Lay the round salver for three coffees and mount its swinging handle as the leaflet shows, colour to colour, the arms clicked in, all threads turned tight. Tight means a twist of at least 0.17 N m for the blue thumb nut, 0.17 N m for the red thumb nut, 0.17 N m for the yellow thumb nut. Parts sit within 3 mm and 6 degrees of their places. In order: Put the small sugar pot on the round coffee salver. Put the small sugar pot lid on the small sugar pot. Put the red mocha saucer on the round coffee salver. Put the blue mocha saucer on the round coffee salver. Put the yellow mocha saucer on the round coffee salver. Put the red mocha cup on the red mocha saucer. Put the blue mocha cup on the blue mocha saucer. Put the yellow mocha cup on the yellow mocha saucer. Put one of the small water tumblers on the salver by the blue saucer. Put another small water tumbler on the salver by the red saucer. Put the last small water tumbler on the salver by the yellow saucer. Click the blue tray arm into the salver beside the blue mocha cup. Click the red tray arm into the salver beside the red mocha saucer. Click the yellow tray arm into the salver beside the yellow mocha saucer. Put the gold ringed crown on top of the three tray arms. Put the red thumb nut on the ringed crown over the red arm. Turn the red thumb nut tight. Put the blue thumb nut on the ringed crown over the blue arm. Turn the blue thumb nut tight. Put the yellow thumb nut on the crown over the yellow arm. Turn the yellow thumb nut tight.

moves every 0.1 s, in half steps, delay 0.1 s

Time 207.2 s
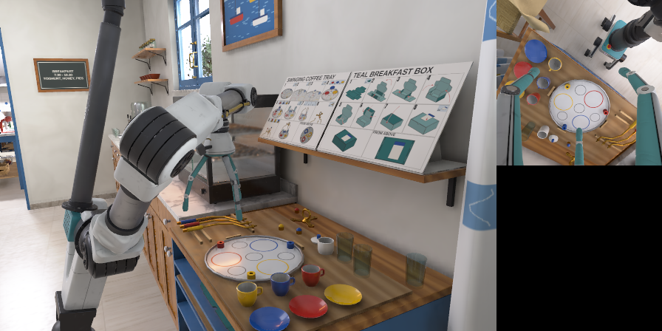C512 R481574477500600500447500585175t500404700i583548700m417548700e464517391

R496498502
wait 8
R498498501
R510504507502496499500t500506500i495497500m505497500
R525512515502490499500t500512500i490494500m510494500
R544522528504482498500t500511500i490494500m510494500
R559528536505476496500t500511500i491495500m509495500
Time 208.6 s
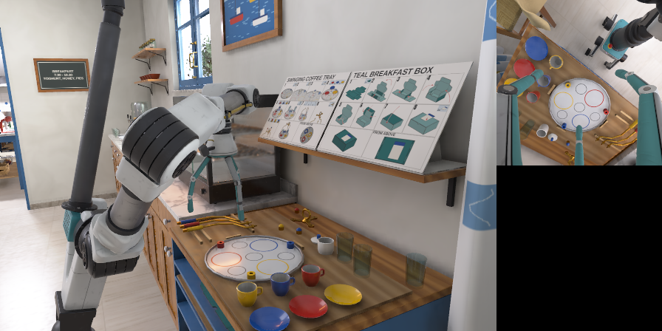C512 R484575478500600501444499583159t500414700i575543700m425543700e465518391

R566534542506472495500t500511500i490495500m510495500
R571534544506470495500t500511500i491495500m509495500e549522524
R571536544506470495500t500511500i491495500m509495500
R571536544506470495500t500511500i491494500m509494500
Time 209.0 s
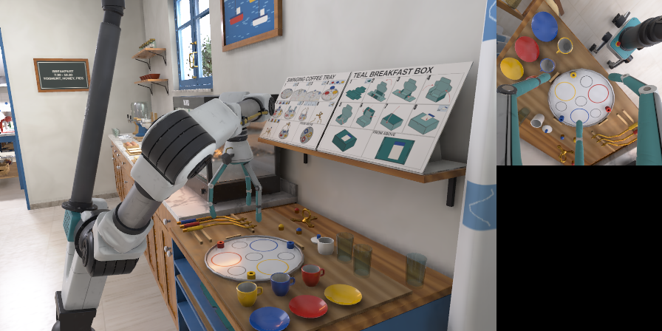C512 R497582486501600504430498571128t500430700i561536700m439536700e473520397

R571536544507470492500t500511500i491494500m509494500
R570534542507470492500t500511500i490494500m510494500
R571536544507470492500t500511500i490495500m510495500
R571536544506470493500t500511500i490495500m510495500e545528530
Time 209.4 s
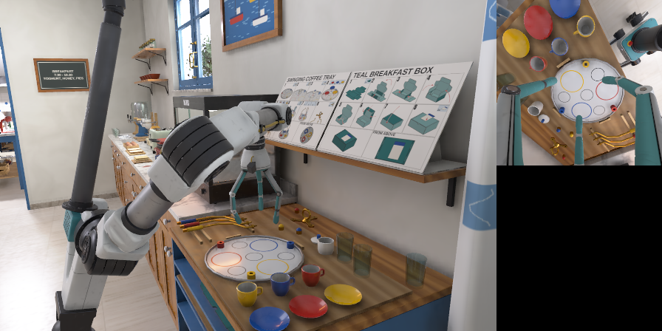C512 R510589494504600509419498558098t500446700i548528700m452528700e479523403

R571536544506472493500t500512500i490494500m510494500
R571534544506472493500t500504499i495497499m505497499
R571534544507472492500t500519497i477486496m523486496
R570534542507470490500t500502500i497498500m503498500
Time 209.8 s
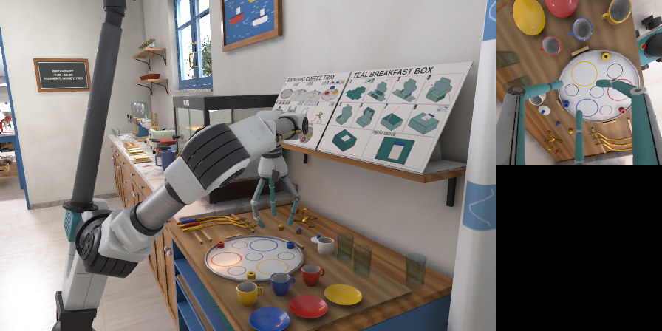C512 R523595501505599512410499543066t500460699i534519698m466519698e486526409

R570536542507470490500
R570536542505470491500
R571536544505472491500e540534539
R571536544505472491500e541538540
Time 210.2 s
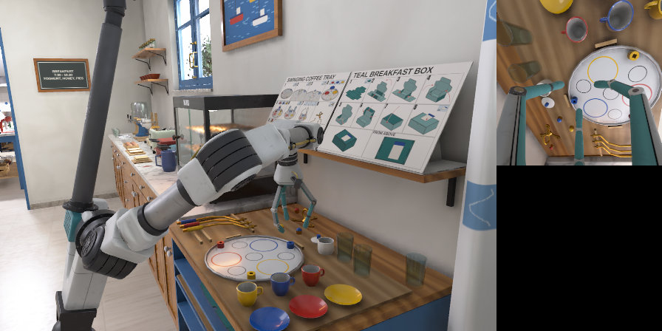C512 R535601508507598516404502527071t500458699i536521699m464521699e492530415

R571536544507472490500
R571536544506472489500
R571534544506472489500
R571534544504472489500
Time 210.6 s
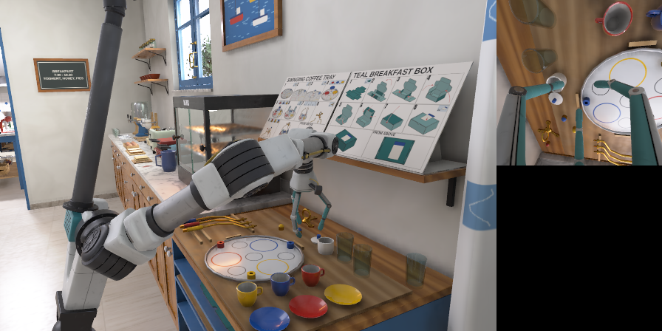C512 R548608516509597520401507511071t500458699i536521699m464521699e498536422

R570534542504472489500
R567534539504474489500
R553526533505478491500
R537518522503484492500
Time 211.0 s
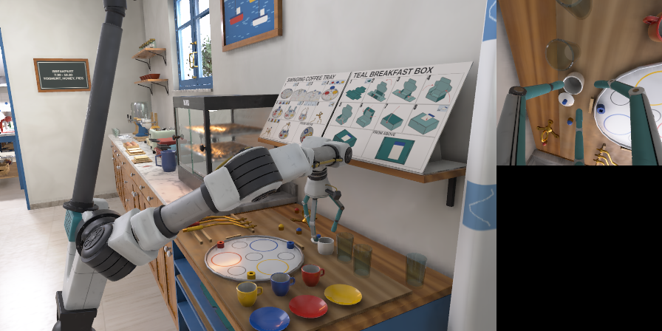C512 R559613522510597523401511497071t500458699i536521699m464521699e502540429

R519508513
hold
R499498503
hold
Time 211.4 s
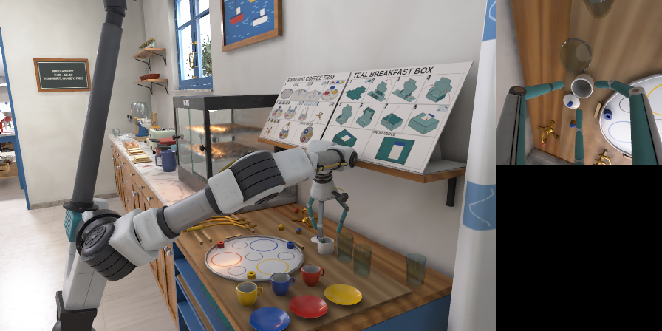C512 R563615525512596525401514492071t500458699i536521699m464521699e503543432

hold
hold
hold
R494494501
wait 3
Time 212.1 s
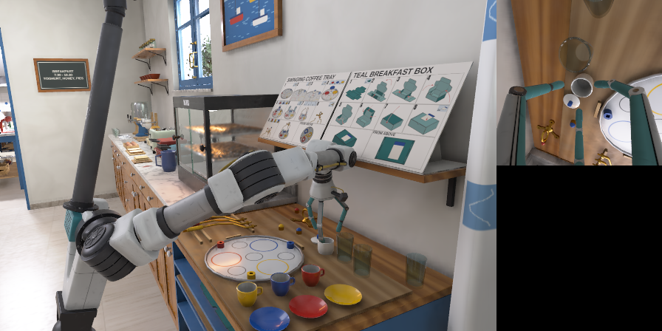C512 R563615525512596525401514492071t500458699i536521699m464521699e503542432

hold
R496510502e512522501
R496524502500498500500e513526500
R496544502501498502500
R497552504
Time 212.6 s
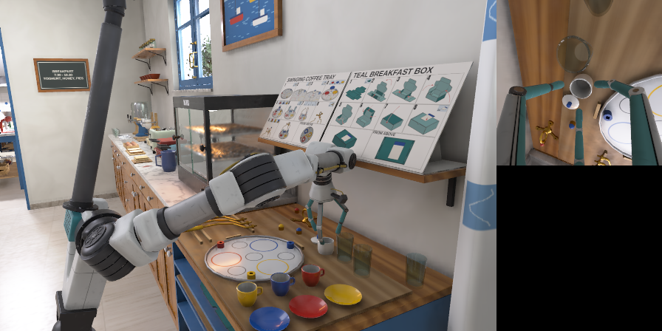C512 R563617525511596525401514491071t500458699i536521699m464521699e504544432

R497550504
R497538504
R496520502
hold
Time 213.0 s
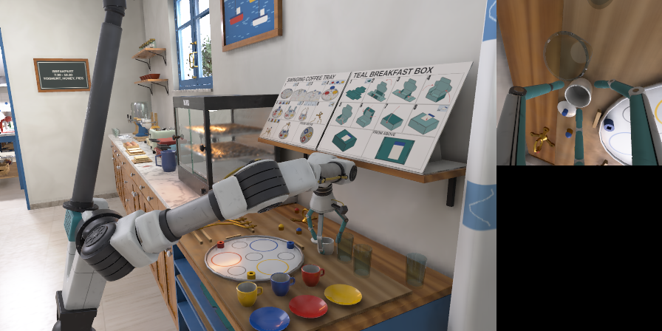C512 R563626525511596525401513491071t500458699i536521699m464521699e506547432

hold
Rt500503500i498499500m502499500
Rt500508500i493496500m507496500
Rt500512500i490494500m510494500
Rt500511500i490494500m510494500
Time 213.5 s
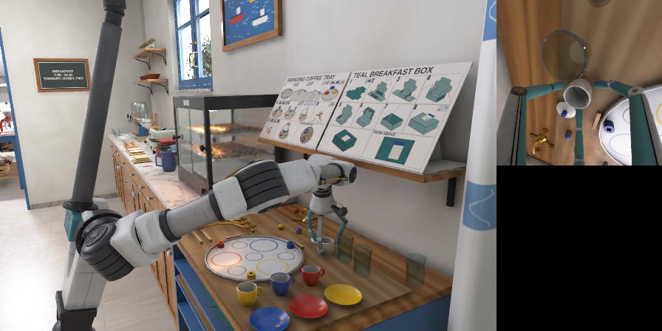C512 R562626525511596525401513491060t500464700i532518700m468518700e506547431

Rt500504499i495497499m505497499
Rt500507498i490494497m509495497
Rt500513496i482489494m517491494
Rt500514496i481489494m517490495
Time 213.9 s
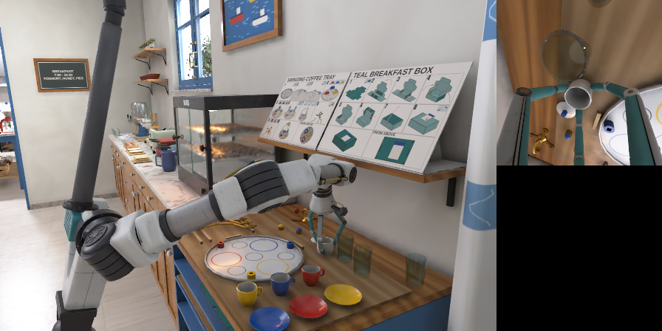C512 R563626525511596525401513491048t500469699i527516699m474515699e506548431

Ri482489494
hold
Ri482488494
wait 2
R494482501
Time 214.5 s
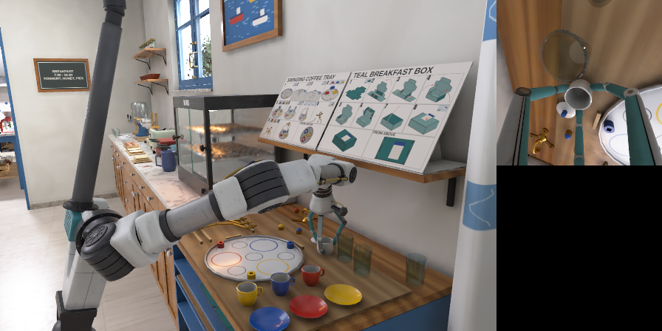C512 R562626525511596525401513491046t500470698i526515699m475514698e506547431

R486470498500498500500
R459464493499490498500
R428466487499480498500
R391468480499468498500
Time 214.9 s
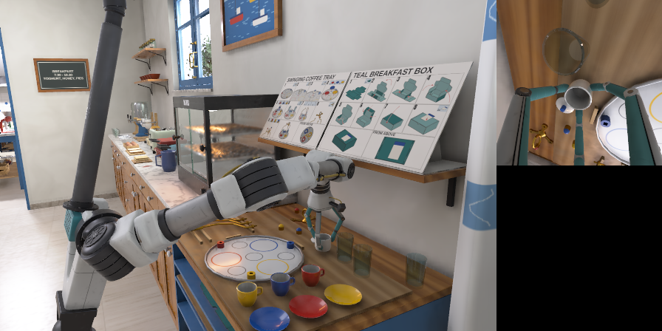C512 R559622525510596525402514488046t500470698i526515699m475514698e505546430

R364468478499460498500e479486428
R347470475499454498500e480494425
R341472477500452500500
R344480478500450500500
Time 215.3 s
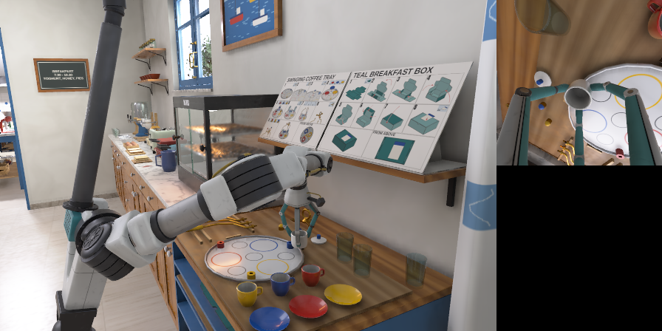C512 R534617521505596528408515463046t500470698i526515699m475514698e500542416

R351488484501448502500
R365498486499450503500
R386504492499454503500i483487494m517491495e502516481
R414508496499464503500
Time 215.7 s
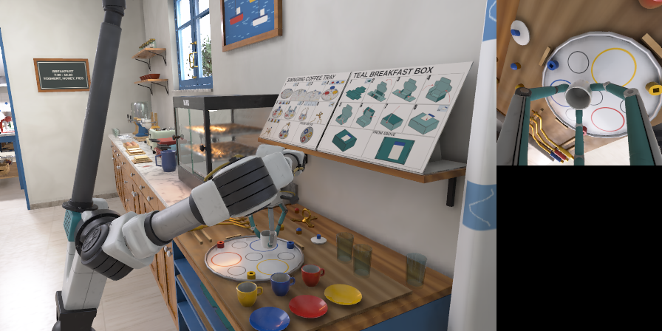C512 R510616518497596528422515439046t500470698i526515699m475514698e498541410

R442508499499474503500
R467504500499486503500
hold
hold
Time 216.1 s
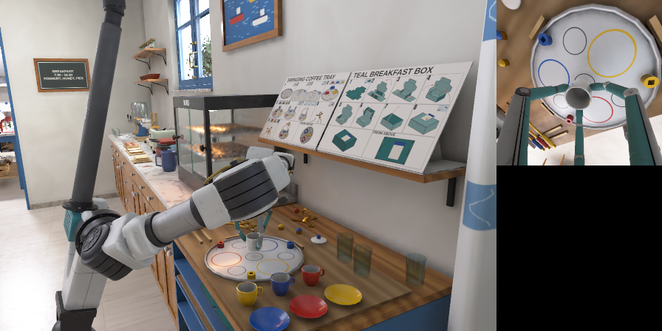C512 R503618518493596527430514430046t500470698i527515699m475515698e498542410

hold
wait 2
Ri482488494m515490495
hold
hold
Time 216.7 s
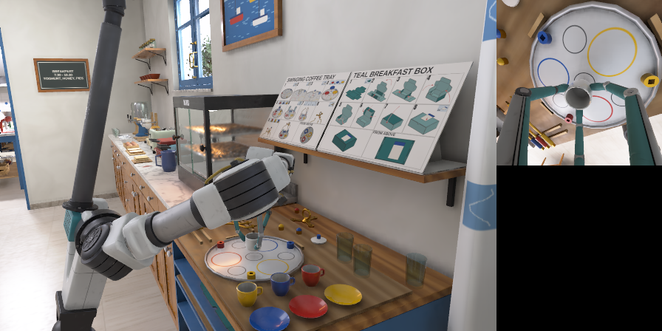C512 R502618518492596527430514430046t500470698i527515699m475514698e498543410

R498506501497500499500
R499516503496498500500
R499530503493498499500
R497536504
R496532502
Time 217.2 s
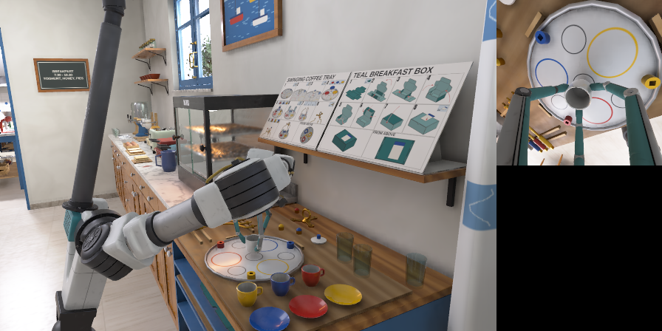C512 R503621518492597524430512429046t500470698i526515699m475514698e499543413

R496524502t500510498i486491496m512493497
Rt500503499i495497499m504498499
R498504501t500499500i501500500m499500500
Rt500499500i501500500m499501500
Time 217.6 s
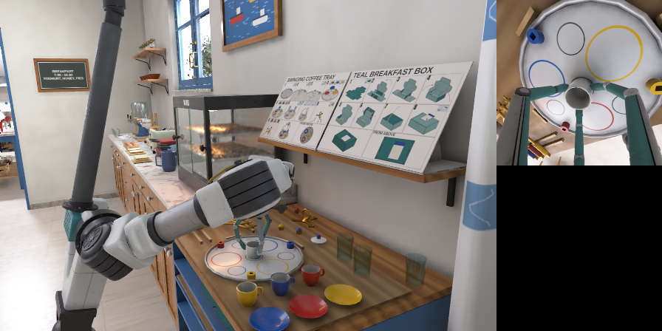C512 R503625518492597524431512429048t500469698i527515699m474514698e500543413

Rt500499500i502501500m499501500
Rt500498500i502501500m498501500
Rt500494500i505503500m494503500
Rm494504500
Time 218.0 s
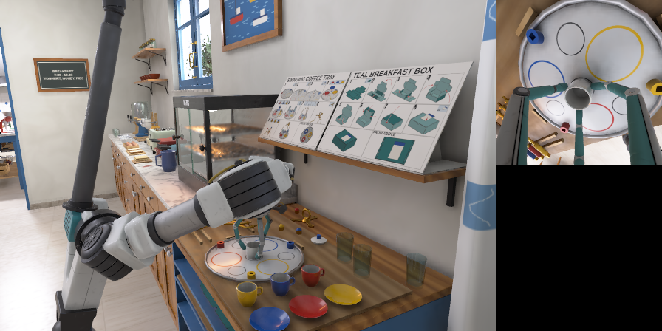C512 R503626518492597524431512429056t500465698i530517699m471516699e500543413

Rt500496501m495503501
Ri502501501
R496488500
R497474499
R497458499
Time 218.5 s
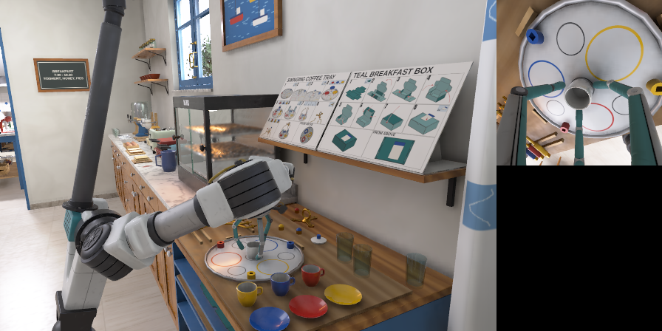C512 R503625518492597523431512429066t500461699i534519700m466520699e499543413

R497448499i499500500
R497454499t500506500i494497500m505497500e496496497
R498468501t500512500i489494500m510494500
Rt500512500i489494500m511494500
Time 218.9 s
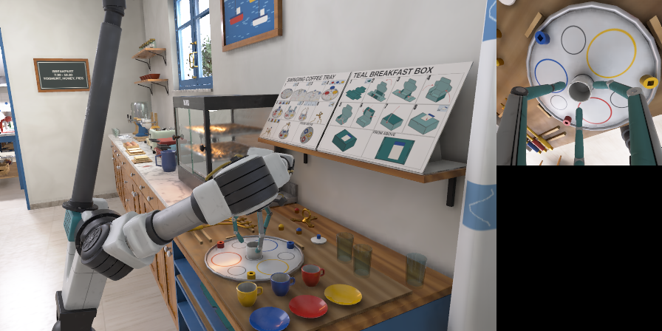C512 R503617518493597524431512429058t500465699i531518700m469518700e498541412

Rt500512500i489494500m511494500
Rt500503499i495497499m504498499
Rt500509498i489493497m511494497
Rt500500501i499499500m501500500
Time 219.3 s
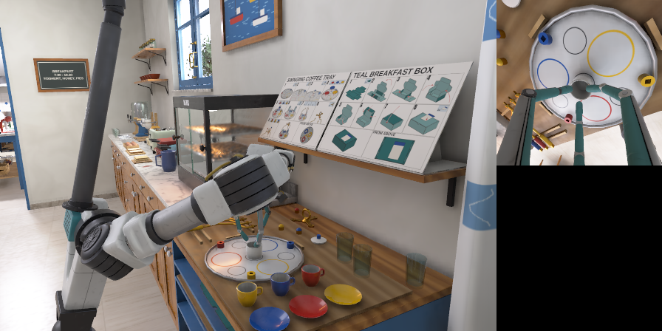C512 R503617518492597524431512429031t500477699i518511699m480511699e498541412

Rt500505499i494497498m506496498
R496496500t500498501i502502501m498501501
R496486500i503502501m498501501e489476501
R493472499t500498501m497502502e474446501
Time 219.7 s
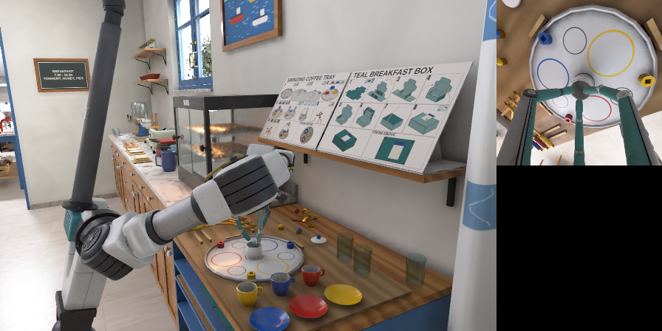C512 R503617518492597524431512429021t500482698i514508698m485508698e498541412

R493454499501500497500e460416505
R493440499e456404505
R496430500e455400508
R498426501e459404511
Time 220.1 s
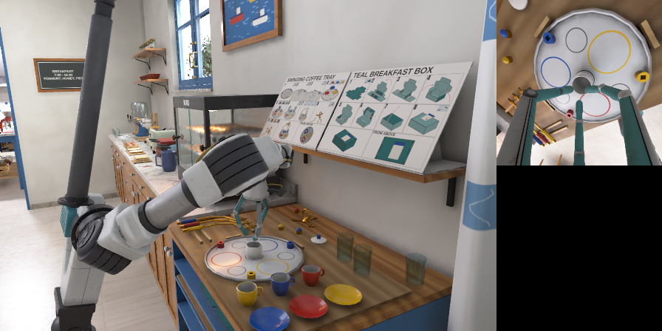C512 R502609518493597524431513429028t500480699i517510699m482510700e490524413

R498430501e465414510
R498438501e471424509
R498444501e476430509
R498446501e477434508
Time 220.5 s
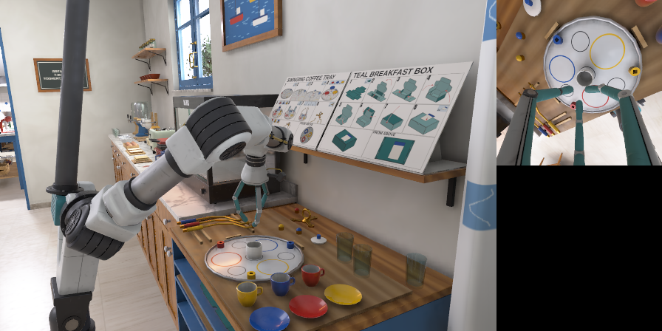C512 R502599518493597524431513429028t500480699i517510699m482510700e486513415

R498450501e482438508
R498448501e482438508
R498450501e485438509
R498446501e483436510
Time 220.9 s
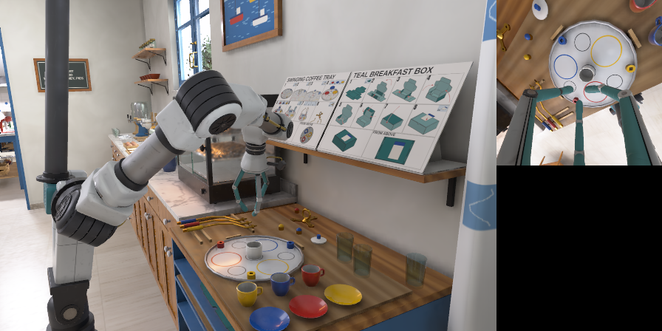C512 R502589518493597524431512429028t500480699i517510699m482510700e480498417

R499448503500500500500e484436512
R499452503e486438513
R499464503498500501500e493448512
R498478501e501470506
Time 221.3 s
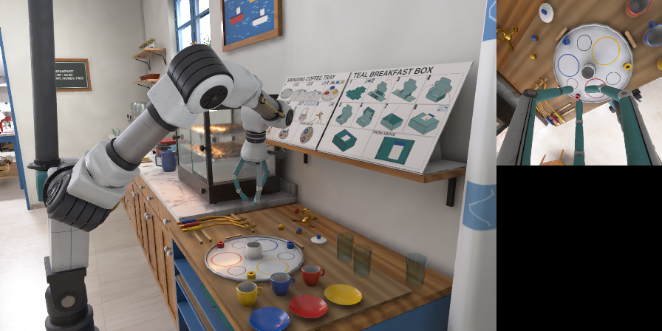C512 R503581518493597524431512429028t500480699i517510699m482510700e478487419

R498492501e504490503
hold
hold
hold
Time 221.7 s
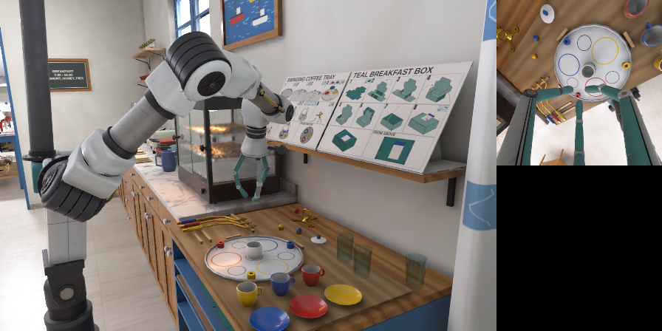C512 R503580518492597523431511429028t500480699i517510699m482510700e478486420

hold
hold
B500501500
B501506502
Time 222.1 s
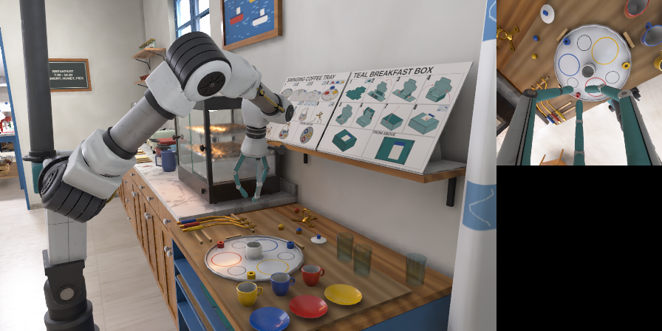C512 R503579518493597523431512429028t500480699i517510699m482510700e478485420

B502516504
B504528506
B505540509
B507549512
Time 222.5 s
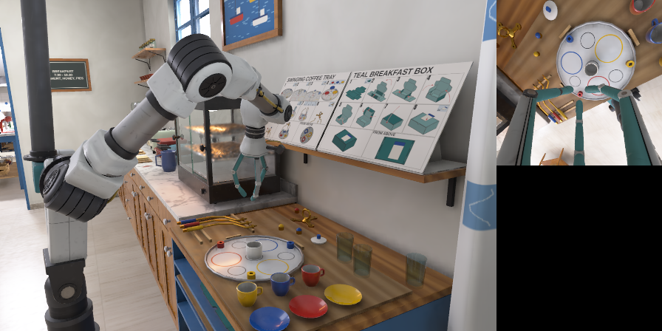C512 R500580525492597524431512428028t500480699i517510699m482510700e474485432

B508557514
B509562515
B508566516
B509568517
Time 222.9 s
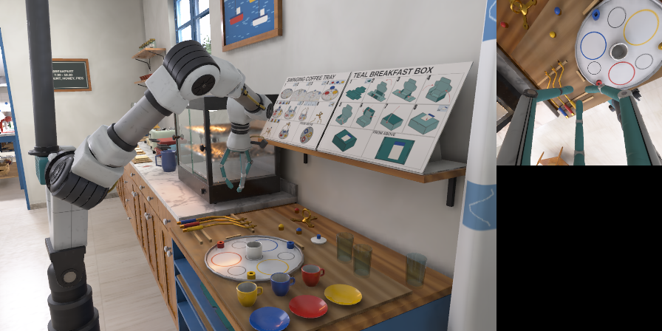C512 R486579554491597522434511425028t500480699i517510699m482510700e465485460

B509569517
B509568517
B508565516
B508559514
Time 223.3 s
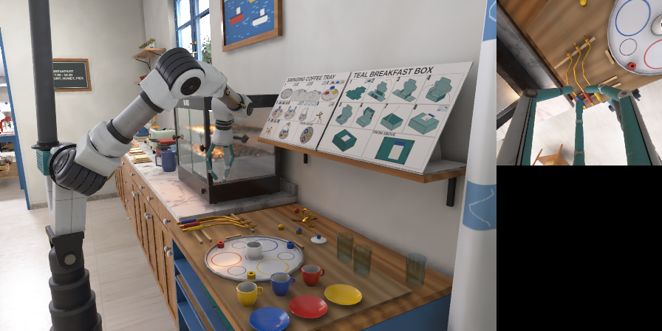C512 R470579586490597522438511422028t500480699i517510699m482510700e453485489

B507552513
B506544511
B505535509
B504524506
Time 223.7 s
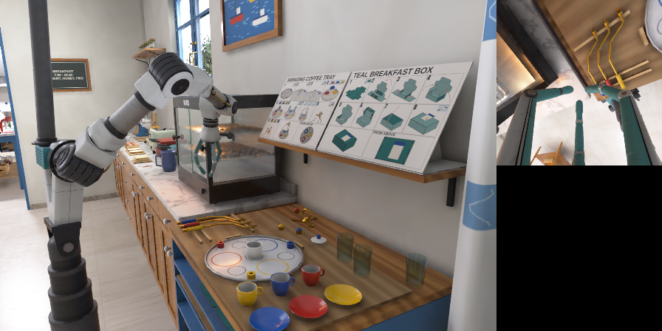C512 R458579606490597522441511420028t500480699i517510699m482510700e446486505

B502512503
hold
hold
hold
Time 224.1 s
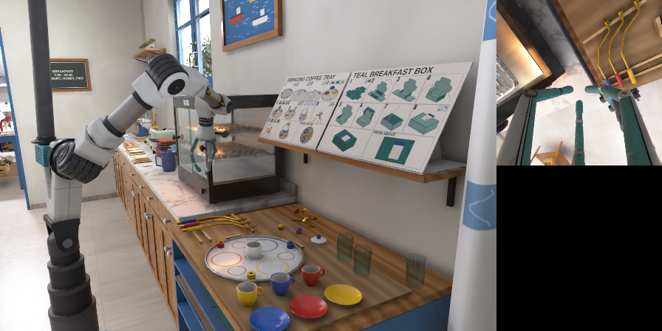C512 R453579613490597521442511420028t500480699i517510699m482510700e444486511

hold
hold
hold
hold
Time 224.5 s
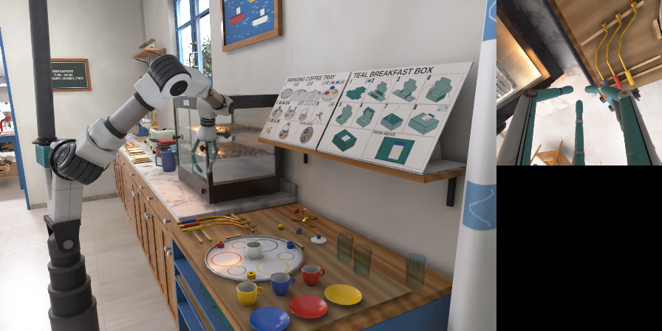C512 R454579612489597522442512420028t500480699i517510699m482510700e443485512

hold
hold
hold
R509502491498508501500e513514490
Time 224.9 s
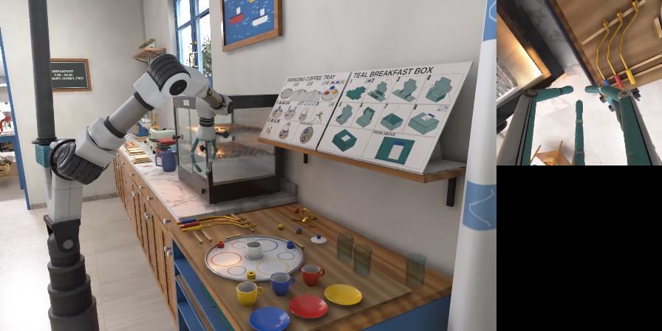C512 R454579613489597522442512420028t500480699i517510699m482510700e443485512

R526508481496520502500e521526479
R556520463495542503500e534544464
R583532446493560503500e542562449
R605540431492576506500e544570442
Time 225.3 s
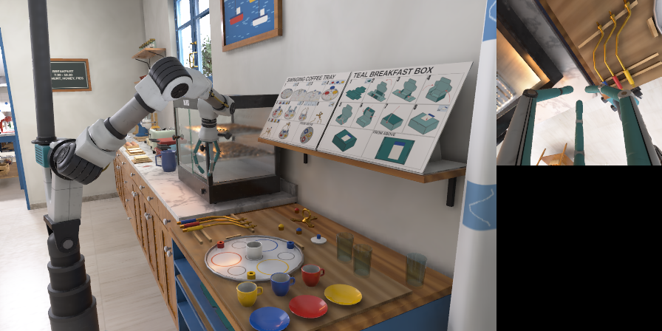C512 R460582609491597521431509429028t500480699i517510699m482510700e447491507

R615544424492584506500e533558447
R618546423494586505500
R618544423495588503500
R616544423495588503500
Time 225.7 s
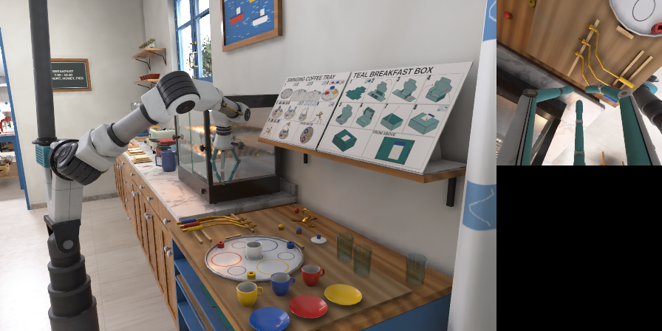C512 R480590596497598520405504468028t500480699i517510699m482510700e451498499

R616544423497588504500
R618546423499588503500
R618546423501588502500e514528487
R620546422501588502500
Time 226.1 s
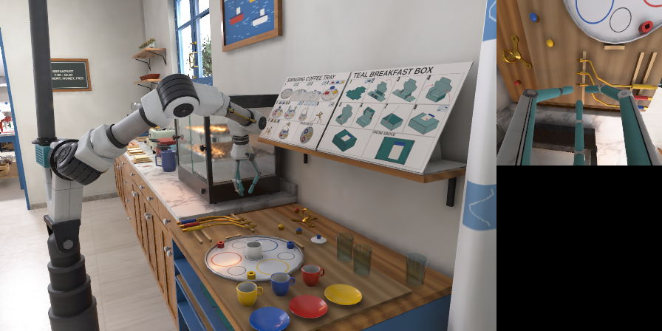C512 R500598583504598518402501519028t500480699i517510699m482510700e452501496

R618546423503586501500
R619546424505586502500
R618546423507586501500
R618544423509588500500
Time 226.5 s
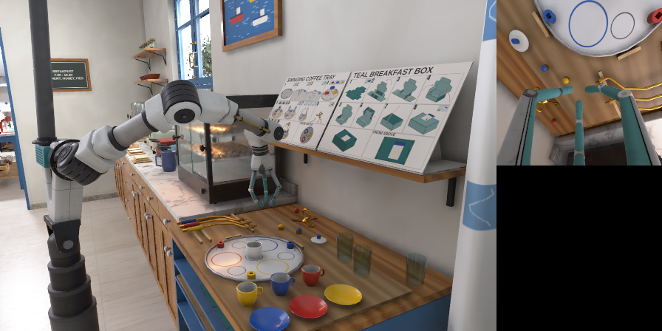C512 R521606570511598516424498564028t500480699i517510699m482510700e455506496

R620544422508588498500
R618544423510586498500
R615544424513584499500
R604540429513576499500
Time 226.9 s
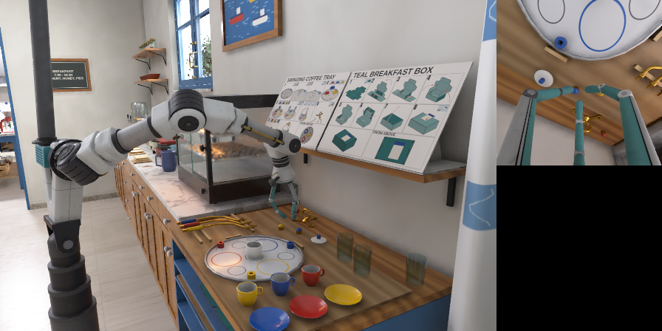C512 R543614556518597513465494593028t500480699i517510699m482510700e459513499

R588534439512566497500
R566524456509548496500
R540514472507532497500
R520504486504518498500
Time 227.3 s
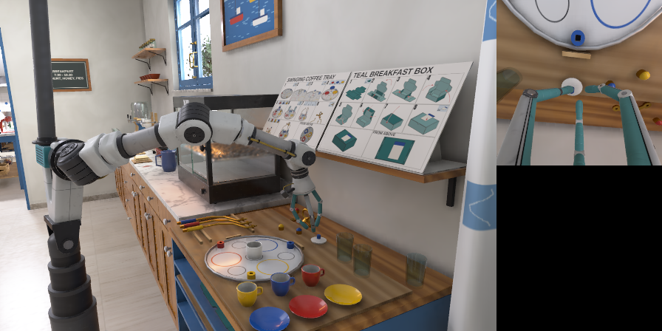C512 R557619547523597512498488599028t500480699i517510699m482510700e462520501

hold
hold
hold
hold
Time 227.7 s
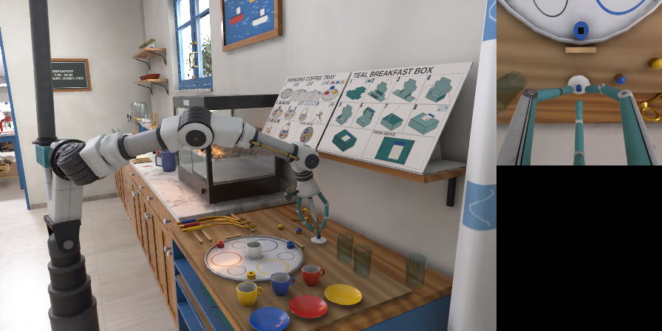C512 R560620545524596512506486599028t500480699i517510699m482510700e462522502

hold
hold
hold
R494496501
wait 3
R500512500
R503526501
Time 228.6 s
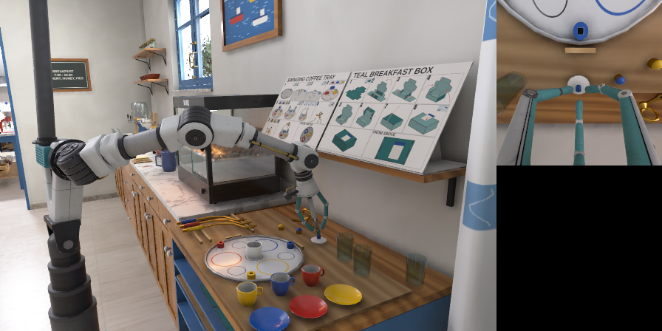C512 R560620545525596512506486599028t500480699i517510699m482510700e462522502

R504536500
R505532502
R500520500
hold
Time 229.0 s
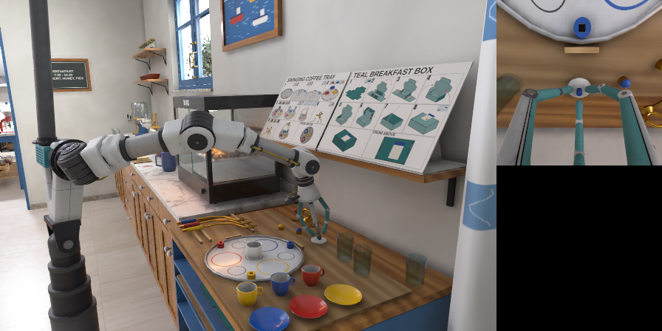C512 R561626545524596512506486599028t500480699i517510699m482510700e464526503

R496502500
Rt500503500i499499501m502498500
Rt500505500i497498501m504497500
Rm504497500
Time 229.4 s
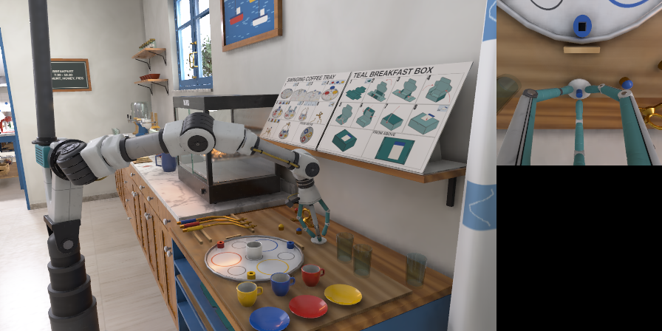C512 R561627545525596512506486599026t500480700i517510699m484509700e464526503

Rt500505500i496497500m505498500
Rt500505500i495497500m505498500
Rt500505500i495496500m505498500
Rt500506500i495496500m505497500
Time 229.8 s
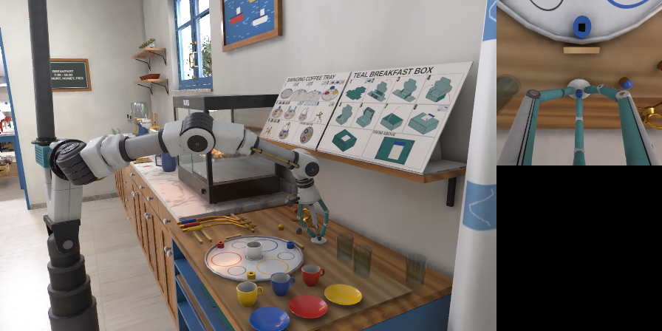C512 R561626545525596512506486599017t500485700i514509700m489507700e464526503

Rt500506500i495496500m500500499
Rt500506499i495496499
Rt500502499i495496499
Rt500505498i495496498m507495498
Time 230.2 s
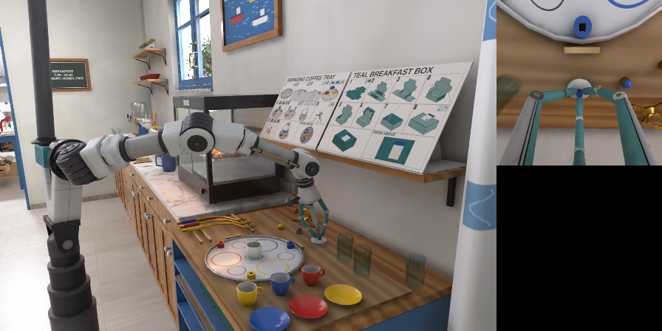C512 R561626545525596512506486599011t500488700i510507700m490506699e464526503

Rt500509497i490493496m513492496
Rt500513496i486491494m516490494
Rm515491494
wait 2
R492488497
R484476494
R455466479
R421460464501498497500t500508497i491493496m510494496
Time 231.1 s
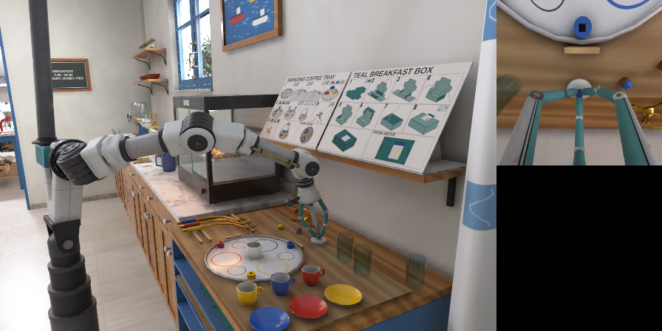C512 R561626545524596512506486599009t500490699i509506699m491506699e463525503

R387458447
R363460438
R352462434500498500500t500509497i489493495m512493495e426428380
R347464433t500510497i487492495m513492495e421440383
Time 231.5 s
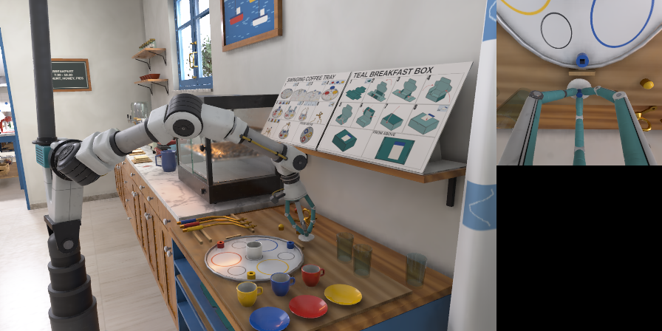C512 R543619536526596513505486599009t500489699i509506699m491506699e452507483

R346466431t500511496i486492494m514491494e413446390
R349470432499498503500e409448406
R361478439e417454426
R379486449497502504500e428460445
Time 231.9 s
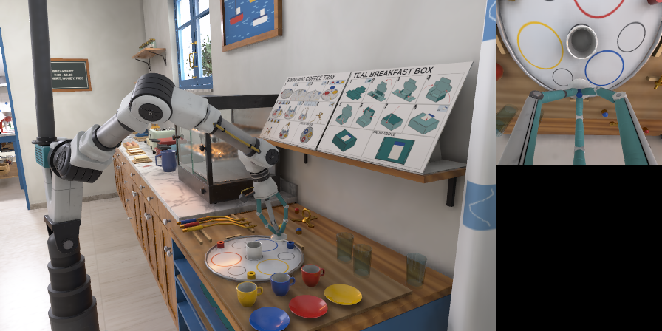C512 R521614526527595513504485599009t500490699i509506699m491506699e440499469

R411494465e452474467
R439502478497504504500e472486482
R466504489t500508498i490494496m510494496
hold
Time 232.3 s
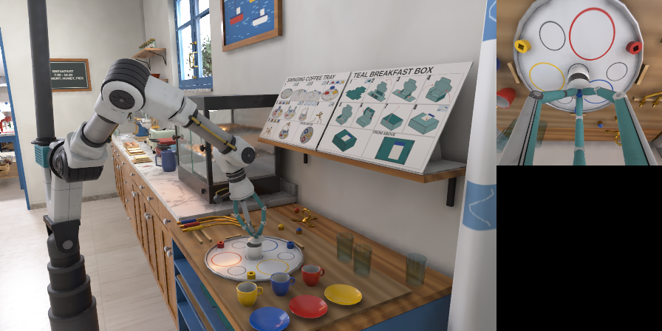C512 R503613519526596512505486599009t500490699i509506699m491506699e428491462

R493498499
hold
hold
hold
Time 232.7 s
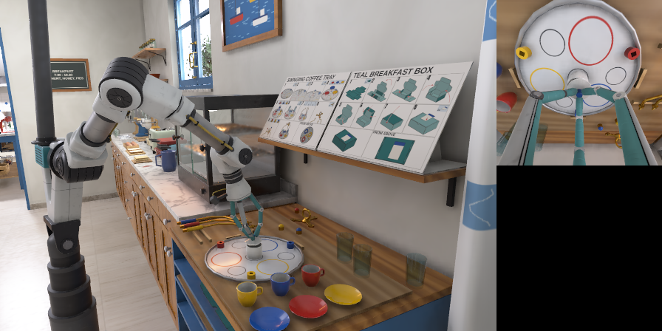C512 R502614519525596512505486599009t500489700i509506699m491506699e428491462

hold
hold
hold
R498498501
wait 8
R501500502497500504500
R504504503494500507500
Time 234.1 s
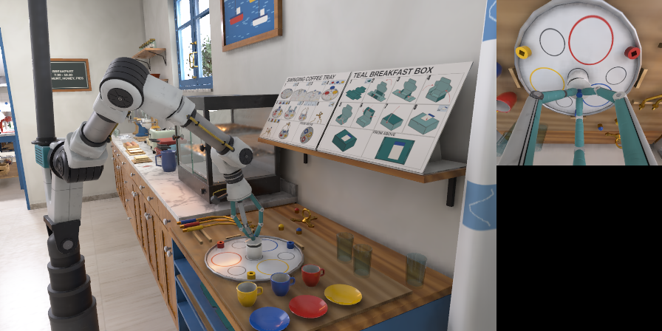C512 R502614519525596512505486599009t500489700i509506699m491506699e428491462

R505512502493500508500
R504516503494500505500t500506498i493495497m508495497
R500514500t500502499i497498499m503498499
R496508502t500500499i501501501m500501501
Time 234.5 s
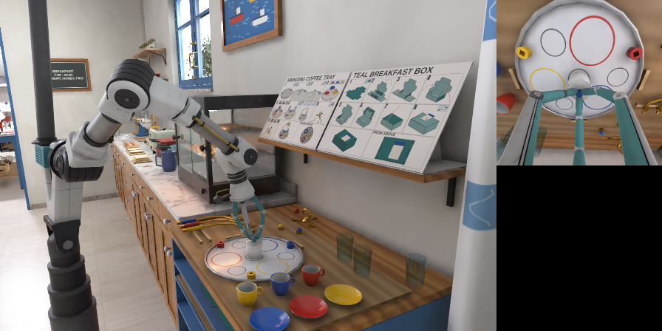C512 R503616519521597508506490599009t500488700i509506699m491505699e432492466

Rt500499500i502502501m499502500
R498506501t500499500i503502501m499502500
Rt500499500i505503502m498501500
Rt500495500i509505502m495502500
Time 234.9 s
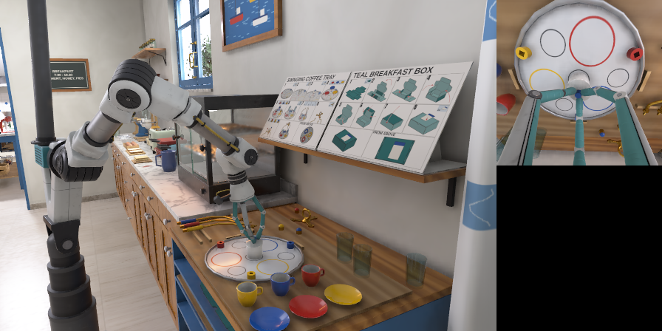C512 R503616519521597508506491599012t500486700i508505697m489507700e432492466

Rt500494500i511506503
Rt500497500i512506504m497502500
Ri513507504
Ri514507505
Ri514507505
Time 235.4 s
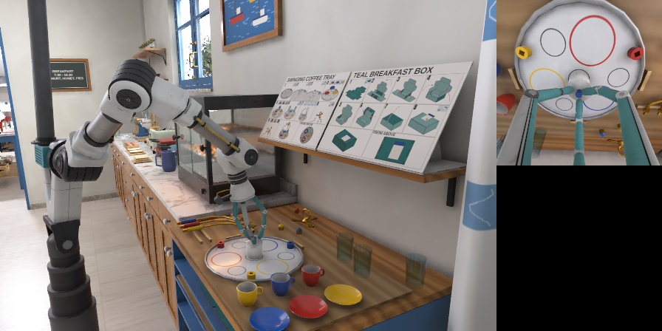C512 R503616519521597508506491599021t500481700i511507697m484509700e432492466

Ri514508505
Ri515508505
Ri516508506
Ri516508506
hold
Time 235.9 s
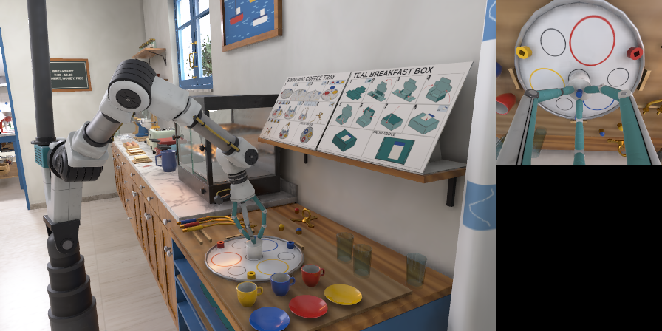C512 R503616519521597508506490599030t500481700i523513702m484509700e432492466

Ri493496498
Ri489494497
Ri490494497
Ri491495497
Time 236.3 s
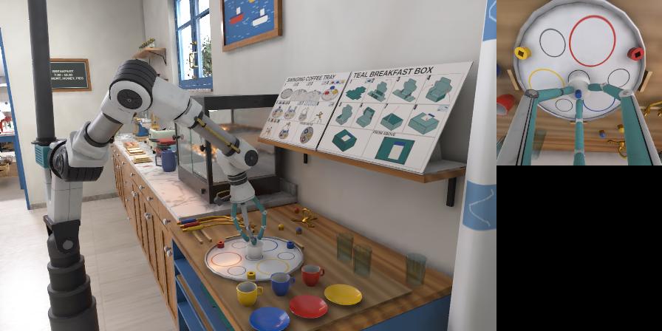C512 R503617519521597508506491599030t500481700i523514702m484509700e432493466

Ri492495497
Ri497499499
Rt500499500i501500501
Ri502501501
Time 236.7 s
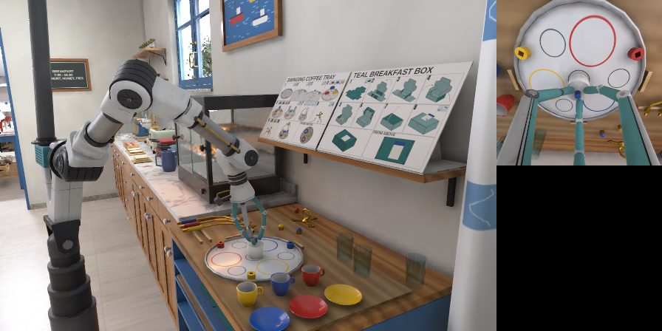C512 R503617519521597508506491599023t500482699i514509699m484509700e432492466

R499496498
R501494497
R503494496
R501494497
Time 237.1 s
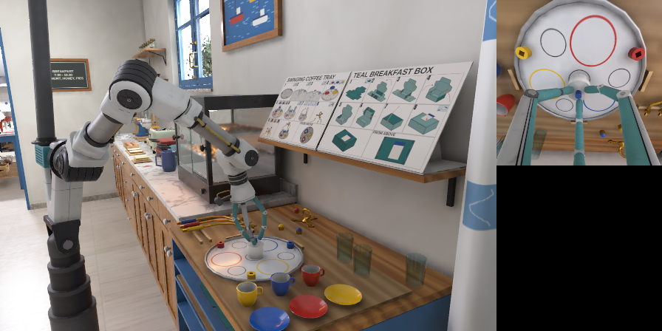C512 R503617518521597508506491599024t500481699i516509700m484509700e432493466

R499496498
hold
Ri499500500m501499500
Rt500505500i496498500m505497500
hold
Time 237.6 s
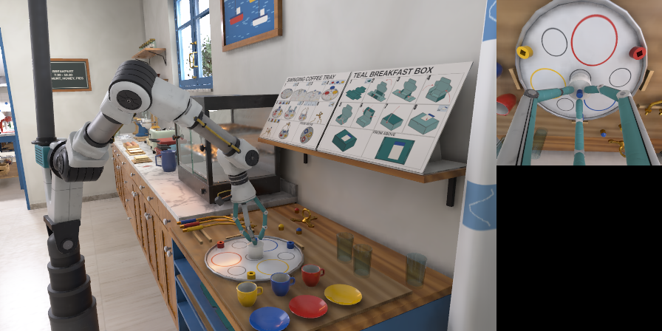C512 R504617518521597508506491599021t500483699i515509700m486508700e432493465

Rt500505500i496497500m505497500
Rt500505500i496497500m505497500
Rt500505500i496497500m501499499
Rt500501500i495497500
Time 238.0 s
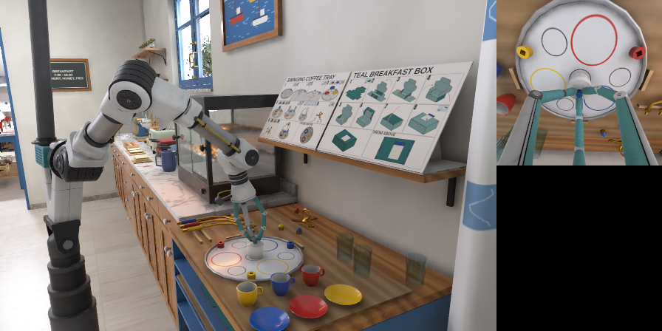C512 R504616518521597508506491599011t500489700i511506700m489506700e432493465

Rt500503499i496498499m506496498
Rt500507497i492495496m513493496
Rt500510496i489493494m516491494
Rt500508497i491495496m512493495
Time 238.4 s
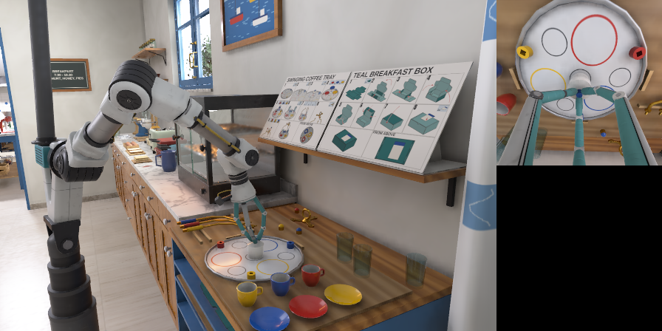C512 R504616518521597508506491599009t500489699i510505699m490506700e432493465

Rm511493496
hold
hold
R496496500
R493494499
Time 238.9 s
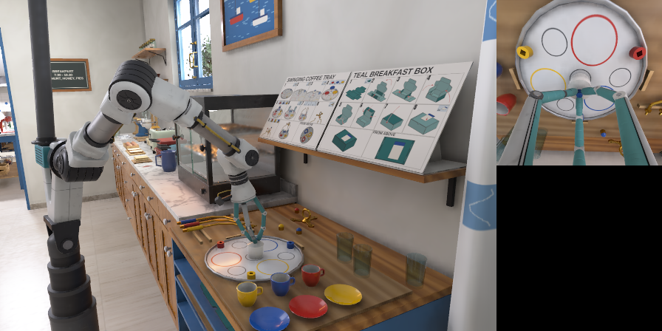C512 R504616518521597508506491599009t500490699i510506699m490506700e432493465

R490494498
R488496499
hold
hold
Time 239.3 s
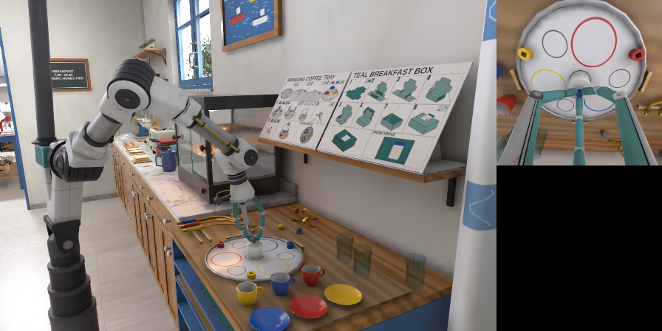C512 R503616518521597508506491599009t500490699i510506699m490506700e431492465

hold
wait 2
R496498500
Rt500505499i493497498m509494497
Rt500502499i497499499m503498499
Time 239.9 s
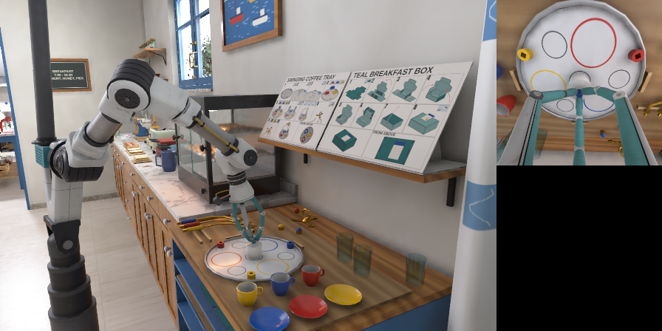C512 R502616518521597508506491599009t500490699i510506699m490506700e431492465

R498498501t500499500i501500500m499500500
Rt500499500i501500500m499501500
Rt500498500i502501500m499501500
Rt500498500i502501500m498501500
Rt500495500i506503500m495503500
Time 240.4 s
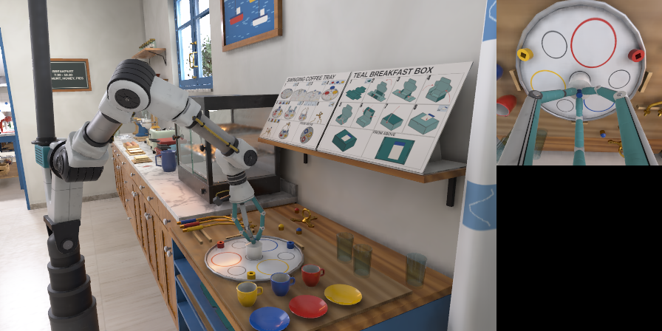C512 R502616518521597508506491599013t500487699i511506699m488507700e431492465

Rt500495500i507504500m496502499
hold
Ri501500500
Ri498499500
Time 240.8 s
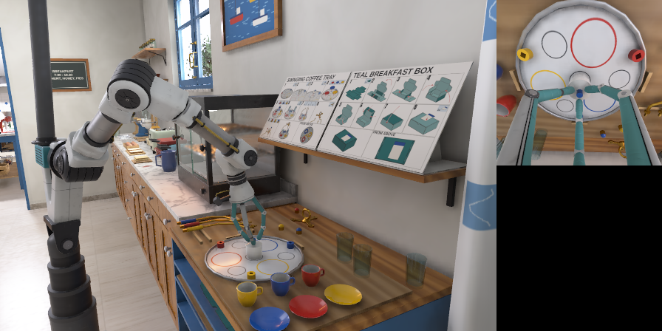C512 R502617518521597508506491599024t500482699i517510699m484509699e432492465

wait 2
R493480499
R491464495t500496500i503502500m497502500
R497454484498494501500t500491500i508505500m492504500
R504456467495488503500t500487500i512507500m488507500
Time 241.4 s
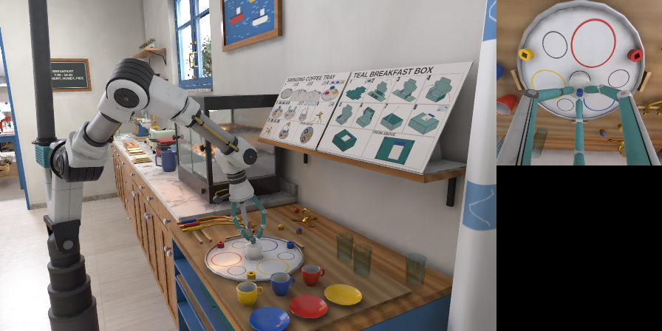C512 R502614517521597508506490599029t500479699i518510699m482510699e429491464

R521464441492478506500t500485500i514508500m486508500
R534474418490470507500t500484500i514508500m486508500
R543480403489464510500t500484500i514508500m486508500
R547486397489462510500t500483500i515508500m485509500
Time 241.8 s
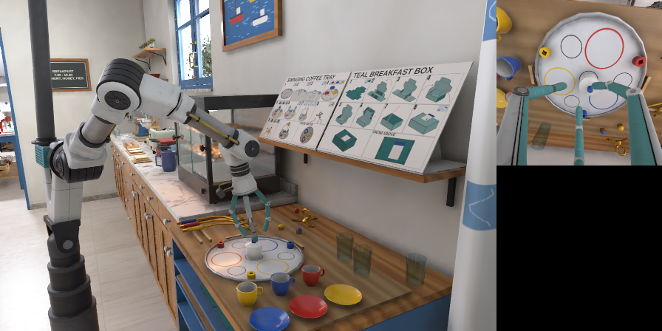C512 R506608507517598506493495600069t500458699i535521699m465520700e427495457

R547490397489464510500t500486500i513507500m487508500
R547494397491468509500
R547500397491470509500m497502500
R547504397493472508500i501501500
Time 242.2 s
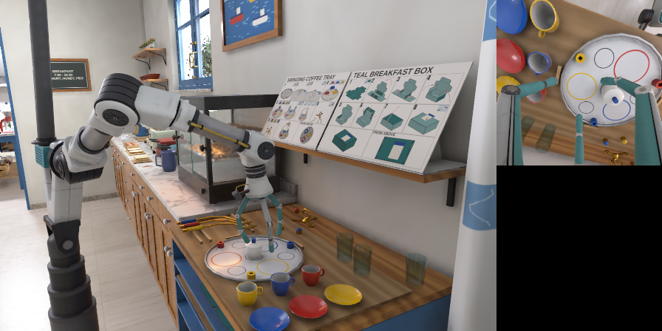C512 R513607490510599504473499596103t500442699i550529699m450529700e429503452

R547512397493476508500
R547516398494480507500
R547524398494484507500
R546530401496486506500
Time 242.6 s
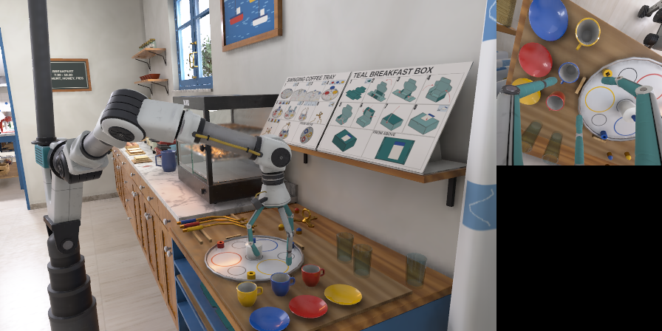C512 R521609472504600502460500592103t500442699i550529699m450529700e434513451

R545538404495490504500
R545542408497494504500
R541546417
R537548423498502501500
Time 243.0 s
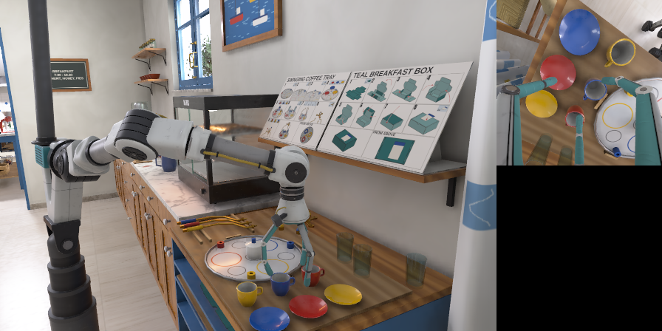C512 R530616456500600501454499589103t500442699i550529699m450529700e441525453

R527540439497504499500
R516530455
R506514475
hold
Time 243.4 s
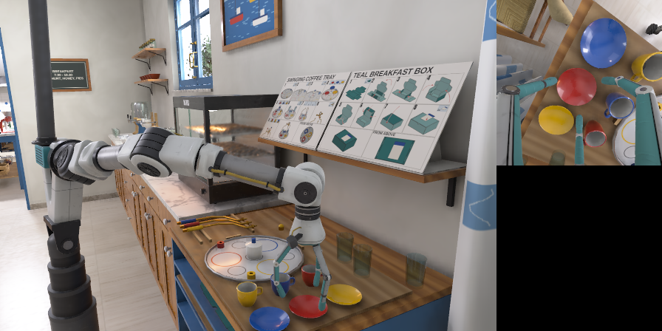C512 R535623445500600500456500590103t500442699i550529699m450529700e446532457

hold
hold
hold
R490510502500502500500
R489522501
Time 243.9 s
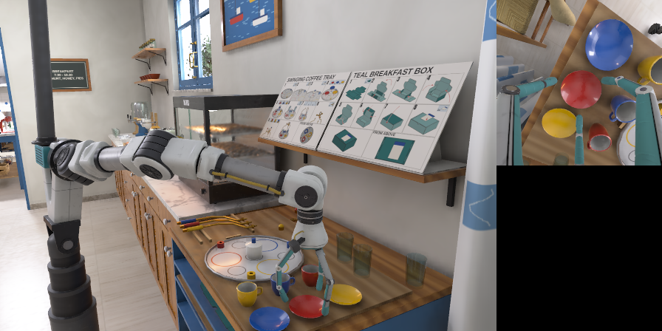C512 R536624444500600500456500590103t500442699i550529699m450529700e447533457

R489530501
R489528501
R489516501
hold
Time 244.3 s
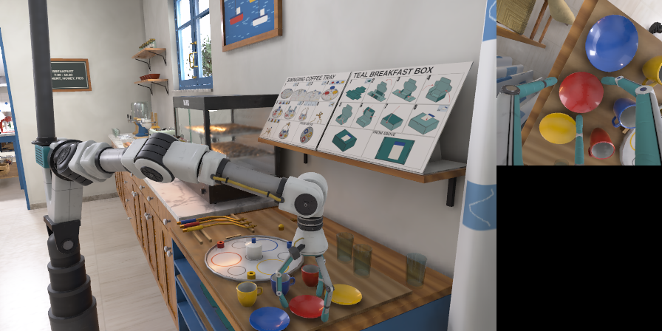C512 R536629444500600500457500590103t500442699i550529699m450529700e447535457

R490498502500500500500
Rt500503500i497499500m502499500
Rt500509500i492496500m507496500
Rt500502500i497498500m502498500
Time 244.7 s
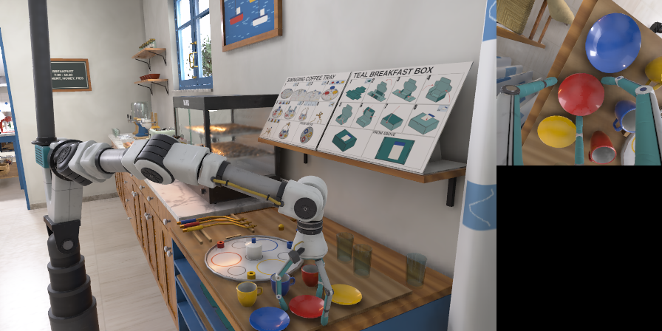C512 R536630444500600500457500590100t500444699i549528699m451529700e448535457

Rt500502500i497498500m504498500
Rt500504500i497498500m503498500
Ri496497500m504498500
Rt500501500i499500500m501500500
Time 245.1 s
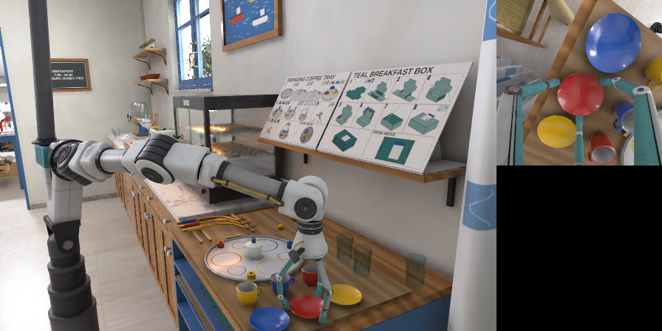C512 R536630444500600500457500590088t500451699i544525699m455525700e448535457

Rt500501500i497499500m503499500
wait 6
R490482502
R486468504
R477450513500496500500e485492483
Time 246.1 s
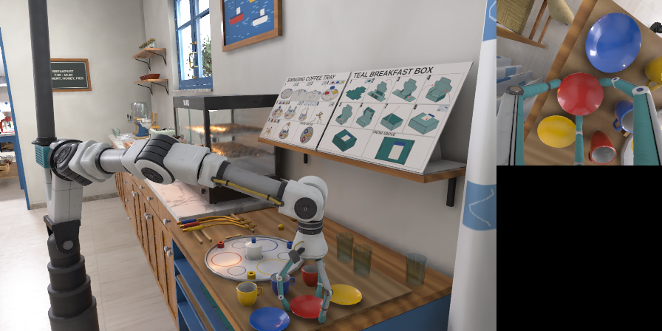C512 R536629444500600500457500590087t500452699i544525699m456525700e447535457

R465438523501492502500e477484473
R455430532503490501500e473468471
R451430536504488503500e470454479
R448430540502486504500
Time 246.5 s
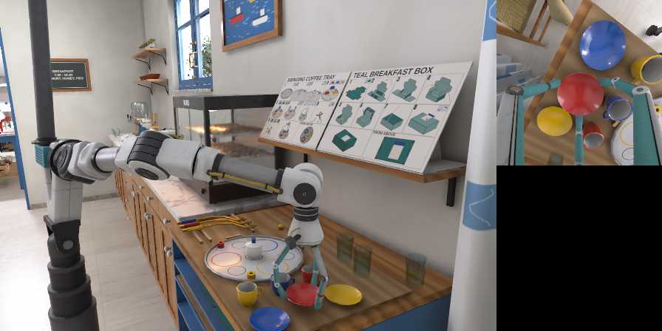C512 R532620448499600501453499588087t500452699i544525699m456525700e441528452

R442428547502484504500
R435430555501482502500
R431434561503480501500
R430442564503478501500
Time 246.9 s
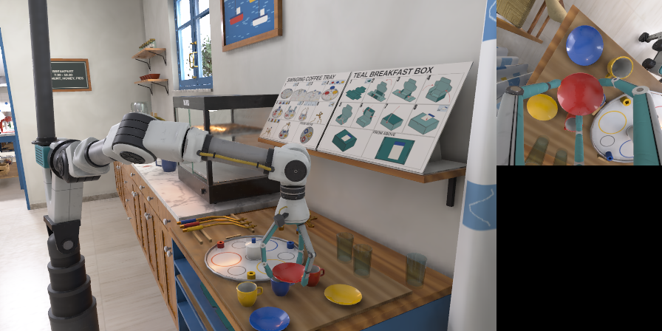C512 R523609456498600501445498583087t500452699i544525699m456525700e433517448

R430454568504476503500
R432464572503476501500
R431474579503474501500
R430484581502474499500
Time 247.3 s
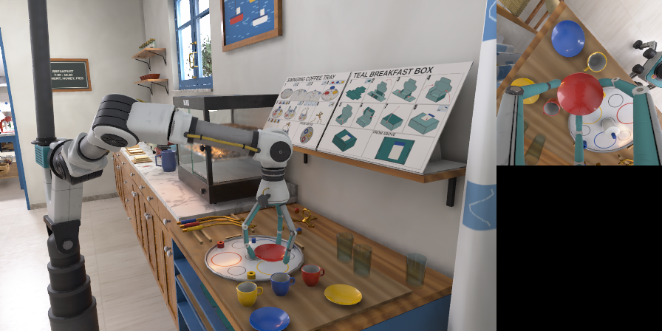C512 R512602467498600502434497575087t500452699i544525699m456525700e426508446

R427498589501472502500
R428508591500470500500
R429520593502470499500
R431528592501472497500
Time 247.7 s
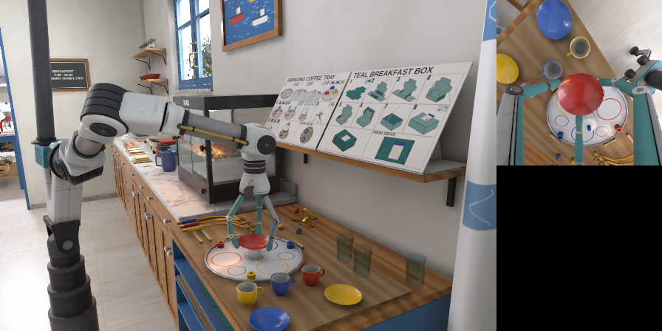C512 R502602480497600502424497565087t500452699i544525699m456525700e423505446

R431540594501472497500
R432550596499470498500
R435560597499470498500
R439564595499472498500
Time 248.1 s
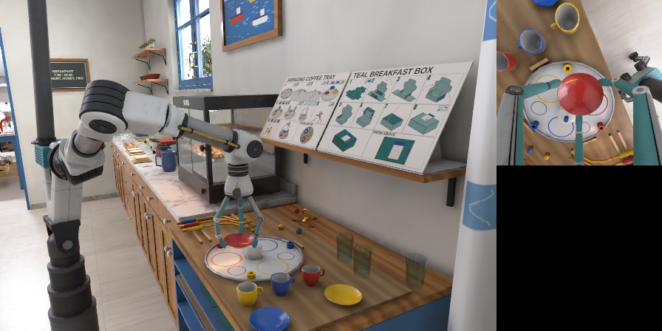C512 R490609498499600501413499549087t500452699i544525699m456525700e424504447

R444560584499474498500
R453552570501478497500
R466538551501484497500
R476526533
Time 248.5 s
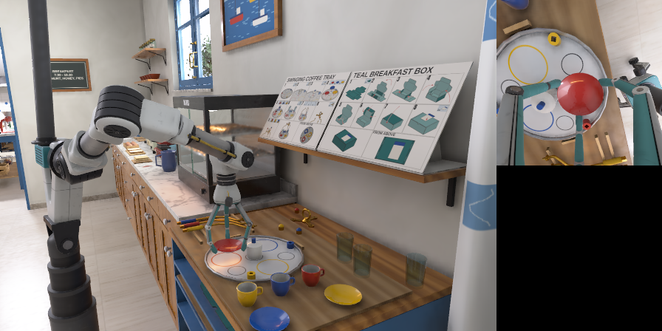C512 R481620512500600500407500536087t500452699i544525699m456525700e430508450

R486512518500496500500
R493504508
hold
hold
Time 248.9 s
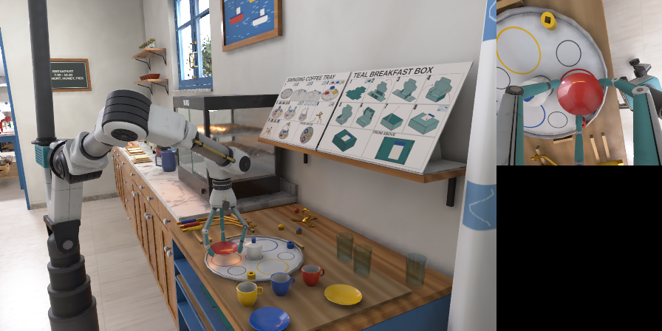C512 R479623515500600500406500533087t500452699i544525699m456525700e432509451

hold
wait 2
R501512502498500496500
R504526503497500495500
R502536504497500495500
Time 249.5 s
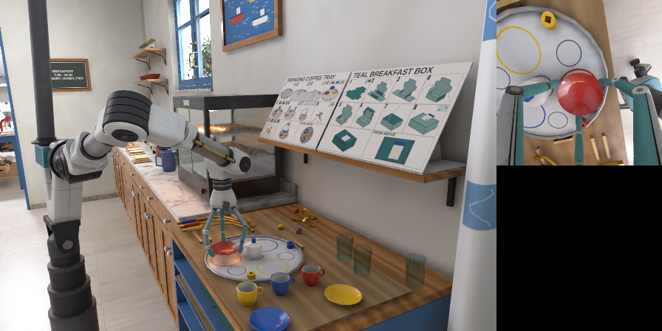C512 R480623515501600500406501533087t500452699i544525699m456525700e432509451

R499532503t500499500
R498520501t500498500i499500500m501500500
R496508502499498498500t500494500i503502500m498502500
Rt500493500i505503500m495503500
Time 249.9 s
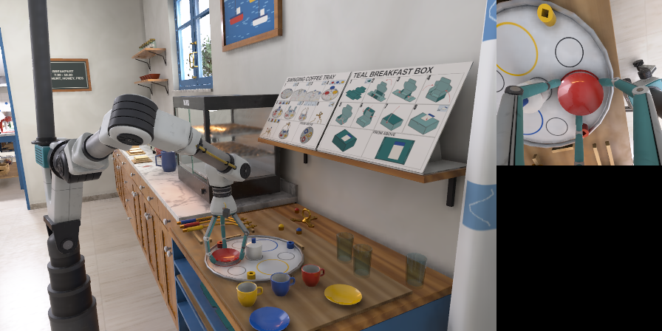C512 R480629515503600499406503533090t500449699i545525700m455526700e434512452

Ri505503500
R497498499i503502500
Rt500499500i501501500
hold
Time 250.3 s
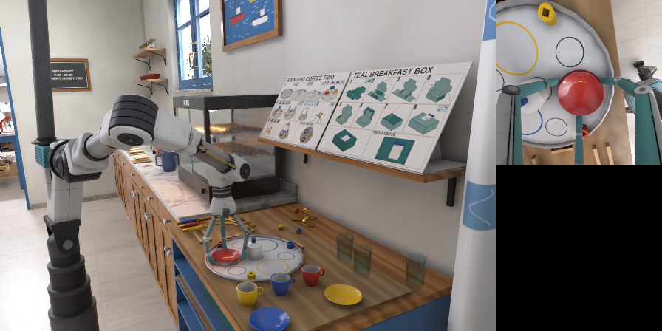C512 R480629515503600498405503532100t500444699i549528700m451528700e435512452

hold
R496484502
R496468497t500498500i501501500m498501500
R496454482503494501500
R498448459503486501500m499501500
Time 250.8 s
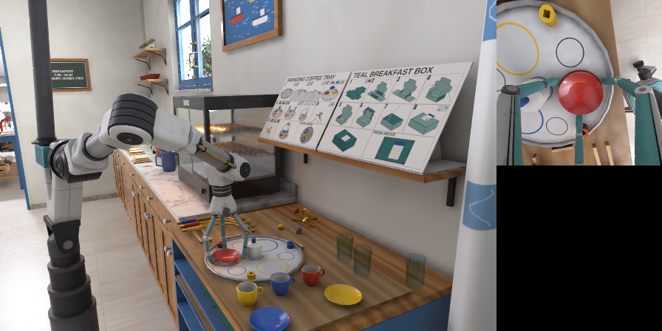C512 R480627515503600498405503532102t500442699i550529700m450529700e433510451

R501438427505474502500
R504432396505464502500
R508430375508458503500
R508436362508456503500
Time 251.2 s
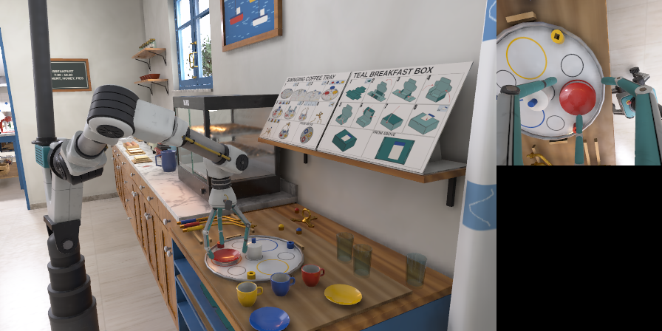C512 R481618505502600501402502521103t500442699i550529700m450529700e423506446

R513450357507456501500
R518464355504456500500
R520482358502460499500
R522496364502462499500
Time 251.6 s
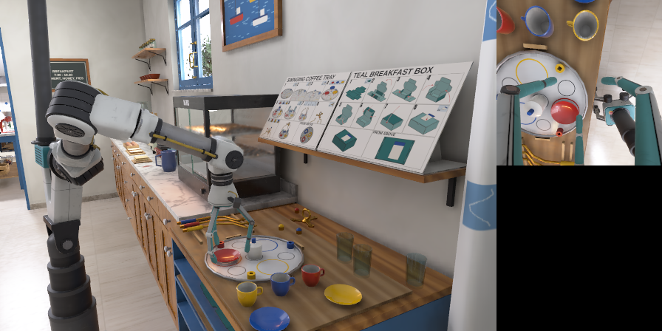C512 R483609482500600506400501496103t500442699i550529700m450529700e408504437

R526514366501464497500
R532528366501466497500
R542540368498468496500
R552546376496470497500
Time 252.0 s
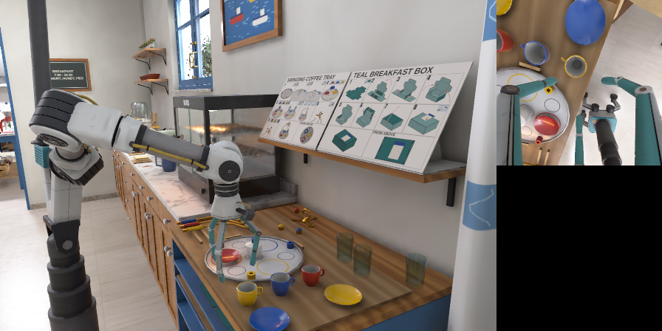C512 R488612456500600508404502473103t500442699i550529700m450529700e405511432

R565546393494474496500
R572544413492478497500
R579538437490486498500
R577534457488492499500
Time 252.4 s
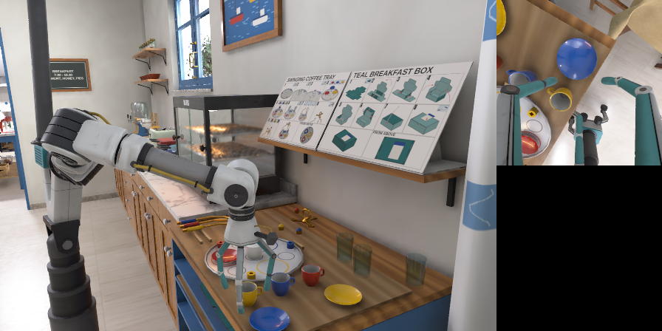C512 R499620438500600506409502459103t500442699i550529700m450529700e414521432

R564524477490496498500
R546516490492498497500
R523506498495500498500
hold
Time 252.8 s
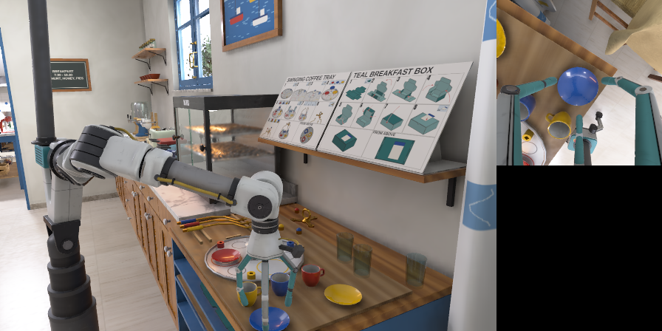C512 R509624433499600502410500456103t500442699i550529700m450529700e422527435

hold
hold
hold
R498508501
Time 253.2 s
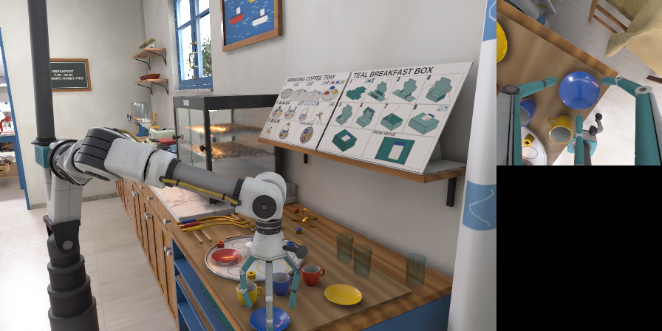C512 R511625433500600500410500456103t500442699i550529700m450529700e423528436

R499518503
R499526503
R496526502
R496518502
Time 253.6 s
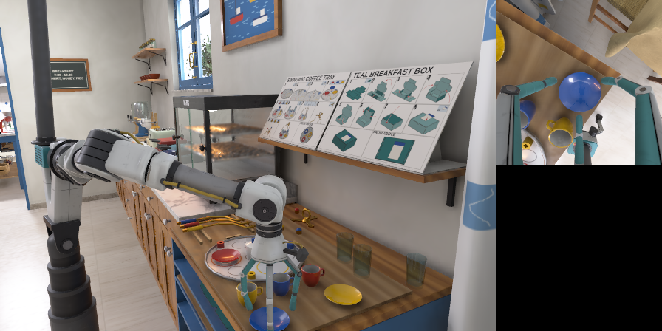C512 R511627433500600500410500456103t500442699i550529700m450529700e424529436

hold
hold
Rt500503500i498499500m502499500
Rt500508500i493496500m507496500
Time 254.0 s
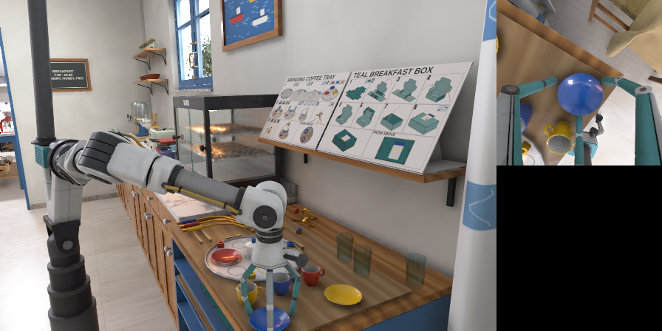C512 R511630433500600500410500456103t500442699i550529700m450529700e424530436

Rt500501500i498499500m501499500
Rt500502500i497498500m503498500
Rt500503500i497498500m503498500
hold
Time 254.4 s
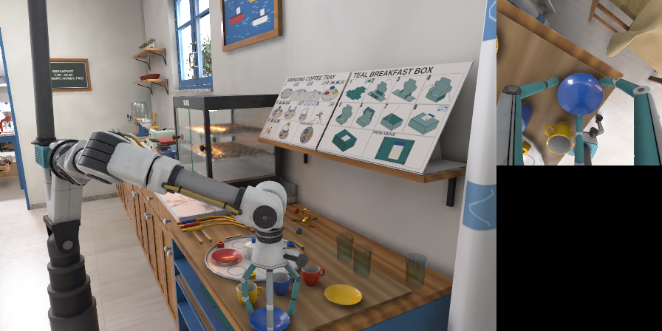C512 R511630433500600500410500456092t500448700i545526700m454526700e424530436

Ri497498500m503498500
Rt500502500i497498500m503498500
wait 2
R496484500i497499500
R496470500
R495444498500496500500
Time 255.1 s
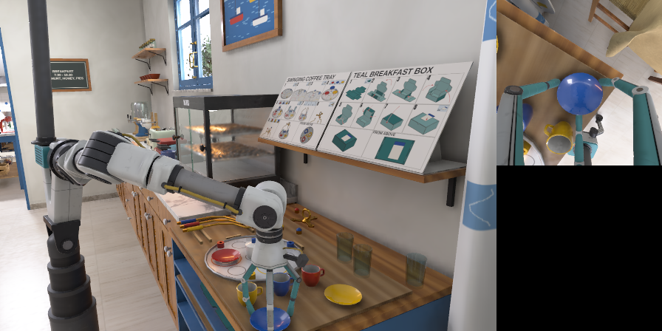C512 R511630433500600500410500456089t500449700i544525700m455525700e424530436

R495422498500494500500e495494498
R495400498500494500500
R495386498
R496390500
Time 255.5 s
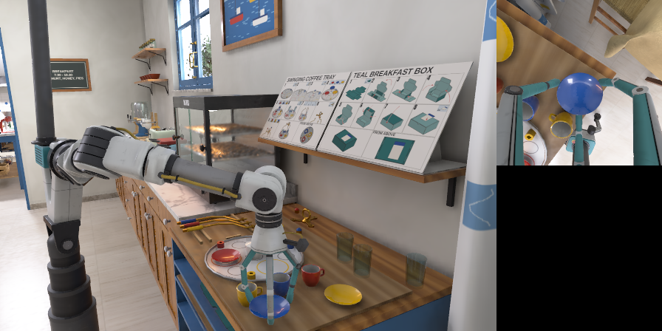C512 R511619433500600500411500454089t500449700i544525700m455525700e422526435

R497406504500502500500
R497432504500506500500m503499500
R498456505
R497476504500504500500
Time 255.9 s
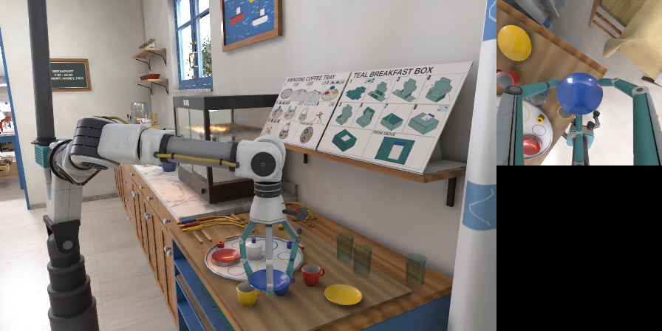C512 R511602433500600500411500455089t500449700i544525700m455525700e420521436

hold
hold
hold
B500500501
B500493510
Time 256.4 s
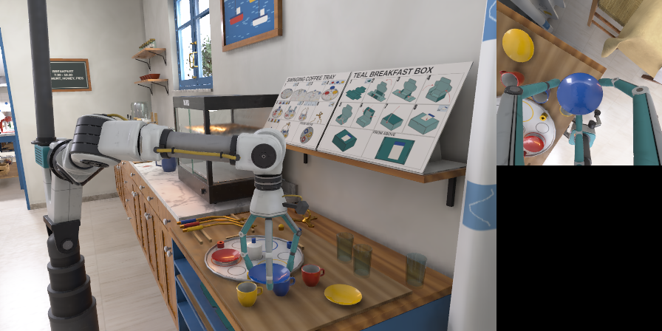C512 R511600433500600500410500456089t500449700i544525700m455526700e420521436

B501480527
B503465545
B504455558
B505451563
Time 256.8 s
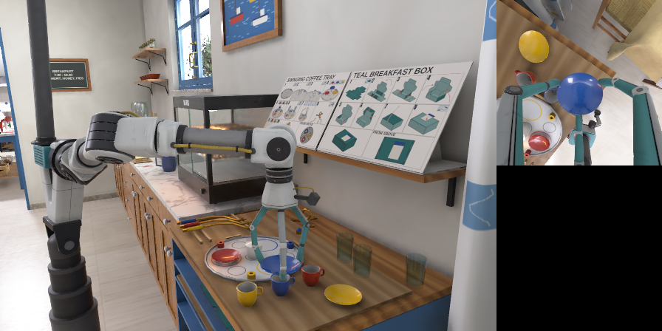C512 R526599444501600500414501448089t500449700i544525700m455526700e442522439

B505454560
B504463550
B502477534
R481480507
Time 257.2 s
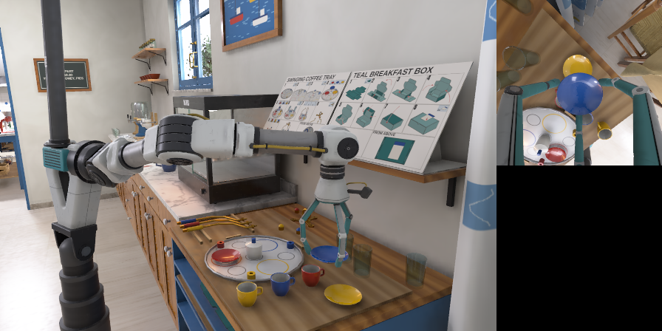C512 R556602463499600500424500435089t500449700i544525700m455526700e467521445

hold
hold
hold
hold
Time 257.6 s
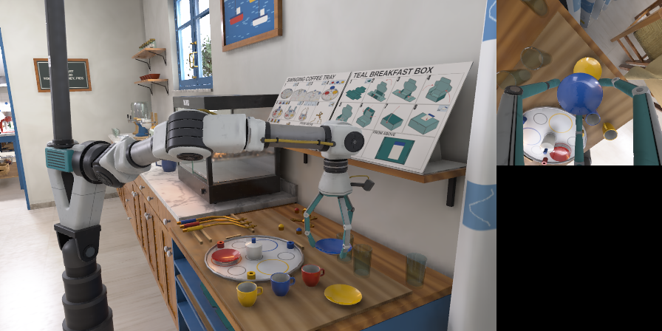C512 R555599466500600500424500434089t500449700i544525700m455526700e465519445

hold
hold
hold
R496496500
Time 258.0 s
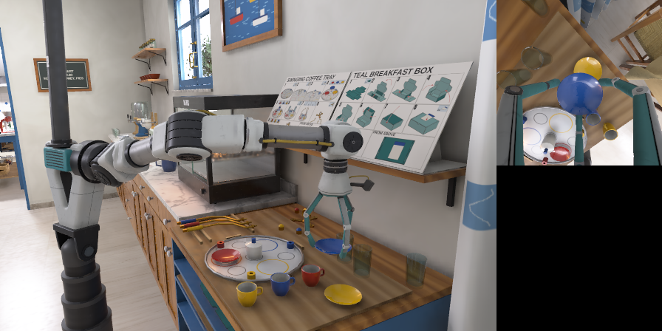C512 R556600466500600500424500434089t500449700i544525700m455526700e467521445

hold
hold
hold
R494496501
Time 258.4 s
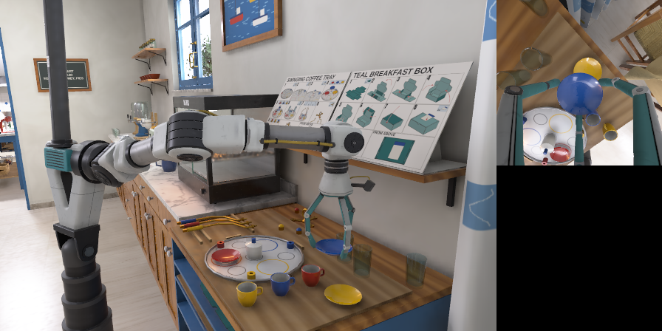C512 R556600466500600500424500434089t500449700i544525700m455526700e467521445

R489498510500498500500
R482498524500496500500
R470500549501490497500
R458502575501484497500
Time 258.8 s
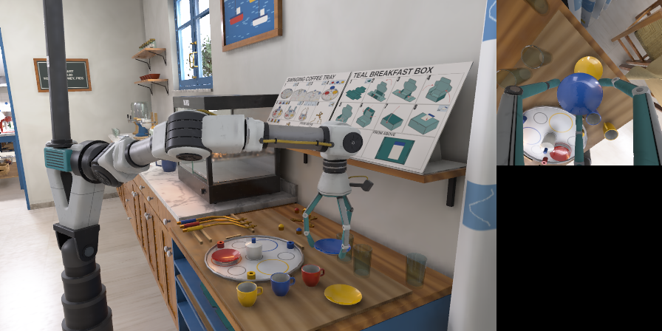C512 R555600467500600500425500434089t500449700i544525700m455526700e467520445

R444504597501480497500
R437506611501476497500
R433508617501474497500
R430510619501472497500
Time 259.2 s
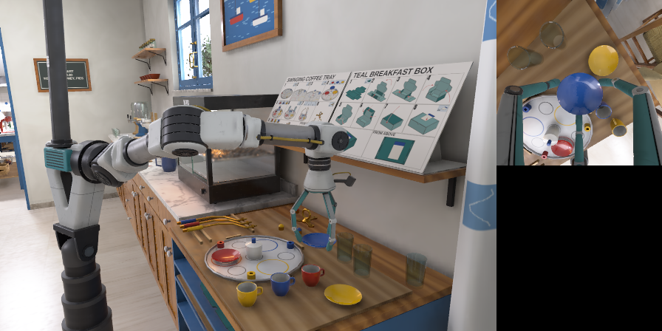C512 R546602484502600500434501425089t500449700i544525700m455526700e464517444

R430512619501470497500
R430516619501468497500
R430518619499466498500e527528516
R429522617499462498500
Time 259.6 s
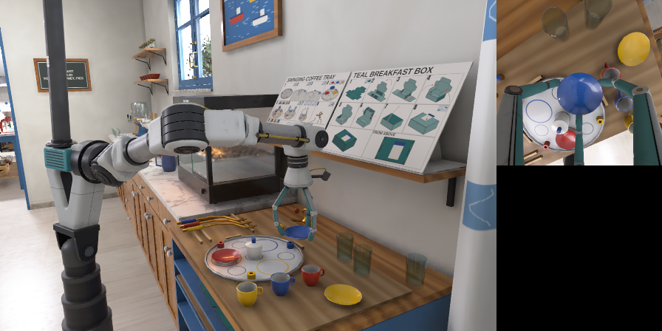C512 R535604505504600500448502415089t500449700i544525700m455526700e466517446

R429524613500460500500
R430528606500458500500
R435532597501456502500
R439534586499454503500
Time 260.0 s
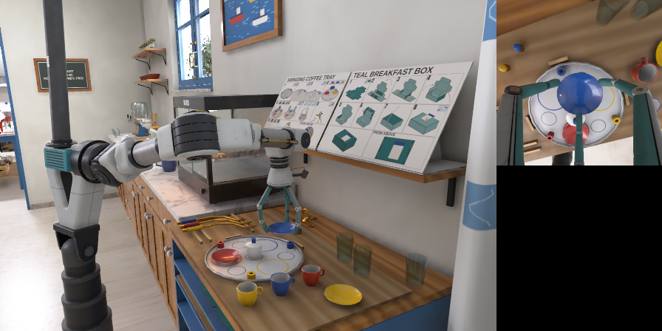C512 R524609523504600500469502405089t500449700i544525700m455526700e472524450

R444538575499452503500
R447542562499452503500
R456544547499452503500t500503500i498498500m503499500
R463544535500454504500
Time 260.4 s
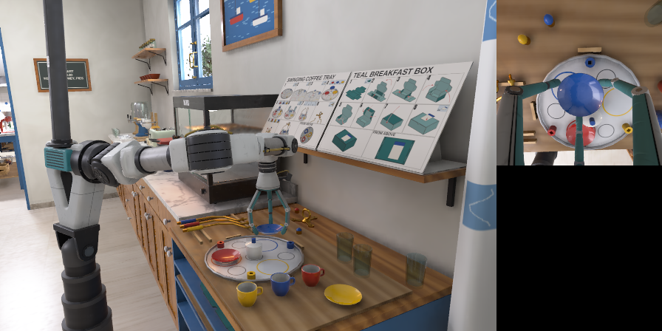C512 R515616536502600500496501400087t500450700i542525700m456525700e478535454

R473534522500462504500m503498500
R480526514499474503500
R489512505500486500500
R495504503500494500500
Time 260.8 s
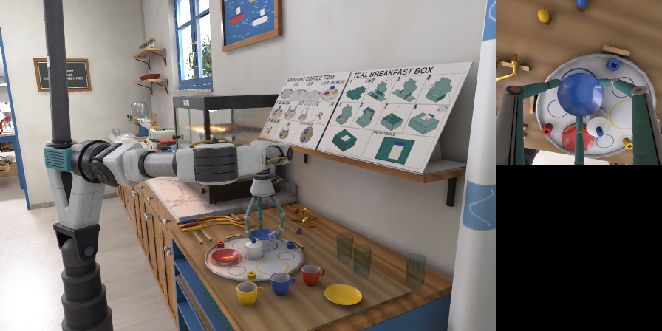C512 R511622540500600500517500402086t500451700i543524700m457525700e480540456

hold
Rm501497500
hold
R496496500
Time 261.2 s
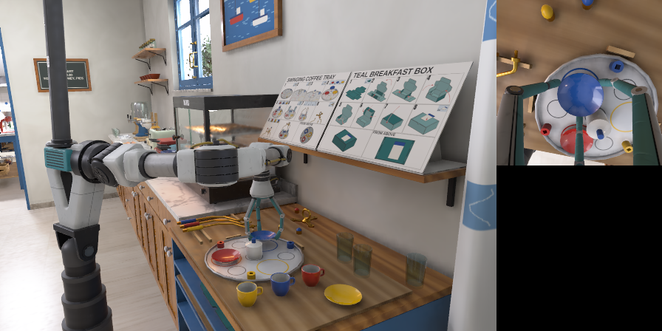C512 R511623540500600500519500402086t500450700i542524700m457525700e480540456

hold
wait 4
R499496498
hold
hold
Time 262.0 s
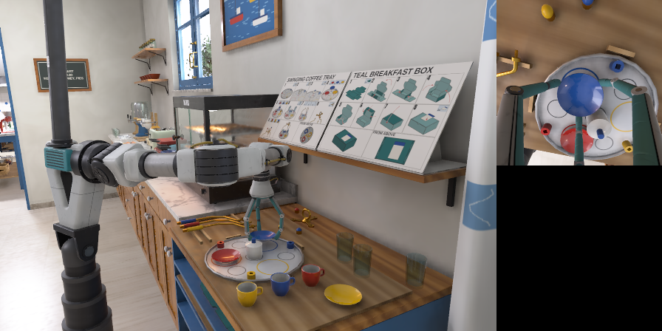C512 R511623540500600500519500402086t500450700i542524700m456525700e480540456

hold
R501510502502500499500
R503524501504500498500
R503534501
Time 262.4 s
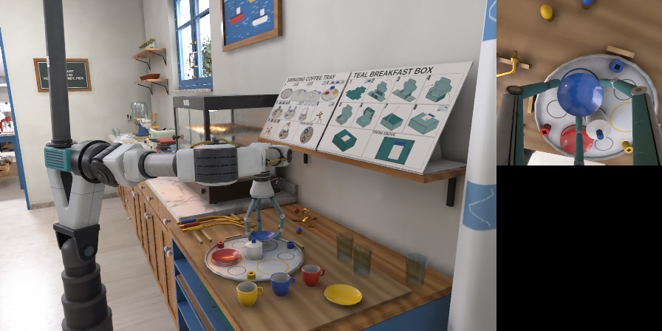C512 R511624540500600501519501402086t500450700i542524700m456525700e480540456

R500532500504498498500t500502500i499499500
R498520501t500501500m501499500
Rt500499500i501500500m499500500
Rt500499500i501501500m499501500
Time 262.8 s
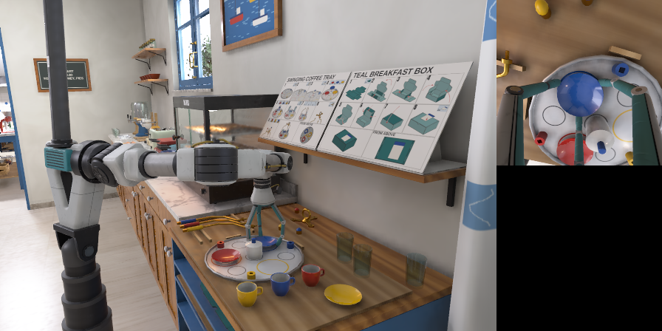C512 R512629540501600503520502402087t500450700i543524700m456525700e480539456

Rt500498500i502501500m498501500
Rt500497500i503502500m497501500
Rt500494500i506503500m494503500
Ri505503500
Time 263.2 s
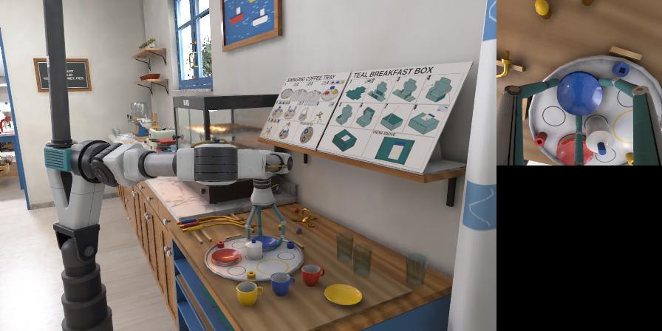C512 R512629540501600503520502402095t500446700i546526700m452527700e480539456

Rm498502500
R497490499
R497476499
R496456497501508502500t500499500i501501500m499501500
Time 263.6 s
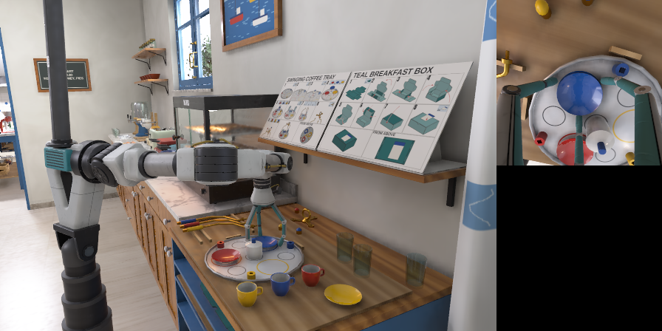C512 R512628540501600503519502402101t500443700i549528700m450528700e480539456

R497438493503520505500
R501424479505536506500t500499500
R507414459503546507500
R515416438503548507500
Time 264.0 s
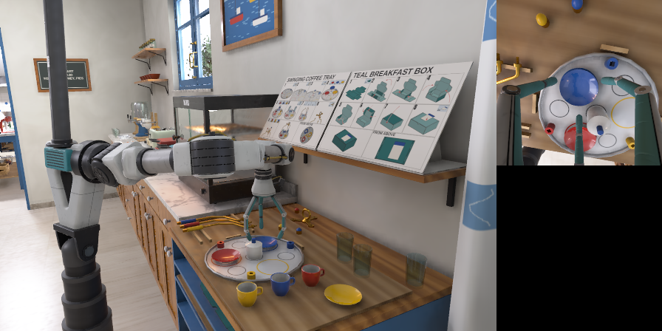C512 R512617537498600505503505400103t500442700i550529700m449529700e476531453

R522428419501542506500
R533442401498534505500e446436461
R540458382495526504500e447448463
R545470369494520501500e450460464
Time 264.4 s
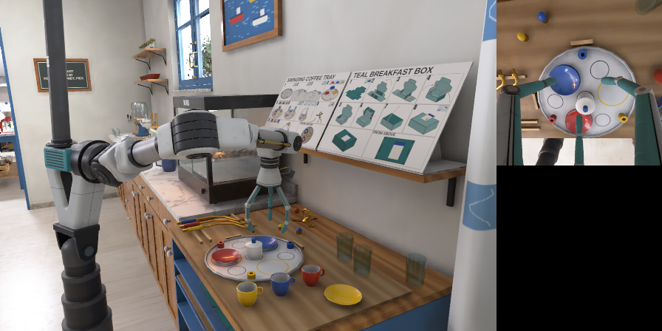C512 R517607522496600505481504402103t500442700i550529700m449529700e467518447

R547482361493514499500
R551492359490510498500
R556500359490510498500
R563510365492512497500
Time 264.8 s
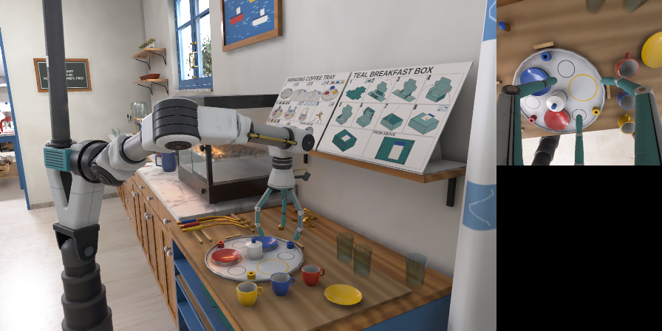C512 R524605501496600502474501403103t500442700i550529700m449529700e461514443

R569518368492518497500
R574528375494524496500
R579536386496530495500
R584546397498536496500
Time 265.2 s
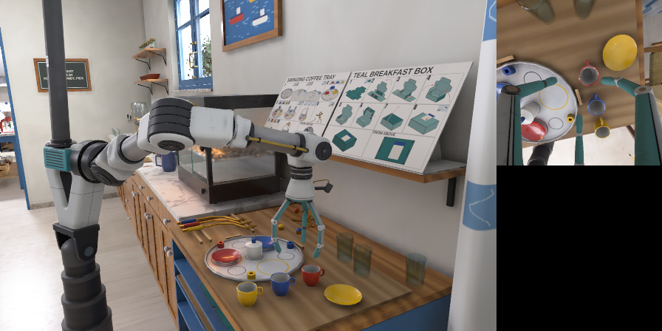C512 R536608479497600499464498407103t500442700i550529700m449529700e459514441

R587554404498542496500
R587558417500544496500
R581558433500544496500
R564548452500536496500
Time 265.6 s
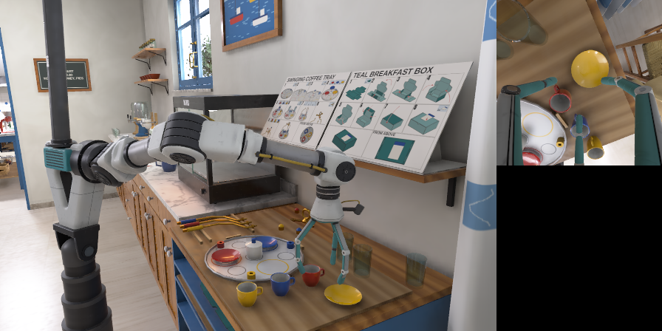C512 R553619462498600500440499420103t500442700i550529700m449529700e468524444

R545534468501526497500
R525518482501516497500
hold
hold
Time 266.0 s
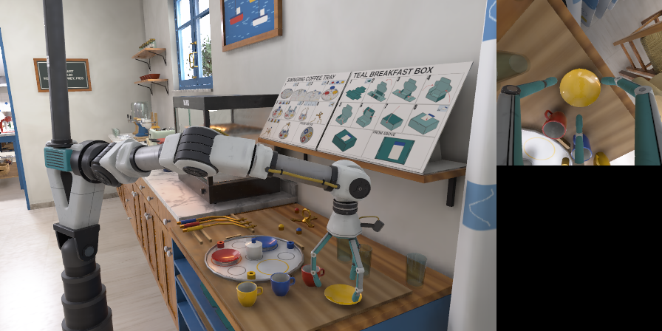C512 R560624457499600500431500428103t500442700i550529700m449529700e472530447

hold
hold
hold
R498510501499500498500
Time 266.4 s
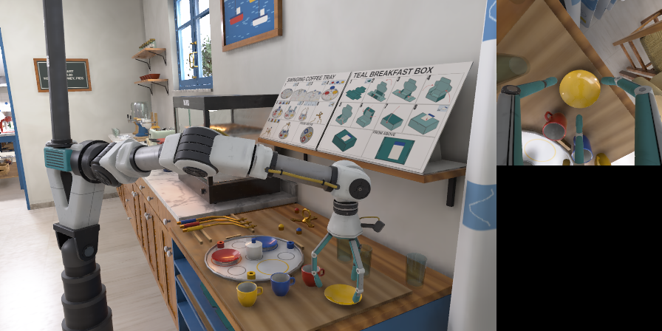C512 R560624458500600500431500428103t500442700i550529700m449529700e472530447

R500522500
R500530500
R497528499
R497518499
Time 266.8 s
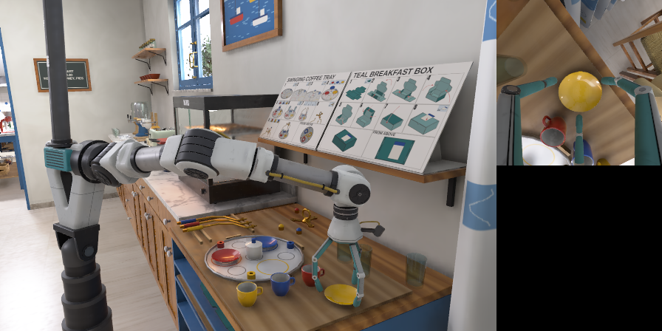C512 R560628458500600500431500428103t500442700i550529700m449529700e472531448

hold
hold
Rt500502500i498499500m501499500
Rt500508500i493496500m506496500
Rt500511500i491495500m509495500
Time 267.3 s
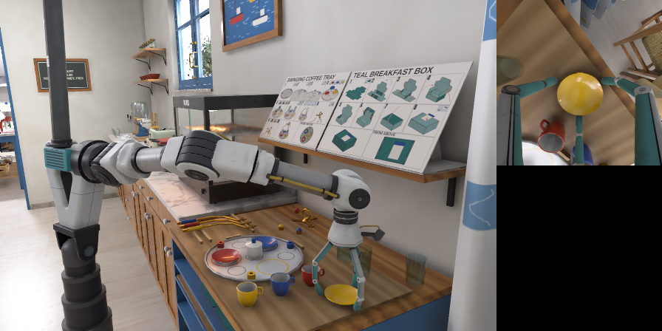C512 R560630457500600500431500428101t500443700i549528700m450529700e473532448

R496496500t500502500i497499500m502499500
Rt500501499i498499499m502499499
hold
Rt500503500i496498500m504498500
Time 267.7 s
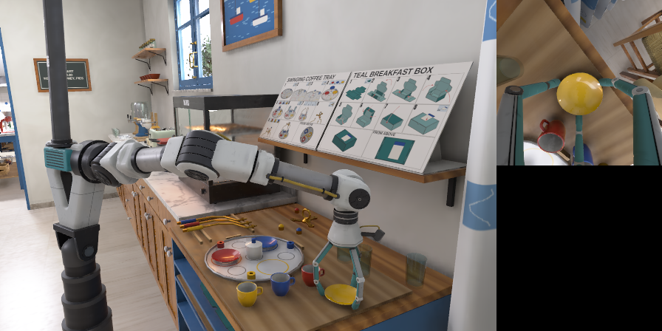C512 R560630457500600500431500428090t500449699i544525700m454526700e473532448

Rm503499500
hold
hold
R496484500
R493472503500498500500
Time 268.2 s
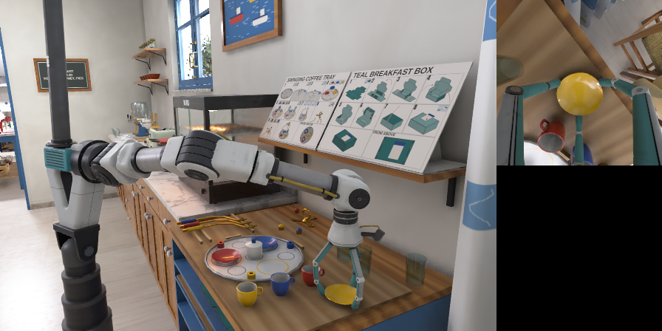C512 R560630457500600500431500428087t500451699i543525700m455525700e473532448

R483454510500490500500
R472442520501482502500
R457432531504470503500e482478484
R446428541504462505500
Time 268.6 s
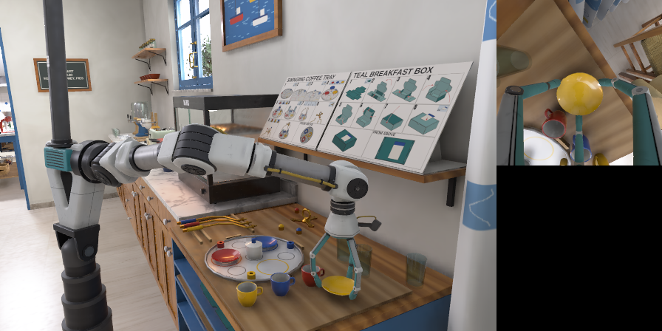C512 R558623459500600500435500424087t500451699i543525700m455525700e471529447

R441432548504458505500
R438442551504458505500
R437454554504460505500
R434464557504458503500
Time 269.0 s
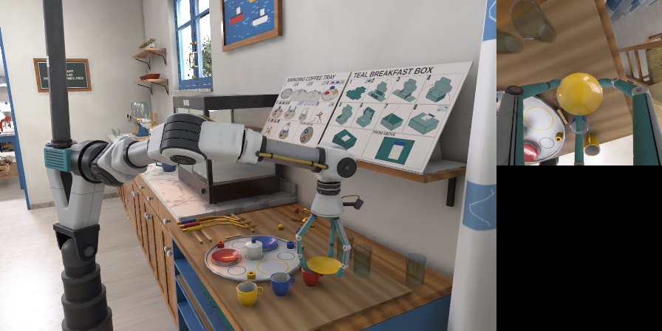C512 R547612469497600502458500409087t500451699i543525700m455525700e464520442

R434476557503460501500
R437486558503462501500
R439498557502464499500
R439508559502464499500
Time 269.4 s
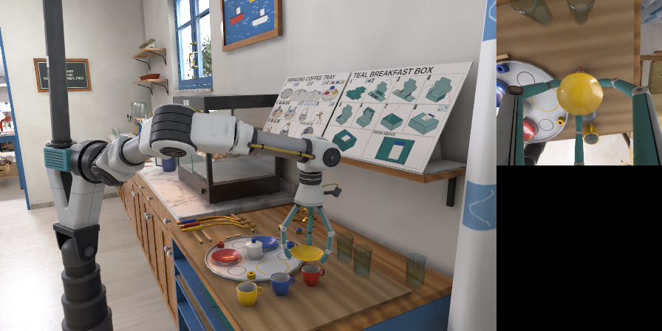C512 R538609477496600502477501403087t500451699i543525700m455525700e460517440

R436518561501464497500
R431526565501464497500
R430536568500464496500
R433544569498466496500
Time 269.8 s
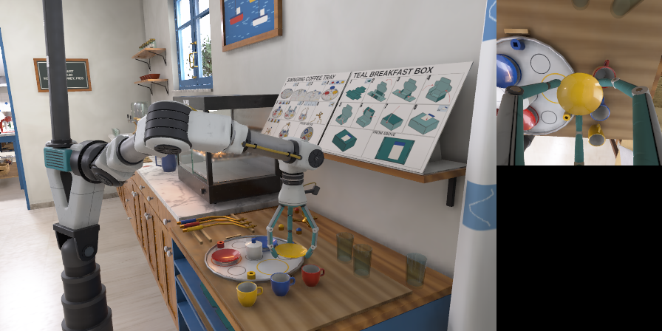C512 R527614489498600502500502400087t500451699i543525700m455525700e457515439

R440546561498470496500
R448542553498476496500
R461532538499482498500e512518503
R472520526499488498500
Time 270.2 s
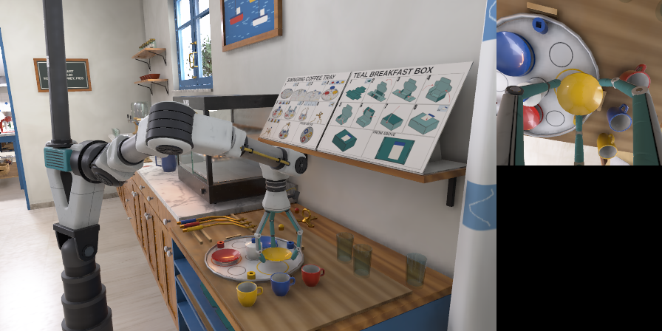C512 R519621498500600500515500401087t500451699i543525700m455525700e458515439

R484510514
hold
hold
hold
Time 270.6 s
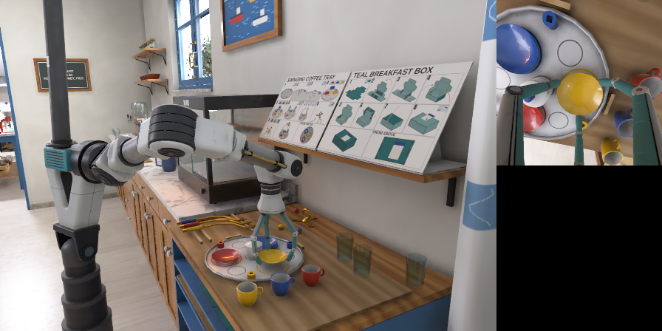C512 R516623500500600500519500402087t500451699i543525700m455525700e459517439

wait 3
R497512499
R499526498503500501500
R497534499
R497530499t500501500i498499500
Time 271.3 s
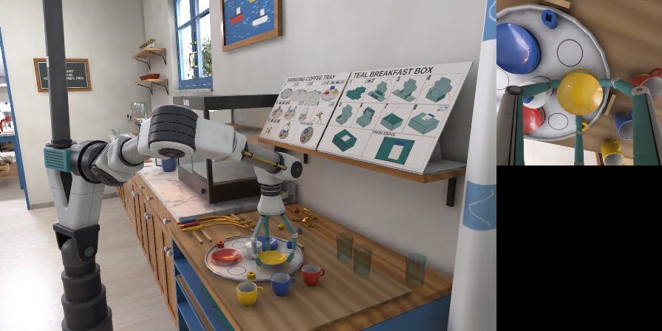C512 R516625500500600500519500402087t500451699i543525700m455525700e460518440

R498518501500498500500i499500500m501500500
Rt500499500i501500500m499500500
Rt500498500i501501500m499501500
Rt500497500i502501500m498501500
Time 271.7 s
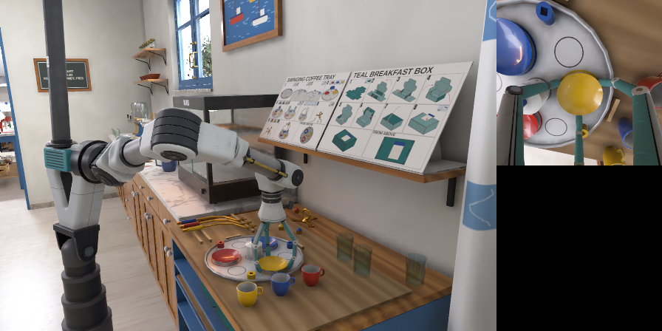C512 R517629500499600501519501402088t500451699i544525700m455526700e461519440

Rt500497500i503502500m497502500
Rt500494500i505503500m496503500
Rm498502500
hold
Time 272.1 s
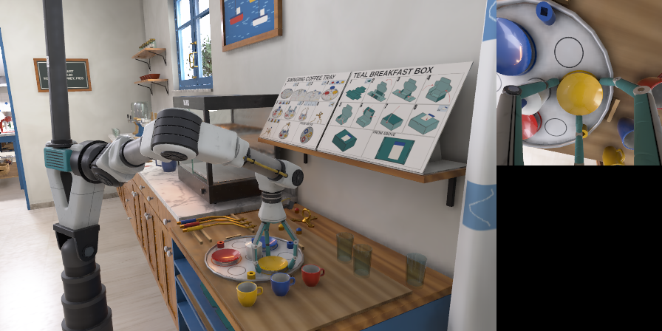C512 R517629500499600501519501402100t500444700i549528700m451528700e461519440

R496488500
R496476500
R504462494t500506500i495498500m505497500
R517456485t500511500i490495500m509494500
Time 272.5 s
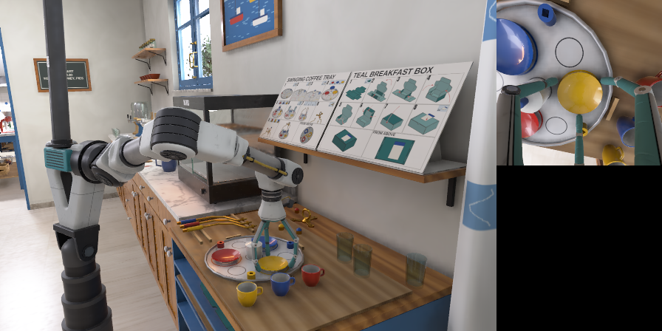C512 R517626500500600501519501402098t500445700i548528700m452528700e460518440

R541452470497500499500t500512500i490494500m510494500
R561448451496500500500t500501500i499499500m501499500
R577450438496498500500t500503500i497498500m503498500
R579458428497496499500
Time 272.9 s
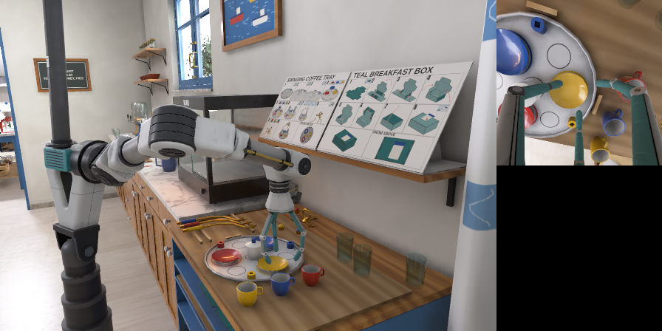C512 R526619493499600499520499402080t500454700i541523700m459523700e460517440

R575472425499492498500t500505500i496498500m504498500
R570486423502490499500i497498500m503499500
R559496433502488499500t500503499i497498499m503498499
R543502447502490499500t500502500m502499500
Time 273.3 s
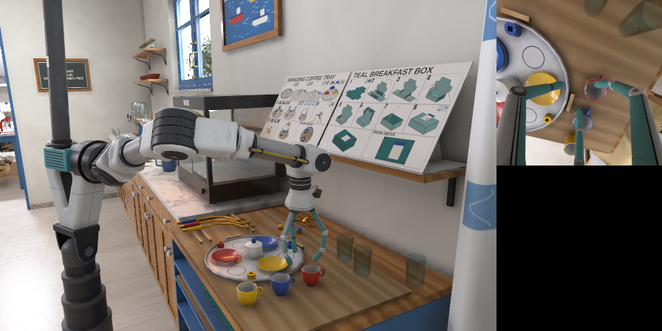C512 R537616482499600499524500403071t500459699i536521700m463521700e461519440

R526502466t500500501
Rt500499500
Ri501501501
R497498499
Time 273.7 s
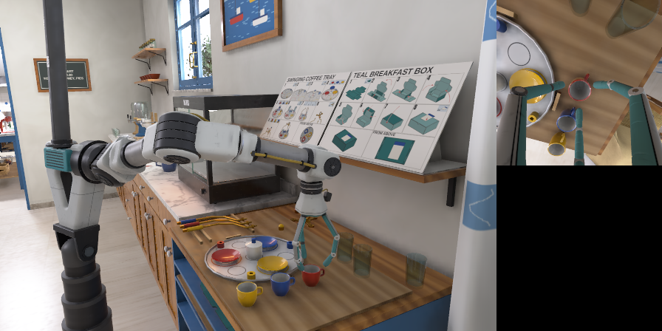C512 R542616476500600500527500404069t500459699i535520699m465520700e462521440

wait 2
R498514501
R498532501
R498542501e514530502
R500540500
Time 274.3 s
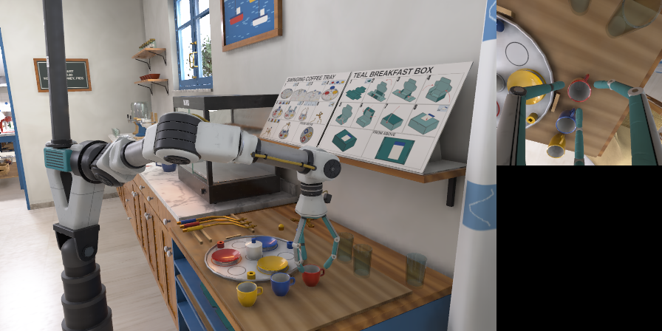C512 R542620476500600500527500404069t500459699i536521700m465520700e463522441

R499524498
R497512499
hold
Rt500502501i497498500m503499500
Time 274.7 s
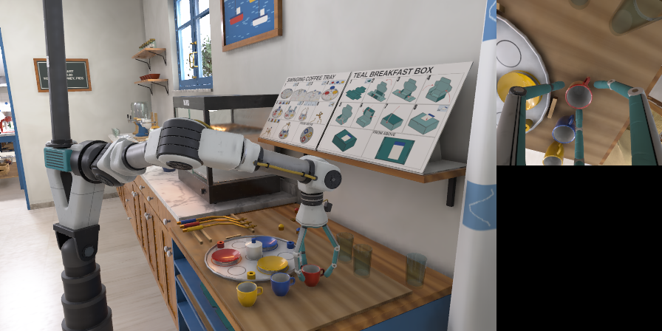C512 R542624476500600500527500404069t500459699i536521700m465520700e464524440

Rt500508501i492496500m507496500
Rt500512500i489494500m510494500
Rt500503499i496498499m504497499
Rt500507498i490494498m510494498
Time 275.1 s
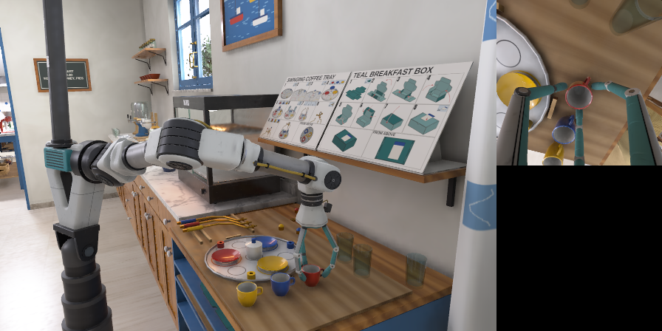C512 R542624476500600500527500404049t500469700i527516700m473516700e464524440

Rt500511497i486492496m515492496
Rt500512497i486492496m515492496
Rt500510498i486492496
hold
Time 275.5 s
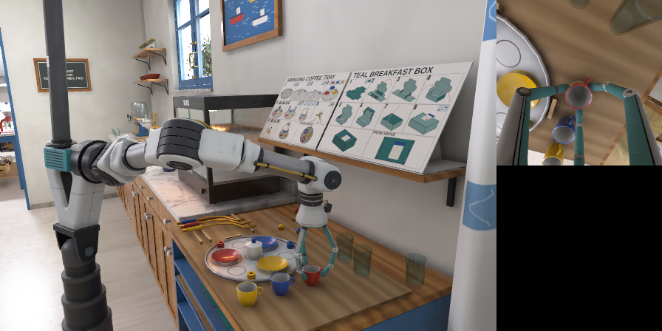C512 R542624476500600500527500404046t500471698i525515699m475515699e464524440

hold
R494482501
R486468504500506500500
R460460514500520500500
R431462528499536503500
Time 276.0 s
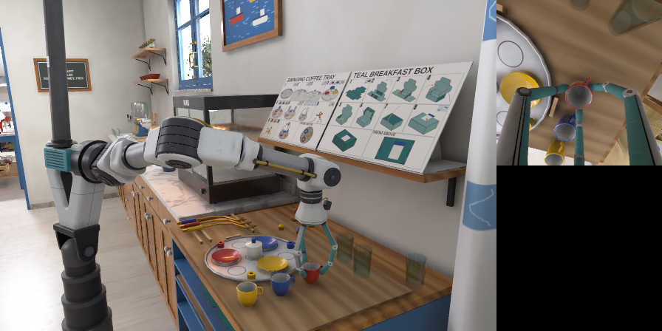C512 R541621477500600500524500403046t500471698i525515699m475515699e462522440

R397464544497556504500
R374464557497570504500
R361468567497580504500
R358472573496584502500
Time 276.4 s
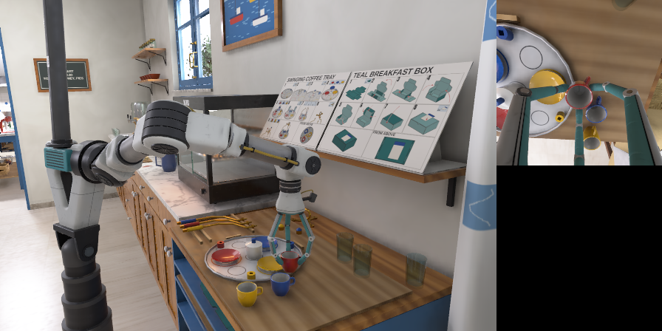C512 R525616484498600498494498400046t500471698i525515699m475515699e456515438

R358482580498586501500i485493496e465446505
R362490582500588500500e472450511
R366498587502590499500e482454517
R371502587501590497500e492456526
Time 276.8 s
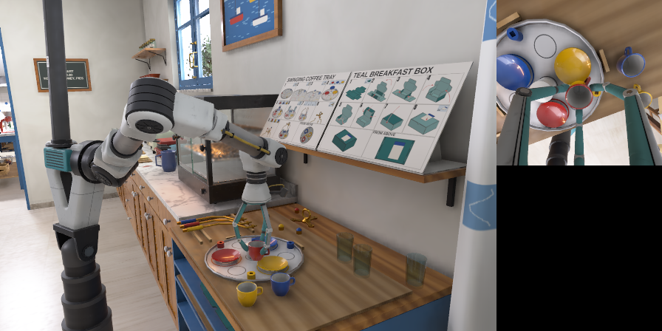C512 R499614499498600498442497419046t500471698i525515699m475515699e448501440

R384508583503582496500e501462530
R401510575503570496500
R429510555504552498500
R450506539504536500500
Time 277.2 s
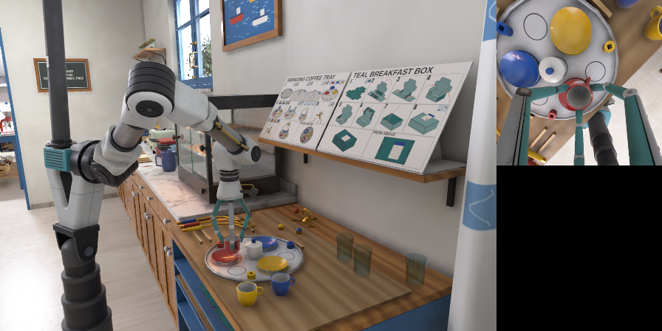C512 R482615512500600499413500450046t500471698i525515699m475515699e449494445

R474504521503520501500
R486500509
hold
hold
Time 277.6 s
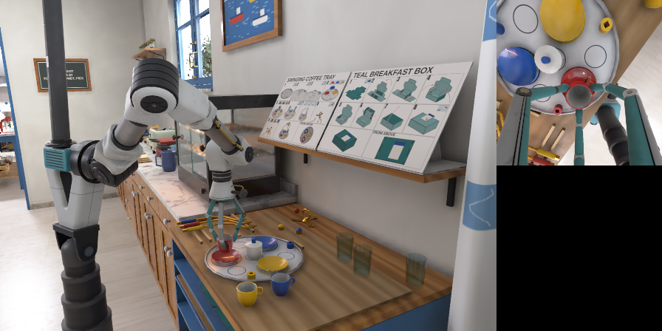C512 R479616515500600500409500458046t500471698i525515699m475515699e450494447

hold
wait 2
R500512500499496498500
R502526499499494498500
R502534499
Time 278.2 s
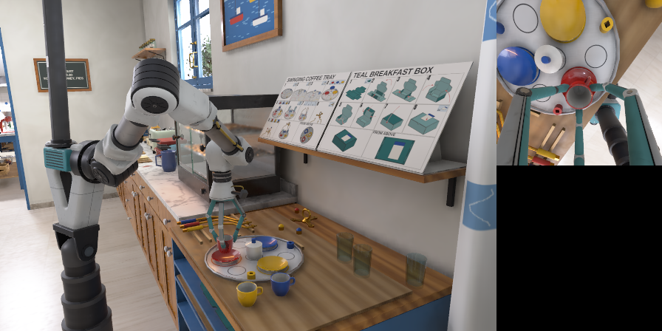C512 R479617515500600500410500457046t500471698i525515699m475515699e450494447

R502532499500496500500t500507499i489494497m511495497
R499520498t500502499i496498499m504498499
Rt500499500i501500500m499500500
Rt500499500i501501500m499500500
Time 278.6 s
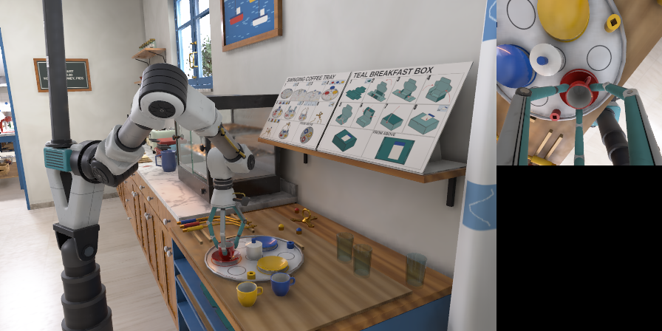C512 R480623515500600500411500455047t500470698i526515699m474515699e454496448

Rt500498500i501501500m499501500
Rt500498500i502501500m498501500
Rt500495500i505503500m495503500
Rt500495500i505503500m495503500
Rt500496501i504502500
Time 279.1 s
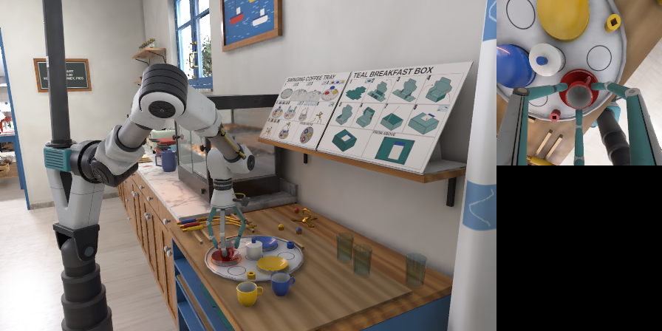C512 R480623515500600500411500455057t500465698i530518699m469517699e454496448

R496490502
R496474502
R497458499500496500500t500497500i503501500m497502500
R498444496500490500500
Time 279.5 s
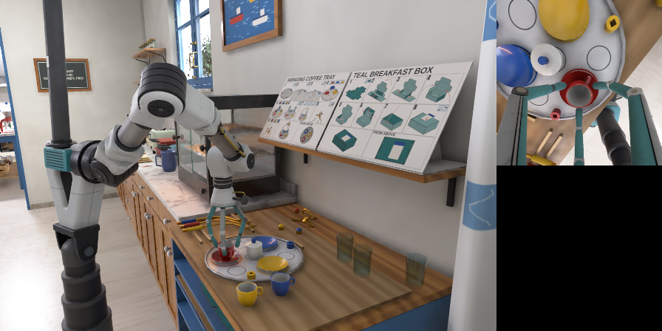C512 R480620515500600500411500454064t500462699i533519699m467519699e452495447

R502440486500482500500
R513440472498478501500
R528450452496476502500
R546464432494480501500
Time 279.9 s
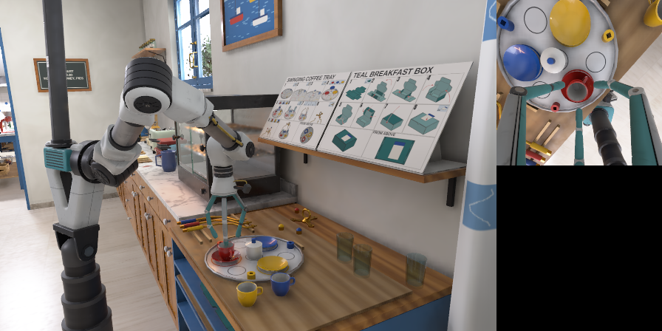C512 R482610511500600499417499445068t500460699i535520699m465520699e444493443

R561480414494484501500
R576494398494488501500
R586506387496490500500
R593516383497490499500
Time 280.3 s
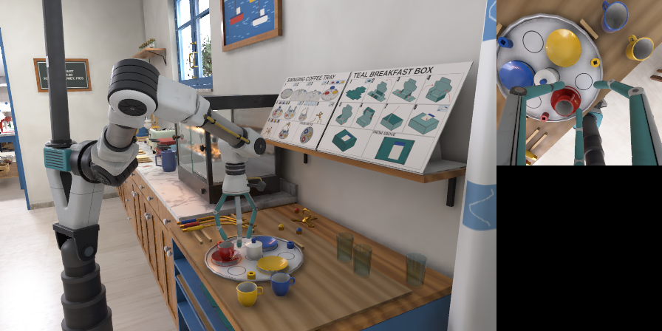C512 R494608495499600496422497438068t500460699i535520699m465520699e440495439

R596522384500490500500
R597526386502488499500
R590526396504486498500
R579526410505486497500
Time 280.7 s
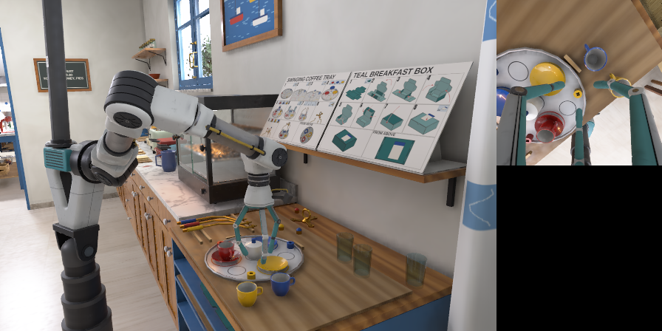C512 R509612478499600497425497434068t500460699i535520699m465520699e441500435

R561520432505488497500
R542514454503490496500
R525508473
R509502487
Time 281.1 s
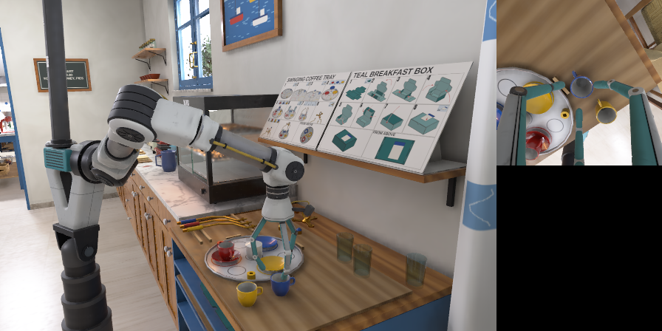C512 R519616467500600501430500429068t500460699i535520699m465520699e443507433

hold
hold
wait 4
R499498503
hold
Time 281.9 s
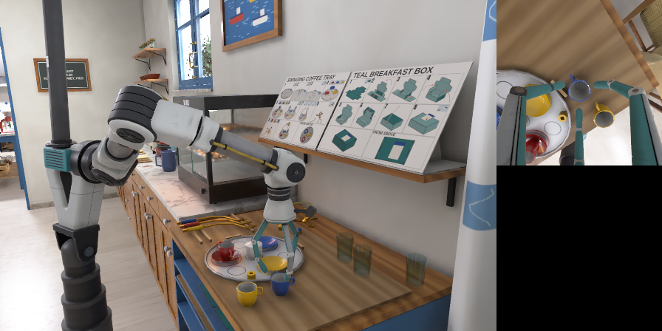C512 R520616465500600500431500428068t500460699i535520699m465520699e443508432

hold
R498514501
R498530501501500502500
R498542501
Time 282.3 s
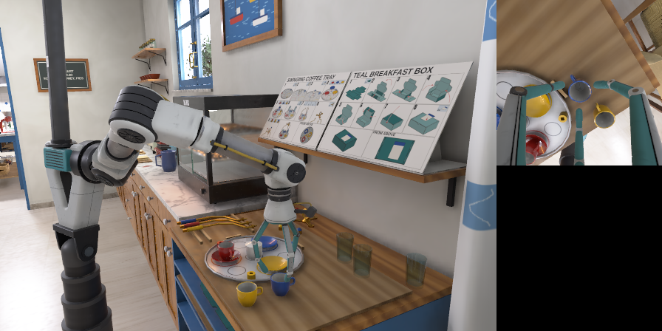C512 R520619466500600500431500428068t500460699i535520699m465520699e444508433

R498540501
R498526501
hold
hold
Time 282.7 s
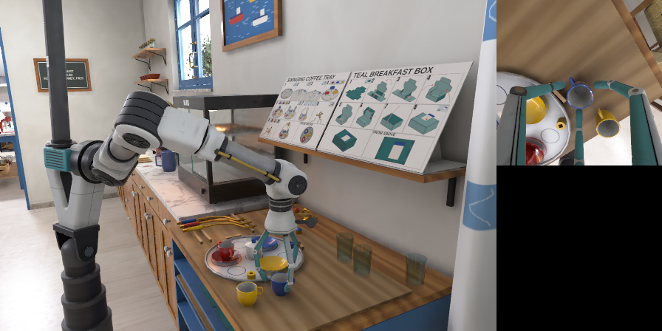C512 R520624466499600500431500428068t500460699i535520699m465520699e446510433

Rt500503500i498499500m502499500
Rt500508500i493496500m507496500
Rt500512500i490494500m510494500
Rt500501500i499499500m501500500
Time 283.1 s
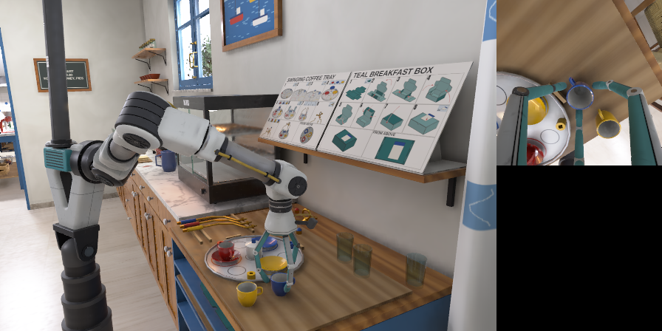C512 R520624466500600500431500428053t500468699i529516699m471516699e446511433

Rt500505499i494496499m506497499
Rt500510498i488493497m512493497
Rt500512498i485492497m515491497
hold
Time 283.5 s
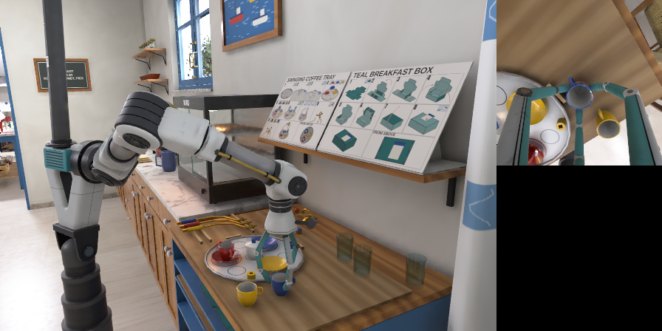C512 R520624466500600500431500428046t500472699i526514699m474515699e446511433

Rt500509498
hold
hold
R497484504500502500500
R498470510500506500500e502502499
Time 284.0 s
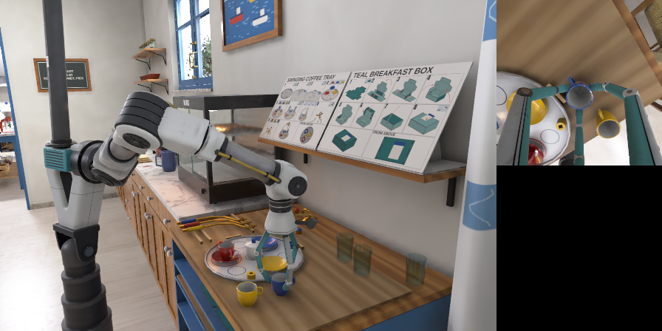C512 R520624466499600500430500428046t500472699i525514699m474515699e446510433

R500460533500522500500e511496508
R502460561501540502500
R503460596500560504500
R504458622501574506500
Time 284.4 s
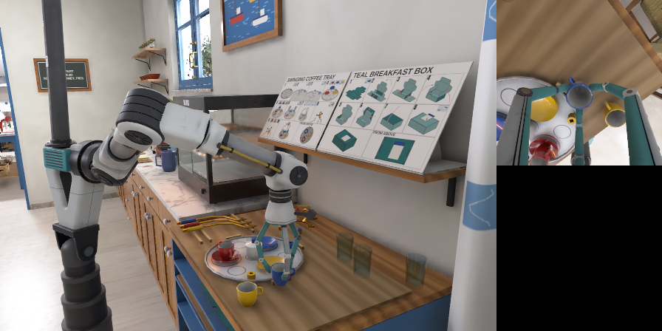C512 R521618474499600501418499443046t500472699i525514699m474515699e448508435

R503460633499582507500
R498464638500584504500
R493470640499582503500
R487476641499582503500
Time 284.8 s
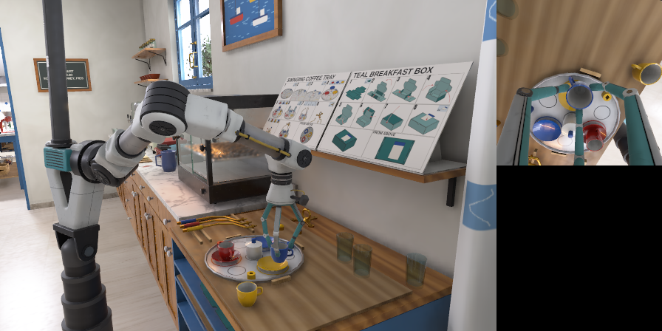C512 R521612494496600501402496481046t500472699i525514699m474515699e455505443

R479486640498578501500
R475494635498572501500e556506562
R468506630497564499500
R465514623498558496500
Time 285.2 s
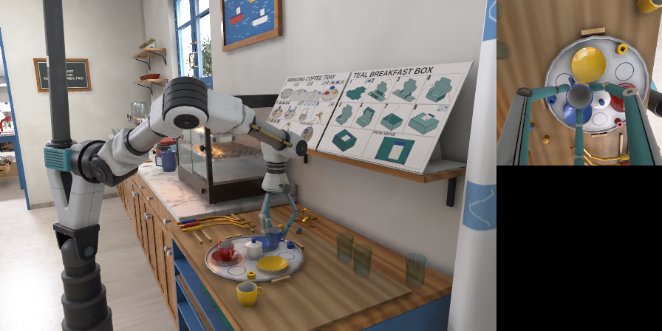C512 R518611520496600501404496528046t500472699i525514699m474515699e467503456

R461522609499548494500
R462524593499540494500
R468520568500528496500
R476514544501518497500
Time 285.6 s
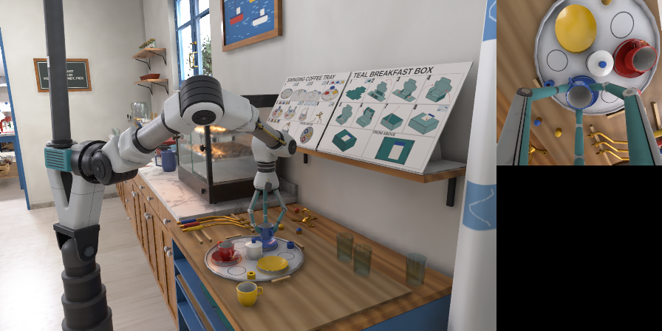C512 R513615536499600499414500551046t500472699i525514699m474515699e473502467

R485508525
hold
hold
hold
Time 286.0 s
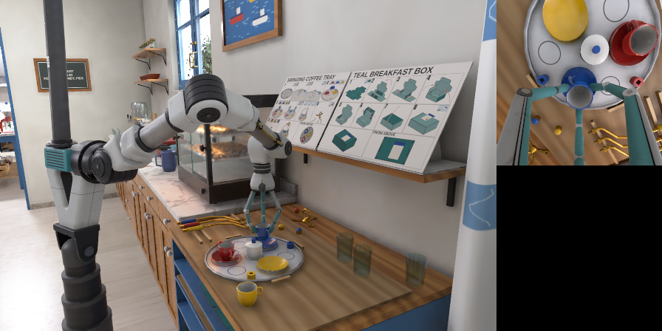C512 R511617540500600500416500554046t500472699i525514699m474515699e474501470

hold
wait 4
R498496496
hold
hold
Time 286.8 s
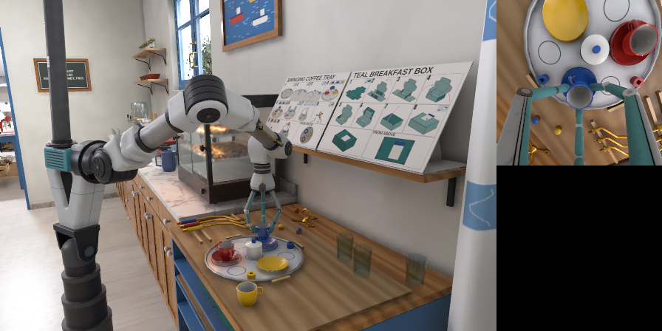C512 R512616539500600500416500554046t500472699i525514699m474515699e474502469

hold
Rm514493496
R496496500499500498500
hold
R496504500499502498500
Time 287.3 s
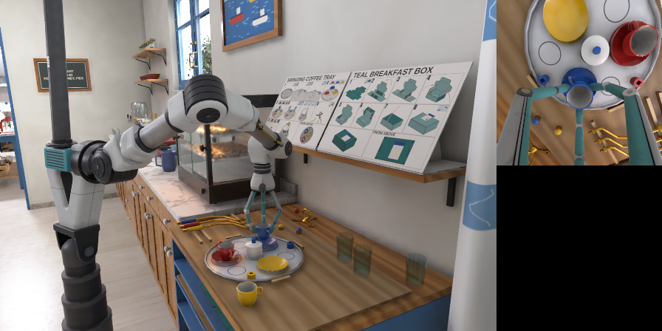C512 R512616539500600500416500554046t500472699i526514699m474516699e474501469

R497518499500504500500
R497528499
R499530498500504500500
R497522499t500504499i493497498m507496498
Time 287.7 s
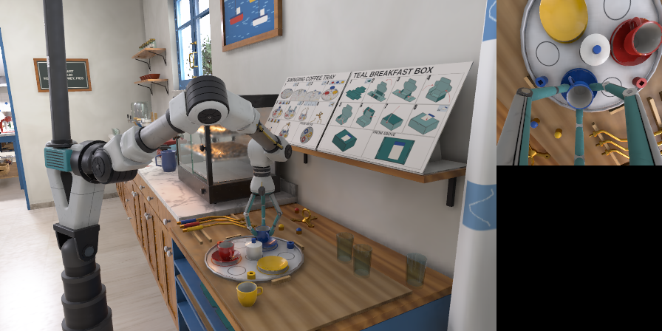C512 R512620539500600500417500556046t500472699i526514699m474516699e475503470

R497512499500500500500t500501500i500500501m500500501
Rt500499500i501500500m499500500
Rt500498500i501501500m499501500
Rt500498500i502501500m499501500
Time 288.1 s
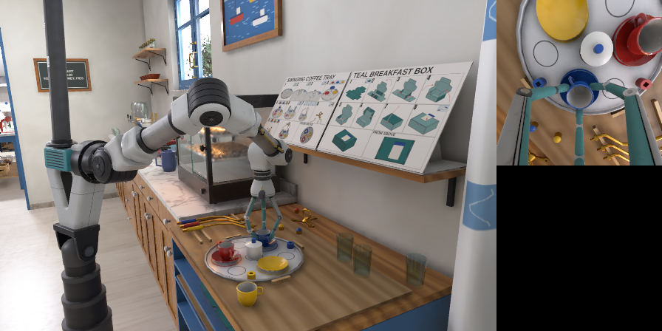C512 R512622539500600500417500556051t500469699i528516699m472517699e476504471

Rt500497500i502501500m498501500
Rt500494500i505503500m495503500
Rt500494500m496502500
Ri503502500
R496492500m499500500
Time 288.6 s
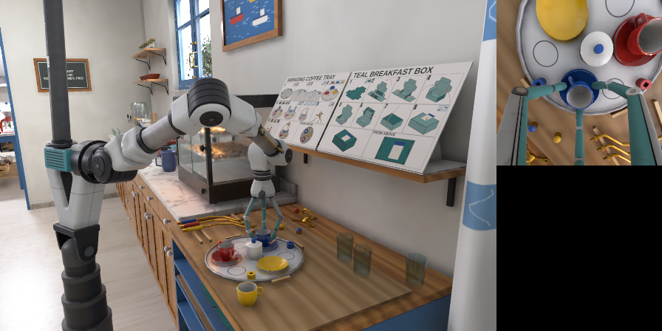C512 R512622539500600500417500556062t500463699i532518699m468519699e476504471

R496478500
R497458499501498497500t500497500i503502500m497501500
R497434495502496495500
R498420486501492493500
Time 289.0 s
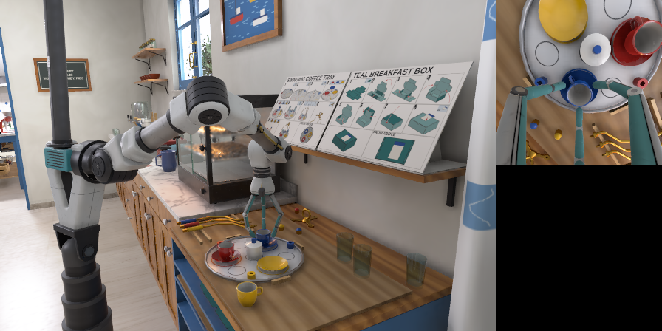C512 R512617539501600500417500555067t500460699i535520699m466520699e473501469

R493422461503490492500
R487434433504492494500
R480454401
R473474376504498498500
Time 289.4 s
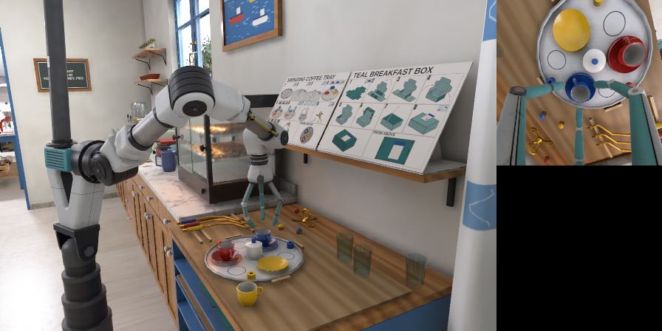C512 R511606530505600503414503551068t500460699i535520699m465520699e463496459

R469492358502502499500
R468504347503502501500
R467512341
R468520338499500503500
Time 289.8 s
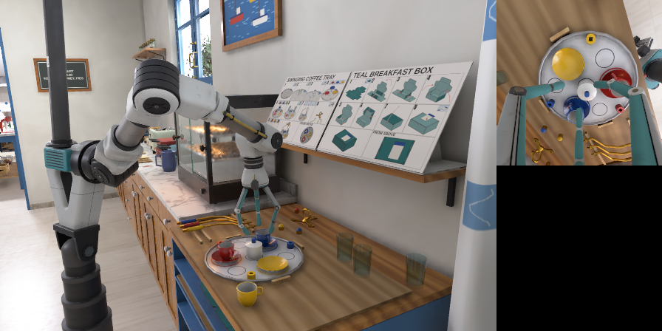C512 R506606506505600505415502552068t500460699i535520699m465520699e446494443

R469524340497496504500
R472526341495494504500
R475528344495490504500
R475532348495488503500
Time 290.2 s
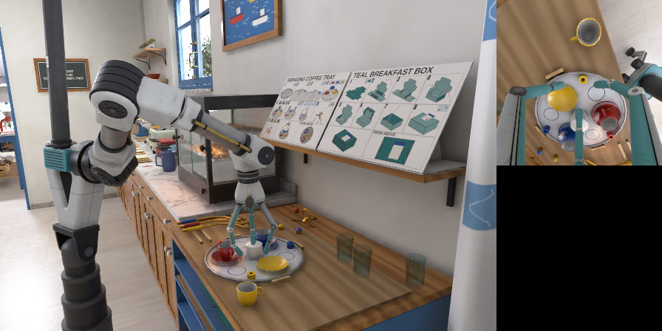C512 R501610479503600504413500549068t500460699i535520699m465520699e431496434

R478530364493486503500
R481528385493486503500e470528470
R488518417495488503500
R492512446496492502500
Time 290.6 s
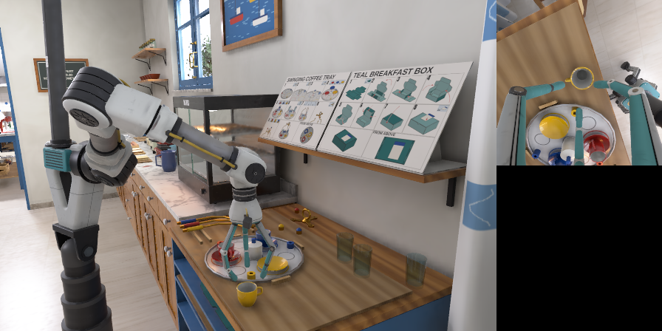C512 R498616458501600502409500542068t500460699i535520699m465520699e423500428

R496506473
hold
hold
hold
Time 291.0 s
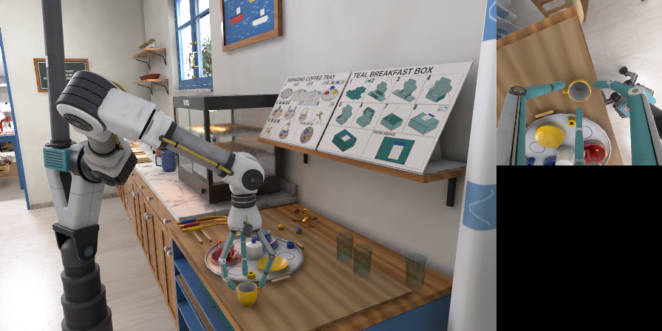C512 R497617454500600501409500541068t500460699i535520699m465520699e422500427

hold
hold
hold
R499498503
R500498504
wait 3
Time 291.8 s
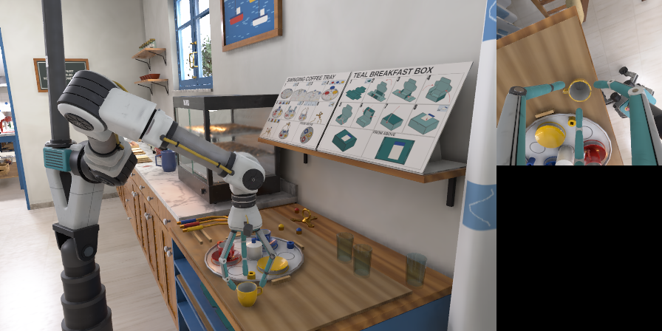C512 R498617455500600501409500541068t500460699i535520699m465520699e422500428

R498500501
R498514501
R497530504498500501500
R497540504
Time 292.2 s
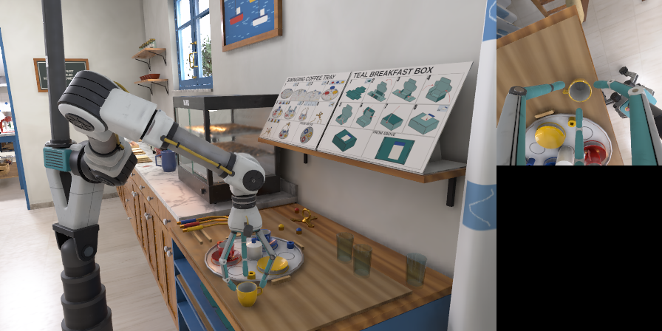C512 R498619454500600500409500541068t500460699i535520699m465520699e423501428

R497538504
R498524501
hold
R498502501
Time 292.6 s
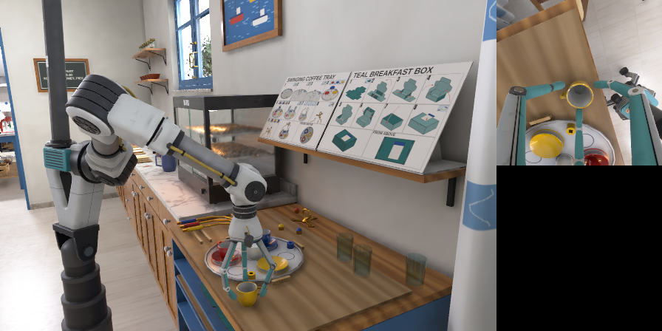C512 R497624455500600500409500541068t500460699i535520699m465520699e426502428

Rt500502500i498499500m502499500
Rt500508500i493496500m507496500
Rt500511500i490494500m510494500
Rt500501500i498499500m502499500
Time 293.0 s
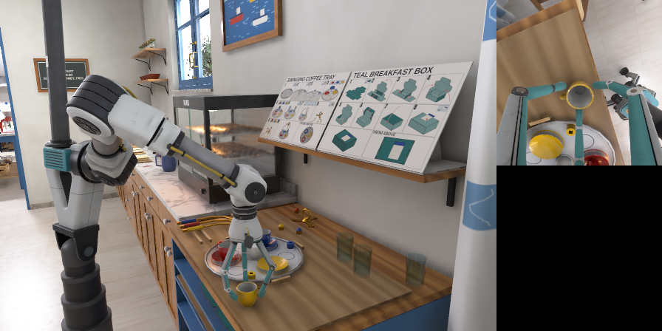C512 R497624455500600500409500541053t500468699i529516700m472516699e426502428

Rt500505499i492496498m507496498
Rt500510498i487493497m513493497
Rt500512498i486492497m514492497
hold
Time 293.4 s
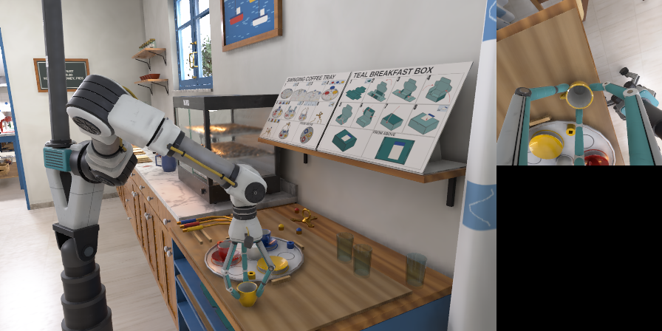C512 R497624455500600500409500541046t500470698i526515699m475515699e426502428

Ri487493497m513492497
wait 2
R500484504499502498500
R502470510499508498500
R512464530499526498500
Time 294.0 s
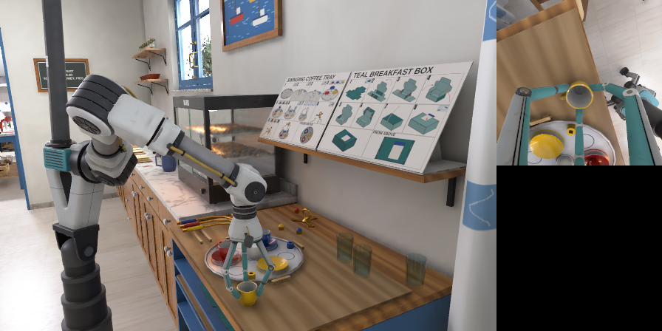C512 R498623455500600500409501542046t500470699i525515699m475515699e426501428

R523468553501546497500e535484523
R536474582503572496500e558478539
R548476603503590496500e576474553
R552476615503602496500e587468568
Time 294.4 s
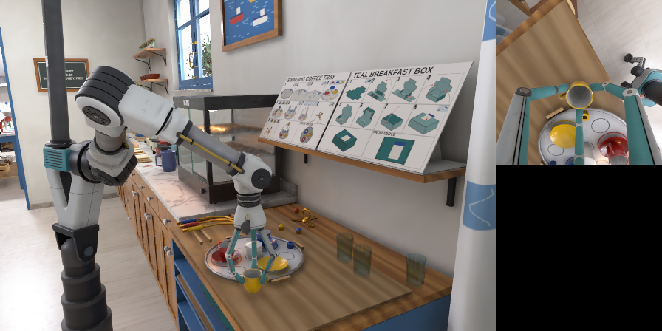C512 R503618466502600500429502571046t500470699i525515699m475515699e433496434

R552478619503608496500e588468576
R550484620504610498500
R544490617504608500500
R537496607504598500500
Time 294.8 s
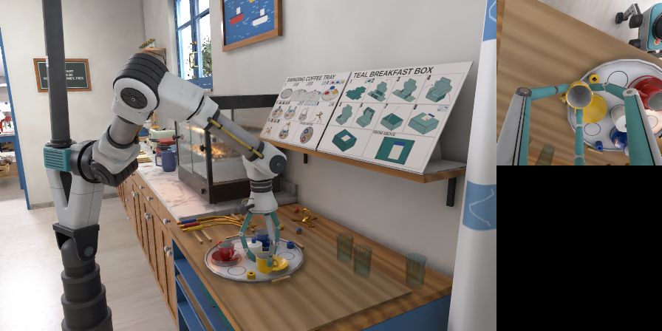C512 R512615486503600499484501599046t500470699i525515699m475515699e447490448

R528502593504584503500
R519504568502564504500
R510504546502544504500
hold
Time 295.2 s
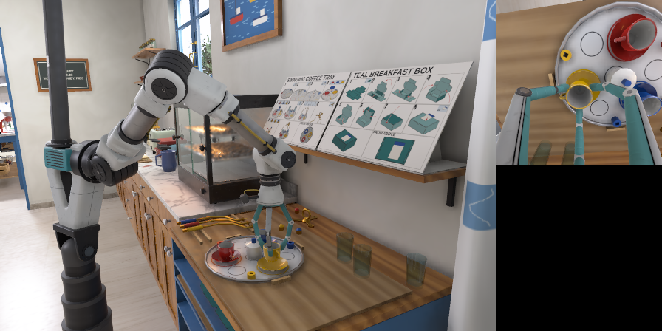C512 R517616499500600499525501597046t500470699i525515699m475515699e457488460

hold
R496496502502502499500
hold
hold
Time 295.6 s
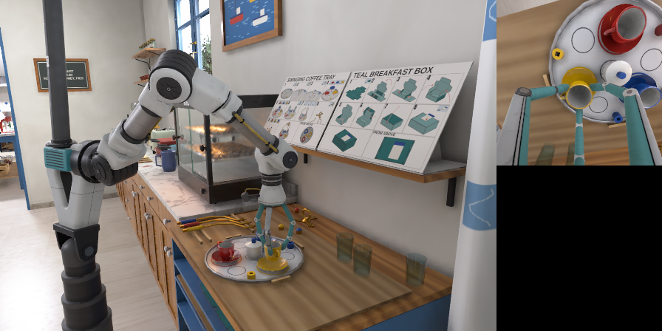C512 R517616500500600500529500596046t500470699i525515699m475515699e457488460

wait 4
R494496496
hold
hold
hold
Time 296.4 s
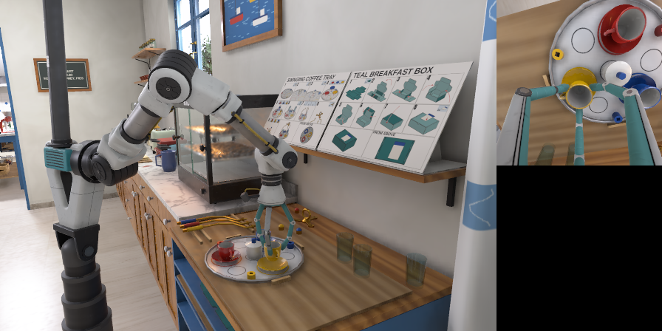C512 R517616500500600500529500596046t500470699i525515699m475515699e457488460

hold
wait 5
R498512501500496500500
R498526501500492500500
R498534501
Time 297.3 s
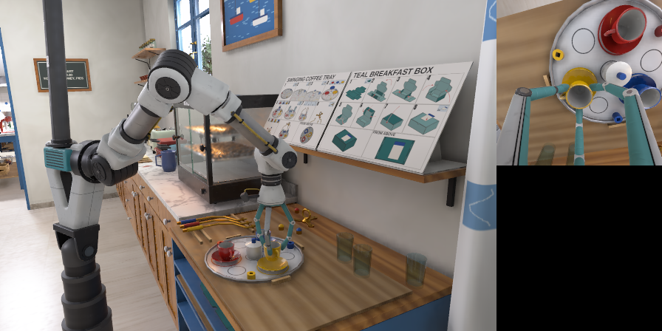C512 R517617500500600500528500596046t500470699i525515699m475515699e458489460

R498530501t500507499i490496498m510494497
R497518499499498498500t500502499i497498499m503498499
Rt500499500i501500500m499500500
Rt500499500i501500500m499501500
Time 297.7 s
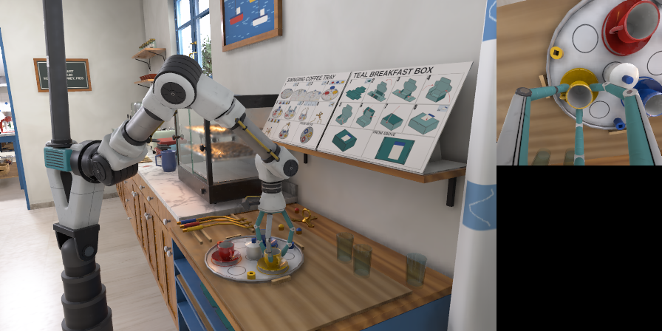C512 R517622500500600500525500597047t500470698i526515699m474515699e460491460

Rt500498500i501501500m499501500
Rt500498500i502501500m498501500
Rt500495500i506503500m495503500
hold
Rt500496500
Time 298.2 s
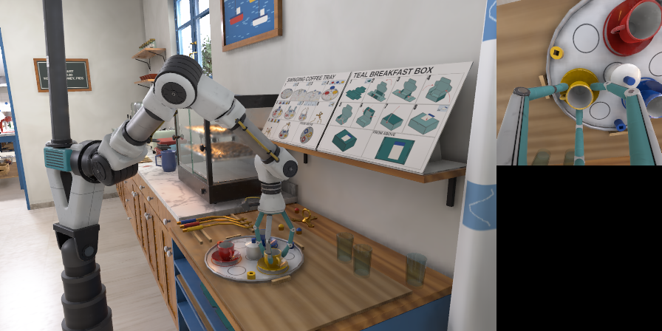C512 R517623500500600499525500597058t500465699i531518699m469518699e460491461

R496488502t500498501
R496474502m499500501
R498454501500498500500t500497501i503502501m497501501
R498438501500496500500e479490488
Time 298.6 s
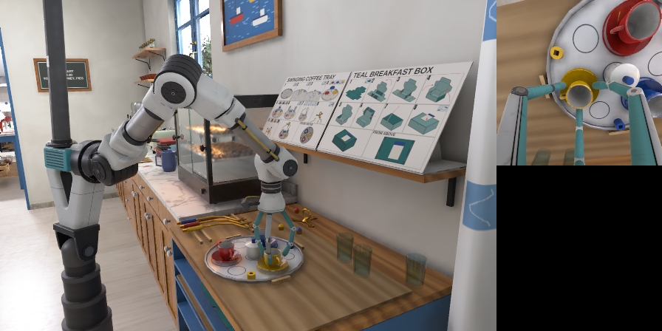C512 R517620500500600500525500597063t500462699i533519699m467519700e458489460

R511432499499492498500t500498500i502501500
R528434498500488496500
R556448487499486494500
R585462478498486492500
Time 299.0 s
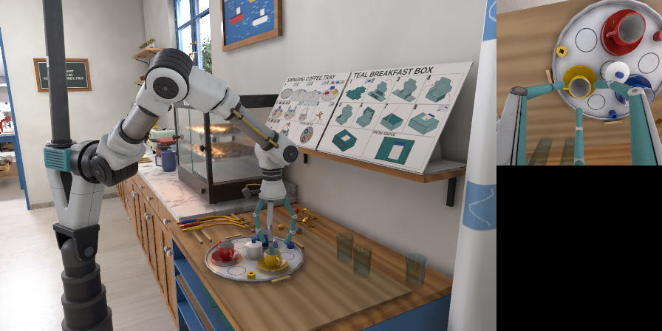C512 R520610500502600499520500598068t500460700i535520700m465520700e455487459

R609478469498488492500
R628490467500488491500
R640494465502490490500
R645496465505490491500
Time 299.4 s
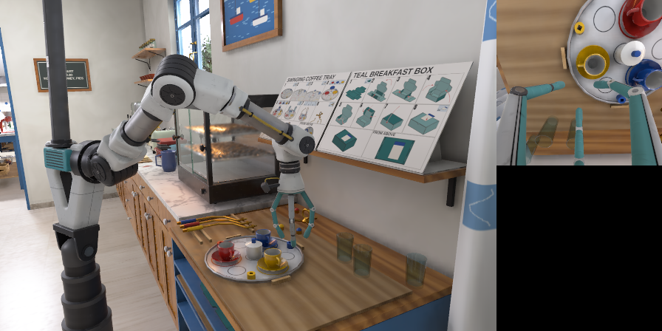C512 R536607496505600499514500599068t500459700i535520699m465520700e460492459

R646496467505492491500
R643496471506494493500
R634496475506496493500
R618496478506496493500
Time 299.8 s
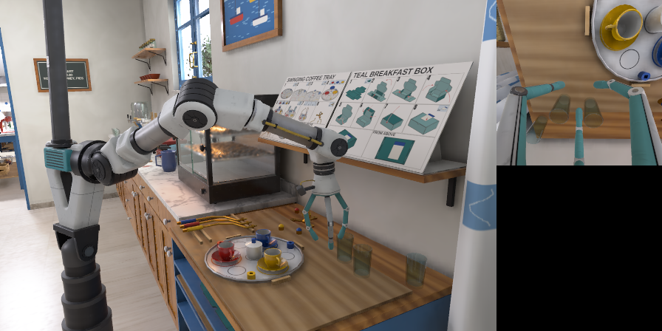C512 R564606490509600503508496600068t500459700i535520699m465520700e475510463

R591494482506498493500
R561494485
R533494491502500495500
hold
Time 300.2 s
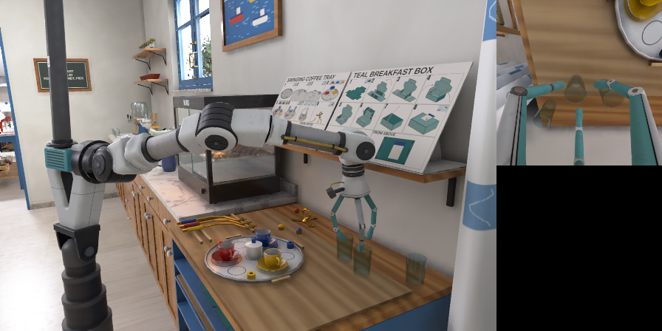C512 R580606487511599506507493600068t500459700i535520699m465520700e482520469

hold
hold
R493496499
hold
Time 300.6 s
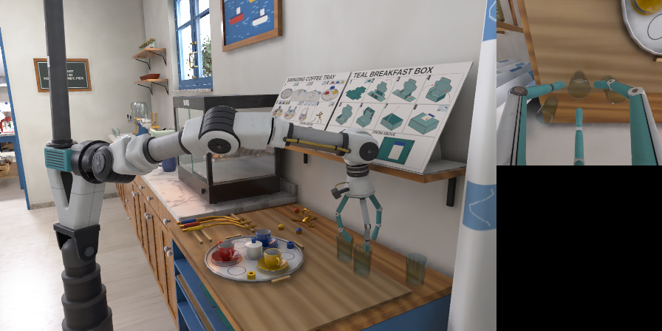C512 R582606487512599506506493600068t500459700i535520699m465520700e483521469

hold
R493514499
R493532499
R493546499
R493542499
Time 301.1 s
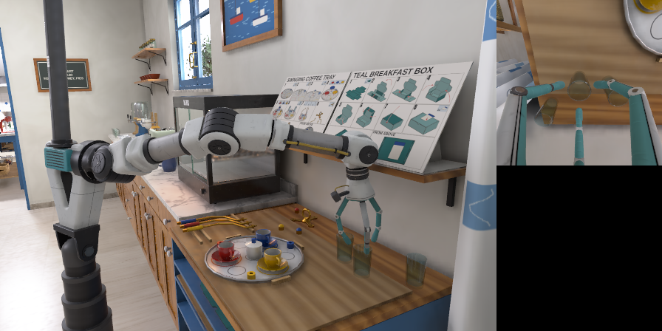C512 R582611487512599506506493600068t500459700i535520699m465520700e483523469

R493526499
hold
hold
Rt500503500i498499500m503499500
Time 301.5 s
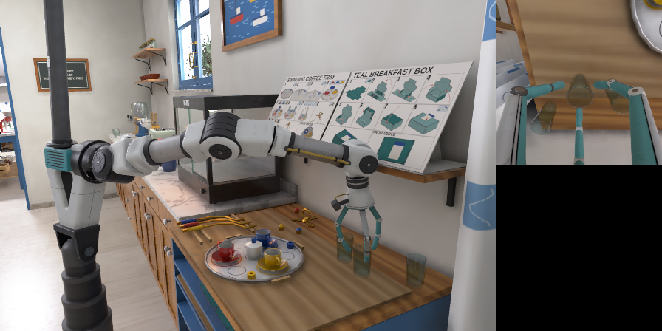C512 R582614487512599506507493600068t500459700i535520699m465520700e484524468

Rt500509500i493496500m508496500
Rt500512500i490494500m511494500
Rt500505500i490494500m505497500
Rt500505500i496497500
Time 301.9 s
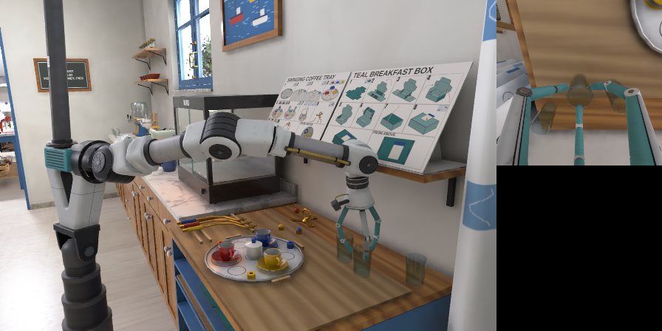C512 R582614487512599506506493600049t500470700i527516700m473516700e484524468

Rt500504499i496498499m506497498
Rt500509498i492496498m513493497
Rt500512497i486492496m517490495
Rt500511497i485492495
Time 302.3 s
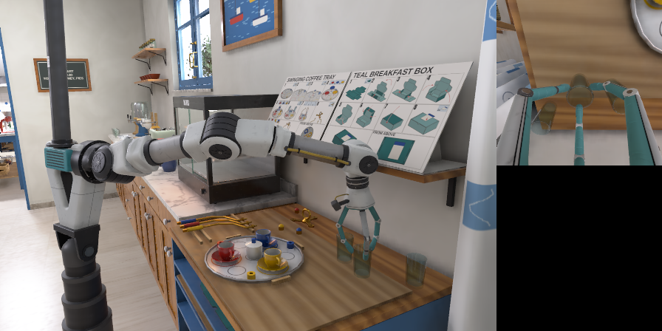C512 R582614487512599506506493600047t500472699i527515700m474515700e484524468

hold
Rm515491496
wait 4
R489494501
hold
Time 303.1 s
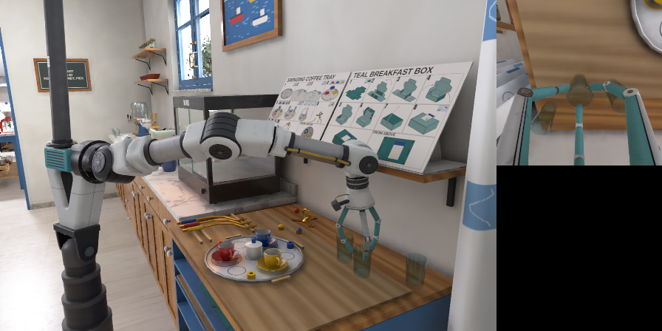C512 R582614487512599506506493600046t500472699i527515699m474515700e483524468

hold
R491494500
hold
hold
R489482501i485493496m516492495
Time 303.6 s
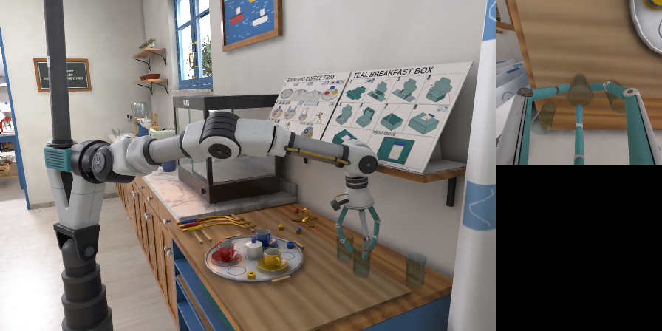C512 R581614487512599506506493600046t500472699i527515699m474515700e483524468

R482470504500498500500
R463458515501492502500
R439454526501482502500
R410448538502472504500
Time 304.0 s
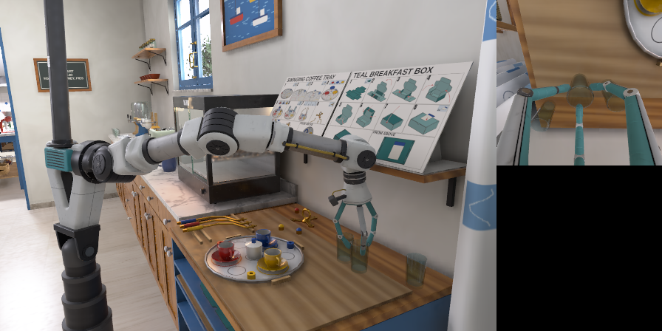C512 R577609489512599507503493600046t500472699i527515699m475515699e480519466

R387444546502464504500
R371444554502460504500
R366446558502456504500
R365452561502454504500e444454460
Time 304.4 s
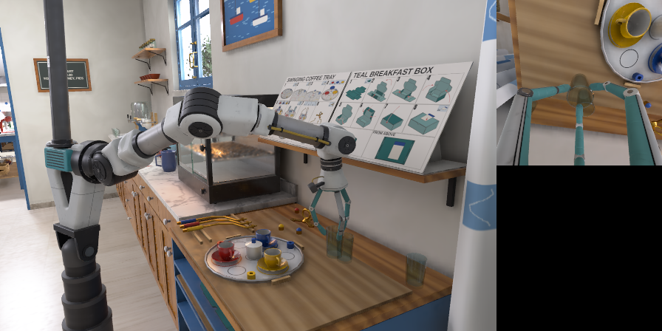C512 R561602496509599509484492598046t500472699i527515699m475515699e472509459

R366456563502452504500e450464464
R365462565502452504500e453472467
R366466567502450504500
R366474572502448504500t500509498i484494496m515492496
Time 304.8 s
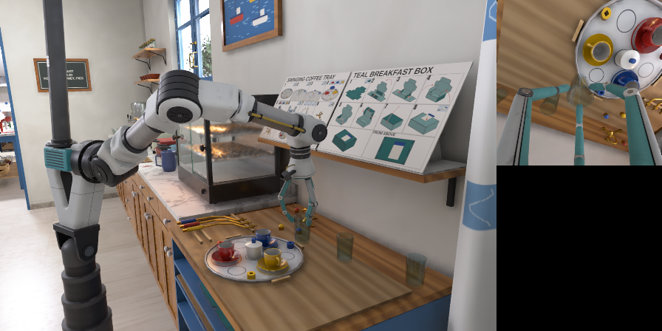C512 R535595509505599512455491589046t500472699i527515699m475515699e459498452

R368480573504444503500
R375490572503444501500
R385498570503446501500
R394508567502448499500
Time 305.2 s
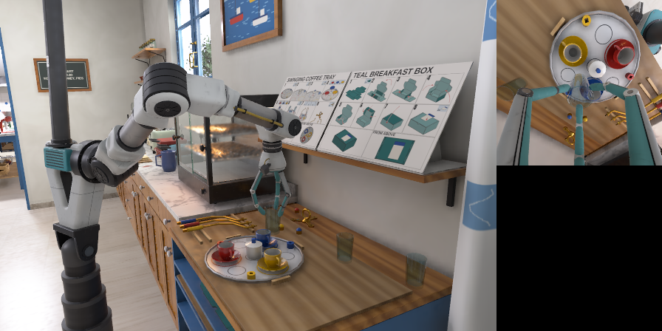C512 R514593521500599514429490570046t500472699i526516699m474515699e454495449

R401516566502448499500
R407528566503448496500
R413536565503448496500
R425540562503452496500
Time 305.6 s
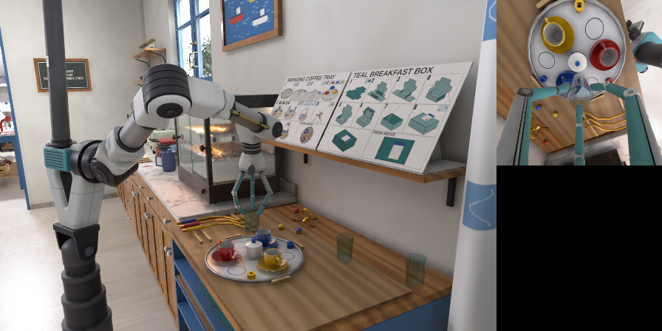C512 R500596531498599514413491549046t500472699i526516699m474515699e455496449

R437540554501458497500
R454534539501468497500e536534510
R468524526501478497500
hold
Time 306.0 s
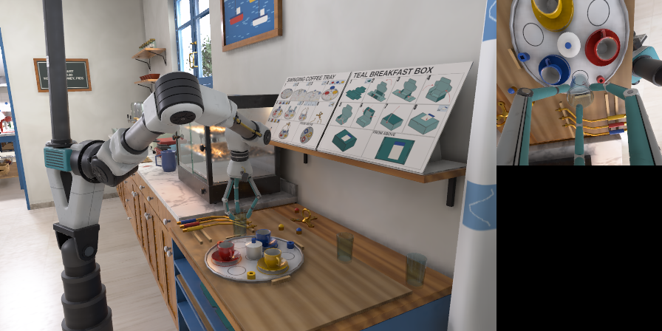C512 R491603540496599514404493527046t500472699i526516699m474515699e461500452

R492502506
hold
hold
hold
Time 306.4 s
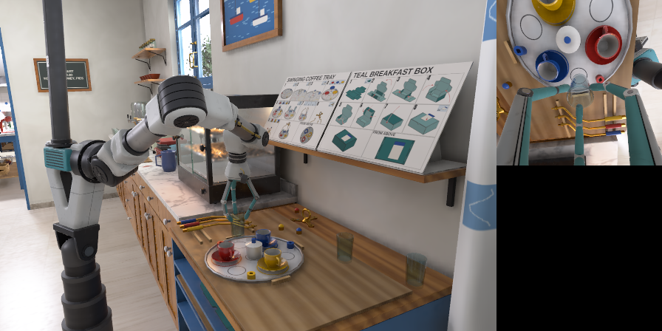C512 R490605541496599514403493524046t500472699i526516699m474515699e463502452

hold
hold
Rm516493496
hold
R500498500
hold
R500500500
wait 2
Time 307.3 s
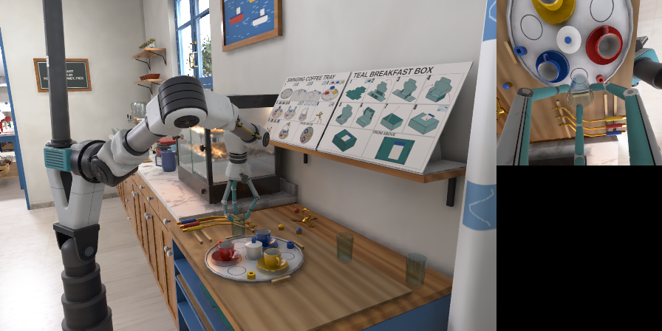C512 R490605541496599514403493524046t500472699i526516699m474515700e463503452

R497496499
hold
R497500499
R497510499
R500524500
R500536500
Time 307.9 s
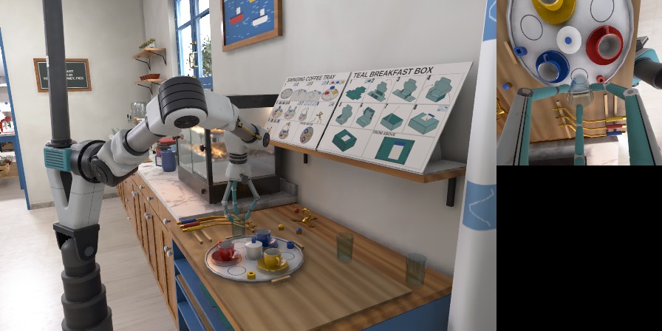C512 R490606541496599514403493524046t500472699i526516699m474515700e464503452

R500540500
R497534499
R497522499t500505499i490496498m510496498
R497510499500498500500t500501500i498499500m502499500
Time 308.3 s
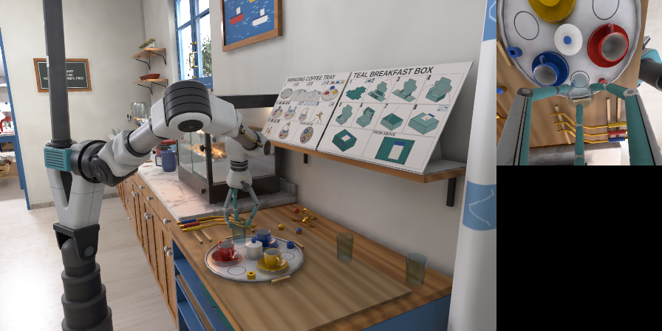C512 R490613541496599514403493524046t500472699i527516699m474515700e466506453

Rt500499500i501500500m499500500
Rt500498500i501501500m499500500
Rt500498500i502501500m499501500
Rt500498500i502501500m499501500
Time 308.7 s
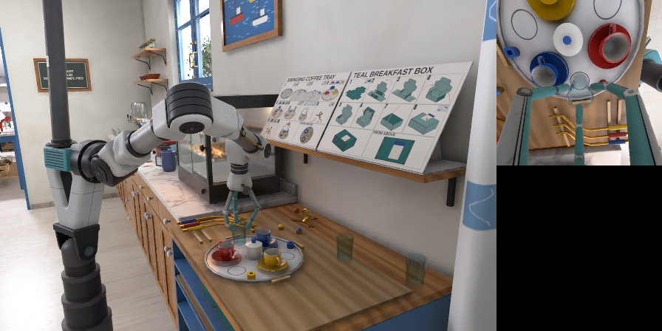C512 R490614541496599514403493523050t500470699i528517700m472516700e466506453

Rt500493500i506503500m495503500
Rt500493500i504502500
hold
R496494502
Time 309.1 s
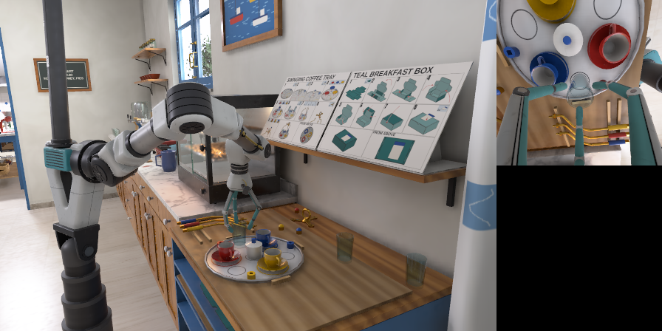C512 R490614541496599514403493523062t500463699i533519699m468519700e466506453

R496480502t500499500
R497466499t500497500i502501500m497501499
R505458491499498498500
R517462481499494494500i502501500m498501500
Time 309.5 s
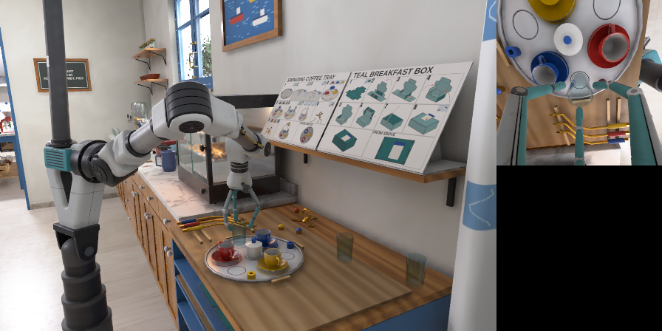C512 R490611541496599514403493523066t500460699i534520699m466520699e465504453

R545472464498486490500
R572480451498480486500
R602486439494478483500
R622490436494478483500
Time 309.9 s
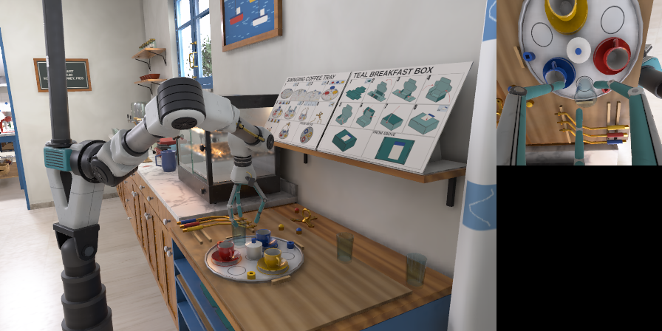C512 R499606535501599513401499515068t500460699i535520699m464521700e461504450

R636492441492480484500
R642494445492484484500
R644496448492486484500
R643496453492488484500
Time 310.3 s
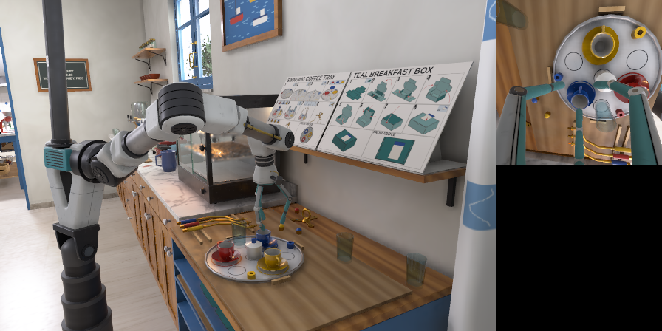C512 R523605524508599509400508504068t500460699i535520699m464521700e465508450

R644496455491488486500
R646496458491488486500
R647498460491490486500
R641498462492492488500
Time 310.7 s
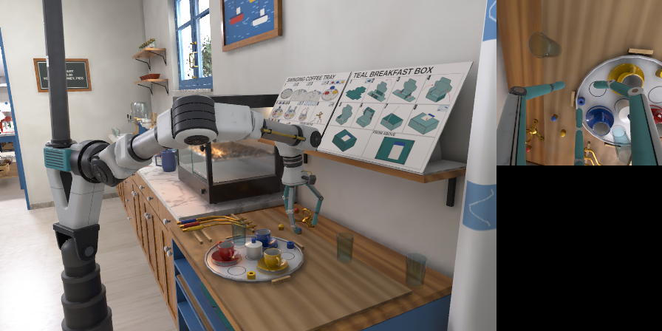C512 R548605517514599506401515496068t500460699i535520699m465521700e473516454

R625498466493494490500
R604498471494494492500
R574498479496496491500
R546498485
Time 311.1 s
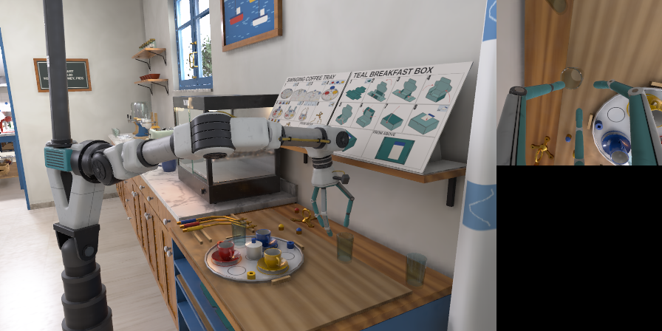C512 R568606511518598503402518491068t500460699i535520699m465521700e479523460

R521496492
hold
hold
hold
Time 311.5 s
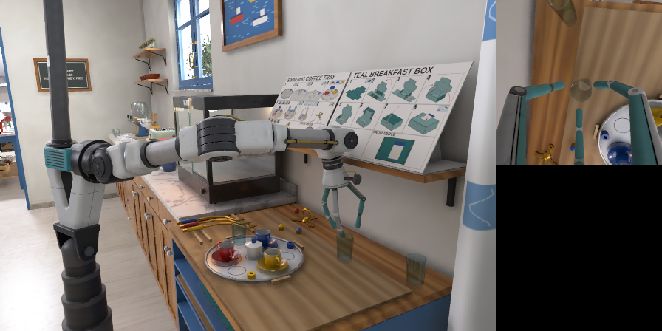C512 R575606509521598502403521491068t500460699i535520699m465521700e481525463

hold
hold
hold
R493496499
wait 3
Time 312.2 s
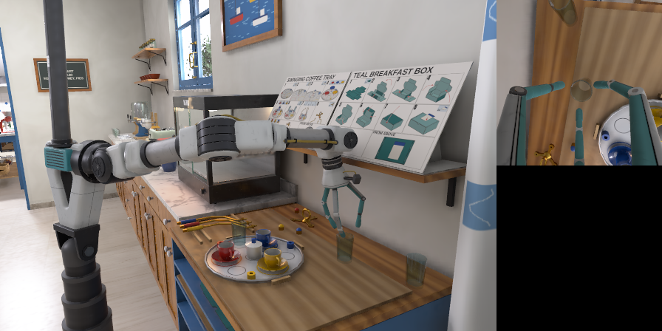C512 R574605510521598502403521490068t500460699i535520699m465521700e481525463

R495506498
R495518498
R494534496498498501500e510534502
R495544498e510538502
R495540498e508530503
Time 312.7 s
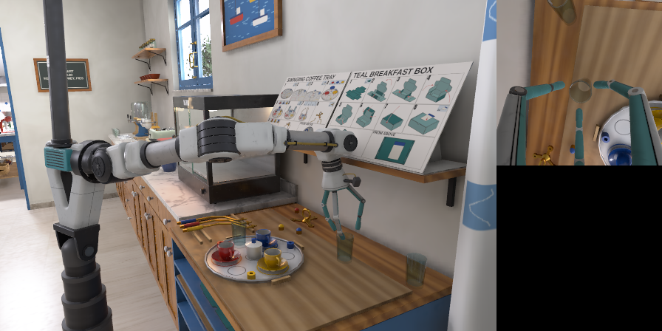C512 R574608509521598502403521490068t500460699i535520699m465521700e481526463

R495530498
R495514498
hold
hold
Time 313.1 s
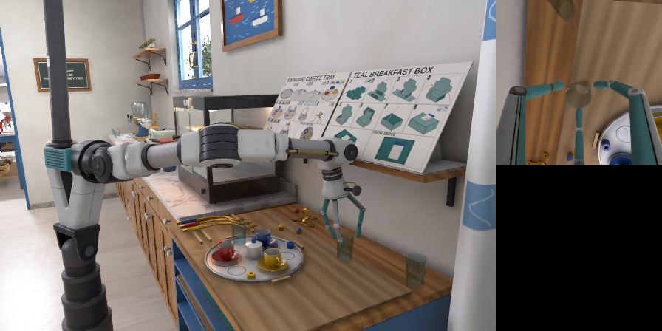C512 R575614509521598502403521489068t500460699i535520699m465521700e482530463

Rt500502500i498499500m503498500
Rt500508500i493496500m507496500
Rt500512500i490494500m511494500
Rt500511500i490494500m510494500
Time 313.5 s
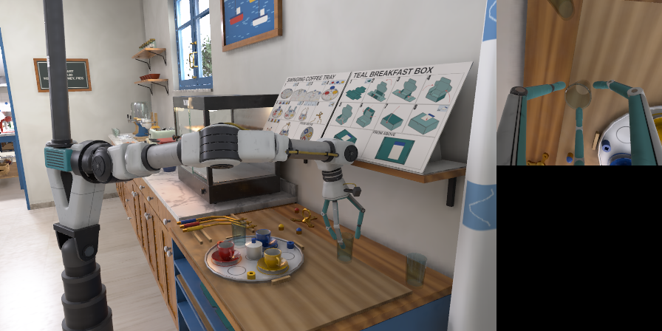C512 R575615509521598502403521489057t500465699i530518700m470518700e482530463

Rt500503500i495497499m506497499
Rt500506498i492495497m510494496
Rt500510497i488493496m514491495
Rm513492496
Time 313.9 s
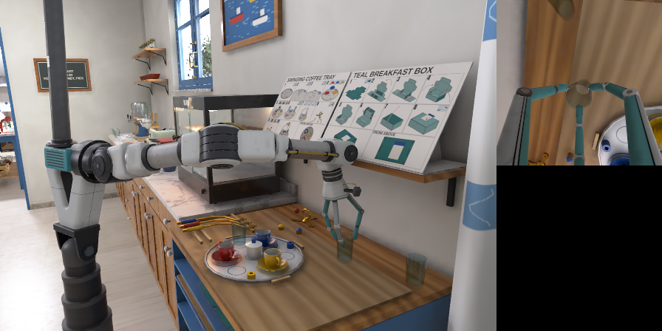C512 R575615509521598502403521489048t500469699i526514699m474516700e482530463

Rt500509498i488494497m512492497
hold
Rm512491497
hold
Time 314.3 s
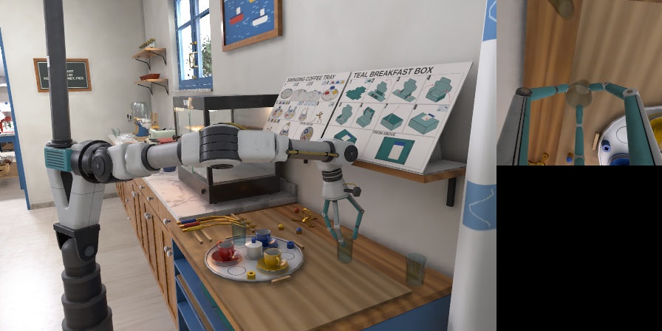C512 R575615509521598502403521489047t500470699i526514699m474515699e482530463

hold
R492484497
R488472497500496500500
R470460492498484501500e485484483
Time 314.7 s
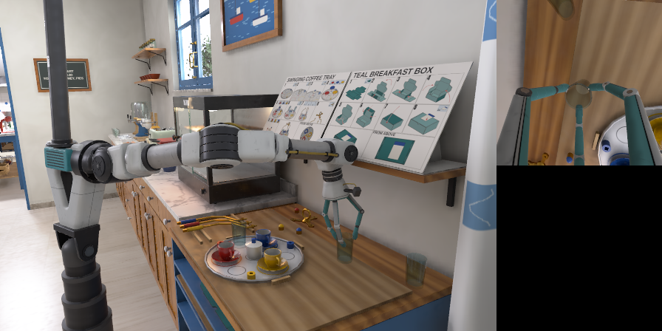C512 R575614509520598502403521489047t500470699i525515699m474515699e482529462

R446454488496468500500e474468468
R418448481494450501500e453444451
R395446474492436502500e439434440
R381448467493426503500e427436435
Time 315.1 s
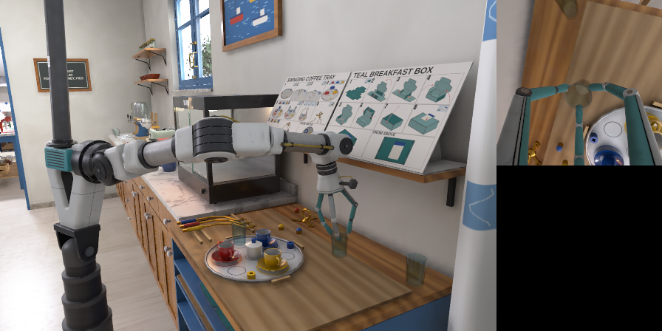C512 R566607508520598503407520470047t500470699i525515699m474515699e474520455

R376452465493422503500
R372458467494420505500
R371462470495420504500
R370468472495420504500
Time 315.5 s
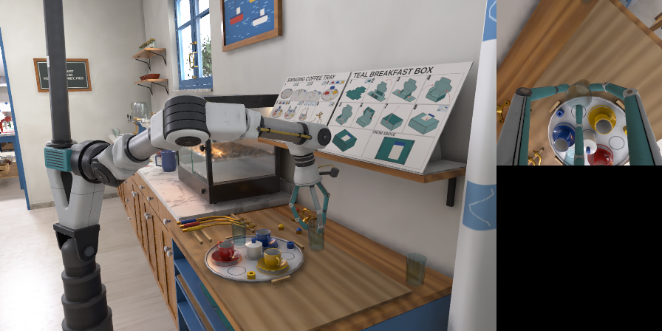C512 R545600503516598507429517432047t500470699i525515699m474515699e460510444

R370474472497420504500
R371482474498422505500
R372490476501426506500e426524437
R378500480503430505500e433534441
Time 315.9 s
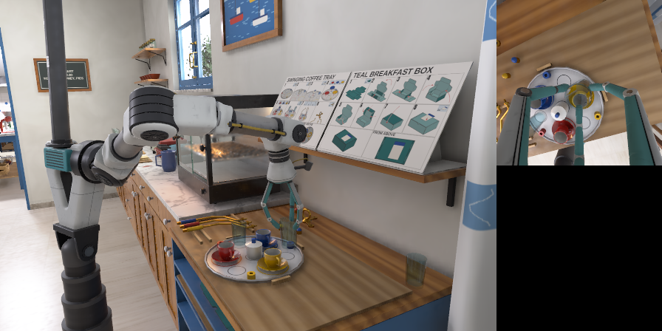C512 R523596498511599512467515407047t500470699i525515699m474515699e445508433

R381510483504434505500
R387520485505438506500
R393528488505442506500
R406532493505450506500
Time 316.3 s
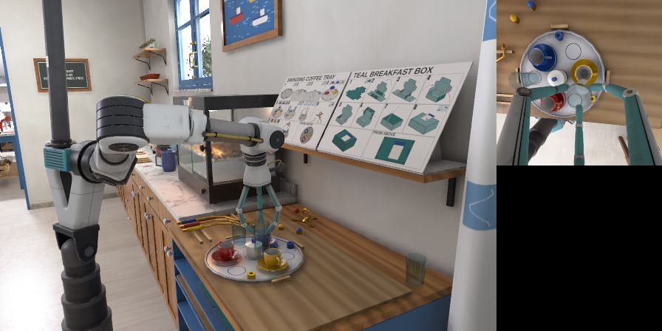C512 R506598496504599516499516401047t500470699i525515699m474515699e436512426

R421532497507460506500
R444524498505472506500
R462516500504482505500
R480508500i488495497
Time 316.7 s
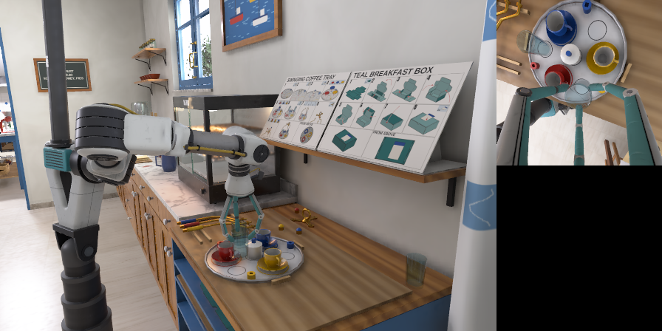C512 R490604495496598520525521405047t500470699i525515699m474515699e428516422

hold
R496498500500498500500
hold
hold
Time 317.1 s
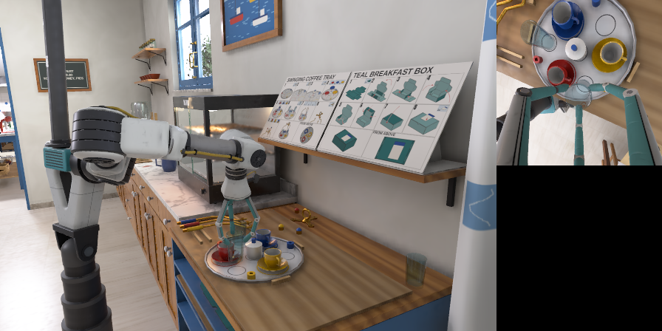C512 R489605495494598521527521406047t500471699i525515699m473515699e427516421

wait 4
R499498503
R502498504
hold
R499498503i489493497m514492496
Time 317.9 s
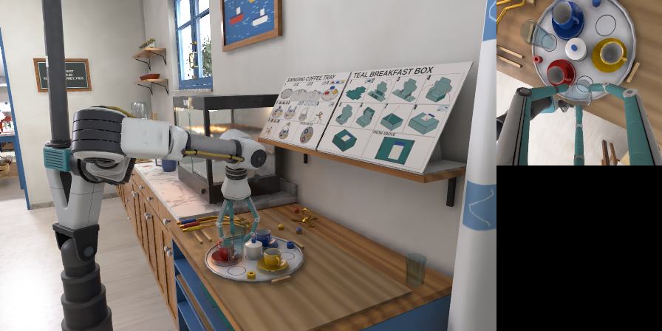C512 R489605495494598520528521406047t500471699i525515699m473515699e428517421

hold
hold
R498508501
R499520503497500499500
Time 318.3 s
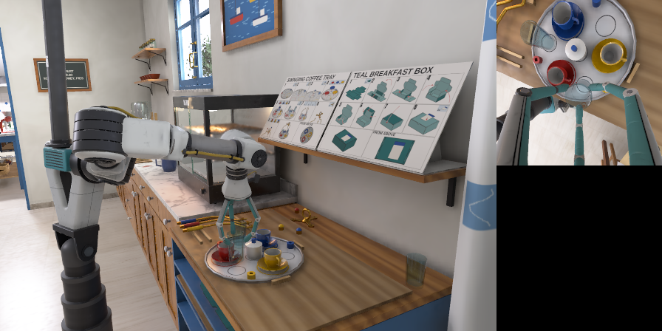C512 R489605495494598520528521406047t500470699i526515699m474515699e428517421

R497536504
R497544504
R496540502
R498528501t500506499i491496498m509493498
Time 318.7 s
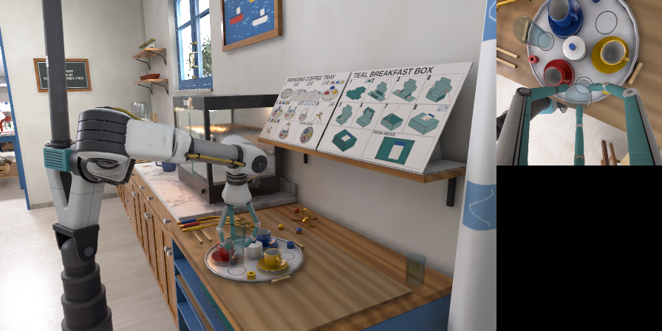C512 R489611496494598519528520406047t500470699i526515699m474515699e430518422

R498514501t500502499i497499499m503498499
Rt500499500i501500500m500501500
R498500501t500499500i501500500m499501500
Rt500498500i502501500m499501500
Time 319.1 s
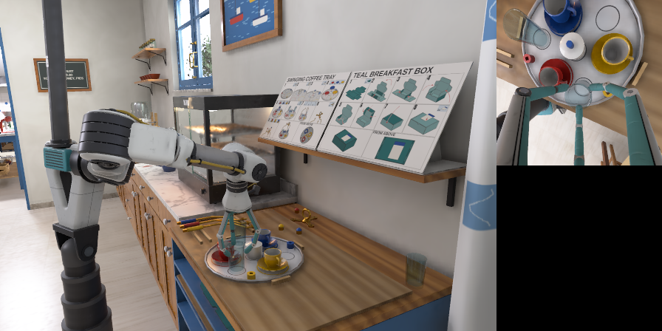C512 R489614496495598519528520406050t500469699i527515699m473516699e431518422

Rt500498500i502501500m498501500
Rt500495500i505503500m495503500
Rt500495500i505503500
hold
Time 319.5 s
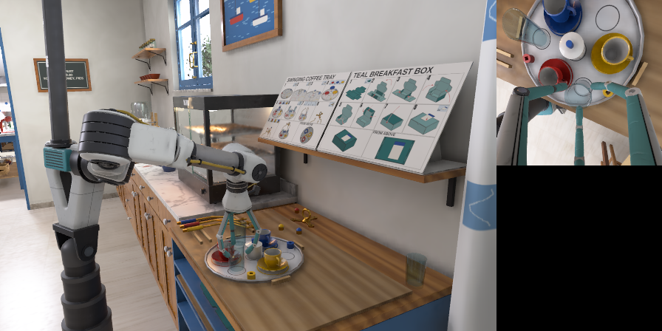C512 R489614496495598519528520406060t500464699i532518699m468519699e431518422

Rt500498500
R498488501m499500500
R498472501t500499501i501501501
R500460496t500495501i505503501m495502500
R501454488499500498500i504503500
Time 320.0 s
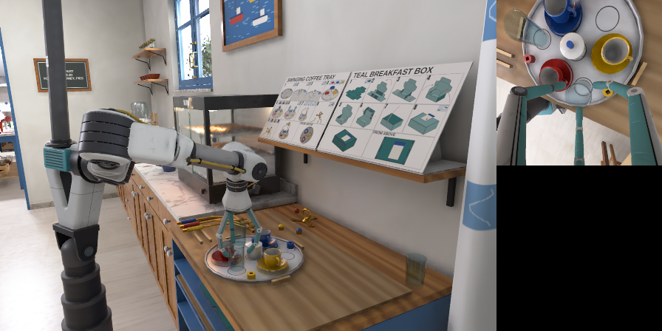C512 R489612496494598519528520406065t500461699i534519700m467519699e430517422

R511462473498504496500m497502500
R525476455497506493500t500499500
R549486444494508487500e486506493
R573494439492508484500
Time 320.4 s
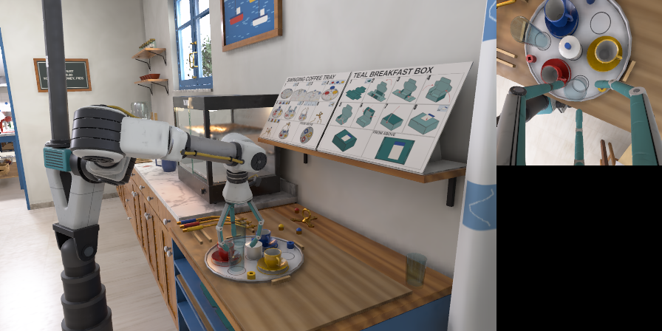C512 R492607490497598518526518405073t500457700i537522699m463521699e426516421

R599494447490508478500
R621496457489506476500
R633496469487506473500
R642498478487504473500
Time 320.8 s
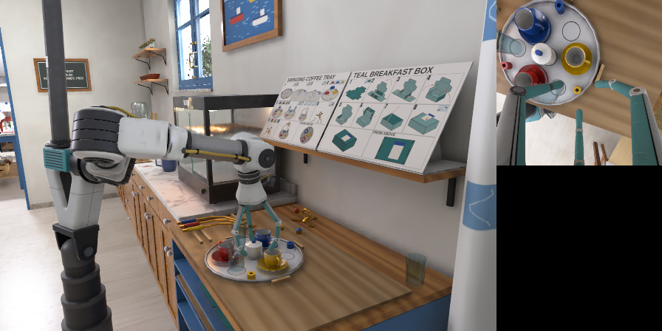C512 R507606482508599514524512404073t500457700i537522699m463521699e429516422

R645498485487504473500
R646498491487502473500e584522533
R646498496485502472500e586528537
R646498500485500472500
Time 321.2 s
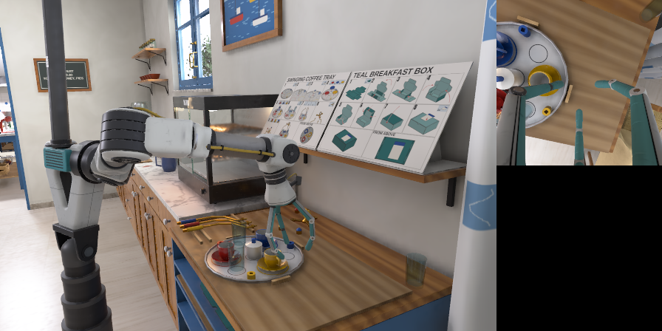C512 R536606477524597506523500403073t500457700i537522699m463521699e444519428

R647498502485500472500
R648498506485500474500
R647498506485500474500
R647498508485500474500
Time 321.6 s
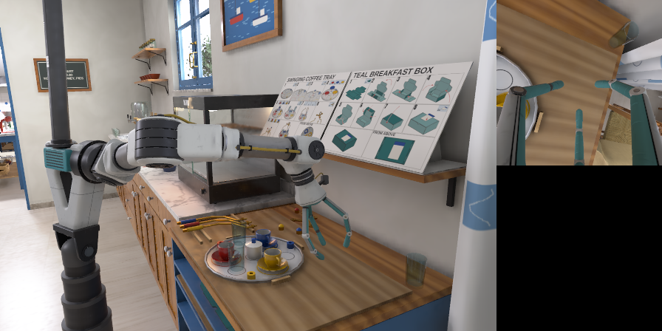C512 R562606477538593497522488403073t500457700i537522699m463521699e459524436

R646500509485500474500
R645500512485500474500
R633500511486500475500
R615500510487498477500
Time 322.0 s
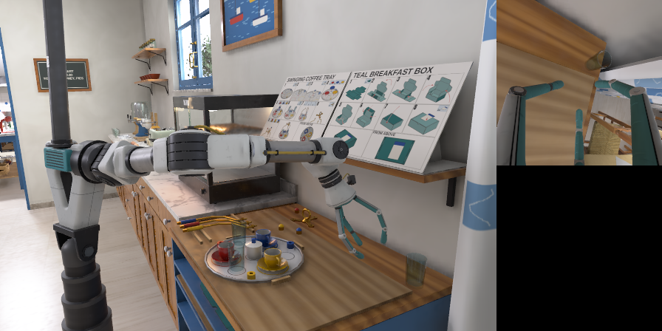C512 R588606478550586490520478405073t500457700i537522699m463521699e472534447

R587498508490500483500
R560496505491500486500
R532496503496500491500
R514496502
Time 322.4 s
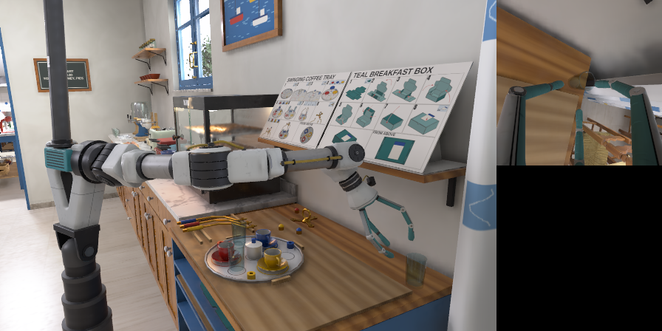C512 R604606479557581486518471406073t500457700i537522699m463521699e479542454

hold
hold
hold
R496496500
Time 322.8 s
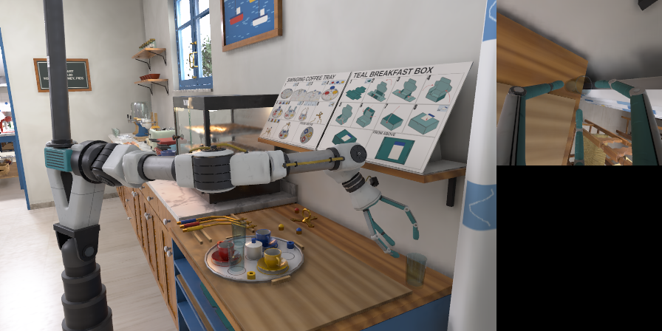C512 R605606479559580486518470406073t500457700i537522699m463521699e479542454

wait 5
R495494498
hold
hold
hold
R496498500
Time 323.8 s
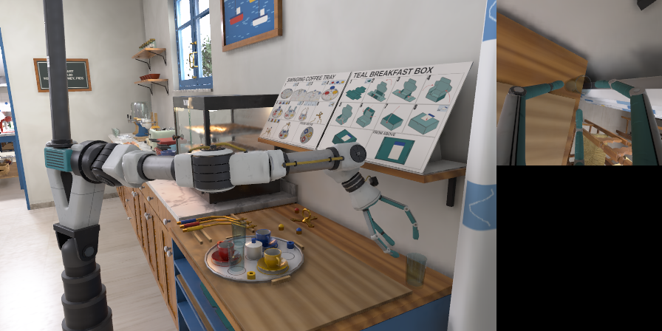C512 R605606478559580486518470406073t500457700i537522699m463521699e479542454

R503508496
R510520493
R524538489
R532552487
R536556488
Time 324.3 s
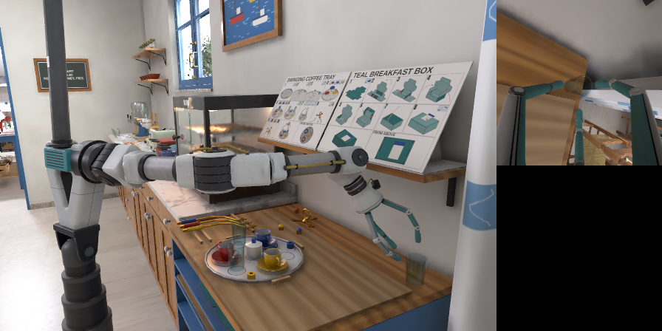C512 R608610477558580486518470406073t500457700i537522699m463521699e481546457

R537554489
R529542491
R519530493
R509514496
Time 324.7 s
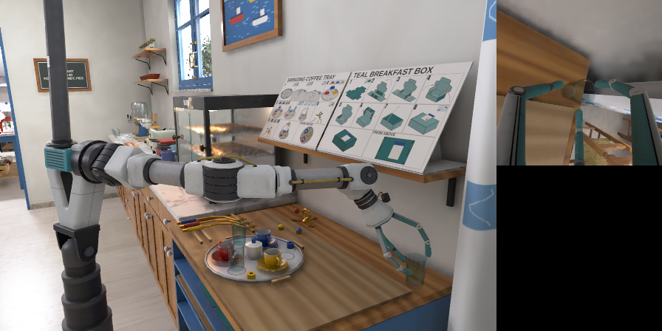C512 R614620476558580486518470406073t500457700i537522699m463521699e484552463

hold
hold
Rt500503500i498499500m502499500
Rt500509500i493496500m507496500
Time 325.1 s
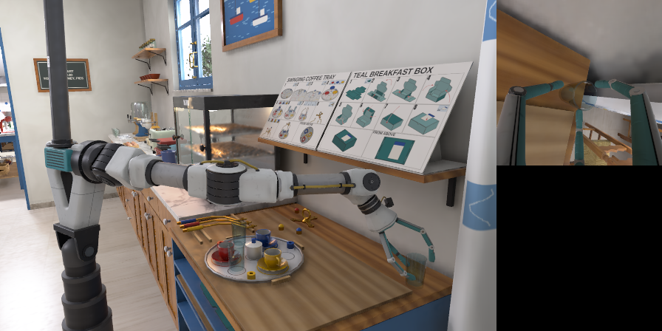C512 R615621475559580486518470406072t500458700i537522699m463521699e485553464

Rt500512500i490494500m510494500
Rt500505500i495497500m504497500
Rt500505499i494496499m506497499
Rt500508498i490494498m510495498
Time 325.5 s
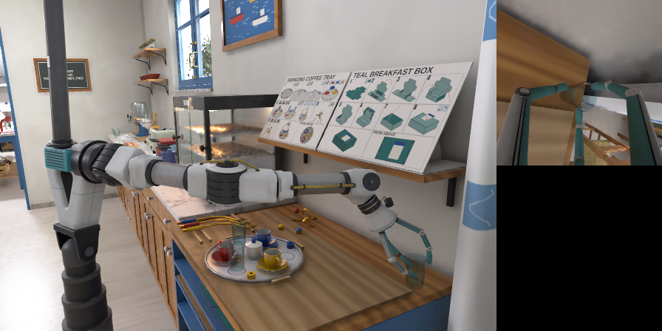C512 R615621475559580486518470406053t500468700i529517699m471516699e485553464

Rt500510498i487492497m513493497
Rt500509498
Ri490494497m511492497
hold
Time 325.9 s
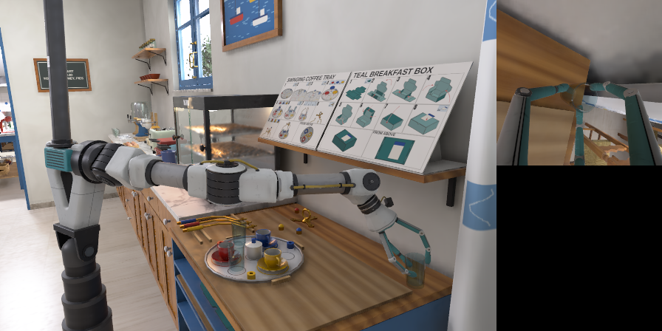C512 R615621475559580486518470406048t500470699i526515699m473516699e485553464

R496496500500500500500i491495498
Rm511491497
hold
hold
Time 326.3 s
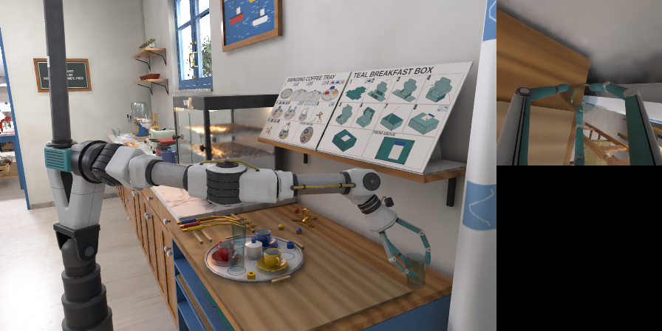C512 R615621475558580486518470406048t500470699i526515699m473516699e485553464

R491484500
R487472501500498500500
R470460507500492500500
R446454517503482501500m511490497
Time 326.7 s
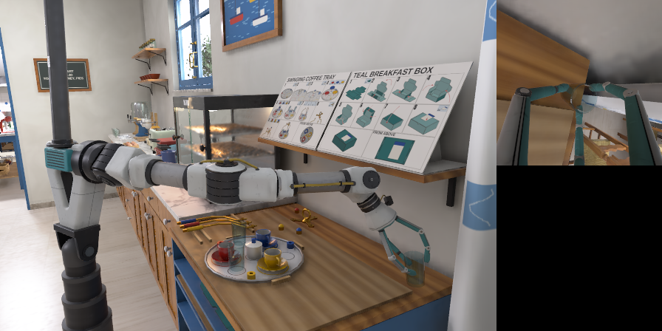C512 R614618476558580486519470407046t500470699i523514698m473516699e484552462

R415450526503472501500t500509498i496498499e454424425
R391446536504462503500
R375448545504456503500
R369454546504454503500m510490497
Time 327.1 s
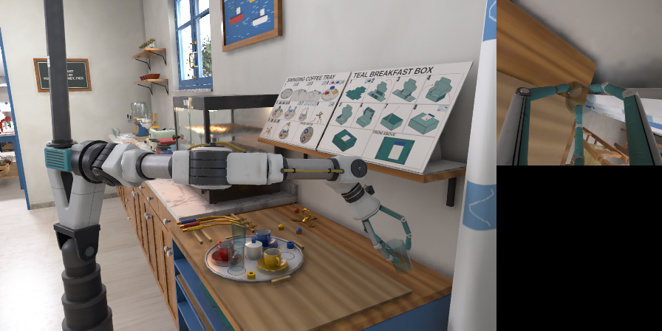C512 R599610482559580498537471412045t500470699i523514698m473515699e474536448

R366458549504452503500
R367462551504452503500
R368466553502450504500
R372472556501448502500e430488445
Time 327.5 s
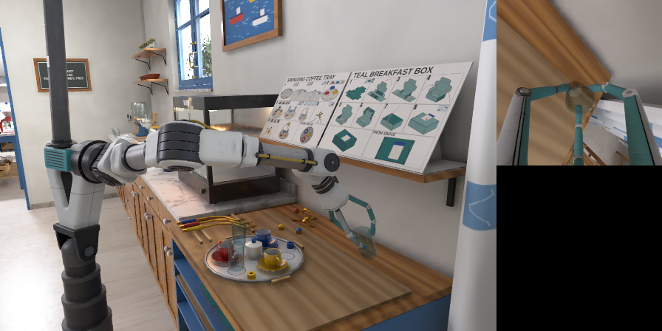C512 R577605491557581515559472424045t500470699i523514698m473514699e460523437

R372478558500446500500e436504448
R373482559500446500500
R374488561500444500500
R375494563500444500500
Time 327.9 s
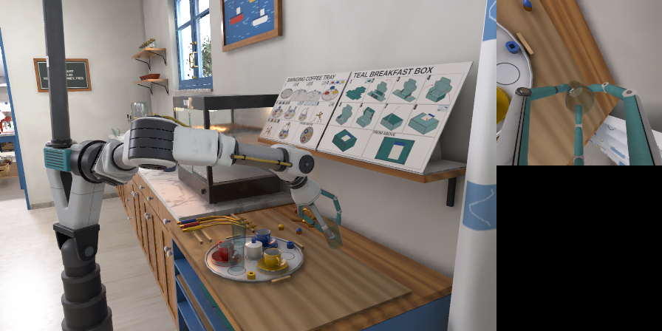C512 R559602501551581529577472443045t500470699i523514698m473514699e451522431

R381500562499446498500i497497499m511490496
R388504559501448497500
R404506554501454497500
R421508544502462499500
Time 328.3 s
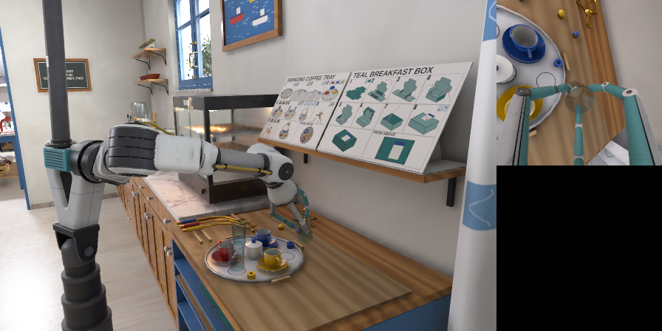C512 R537603513540580544591470472045t500470699i523514698m473514699e441526424

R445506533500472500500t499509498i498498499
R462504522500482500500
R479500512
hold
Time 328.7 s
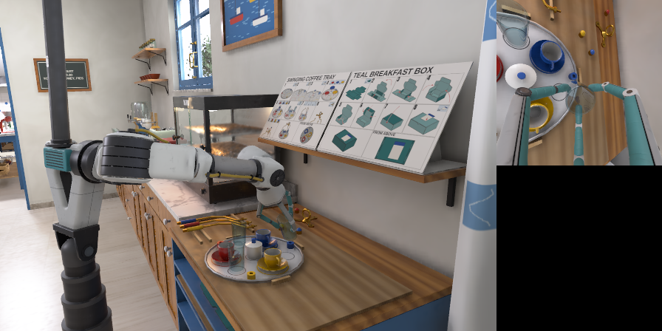C512 R529604518534580549594470484045t500470699i524514698m474514699e440528423

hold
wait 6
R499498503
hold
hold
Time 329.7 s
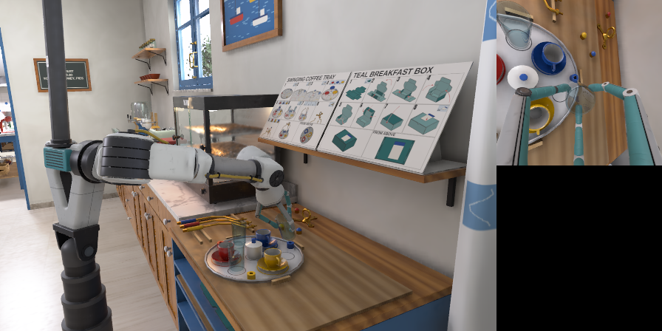C512 R529604518534580550594470484045t500470699i524514698m474514699e440529422

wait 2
R496498502496500502500
R499502503492500506500
R500506504485500511500
R501510506481500516500
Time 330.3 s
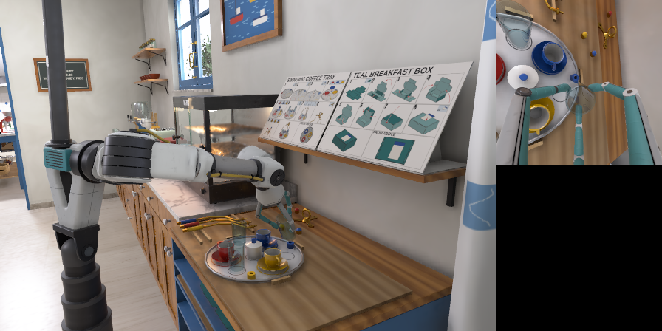C512 R529605518533581548594471485045t500470699i524514698m474514699e441528423

R503512505478500519500
R503512505478500519500
R503512505478500519500
R501512506477500517500
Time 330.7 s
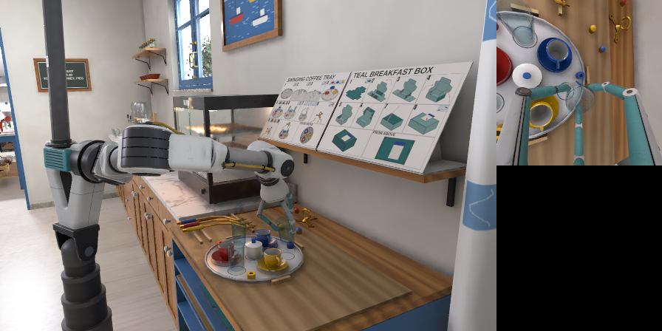C512 R529608518524589538597479488045t500470699i524514698m474514699e449525428

R501512506477500517500e559514541
R503512505477500517500t499509498i498499500m510489496
R502516504482500513500
R499518503488500508500
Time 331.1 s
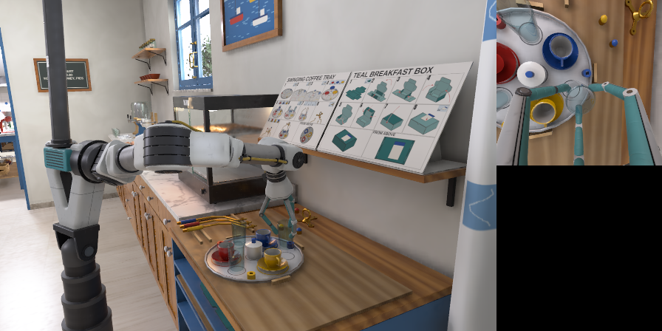C512 R529611519513596525599489490045t500470699i524514698m474514698e460527436

hold
R496504500
R497498499
hold
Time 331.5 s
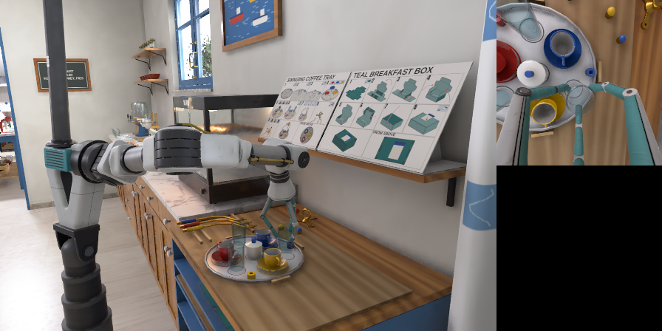C512 R529614519510597521599491491045t500470699i524514699m474514698e462527438

hold
R496506497
R497516495
R497522495
R497522495t500507499m508492498
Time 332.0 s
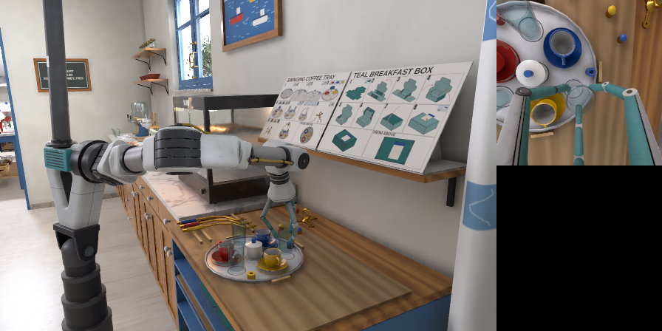C512 R529616518511597521599491491045t500470699i524514699m474514698e462528438

Rt500502500i499500500m503497500
R497504499t500499500i501500500m499500500
Rt500499500i501501500m499500500
Rt500499500i502501500m498501500
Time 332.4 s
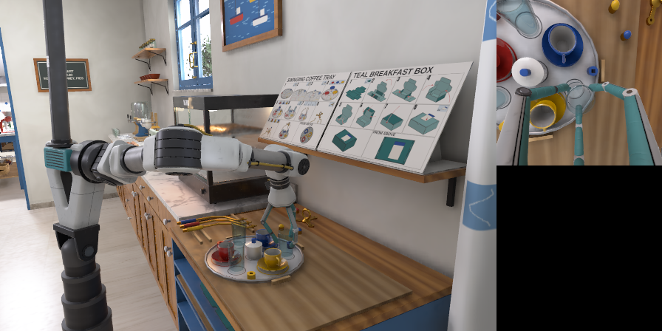C512 R529618518511597521599491491048t500468699i525514699m473515699e462528438

Rt500498500i503502500m498501500
Rt500494500i507504500m495503500
Rt500492500i508505500m493504500
Ri507504501
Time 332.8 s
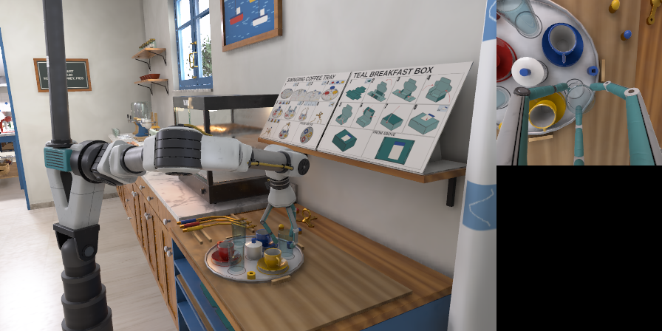C512 R529618518511597521599491491059t500464699i530517699m469517699e462528438

Rm497502501
R496488500
R495474498t500499500m500501500
R493450494m500501500
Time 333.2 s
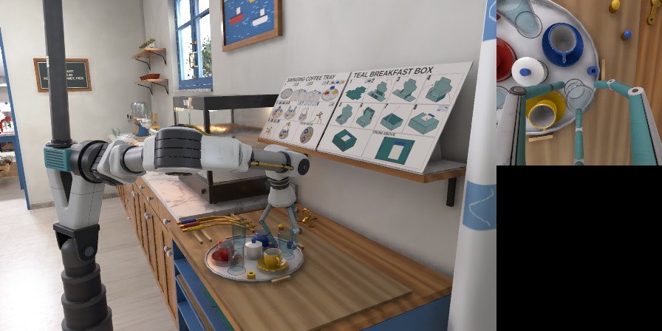C512 R529618518510597521599491491069t500460699i535520700m464520700e462528437

R494428492t500500501i499500500m501500500
R495404494t500504501i496497500m504498500
R496386500500504500500t500505500
R497370504500506500500t500505500i496497500m504497500
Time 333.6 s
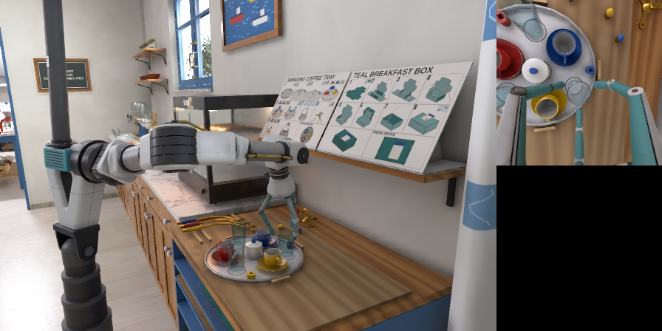C512 R529606517511597521599491491064t500462700i533519700m467519699e459525436

R498360505500506500500t500505500i495498500m504497500e505494506
R497364504t500505500i495498500m504498500
R496376500501500502500t500505500i495498500m504498500
R496404495501496502500t500505500i495497500m504498500
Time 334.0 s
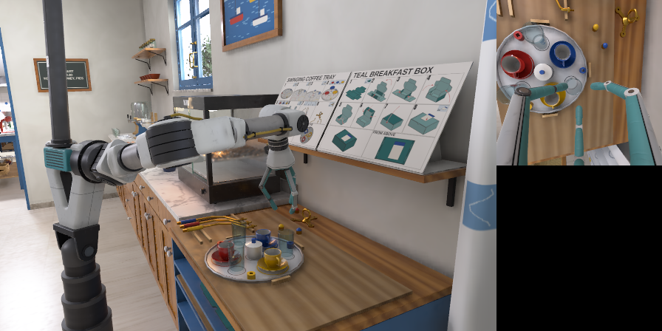C512 R529586517511597521599491488053t500467700i528516700m471516699e459523437

R495432494500494500500t500505500i495497500m504498500
R495460494500494500500t500505500i495497500m504498500
Rt500505500i495497500m504498500
Rt500505500i495497500m504497500
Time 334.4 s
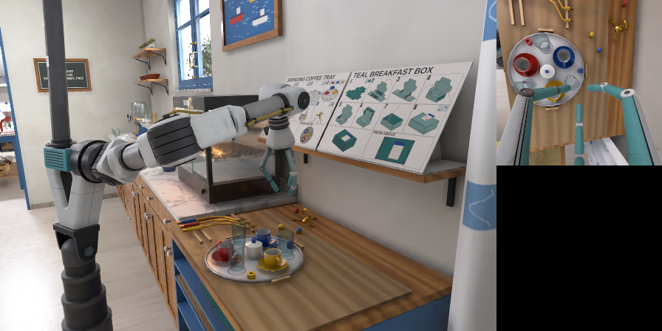C512 R529573516510597522599492491038t500475700i521512700m477514699e460522438

Rt500505500i495497500m504497500
Rt500505500i495497500m504498500
Rt500505500i495497500m504498500
Rt500505500i495497500m504498500
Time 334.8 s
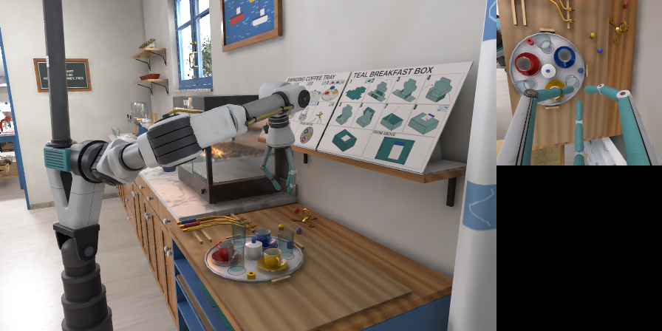C512 R528572516510597522599492491024t500482700i514509700m482510699e460522438

R497500499t500505500i495497500m504498500
R498508501t500505500i495497500m504498500e501508502
R498524501t500505500i495497500m504498500e498518505
R499544503t500505500i495497500m504498500e496532506
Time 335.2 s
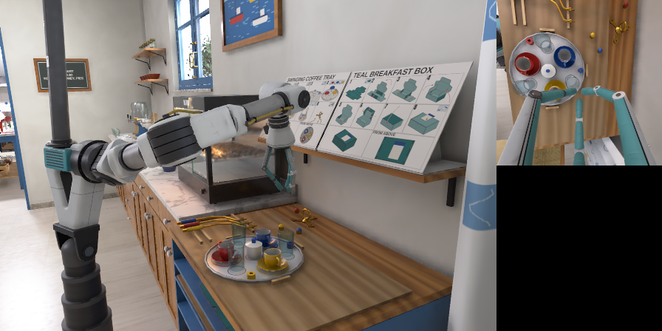C512 R529573516510597522599492491012t500488700i509505700m486508699e460522438

R499560503498500501500t500505500i495497500m504498500e494540507
R497566504t500505500m504497500e496546506
R496562500t500505500m504497500e496546506
R496554500m504497500e495546504
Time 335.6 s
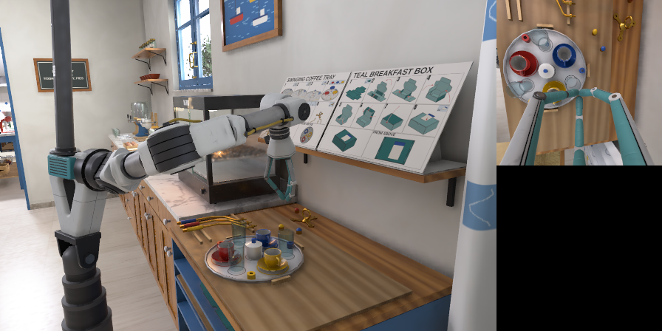C512 R529582517510597521599492491001t500494700i504503700m491505699e459527439

R497546499m504498500e494544507
R497546499m505497500e494546507
R497548499t500507497i493494496m506497497e494546507
R496546500t500506497i493495497m505497497e494546507
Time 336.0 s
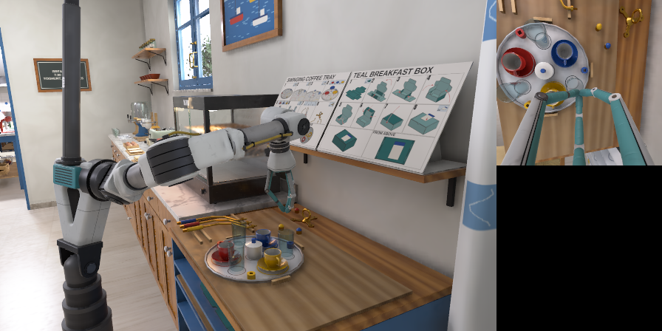C512 R529592517510597521599492491000t500495701i504504701m494503701e458534440

R495540498t500506498i493495497m505497497e492546506
R495528498501500497500t500506498i493494497m506497498e492542506
R496512497
R496500497
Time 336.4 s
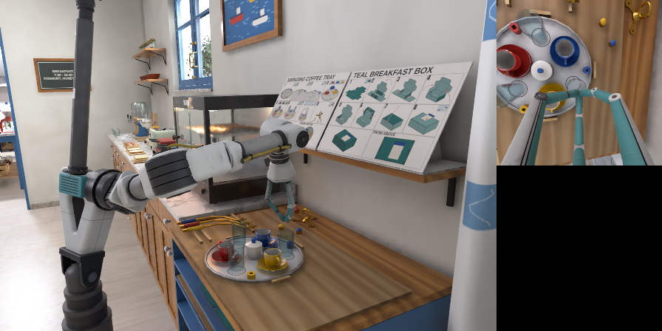C512 R529600517510597521599492491000t500495700i504504700m494503700e455543441

Ri493495497
hold
hold
hold
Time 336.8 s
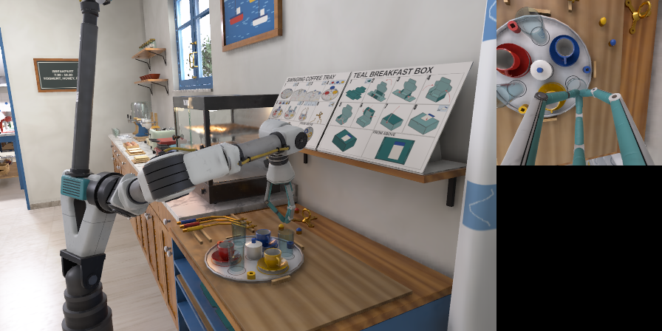C512 R529600516511597521599491491000t500496700i504504700m494503700e455543441

hold
Rt500505498 B502504496
B507514488
B515528478
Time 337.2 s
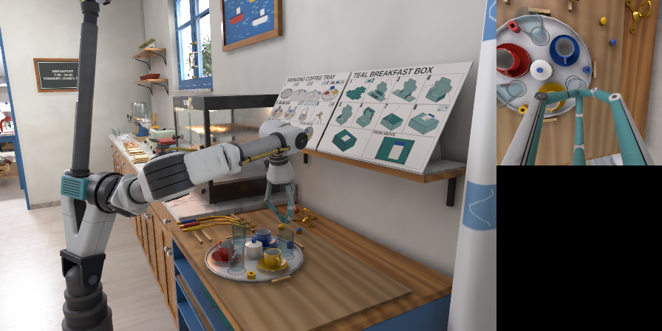C512 R529600515511597521599491490000t500495700i504504700m494503700e453543441

Ri494496497 B522541468
B527550461
B530554456
R494494501500500500500t500505498 B531555455
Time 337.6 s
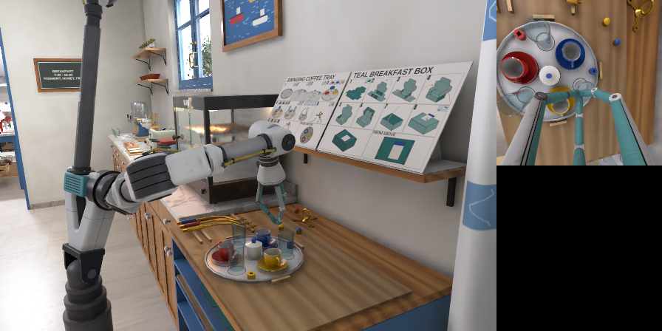C512 R517600517513597520598491481000t500496700i504504700m494504700e433542451

R501500497 B529552457
B526545462
B521536469
B514525478
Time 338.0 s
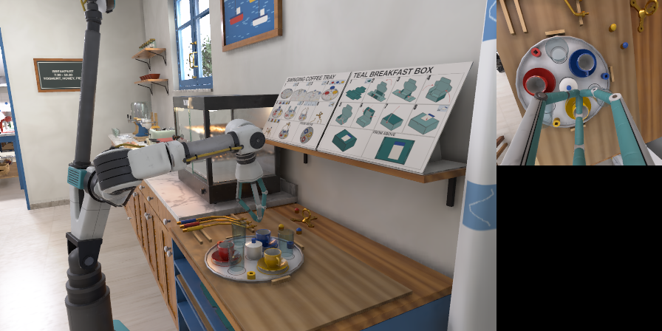C512 R504599519515597518595491470000t500496700i504504700m494504700e415543462

Rt500504498 B507512489
hold
hold
hold
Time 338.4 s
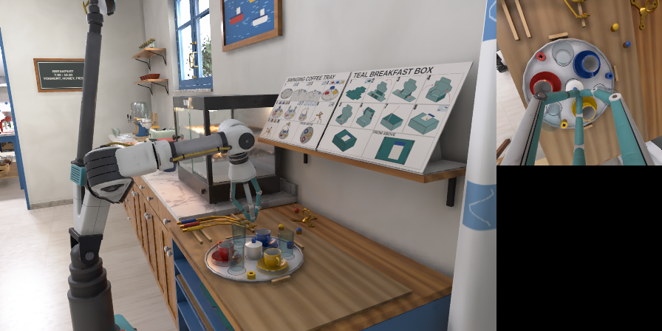C512 R502600519515597518594491467000t500495699i504504700m494503700e413543464

hold
hold
hold
hold
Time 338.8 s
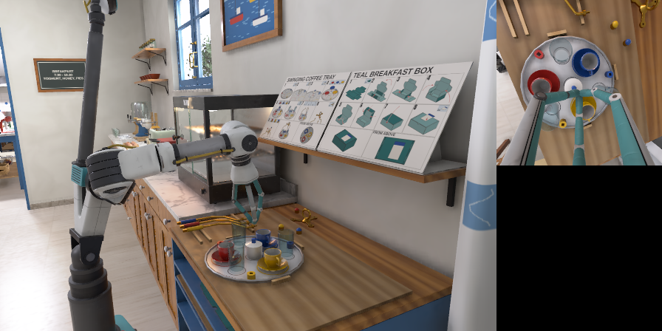C512 R503600519515597518594491467000t500495699i504504700m494503700e412543464

hold
Ri494497497
hold
hold
R485500511499506503500
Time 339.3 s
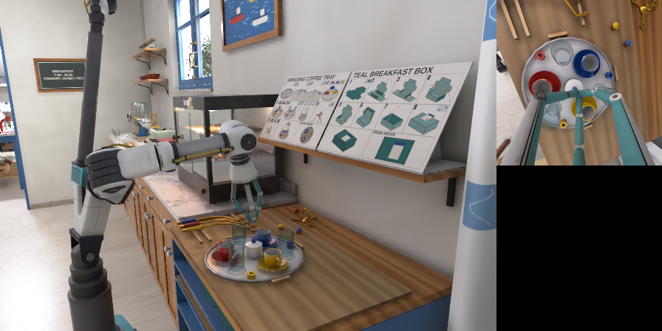C512 R502600519515597518594491467000t500495699i504504700m494503700e412543464

R469504523499512507500
R441510549496526515500
R418516569492536521500
R398522588490546527500
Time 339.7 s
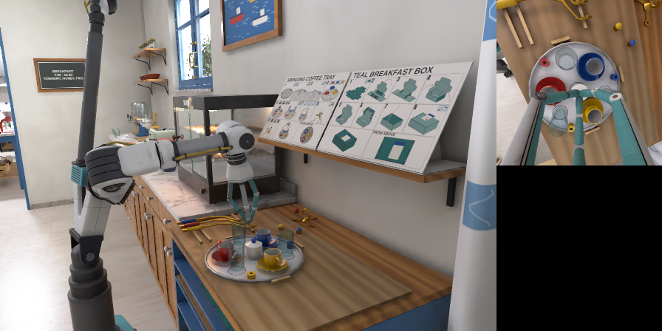C512 R495602525511598515590497456000t500495699i504504700m494503700e412540465

R387526597489552527500
R381528600487554528500t500504498
R379528601484554527500e535448546
R379528601483554526500e543444555
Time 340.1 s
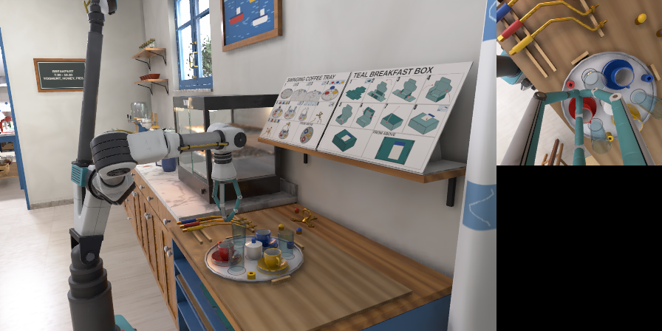C512 R477606539500600507575505434000t500495699i504504700m494503700e414533469

R380528602481556525500e548440564
R380528602480556523500e554438577
R382528602478556524500e556434591
R382528602477556522500e555432604
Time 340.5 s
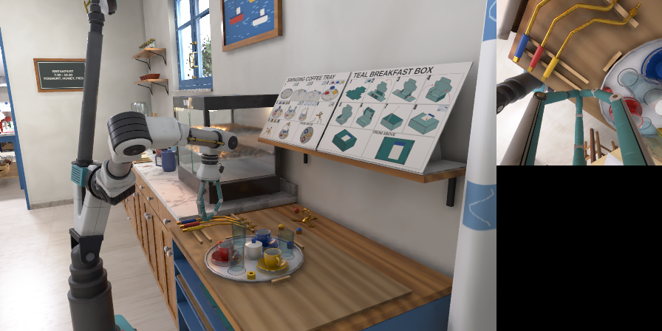C512 R455612558485599495546503412000t500495699i504504700m494503700e424519484

R381530600476554520500e568452607
R381530600473554517500e581474608
R385530598473552517500e588492609
R397526590474548515500e586506603
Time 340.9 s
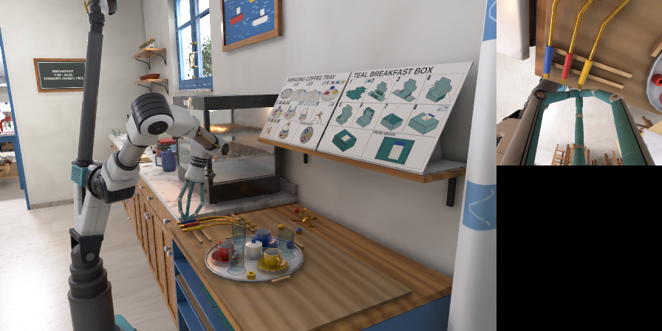C512 R437616572473595487521493403000t500495699i504504700m494503700e433512499

R410522577479540512500e575516589
R433514556484530508500e557518564
R453508537489520505500e539518541
R476504520495512503500e522514518
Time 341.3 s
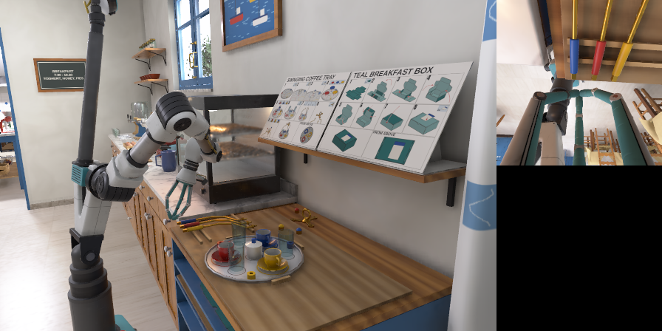C512 R421620584463591481500479402000t500495699i504504700m494503700e447512519

Re511510504
hold
hold
Ri495497498
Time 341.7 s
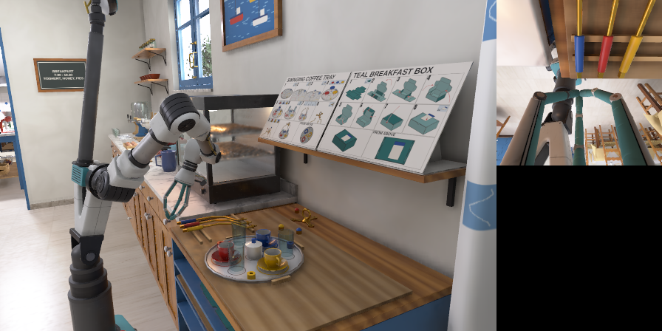C512 R420620586462591481497479402000t500495699i504504700m494503700e448513520

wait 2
R501512502e521522497
R504524505e535538499
R507534506
R507532506
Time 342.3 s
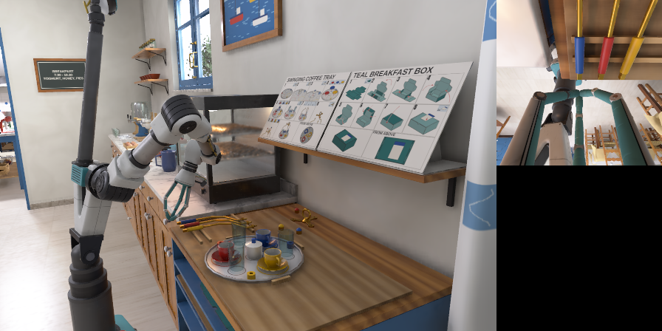C512 R421623586462591481497479402000t500495699i504504700m494503700e451516520

R508520507500500500500
R511508508
R515498508
R516496510
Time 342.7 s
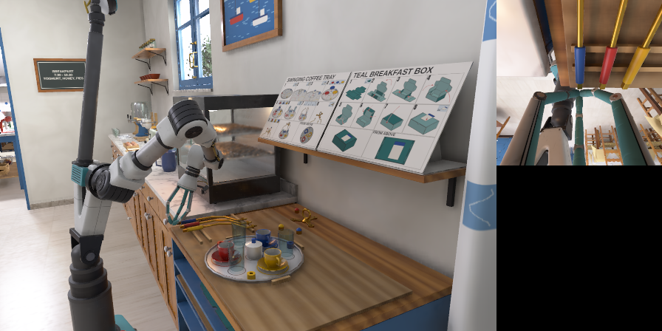C512 R422626587462591481497479402000t500495699i504504700m494503700e453518522

R516494510
R519494511t500508497i490494495m511494495
R518494509t500506498i492495497m508495497
R514494507m507496497
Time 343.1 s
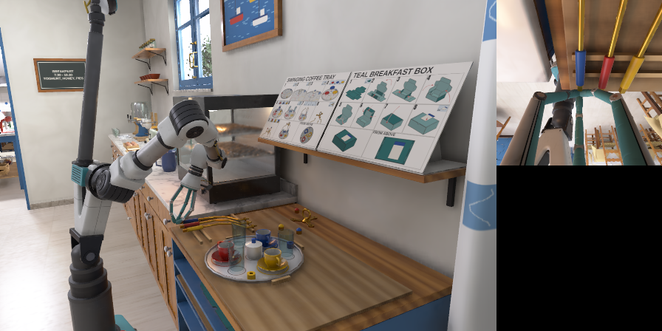C512 R426626589462590481497479402000t500496699i503504699m494503699e454518523

R504484503t500500499i498498498m503498498
R496474500t500491500i507503499m495503499
R500460504496500502500t500485501i513507500m490506500
R514458511492500506500t500487501i512506501m490507501e509508509
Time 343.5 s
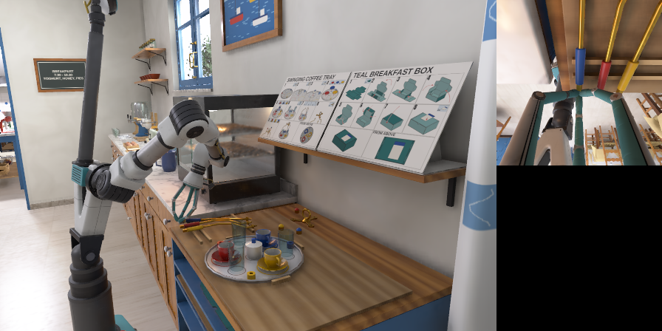C512 R427623589462591481497479402006t500490699i507505698m492505698e453517522

R537470527481502511500m494504501e536528545
R555490538473502517500t500499500e560552576
R568504546465502521500e571566604
R570512547463502524500e568576612
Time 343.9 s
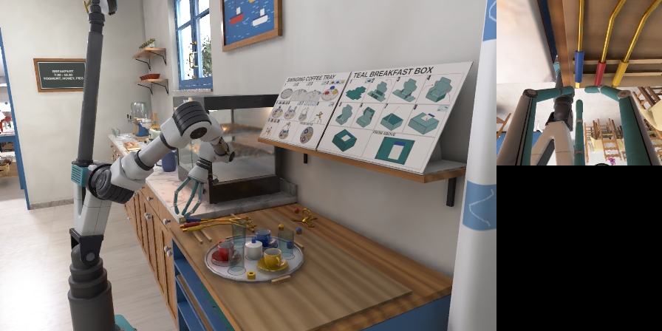C512 R434618593456585472498468405026t500480699i517510700m483510700e460523533

R564512543465502521500e556576606
R555512538469502519500e540564596
R540508530477502513500
R525504519485500509500
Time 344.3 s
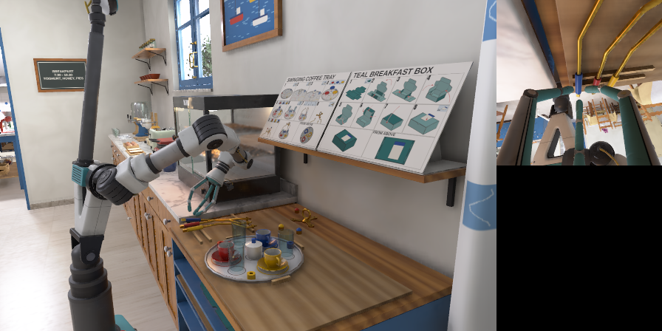C512 R444620599445572457502450413026t500480699i517510700m483510700e468533550

hold
R502500504
hold
R498498501
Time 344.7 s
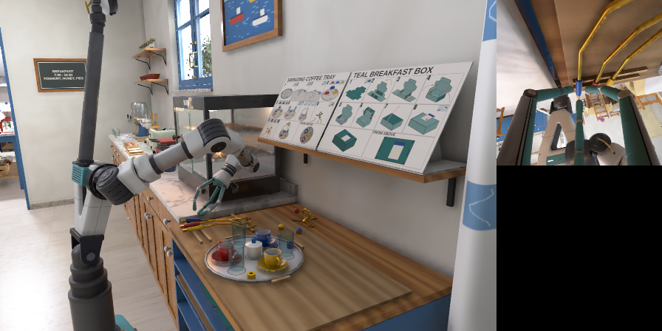C512 R447620600443568454504446416026t500480699i517510700m483510700e468535554

hold
hold
R495514494499502498500
R491530486499506498500
R487540482
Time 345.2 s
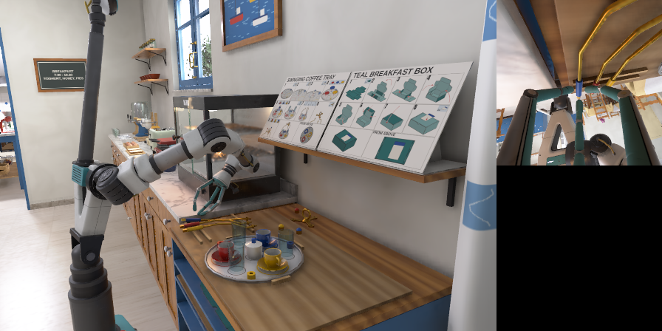C512 R446622600443568454503446416026t500480699i517510700m483510700e469535553

R486538484
R487524491
R492512497
hold
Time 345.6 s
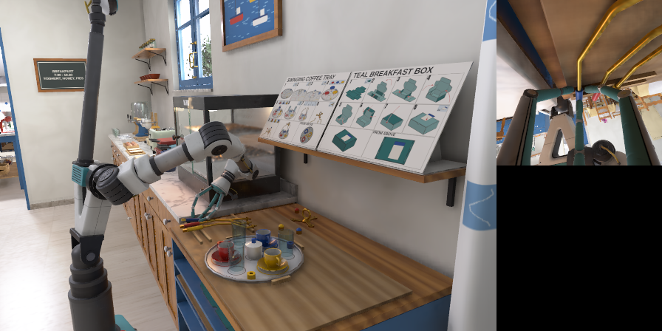C512 R445627598442568455502446416027t500480699i517510700m483511700e470537552

Rt500502500i498498500
Rt500505500i496497500
Ri496497500
Rt500505500i495498500
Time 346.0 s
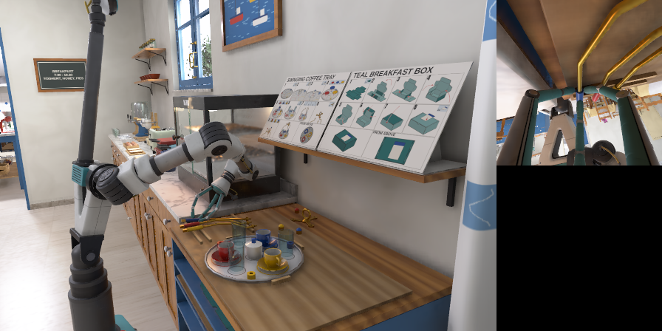C512 R445628598442568455502446416022t500485699i514508700m483512700e470537552

Rt500505500i499500500
Rt500501500
Rt500504498i493495497m506494498
Rt500508497i486491495m512491496
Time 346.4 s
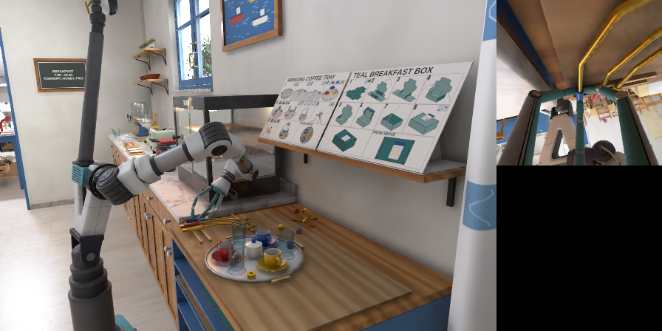C512 R445628598442568455502446416020t500487699i513508700m483512700e470537552

Rt500512496i482490493m517489494
Rt500511496
Ri483490493m513491495
hold
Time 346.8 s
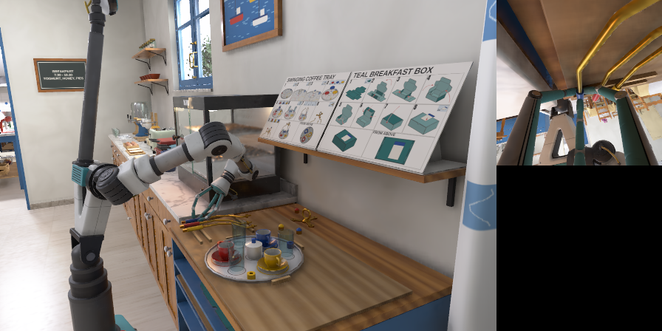C512 R445627598442568455502446416015t500489698i512508700m487509698e470537552

Ri484489493m511493496
R497500499501500497500
hold
hold
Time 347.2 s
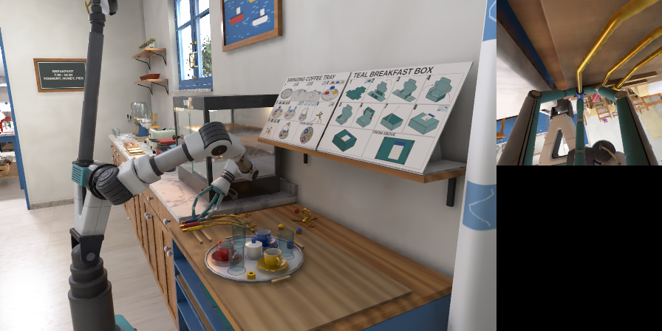C512 R445627598442568455502446416015t500489698i513507700m488509698e470537552

hold
R498496501501500497500e504508494
R500490500501500493500e505510487
R501478502505500487500e501500473
R502466504509500482500t500506498i488492495m505497499e495490467
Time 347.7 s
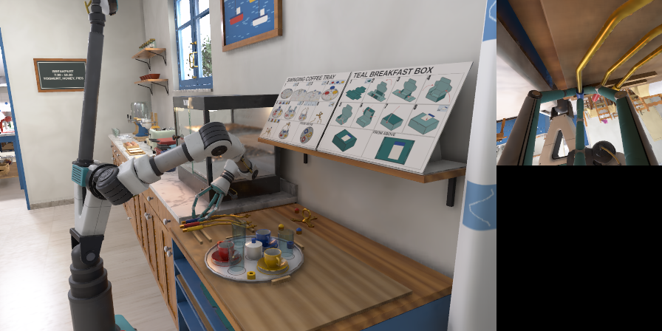C512 R445627598443569455501446416015t500489698i513507700m488509698e470538551

R502458504510500475500m504497499
R499458503513500472500i486492494
R499462503513500467500t501509497i484491493m505496498
R496466502515500466500t501510497i483490493m507496498
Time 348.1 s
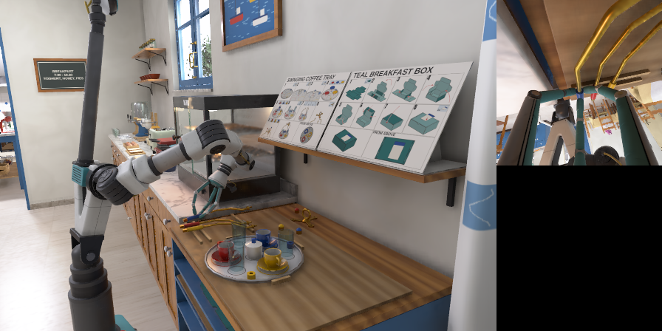C512 R446622598452578459495451413015t500488699i514506700m488509698e468534545

R496468500515500466500t501511496i481489492m509495497
R496470500515500466500t501511496
R496470500515500466500t501511496i483490492m508494497
R496472500513500467500t501510496
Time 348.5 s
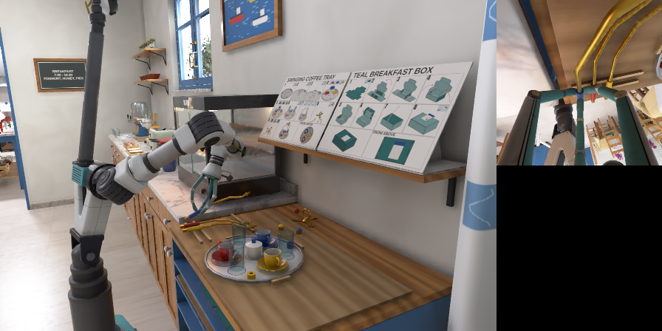C512 R447618599470590467485462409015t500488698i513506700m488509698e462525537

R496472500514500469500
R496474500514500469500
R496474500514500469500e480482461
R496476500513500472500e480484467
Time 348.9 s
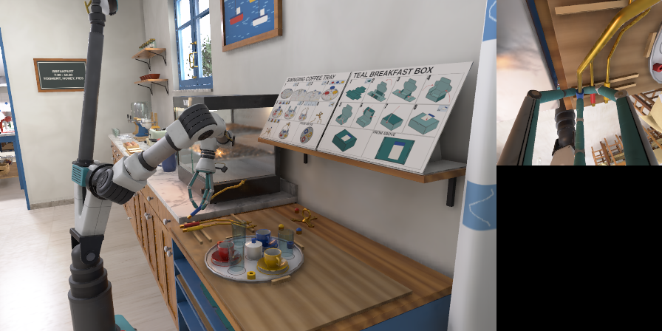C512 R448614600488596475479473406015t500488698i513506699m488509698e457519531

R496480500511500477500t501510497i482489493m507495498
R496484500509498481500
R497488499507498486500
R498490501505500491500
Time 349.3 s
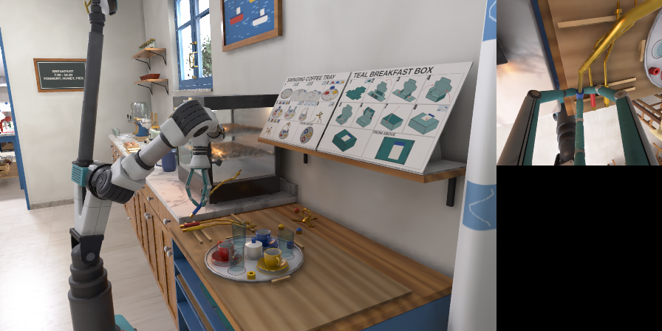C512 R449611600501598481476482404014t500488698i513507700m488508698e454517527

hold
hold
R496496500499500498500t501510497i483488492m508497498
R496496500
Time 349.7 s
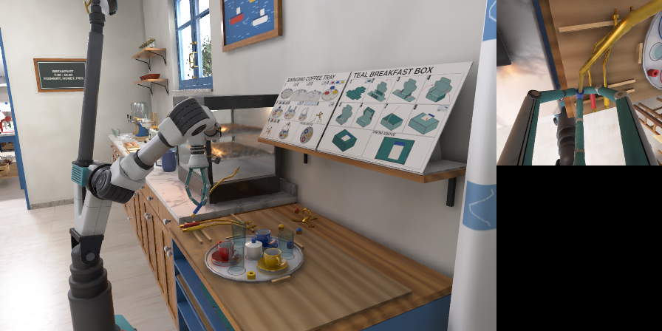C512 R449611600503598483476484404014t500488698i513507700m488508698e454516526

hold
hold
hold
hold
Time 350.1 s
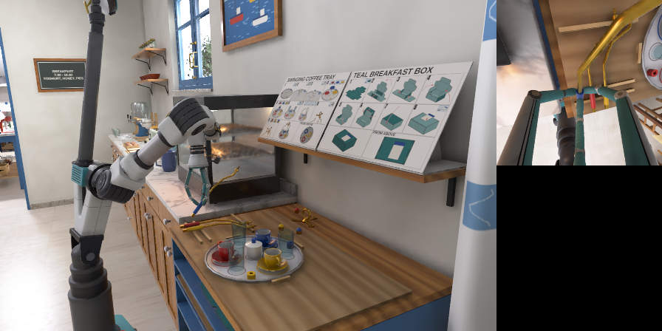C512 R449611600504598483476484404014t500488698i513506700m488509699e453516527

R496498500
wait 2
R503496496499504498500
R512496492498508496500
R527494483498516492500
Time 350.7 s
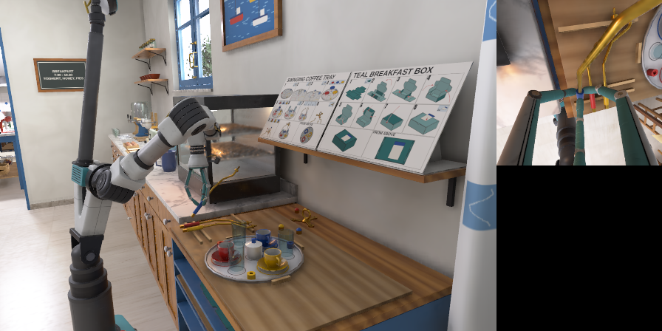C512 R449611600504598482475484405014t500488698i513506700m488509699e453516527

R543492473497524488500
R562490462497534484500
R577490453495542480500
R585490447494548478500t501510497i482487491m507497498
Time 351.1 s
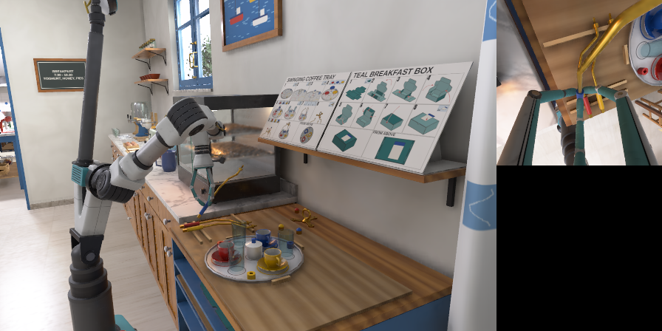C512 R458610595507598480460484410014t500488698i513506700m488509699e452516524

R591490444493550477500e496508473
R592490442493550475500
R592490442493550475500
R591490440494548474500
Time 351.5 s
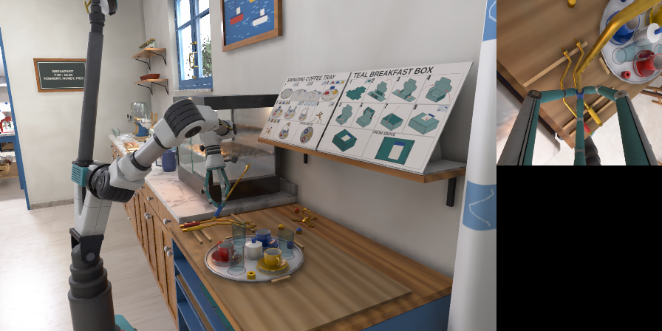C512 R476609583514595473431489428014t500488698i513506700m488509699e451517518

R590492438494546472500
R590492438494546472500
R589492436494546472500
R589494436494544472500
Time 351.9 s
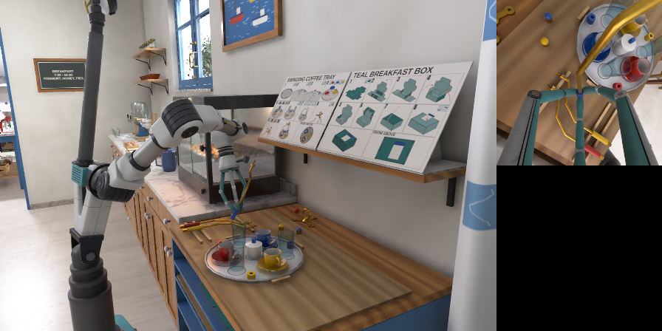C512 R492608572519592465413499450014t500488698i513506699m488509699e450516516

R588494434494542472500
R588496432492540473500e510510502
R587496431492540473500
R586498429492538473500
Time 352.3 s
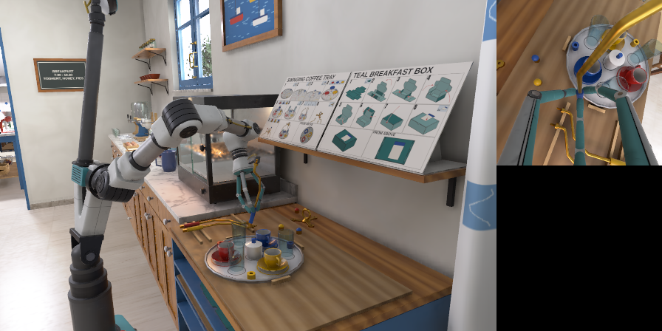C512 R507607560523587456405511472013t500488698i512506699m489509698e450517516

R583498428492538473500t501510497i484487492m505498499
R581500427490536474500
R577500429489534476500
R571502434490528478500
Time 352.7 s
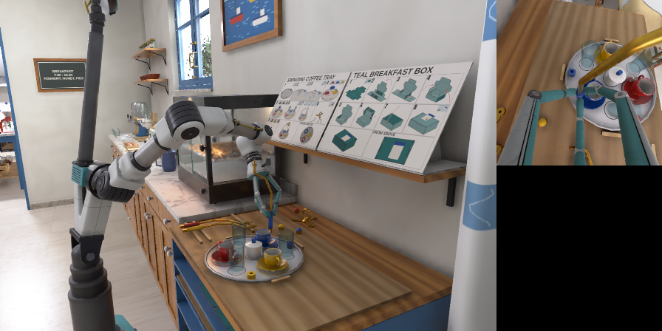C512 R522607547524581447403524492013t500488698i512507699m489509699e452518519

R562502440491524480500
R550502450492518482500
R538500458491516486500
R524498471493510490500
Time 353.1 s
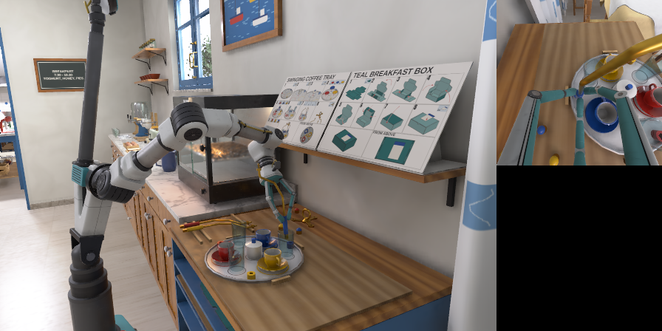C512 R532608537525576440406534503013t500488698i512507699m489509699e454520521

R516498482t501511496i485485492m505498498
R507496490498502496500
hold
Rt501510497
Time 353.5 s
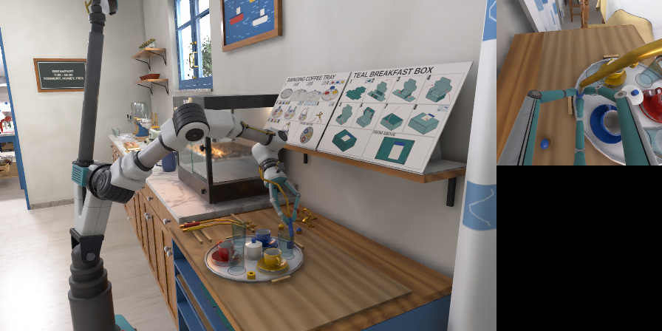C512 R534608534525574438407536505013t500489698i512507699m489509699e455520522

hold
hold
hold
hold
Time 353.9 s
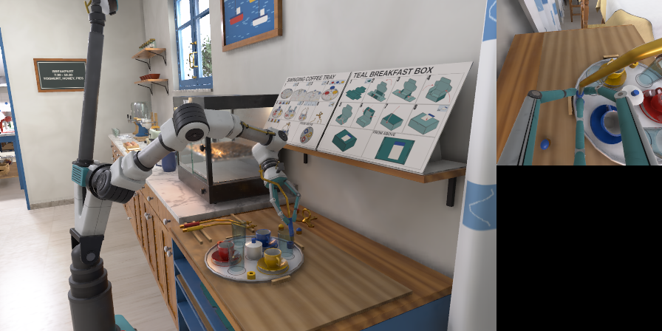C512 R534608534525574438407536505013t500489698i512507699m489509699e455520522

hold
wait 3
R496494500501502502500
R496496500502502504500
R497496499504502505500
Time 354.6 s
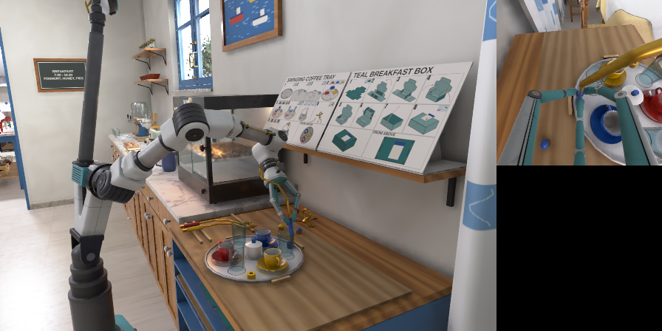C512 R534608534525574438407536505013t500489698i512507699m489509699e455520522

R499498498510504507500
R501498497513504509500
R501498497514506511500
R501498497514504511500
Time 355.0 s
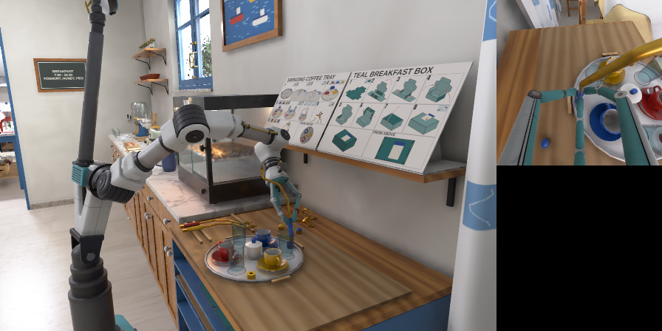C512 R534608534520578441405531509013t500489698i512507699m489509699e456522520

R501498497513504509500
R499496498511504508500t501511497i486485493m505499499
R499496498507504506500
R497498499
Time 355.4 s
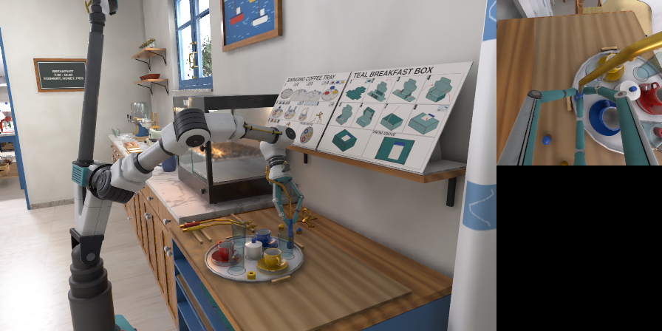C512 R534609534515583446404526513013t500489698i512507699m489509699e456524518

R497502499
R496506500
R496508500
R496508502
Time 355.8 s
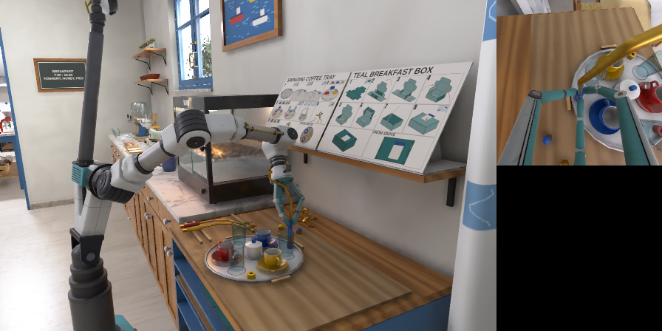C512 R534610534513584447404524515013t500489699i512506699m489509699e457525518

R496508500
R496510500t501510496m504498498
R497496499
R497494499t501510496m502498499
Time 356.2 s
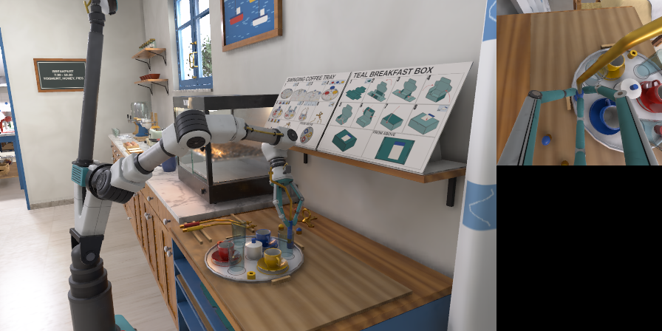C512 R534611534513584447404524515013t500488698i513505699m490509698e457525518

Rt501511497i483487492
hold
hold
hold
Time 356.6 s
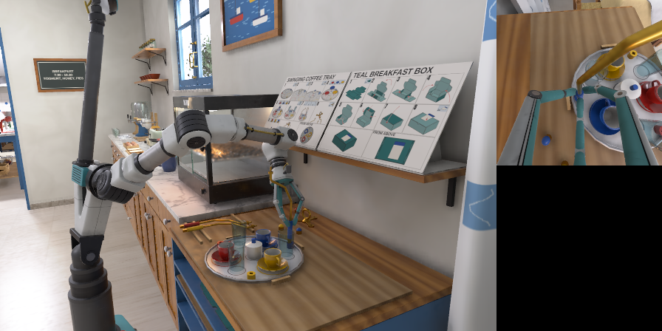C512 R534610534513584447404524515013t500489699i512505699m489509698e457525518

R496494500
R496492500
R496492500502508495500
R497492499502514490500
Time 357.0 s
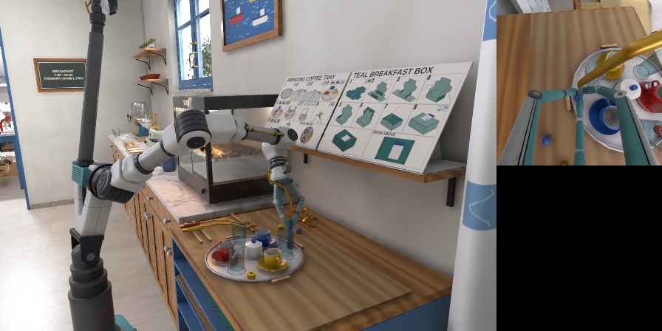C512 R534610534513584447404524515013t500489699i512506699m489509698e457525518

hold
R497496499500508496500
Rt501511496i485486492
hold
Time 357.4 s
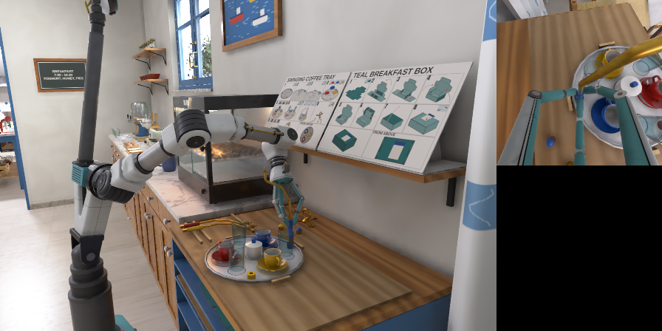C512 R534610534513584447406528521013t500489699i512506699m489509698e457524518

R496496502
hold
hold
R496496502500498500500
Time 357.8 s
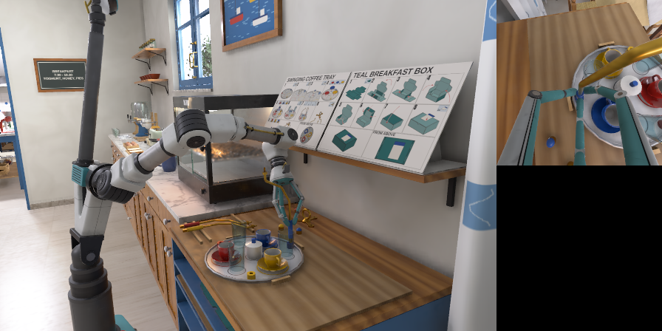C512 R534610534513584447406528521013t500489698i512506699m489509698e457524518

R496496500501494502500
R496496500500490504500
R497496499501488506500
R498498501500490504500
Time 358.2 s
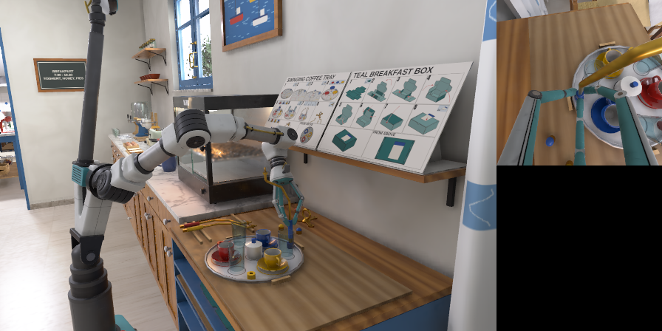C512 R534610534513584448405526518013t500489698i512506699m489509698e456524517

R498500501
R496504502
R496508502
R496510502
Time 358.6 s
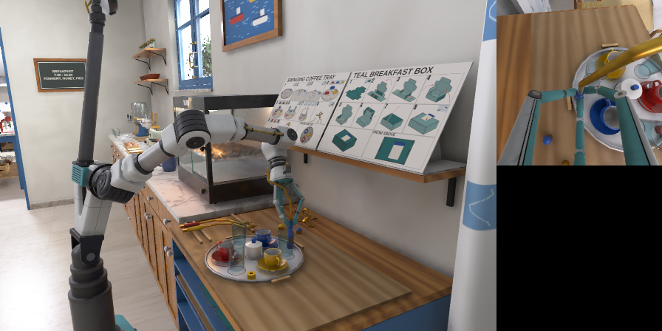C512 R535610534514584448404525515013t500489698i512506699m489509698e456525517

R496510500
R496510500
R497508499
R497506499
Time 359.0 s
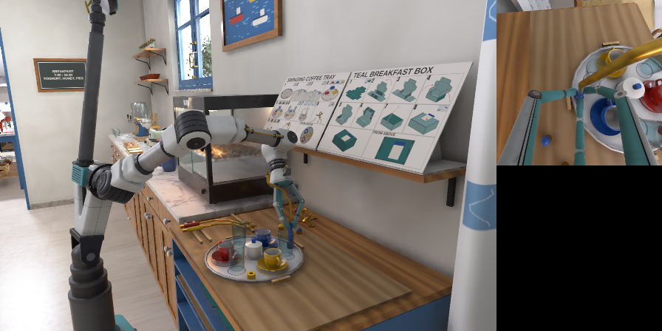C512 R534613534514584448404525515013t500489698i512506699m489509698e457525517

hold
hold
hold
Rt501508497i488490494
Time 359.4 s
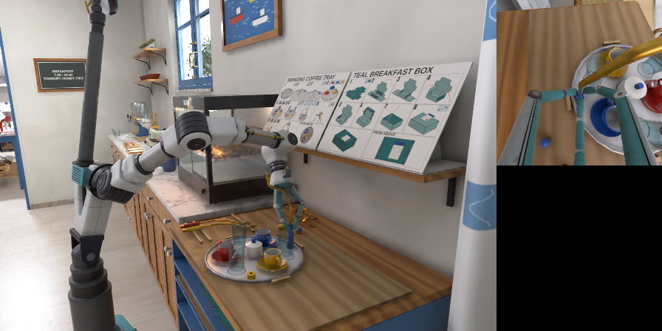C512 R535614534514584448404525515013t500489698i512506699m489509698e457526517

Rt500503499i496496498m501499500
Rt500499500i501500500m499500500
Rt500499500i501500500m499501500
Rt500498500i501500500m498501500
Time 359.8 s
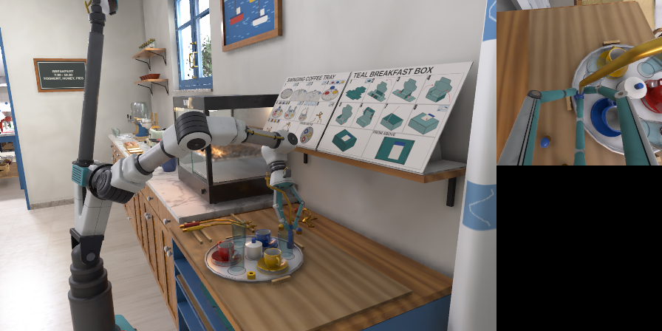C512 R535614534514584448404525515016t500488698i514507700m488509699e457526517

Rt500498500i502500500m498501500
Rt500494500i504502500m496502500
Rt500494501i504503500
Rt500495501m497500501
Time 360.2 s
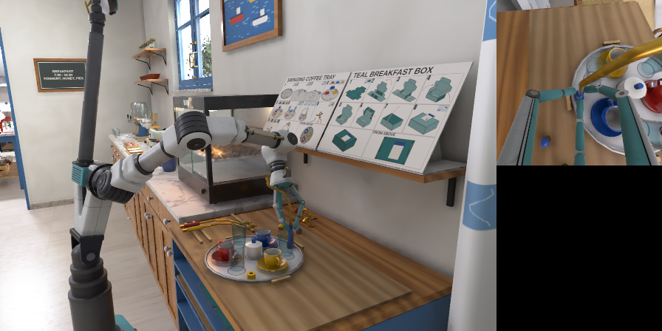C512 R535614534514584448404525515022t500484699i516508700m485511699e457526517

hold
R496496500502500499500
R497494499506506499500
R497488499512512501500
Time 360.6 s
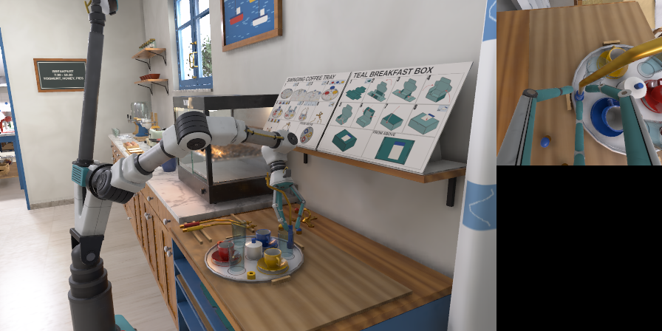C512 R535614534514585449404525516029t500479699i519510700m482511700e457526517

R498482496518522500500
R498478496522528501500t500499500m499500500
R498478496525532502500
R499478494525532502500
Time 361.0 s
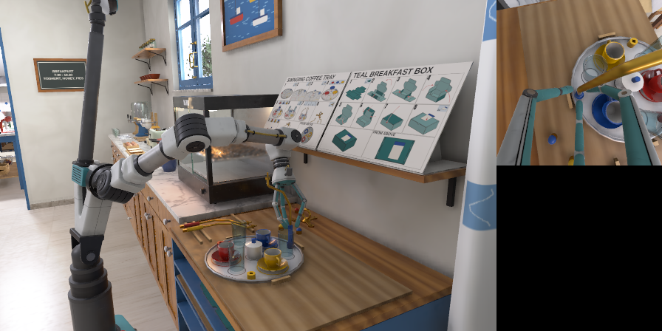C512 R534611534507590458408522532030t500478700i519510700m481511700e457528514

R499478494525532502500
R499478494524530500500t500503500i497499500m503499500
R498480492526530499500t500505500i495498500m504497500
R498482492526530499500t500505500m504497500
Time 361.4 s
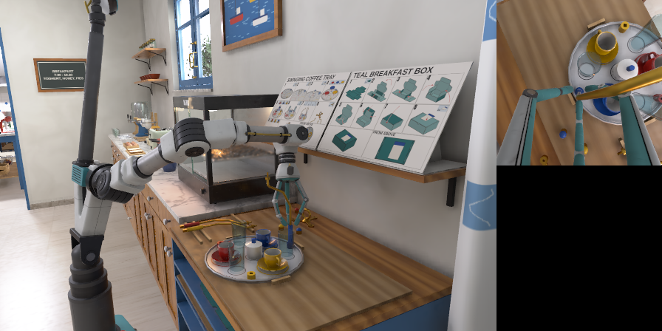C512 R534609534500596471415515551024t500481699i516509700m484510700e457530510

R498484492526530499500t500505500i496498500m504497500
R498486492525530497500t500503499i496497499m505498499
R497492493521526497500t500505499i493496498m507497498
R495494494516520497500t500501500i498499500m502499500
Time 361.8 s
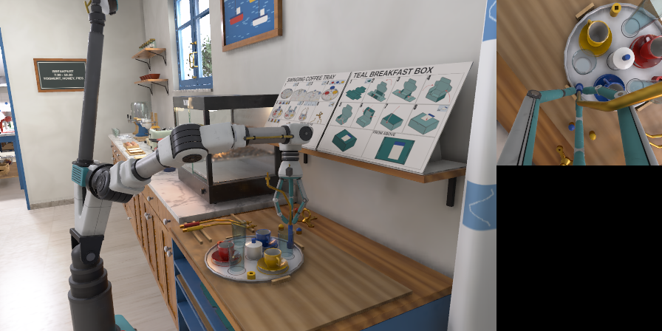C512 R535607534497599486425508566011t500487699i510506699m490506698e455534504

R495496498511512499500t500504499i496498499m504498499
R496496500t500498501i503502501m497501501
Rt500498501
Rt500500501i499500501m500500501
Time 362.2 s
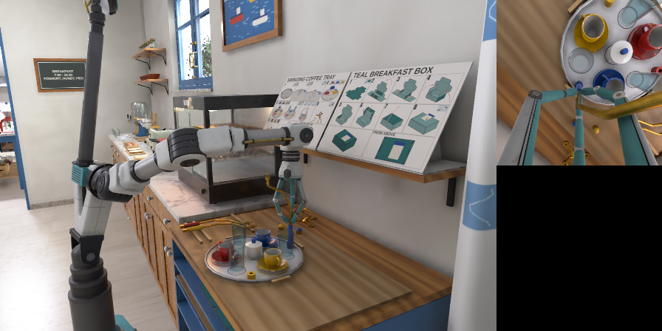C512 R534607534497600491429504570012t500487699i511506699m489506699e455535501

Rt500505500i497498500m503498500
Rt500505500i496497500m504498500
Rt500505500i496497500m504498500
Rt500501500i499499500m501500500
Rt500505497i494496497m506497497
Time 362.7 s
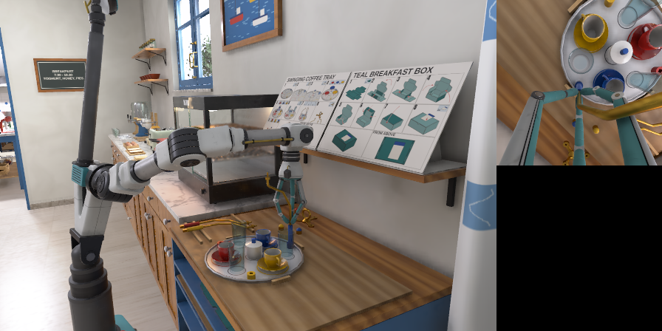C512 R534607534497599490429505570005t500491700i508505700m492505700e455535501

R496500500
R496508500t500506498i493496497m506496498
R496518500
R496526500
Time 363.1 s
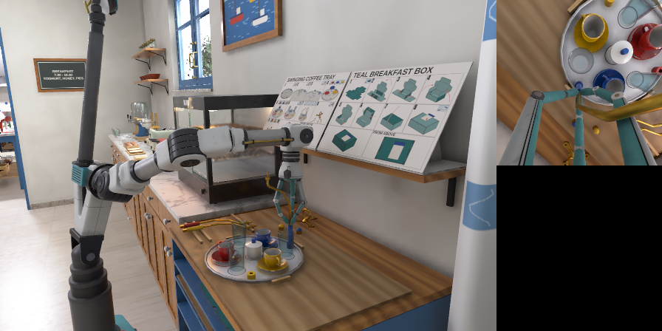C512 R534608534497600490429505570004t500491699i507504699m493504699e455536501

R497532499
R497530499
R497530499
hold
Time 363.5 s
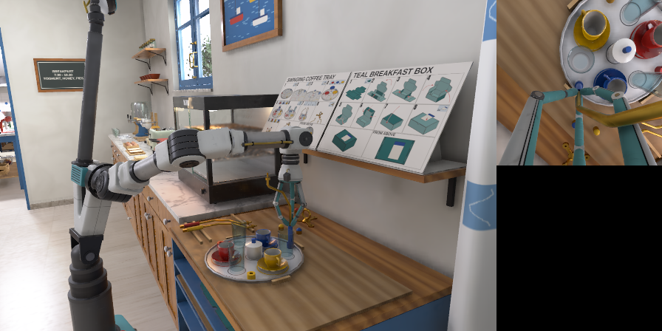C512 R534610534498600491429505570004t500490700i508504699m494503697e455537501

R498526496
R497516495
R497504495
R497494495
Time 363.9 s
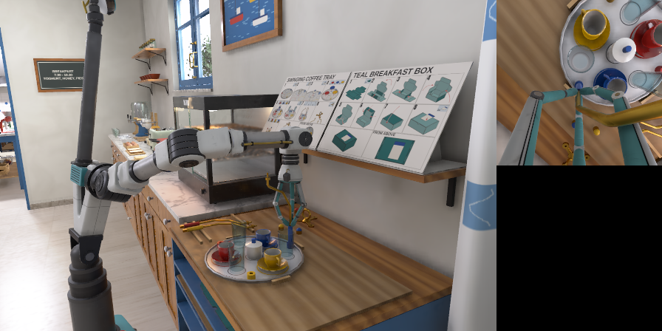C512 R534610534498600491429505570004t500490700i508504699m494503697e455537501

R496486495e502504499
R496480497
R495478498
Rt500505499i494494498m506496498
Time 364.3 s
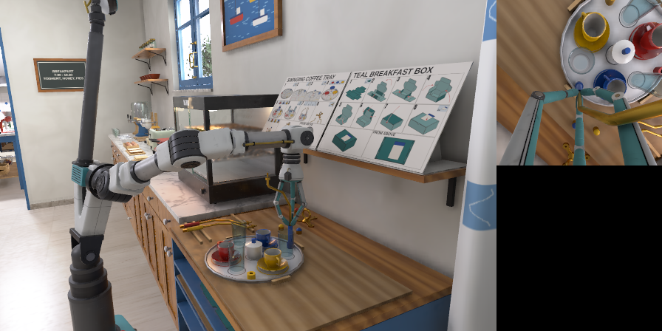C512 R535608534497599490429504570004t500492699i508506700m493505700e455537501

Ri494494497m508495496
Ri493494497m509495496
Rm508496496
Rt500504498m508497497
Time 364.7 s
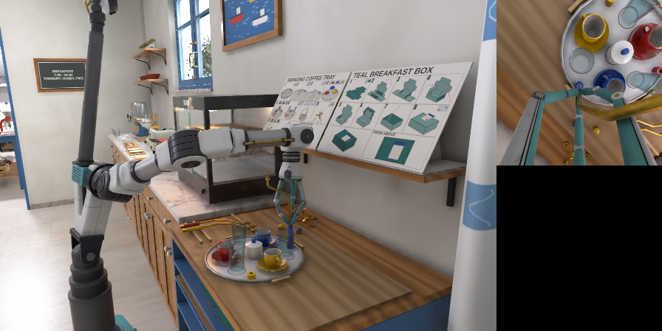C512 R535607534497599490429504570004t500492700i508505700m493504699e455536501

hold
hold
R496496500
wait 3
R494494501t500502499i495497498m505498498
R494490501t500501500i499500500m501500500
R494490501499500498500t500499500i501500500m499500500
Rt500499500i502501500m499501500
Rt500498500m498501500
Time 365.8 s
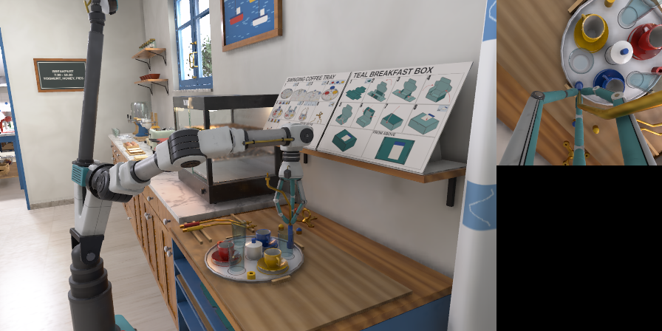C512 R534607534497599490429505570006t500491700i509505700m492504700e455536501

Rt500498500i503502500m498502500
Rt500493500i506503500m494504500
Rt500490500i508505500m491505500
R496496500m493504500
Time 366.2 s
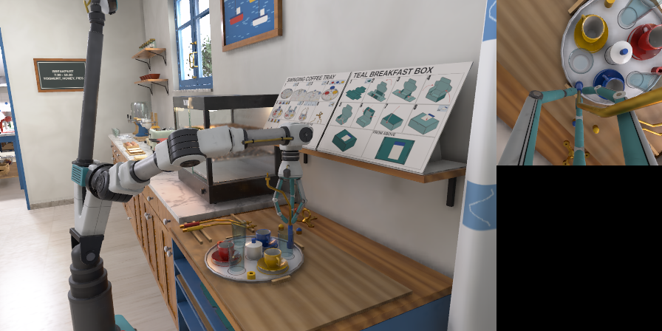C512 R534607534498599490429505570018t500484700i514508700m487508700e455536501

R497494504
R501488515i501500499
R504482531i500500499
R506474550
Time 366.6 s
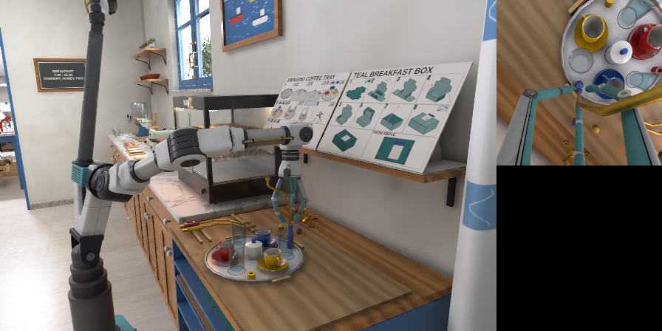C512 R535606535498599490429505570030t500479700i518510700m482511700e455535503

R503472563t500504500i497499500m503498500
R475480560499498503500t500506500i496498500m505497500
R440494550498498505500t500506500i496498500
R396506542498496510500t500506500i496498500m505497500
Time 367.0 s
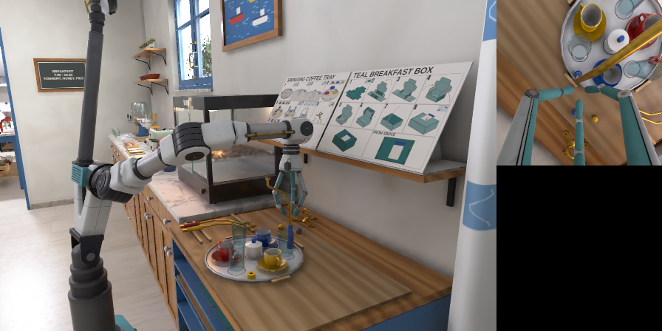C512 R535602543497599490429505570023t500483700i516509699m484509700e457532508

R367514540499494512500t500506500i496498500m505497500
R350520542499494516500t500506500i496498500m505497500e476514449
R346524543497494517500t500506500i496497500m505497500e481518454
R343524542497494517500t500506500i496497500m505497500
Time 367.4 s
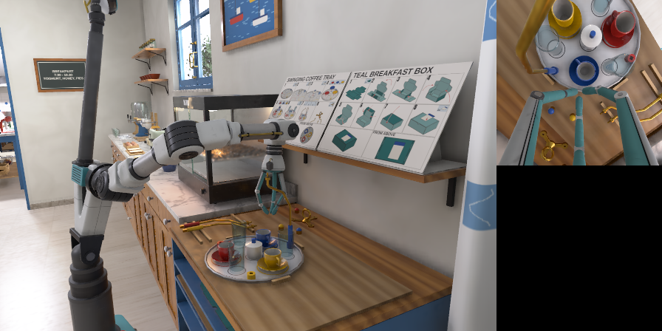C512 R516605551492599488427502568009t500491700i511507699m491505700e452531502

R343524542497492517500t500505500i496497500m505497500
R341522543500492518500i496498500m504497499
R343524542498494519500i496498500m504497499
R343524542498494519500t500503499i499499500m502498499
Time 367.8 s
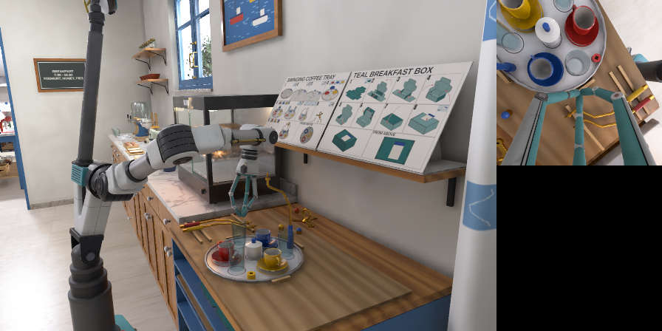C512 R486610559483597486424496564000t500495701i507504700m494504700e448533495

R343524542498494519500t500507497i494496497m508495497e502510495
R344524544500494518500e506510499
R344524544500494518500
R346524543500494518500m507495497
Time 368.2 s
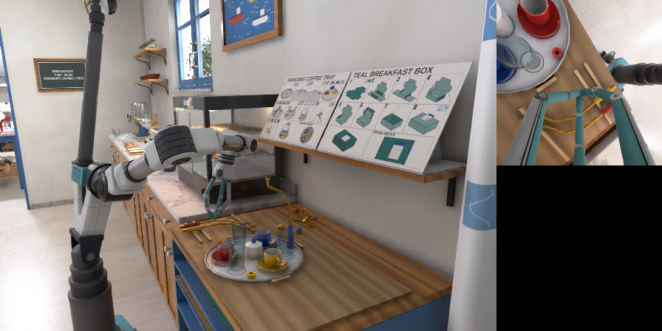C512 R460614566474595483422489562000t500496700i506504699m495504700e449533495

R348522543500494518500
R361520538501496515500
R380518532500496513500t500505498i495497498
R412512524501498511500m506496497
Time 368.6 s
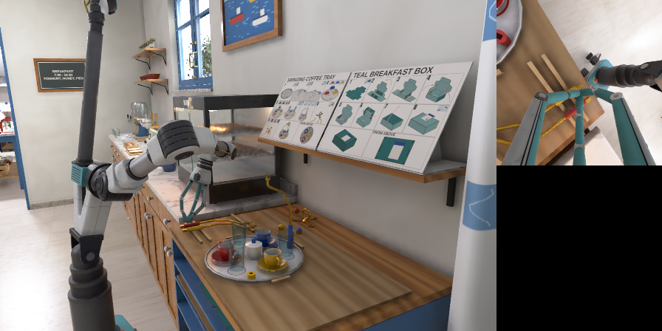C512 R435618573466592481421483559000t500496700i506504699m495504700e450528501

R441508516502498508500
R469504510
hold
hold
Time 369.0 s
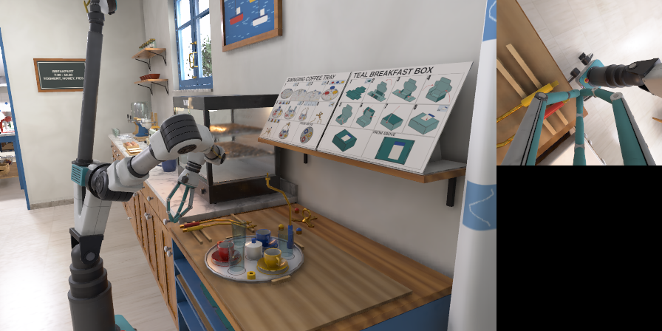C512 R425619575463591481421480558000t500496700i506504699m495504700e451526504

hold
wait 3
R498500501
Rt500504498
hold
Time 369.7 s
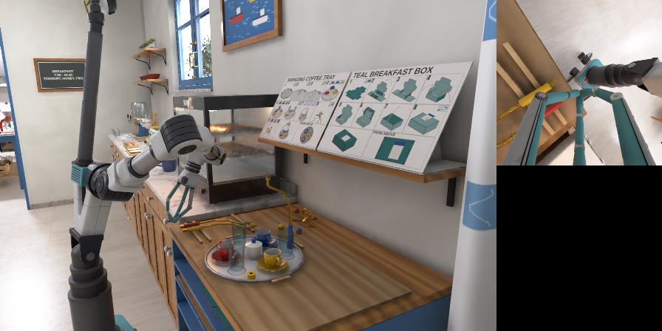C512 R425620576462591482421479558000t500496700i506504699m495504700e451527504

R498498501m506497498
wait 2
R503512501
R506526504e515520504
R509534505e519522507
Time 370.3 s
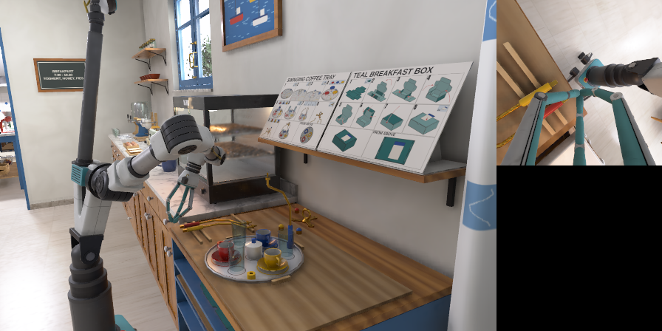C512 R425620576463591482421479558000t500496699i506504699m495504700e451527504

R509532505e516520506
R509520505500502500500e511514506
R510508507e507506506
R515498508
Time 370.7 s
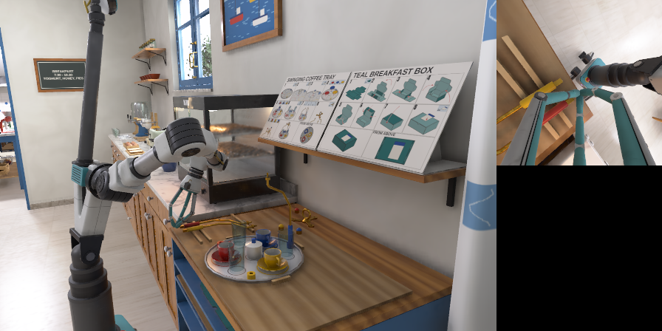C512 R427626576462591481421479558000t500496699i506504699m495504700e454529506

R518494509
R519494511t500506498i493496497m507495497
R519494511t500507497i491495496m509494496
R516494510t500506498i493496497m507495497
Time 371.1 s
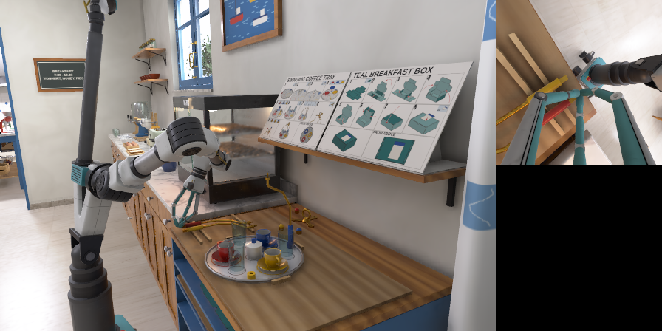C512 R431626578462591482422479559000t500496699i506504699m496504700e454528508

R513492509
R504484503t500501499i498498498m502497498
R496472500t500491500i506503500m493502499
R502460504497500504500t500485500i511506500m488505499
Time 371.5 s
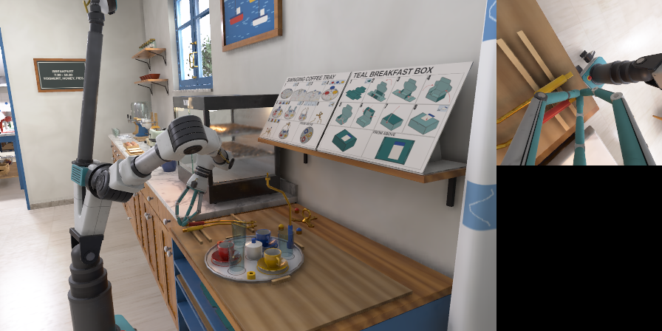C512 R433624579462591482422479559000t500495699i506504699m495504700e454527508

R517458512490500507500t500487501i510506501m489506501
R541472527478502515500
R558492539470502521500t500498500m498501500
R568506546464502526500
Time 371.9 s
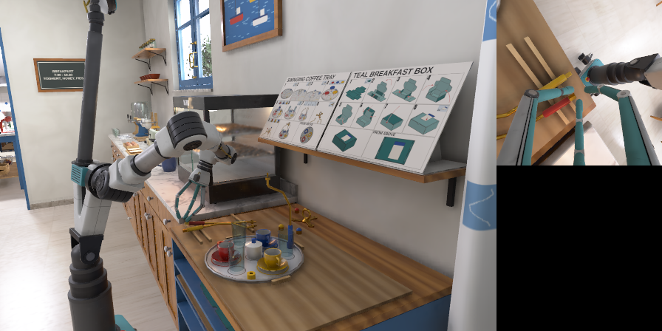C512 R437618581457587476423479561026t500481700i517510700m484510700e456523519

R569512547462502527500e557530646
R564514543464502526500e558554628
R555512538468502522500e553568603
R542510529476502515500e539560574
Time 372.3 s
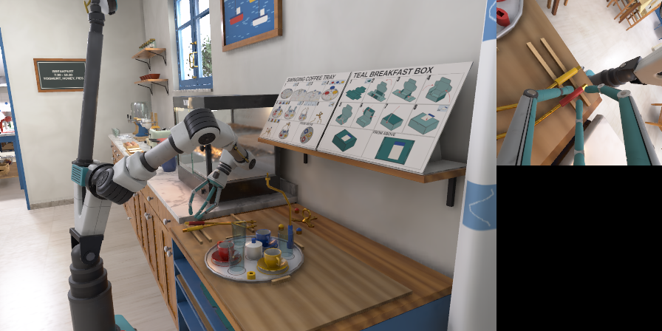C512 R448619587444572459427481566026t500480700i517510700m483510699e465529541

R526504519485500509500e527546547
R511502510e515530524
R502498504496500502500
hold
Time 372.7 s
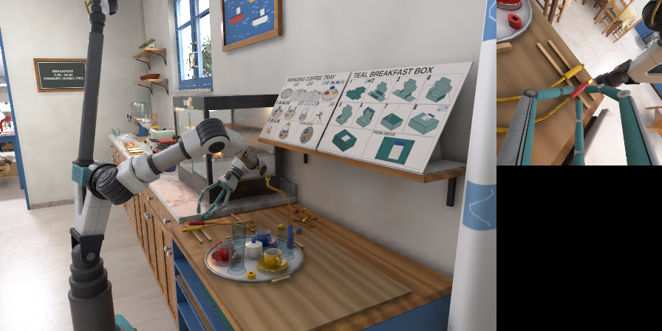C512 R453620590440564453428483568026t500480700i517510700m483510699e469535547

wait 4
R497498499
hold
hold
R494506496500502500500
R490516493
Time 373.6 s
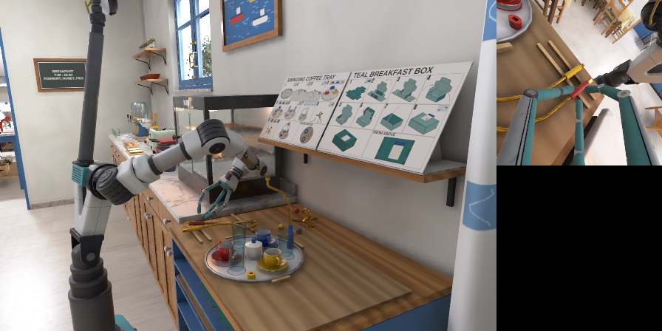C512 R452620590440564453429483568026t500480700i517510700m483510699e469535547

R486528489500504500500
R485536487
R486534489
R488526493
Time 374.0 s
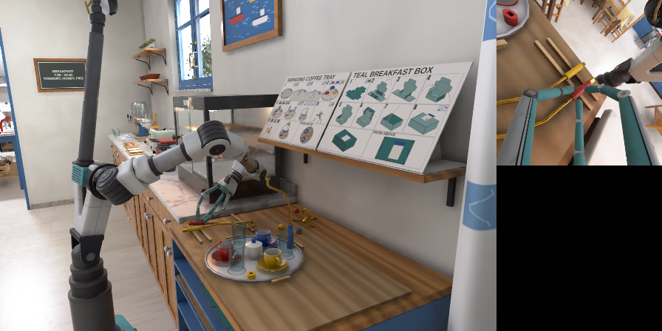C512 R451624589439564454430483569026t500480700i517510700m483510699e469536546

hold
R495504498
hold
Rt500505500m504498500
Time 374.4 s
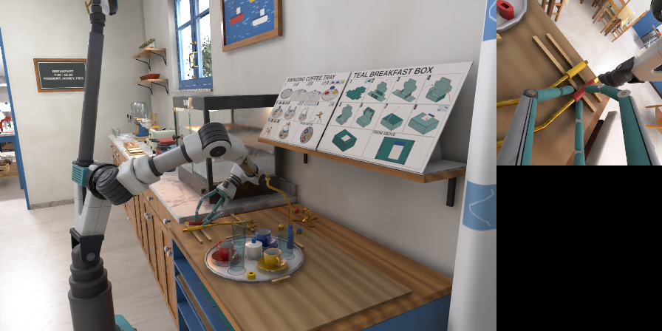C512 R450628588439564454430483569027t500480700i517510700m483510699e470537546

hold
Rt500505500m504498500
Rt500505500m504498500
Rt500505500m500499500
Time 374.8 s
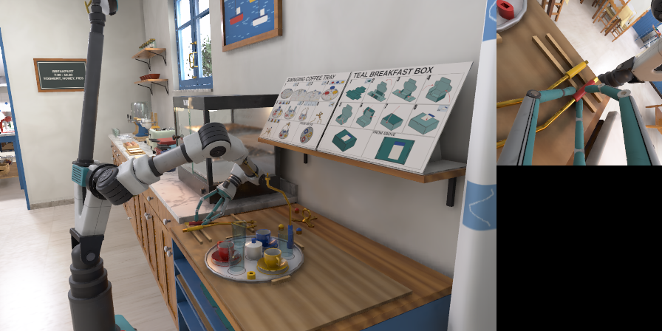C512 R450628588439564454430483569021t500485700i518510700m486508700e470537546

Rt500502499i496498499m503498499
Rt500506497i490494497m509494496
Rt500511496i484491495m515491494
Rt500512496i483491494m516491494
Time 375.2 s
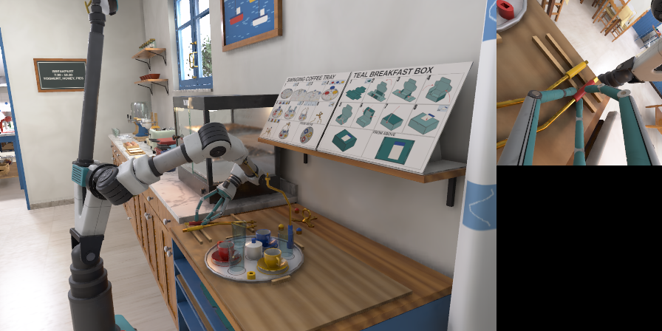C512 R450628588438564454430483569017t500487699i517508699m488508699e470537546

Ri484493494
Ri486495495m513489494
Rt500512496i487497496m512487494
hold
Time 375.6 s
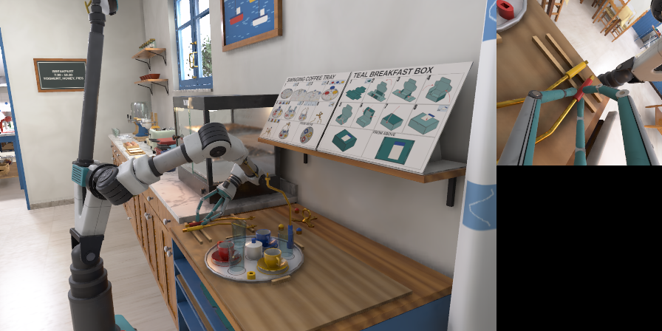C512 R450628588438564454430483569014t500488699i514506698m490509699e470537546

hold
Rm512486494
hold
hold
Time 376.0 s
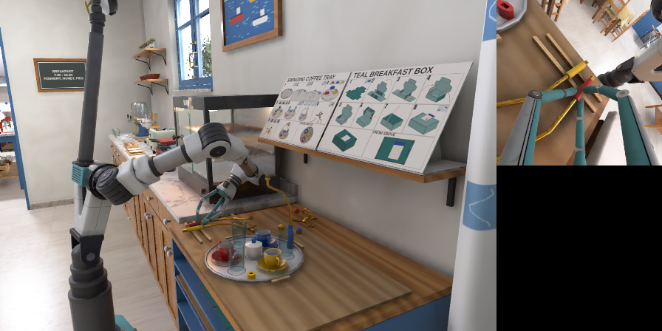C512 R450628588438564454430483569014t500488699i514507698m490508699e470537546

R496494502503502496500i487497497m511486494
R498488501503502492500
R499476503505502487500
R501466502507500481500i490497497m512486494
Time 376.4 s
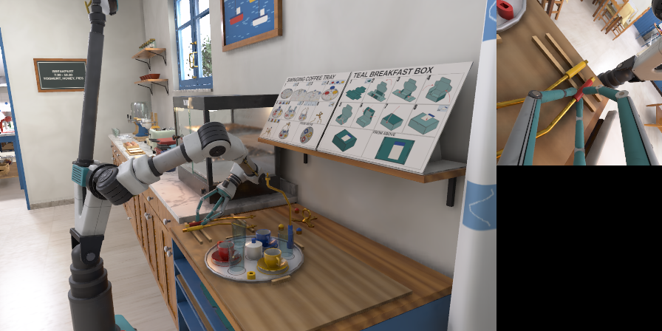C512 R450627588440566455430484570014t500488699i511508698m488507699e469536544

R500458504510500475500
R501456502513500472500t500510496i495496498m511489494
R499460503516500468500t500511496i494495498m513488494e474464450
R498464501515500466500t500512495i494494497m515487492e474468450
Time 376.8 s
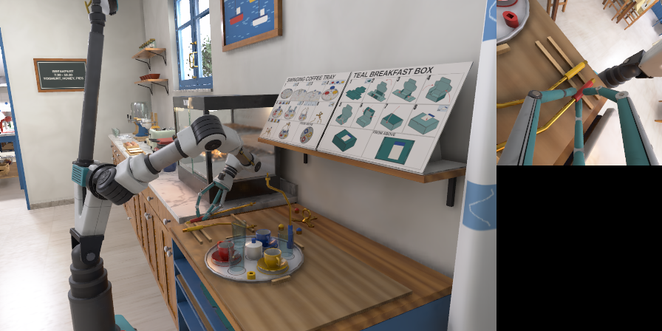C512 R451621589449576459428489569014t500487699i511508698m487506699e466530540

R496468502515500466500t500513495m515487493e474472450
R496470500515500466500
R496470500515500466500
R496470500515500466500
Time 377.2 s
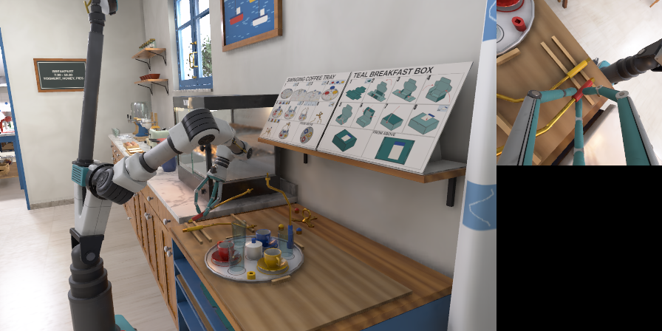C512 R452617589467589468427498568014t500487699i512508698m488506699e460523529

R496470500513500467500
R496472500513500467500t499512496i494495498m514487494
R496474500514500469500
R496476500513500472500i495494498m514487493
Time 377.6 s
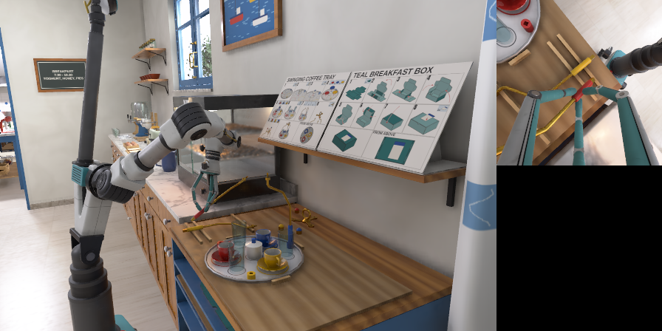C512 R453614589483595474427506568014t500487699i512507698m488506699e455519524

R496478500511500477500
R496482500509500481500
R496488500507500486500
R496490500t499513495i496495498
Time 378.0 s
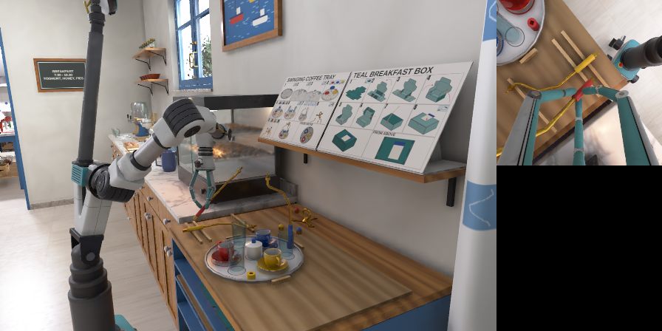C512 R454611590497598481428511569014t500487699i512507698m488506699e450516518

R498494501502500495500
hold
hold
Rt499513496i497495499
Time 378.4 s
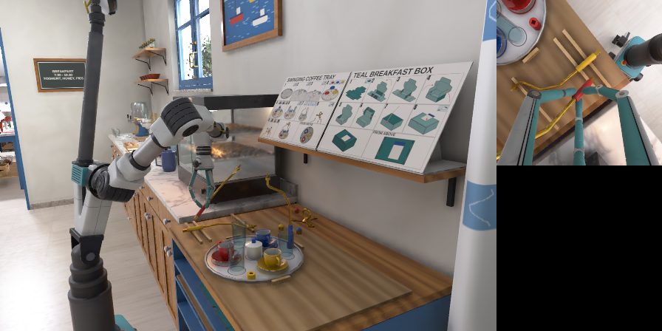C512 R454610590499598482429512569014t500487699i512507698m488506699e449516517

hold
hold
B500500497
B500501487
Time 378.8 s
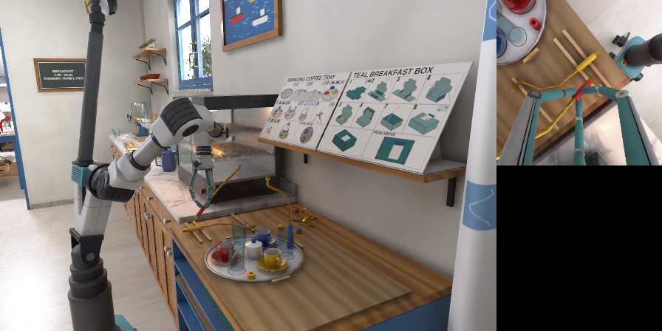C512 R454610590499598482429512569014t500487699i513506698m489506699e449516517

B500501472
B501502457
B501502444
B501502435
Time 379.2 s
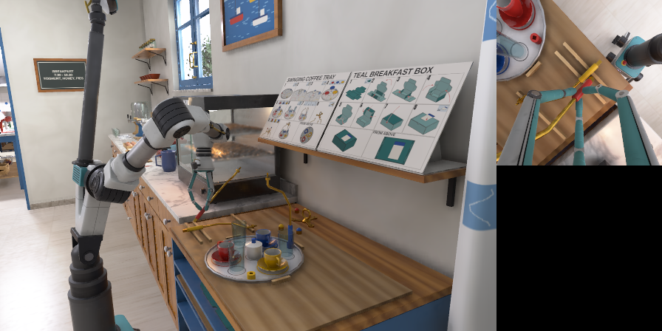C512 R455610577497598482437512577014t500487699i513506698m489506699e442516505

B500502428
B500503424
B501503423
B501503426
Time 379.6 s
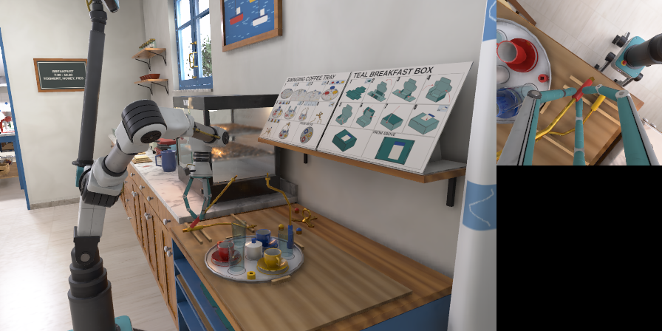C512 R452610552493598483455512588014t500487699i513506698m489506699e424516484

B501503432
Rt499513495i497497499m513486493 B500503442
B500502454
B500501468
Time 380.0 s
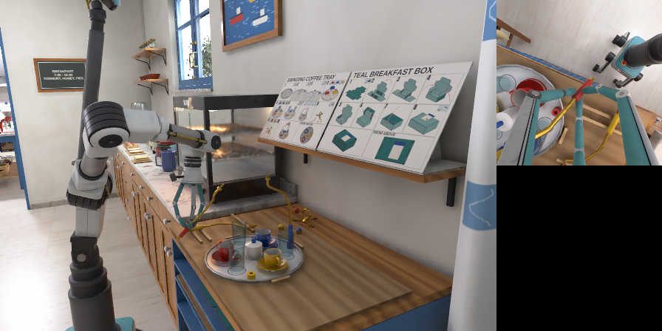C512 R446610533490598485470512595014t500487699i513506698m489506699e407516471

B500500483
hold
hold
B500500500
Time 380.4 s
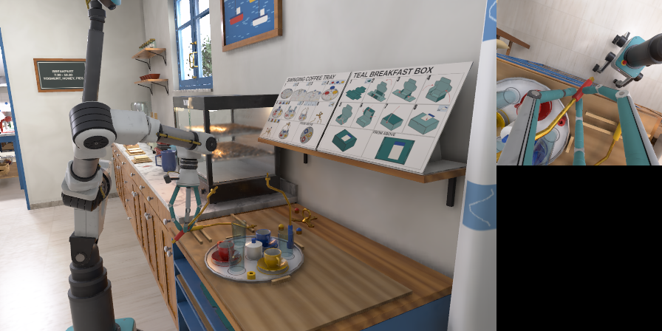C512 R445610530490598485473512596014t500487699i513506698m489506699e404516469

R501496502502496499500
R503496501505490497500
R512494501513480494500
R516494501518470492500
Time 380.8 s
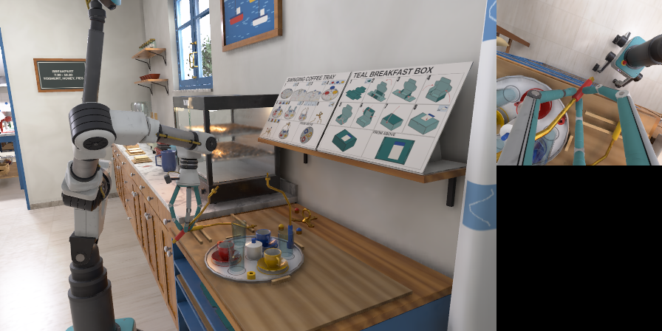C512 R446610530492599487469510595014t500487699i513506698m489506699e403517467

R525492502524458489500
R531492501528450485500
R537492503531442481500
R540492501531438477500
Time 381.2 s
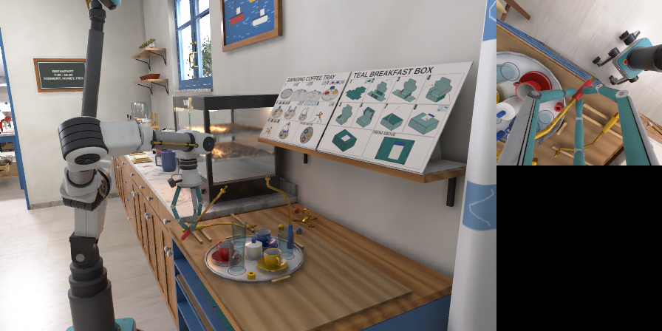C512 R452610531501600502445499584014t500487699i513506698m489506699e400527457

R540494501529438473500
R541494503528438469500
R539494504526438466500
R539494504524438462500
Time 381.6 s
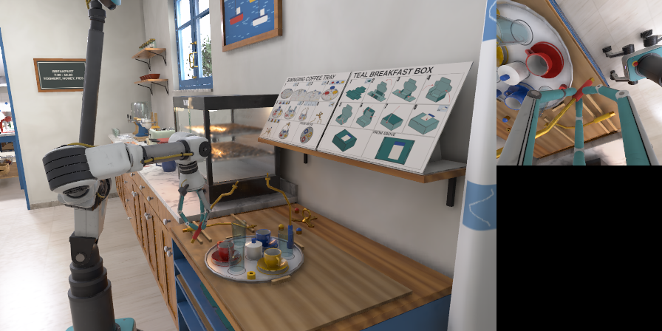C512 R460609532513597521418498558014t500487699i513506698m489506699e395543447

R539494504523442460500
R538494502521444459500
R535494504517450461500
R530496503513456463500
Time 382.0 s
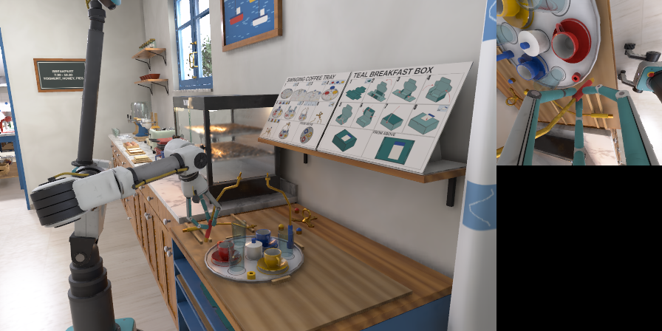C512 R467608534523589539405512529014t500487699i513506698m489506699e391560441

R524496504510466469500
R519496502508474474500
R512496501504482480500
R508496503503488488500
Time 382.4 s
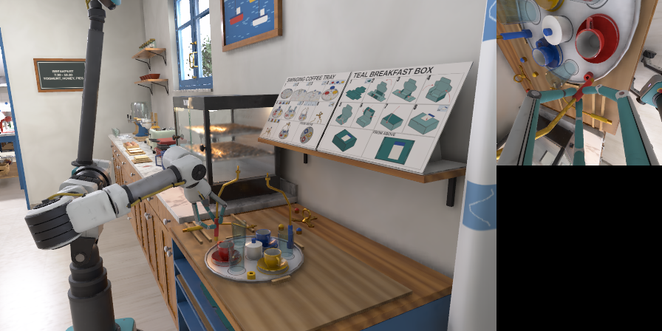C512 R472607534529582549404527513014t500487698i513506698m489506699e389569439

R504496503503494492500
hold
hold
hold
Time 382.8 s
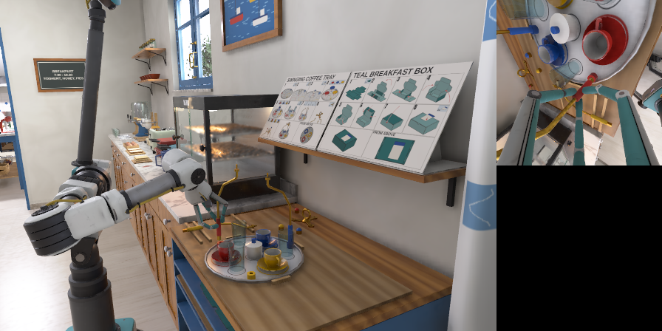C512 R472607535531581550405530511014t500488698i513506698m489506699e388571438

hold
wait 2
R496498502496498500500
R497500504494496501500
R497504504491494500500
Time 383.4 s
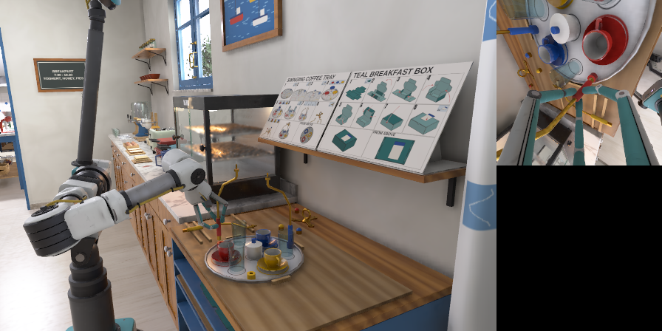C512 R472607534531581550405530510014t500488698i513506698m489506699e388570439

R497508504491494500500
R499510503
R499508503
R499504503
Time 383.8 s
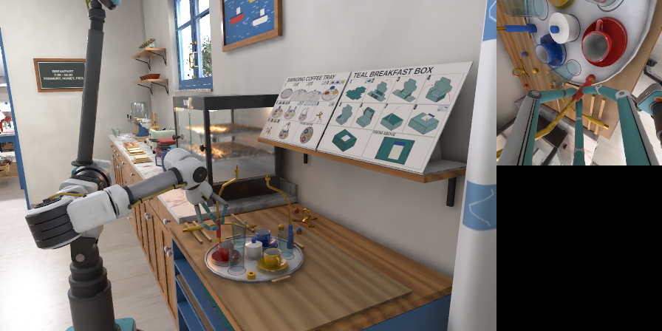C512 R472609535529583547405530506014t500488698i513506698m489506699e389567439

hold
R496498502
hold
hold
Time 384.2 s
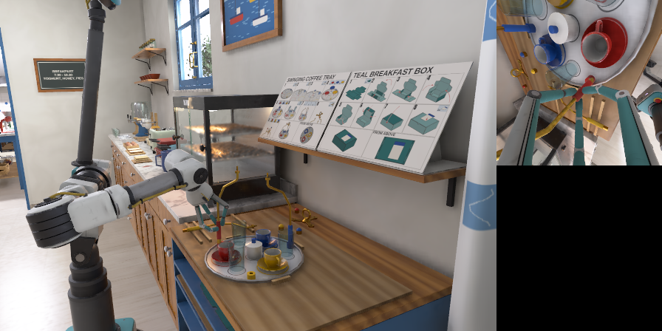C512 R472610535529583547405530506014t500488698i513506698m489506699e389567439

hold
R497496504497502499500
R498498505497504499500
R498498505496506497500
R498500505496508497500
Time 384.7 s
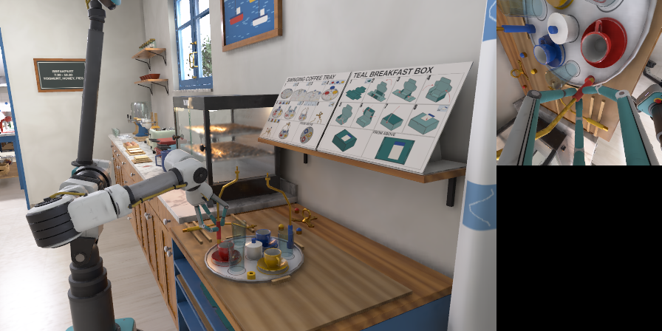C512 R472610535530584546405530506014t500488698i513506698m489506699e390566439

R498502505
R497504504
R497506504
R496508502
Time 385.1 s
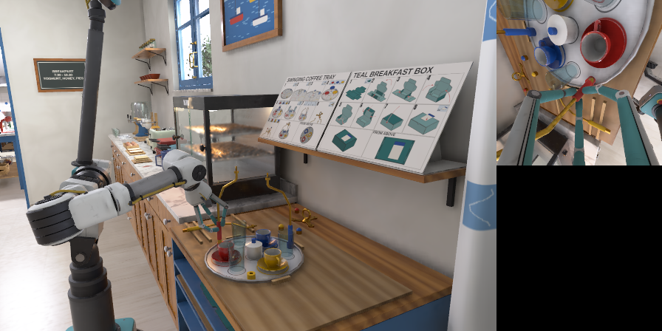C512 R473611535532584544405531509014t500488698i513506698m489506699e390565439

R498512501
R498496501
R498496501
hold
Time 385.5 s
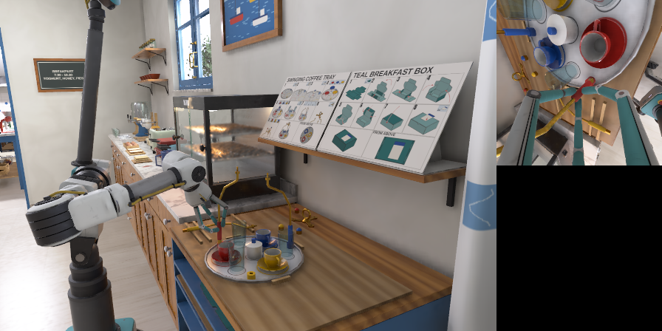C512 R473611535532584544406532509014t500486699i512505698m488505698e390566439

hold
hold
hold
R497492504
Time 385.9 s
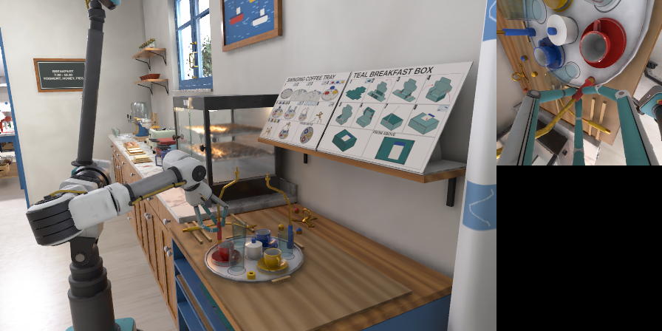C512 R473611535532584544405531509014t500487698i513506698m488505699e390566439

R497490504502500499500
R498490505504498500500
R499492507508496498500
R500496509511494499500
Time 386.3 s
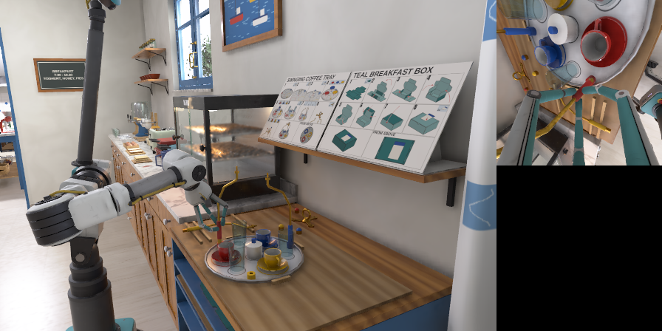C512 R473610536532583546405531509014t500487698i513506698m488505699e390566439

R500498509513494499500
R499498507510494498500
R499498507506496499500
hold
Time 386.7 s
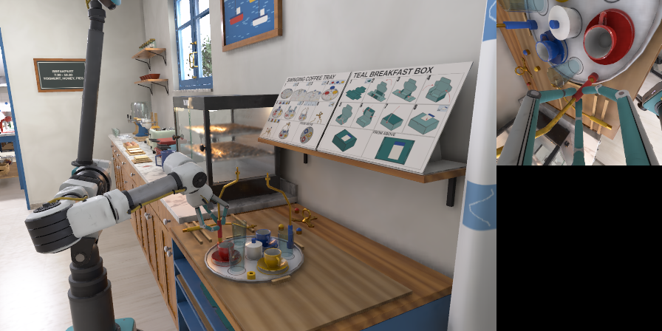C512 R473610537531580551405531508014t500487698i513506698m488505699e389570439

hold
hold
hold
hold
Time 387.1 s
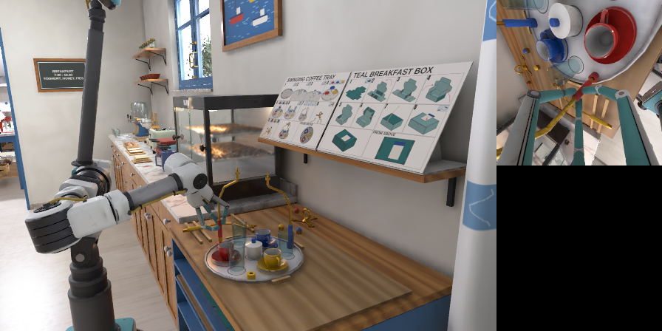C512 R473610537530580552405531507014t500487698i513506698m488505699e389570439

R496498502
R496498502499502498500
R496502502
R496504502
R496508502
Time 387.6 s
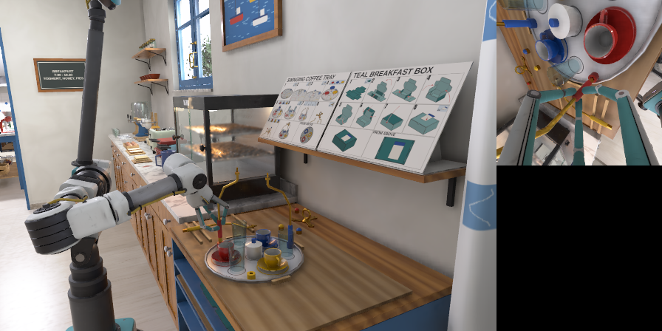C512 R473610537531580552405531508014t500487698i513506698m488506699e389571439

R496508502
R499510503
R499510503
R499510503
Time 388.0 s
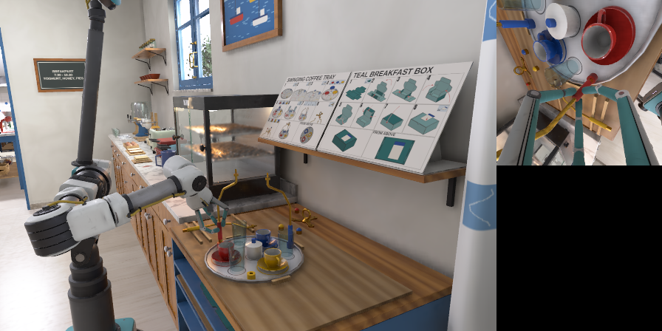C512 R473613537531580552405531508014t500487698i513506698m489506699e388571438

R498510501
R496506502
hold
hold
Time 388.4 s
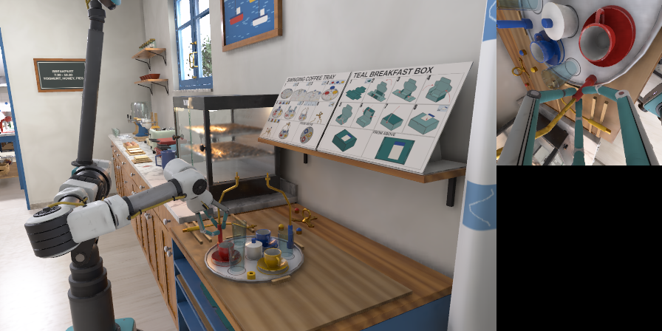C512 R473615537531580552405532508014t500487698i513506698m488506699e388572438

hold
hold
hold
Rt500506498i498499500m507493497
R498498501t500499500i500500501m500500501
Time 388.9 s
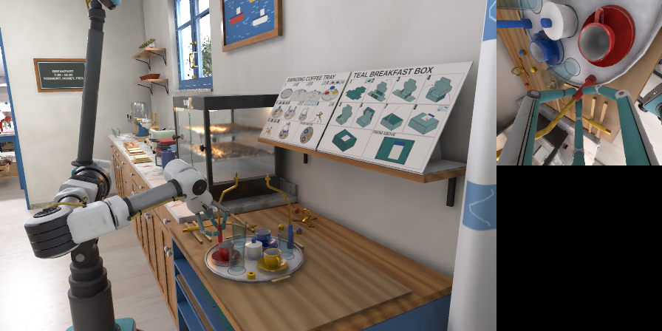C512 R473615537531580552405532508014t500487698i513506698m488506699e388572438

Ri501500500m499500500
Rt500499500i502501500m499500500
Rt500499499i502501499m498501499
Rt500498500i503502500
Rt500497500i502501500m497501500
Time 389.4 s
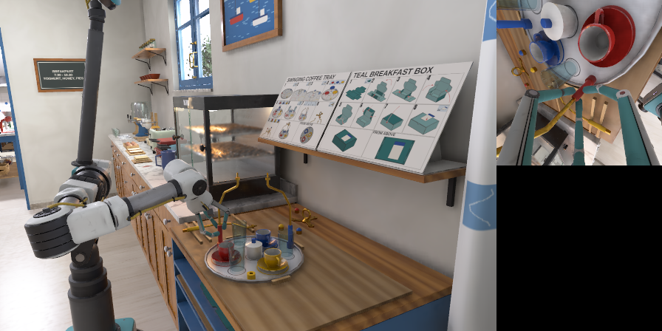C512 R473615537531580552405532508020t500484698i515507698m486507699e388573438

Ri501501500m497502500
Rt500497501i501502501m497502501
Ri502502501
R497494504498504501500t500498501i502502501m499501501
R498492505494510505500t500499500m499501500
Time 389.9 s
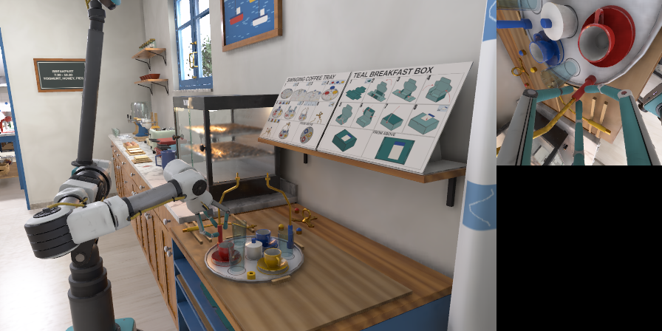C512 R473615537531580551405531508028t500479700i518510699m482510700e388572438

R496486506491516509500
R497484508488524512500
R497482508486528513500
R497480508484532514500
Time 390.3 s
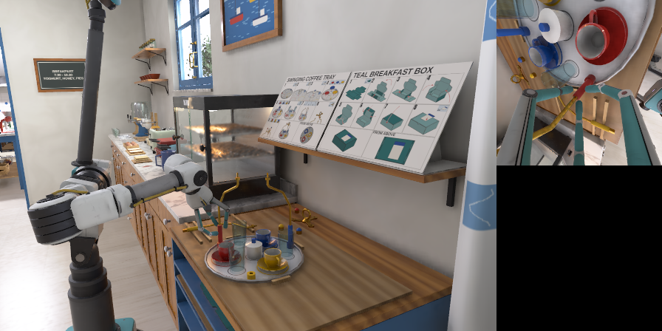C512 R473613537532585543405526518029t500479699i518510699m481510699e391561440

R497480508484532514500
R497480508484534514500
R500482509484534514500
R500482509486534518500
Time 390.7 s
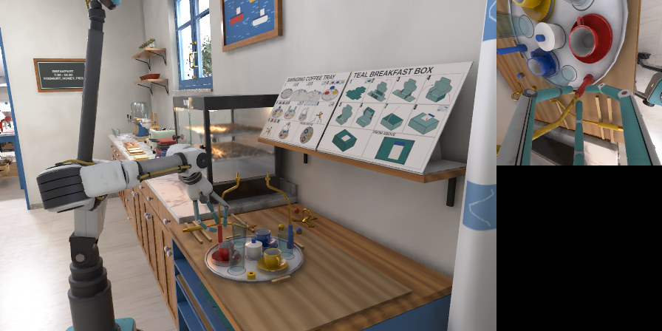C512 R473611537531591529408521534029t500479699i518510699m481510699e395544447

R501484511487534519500e532424549
R502484508487534519500
R502486508487534519500t500505500i496498500m504498500
R502484510487534519500
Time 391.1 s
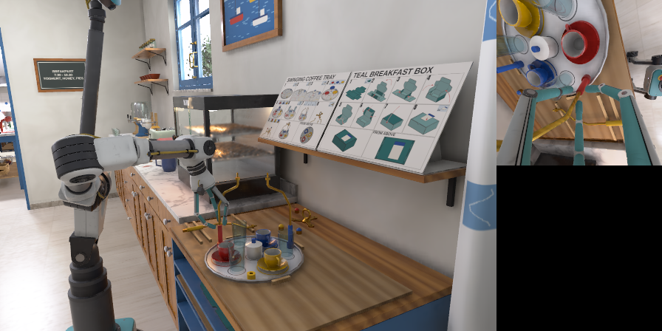C512 R473609538525596516415514551027t500480699i517510699m482510699e401530456

R502486508487534519500t500505500i496498500m504498500
R503490507490536520500t500501500i499500500m501500500
R503494505491532519500t500505498i494497498m506497498
R503496505492528517500t500502500i498499500m502499500
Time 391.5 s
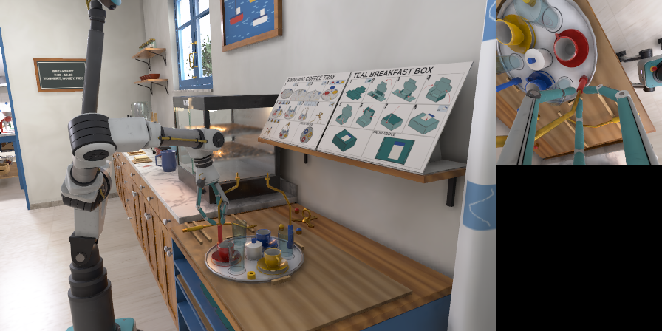C512 R473607538516599505425508566016t500486699i513507699m487508699e406521466

R502496504494518511500t500501500i498499500m502499500
Rt500503500i496498499m504498499
Rt500501500i499499500m502499500
Rt500499501i502501501m499501501
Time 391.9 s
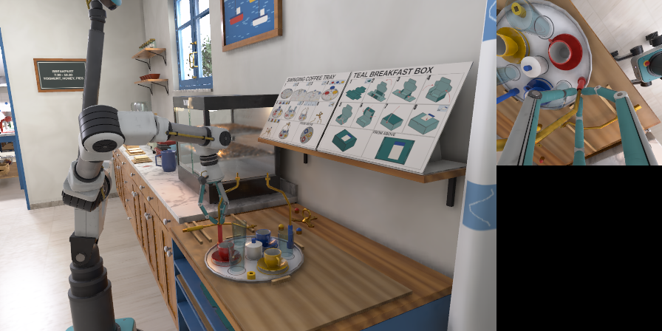C512 R473607538511599502431506572009t500489699i509505698m491506698e408518470

Rt500503501i499499501m502499501
Ri497498501
Rt500505500i496498500m504497500
Rt500500499i496498500m504497500
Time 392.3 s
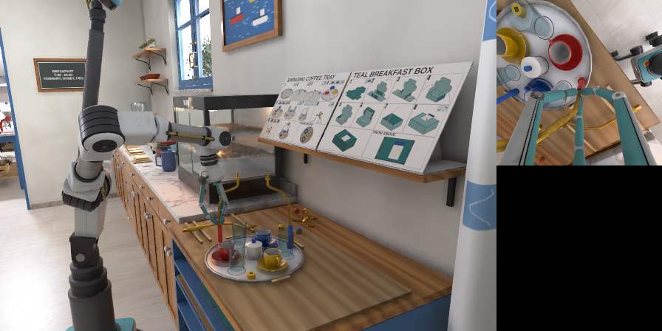C512 R473607538511599502430506572006t500490700i508505700m492505700e408518470

Rt500503499i497498499m503498499
Rt500507497i494496497m506496497
R496504502t500507498i494497497
R496514502
R496524502
R498530501
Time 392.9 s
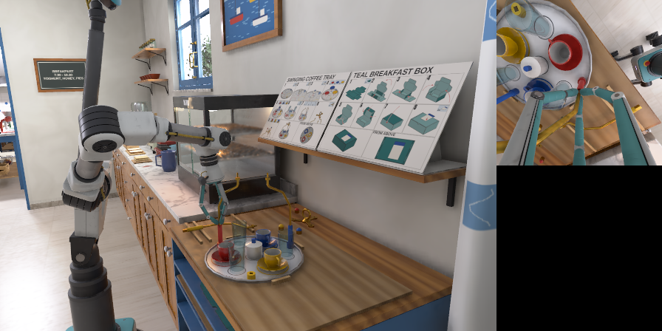C512 R473608538511599502430506572004t500491699i507504699m493504699e409518470

R498532501501500502500i496497499
R498530501
R500530500
R500530500
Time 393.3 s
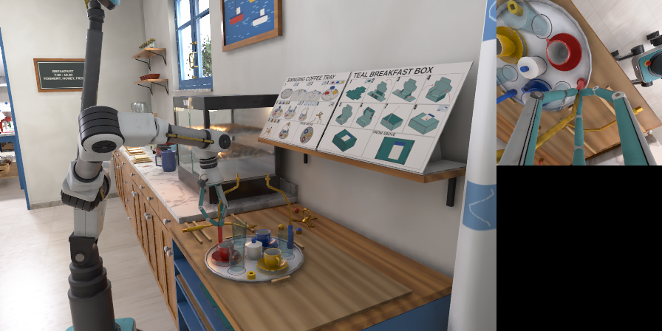C512 R473610538511599502430506572004t500490700i506503697m493503699e409519470

R500524500
R500512500
R500500500
R500490500
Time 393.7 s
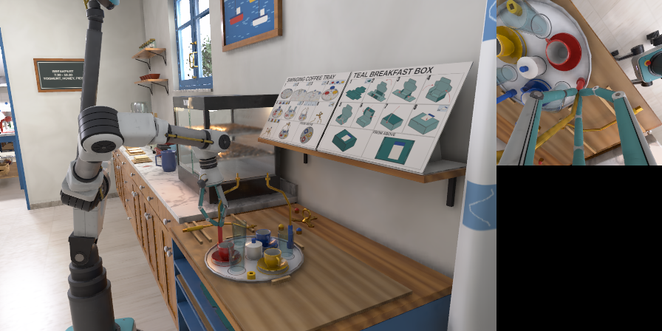C512 R473610538511599502431506572004t500490700i506503697m492503699e409519470

R498484501e498506492
R498482501i495497499
R496482502t500505498m505496498
R497484504
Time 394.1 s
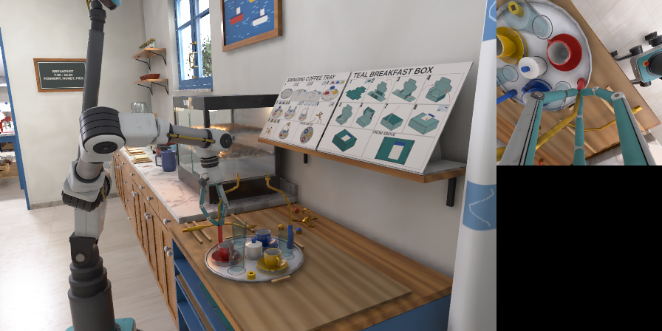C512 R473609538510599502430505572004t500491700i507504699m492505700e409519470

Ri494496497m506495497
R497492504i493496497m507495497
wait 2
Rt500503500i496498499m503498499
Rt500501500i501500500m499500500
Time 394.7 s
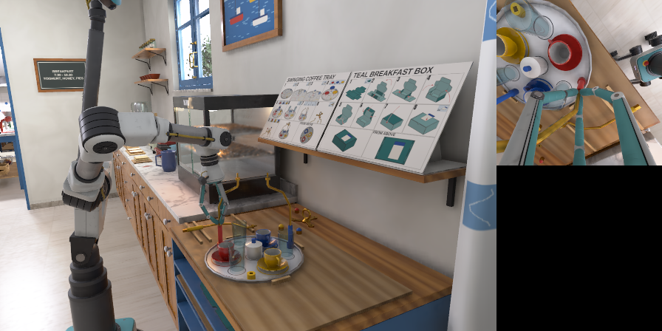C512 R473608538510599502430505572004t500491700i507504699m493505699e409519470

R497494504t500499500
R497494504500502500500t500498499i501501500m498501500
Ri502501500
R494496501t500498500i502502500m497502500
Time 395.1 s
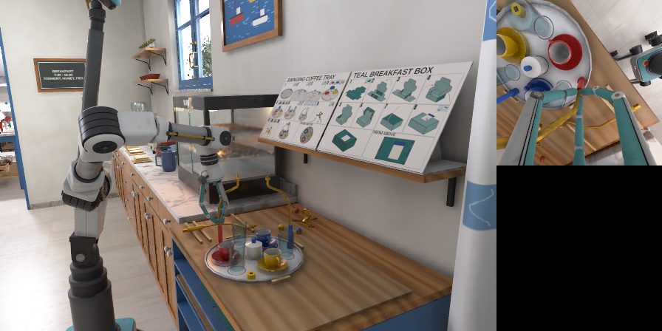C512 R473607538510599502431505572008t500488700i508505700m491505700e408518470

R481492498t500493500i507504500m493504500
R466484494t500491500i509505500m492505500
R447472490
R436460486t500505500i496498500m504498500
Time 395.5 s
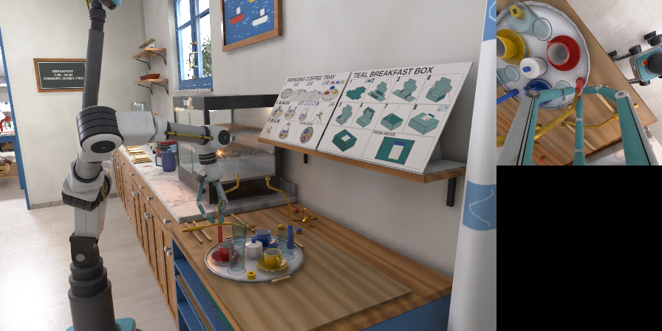C512 R470605538510599502431505572026t500480700i517509700m483510700e405518468

R446432488t500505500i495498500m505497500
R466404494500500500500t500505500i495497500m505497500
R484372499t500505500i495497500m505497500e470478503
R492350502t500505500e476470515
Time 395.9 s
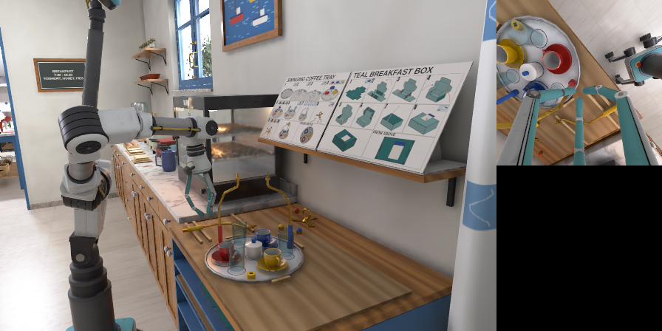C512 R462594536511599503431506572015t500486700i512507700m488507700e398516465

R496338502t500505500i495497500m505497500
R496338502t500505500i495497500m505497500
R497352504t500505500i495497500m505497500
R495372504t500505500i496498500m504497500
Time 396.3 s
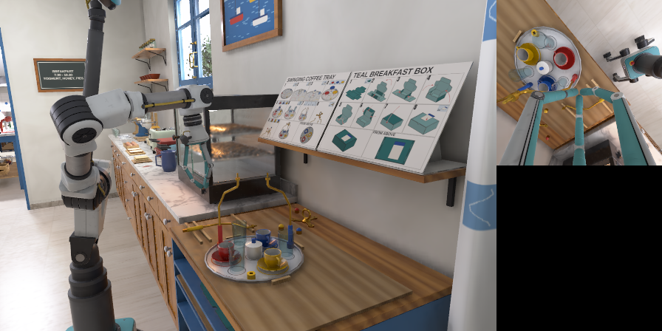C512 R462568535511599503431505572001t500493700i506503700m494504700e393509470

R496406502t500504499i494497498m506497498
R496436502t500506498i492495497m508495497
R496464502
hold
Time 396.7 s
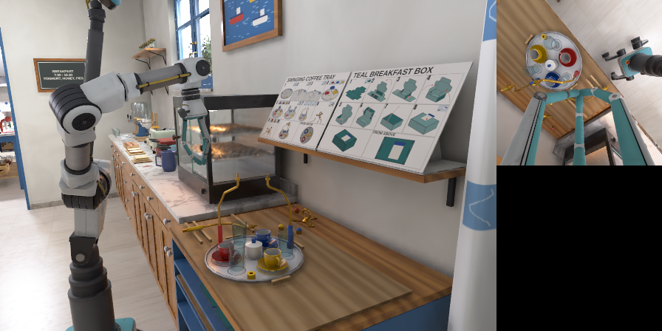C512 R462552536510599503431505572000t500494700i505503700m495503700e392504475

hold
hold
hold
B500500503
B500498512
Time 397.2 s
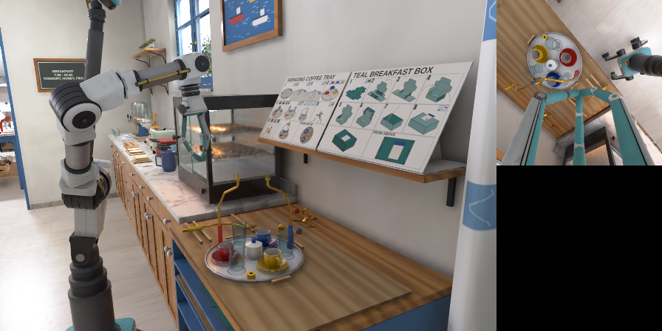C512 R462551536510599503431505572000t500494700i505503700m495503700e392504475

B499496525
B498494538
B498492550
B498490560
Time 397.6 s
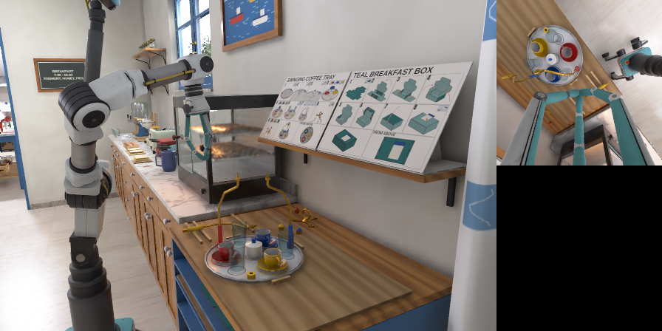C512 R464551544510599503425505566000t500494700i505503700m495503700e402504479

B498489569
B498488575
B498487579
B498487580
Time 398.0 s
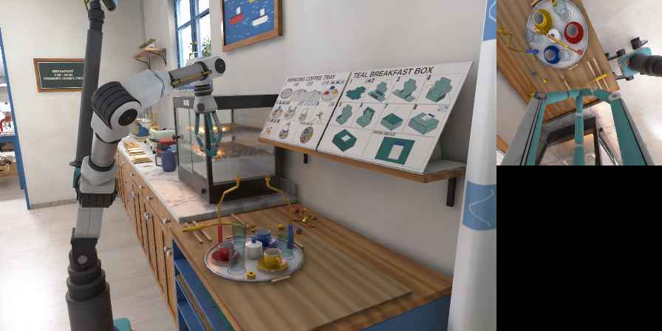C512 R468551563509599505415505553000t500494700i505503700m495503700e416504487

B498488579
Ri493496497 B498488575
B498489569
B498490560
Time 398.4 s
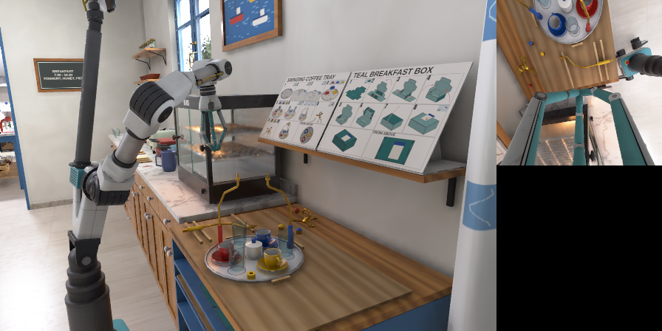C512 R468551592508599507405505530000t500494700i505503700m495503700e438504507

B498492550
Rt500505498 B498494539
B499496527
B500498513
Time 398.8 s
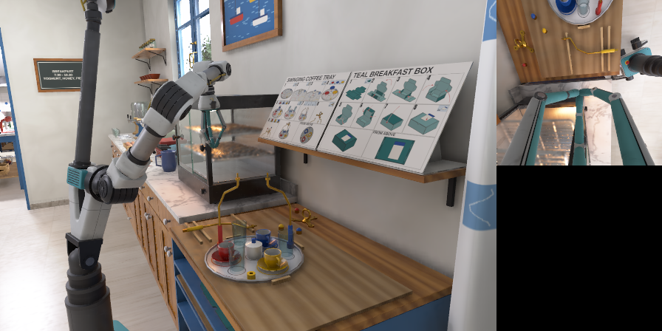C512 R465551607507599508402505517000t500494700i505503700m495503700e445504517

Rm507496497
hold
hold
hold
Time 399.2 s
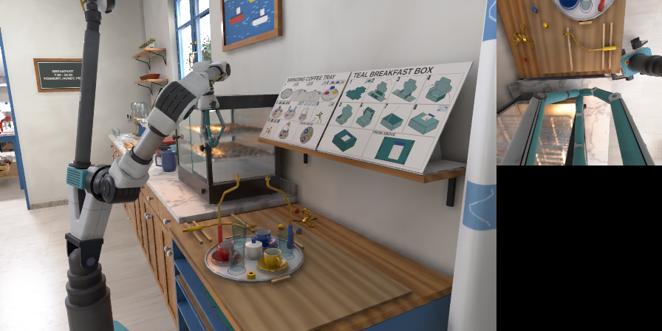C512 R464551608507599508401505515000t500494700i505503700m495503700e445504517

R492510493499502503500
R485524483498504505500
R473550466493510510500
R462574452492514515500
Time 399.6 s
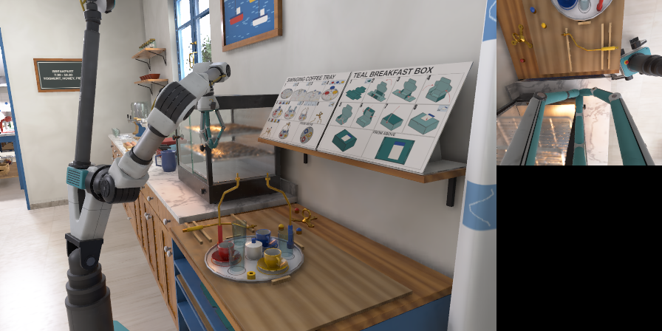C512 R463554607505600508401504517000t500494700i505503700m495503700e446505515

R454596440487518519500
R448608432486520522500m506496497
R446614428484522523500e534564446
R445616429484522523500
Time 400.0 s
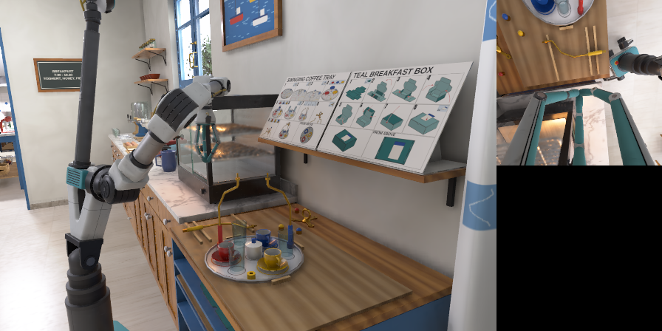C512 R456567598497600502403496525000t500494700i505503700m495503700e449510509

R446616428484522523500
R446616428484522523500
R444616427483522521500
R444616427482520522500
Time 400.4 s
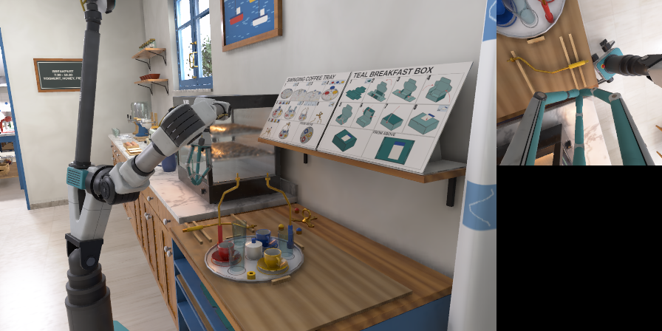C512 R447587585483598494409486538000t500494700i505503700m495503700e454521500

R445614429481520520500e533592458
R448610432481518520500e532598461
R452600441482516517500e528592465
R458584449484514514500t500504498i494497497e520584471
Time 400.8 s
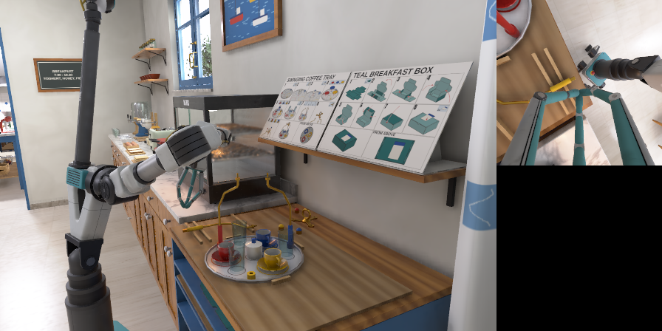C512 R436609571469594486417480552000t500494700i505503700m495503700e460539491

R470560463488510508500e514568478
R477538475492508506500e509552481
R488518488e505530491
Rm506496497
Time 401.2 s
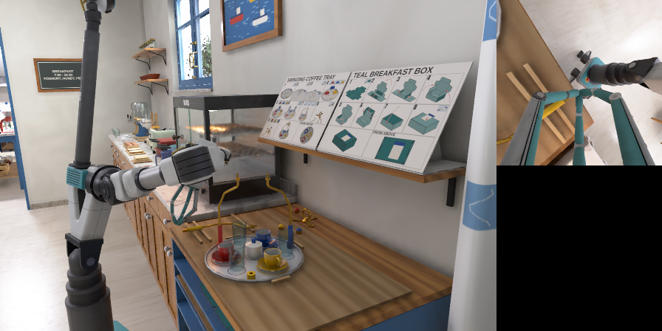C512 R431619564462591482422479558000t500494699i505503700m495503700e461548488

R497500499
hold
hold
hold
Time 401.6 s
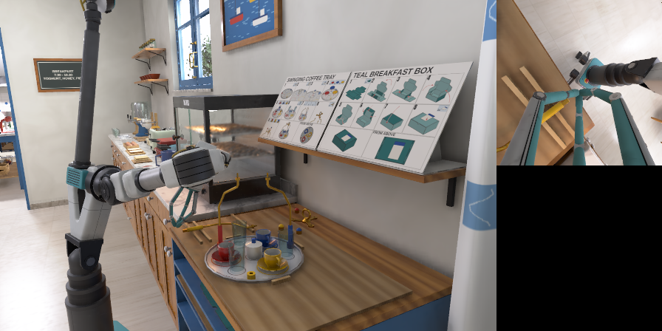C512 R430620564462591482422479559000t500494699i505503700m495503700e461548488

hold
hold
hold
R497498504
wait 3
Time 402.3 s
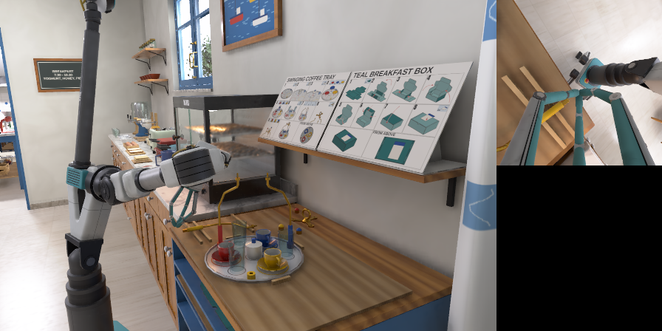C512 R430620564462591482422479559000t500494699i505503700m495503700e461547489

R498498501
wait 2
R499512507
R502526514
R505534515499500498500
R505532511
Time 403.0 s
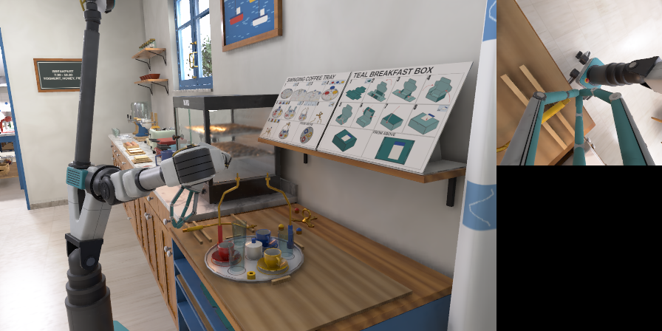C512 R431623565462591482422479559000t500494699i505503700m495503700e462546491

R506520508
R511508508
R516500510
R519496511
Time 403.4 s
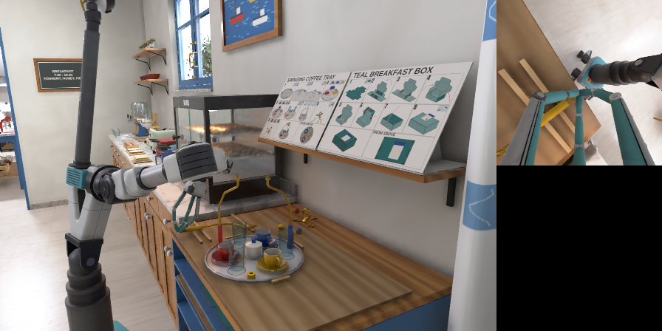C512 R433626567462591482422479559000t500494699i505503700m495503700e463544493

R519494511t500506498i492495497m508495497
R519494513t500508498i490494496m510494496
R519494511t500506498i491495497m508495497
R515492508
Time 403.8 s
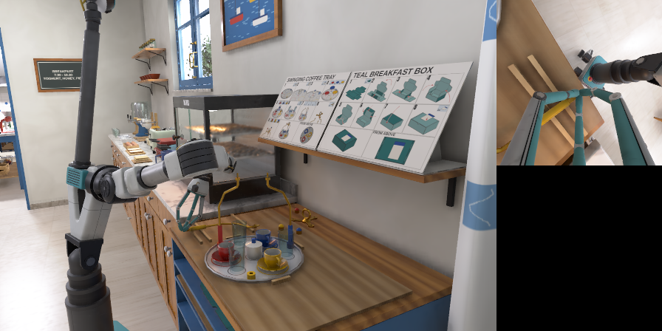C512 R436626569462591482422479559000t500495699i505503700m495502700e463543494

R504482503t500501499i496498498m503498498
R496470500t500492500i505503499m495503499
R502460504495500503500t500487500i512507499m489507499
R517458512490500507500t500488500i512507500m489507500
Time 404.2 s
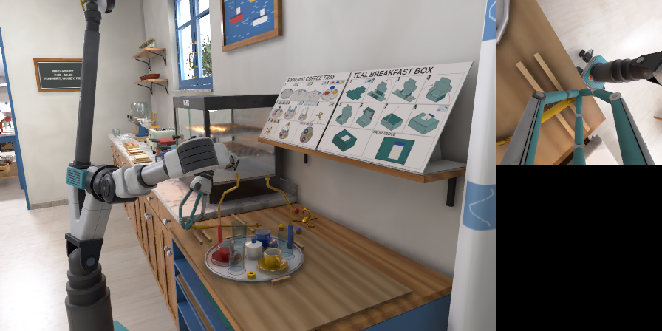C512 R438623569462591482422479559005t500490699i507504699m492504699e463540495

R541472527481502516500
R557492537471502523500t500498500
R568506546464502526500
R569514549462502527500e543480659
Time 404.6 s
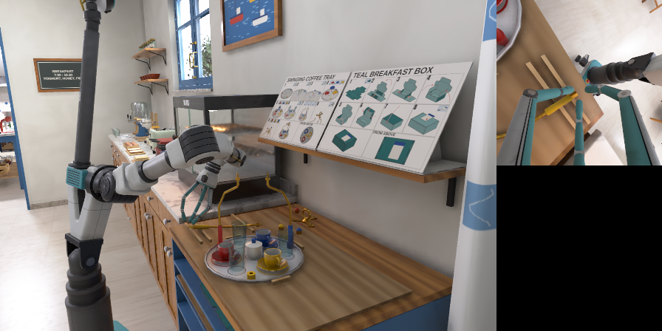C512 R444618573454584471424479562027t500480699i517510699m483510699e466531512

R565512545465502523500e540502647
R555512538470502521500
R541508527476502515500
R526506519485502509500
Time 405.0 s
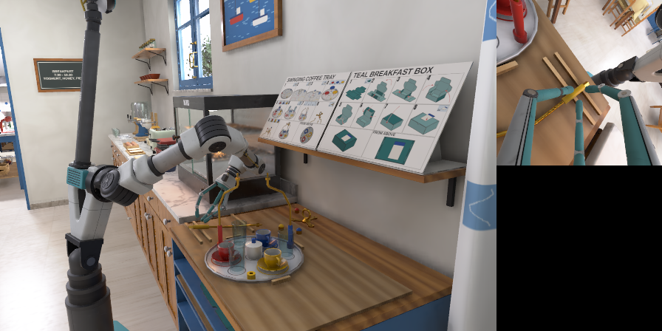C512 R455620579442569456428482567027t500480699i518510699m483510699e472531535

R511502510
R504500503496500502500
R498498501
hold
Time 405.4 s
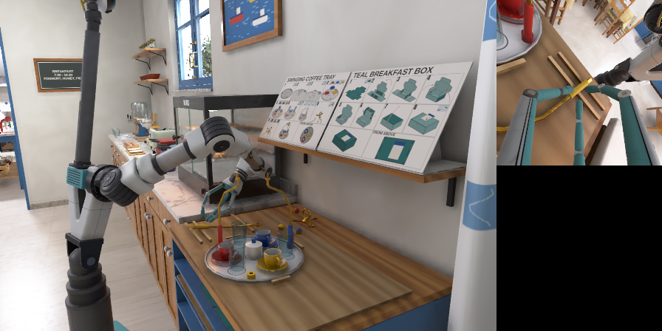C512 R457620581440564453429483568027t500480699i518510699m483510699e473532539

hold
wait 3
R496496497
hold
hold
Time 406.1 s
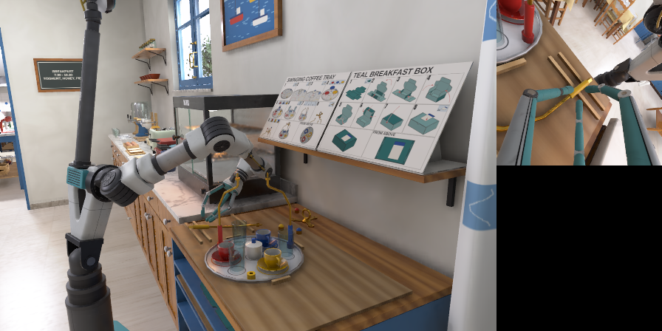C512 R458620581440564453429483568027t500480699i518510699m483510699e473532539

hold
hold
R494514492502502499500
R490530487502506499500
R487540482
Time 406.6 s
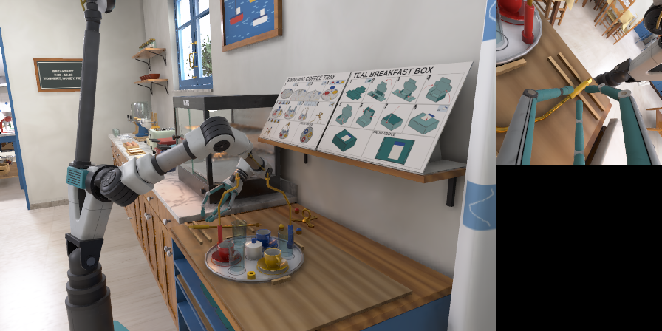C512 R457621580439564453429483568027t500480699i518510699m483510699e473533538

R487538486
R488526493
R492512497
R495502498
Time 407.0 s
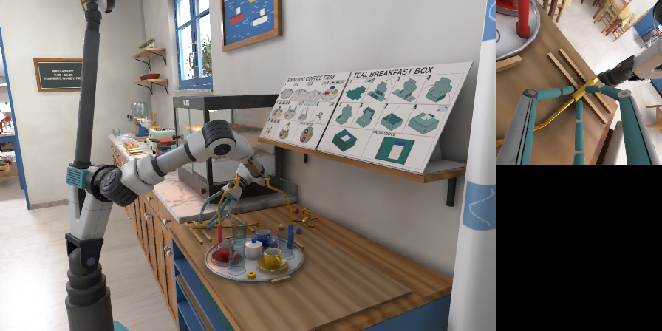C512 R456627578438565455431483570027t500480699i518510699m483510699e474535537

Rt500502500i498499500m502499500
Rt500504500i496498500m504498500
Rt500504500i500500501m504498500
Rt500504500i501500500m504498500
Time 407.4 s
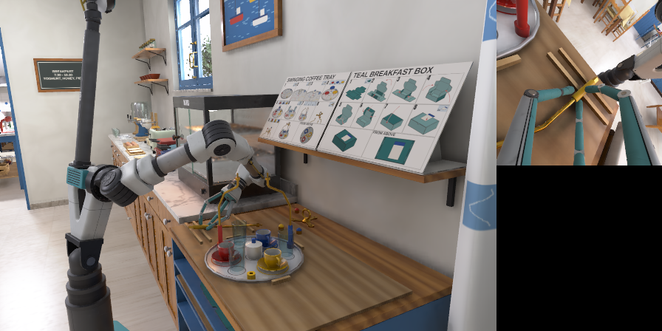C512 R455628578438565455431483570022t500483699i517510700m486508699e474535537

Rt500504500i500501499m504498500
Rt500504500m500499500
Rt500502499i495497498m504497498
Rt500506498i489493497m510493496
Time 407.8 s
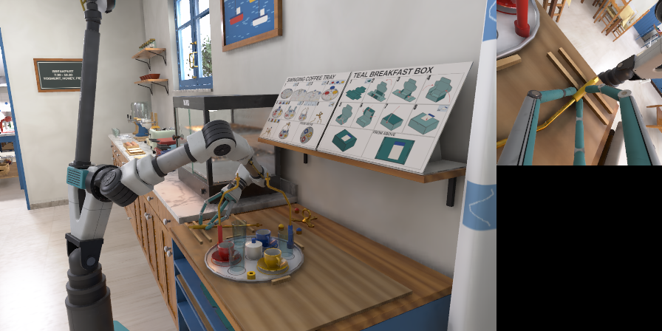C512 R455628578438565455431483570020t500487700i517510699m487508700e474535537

Rt500510496i484491495m516490493
Rt500510496i486494496m513492495
Rt500508497i490497497m509493496
Ri490498498m508491497
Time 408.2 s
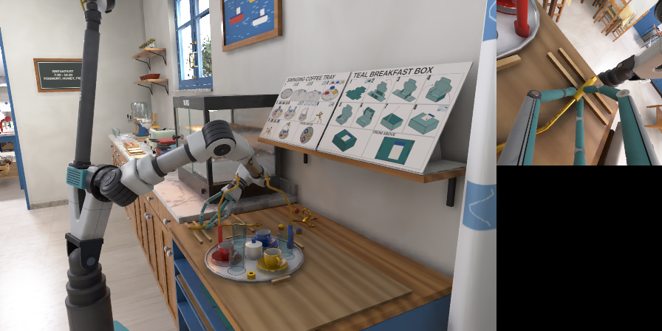C512 R455628578438564455431483570015t500488699i515507698m490509699e474535537

Ri490499498
Rm508489496
Rt500509497i488497497m511488495
Rt500510496i487496496m512487494
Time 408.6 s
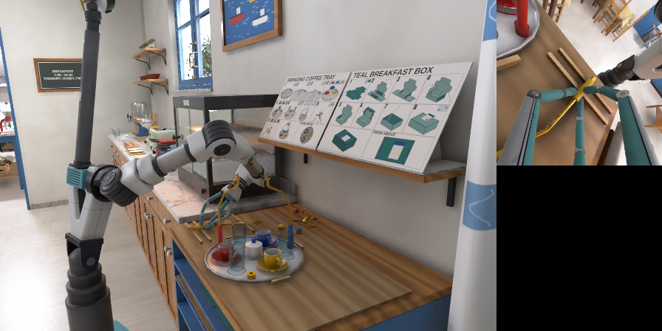C512 R455627578438564455431483570016t500487699i514508698m489508699e474535537

Rt500511496i486496496m513487493
hold
hold
R498494501501500497500m512487494
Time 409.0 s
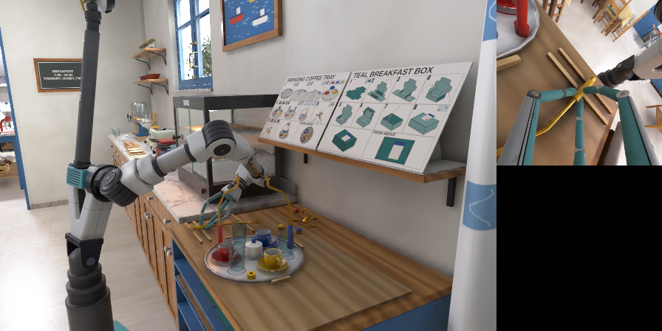C512 R455627578438564455431482570015t500488698i514508698m489508699e474535537

R498488501503500492500
R501476502505500487500
R501464502509500481500t500507498i494499499m508490496
R501458502510500475500i497498499
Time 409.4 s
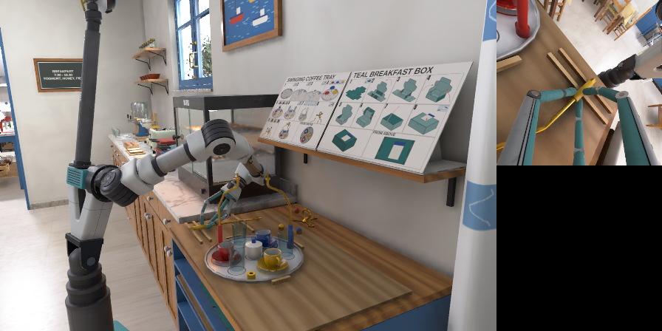C512 R456626578441568456430484570014t500487698i510508698m487507699e473532534

R501456502512500470500m511489495
R498460501513500467500t500509497i496498499m512489495
R498464501514500465500t499511496i494497498m514488493e472472445
R497468499515500466500t499512496i493496498m515487493
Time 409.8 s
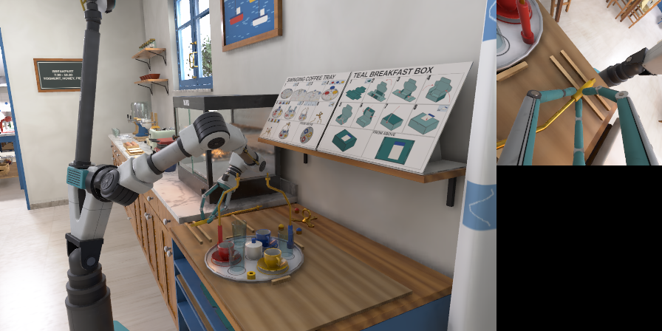C512 R457620579454580461428491569014t500487699i511508698m487506699e467525526

R497468499515500466500t499512496
R496470500515500466500t499512496
R494470501515500466500t499512496i494496498
R494470501515500466500
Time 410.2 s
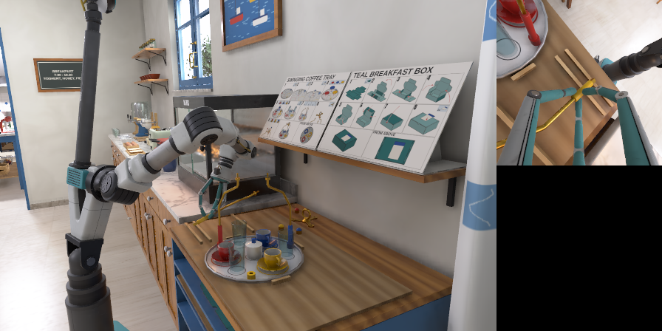C512 R458616579471590469427500568014t500487699i511508698m487506699e462521517

R496472500515500466500
R496472497514500469500
R496474495513500472500t499512496i495496498m514487493
R495472489510496480500
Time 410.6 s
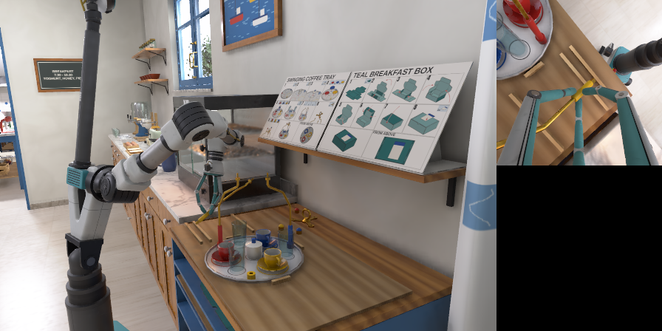C512 R459612580488597477428508569014t500487699i511507698m487506699e456518510

R492468484507490488500
R490460469505482497500
R488454455503476507500
R486444436503468516500t499511496i496496499
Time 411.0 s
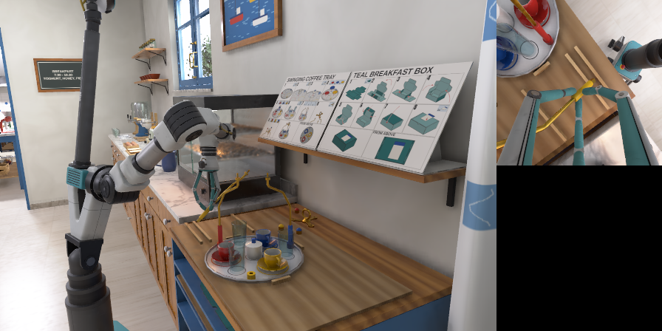C512 R459608577496598481425510566014t500487699i511507698m488506699e453518504

R485436425502462523500
R485432416503456525500e494576417
R485432412506452526500e475552423
R485434407507450525500e452528425
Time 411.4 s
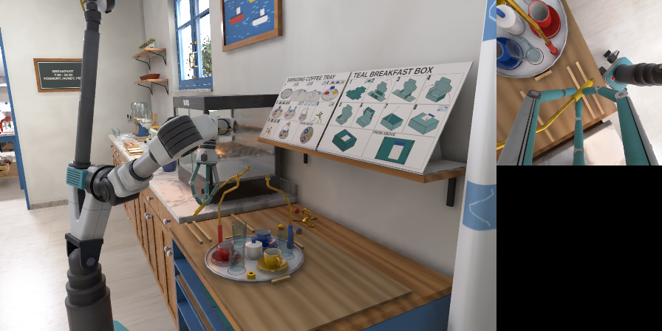C512 R456597564488598482411497546014t500486699i511507698m488506699e451531487

R486436405507450525500e432502430
R488442404509450524500e421492435
R492446402512448525500e415486441
R495452399514448525500e416492444
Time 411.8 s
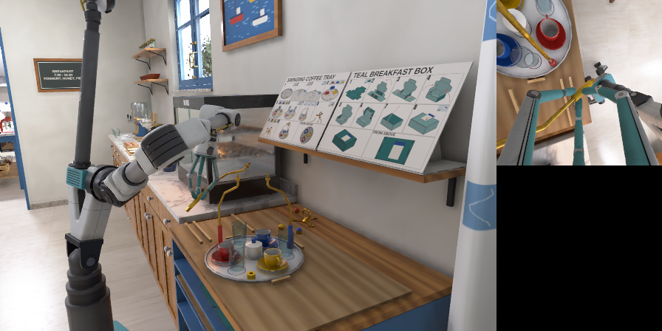C512 R454587548478596483404481518014t500486699i511507698m488506699e438530476

R497456395517446523500e422500446
R501464394519446522500e417494455
R505472392521444521500t499512496i497496499m513486494e407476466
R506482391523444520500e403466477
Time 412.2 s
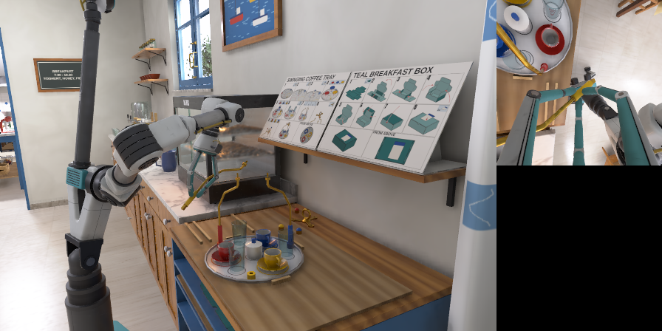C512 R453581533470594485406469490014t500486699i511507698m488506699e428530469

R509490392526444519500e411466484
R514500392527446516500e428480487
R518510392528446513500e446490488
R524518396529446511500e464502488
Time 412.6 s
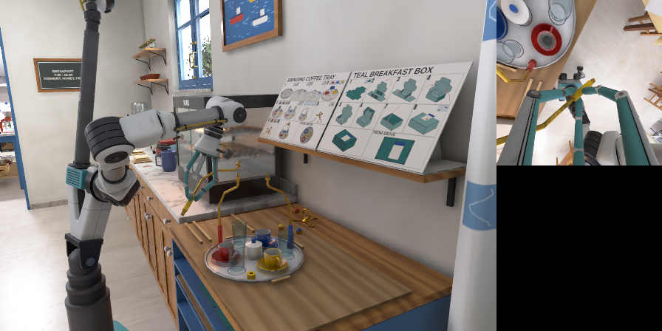C512 R455579515463592489418463457014t500486699i512506698m488505699e412524466

R529524398532444512500e481508489
R539530404534442511500e503514492
R547534412534440511500e522516496
R555538424536438512500t499513496m512487494e543516502
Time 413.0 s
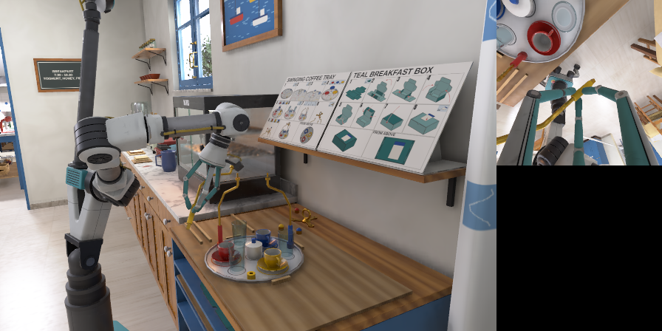C512 R459583498459591494439468428014t500486699i512506698m488505699e407525464

R562540434536436512500e559518508
R568542446536436512500e575518514
R574544456536436512500e588520523
R580546467537436513500e600522530
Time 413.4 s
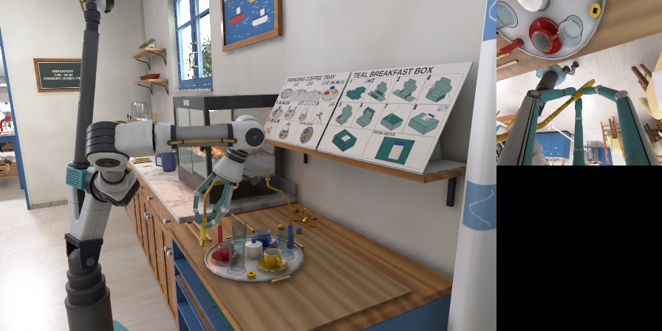C512 R471591485453588499475486404014t500486699i512506698m488505699e418528466

R585548478539438513500e610524541
R587546488537440513500e615524552
R586546495536444512500t499513495i498496499e615526561
R578542501534450511500e610528565
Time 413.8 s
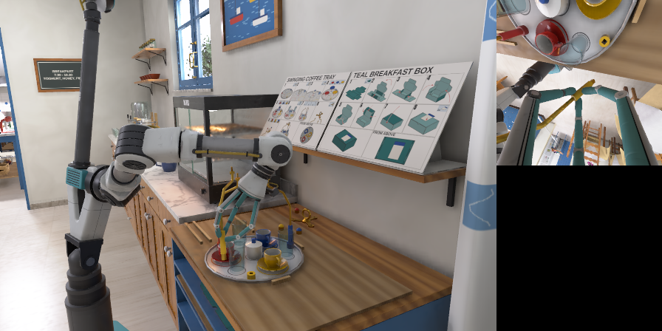C512 R483598481447585500506505400014t500486699i512506698m488505699e431530471

R570536507530456508500e599528566
R554528508523464507500e585528559
R544522508518472505500e572526555
R529514506512480503500e555522543
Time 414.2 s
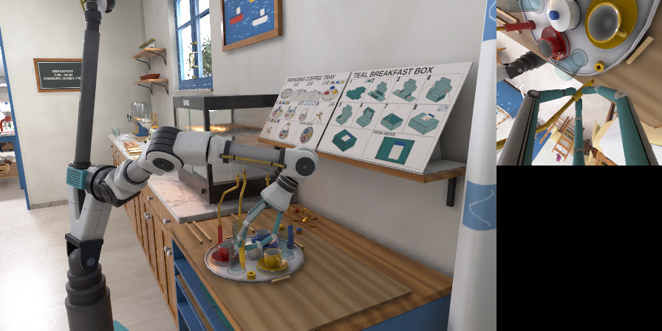C512 R497605482441581500533524409013t500486699i512505698m488505699e450534484

R518508505510488502500e539520532
R506502504e526516519
hold
Rt499512496i497498499
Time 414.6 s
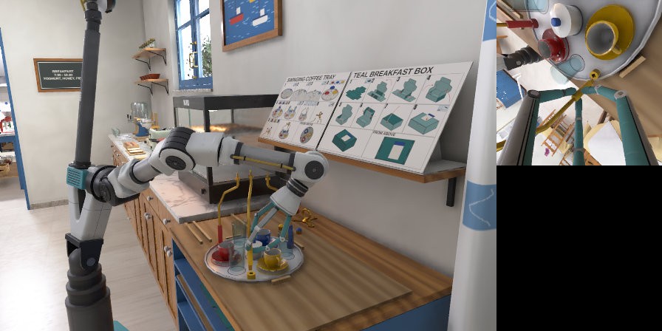C512 R501607483440580500539530413013t500486699i512505698m488505699e454535487

hold
hold
hold
hold
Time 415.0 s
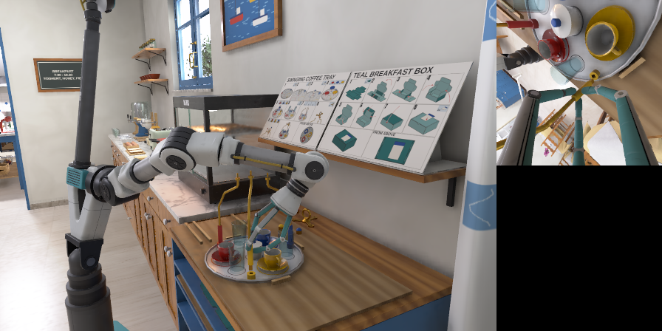C512 R501607483440580500539530413013t500486699i512505698m488505699e454534487

hold
hold
R495496503
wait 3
R496498500504496500500
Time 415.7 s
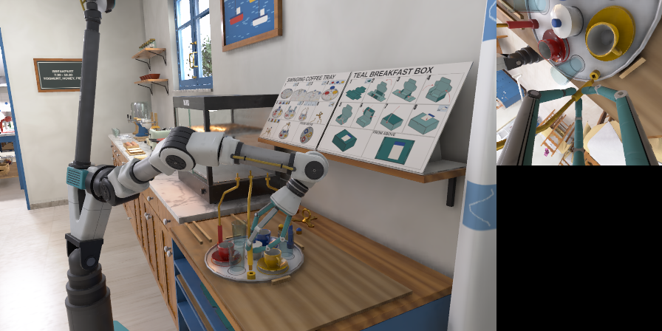C512 R501607483440580500539530413013t500486699i512505698m488505699e454534487

R496500502507494501500t499512496i497499499
R496504502510492502500e517520508
R497508504510490502500
R497510504e519516511
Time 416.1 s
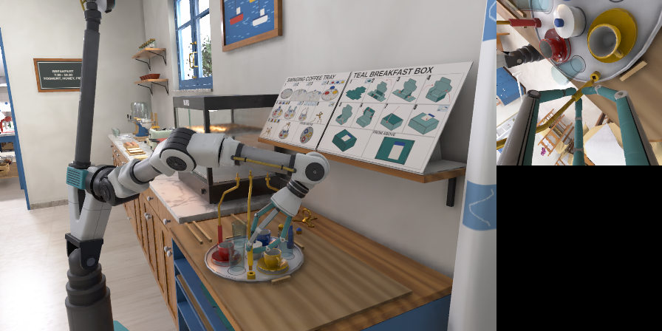C512 R501608483439580502542533415013t500487699i511506698m488505699e454535487

R496508502504496500500e517512512
hold
hold
hold
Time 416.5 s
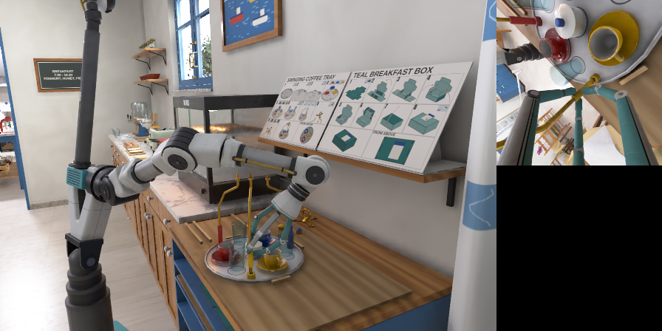C512 R501610483439579502544536417013t500487699i511506698m488505699e455535488

hold
hold
R496498502
R498500501500498500500e516514510
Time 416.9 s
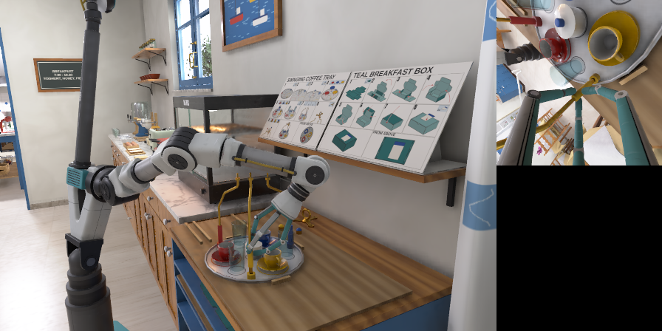C512 R501610483439579502544536417013t500487699i511506698m488505699e455535489

R498504501500496500500e518510514
R498506501e517508517
R496506500e515508513
R496508500e513512509
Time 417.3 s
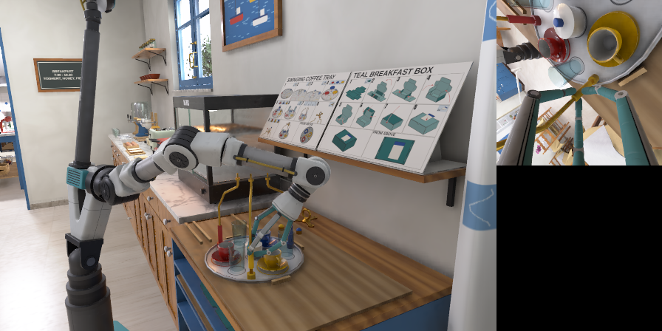C512 R501611483439579501545536418013t500487699i511506698m488505699e456534490

R496510500
R494512501
R495510503
R496508502
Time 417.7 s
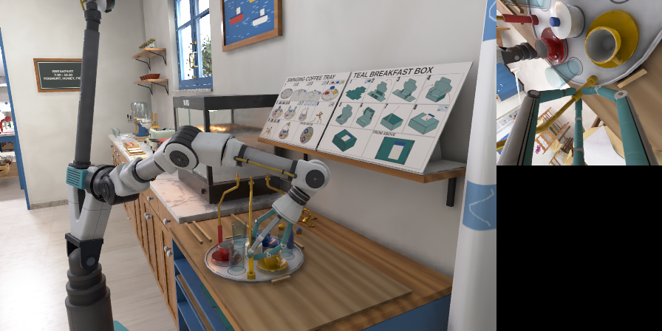C512 R501613483439579501545536418013t500487699i511506698m488505699e456534491

R496506502
hold
R496500500
hold
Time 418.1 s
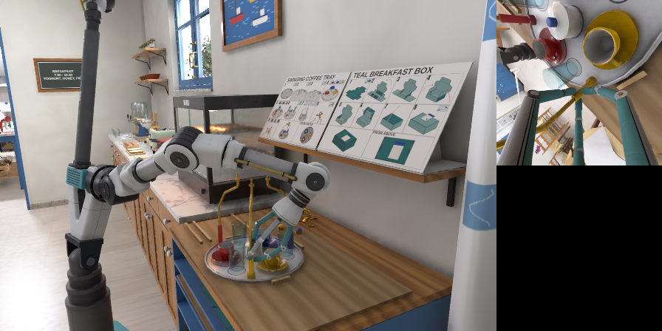C512 R501614483439579501545536418013t500487699i511506698m488505699e457535490

hold
Rt500506498i499499500m506493497
Rt500501500i500500501m500500501
Rt500499500i501501500m499500500
Rt500498500i502501500m499500500
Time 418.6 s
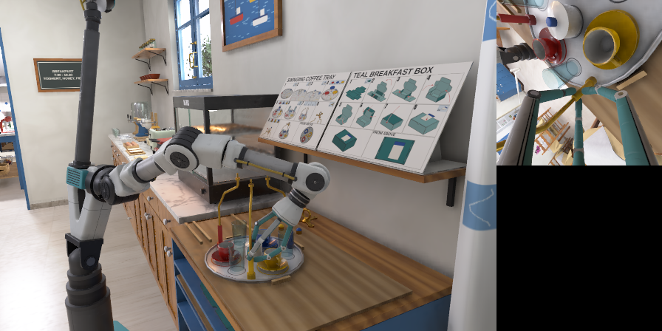C512 R501615483439579501545536418015t500486699i512506699m486507700e457535490

Rt500498499m499500499
Rt500498500i503501500m498501500
Rt500496500i504502500m496503499
Rt500496501i504503501m496503500
hold
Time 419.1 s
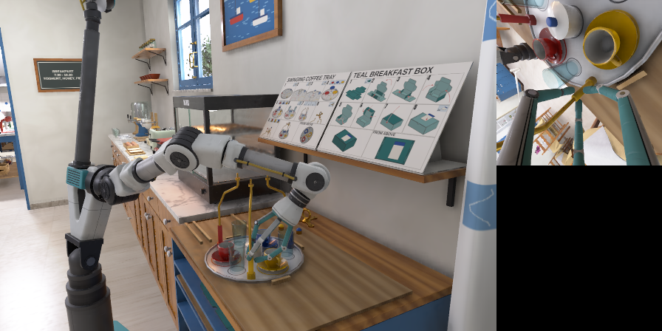C512 R501614483439579501545536418025t500481699i516508699m483509699e457535490

hold
R496496500498504496500t500499500i501501500
R493492499497512493500m500501500
R492486497494520487500
R490482498492528484500
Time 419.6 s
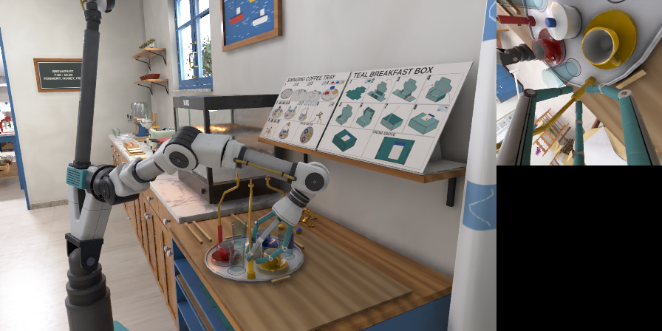C512 R501614483440580502544534417029t500479699i518511699m481510699e456534490

R490482498492534479500
R489482496492536479500
R489480496492538479500
R491480495493538481500
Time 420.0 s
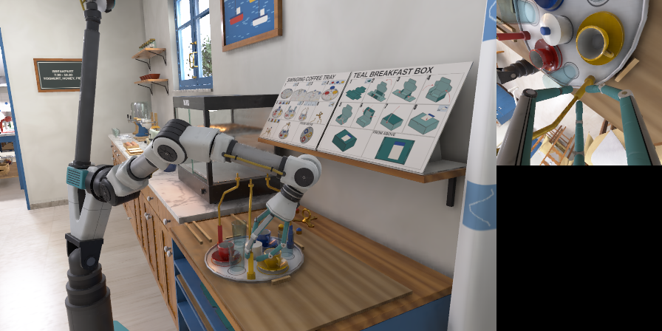C512 R501612483451587509529526408030t500479699i518511699m481511699e446527485

R490482498492538479500
R490482498491536480500
R488482499490536478500e450464492
R488482499490536478500
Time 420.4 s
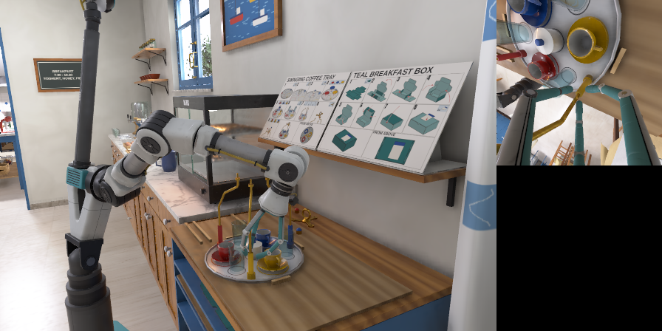C512 R501610483464592514511519402030t500479699i518511699m481511699e437520482

R487484501489536476500t500505500i496497500m504498500
R488484499489536476500
R487486501489536476500t500505500i496498500m504498500
R490488502488536479500t500504500i496498500m504498500
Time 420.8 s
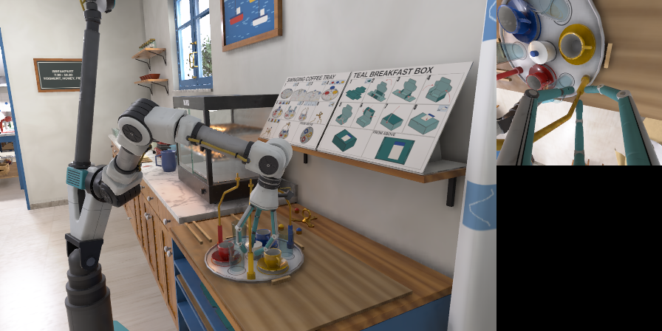C512 R500608483479597513492512401021t500483699i515508699m485509699e426512482

R491492504487532482500t500502499i497498499m502498499e459480497
R493494503489528485500t500505498i494496498m506496498e470492492
R493496503492518488500t500501500i499500500m501500500e481502487
R494498501t500503500i496498499m504498499
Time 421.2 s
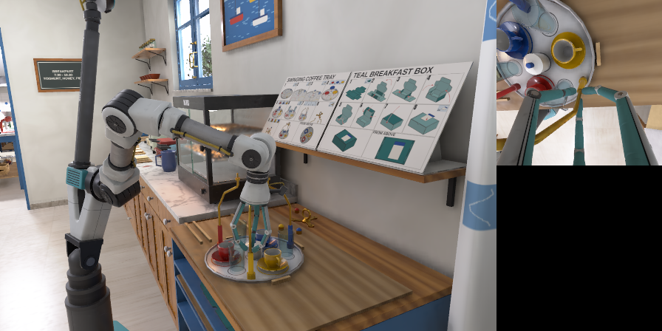C512 R500607483491599509475507403009t500489698i509505698m490506698e418509482

Rt500502500i497498499
Rt500498501i502501501m498501501
Rt500502501
hold
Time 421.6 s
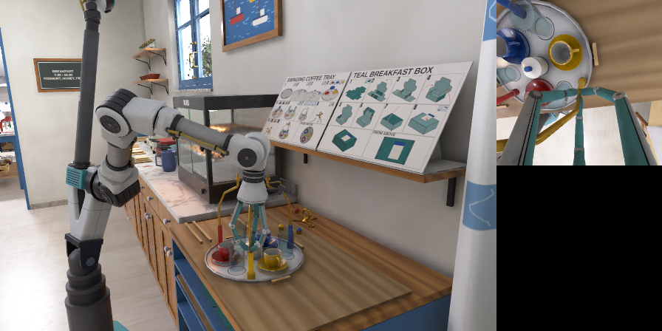C512 R500607483493599508473506404010t500488699i510505699m490506698e417509481

Rt500505500
Rt500505500
Rt500502499i497499499m502499499
Rt500504498i494497498m506497498
hold
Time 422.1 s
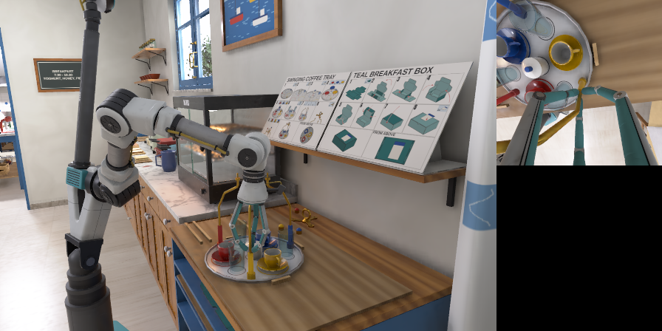C512 R500607483493599508473506404009t500493700i510506699m489507699e417509481

Rt500504498i496497498m504497499
R497502499i496498499m503498499
R497514499e514520487
R497524499e515528480
R497530499t500504499e514532474
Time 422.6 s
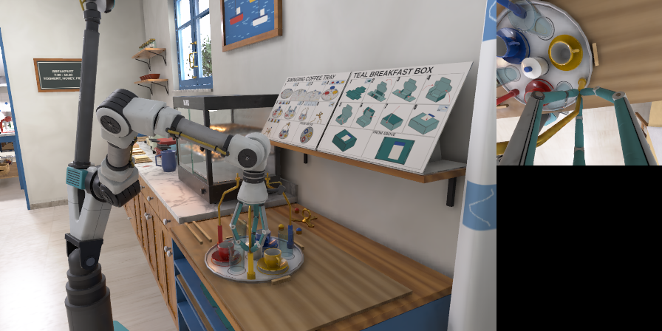C512 R500608483494599508473506404004t500493698i508504698m491505698e417510480

R497528499e516530477
R496528500e517524483
R496528500499500503500e516520488
hold
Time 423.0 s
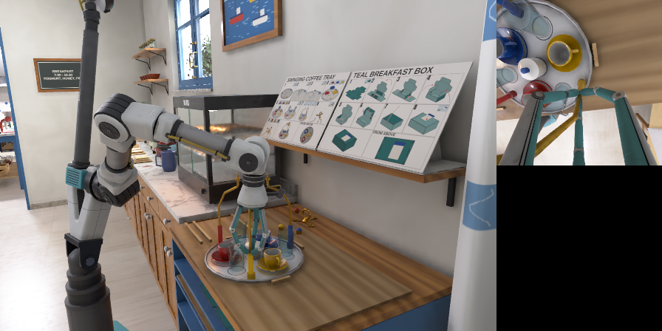C512 R500610483494600508473506404005t500493698i508504698m490505697e417512478

R496518500
R496506500
R496494500
R495486498e499508494
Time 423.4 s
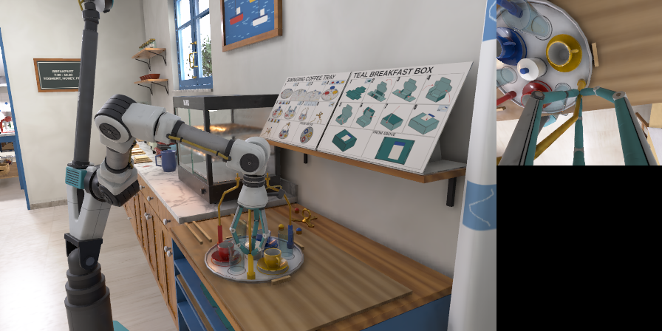C512 R500610483494600508472506404005t500493698i508504698m490505697e418513478

R495480498e497512488
R495476498e497516484
R496476500e500512487
hold
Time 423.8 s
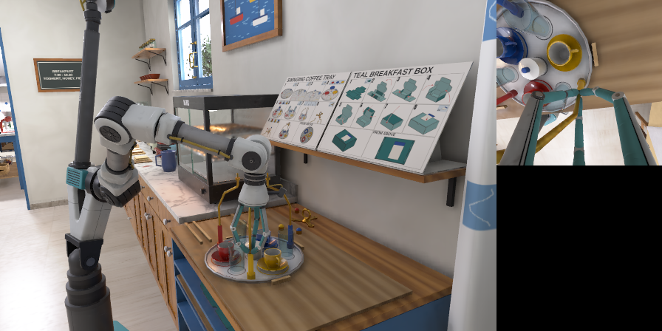C512 R500609483493599508473505404005t500492699i507504698m490505698e417514476

Ri499499499m503496499
hold
hold
hold
hold
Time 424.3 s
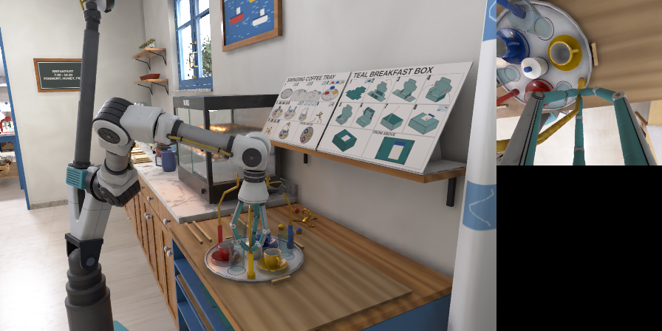C512 R500607483493599508473505404005t500492699i508504698m490505699e416514476

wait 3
Rt500503499i499499500m501498499
Rt500499500i499500500m500501500
Ri501501500m499501500
R498494496t500498500i502501500m499501500
R507490488t500498500i502501500m498501500
R518484478t500497500i503501500m497501500
R532476465t500491500i508505500m492504500
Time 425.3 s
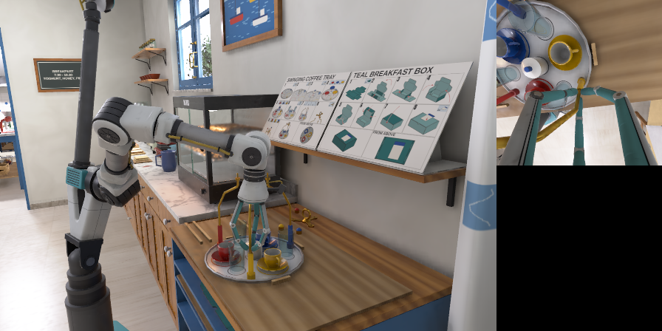C512 R501606482493599508473505404011t500488700i510505698m489506699e417514476

R544466462t500496500i503502501m498502501
R552454484501498497500t500494500i506504501m495504501
R555444518501494497500t500494500i505503501m496503501
R561428560502490495500i505503500m496502500
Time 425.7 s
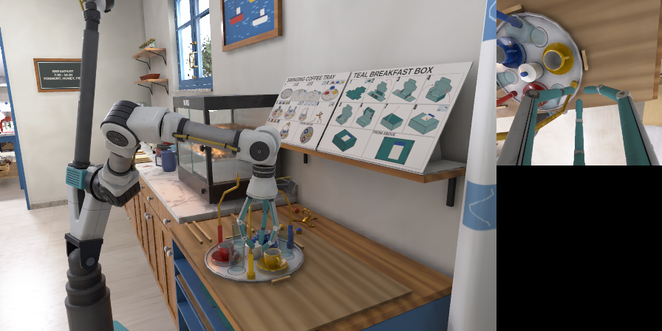C512 R508602477493599508473506404023t500482700i515509699m484509700e422516476

R567418586503488492500
R573410603504488489500
R571410610506488489500e566492562
R570414615506488489500
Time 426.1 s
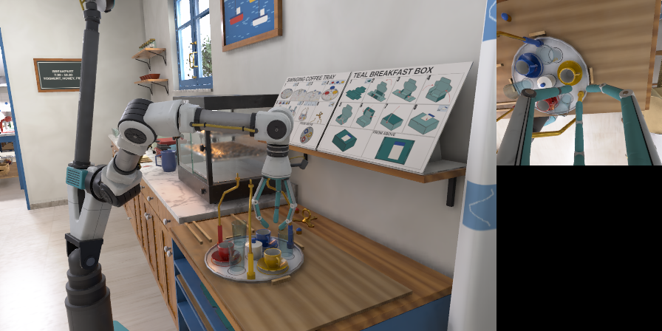C512 R521587491497600509480508402034t500477700i520511699m480511700e433514485

R565420620507488486500
R555430622508490483500
R545440620511492481500
R531456618512494479500
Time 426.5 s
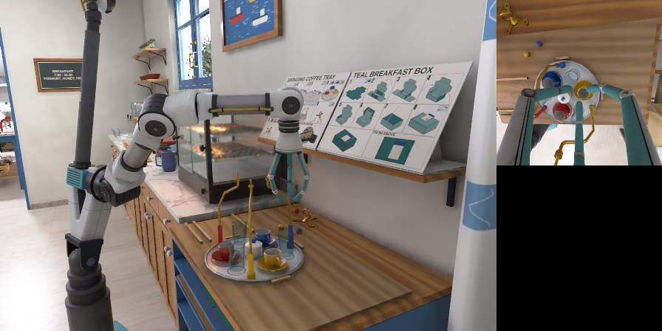C512 R532576509502599512486512402034t500477700i520511699m480511700e439512493

R519472615514498478500
R497494612515502475500e482504475
R479512607519506474500e472518445
R457540602522508472500e457534417
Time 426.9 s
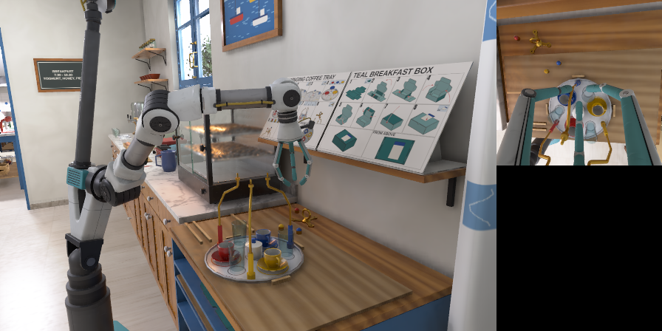C512 R537571529514597518490520402034t500477700i520511699m480511700e438510496

R442562598524512471500e446536413
R435578597526512470500e446534422
R439586595524510471500e455528442
R454588599523504474500e481524465
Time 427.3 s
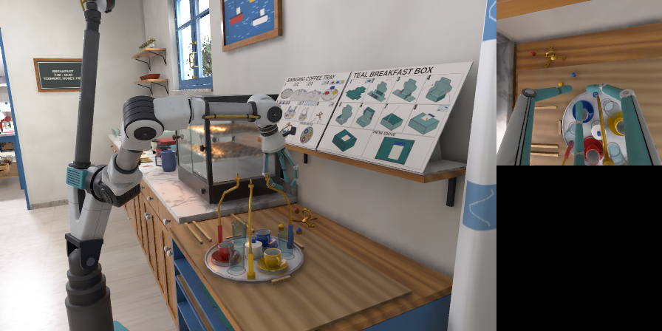C512 R531579546531591528489533406034t500477700i520511699m480511700e429514483

R471588604518498476500
R498582609513492476500
R523576611507486477500
R548568612501482478500
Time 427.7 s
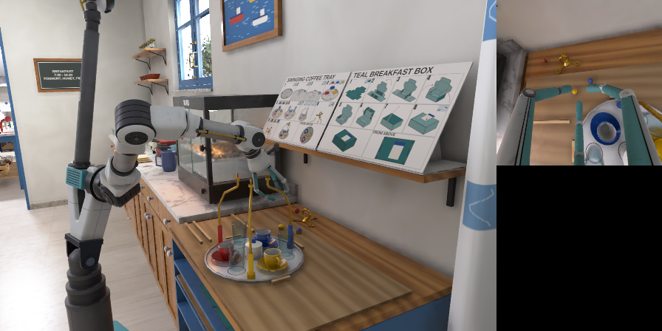C512 R528595566545581538495545411034t500477700i520511699m480511700e430516482

R568562612494478478500
R587554610491474480500
R596546605487472482500
R596536592486472484500
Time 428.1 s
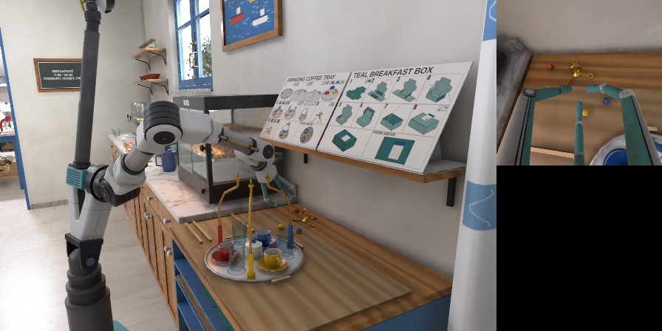C512 R538605583549577541510542410034t500477700i520512699m480511700e444518492

R585526577488476488500
R563516554491482491500
R540506534495488494500
R519500517
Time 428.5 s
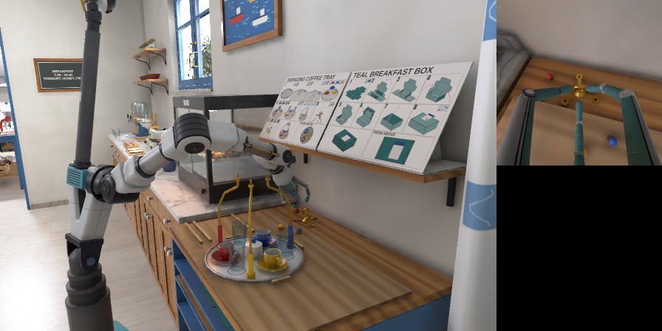C512 R554611598548577542527533409034t500477700i520511699m480511700e461528504

R506498508498496496500
hold
hold
hold
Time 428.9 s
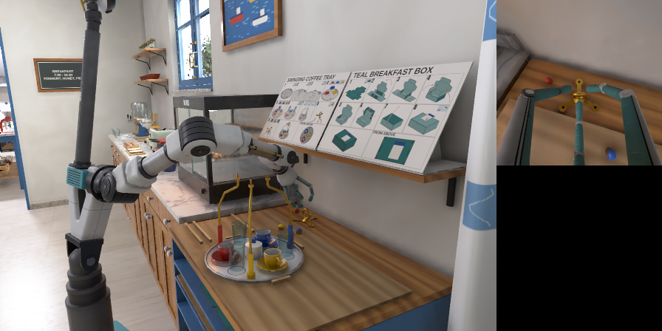C512 R556612600548577543529532410034t500477700i520511699m480511700e462529506

R501506502
R508516507503500501500
R515532513
R519542517503498501500
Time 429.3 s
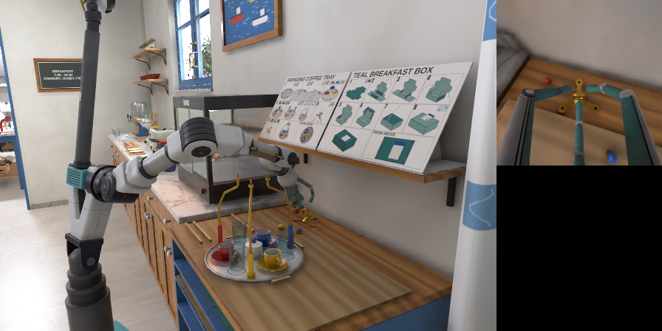C512 R558614601548576543529532410034t500477700i520511699m480511700e464531507

R516540515
R512528512
R505514506
hold
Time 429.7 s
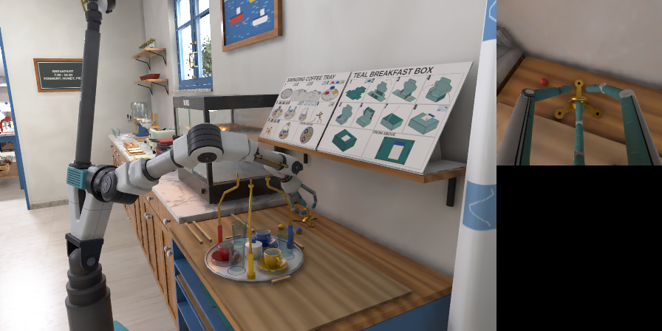C512 R560620603547576544530533410034t500477700i520511699m480511700e467534509

hold
Rt500503500i498499500m503499500
Rt500505500i496498500m505497500
Rt500505500i496498500
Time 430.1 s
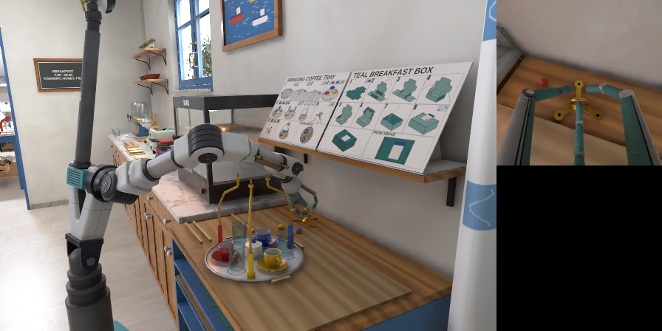C512 R561621603548576544530533411028t500480700i518510699m482510700e467535509

R496496500t500505500i496498500m505497500
Rt500505500i496498500m500500499
Rt500505500i496498500
Rt500505500i496498500
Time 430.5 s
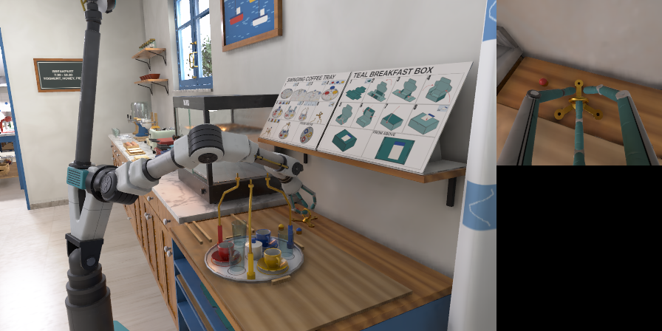C512 R561621603548576544530533411019t500486700i513508699m483510699e467535509

Rt500505500i496498500
Rt500505500i496498500
Rt500505500i496498500m499500500
Rt500505500i496497500
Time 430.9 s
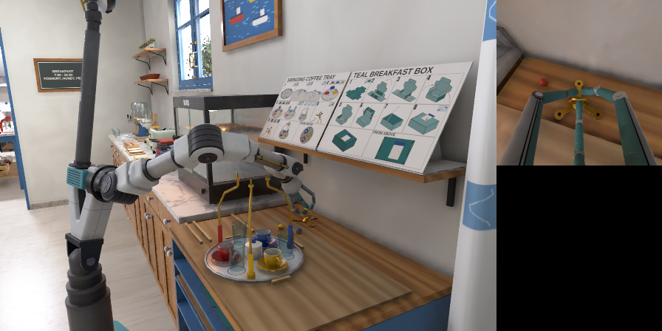C512 R561620603548576544530533411011t500493700i508505699m483510699e467535509

Rt500504500i496497500
Ri496497500m500501500
Rt500502499i498499499m501500500
Rt500506498i494496497m506497499
Rt500502499i497497499m501499500
Ri499498499
Rt500505498i493495497m506497498
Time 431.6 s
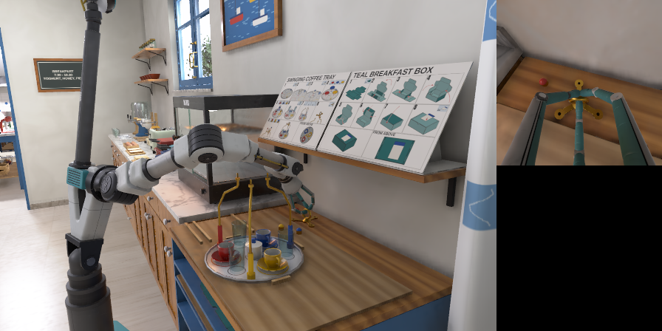C512 R561621603548576544530533410007t500496700i506504700m484509699e467535509

Rt500508497i490493496m509495497
hold
Ri491493496
Rt500509497i489492495m509495497
Rt500511496i487491494m511493496
Rt500511495i486490493m512493495
Rt500511495
hold
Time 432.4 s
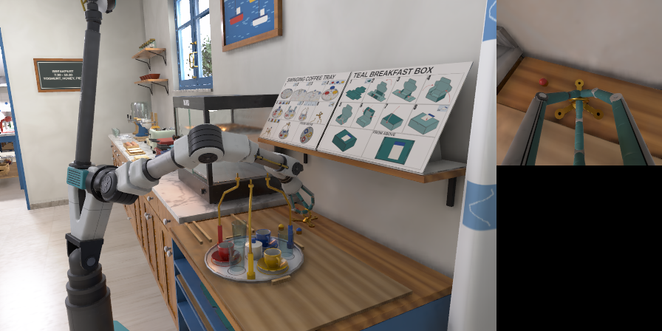C512 R561621603548576544530533410003t500498699i504505699m486508698e467535509

hold
R492486497
R487476495
R479458492
R473446490502502499500
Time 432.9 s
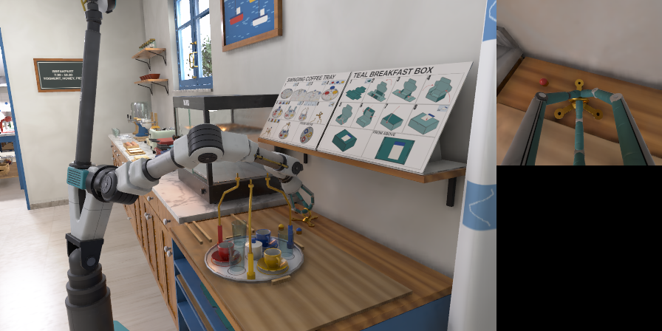C512 R560619602547576544530533410003t500498699i504505699m486508698e466533508

R468446488506510499500t500513495i484488492m514491495e474468483
R461456483511518499500t500514494i482487491m516490494e467456487
R453462476517526499500t500516494i480486490m518489493e455442488
R446462466521530497500
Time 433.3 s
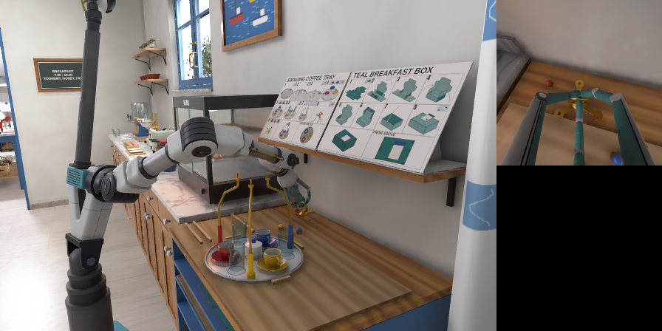C512 R556612601550575544526536410003t500498699i503505699m486508698e462528506

R439456455523532498500
R437448446522530499500t500515493
R436444439517526499500i481485490
R439442436514520498500
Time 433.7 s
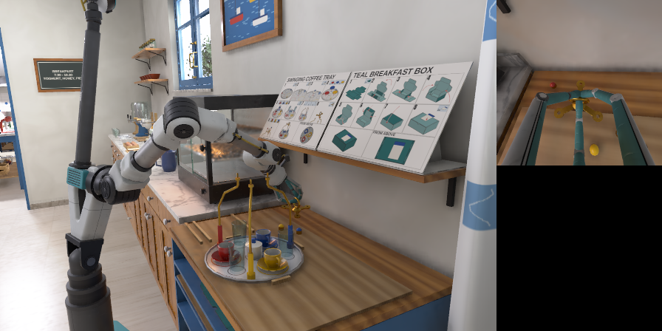C512 R547604593560568543509548413003t500499699i503506699m486508698e445510504

R436436430511516499500
R433430423509514500500
R430422416504512500500
R431420413501510502500e407528391
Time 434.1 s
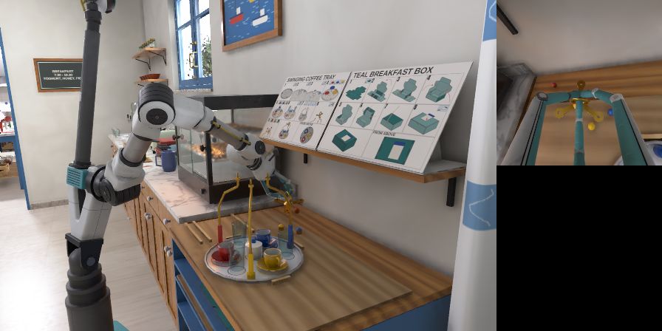C512 R538595583564564542502553415002t500499698i503506699m487508698e433505498

R432416412e416562373
R433418410496504502500e429592363
R434418407495502503500e438608372
R435416409492502502500e449616387
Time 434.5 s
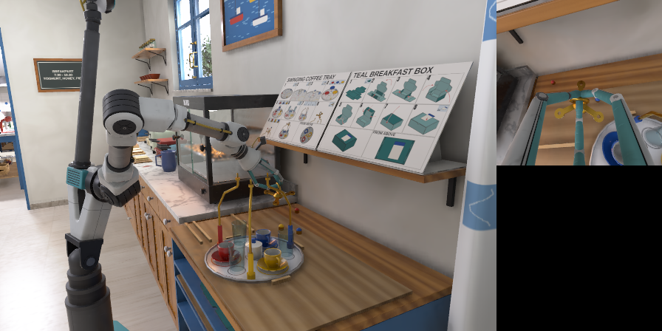C512 R525580566566565539498553416002t500499698i503506699m487508698e413515473

R438414410490500502500e462618405
R440412409490500502500e474616421
R439412407488498503500e488610437
R437412408486496504500e491592453
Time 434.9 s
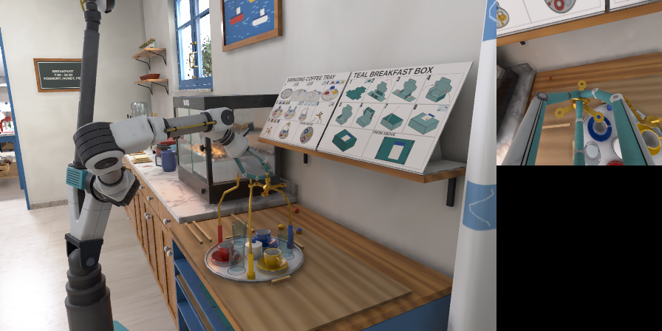C512 R515567550565567536497550413002t500499698i503506699m487508698e407534459

R439412407486494504500e497576466
R440412409485494505500e492548477
R440412409485494505500e501540484
R440414409485494505500e494518492
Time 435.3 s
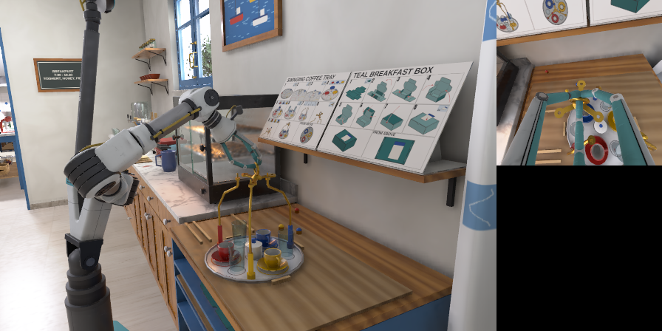C512 R505553534562571533499543410002t500499698i503506699m486508698e405544454

R443418416486494504500e488504497
R449426424486494504500e491498500
R457436436488494503500e506502499
R466450450490496502500e509502500
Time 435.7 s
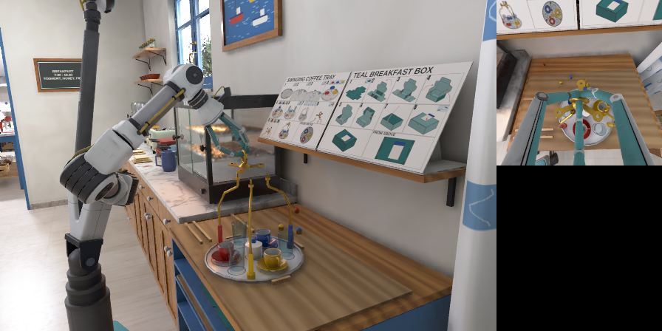C512 R496540520559575530501536407002t500499698i503506699m486508698e404545454

R476464463493496503500
R482476475
R490484487
hold
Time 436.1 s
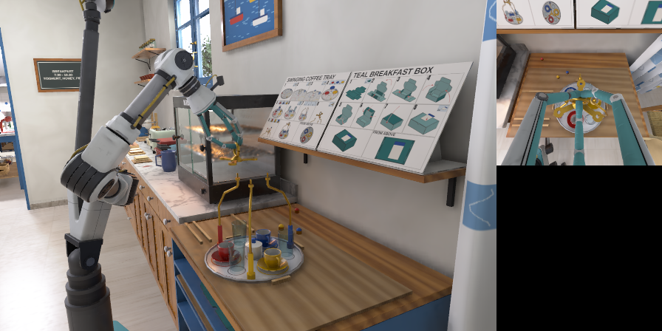C512 R492535514558577528503532405002t500499698i503506699m486508698e404544454

hold
hold
hold
hold
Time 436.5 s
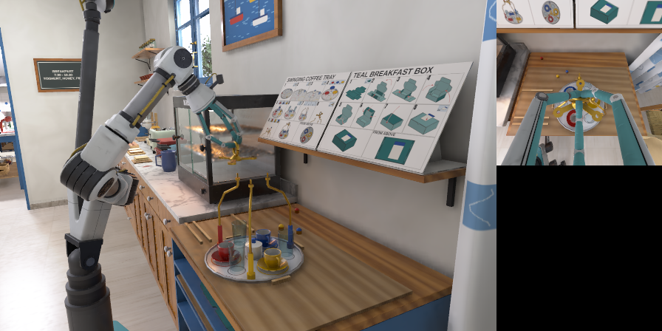C512 R492535513557577528503532405002t500499698i503506699m486508698e404544454

hold
hold
hold
R496498502
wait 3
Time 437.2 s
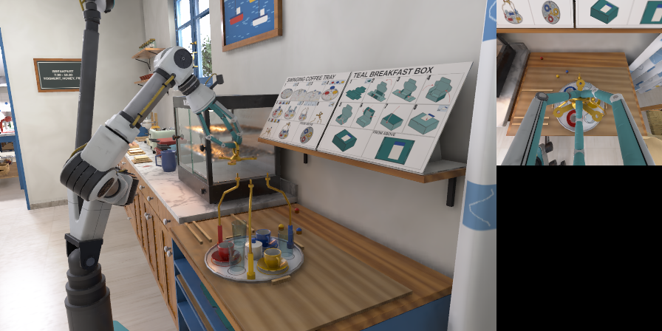C512 R492535514557577528503532405002t500499698i503506699m486508698e404544454

R501500502
R507506506499498498500
R518516509499496498500
R529526515499492498500
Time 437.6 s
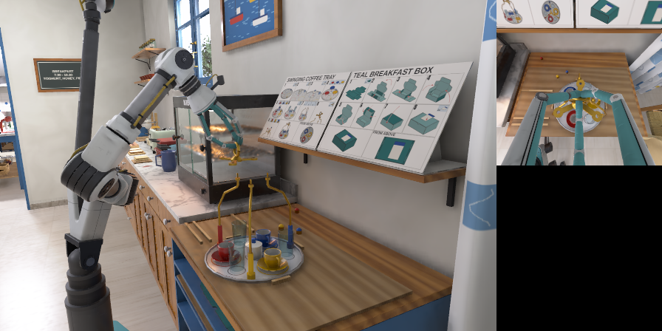C512 R494536514558577528504532405002t500499698i503506699m486508698e405545454

R537534518497490499500
R540536519497490499500
R535534519497492499500
R529526515499494498500
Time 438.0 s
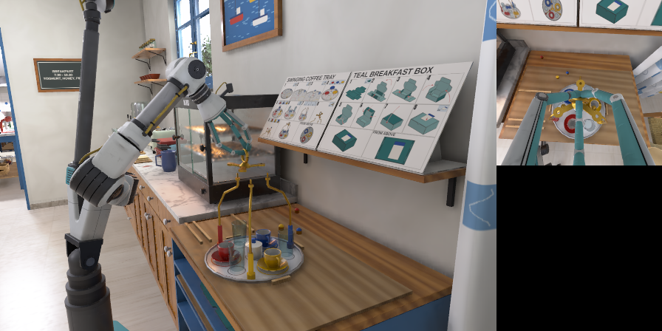C512 R500542517556577530509531405002t500499698i503506699m486508698e409547454

R521518512500494500500
R512510507
hold
R498500501
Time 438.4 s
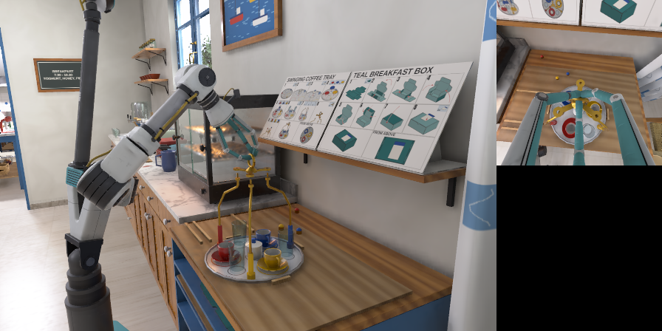C512 R504546519555577532512531406002t500499698i503506699m486507698e413550454

hold
hold
hold
hold
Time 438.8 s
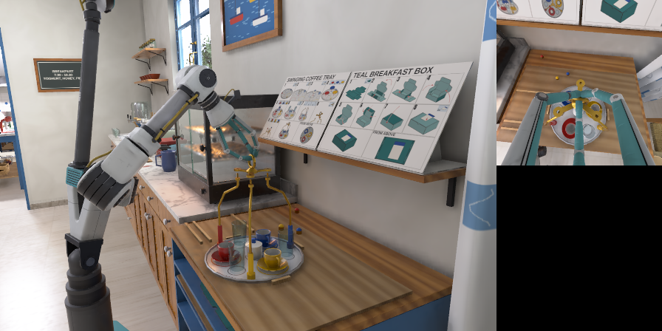C512 R504546519555577532512531406002t500499698i503506699m486507698e413550454

hold
R496498500
R497500499
R497504499
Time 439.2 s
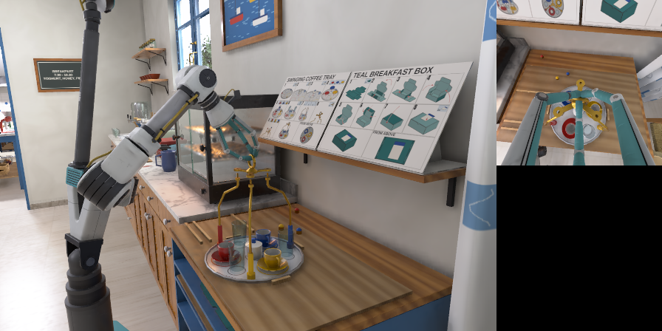C512 R504546519555577532512531406002t500499698i503506699m486507698e413550454

R497506499
R496510500
R496512500
R496514500
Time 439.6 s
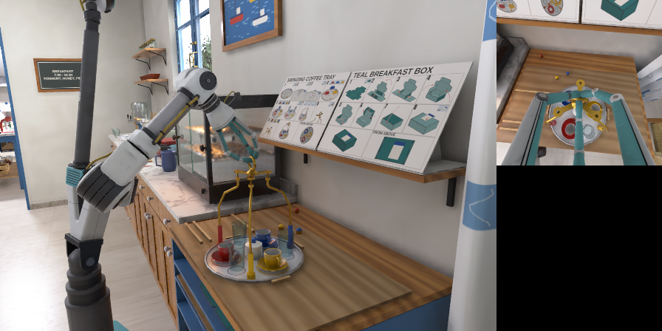C512 R504549519555577532512531406002t500499698i503506699m486507698e412552454

R496514500
R496512500
R496510500
hold
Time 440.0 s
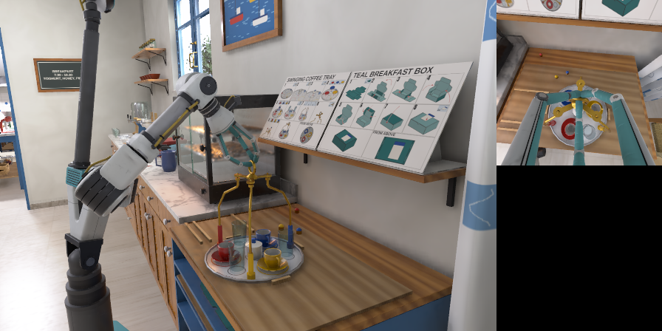C512 R504551519555577532512531406002t500499698i503506699m486507698e412553453

hold
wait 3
Rt500512495i484487492m516491494
Rt500498498i498495496m507496497
Rt500483501i513503500m496502501
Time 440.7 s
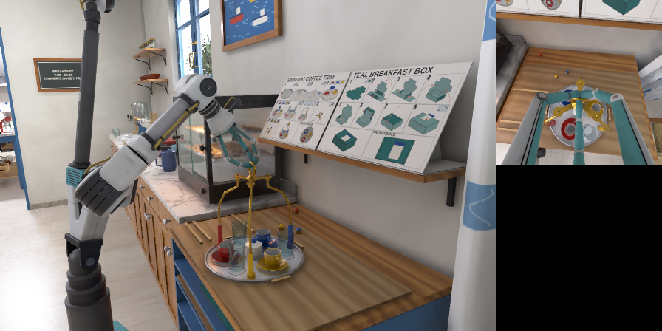C512 R504552519555577532512531406003t500498698i503505699m486507698e411554453

Rt500479501i518508501m493505501
Rt500483502i515508502m492506502
Rm495503501
R498498501t500499500m499501500
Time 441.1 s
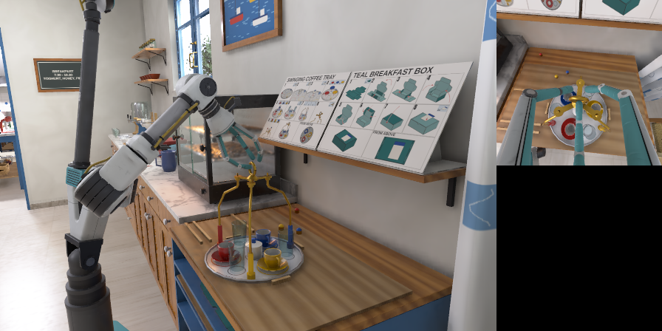C512 R504552519555577532512531406035t500476700i520512700m479512700e411554453

hold
hold
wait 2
R487492495
R479484492
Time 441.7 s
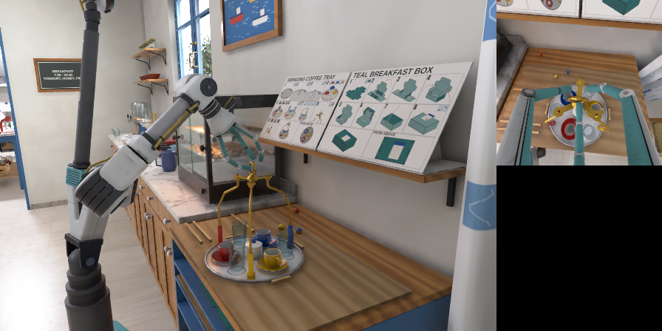C512 R504552519555577532512531406036t500476700i521512700m479512700e411554453

R466474485
R460466481m501499500
R463470482
R470476488
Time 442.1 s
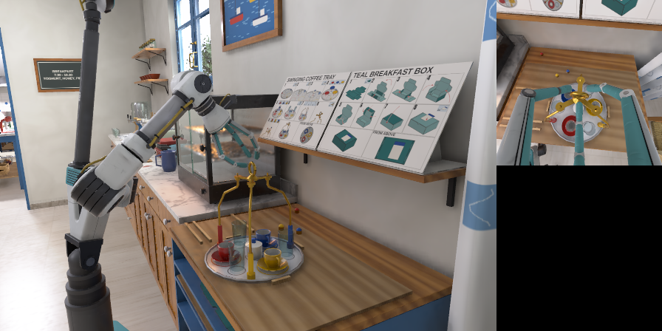C512 R499548516555577532512531406035t500476700i521512700m479512700e408553452

R481486493
hold
hold
hold
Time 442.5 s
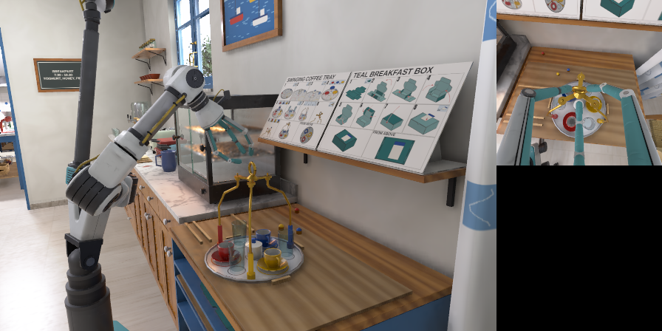C512 R497546515555577532512531406035t500476700i521512700m480512700e407552452

hold
R495488498e500498496
R494472496501500497500e498482492
R491454495e499464487
R491438495e500446487
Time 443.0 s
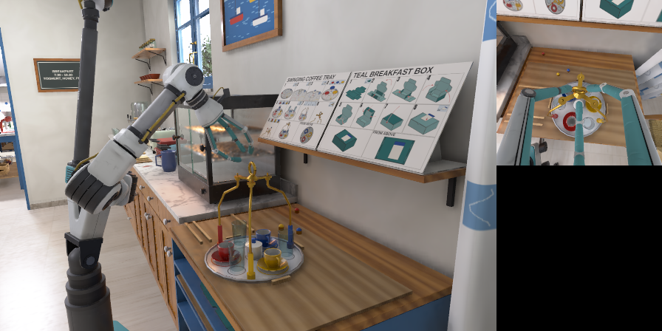C512 R496543515556576532512531406035t500476700i521512700m480512700e406549451

R495428498e504434489
R498428501e505432491
R499436503e505438491
R499442503e505444491
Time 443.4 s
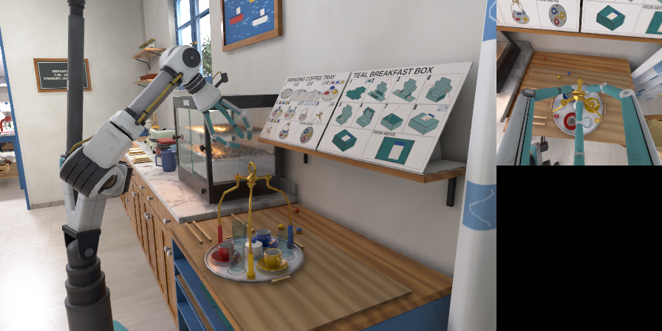C512 R496531514556576532512531406035t500476700i521512700m480512700e406537450

R499448503e505450491
R499450503e505452491
R500450504e505448491
R498454505500500500500e502448490
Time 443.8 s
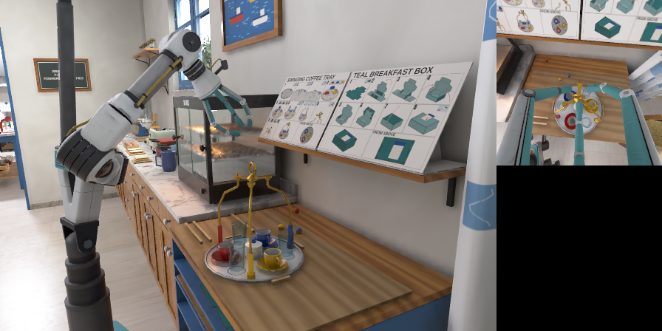C512 R496523514556576532512531406035t500476700i521512700m480512700e407528448

R498464505e503456492
R500482504e502476495
hold
R502498504
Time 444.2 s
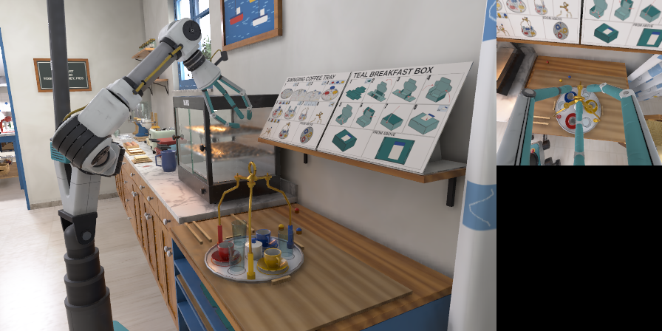C512 R497519515556577532512531406035t500476700i521512700m480512700e406522447

hold
hold
hold
R496496502
R496496502498500501500 B500503506
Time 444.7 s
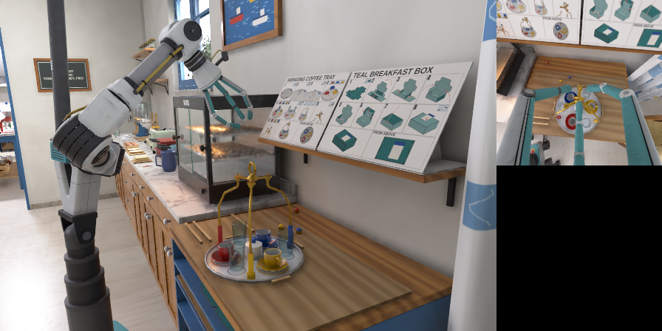C512 R497519515556576532512531406035t500476700i521512700m480512700e407522447

B499511519
B498521536
B497530551
B496536563
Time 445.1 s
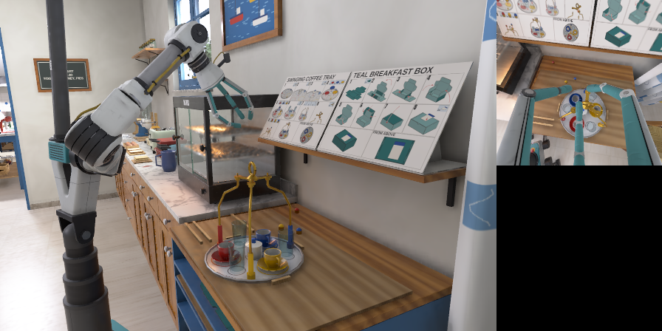C512 R495520533552577537520531407035t500476700i521512700m480512700e411521458

B495540570
B494541572
B495538569
B496533561
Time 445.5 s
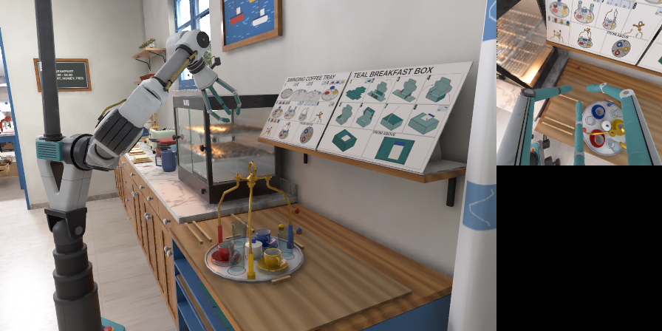C512 R481518576544577546539530413035t500476700i521512700m480512700e416521484

B497526549
B498518533
B499508515
hold
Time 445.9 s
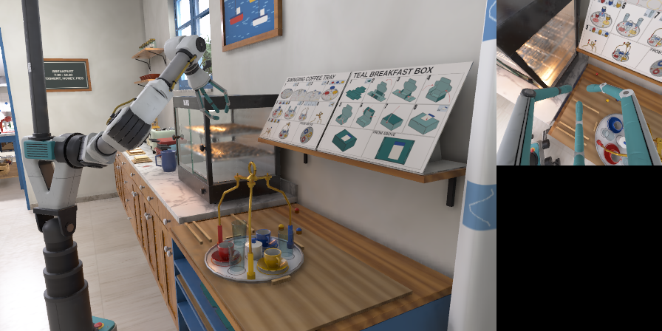C512 R473518595539577550547530417035t500476700i521512700m480512700e417522498

hold
hold
hold
hold
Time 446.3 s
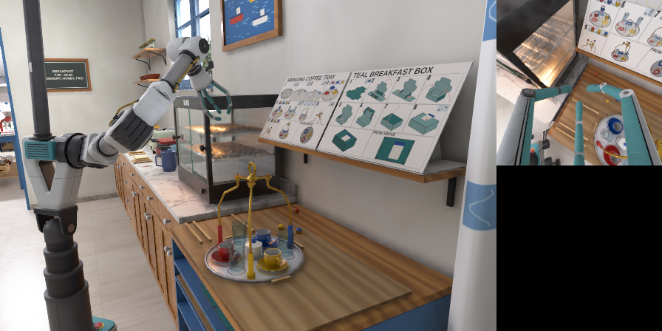C512 R475519594539577551547530417035t500476700i521512700m480512700e417522497

hold
hold
hold
hold
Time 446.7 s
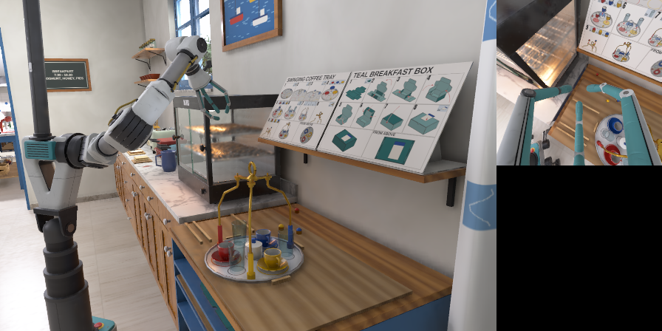C512 R474519594539577550547530417035t500476700i521512700m480512700e417521497

hold
R504512505499500498500
R514528511500500496500
R532562520498500490500
R548590528498498486500
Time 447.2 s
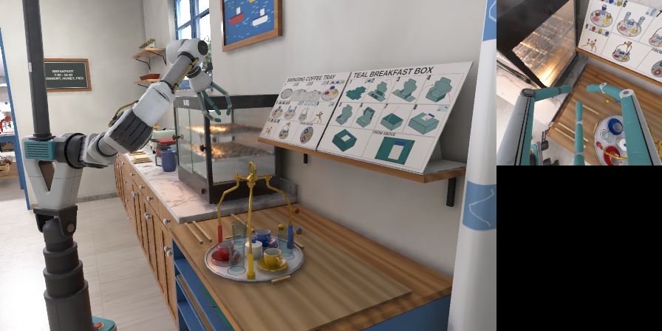C512 R476523596541576550548529417035t500476700i521512700m480512700e417524497

R561614536496498482500
R569624538496498482500
R571628539495498480500
R574630540493496481500
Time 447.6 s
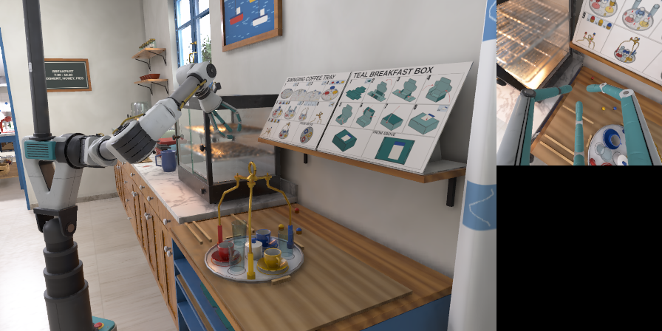C512 R488543601548573549551522417035t500476700i521512700m480512700e419532496

R574630540492494482500
R577630541492492482500
R578628543490492483500e533526524
R579628542488492484500
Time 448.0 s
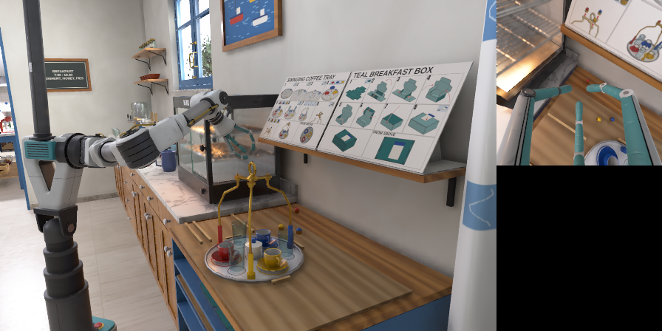C512 R500563607553570548556514418035t500476700i521512700m480512700e421535497

R581624541486490484500
R585624540483486483500
R588622541482484484500
R589620540479482488500e562522570
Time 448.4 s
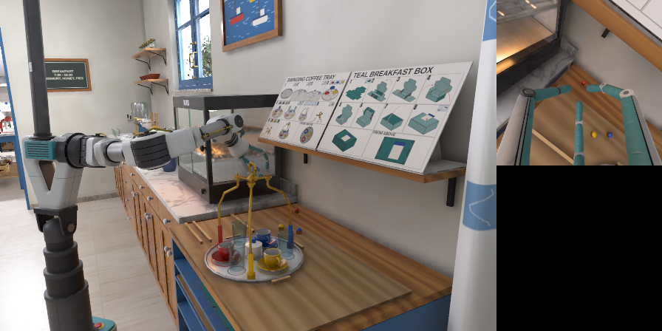C512 R517587615556570545563500422035t500476700i521512700m480512700e430538505

R592616541477480489500
R595614542473476490500
R597608538472472491500
R597600536469470495500
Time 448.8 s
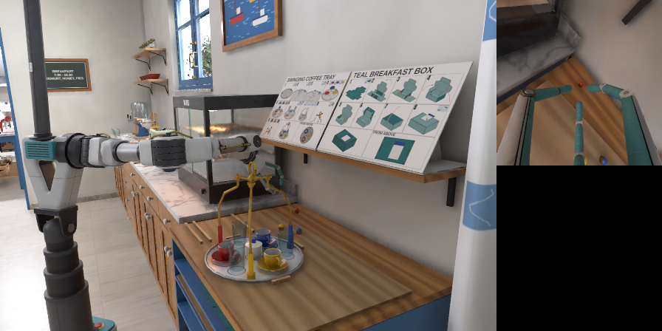C512 R533607622554573542573486433035t500476700i521512700m480512700e441542519

R590584533471468498500
R578566530473470499500
R559546521480476500500
R537528513487482500500
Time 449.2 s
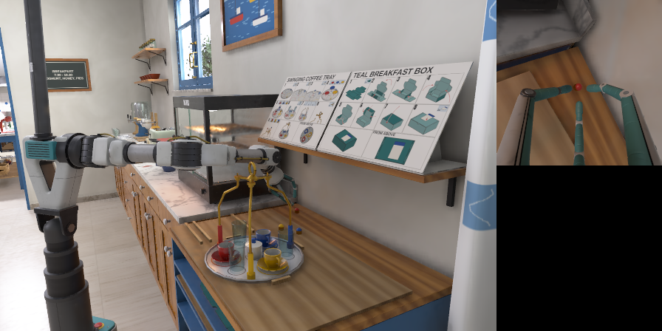C512 R548621627546580539583476450035t500476700i521512700m480512700e450548536

R518512505493490499500
hold
hold
R496496500
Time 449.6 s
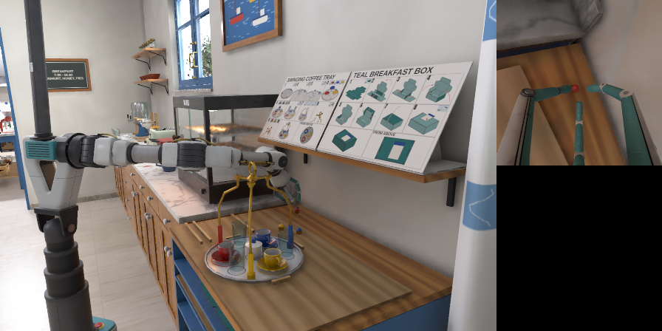C512 R550623627545581538585475454035t500476700i521512700m480512700e451549540

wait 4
R493496499
hold
hold
hold
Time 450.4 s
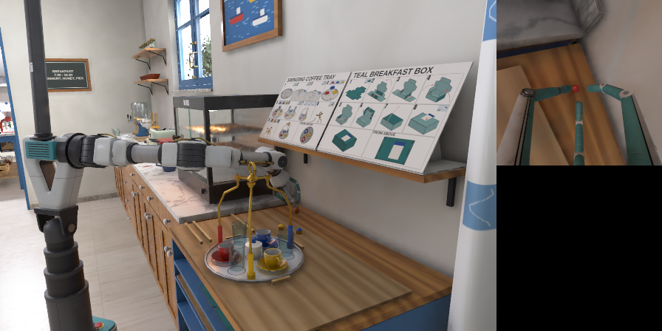C512 R550623627545581538585475454035t500476700i521512700m480512700e451549540

hold
R492498497506508504500t500501500i499499500
R487500495518520509500
R481506491533540520500
R474510488549560530500
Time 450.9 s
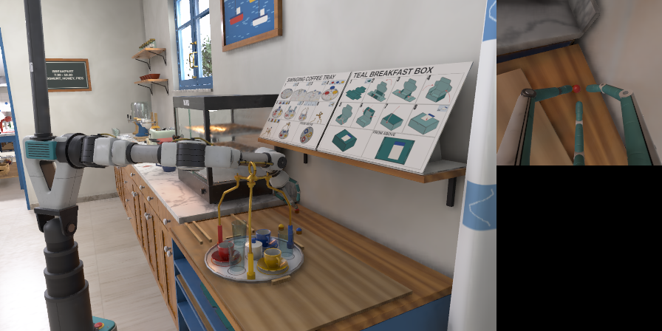C512 R549624627545580541581483444033t500477699i520511700m480512700e450548538

R474512486559574541500
R472510487564582547500
R477506489560580549500
R482502491556578549500e495504485
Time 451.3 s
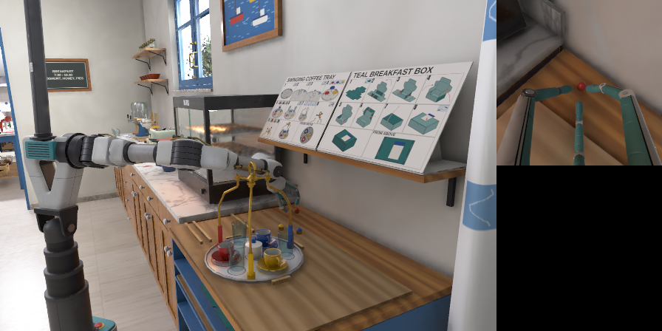C512 R545626625546575547548524416033t500477699i520511700m480512700e448546532

R489498494548572546500
R493496499544566546500
R497492499536564545500
R501488502535564546500
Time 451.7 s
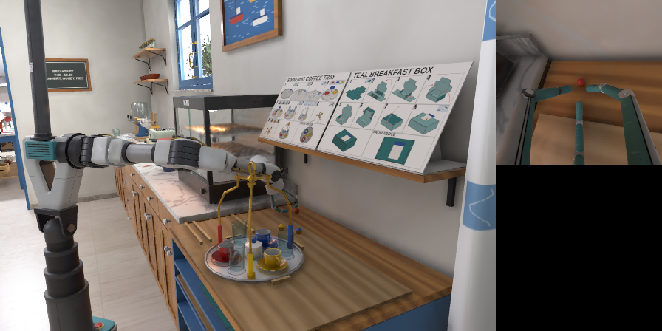C512 R544626625545575549502554416033t500477699i520511700m480512700e447546530

R504484505530566546500
R510484507527564545500
R513490509522558538500
R518500514517548532500
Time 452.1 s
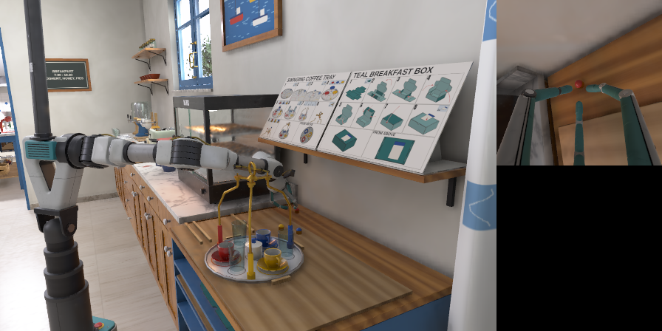C512 R546624625543578546459562433033t500477699i520511700m480512700e449547534

R520518519509532520500
R523534525505518511500
R520538524
R515532517t500503500i497499500m503499500
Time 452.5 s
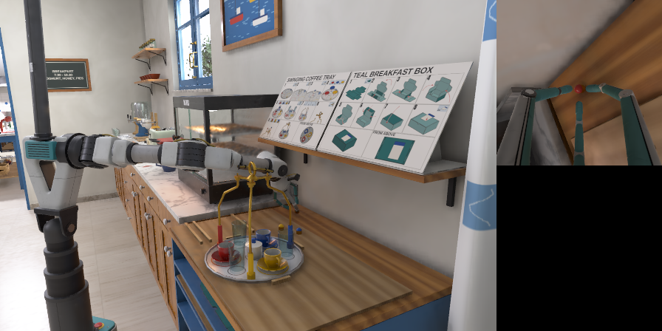C512 R550629628542580543444560443033t500477699i520511700m480512700e451549540

R507516510t500508500i492496500m507496500
Rt500504500i498499500m502499500
Rt500505498i493496498m507496498
Rt500509497i489494496m511494496
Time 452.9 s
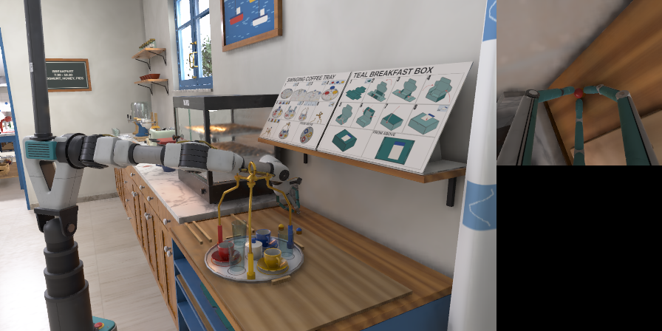C512 R552632630542580543444560443022t500482700i515508699m485509699e452551544

Rt500512496i485492494m515492494
Rt500509498i489494496m509495497
Rt500510497i488493495m510494496
hold
Ri487492495m511494496
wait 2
R489486496
R481472491
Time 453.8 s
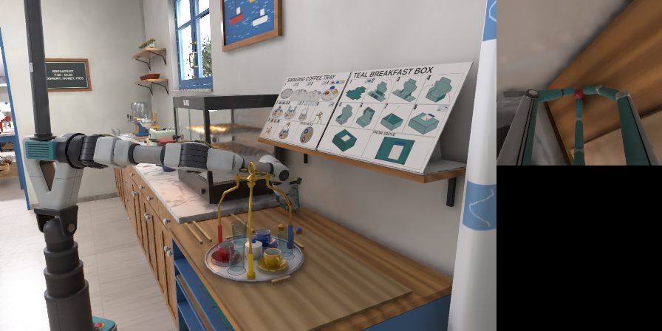C512 R552632630542580543444560443016t500484698i513507698m488506698e452551544

R471458480
R461448469501498502500
R449440449499496503500
R440432429498496505500e466468419
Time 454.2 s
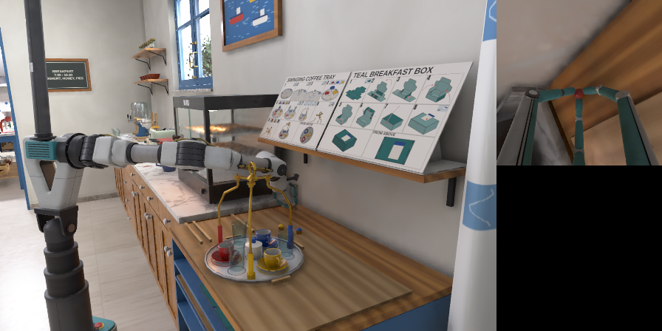C512 R548626627542580543444560443016t500484698i513507698m488506698e451548539

R429422410498494505500e454464402
R421416398499494507500e445462397
R417414393499494507500e439464398
R416412391500494509500
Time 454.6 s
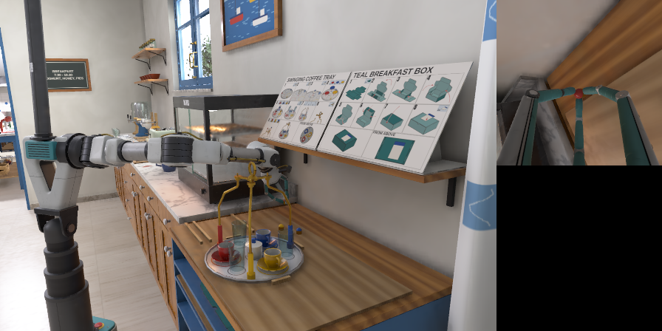C512 R536614612539581543444558441014t500486698i512507698m489506698e443542523

R417410393500494509500
R418410391500492509500
R419410392499492507500
R420412390499490507500e421486426
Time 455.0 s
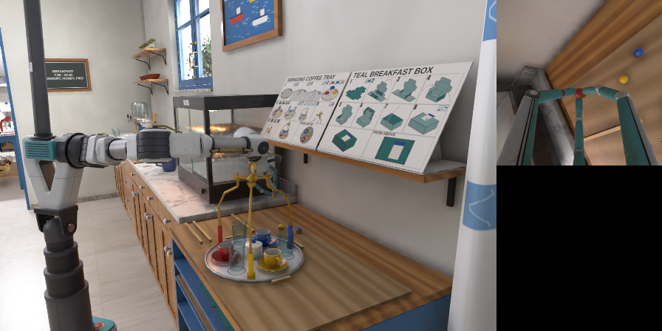C512 R520598592533583544444555438014t500486698i512507698m489506698e427533502

R421412389499490507500e422492433
R423414388499490507500e423496439
R425412387500490504500
R425414387500488504500
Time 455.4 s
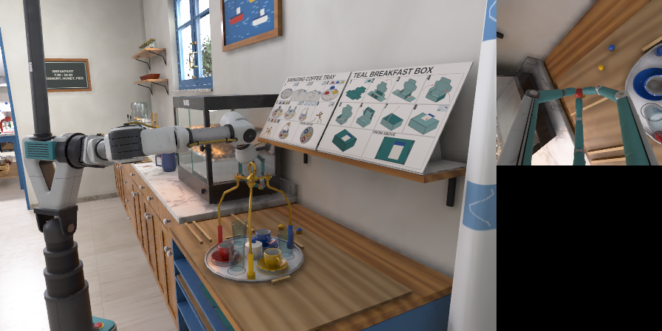C512 R507584573528584546446553435014t500486698i512507698m489506698e412531490

R427414386500486504500
R430416383500484504500i488492495m512495495
R435416380501482502500e447512472
R440418380502478499500e469548477
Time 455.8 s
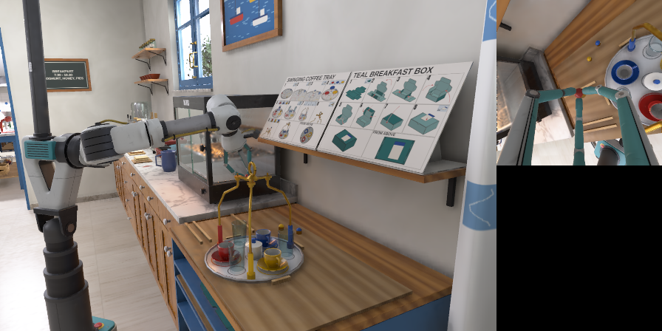C512 R495570554523585548450552431014t500486698i512506698m489506697e398530483

R448424381503474496500e491564485
R462436385504470494500
R483454398505468491500
R501468418506466489500
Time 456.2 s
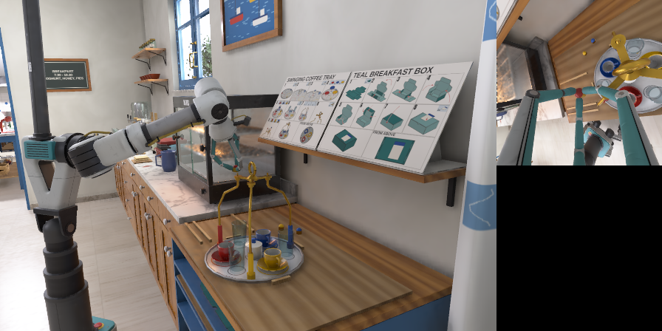C512 R488559536518583553462555426014t500486698i513506698m489506697e395537481

R514484445505470487500
R520496467503478488500
R513500485501486493500
R506500495500494496500i487494495m510494496
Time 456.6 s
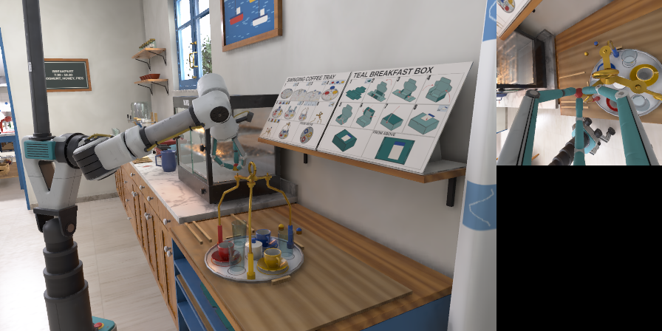C512 R490557527515580558478560423014t500486698i513506698m489506697e398539482

R501498502
hold
hold
hold
hold
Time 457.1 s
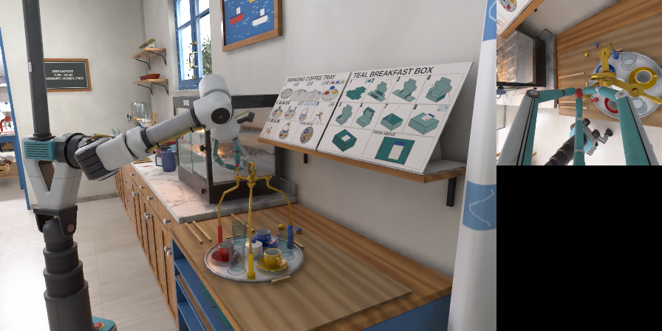C512 R490557526515580558480560423014t500486698i512507698m489506697e399539482

hold
hold
R501498506
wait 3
Rm511495496
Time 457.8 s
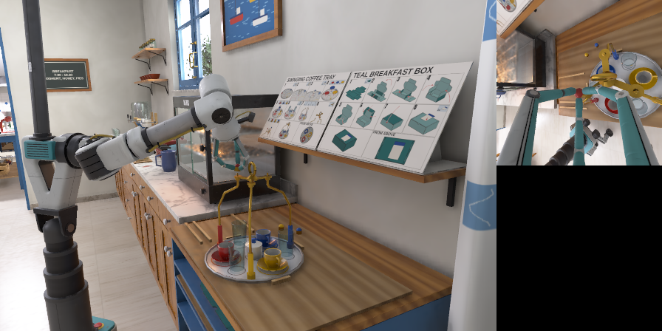C512 R491557526515580558480560423014t500486698i512507698m489506697e399539482

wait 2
R498498501504500498500
R497500499506500495500
R497502495511500490500
R496504491513500490500
R497502493513500490500
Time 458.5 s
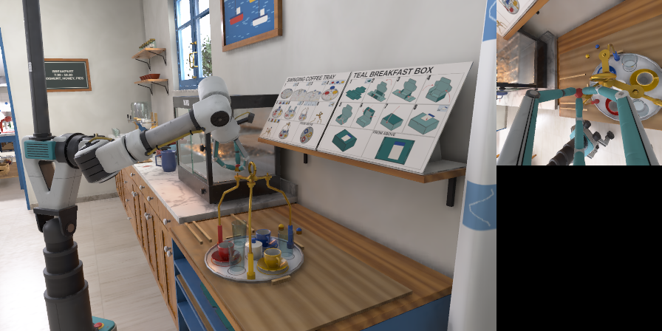C512 R491557526517578561482563424014t500486698i512507698m489506697e398541481

R496500495509500491500
R497498499506500495500
hold
hold
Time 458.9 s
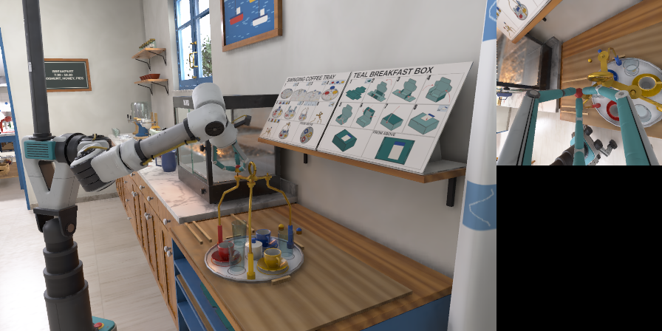C512 R491558525520573565485568429014t500486698i512507698m489506697e396546480

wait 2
R497498504
R497500504
R497504504
R499506503
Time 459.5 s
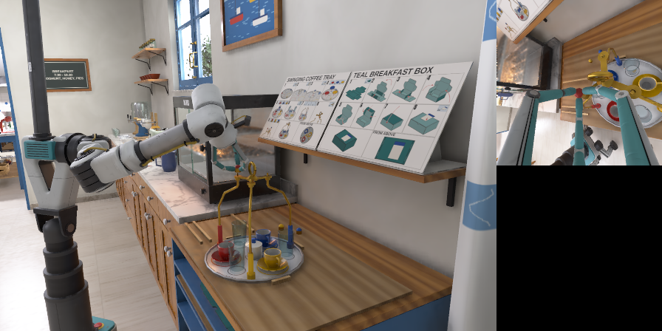C512 R491558525521572566485569429014t500486698i512507698m489506697e396547480

R499510503
R499510503
R497510504
R497496504i487495495m511497496
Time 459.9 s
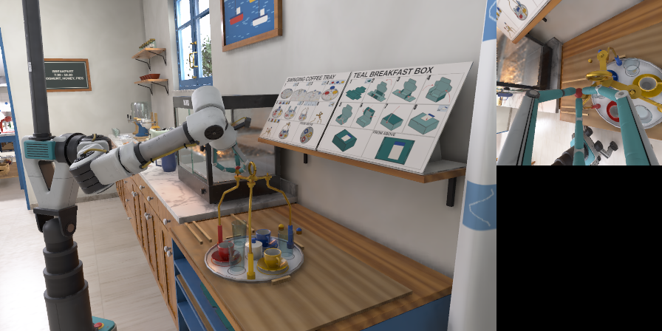C512 R491559525521572566485569429014t500485698i512506698m489505697e395548480

hold
hold
hold
hold
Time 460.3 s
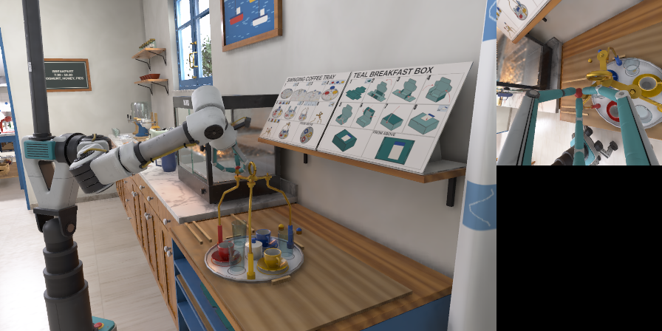C512 R491559525521572566485569429014t500486698i512507698m489506697e396547480

hold
R499500503
hold
R502502504
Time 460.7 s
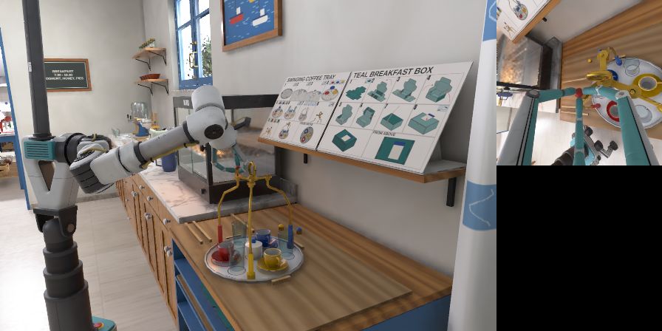C512 R491559525521572566485569429014t500486698i512507698m489506697e396547480

hold
R501500506
R499500507
R496500506
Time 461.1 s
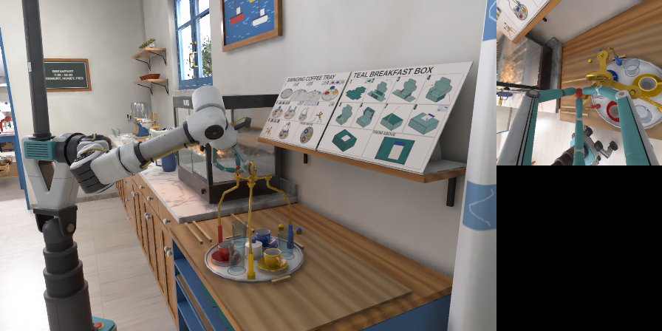C512 R491559525521572566485569429014t500486698i512507698m489506697e396547480

hold
R495500504
R495500503
R496500502
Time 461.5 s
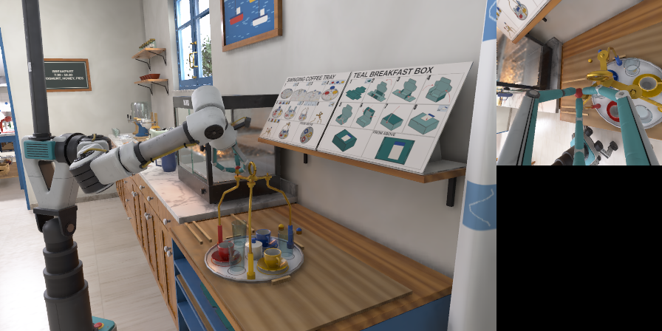C512 R491559525521572566485569429014t500486698i512507698m489506697e396547480

R497500499
R500500500
R503500501
R502500504
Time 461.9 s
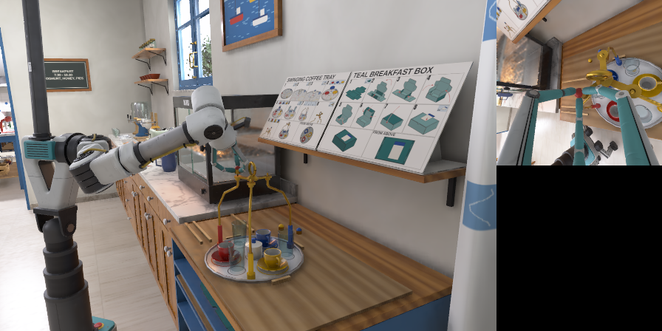C512 R491559525521572566485569429014t500486698i512507698m489506697e396547480

R503500505
R501500506
R500500509
R497500508
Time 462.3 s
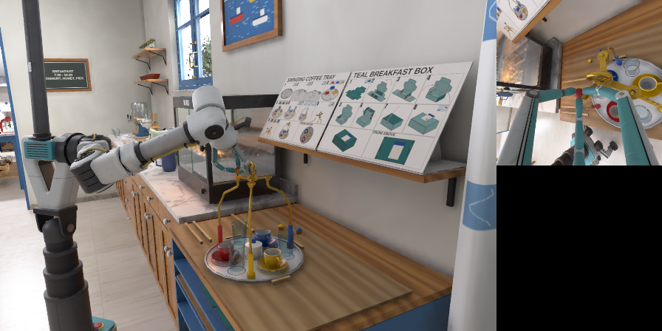C512 R491559525521572566485569429014t500486698i512507698m489506697e396547480

R494500507
R493500503
R494500501
R496500500
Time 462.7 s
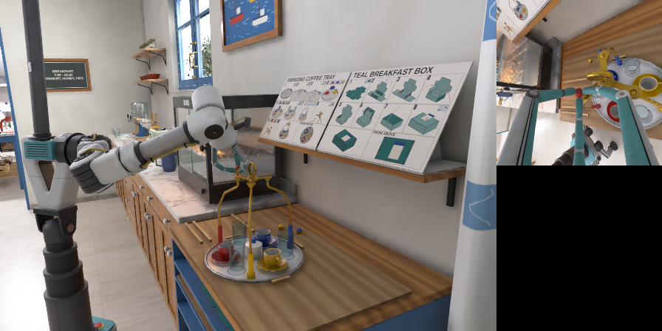C512 R491559525521572566485569429014t500486698i512507698m489506697e395548480

R497500499
R501500497
R502500499
R502500504
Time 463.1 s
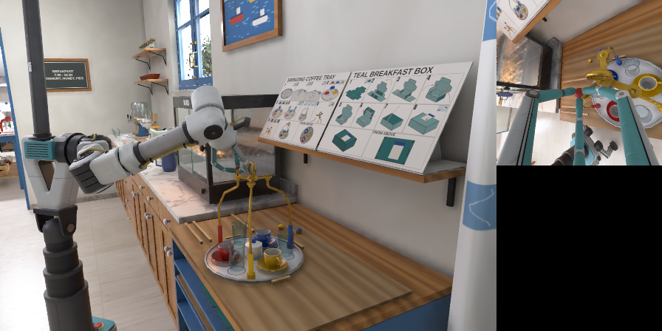C512 R491559524521572566485569429014t500486698i512507698m489506697e396547480

R499500507
hold
hold
hold
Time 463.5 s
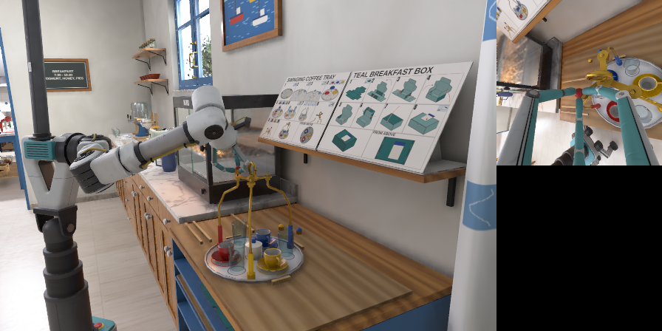C512 R491559525521572566485569429014t500486698i512507698m489506697e396547480

R500502504
R499506503
R499508503
R499512503
R500498504
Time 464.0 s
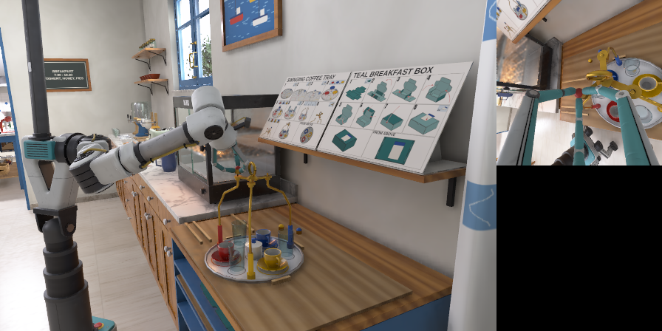C512 R491559525521572566485569429014t500485698i512506698m489506697e395548480

Ri486496496m510497498
R500496504
hold
hold
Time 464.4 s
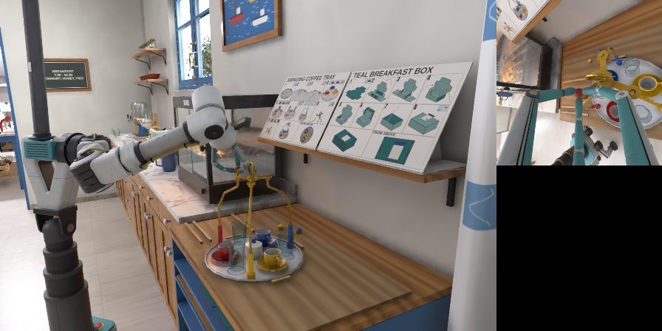C512 R491559525521572566485569429014t500486698i511507698m488506698e396547480

Ri487493495m512496496
R498498505
R498492505
R498488505
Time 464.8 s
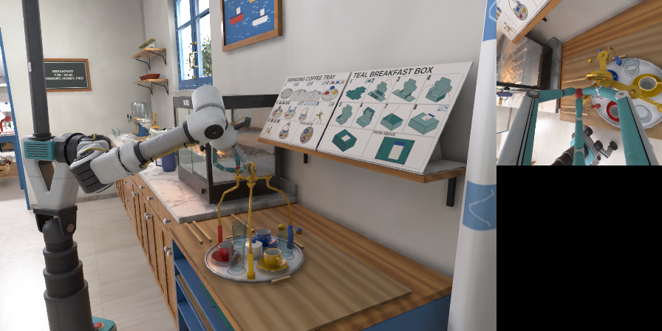C512 R491559525521572566485569429014t500486698i512507698m489506698e396547480

R498488505
hold
R497494504
hold
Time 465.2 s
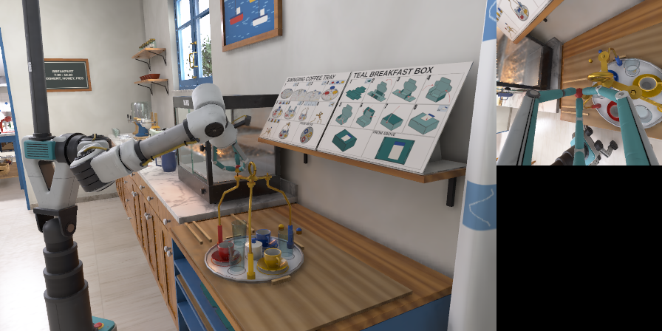C512 R491557525520572566485569429014t500486698i512507698m489507698e396546480

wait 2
R497498504498500501500
R497500504497500504500
R497504504
R499508503
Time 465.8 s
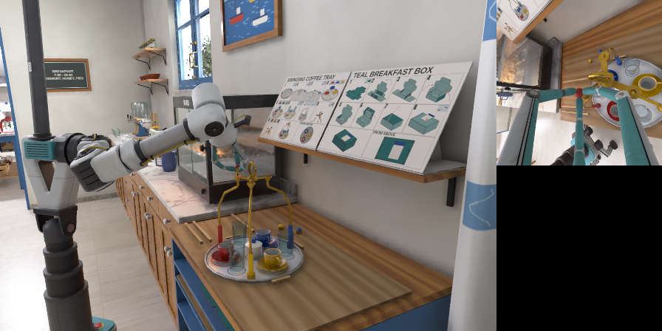C512 R491557525520573565485568428014t500486698i512507698m489507698e396546480

R499510503
R499510503
R497498504
hold
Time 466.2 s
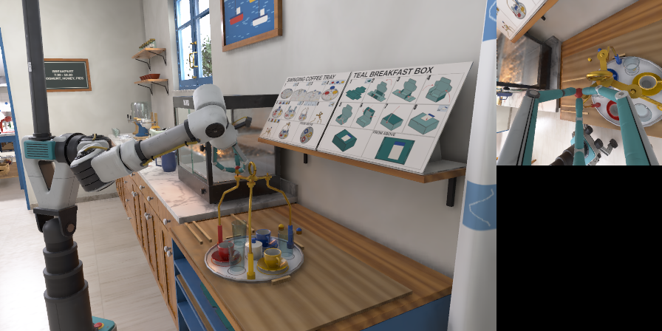C512 R491559525520573565484568428014t500485698i512506698m489506698e396546480

hold
hold
hold
hold
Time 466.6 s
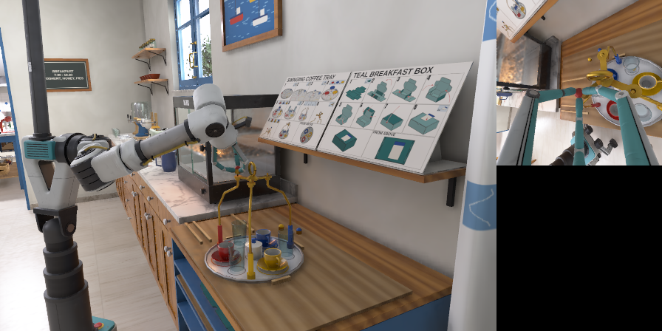C512 R491558525519573565484568428014t500486698i512507698m489506698e396546480

R499498503
R500498500
R501498502
hold
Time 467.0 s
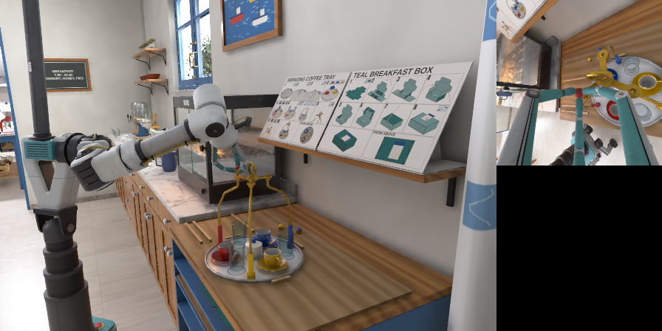C512 R491558525519573565484568428014t500486698i512507698m489506698e396546480

R499498507
hold
R496498506
hold
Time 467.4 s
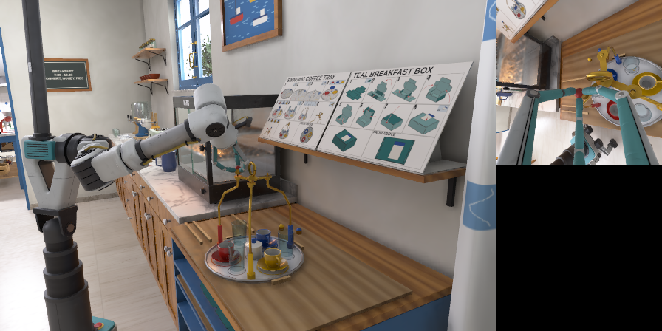C512 R491558525519573565484568428014t500486698i512507698m489507698e396546480

R495500504
R495500503
R496500500
R497498499
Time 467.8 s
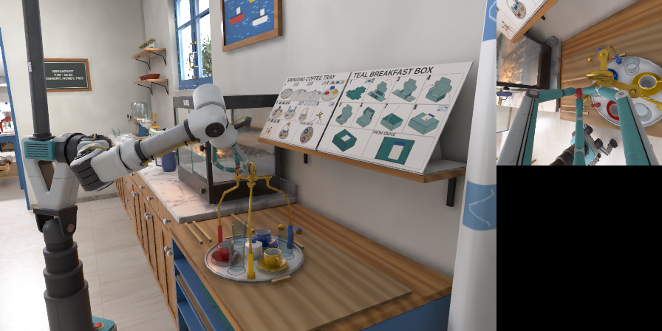C512 R491558525519573565484568428014t500486698i512507698m489507698e396546480

R500498500
R503498501
R504500503
R503500505
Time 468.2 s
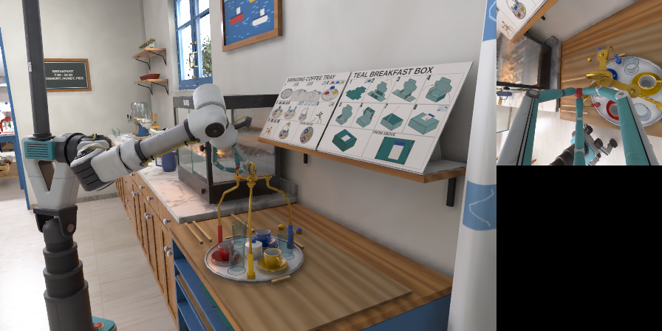C512 R491558524519573565484568428014t500486698i511507698m489507698e396546480

R500498509
R498498510
R495498509
hold
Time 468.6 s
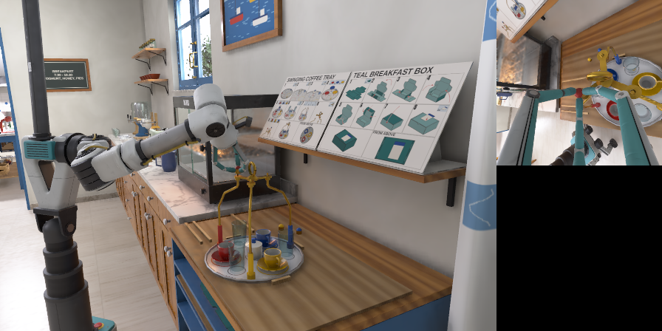C512 R491558525519573565484568428014t500486698i511507698m489507698e396546480

R493498503i488493495m511494496
R494500501
R495500498
R498498496
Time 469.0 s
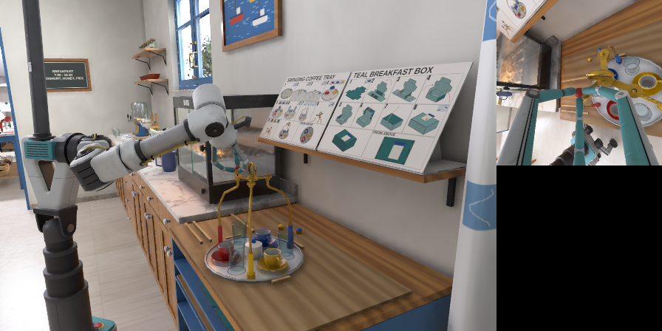C512 R490559525519573565484568428014t500486698i512506698m490506698e396546480

R501498497
R504498500
R503498505
R499498507
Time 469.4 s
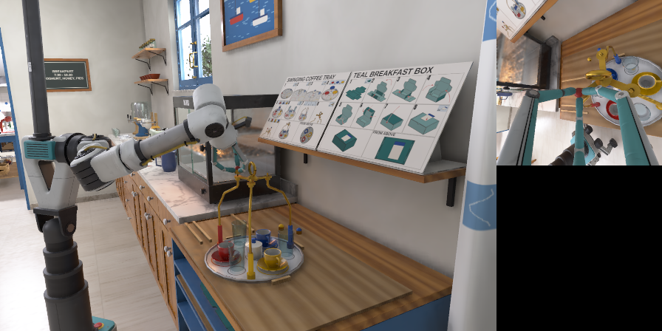C512 R491558524519573565484568428013t500485698i511507698m490506698e396546480

R497498508
hold
Rt501509497m509494496
hold
hold
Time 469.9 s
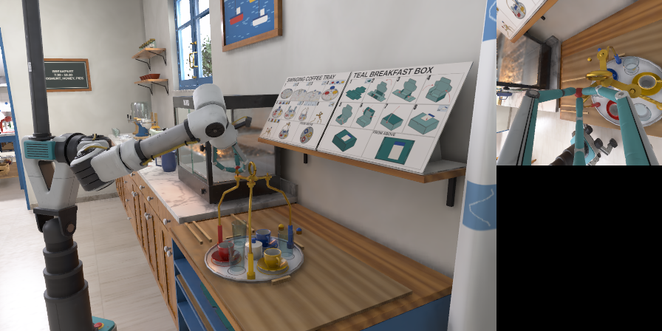C512 R491558525519573565484568428013t500485698i511507698m490506697e396546480

R498500505
R498504505i489492496
R498506505
R500508504
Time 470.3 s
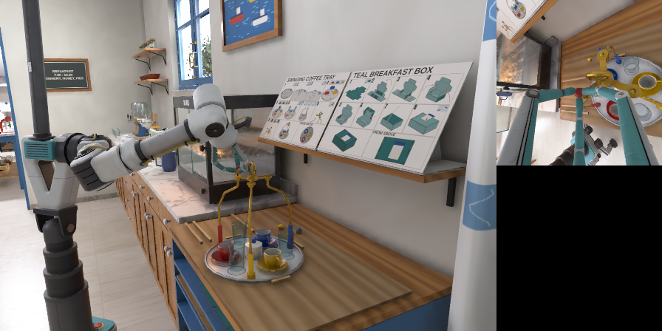C512 R491559525519573565484568428013t500485698i511506698m490506697e396546480

R499498503t501510497i489494496m508494497
hold
hold
hold
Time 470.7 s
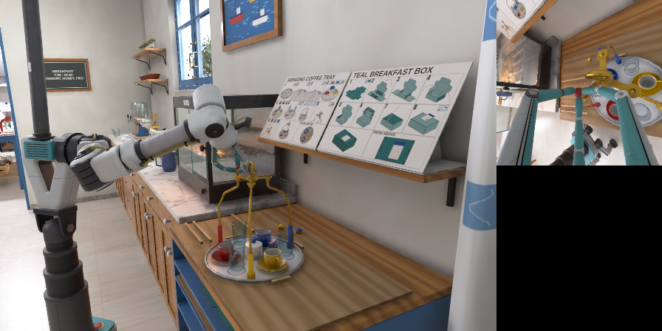C512 R491559525519573565484568428013t500484698i511506698m490505697e396546480

hold
hold
R498490505
R499482507
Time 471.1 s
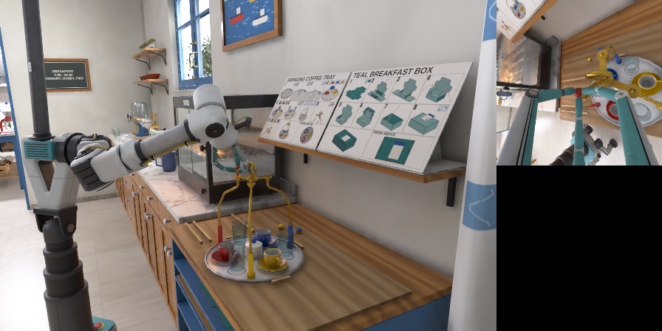C512 R491559525519573565484568428013t500485698i511506698m490505697e396546480

R499482507t501510497i490492496m508494497
hold
hold
hold
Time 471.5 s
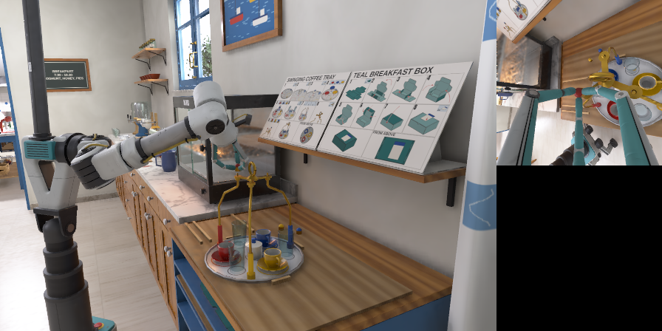C512 R491557525519573565484568428013t500485698i511506698m489505697e396545481

hold
R497498504497500499500
R498498501496500500500
R498498501493500499500
R498500501492500502500
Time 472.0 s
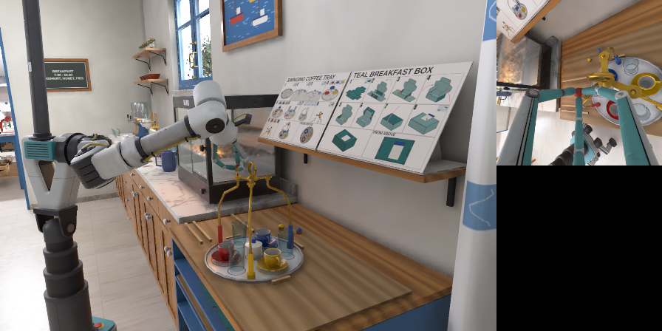C512 R491557525519575564484566427013t500485698i511506698m489505697e396544481

R497502504494500501500
R497506504
R497510504
R498510501
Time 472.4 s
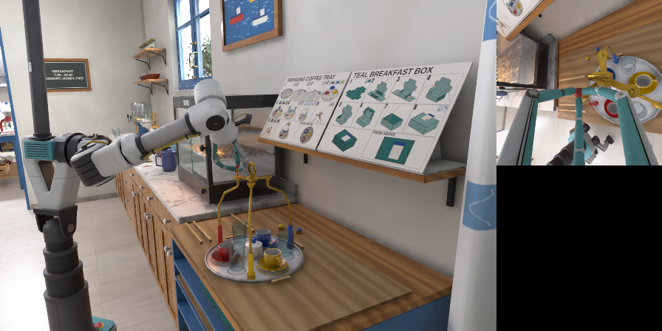C512 R491558525519576562484564425013t500485698i511506698m489505697e396543481

R499508503i491491496m508494497
R497498504
hold
R499496503
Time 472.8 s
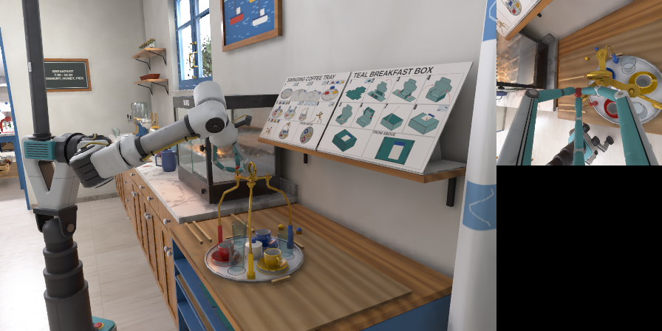C512 R491559525519576562484565425013t500484698i511505698m489505697e396544480

hold
hold
hold
hold
R499496503
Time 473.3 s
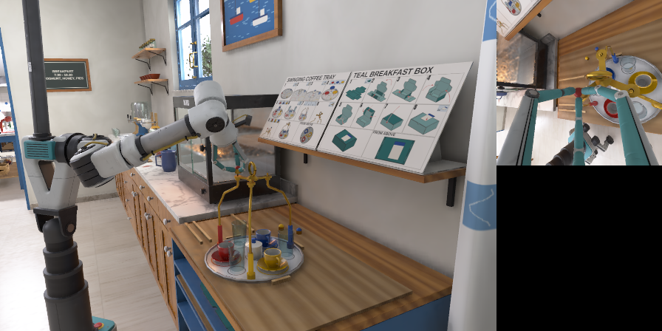C512 R491559524519576562484564425013t500484698i511505698m489505697e396543480

hold
R500498504
hold
R499498507
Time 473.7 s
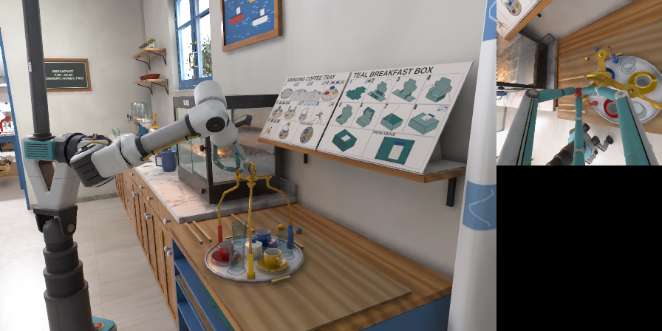C512 R491558525519576562484564425013t500485698i511505698m490505697e396543480

R496498506
Rt501511496m507494497
R495498503
hold
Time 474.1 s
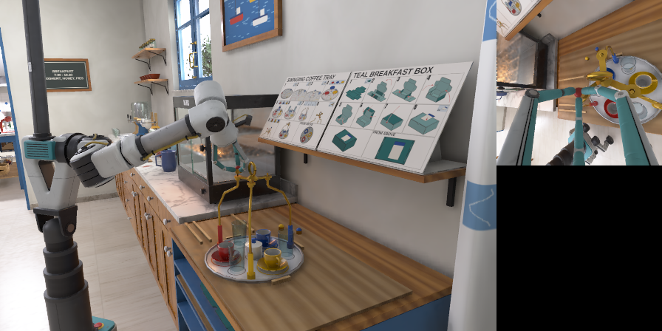C512 R491558525519576562484564425013t500485698i511505698m490505697e396543480

R496498500
R497498499
R500498500
R503498501
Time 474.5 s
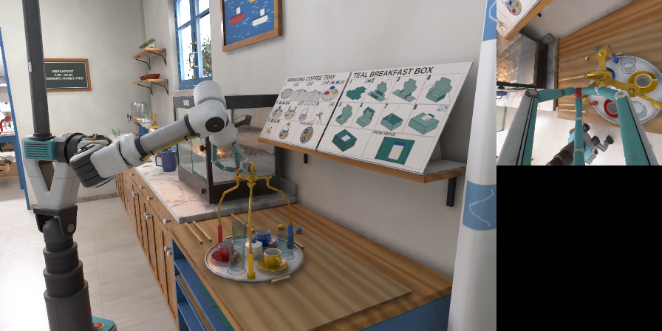C512 R491559524519576562484564425013t500485698i511505698m489505697e396543480

hold
R503496505
R500496509
hold
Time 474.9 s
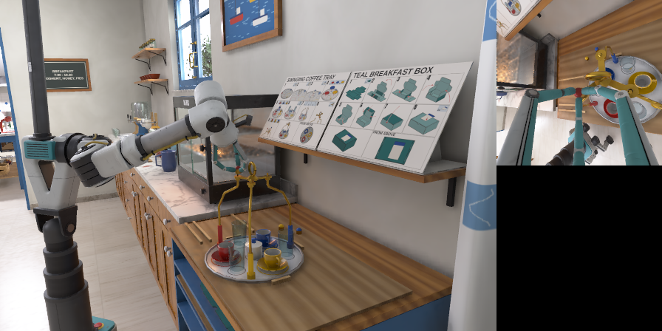C512 R491558524519576562484564425013t500485698i511505698m489505697e396543481

R495498509
R494498505
R492498502
hold
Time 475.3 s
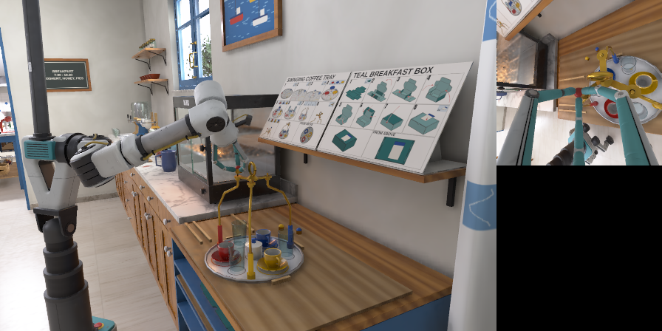C512 R491558525519576562484564425013t500485698i511505698m489505697e396543480

R495498498
R498498496
R501498497
R503498501
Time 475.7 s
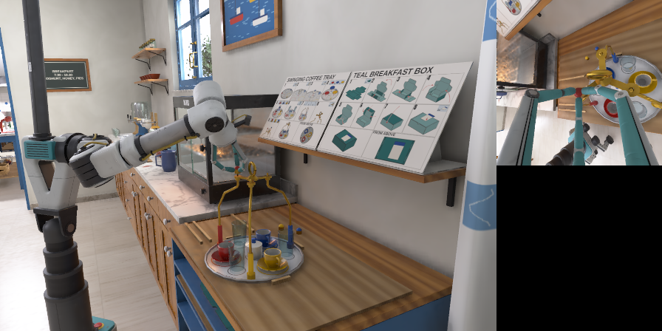C512 R491559524519576562484564425013t500485698i511505698m489505697e396543480

R503496505
R499496507
Rt500504500i493499498m508498498
R497498508t500497502i499502501m502502501
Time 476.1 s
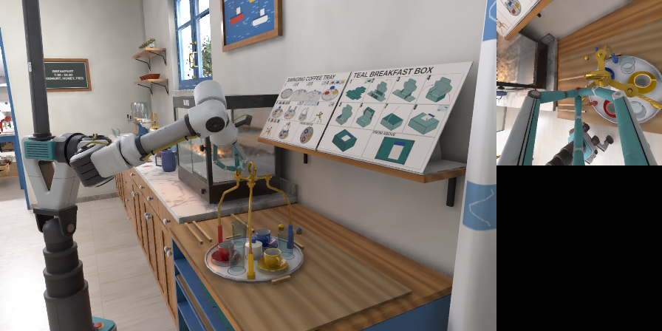C512 R491558524519576562484564425000t500493696i506501696m493502696e396543480

hold
Rt500498501
hold
R500498504
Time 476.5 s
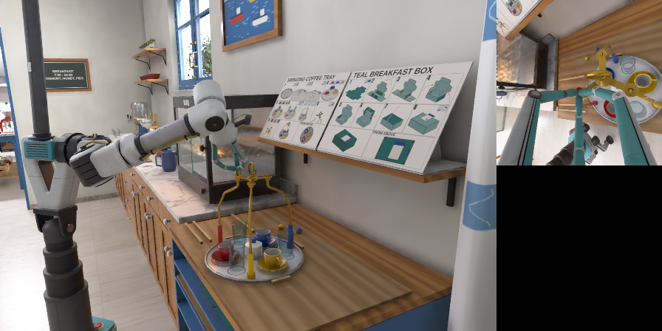C512 R491558524519576562484564425002t500490697i506502696m494503697e396543480

hold
Rm501500500
hold
hold
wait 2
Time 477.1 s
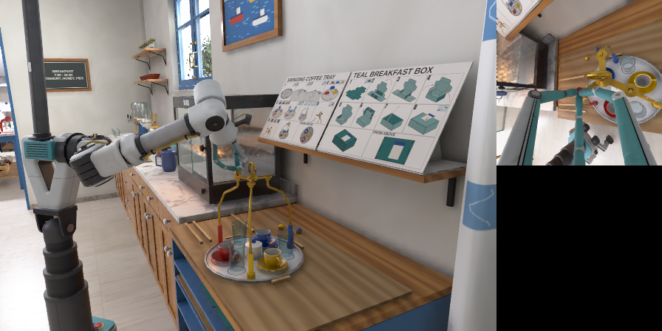C512 R491558524519576562484564425003t500490697i505502696m493503697e396543480

hold
R498502505
R498506505
R498510505
R501512506
R500498504
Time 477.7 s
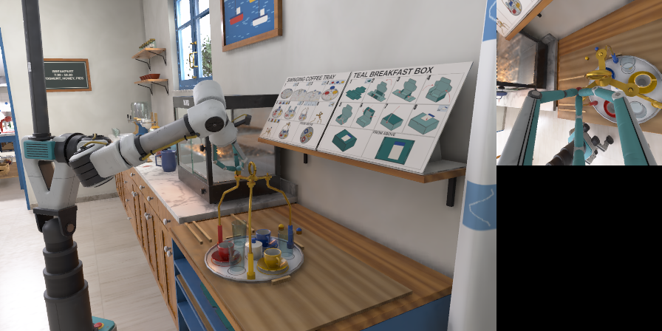C512 R491558524519576562484564425002t500490697i506501696m493503697e396543480

hold
R499494507
hold
hold
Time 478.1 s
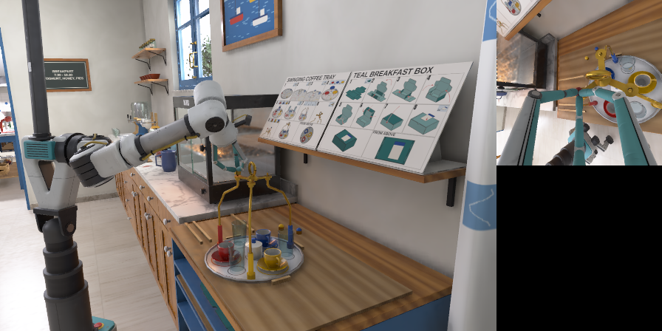C512 R491558524519576562484564425004t500490697i505503696m493505697e396543480

hold
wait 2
R499490507
R500482509
hold
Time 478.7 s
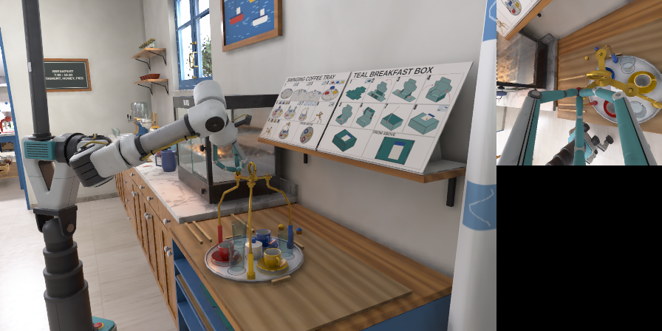C512 R491558524519576562484564425004t500490697i506503697m493505697e396543480

Rt500503500i497498500m504497499
Rt500505499i496498498m505497498
Rt500497502i504503502m496502502
Rt500497501i501501501m499501501
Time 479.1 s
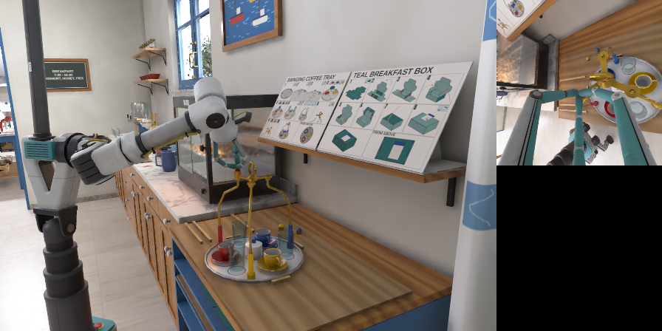C512 R491556525519576562484564425000t500492697i505502697m495503697e396542481

Rt500501500i496498500m504498500
Rt500501500i500500501m500500501
Rt500499501i504503501m497502501
Ri504503501m496503501
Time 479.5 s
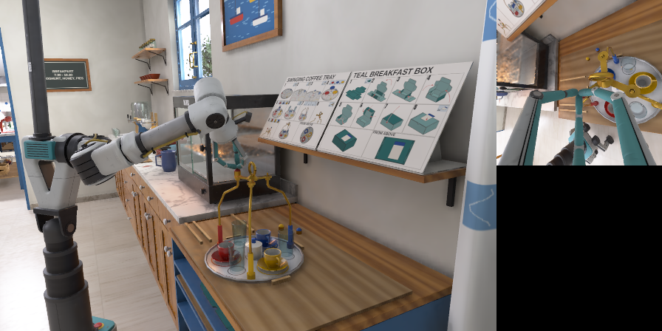C512 R491556525519576562484564425001t500491698i506503698m494503698e396542481

Rm496503502
R499496503502500499500
R499494503504500500500m498502501
R499490503507500501500
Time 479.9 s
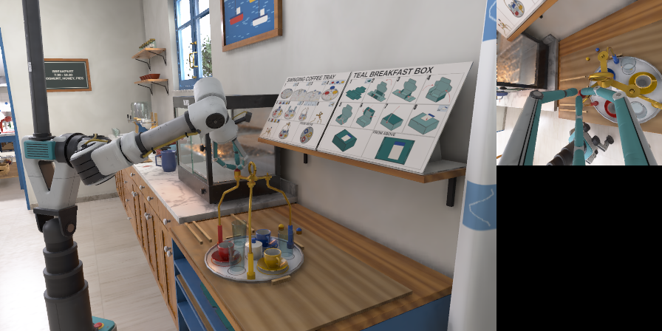C512 R491556525519576562484565426009t500489699i509505699m490505700e396542481

R500488500511500499500
R500486500513500499500m501500499
R500488500511500499500
Rm501499500
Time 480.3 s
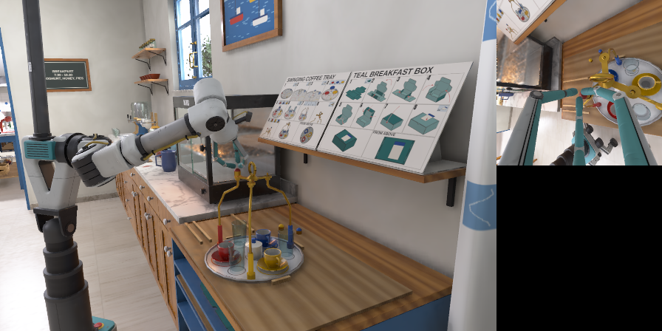C512 R491554525519572567484569430009t500489699i509505699m490506699e397544481

R497494504503500501500
hold
hold
hold
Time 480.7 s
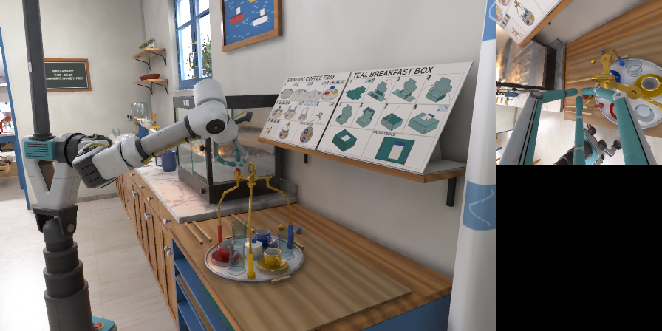C512 R491554525519571568484571431008t500489699i509505699m491505700e397544481

hold
R500500504
hold
R500504504
R499506503
R497510504
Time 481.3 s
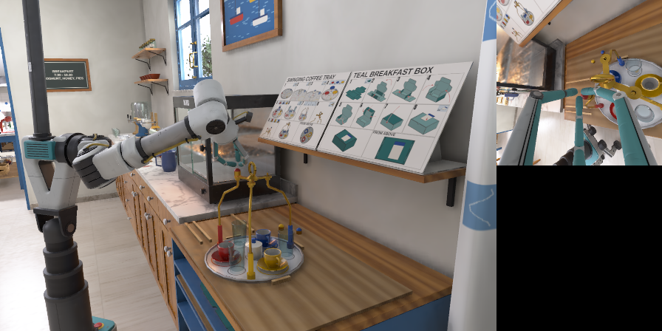C512 R491554525519571568484571431008t500489699i509505699m491505700e397545481

R497510504
R497510504
hold
hold
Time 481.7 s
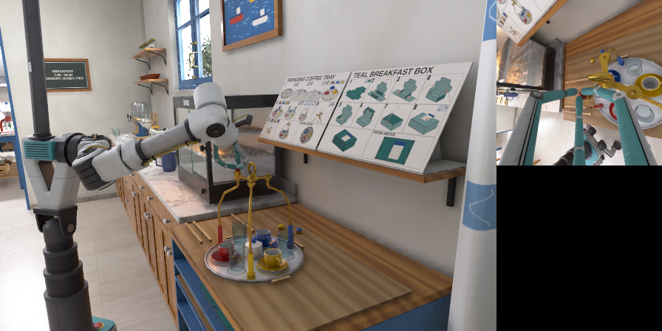C512 R491556525519571568484571431008t500489699i509505699m491505699e397546481

hold
Rt500497500i503502500m497504500
Rt500491500i508504500m491508500
Ri507504500m489509500
Rt500495500m490508501
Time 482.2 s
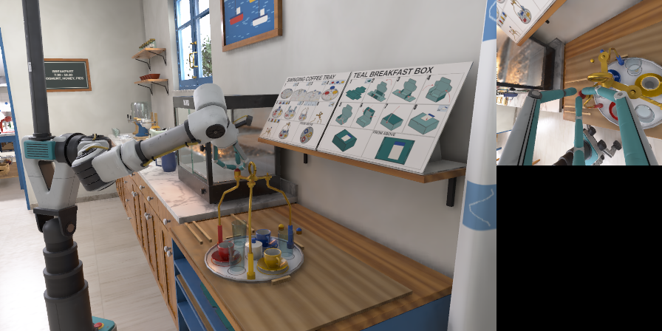C512 R491556525519571568484571431016t500485699i513507699m488506699e397546481

Rm498501500
R498496505496500502500m502498500
R499496507488502503500m503497500
R501494511477504508500
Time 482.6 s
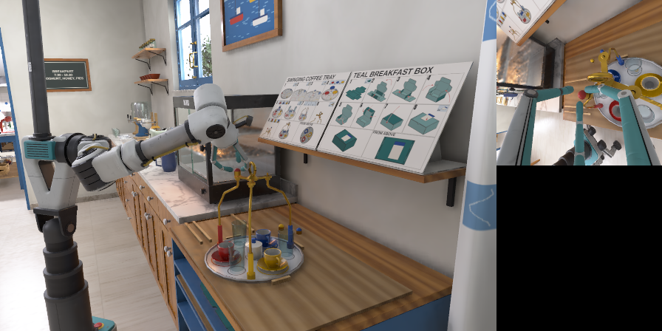C512 R491557525519571567483570431028t500480699i517510699m482511699e397545481

R500494513470504512500
R501494515465506514500
R501496515462506513500
R501498515460506514500
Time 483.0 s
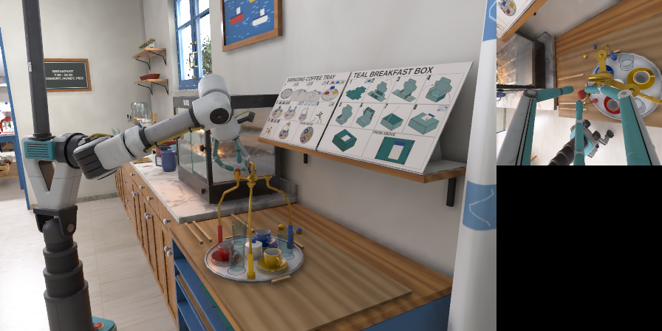C512 R491557525516581556478558422027t500480699i517510699m483510699e398537482

R500498513460506514500
R501502515462506513500
R502504514462508513500
R501506515461508512500
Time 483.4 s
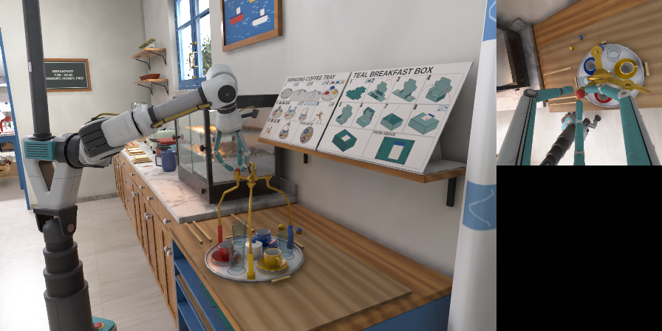C512 R491558526509594534470535411027t500480699i517510699m483510699e402522487

R501508515461508512500
R501508515461506512500
R501508515465506510500
R501506511473504508500
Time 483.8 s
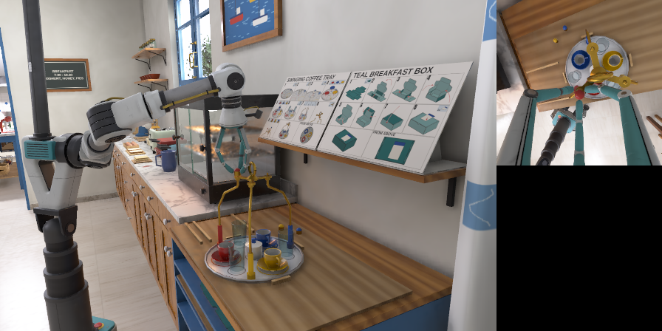C512 R492560526503599511465512407027t500480699i517510699m483510699e407512494

R500504509480504505500
hold
hold
hold
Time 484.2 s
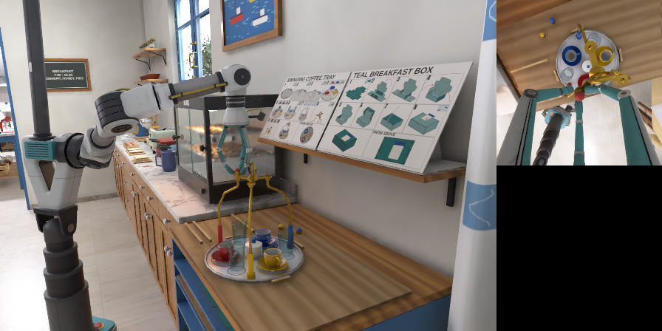C512 R492561527500600500463500407027t500480699i517510699m483510699e408509497

hold
hold
hold
R497498499
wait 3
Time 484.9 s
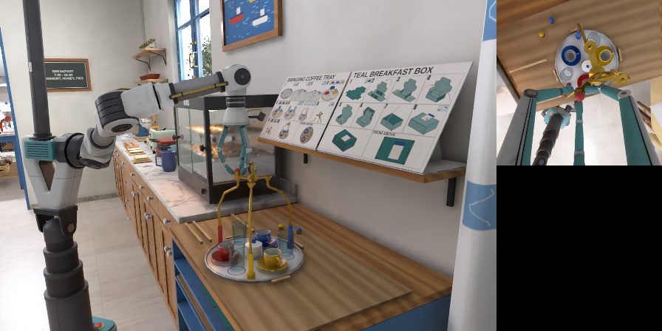C512 R492561526500600500463500407027t500480699i517510699m483510699e408509497

hold
R494496501t500505500i496498500m504498500
R493496499500508500500
R493496499500542500500t500505500i496498500m500500501
R495496498500580500500t500501499i498499499m503498499
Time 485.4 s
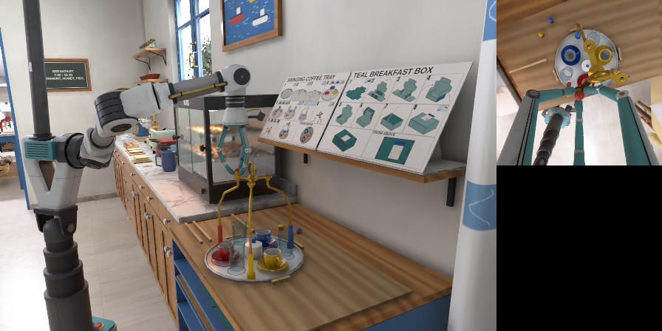C512 R491561526500600500457500410020t500484700i514508699m484509700e408508496

R496498500500610500500t500506498i493496497m509495497e502486510
R496498500500622500500i492496497
R496498502500624500500t500508497i491496497m509494496
R496496502500618500500t500506498i492497497m507495497
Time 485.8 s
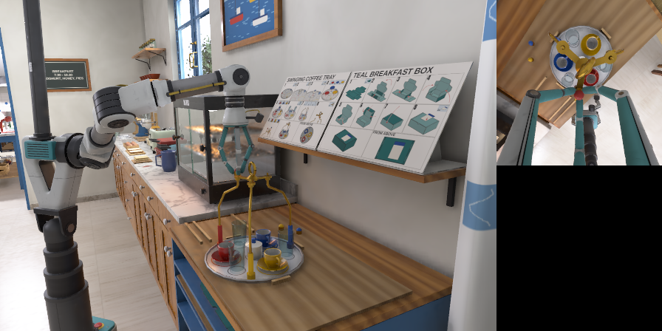C512 R491561526500600500411500455016t500485699i513506698m487508699e406505498

R496496502500584500500t500502499i498499499m502498499
R496496502500538500500t500499500i501500500m499500500
R496496502500474500500t500498500i501501500m498501500
R498496501500424500500t500498500i501502500m498501500
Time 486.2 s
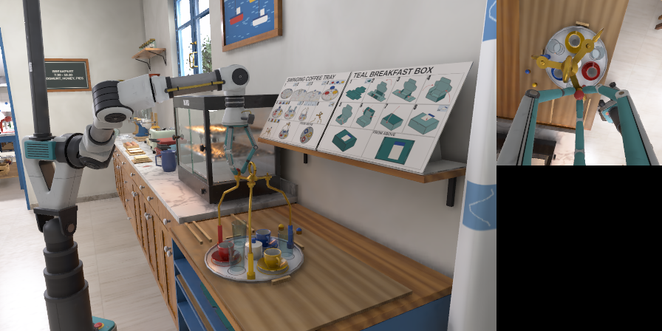C512 R491561526500600500401500485020t500483699i514506699m486509699e405502499

R498498501500390500500
R498498501500378500500
R496498502499374498500
R496498502499382498500t500501501i499500501m501498501e521534492
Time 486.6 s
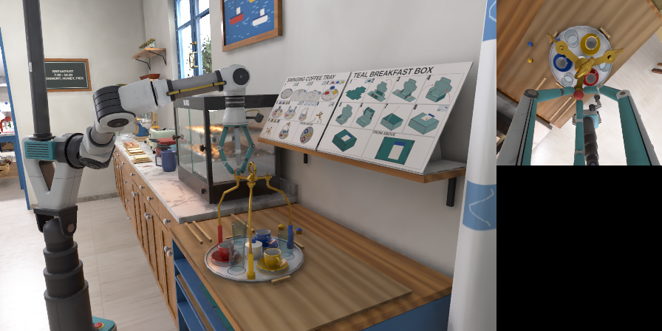C512 R491561526500600500431500427022t500482699i515508699m485510699e407506497

R496498502500416500500t500503501i497499501m503497501
R498498501500464500500t500504500
R498498501500526500500t500503499i497499499m503498499
R496498502500578500500t500508497i490494496m511494495
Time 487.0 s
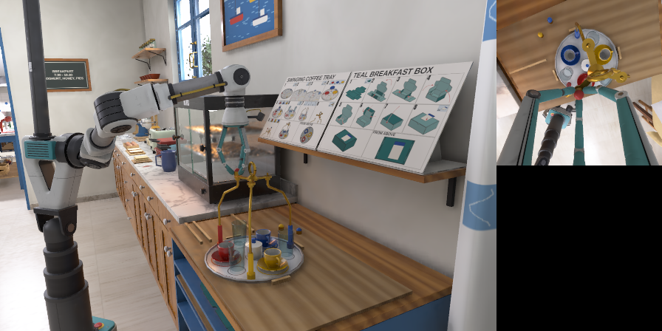C512 R491561526500600500457500410019t500484700i513508700m486508700e408509496

R496498502500610500500t500513495i483490493m518490492
R498496501500622500500i484493493m515490493
R498496501500624500500t500509497i487495495m511491495
R498496501500618500500t500507498i490497497m508493497
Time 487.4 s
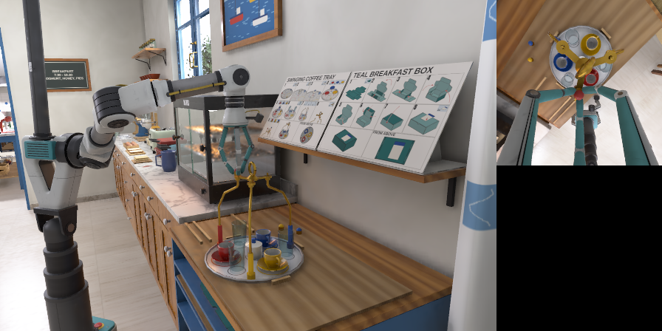C512 R491561526500600500411500455016t500485699i512506699m488508699e406504498

R496496502500584500500t500502499i497499499m503498499
R496496502500538500500t500499500i501500500m500501500
R496496502500474500500t500499500i501500500m499500500
R498496501500422500500t500498500i501501500m499500500e517530494
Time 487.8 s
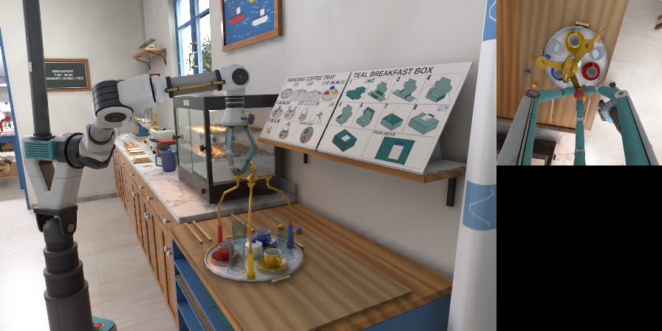C512 R491561526500600500401500485019t500484699i514506699m487509700e405502499

R498498501500390500500i501501500m499500500
R498498501500378500500
R496498502500376500500i501500500m500501499
R496498502500382500500t500501501i497500500m502498500
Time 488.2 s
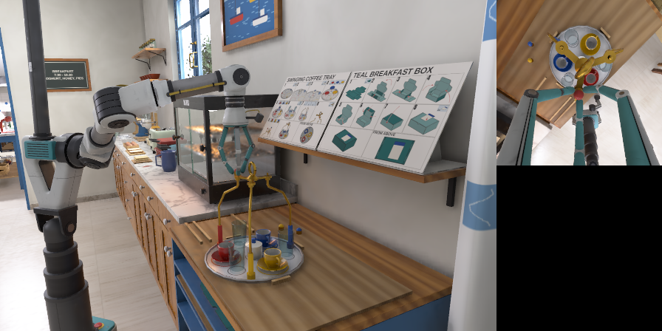C512 R491561526500600500431500427022t500482699i515507699m486509699e407507497

R497498504500416500500t500503501m503497500
R499498503499462498500t500504500
R498496501500526500500t500505498i494496498m506497498
R496496502500578500500t500510496i486491494m515492494
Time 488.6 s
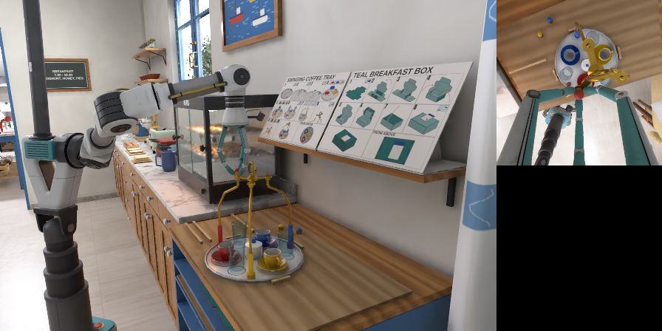C512 R491561526500600500457500410018t500484700i513508699m487508700e408508496

R498498501500610500500t500515494i480487491m521488491
R496496502500622500500t500509496i486494494m513491494e501484511
R496496502500624500500t500508497i486495495
R498496501500618500500t500506498i489497496m509493496
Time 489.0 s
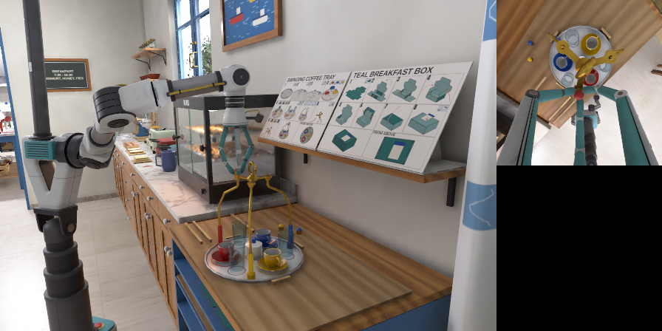C512 R491561526500600500415500447016t500485698i513505699m489509699e407505497

R498496501499584498500t500503500i496499499m503498499
R498496501499538498500t500500501i501500500m500501500
R496496502499474498500t500499500i501500500m499500500
R496496502500424500500t500498500i501501500m499500500
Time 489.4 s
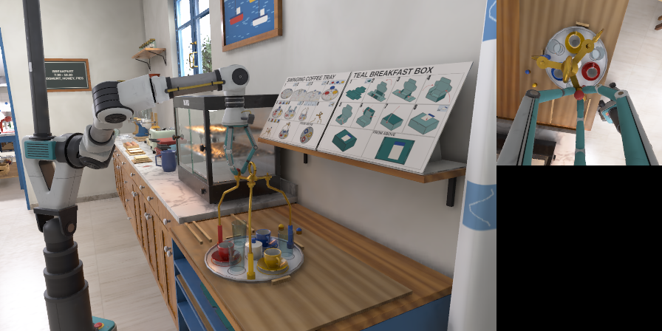C512 R491561526500600500401500488019t500484699i514506699m487510699e405502498

R496498502500390500500i501501500
R498498501500378500500
R498498501500376500500
R498498501500382500500t500502500i497501500m501497500
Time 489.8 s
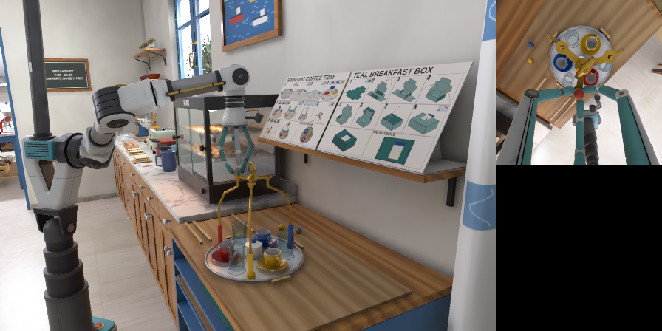C512 R491561526500600500425500434021t500482699i515507699m486510699e406506497

R497498504500416500500t500504500i497500500m502497500
R496498502500462500500t500501499i497500499m502497499
R496496502500526500500t500507497i490494496m511494496e511504506
R496498502500576500500t500513495i484490493m518490492
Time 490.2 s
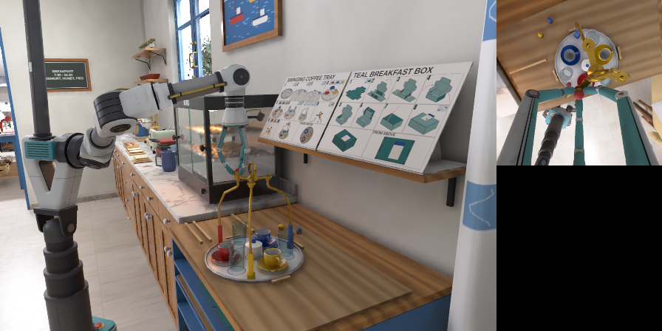C512 R491561526500600500457500410018t500484699i513507699m487508699e407509496

R498496501500610500500t500510497i487492495m514493495
R498496501500622500500i486494495m513492495
R498496501500626500500m512491495
R498496501500618500500t500507498i489496496m509493496
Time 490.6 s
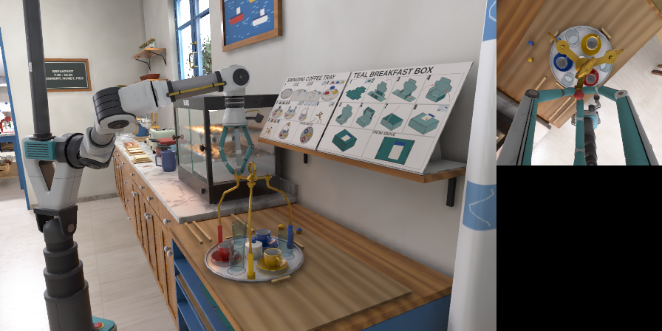C512 R491561526500600500411500455016t500485698i513505698m489509699e406505497

R496496502500584500500t500502499i496499499m503498499
R498496501500538500500t500499500i501500500m499500500
R498496501500474500500t500498500m499500500
R498496501500424500500i501501500
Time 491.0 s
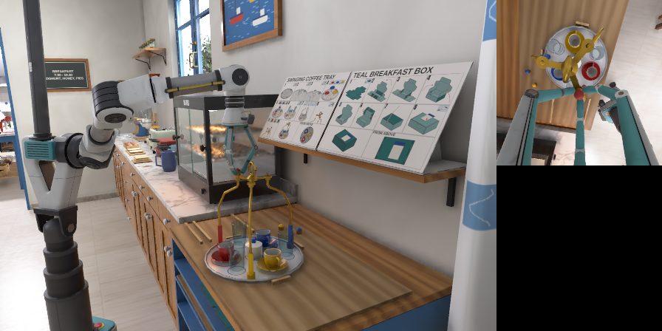C512 R491561526500600500401500488019t500484698i514506699m487510699e405502499

R496498502499390498500
R496498502499378498500e520536491
R496498502500374500500t500501500
R498498501500382500500t500500501i498501500m499499500
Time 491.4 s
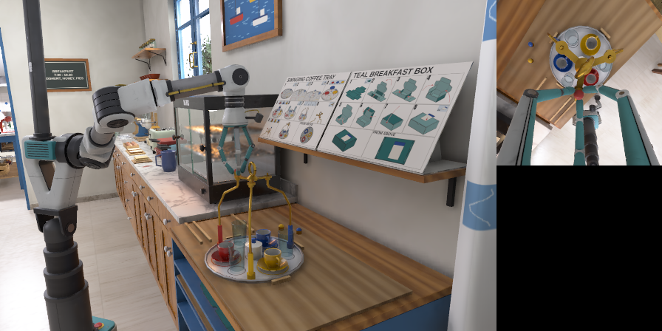C512 R491561526500600500431500427021t500482698i515507699m486509699e407507496

R499498503500416500500i496500499m503497499
R496496502500464500500t500506498i489495496m511493496
R496496502500526500500t500513495i483490493m518489493
R496496502500576500500t500509497i487492495m514492495
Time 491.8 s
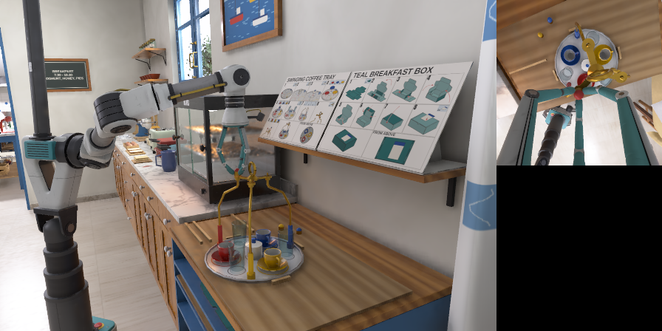C512 R491561526500600500457500410016t500484698i512507698m488507699e408509496

R498496501500610500500m513493495
R496496502500622500500i486495496m513491495e503482512
R498496501500626500500m512491495
R498496501500618500500t500506498i489497496m509493496
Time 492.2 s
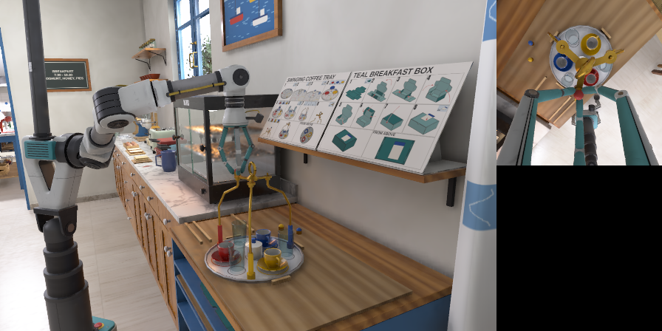C512 R491561526500600500411500455016t500484698i512505699m488508699e406505497

R498496501500584500500t500502500i497499499m503498499
R499496503500538500500t500499500i501500500m500501500
R499496503500474500500t500499500i501500500m499500500
R496498502500422500500m500499500
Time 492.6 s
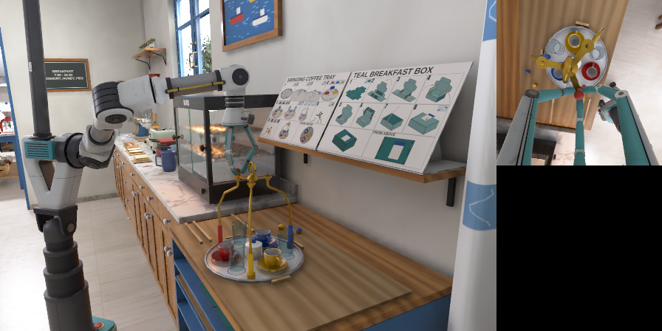C512 R491561526500600500401500485019t500483698i514506699m486509699e406503498

R496498502499390498500
R496498502499378498500
R496496502500376500500m502500499
R498498501500382500500i500499499
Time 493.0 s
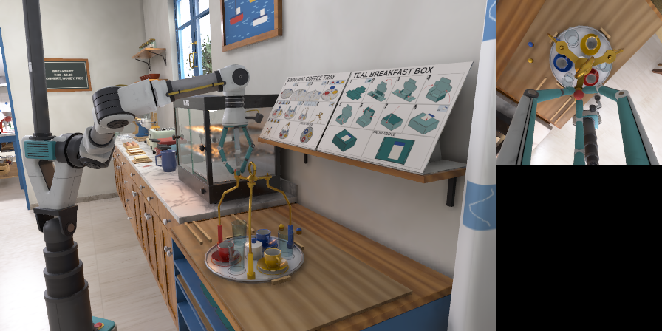C512 R491561526500600500431500427020t500483698i514507699m486508699e407507496

R499498503500414500500
Ri499499499
Rm501500500
hold
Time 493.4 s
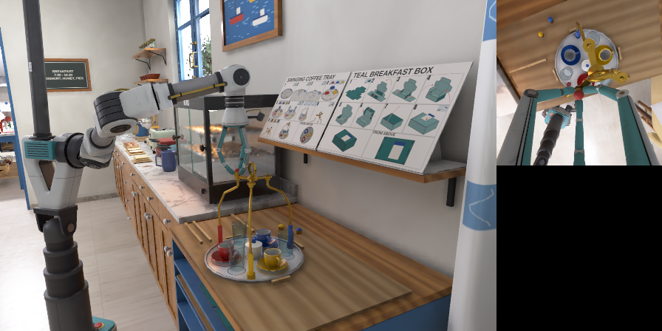C512 R491561526500600500463500407020t500483698i514506698m486509699e408509496

hold
Rt500500501i501502501m499500500
R496498502500508500500t500502501i502503501
R496498502500542500500t500503501e510502507
R496498502500582500500t500501500i499500500m501499500
R498498501500610500500t500506497i491495497m509495497
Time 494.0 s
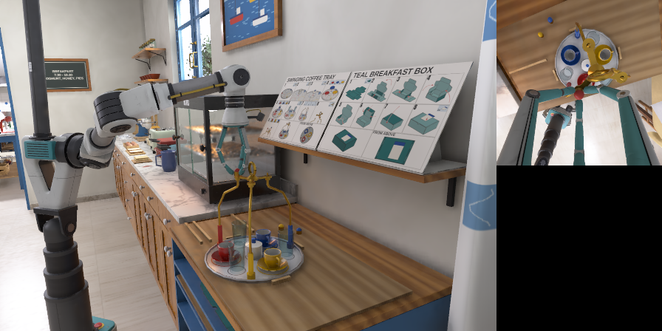C512 R491561526500600500452500412022t500484700i516509699m485509699e407508496

R498496501500622500500t500512495i483490494m516491494
R498496501500624500500t500515494i480489492m519489492
R496496502500618500500t500510497i486493495m514491495
R496496502500584500500t500503500i496498499m504497499
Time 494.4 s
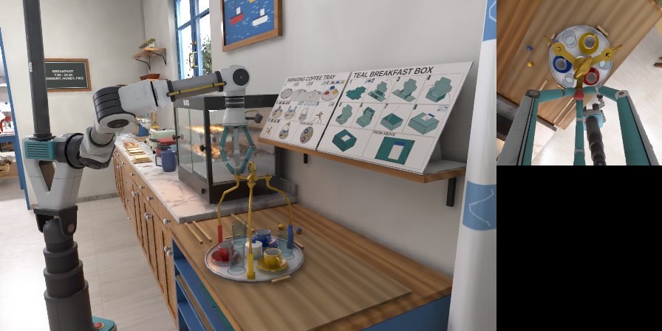C512 R491561526500600500411500455015t500486698i513506698m488508698e406505497

R496496502500538500500t500499500i501501500m499500500
R496496502500474500500t500498500i501502500m498501500
R498498501500422500500
R498498501500390500500e523536492
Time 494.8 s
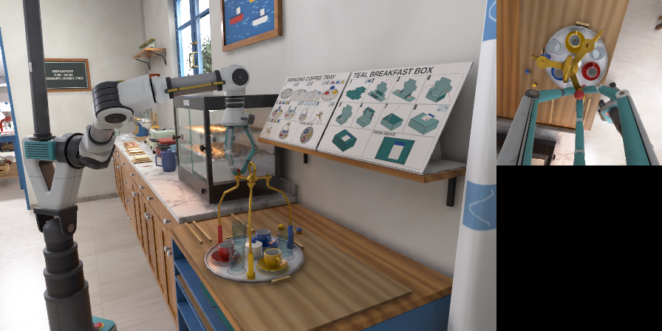C512 R491561526500600500401500485020t500484699i515507699m486509699e405502498

R498498501500378500500
R496496502500376500500
R496498502499382498500t500501501i499500501m501499501
R496498502499416498500t500503501i497499501m503498501
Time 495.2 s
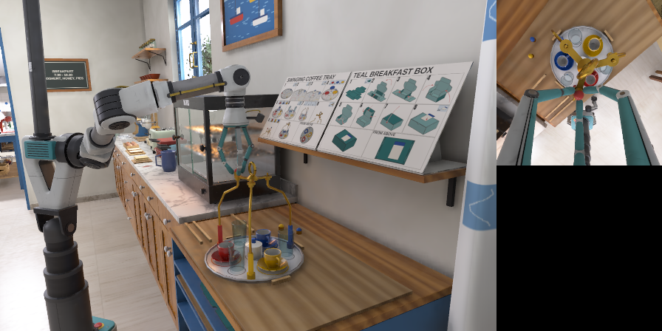C512 R491561526500600500438500421021t500483699i514508699m485509699e408508496

R496498502500462500500t500499500i501501500m499500500
R498496501500526500500t500504498i494496497m506496497
R498498501500578500500t500509496i489493495m512493495
R498496501500610500500t500511496i486492495m513492495
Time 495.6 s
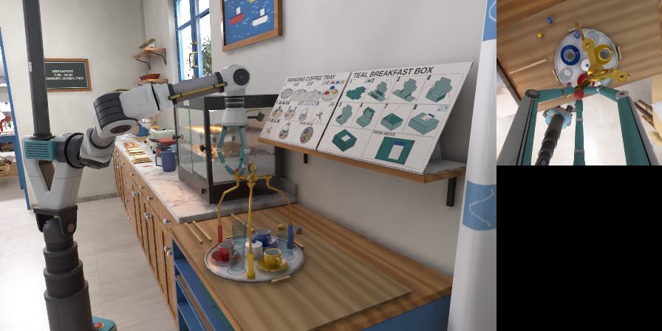C512 R491561526500600500452500412018t500484699i513507698m487508699e407508496

R496496502500622500500i487494495m513491495e503484512
R496496502500624500500i486494495
R496496502500618500500t500507498i490496497m510493496
R496496502500584500500t500502499i496499499m503498499
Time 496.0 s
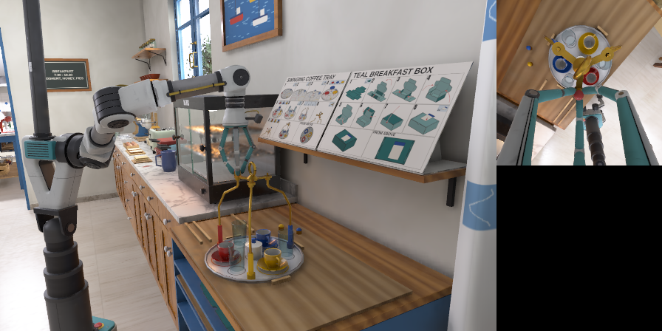C512 R491561526500600500407500463016t500485698i512506698m488508699e406504498

R496496502500538500500t500499500i501500500m499500500
R498496501500474500500t500499500i501501500m499501500
R498496501500424500500
R499498503500390500500
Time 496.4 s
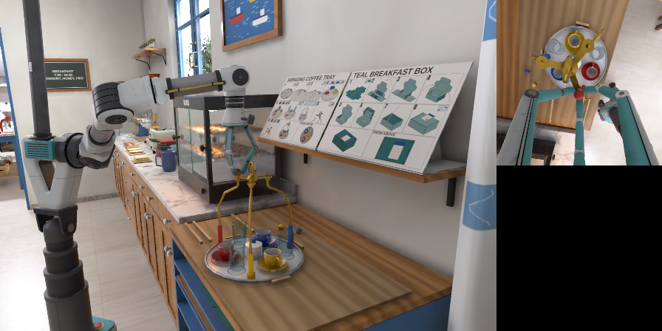C512 R491561526500600500402500479020t500483698i514507699m486509699e406504498

R498498501500378500500
R496498502500376500500
R496498502500382500500t500500501i499500501m501499500
R496498502500416500500i498499500m502498500
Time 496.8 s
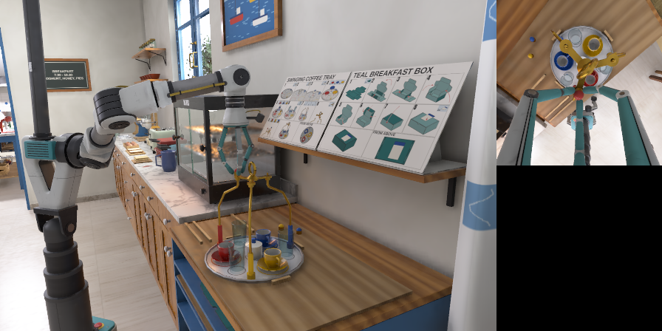C512 R491561526500600500431500427020t500483698i514507699m486509699e407507497

R496496502499462498500t500507498i490495497m509494497
R496496502500526500500t500512495i483491493m516490493
R498496501500578500500e506496508
R498496501500610500500t500511496i484491493
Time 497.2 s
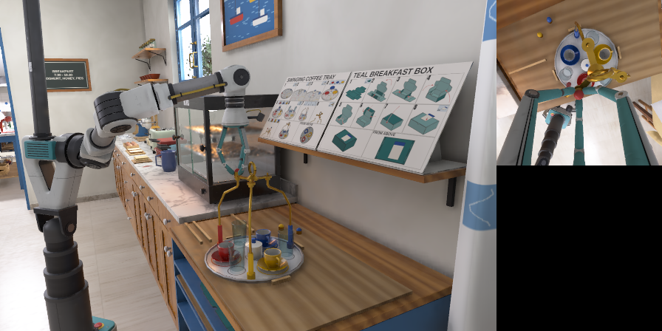C512 R491561526500600500457500410016t500484698i512507699m488507698e408509496

R498496501500622500500t500508498i487494495m512493496
R496496502499624498500t500507498i488495496m511492496
R496496502499618498500t500506499i491496497m509494497
R498496501499584498500t500502499i497499499m503498499
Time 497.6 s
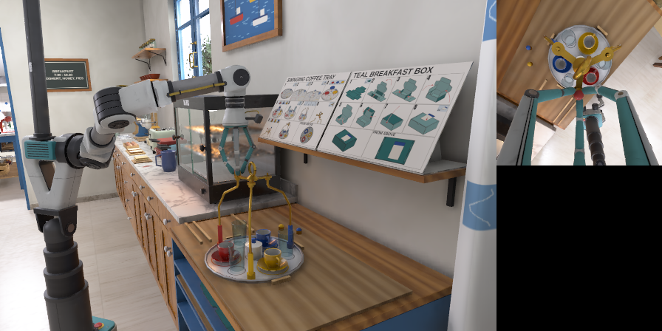C512 R491561526500600500411500455016t500484698i512506698m488508699e407505497

R498496501502538499500t500500499i501500500m499500500
R498496501502474499500t500499500
R498496501500424500500
R497498504500390500500
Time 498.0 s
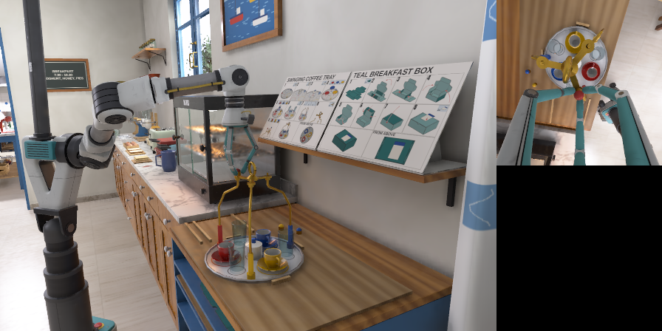C512 R491561526500600500402500479020t500483698i514506699m486509699e406504498

R497498504498378501500
R496498502500376500500m502500499
R498498501500382500500t500500501i501501500m501499500
R499498503500416500500i497499499m502499499
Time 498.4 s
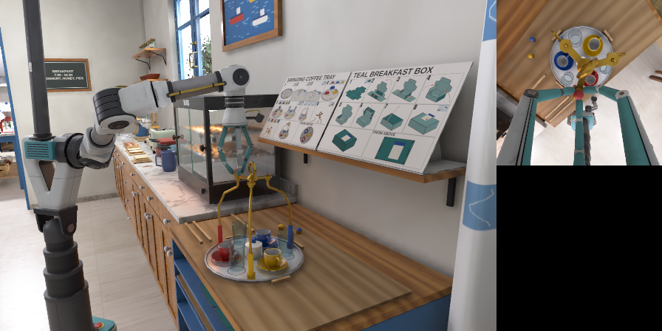C512 R491561526500600500438500422020t500483698i514507699m486508699e407508496

R498498501500462500500t500507498i489495497m510494497e516518501
R496498502500526500500t500512496i483491494m517491494
R496496502500576500500t500508497i487493495m513493495
R496496502500610500500
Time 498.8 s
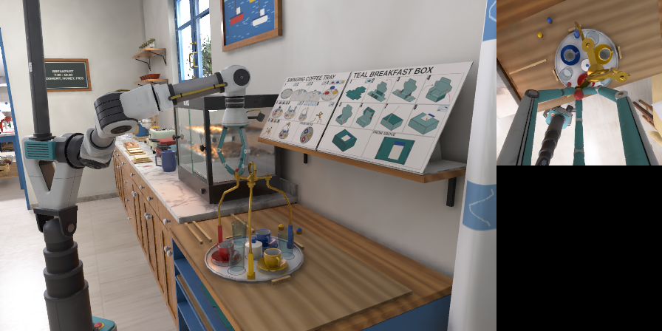C512 R491561526500600501452500412016t500484698i512506698m488507698e408509496

R496496502500622500500
R498496501500626500500i486495495
R498496501500618500500t500505499i490497497m509494497
R498496501500584500500t500502499i497499499m503498499e507490510
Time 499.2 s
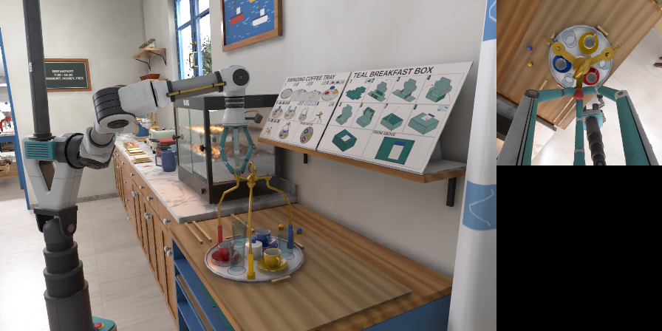C512 R491561526500600500407500463016t500484698i512505698m488508698e406504498

R498496501499538498500t500499500i501500500m499500500
R498498501500474500500t500499500i501501500m499500500
R497498504500422500500t500499500
R497498504500390500500
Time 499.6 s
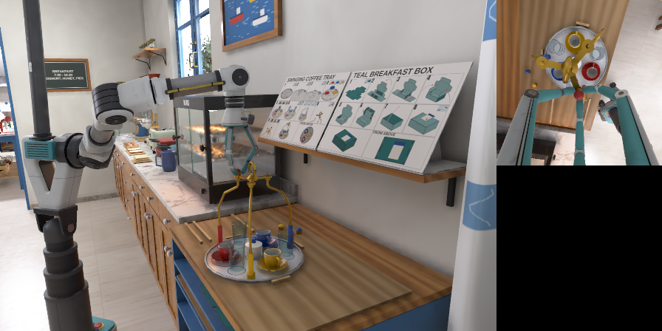C512 R491561526500600500402500479020t500483698i514506699m486509699e406504498

R496498502500378500500
R498496501500376500500t500501500m501500499
R498498501500382500500t500500501i501502500m501499500
R499498503499416498500t500502501i501502501m502498501
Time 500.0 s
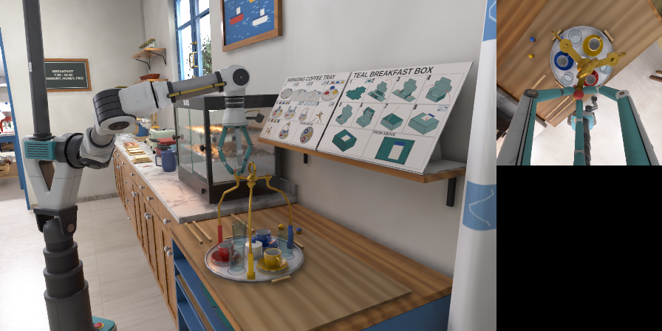C512 R491561526500600500438500422020t500483698i514507699m486508698e408508496

R496498502499462498500t500503499i494497498m505497498
R496498502500526500500t500508497i486492495m513493495
R498498501500578500500t500506497i490494496m510495496e508494507
R498496501500610500500t500507497i489495496m511494496
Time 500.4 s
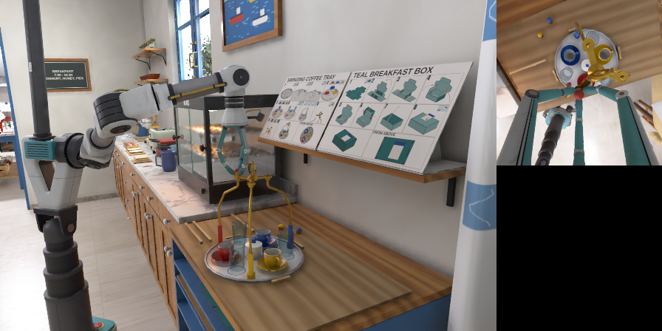C512 R491562526500600500452500412017t500484698i513506698m487507698e408509496

R498496501500622500500t500508498i487495496m511493496
R498496501500624500500m511492496
R498496501500618500500t500505499i491496497m508494497
R496496502500584500500t500502499i497499499m503498499
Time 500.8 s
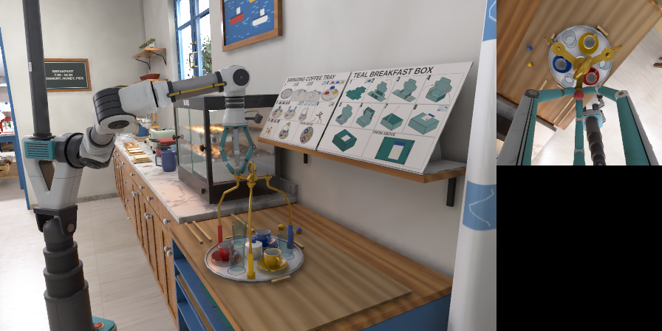C512 R491562526500600500407500463016t500485698i512506698m487507699e406504498

R496496502500538500500t500499500i501500500m500501500
R498496501500474500500
R498498501500424500500
R498498501500390500500
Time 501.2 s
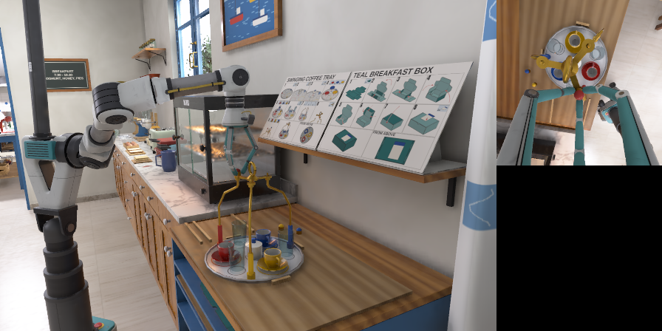C512 R491561526500600500402500479020t500483698i514507699m486509699e406504498

R496498502499378498500
R496498502500376500500m502499499
R496498502500382500500e520534495
R496498502500414500500t500501499
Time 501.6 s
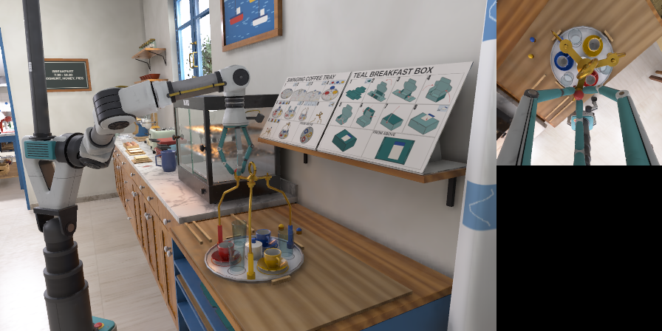C512 R491561526500600500438500422019t500483698i514507699m486508699e408508496

hold
hold
Rm502500500
Ri499499499
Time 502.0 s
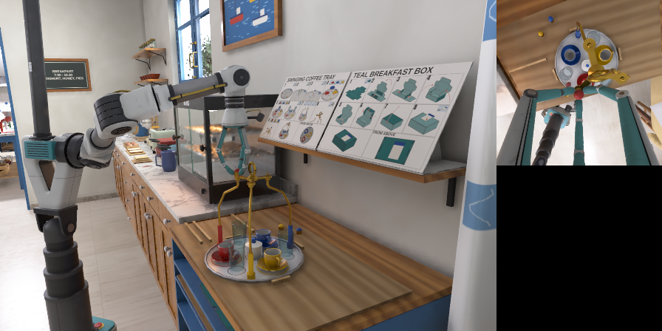C512 R491562526500600500463500407019t500483698i514507699m486508699e408510495

R498496501m503500500
Rt500500501i496499499m504498499
R498496501500502500500t500504499i491496497m508495497
R498498501500524500500t500509498i487493496m513492495
R497498504500562500500t500507498i490495497m510494496
R497496504500598500500t500508497i489494496m512493495
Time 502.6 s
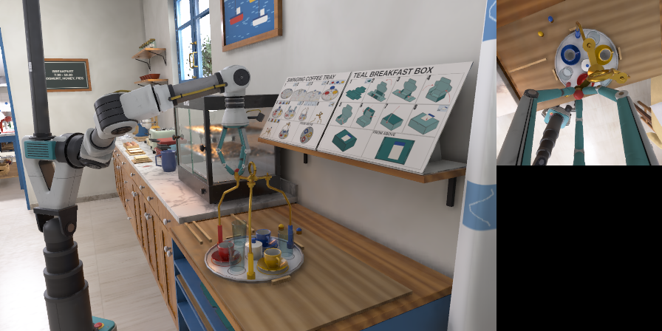C512 R491562526500600500460500408017t500484698i512506698m487507699e408510496

R497496504500616500500m512492495
R498496501500624500500t500507498
R498496501500624500500e501482513
R498496501499604498500t500504499i494497498m506496498
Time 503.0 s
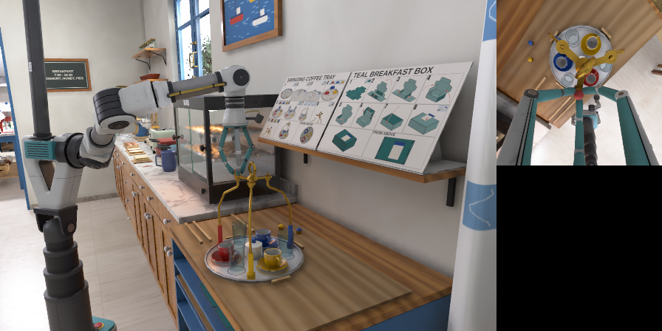C512 R491562526500600500411500455016t500484698i512506698m488508698e406505497

Rt500501500i501500500m500501500
R498496501500506500500t500499500
R498498501500446500500
R498498501500404500500m501499500
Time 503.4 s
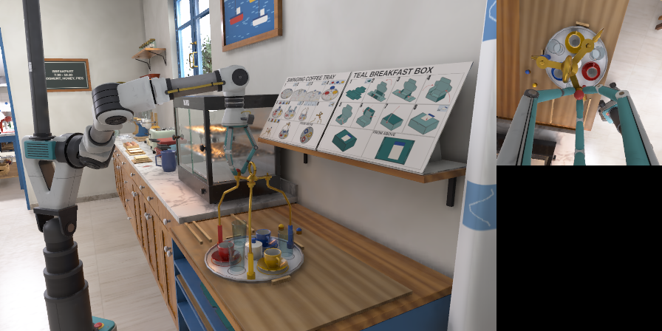C512 R491561526500600500401500487019t500483698i514507699m486509699e406504498

R498498501500382500500t500501500
R496498502500376500500i499499500
R497498504500376500500m501499499
R496498502500398500500t500497501i501502501m499500500
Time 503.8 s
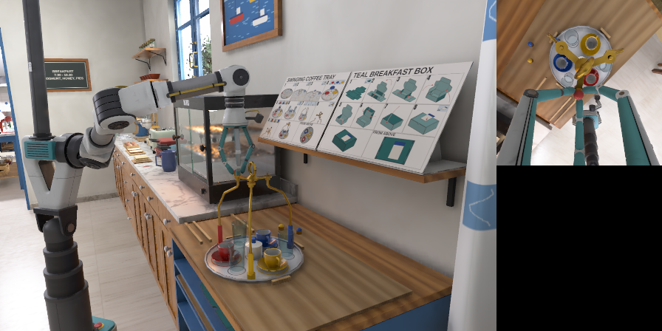C512 R491561526500600500425500434020t500483698i514507699m486509699e407507496

R498496501500436500500t500503500i493497498m507496498
R498496501500494500500t500509497i487493495m513492495
R498498501500554500500t500512496i484490493m517490494e508498507
R497498504500596500500
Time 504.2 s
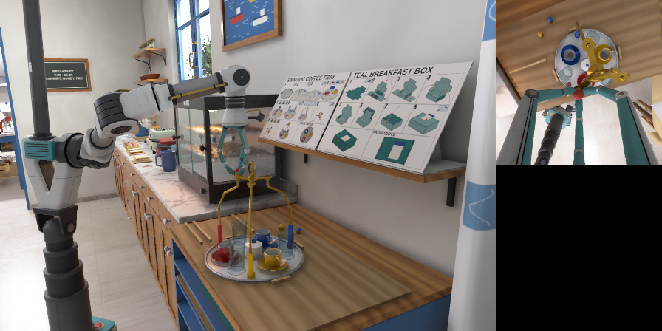C512 R491561526500600500460500408017t500484698i512507699m487507698e408510496

R497496504499618498500i485491494m516490494
R499496503500624500500t500511496i484491493
R498496501500626500500i483491493m516489493
R498496501500604500500t500506498i491495497m508494497
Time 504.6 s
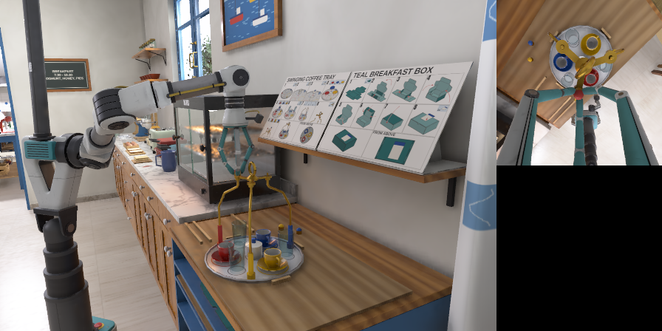C512 R491562526500600500411500455015t500485698i512507698m489508698e406505497

R498496501t500499500i500499500m500499500
R498496501499504498500t500499500i501500500m499500500e512510501
R498498501500446500500t500499500
R498498501500404500500
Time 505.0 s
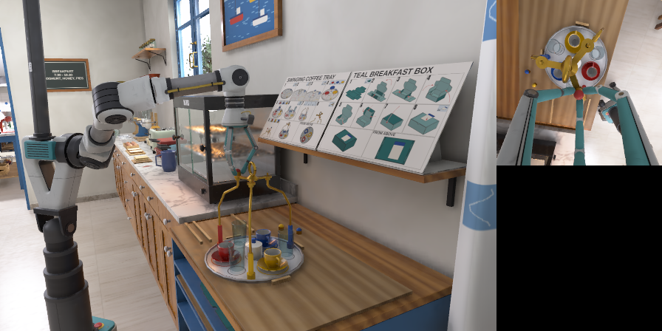C512 R491561526500600500401500484019t500483698i513508699m487509699e406504498

R498498501500384500500m501500500
R499496503500376500500
R496498502500376500500m502500499
R498498501500396500500t500501501i502501501m499500500
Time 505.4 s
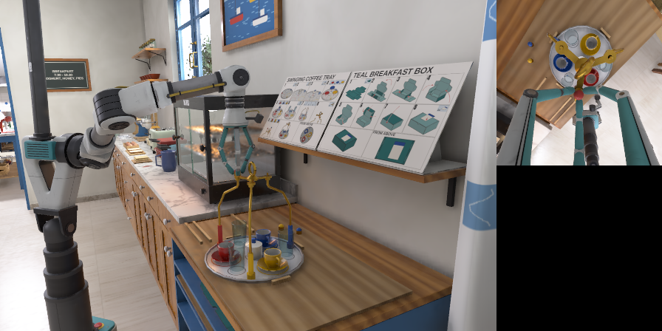C512 R491561526500600500431500427020t500483698i513508699m486509699e408509496

hold
R496498502500494500500t500502501
R496498502500554500500t500500501i500499500
R496498502500596500500t500505498i492495497m508496497
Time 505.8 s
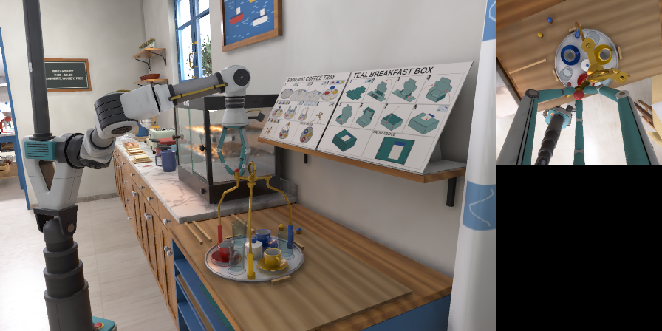C512 R491562526500600500457500410021t500484699i515509700m485508699e408509496

R496496502500618500500t500511496i484491494m515491495e502484510
R496496502500624500500t500516494i479489492m520488492
R498496501500624500500m519487492
R498496501500602500500t500507498i490495497m509494497
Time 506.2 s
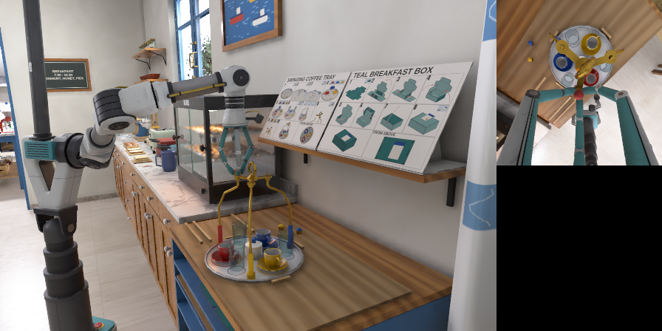C512 R491562526500600500411500455015t500485698i512506699m488508698e406506497

R498496501499564498500t500499500i501500500m499500500
R498496501499506498500i502500500m499501500
R498496501500446500500t500498500i502501500m498501500
R498498501500404500500
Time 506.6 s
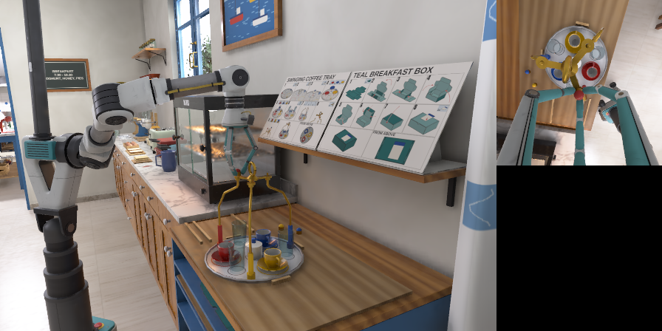C512 R491561526500600500401500485020t500483699i514507699m486509699e406504498

R499498503500382500500
R496498502500376500500i501501500
R496498502500376500500t500499500i502501500m499500500
R496498502500398500500t500503501i497499501m503497501e521530497
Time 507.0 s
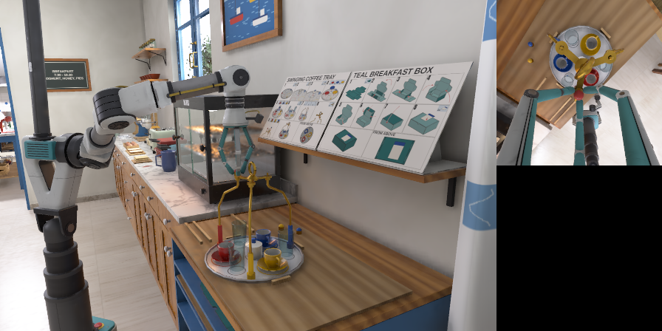C512 R491562526500600500431500427022t500482699i515508699m485510699e407508496

R499498503500438500500
R498496501500494500500t500504500i497498500m503498500
R496498502500554500500t500505498i494496497m507496497
R496498502500596500500t500510496i487492494m514492494
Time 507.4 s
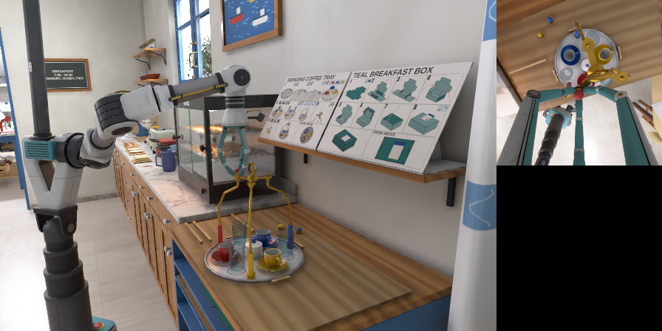C512 R491561526500600500460500409019t500484700i513508700m486508700e408510496

R496498502500618500500t500512495i484491493m516490493
R498496501500624500500t500513495i482490492m517488492
R498496501500624500500t500514495i481490492m518487492
R498496501500602500500t500507498i491495497m509493497e503486512
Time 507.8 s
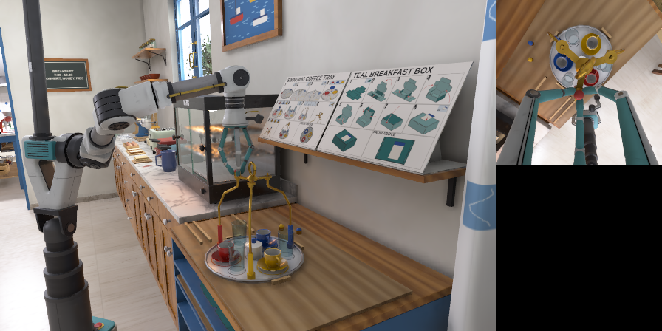C512 R491562526500600500411500455015t500485698i512507699m489508699e406505497

R498496501499564498500t500499500i501500500m500500501
R498496501499506498500t500499500m499500500
R498496501500446500500t500498500i501501500m499500499
R498498501500404500500t500498500i502501500m499500499
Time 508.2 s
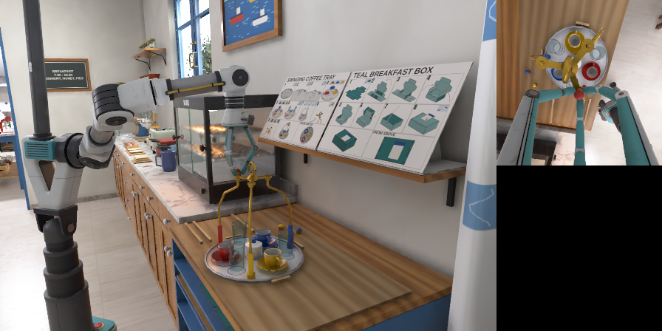C512 R491562526500600500401500488019t500484699i513508699m487510700e406504498

R499498503500382500500
R496498502500376500500
R496498502498376501500t500501500
R496498502498398501500t500503501i496498500m499499500
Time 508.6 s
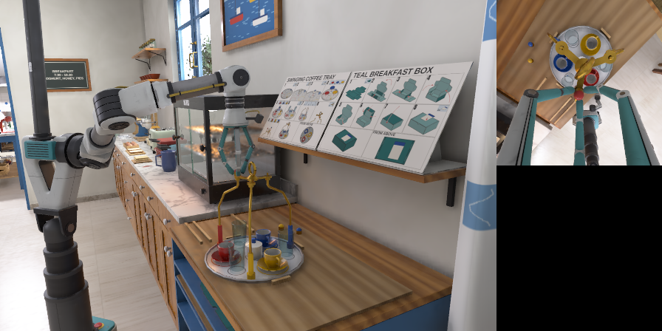C512 R491562526500600500425500434022t500482699i515509699m486510699e407508496

R499498503500436500500
R496496502500494500500t500499500i499500500m500499500
R496498502500554500500t500504498i495496497m507496498e507500506
R496498502500596500500t500507497i492495496m510494497
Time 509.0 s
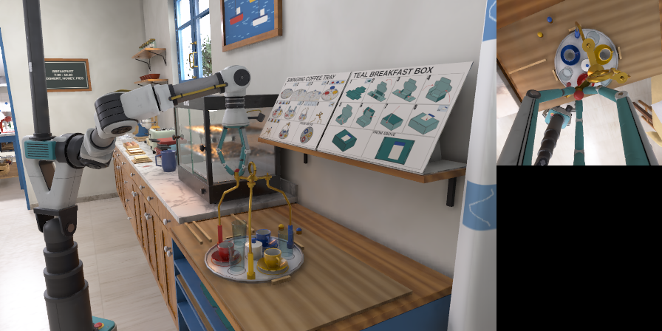C512 R491562526500600500460500408020t500483700i513508700m485509699e408510496

R496498502500618500500t500506498m508495497
R496496502500624500500t500507498i489496497m508493497
R498496501499626498500t500509498i487495496m510492496
R499496503499604498500t500504499i494497498m505496498
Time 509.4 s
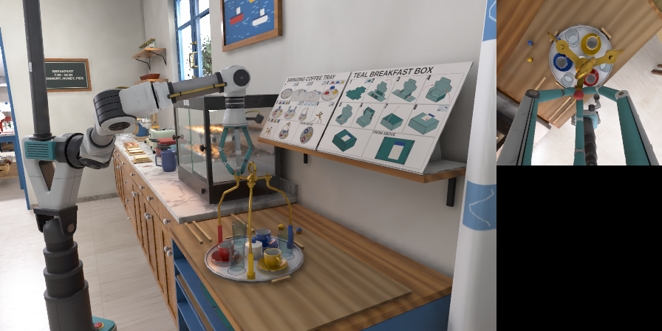C512 R491562526500600500411500455016t500485699i512507699m488508699e406505497

Rt500499500i501500500m500501500
R498496501500504500500i502500500m499501500
R498498501500446500500t500498500
R496498502500404500500e521534492
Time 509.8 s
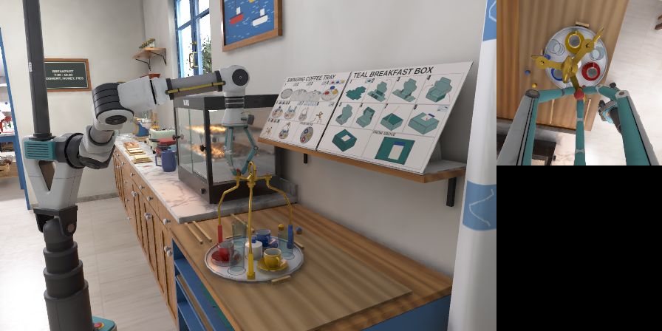C512 R491562526500600500401500484020t500483699i514507699m487510699e406504498

R496498502500382500500
R496498502500376500500t500501500
R498498501500376500500
R498498501500398500500
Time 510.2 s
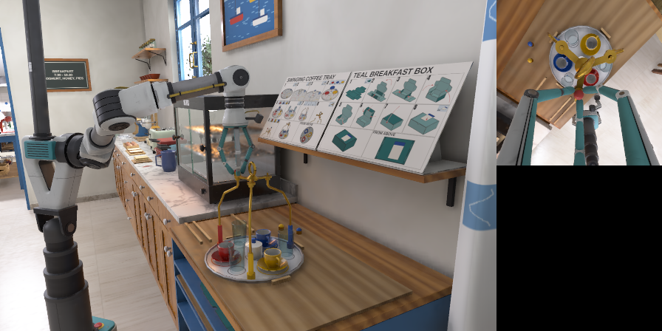C512 R491562526500600500431500427020t500483699i514507699m486509699e408509496

R498496501500436500500
hold
hold
R496498502500498500500
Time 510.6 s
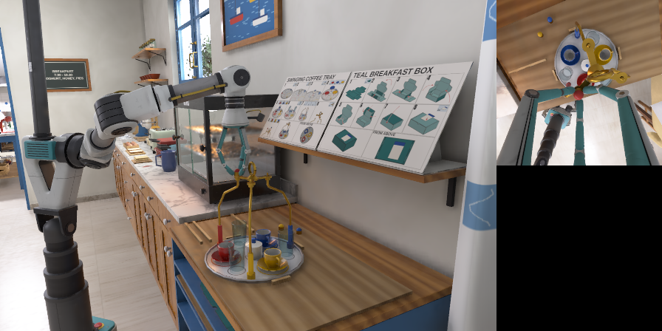C512 R491562526500600500462500407020t500483699i514507699m486509699e408510496

hold
hold
R496498502500502500500t500499501i498500501m500498501
R496498502500510500500t500502499i497499499m502497499
R496498502500542500500t500508498i490495497m509494497
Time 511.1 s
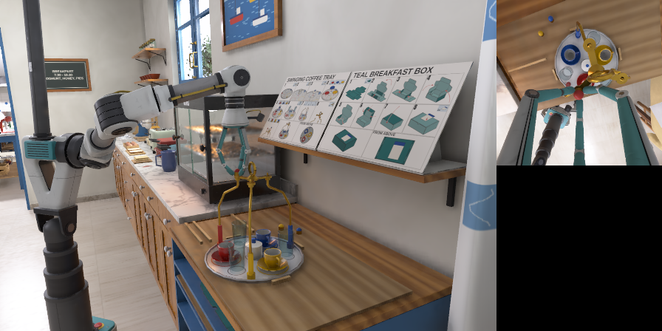C512 R491562526500600500462500408019t500483699i514507699m487508699e408510495

R497498504500580500500
R496496502500610500500t500508497i489495496m510494496
R498496501500622500500t500509497i487494495m511492496e503484512
R498496501500624500500t500510497i485494495m512491495
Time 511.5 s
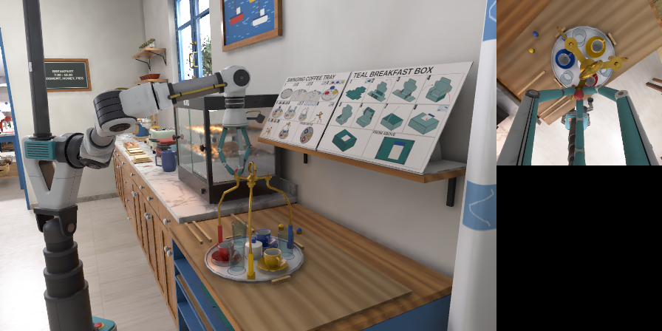C512 R491562526500600500420500440016t500485698i513506699m488508699e407507496

R498496501500618500500t500507498i489495496m509493496
R496496502500584500500t500502499i497499499m503498499
R496496502499538498500t500499500i501500500m500501500
R498496501499474498500t500498500i502501500m499501500
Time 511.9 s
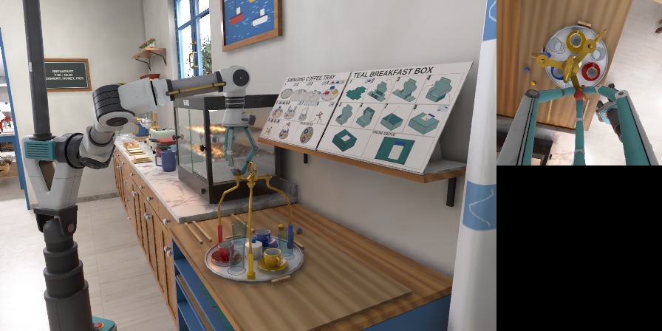C512 R491562526500600500401500487018t500484699i513506699m488508699e406504498

R498496501500422500500
R498498501500390500500
R496498502500378500500
R498498501500376500500
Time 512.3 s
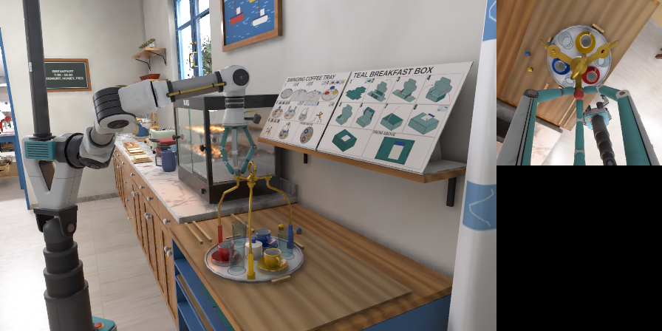C512 R491562526500600500419500441021t500483699i515507699m486510699e407507496

R497498504500382500500t500500501i498500501m498500501
R499498503500416500500t500503501i497500501
R497498504500462500500t500502500i496499499m504497499
R496498502500526500500t500508497i488493495m513492495e511504504
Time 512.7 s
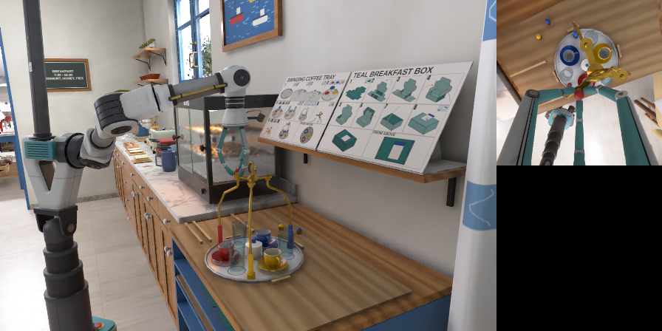C512 R491562526500600500460500408019t500484700i513508700m485509700e408510496

R496498502500578500500t500508497
R496496502500610500500t500509497i488493495m512493496
R496496502500622500500t500509497i486494495m512491496
R496496502500624500500t500510497i485495495
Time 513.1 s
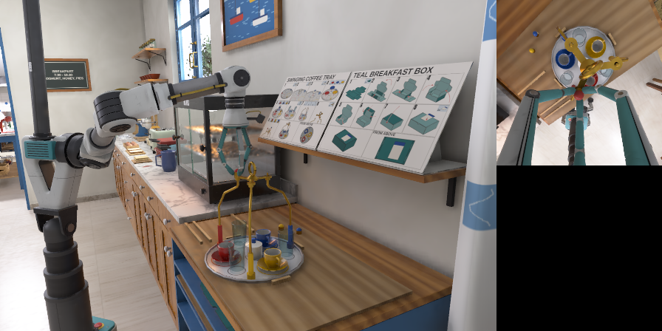C512 R491562526500600500420500440016t500485699i513505699m488508699e407507496

R498496501500618500500t500507497i489496496m509493496
R498496501500584500500t500502499i496499499m503498499e507492510
R496496502500538500500t500499500i501500500m500501500
R498496501499474498500t500499500i501501500m499501500
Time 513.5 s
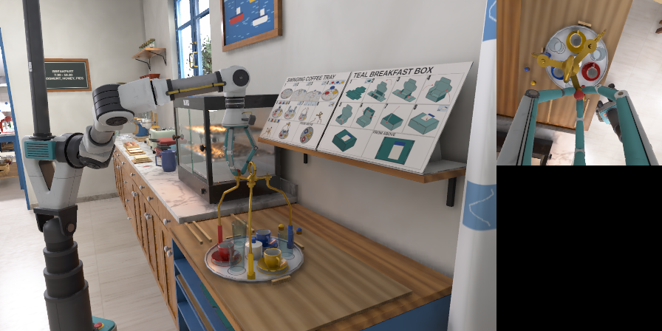C512 R491562526500600500401500488018t500484698i514506699m488510699e406504497

R498498501499424498500t500498501i501501500m498500500
R496498502500390500500t500499500
R496498502500378500500
R498498501500376500500
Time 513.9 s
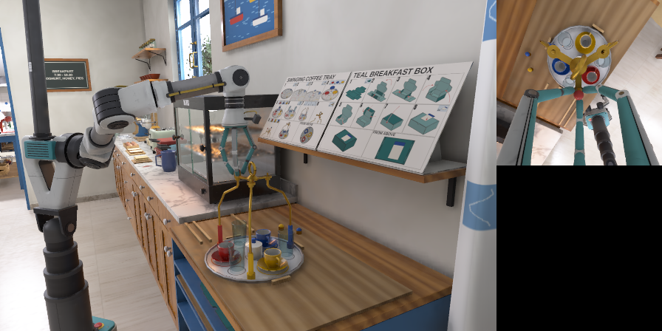C512 R491562526500600500414500448021t500482699i514507699m486510699e407506497

R498498501500382500500t500501501i498500500m501498500
R497498504500416500500t500503501i497500500m503497500
R496498502498462501500
R496498502498526501500t500503498i496498498m505498498
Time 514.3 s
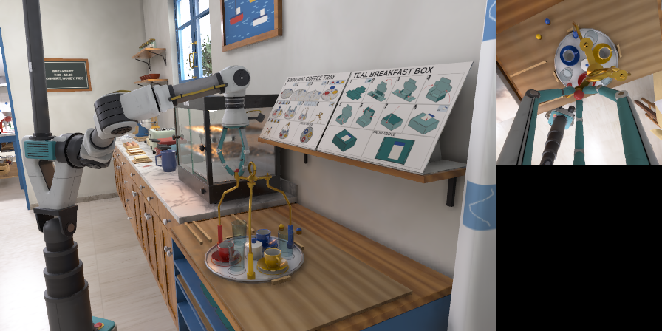C512 R491562526500600500460500408019t500483700i513508699m486508700e408510496

R496498502500576500500t500509496i488492495m512494495e506494508
R498498501500610500500t500515494i481488492m519490492
R498496501499622498500t500512496i483491494m515490494
R498496501500626500500t500509497i485495495m511491495
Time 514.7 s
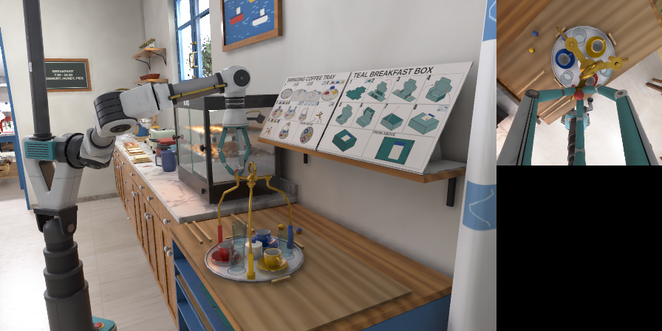C512 R491562526500600500420500440015t500485698i513504699m489508699e407508497

R496496502499618498500t500507498i489497496m508493496
R498496501502584499500t500502499i496499499m503498499
R498496501500538500500t500499500i501500500m501500500
R498496501500474500500t500499500i501500500m500501500
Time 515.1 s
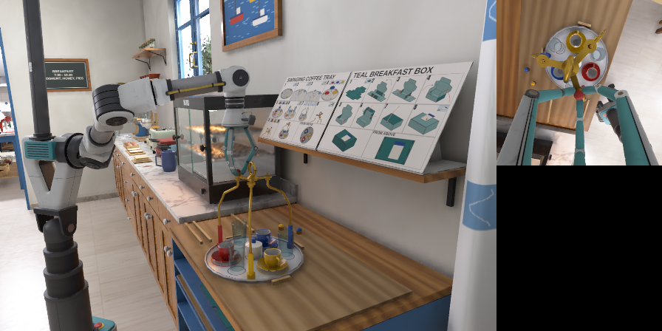C512 R491562526500600500401500488018t500484698i514505699m488509699e406504498

R498498501500424500500t500499500i501500500m499500500
R496498502500390500500e521536492
R496498502500378500500m501500499
R498498501500374500500
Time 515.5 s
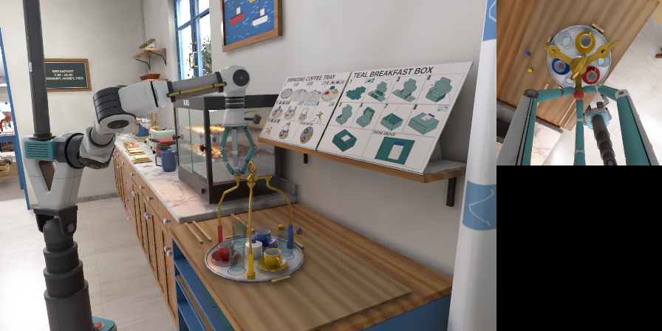C512 R491562526500600500419500441020t500483698i515505699m486510699e407508496

R499498503500382500500t500500501i497501500m501498500
R497496504500416500500t500502501m501497501
R496496502499462498500t500503501m498500501
R496498502500526500500t500501499i497499499m502499499
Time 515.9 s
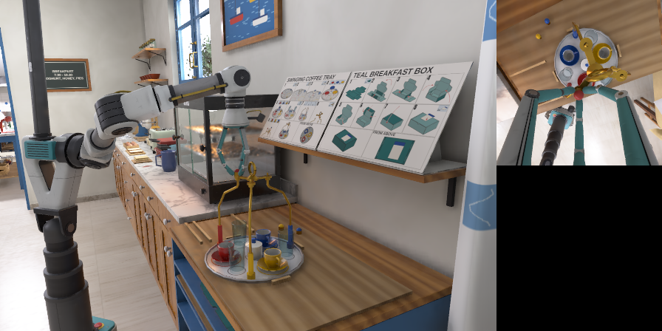C512 R491562526500600500459500409019t500483700i513507699m486508700e408510496

R496498502500578500500t500507497i489494496m511494496
R496498502500610500500t500511496i485491494m515491494
R496496502500622500500t500510497i485493494m512492495e502484510
R496496502500624500500
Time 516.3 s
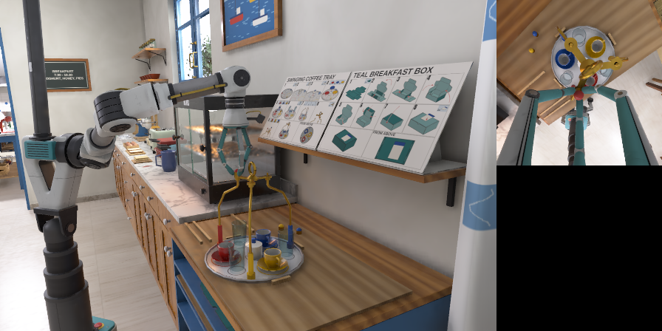C512 R491562526500600500420500440016t500485698i513505699m488508699e407507496

R498496501500618500500m511491495
R498496501500586500500i485495495
hold
hold
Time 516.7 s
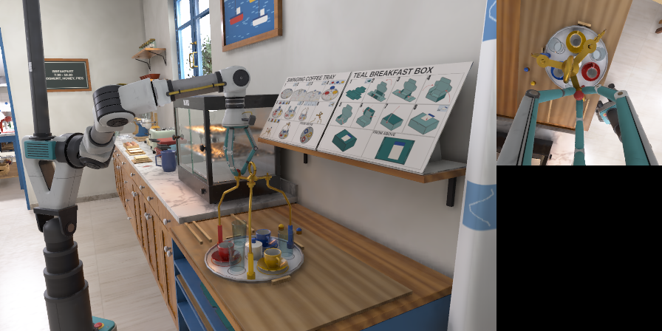C512 R491562526500600500401500488016t500485698i512505699m488508699e406505497

hold
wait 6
Rt500504499i492497498m506495498
R498496501499492498500t500499500i500500501m500500501
R498496501499458498500i501500500m499500500
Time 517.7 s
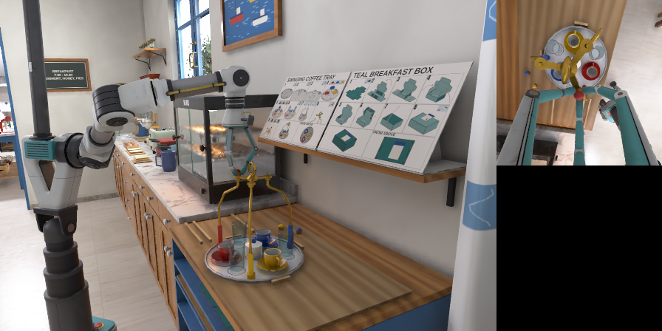C512 R491562526500600500400500491016t500485698i512506699m487508699e406504498

R496496502500420500500t500499500i501501499m499501499
R497498504500390500500t500499500
R496498502500378500500
R499498503500376500500
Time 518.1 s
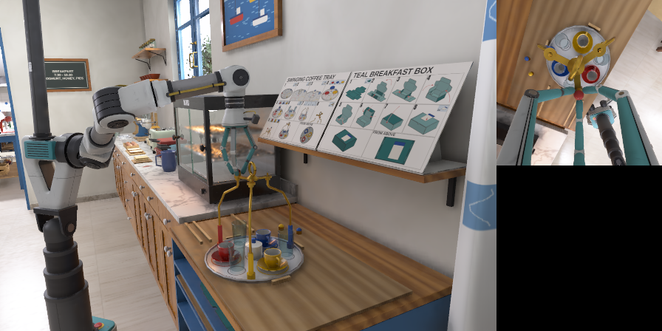C512 R491562526500600500414500448021t500483699i514507699m485509699e407507496

R498498501500382500500t500501501i499500501m500499501
R499498503500416500500t500503501i498499501m502498501
R496498502500462500500t500504501
R496496502500526500500t500503499i496498499m504498499e509504505
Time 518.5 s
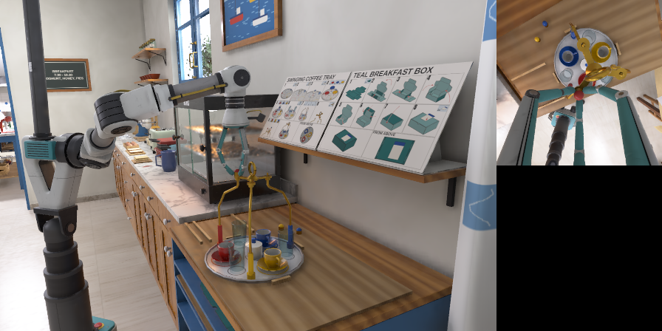C512 R491562526500600500459500409019t500484700i513507700m485508700e408510496

R496498502500578500500t500508497i490494496m511495496
R498498501500610500500t500509496i488493495m512494495
R496496500500622500500i488495495m511493495
R496496502500624500500t500509497i486496495m511490495
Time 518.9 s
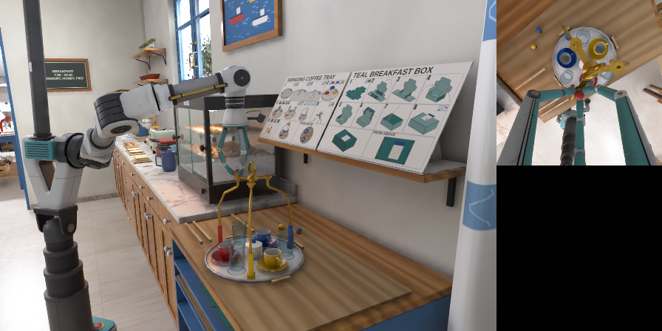C512 R491562526500600500432500426016t500486699i513505699m488509699e408509496

R496496502500618500500t500509497i485496495
R496496502500586500500i485497495e507490510
Rm511490495
hold
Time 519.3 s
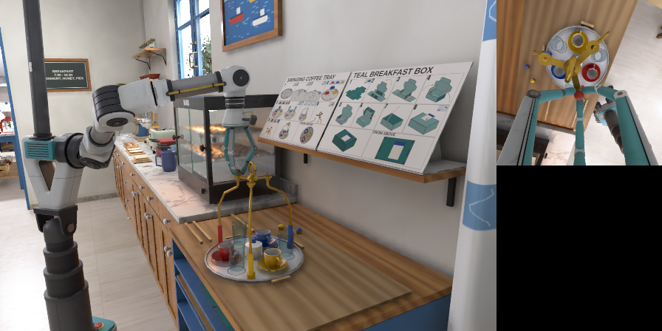C512 R491562526500600500401500488016t500486699i512505699m487509699e406504497

hold
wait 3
Rt500504499i492498498m506495498
R496496502500492500500t500501500i500500501m500500501
R496496502500458500500t500499500i501501500m499500500
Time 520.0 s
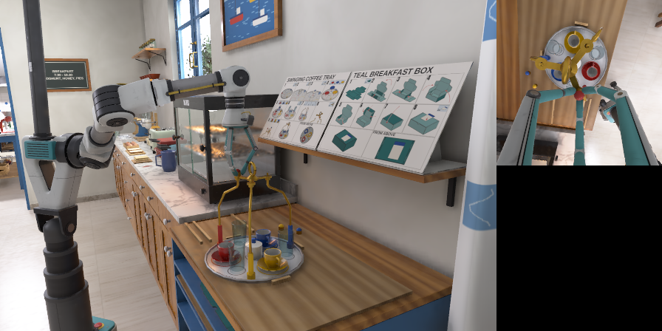C512 R491562526500600500400500491017t500485699i512506699m487509699e406505497

R496496502500420500500t500499499i501501499m499501499
R498498501500390500500t500498499i501501499m499501499
R498498501499378498500t500499500
R499498503499376498500
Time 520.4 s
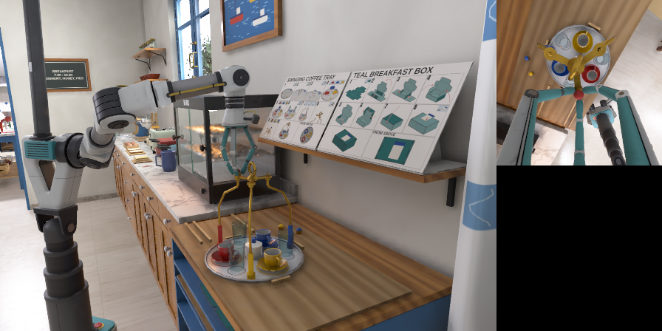C512 R491562526500600500414500448021t500482698i514507699m485510699e407508496

R496498502500382500500t500500501i498500501m500499501
R497496504500416500500t500503501i497500501m502497501
R498498501498462501500t500504500m503497500
R498498501500526500500t500502499i496498499m503498499
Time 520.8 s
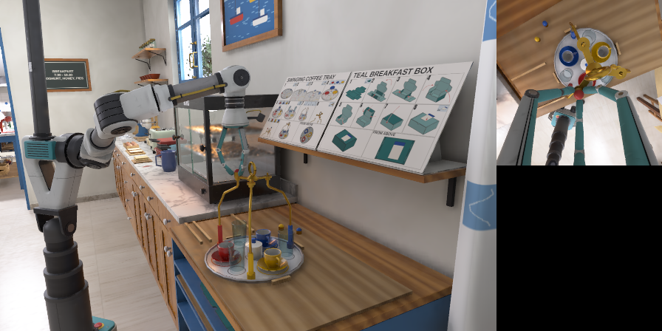C512 R491562526500600500459500409019t500483700i513508700m485508700e408510496

R496498502500578500500t500507497i490493495m510495496e508496507
R496498502500610500500t500512495i484490492m516491493
R496498502500622500500t500511496i485492493m513491494
R498496501500624500500t500510497i486494495m511492496
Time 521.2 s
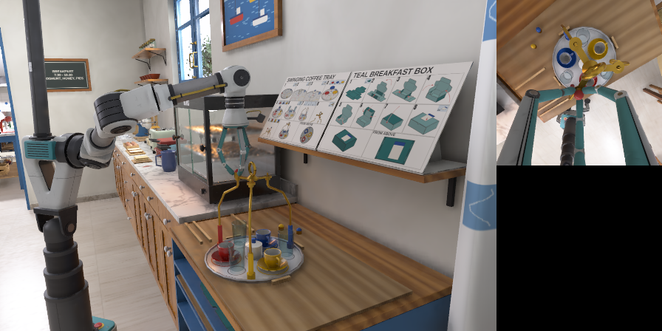C512 R491562526500600500426500433016t500485698i512505699m488509699e407508496

R496496502500618500500t500509497i485495495m511491495
R498496501500586500500m511490495
hold
hold
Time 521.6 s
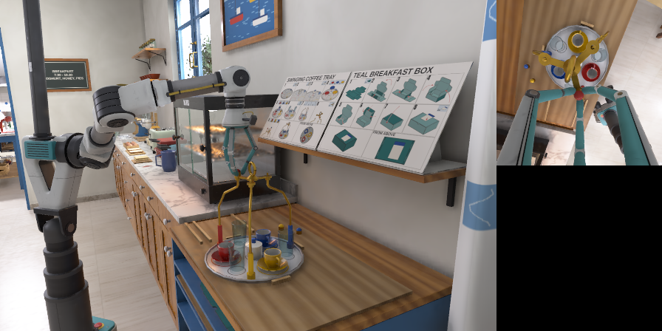C512 R491562526500600500401500488016t500485698i512505699m488509699e406504498

hold
hold
Rt500506498i489497496m508492496
R496496502499492498500t500502499i496499499m503497499
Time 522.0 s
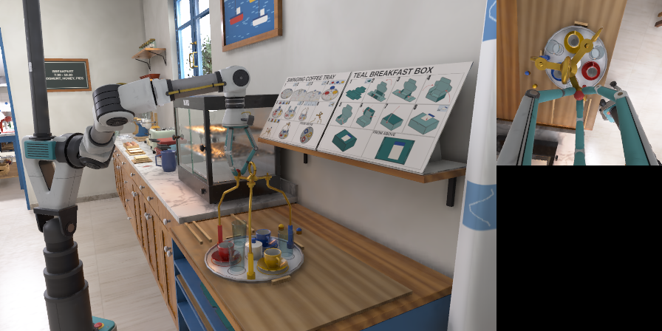C512 R491562526500600500400500491016t500485698i512506699m487509699e406504498

R496496502499458498500t500499500i501500500m500501500
R497496504500418500500t500499500i501500500m499501500
R497496504500390500500t500499500i501500500
R498498501500378500500
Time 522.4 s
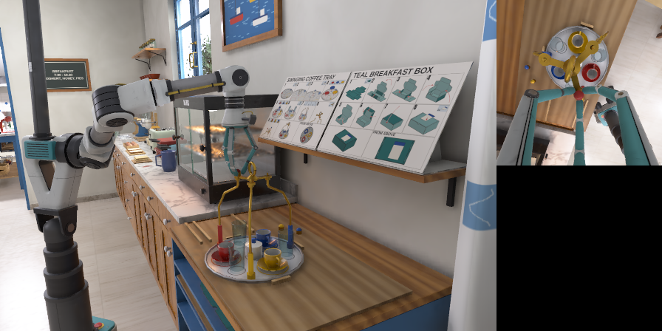C512 R491562526500600500407500464020t500483698i513507699m486510699e407506497

R498498501500376500500e522534496
R496498502498382501500t500500501i500501500m501498500
R497498504500416500500t500498501m502497500
R496498502500462500500m499499500
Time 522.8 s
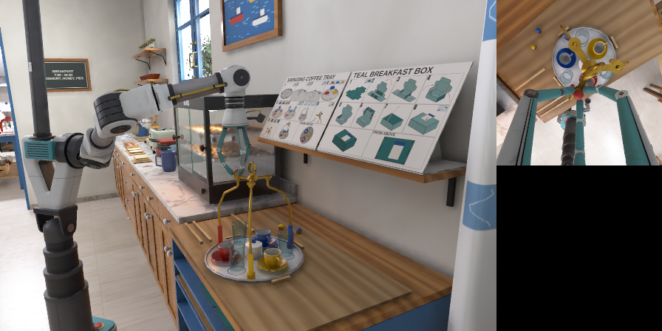C512 R491562526500600500451500413021t500482699i514508699m485509699e408511496

R496498502500526500500t500505499i492496498m506496498
R498498501500578500500t500511496i485491494m513493495
R499498503500610500500t500516494i480488491m519489492
R498496501500622500500t500514495m519489492e503484512
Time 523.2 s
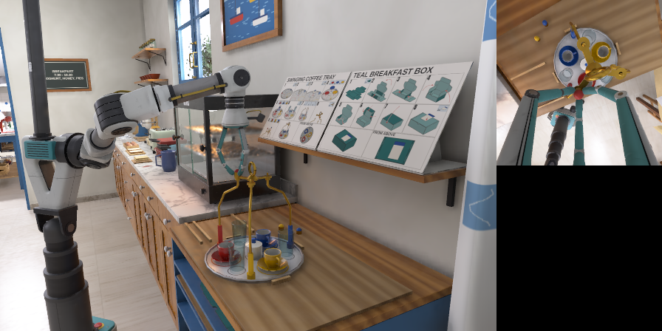C512 R491562526500600500439500421016t500484698i512507699m487508698e408509496

R498496501500624500500i481489492
R498496501500618500500
R498496501499586498500
Rt500512496
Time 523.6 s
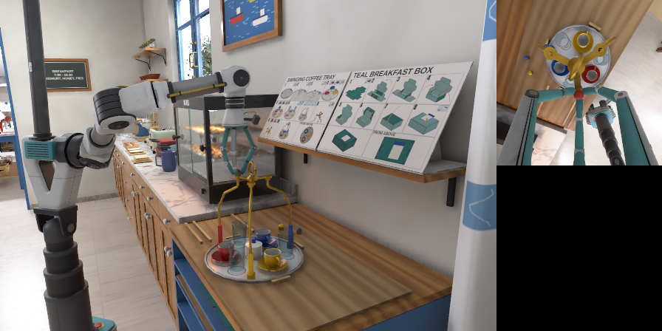C512 R491562526500600500402500478016t500485698i511507699m487508698e406505497

hold
R498496501500504500500
hold
hold
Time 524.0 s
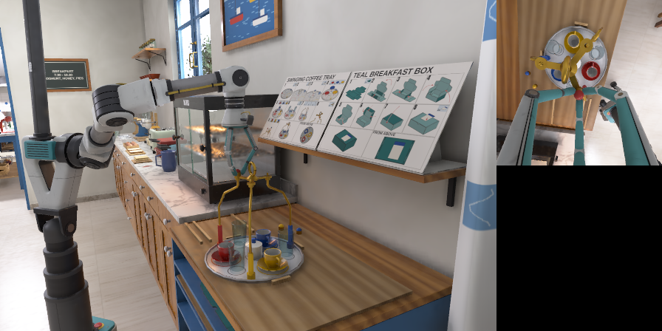C512 R491562526500600500400500491016t500485698i511507699m487508698e406505497

hold
R498496501500498500500t500506498i490495496m509494496
R498496501500490500500t500501500i500500501m500500501
R498496501500458500500t500499500i501500500m499500500
R498496501500420500500t500499500i501500500m499500500
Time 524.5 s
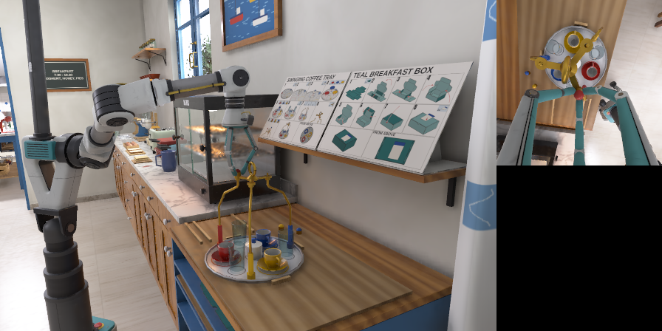C512 R491562526500600500401500488018t500484698i512508699m486508699e406505498

R498496501500390500500
R498498501500378500500
R497498504500376500500m501500499
R496498502500382500500t500500501i499499500m499501500
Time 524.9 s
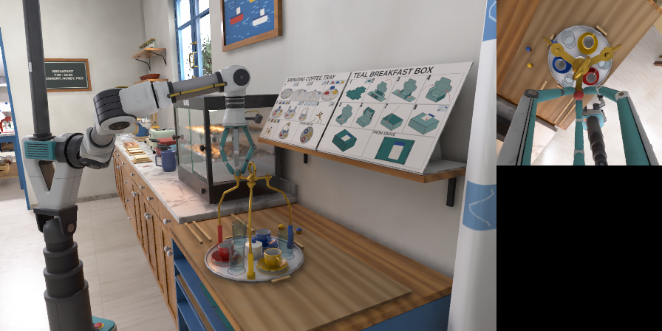C512 R491562526500600500425500434020t500483698i513508699m485508699e408509496

R496496502499416498500t500502500i495497498m504498499
R496498502499462498500t500508497i488492495m512493496e513518500
R496498502500526500500t500512496i483489493m517490494
R497496504500576500500t500509497i488492495m512494496
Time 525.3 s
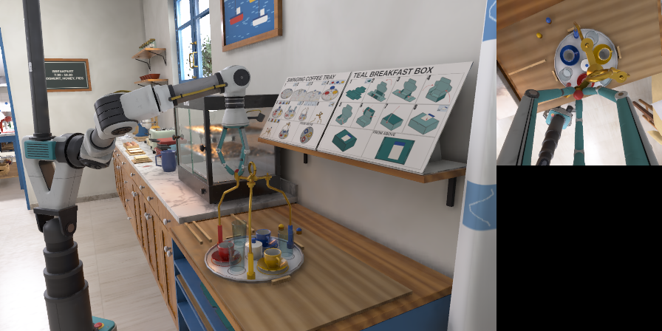C512 R491562526500600500460500408016t500484698i511507698m487507698e408511495

R497496504500610500500
R497496504500622500500m510493496
R498496501502624499500m510492496
R498496501502618499500
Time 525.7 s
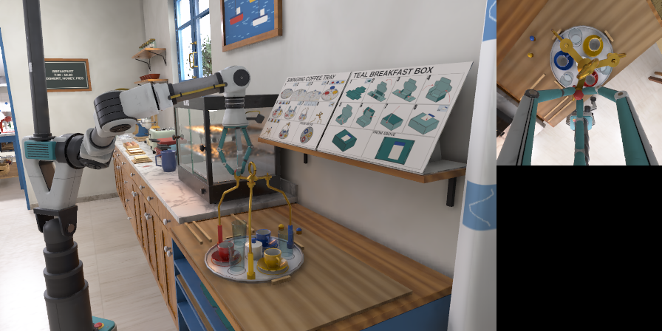C512 R491562526500600500415500447016t500484698i512506699m489509698e407507497

R498496501500586500500i487493495m509490496
Rt500510497i485492494m511489495
Rt500511496i482491493m513488494
Rt500513496i480491492m515486493
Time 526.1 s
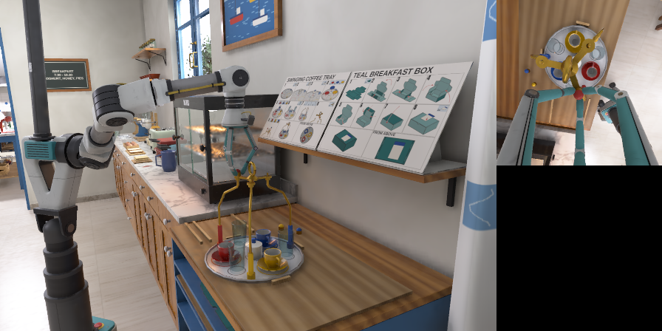C512 R491562526499600500400499490016t500485698i512506699m489508698e406504498

hold
Rm514486493
Rt500506498i490495497m507493497
Rt500499500i500499500m501500500
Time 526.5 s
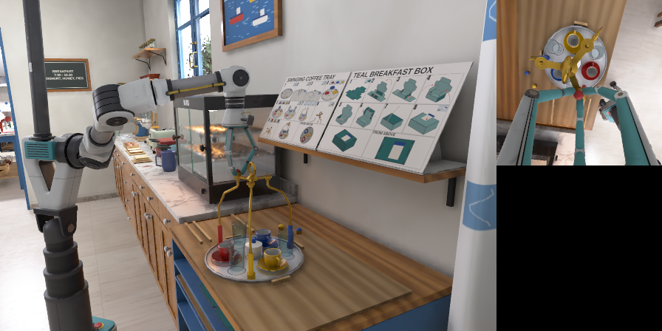C512 R491562526499600500400499491015t500485698i511507698m488508698e406504498

R498496501499476498500t500499500i501500500m499500500
R498496501499438498500t500499500m499500500
R499498503500402500500e519532493
R499498503500382500500
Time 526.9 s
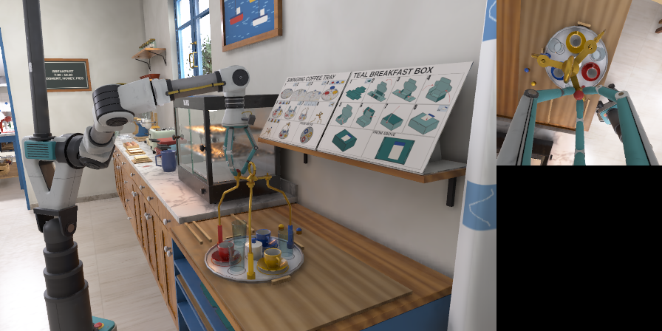C512 R491562526500600500404500472020t500483698i513508699m486509699e406506497

R499498503500376500500m502500499
R496498502500376500500
R496496502500398500500t500502501i501501500m499500500
R496496502500438500500m497500501
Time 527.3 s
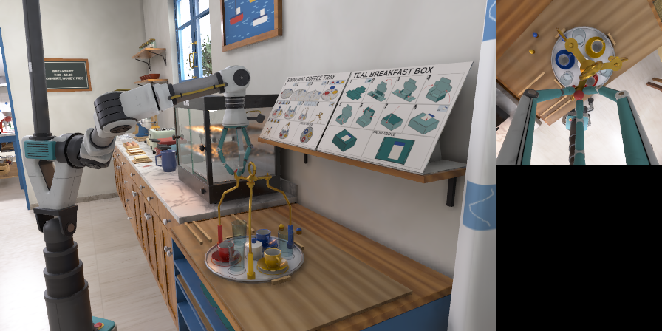C512 R491562526500600500445500416020t500483698i513508699m486510698e408510496

R496498502500496500500t500498501i499499500m499499501
R496498502500554500500t500504498i491495497m508495497
R496498502500596500500t500511496i484491494m516491494e504490509
R496498502500616500500t500509497i487493496m511493496
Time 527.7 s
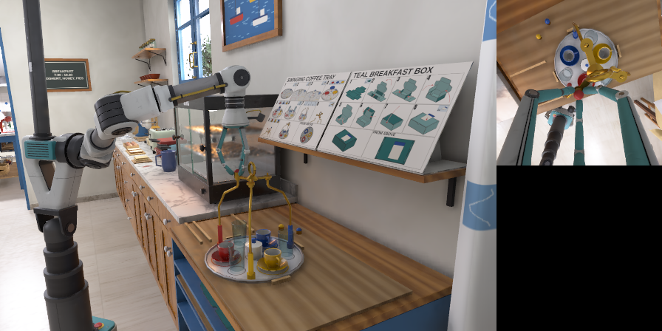C512 R491562526500600500445500416017t500484699i512507699m487508698e408509496

R499496503500624500500t500509497i485493495m511491496
R498496501500624500500i484495495m509489496
R498496501500604500500t500511497i481495494m510486495
R497496504500566500500t500512496i481497493m512482493
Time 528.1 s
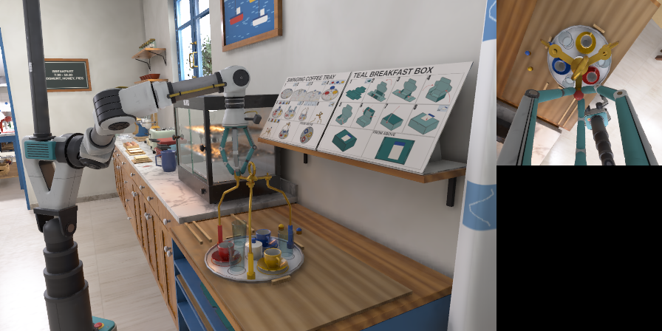C512 R491562525500600500404500471015t500485698i511502698m490512698e406505497

Rt500513495i480499493m513478492
Ri479501493m511477492
Rm510476493
Rt500513496i479502493m509475492
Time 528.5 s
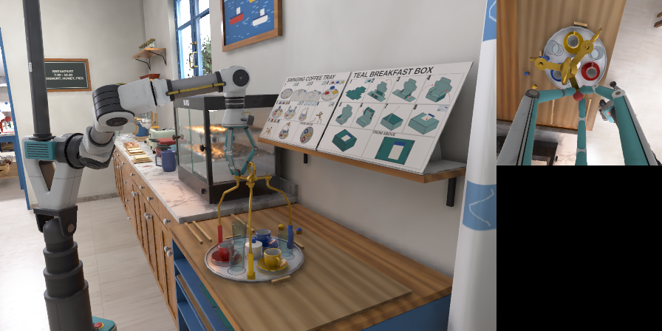C512 R491562525500600500400500491014t500486698i510501698m491512698e406504498

hold
R497498504500500500500i479504493m509474492
hold
Ri479505493
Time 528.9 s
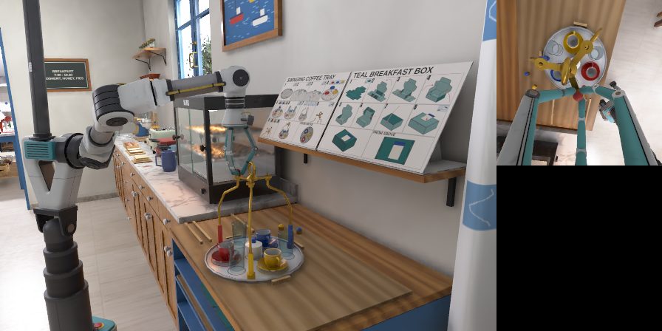C512 R491562525500600500400500491014t500486698i510501698m491512698e406504498

hold
Rt500511496i482503494m510479493
R498496505500498500500t500505499i493501498m504492498
R499494507499492498500t500499500i501500500m500500501
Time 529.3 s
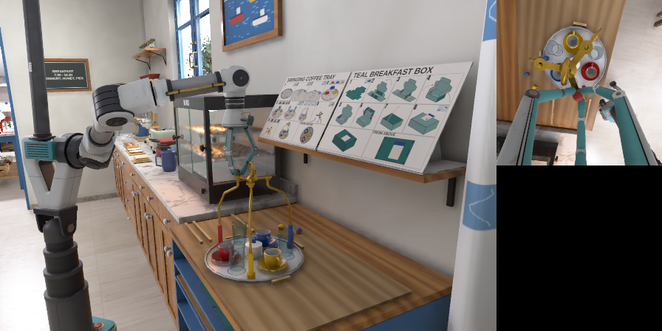C512 R491562525499600500400499492014t500485698i510502698m490512698e406504498

R499494507499462498500t500499500i501500500m499500500
R498496505499424498500t500498500i501501500m498500500
R498496505500394500500t500498500
R497498504500380500500i499500499m498500500
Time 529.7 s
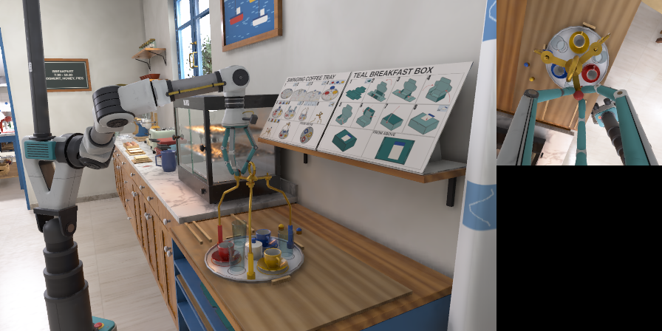C512 R491562526500600500409500459020t500482698i514504699m488513699e407506497

R499498503500378500500
R498498501500380500500t500501500
R499498503500408500500t500502500i498498499
R496496502500446500500i498498499
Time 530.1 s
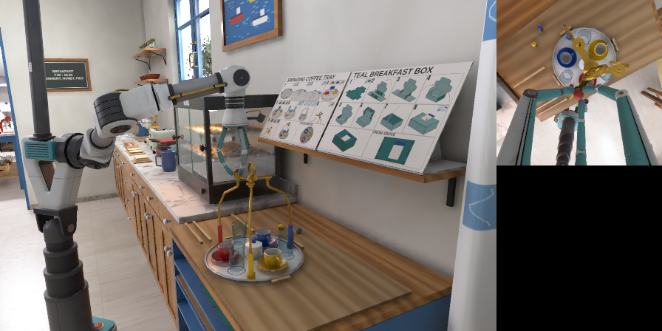C512 R491562526500600500455500411021t500483698i514505698m487513699e408510496

Ri497497499
Rt500497501i500503501m498495501
Ri501504501m500494501
Rm502495501
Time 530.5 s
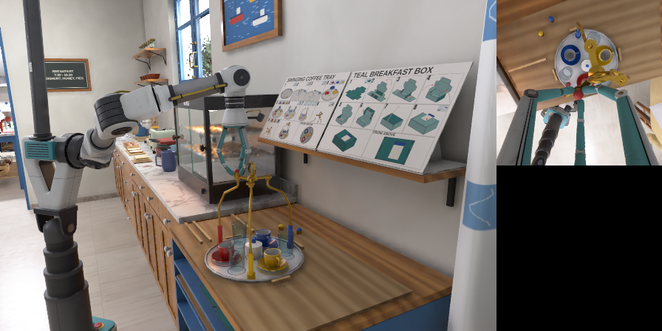C512 R491562526500600500463500407022t500481699i514507699m486509700e408510496

Rm504497500
R499498503t500506498i492496497m508495496
Rt500514495i482490493m517490492
Rt500517494i478487491m521487490
Rt500513496i482489493m519489492
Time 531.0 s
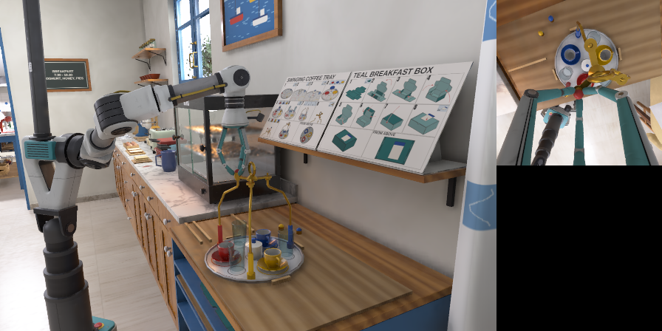C512 R491562526500600500463500407016t500484698i511507699m488507699e408510496

Rt500514496i480488492m521488491
Rt500516495i478486490m524487489
Rt500517494i476486489m525486488
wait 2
R498496501500514500500
R498496501500528500500
R498496501500538500500
R498496501500540500500e509502505
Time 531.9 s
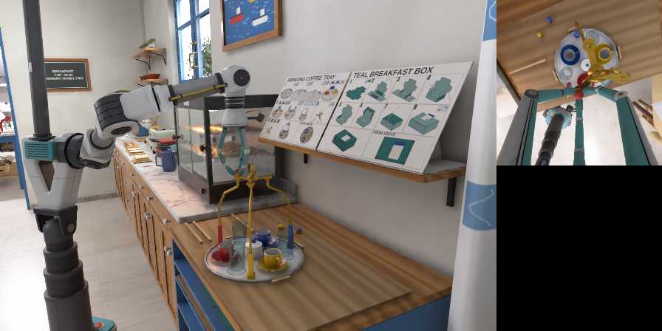C512 R491562526500600500457500409015t500485698i512507699m489507699e408510496

R498496501500542500500t500513496i479489491m520487491
R498496501500542500500t500510497i482493493m516488493
R498496501499542498500t500511496i480493492m516487492
R499496503499540498500t500510497i481495493m515487493
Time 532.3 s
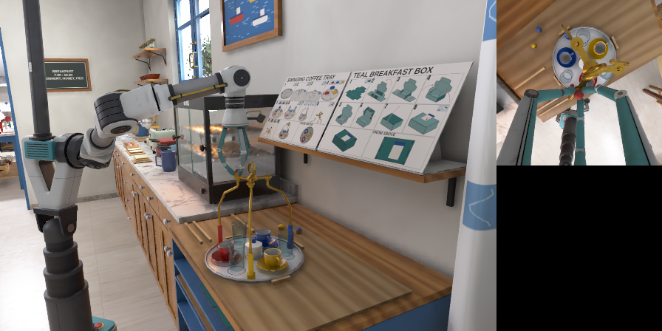C512 R491562526500600500437500422016t500484698i512504698m490509699e408509496

R497496504500540500500t500512496i478495492m517484491
R499496503500540500500t500514495i475495490m519481490
R499496503500542500500t500516495i472494489m520479489
R497496504500542500500i472496490m520478489
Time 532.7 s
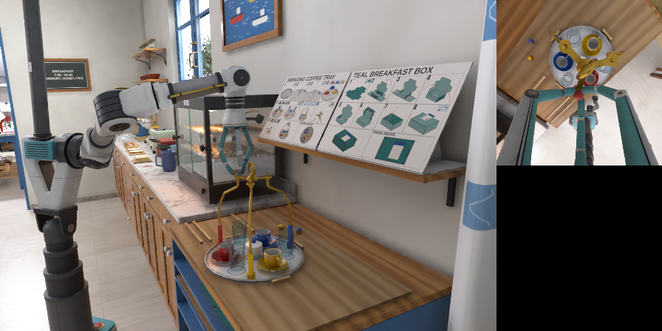C512 R491562526500600500421500439015t500485698i512503698m491511699e407508496

R496496502500542500500i472497490m518476489
R496496502502540499500i471499489m517475489
R496496502502528499500
Ri470501489m516474489
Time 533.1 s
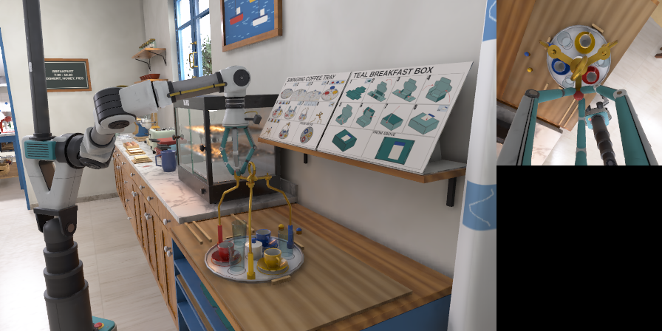C512 R491562526500600500408500462015t500485698i512502698m491511699e406506497

R497496504m515473489
hold
Rt500516494i473497489m515472489
hold
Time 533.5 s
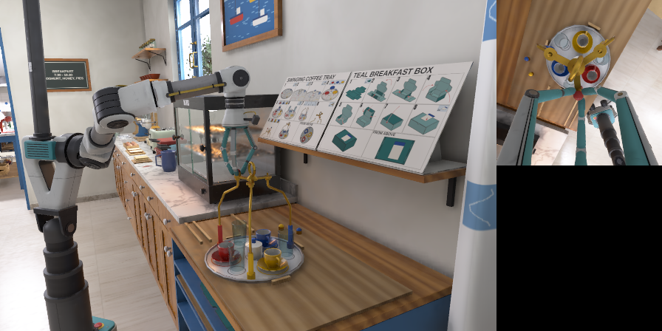C512 R491562526500600501406500465014t500485698i509507698m491511699e406506497

Rt500508497i487496495m509489495
R499496503499498498500t500501500i501498500m500501500
R499496503497482499500t500499500i502498500m499501500
R499496503497452499500t500499500i502499500m498500500
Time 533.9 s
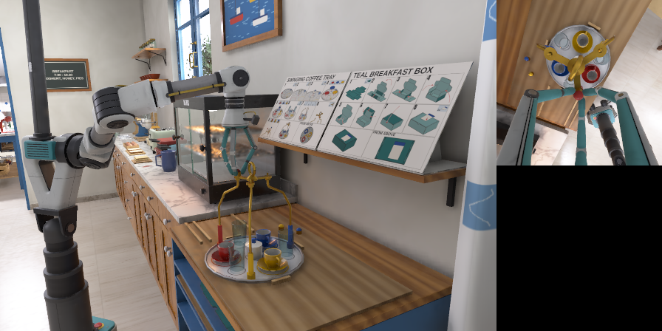C512 R491562526500600501406500465016t500484698i510508698m492512699e406506497

R497496504498426501500t500498500m498499500
R499496503500412500500t500499500
R496498502500408500500e521530497
R498498501500406500500t500501500
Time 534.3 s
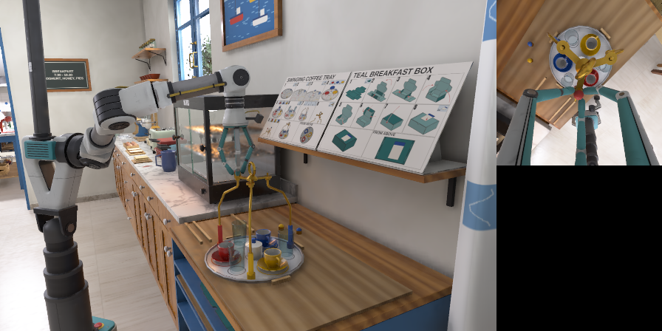C512 R491562526500600500428500430021t500482698i513508699m488512699e407508496

R496498502500422500500t500502500
R498498501500452500500
hold
hold
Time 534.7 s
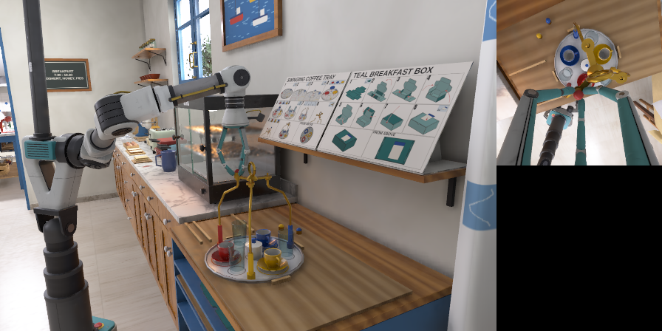C512 R491562526500600500462500408020t500483698i513508699m489512699e408511495

Rt500497501i498498501m501494501
hold
R496496502500500500500t500498501i501500501m498497500
Rt500508498i492495496m508493496
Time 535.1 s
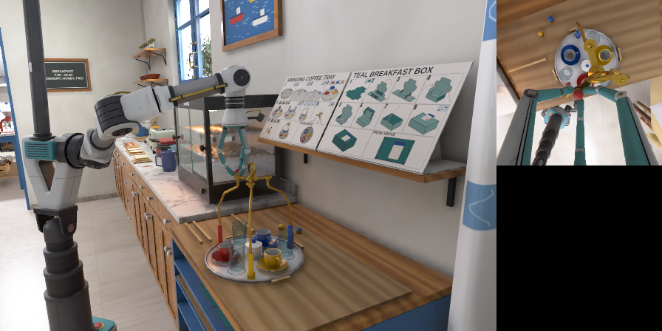C512 R491562526500600500463500407019t500480699i512507700m488509700e408511495

Rt500516495i482490492m518488492
Rt500516494i479488490m521486490
R497496504
Ri481489491
Rm519486491
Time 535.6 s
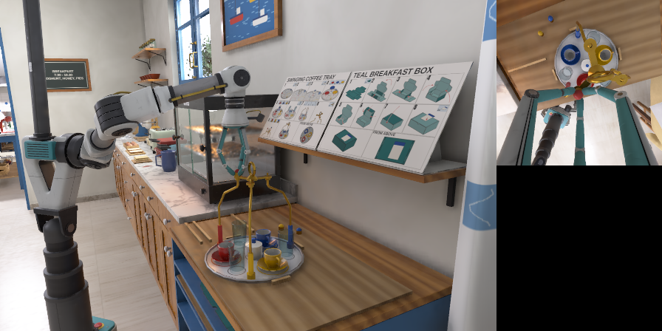C512 R491562526500600500463500407015t500484698i511506698m490508699e408511495

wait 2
R497496504500510500500
R497496504500520500500
R497496504500528500500
R499496503500530500500
R499496503500530500500t500516495i477488490m520483490
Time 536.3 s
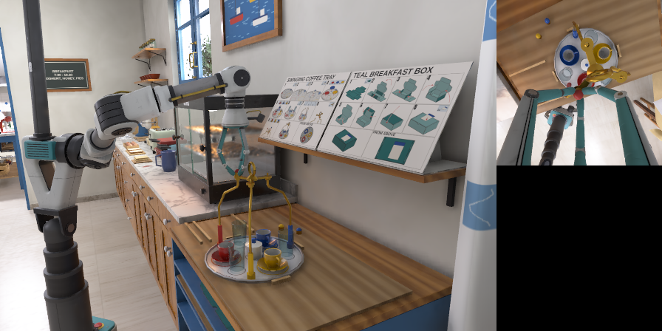C512 R491562526500600500455500411015t500484698i511506699m491509699e408511496

R499496503500530500500t500517494i475488489m520482489
R498496501500532500500m520481489
R498496501499530498500i474489489m519480489
R498496501499526498500
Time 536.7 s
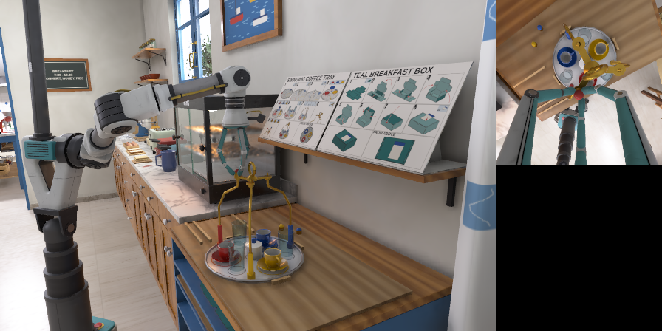C512 R491562526500600500438500421015t500484698i512504698m492511699e408509496

R497496504500518500500t500514496i479494492m515480491
R497494504500514500500t500516494i476494490m517478489
R497494504500510500500t500517494i475494489m518477488
R497494504500510500500m518476488
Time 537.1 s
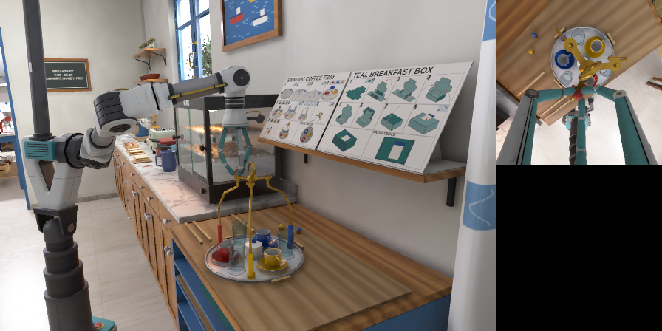C512 R491562525500600500430500429014t500485698i511503698m492511698e407508496

R497494504500512500500i475495490m517476489
R497494504500518500500
R497494504500524500500i474496490m516474489
R497494504499522498500
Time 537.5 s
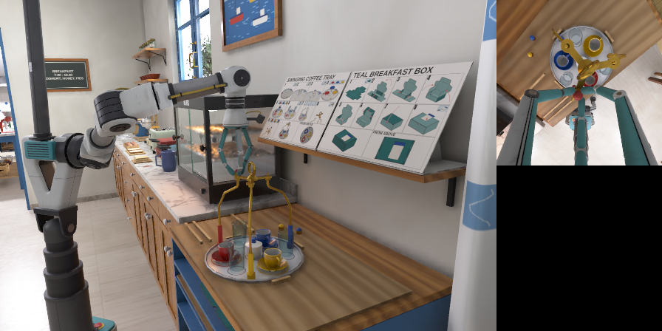C512 R491562525500600500426500433014t500485698i511503698m492511698e407508496

R498494505499518498500i474498490m515473489
R496494506499514498500i474499490m515472488
R496494506500512500500m514471488
R496494506502510499500i473500490m514470488
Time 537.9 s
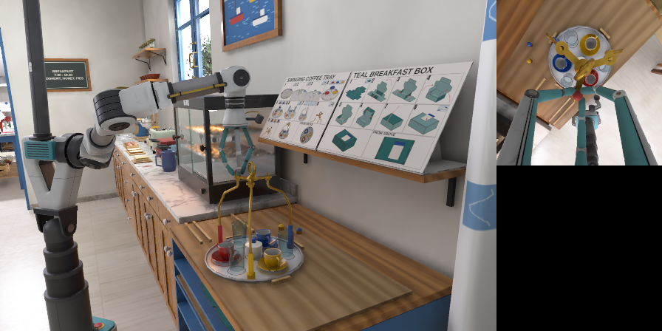C512 R491562525500600500419500442013t500485698i510502698m492511698e407507497

R496494506502510499500
Ri473502490m513469488
hold
hold
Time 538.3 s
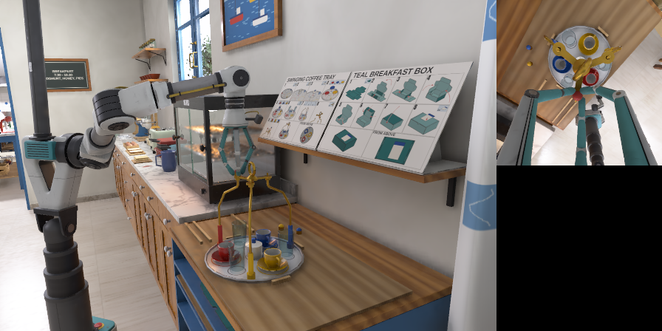C512 R491562525500600500416500446013t500485698i510502698m492511698e407507496

R497496504500500500500t501517494i473503490
hold
Rt501517494i473504490
hold
R497498504500500500500
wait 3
Rt501516494i475501491m515473488
R496496506t500508498i489499497m507486496
R497494508500500500500t500499500i500501500m500500501
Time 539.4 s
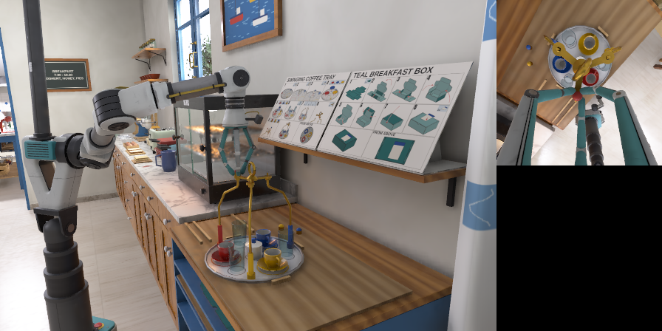C512 R491562525500600500416500445013t500485698i510502698m492511698e407507496

R497494508500498500500i500501500m499500500
R498492505500496500500t500499500i500502500m498500500
R497480504t500498500i500502500m497499500
R497464504t500500499i498500499m499498500
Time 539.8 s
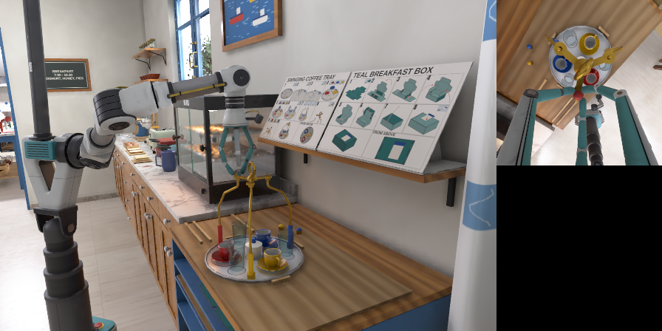C512 R491561526500600500417500444020t500482698i513504699m490514699e407507497

R500454509499506498500t500497500i500501499m497500500
R508454516500516496500t500498501i503503500m495501500
R522472534505540491500t500498501i506505501m493500500
R540496552509562487500t500499501i505505501m495499500
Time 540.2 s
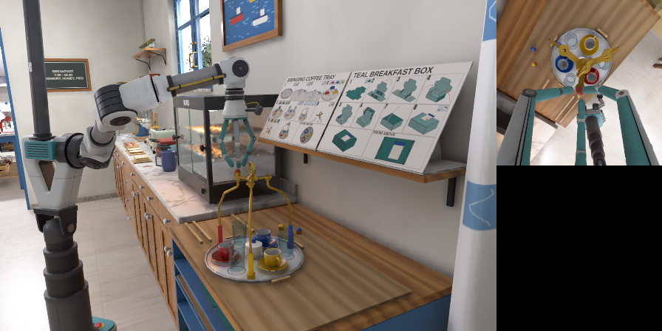C512 R493554528502600501413502451026t500480699i516507698m485513699e408503499

R555522569513584485500t500499501m497498501
R565538578517598483500m498499500
R571552577517606485500t500499500i501501500m499499500
R572562574521608488500
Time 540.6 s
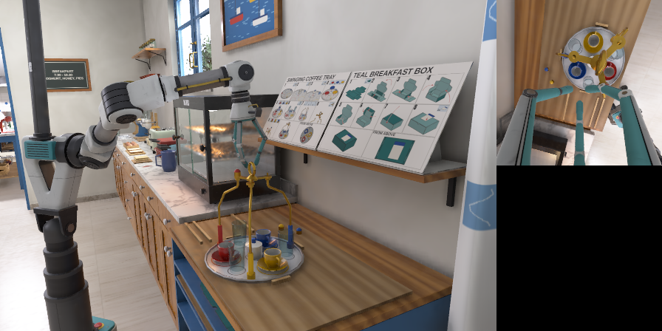C512 R504559540512599505401512502030t500478700i518510699m481512699e412503503

R572572568521608492500
R571580562522604494500e558528535
R572588555521604497500
R572596550522602499500
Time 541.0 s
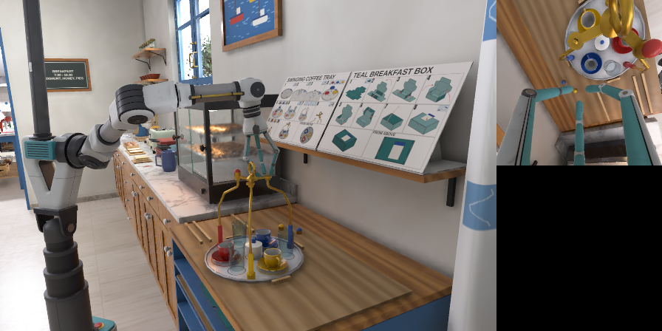C512 R517573551519598506421512560031t500478699i519511699m481511699e420506508

R572604546522602499500
R571610544521600501500
R570612540519598502500
R568616537517596503500
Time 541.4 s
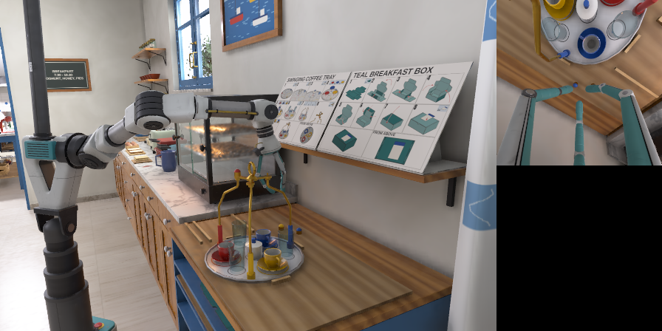C512 R528589557522597506461503592031t500478699i519511699m481511699e428509515

R567620530517592503500
R566620527515590504500
R559610521514580502500
R549596519510568502500
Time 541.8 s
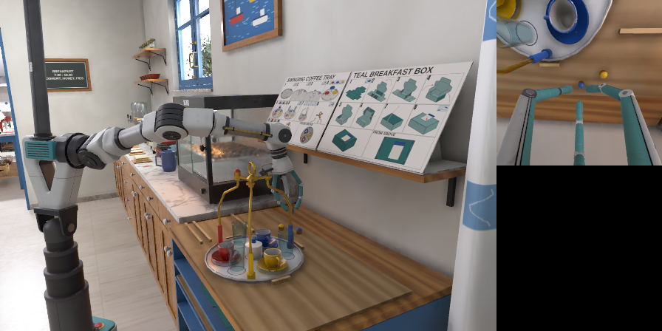C512 R542611563521598503519493598031t500478699i519511699m481511699e443522529

R533568513507550501500
R519544507504534500500
R509522500
R500506500502508499500
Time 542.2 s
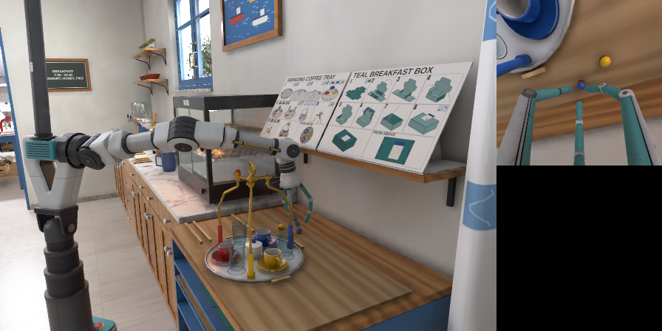C512 R547621565520598501541490591031t500478699i519511699m481511699e447530534

R497498499
hold
hold
R493514503500496500500
R490530507500494500500
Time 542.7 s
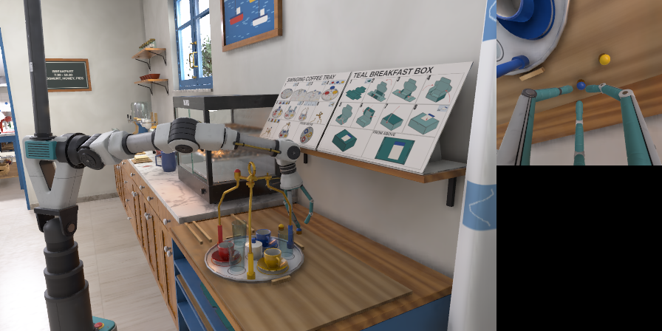C512 R547622565520598501543490590031t500478699i519511699m481511699e448531535

R490542507500494500500
R493540503
R494526501
hold
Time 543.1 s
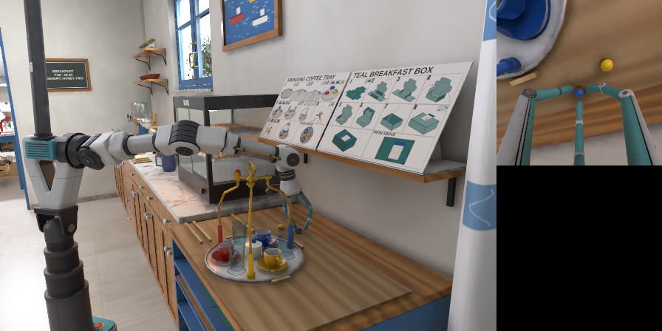C512 R546629566520598502540490591031t500478699i519511699m481511699e448534535

hold
Rt500502500i498499500m502499500
R496496497t500508500i494497500m507496500
Rt500511500i490495500m510494500
Rt500503499i496498499m504497499
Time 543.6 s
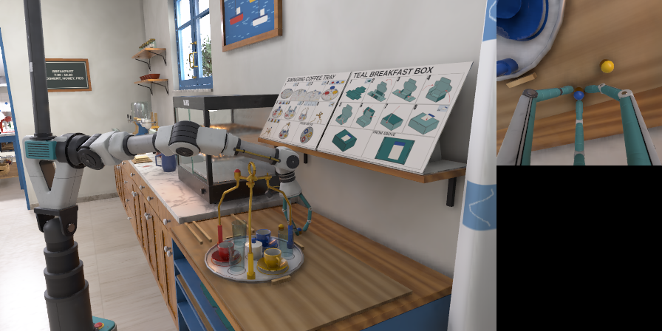C512 R546630566520598502540490591021t500483699i515509699m486509699e448534535

Rt500505497i492495496m508495496
Rt500510496i487492494m514491493
Rt500508497i490494496m511494496
Rt500506498i492496497m507496497
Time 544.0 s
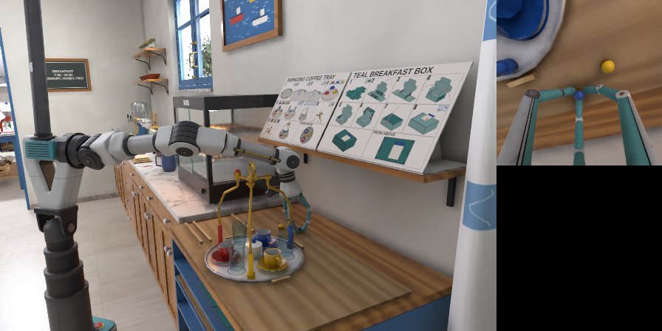C512 R546630566520598502540490591016t500485698i513507698m488507698e448534535

hold
hold
hold
hold
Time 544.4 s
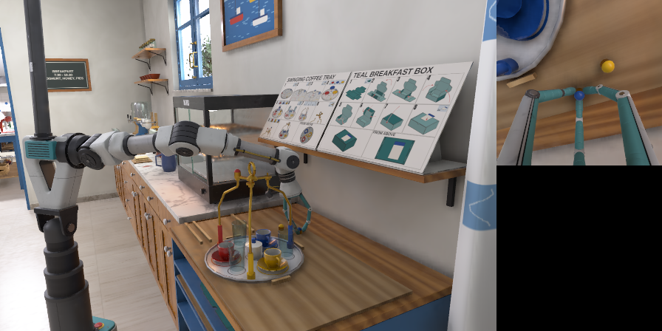C512 R546630566520598502540490591017t500485698i513507698m487508698e448534535

R495496498
R494496496
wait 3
R493482499e500512500
R489466496501498497500e498502492
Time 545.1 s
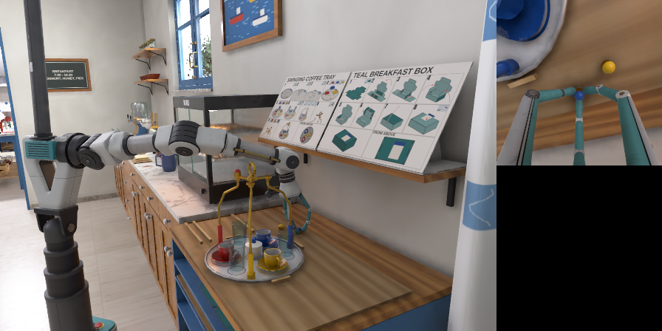C512 R546630565520598502540490591017t500485698i513507698m487508698e448533535

R484448490499496498500
R480434481500492500500
R474412468498484501500
R469390457499476503500
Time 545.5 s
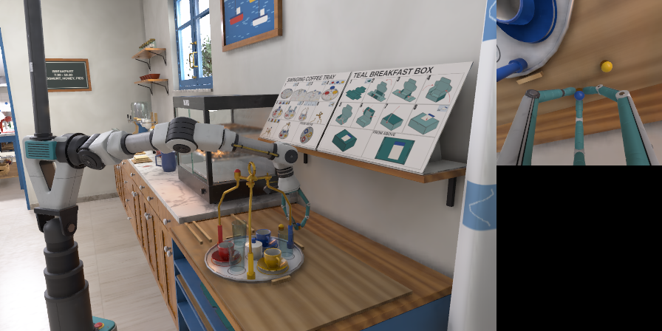C512 R545623564521598502538490592017t500485698i513507698m487508698e446529532

R465372448496472502500
R459364442496468502500
R457362441496468502500
R455360437499466503500
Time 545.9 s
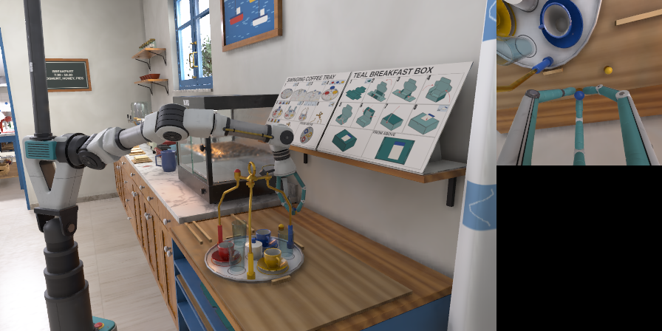C512 R539602555520598504522492597017t500485698i513507698m487508698e437515523

R453362433499466503500
R451364433499466503500e463472469
R450368431498466501500
R446376428500466500500t500506498i490495497m509494497
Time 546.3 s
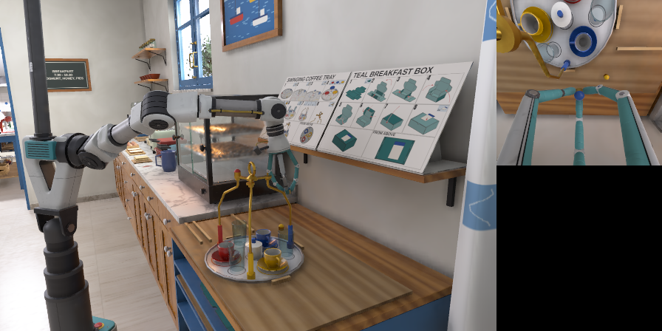C512 R531579545518598507503493600017t500485698i513507698m487508698e428507516

R445388429502466499500t500508498i489494496m511493496
R445404429503468501500t500509497i487493495m512492495
R444424431503472501500
R445444435504476500500t500507498i490495496m510494497
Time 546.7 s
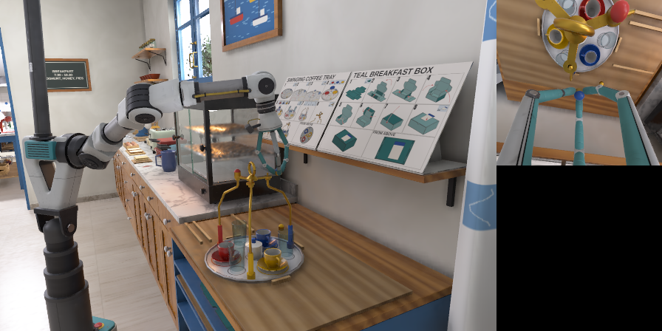C512 R522561533516598511483492598016t500485698i513507698m487507698e420503510

R454464449504482500500t500505499i493496498m508496498
R464480462504486500500
R480492481i493496497
Ri492496497
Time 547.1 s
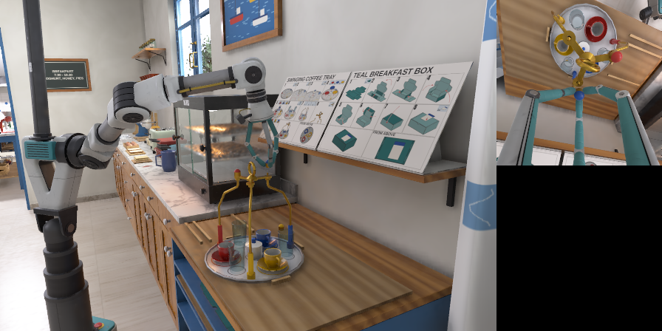C512 R516555525515598515474489596017t500485699i513507699m487507699e416503506

hold
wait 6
R497498504
hold
hold
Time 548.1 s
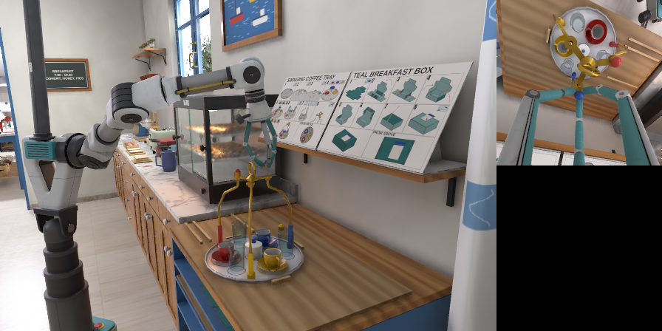C512 R515555524515598515472489595017t500485699i513507698m487508699e415503505

R500500504496500502500
R500504504492500506500
R503512505487500510500
R503516505484500514500
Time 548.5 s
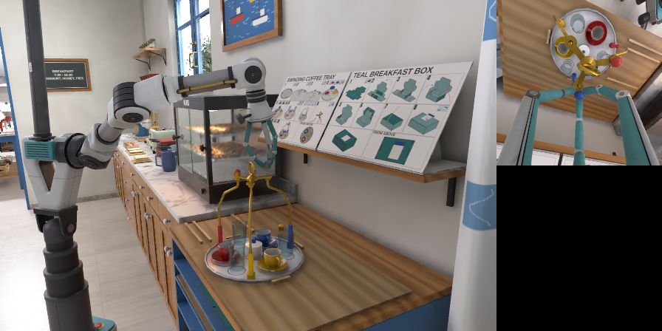C512 R515556524512599512472492596017t500485699i513507698m487508699e417502508

R501514506486500513500
R500510504489500510500
R497504504
Rm507494497
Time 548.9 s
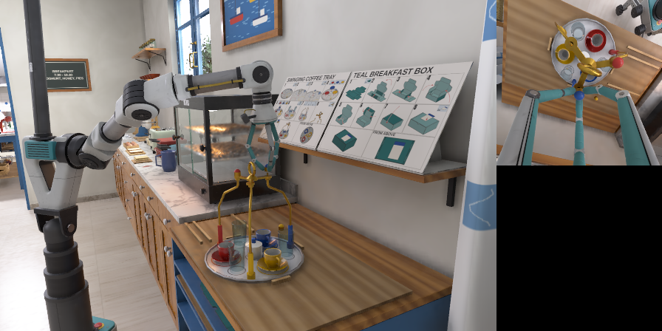C512 R515559524506600506473496596017t500485699i513507698m487508699e421502512

hold
hold
hold
R496498500
R496502500
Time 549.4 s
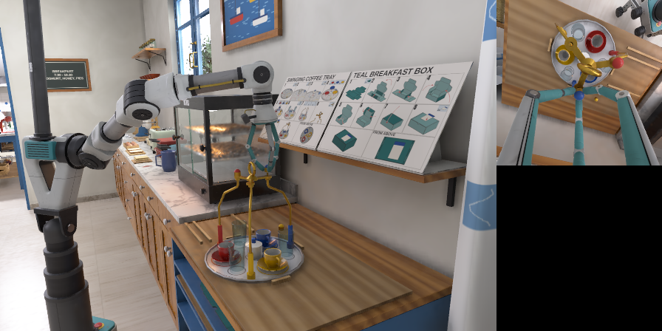C512 R515559524505600505473497596017t500485699i513507698m487507699e421502513

R496506500m508496497
R496510500
R496512500
hold
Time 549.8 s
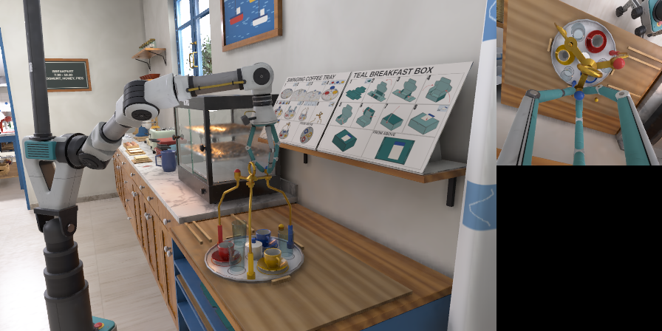C512 R515560524506600505473497596017t500485699i513507698m487507699e421502512

R496504502
hold
hold
Rt500506498i492495497m508495497
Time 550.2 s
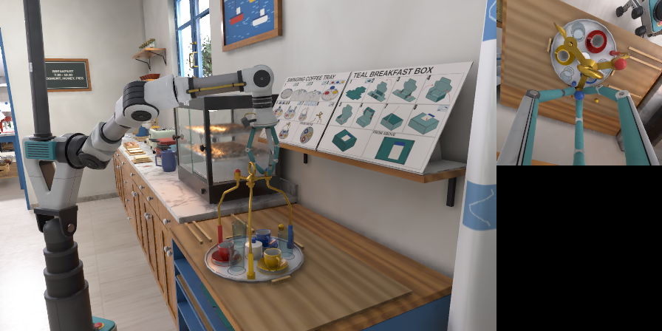C512 R515561524506600505473497596018t500484699i514507698m487507699e421502512

hold
Rt500504499i494497498m506497498
Rt500501499i498499499m502499499
Rt500499500i500501500m499500500
Rt500499500i501501500m499501500
Rt500499500i501501500m499501500
R498496501497492504500t500499500m499501500
R498494501494482505500
R499494503491476509500
R499496503491478509500t500499500i501501500m499501500
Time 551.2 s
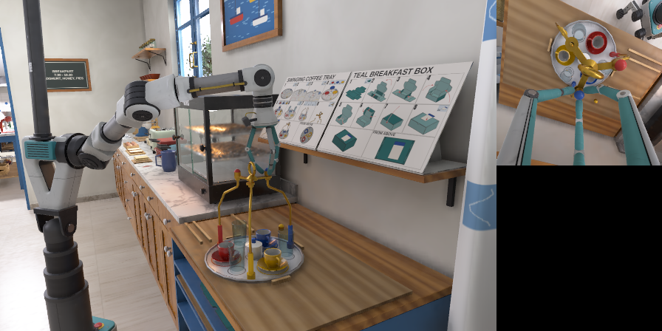C512 R515561524504600504469497595022t500482699i515508698m485508699e422502513

R497496504494486505500i502501501
Rt500499501i502501501m499501501
Rt500499501m499501501
hold
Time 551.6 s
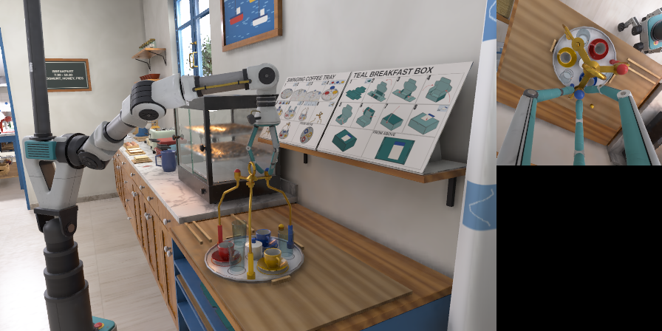C512 R515561524500600500460500592025t500481699i516509699m484509699e425502516

R496498500
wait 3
R496498500i501501500
hold
hold
Rt500506500i496498500m505497500
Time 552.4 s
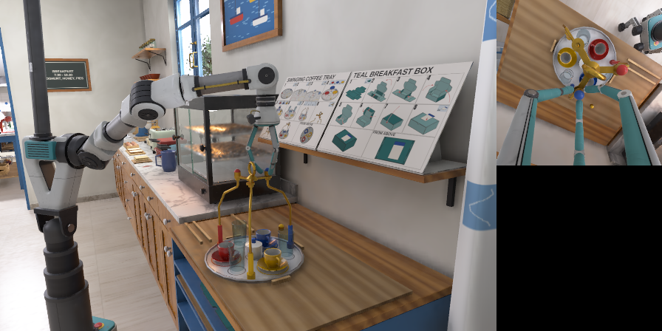C512 R515561524500600500460500592027t500481700i518510699m483510700e425502516

R498498501500506500500
R498498501500536500500i496498500
R496498502500572500500t500503499i497498499m504497498
R496498502500598500500t500508497i492495497m510493496
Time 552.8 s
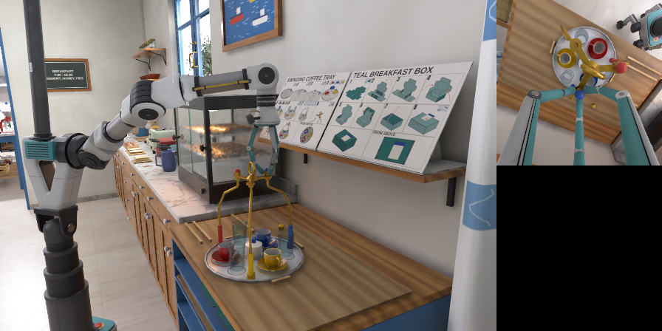C512 R515561524500600500476500597018t500485700i514508699m487509700e425502517

R496498502500610500500t500510496i488494495m512492495
R496496500500612500500i488496496
R496496502500606500500t500506498i491497497m508493497e512506512
R496496502500576500500t500502499i497499499m502498499
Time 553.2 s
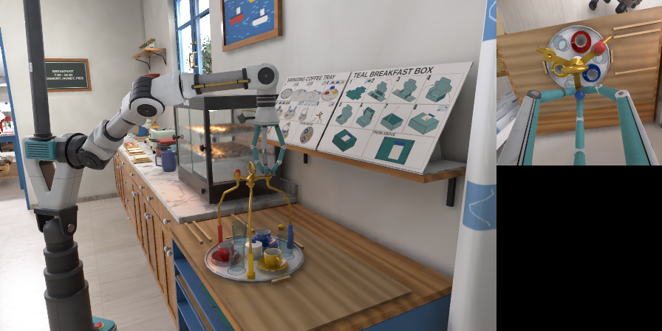C512 R515561524500600500531500595016t500487699i514506699m488509699e424500518

R496496502500534500500t500499500i501500500m499500500
R496496500500476500500t500499500i501501500
R496496500500430500500t500498500i501502500m498501500
R496498500500400500500t500497500i502502500m498501500
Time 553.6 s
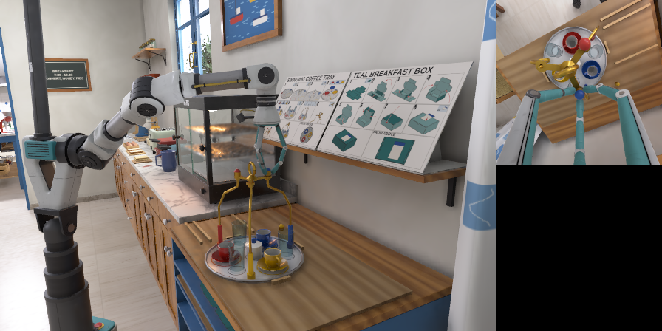C512 R515561524500600500538500592020t500484699i516507699m486509700e425500518

R496498500500390500500m498501500
R496498502500388500500t500498500i501500500
R496498502500394500500t500502500i497500500m502497500
R496498502500424500500t500504501i496499501m504496500
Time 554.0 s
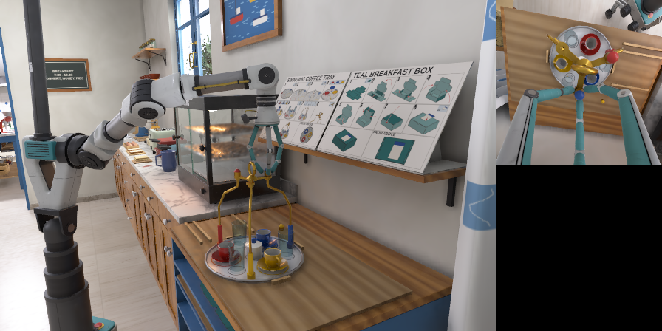C512 R515561524500600500484500599025t500482699i517508699m484510700e425501517

R496498502500466500500i496499501
R496498500500524500500t500501499i498499499m503498499
R496498500500570500500t500505497i493496496m509496496
R496498500500600500500t500508497i490495496m512494495
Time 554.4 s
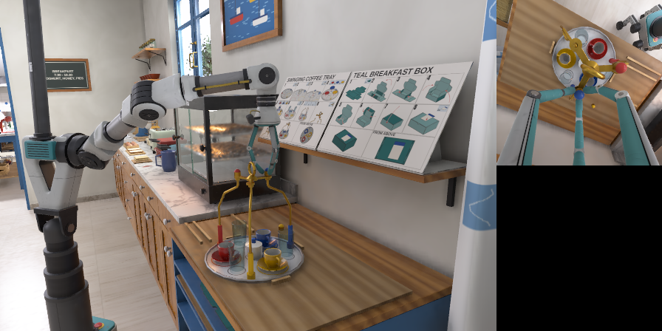C512 R515561524500600500475500597017t500485699i514507699m487508700e425502517

R496496500500610500500t500509497i488495496m513491495
R496496500499612498500t500509497i487495495
R496496500499606498500t500506498i490496497m510493496
R496496500500576500500t500502500i497499499m503498499
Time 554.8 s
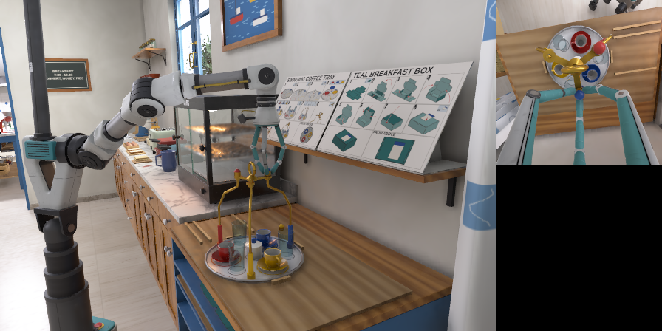C512 R515561524500600500537500593016t500486698i514506699m488508699e424499518

R496496500500534500500t500499500i501500500m499500500
R496496500500476500500t500498500i501501500m499500500
R496496502500430500500t500498500i501501500m498500500
R496496502500402500500
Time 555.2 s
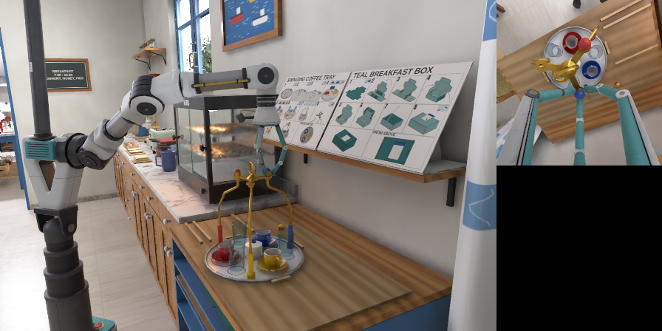C512 R515561524500600500538500592021t500484699i515507699m486509700e424499518

R496498502500390500500
R496500502500388500500
R496498500500392500500t500501501i498500501m502498500
R496498500500424500500t500501500i497500499m503497499
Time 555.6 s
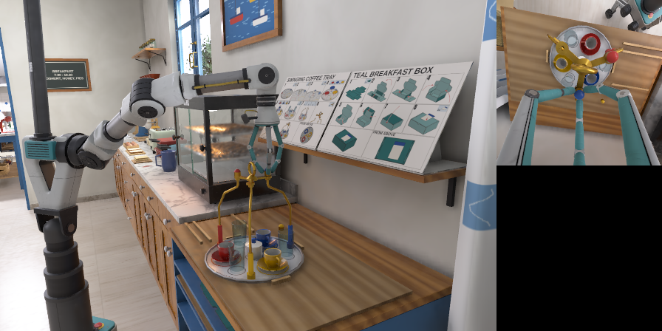C512 R515561524500600500483500599021t500483699i516508699m485509700e425501517

R496498502500466500500t500508497i488495496m512493496
R496498502500524500500t500513495i483491493m518490493e516516506
R496496500500570500500t500509497i487493495m514493494
R496496500500600500500
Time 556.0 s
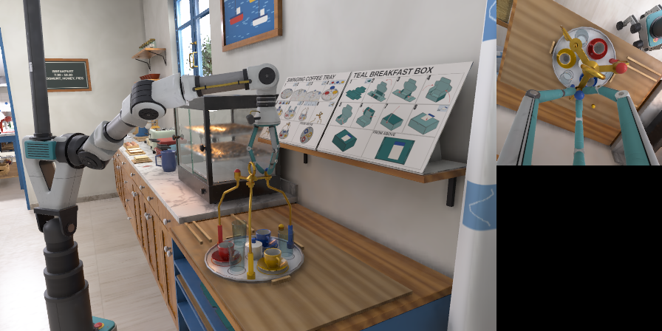C512 R515561524500600500475500597016t500486698i513506698m487507699e425502517

R496496500500610500500m513492495
R496496500499614498500
R496496500499608498500t500506498i490496496m510493496
R496496500500576500500t500502499i496499499m503498499
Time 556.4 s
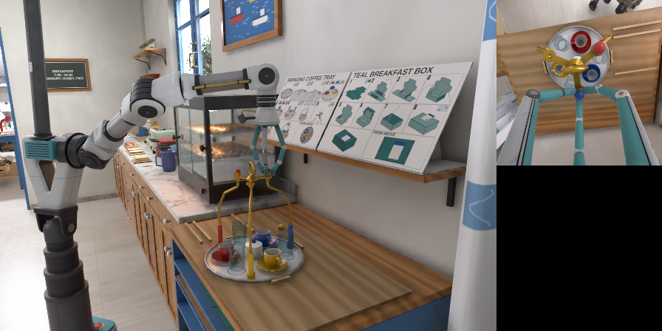C512 R515561524500600500531500595016t500486698i513506698m488508699e425500517

R496496500500534500500t500499500i500501500m499500500
R496496500500476500500t500499500i501501500m499501500
R496496500500430500500t500499500m499500500
R496498502500400500500
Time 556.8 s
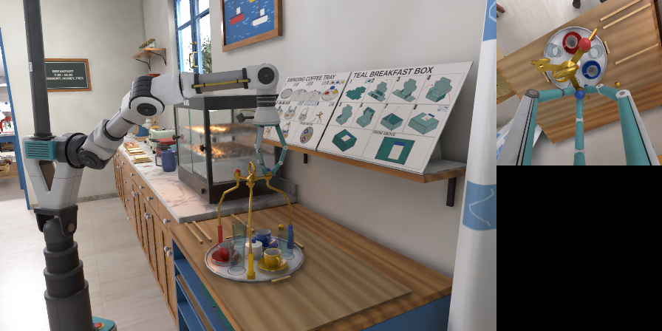C512 R515561524500600500539500592020t500484698i515508699m485509699e424499518

R496498502500390500500
R496498502500388500500
R496498500500394500500t500500501i499500501m499500500
R496498502500424500500t500502501i497499501
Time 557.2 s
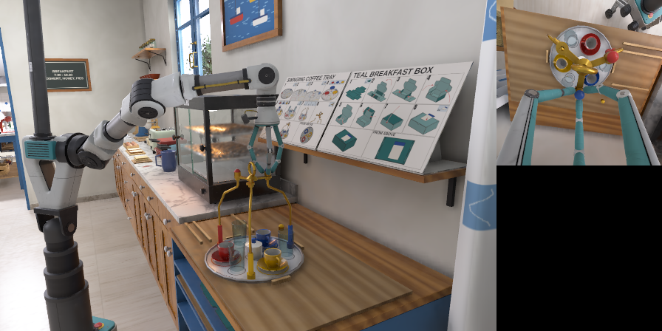C512 R515561524500600500476500597021t500484699i515508699m485509699e425502517

R496498502500466500500
R496498502500524500500t500504499i493497498m508496498
R496498502500570500500t500509496i487493494m515492495
R496498502500598500500t500506497i491495496m510495497
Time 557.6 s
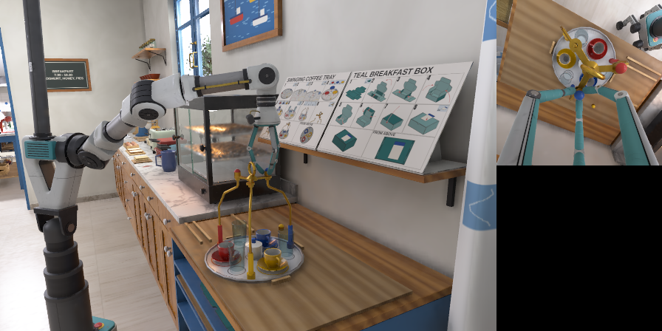C512 R515561524499600500475500597016t500486699i513506699m487508699e425502517

R496496500499610498500t500507498i489496496m510493497
R496496500499612498500t500509498i487495496m511491496e512504512
R496496500500608500500t500507498i489496497m509493497
R498496501502576499500t500502499i497498499m503498499
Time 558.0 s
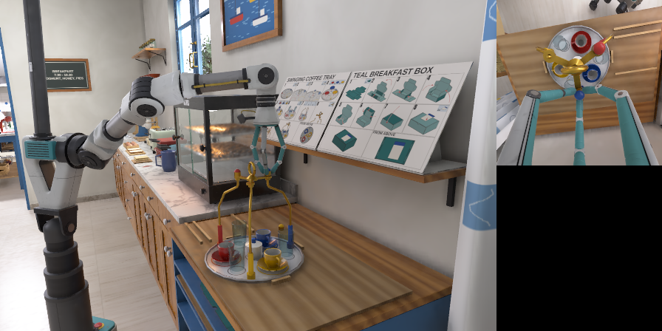C512 R515561524500600500538500593016t500486699i513506699m487508699e424500518

R497496499500534500500t500499500i501500500m500501500
R496496500500476500500t500498500i501501500m499501500
R496498500500430500500m498500500
R496498502500400500500
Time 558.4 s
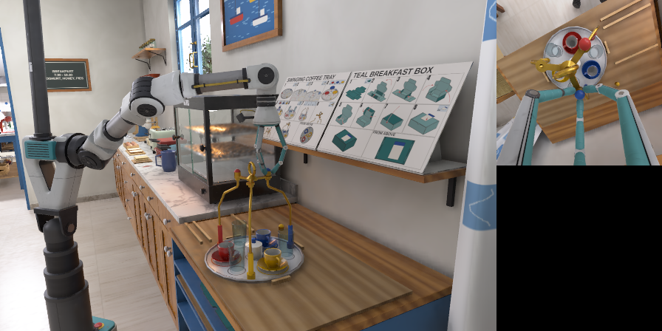C512 R515561524500600500544500590020t500484699i515507700m486510699e425500518

R496498502500390500500
R496498502500388500500
R496498500500394500500t500501501i497500500m502498500
R496498500500424500500t500501500i495499499m503498499
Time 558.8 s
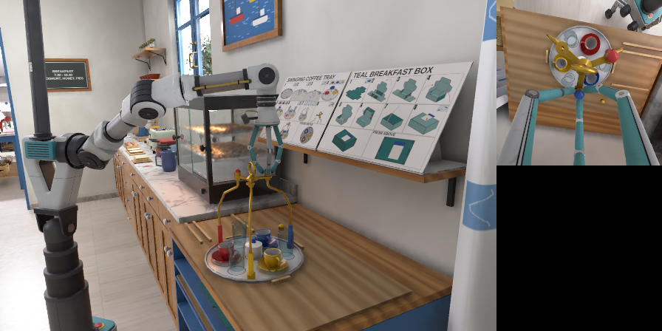C512 R515561524500600500476500597020t500484699i515507700m486509699e425502517

R496498500500466500500t500507497i488494495m510494496
R496498502500524500500t500512495i482490492m517490493
R496496502499570498500m517491493
R496496502499600498500
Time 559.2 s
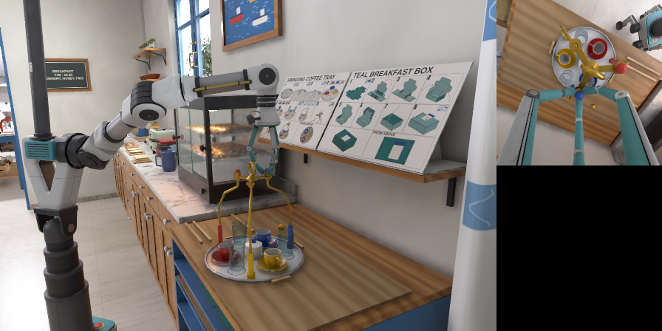C512 R515561524499600500475500597015t500486698i512506699m487507698e425502517

R496496500499610498500i482492493
R496496500500612500500t500511496m517490493
R497496499500606500500t500508497i486494495m513492495
R497496499500576500500t500503499i495498498m504497498
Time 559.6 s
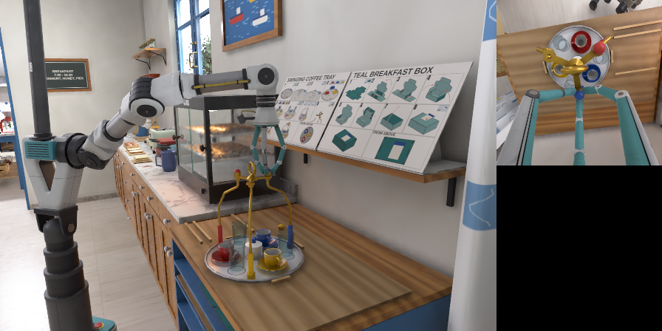C512 R515561524500600500537500593016t500486698i513506699m487508698e424500518

R497496499500534500500t500499500i501500500m499500500
R496496500500476500500t500499500m499501500
R496496502502430499500t500499500m499500500
R496498502502402499500i499500500
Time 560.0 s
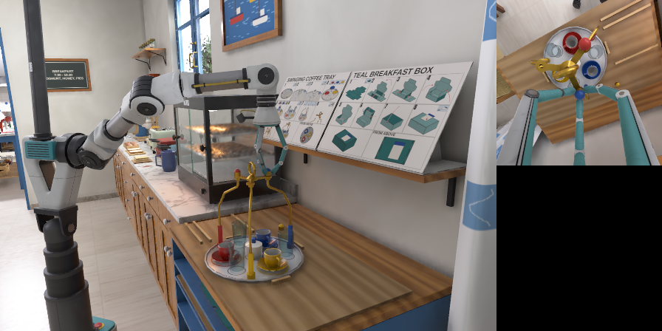C512 R515561524500600500538500592020t500484698i515507699m486509699e424499518

R496498502500390500500e518530496
R496498500500388500500
R496498502500392500500i499499499
R496498500500424500500
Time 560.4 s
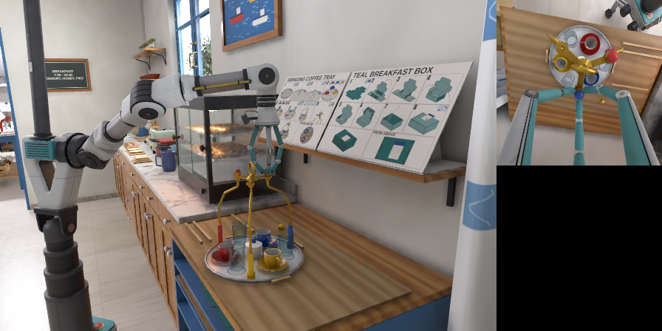C512 R515561524500600500476500597020t500484698i515508699m485509699e425502516

R496498502499458498500
hold
Ri499499500
R496496500500500500500
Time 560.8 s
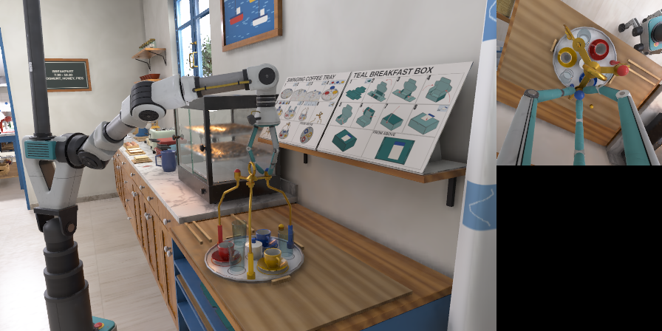C512 R515561524500600500459500591020t500484698i514507699m485509699e425503516

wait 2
R496498502500502500500t500501502i501501501m503498501
R496498502500508500500
R496498502500538500500t500503501i501501500m499500500
R496498500500572500500t500503498i493497498m505497498
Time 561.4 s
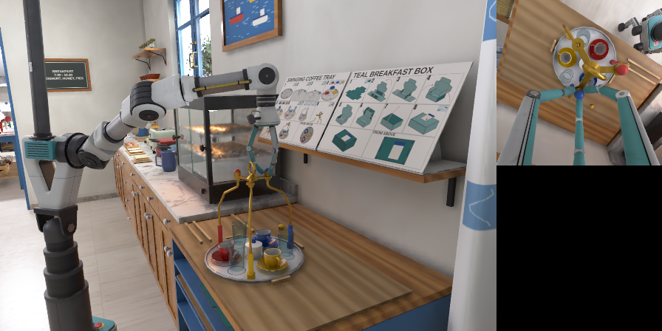C512 R515561524500600500464500593020t500484700i515508700m486508700e425502516

R496498500500600500500t500506497i490495496m509495496
R496498502500610500500
R496496502500612500500t500506498i489495497m510493496
R496496500500606500500t500505498i491497497m508494497
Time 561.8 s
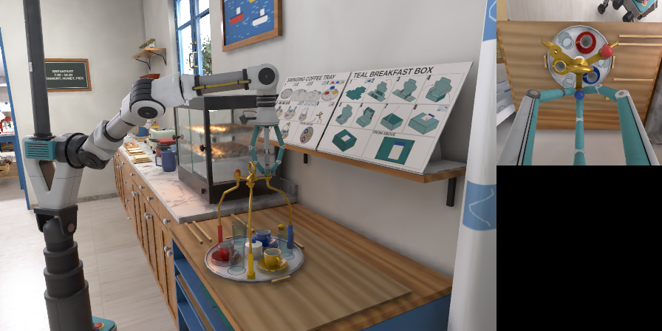C512 R515561524500600500523500597017t500486699i514506699m487508699e425500517

R496496500500576500500t500502499i497499499m502498499
R496496500500534500500t500499500i500501500m499501500
R496496500500476500500i501501500m499501500
R497496499499430498500t500498500i501501500m498500500
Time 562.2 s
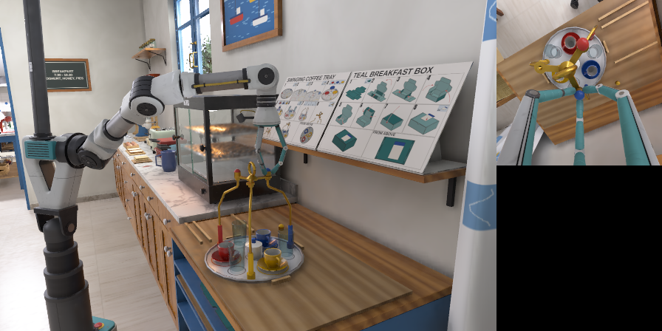C512 R515561524499600500549500587020t500485699i515507699m486510699e424499518

R498498501500402500500m499500500
R496498502500390500500
R496498502500388500500
R496498502500392500500t500500501i498500500m501499500
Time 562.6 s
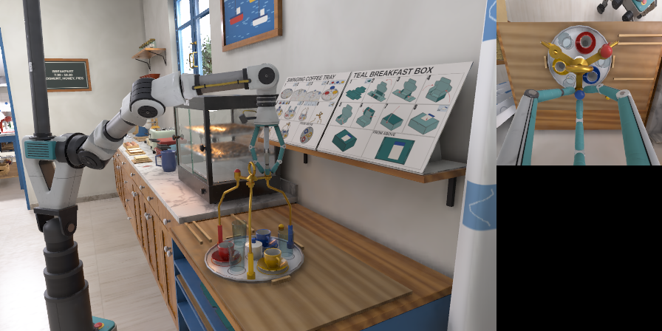C512 R515561524500600500492500600022t500483698i516508699m485509699e425501517

R496498500500424500500t500502501i496499500m503497500
R496498500500466500500t500503501
R496498500500524500500t500501499i497499499m503498499e513516505
R496498500500570500500t500507497i490494496m510495496
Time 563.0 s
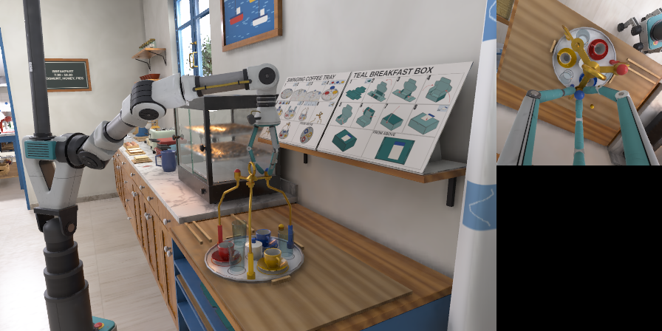C512 R515561524500600500464500593019t500485699i514508699m486508699e425502516

R496498502500600500500t500513494i483490492m518490492
R496498502500610500500t500513495i480490492m519488492
R496496502499614498500i480492492
R496496500499608498500t500509497i485494495m513491495
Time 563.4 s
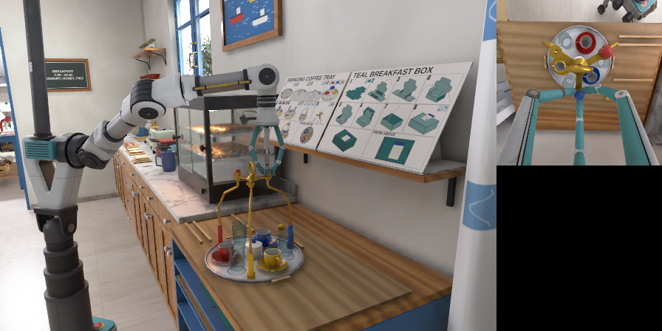C512 R515561524500600500523500597015t500486698i513505698m488508698e425501517

R496496500500576500500t500503499i495498498m504497498
R497496499500534500500t500499500i501500500m499500500
R497496499500476500500t500499500i501501500m499501500
R496496500500430500500
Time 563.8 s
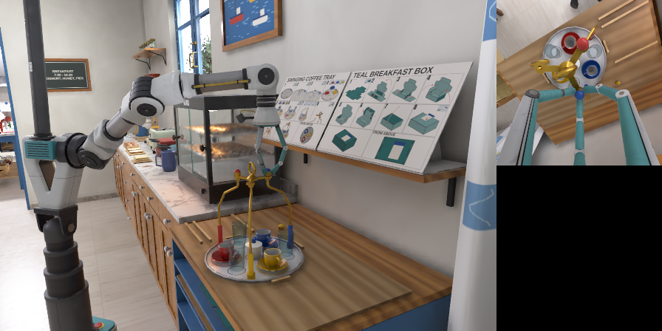C512 R515561524500600500549500587019t500485698i515507699m486509699e425500518

R496498502500400500500
R496498502500390500500
R496498502500388500500
R496498500500394500500t500496502i498500501m501498501
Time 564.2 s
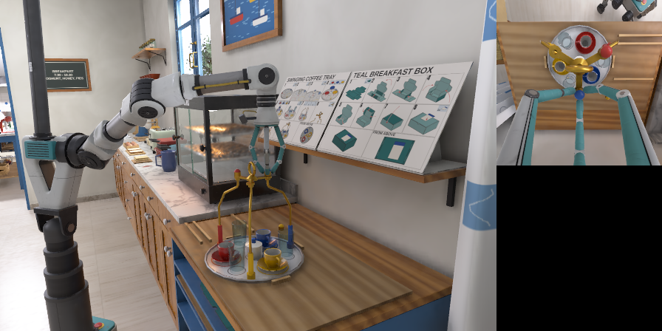C512 R515561524500600500492500600020t500485698i515507699m486510699e425501517

R496498500500424500500t500499501i497500500m502498500
R496498502500466500500t500507498i490495496m510493496
R496498502500524500500t500514495i483490493m517490493
R496498500500570500500t500513495i481489492m519489492
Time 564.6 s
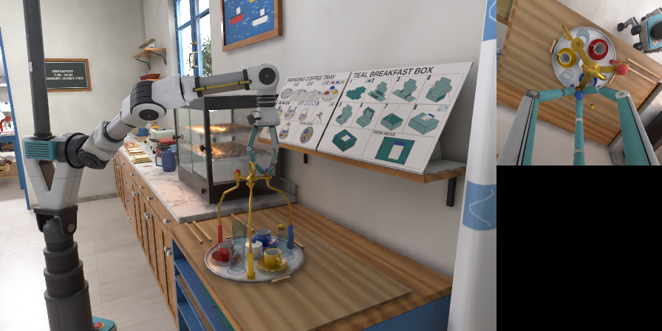C512 R515561524499600500464500593016t500486698i513507698m487507699e425502516

R496496500499598498500i481491492
R496496500499610498500
R496496500499612498500e512504512
R496496500500608500500t500509498i486494495m513492495
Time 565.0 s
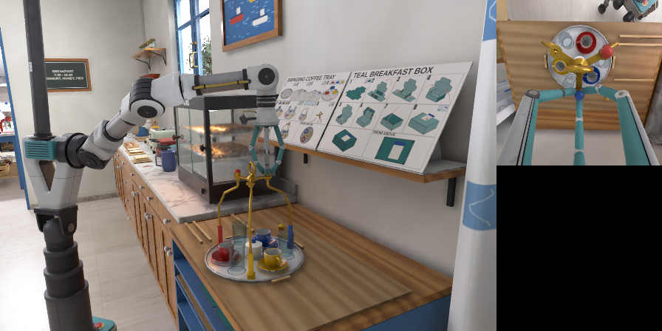C512 R515561524500600500514500599015t500486698i513506698m487508699e425500517

R497496499502576499500t500503499i495498498m505497498
R497496499500534500500t500499500i501500500m499500500
R496496500500476500500t500499500i501500500m499500500
R496496502500430500500m499500500
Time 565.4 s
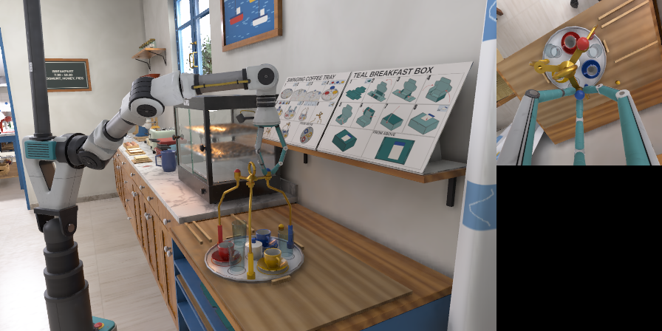C512 R515561524500600500549500587019t500485698i515507699m486509699e425500518

R496498502500400500500
R496498502500390500500
R496498502500388500500
R496498502500394500500t500500501i500502500m499501500
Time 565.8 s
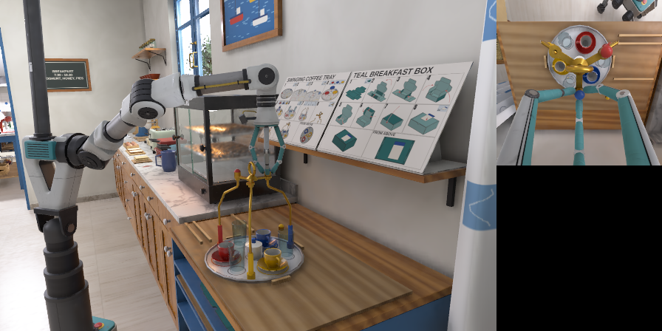C512 R515561524500600500492500600020t500484698i515507699m485508699e425502517

R496498500500424500500t500498501i499501500m501500500
R496498500500466500500t500504499i492496498m508495498
R496498500500524500500t500511496i484491494m516491494
R496498500500570500500i486492495
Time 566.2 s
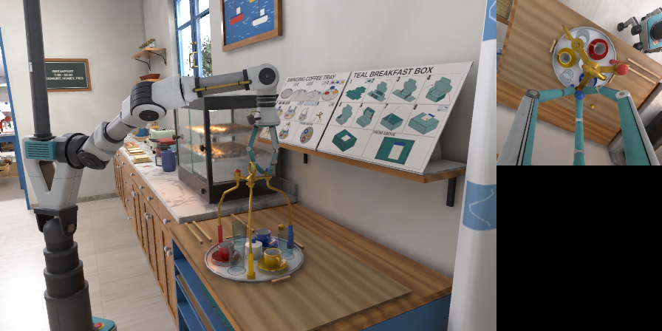C512 R515561524500600500464500593016t500485698i513507698m487508699e425503516

R496496500500600500500
R496496500500610500500i486494495m513491495
R496496500499612498500
R496496500499606498500t500506498i489496496m509493496
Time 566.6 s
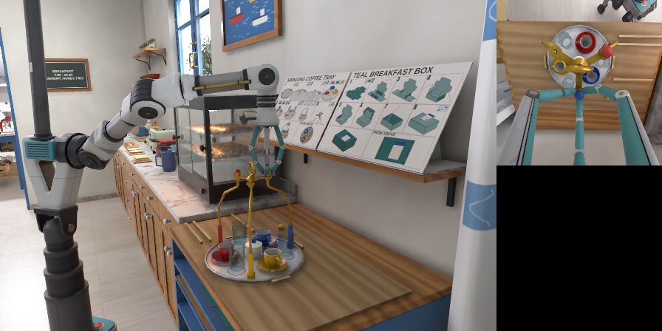C512 R515561524500600500523500597016t500486698i513506698m488508698e425500517

R496496500500576500500t500502499i496498499m503498499
R497496499500534500500t500499500i501500500m500501500
R497496499500476500500t500499500i501500500m499501500
R496498502500430500500
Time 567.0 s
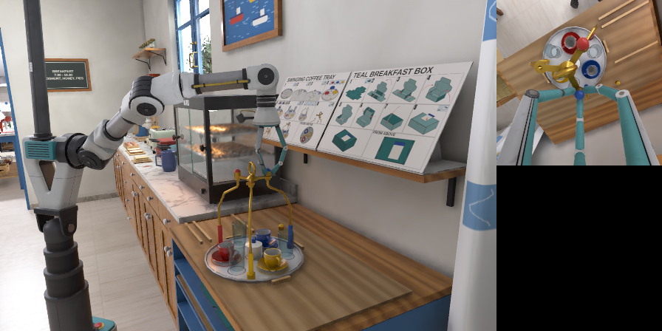C512 R515561524500600500549500587019t500484698i515507699m487510699e424499518

R496498502500402500500
R496498502500390500500
R496498502500388500500e518530496
R496498500500392500500t500499502i501502501m500499501
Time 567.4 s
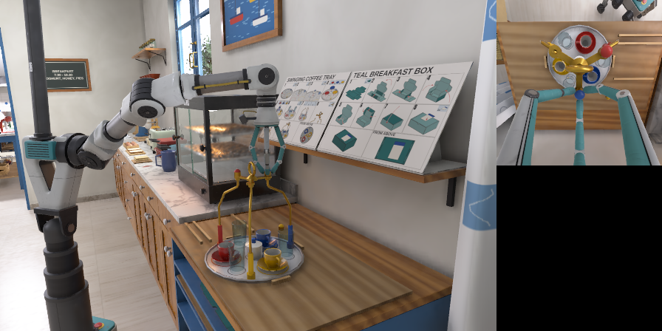C512 R515561524500600500492500600020t500484698i515507699m486509699e425501517

R496498500500424500500t500497502m502498501
R496498500500466500500t500497501m503497501
R496498502500524500500t500507498i492495498m507495498
R496498502500570500500t500514495i484491494m515492493
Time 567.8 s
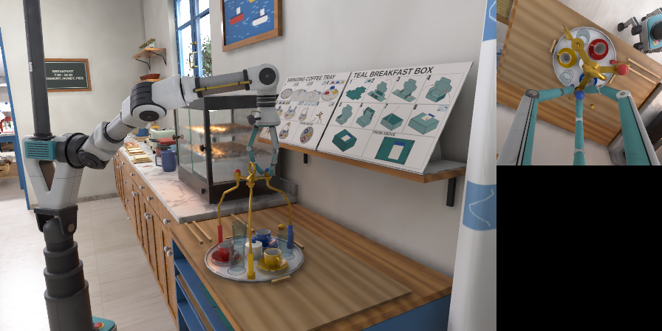C512 R515561524500600500461500592022t500482700i515509700m486508700e425503516

R496498500500600500500t500517494i479488491m520489490
R496496500500610500500t500509497i485494495m512491495
R496496500499612498500m512490495
R496496500500608500500t500506498i489496496m509493496
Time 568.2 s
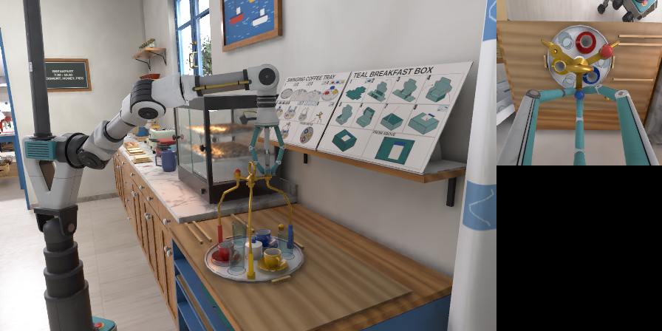C512 R515561524500600500522500597016t500486698i513506699m488508699e425501517

R496496500500576500500t500502500i496498499m503498499
R496496500500534500500t500499500i501500500m500501500
R496496500500476500500i501500500m499501500
R496498500500430500500t500499500i501501500
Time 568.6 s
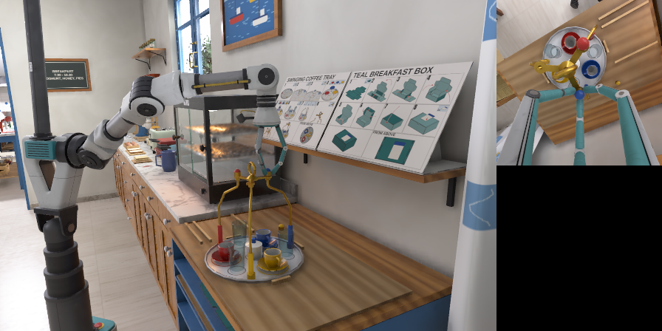C512 R515561524500600500549500587019t500485699i515507699m487510699e424499518

R496498502500400500500t500499500
R496498502500390500500
R496498502500388500500
R496498500500394500500m501500499
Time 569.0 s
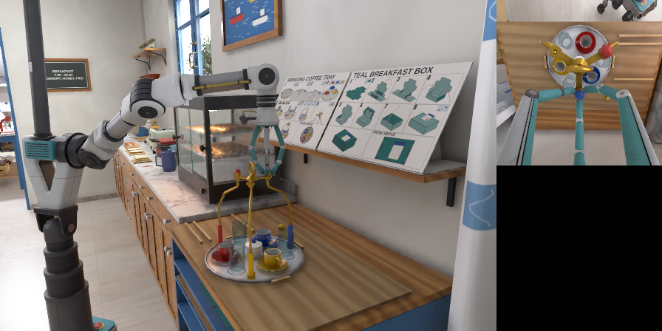C512 R515561524500600500492500600021t500484699i516508699m486509699e425501517

R496498500500424500500
R496496502500458500500
R496496502
hold
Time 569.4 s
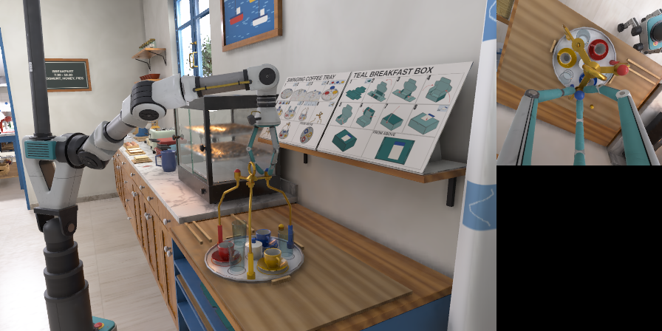C512 R515561524499600500459500591021t500484699i516508699m486509699e425502516

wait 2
Rt500503501i496499500m502498501
R496498500499508498500
R496498500499538498500t500499500i499501500m499499500
R496498502500574500500t500505498i492496497m507495497e511510510
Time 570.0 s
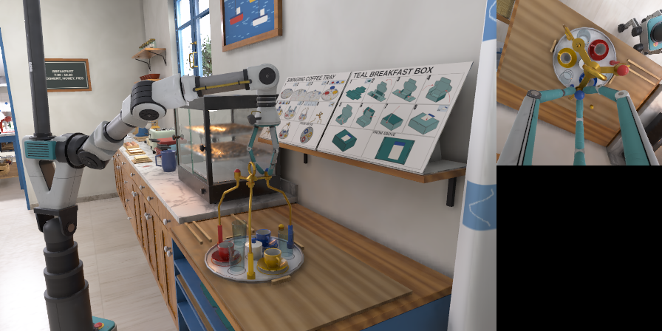C512 R515561524500600500464500593019t500485700i514507700m486509700e425502516

R496498502502600499500t500511496i485492494m515491494
R496498502502610499500t500514495i480490492m519488492
R496498500500612500500m518488492
R496496502500606500500t500510496i484494494m513490494
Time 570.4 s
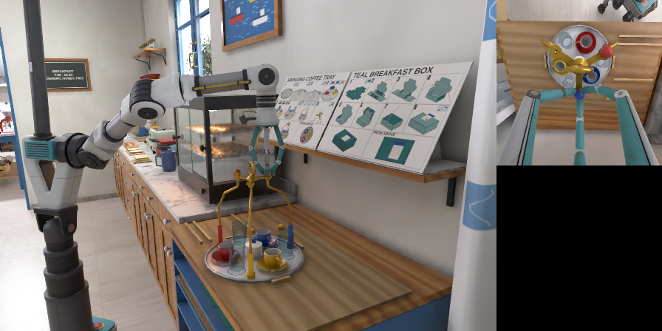C512 R515561524500600500515500599015t500487698i513505699m488509699e425501517

R498496501500576500500t500503499i495498498m504497498
R498496501500534500500t500499500i501500500m499500500
R496498500500476500500t500499500i501501500m499501500
R496498500500430500500t500498500i501501500m498500500
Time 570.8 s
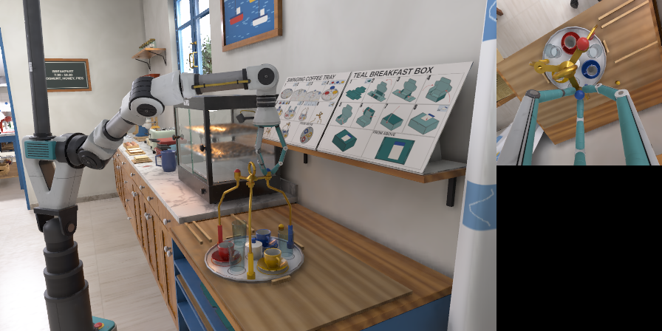C512 R515561524500600500549500587019t500485698i515505699m487510699e425500518

R496498502500400500500i501501500m498500500
R496498500500390500500t500499500
R496498502500388500500i501501500
R496498500499394498500t500500501i497501500m501498500
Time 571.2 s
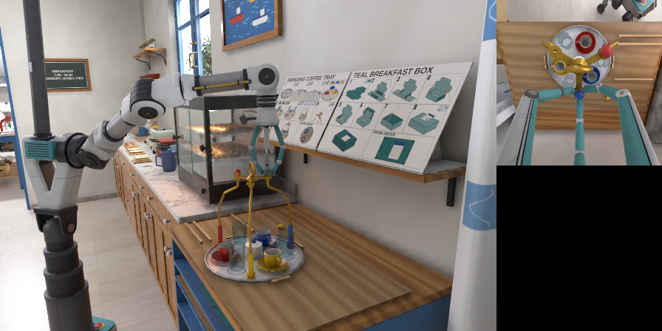C512 R515561524499600500491500600022t500483698i516506699m485510699e425502517

R496496502499424498500t500502501i495500500m503497500
R496496502500466500500t500503501
R496498502500524500500t500502499i496499499m503498499
R496498502500570500500t500508496i489494495m511494495
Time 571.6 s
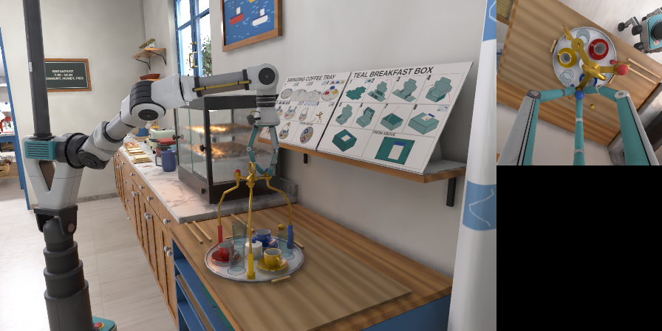C512 R515561524500600500461500592019t500485700i514507700m486508700e425502516

R496498500500600500500t500513494i481490491m518490492e512506512
R496496500500610500500t500514495i480490491m518489492
R496496500500614500500i480492492
R496496500500608500500t500509497i485494495m513491495
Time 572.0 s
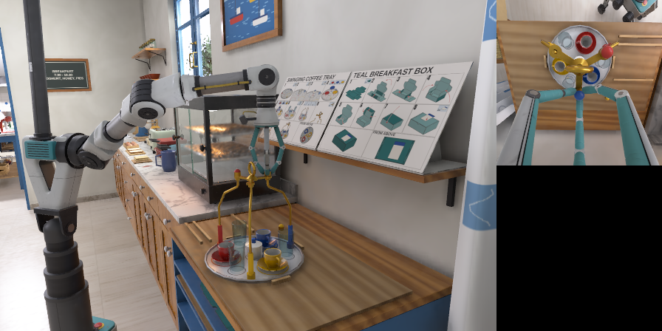C512 R515562524500600500523500597015t500487698i513505698m488508698e425501517

R496496500500576500500t500503499i495498498m504497498
R498496501500534500500t500499500i501500500m499500500
R497496499499476498500t500499500m499500500
R496496502499430498500t500499500m499500500
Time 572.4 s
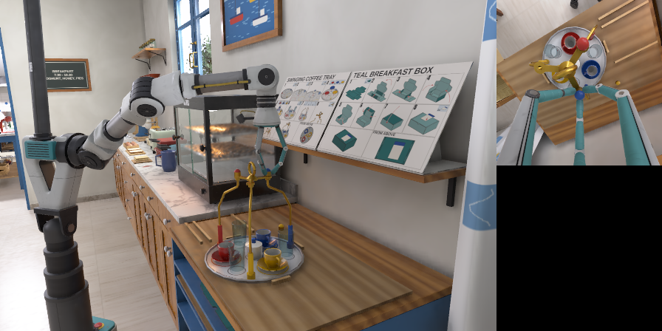C512 R515561524500600500549500587019t500485698i515506699m486509699e425500518

R496496500500400500500i499500500
R496498500500390500500
R496498502500388500500
R496498502500392500500t500499501i500502500m501499500
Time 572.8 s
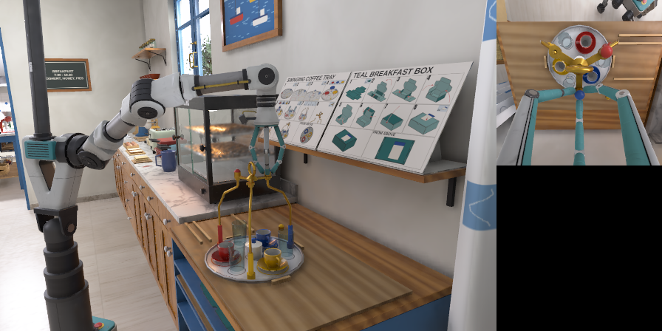C512 R515561524500600500492500600020t500484698i515507699m485509699e425502517

R496498502500424500500t500501501m499500500
R496498502500466500500t500502501m498500501
R496498500500524500500t500502499i495498499m504498499
R496498500500570500500t500508497i487493496m512493496
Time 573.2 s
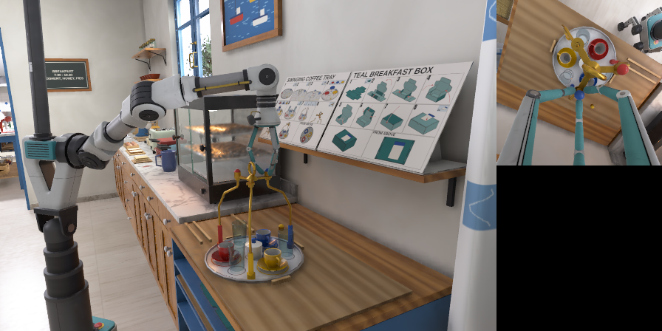C512 R515561524500600500464500593020t500485699i514508699m485508699e425502516

R496498502500600500500t500512495i482490493m518490493
R496496502500610500500t500508497i487493495m513492495e512504512
R496496502500612500500
R496496500500606500500t500506498i489496496m509494496
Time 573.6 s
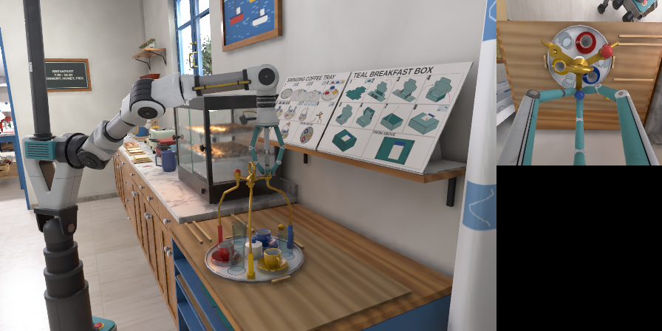C512 R515562524500600500523500597016t500486698i513506699m487508698e425501517

R496496500500576500500t500502499i496499499m503498499
R496496500499534498500t500499500i500501500m499500500
R497498499499476498500t500499500i501501500m499500500
R497498499500430500500t500499500m499500500
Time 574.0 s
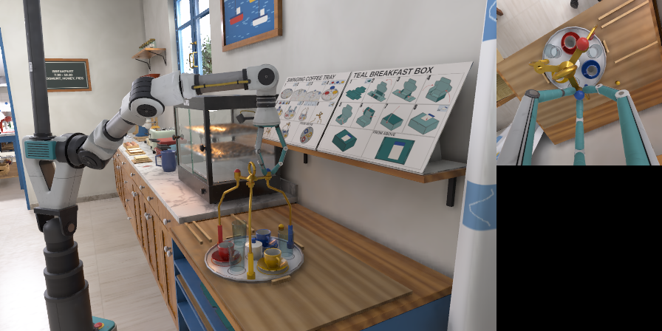C512 R515561524500600500549500587019t500485698i515507699m486509699e424500517

R498498501500402500500
R496498502500390500500
R496498502500388500500t500501500
R494496501500392500500t500499501i500501500m501499500
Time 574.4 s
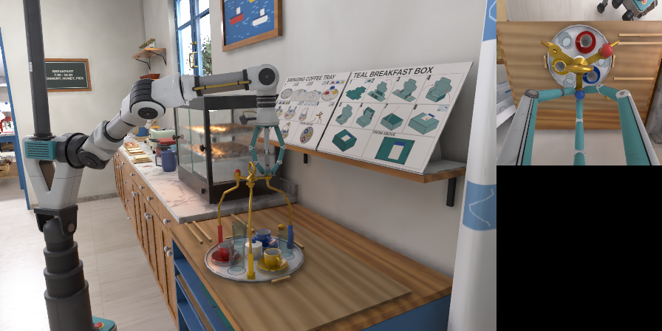C512 R515562524500600500500500600020t500484698i515507699m485509699e425501517

R496498502500424500500t500502501m499500500
R496498502500466500500t500498501i499501500
R496498500500524500500t500505499i491495498m508495498
R496498500500570500500t500512495i484491494m516491494
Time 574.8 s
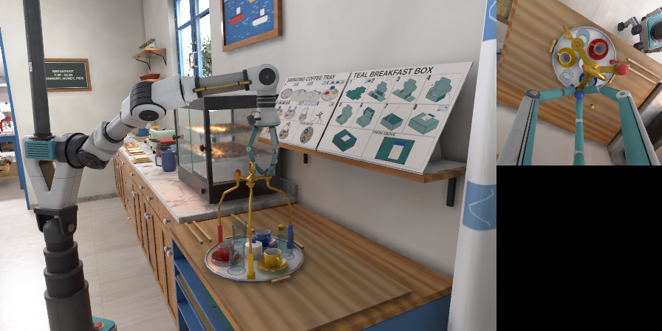C512 R515561524500600500461500592021t500484699i514508699m485509699e425503516

R496498500500600500500t500513495i483490493m517490494
R496496502500610500500t500508497i486494495m513492495
R496496502500614500500m512491495e513504514
R496496502500608500500t500506498i489496496m509493496
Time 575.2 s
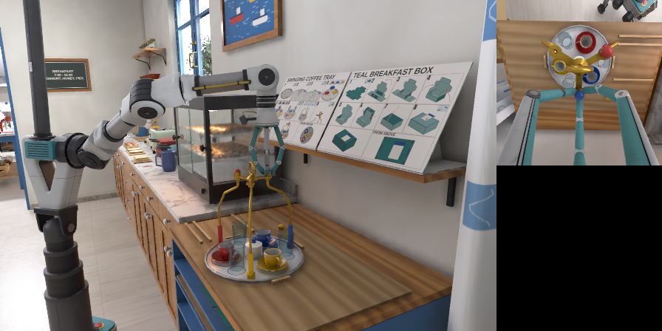C512 R515562524500600500523500597016t500486698i513506699m487508698e425501517

R496496500500576500500t500502499i496498499m503498499
R497496499500534500500t500500499i501500500m500501500
R497496499499476498500t500499500i501501500m499501500
R496498500499430498500
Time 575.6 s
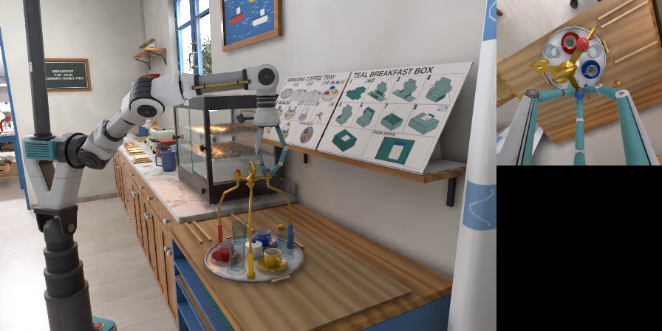C512 R515561524500600500549500587019t500485698i515507699m487509699e425500517

R496498502500400500500
R496498502500390500500
R496498502500388500500
R496498502500394500500t500499502i498500501m498500501
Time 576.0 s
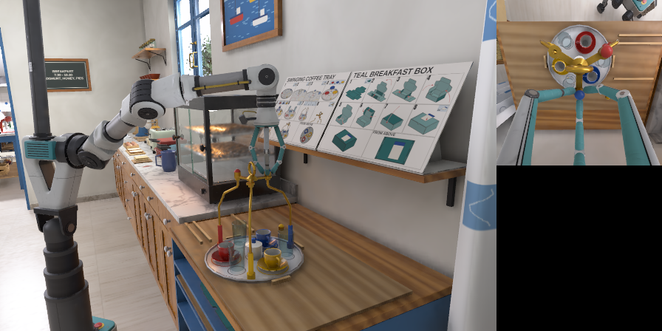C512 R515562524500600500500500600020t500484698i515508699m486509699e425502517

R496496500500424500500t500502502i501501501
R496498500500466500500t500499500i499500500m500499500
R496498500500524500500t500506497i491495497m510495497
R496498502500570500500t500511496i485491495m515491495
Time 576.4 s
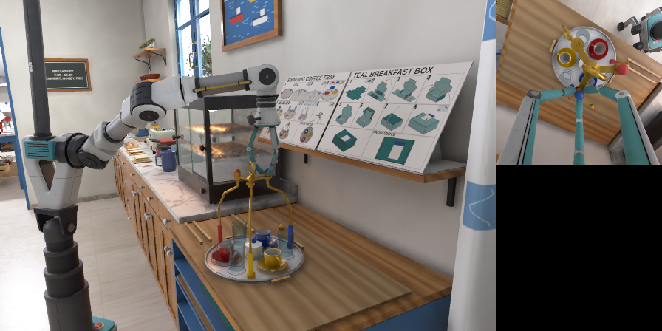C512 R515562524500600500464499593018t500485699i513507699m486508699e425503516

R496498502500598500500i486492495
R496496502500610500500t500510497i485493494m514491495
R496496500499612498500i484494494
R496496500500608500500t500508498i488495496m510493496
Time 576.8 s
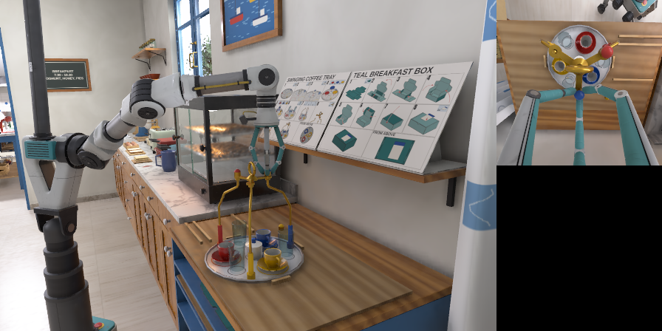C512 R515562524500600500523500597016t500486698i513506699m488508699e425501517

R496496502500576500500t500502499i496498499m503497499e514508511
R497498499500534500500t500499500i501500500m499500500
R497498499500476500500t500498500m499500500
R496498500500430500500t500498500i501501500m498501500
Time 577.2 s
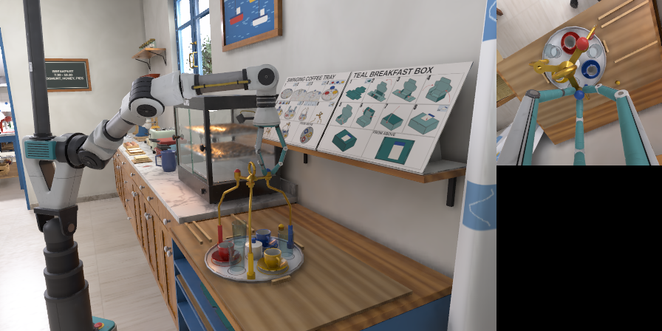C512 R515562524500600500551500586019t500485699i515506700m487509699e424500517

R496498502500400500500
R496498502500390500500
R496498500500388500500i501501500
R496498502500394500500t500499500i501502500
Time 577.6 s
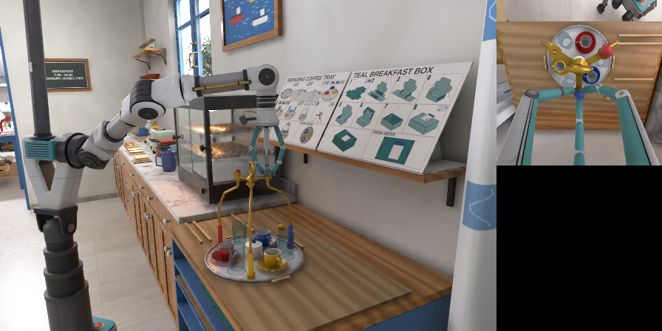C512 R515562524500600500500500600022t500483699i515507700m485510699e425502517

R496496502499424498500
R496498502499458498500m499500501
Rt500499501
R496498500i500501500m499500500
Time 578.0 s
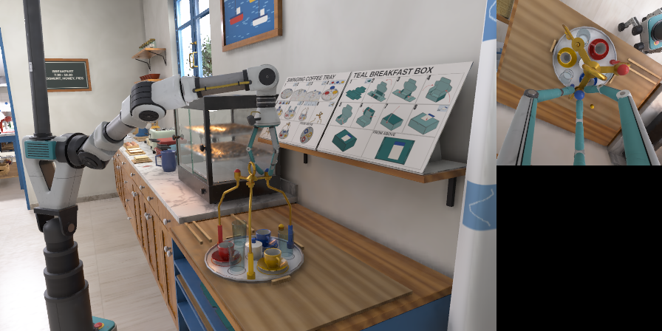C512 R515562524500600500459500591024t500482699i516509700m484510700e425503516

hold
hold
Rt500505500i495497500m504497500
R496496502500508500500
R496498502500538500500t500501500i499499500m501500500
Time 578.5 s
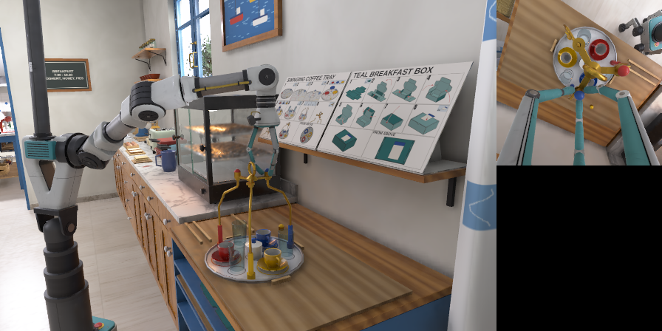C512 R515562524500600500459500591019t500484700i514508700m486508700e425503516

R496498502500574500500t500505498i494497497m506497497
R496498500500600500500t500510496i487494495m512493495
R496496500500610500500t500510496i486494495m512492495
R496496502500612500500t500510497i485493495m513491495
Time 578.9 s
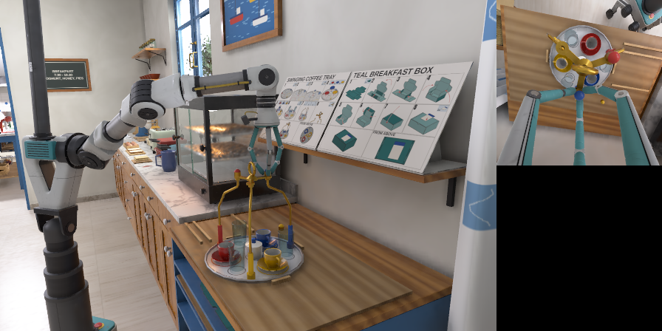C512 R515562524500600500507500600016t500487698i513506699m487509699e425501517

R496496502500606500500t500507498i489495496m510493496e513506514
R496496502500576500500t500502500i496498499m503497499
R497496499502534499500t500499500i500501500m499500500
R497496499502476499500t500499500i501501500m499501500
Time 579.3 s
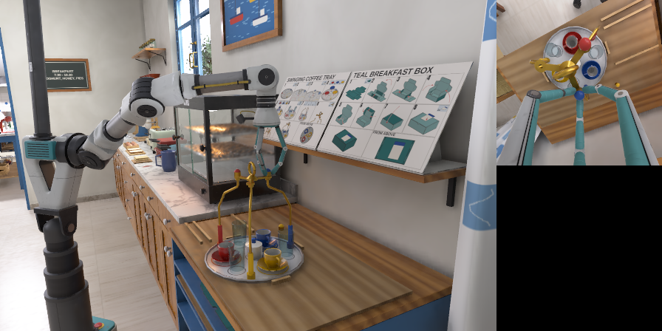C512 R515562524500600500552500585018t500485699i514506700m487509699e425500517

R496498500500430500500t500498500i501502500m498501500
R496498502500402500500
R496498502500390500500
R496498502500388500500t500499500i501501500
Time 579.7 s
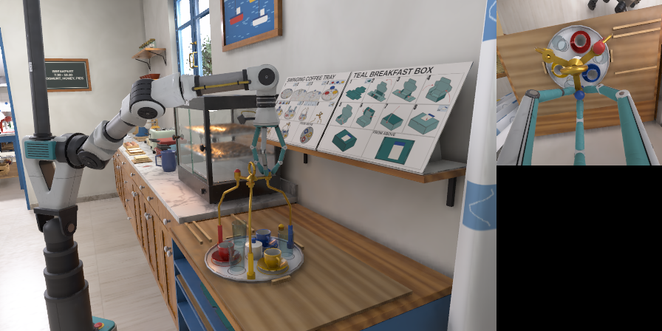C512 R515562524500600500508500600022t500483699i515508700m485510699e425502517

R496498500499392498500t500502500i497499500m501498500
R496498500499424498500t500503500i496499500m503497500
R496498502500466500500
R496498502500524500500t500503499i496497498m503498499
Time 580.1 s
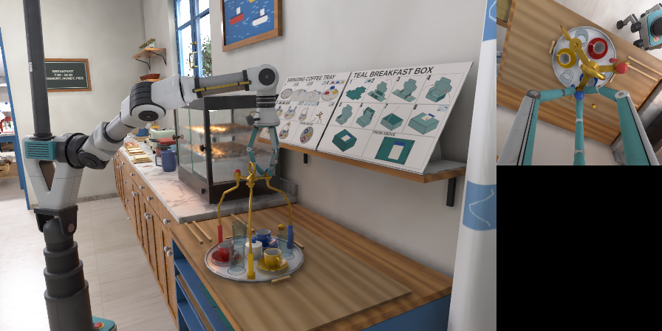C512 R515562524500600500461500592019t500485699i513508700m486509700e425503516

R496498502500570500500t500508497i490493495m510494496
R496498502500600500500t500511496i485491494m514492494
R496496500500610500500i485494495m512492495
R496496502500612500500t500509497
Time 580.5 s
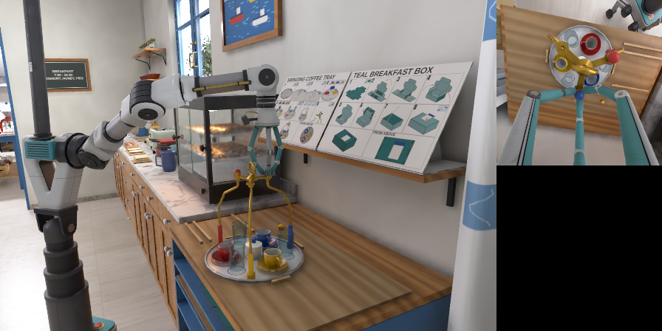C512 R515562524500600500498500600016t500486699i513506699m488509699e425502516

R496496502500606500500t500507498i489496497m509494497
R498496501500576500500t500502499i496498499m503498499
R497496499500534500500t500499500i501500500m499500500
R497496499500476500500t500499500m499500500
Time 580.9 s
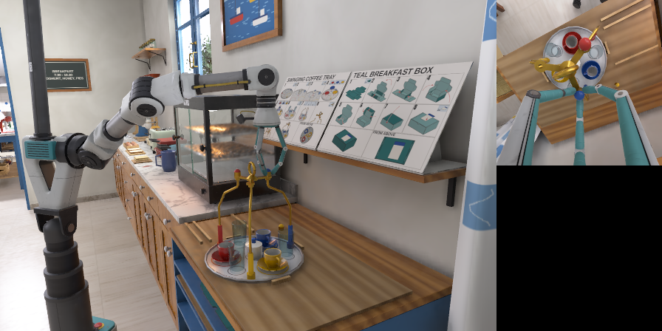C512 R515562524500600500552500586018t500485699i515506700m487509699e425500518

R496498500500430500500t500498500i501501499m498501500e517526499
R496498502500402500500
R496498502500390500500
R496498502500388500500t500499500i501501500
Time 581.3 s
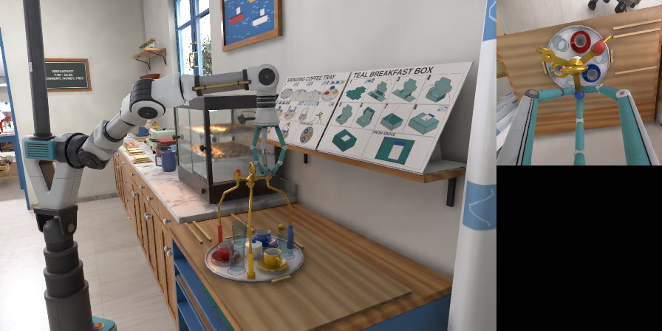C512 R515562524500600500516500599021t500483699i516507699m485510699e425501517

R496498500500394500500t500501501i498501501m501498501
R496498500500424500500t500503501i496500501m503497501
R496498500500466500500m503497500
R496498502499524498500t500504499i495497498m506496498
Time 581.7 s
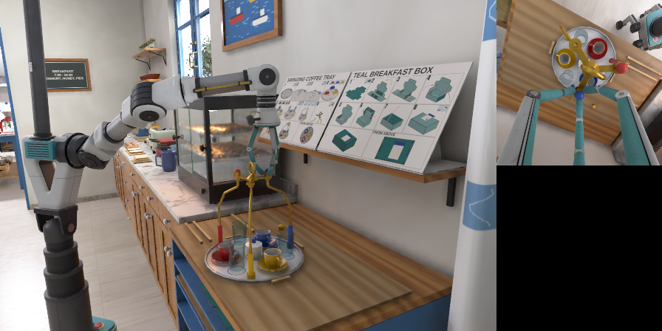C512 R515562524499600500461500592019t500485700i514508700m486508700e425503516

R496498502499570498500t500509496i488493494m513492494
R496498500500600500500t500513495i483491493m517490493
R496496500500610500500t500508497i488496496m510493496
R496496502502612499500t500508497i487495495m512491495
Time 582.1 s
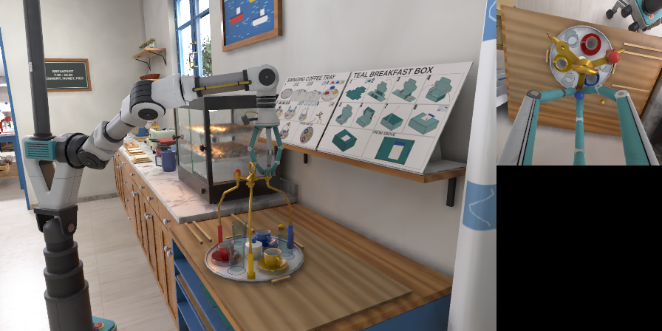C512 R515562524500600500507500600016t500487699i513506699m488508699e425501517

R496496502500606500500t500506498i490496497m509493497
R496496500500576500500t500502499i496499499m503498499
R497496499500534500500t500499500i501500500m500501500
R496496500499476498500t500499500i501501500m499501500
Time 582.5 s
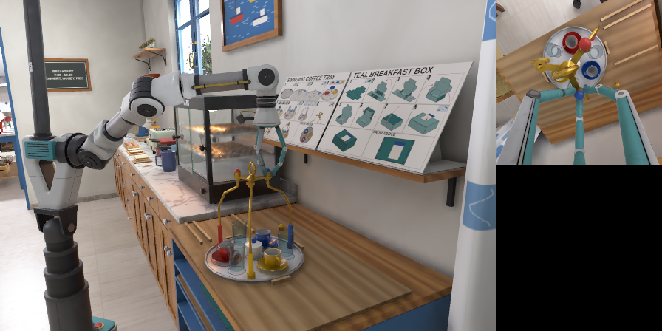C512 R515562524500600500552500586018t500485699i515506699m487509700e424500518

R496498500500430500500t500499500i501501500m498500500
R496498502500402500500t500498500m498500500e519530498
R496498502500390500500
R496498502500388500500
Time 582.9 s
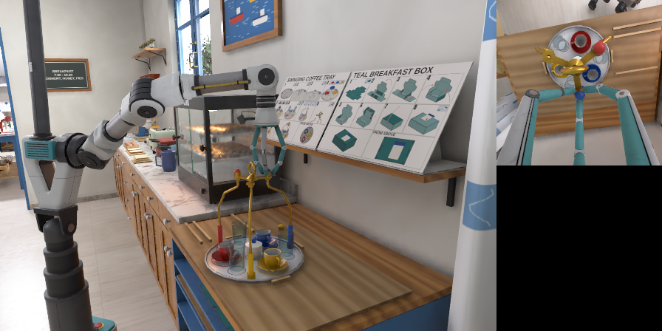C512 R515562524500600500508500600022t500483699i515507699m485510700e425502516

R496498500500392500500t500501501i497500500m503498500
R496498502500424500500t500503501i496499500m504497500
R496498502500466500500t500499500i498500500m502498499
R496498502500524500500t500504498i493496497m507496497
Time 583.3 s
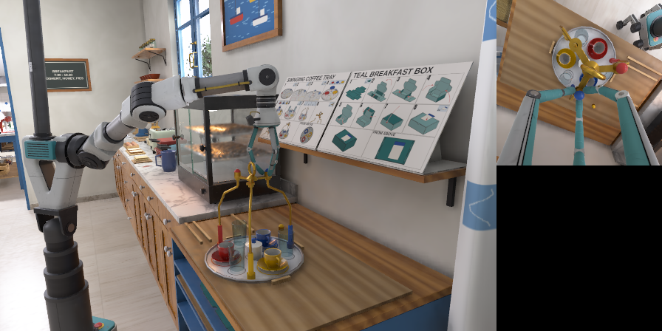C512 R515562524500600500461500592019t500484700i514508700m486508700e425503516

R496498500500570500500t500510496i486492494m515492494
R496498500500600500500t500515494i480489491m520489491
R496496500500610500500t500511496i483493493m516490493
R496496500500614500500t500507498i486495495m513491495
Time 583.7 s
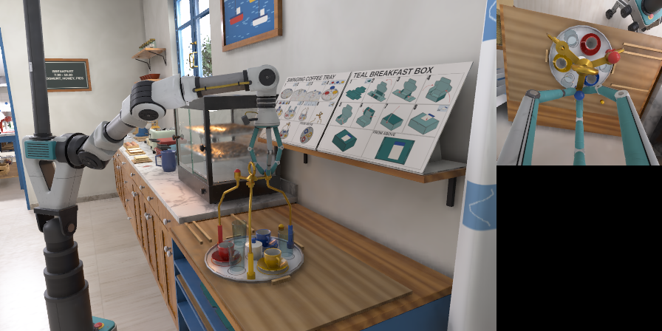C512 R515562524499600500506500600015t500486698i513506698m488508699e425502517

R496496500499608498500t500505499i489496497m510493497
R496496500499576498500t500502499i496499499m503498499
R496496500500534500500t500500499i500500499m500500499
R497498499500476500500t500499500i501500500m499501500
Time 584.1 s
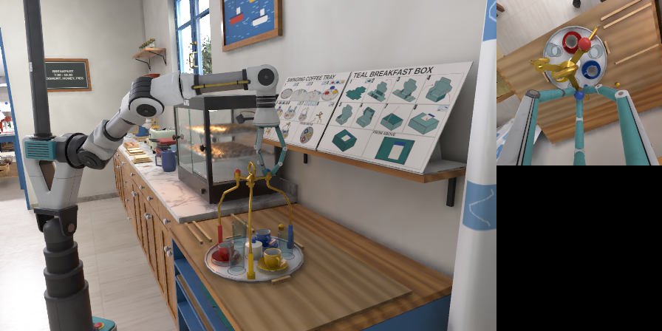C512 R515562524500600500551500586017t500485698i514506699m487508699e424500517

R497498499500430500500t500499500
R498498501500400500500
R496498502500390500500
R496498502500388500500
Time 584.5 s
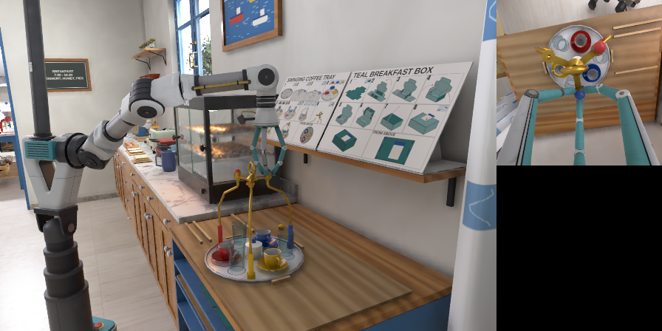C512 R515562524500600500516500599020t500484698i515507699m486509699e425501517

R496498502500394500500t500499501i500502500m502498500
R496496500500424500500t500501501m503497500
R496496500500466500500t500502501
R496498500500524500500t500499500i499500500m502499499e514514507
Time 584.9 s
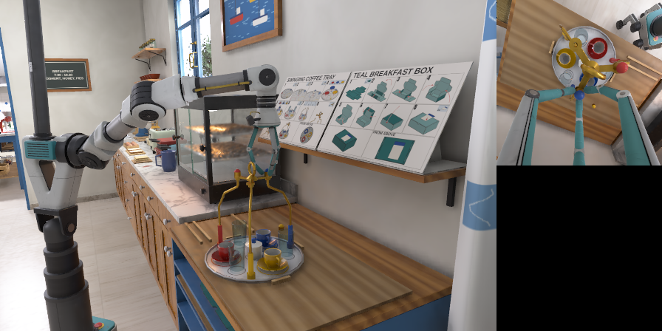C512 R515562524500600500462500593020t500484699i515509699m486508700e425503516

R496498500500570500500t500503499i493496498m508496497
R496498500500598500500t500506498i491494497m510495496
R496498500500610500500t500505498
R496496500500612500500t500506498i489495496m511492496
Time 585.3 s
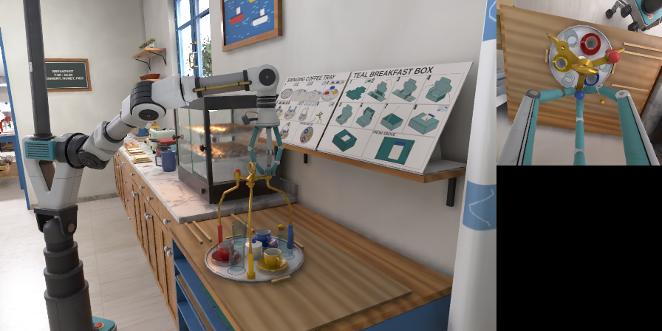C512 R515562524500600500506500600017t500486698i514507699m488509699e425502516

R496496500500608500500t500505499i491497497m509493497
R496496500500576500500t500502500i497499499m503498499
R496498500500534500500t500499500i501500500m499500500
R496498500499476498500t500499500i501501500m498501500
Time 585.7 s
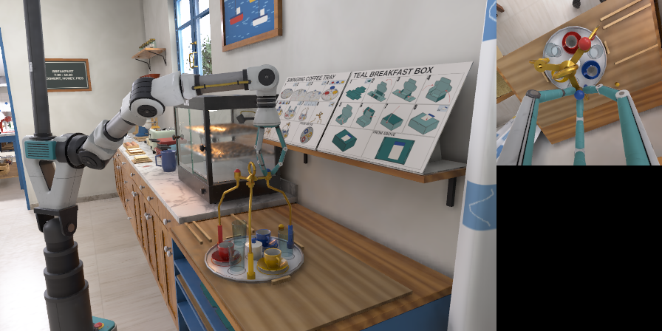C512 R515562524500600500552500585019t500485699i515507699m487509699e425500518

R496498500500430500500t500498500i501501500
R496498502500400500500
R496498502500390500500
R496498502500388500500
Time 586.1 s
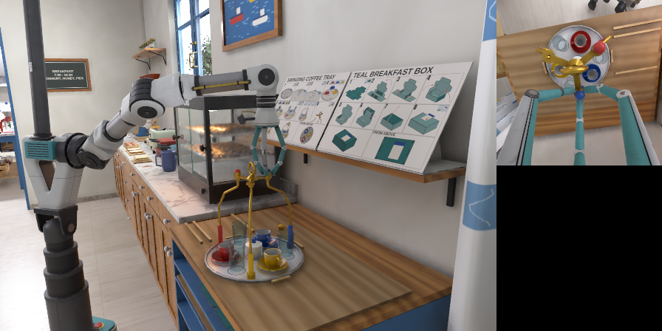C512 R515562524500600500508500600022t500483699i516508699m486510699e425501517

R496496500500394500500t500499500m498500500
R496496500500424500500
R496498502500458500500m499500500
Ri500501500
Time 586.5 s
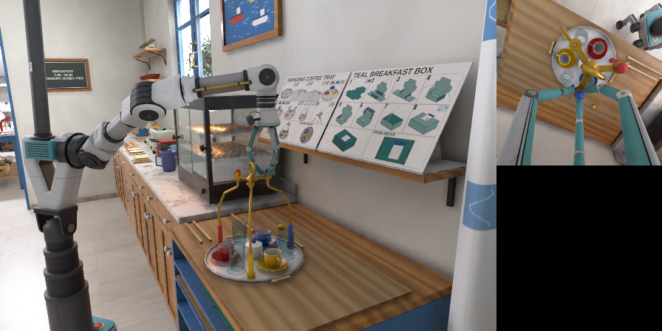C512 R515562524500600500460500592023t500482699i516508699m484510699e425503516

Rt500499501
hold
Ri501501500
Rt500505500i497498501m504497500
R496498500500502500500
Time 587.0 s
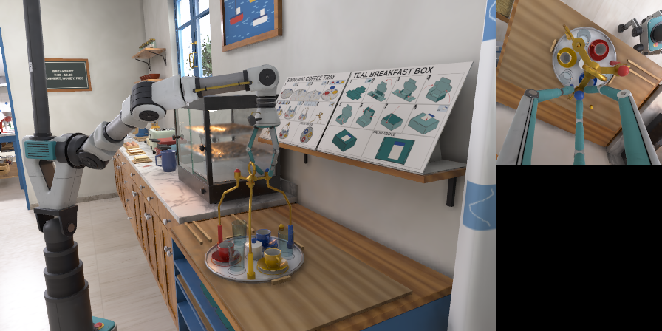C512 R515562524500600500459500591022t500483700i516509699m485509700e425503516

R496498500500522500500i496498500
R496498500500556500500t500504498i496498498m505497498e512512507
R496498502499588498500t500509496i490495495m511493495
R496498502499606498500t500511496i487493495m514490494
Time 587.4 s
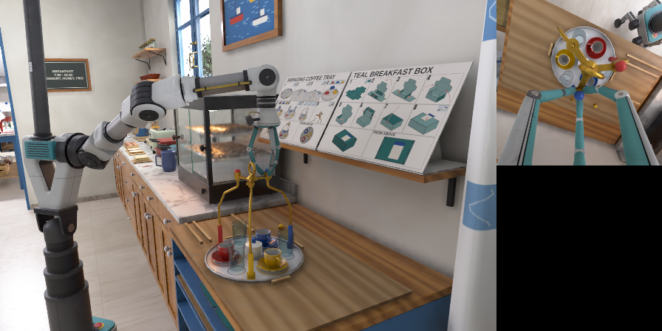C512 R515562524500600500483500598017t500486699i513507699m487509699e425503516

R496496500500612500500t500512496i484493494m516489493
R496496502500614500500t500510497i486494495m513489494
R497496499500594500500t500505499i493497498m507495498
Rt500499500i501500500m500500501
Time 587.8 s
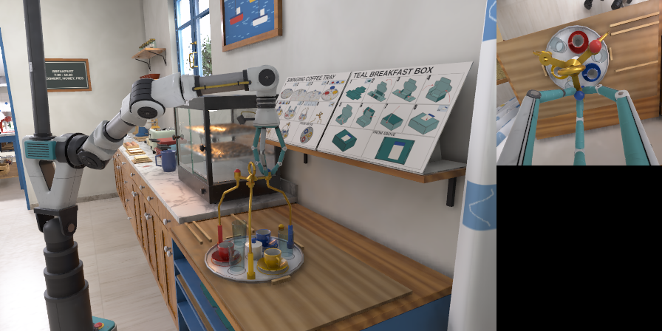C512 R515562524499600500544501590016t500486699i514506699m488509699e425500517

R497496499502504499500i501501500m499500500
R496496500502450499500t500499500i501501500m498500500
R496498500500414500500t500498500i501501500
R496498502500394500500m499501500
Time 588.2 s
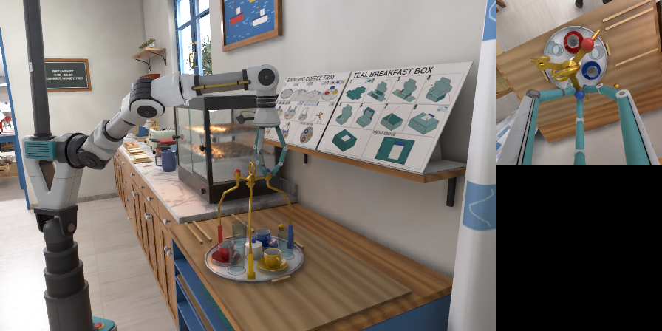C512 R515562524500600500531500595021t500484699i516508699m486510700e425501517

R496498502500388500500
R496498502500386500500
R496498500499406498500t500504501i495499500m503496500
Rt500503499i494498498m505495498
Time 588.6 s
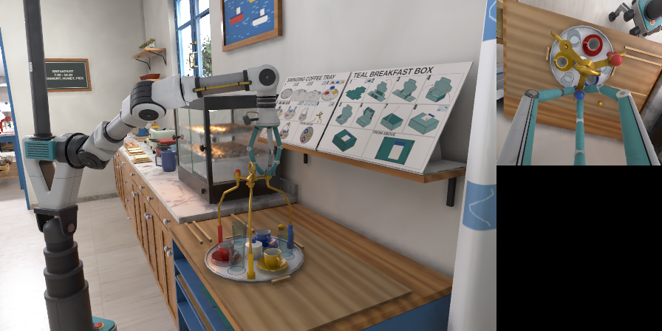C512 R515562524500600500469500595020t500484699i515508699m486510700e425503516

R496498502500496500500t500501500i498500500m501498500
R496498502500550500500t500504499i495497499m506497498
R496498502500586500500t500511497i488493496m514493495
R496498500500606500500t500517494i480489491m521488491e512506512
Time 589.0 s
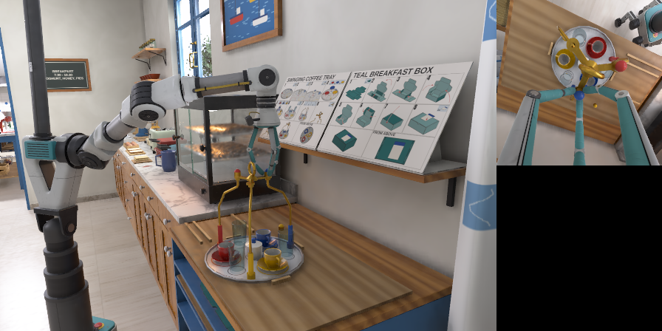C512 R515562524500600500475500597017t500486699i514507699m487509700e425503516

R496496500500612500500i479489491m520486491
R496496500500614500500i479490492
R496496502500594500500i479491492m519485491
R496496502500558500500
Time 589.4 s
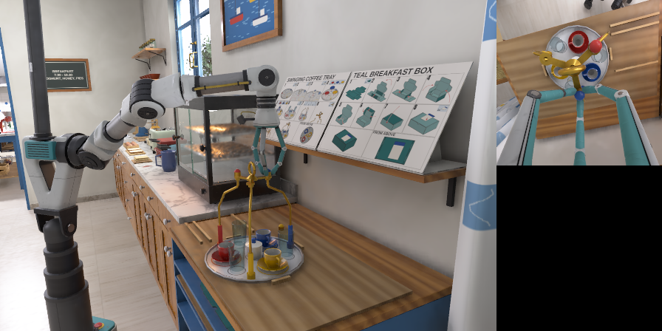C512 R515562524500600500544500590015t500487699i513505699m488509699e425501517

R498496501500526500500i478492492
hold
hold
hold
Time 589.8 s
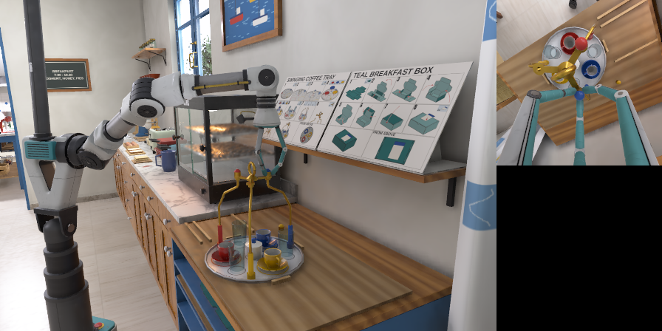C512 R515562524499600500554500584015t500487699i513506699m488509699e425500518

Rt500511496i483494494m514489494
R496496500499492498500t500504499i494498498m505496498
R496496500499460498500t500499500i501500500m499500500
R496496500500426500500t500499500i501500500m499501500
R498496501500400500500t500498500i501500500m499501500
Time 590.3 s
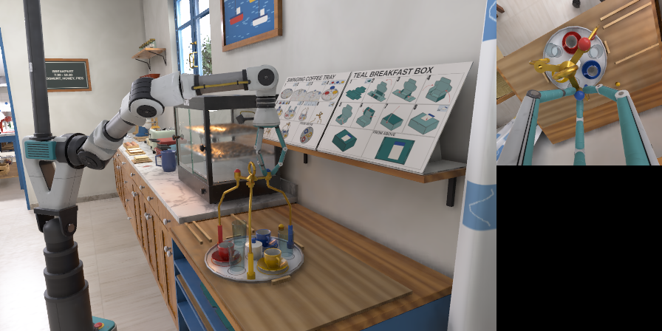C512 R515562524500600500539500592019t500485699i515507699m486509700e424501517

R498498501500390500500t500498500i502501500m499501500
R496498502500386500500
R496498500500392500500t500501501i497500500m502497500
R496498500500424500500t500502499i494499498m504496498
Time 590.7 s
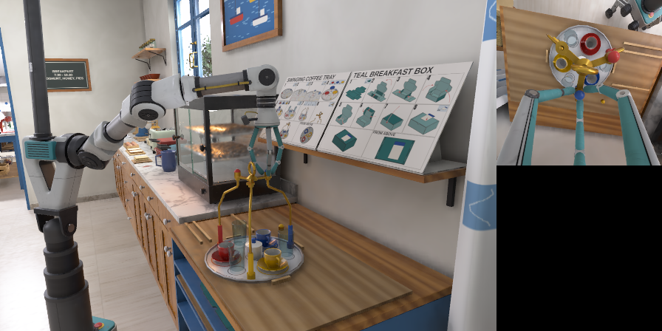C512 R515562524500600500476500597021t500484699i516507699m486510700e425503516

R496498502500468500500t500509497i487494495m512492495
R496498502500524500500t500514495i481489492m519489492
R496496502500570500500t500514495i480489492m520489492
R496496500500598500500
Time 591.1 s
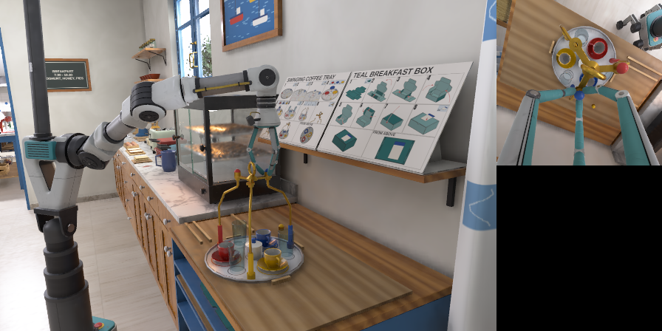C512 R515562524500600500475500597015t500487698i513506698m488508699e425503516

R496496500500610500500m519488492
R496496500500614500500i480492493e511504510
R496496500500608500500
R496496502500578500500t500510497i482493494m516489494
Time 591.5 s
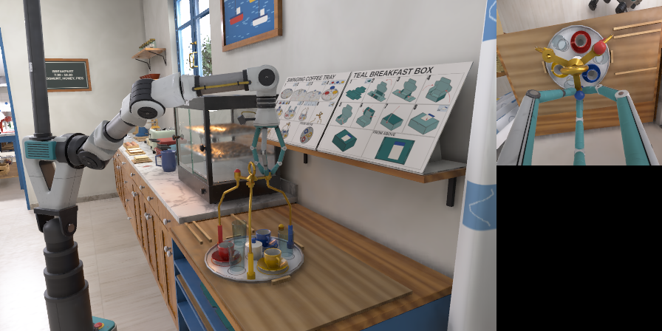C512 R515562524500600500538500593015t500487698i513506699m488508699e425501517

hold
hold
Rt500508498i485496495m513491495
hold
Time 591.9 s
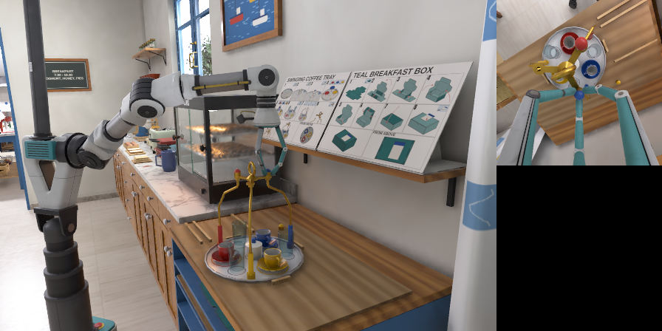C512 R515562524500600500554500584015t500486698i513506699m487507699e425500517

hold
Rt500504499i493497498m507496498
R497496499499492498500t500500499i500499500m501500500
R496498500499462498500t500499500i501500500m499501500
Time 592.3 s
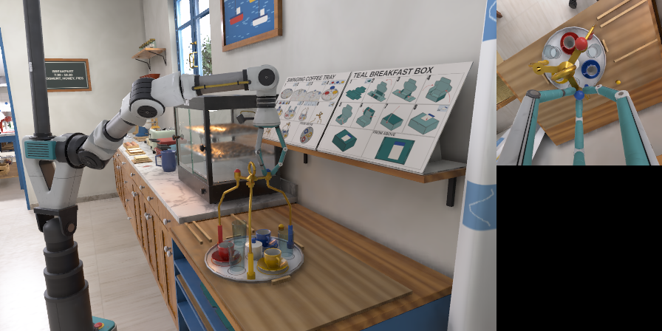C512 R515562524500600500554500584017t500486699i513507699m487507699e425500517

R496498500500426500500t500499500i501501500
R496498500500400500500t500499500m499501500
R498498501500390500500
R496498502500388500500
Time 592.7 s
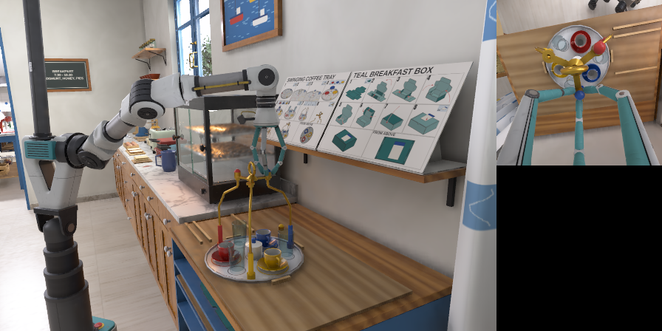C512 R515562524500600500516500599021t500484699i515508699m485509700e425501516

R496496500500394500500t500500501i498499500m503499500
R496498500500424500500t500502501i497499500m503498500
R496498500500466500500t500499501i499500500m500499500
R496498502500524500500t500504498i493496497m508496497
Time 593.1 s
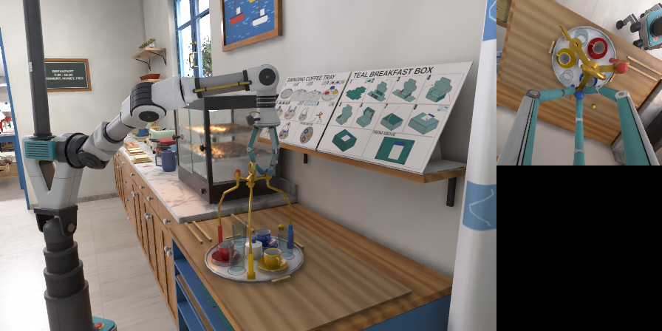C512 R515562524500600500461500592019t500484700i514508700m485508700e425503515

R496498502500570500500t500509496i487492494m515492494
R496498502500600500500t500513495i483490493m519490492
R496496500500610500500t500508497i486495495m513491495
R496496500500612500500i485496495
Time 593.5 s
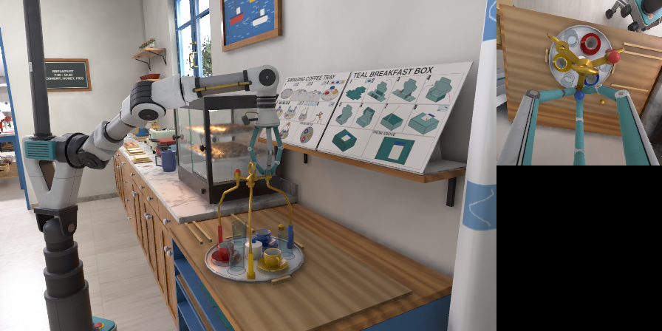C512 R515562524500600500506500600016t500486698i513505698m488508699e425502516

R496496500500608500500e513504514
R496496500500578500500
hold
hold
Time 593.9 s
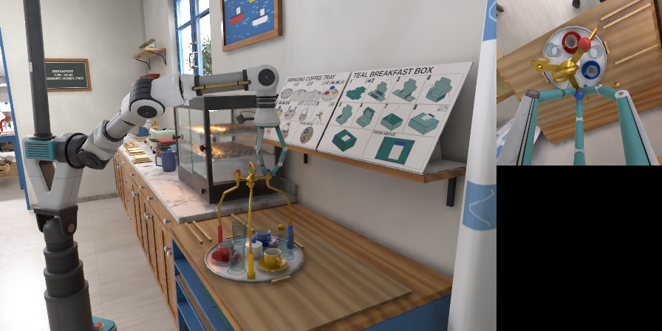C512 R515562524500600500553500585016t500486698i513506698m488508699e424501517

hold
Rt500507498i485496495m512490495
hold
Rt500504499i492498498m506495498
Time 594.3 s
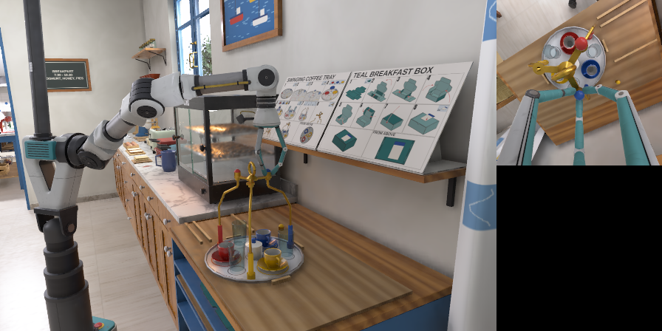C512 R515562524500600501554500584016t500486698i513506698m487507699e424501517

Rt500500499i500499500m500501500
R496496500499478498500t500499500i501500500m500501500
R496498502499444498500t500499500i501500500m499501500
R496498502500412500500
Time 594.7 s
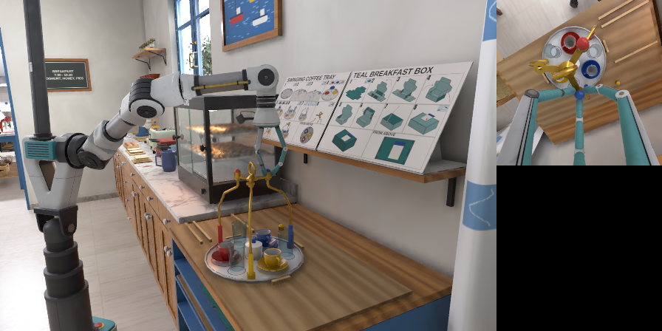C512 R515562524500600500544500590020t500484698i515507699m486509699e424501517

R496498502498394501500
R498498501498388501500
R496498502500388500500i500500499
R496498500500408500500t500501501i500501500m503498500
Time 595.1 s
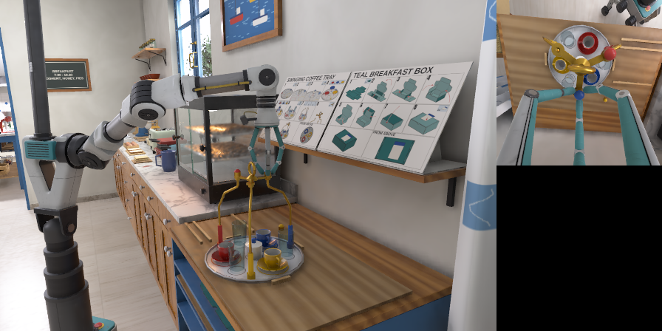C512 R515562524500600500483500599020t500484698i515507699m485509699e425503516

R496498500500444500500
R496498500500496500500t500502500i494497499m506496498
R496498502500548500500t500507497i487493496m513493495
R496498500500586500500t500504498i492496498m508496497
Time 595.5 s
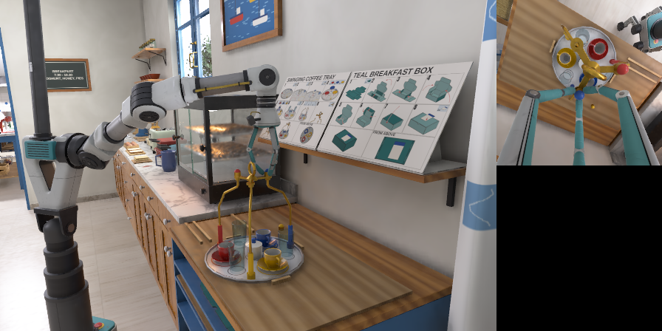C512 R515562524500600500469500595017t500485699i513506699m487508699e425503516

R496498500500606500500t500506498i491497497m510494496
R496496500500612500500t500506498i488497496m511491495
R496496500500614500500t500507498i487497496m511489495e512504512
R496496500500594500500i486498496
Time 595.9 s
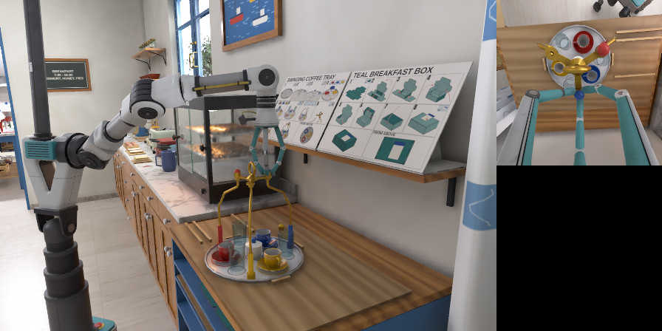C512 R515562524500600500531500595016t500486698i513505699m488509699e425501517

R496496500499558498500
R496496500499526498500i486499496m510488495
Rt500508497i483499494m511485494
R497496499500502500500t500510497i481499494m513483493
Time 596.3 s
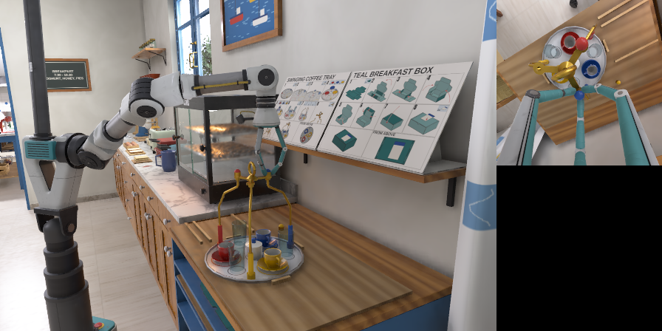C512 R515562524500600500554500584015t500486698i513504698m489510699e424500517

Rt500511496i479498493m515482492
Ri478499493
Rt500508497i485497495m512487494
R497496499500498500500t500503499i494500498m504495498
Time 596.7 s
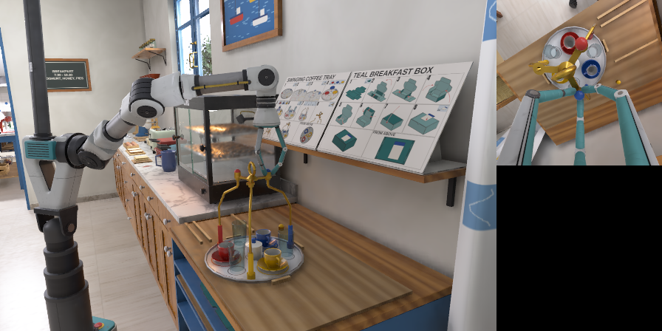C512 R515562524500600500554500584015t500487698i513504698m489509699e424501517

R497496499500490500500t500499500i501500500m499500500
R496496502500460500500t500499500i501501500m499500500
R496496502500428500500t500498500i501501500m498500500
R496498502500402500500
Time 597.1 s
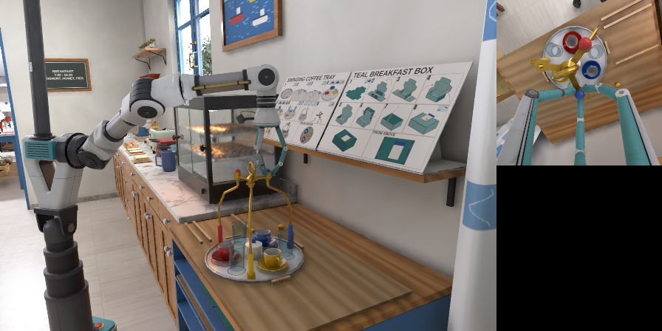C512 R515562524500600500538500593020t500484698i516505699m487510699e425501517

R496498500500392500500t500499500m499501500
R496498500500388500500
R496498500500394500500
R496498502500424500500t500501500
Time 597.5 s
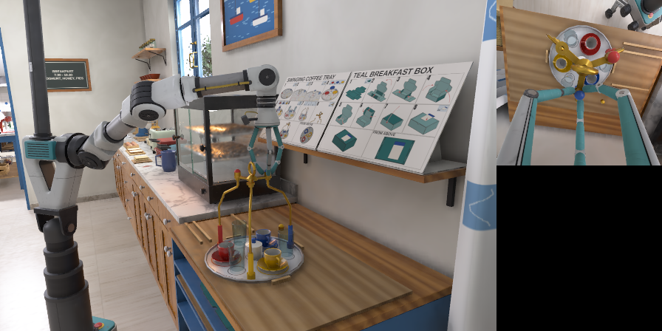C512 R515562524500600500483500599021t500483698i516505699m486511699e425503516

R496498502500458500500t500499500i501502500m498500500
R496498502t500498501i501503501m498499500
Rt500499501i497502501m501497500
Rt500502501i496500500m503496500
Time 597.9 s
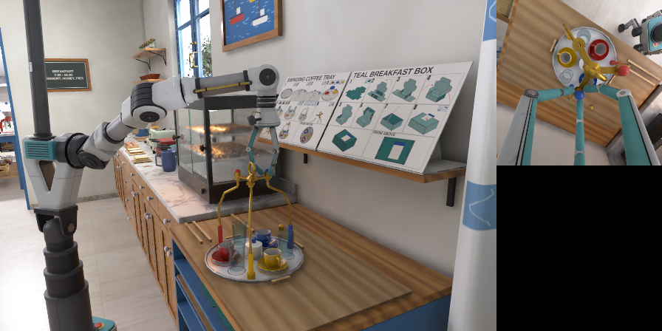C512 R515562524500600500458500591023t500482699i516508699m485510699e425504516

Rt500503501i495499500m503497500
Rt500504500i496498500m499500500
Rt500501500i499500500m501499500
Rt500507497i490495496m511493496
Rt500513495i482490492m520489492
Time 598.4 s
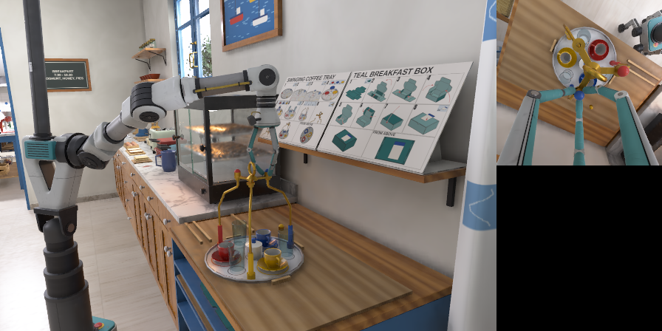C512 R515562524500600500459500591016t500486699i513507699m487508699e425504516

Rt500513495i482490492m519489492
Ri482490492m519489492
Rt500513496i481491492
Rm520488491
Rt500513495i480490492
Rt500514495m521488491
Ri479490491m521487491
Rm522487491
R496496502499508498500t500515495i478489491m523487490
R496496502499520498500m523486490
R496496502500532500500i477489490
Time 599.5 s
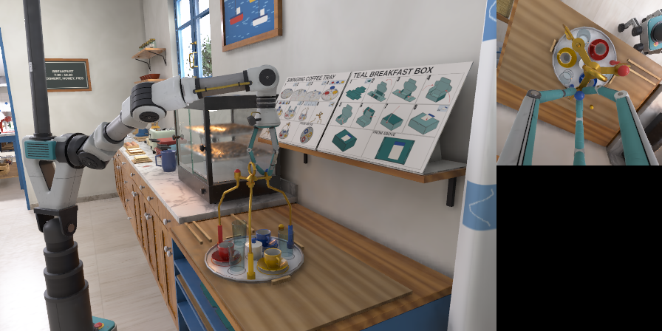C512 R515562524500600500462500593015t500487698i512506699m488508699e425503515

R496496502500538500500t500516494i476489489m524485489
R496496502500542500500i474490489
R496496500500542500500t500517494i473491489m523483489
R496496500500542500500i471492489m522481489
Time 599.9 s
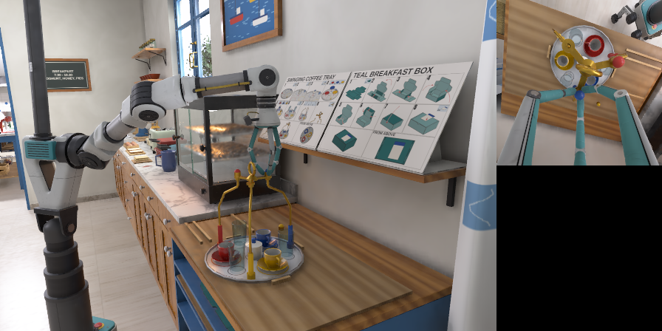C512 R515562524500600500484500599015t500487698i514503699m490510699e425502516

R496496500500540500500i471493488
R496496500500536500500i470494488m521479488
R496496500500528500500i470495489
R496496500500520500500
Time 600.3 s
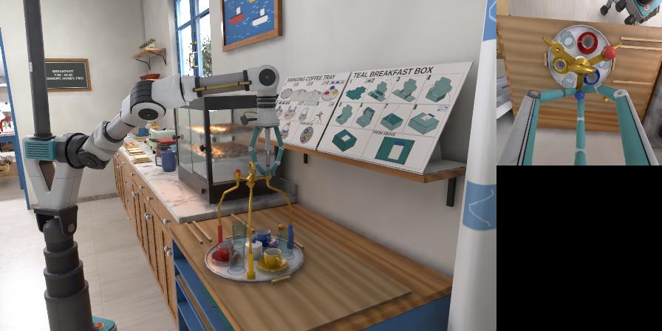C512 R515562524500600500505500600015t500487698i514503699m490510699e425502517

R496496502499516498500i469497488m520478488
R495496503499516498500
R495496503500514500500i468498488m519477488
R496496500500514500500
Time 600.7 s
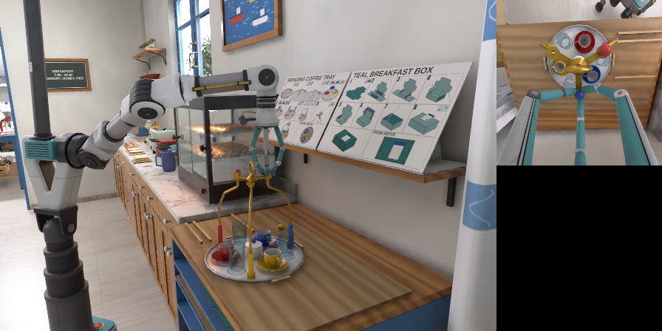C512 R515562524500600500513500599015t500487698i514503699m490510699e425501517

R496496500500514500500i468499488m519476488
R496496500500516500500
R496496502500516500500
R496496502500516500500i467500488m518474488
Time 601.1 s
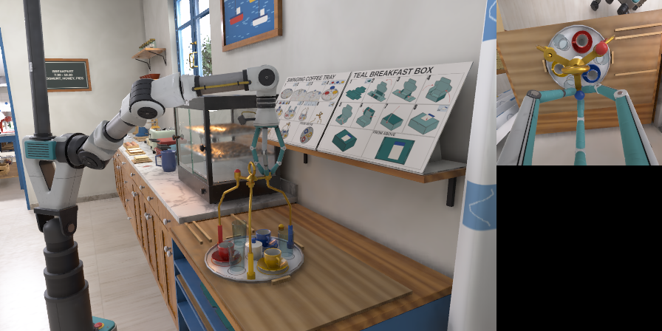C512 R515562524500600500521500598015t500487698i514504699m490510699e425501517

R496496502500514500500
R496498500500496500500
Rt501517494i466501488m518474488
hold
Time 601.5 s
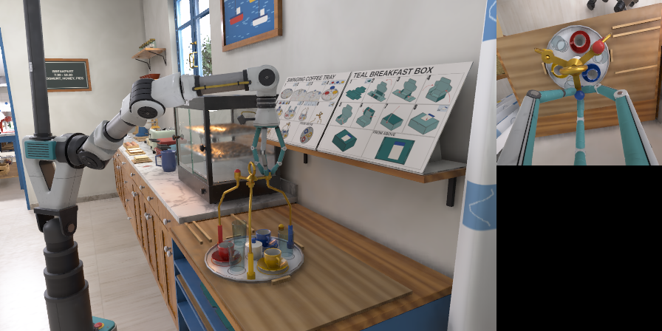C512 R515562524500600500522500597015t500487698i513504699m489509699e425501517

hold
hold
R496498502500500500500t500508497i485497495m511488495
R496498502500498500500t500501500i500499500m501500500
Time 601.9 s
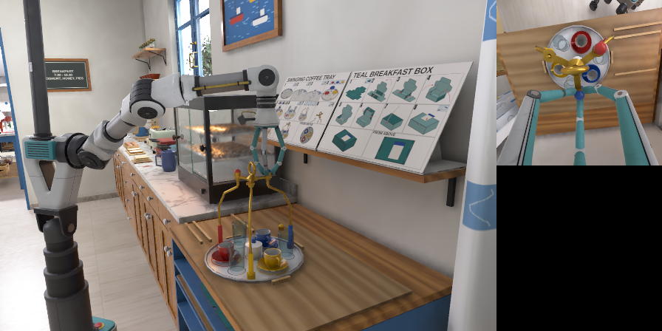C512 R515562524500600500521500598015t500487698i513505699m488509699e425501517

R496498502500496500500t500499500i501501500m499500500
R496496500500496500500t500499500i501502500m498500500
R496482500t500498500i501502500m498500500
R496466502500498500500t500501500i499501500m500499500
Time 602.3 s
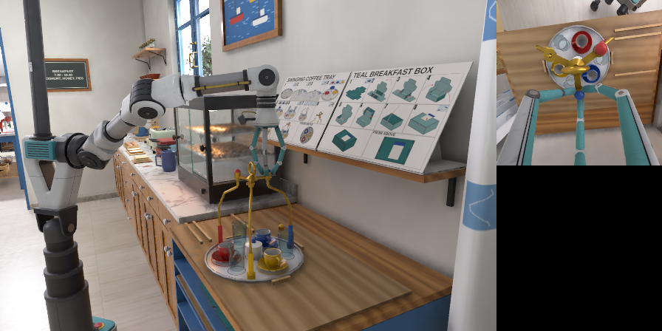C512 R515562524499600500519500598020t500485699i516506699m486511699e425501517

R498452505499496498500t500496500i504503500m496501500
R499448512501494497500t500495500i504504500m496501500
R504462531505486497500t500495500m496501500
R509482551507478497500t500497501i501502500m498500500
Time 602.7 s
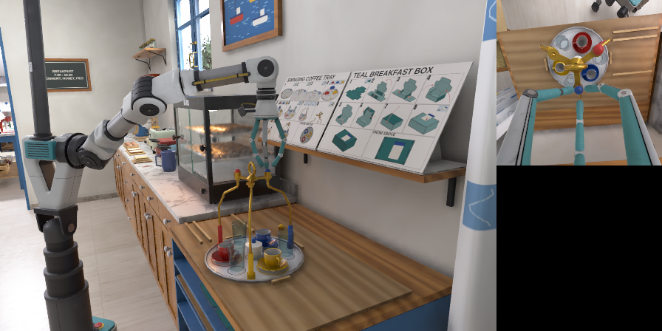C512 R516554526500600501516499599029t500480699i519510699m482512699e426499520

R513514571507474497500
R518538580506476495500i500501500
R519562584506482495500
R520582586505486496500
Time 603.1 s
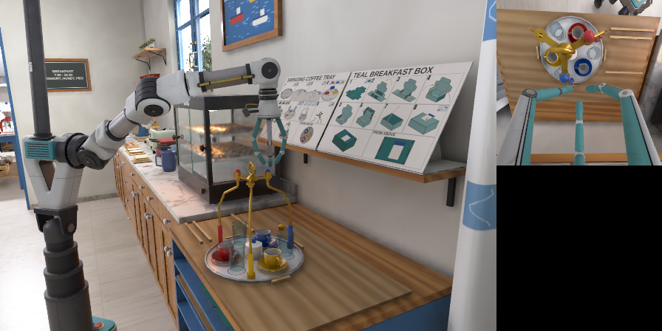C512 R518557536502600504503496600031t500478700i519511699m481511699e427500522

R520600586505492496500
R521614587502496495500
R519624584500500496500
R518630582498504496500
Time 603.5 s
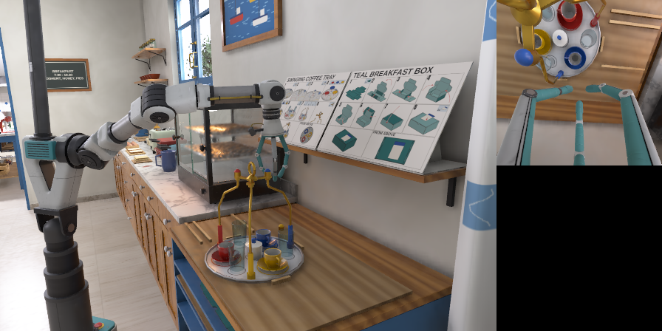C512 R523577553504600506498494600031t500478700i519511699m481511699e433506523

R517634578499506498500
R517636574499508498500e550572532
R517636569499508498500
R515632566498510496500
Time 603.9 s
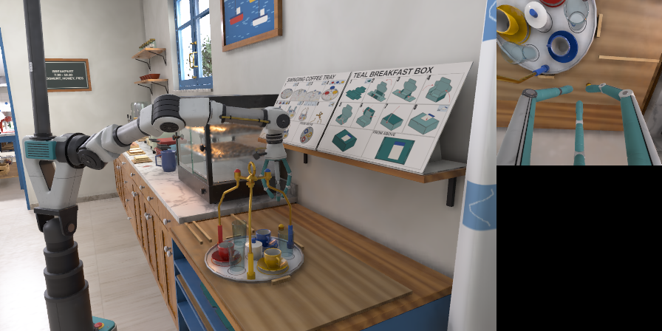C512 R527600565505600505502495600031t500478700i519511699m481511699e440516528

R512620558498510496500
R509600549498508496500
R505572535499506498500
R504546522499504498500
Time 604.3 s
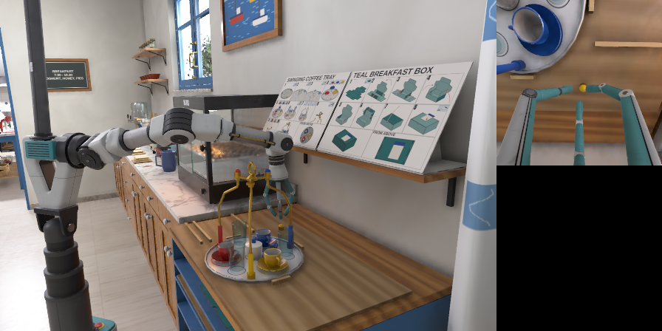C512 R530619574506600503507496600031t500478700i519511699m481511699e445525533

R501522511
hold
hold
hold
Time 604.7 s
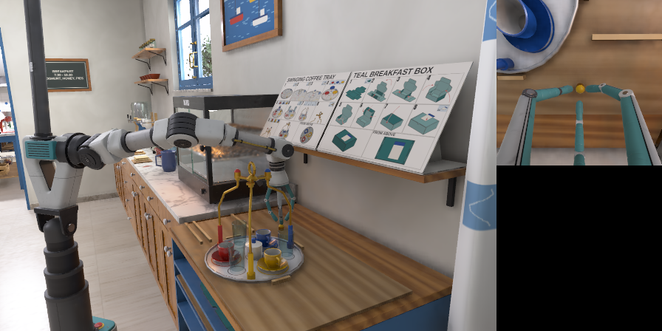C512 R530622576507600503508497600031t500478700i519511699m481511699e446527534

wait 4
R496496497
hold
hold
hold
R496512500
R495528503
R495540503
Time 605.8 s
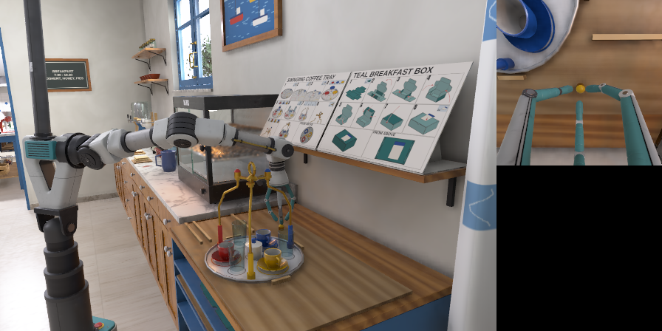C512 R530623576507600503508497600031t500478700i519511699m481511699e446527534

R496538502
R497524499
hold
hold
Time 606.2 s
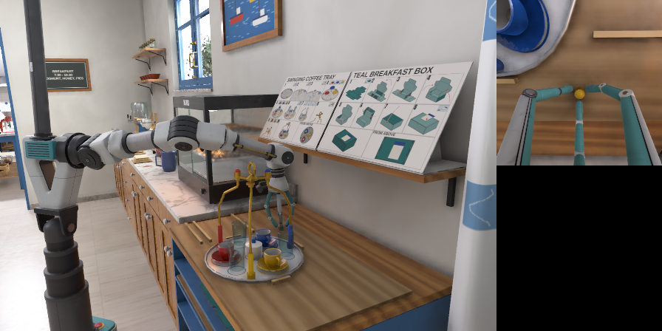C512 R530629576506600503508497600031t500478700i519511699m481511699e447530535

Rt500503500i498499500m502498500
Rt500509500i493496500m507496500
Rt500511500i490494500m510494500
Rt500504499i496498499m504497499
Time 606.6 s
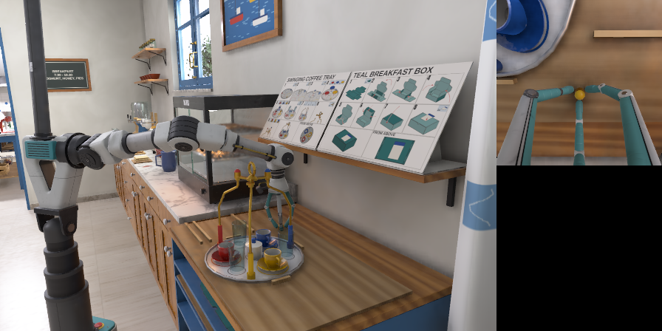C512 R530630576507600503508497600020t500485700i515508699m486508700e447530535

Rt500506497i491495496m509495496
Rt500511495i486491493m515492493
Ri485491494
hold
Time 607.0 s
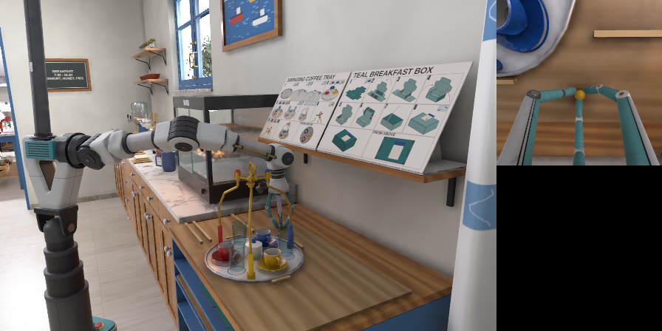C512 R530630576507600503508497600016t500487699i513508699m488507699e447530535

hold
R495482498
R493466494
R490446487500498500500
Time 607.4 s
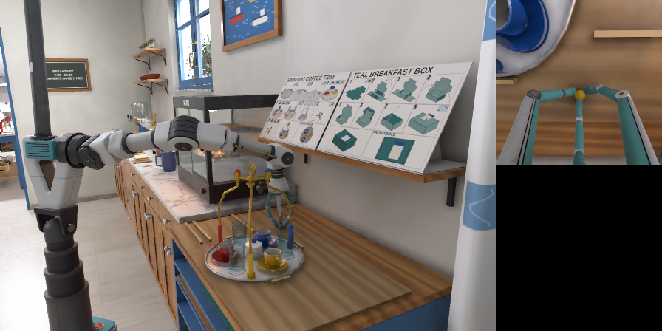C512 R530628576507600503508497600015t500487698i513508699m488507699e447528535

R483430477
R477408460500494500500
R470386446500492500500e464446462
R464368433500492500500e456440454
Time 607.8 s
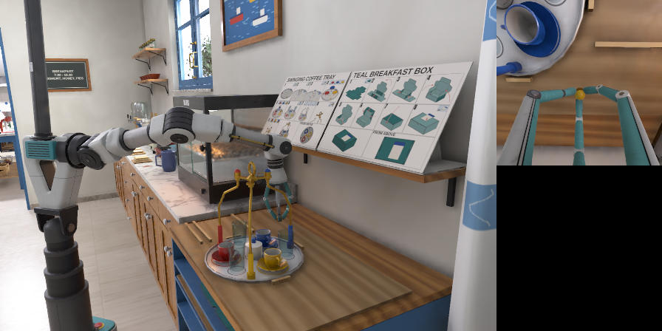C512 R527614571507600503505497600015t500487698i513508699m488507699e442519530

R462362427500490500500e452442454
R460360424500490500500e449442458
R459360422500490500500e449448462
R460360419497490499500m514494495e451452466
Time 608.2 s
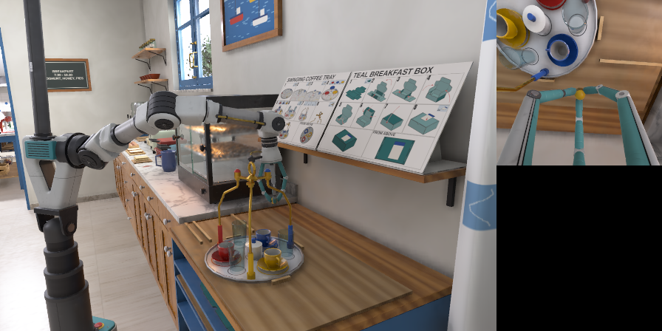C512 R521592558507600503500497600015t500487698i513508699m488507699e432507522

R459360418497490499500
R458362416498488501500
R458364411500488500500
R459370409500488500500
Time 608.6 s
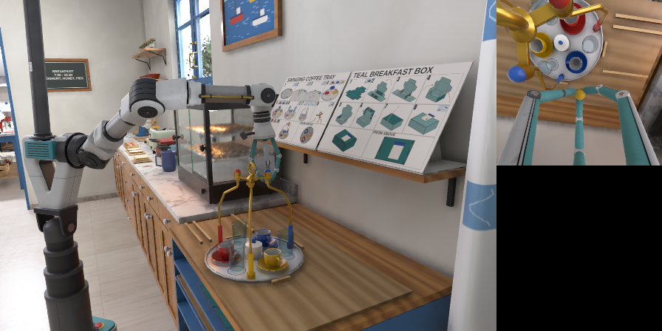C512 R516572546507600503494498600015t500487698i513508699m488507699e424500517

R458374405500488500500
R457386403498486501500
R459400402498486501500
R460424401498486501500
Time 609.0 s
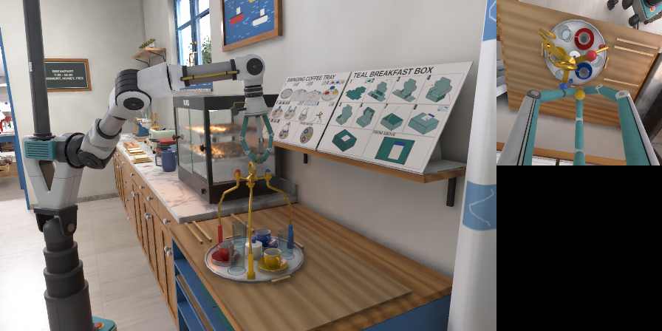C512 R508549528507600503485498599015t500487698i513508699m488507699e414493512

R466448403501486502500
R470480408501486502500
R476510416501488502500
R482540429499490503500
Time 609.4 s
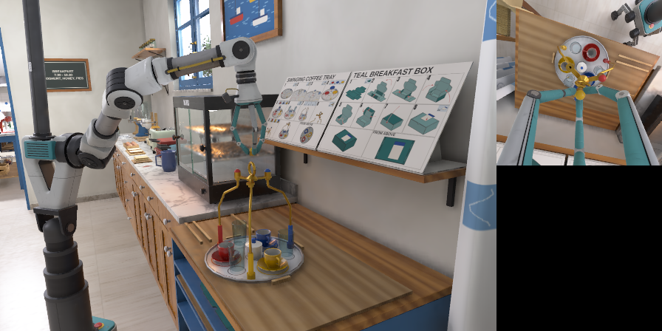C512 R503544512506600505477497597015t500487698i513508699m488507699e410494508

R488556442499492503500
R492556460499492503500
R495544476
R497524488t500509497i485490494m514494495
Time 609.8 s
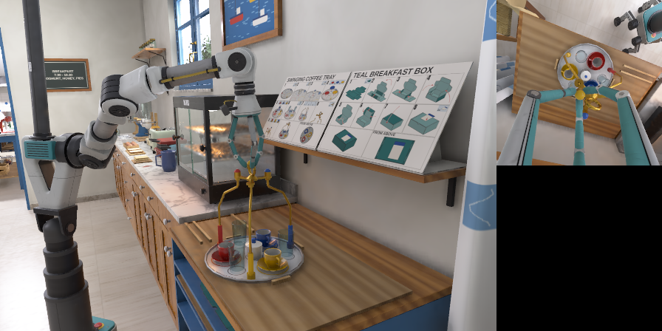C512 R502553504505600505473496596015t500487698i513508699m488507699e409499503

R496510497
hold
hold
hold
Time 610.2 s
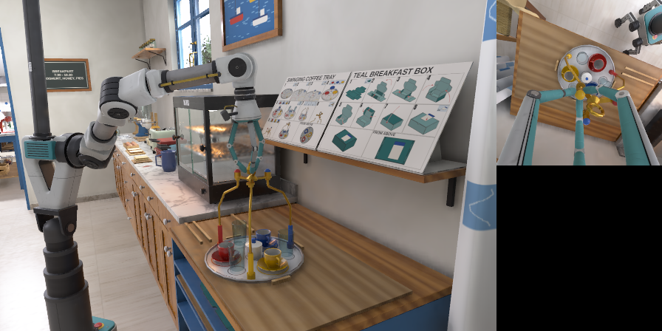C512 R502555503505600505473496596015t500487698i514507699m488507699e409500502

hold
hold
hold
hold
R498498505
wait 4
R497506504502500504500
R498514505501500506500i484492494
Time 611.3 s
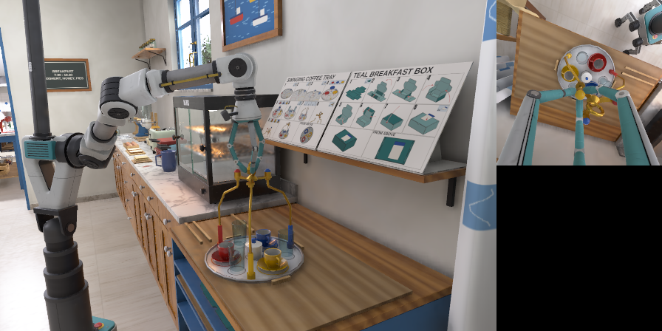C512 R502555504505600505473496596015t500487698i514507699m488507699e409500503

R501518506502500508500
R500518504499500507500
R497510504
R496504502499500503500
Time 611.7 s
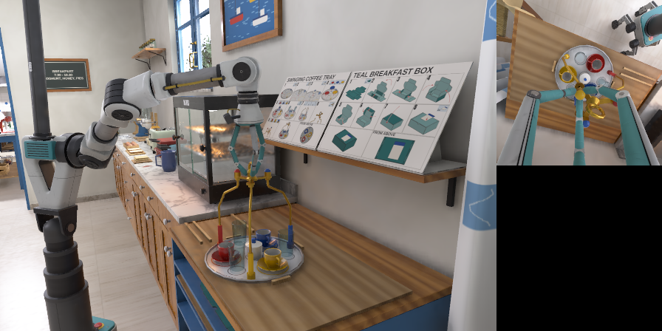C512 R502558504500600506473495596015t500487698i513508699m488507699e412501504

hold
hold
hold
hold
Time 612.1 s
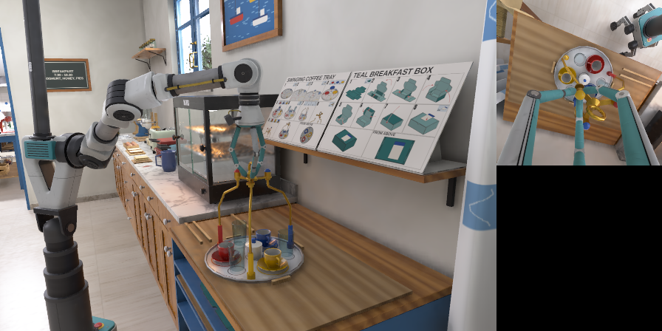C512 R502559504499600505473495596015t500487698i513508699m488507699e412501504

hold
R497498504
R496502502
R496506502
R496510502
R496510502t501508498i484490493
R497508504
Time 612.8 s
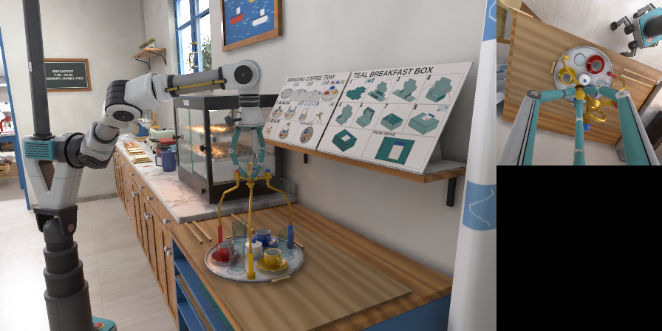C512 R502560504499600505473495596015t500487698i513508699m488507699e412502503

hold
hold
hold
hold
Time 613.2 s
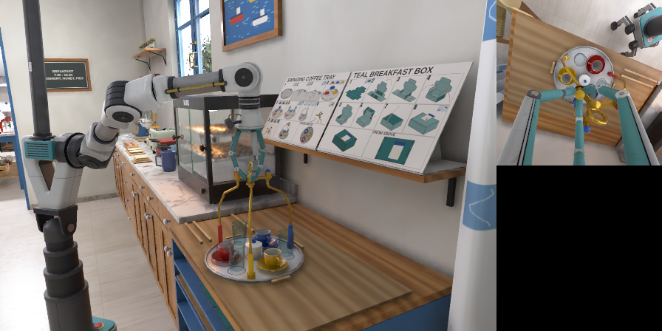C512 R502561504499600505473495596016t500486699i514507699m488507699e412502503

Rt501507498i488494496m510495497
Rt500502499i496498499m503498499
Rt500499500i501500500m499500500
Rt500499500i501501500m499501500
R496498502t500499500i501501500m499501500
Rt500498500i501501500m498501500
Rt500498500m498501500
Rt500498500
Rt500498500i500501500m499501500
R497498504497500499500m499501500
R496498506493498499500i501501500m499501500
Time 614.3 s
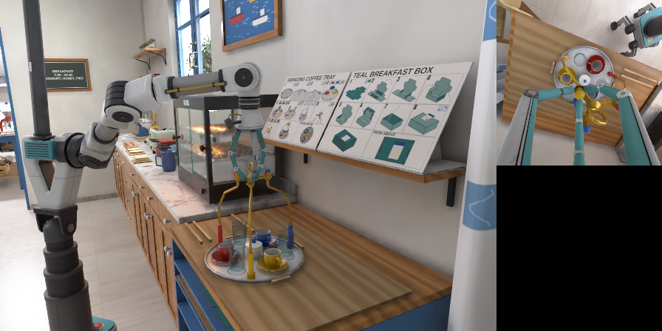C512 R502561504500600505473495596025t500481699i516509699m484509699e412502503

R497498508491498500500m499501500
R495498509491498500500
hold
R497498504497500499500
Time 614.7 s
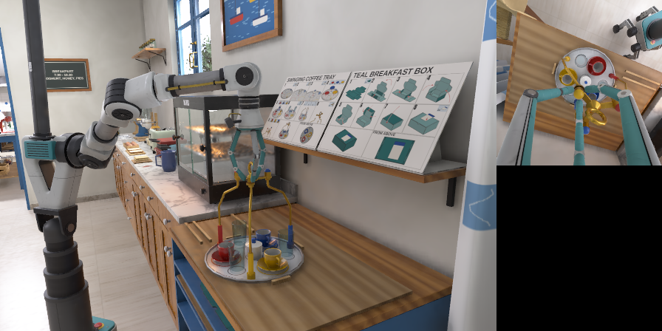C512 R502561505500600501472499596026t500481699i517510699m483510699e411501504

R496496502
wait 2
R497498499499502498500t500504500i496498500m503498500
R496498497499510498500
R496498497499542498500t500504500i496498500m503498500e513510505
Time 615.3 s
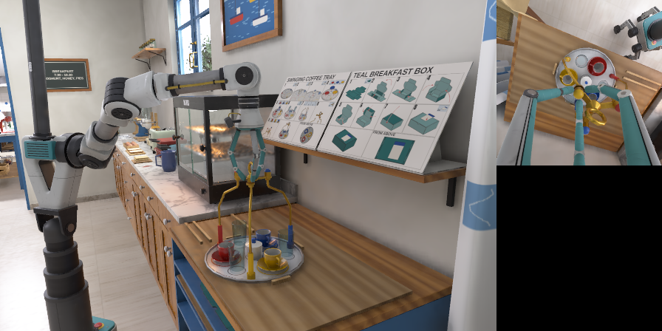C512 R502561505500600500473500596022t500483699i515508699m485509699e411500504

R496498500500580500500i497499499
R497498504500610500500t500507497i490494496m509495496
R497498504500622500500t500511496i485492494m513492495
R497496504502624499500i485494495
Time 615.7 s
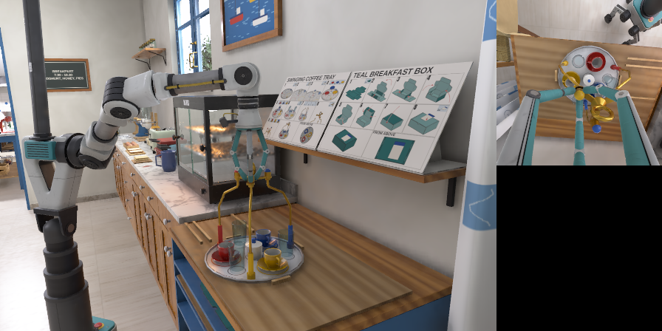C512 R502561504500600500517500599017t500485699i514506699m488508698e410498505

R497496504502618499500t500507498i489496497m509494497
R499496503502584499500t500502499i497499499m503498499
R499496503500538500500t500499500i501501500m499500500
R498496501500474500500t500499500i501501500m499501500
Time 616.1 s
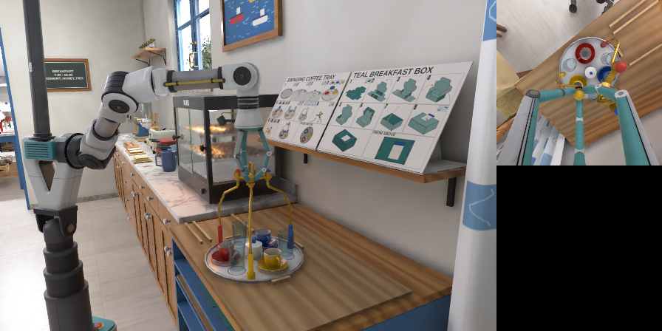C512 R502561504500600500570500571017t500485699i514505699m487508699e410496507

R496498502500422500500t500499500i501501500m499501500
R496498502500390500500
R496498502500378500500m499500500
R499498503497376499500
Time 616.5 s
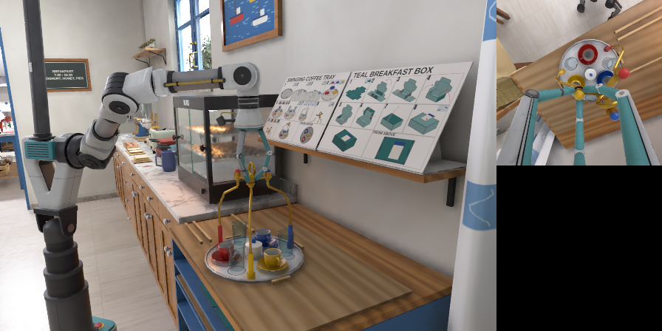C512 R502561504500600500536500593021t500483699i515506699m486509699e410498505

R496498502497382499500t500501501i497501501m501499501
R496498502500416500500t500503501i496500501m503498501e517526494
R496498502500462500500t500499500i498501499m500499500
R499498503500526500500t500505498i493496497m506496497
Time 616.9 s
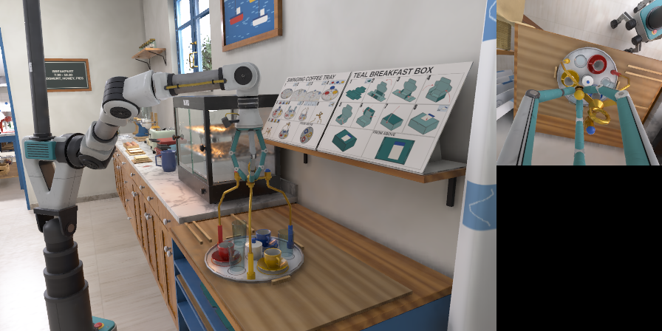C512 R501561504500600500479500598019t500484700i514508700m486508700e410500504

R497498504500578500500t500509496i488492494m512493494
R496496502500610500500i488493495m510494496
R496496502500622500500t500509497i485495495m511493496
R496496502500624500500m511492496
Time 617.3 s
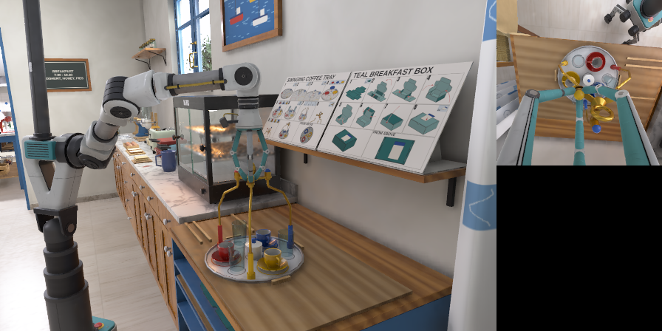C512 R502562504500600500517500599016t500485698i513506699m488508698e410498505

R497496504500618500500t500506498i489496496m508494497e514494516
R497496504500584500500t500502499i497498499m503498499
R498496501500538500500t500499500i501500500m500501500
R496496502500474500500t500499500i501501500m499501500
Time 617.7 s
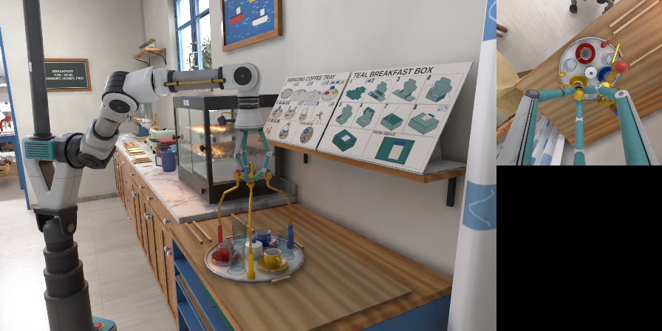C512 R502561504500600500570500571017t500484698i514506699m488508699e410496507

R496496502500424500500
R496498502500390500500
R498498501500378500500
R497498504500376500500
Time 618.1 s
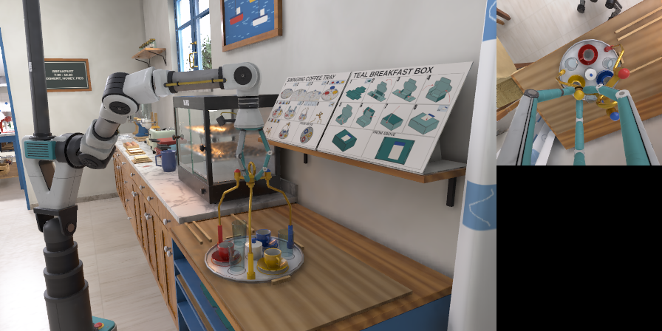C512 R502561504500600500544500590020t500483698i515507699m486509699e410497505

R497498504500382500500t500500501i501501500m498500500
R496498502499416498500t500502501i501501501m498500501
R498498501499462498500t500503499i494497498m505496498
R496498502500526500500t500509496i485492495m514492495
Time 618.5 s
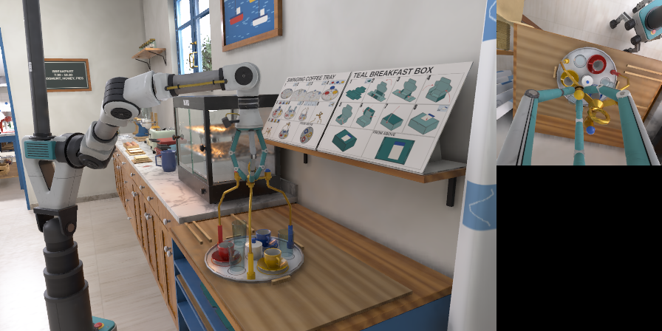C512 R502561504500600500476500597021t500484699i515508699m485509699e411500503

R497496504500578500500t500514494i480489491m520489492
R496496502500610500500i481490492m518490493e514496516
R496496502500622500500i481492493m517490493
R496496502500624500500t500509497i483495494m512490495
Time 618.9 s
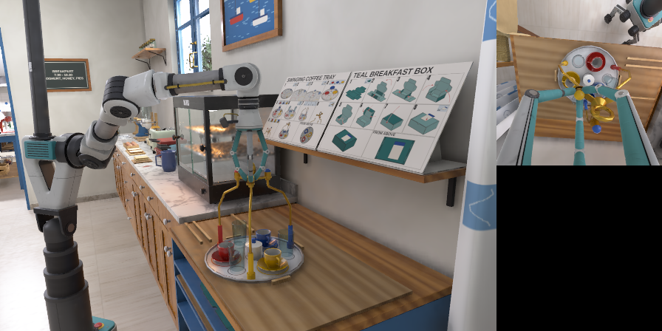C512 R502562504500600500508500600015t500486698i513505698m489508698e410499504

R497496504500618500500t500505499i490498497m507494497
R497496504500584500500t500502499i497499499m503498499
R496496502499538498500t500500499i501500500m500501500
R496496502500474500500t500500499
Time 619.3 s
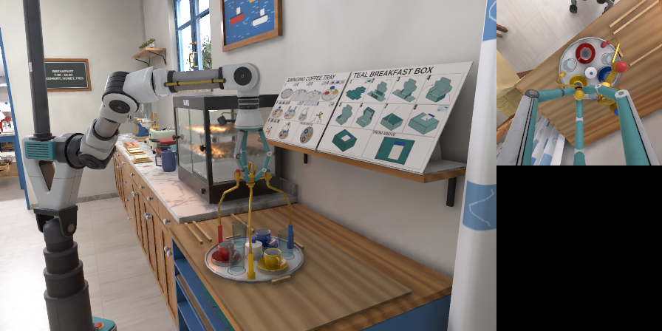C512 R502562504500600500568500573017t500485698i514505698m488508698e410496507

R496496502500424500500
R496496502500390500500
R499498503500378500500t500501500
R499498503500374500500
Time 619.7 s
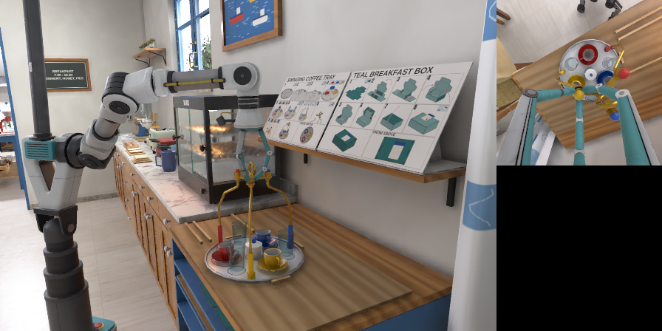C512 R502561504500600500544500590019t500484697i515506699m486509699e410497506

R496498502500382500500t500496502i498501500m500499500
R496498502500416500500t500501500i493498498m505496498
R496498502500464500500t500507498i487494496m511492496e516520497
R496498502500526500500t500513496i482490493m518490493
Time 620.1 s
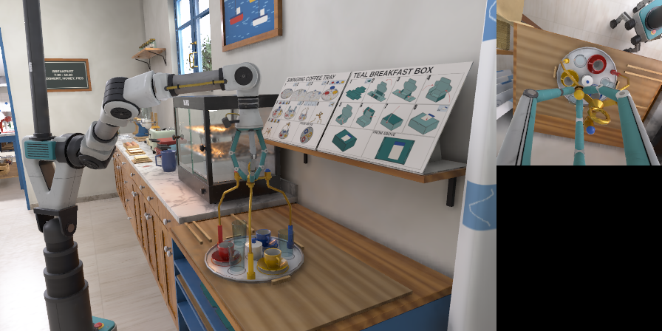C512 R502561504500600500476500597018t500483698i513507698m487507698e411501504

R498498501500578500500t500508498i486492495m515493495
R498498501500610500500
R496496502500622500500t500508497i485492494
R496498502500624500500t500509497i484493494m514492494
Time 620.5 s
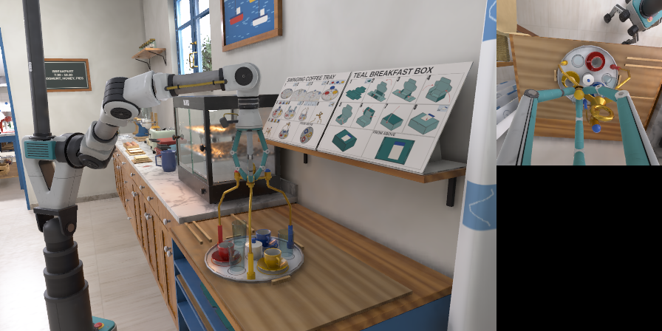C512 R502561504500600500517500599016t500484698i513506698m488507698e411498505

R496496502500618500500t500507498i487495496m510493496
R496498502500584500500t500502500i496498499m504498499
R496498502500538500500t500499500i501500500m499500500
R496498502500474500500
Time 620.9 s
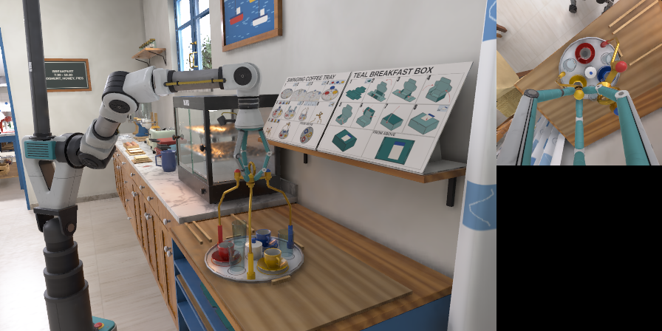C512 R502561504500600500570500571018t500483698i513506699m488507698e410495507

R496498502500422500500
R496498502499390498500e516532488
R496498502500378500500m502500500
R496498502500376500500
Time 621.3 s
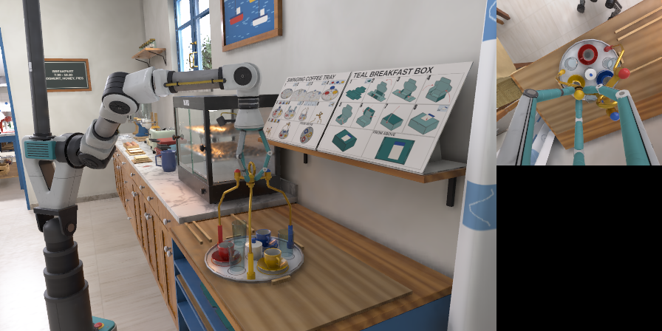C512 R502561504500600500536500593020t500483698i514507699m486507699e410498505

R496496502498382501500t500498502i501501501m498502501
R498498501499416498500t500501502
R496496502499462498500t500502501
R496498502500526500500t500501500i499500500m500499500
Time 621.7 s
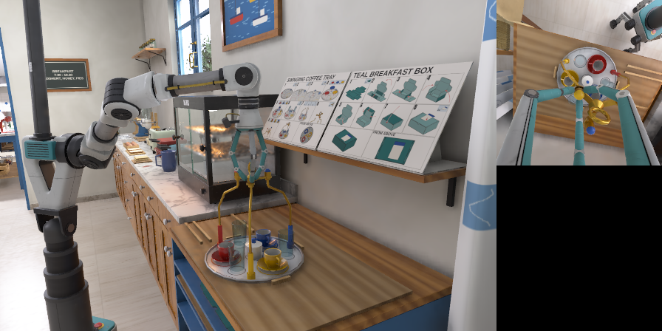C512 R502562504500600500476500597022t500483700i515508700m485509699e411501503

R496496502500578500500t500506498i490495497m509494497
R499498503500610500500t500512496i483491494m517490494
R497496504500622500500t500516494i479488491m520488492e514494516
R497496504500624500500i479489491
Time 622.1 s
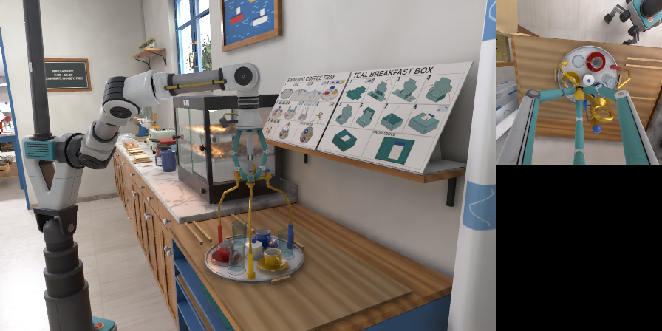C512 R502562504500600500508500600016t500485699i513507699m488507699e410499504

R497496504502618499500t500511496i484493494m513491495
R496496502500584500500t500503499i495499498m504497498
R496496502500538500500t500499500i500501500m499500500
R496496502500474500500t500499500i501502500m499500500
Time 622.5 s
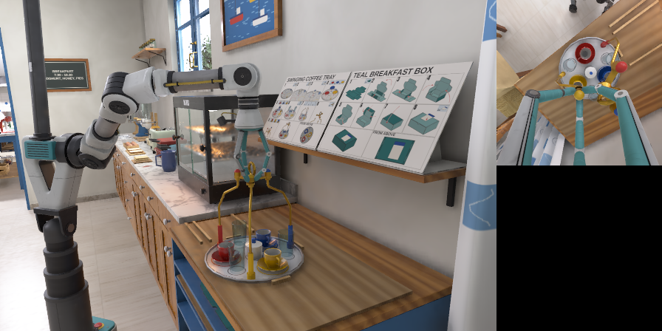C512 R502562504500600500568500573016t500485699i513505699m488508699e410496506

R498498501500424500500t500498500i501502500m498500500
R498498501500390500500i501502500
R499498503500378500500t500499500
R497498504500376500500i501500500
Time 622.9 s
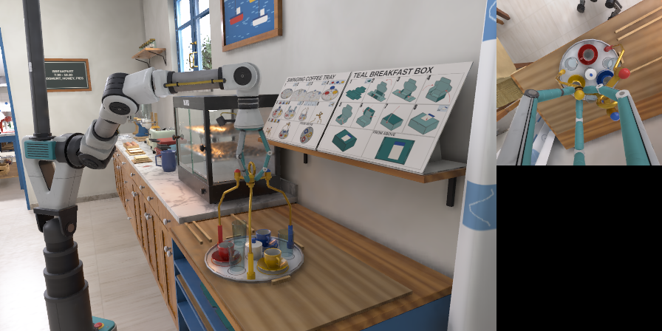C512 R502561504500600500536500593021t500483699i515508699m485509699e411498505

R496498502499382498500i501500500
R496498502499414498500i501501500m499501500
Rt500499500
Rm499501500
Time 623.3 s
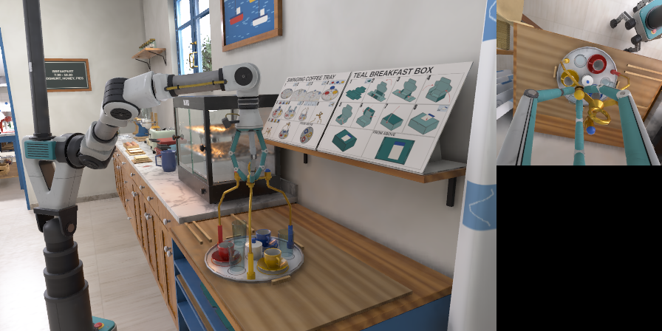C512 R502562504501600500475500597023t500482699i516509699m485509699e410501503

Rt500499500
Rt500499500m499500500
Rt500500501
Rt500503501i496498501m503498501
R496496502500502500500t500504500i496498500
R496496502500524500500t500505500i496498500m504498500
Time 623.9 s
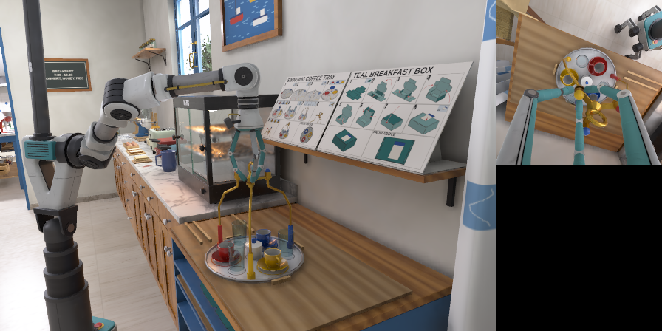C512 R502562504501600500472500596021t500483700i515508700m485509700e411501503

R496496502500562500500t500505499i494497498m505497498
R496498502500598500500t500510497i488493495m511493495e514500511
R496498502500618500500t500514495i482490493m516490493
R497498504500624500500t500510496i486493494m511493495
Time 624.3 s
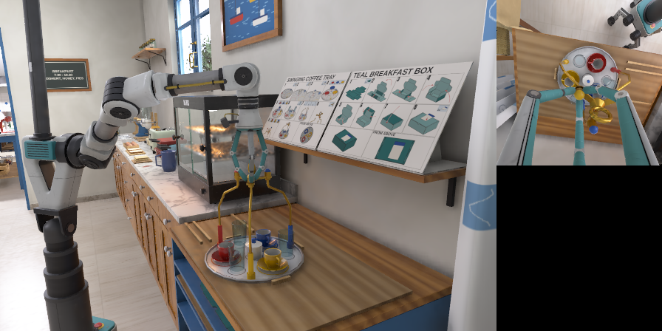C512 R502562504500600500508500600016t500485699i513507699m488507699e410499504

R497496504500624500500m511493496
R497496504500602500500t500505499i493496498m506496498
R497496504500562500500t500500501i500500501m501500500
R496496502500504500500t500499500i501500500m499501500
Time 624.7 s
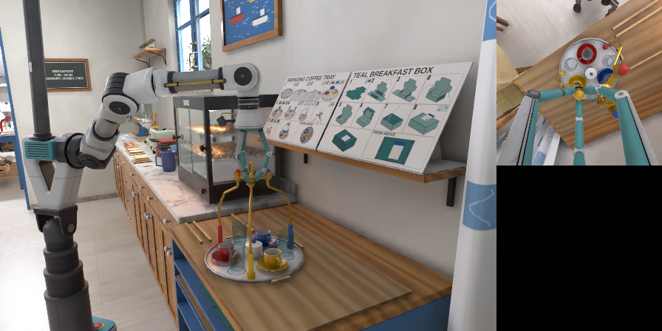C512 R502562504500600500568500573017t500485699i513507699m488507699e410496507

R496498502500446500500t500499500i501501500
R496498502500404500500t500499499i502501499m498501499
R496498502500384500500t500498500i502501500
R497498504500376500500m499501500
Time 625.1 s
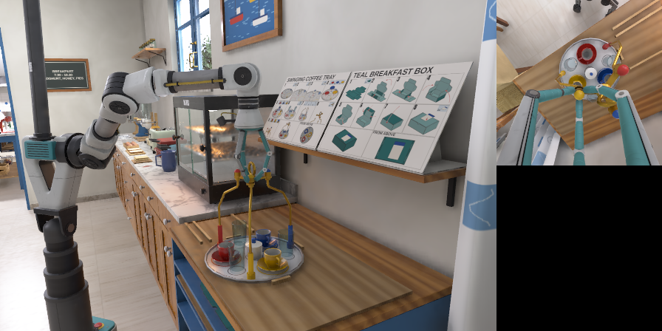C512 R502562504500600500544500590022t500483699i516508699m485509699e410498505

R498498501500376500500i501501500
R499498503500398500500t500505500i495499500m502498501
R498498501500438500500
R496498502500494500500m503498500
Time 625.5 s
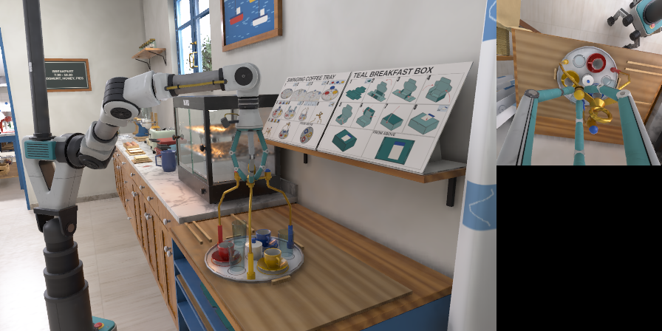C512 R502562504500600500485500599022t500483700i515508700m485509699e411500504

R496496502500554500500t500505498i493495497m507497497e514506507
R497498504500596500500t500511496i487491494m514493494
R497498504500618500500t500509497i489493495m511494496
R496496502500624500500t500510496i487493494m510493496
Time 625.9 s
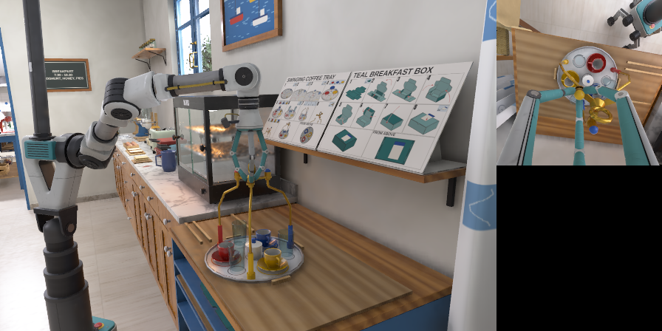C512 R502562504500600500508500600016t500486699i513507699m488507698e411499504

R496496502499624498500i486493494m511493496
R497496504500602500500t500505498i493496497m505497498
R497496504500564500500t500500501i500500501m500501500
R497496504500506500500t500499500i501500500m499501500
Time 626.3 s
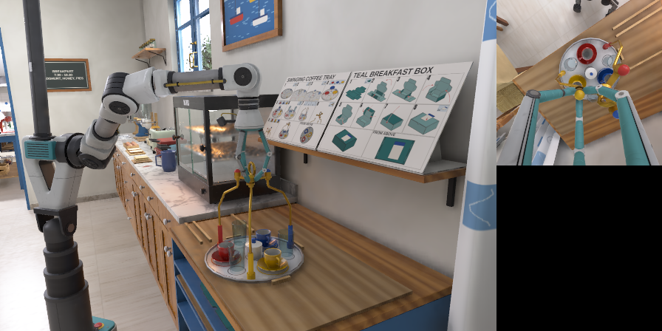C512 R502562504500600500568500574017t500485699i513507699m488508699e410496507

R496496502500446500500t500499500i501501500m499501500
R496496502500404500500t500498500i502501500m498501500
R496498502500382500500
R496498502500376500500e519536489
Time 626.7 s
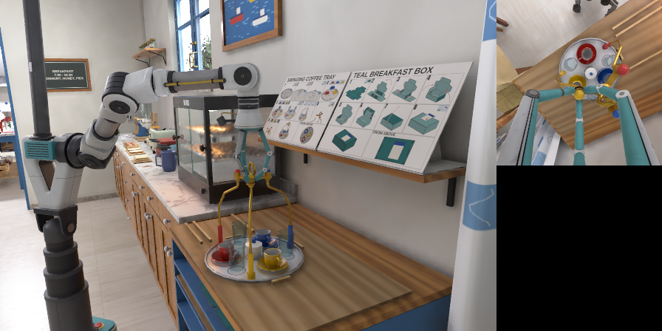C512 R502561504500600500544500590022t500483699i516508699m485509699e410498505

R497498504500376500500t500499500i501501500
R497498504500398500500t500504500i495498500m503498501
R498498501499438498500i495498500
R496498502499494498500t500501500i499500500m499500500
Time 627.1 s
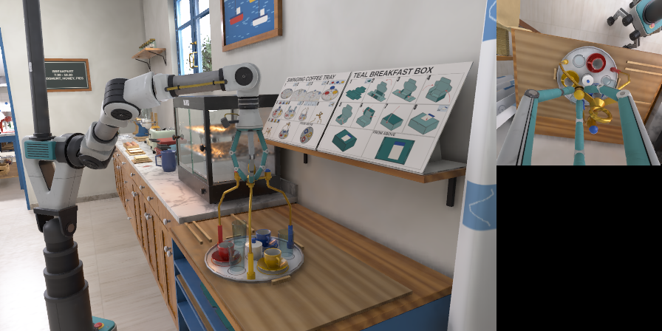C512 R502562504500600500479500598019t500484700i514508700m486508700e411501503

R496498502500554500500t500506498i493496497m507496497
R496498502500596500500t500512496i485491494m515492494
R499498503500618500500t500516494i480488491m520488492
R496496502500624500500t500510496i487493495m512492495
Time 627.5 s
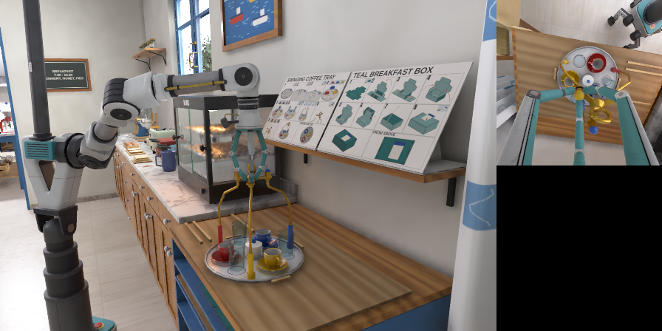C512 R502562504500600500508500600016t500486699i513507699m488508699e410499504

R496496502500624500500m511491495
R496496502500602500500t500505499i493496498m506496498
R496496502500564500500t500500501i500499500m501500500
R496496502500506500500t500499500i501500500m499501500
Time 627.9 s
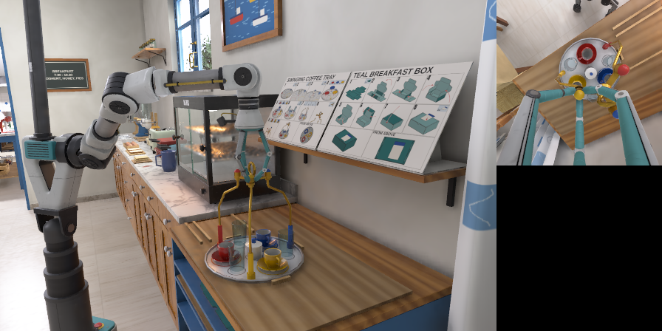C512 R502562504500600500568500574017t500485699i514507699m488508699e410496507

R496498502500446500500t500499500i501501500e516526492
R497498504500404500500t500498499i501501499m498500499
R497498504500382500500
R496498502500376500500t500499500i501501500m499501500
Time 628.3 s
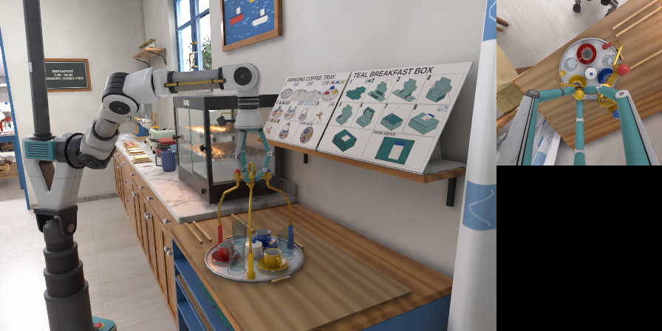C512 R502562504500600500544500590021t500483699i515508699m486509699e410498505

R496498502500374500500
R496498502500398500500t500503501i497499501m502498501
R498498501500438500500t500504501
R497496504500496500500i496498500m503497500
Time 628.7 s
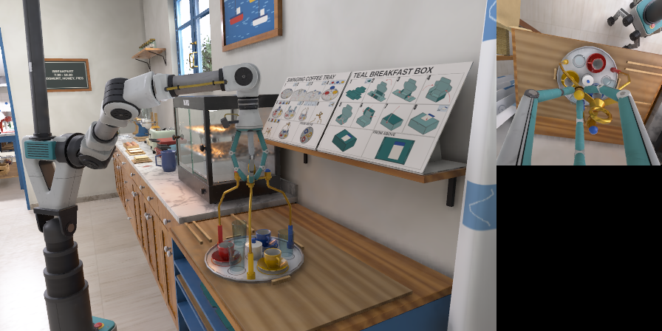C512 R502562504500600500479500598020t500484700i514508700m486509699e411501503

R497496504500554500500t500504498i494497497m505497498
R496498502499596498500t500510495i487492494m512493495
R496498502500618500500t500512495i485491494m514491494
R496496502500624500500t500514495i482491493m516489493e511494515
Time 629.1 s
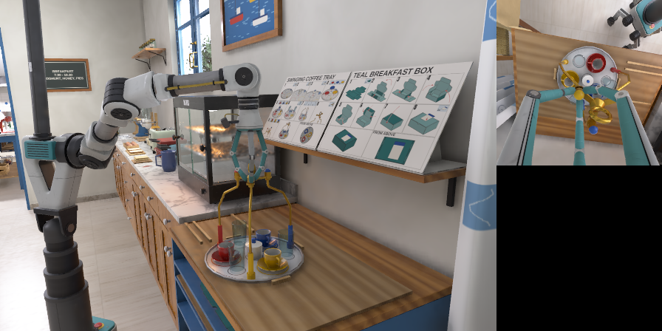C512 R502562504500600500508500600016t500485699i513507699m488508699e410499504

R496496502500624500500t500515495i481490492m517488492
R498496501500602500500t500507498i491495497m509494497
R496496502500564500500t500499500i501500500m500501500
R496496502500506500500i501500500m499500500
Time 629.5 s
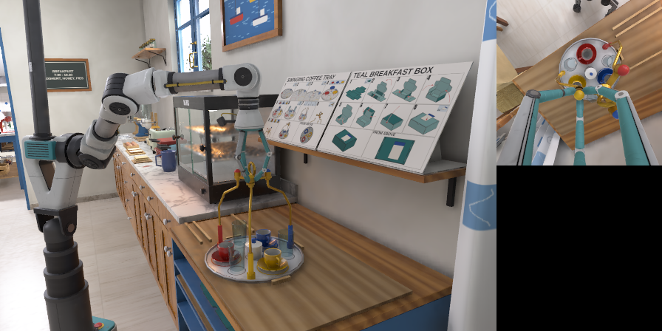C512 R502562504500600500564500577016t500486699i512507699m489509699e410497506

R496496502500446500500t500499500i501501500m498500500
R496496502500404500500t500499500i501501500m498500500
R496498502499382498500
R499498503500376500500
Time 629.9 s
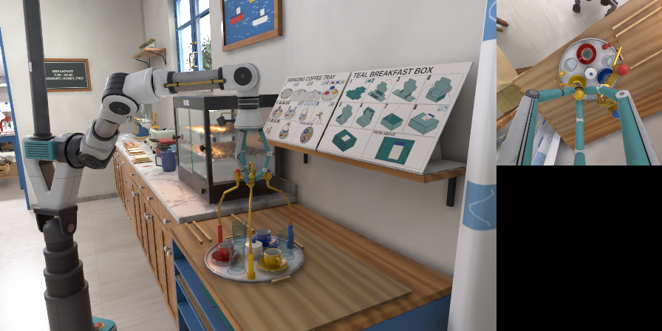C512 R502561504500600500544500590021t500483699i515508699m486510699e410498505

R497498504500374500500
R499498503498398501500t500503500i497498500m503497500
R496498502500438500500t500505499i493496498m506495498
R496498502500496500500t500510497i485492495m513491495
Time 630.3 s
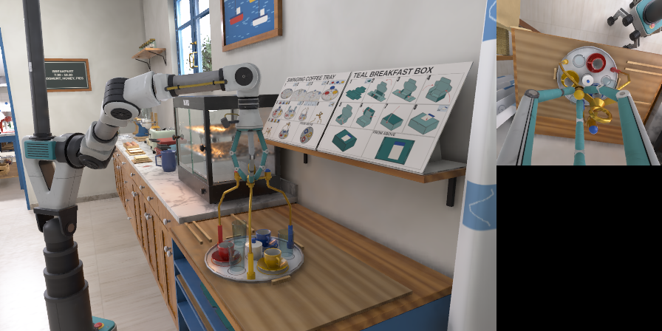C512 R502562504500600500479500598019t500484699i514508700m487508699e411501503

R496498502500554500500t500512496i483489493m515491494
R498498501499596498500t500512496i485489494m515492494e512498512
R496496502499616498500t500509497i489492495m511493496
R496496502500624500500i488492495
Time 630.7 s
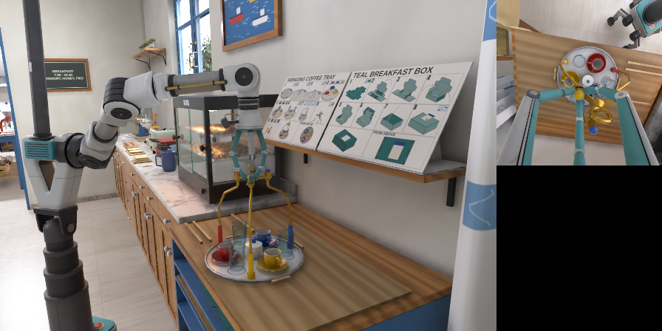C512 R502562504500600500508500600016t500485699i513507699m489508698e410499504

R496496502502624499500m510492496
R496496502500604500500t500504499i494496498m505496498
Rt500501500i500499500m501500500
R496498502500506500500t500499500i501500500m499501500
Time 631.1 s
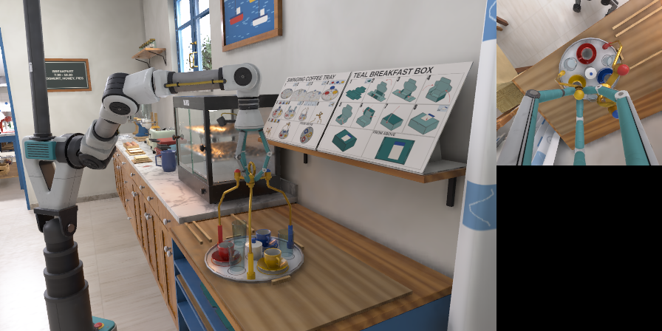C512 R502562504500600500564500577016t500485699i513507699m489508699e410497506

R496498502500446500500t500498500i501501500m499500500
R496498502500404500500m499500500
R496498502500382500500
R496498502500376500500
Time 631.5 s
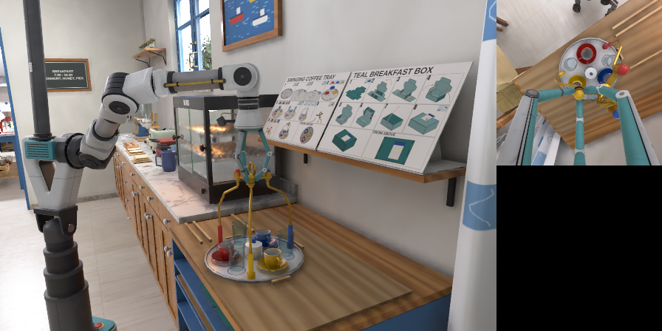C512 R502562504500600500552500586021t500483699i515508700m487509699e410497506

R496498502500376500500t500501500e519534489
R497498504500396500500
R499498503500436500500
Ri501500500m500500499
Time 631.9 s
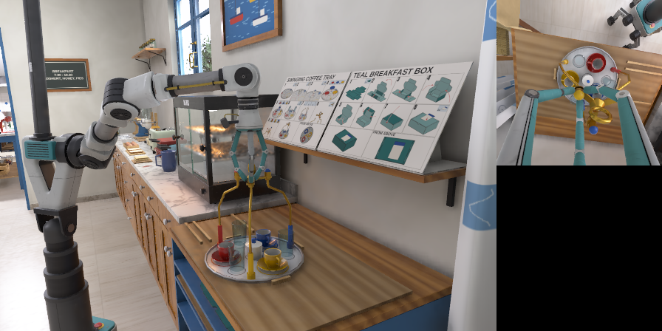C512 R502562504500600500479500598021t500483699i515508700m486509699e411501503

hold
R496496502
hold
Rt500500499
hold
Rt500503501i496498500m501498501
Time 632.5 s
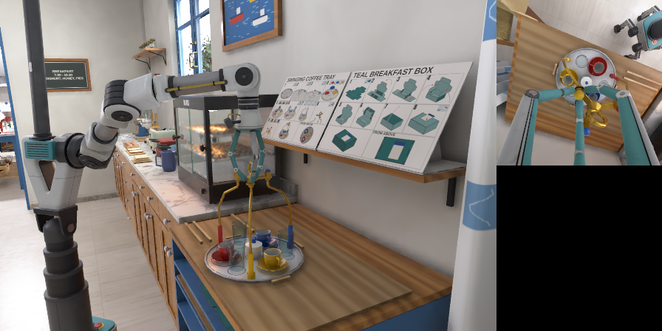C512 R502562504500600500473500596021t500483698i516508700m487509698e411502503

Rt500502501
R496498502499522498500t500498501m502498501
R499498503500562500500t500503498i493497497m505497498
R498500501500598500500t500509496i487493494m511493495
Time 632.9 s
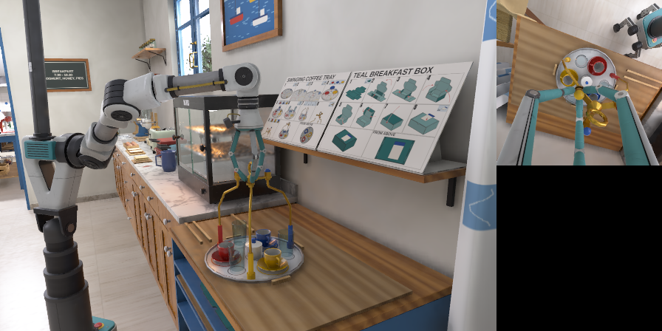C512 R501562504500600500484500599018t500484699i514507700m487508699e411501503

R498498501500618500500t500514495i481490492m516490493
R498498501500624500500t500509497i485493494m511492495
R498496501500624500500t500509497i484493494m511490495
R498498501500602500500t500504499i492497498m506495498e513498514
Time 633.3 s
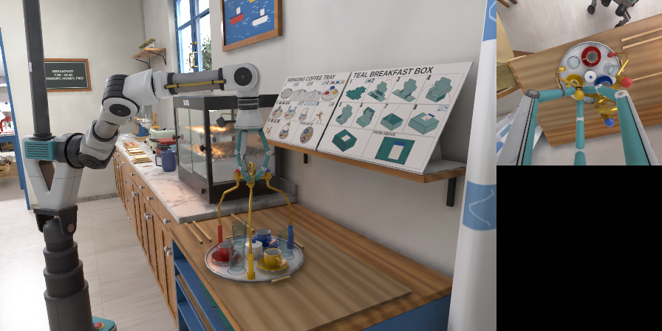C512 R502562504500600500551500586016t500485698i513506699m489509699e410497506

R498496501500562500500t500499500i500499500m501500500
R496498502499506498500i501500500m499501500
R496498502500446500500t500499500i501501500m498500500
R496498502500404500500
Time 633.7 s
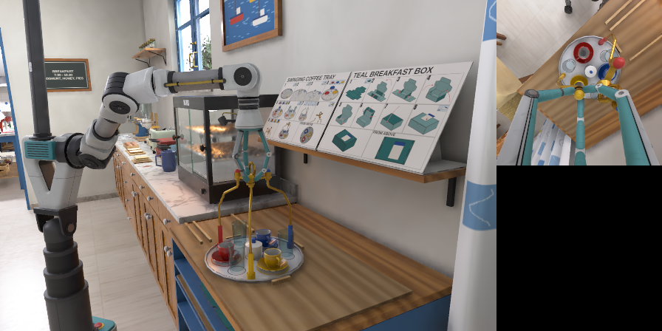C512 R502562504500600500564500577020t500484698i516507700m488510699e410497506

R496498502500382500500
R498498501500376500500
R497498504500376500500
R497498504500398500500t500502501i496500500m502497500
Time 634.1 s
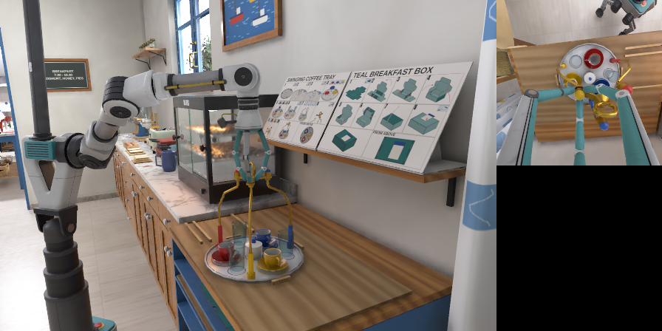C512 R502562504500600500500500600021t500483698i516507700m486509699e411500504

R496498502500438500500
R496496502500494500500t500498501i499500500m499499501
R496498502500554500500t500504498i493495497m506497498
R498498501500596500500t500509496i486492494m513493495e512498512
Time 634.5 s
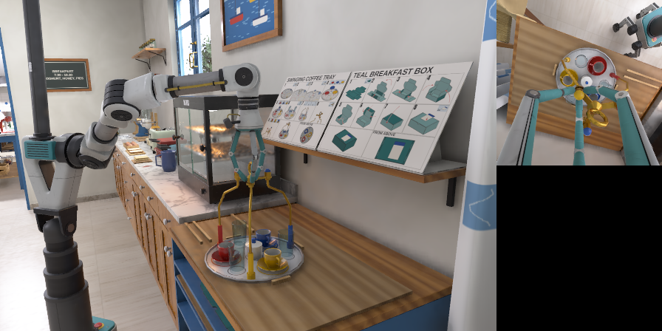C512 R502562504500600500484500599018t500484699i514508700m487508699e411501503

R498498501500618500500t500513495i481490492m517490492
R498496501500624500500t500509497i485493494m512491495
R496496502500624500500
R496496502499602498500t500504499i493496498m505495498
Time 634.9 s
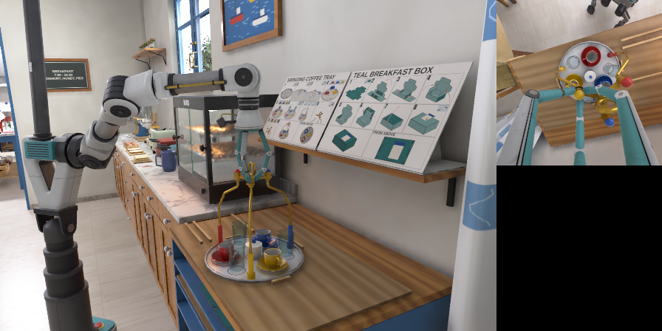C512 R502562504500600500543500590016t500485698i513507699m489508698e411499505

R496496502499564498500t500501500i500500501m501500500
R496496502500506500500t500499500i501501500m499501500
R496496502500446500500t500499500
R496498502500404500500i500500499
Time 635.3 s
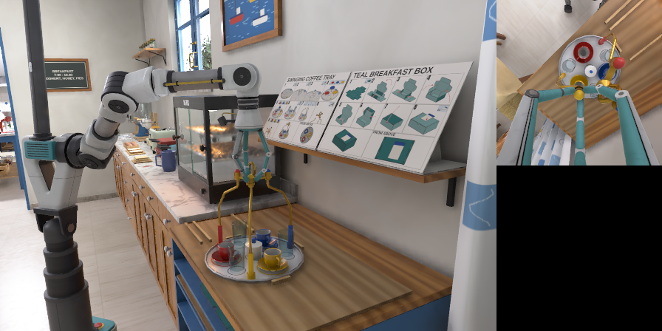C512 R502562504500600500564500577020t500484698i515508699m488510699e410497506

R496498502500382500500
R496498502498376501500e520534491
R497498504498376501500
R497498504498398501500t500502501i497499500m499499500
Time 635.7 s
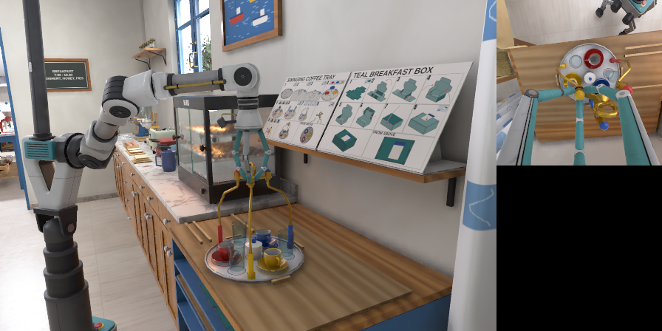C512 R502562504500600500500500600020t500483698i515508699m487509699e411500504

R496498502500438500500
R498498501500494500500t500499500i499500500m499499500
R498498501500554500500t500504498i495496498m506496498
R499498503500596500500t500506497i492494496m509495497
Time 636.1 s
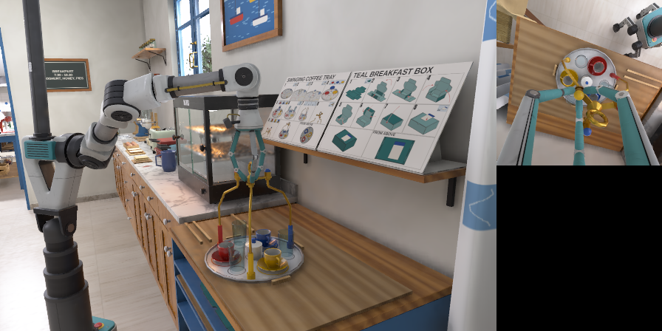C512 R502562504500600500484500599019t500484699i514508699m487508699e411501503

R496496502500618500500t500506498i490494496m509495497
R496496502499624498500t500507498i488495496m509493497
R496496502499624498500t500509497i486495495m511491495
R496496502500602500500t500504499i493497498m505495498e510498513
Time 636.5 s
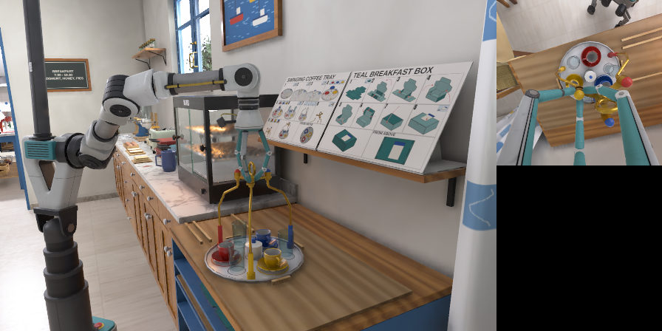C512 R502562504500600499551500586016t500485698i513507699m488508698e410497506

R496496502502564499500t500499500i500499500m500501500
R496496502502506499500i501500500m499501500
R496498502500446500500t500499500i501500500
R496498502500404500500
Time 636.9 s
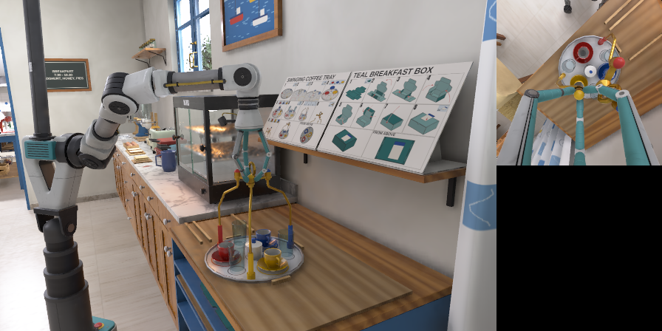C512 R502562504500600500564500577020t500484698i515508699m487509699e410497505

R498498501498382501500
R498498501500376500500
R497498504500374500500
R497498504500398500500t500502501i497499500m498500501
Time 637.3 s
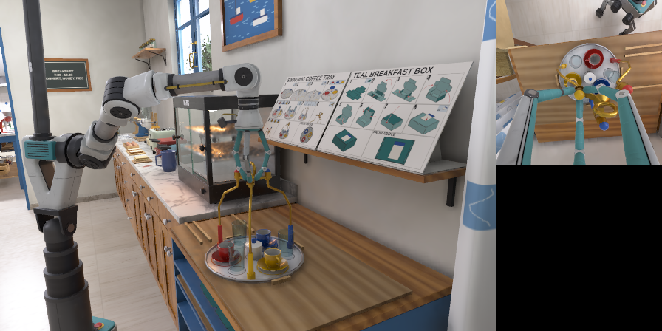C512 R502562504500600500510500600020t500483698i515507699m486509699e411500504

R496498502497438499500
R496496502499496498500t500499501i500501501
R498498501500554500500t500503498i495496498m506496498
R498498501500596500500t500507497i491494496m510494496
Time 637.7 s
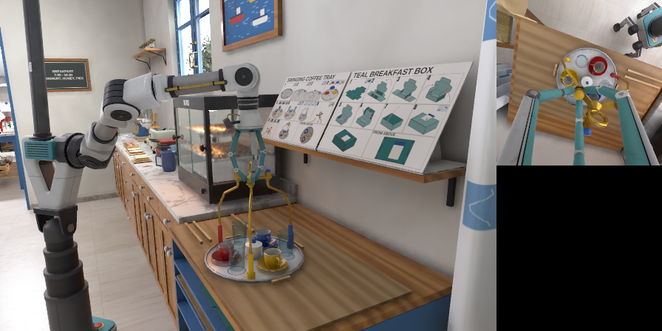C512 R502562504501600500479500598021t500483700i514508700m485509700e411501503

R499498503500616500500t500506498i491495496e514496516
R496496502500624500500t500507498i488496496m509494497
R496496502502624499500t500508497i486495495m510492496
R496496502502604499500t500504499i493497498m505496498
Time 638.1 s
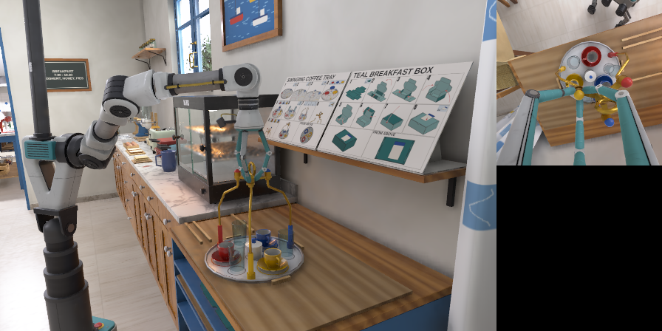C512 R502562504500600500551500586016t500485698i513507699m488508698e410498505

R496498502500564500500t500499500i501499500m500500499
R496496502500506500500i502500500m499500500
R496498502500446500500t500499500m499500500
R496498502500404500500t500499500
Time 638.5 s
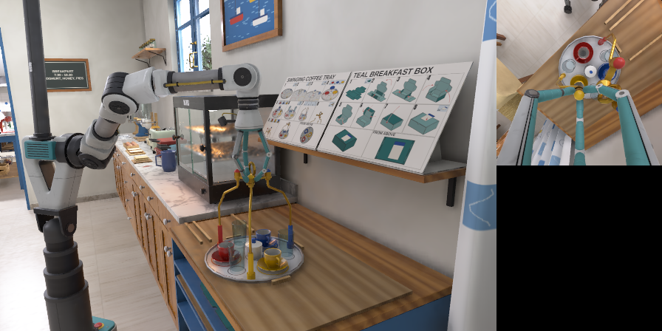C512 R502562504500600500564500576020t500484698i515507699m487509699e410497506

R498498501500382500500
R499498503500376500500
R497498504498374501500
R497498504497396499500t500502501i496500501m498500501
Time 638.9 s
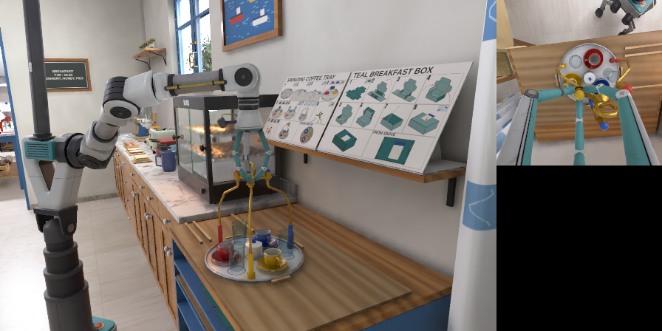C512 R502562504500600500501500600021t500483698i515507699m486509699e411500504

hold
R496496502500496500500t500503501i500501500
R498498501500554500500t500503498i495496497m505497498e514508507
R498498501502596499500t500506497i490493496m510495497
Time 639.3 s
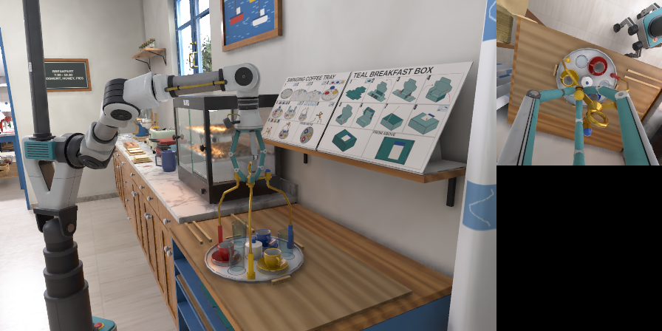C512 R502562504500600500479500598020t500484700i514509700m485508699e411501503

R497498504502618499500
R496496502502624499500t500507498i487494496m508494497
R496496502500624500500t500509497i486494495m509493496
R496496502500602500500t500504499i493497498m505496499
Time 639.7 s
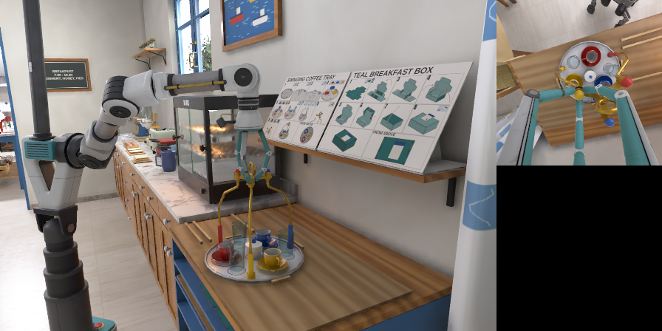C512 R502562504500600500543500590017t500485698i513507699m488508699e410499504

R496496502500564500500t500499500i501500500m500501500
R496496502500506500500m499501500
R496498502500446500500t500498500i502501500m499501500
R496498502500404500500
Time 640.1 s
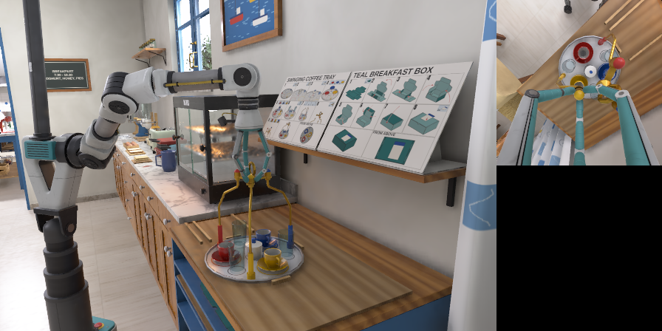C512 R502562504500600500564500577020t500483699i515507700m486509699e410497506

R498498501500382500500
R499498503500376500500t500501500
R497498504497374499500
R497498504497396499500e516528492
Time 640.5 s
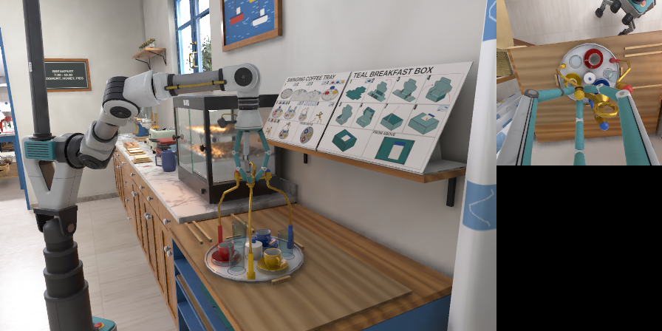C512 R502562504500600500500500600021t500483699i516508700m486509699e411500504

R496496502499436498500
R496496502500472500500
hold
hold
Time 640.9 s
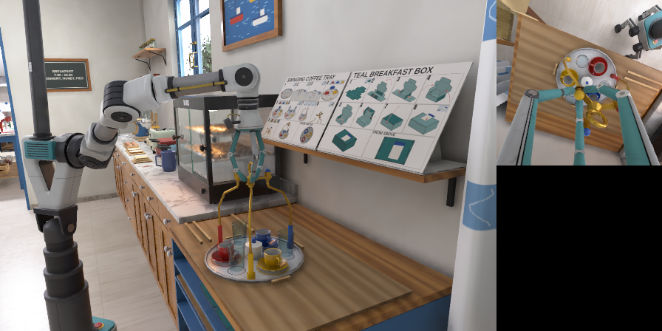C512 R502562504500600500472500596021t500483699i516508700m486509699e411502502

hold
R498498501500502500500t500501501i497500500m501498501
R498498501500510500500t500503501i496499500m502498501
R497498504500542500500t500502500i495498499m504497499
R497498504500580500500t500508497i488494495m511493495
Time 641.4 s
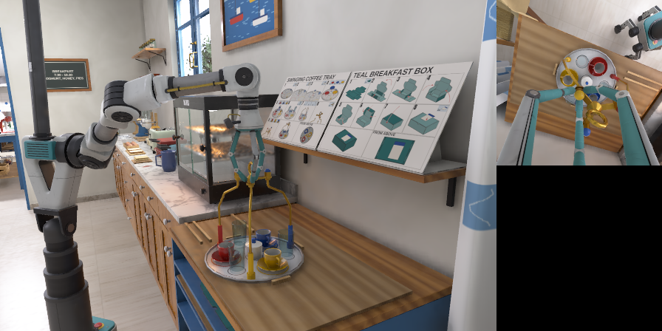C512 R502562504500600500475500597019t500484700i514508700m487508700e411502503

R497498504500610500500t500512495i482491493m516490493
R496498502500622500500t500512495
R496498502502624499500t500509497i485494495m513491495
R496496502502618499500t500507498i489496496m509493496
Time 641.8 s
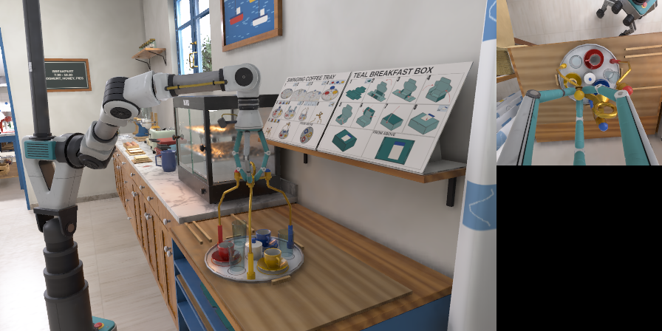C512 R502562504500600500534500594016t500486698i513506699m488508699e410498505

R496496502500584500500t500502500i496499499m503498499
R499498503500538500500t500499500i501500500m499500500
R499498503500474500500t500499500i501500500m499500500
R496498502500422500500t500498500i501501500m499501500
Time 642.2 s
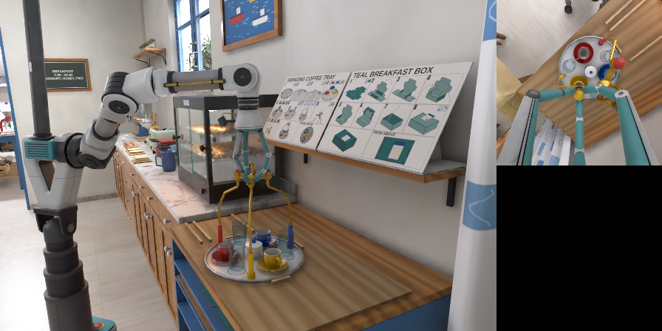C512 R502562504500600500571500571019t500484699i515506699m487509699e410497506

R496498502500390500500i501501500m499501500e517532490
R496498502499378498500
R498498501499376498500
R498496501498382501500t500502500i497500500m502498500
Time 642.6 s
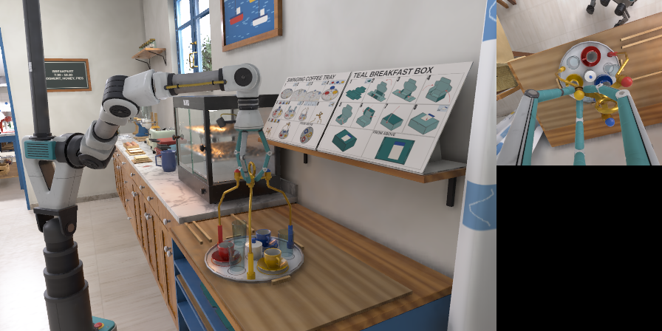C512 R502562504500600500527500596022t500483699i516507699m486509700e410499504

R496496502498416501500t500501500i497500499m502498499
R497498504500462500500t500506498i490496497m509494497
R496498502500526500500t500511496i484492494m515491494
R496498502500578500500i487492495m513493495
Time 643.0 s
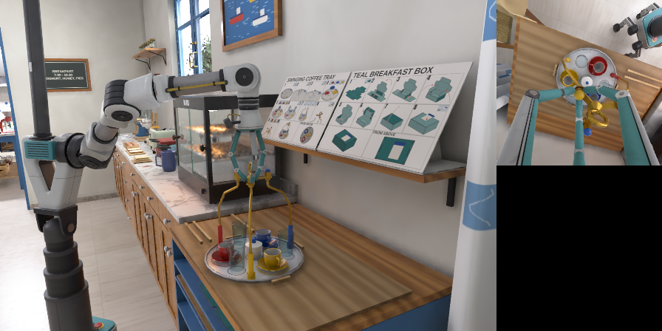C512 R502562504500600500475500597017t500484699i513507699m488507699e411501503

R496496502500610500500i487493495m513493495
R497496504500622500500i486493495e511494515
R496496502500624500500i486495495m512492495
R496496502500618500500t500506498i489496496m509494496
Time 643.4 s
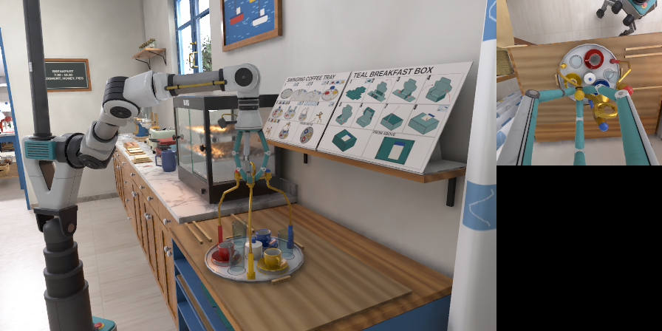C512 R502562504500600500534500594016t500485698i514506699m488508699e410499505

R497496504500584500500t500502499i496499499m503498499
R497498504499538498500t500499500i501500500m499500500
R497498504499474498500t500499500i501501500m499500500
R496498502500424500500t500499500i501501500m499500500
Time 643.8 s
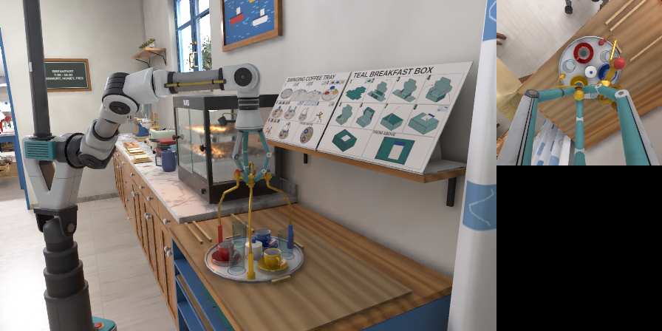C512 R502562504500600500571500571019t500484698i515506699m487509699e410497506

R496498502500390500500
R498498501500378500500
R498498501500376500500
R496496502498382501500t500499501i498501500m502499500
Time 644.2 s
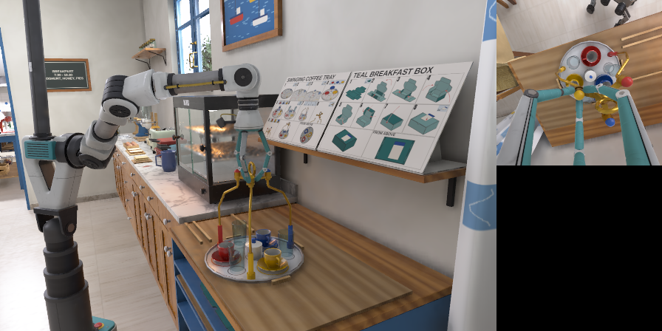C512 R502562504500600500527500596021t500483698i515507699m486509699e410499504

R496498502498416501500t500502501i500502500m502498500
R496498502500462500500
R496498502500526500500t500500501i500501500m501500500e515512504
R496498502500578500500t500503499i493496498m507497498
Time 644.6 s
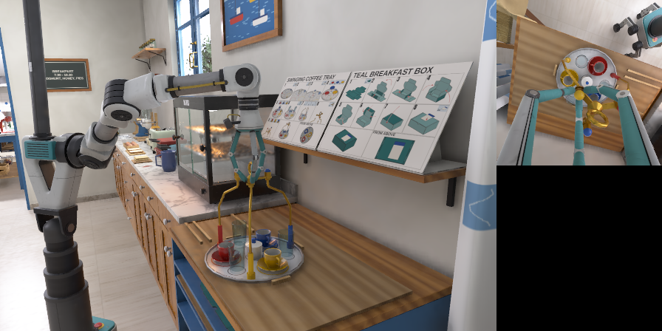C512 R502562504500600500475500597020t500484699i515508699m486507699e411501503

R497498504500610500500t500506497i490494497m510495496
R496496502500622500500
R498496501500624500500t500507498i489496497m510492496
R498496501500618500500t500506498i491497497m508494497
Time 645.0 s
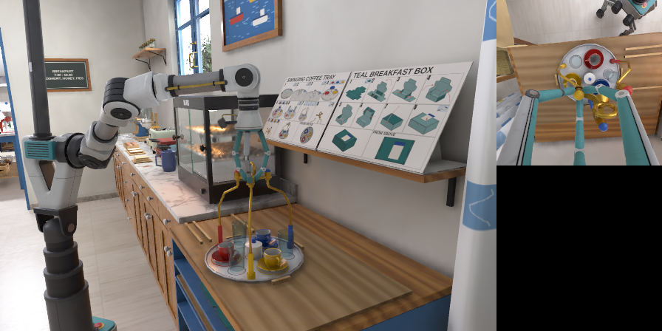C512 R502562504500600500534500594017t500485698i514506699m488508699e410499505

R496496502499584498500t500502500i497499499m503498499
R496496502499538498500t500499500i501500500m499500500
R496496502499474498500t500498500i501501500m499500500
R496498502500424500500m499500500
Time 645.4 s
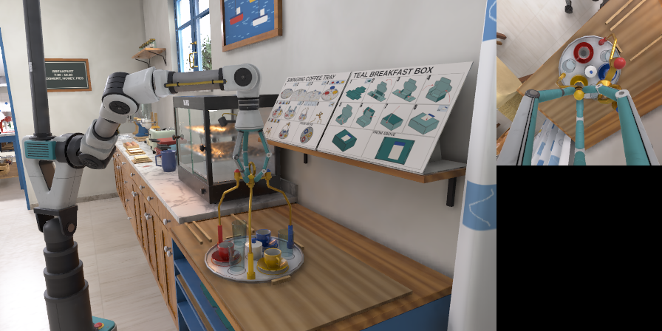C512 R502562504500600500571500571019t500484699i515506699m488509699e410497506

R496498502500390500500
R496498502500378500500t500501500
R496498502500376500500t500501500e520536491
R497498504498382501500t500500501i498500501m499500500
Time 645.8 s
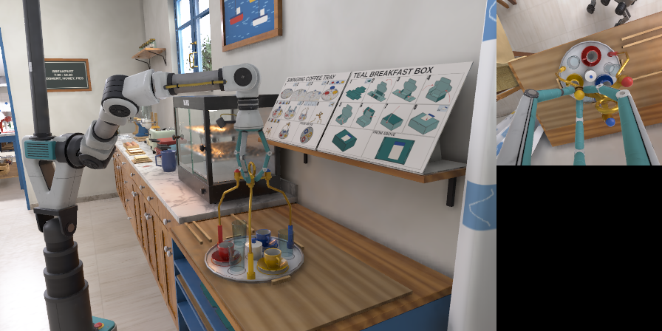C512 R502562504501600500519500598021t500483699i515507699m486509699e410500503

R499498503498416501500t500503501i496499501
R498498501500462500500t500499500i499501500m500499500
R496498502500526500500t500505498i493496497m508495498
R496498502500578500500t500508497i489493495m512493496
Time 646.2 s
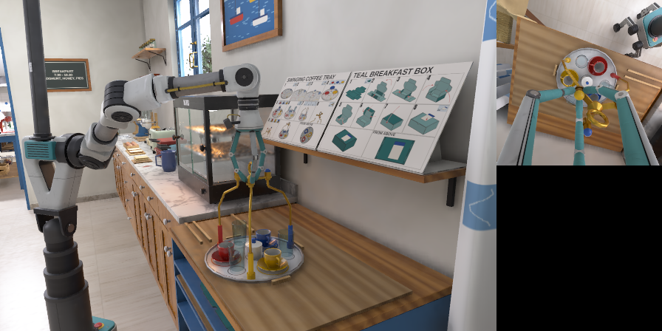C512 R502562504500600500475500597020t500483699i514508700m486508699e411502503

R496496502500610500500t500507498i490495496m509494497
R496496502500622500500t500508498i488495496m510493496
R498496501502624499500t500509497i486495495m512491495
R496496502502618499500
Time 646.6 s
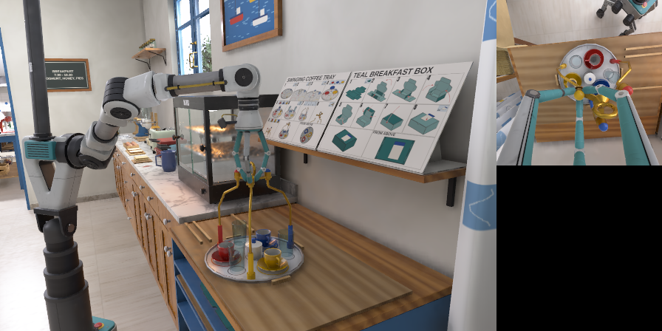C512 R502562504500600500526500597016t500485699i513506699m488508699e410499504

R497496504500586500500e513500509
Ri486495495
hold
hold
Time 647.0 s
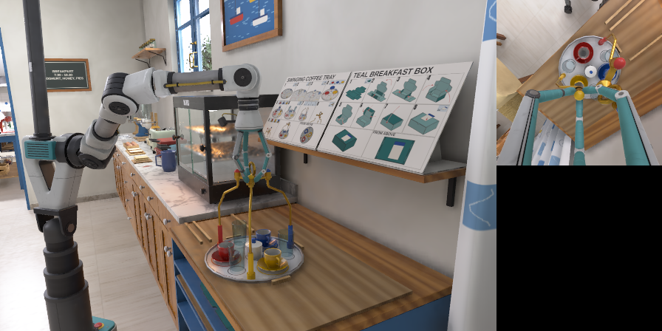C512 R502562504500600500573500569016t500485698i513507699m488508699e410497505

hold
Rt500506498i489496496m509493496
R498496501500492500500t500502499i496499499m503498499
R496496502500458500500t500499500i501500500m500501500
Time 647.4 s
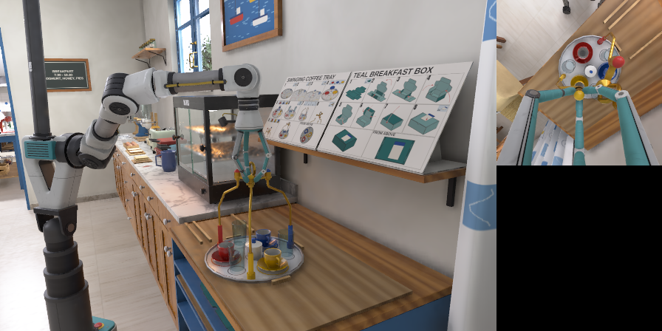C512 R502562504500600500572500569017t500485699i513507699m488508699e410497505

R496496502500418500500t500499500i501501500m499501500
R496498502500390500500t500499500i501501500m499501500
R498498501500378500500
R497498504500376500500i501500500
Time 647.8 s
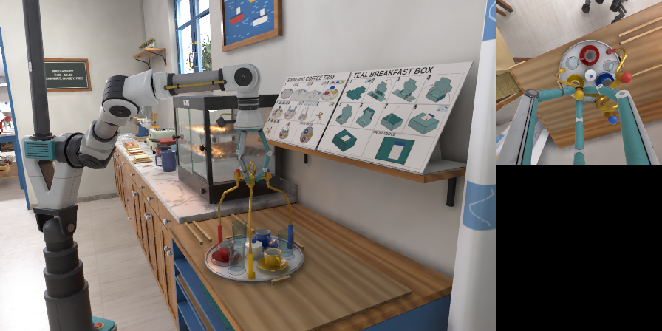C512 R502562504500600500527500596021t500483699i515508699m486509699e411500504

R496498502499382498500t500501501i498499500m502499500
R496498502499416498500t500503501i497498500m503498500
R496498502500462500500t500499500
R498498501498526501500t500505498i494496498m507496498
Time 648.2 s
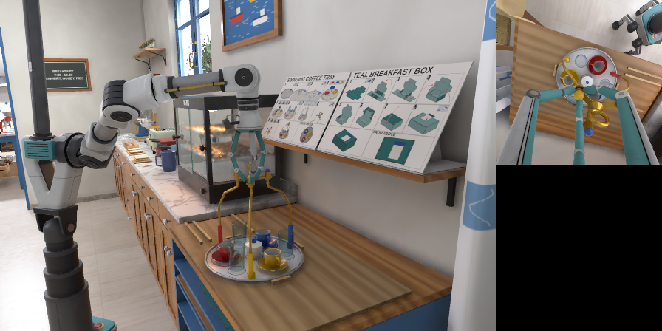C512 R502562504501600500475500597019t500483700i513508700m486508700e411502502

R498498501500578500500t500511496i486492494m515492494
R496496502500610500500t500516494i480489491m520489491
R496496502500622500500t500512496i482492493m515490493e512494516
R496496502500624500500t500509497i486494495m512492495
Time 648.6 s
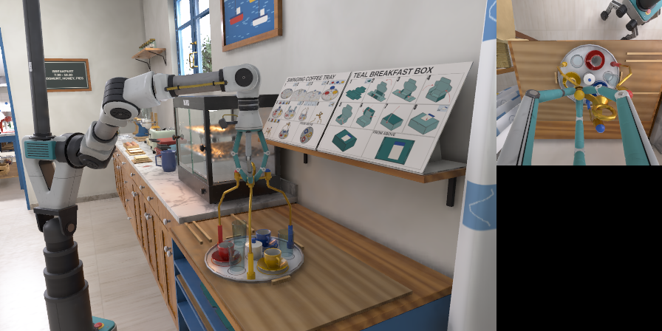C512 R502562504500600500517500599016t500485698i513507699m489507699e411500503

R497496504500618500500t500508498
R496496502500586500500
hold
hold
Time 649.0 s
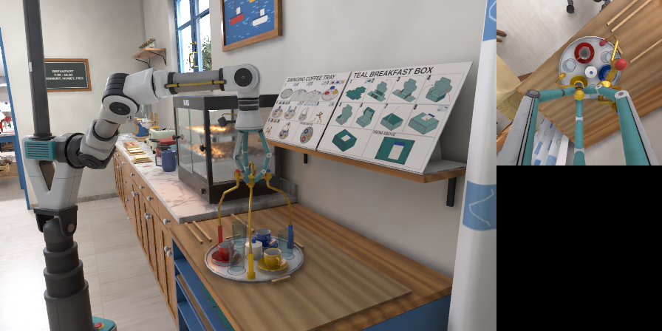C512 R502562504500600500572500569016t500485699i513507699m488507699e410497506

hold
hold
Rt500507498i489495496m509494496
R497496504499492498500t500502499i496498499m503498499
R497496504499458498500t500499500i501500500m499500500
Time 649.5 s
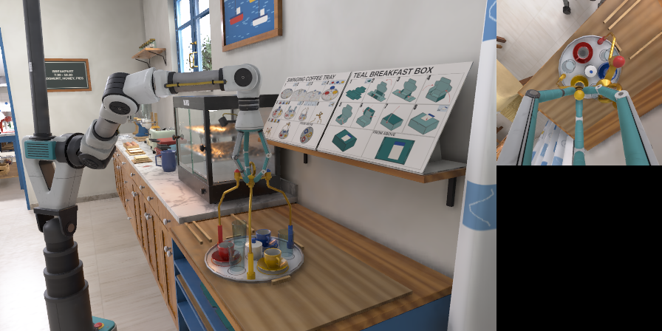C512 R502562504500600500572500569017t500485699i513507699m488507699e410497506

R496496502500420500500t500499500i501501500m499501500
R496496502500390500500t500499500i502501500m499501500
R496498502500378500500t500499500
R497498504500376500500
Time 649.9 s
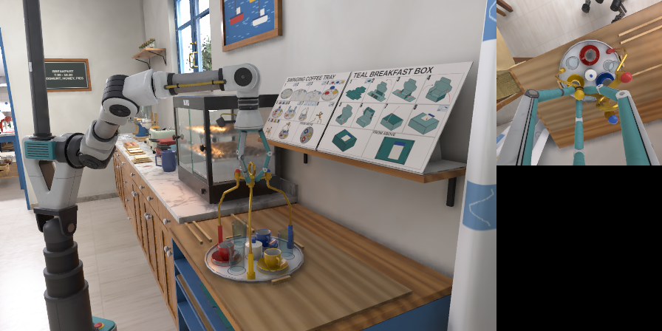C512 R502562504500600500536500593021t500483699i515509699m486508699e410498505

R496498502498382501500t500501501i497499500m502499500e521534492
R498498501498416501500t500503501i496498500m503499500
R498498501500462500500t500504500m500501500
R496498502500526500500t500504498i494496497m507497497
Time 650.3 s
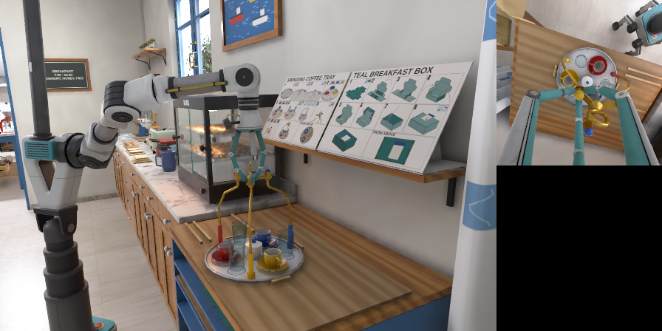C512 R502562504500600500475500597019t500485700i513509700m486508700e411502502

R496498502500578500500t500507497i488492495m513493495
R497498504500610500500t500507497
R496496502500622500500t500509497i486493495m513492495
R496496502500624500500
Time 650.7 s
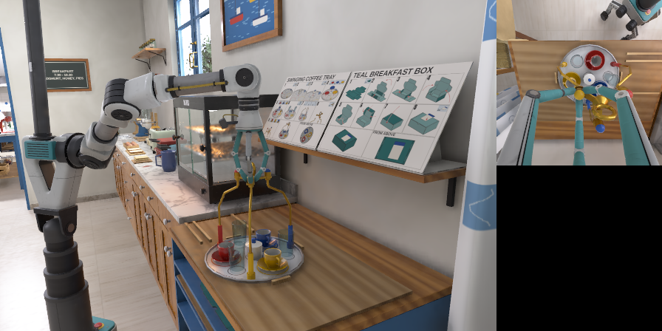C512 R502562504500600500517500599016t500485699i513507699m488507699e411501503

R496496502500618500500
R496496502499586498500
hold
hold
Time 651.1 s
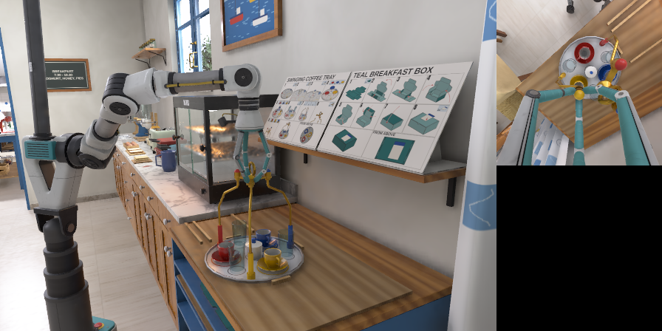C512 R502562504500600500571500571016t500485699i513507699m488506699e410497506

Rt500509497i485493494m513492495
hold
Rt500510497i484493494m514492495
Rt500505498i492496497m507496497
Rt500499500i500500501m500501500
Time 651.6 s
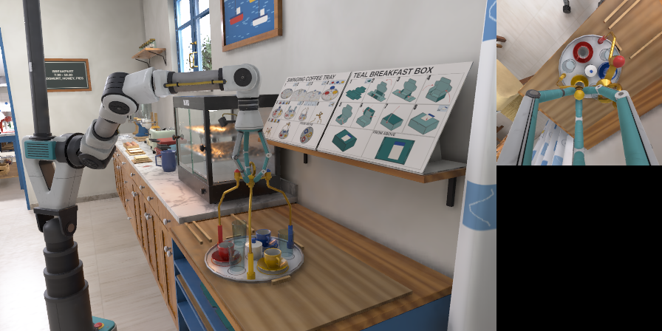C512 R502562504500600499573500569016t500485699i513507699m488506699e410497506

R496496502500476500500i501500500m499501500
R496496502500438500500t500499500i501501500m499501500
R497498504500402500500t500499500i501501499m499500500
R497498504500384500500
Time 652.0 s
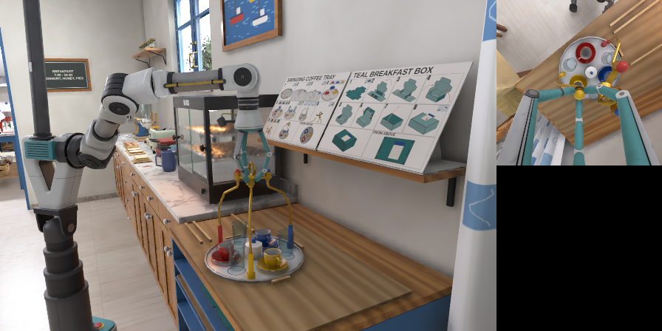C512 R502562504501600500551500586021t500483699i515509699m486508699e410498505

R496498502500378500500t500499500
R496498502498376501500e521534492
R496498502498396501500t500503501i497498501m503499501
hold
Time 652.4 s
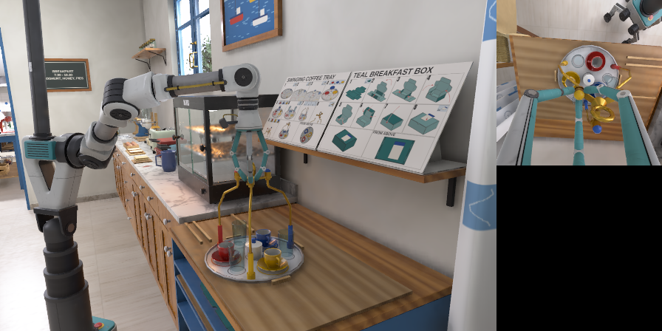C512 R502562504500600500485500599020t500483699i515508699m485507699e411502503

R498498501500496500500t500499500i500500501m501500500
R498498501500554500500t500505498i493496497m508496497
R498498501500596500500t500511496i486491494m515492494
R496498502500616500500t500512496i484491493m517490493
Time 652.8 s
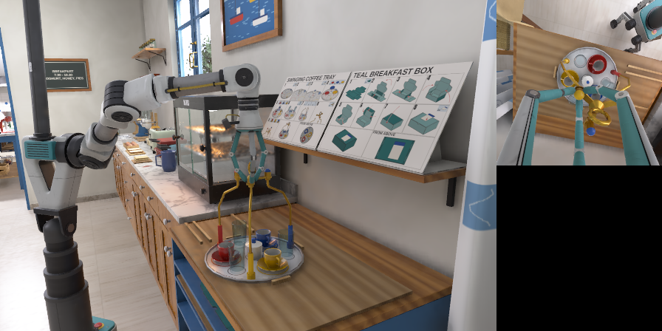C512 R502562504500600500500500600016t500485699i513507699m488508699e411501503

R496496502500624500500i483491493m515489493
R496496502502624499500t500512496
R496496502502604499500m515488493
R496496502500566500500i483492493
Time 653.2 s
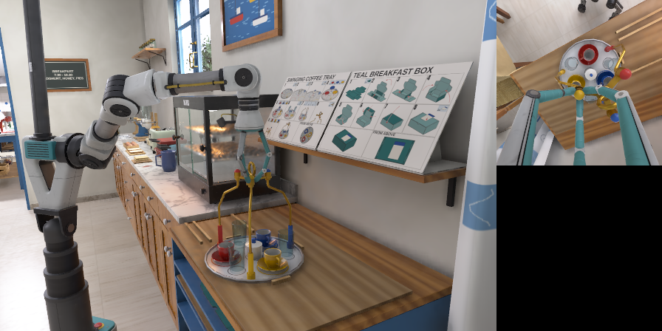C512 R502562504500600500564500577015t500486699i513507699m489508699e410498505

hold
hold
hold
hold
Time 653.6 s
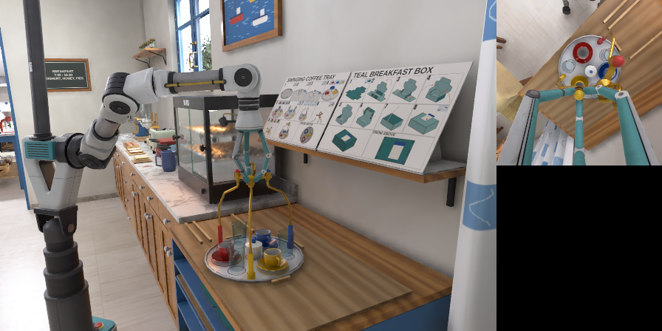C512 R502562504500600500573500568015t500486699i512507699m488507699e410497506

R496496502499498498500t500506498i492496497m508494497
R496496502499490498500t500499500i500499500m500500501
R496496502500458500500i501500500m499500500
R496496502500420500500t500499500i501501500m499501500
R496498502500390500500t500498500i501501500m499501499e519534489
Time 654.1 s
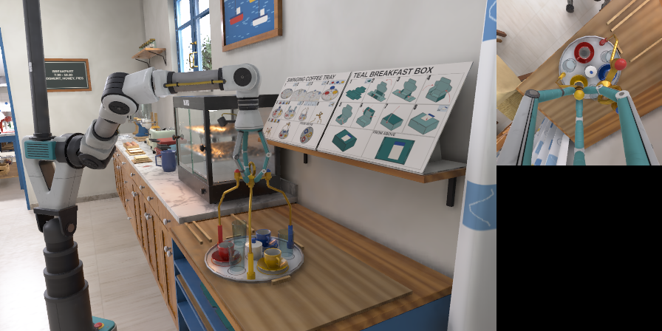C512 R502562504500600500559500581020t500484699i514509699m486508700e410498505

R496498502500378500500
R496498502500376500500
R499498503498382501500t500501501i498498500m502498500
R497498504500416500500t500503501i497498500m503498500
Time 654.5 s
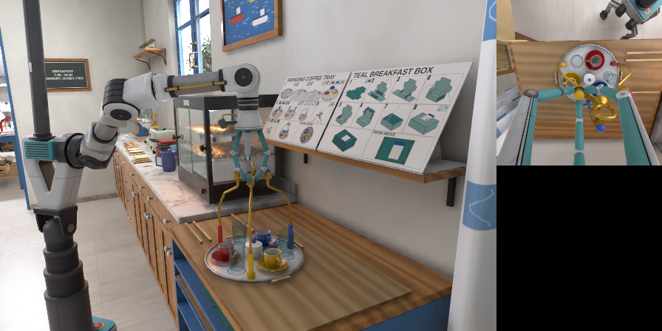C512 R502562504500600500492500600021t500482699i514509699m486509699e411502503

R496498502500462500500t500504500i497498500
R496498502500526500500t500503498i495496498m504498498
R498498501500578500500t500507497i490493496m510494496
R498498501500610500500t500510496i486491494m514492494
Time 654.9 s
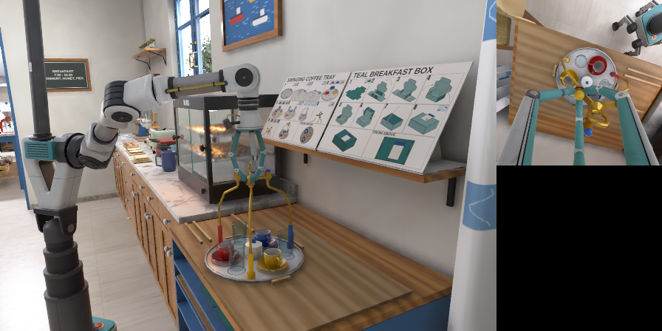C512 R502562504500600500491500600017t500484699i513508699m488508699e411501503

R496496502500622500500
R496496502500624500500m511491495e511492515
R496496502500618500500
R496496502500586500500i485494494m510490495
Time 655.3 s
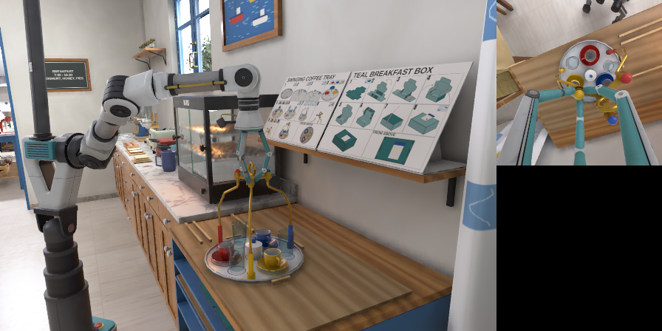C512 R502562504500600500558500582016t500485698i513506699m490508698e410498505

Ri485495495
hold
Rt500510497i482494494m511487495
Rt500512496i480493492m513485493
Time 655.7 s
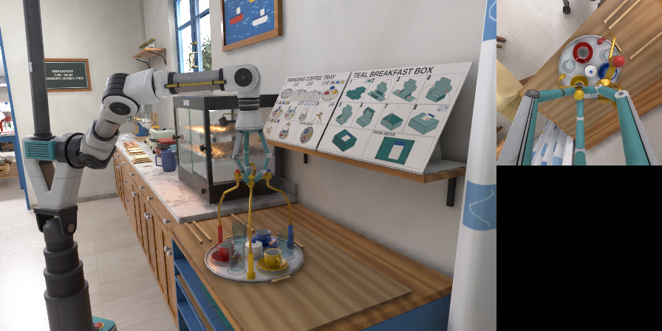C512 R502562504500600500573500569016t500485698i513506699m490509698e410497506

Rt500514495i478492491m515484492
Rt500507498i489496496m508492497
R496496502499498498500t500500501i501500500m500501500
R496496502499476498500t500499500m499501500
R496496502500438500500t500498500i501501500m498501500
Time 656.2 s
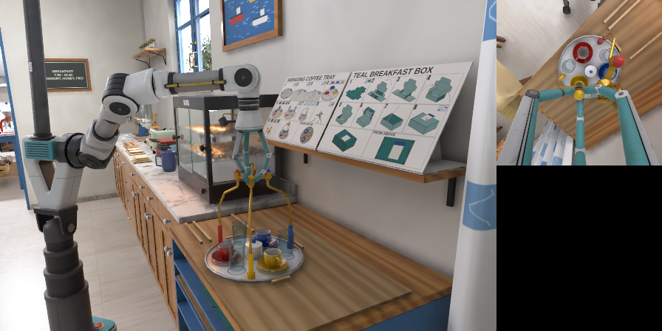C512 R502562504500600500572500569018t500484699i514507699m489510699e410497505

R496496502500404500500i501501500
R496498502500384500500
R496498502498378501500
R496498502498376501500t500501500
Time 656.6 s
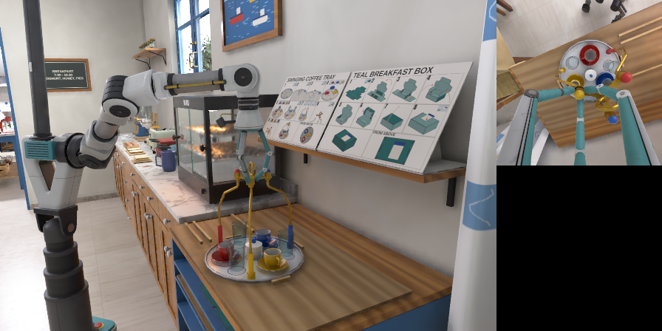C512 R502562504501600500536500593021t500483699i515508699m487510699e410499504

R497498504498396501500
R499498503500434500500
Rt500499500i501501500m498500500
hold
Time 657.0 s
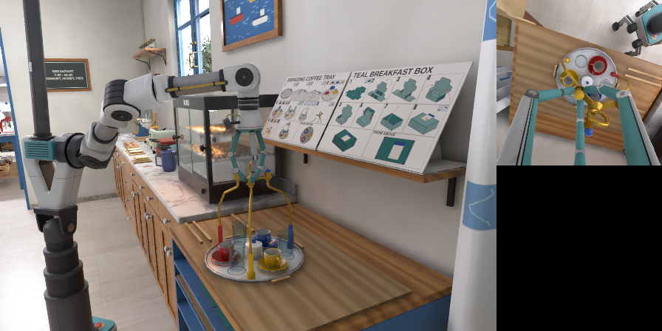C512 R502562504500600500473500596021t500483699i516508699m487510699e411502503

R496498502t500503501i496498501m502496501
Rm502497501
Rt500504500i495498500m503497500
Rt500505498i494497497m505497498
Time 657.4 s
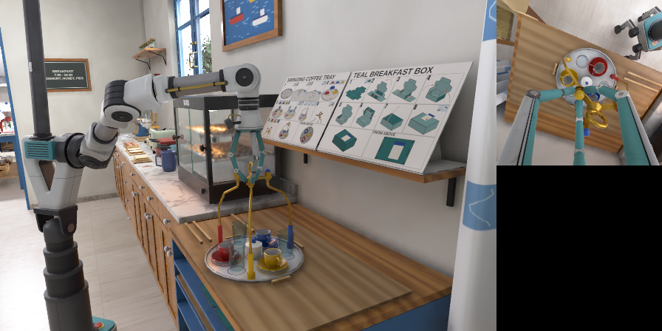C512 R502562504500600500472500596019t500484700i514508701m487508700e411502503

Rt500512495i484491493m516491493
Rt500519492i476486488m524486488
Rt500520492i474485488m526485488
Rt500516495i478488491m521487491
Rt500512496i482491493m518489493
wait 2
R497496504500514500500
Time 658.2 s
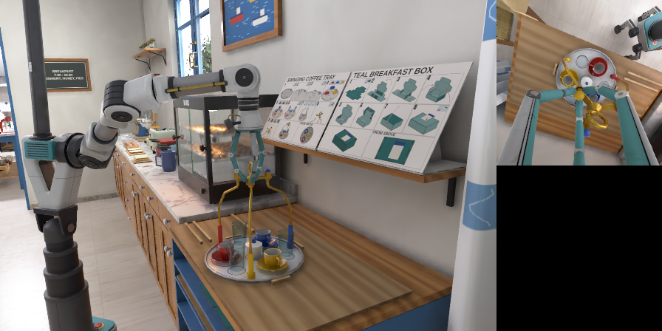C512 R502562504500600500472500596015t500486699i513507699m488508699e411502503

R497496504500526500500e516510506
R497496504500538500500
R497496504500540500500
R497496504500542500500i480493493m516488493
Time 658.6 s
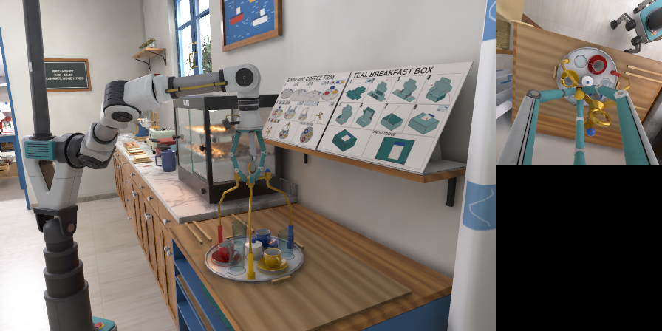C512 R502562504500600500489500599015t500486699i514505699m490509699e411502503

R496496502500542500500t500514495i478494492m516486492
R496496502499542498500t500516494i474494490m518484490
R496496502499542498500t500518494i471493489m520482489
R497496504500540500500t500518493i470493488m521480488
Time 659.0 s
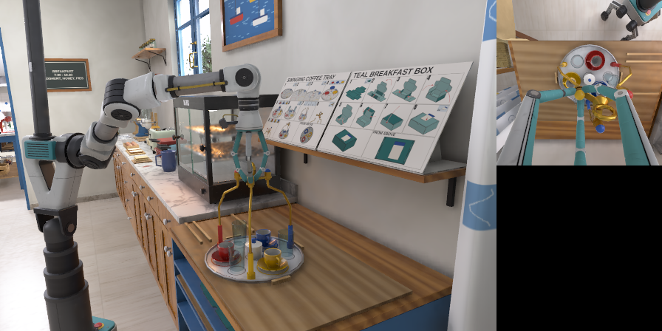C512 R502562504500600500513500599015t500487698i514504699m490509699e410500503

R497496504500540500500
R497496504500532500500i469494488
R497496504500524500500i469495488m520479489
R496496502500518500500
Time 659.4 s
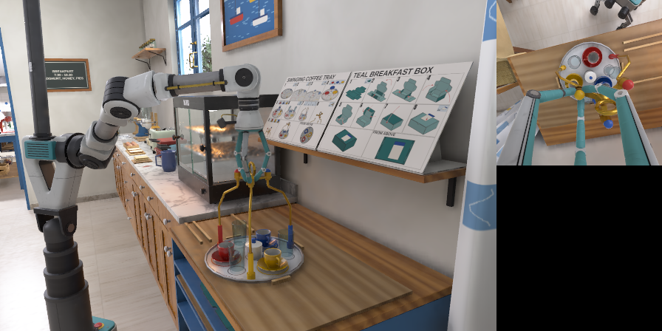C512 R502562504500600500532500595015t500486698i513506699m491509698e410499504

R496496502500516500500i471492488m518478489
R495496503500514500500
R495496503499514498500
R495496503500514500500m517477489
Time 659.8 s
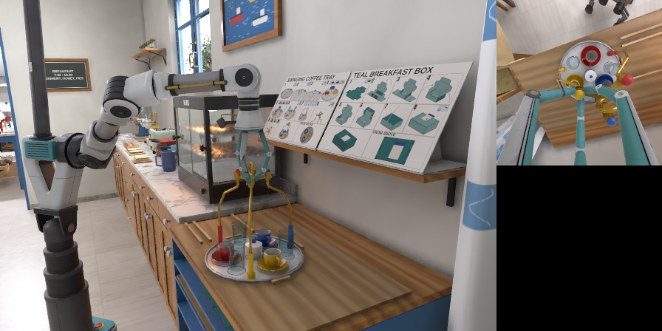C512 R502562504500600500539500592014t500486698i513507699m491509698e411499504

R495496503500516500500
R496496502500514500500
R496496502500514500500m517476489
R496496502500514500500
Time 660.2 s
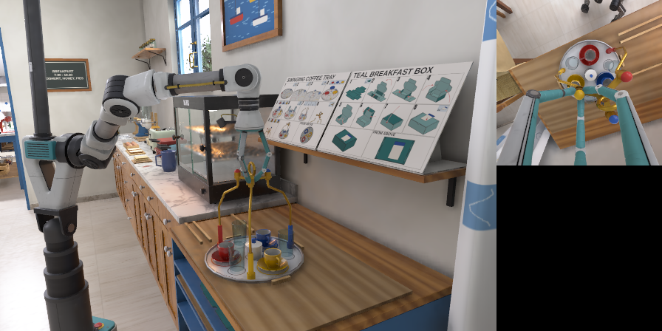C512 R502562504500600500547500588014t500486698i513506699m491509698e410499505

R495496503500514500500i470492488m516475489
R495496503500512500500
hold
Rm515474489
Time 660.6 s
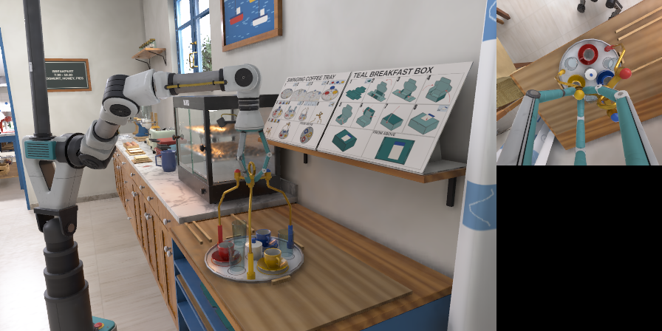C512 R502562504500600500552500585014t500486698i513506699m491509698e410498505

R496496502500498500500
Ri471493488m515473489
hold
hold
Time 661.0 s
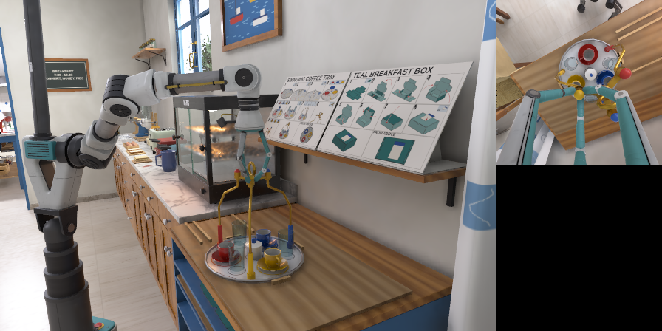C512 R502562504500600500551500586014t500486698i513506699m491509698e410498505

Rm515472488
Rt500510497i485496495m509489495
R495494503499498498500t500501500i500500501m501500500
R495494503499482498500t500499500i501500500m499500500
R495494503500454500500t500498500i501501500m498500500
R496496502500428500500t500498499i501501499m498499499
R496498502500414500500i502501499m499500499
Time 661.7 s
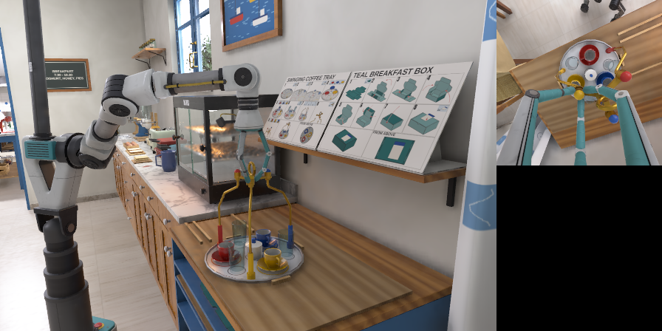C512 R501562504500600500538500593020t500483699i515508700m488511699e410499504

R496498502500410500500t500499500
R496498502500410500500
R498498501498424501500
R499498503500452500500t500501500
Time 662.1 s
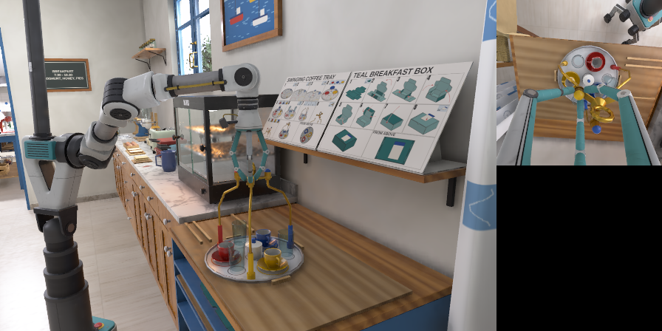C512 R501562504500600500487500599023t500482698i516508699m487511698e411501503

hold
Rt500500501i501501500m498500500
Rt500502501i497499501m501496501
Rt500503501m501496501
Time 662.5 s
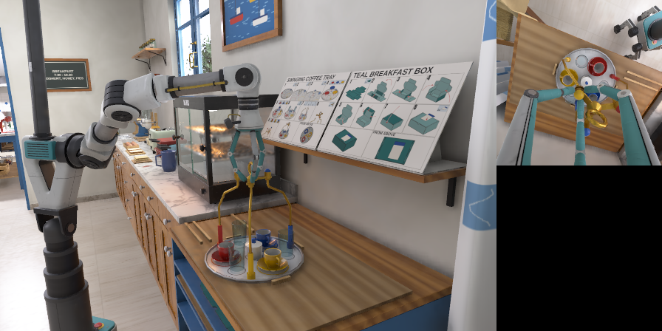C512 R502562504500600500473500596023t500483699i517509699m486511698e411502503

R496498502t500504500i496498500m502497501
Rt500501500i499500500m500499500
Rt500507498i491495497m508494497
Rt500514495i483490493m517490493
Rt500519492i478487490m524486489
Rt500515494i482490492m519489492
Rt500513495i484490493m516488493
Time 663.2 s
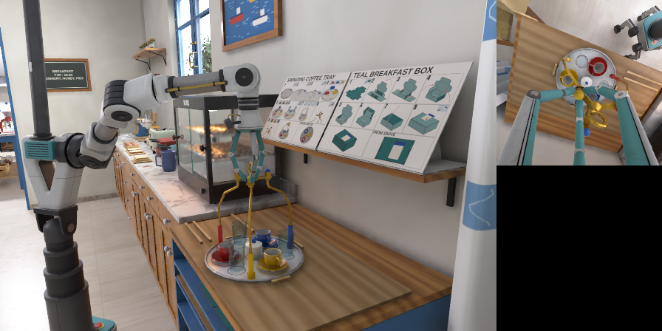C512 R502562504500600500473500596015t500486699i512507699m489508699e411502503

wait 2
R496496502500510500500
R496496502500520500500
R496496502499528498500
R496496502497530499500
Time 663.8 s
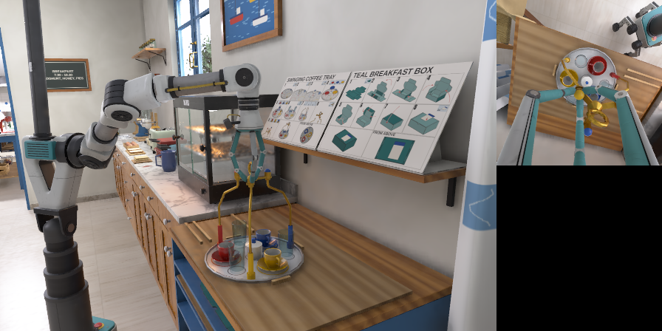C512 R502562504500600500481500598016t500485699i513506699m489508699e411501503

R496496502500532500500t500516495i480490492m518486492
R496496502500532500500t500518494i477489490m520484490
R495496503500532500500t500520493i474488489m522483489
R495496503500530500500i473489489
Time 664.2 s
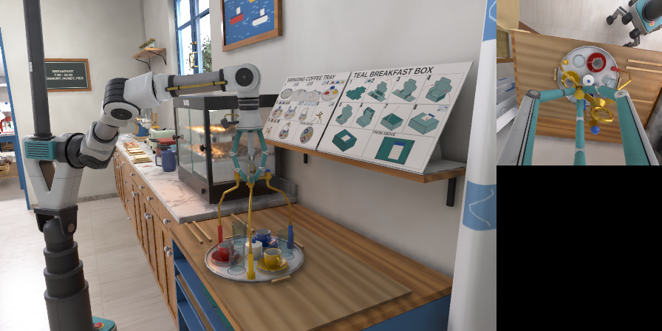C512 R502562504500600500499500600015t500486699i514505699m490509699e410500504

R495496503500532500500i472490488m520482489
R495496503500532500500i472491489m520481489
R495496503500532500500
R495496503500530500500t500516494i476495491m516481491
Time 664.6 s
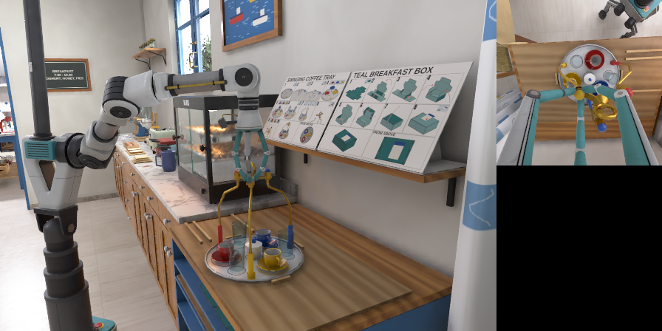C512 R502562504500600500517500599015t500486699i513503699m490510699e410499504

R496496502500530500500t500518493i474495490m518478489e516512506
R496496502500530500500t500519493i472495489m519477488
R497496504500522500500i471496489m519475488
Ri471497489m518474488
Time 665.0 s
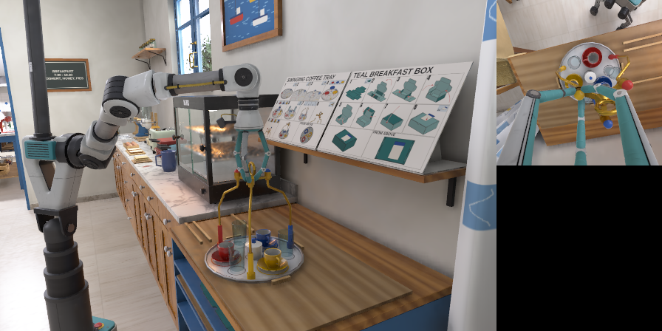C512 R501562504500600500531500595014t500487698i513502699m491511699e410499504

Ri471499489m517473488
hold
Ri470500489m516472488
hold
Rt500510497i486498496m510488495
R496496502500498500500t500501500i500499500m501500500
R496496502500486500500t500499500i501501500m499500500
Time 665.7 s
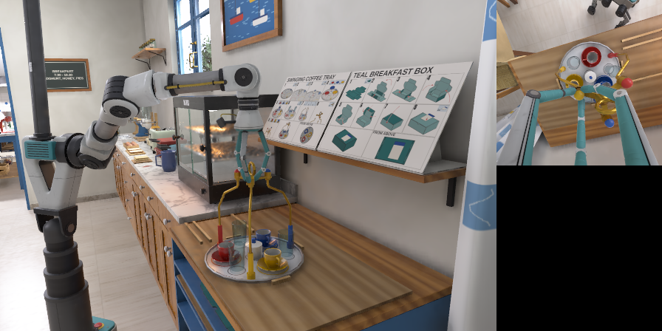C512 R501562504500600500534500594016t500486699i514502699m491512699e410499504

R496496502500464500500t500499500i501502500m498500500
R497498504500446500500t500498500i501502500m498500500
R499498503500434500500t500498500i502502500m498500500
R499498503500430500500t500498499
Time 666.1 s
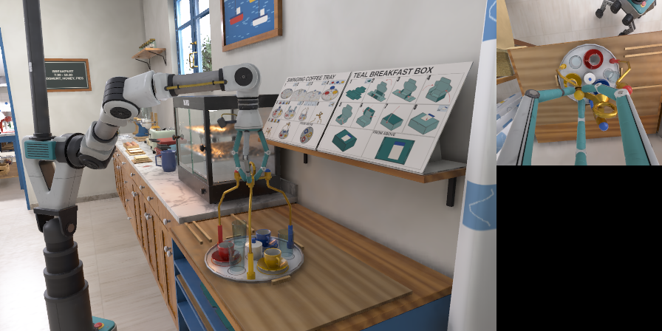C512 R501562504500600500509500600021t500483699i516504699m488513699e411500504

R498498501499430498500
R496496502499442498500
R496496502500464500500t500500501i500503500m498499500
Rt500499501i500504500m497498500
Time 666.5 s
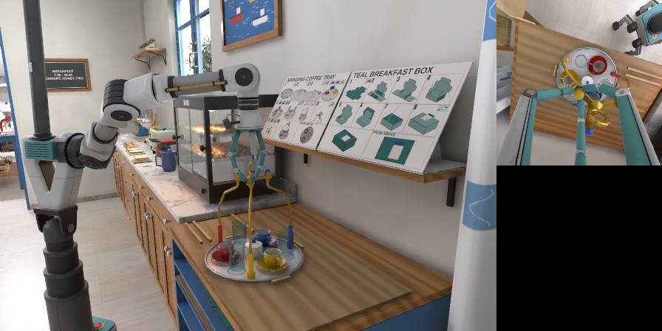C512 R501562504500600500474500597023t500482698i517506699m487512699e411501503

Rt500499501m497498500
Rt500503500i496500500m503495500
R496498502t500504500m503496500
Rt500504500m504497500
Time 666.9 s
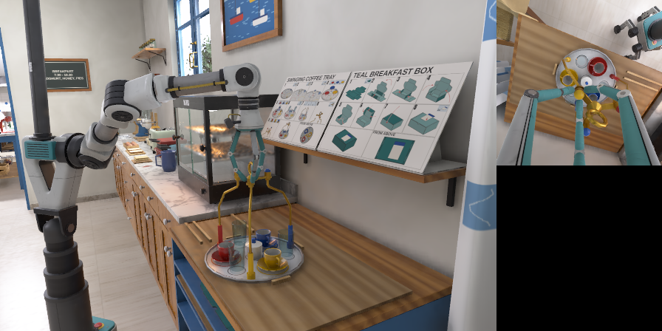C512 R502562504500600500473500596020t500483699i515508699m486508699e411502503

Rt500499500i496498500m499500500
Rt500503499i496498499m505497498
Rt500511496i487493495m515491494
Rt500515495i482490492m519489492
hold
Rt500513496
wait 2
R496496502499510498500
R496496502499520498500
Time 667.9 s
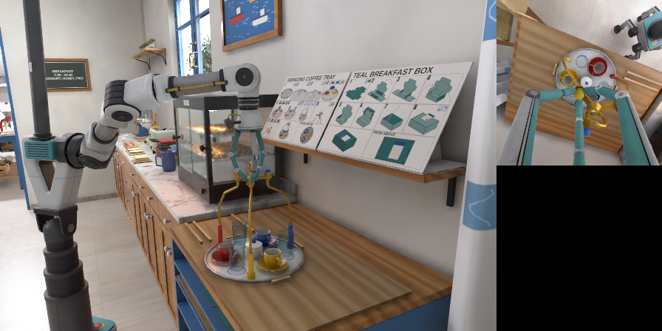C512 R502562504500600500474500596016t500486698i512507699m488507699e411502503

R496496502500528500500
R496498502500530500500
R496498502500532500500
R495496503500532500500t500514495i479490491m519488492
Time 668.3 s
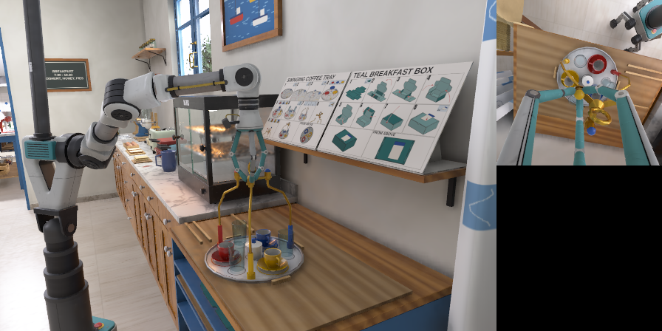C512 R502562504500600500490500599016t500486698i513506699m489508699e411501503

R495496503500532500500t500516494i476490490m520486491
R495496503500530500500t500519493i473489488m522483489
R495496503500530500500i472490488
R495496503500530500500i472491488m520482489
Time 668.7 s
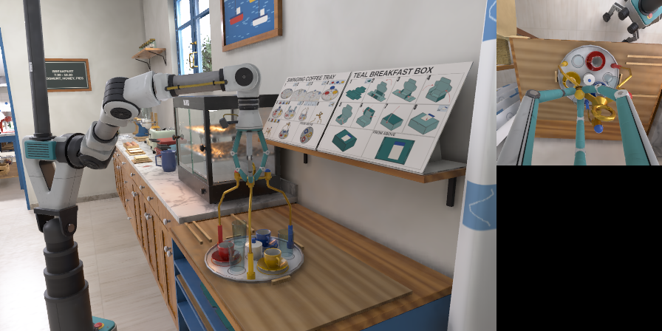C512 R502562504500600500508500600015t500486698i514504699m490509699e410500504

R495496503500524500500m520481489
R496496502500518500500i472493489m520480489
R496496502500514500500
R497496504500512500500i472495489m520478489
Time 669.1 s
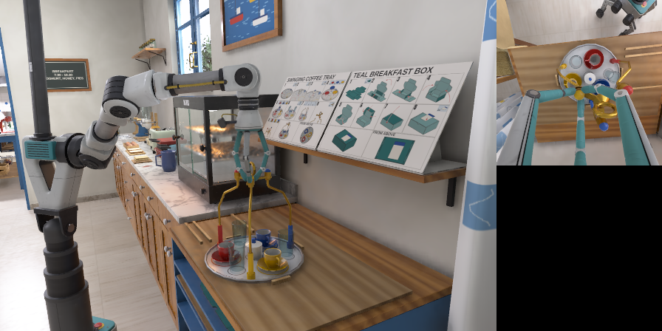C512 R502562504500600500520500598015t500486698i513503698m490510699e410499504

R497496504500510500500
R497496504500510500500i471496489m519477489
R496496502500510500500
R496496502500512500500t501518494i470498489m518476489
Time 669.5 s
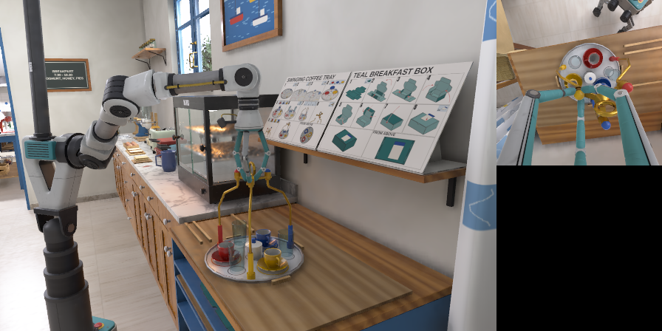C512 R501562504500600500525500597014t500486698i513503698m490510699e410499505

R496496502500512500500
R497496504499512498500t501517494i470499489m517474489
R497496504499512498500
R497496504500510500500t501517493i469501489m517473488
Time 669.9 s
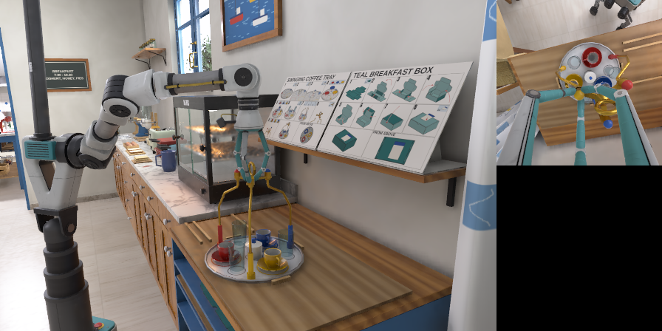C512 R501562504500600500531500595014t500486698i513503698m490510699e410498505

R497496504500508500500
Rt501518494i469502489m516472488
R496498502500500500500
Rt501518494i469503489m516471488
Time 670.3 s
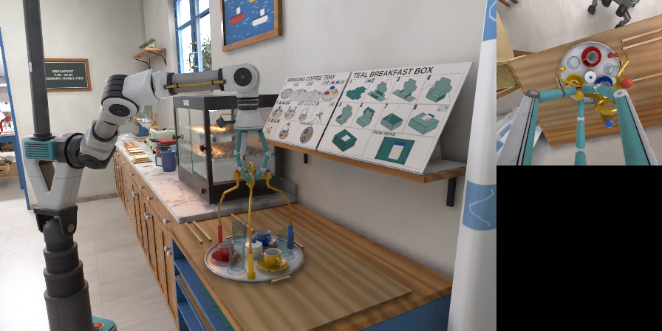C512 R501562504500600500534500594014t500486698i512503698m490510699e410498505

hold
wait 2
R499498503500500500500t501516494i474497490m519477489
R499498503500498500500t500507498i488499497m508490497
R499498503500496500500t500499500i500501500m499500500
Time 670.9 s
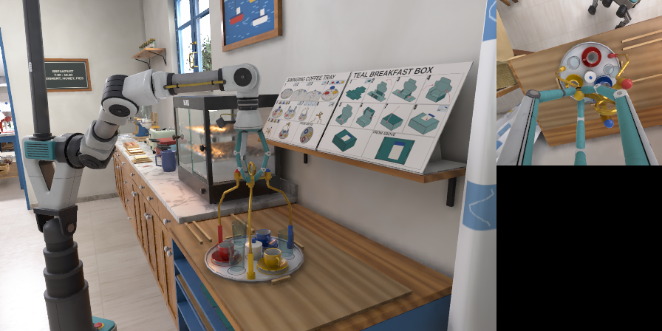C512 R501562504500600500532500595015t500486698i513502698m490511699e410498505

R497494504500496500500i500501500
R497482504t500499500i501502500m498500500
R497466504500498500500t500501500i499501500m500499500
R494450505t500499500i500502500m498500500
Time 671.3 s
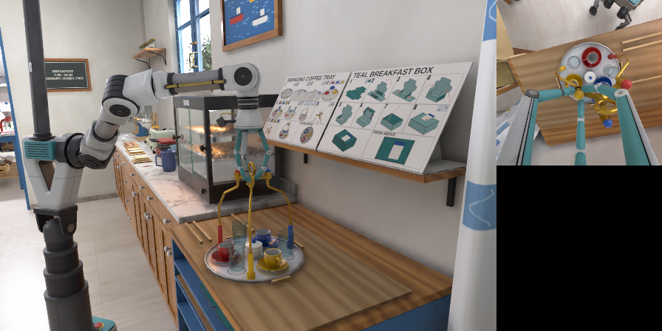C512 R501560504500600500530500595019t500484699i515504699m488511699e410498505

R485444509t500492500i506506500m492503500
R462448522499498503500t500485500i512510500m487505500
R437452536502496504500t500482501i515511501m484507501
R413452554502496504500t500489501m489504500
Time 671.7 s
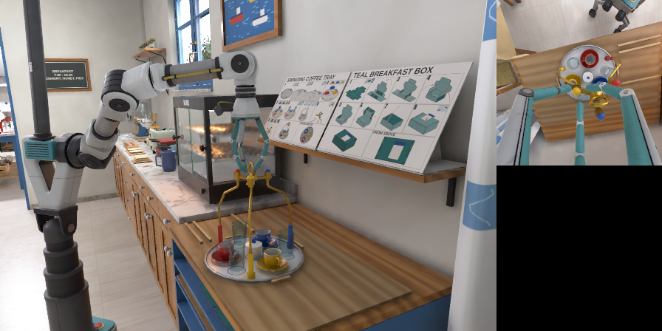C512 R497552507499600500529500596048t500469699i526514699m475516700e407493506

R399454567502496504500m494502500e439482473
R401460571i502502500e452518454
R413468565500502500500e474550444
R437478549499504498500e491556451
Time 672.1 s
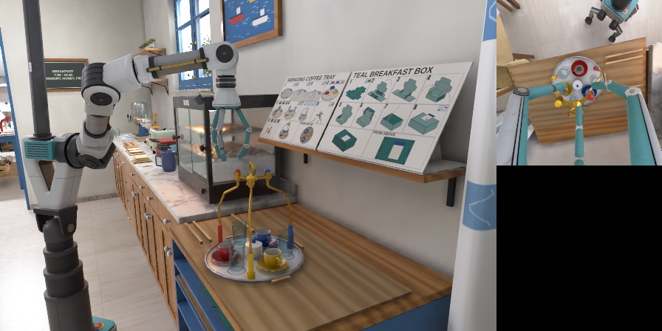C512 R482546517498600500528500596059t500464700i531518700m469518700e397490502

R459486535498506496500e501544469
R477492522e508528483
Re511514495
hold
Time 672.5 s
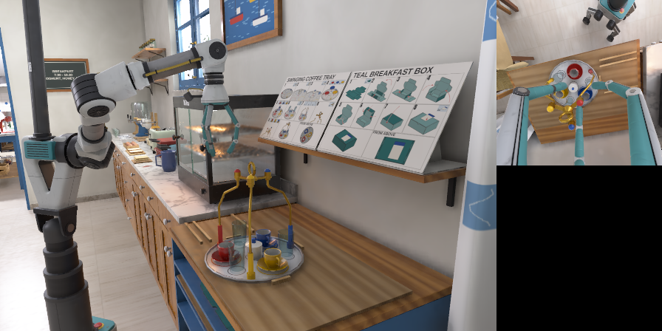C512 R476544523500600499530501595059t500464700i532518700m469518700e394498495

hold
hold
hold
hold
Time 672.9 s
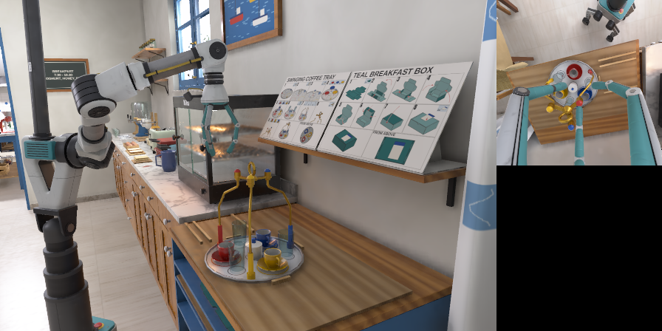C512 R476544523500600499530501595059t500464700i532518700m469518700e394498495

hold
hold
hold
hold
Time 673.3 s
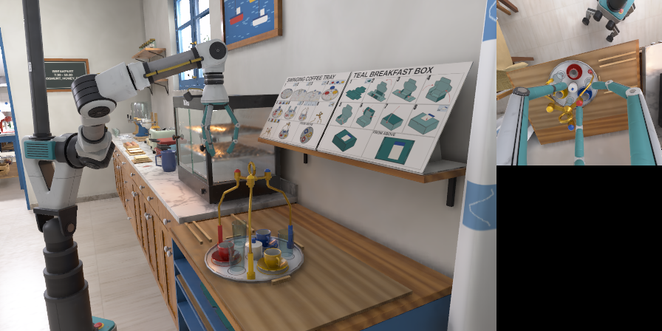C512 R476544523500600499530501595059t500464700i532518700m469518700e394498495

hold
hold
hold
hold
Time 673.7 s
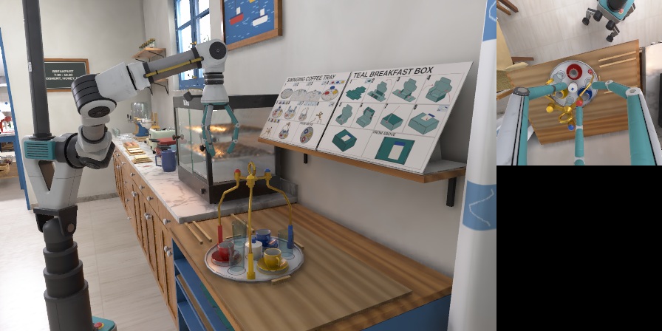C512 R476544523500600499530501595059t500464700i532518700m469518700e394498495

done
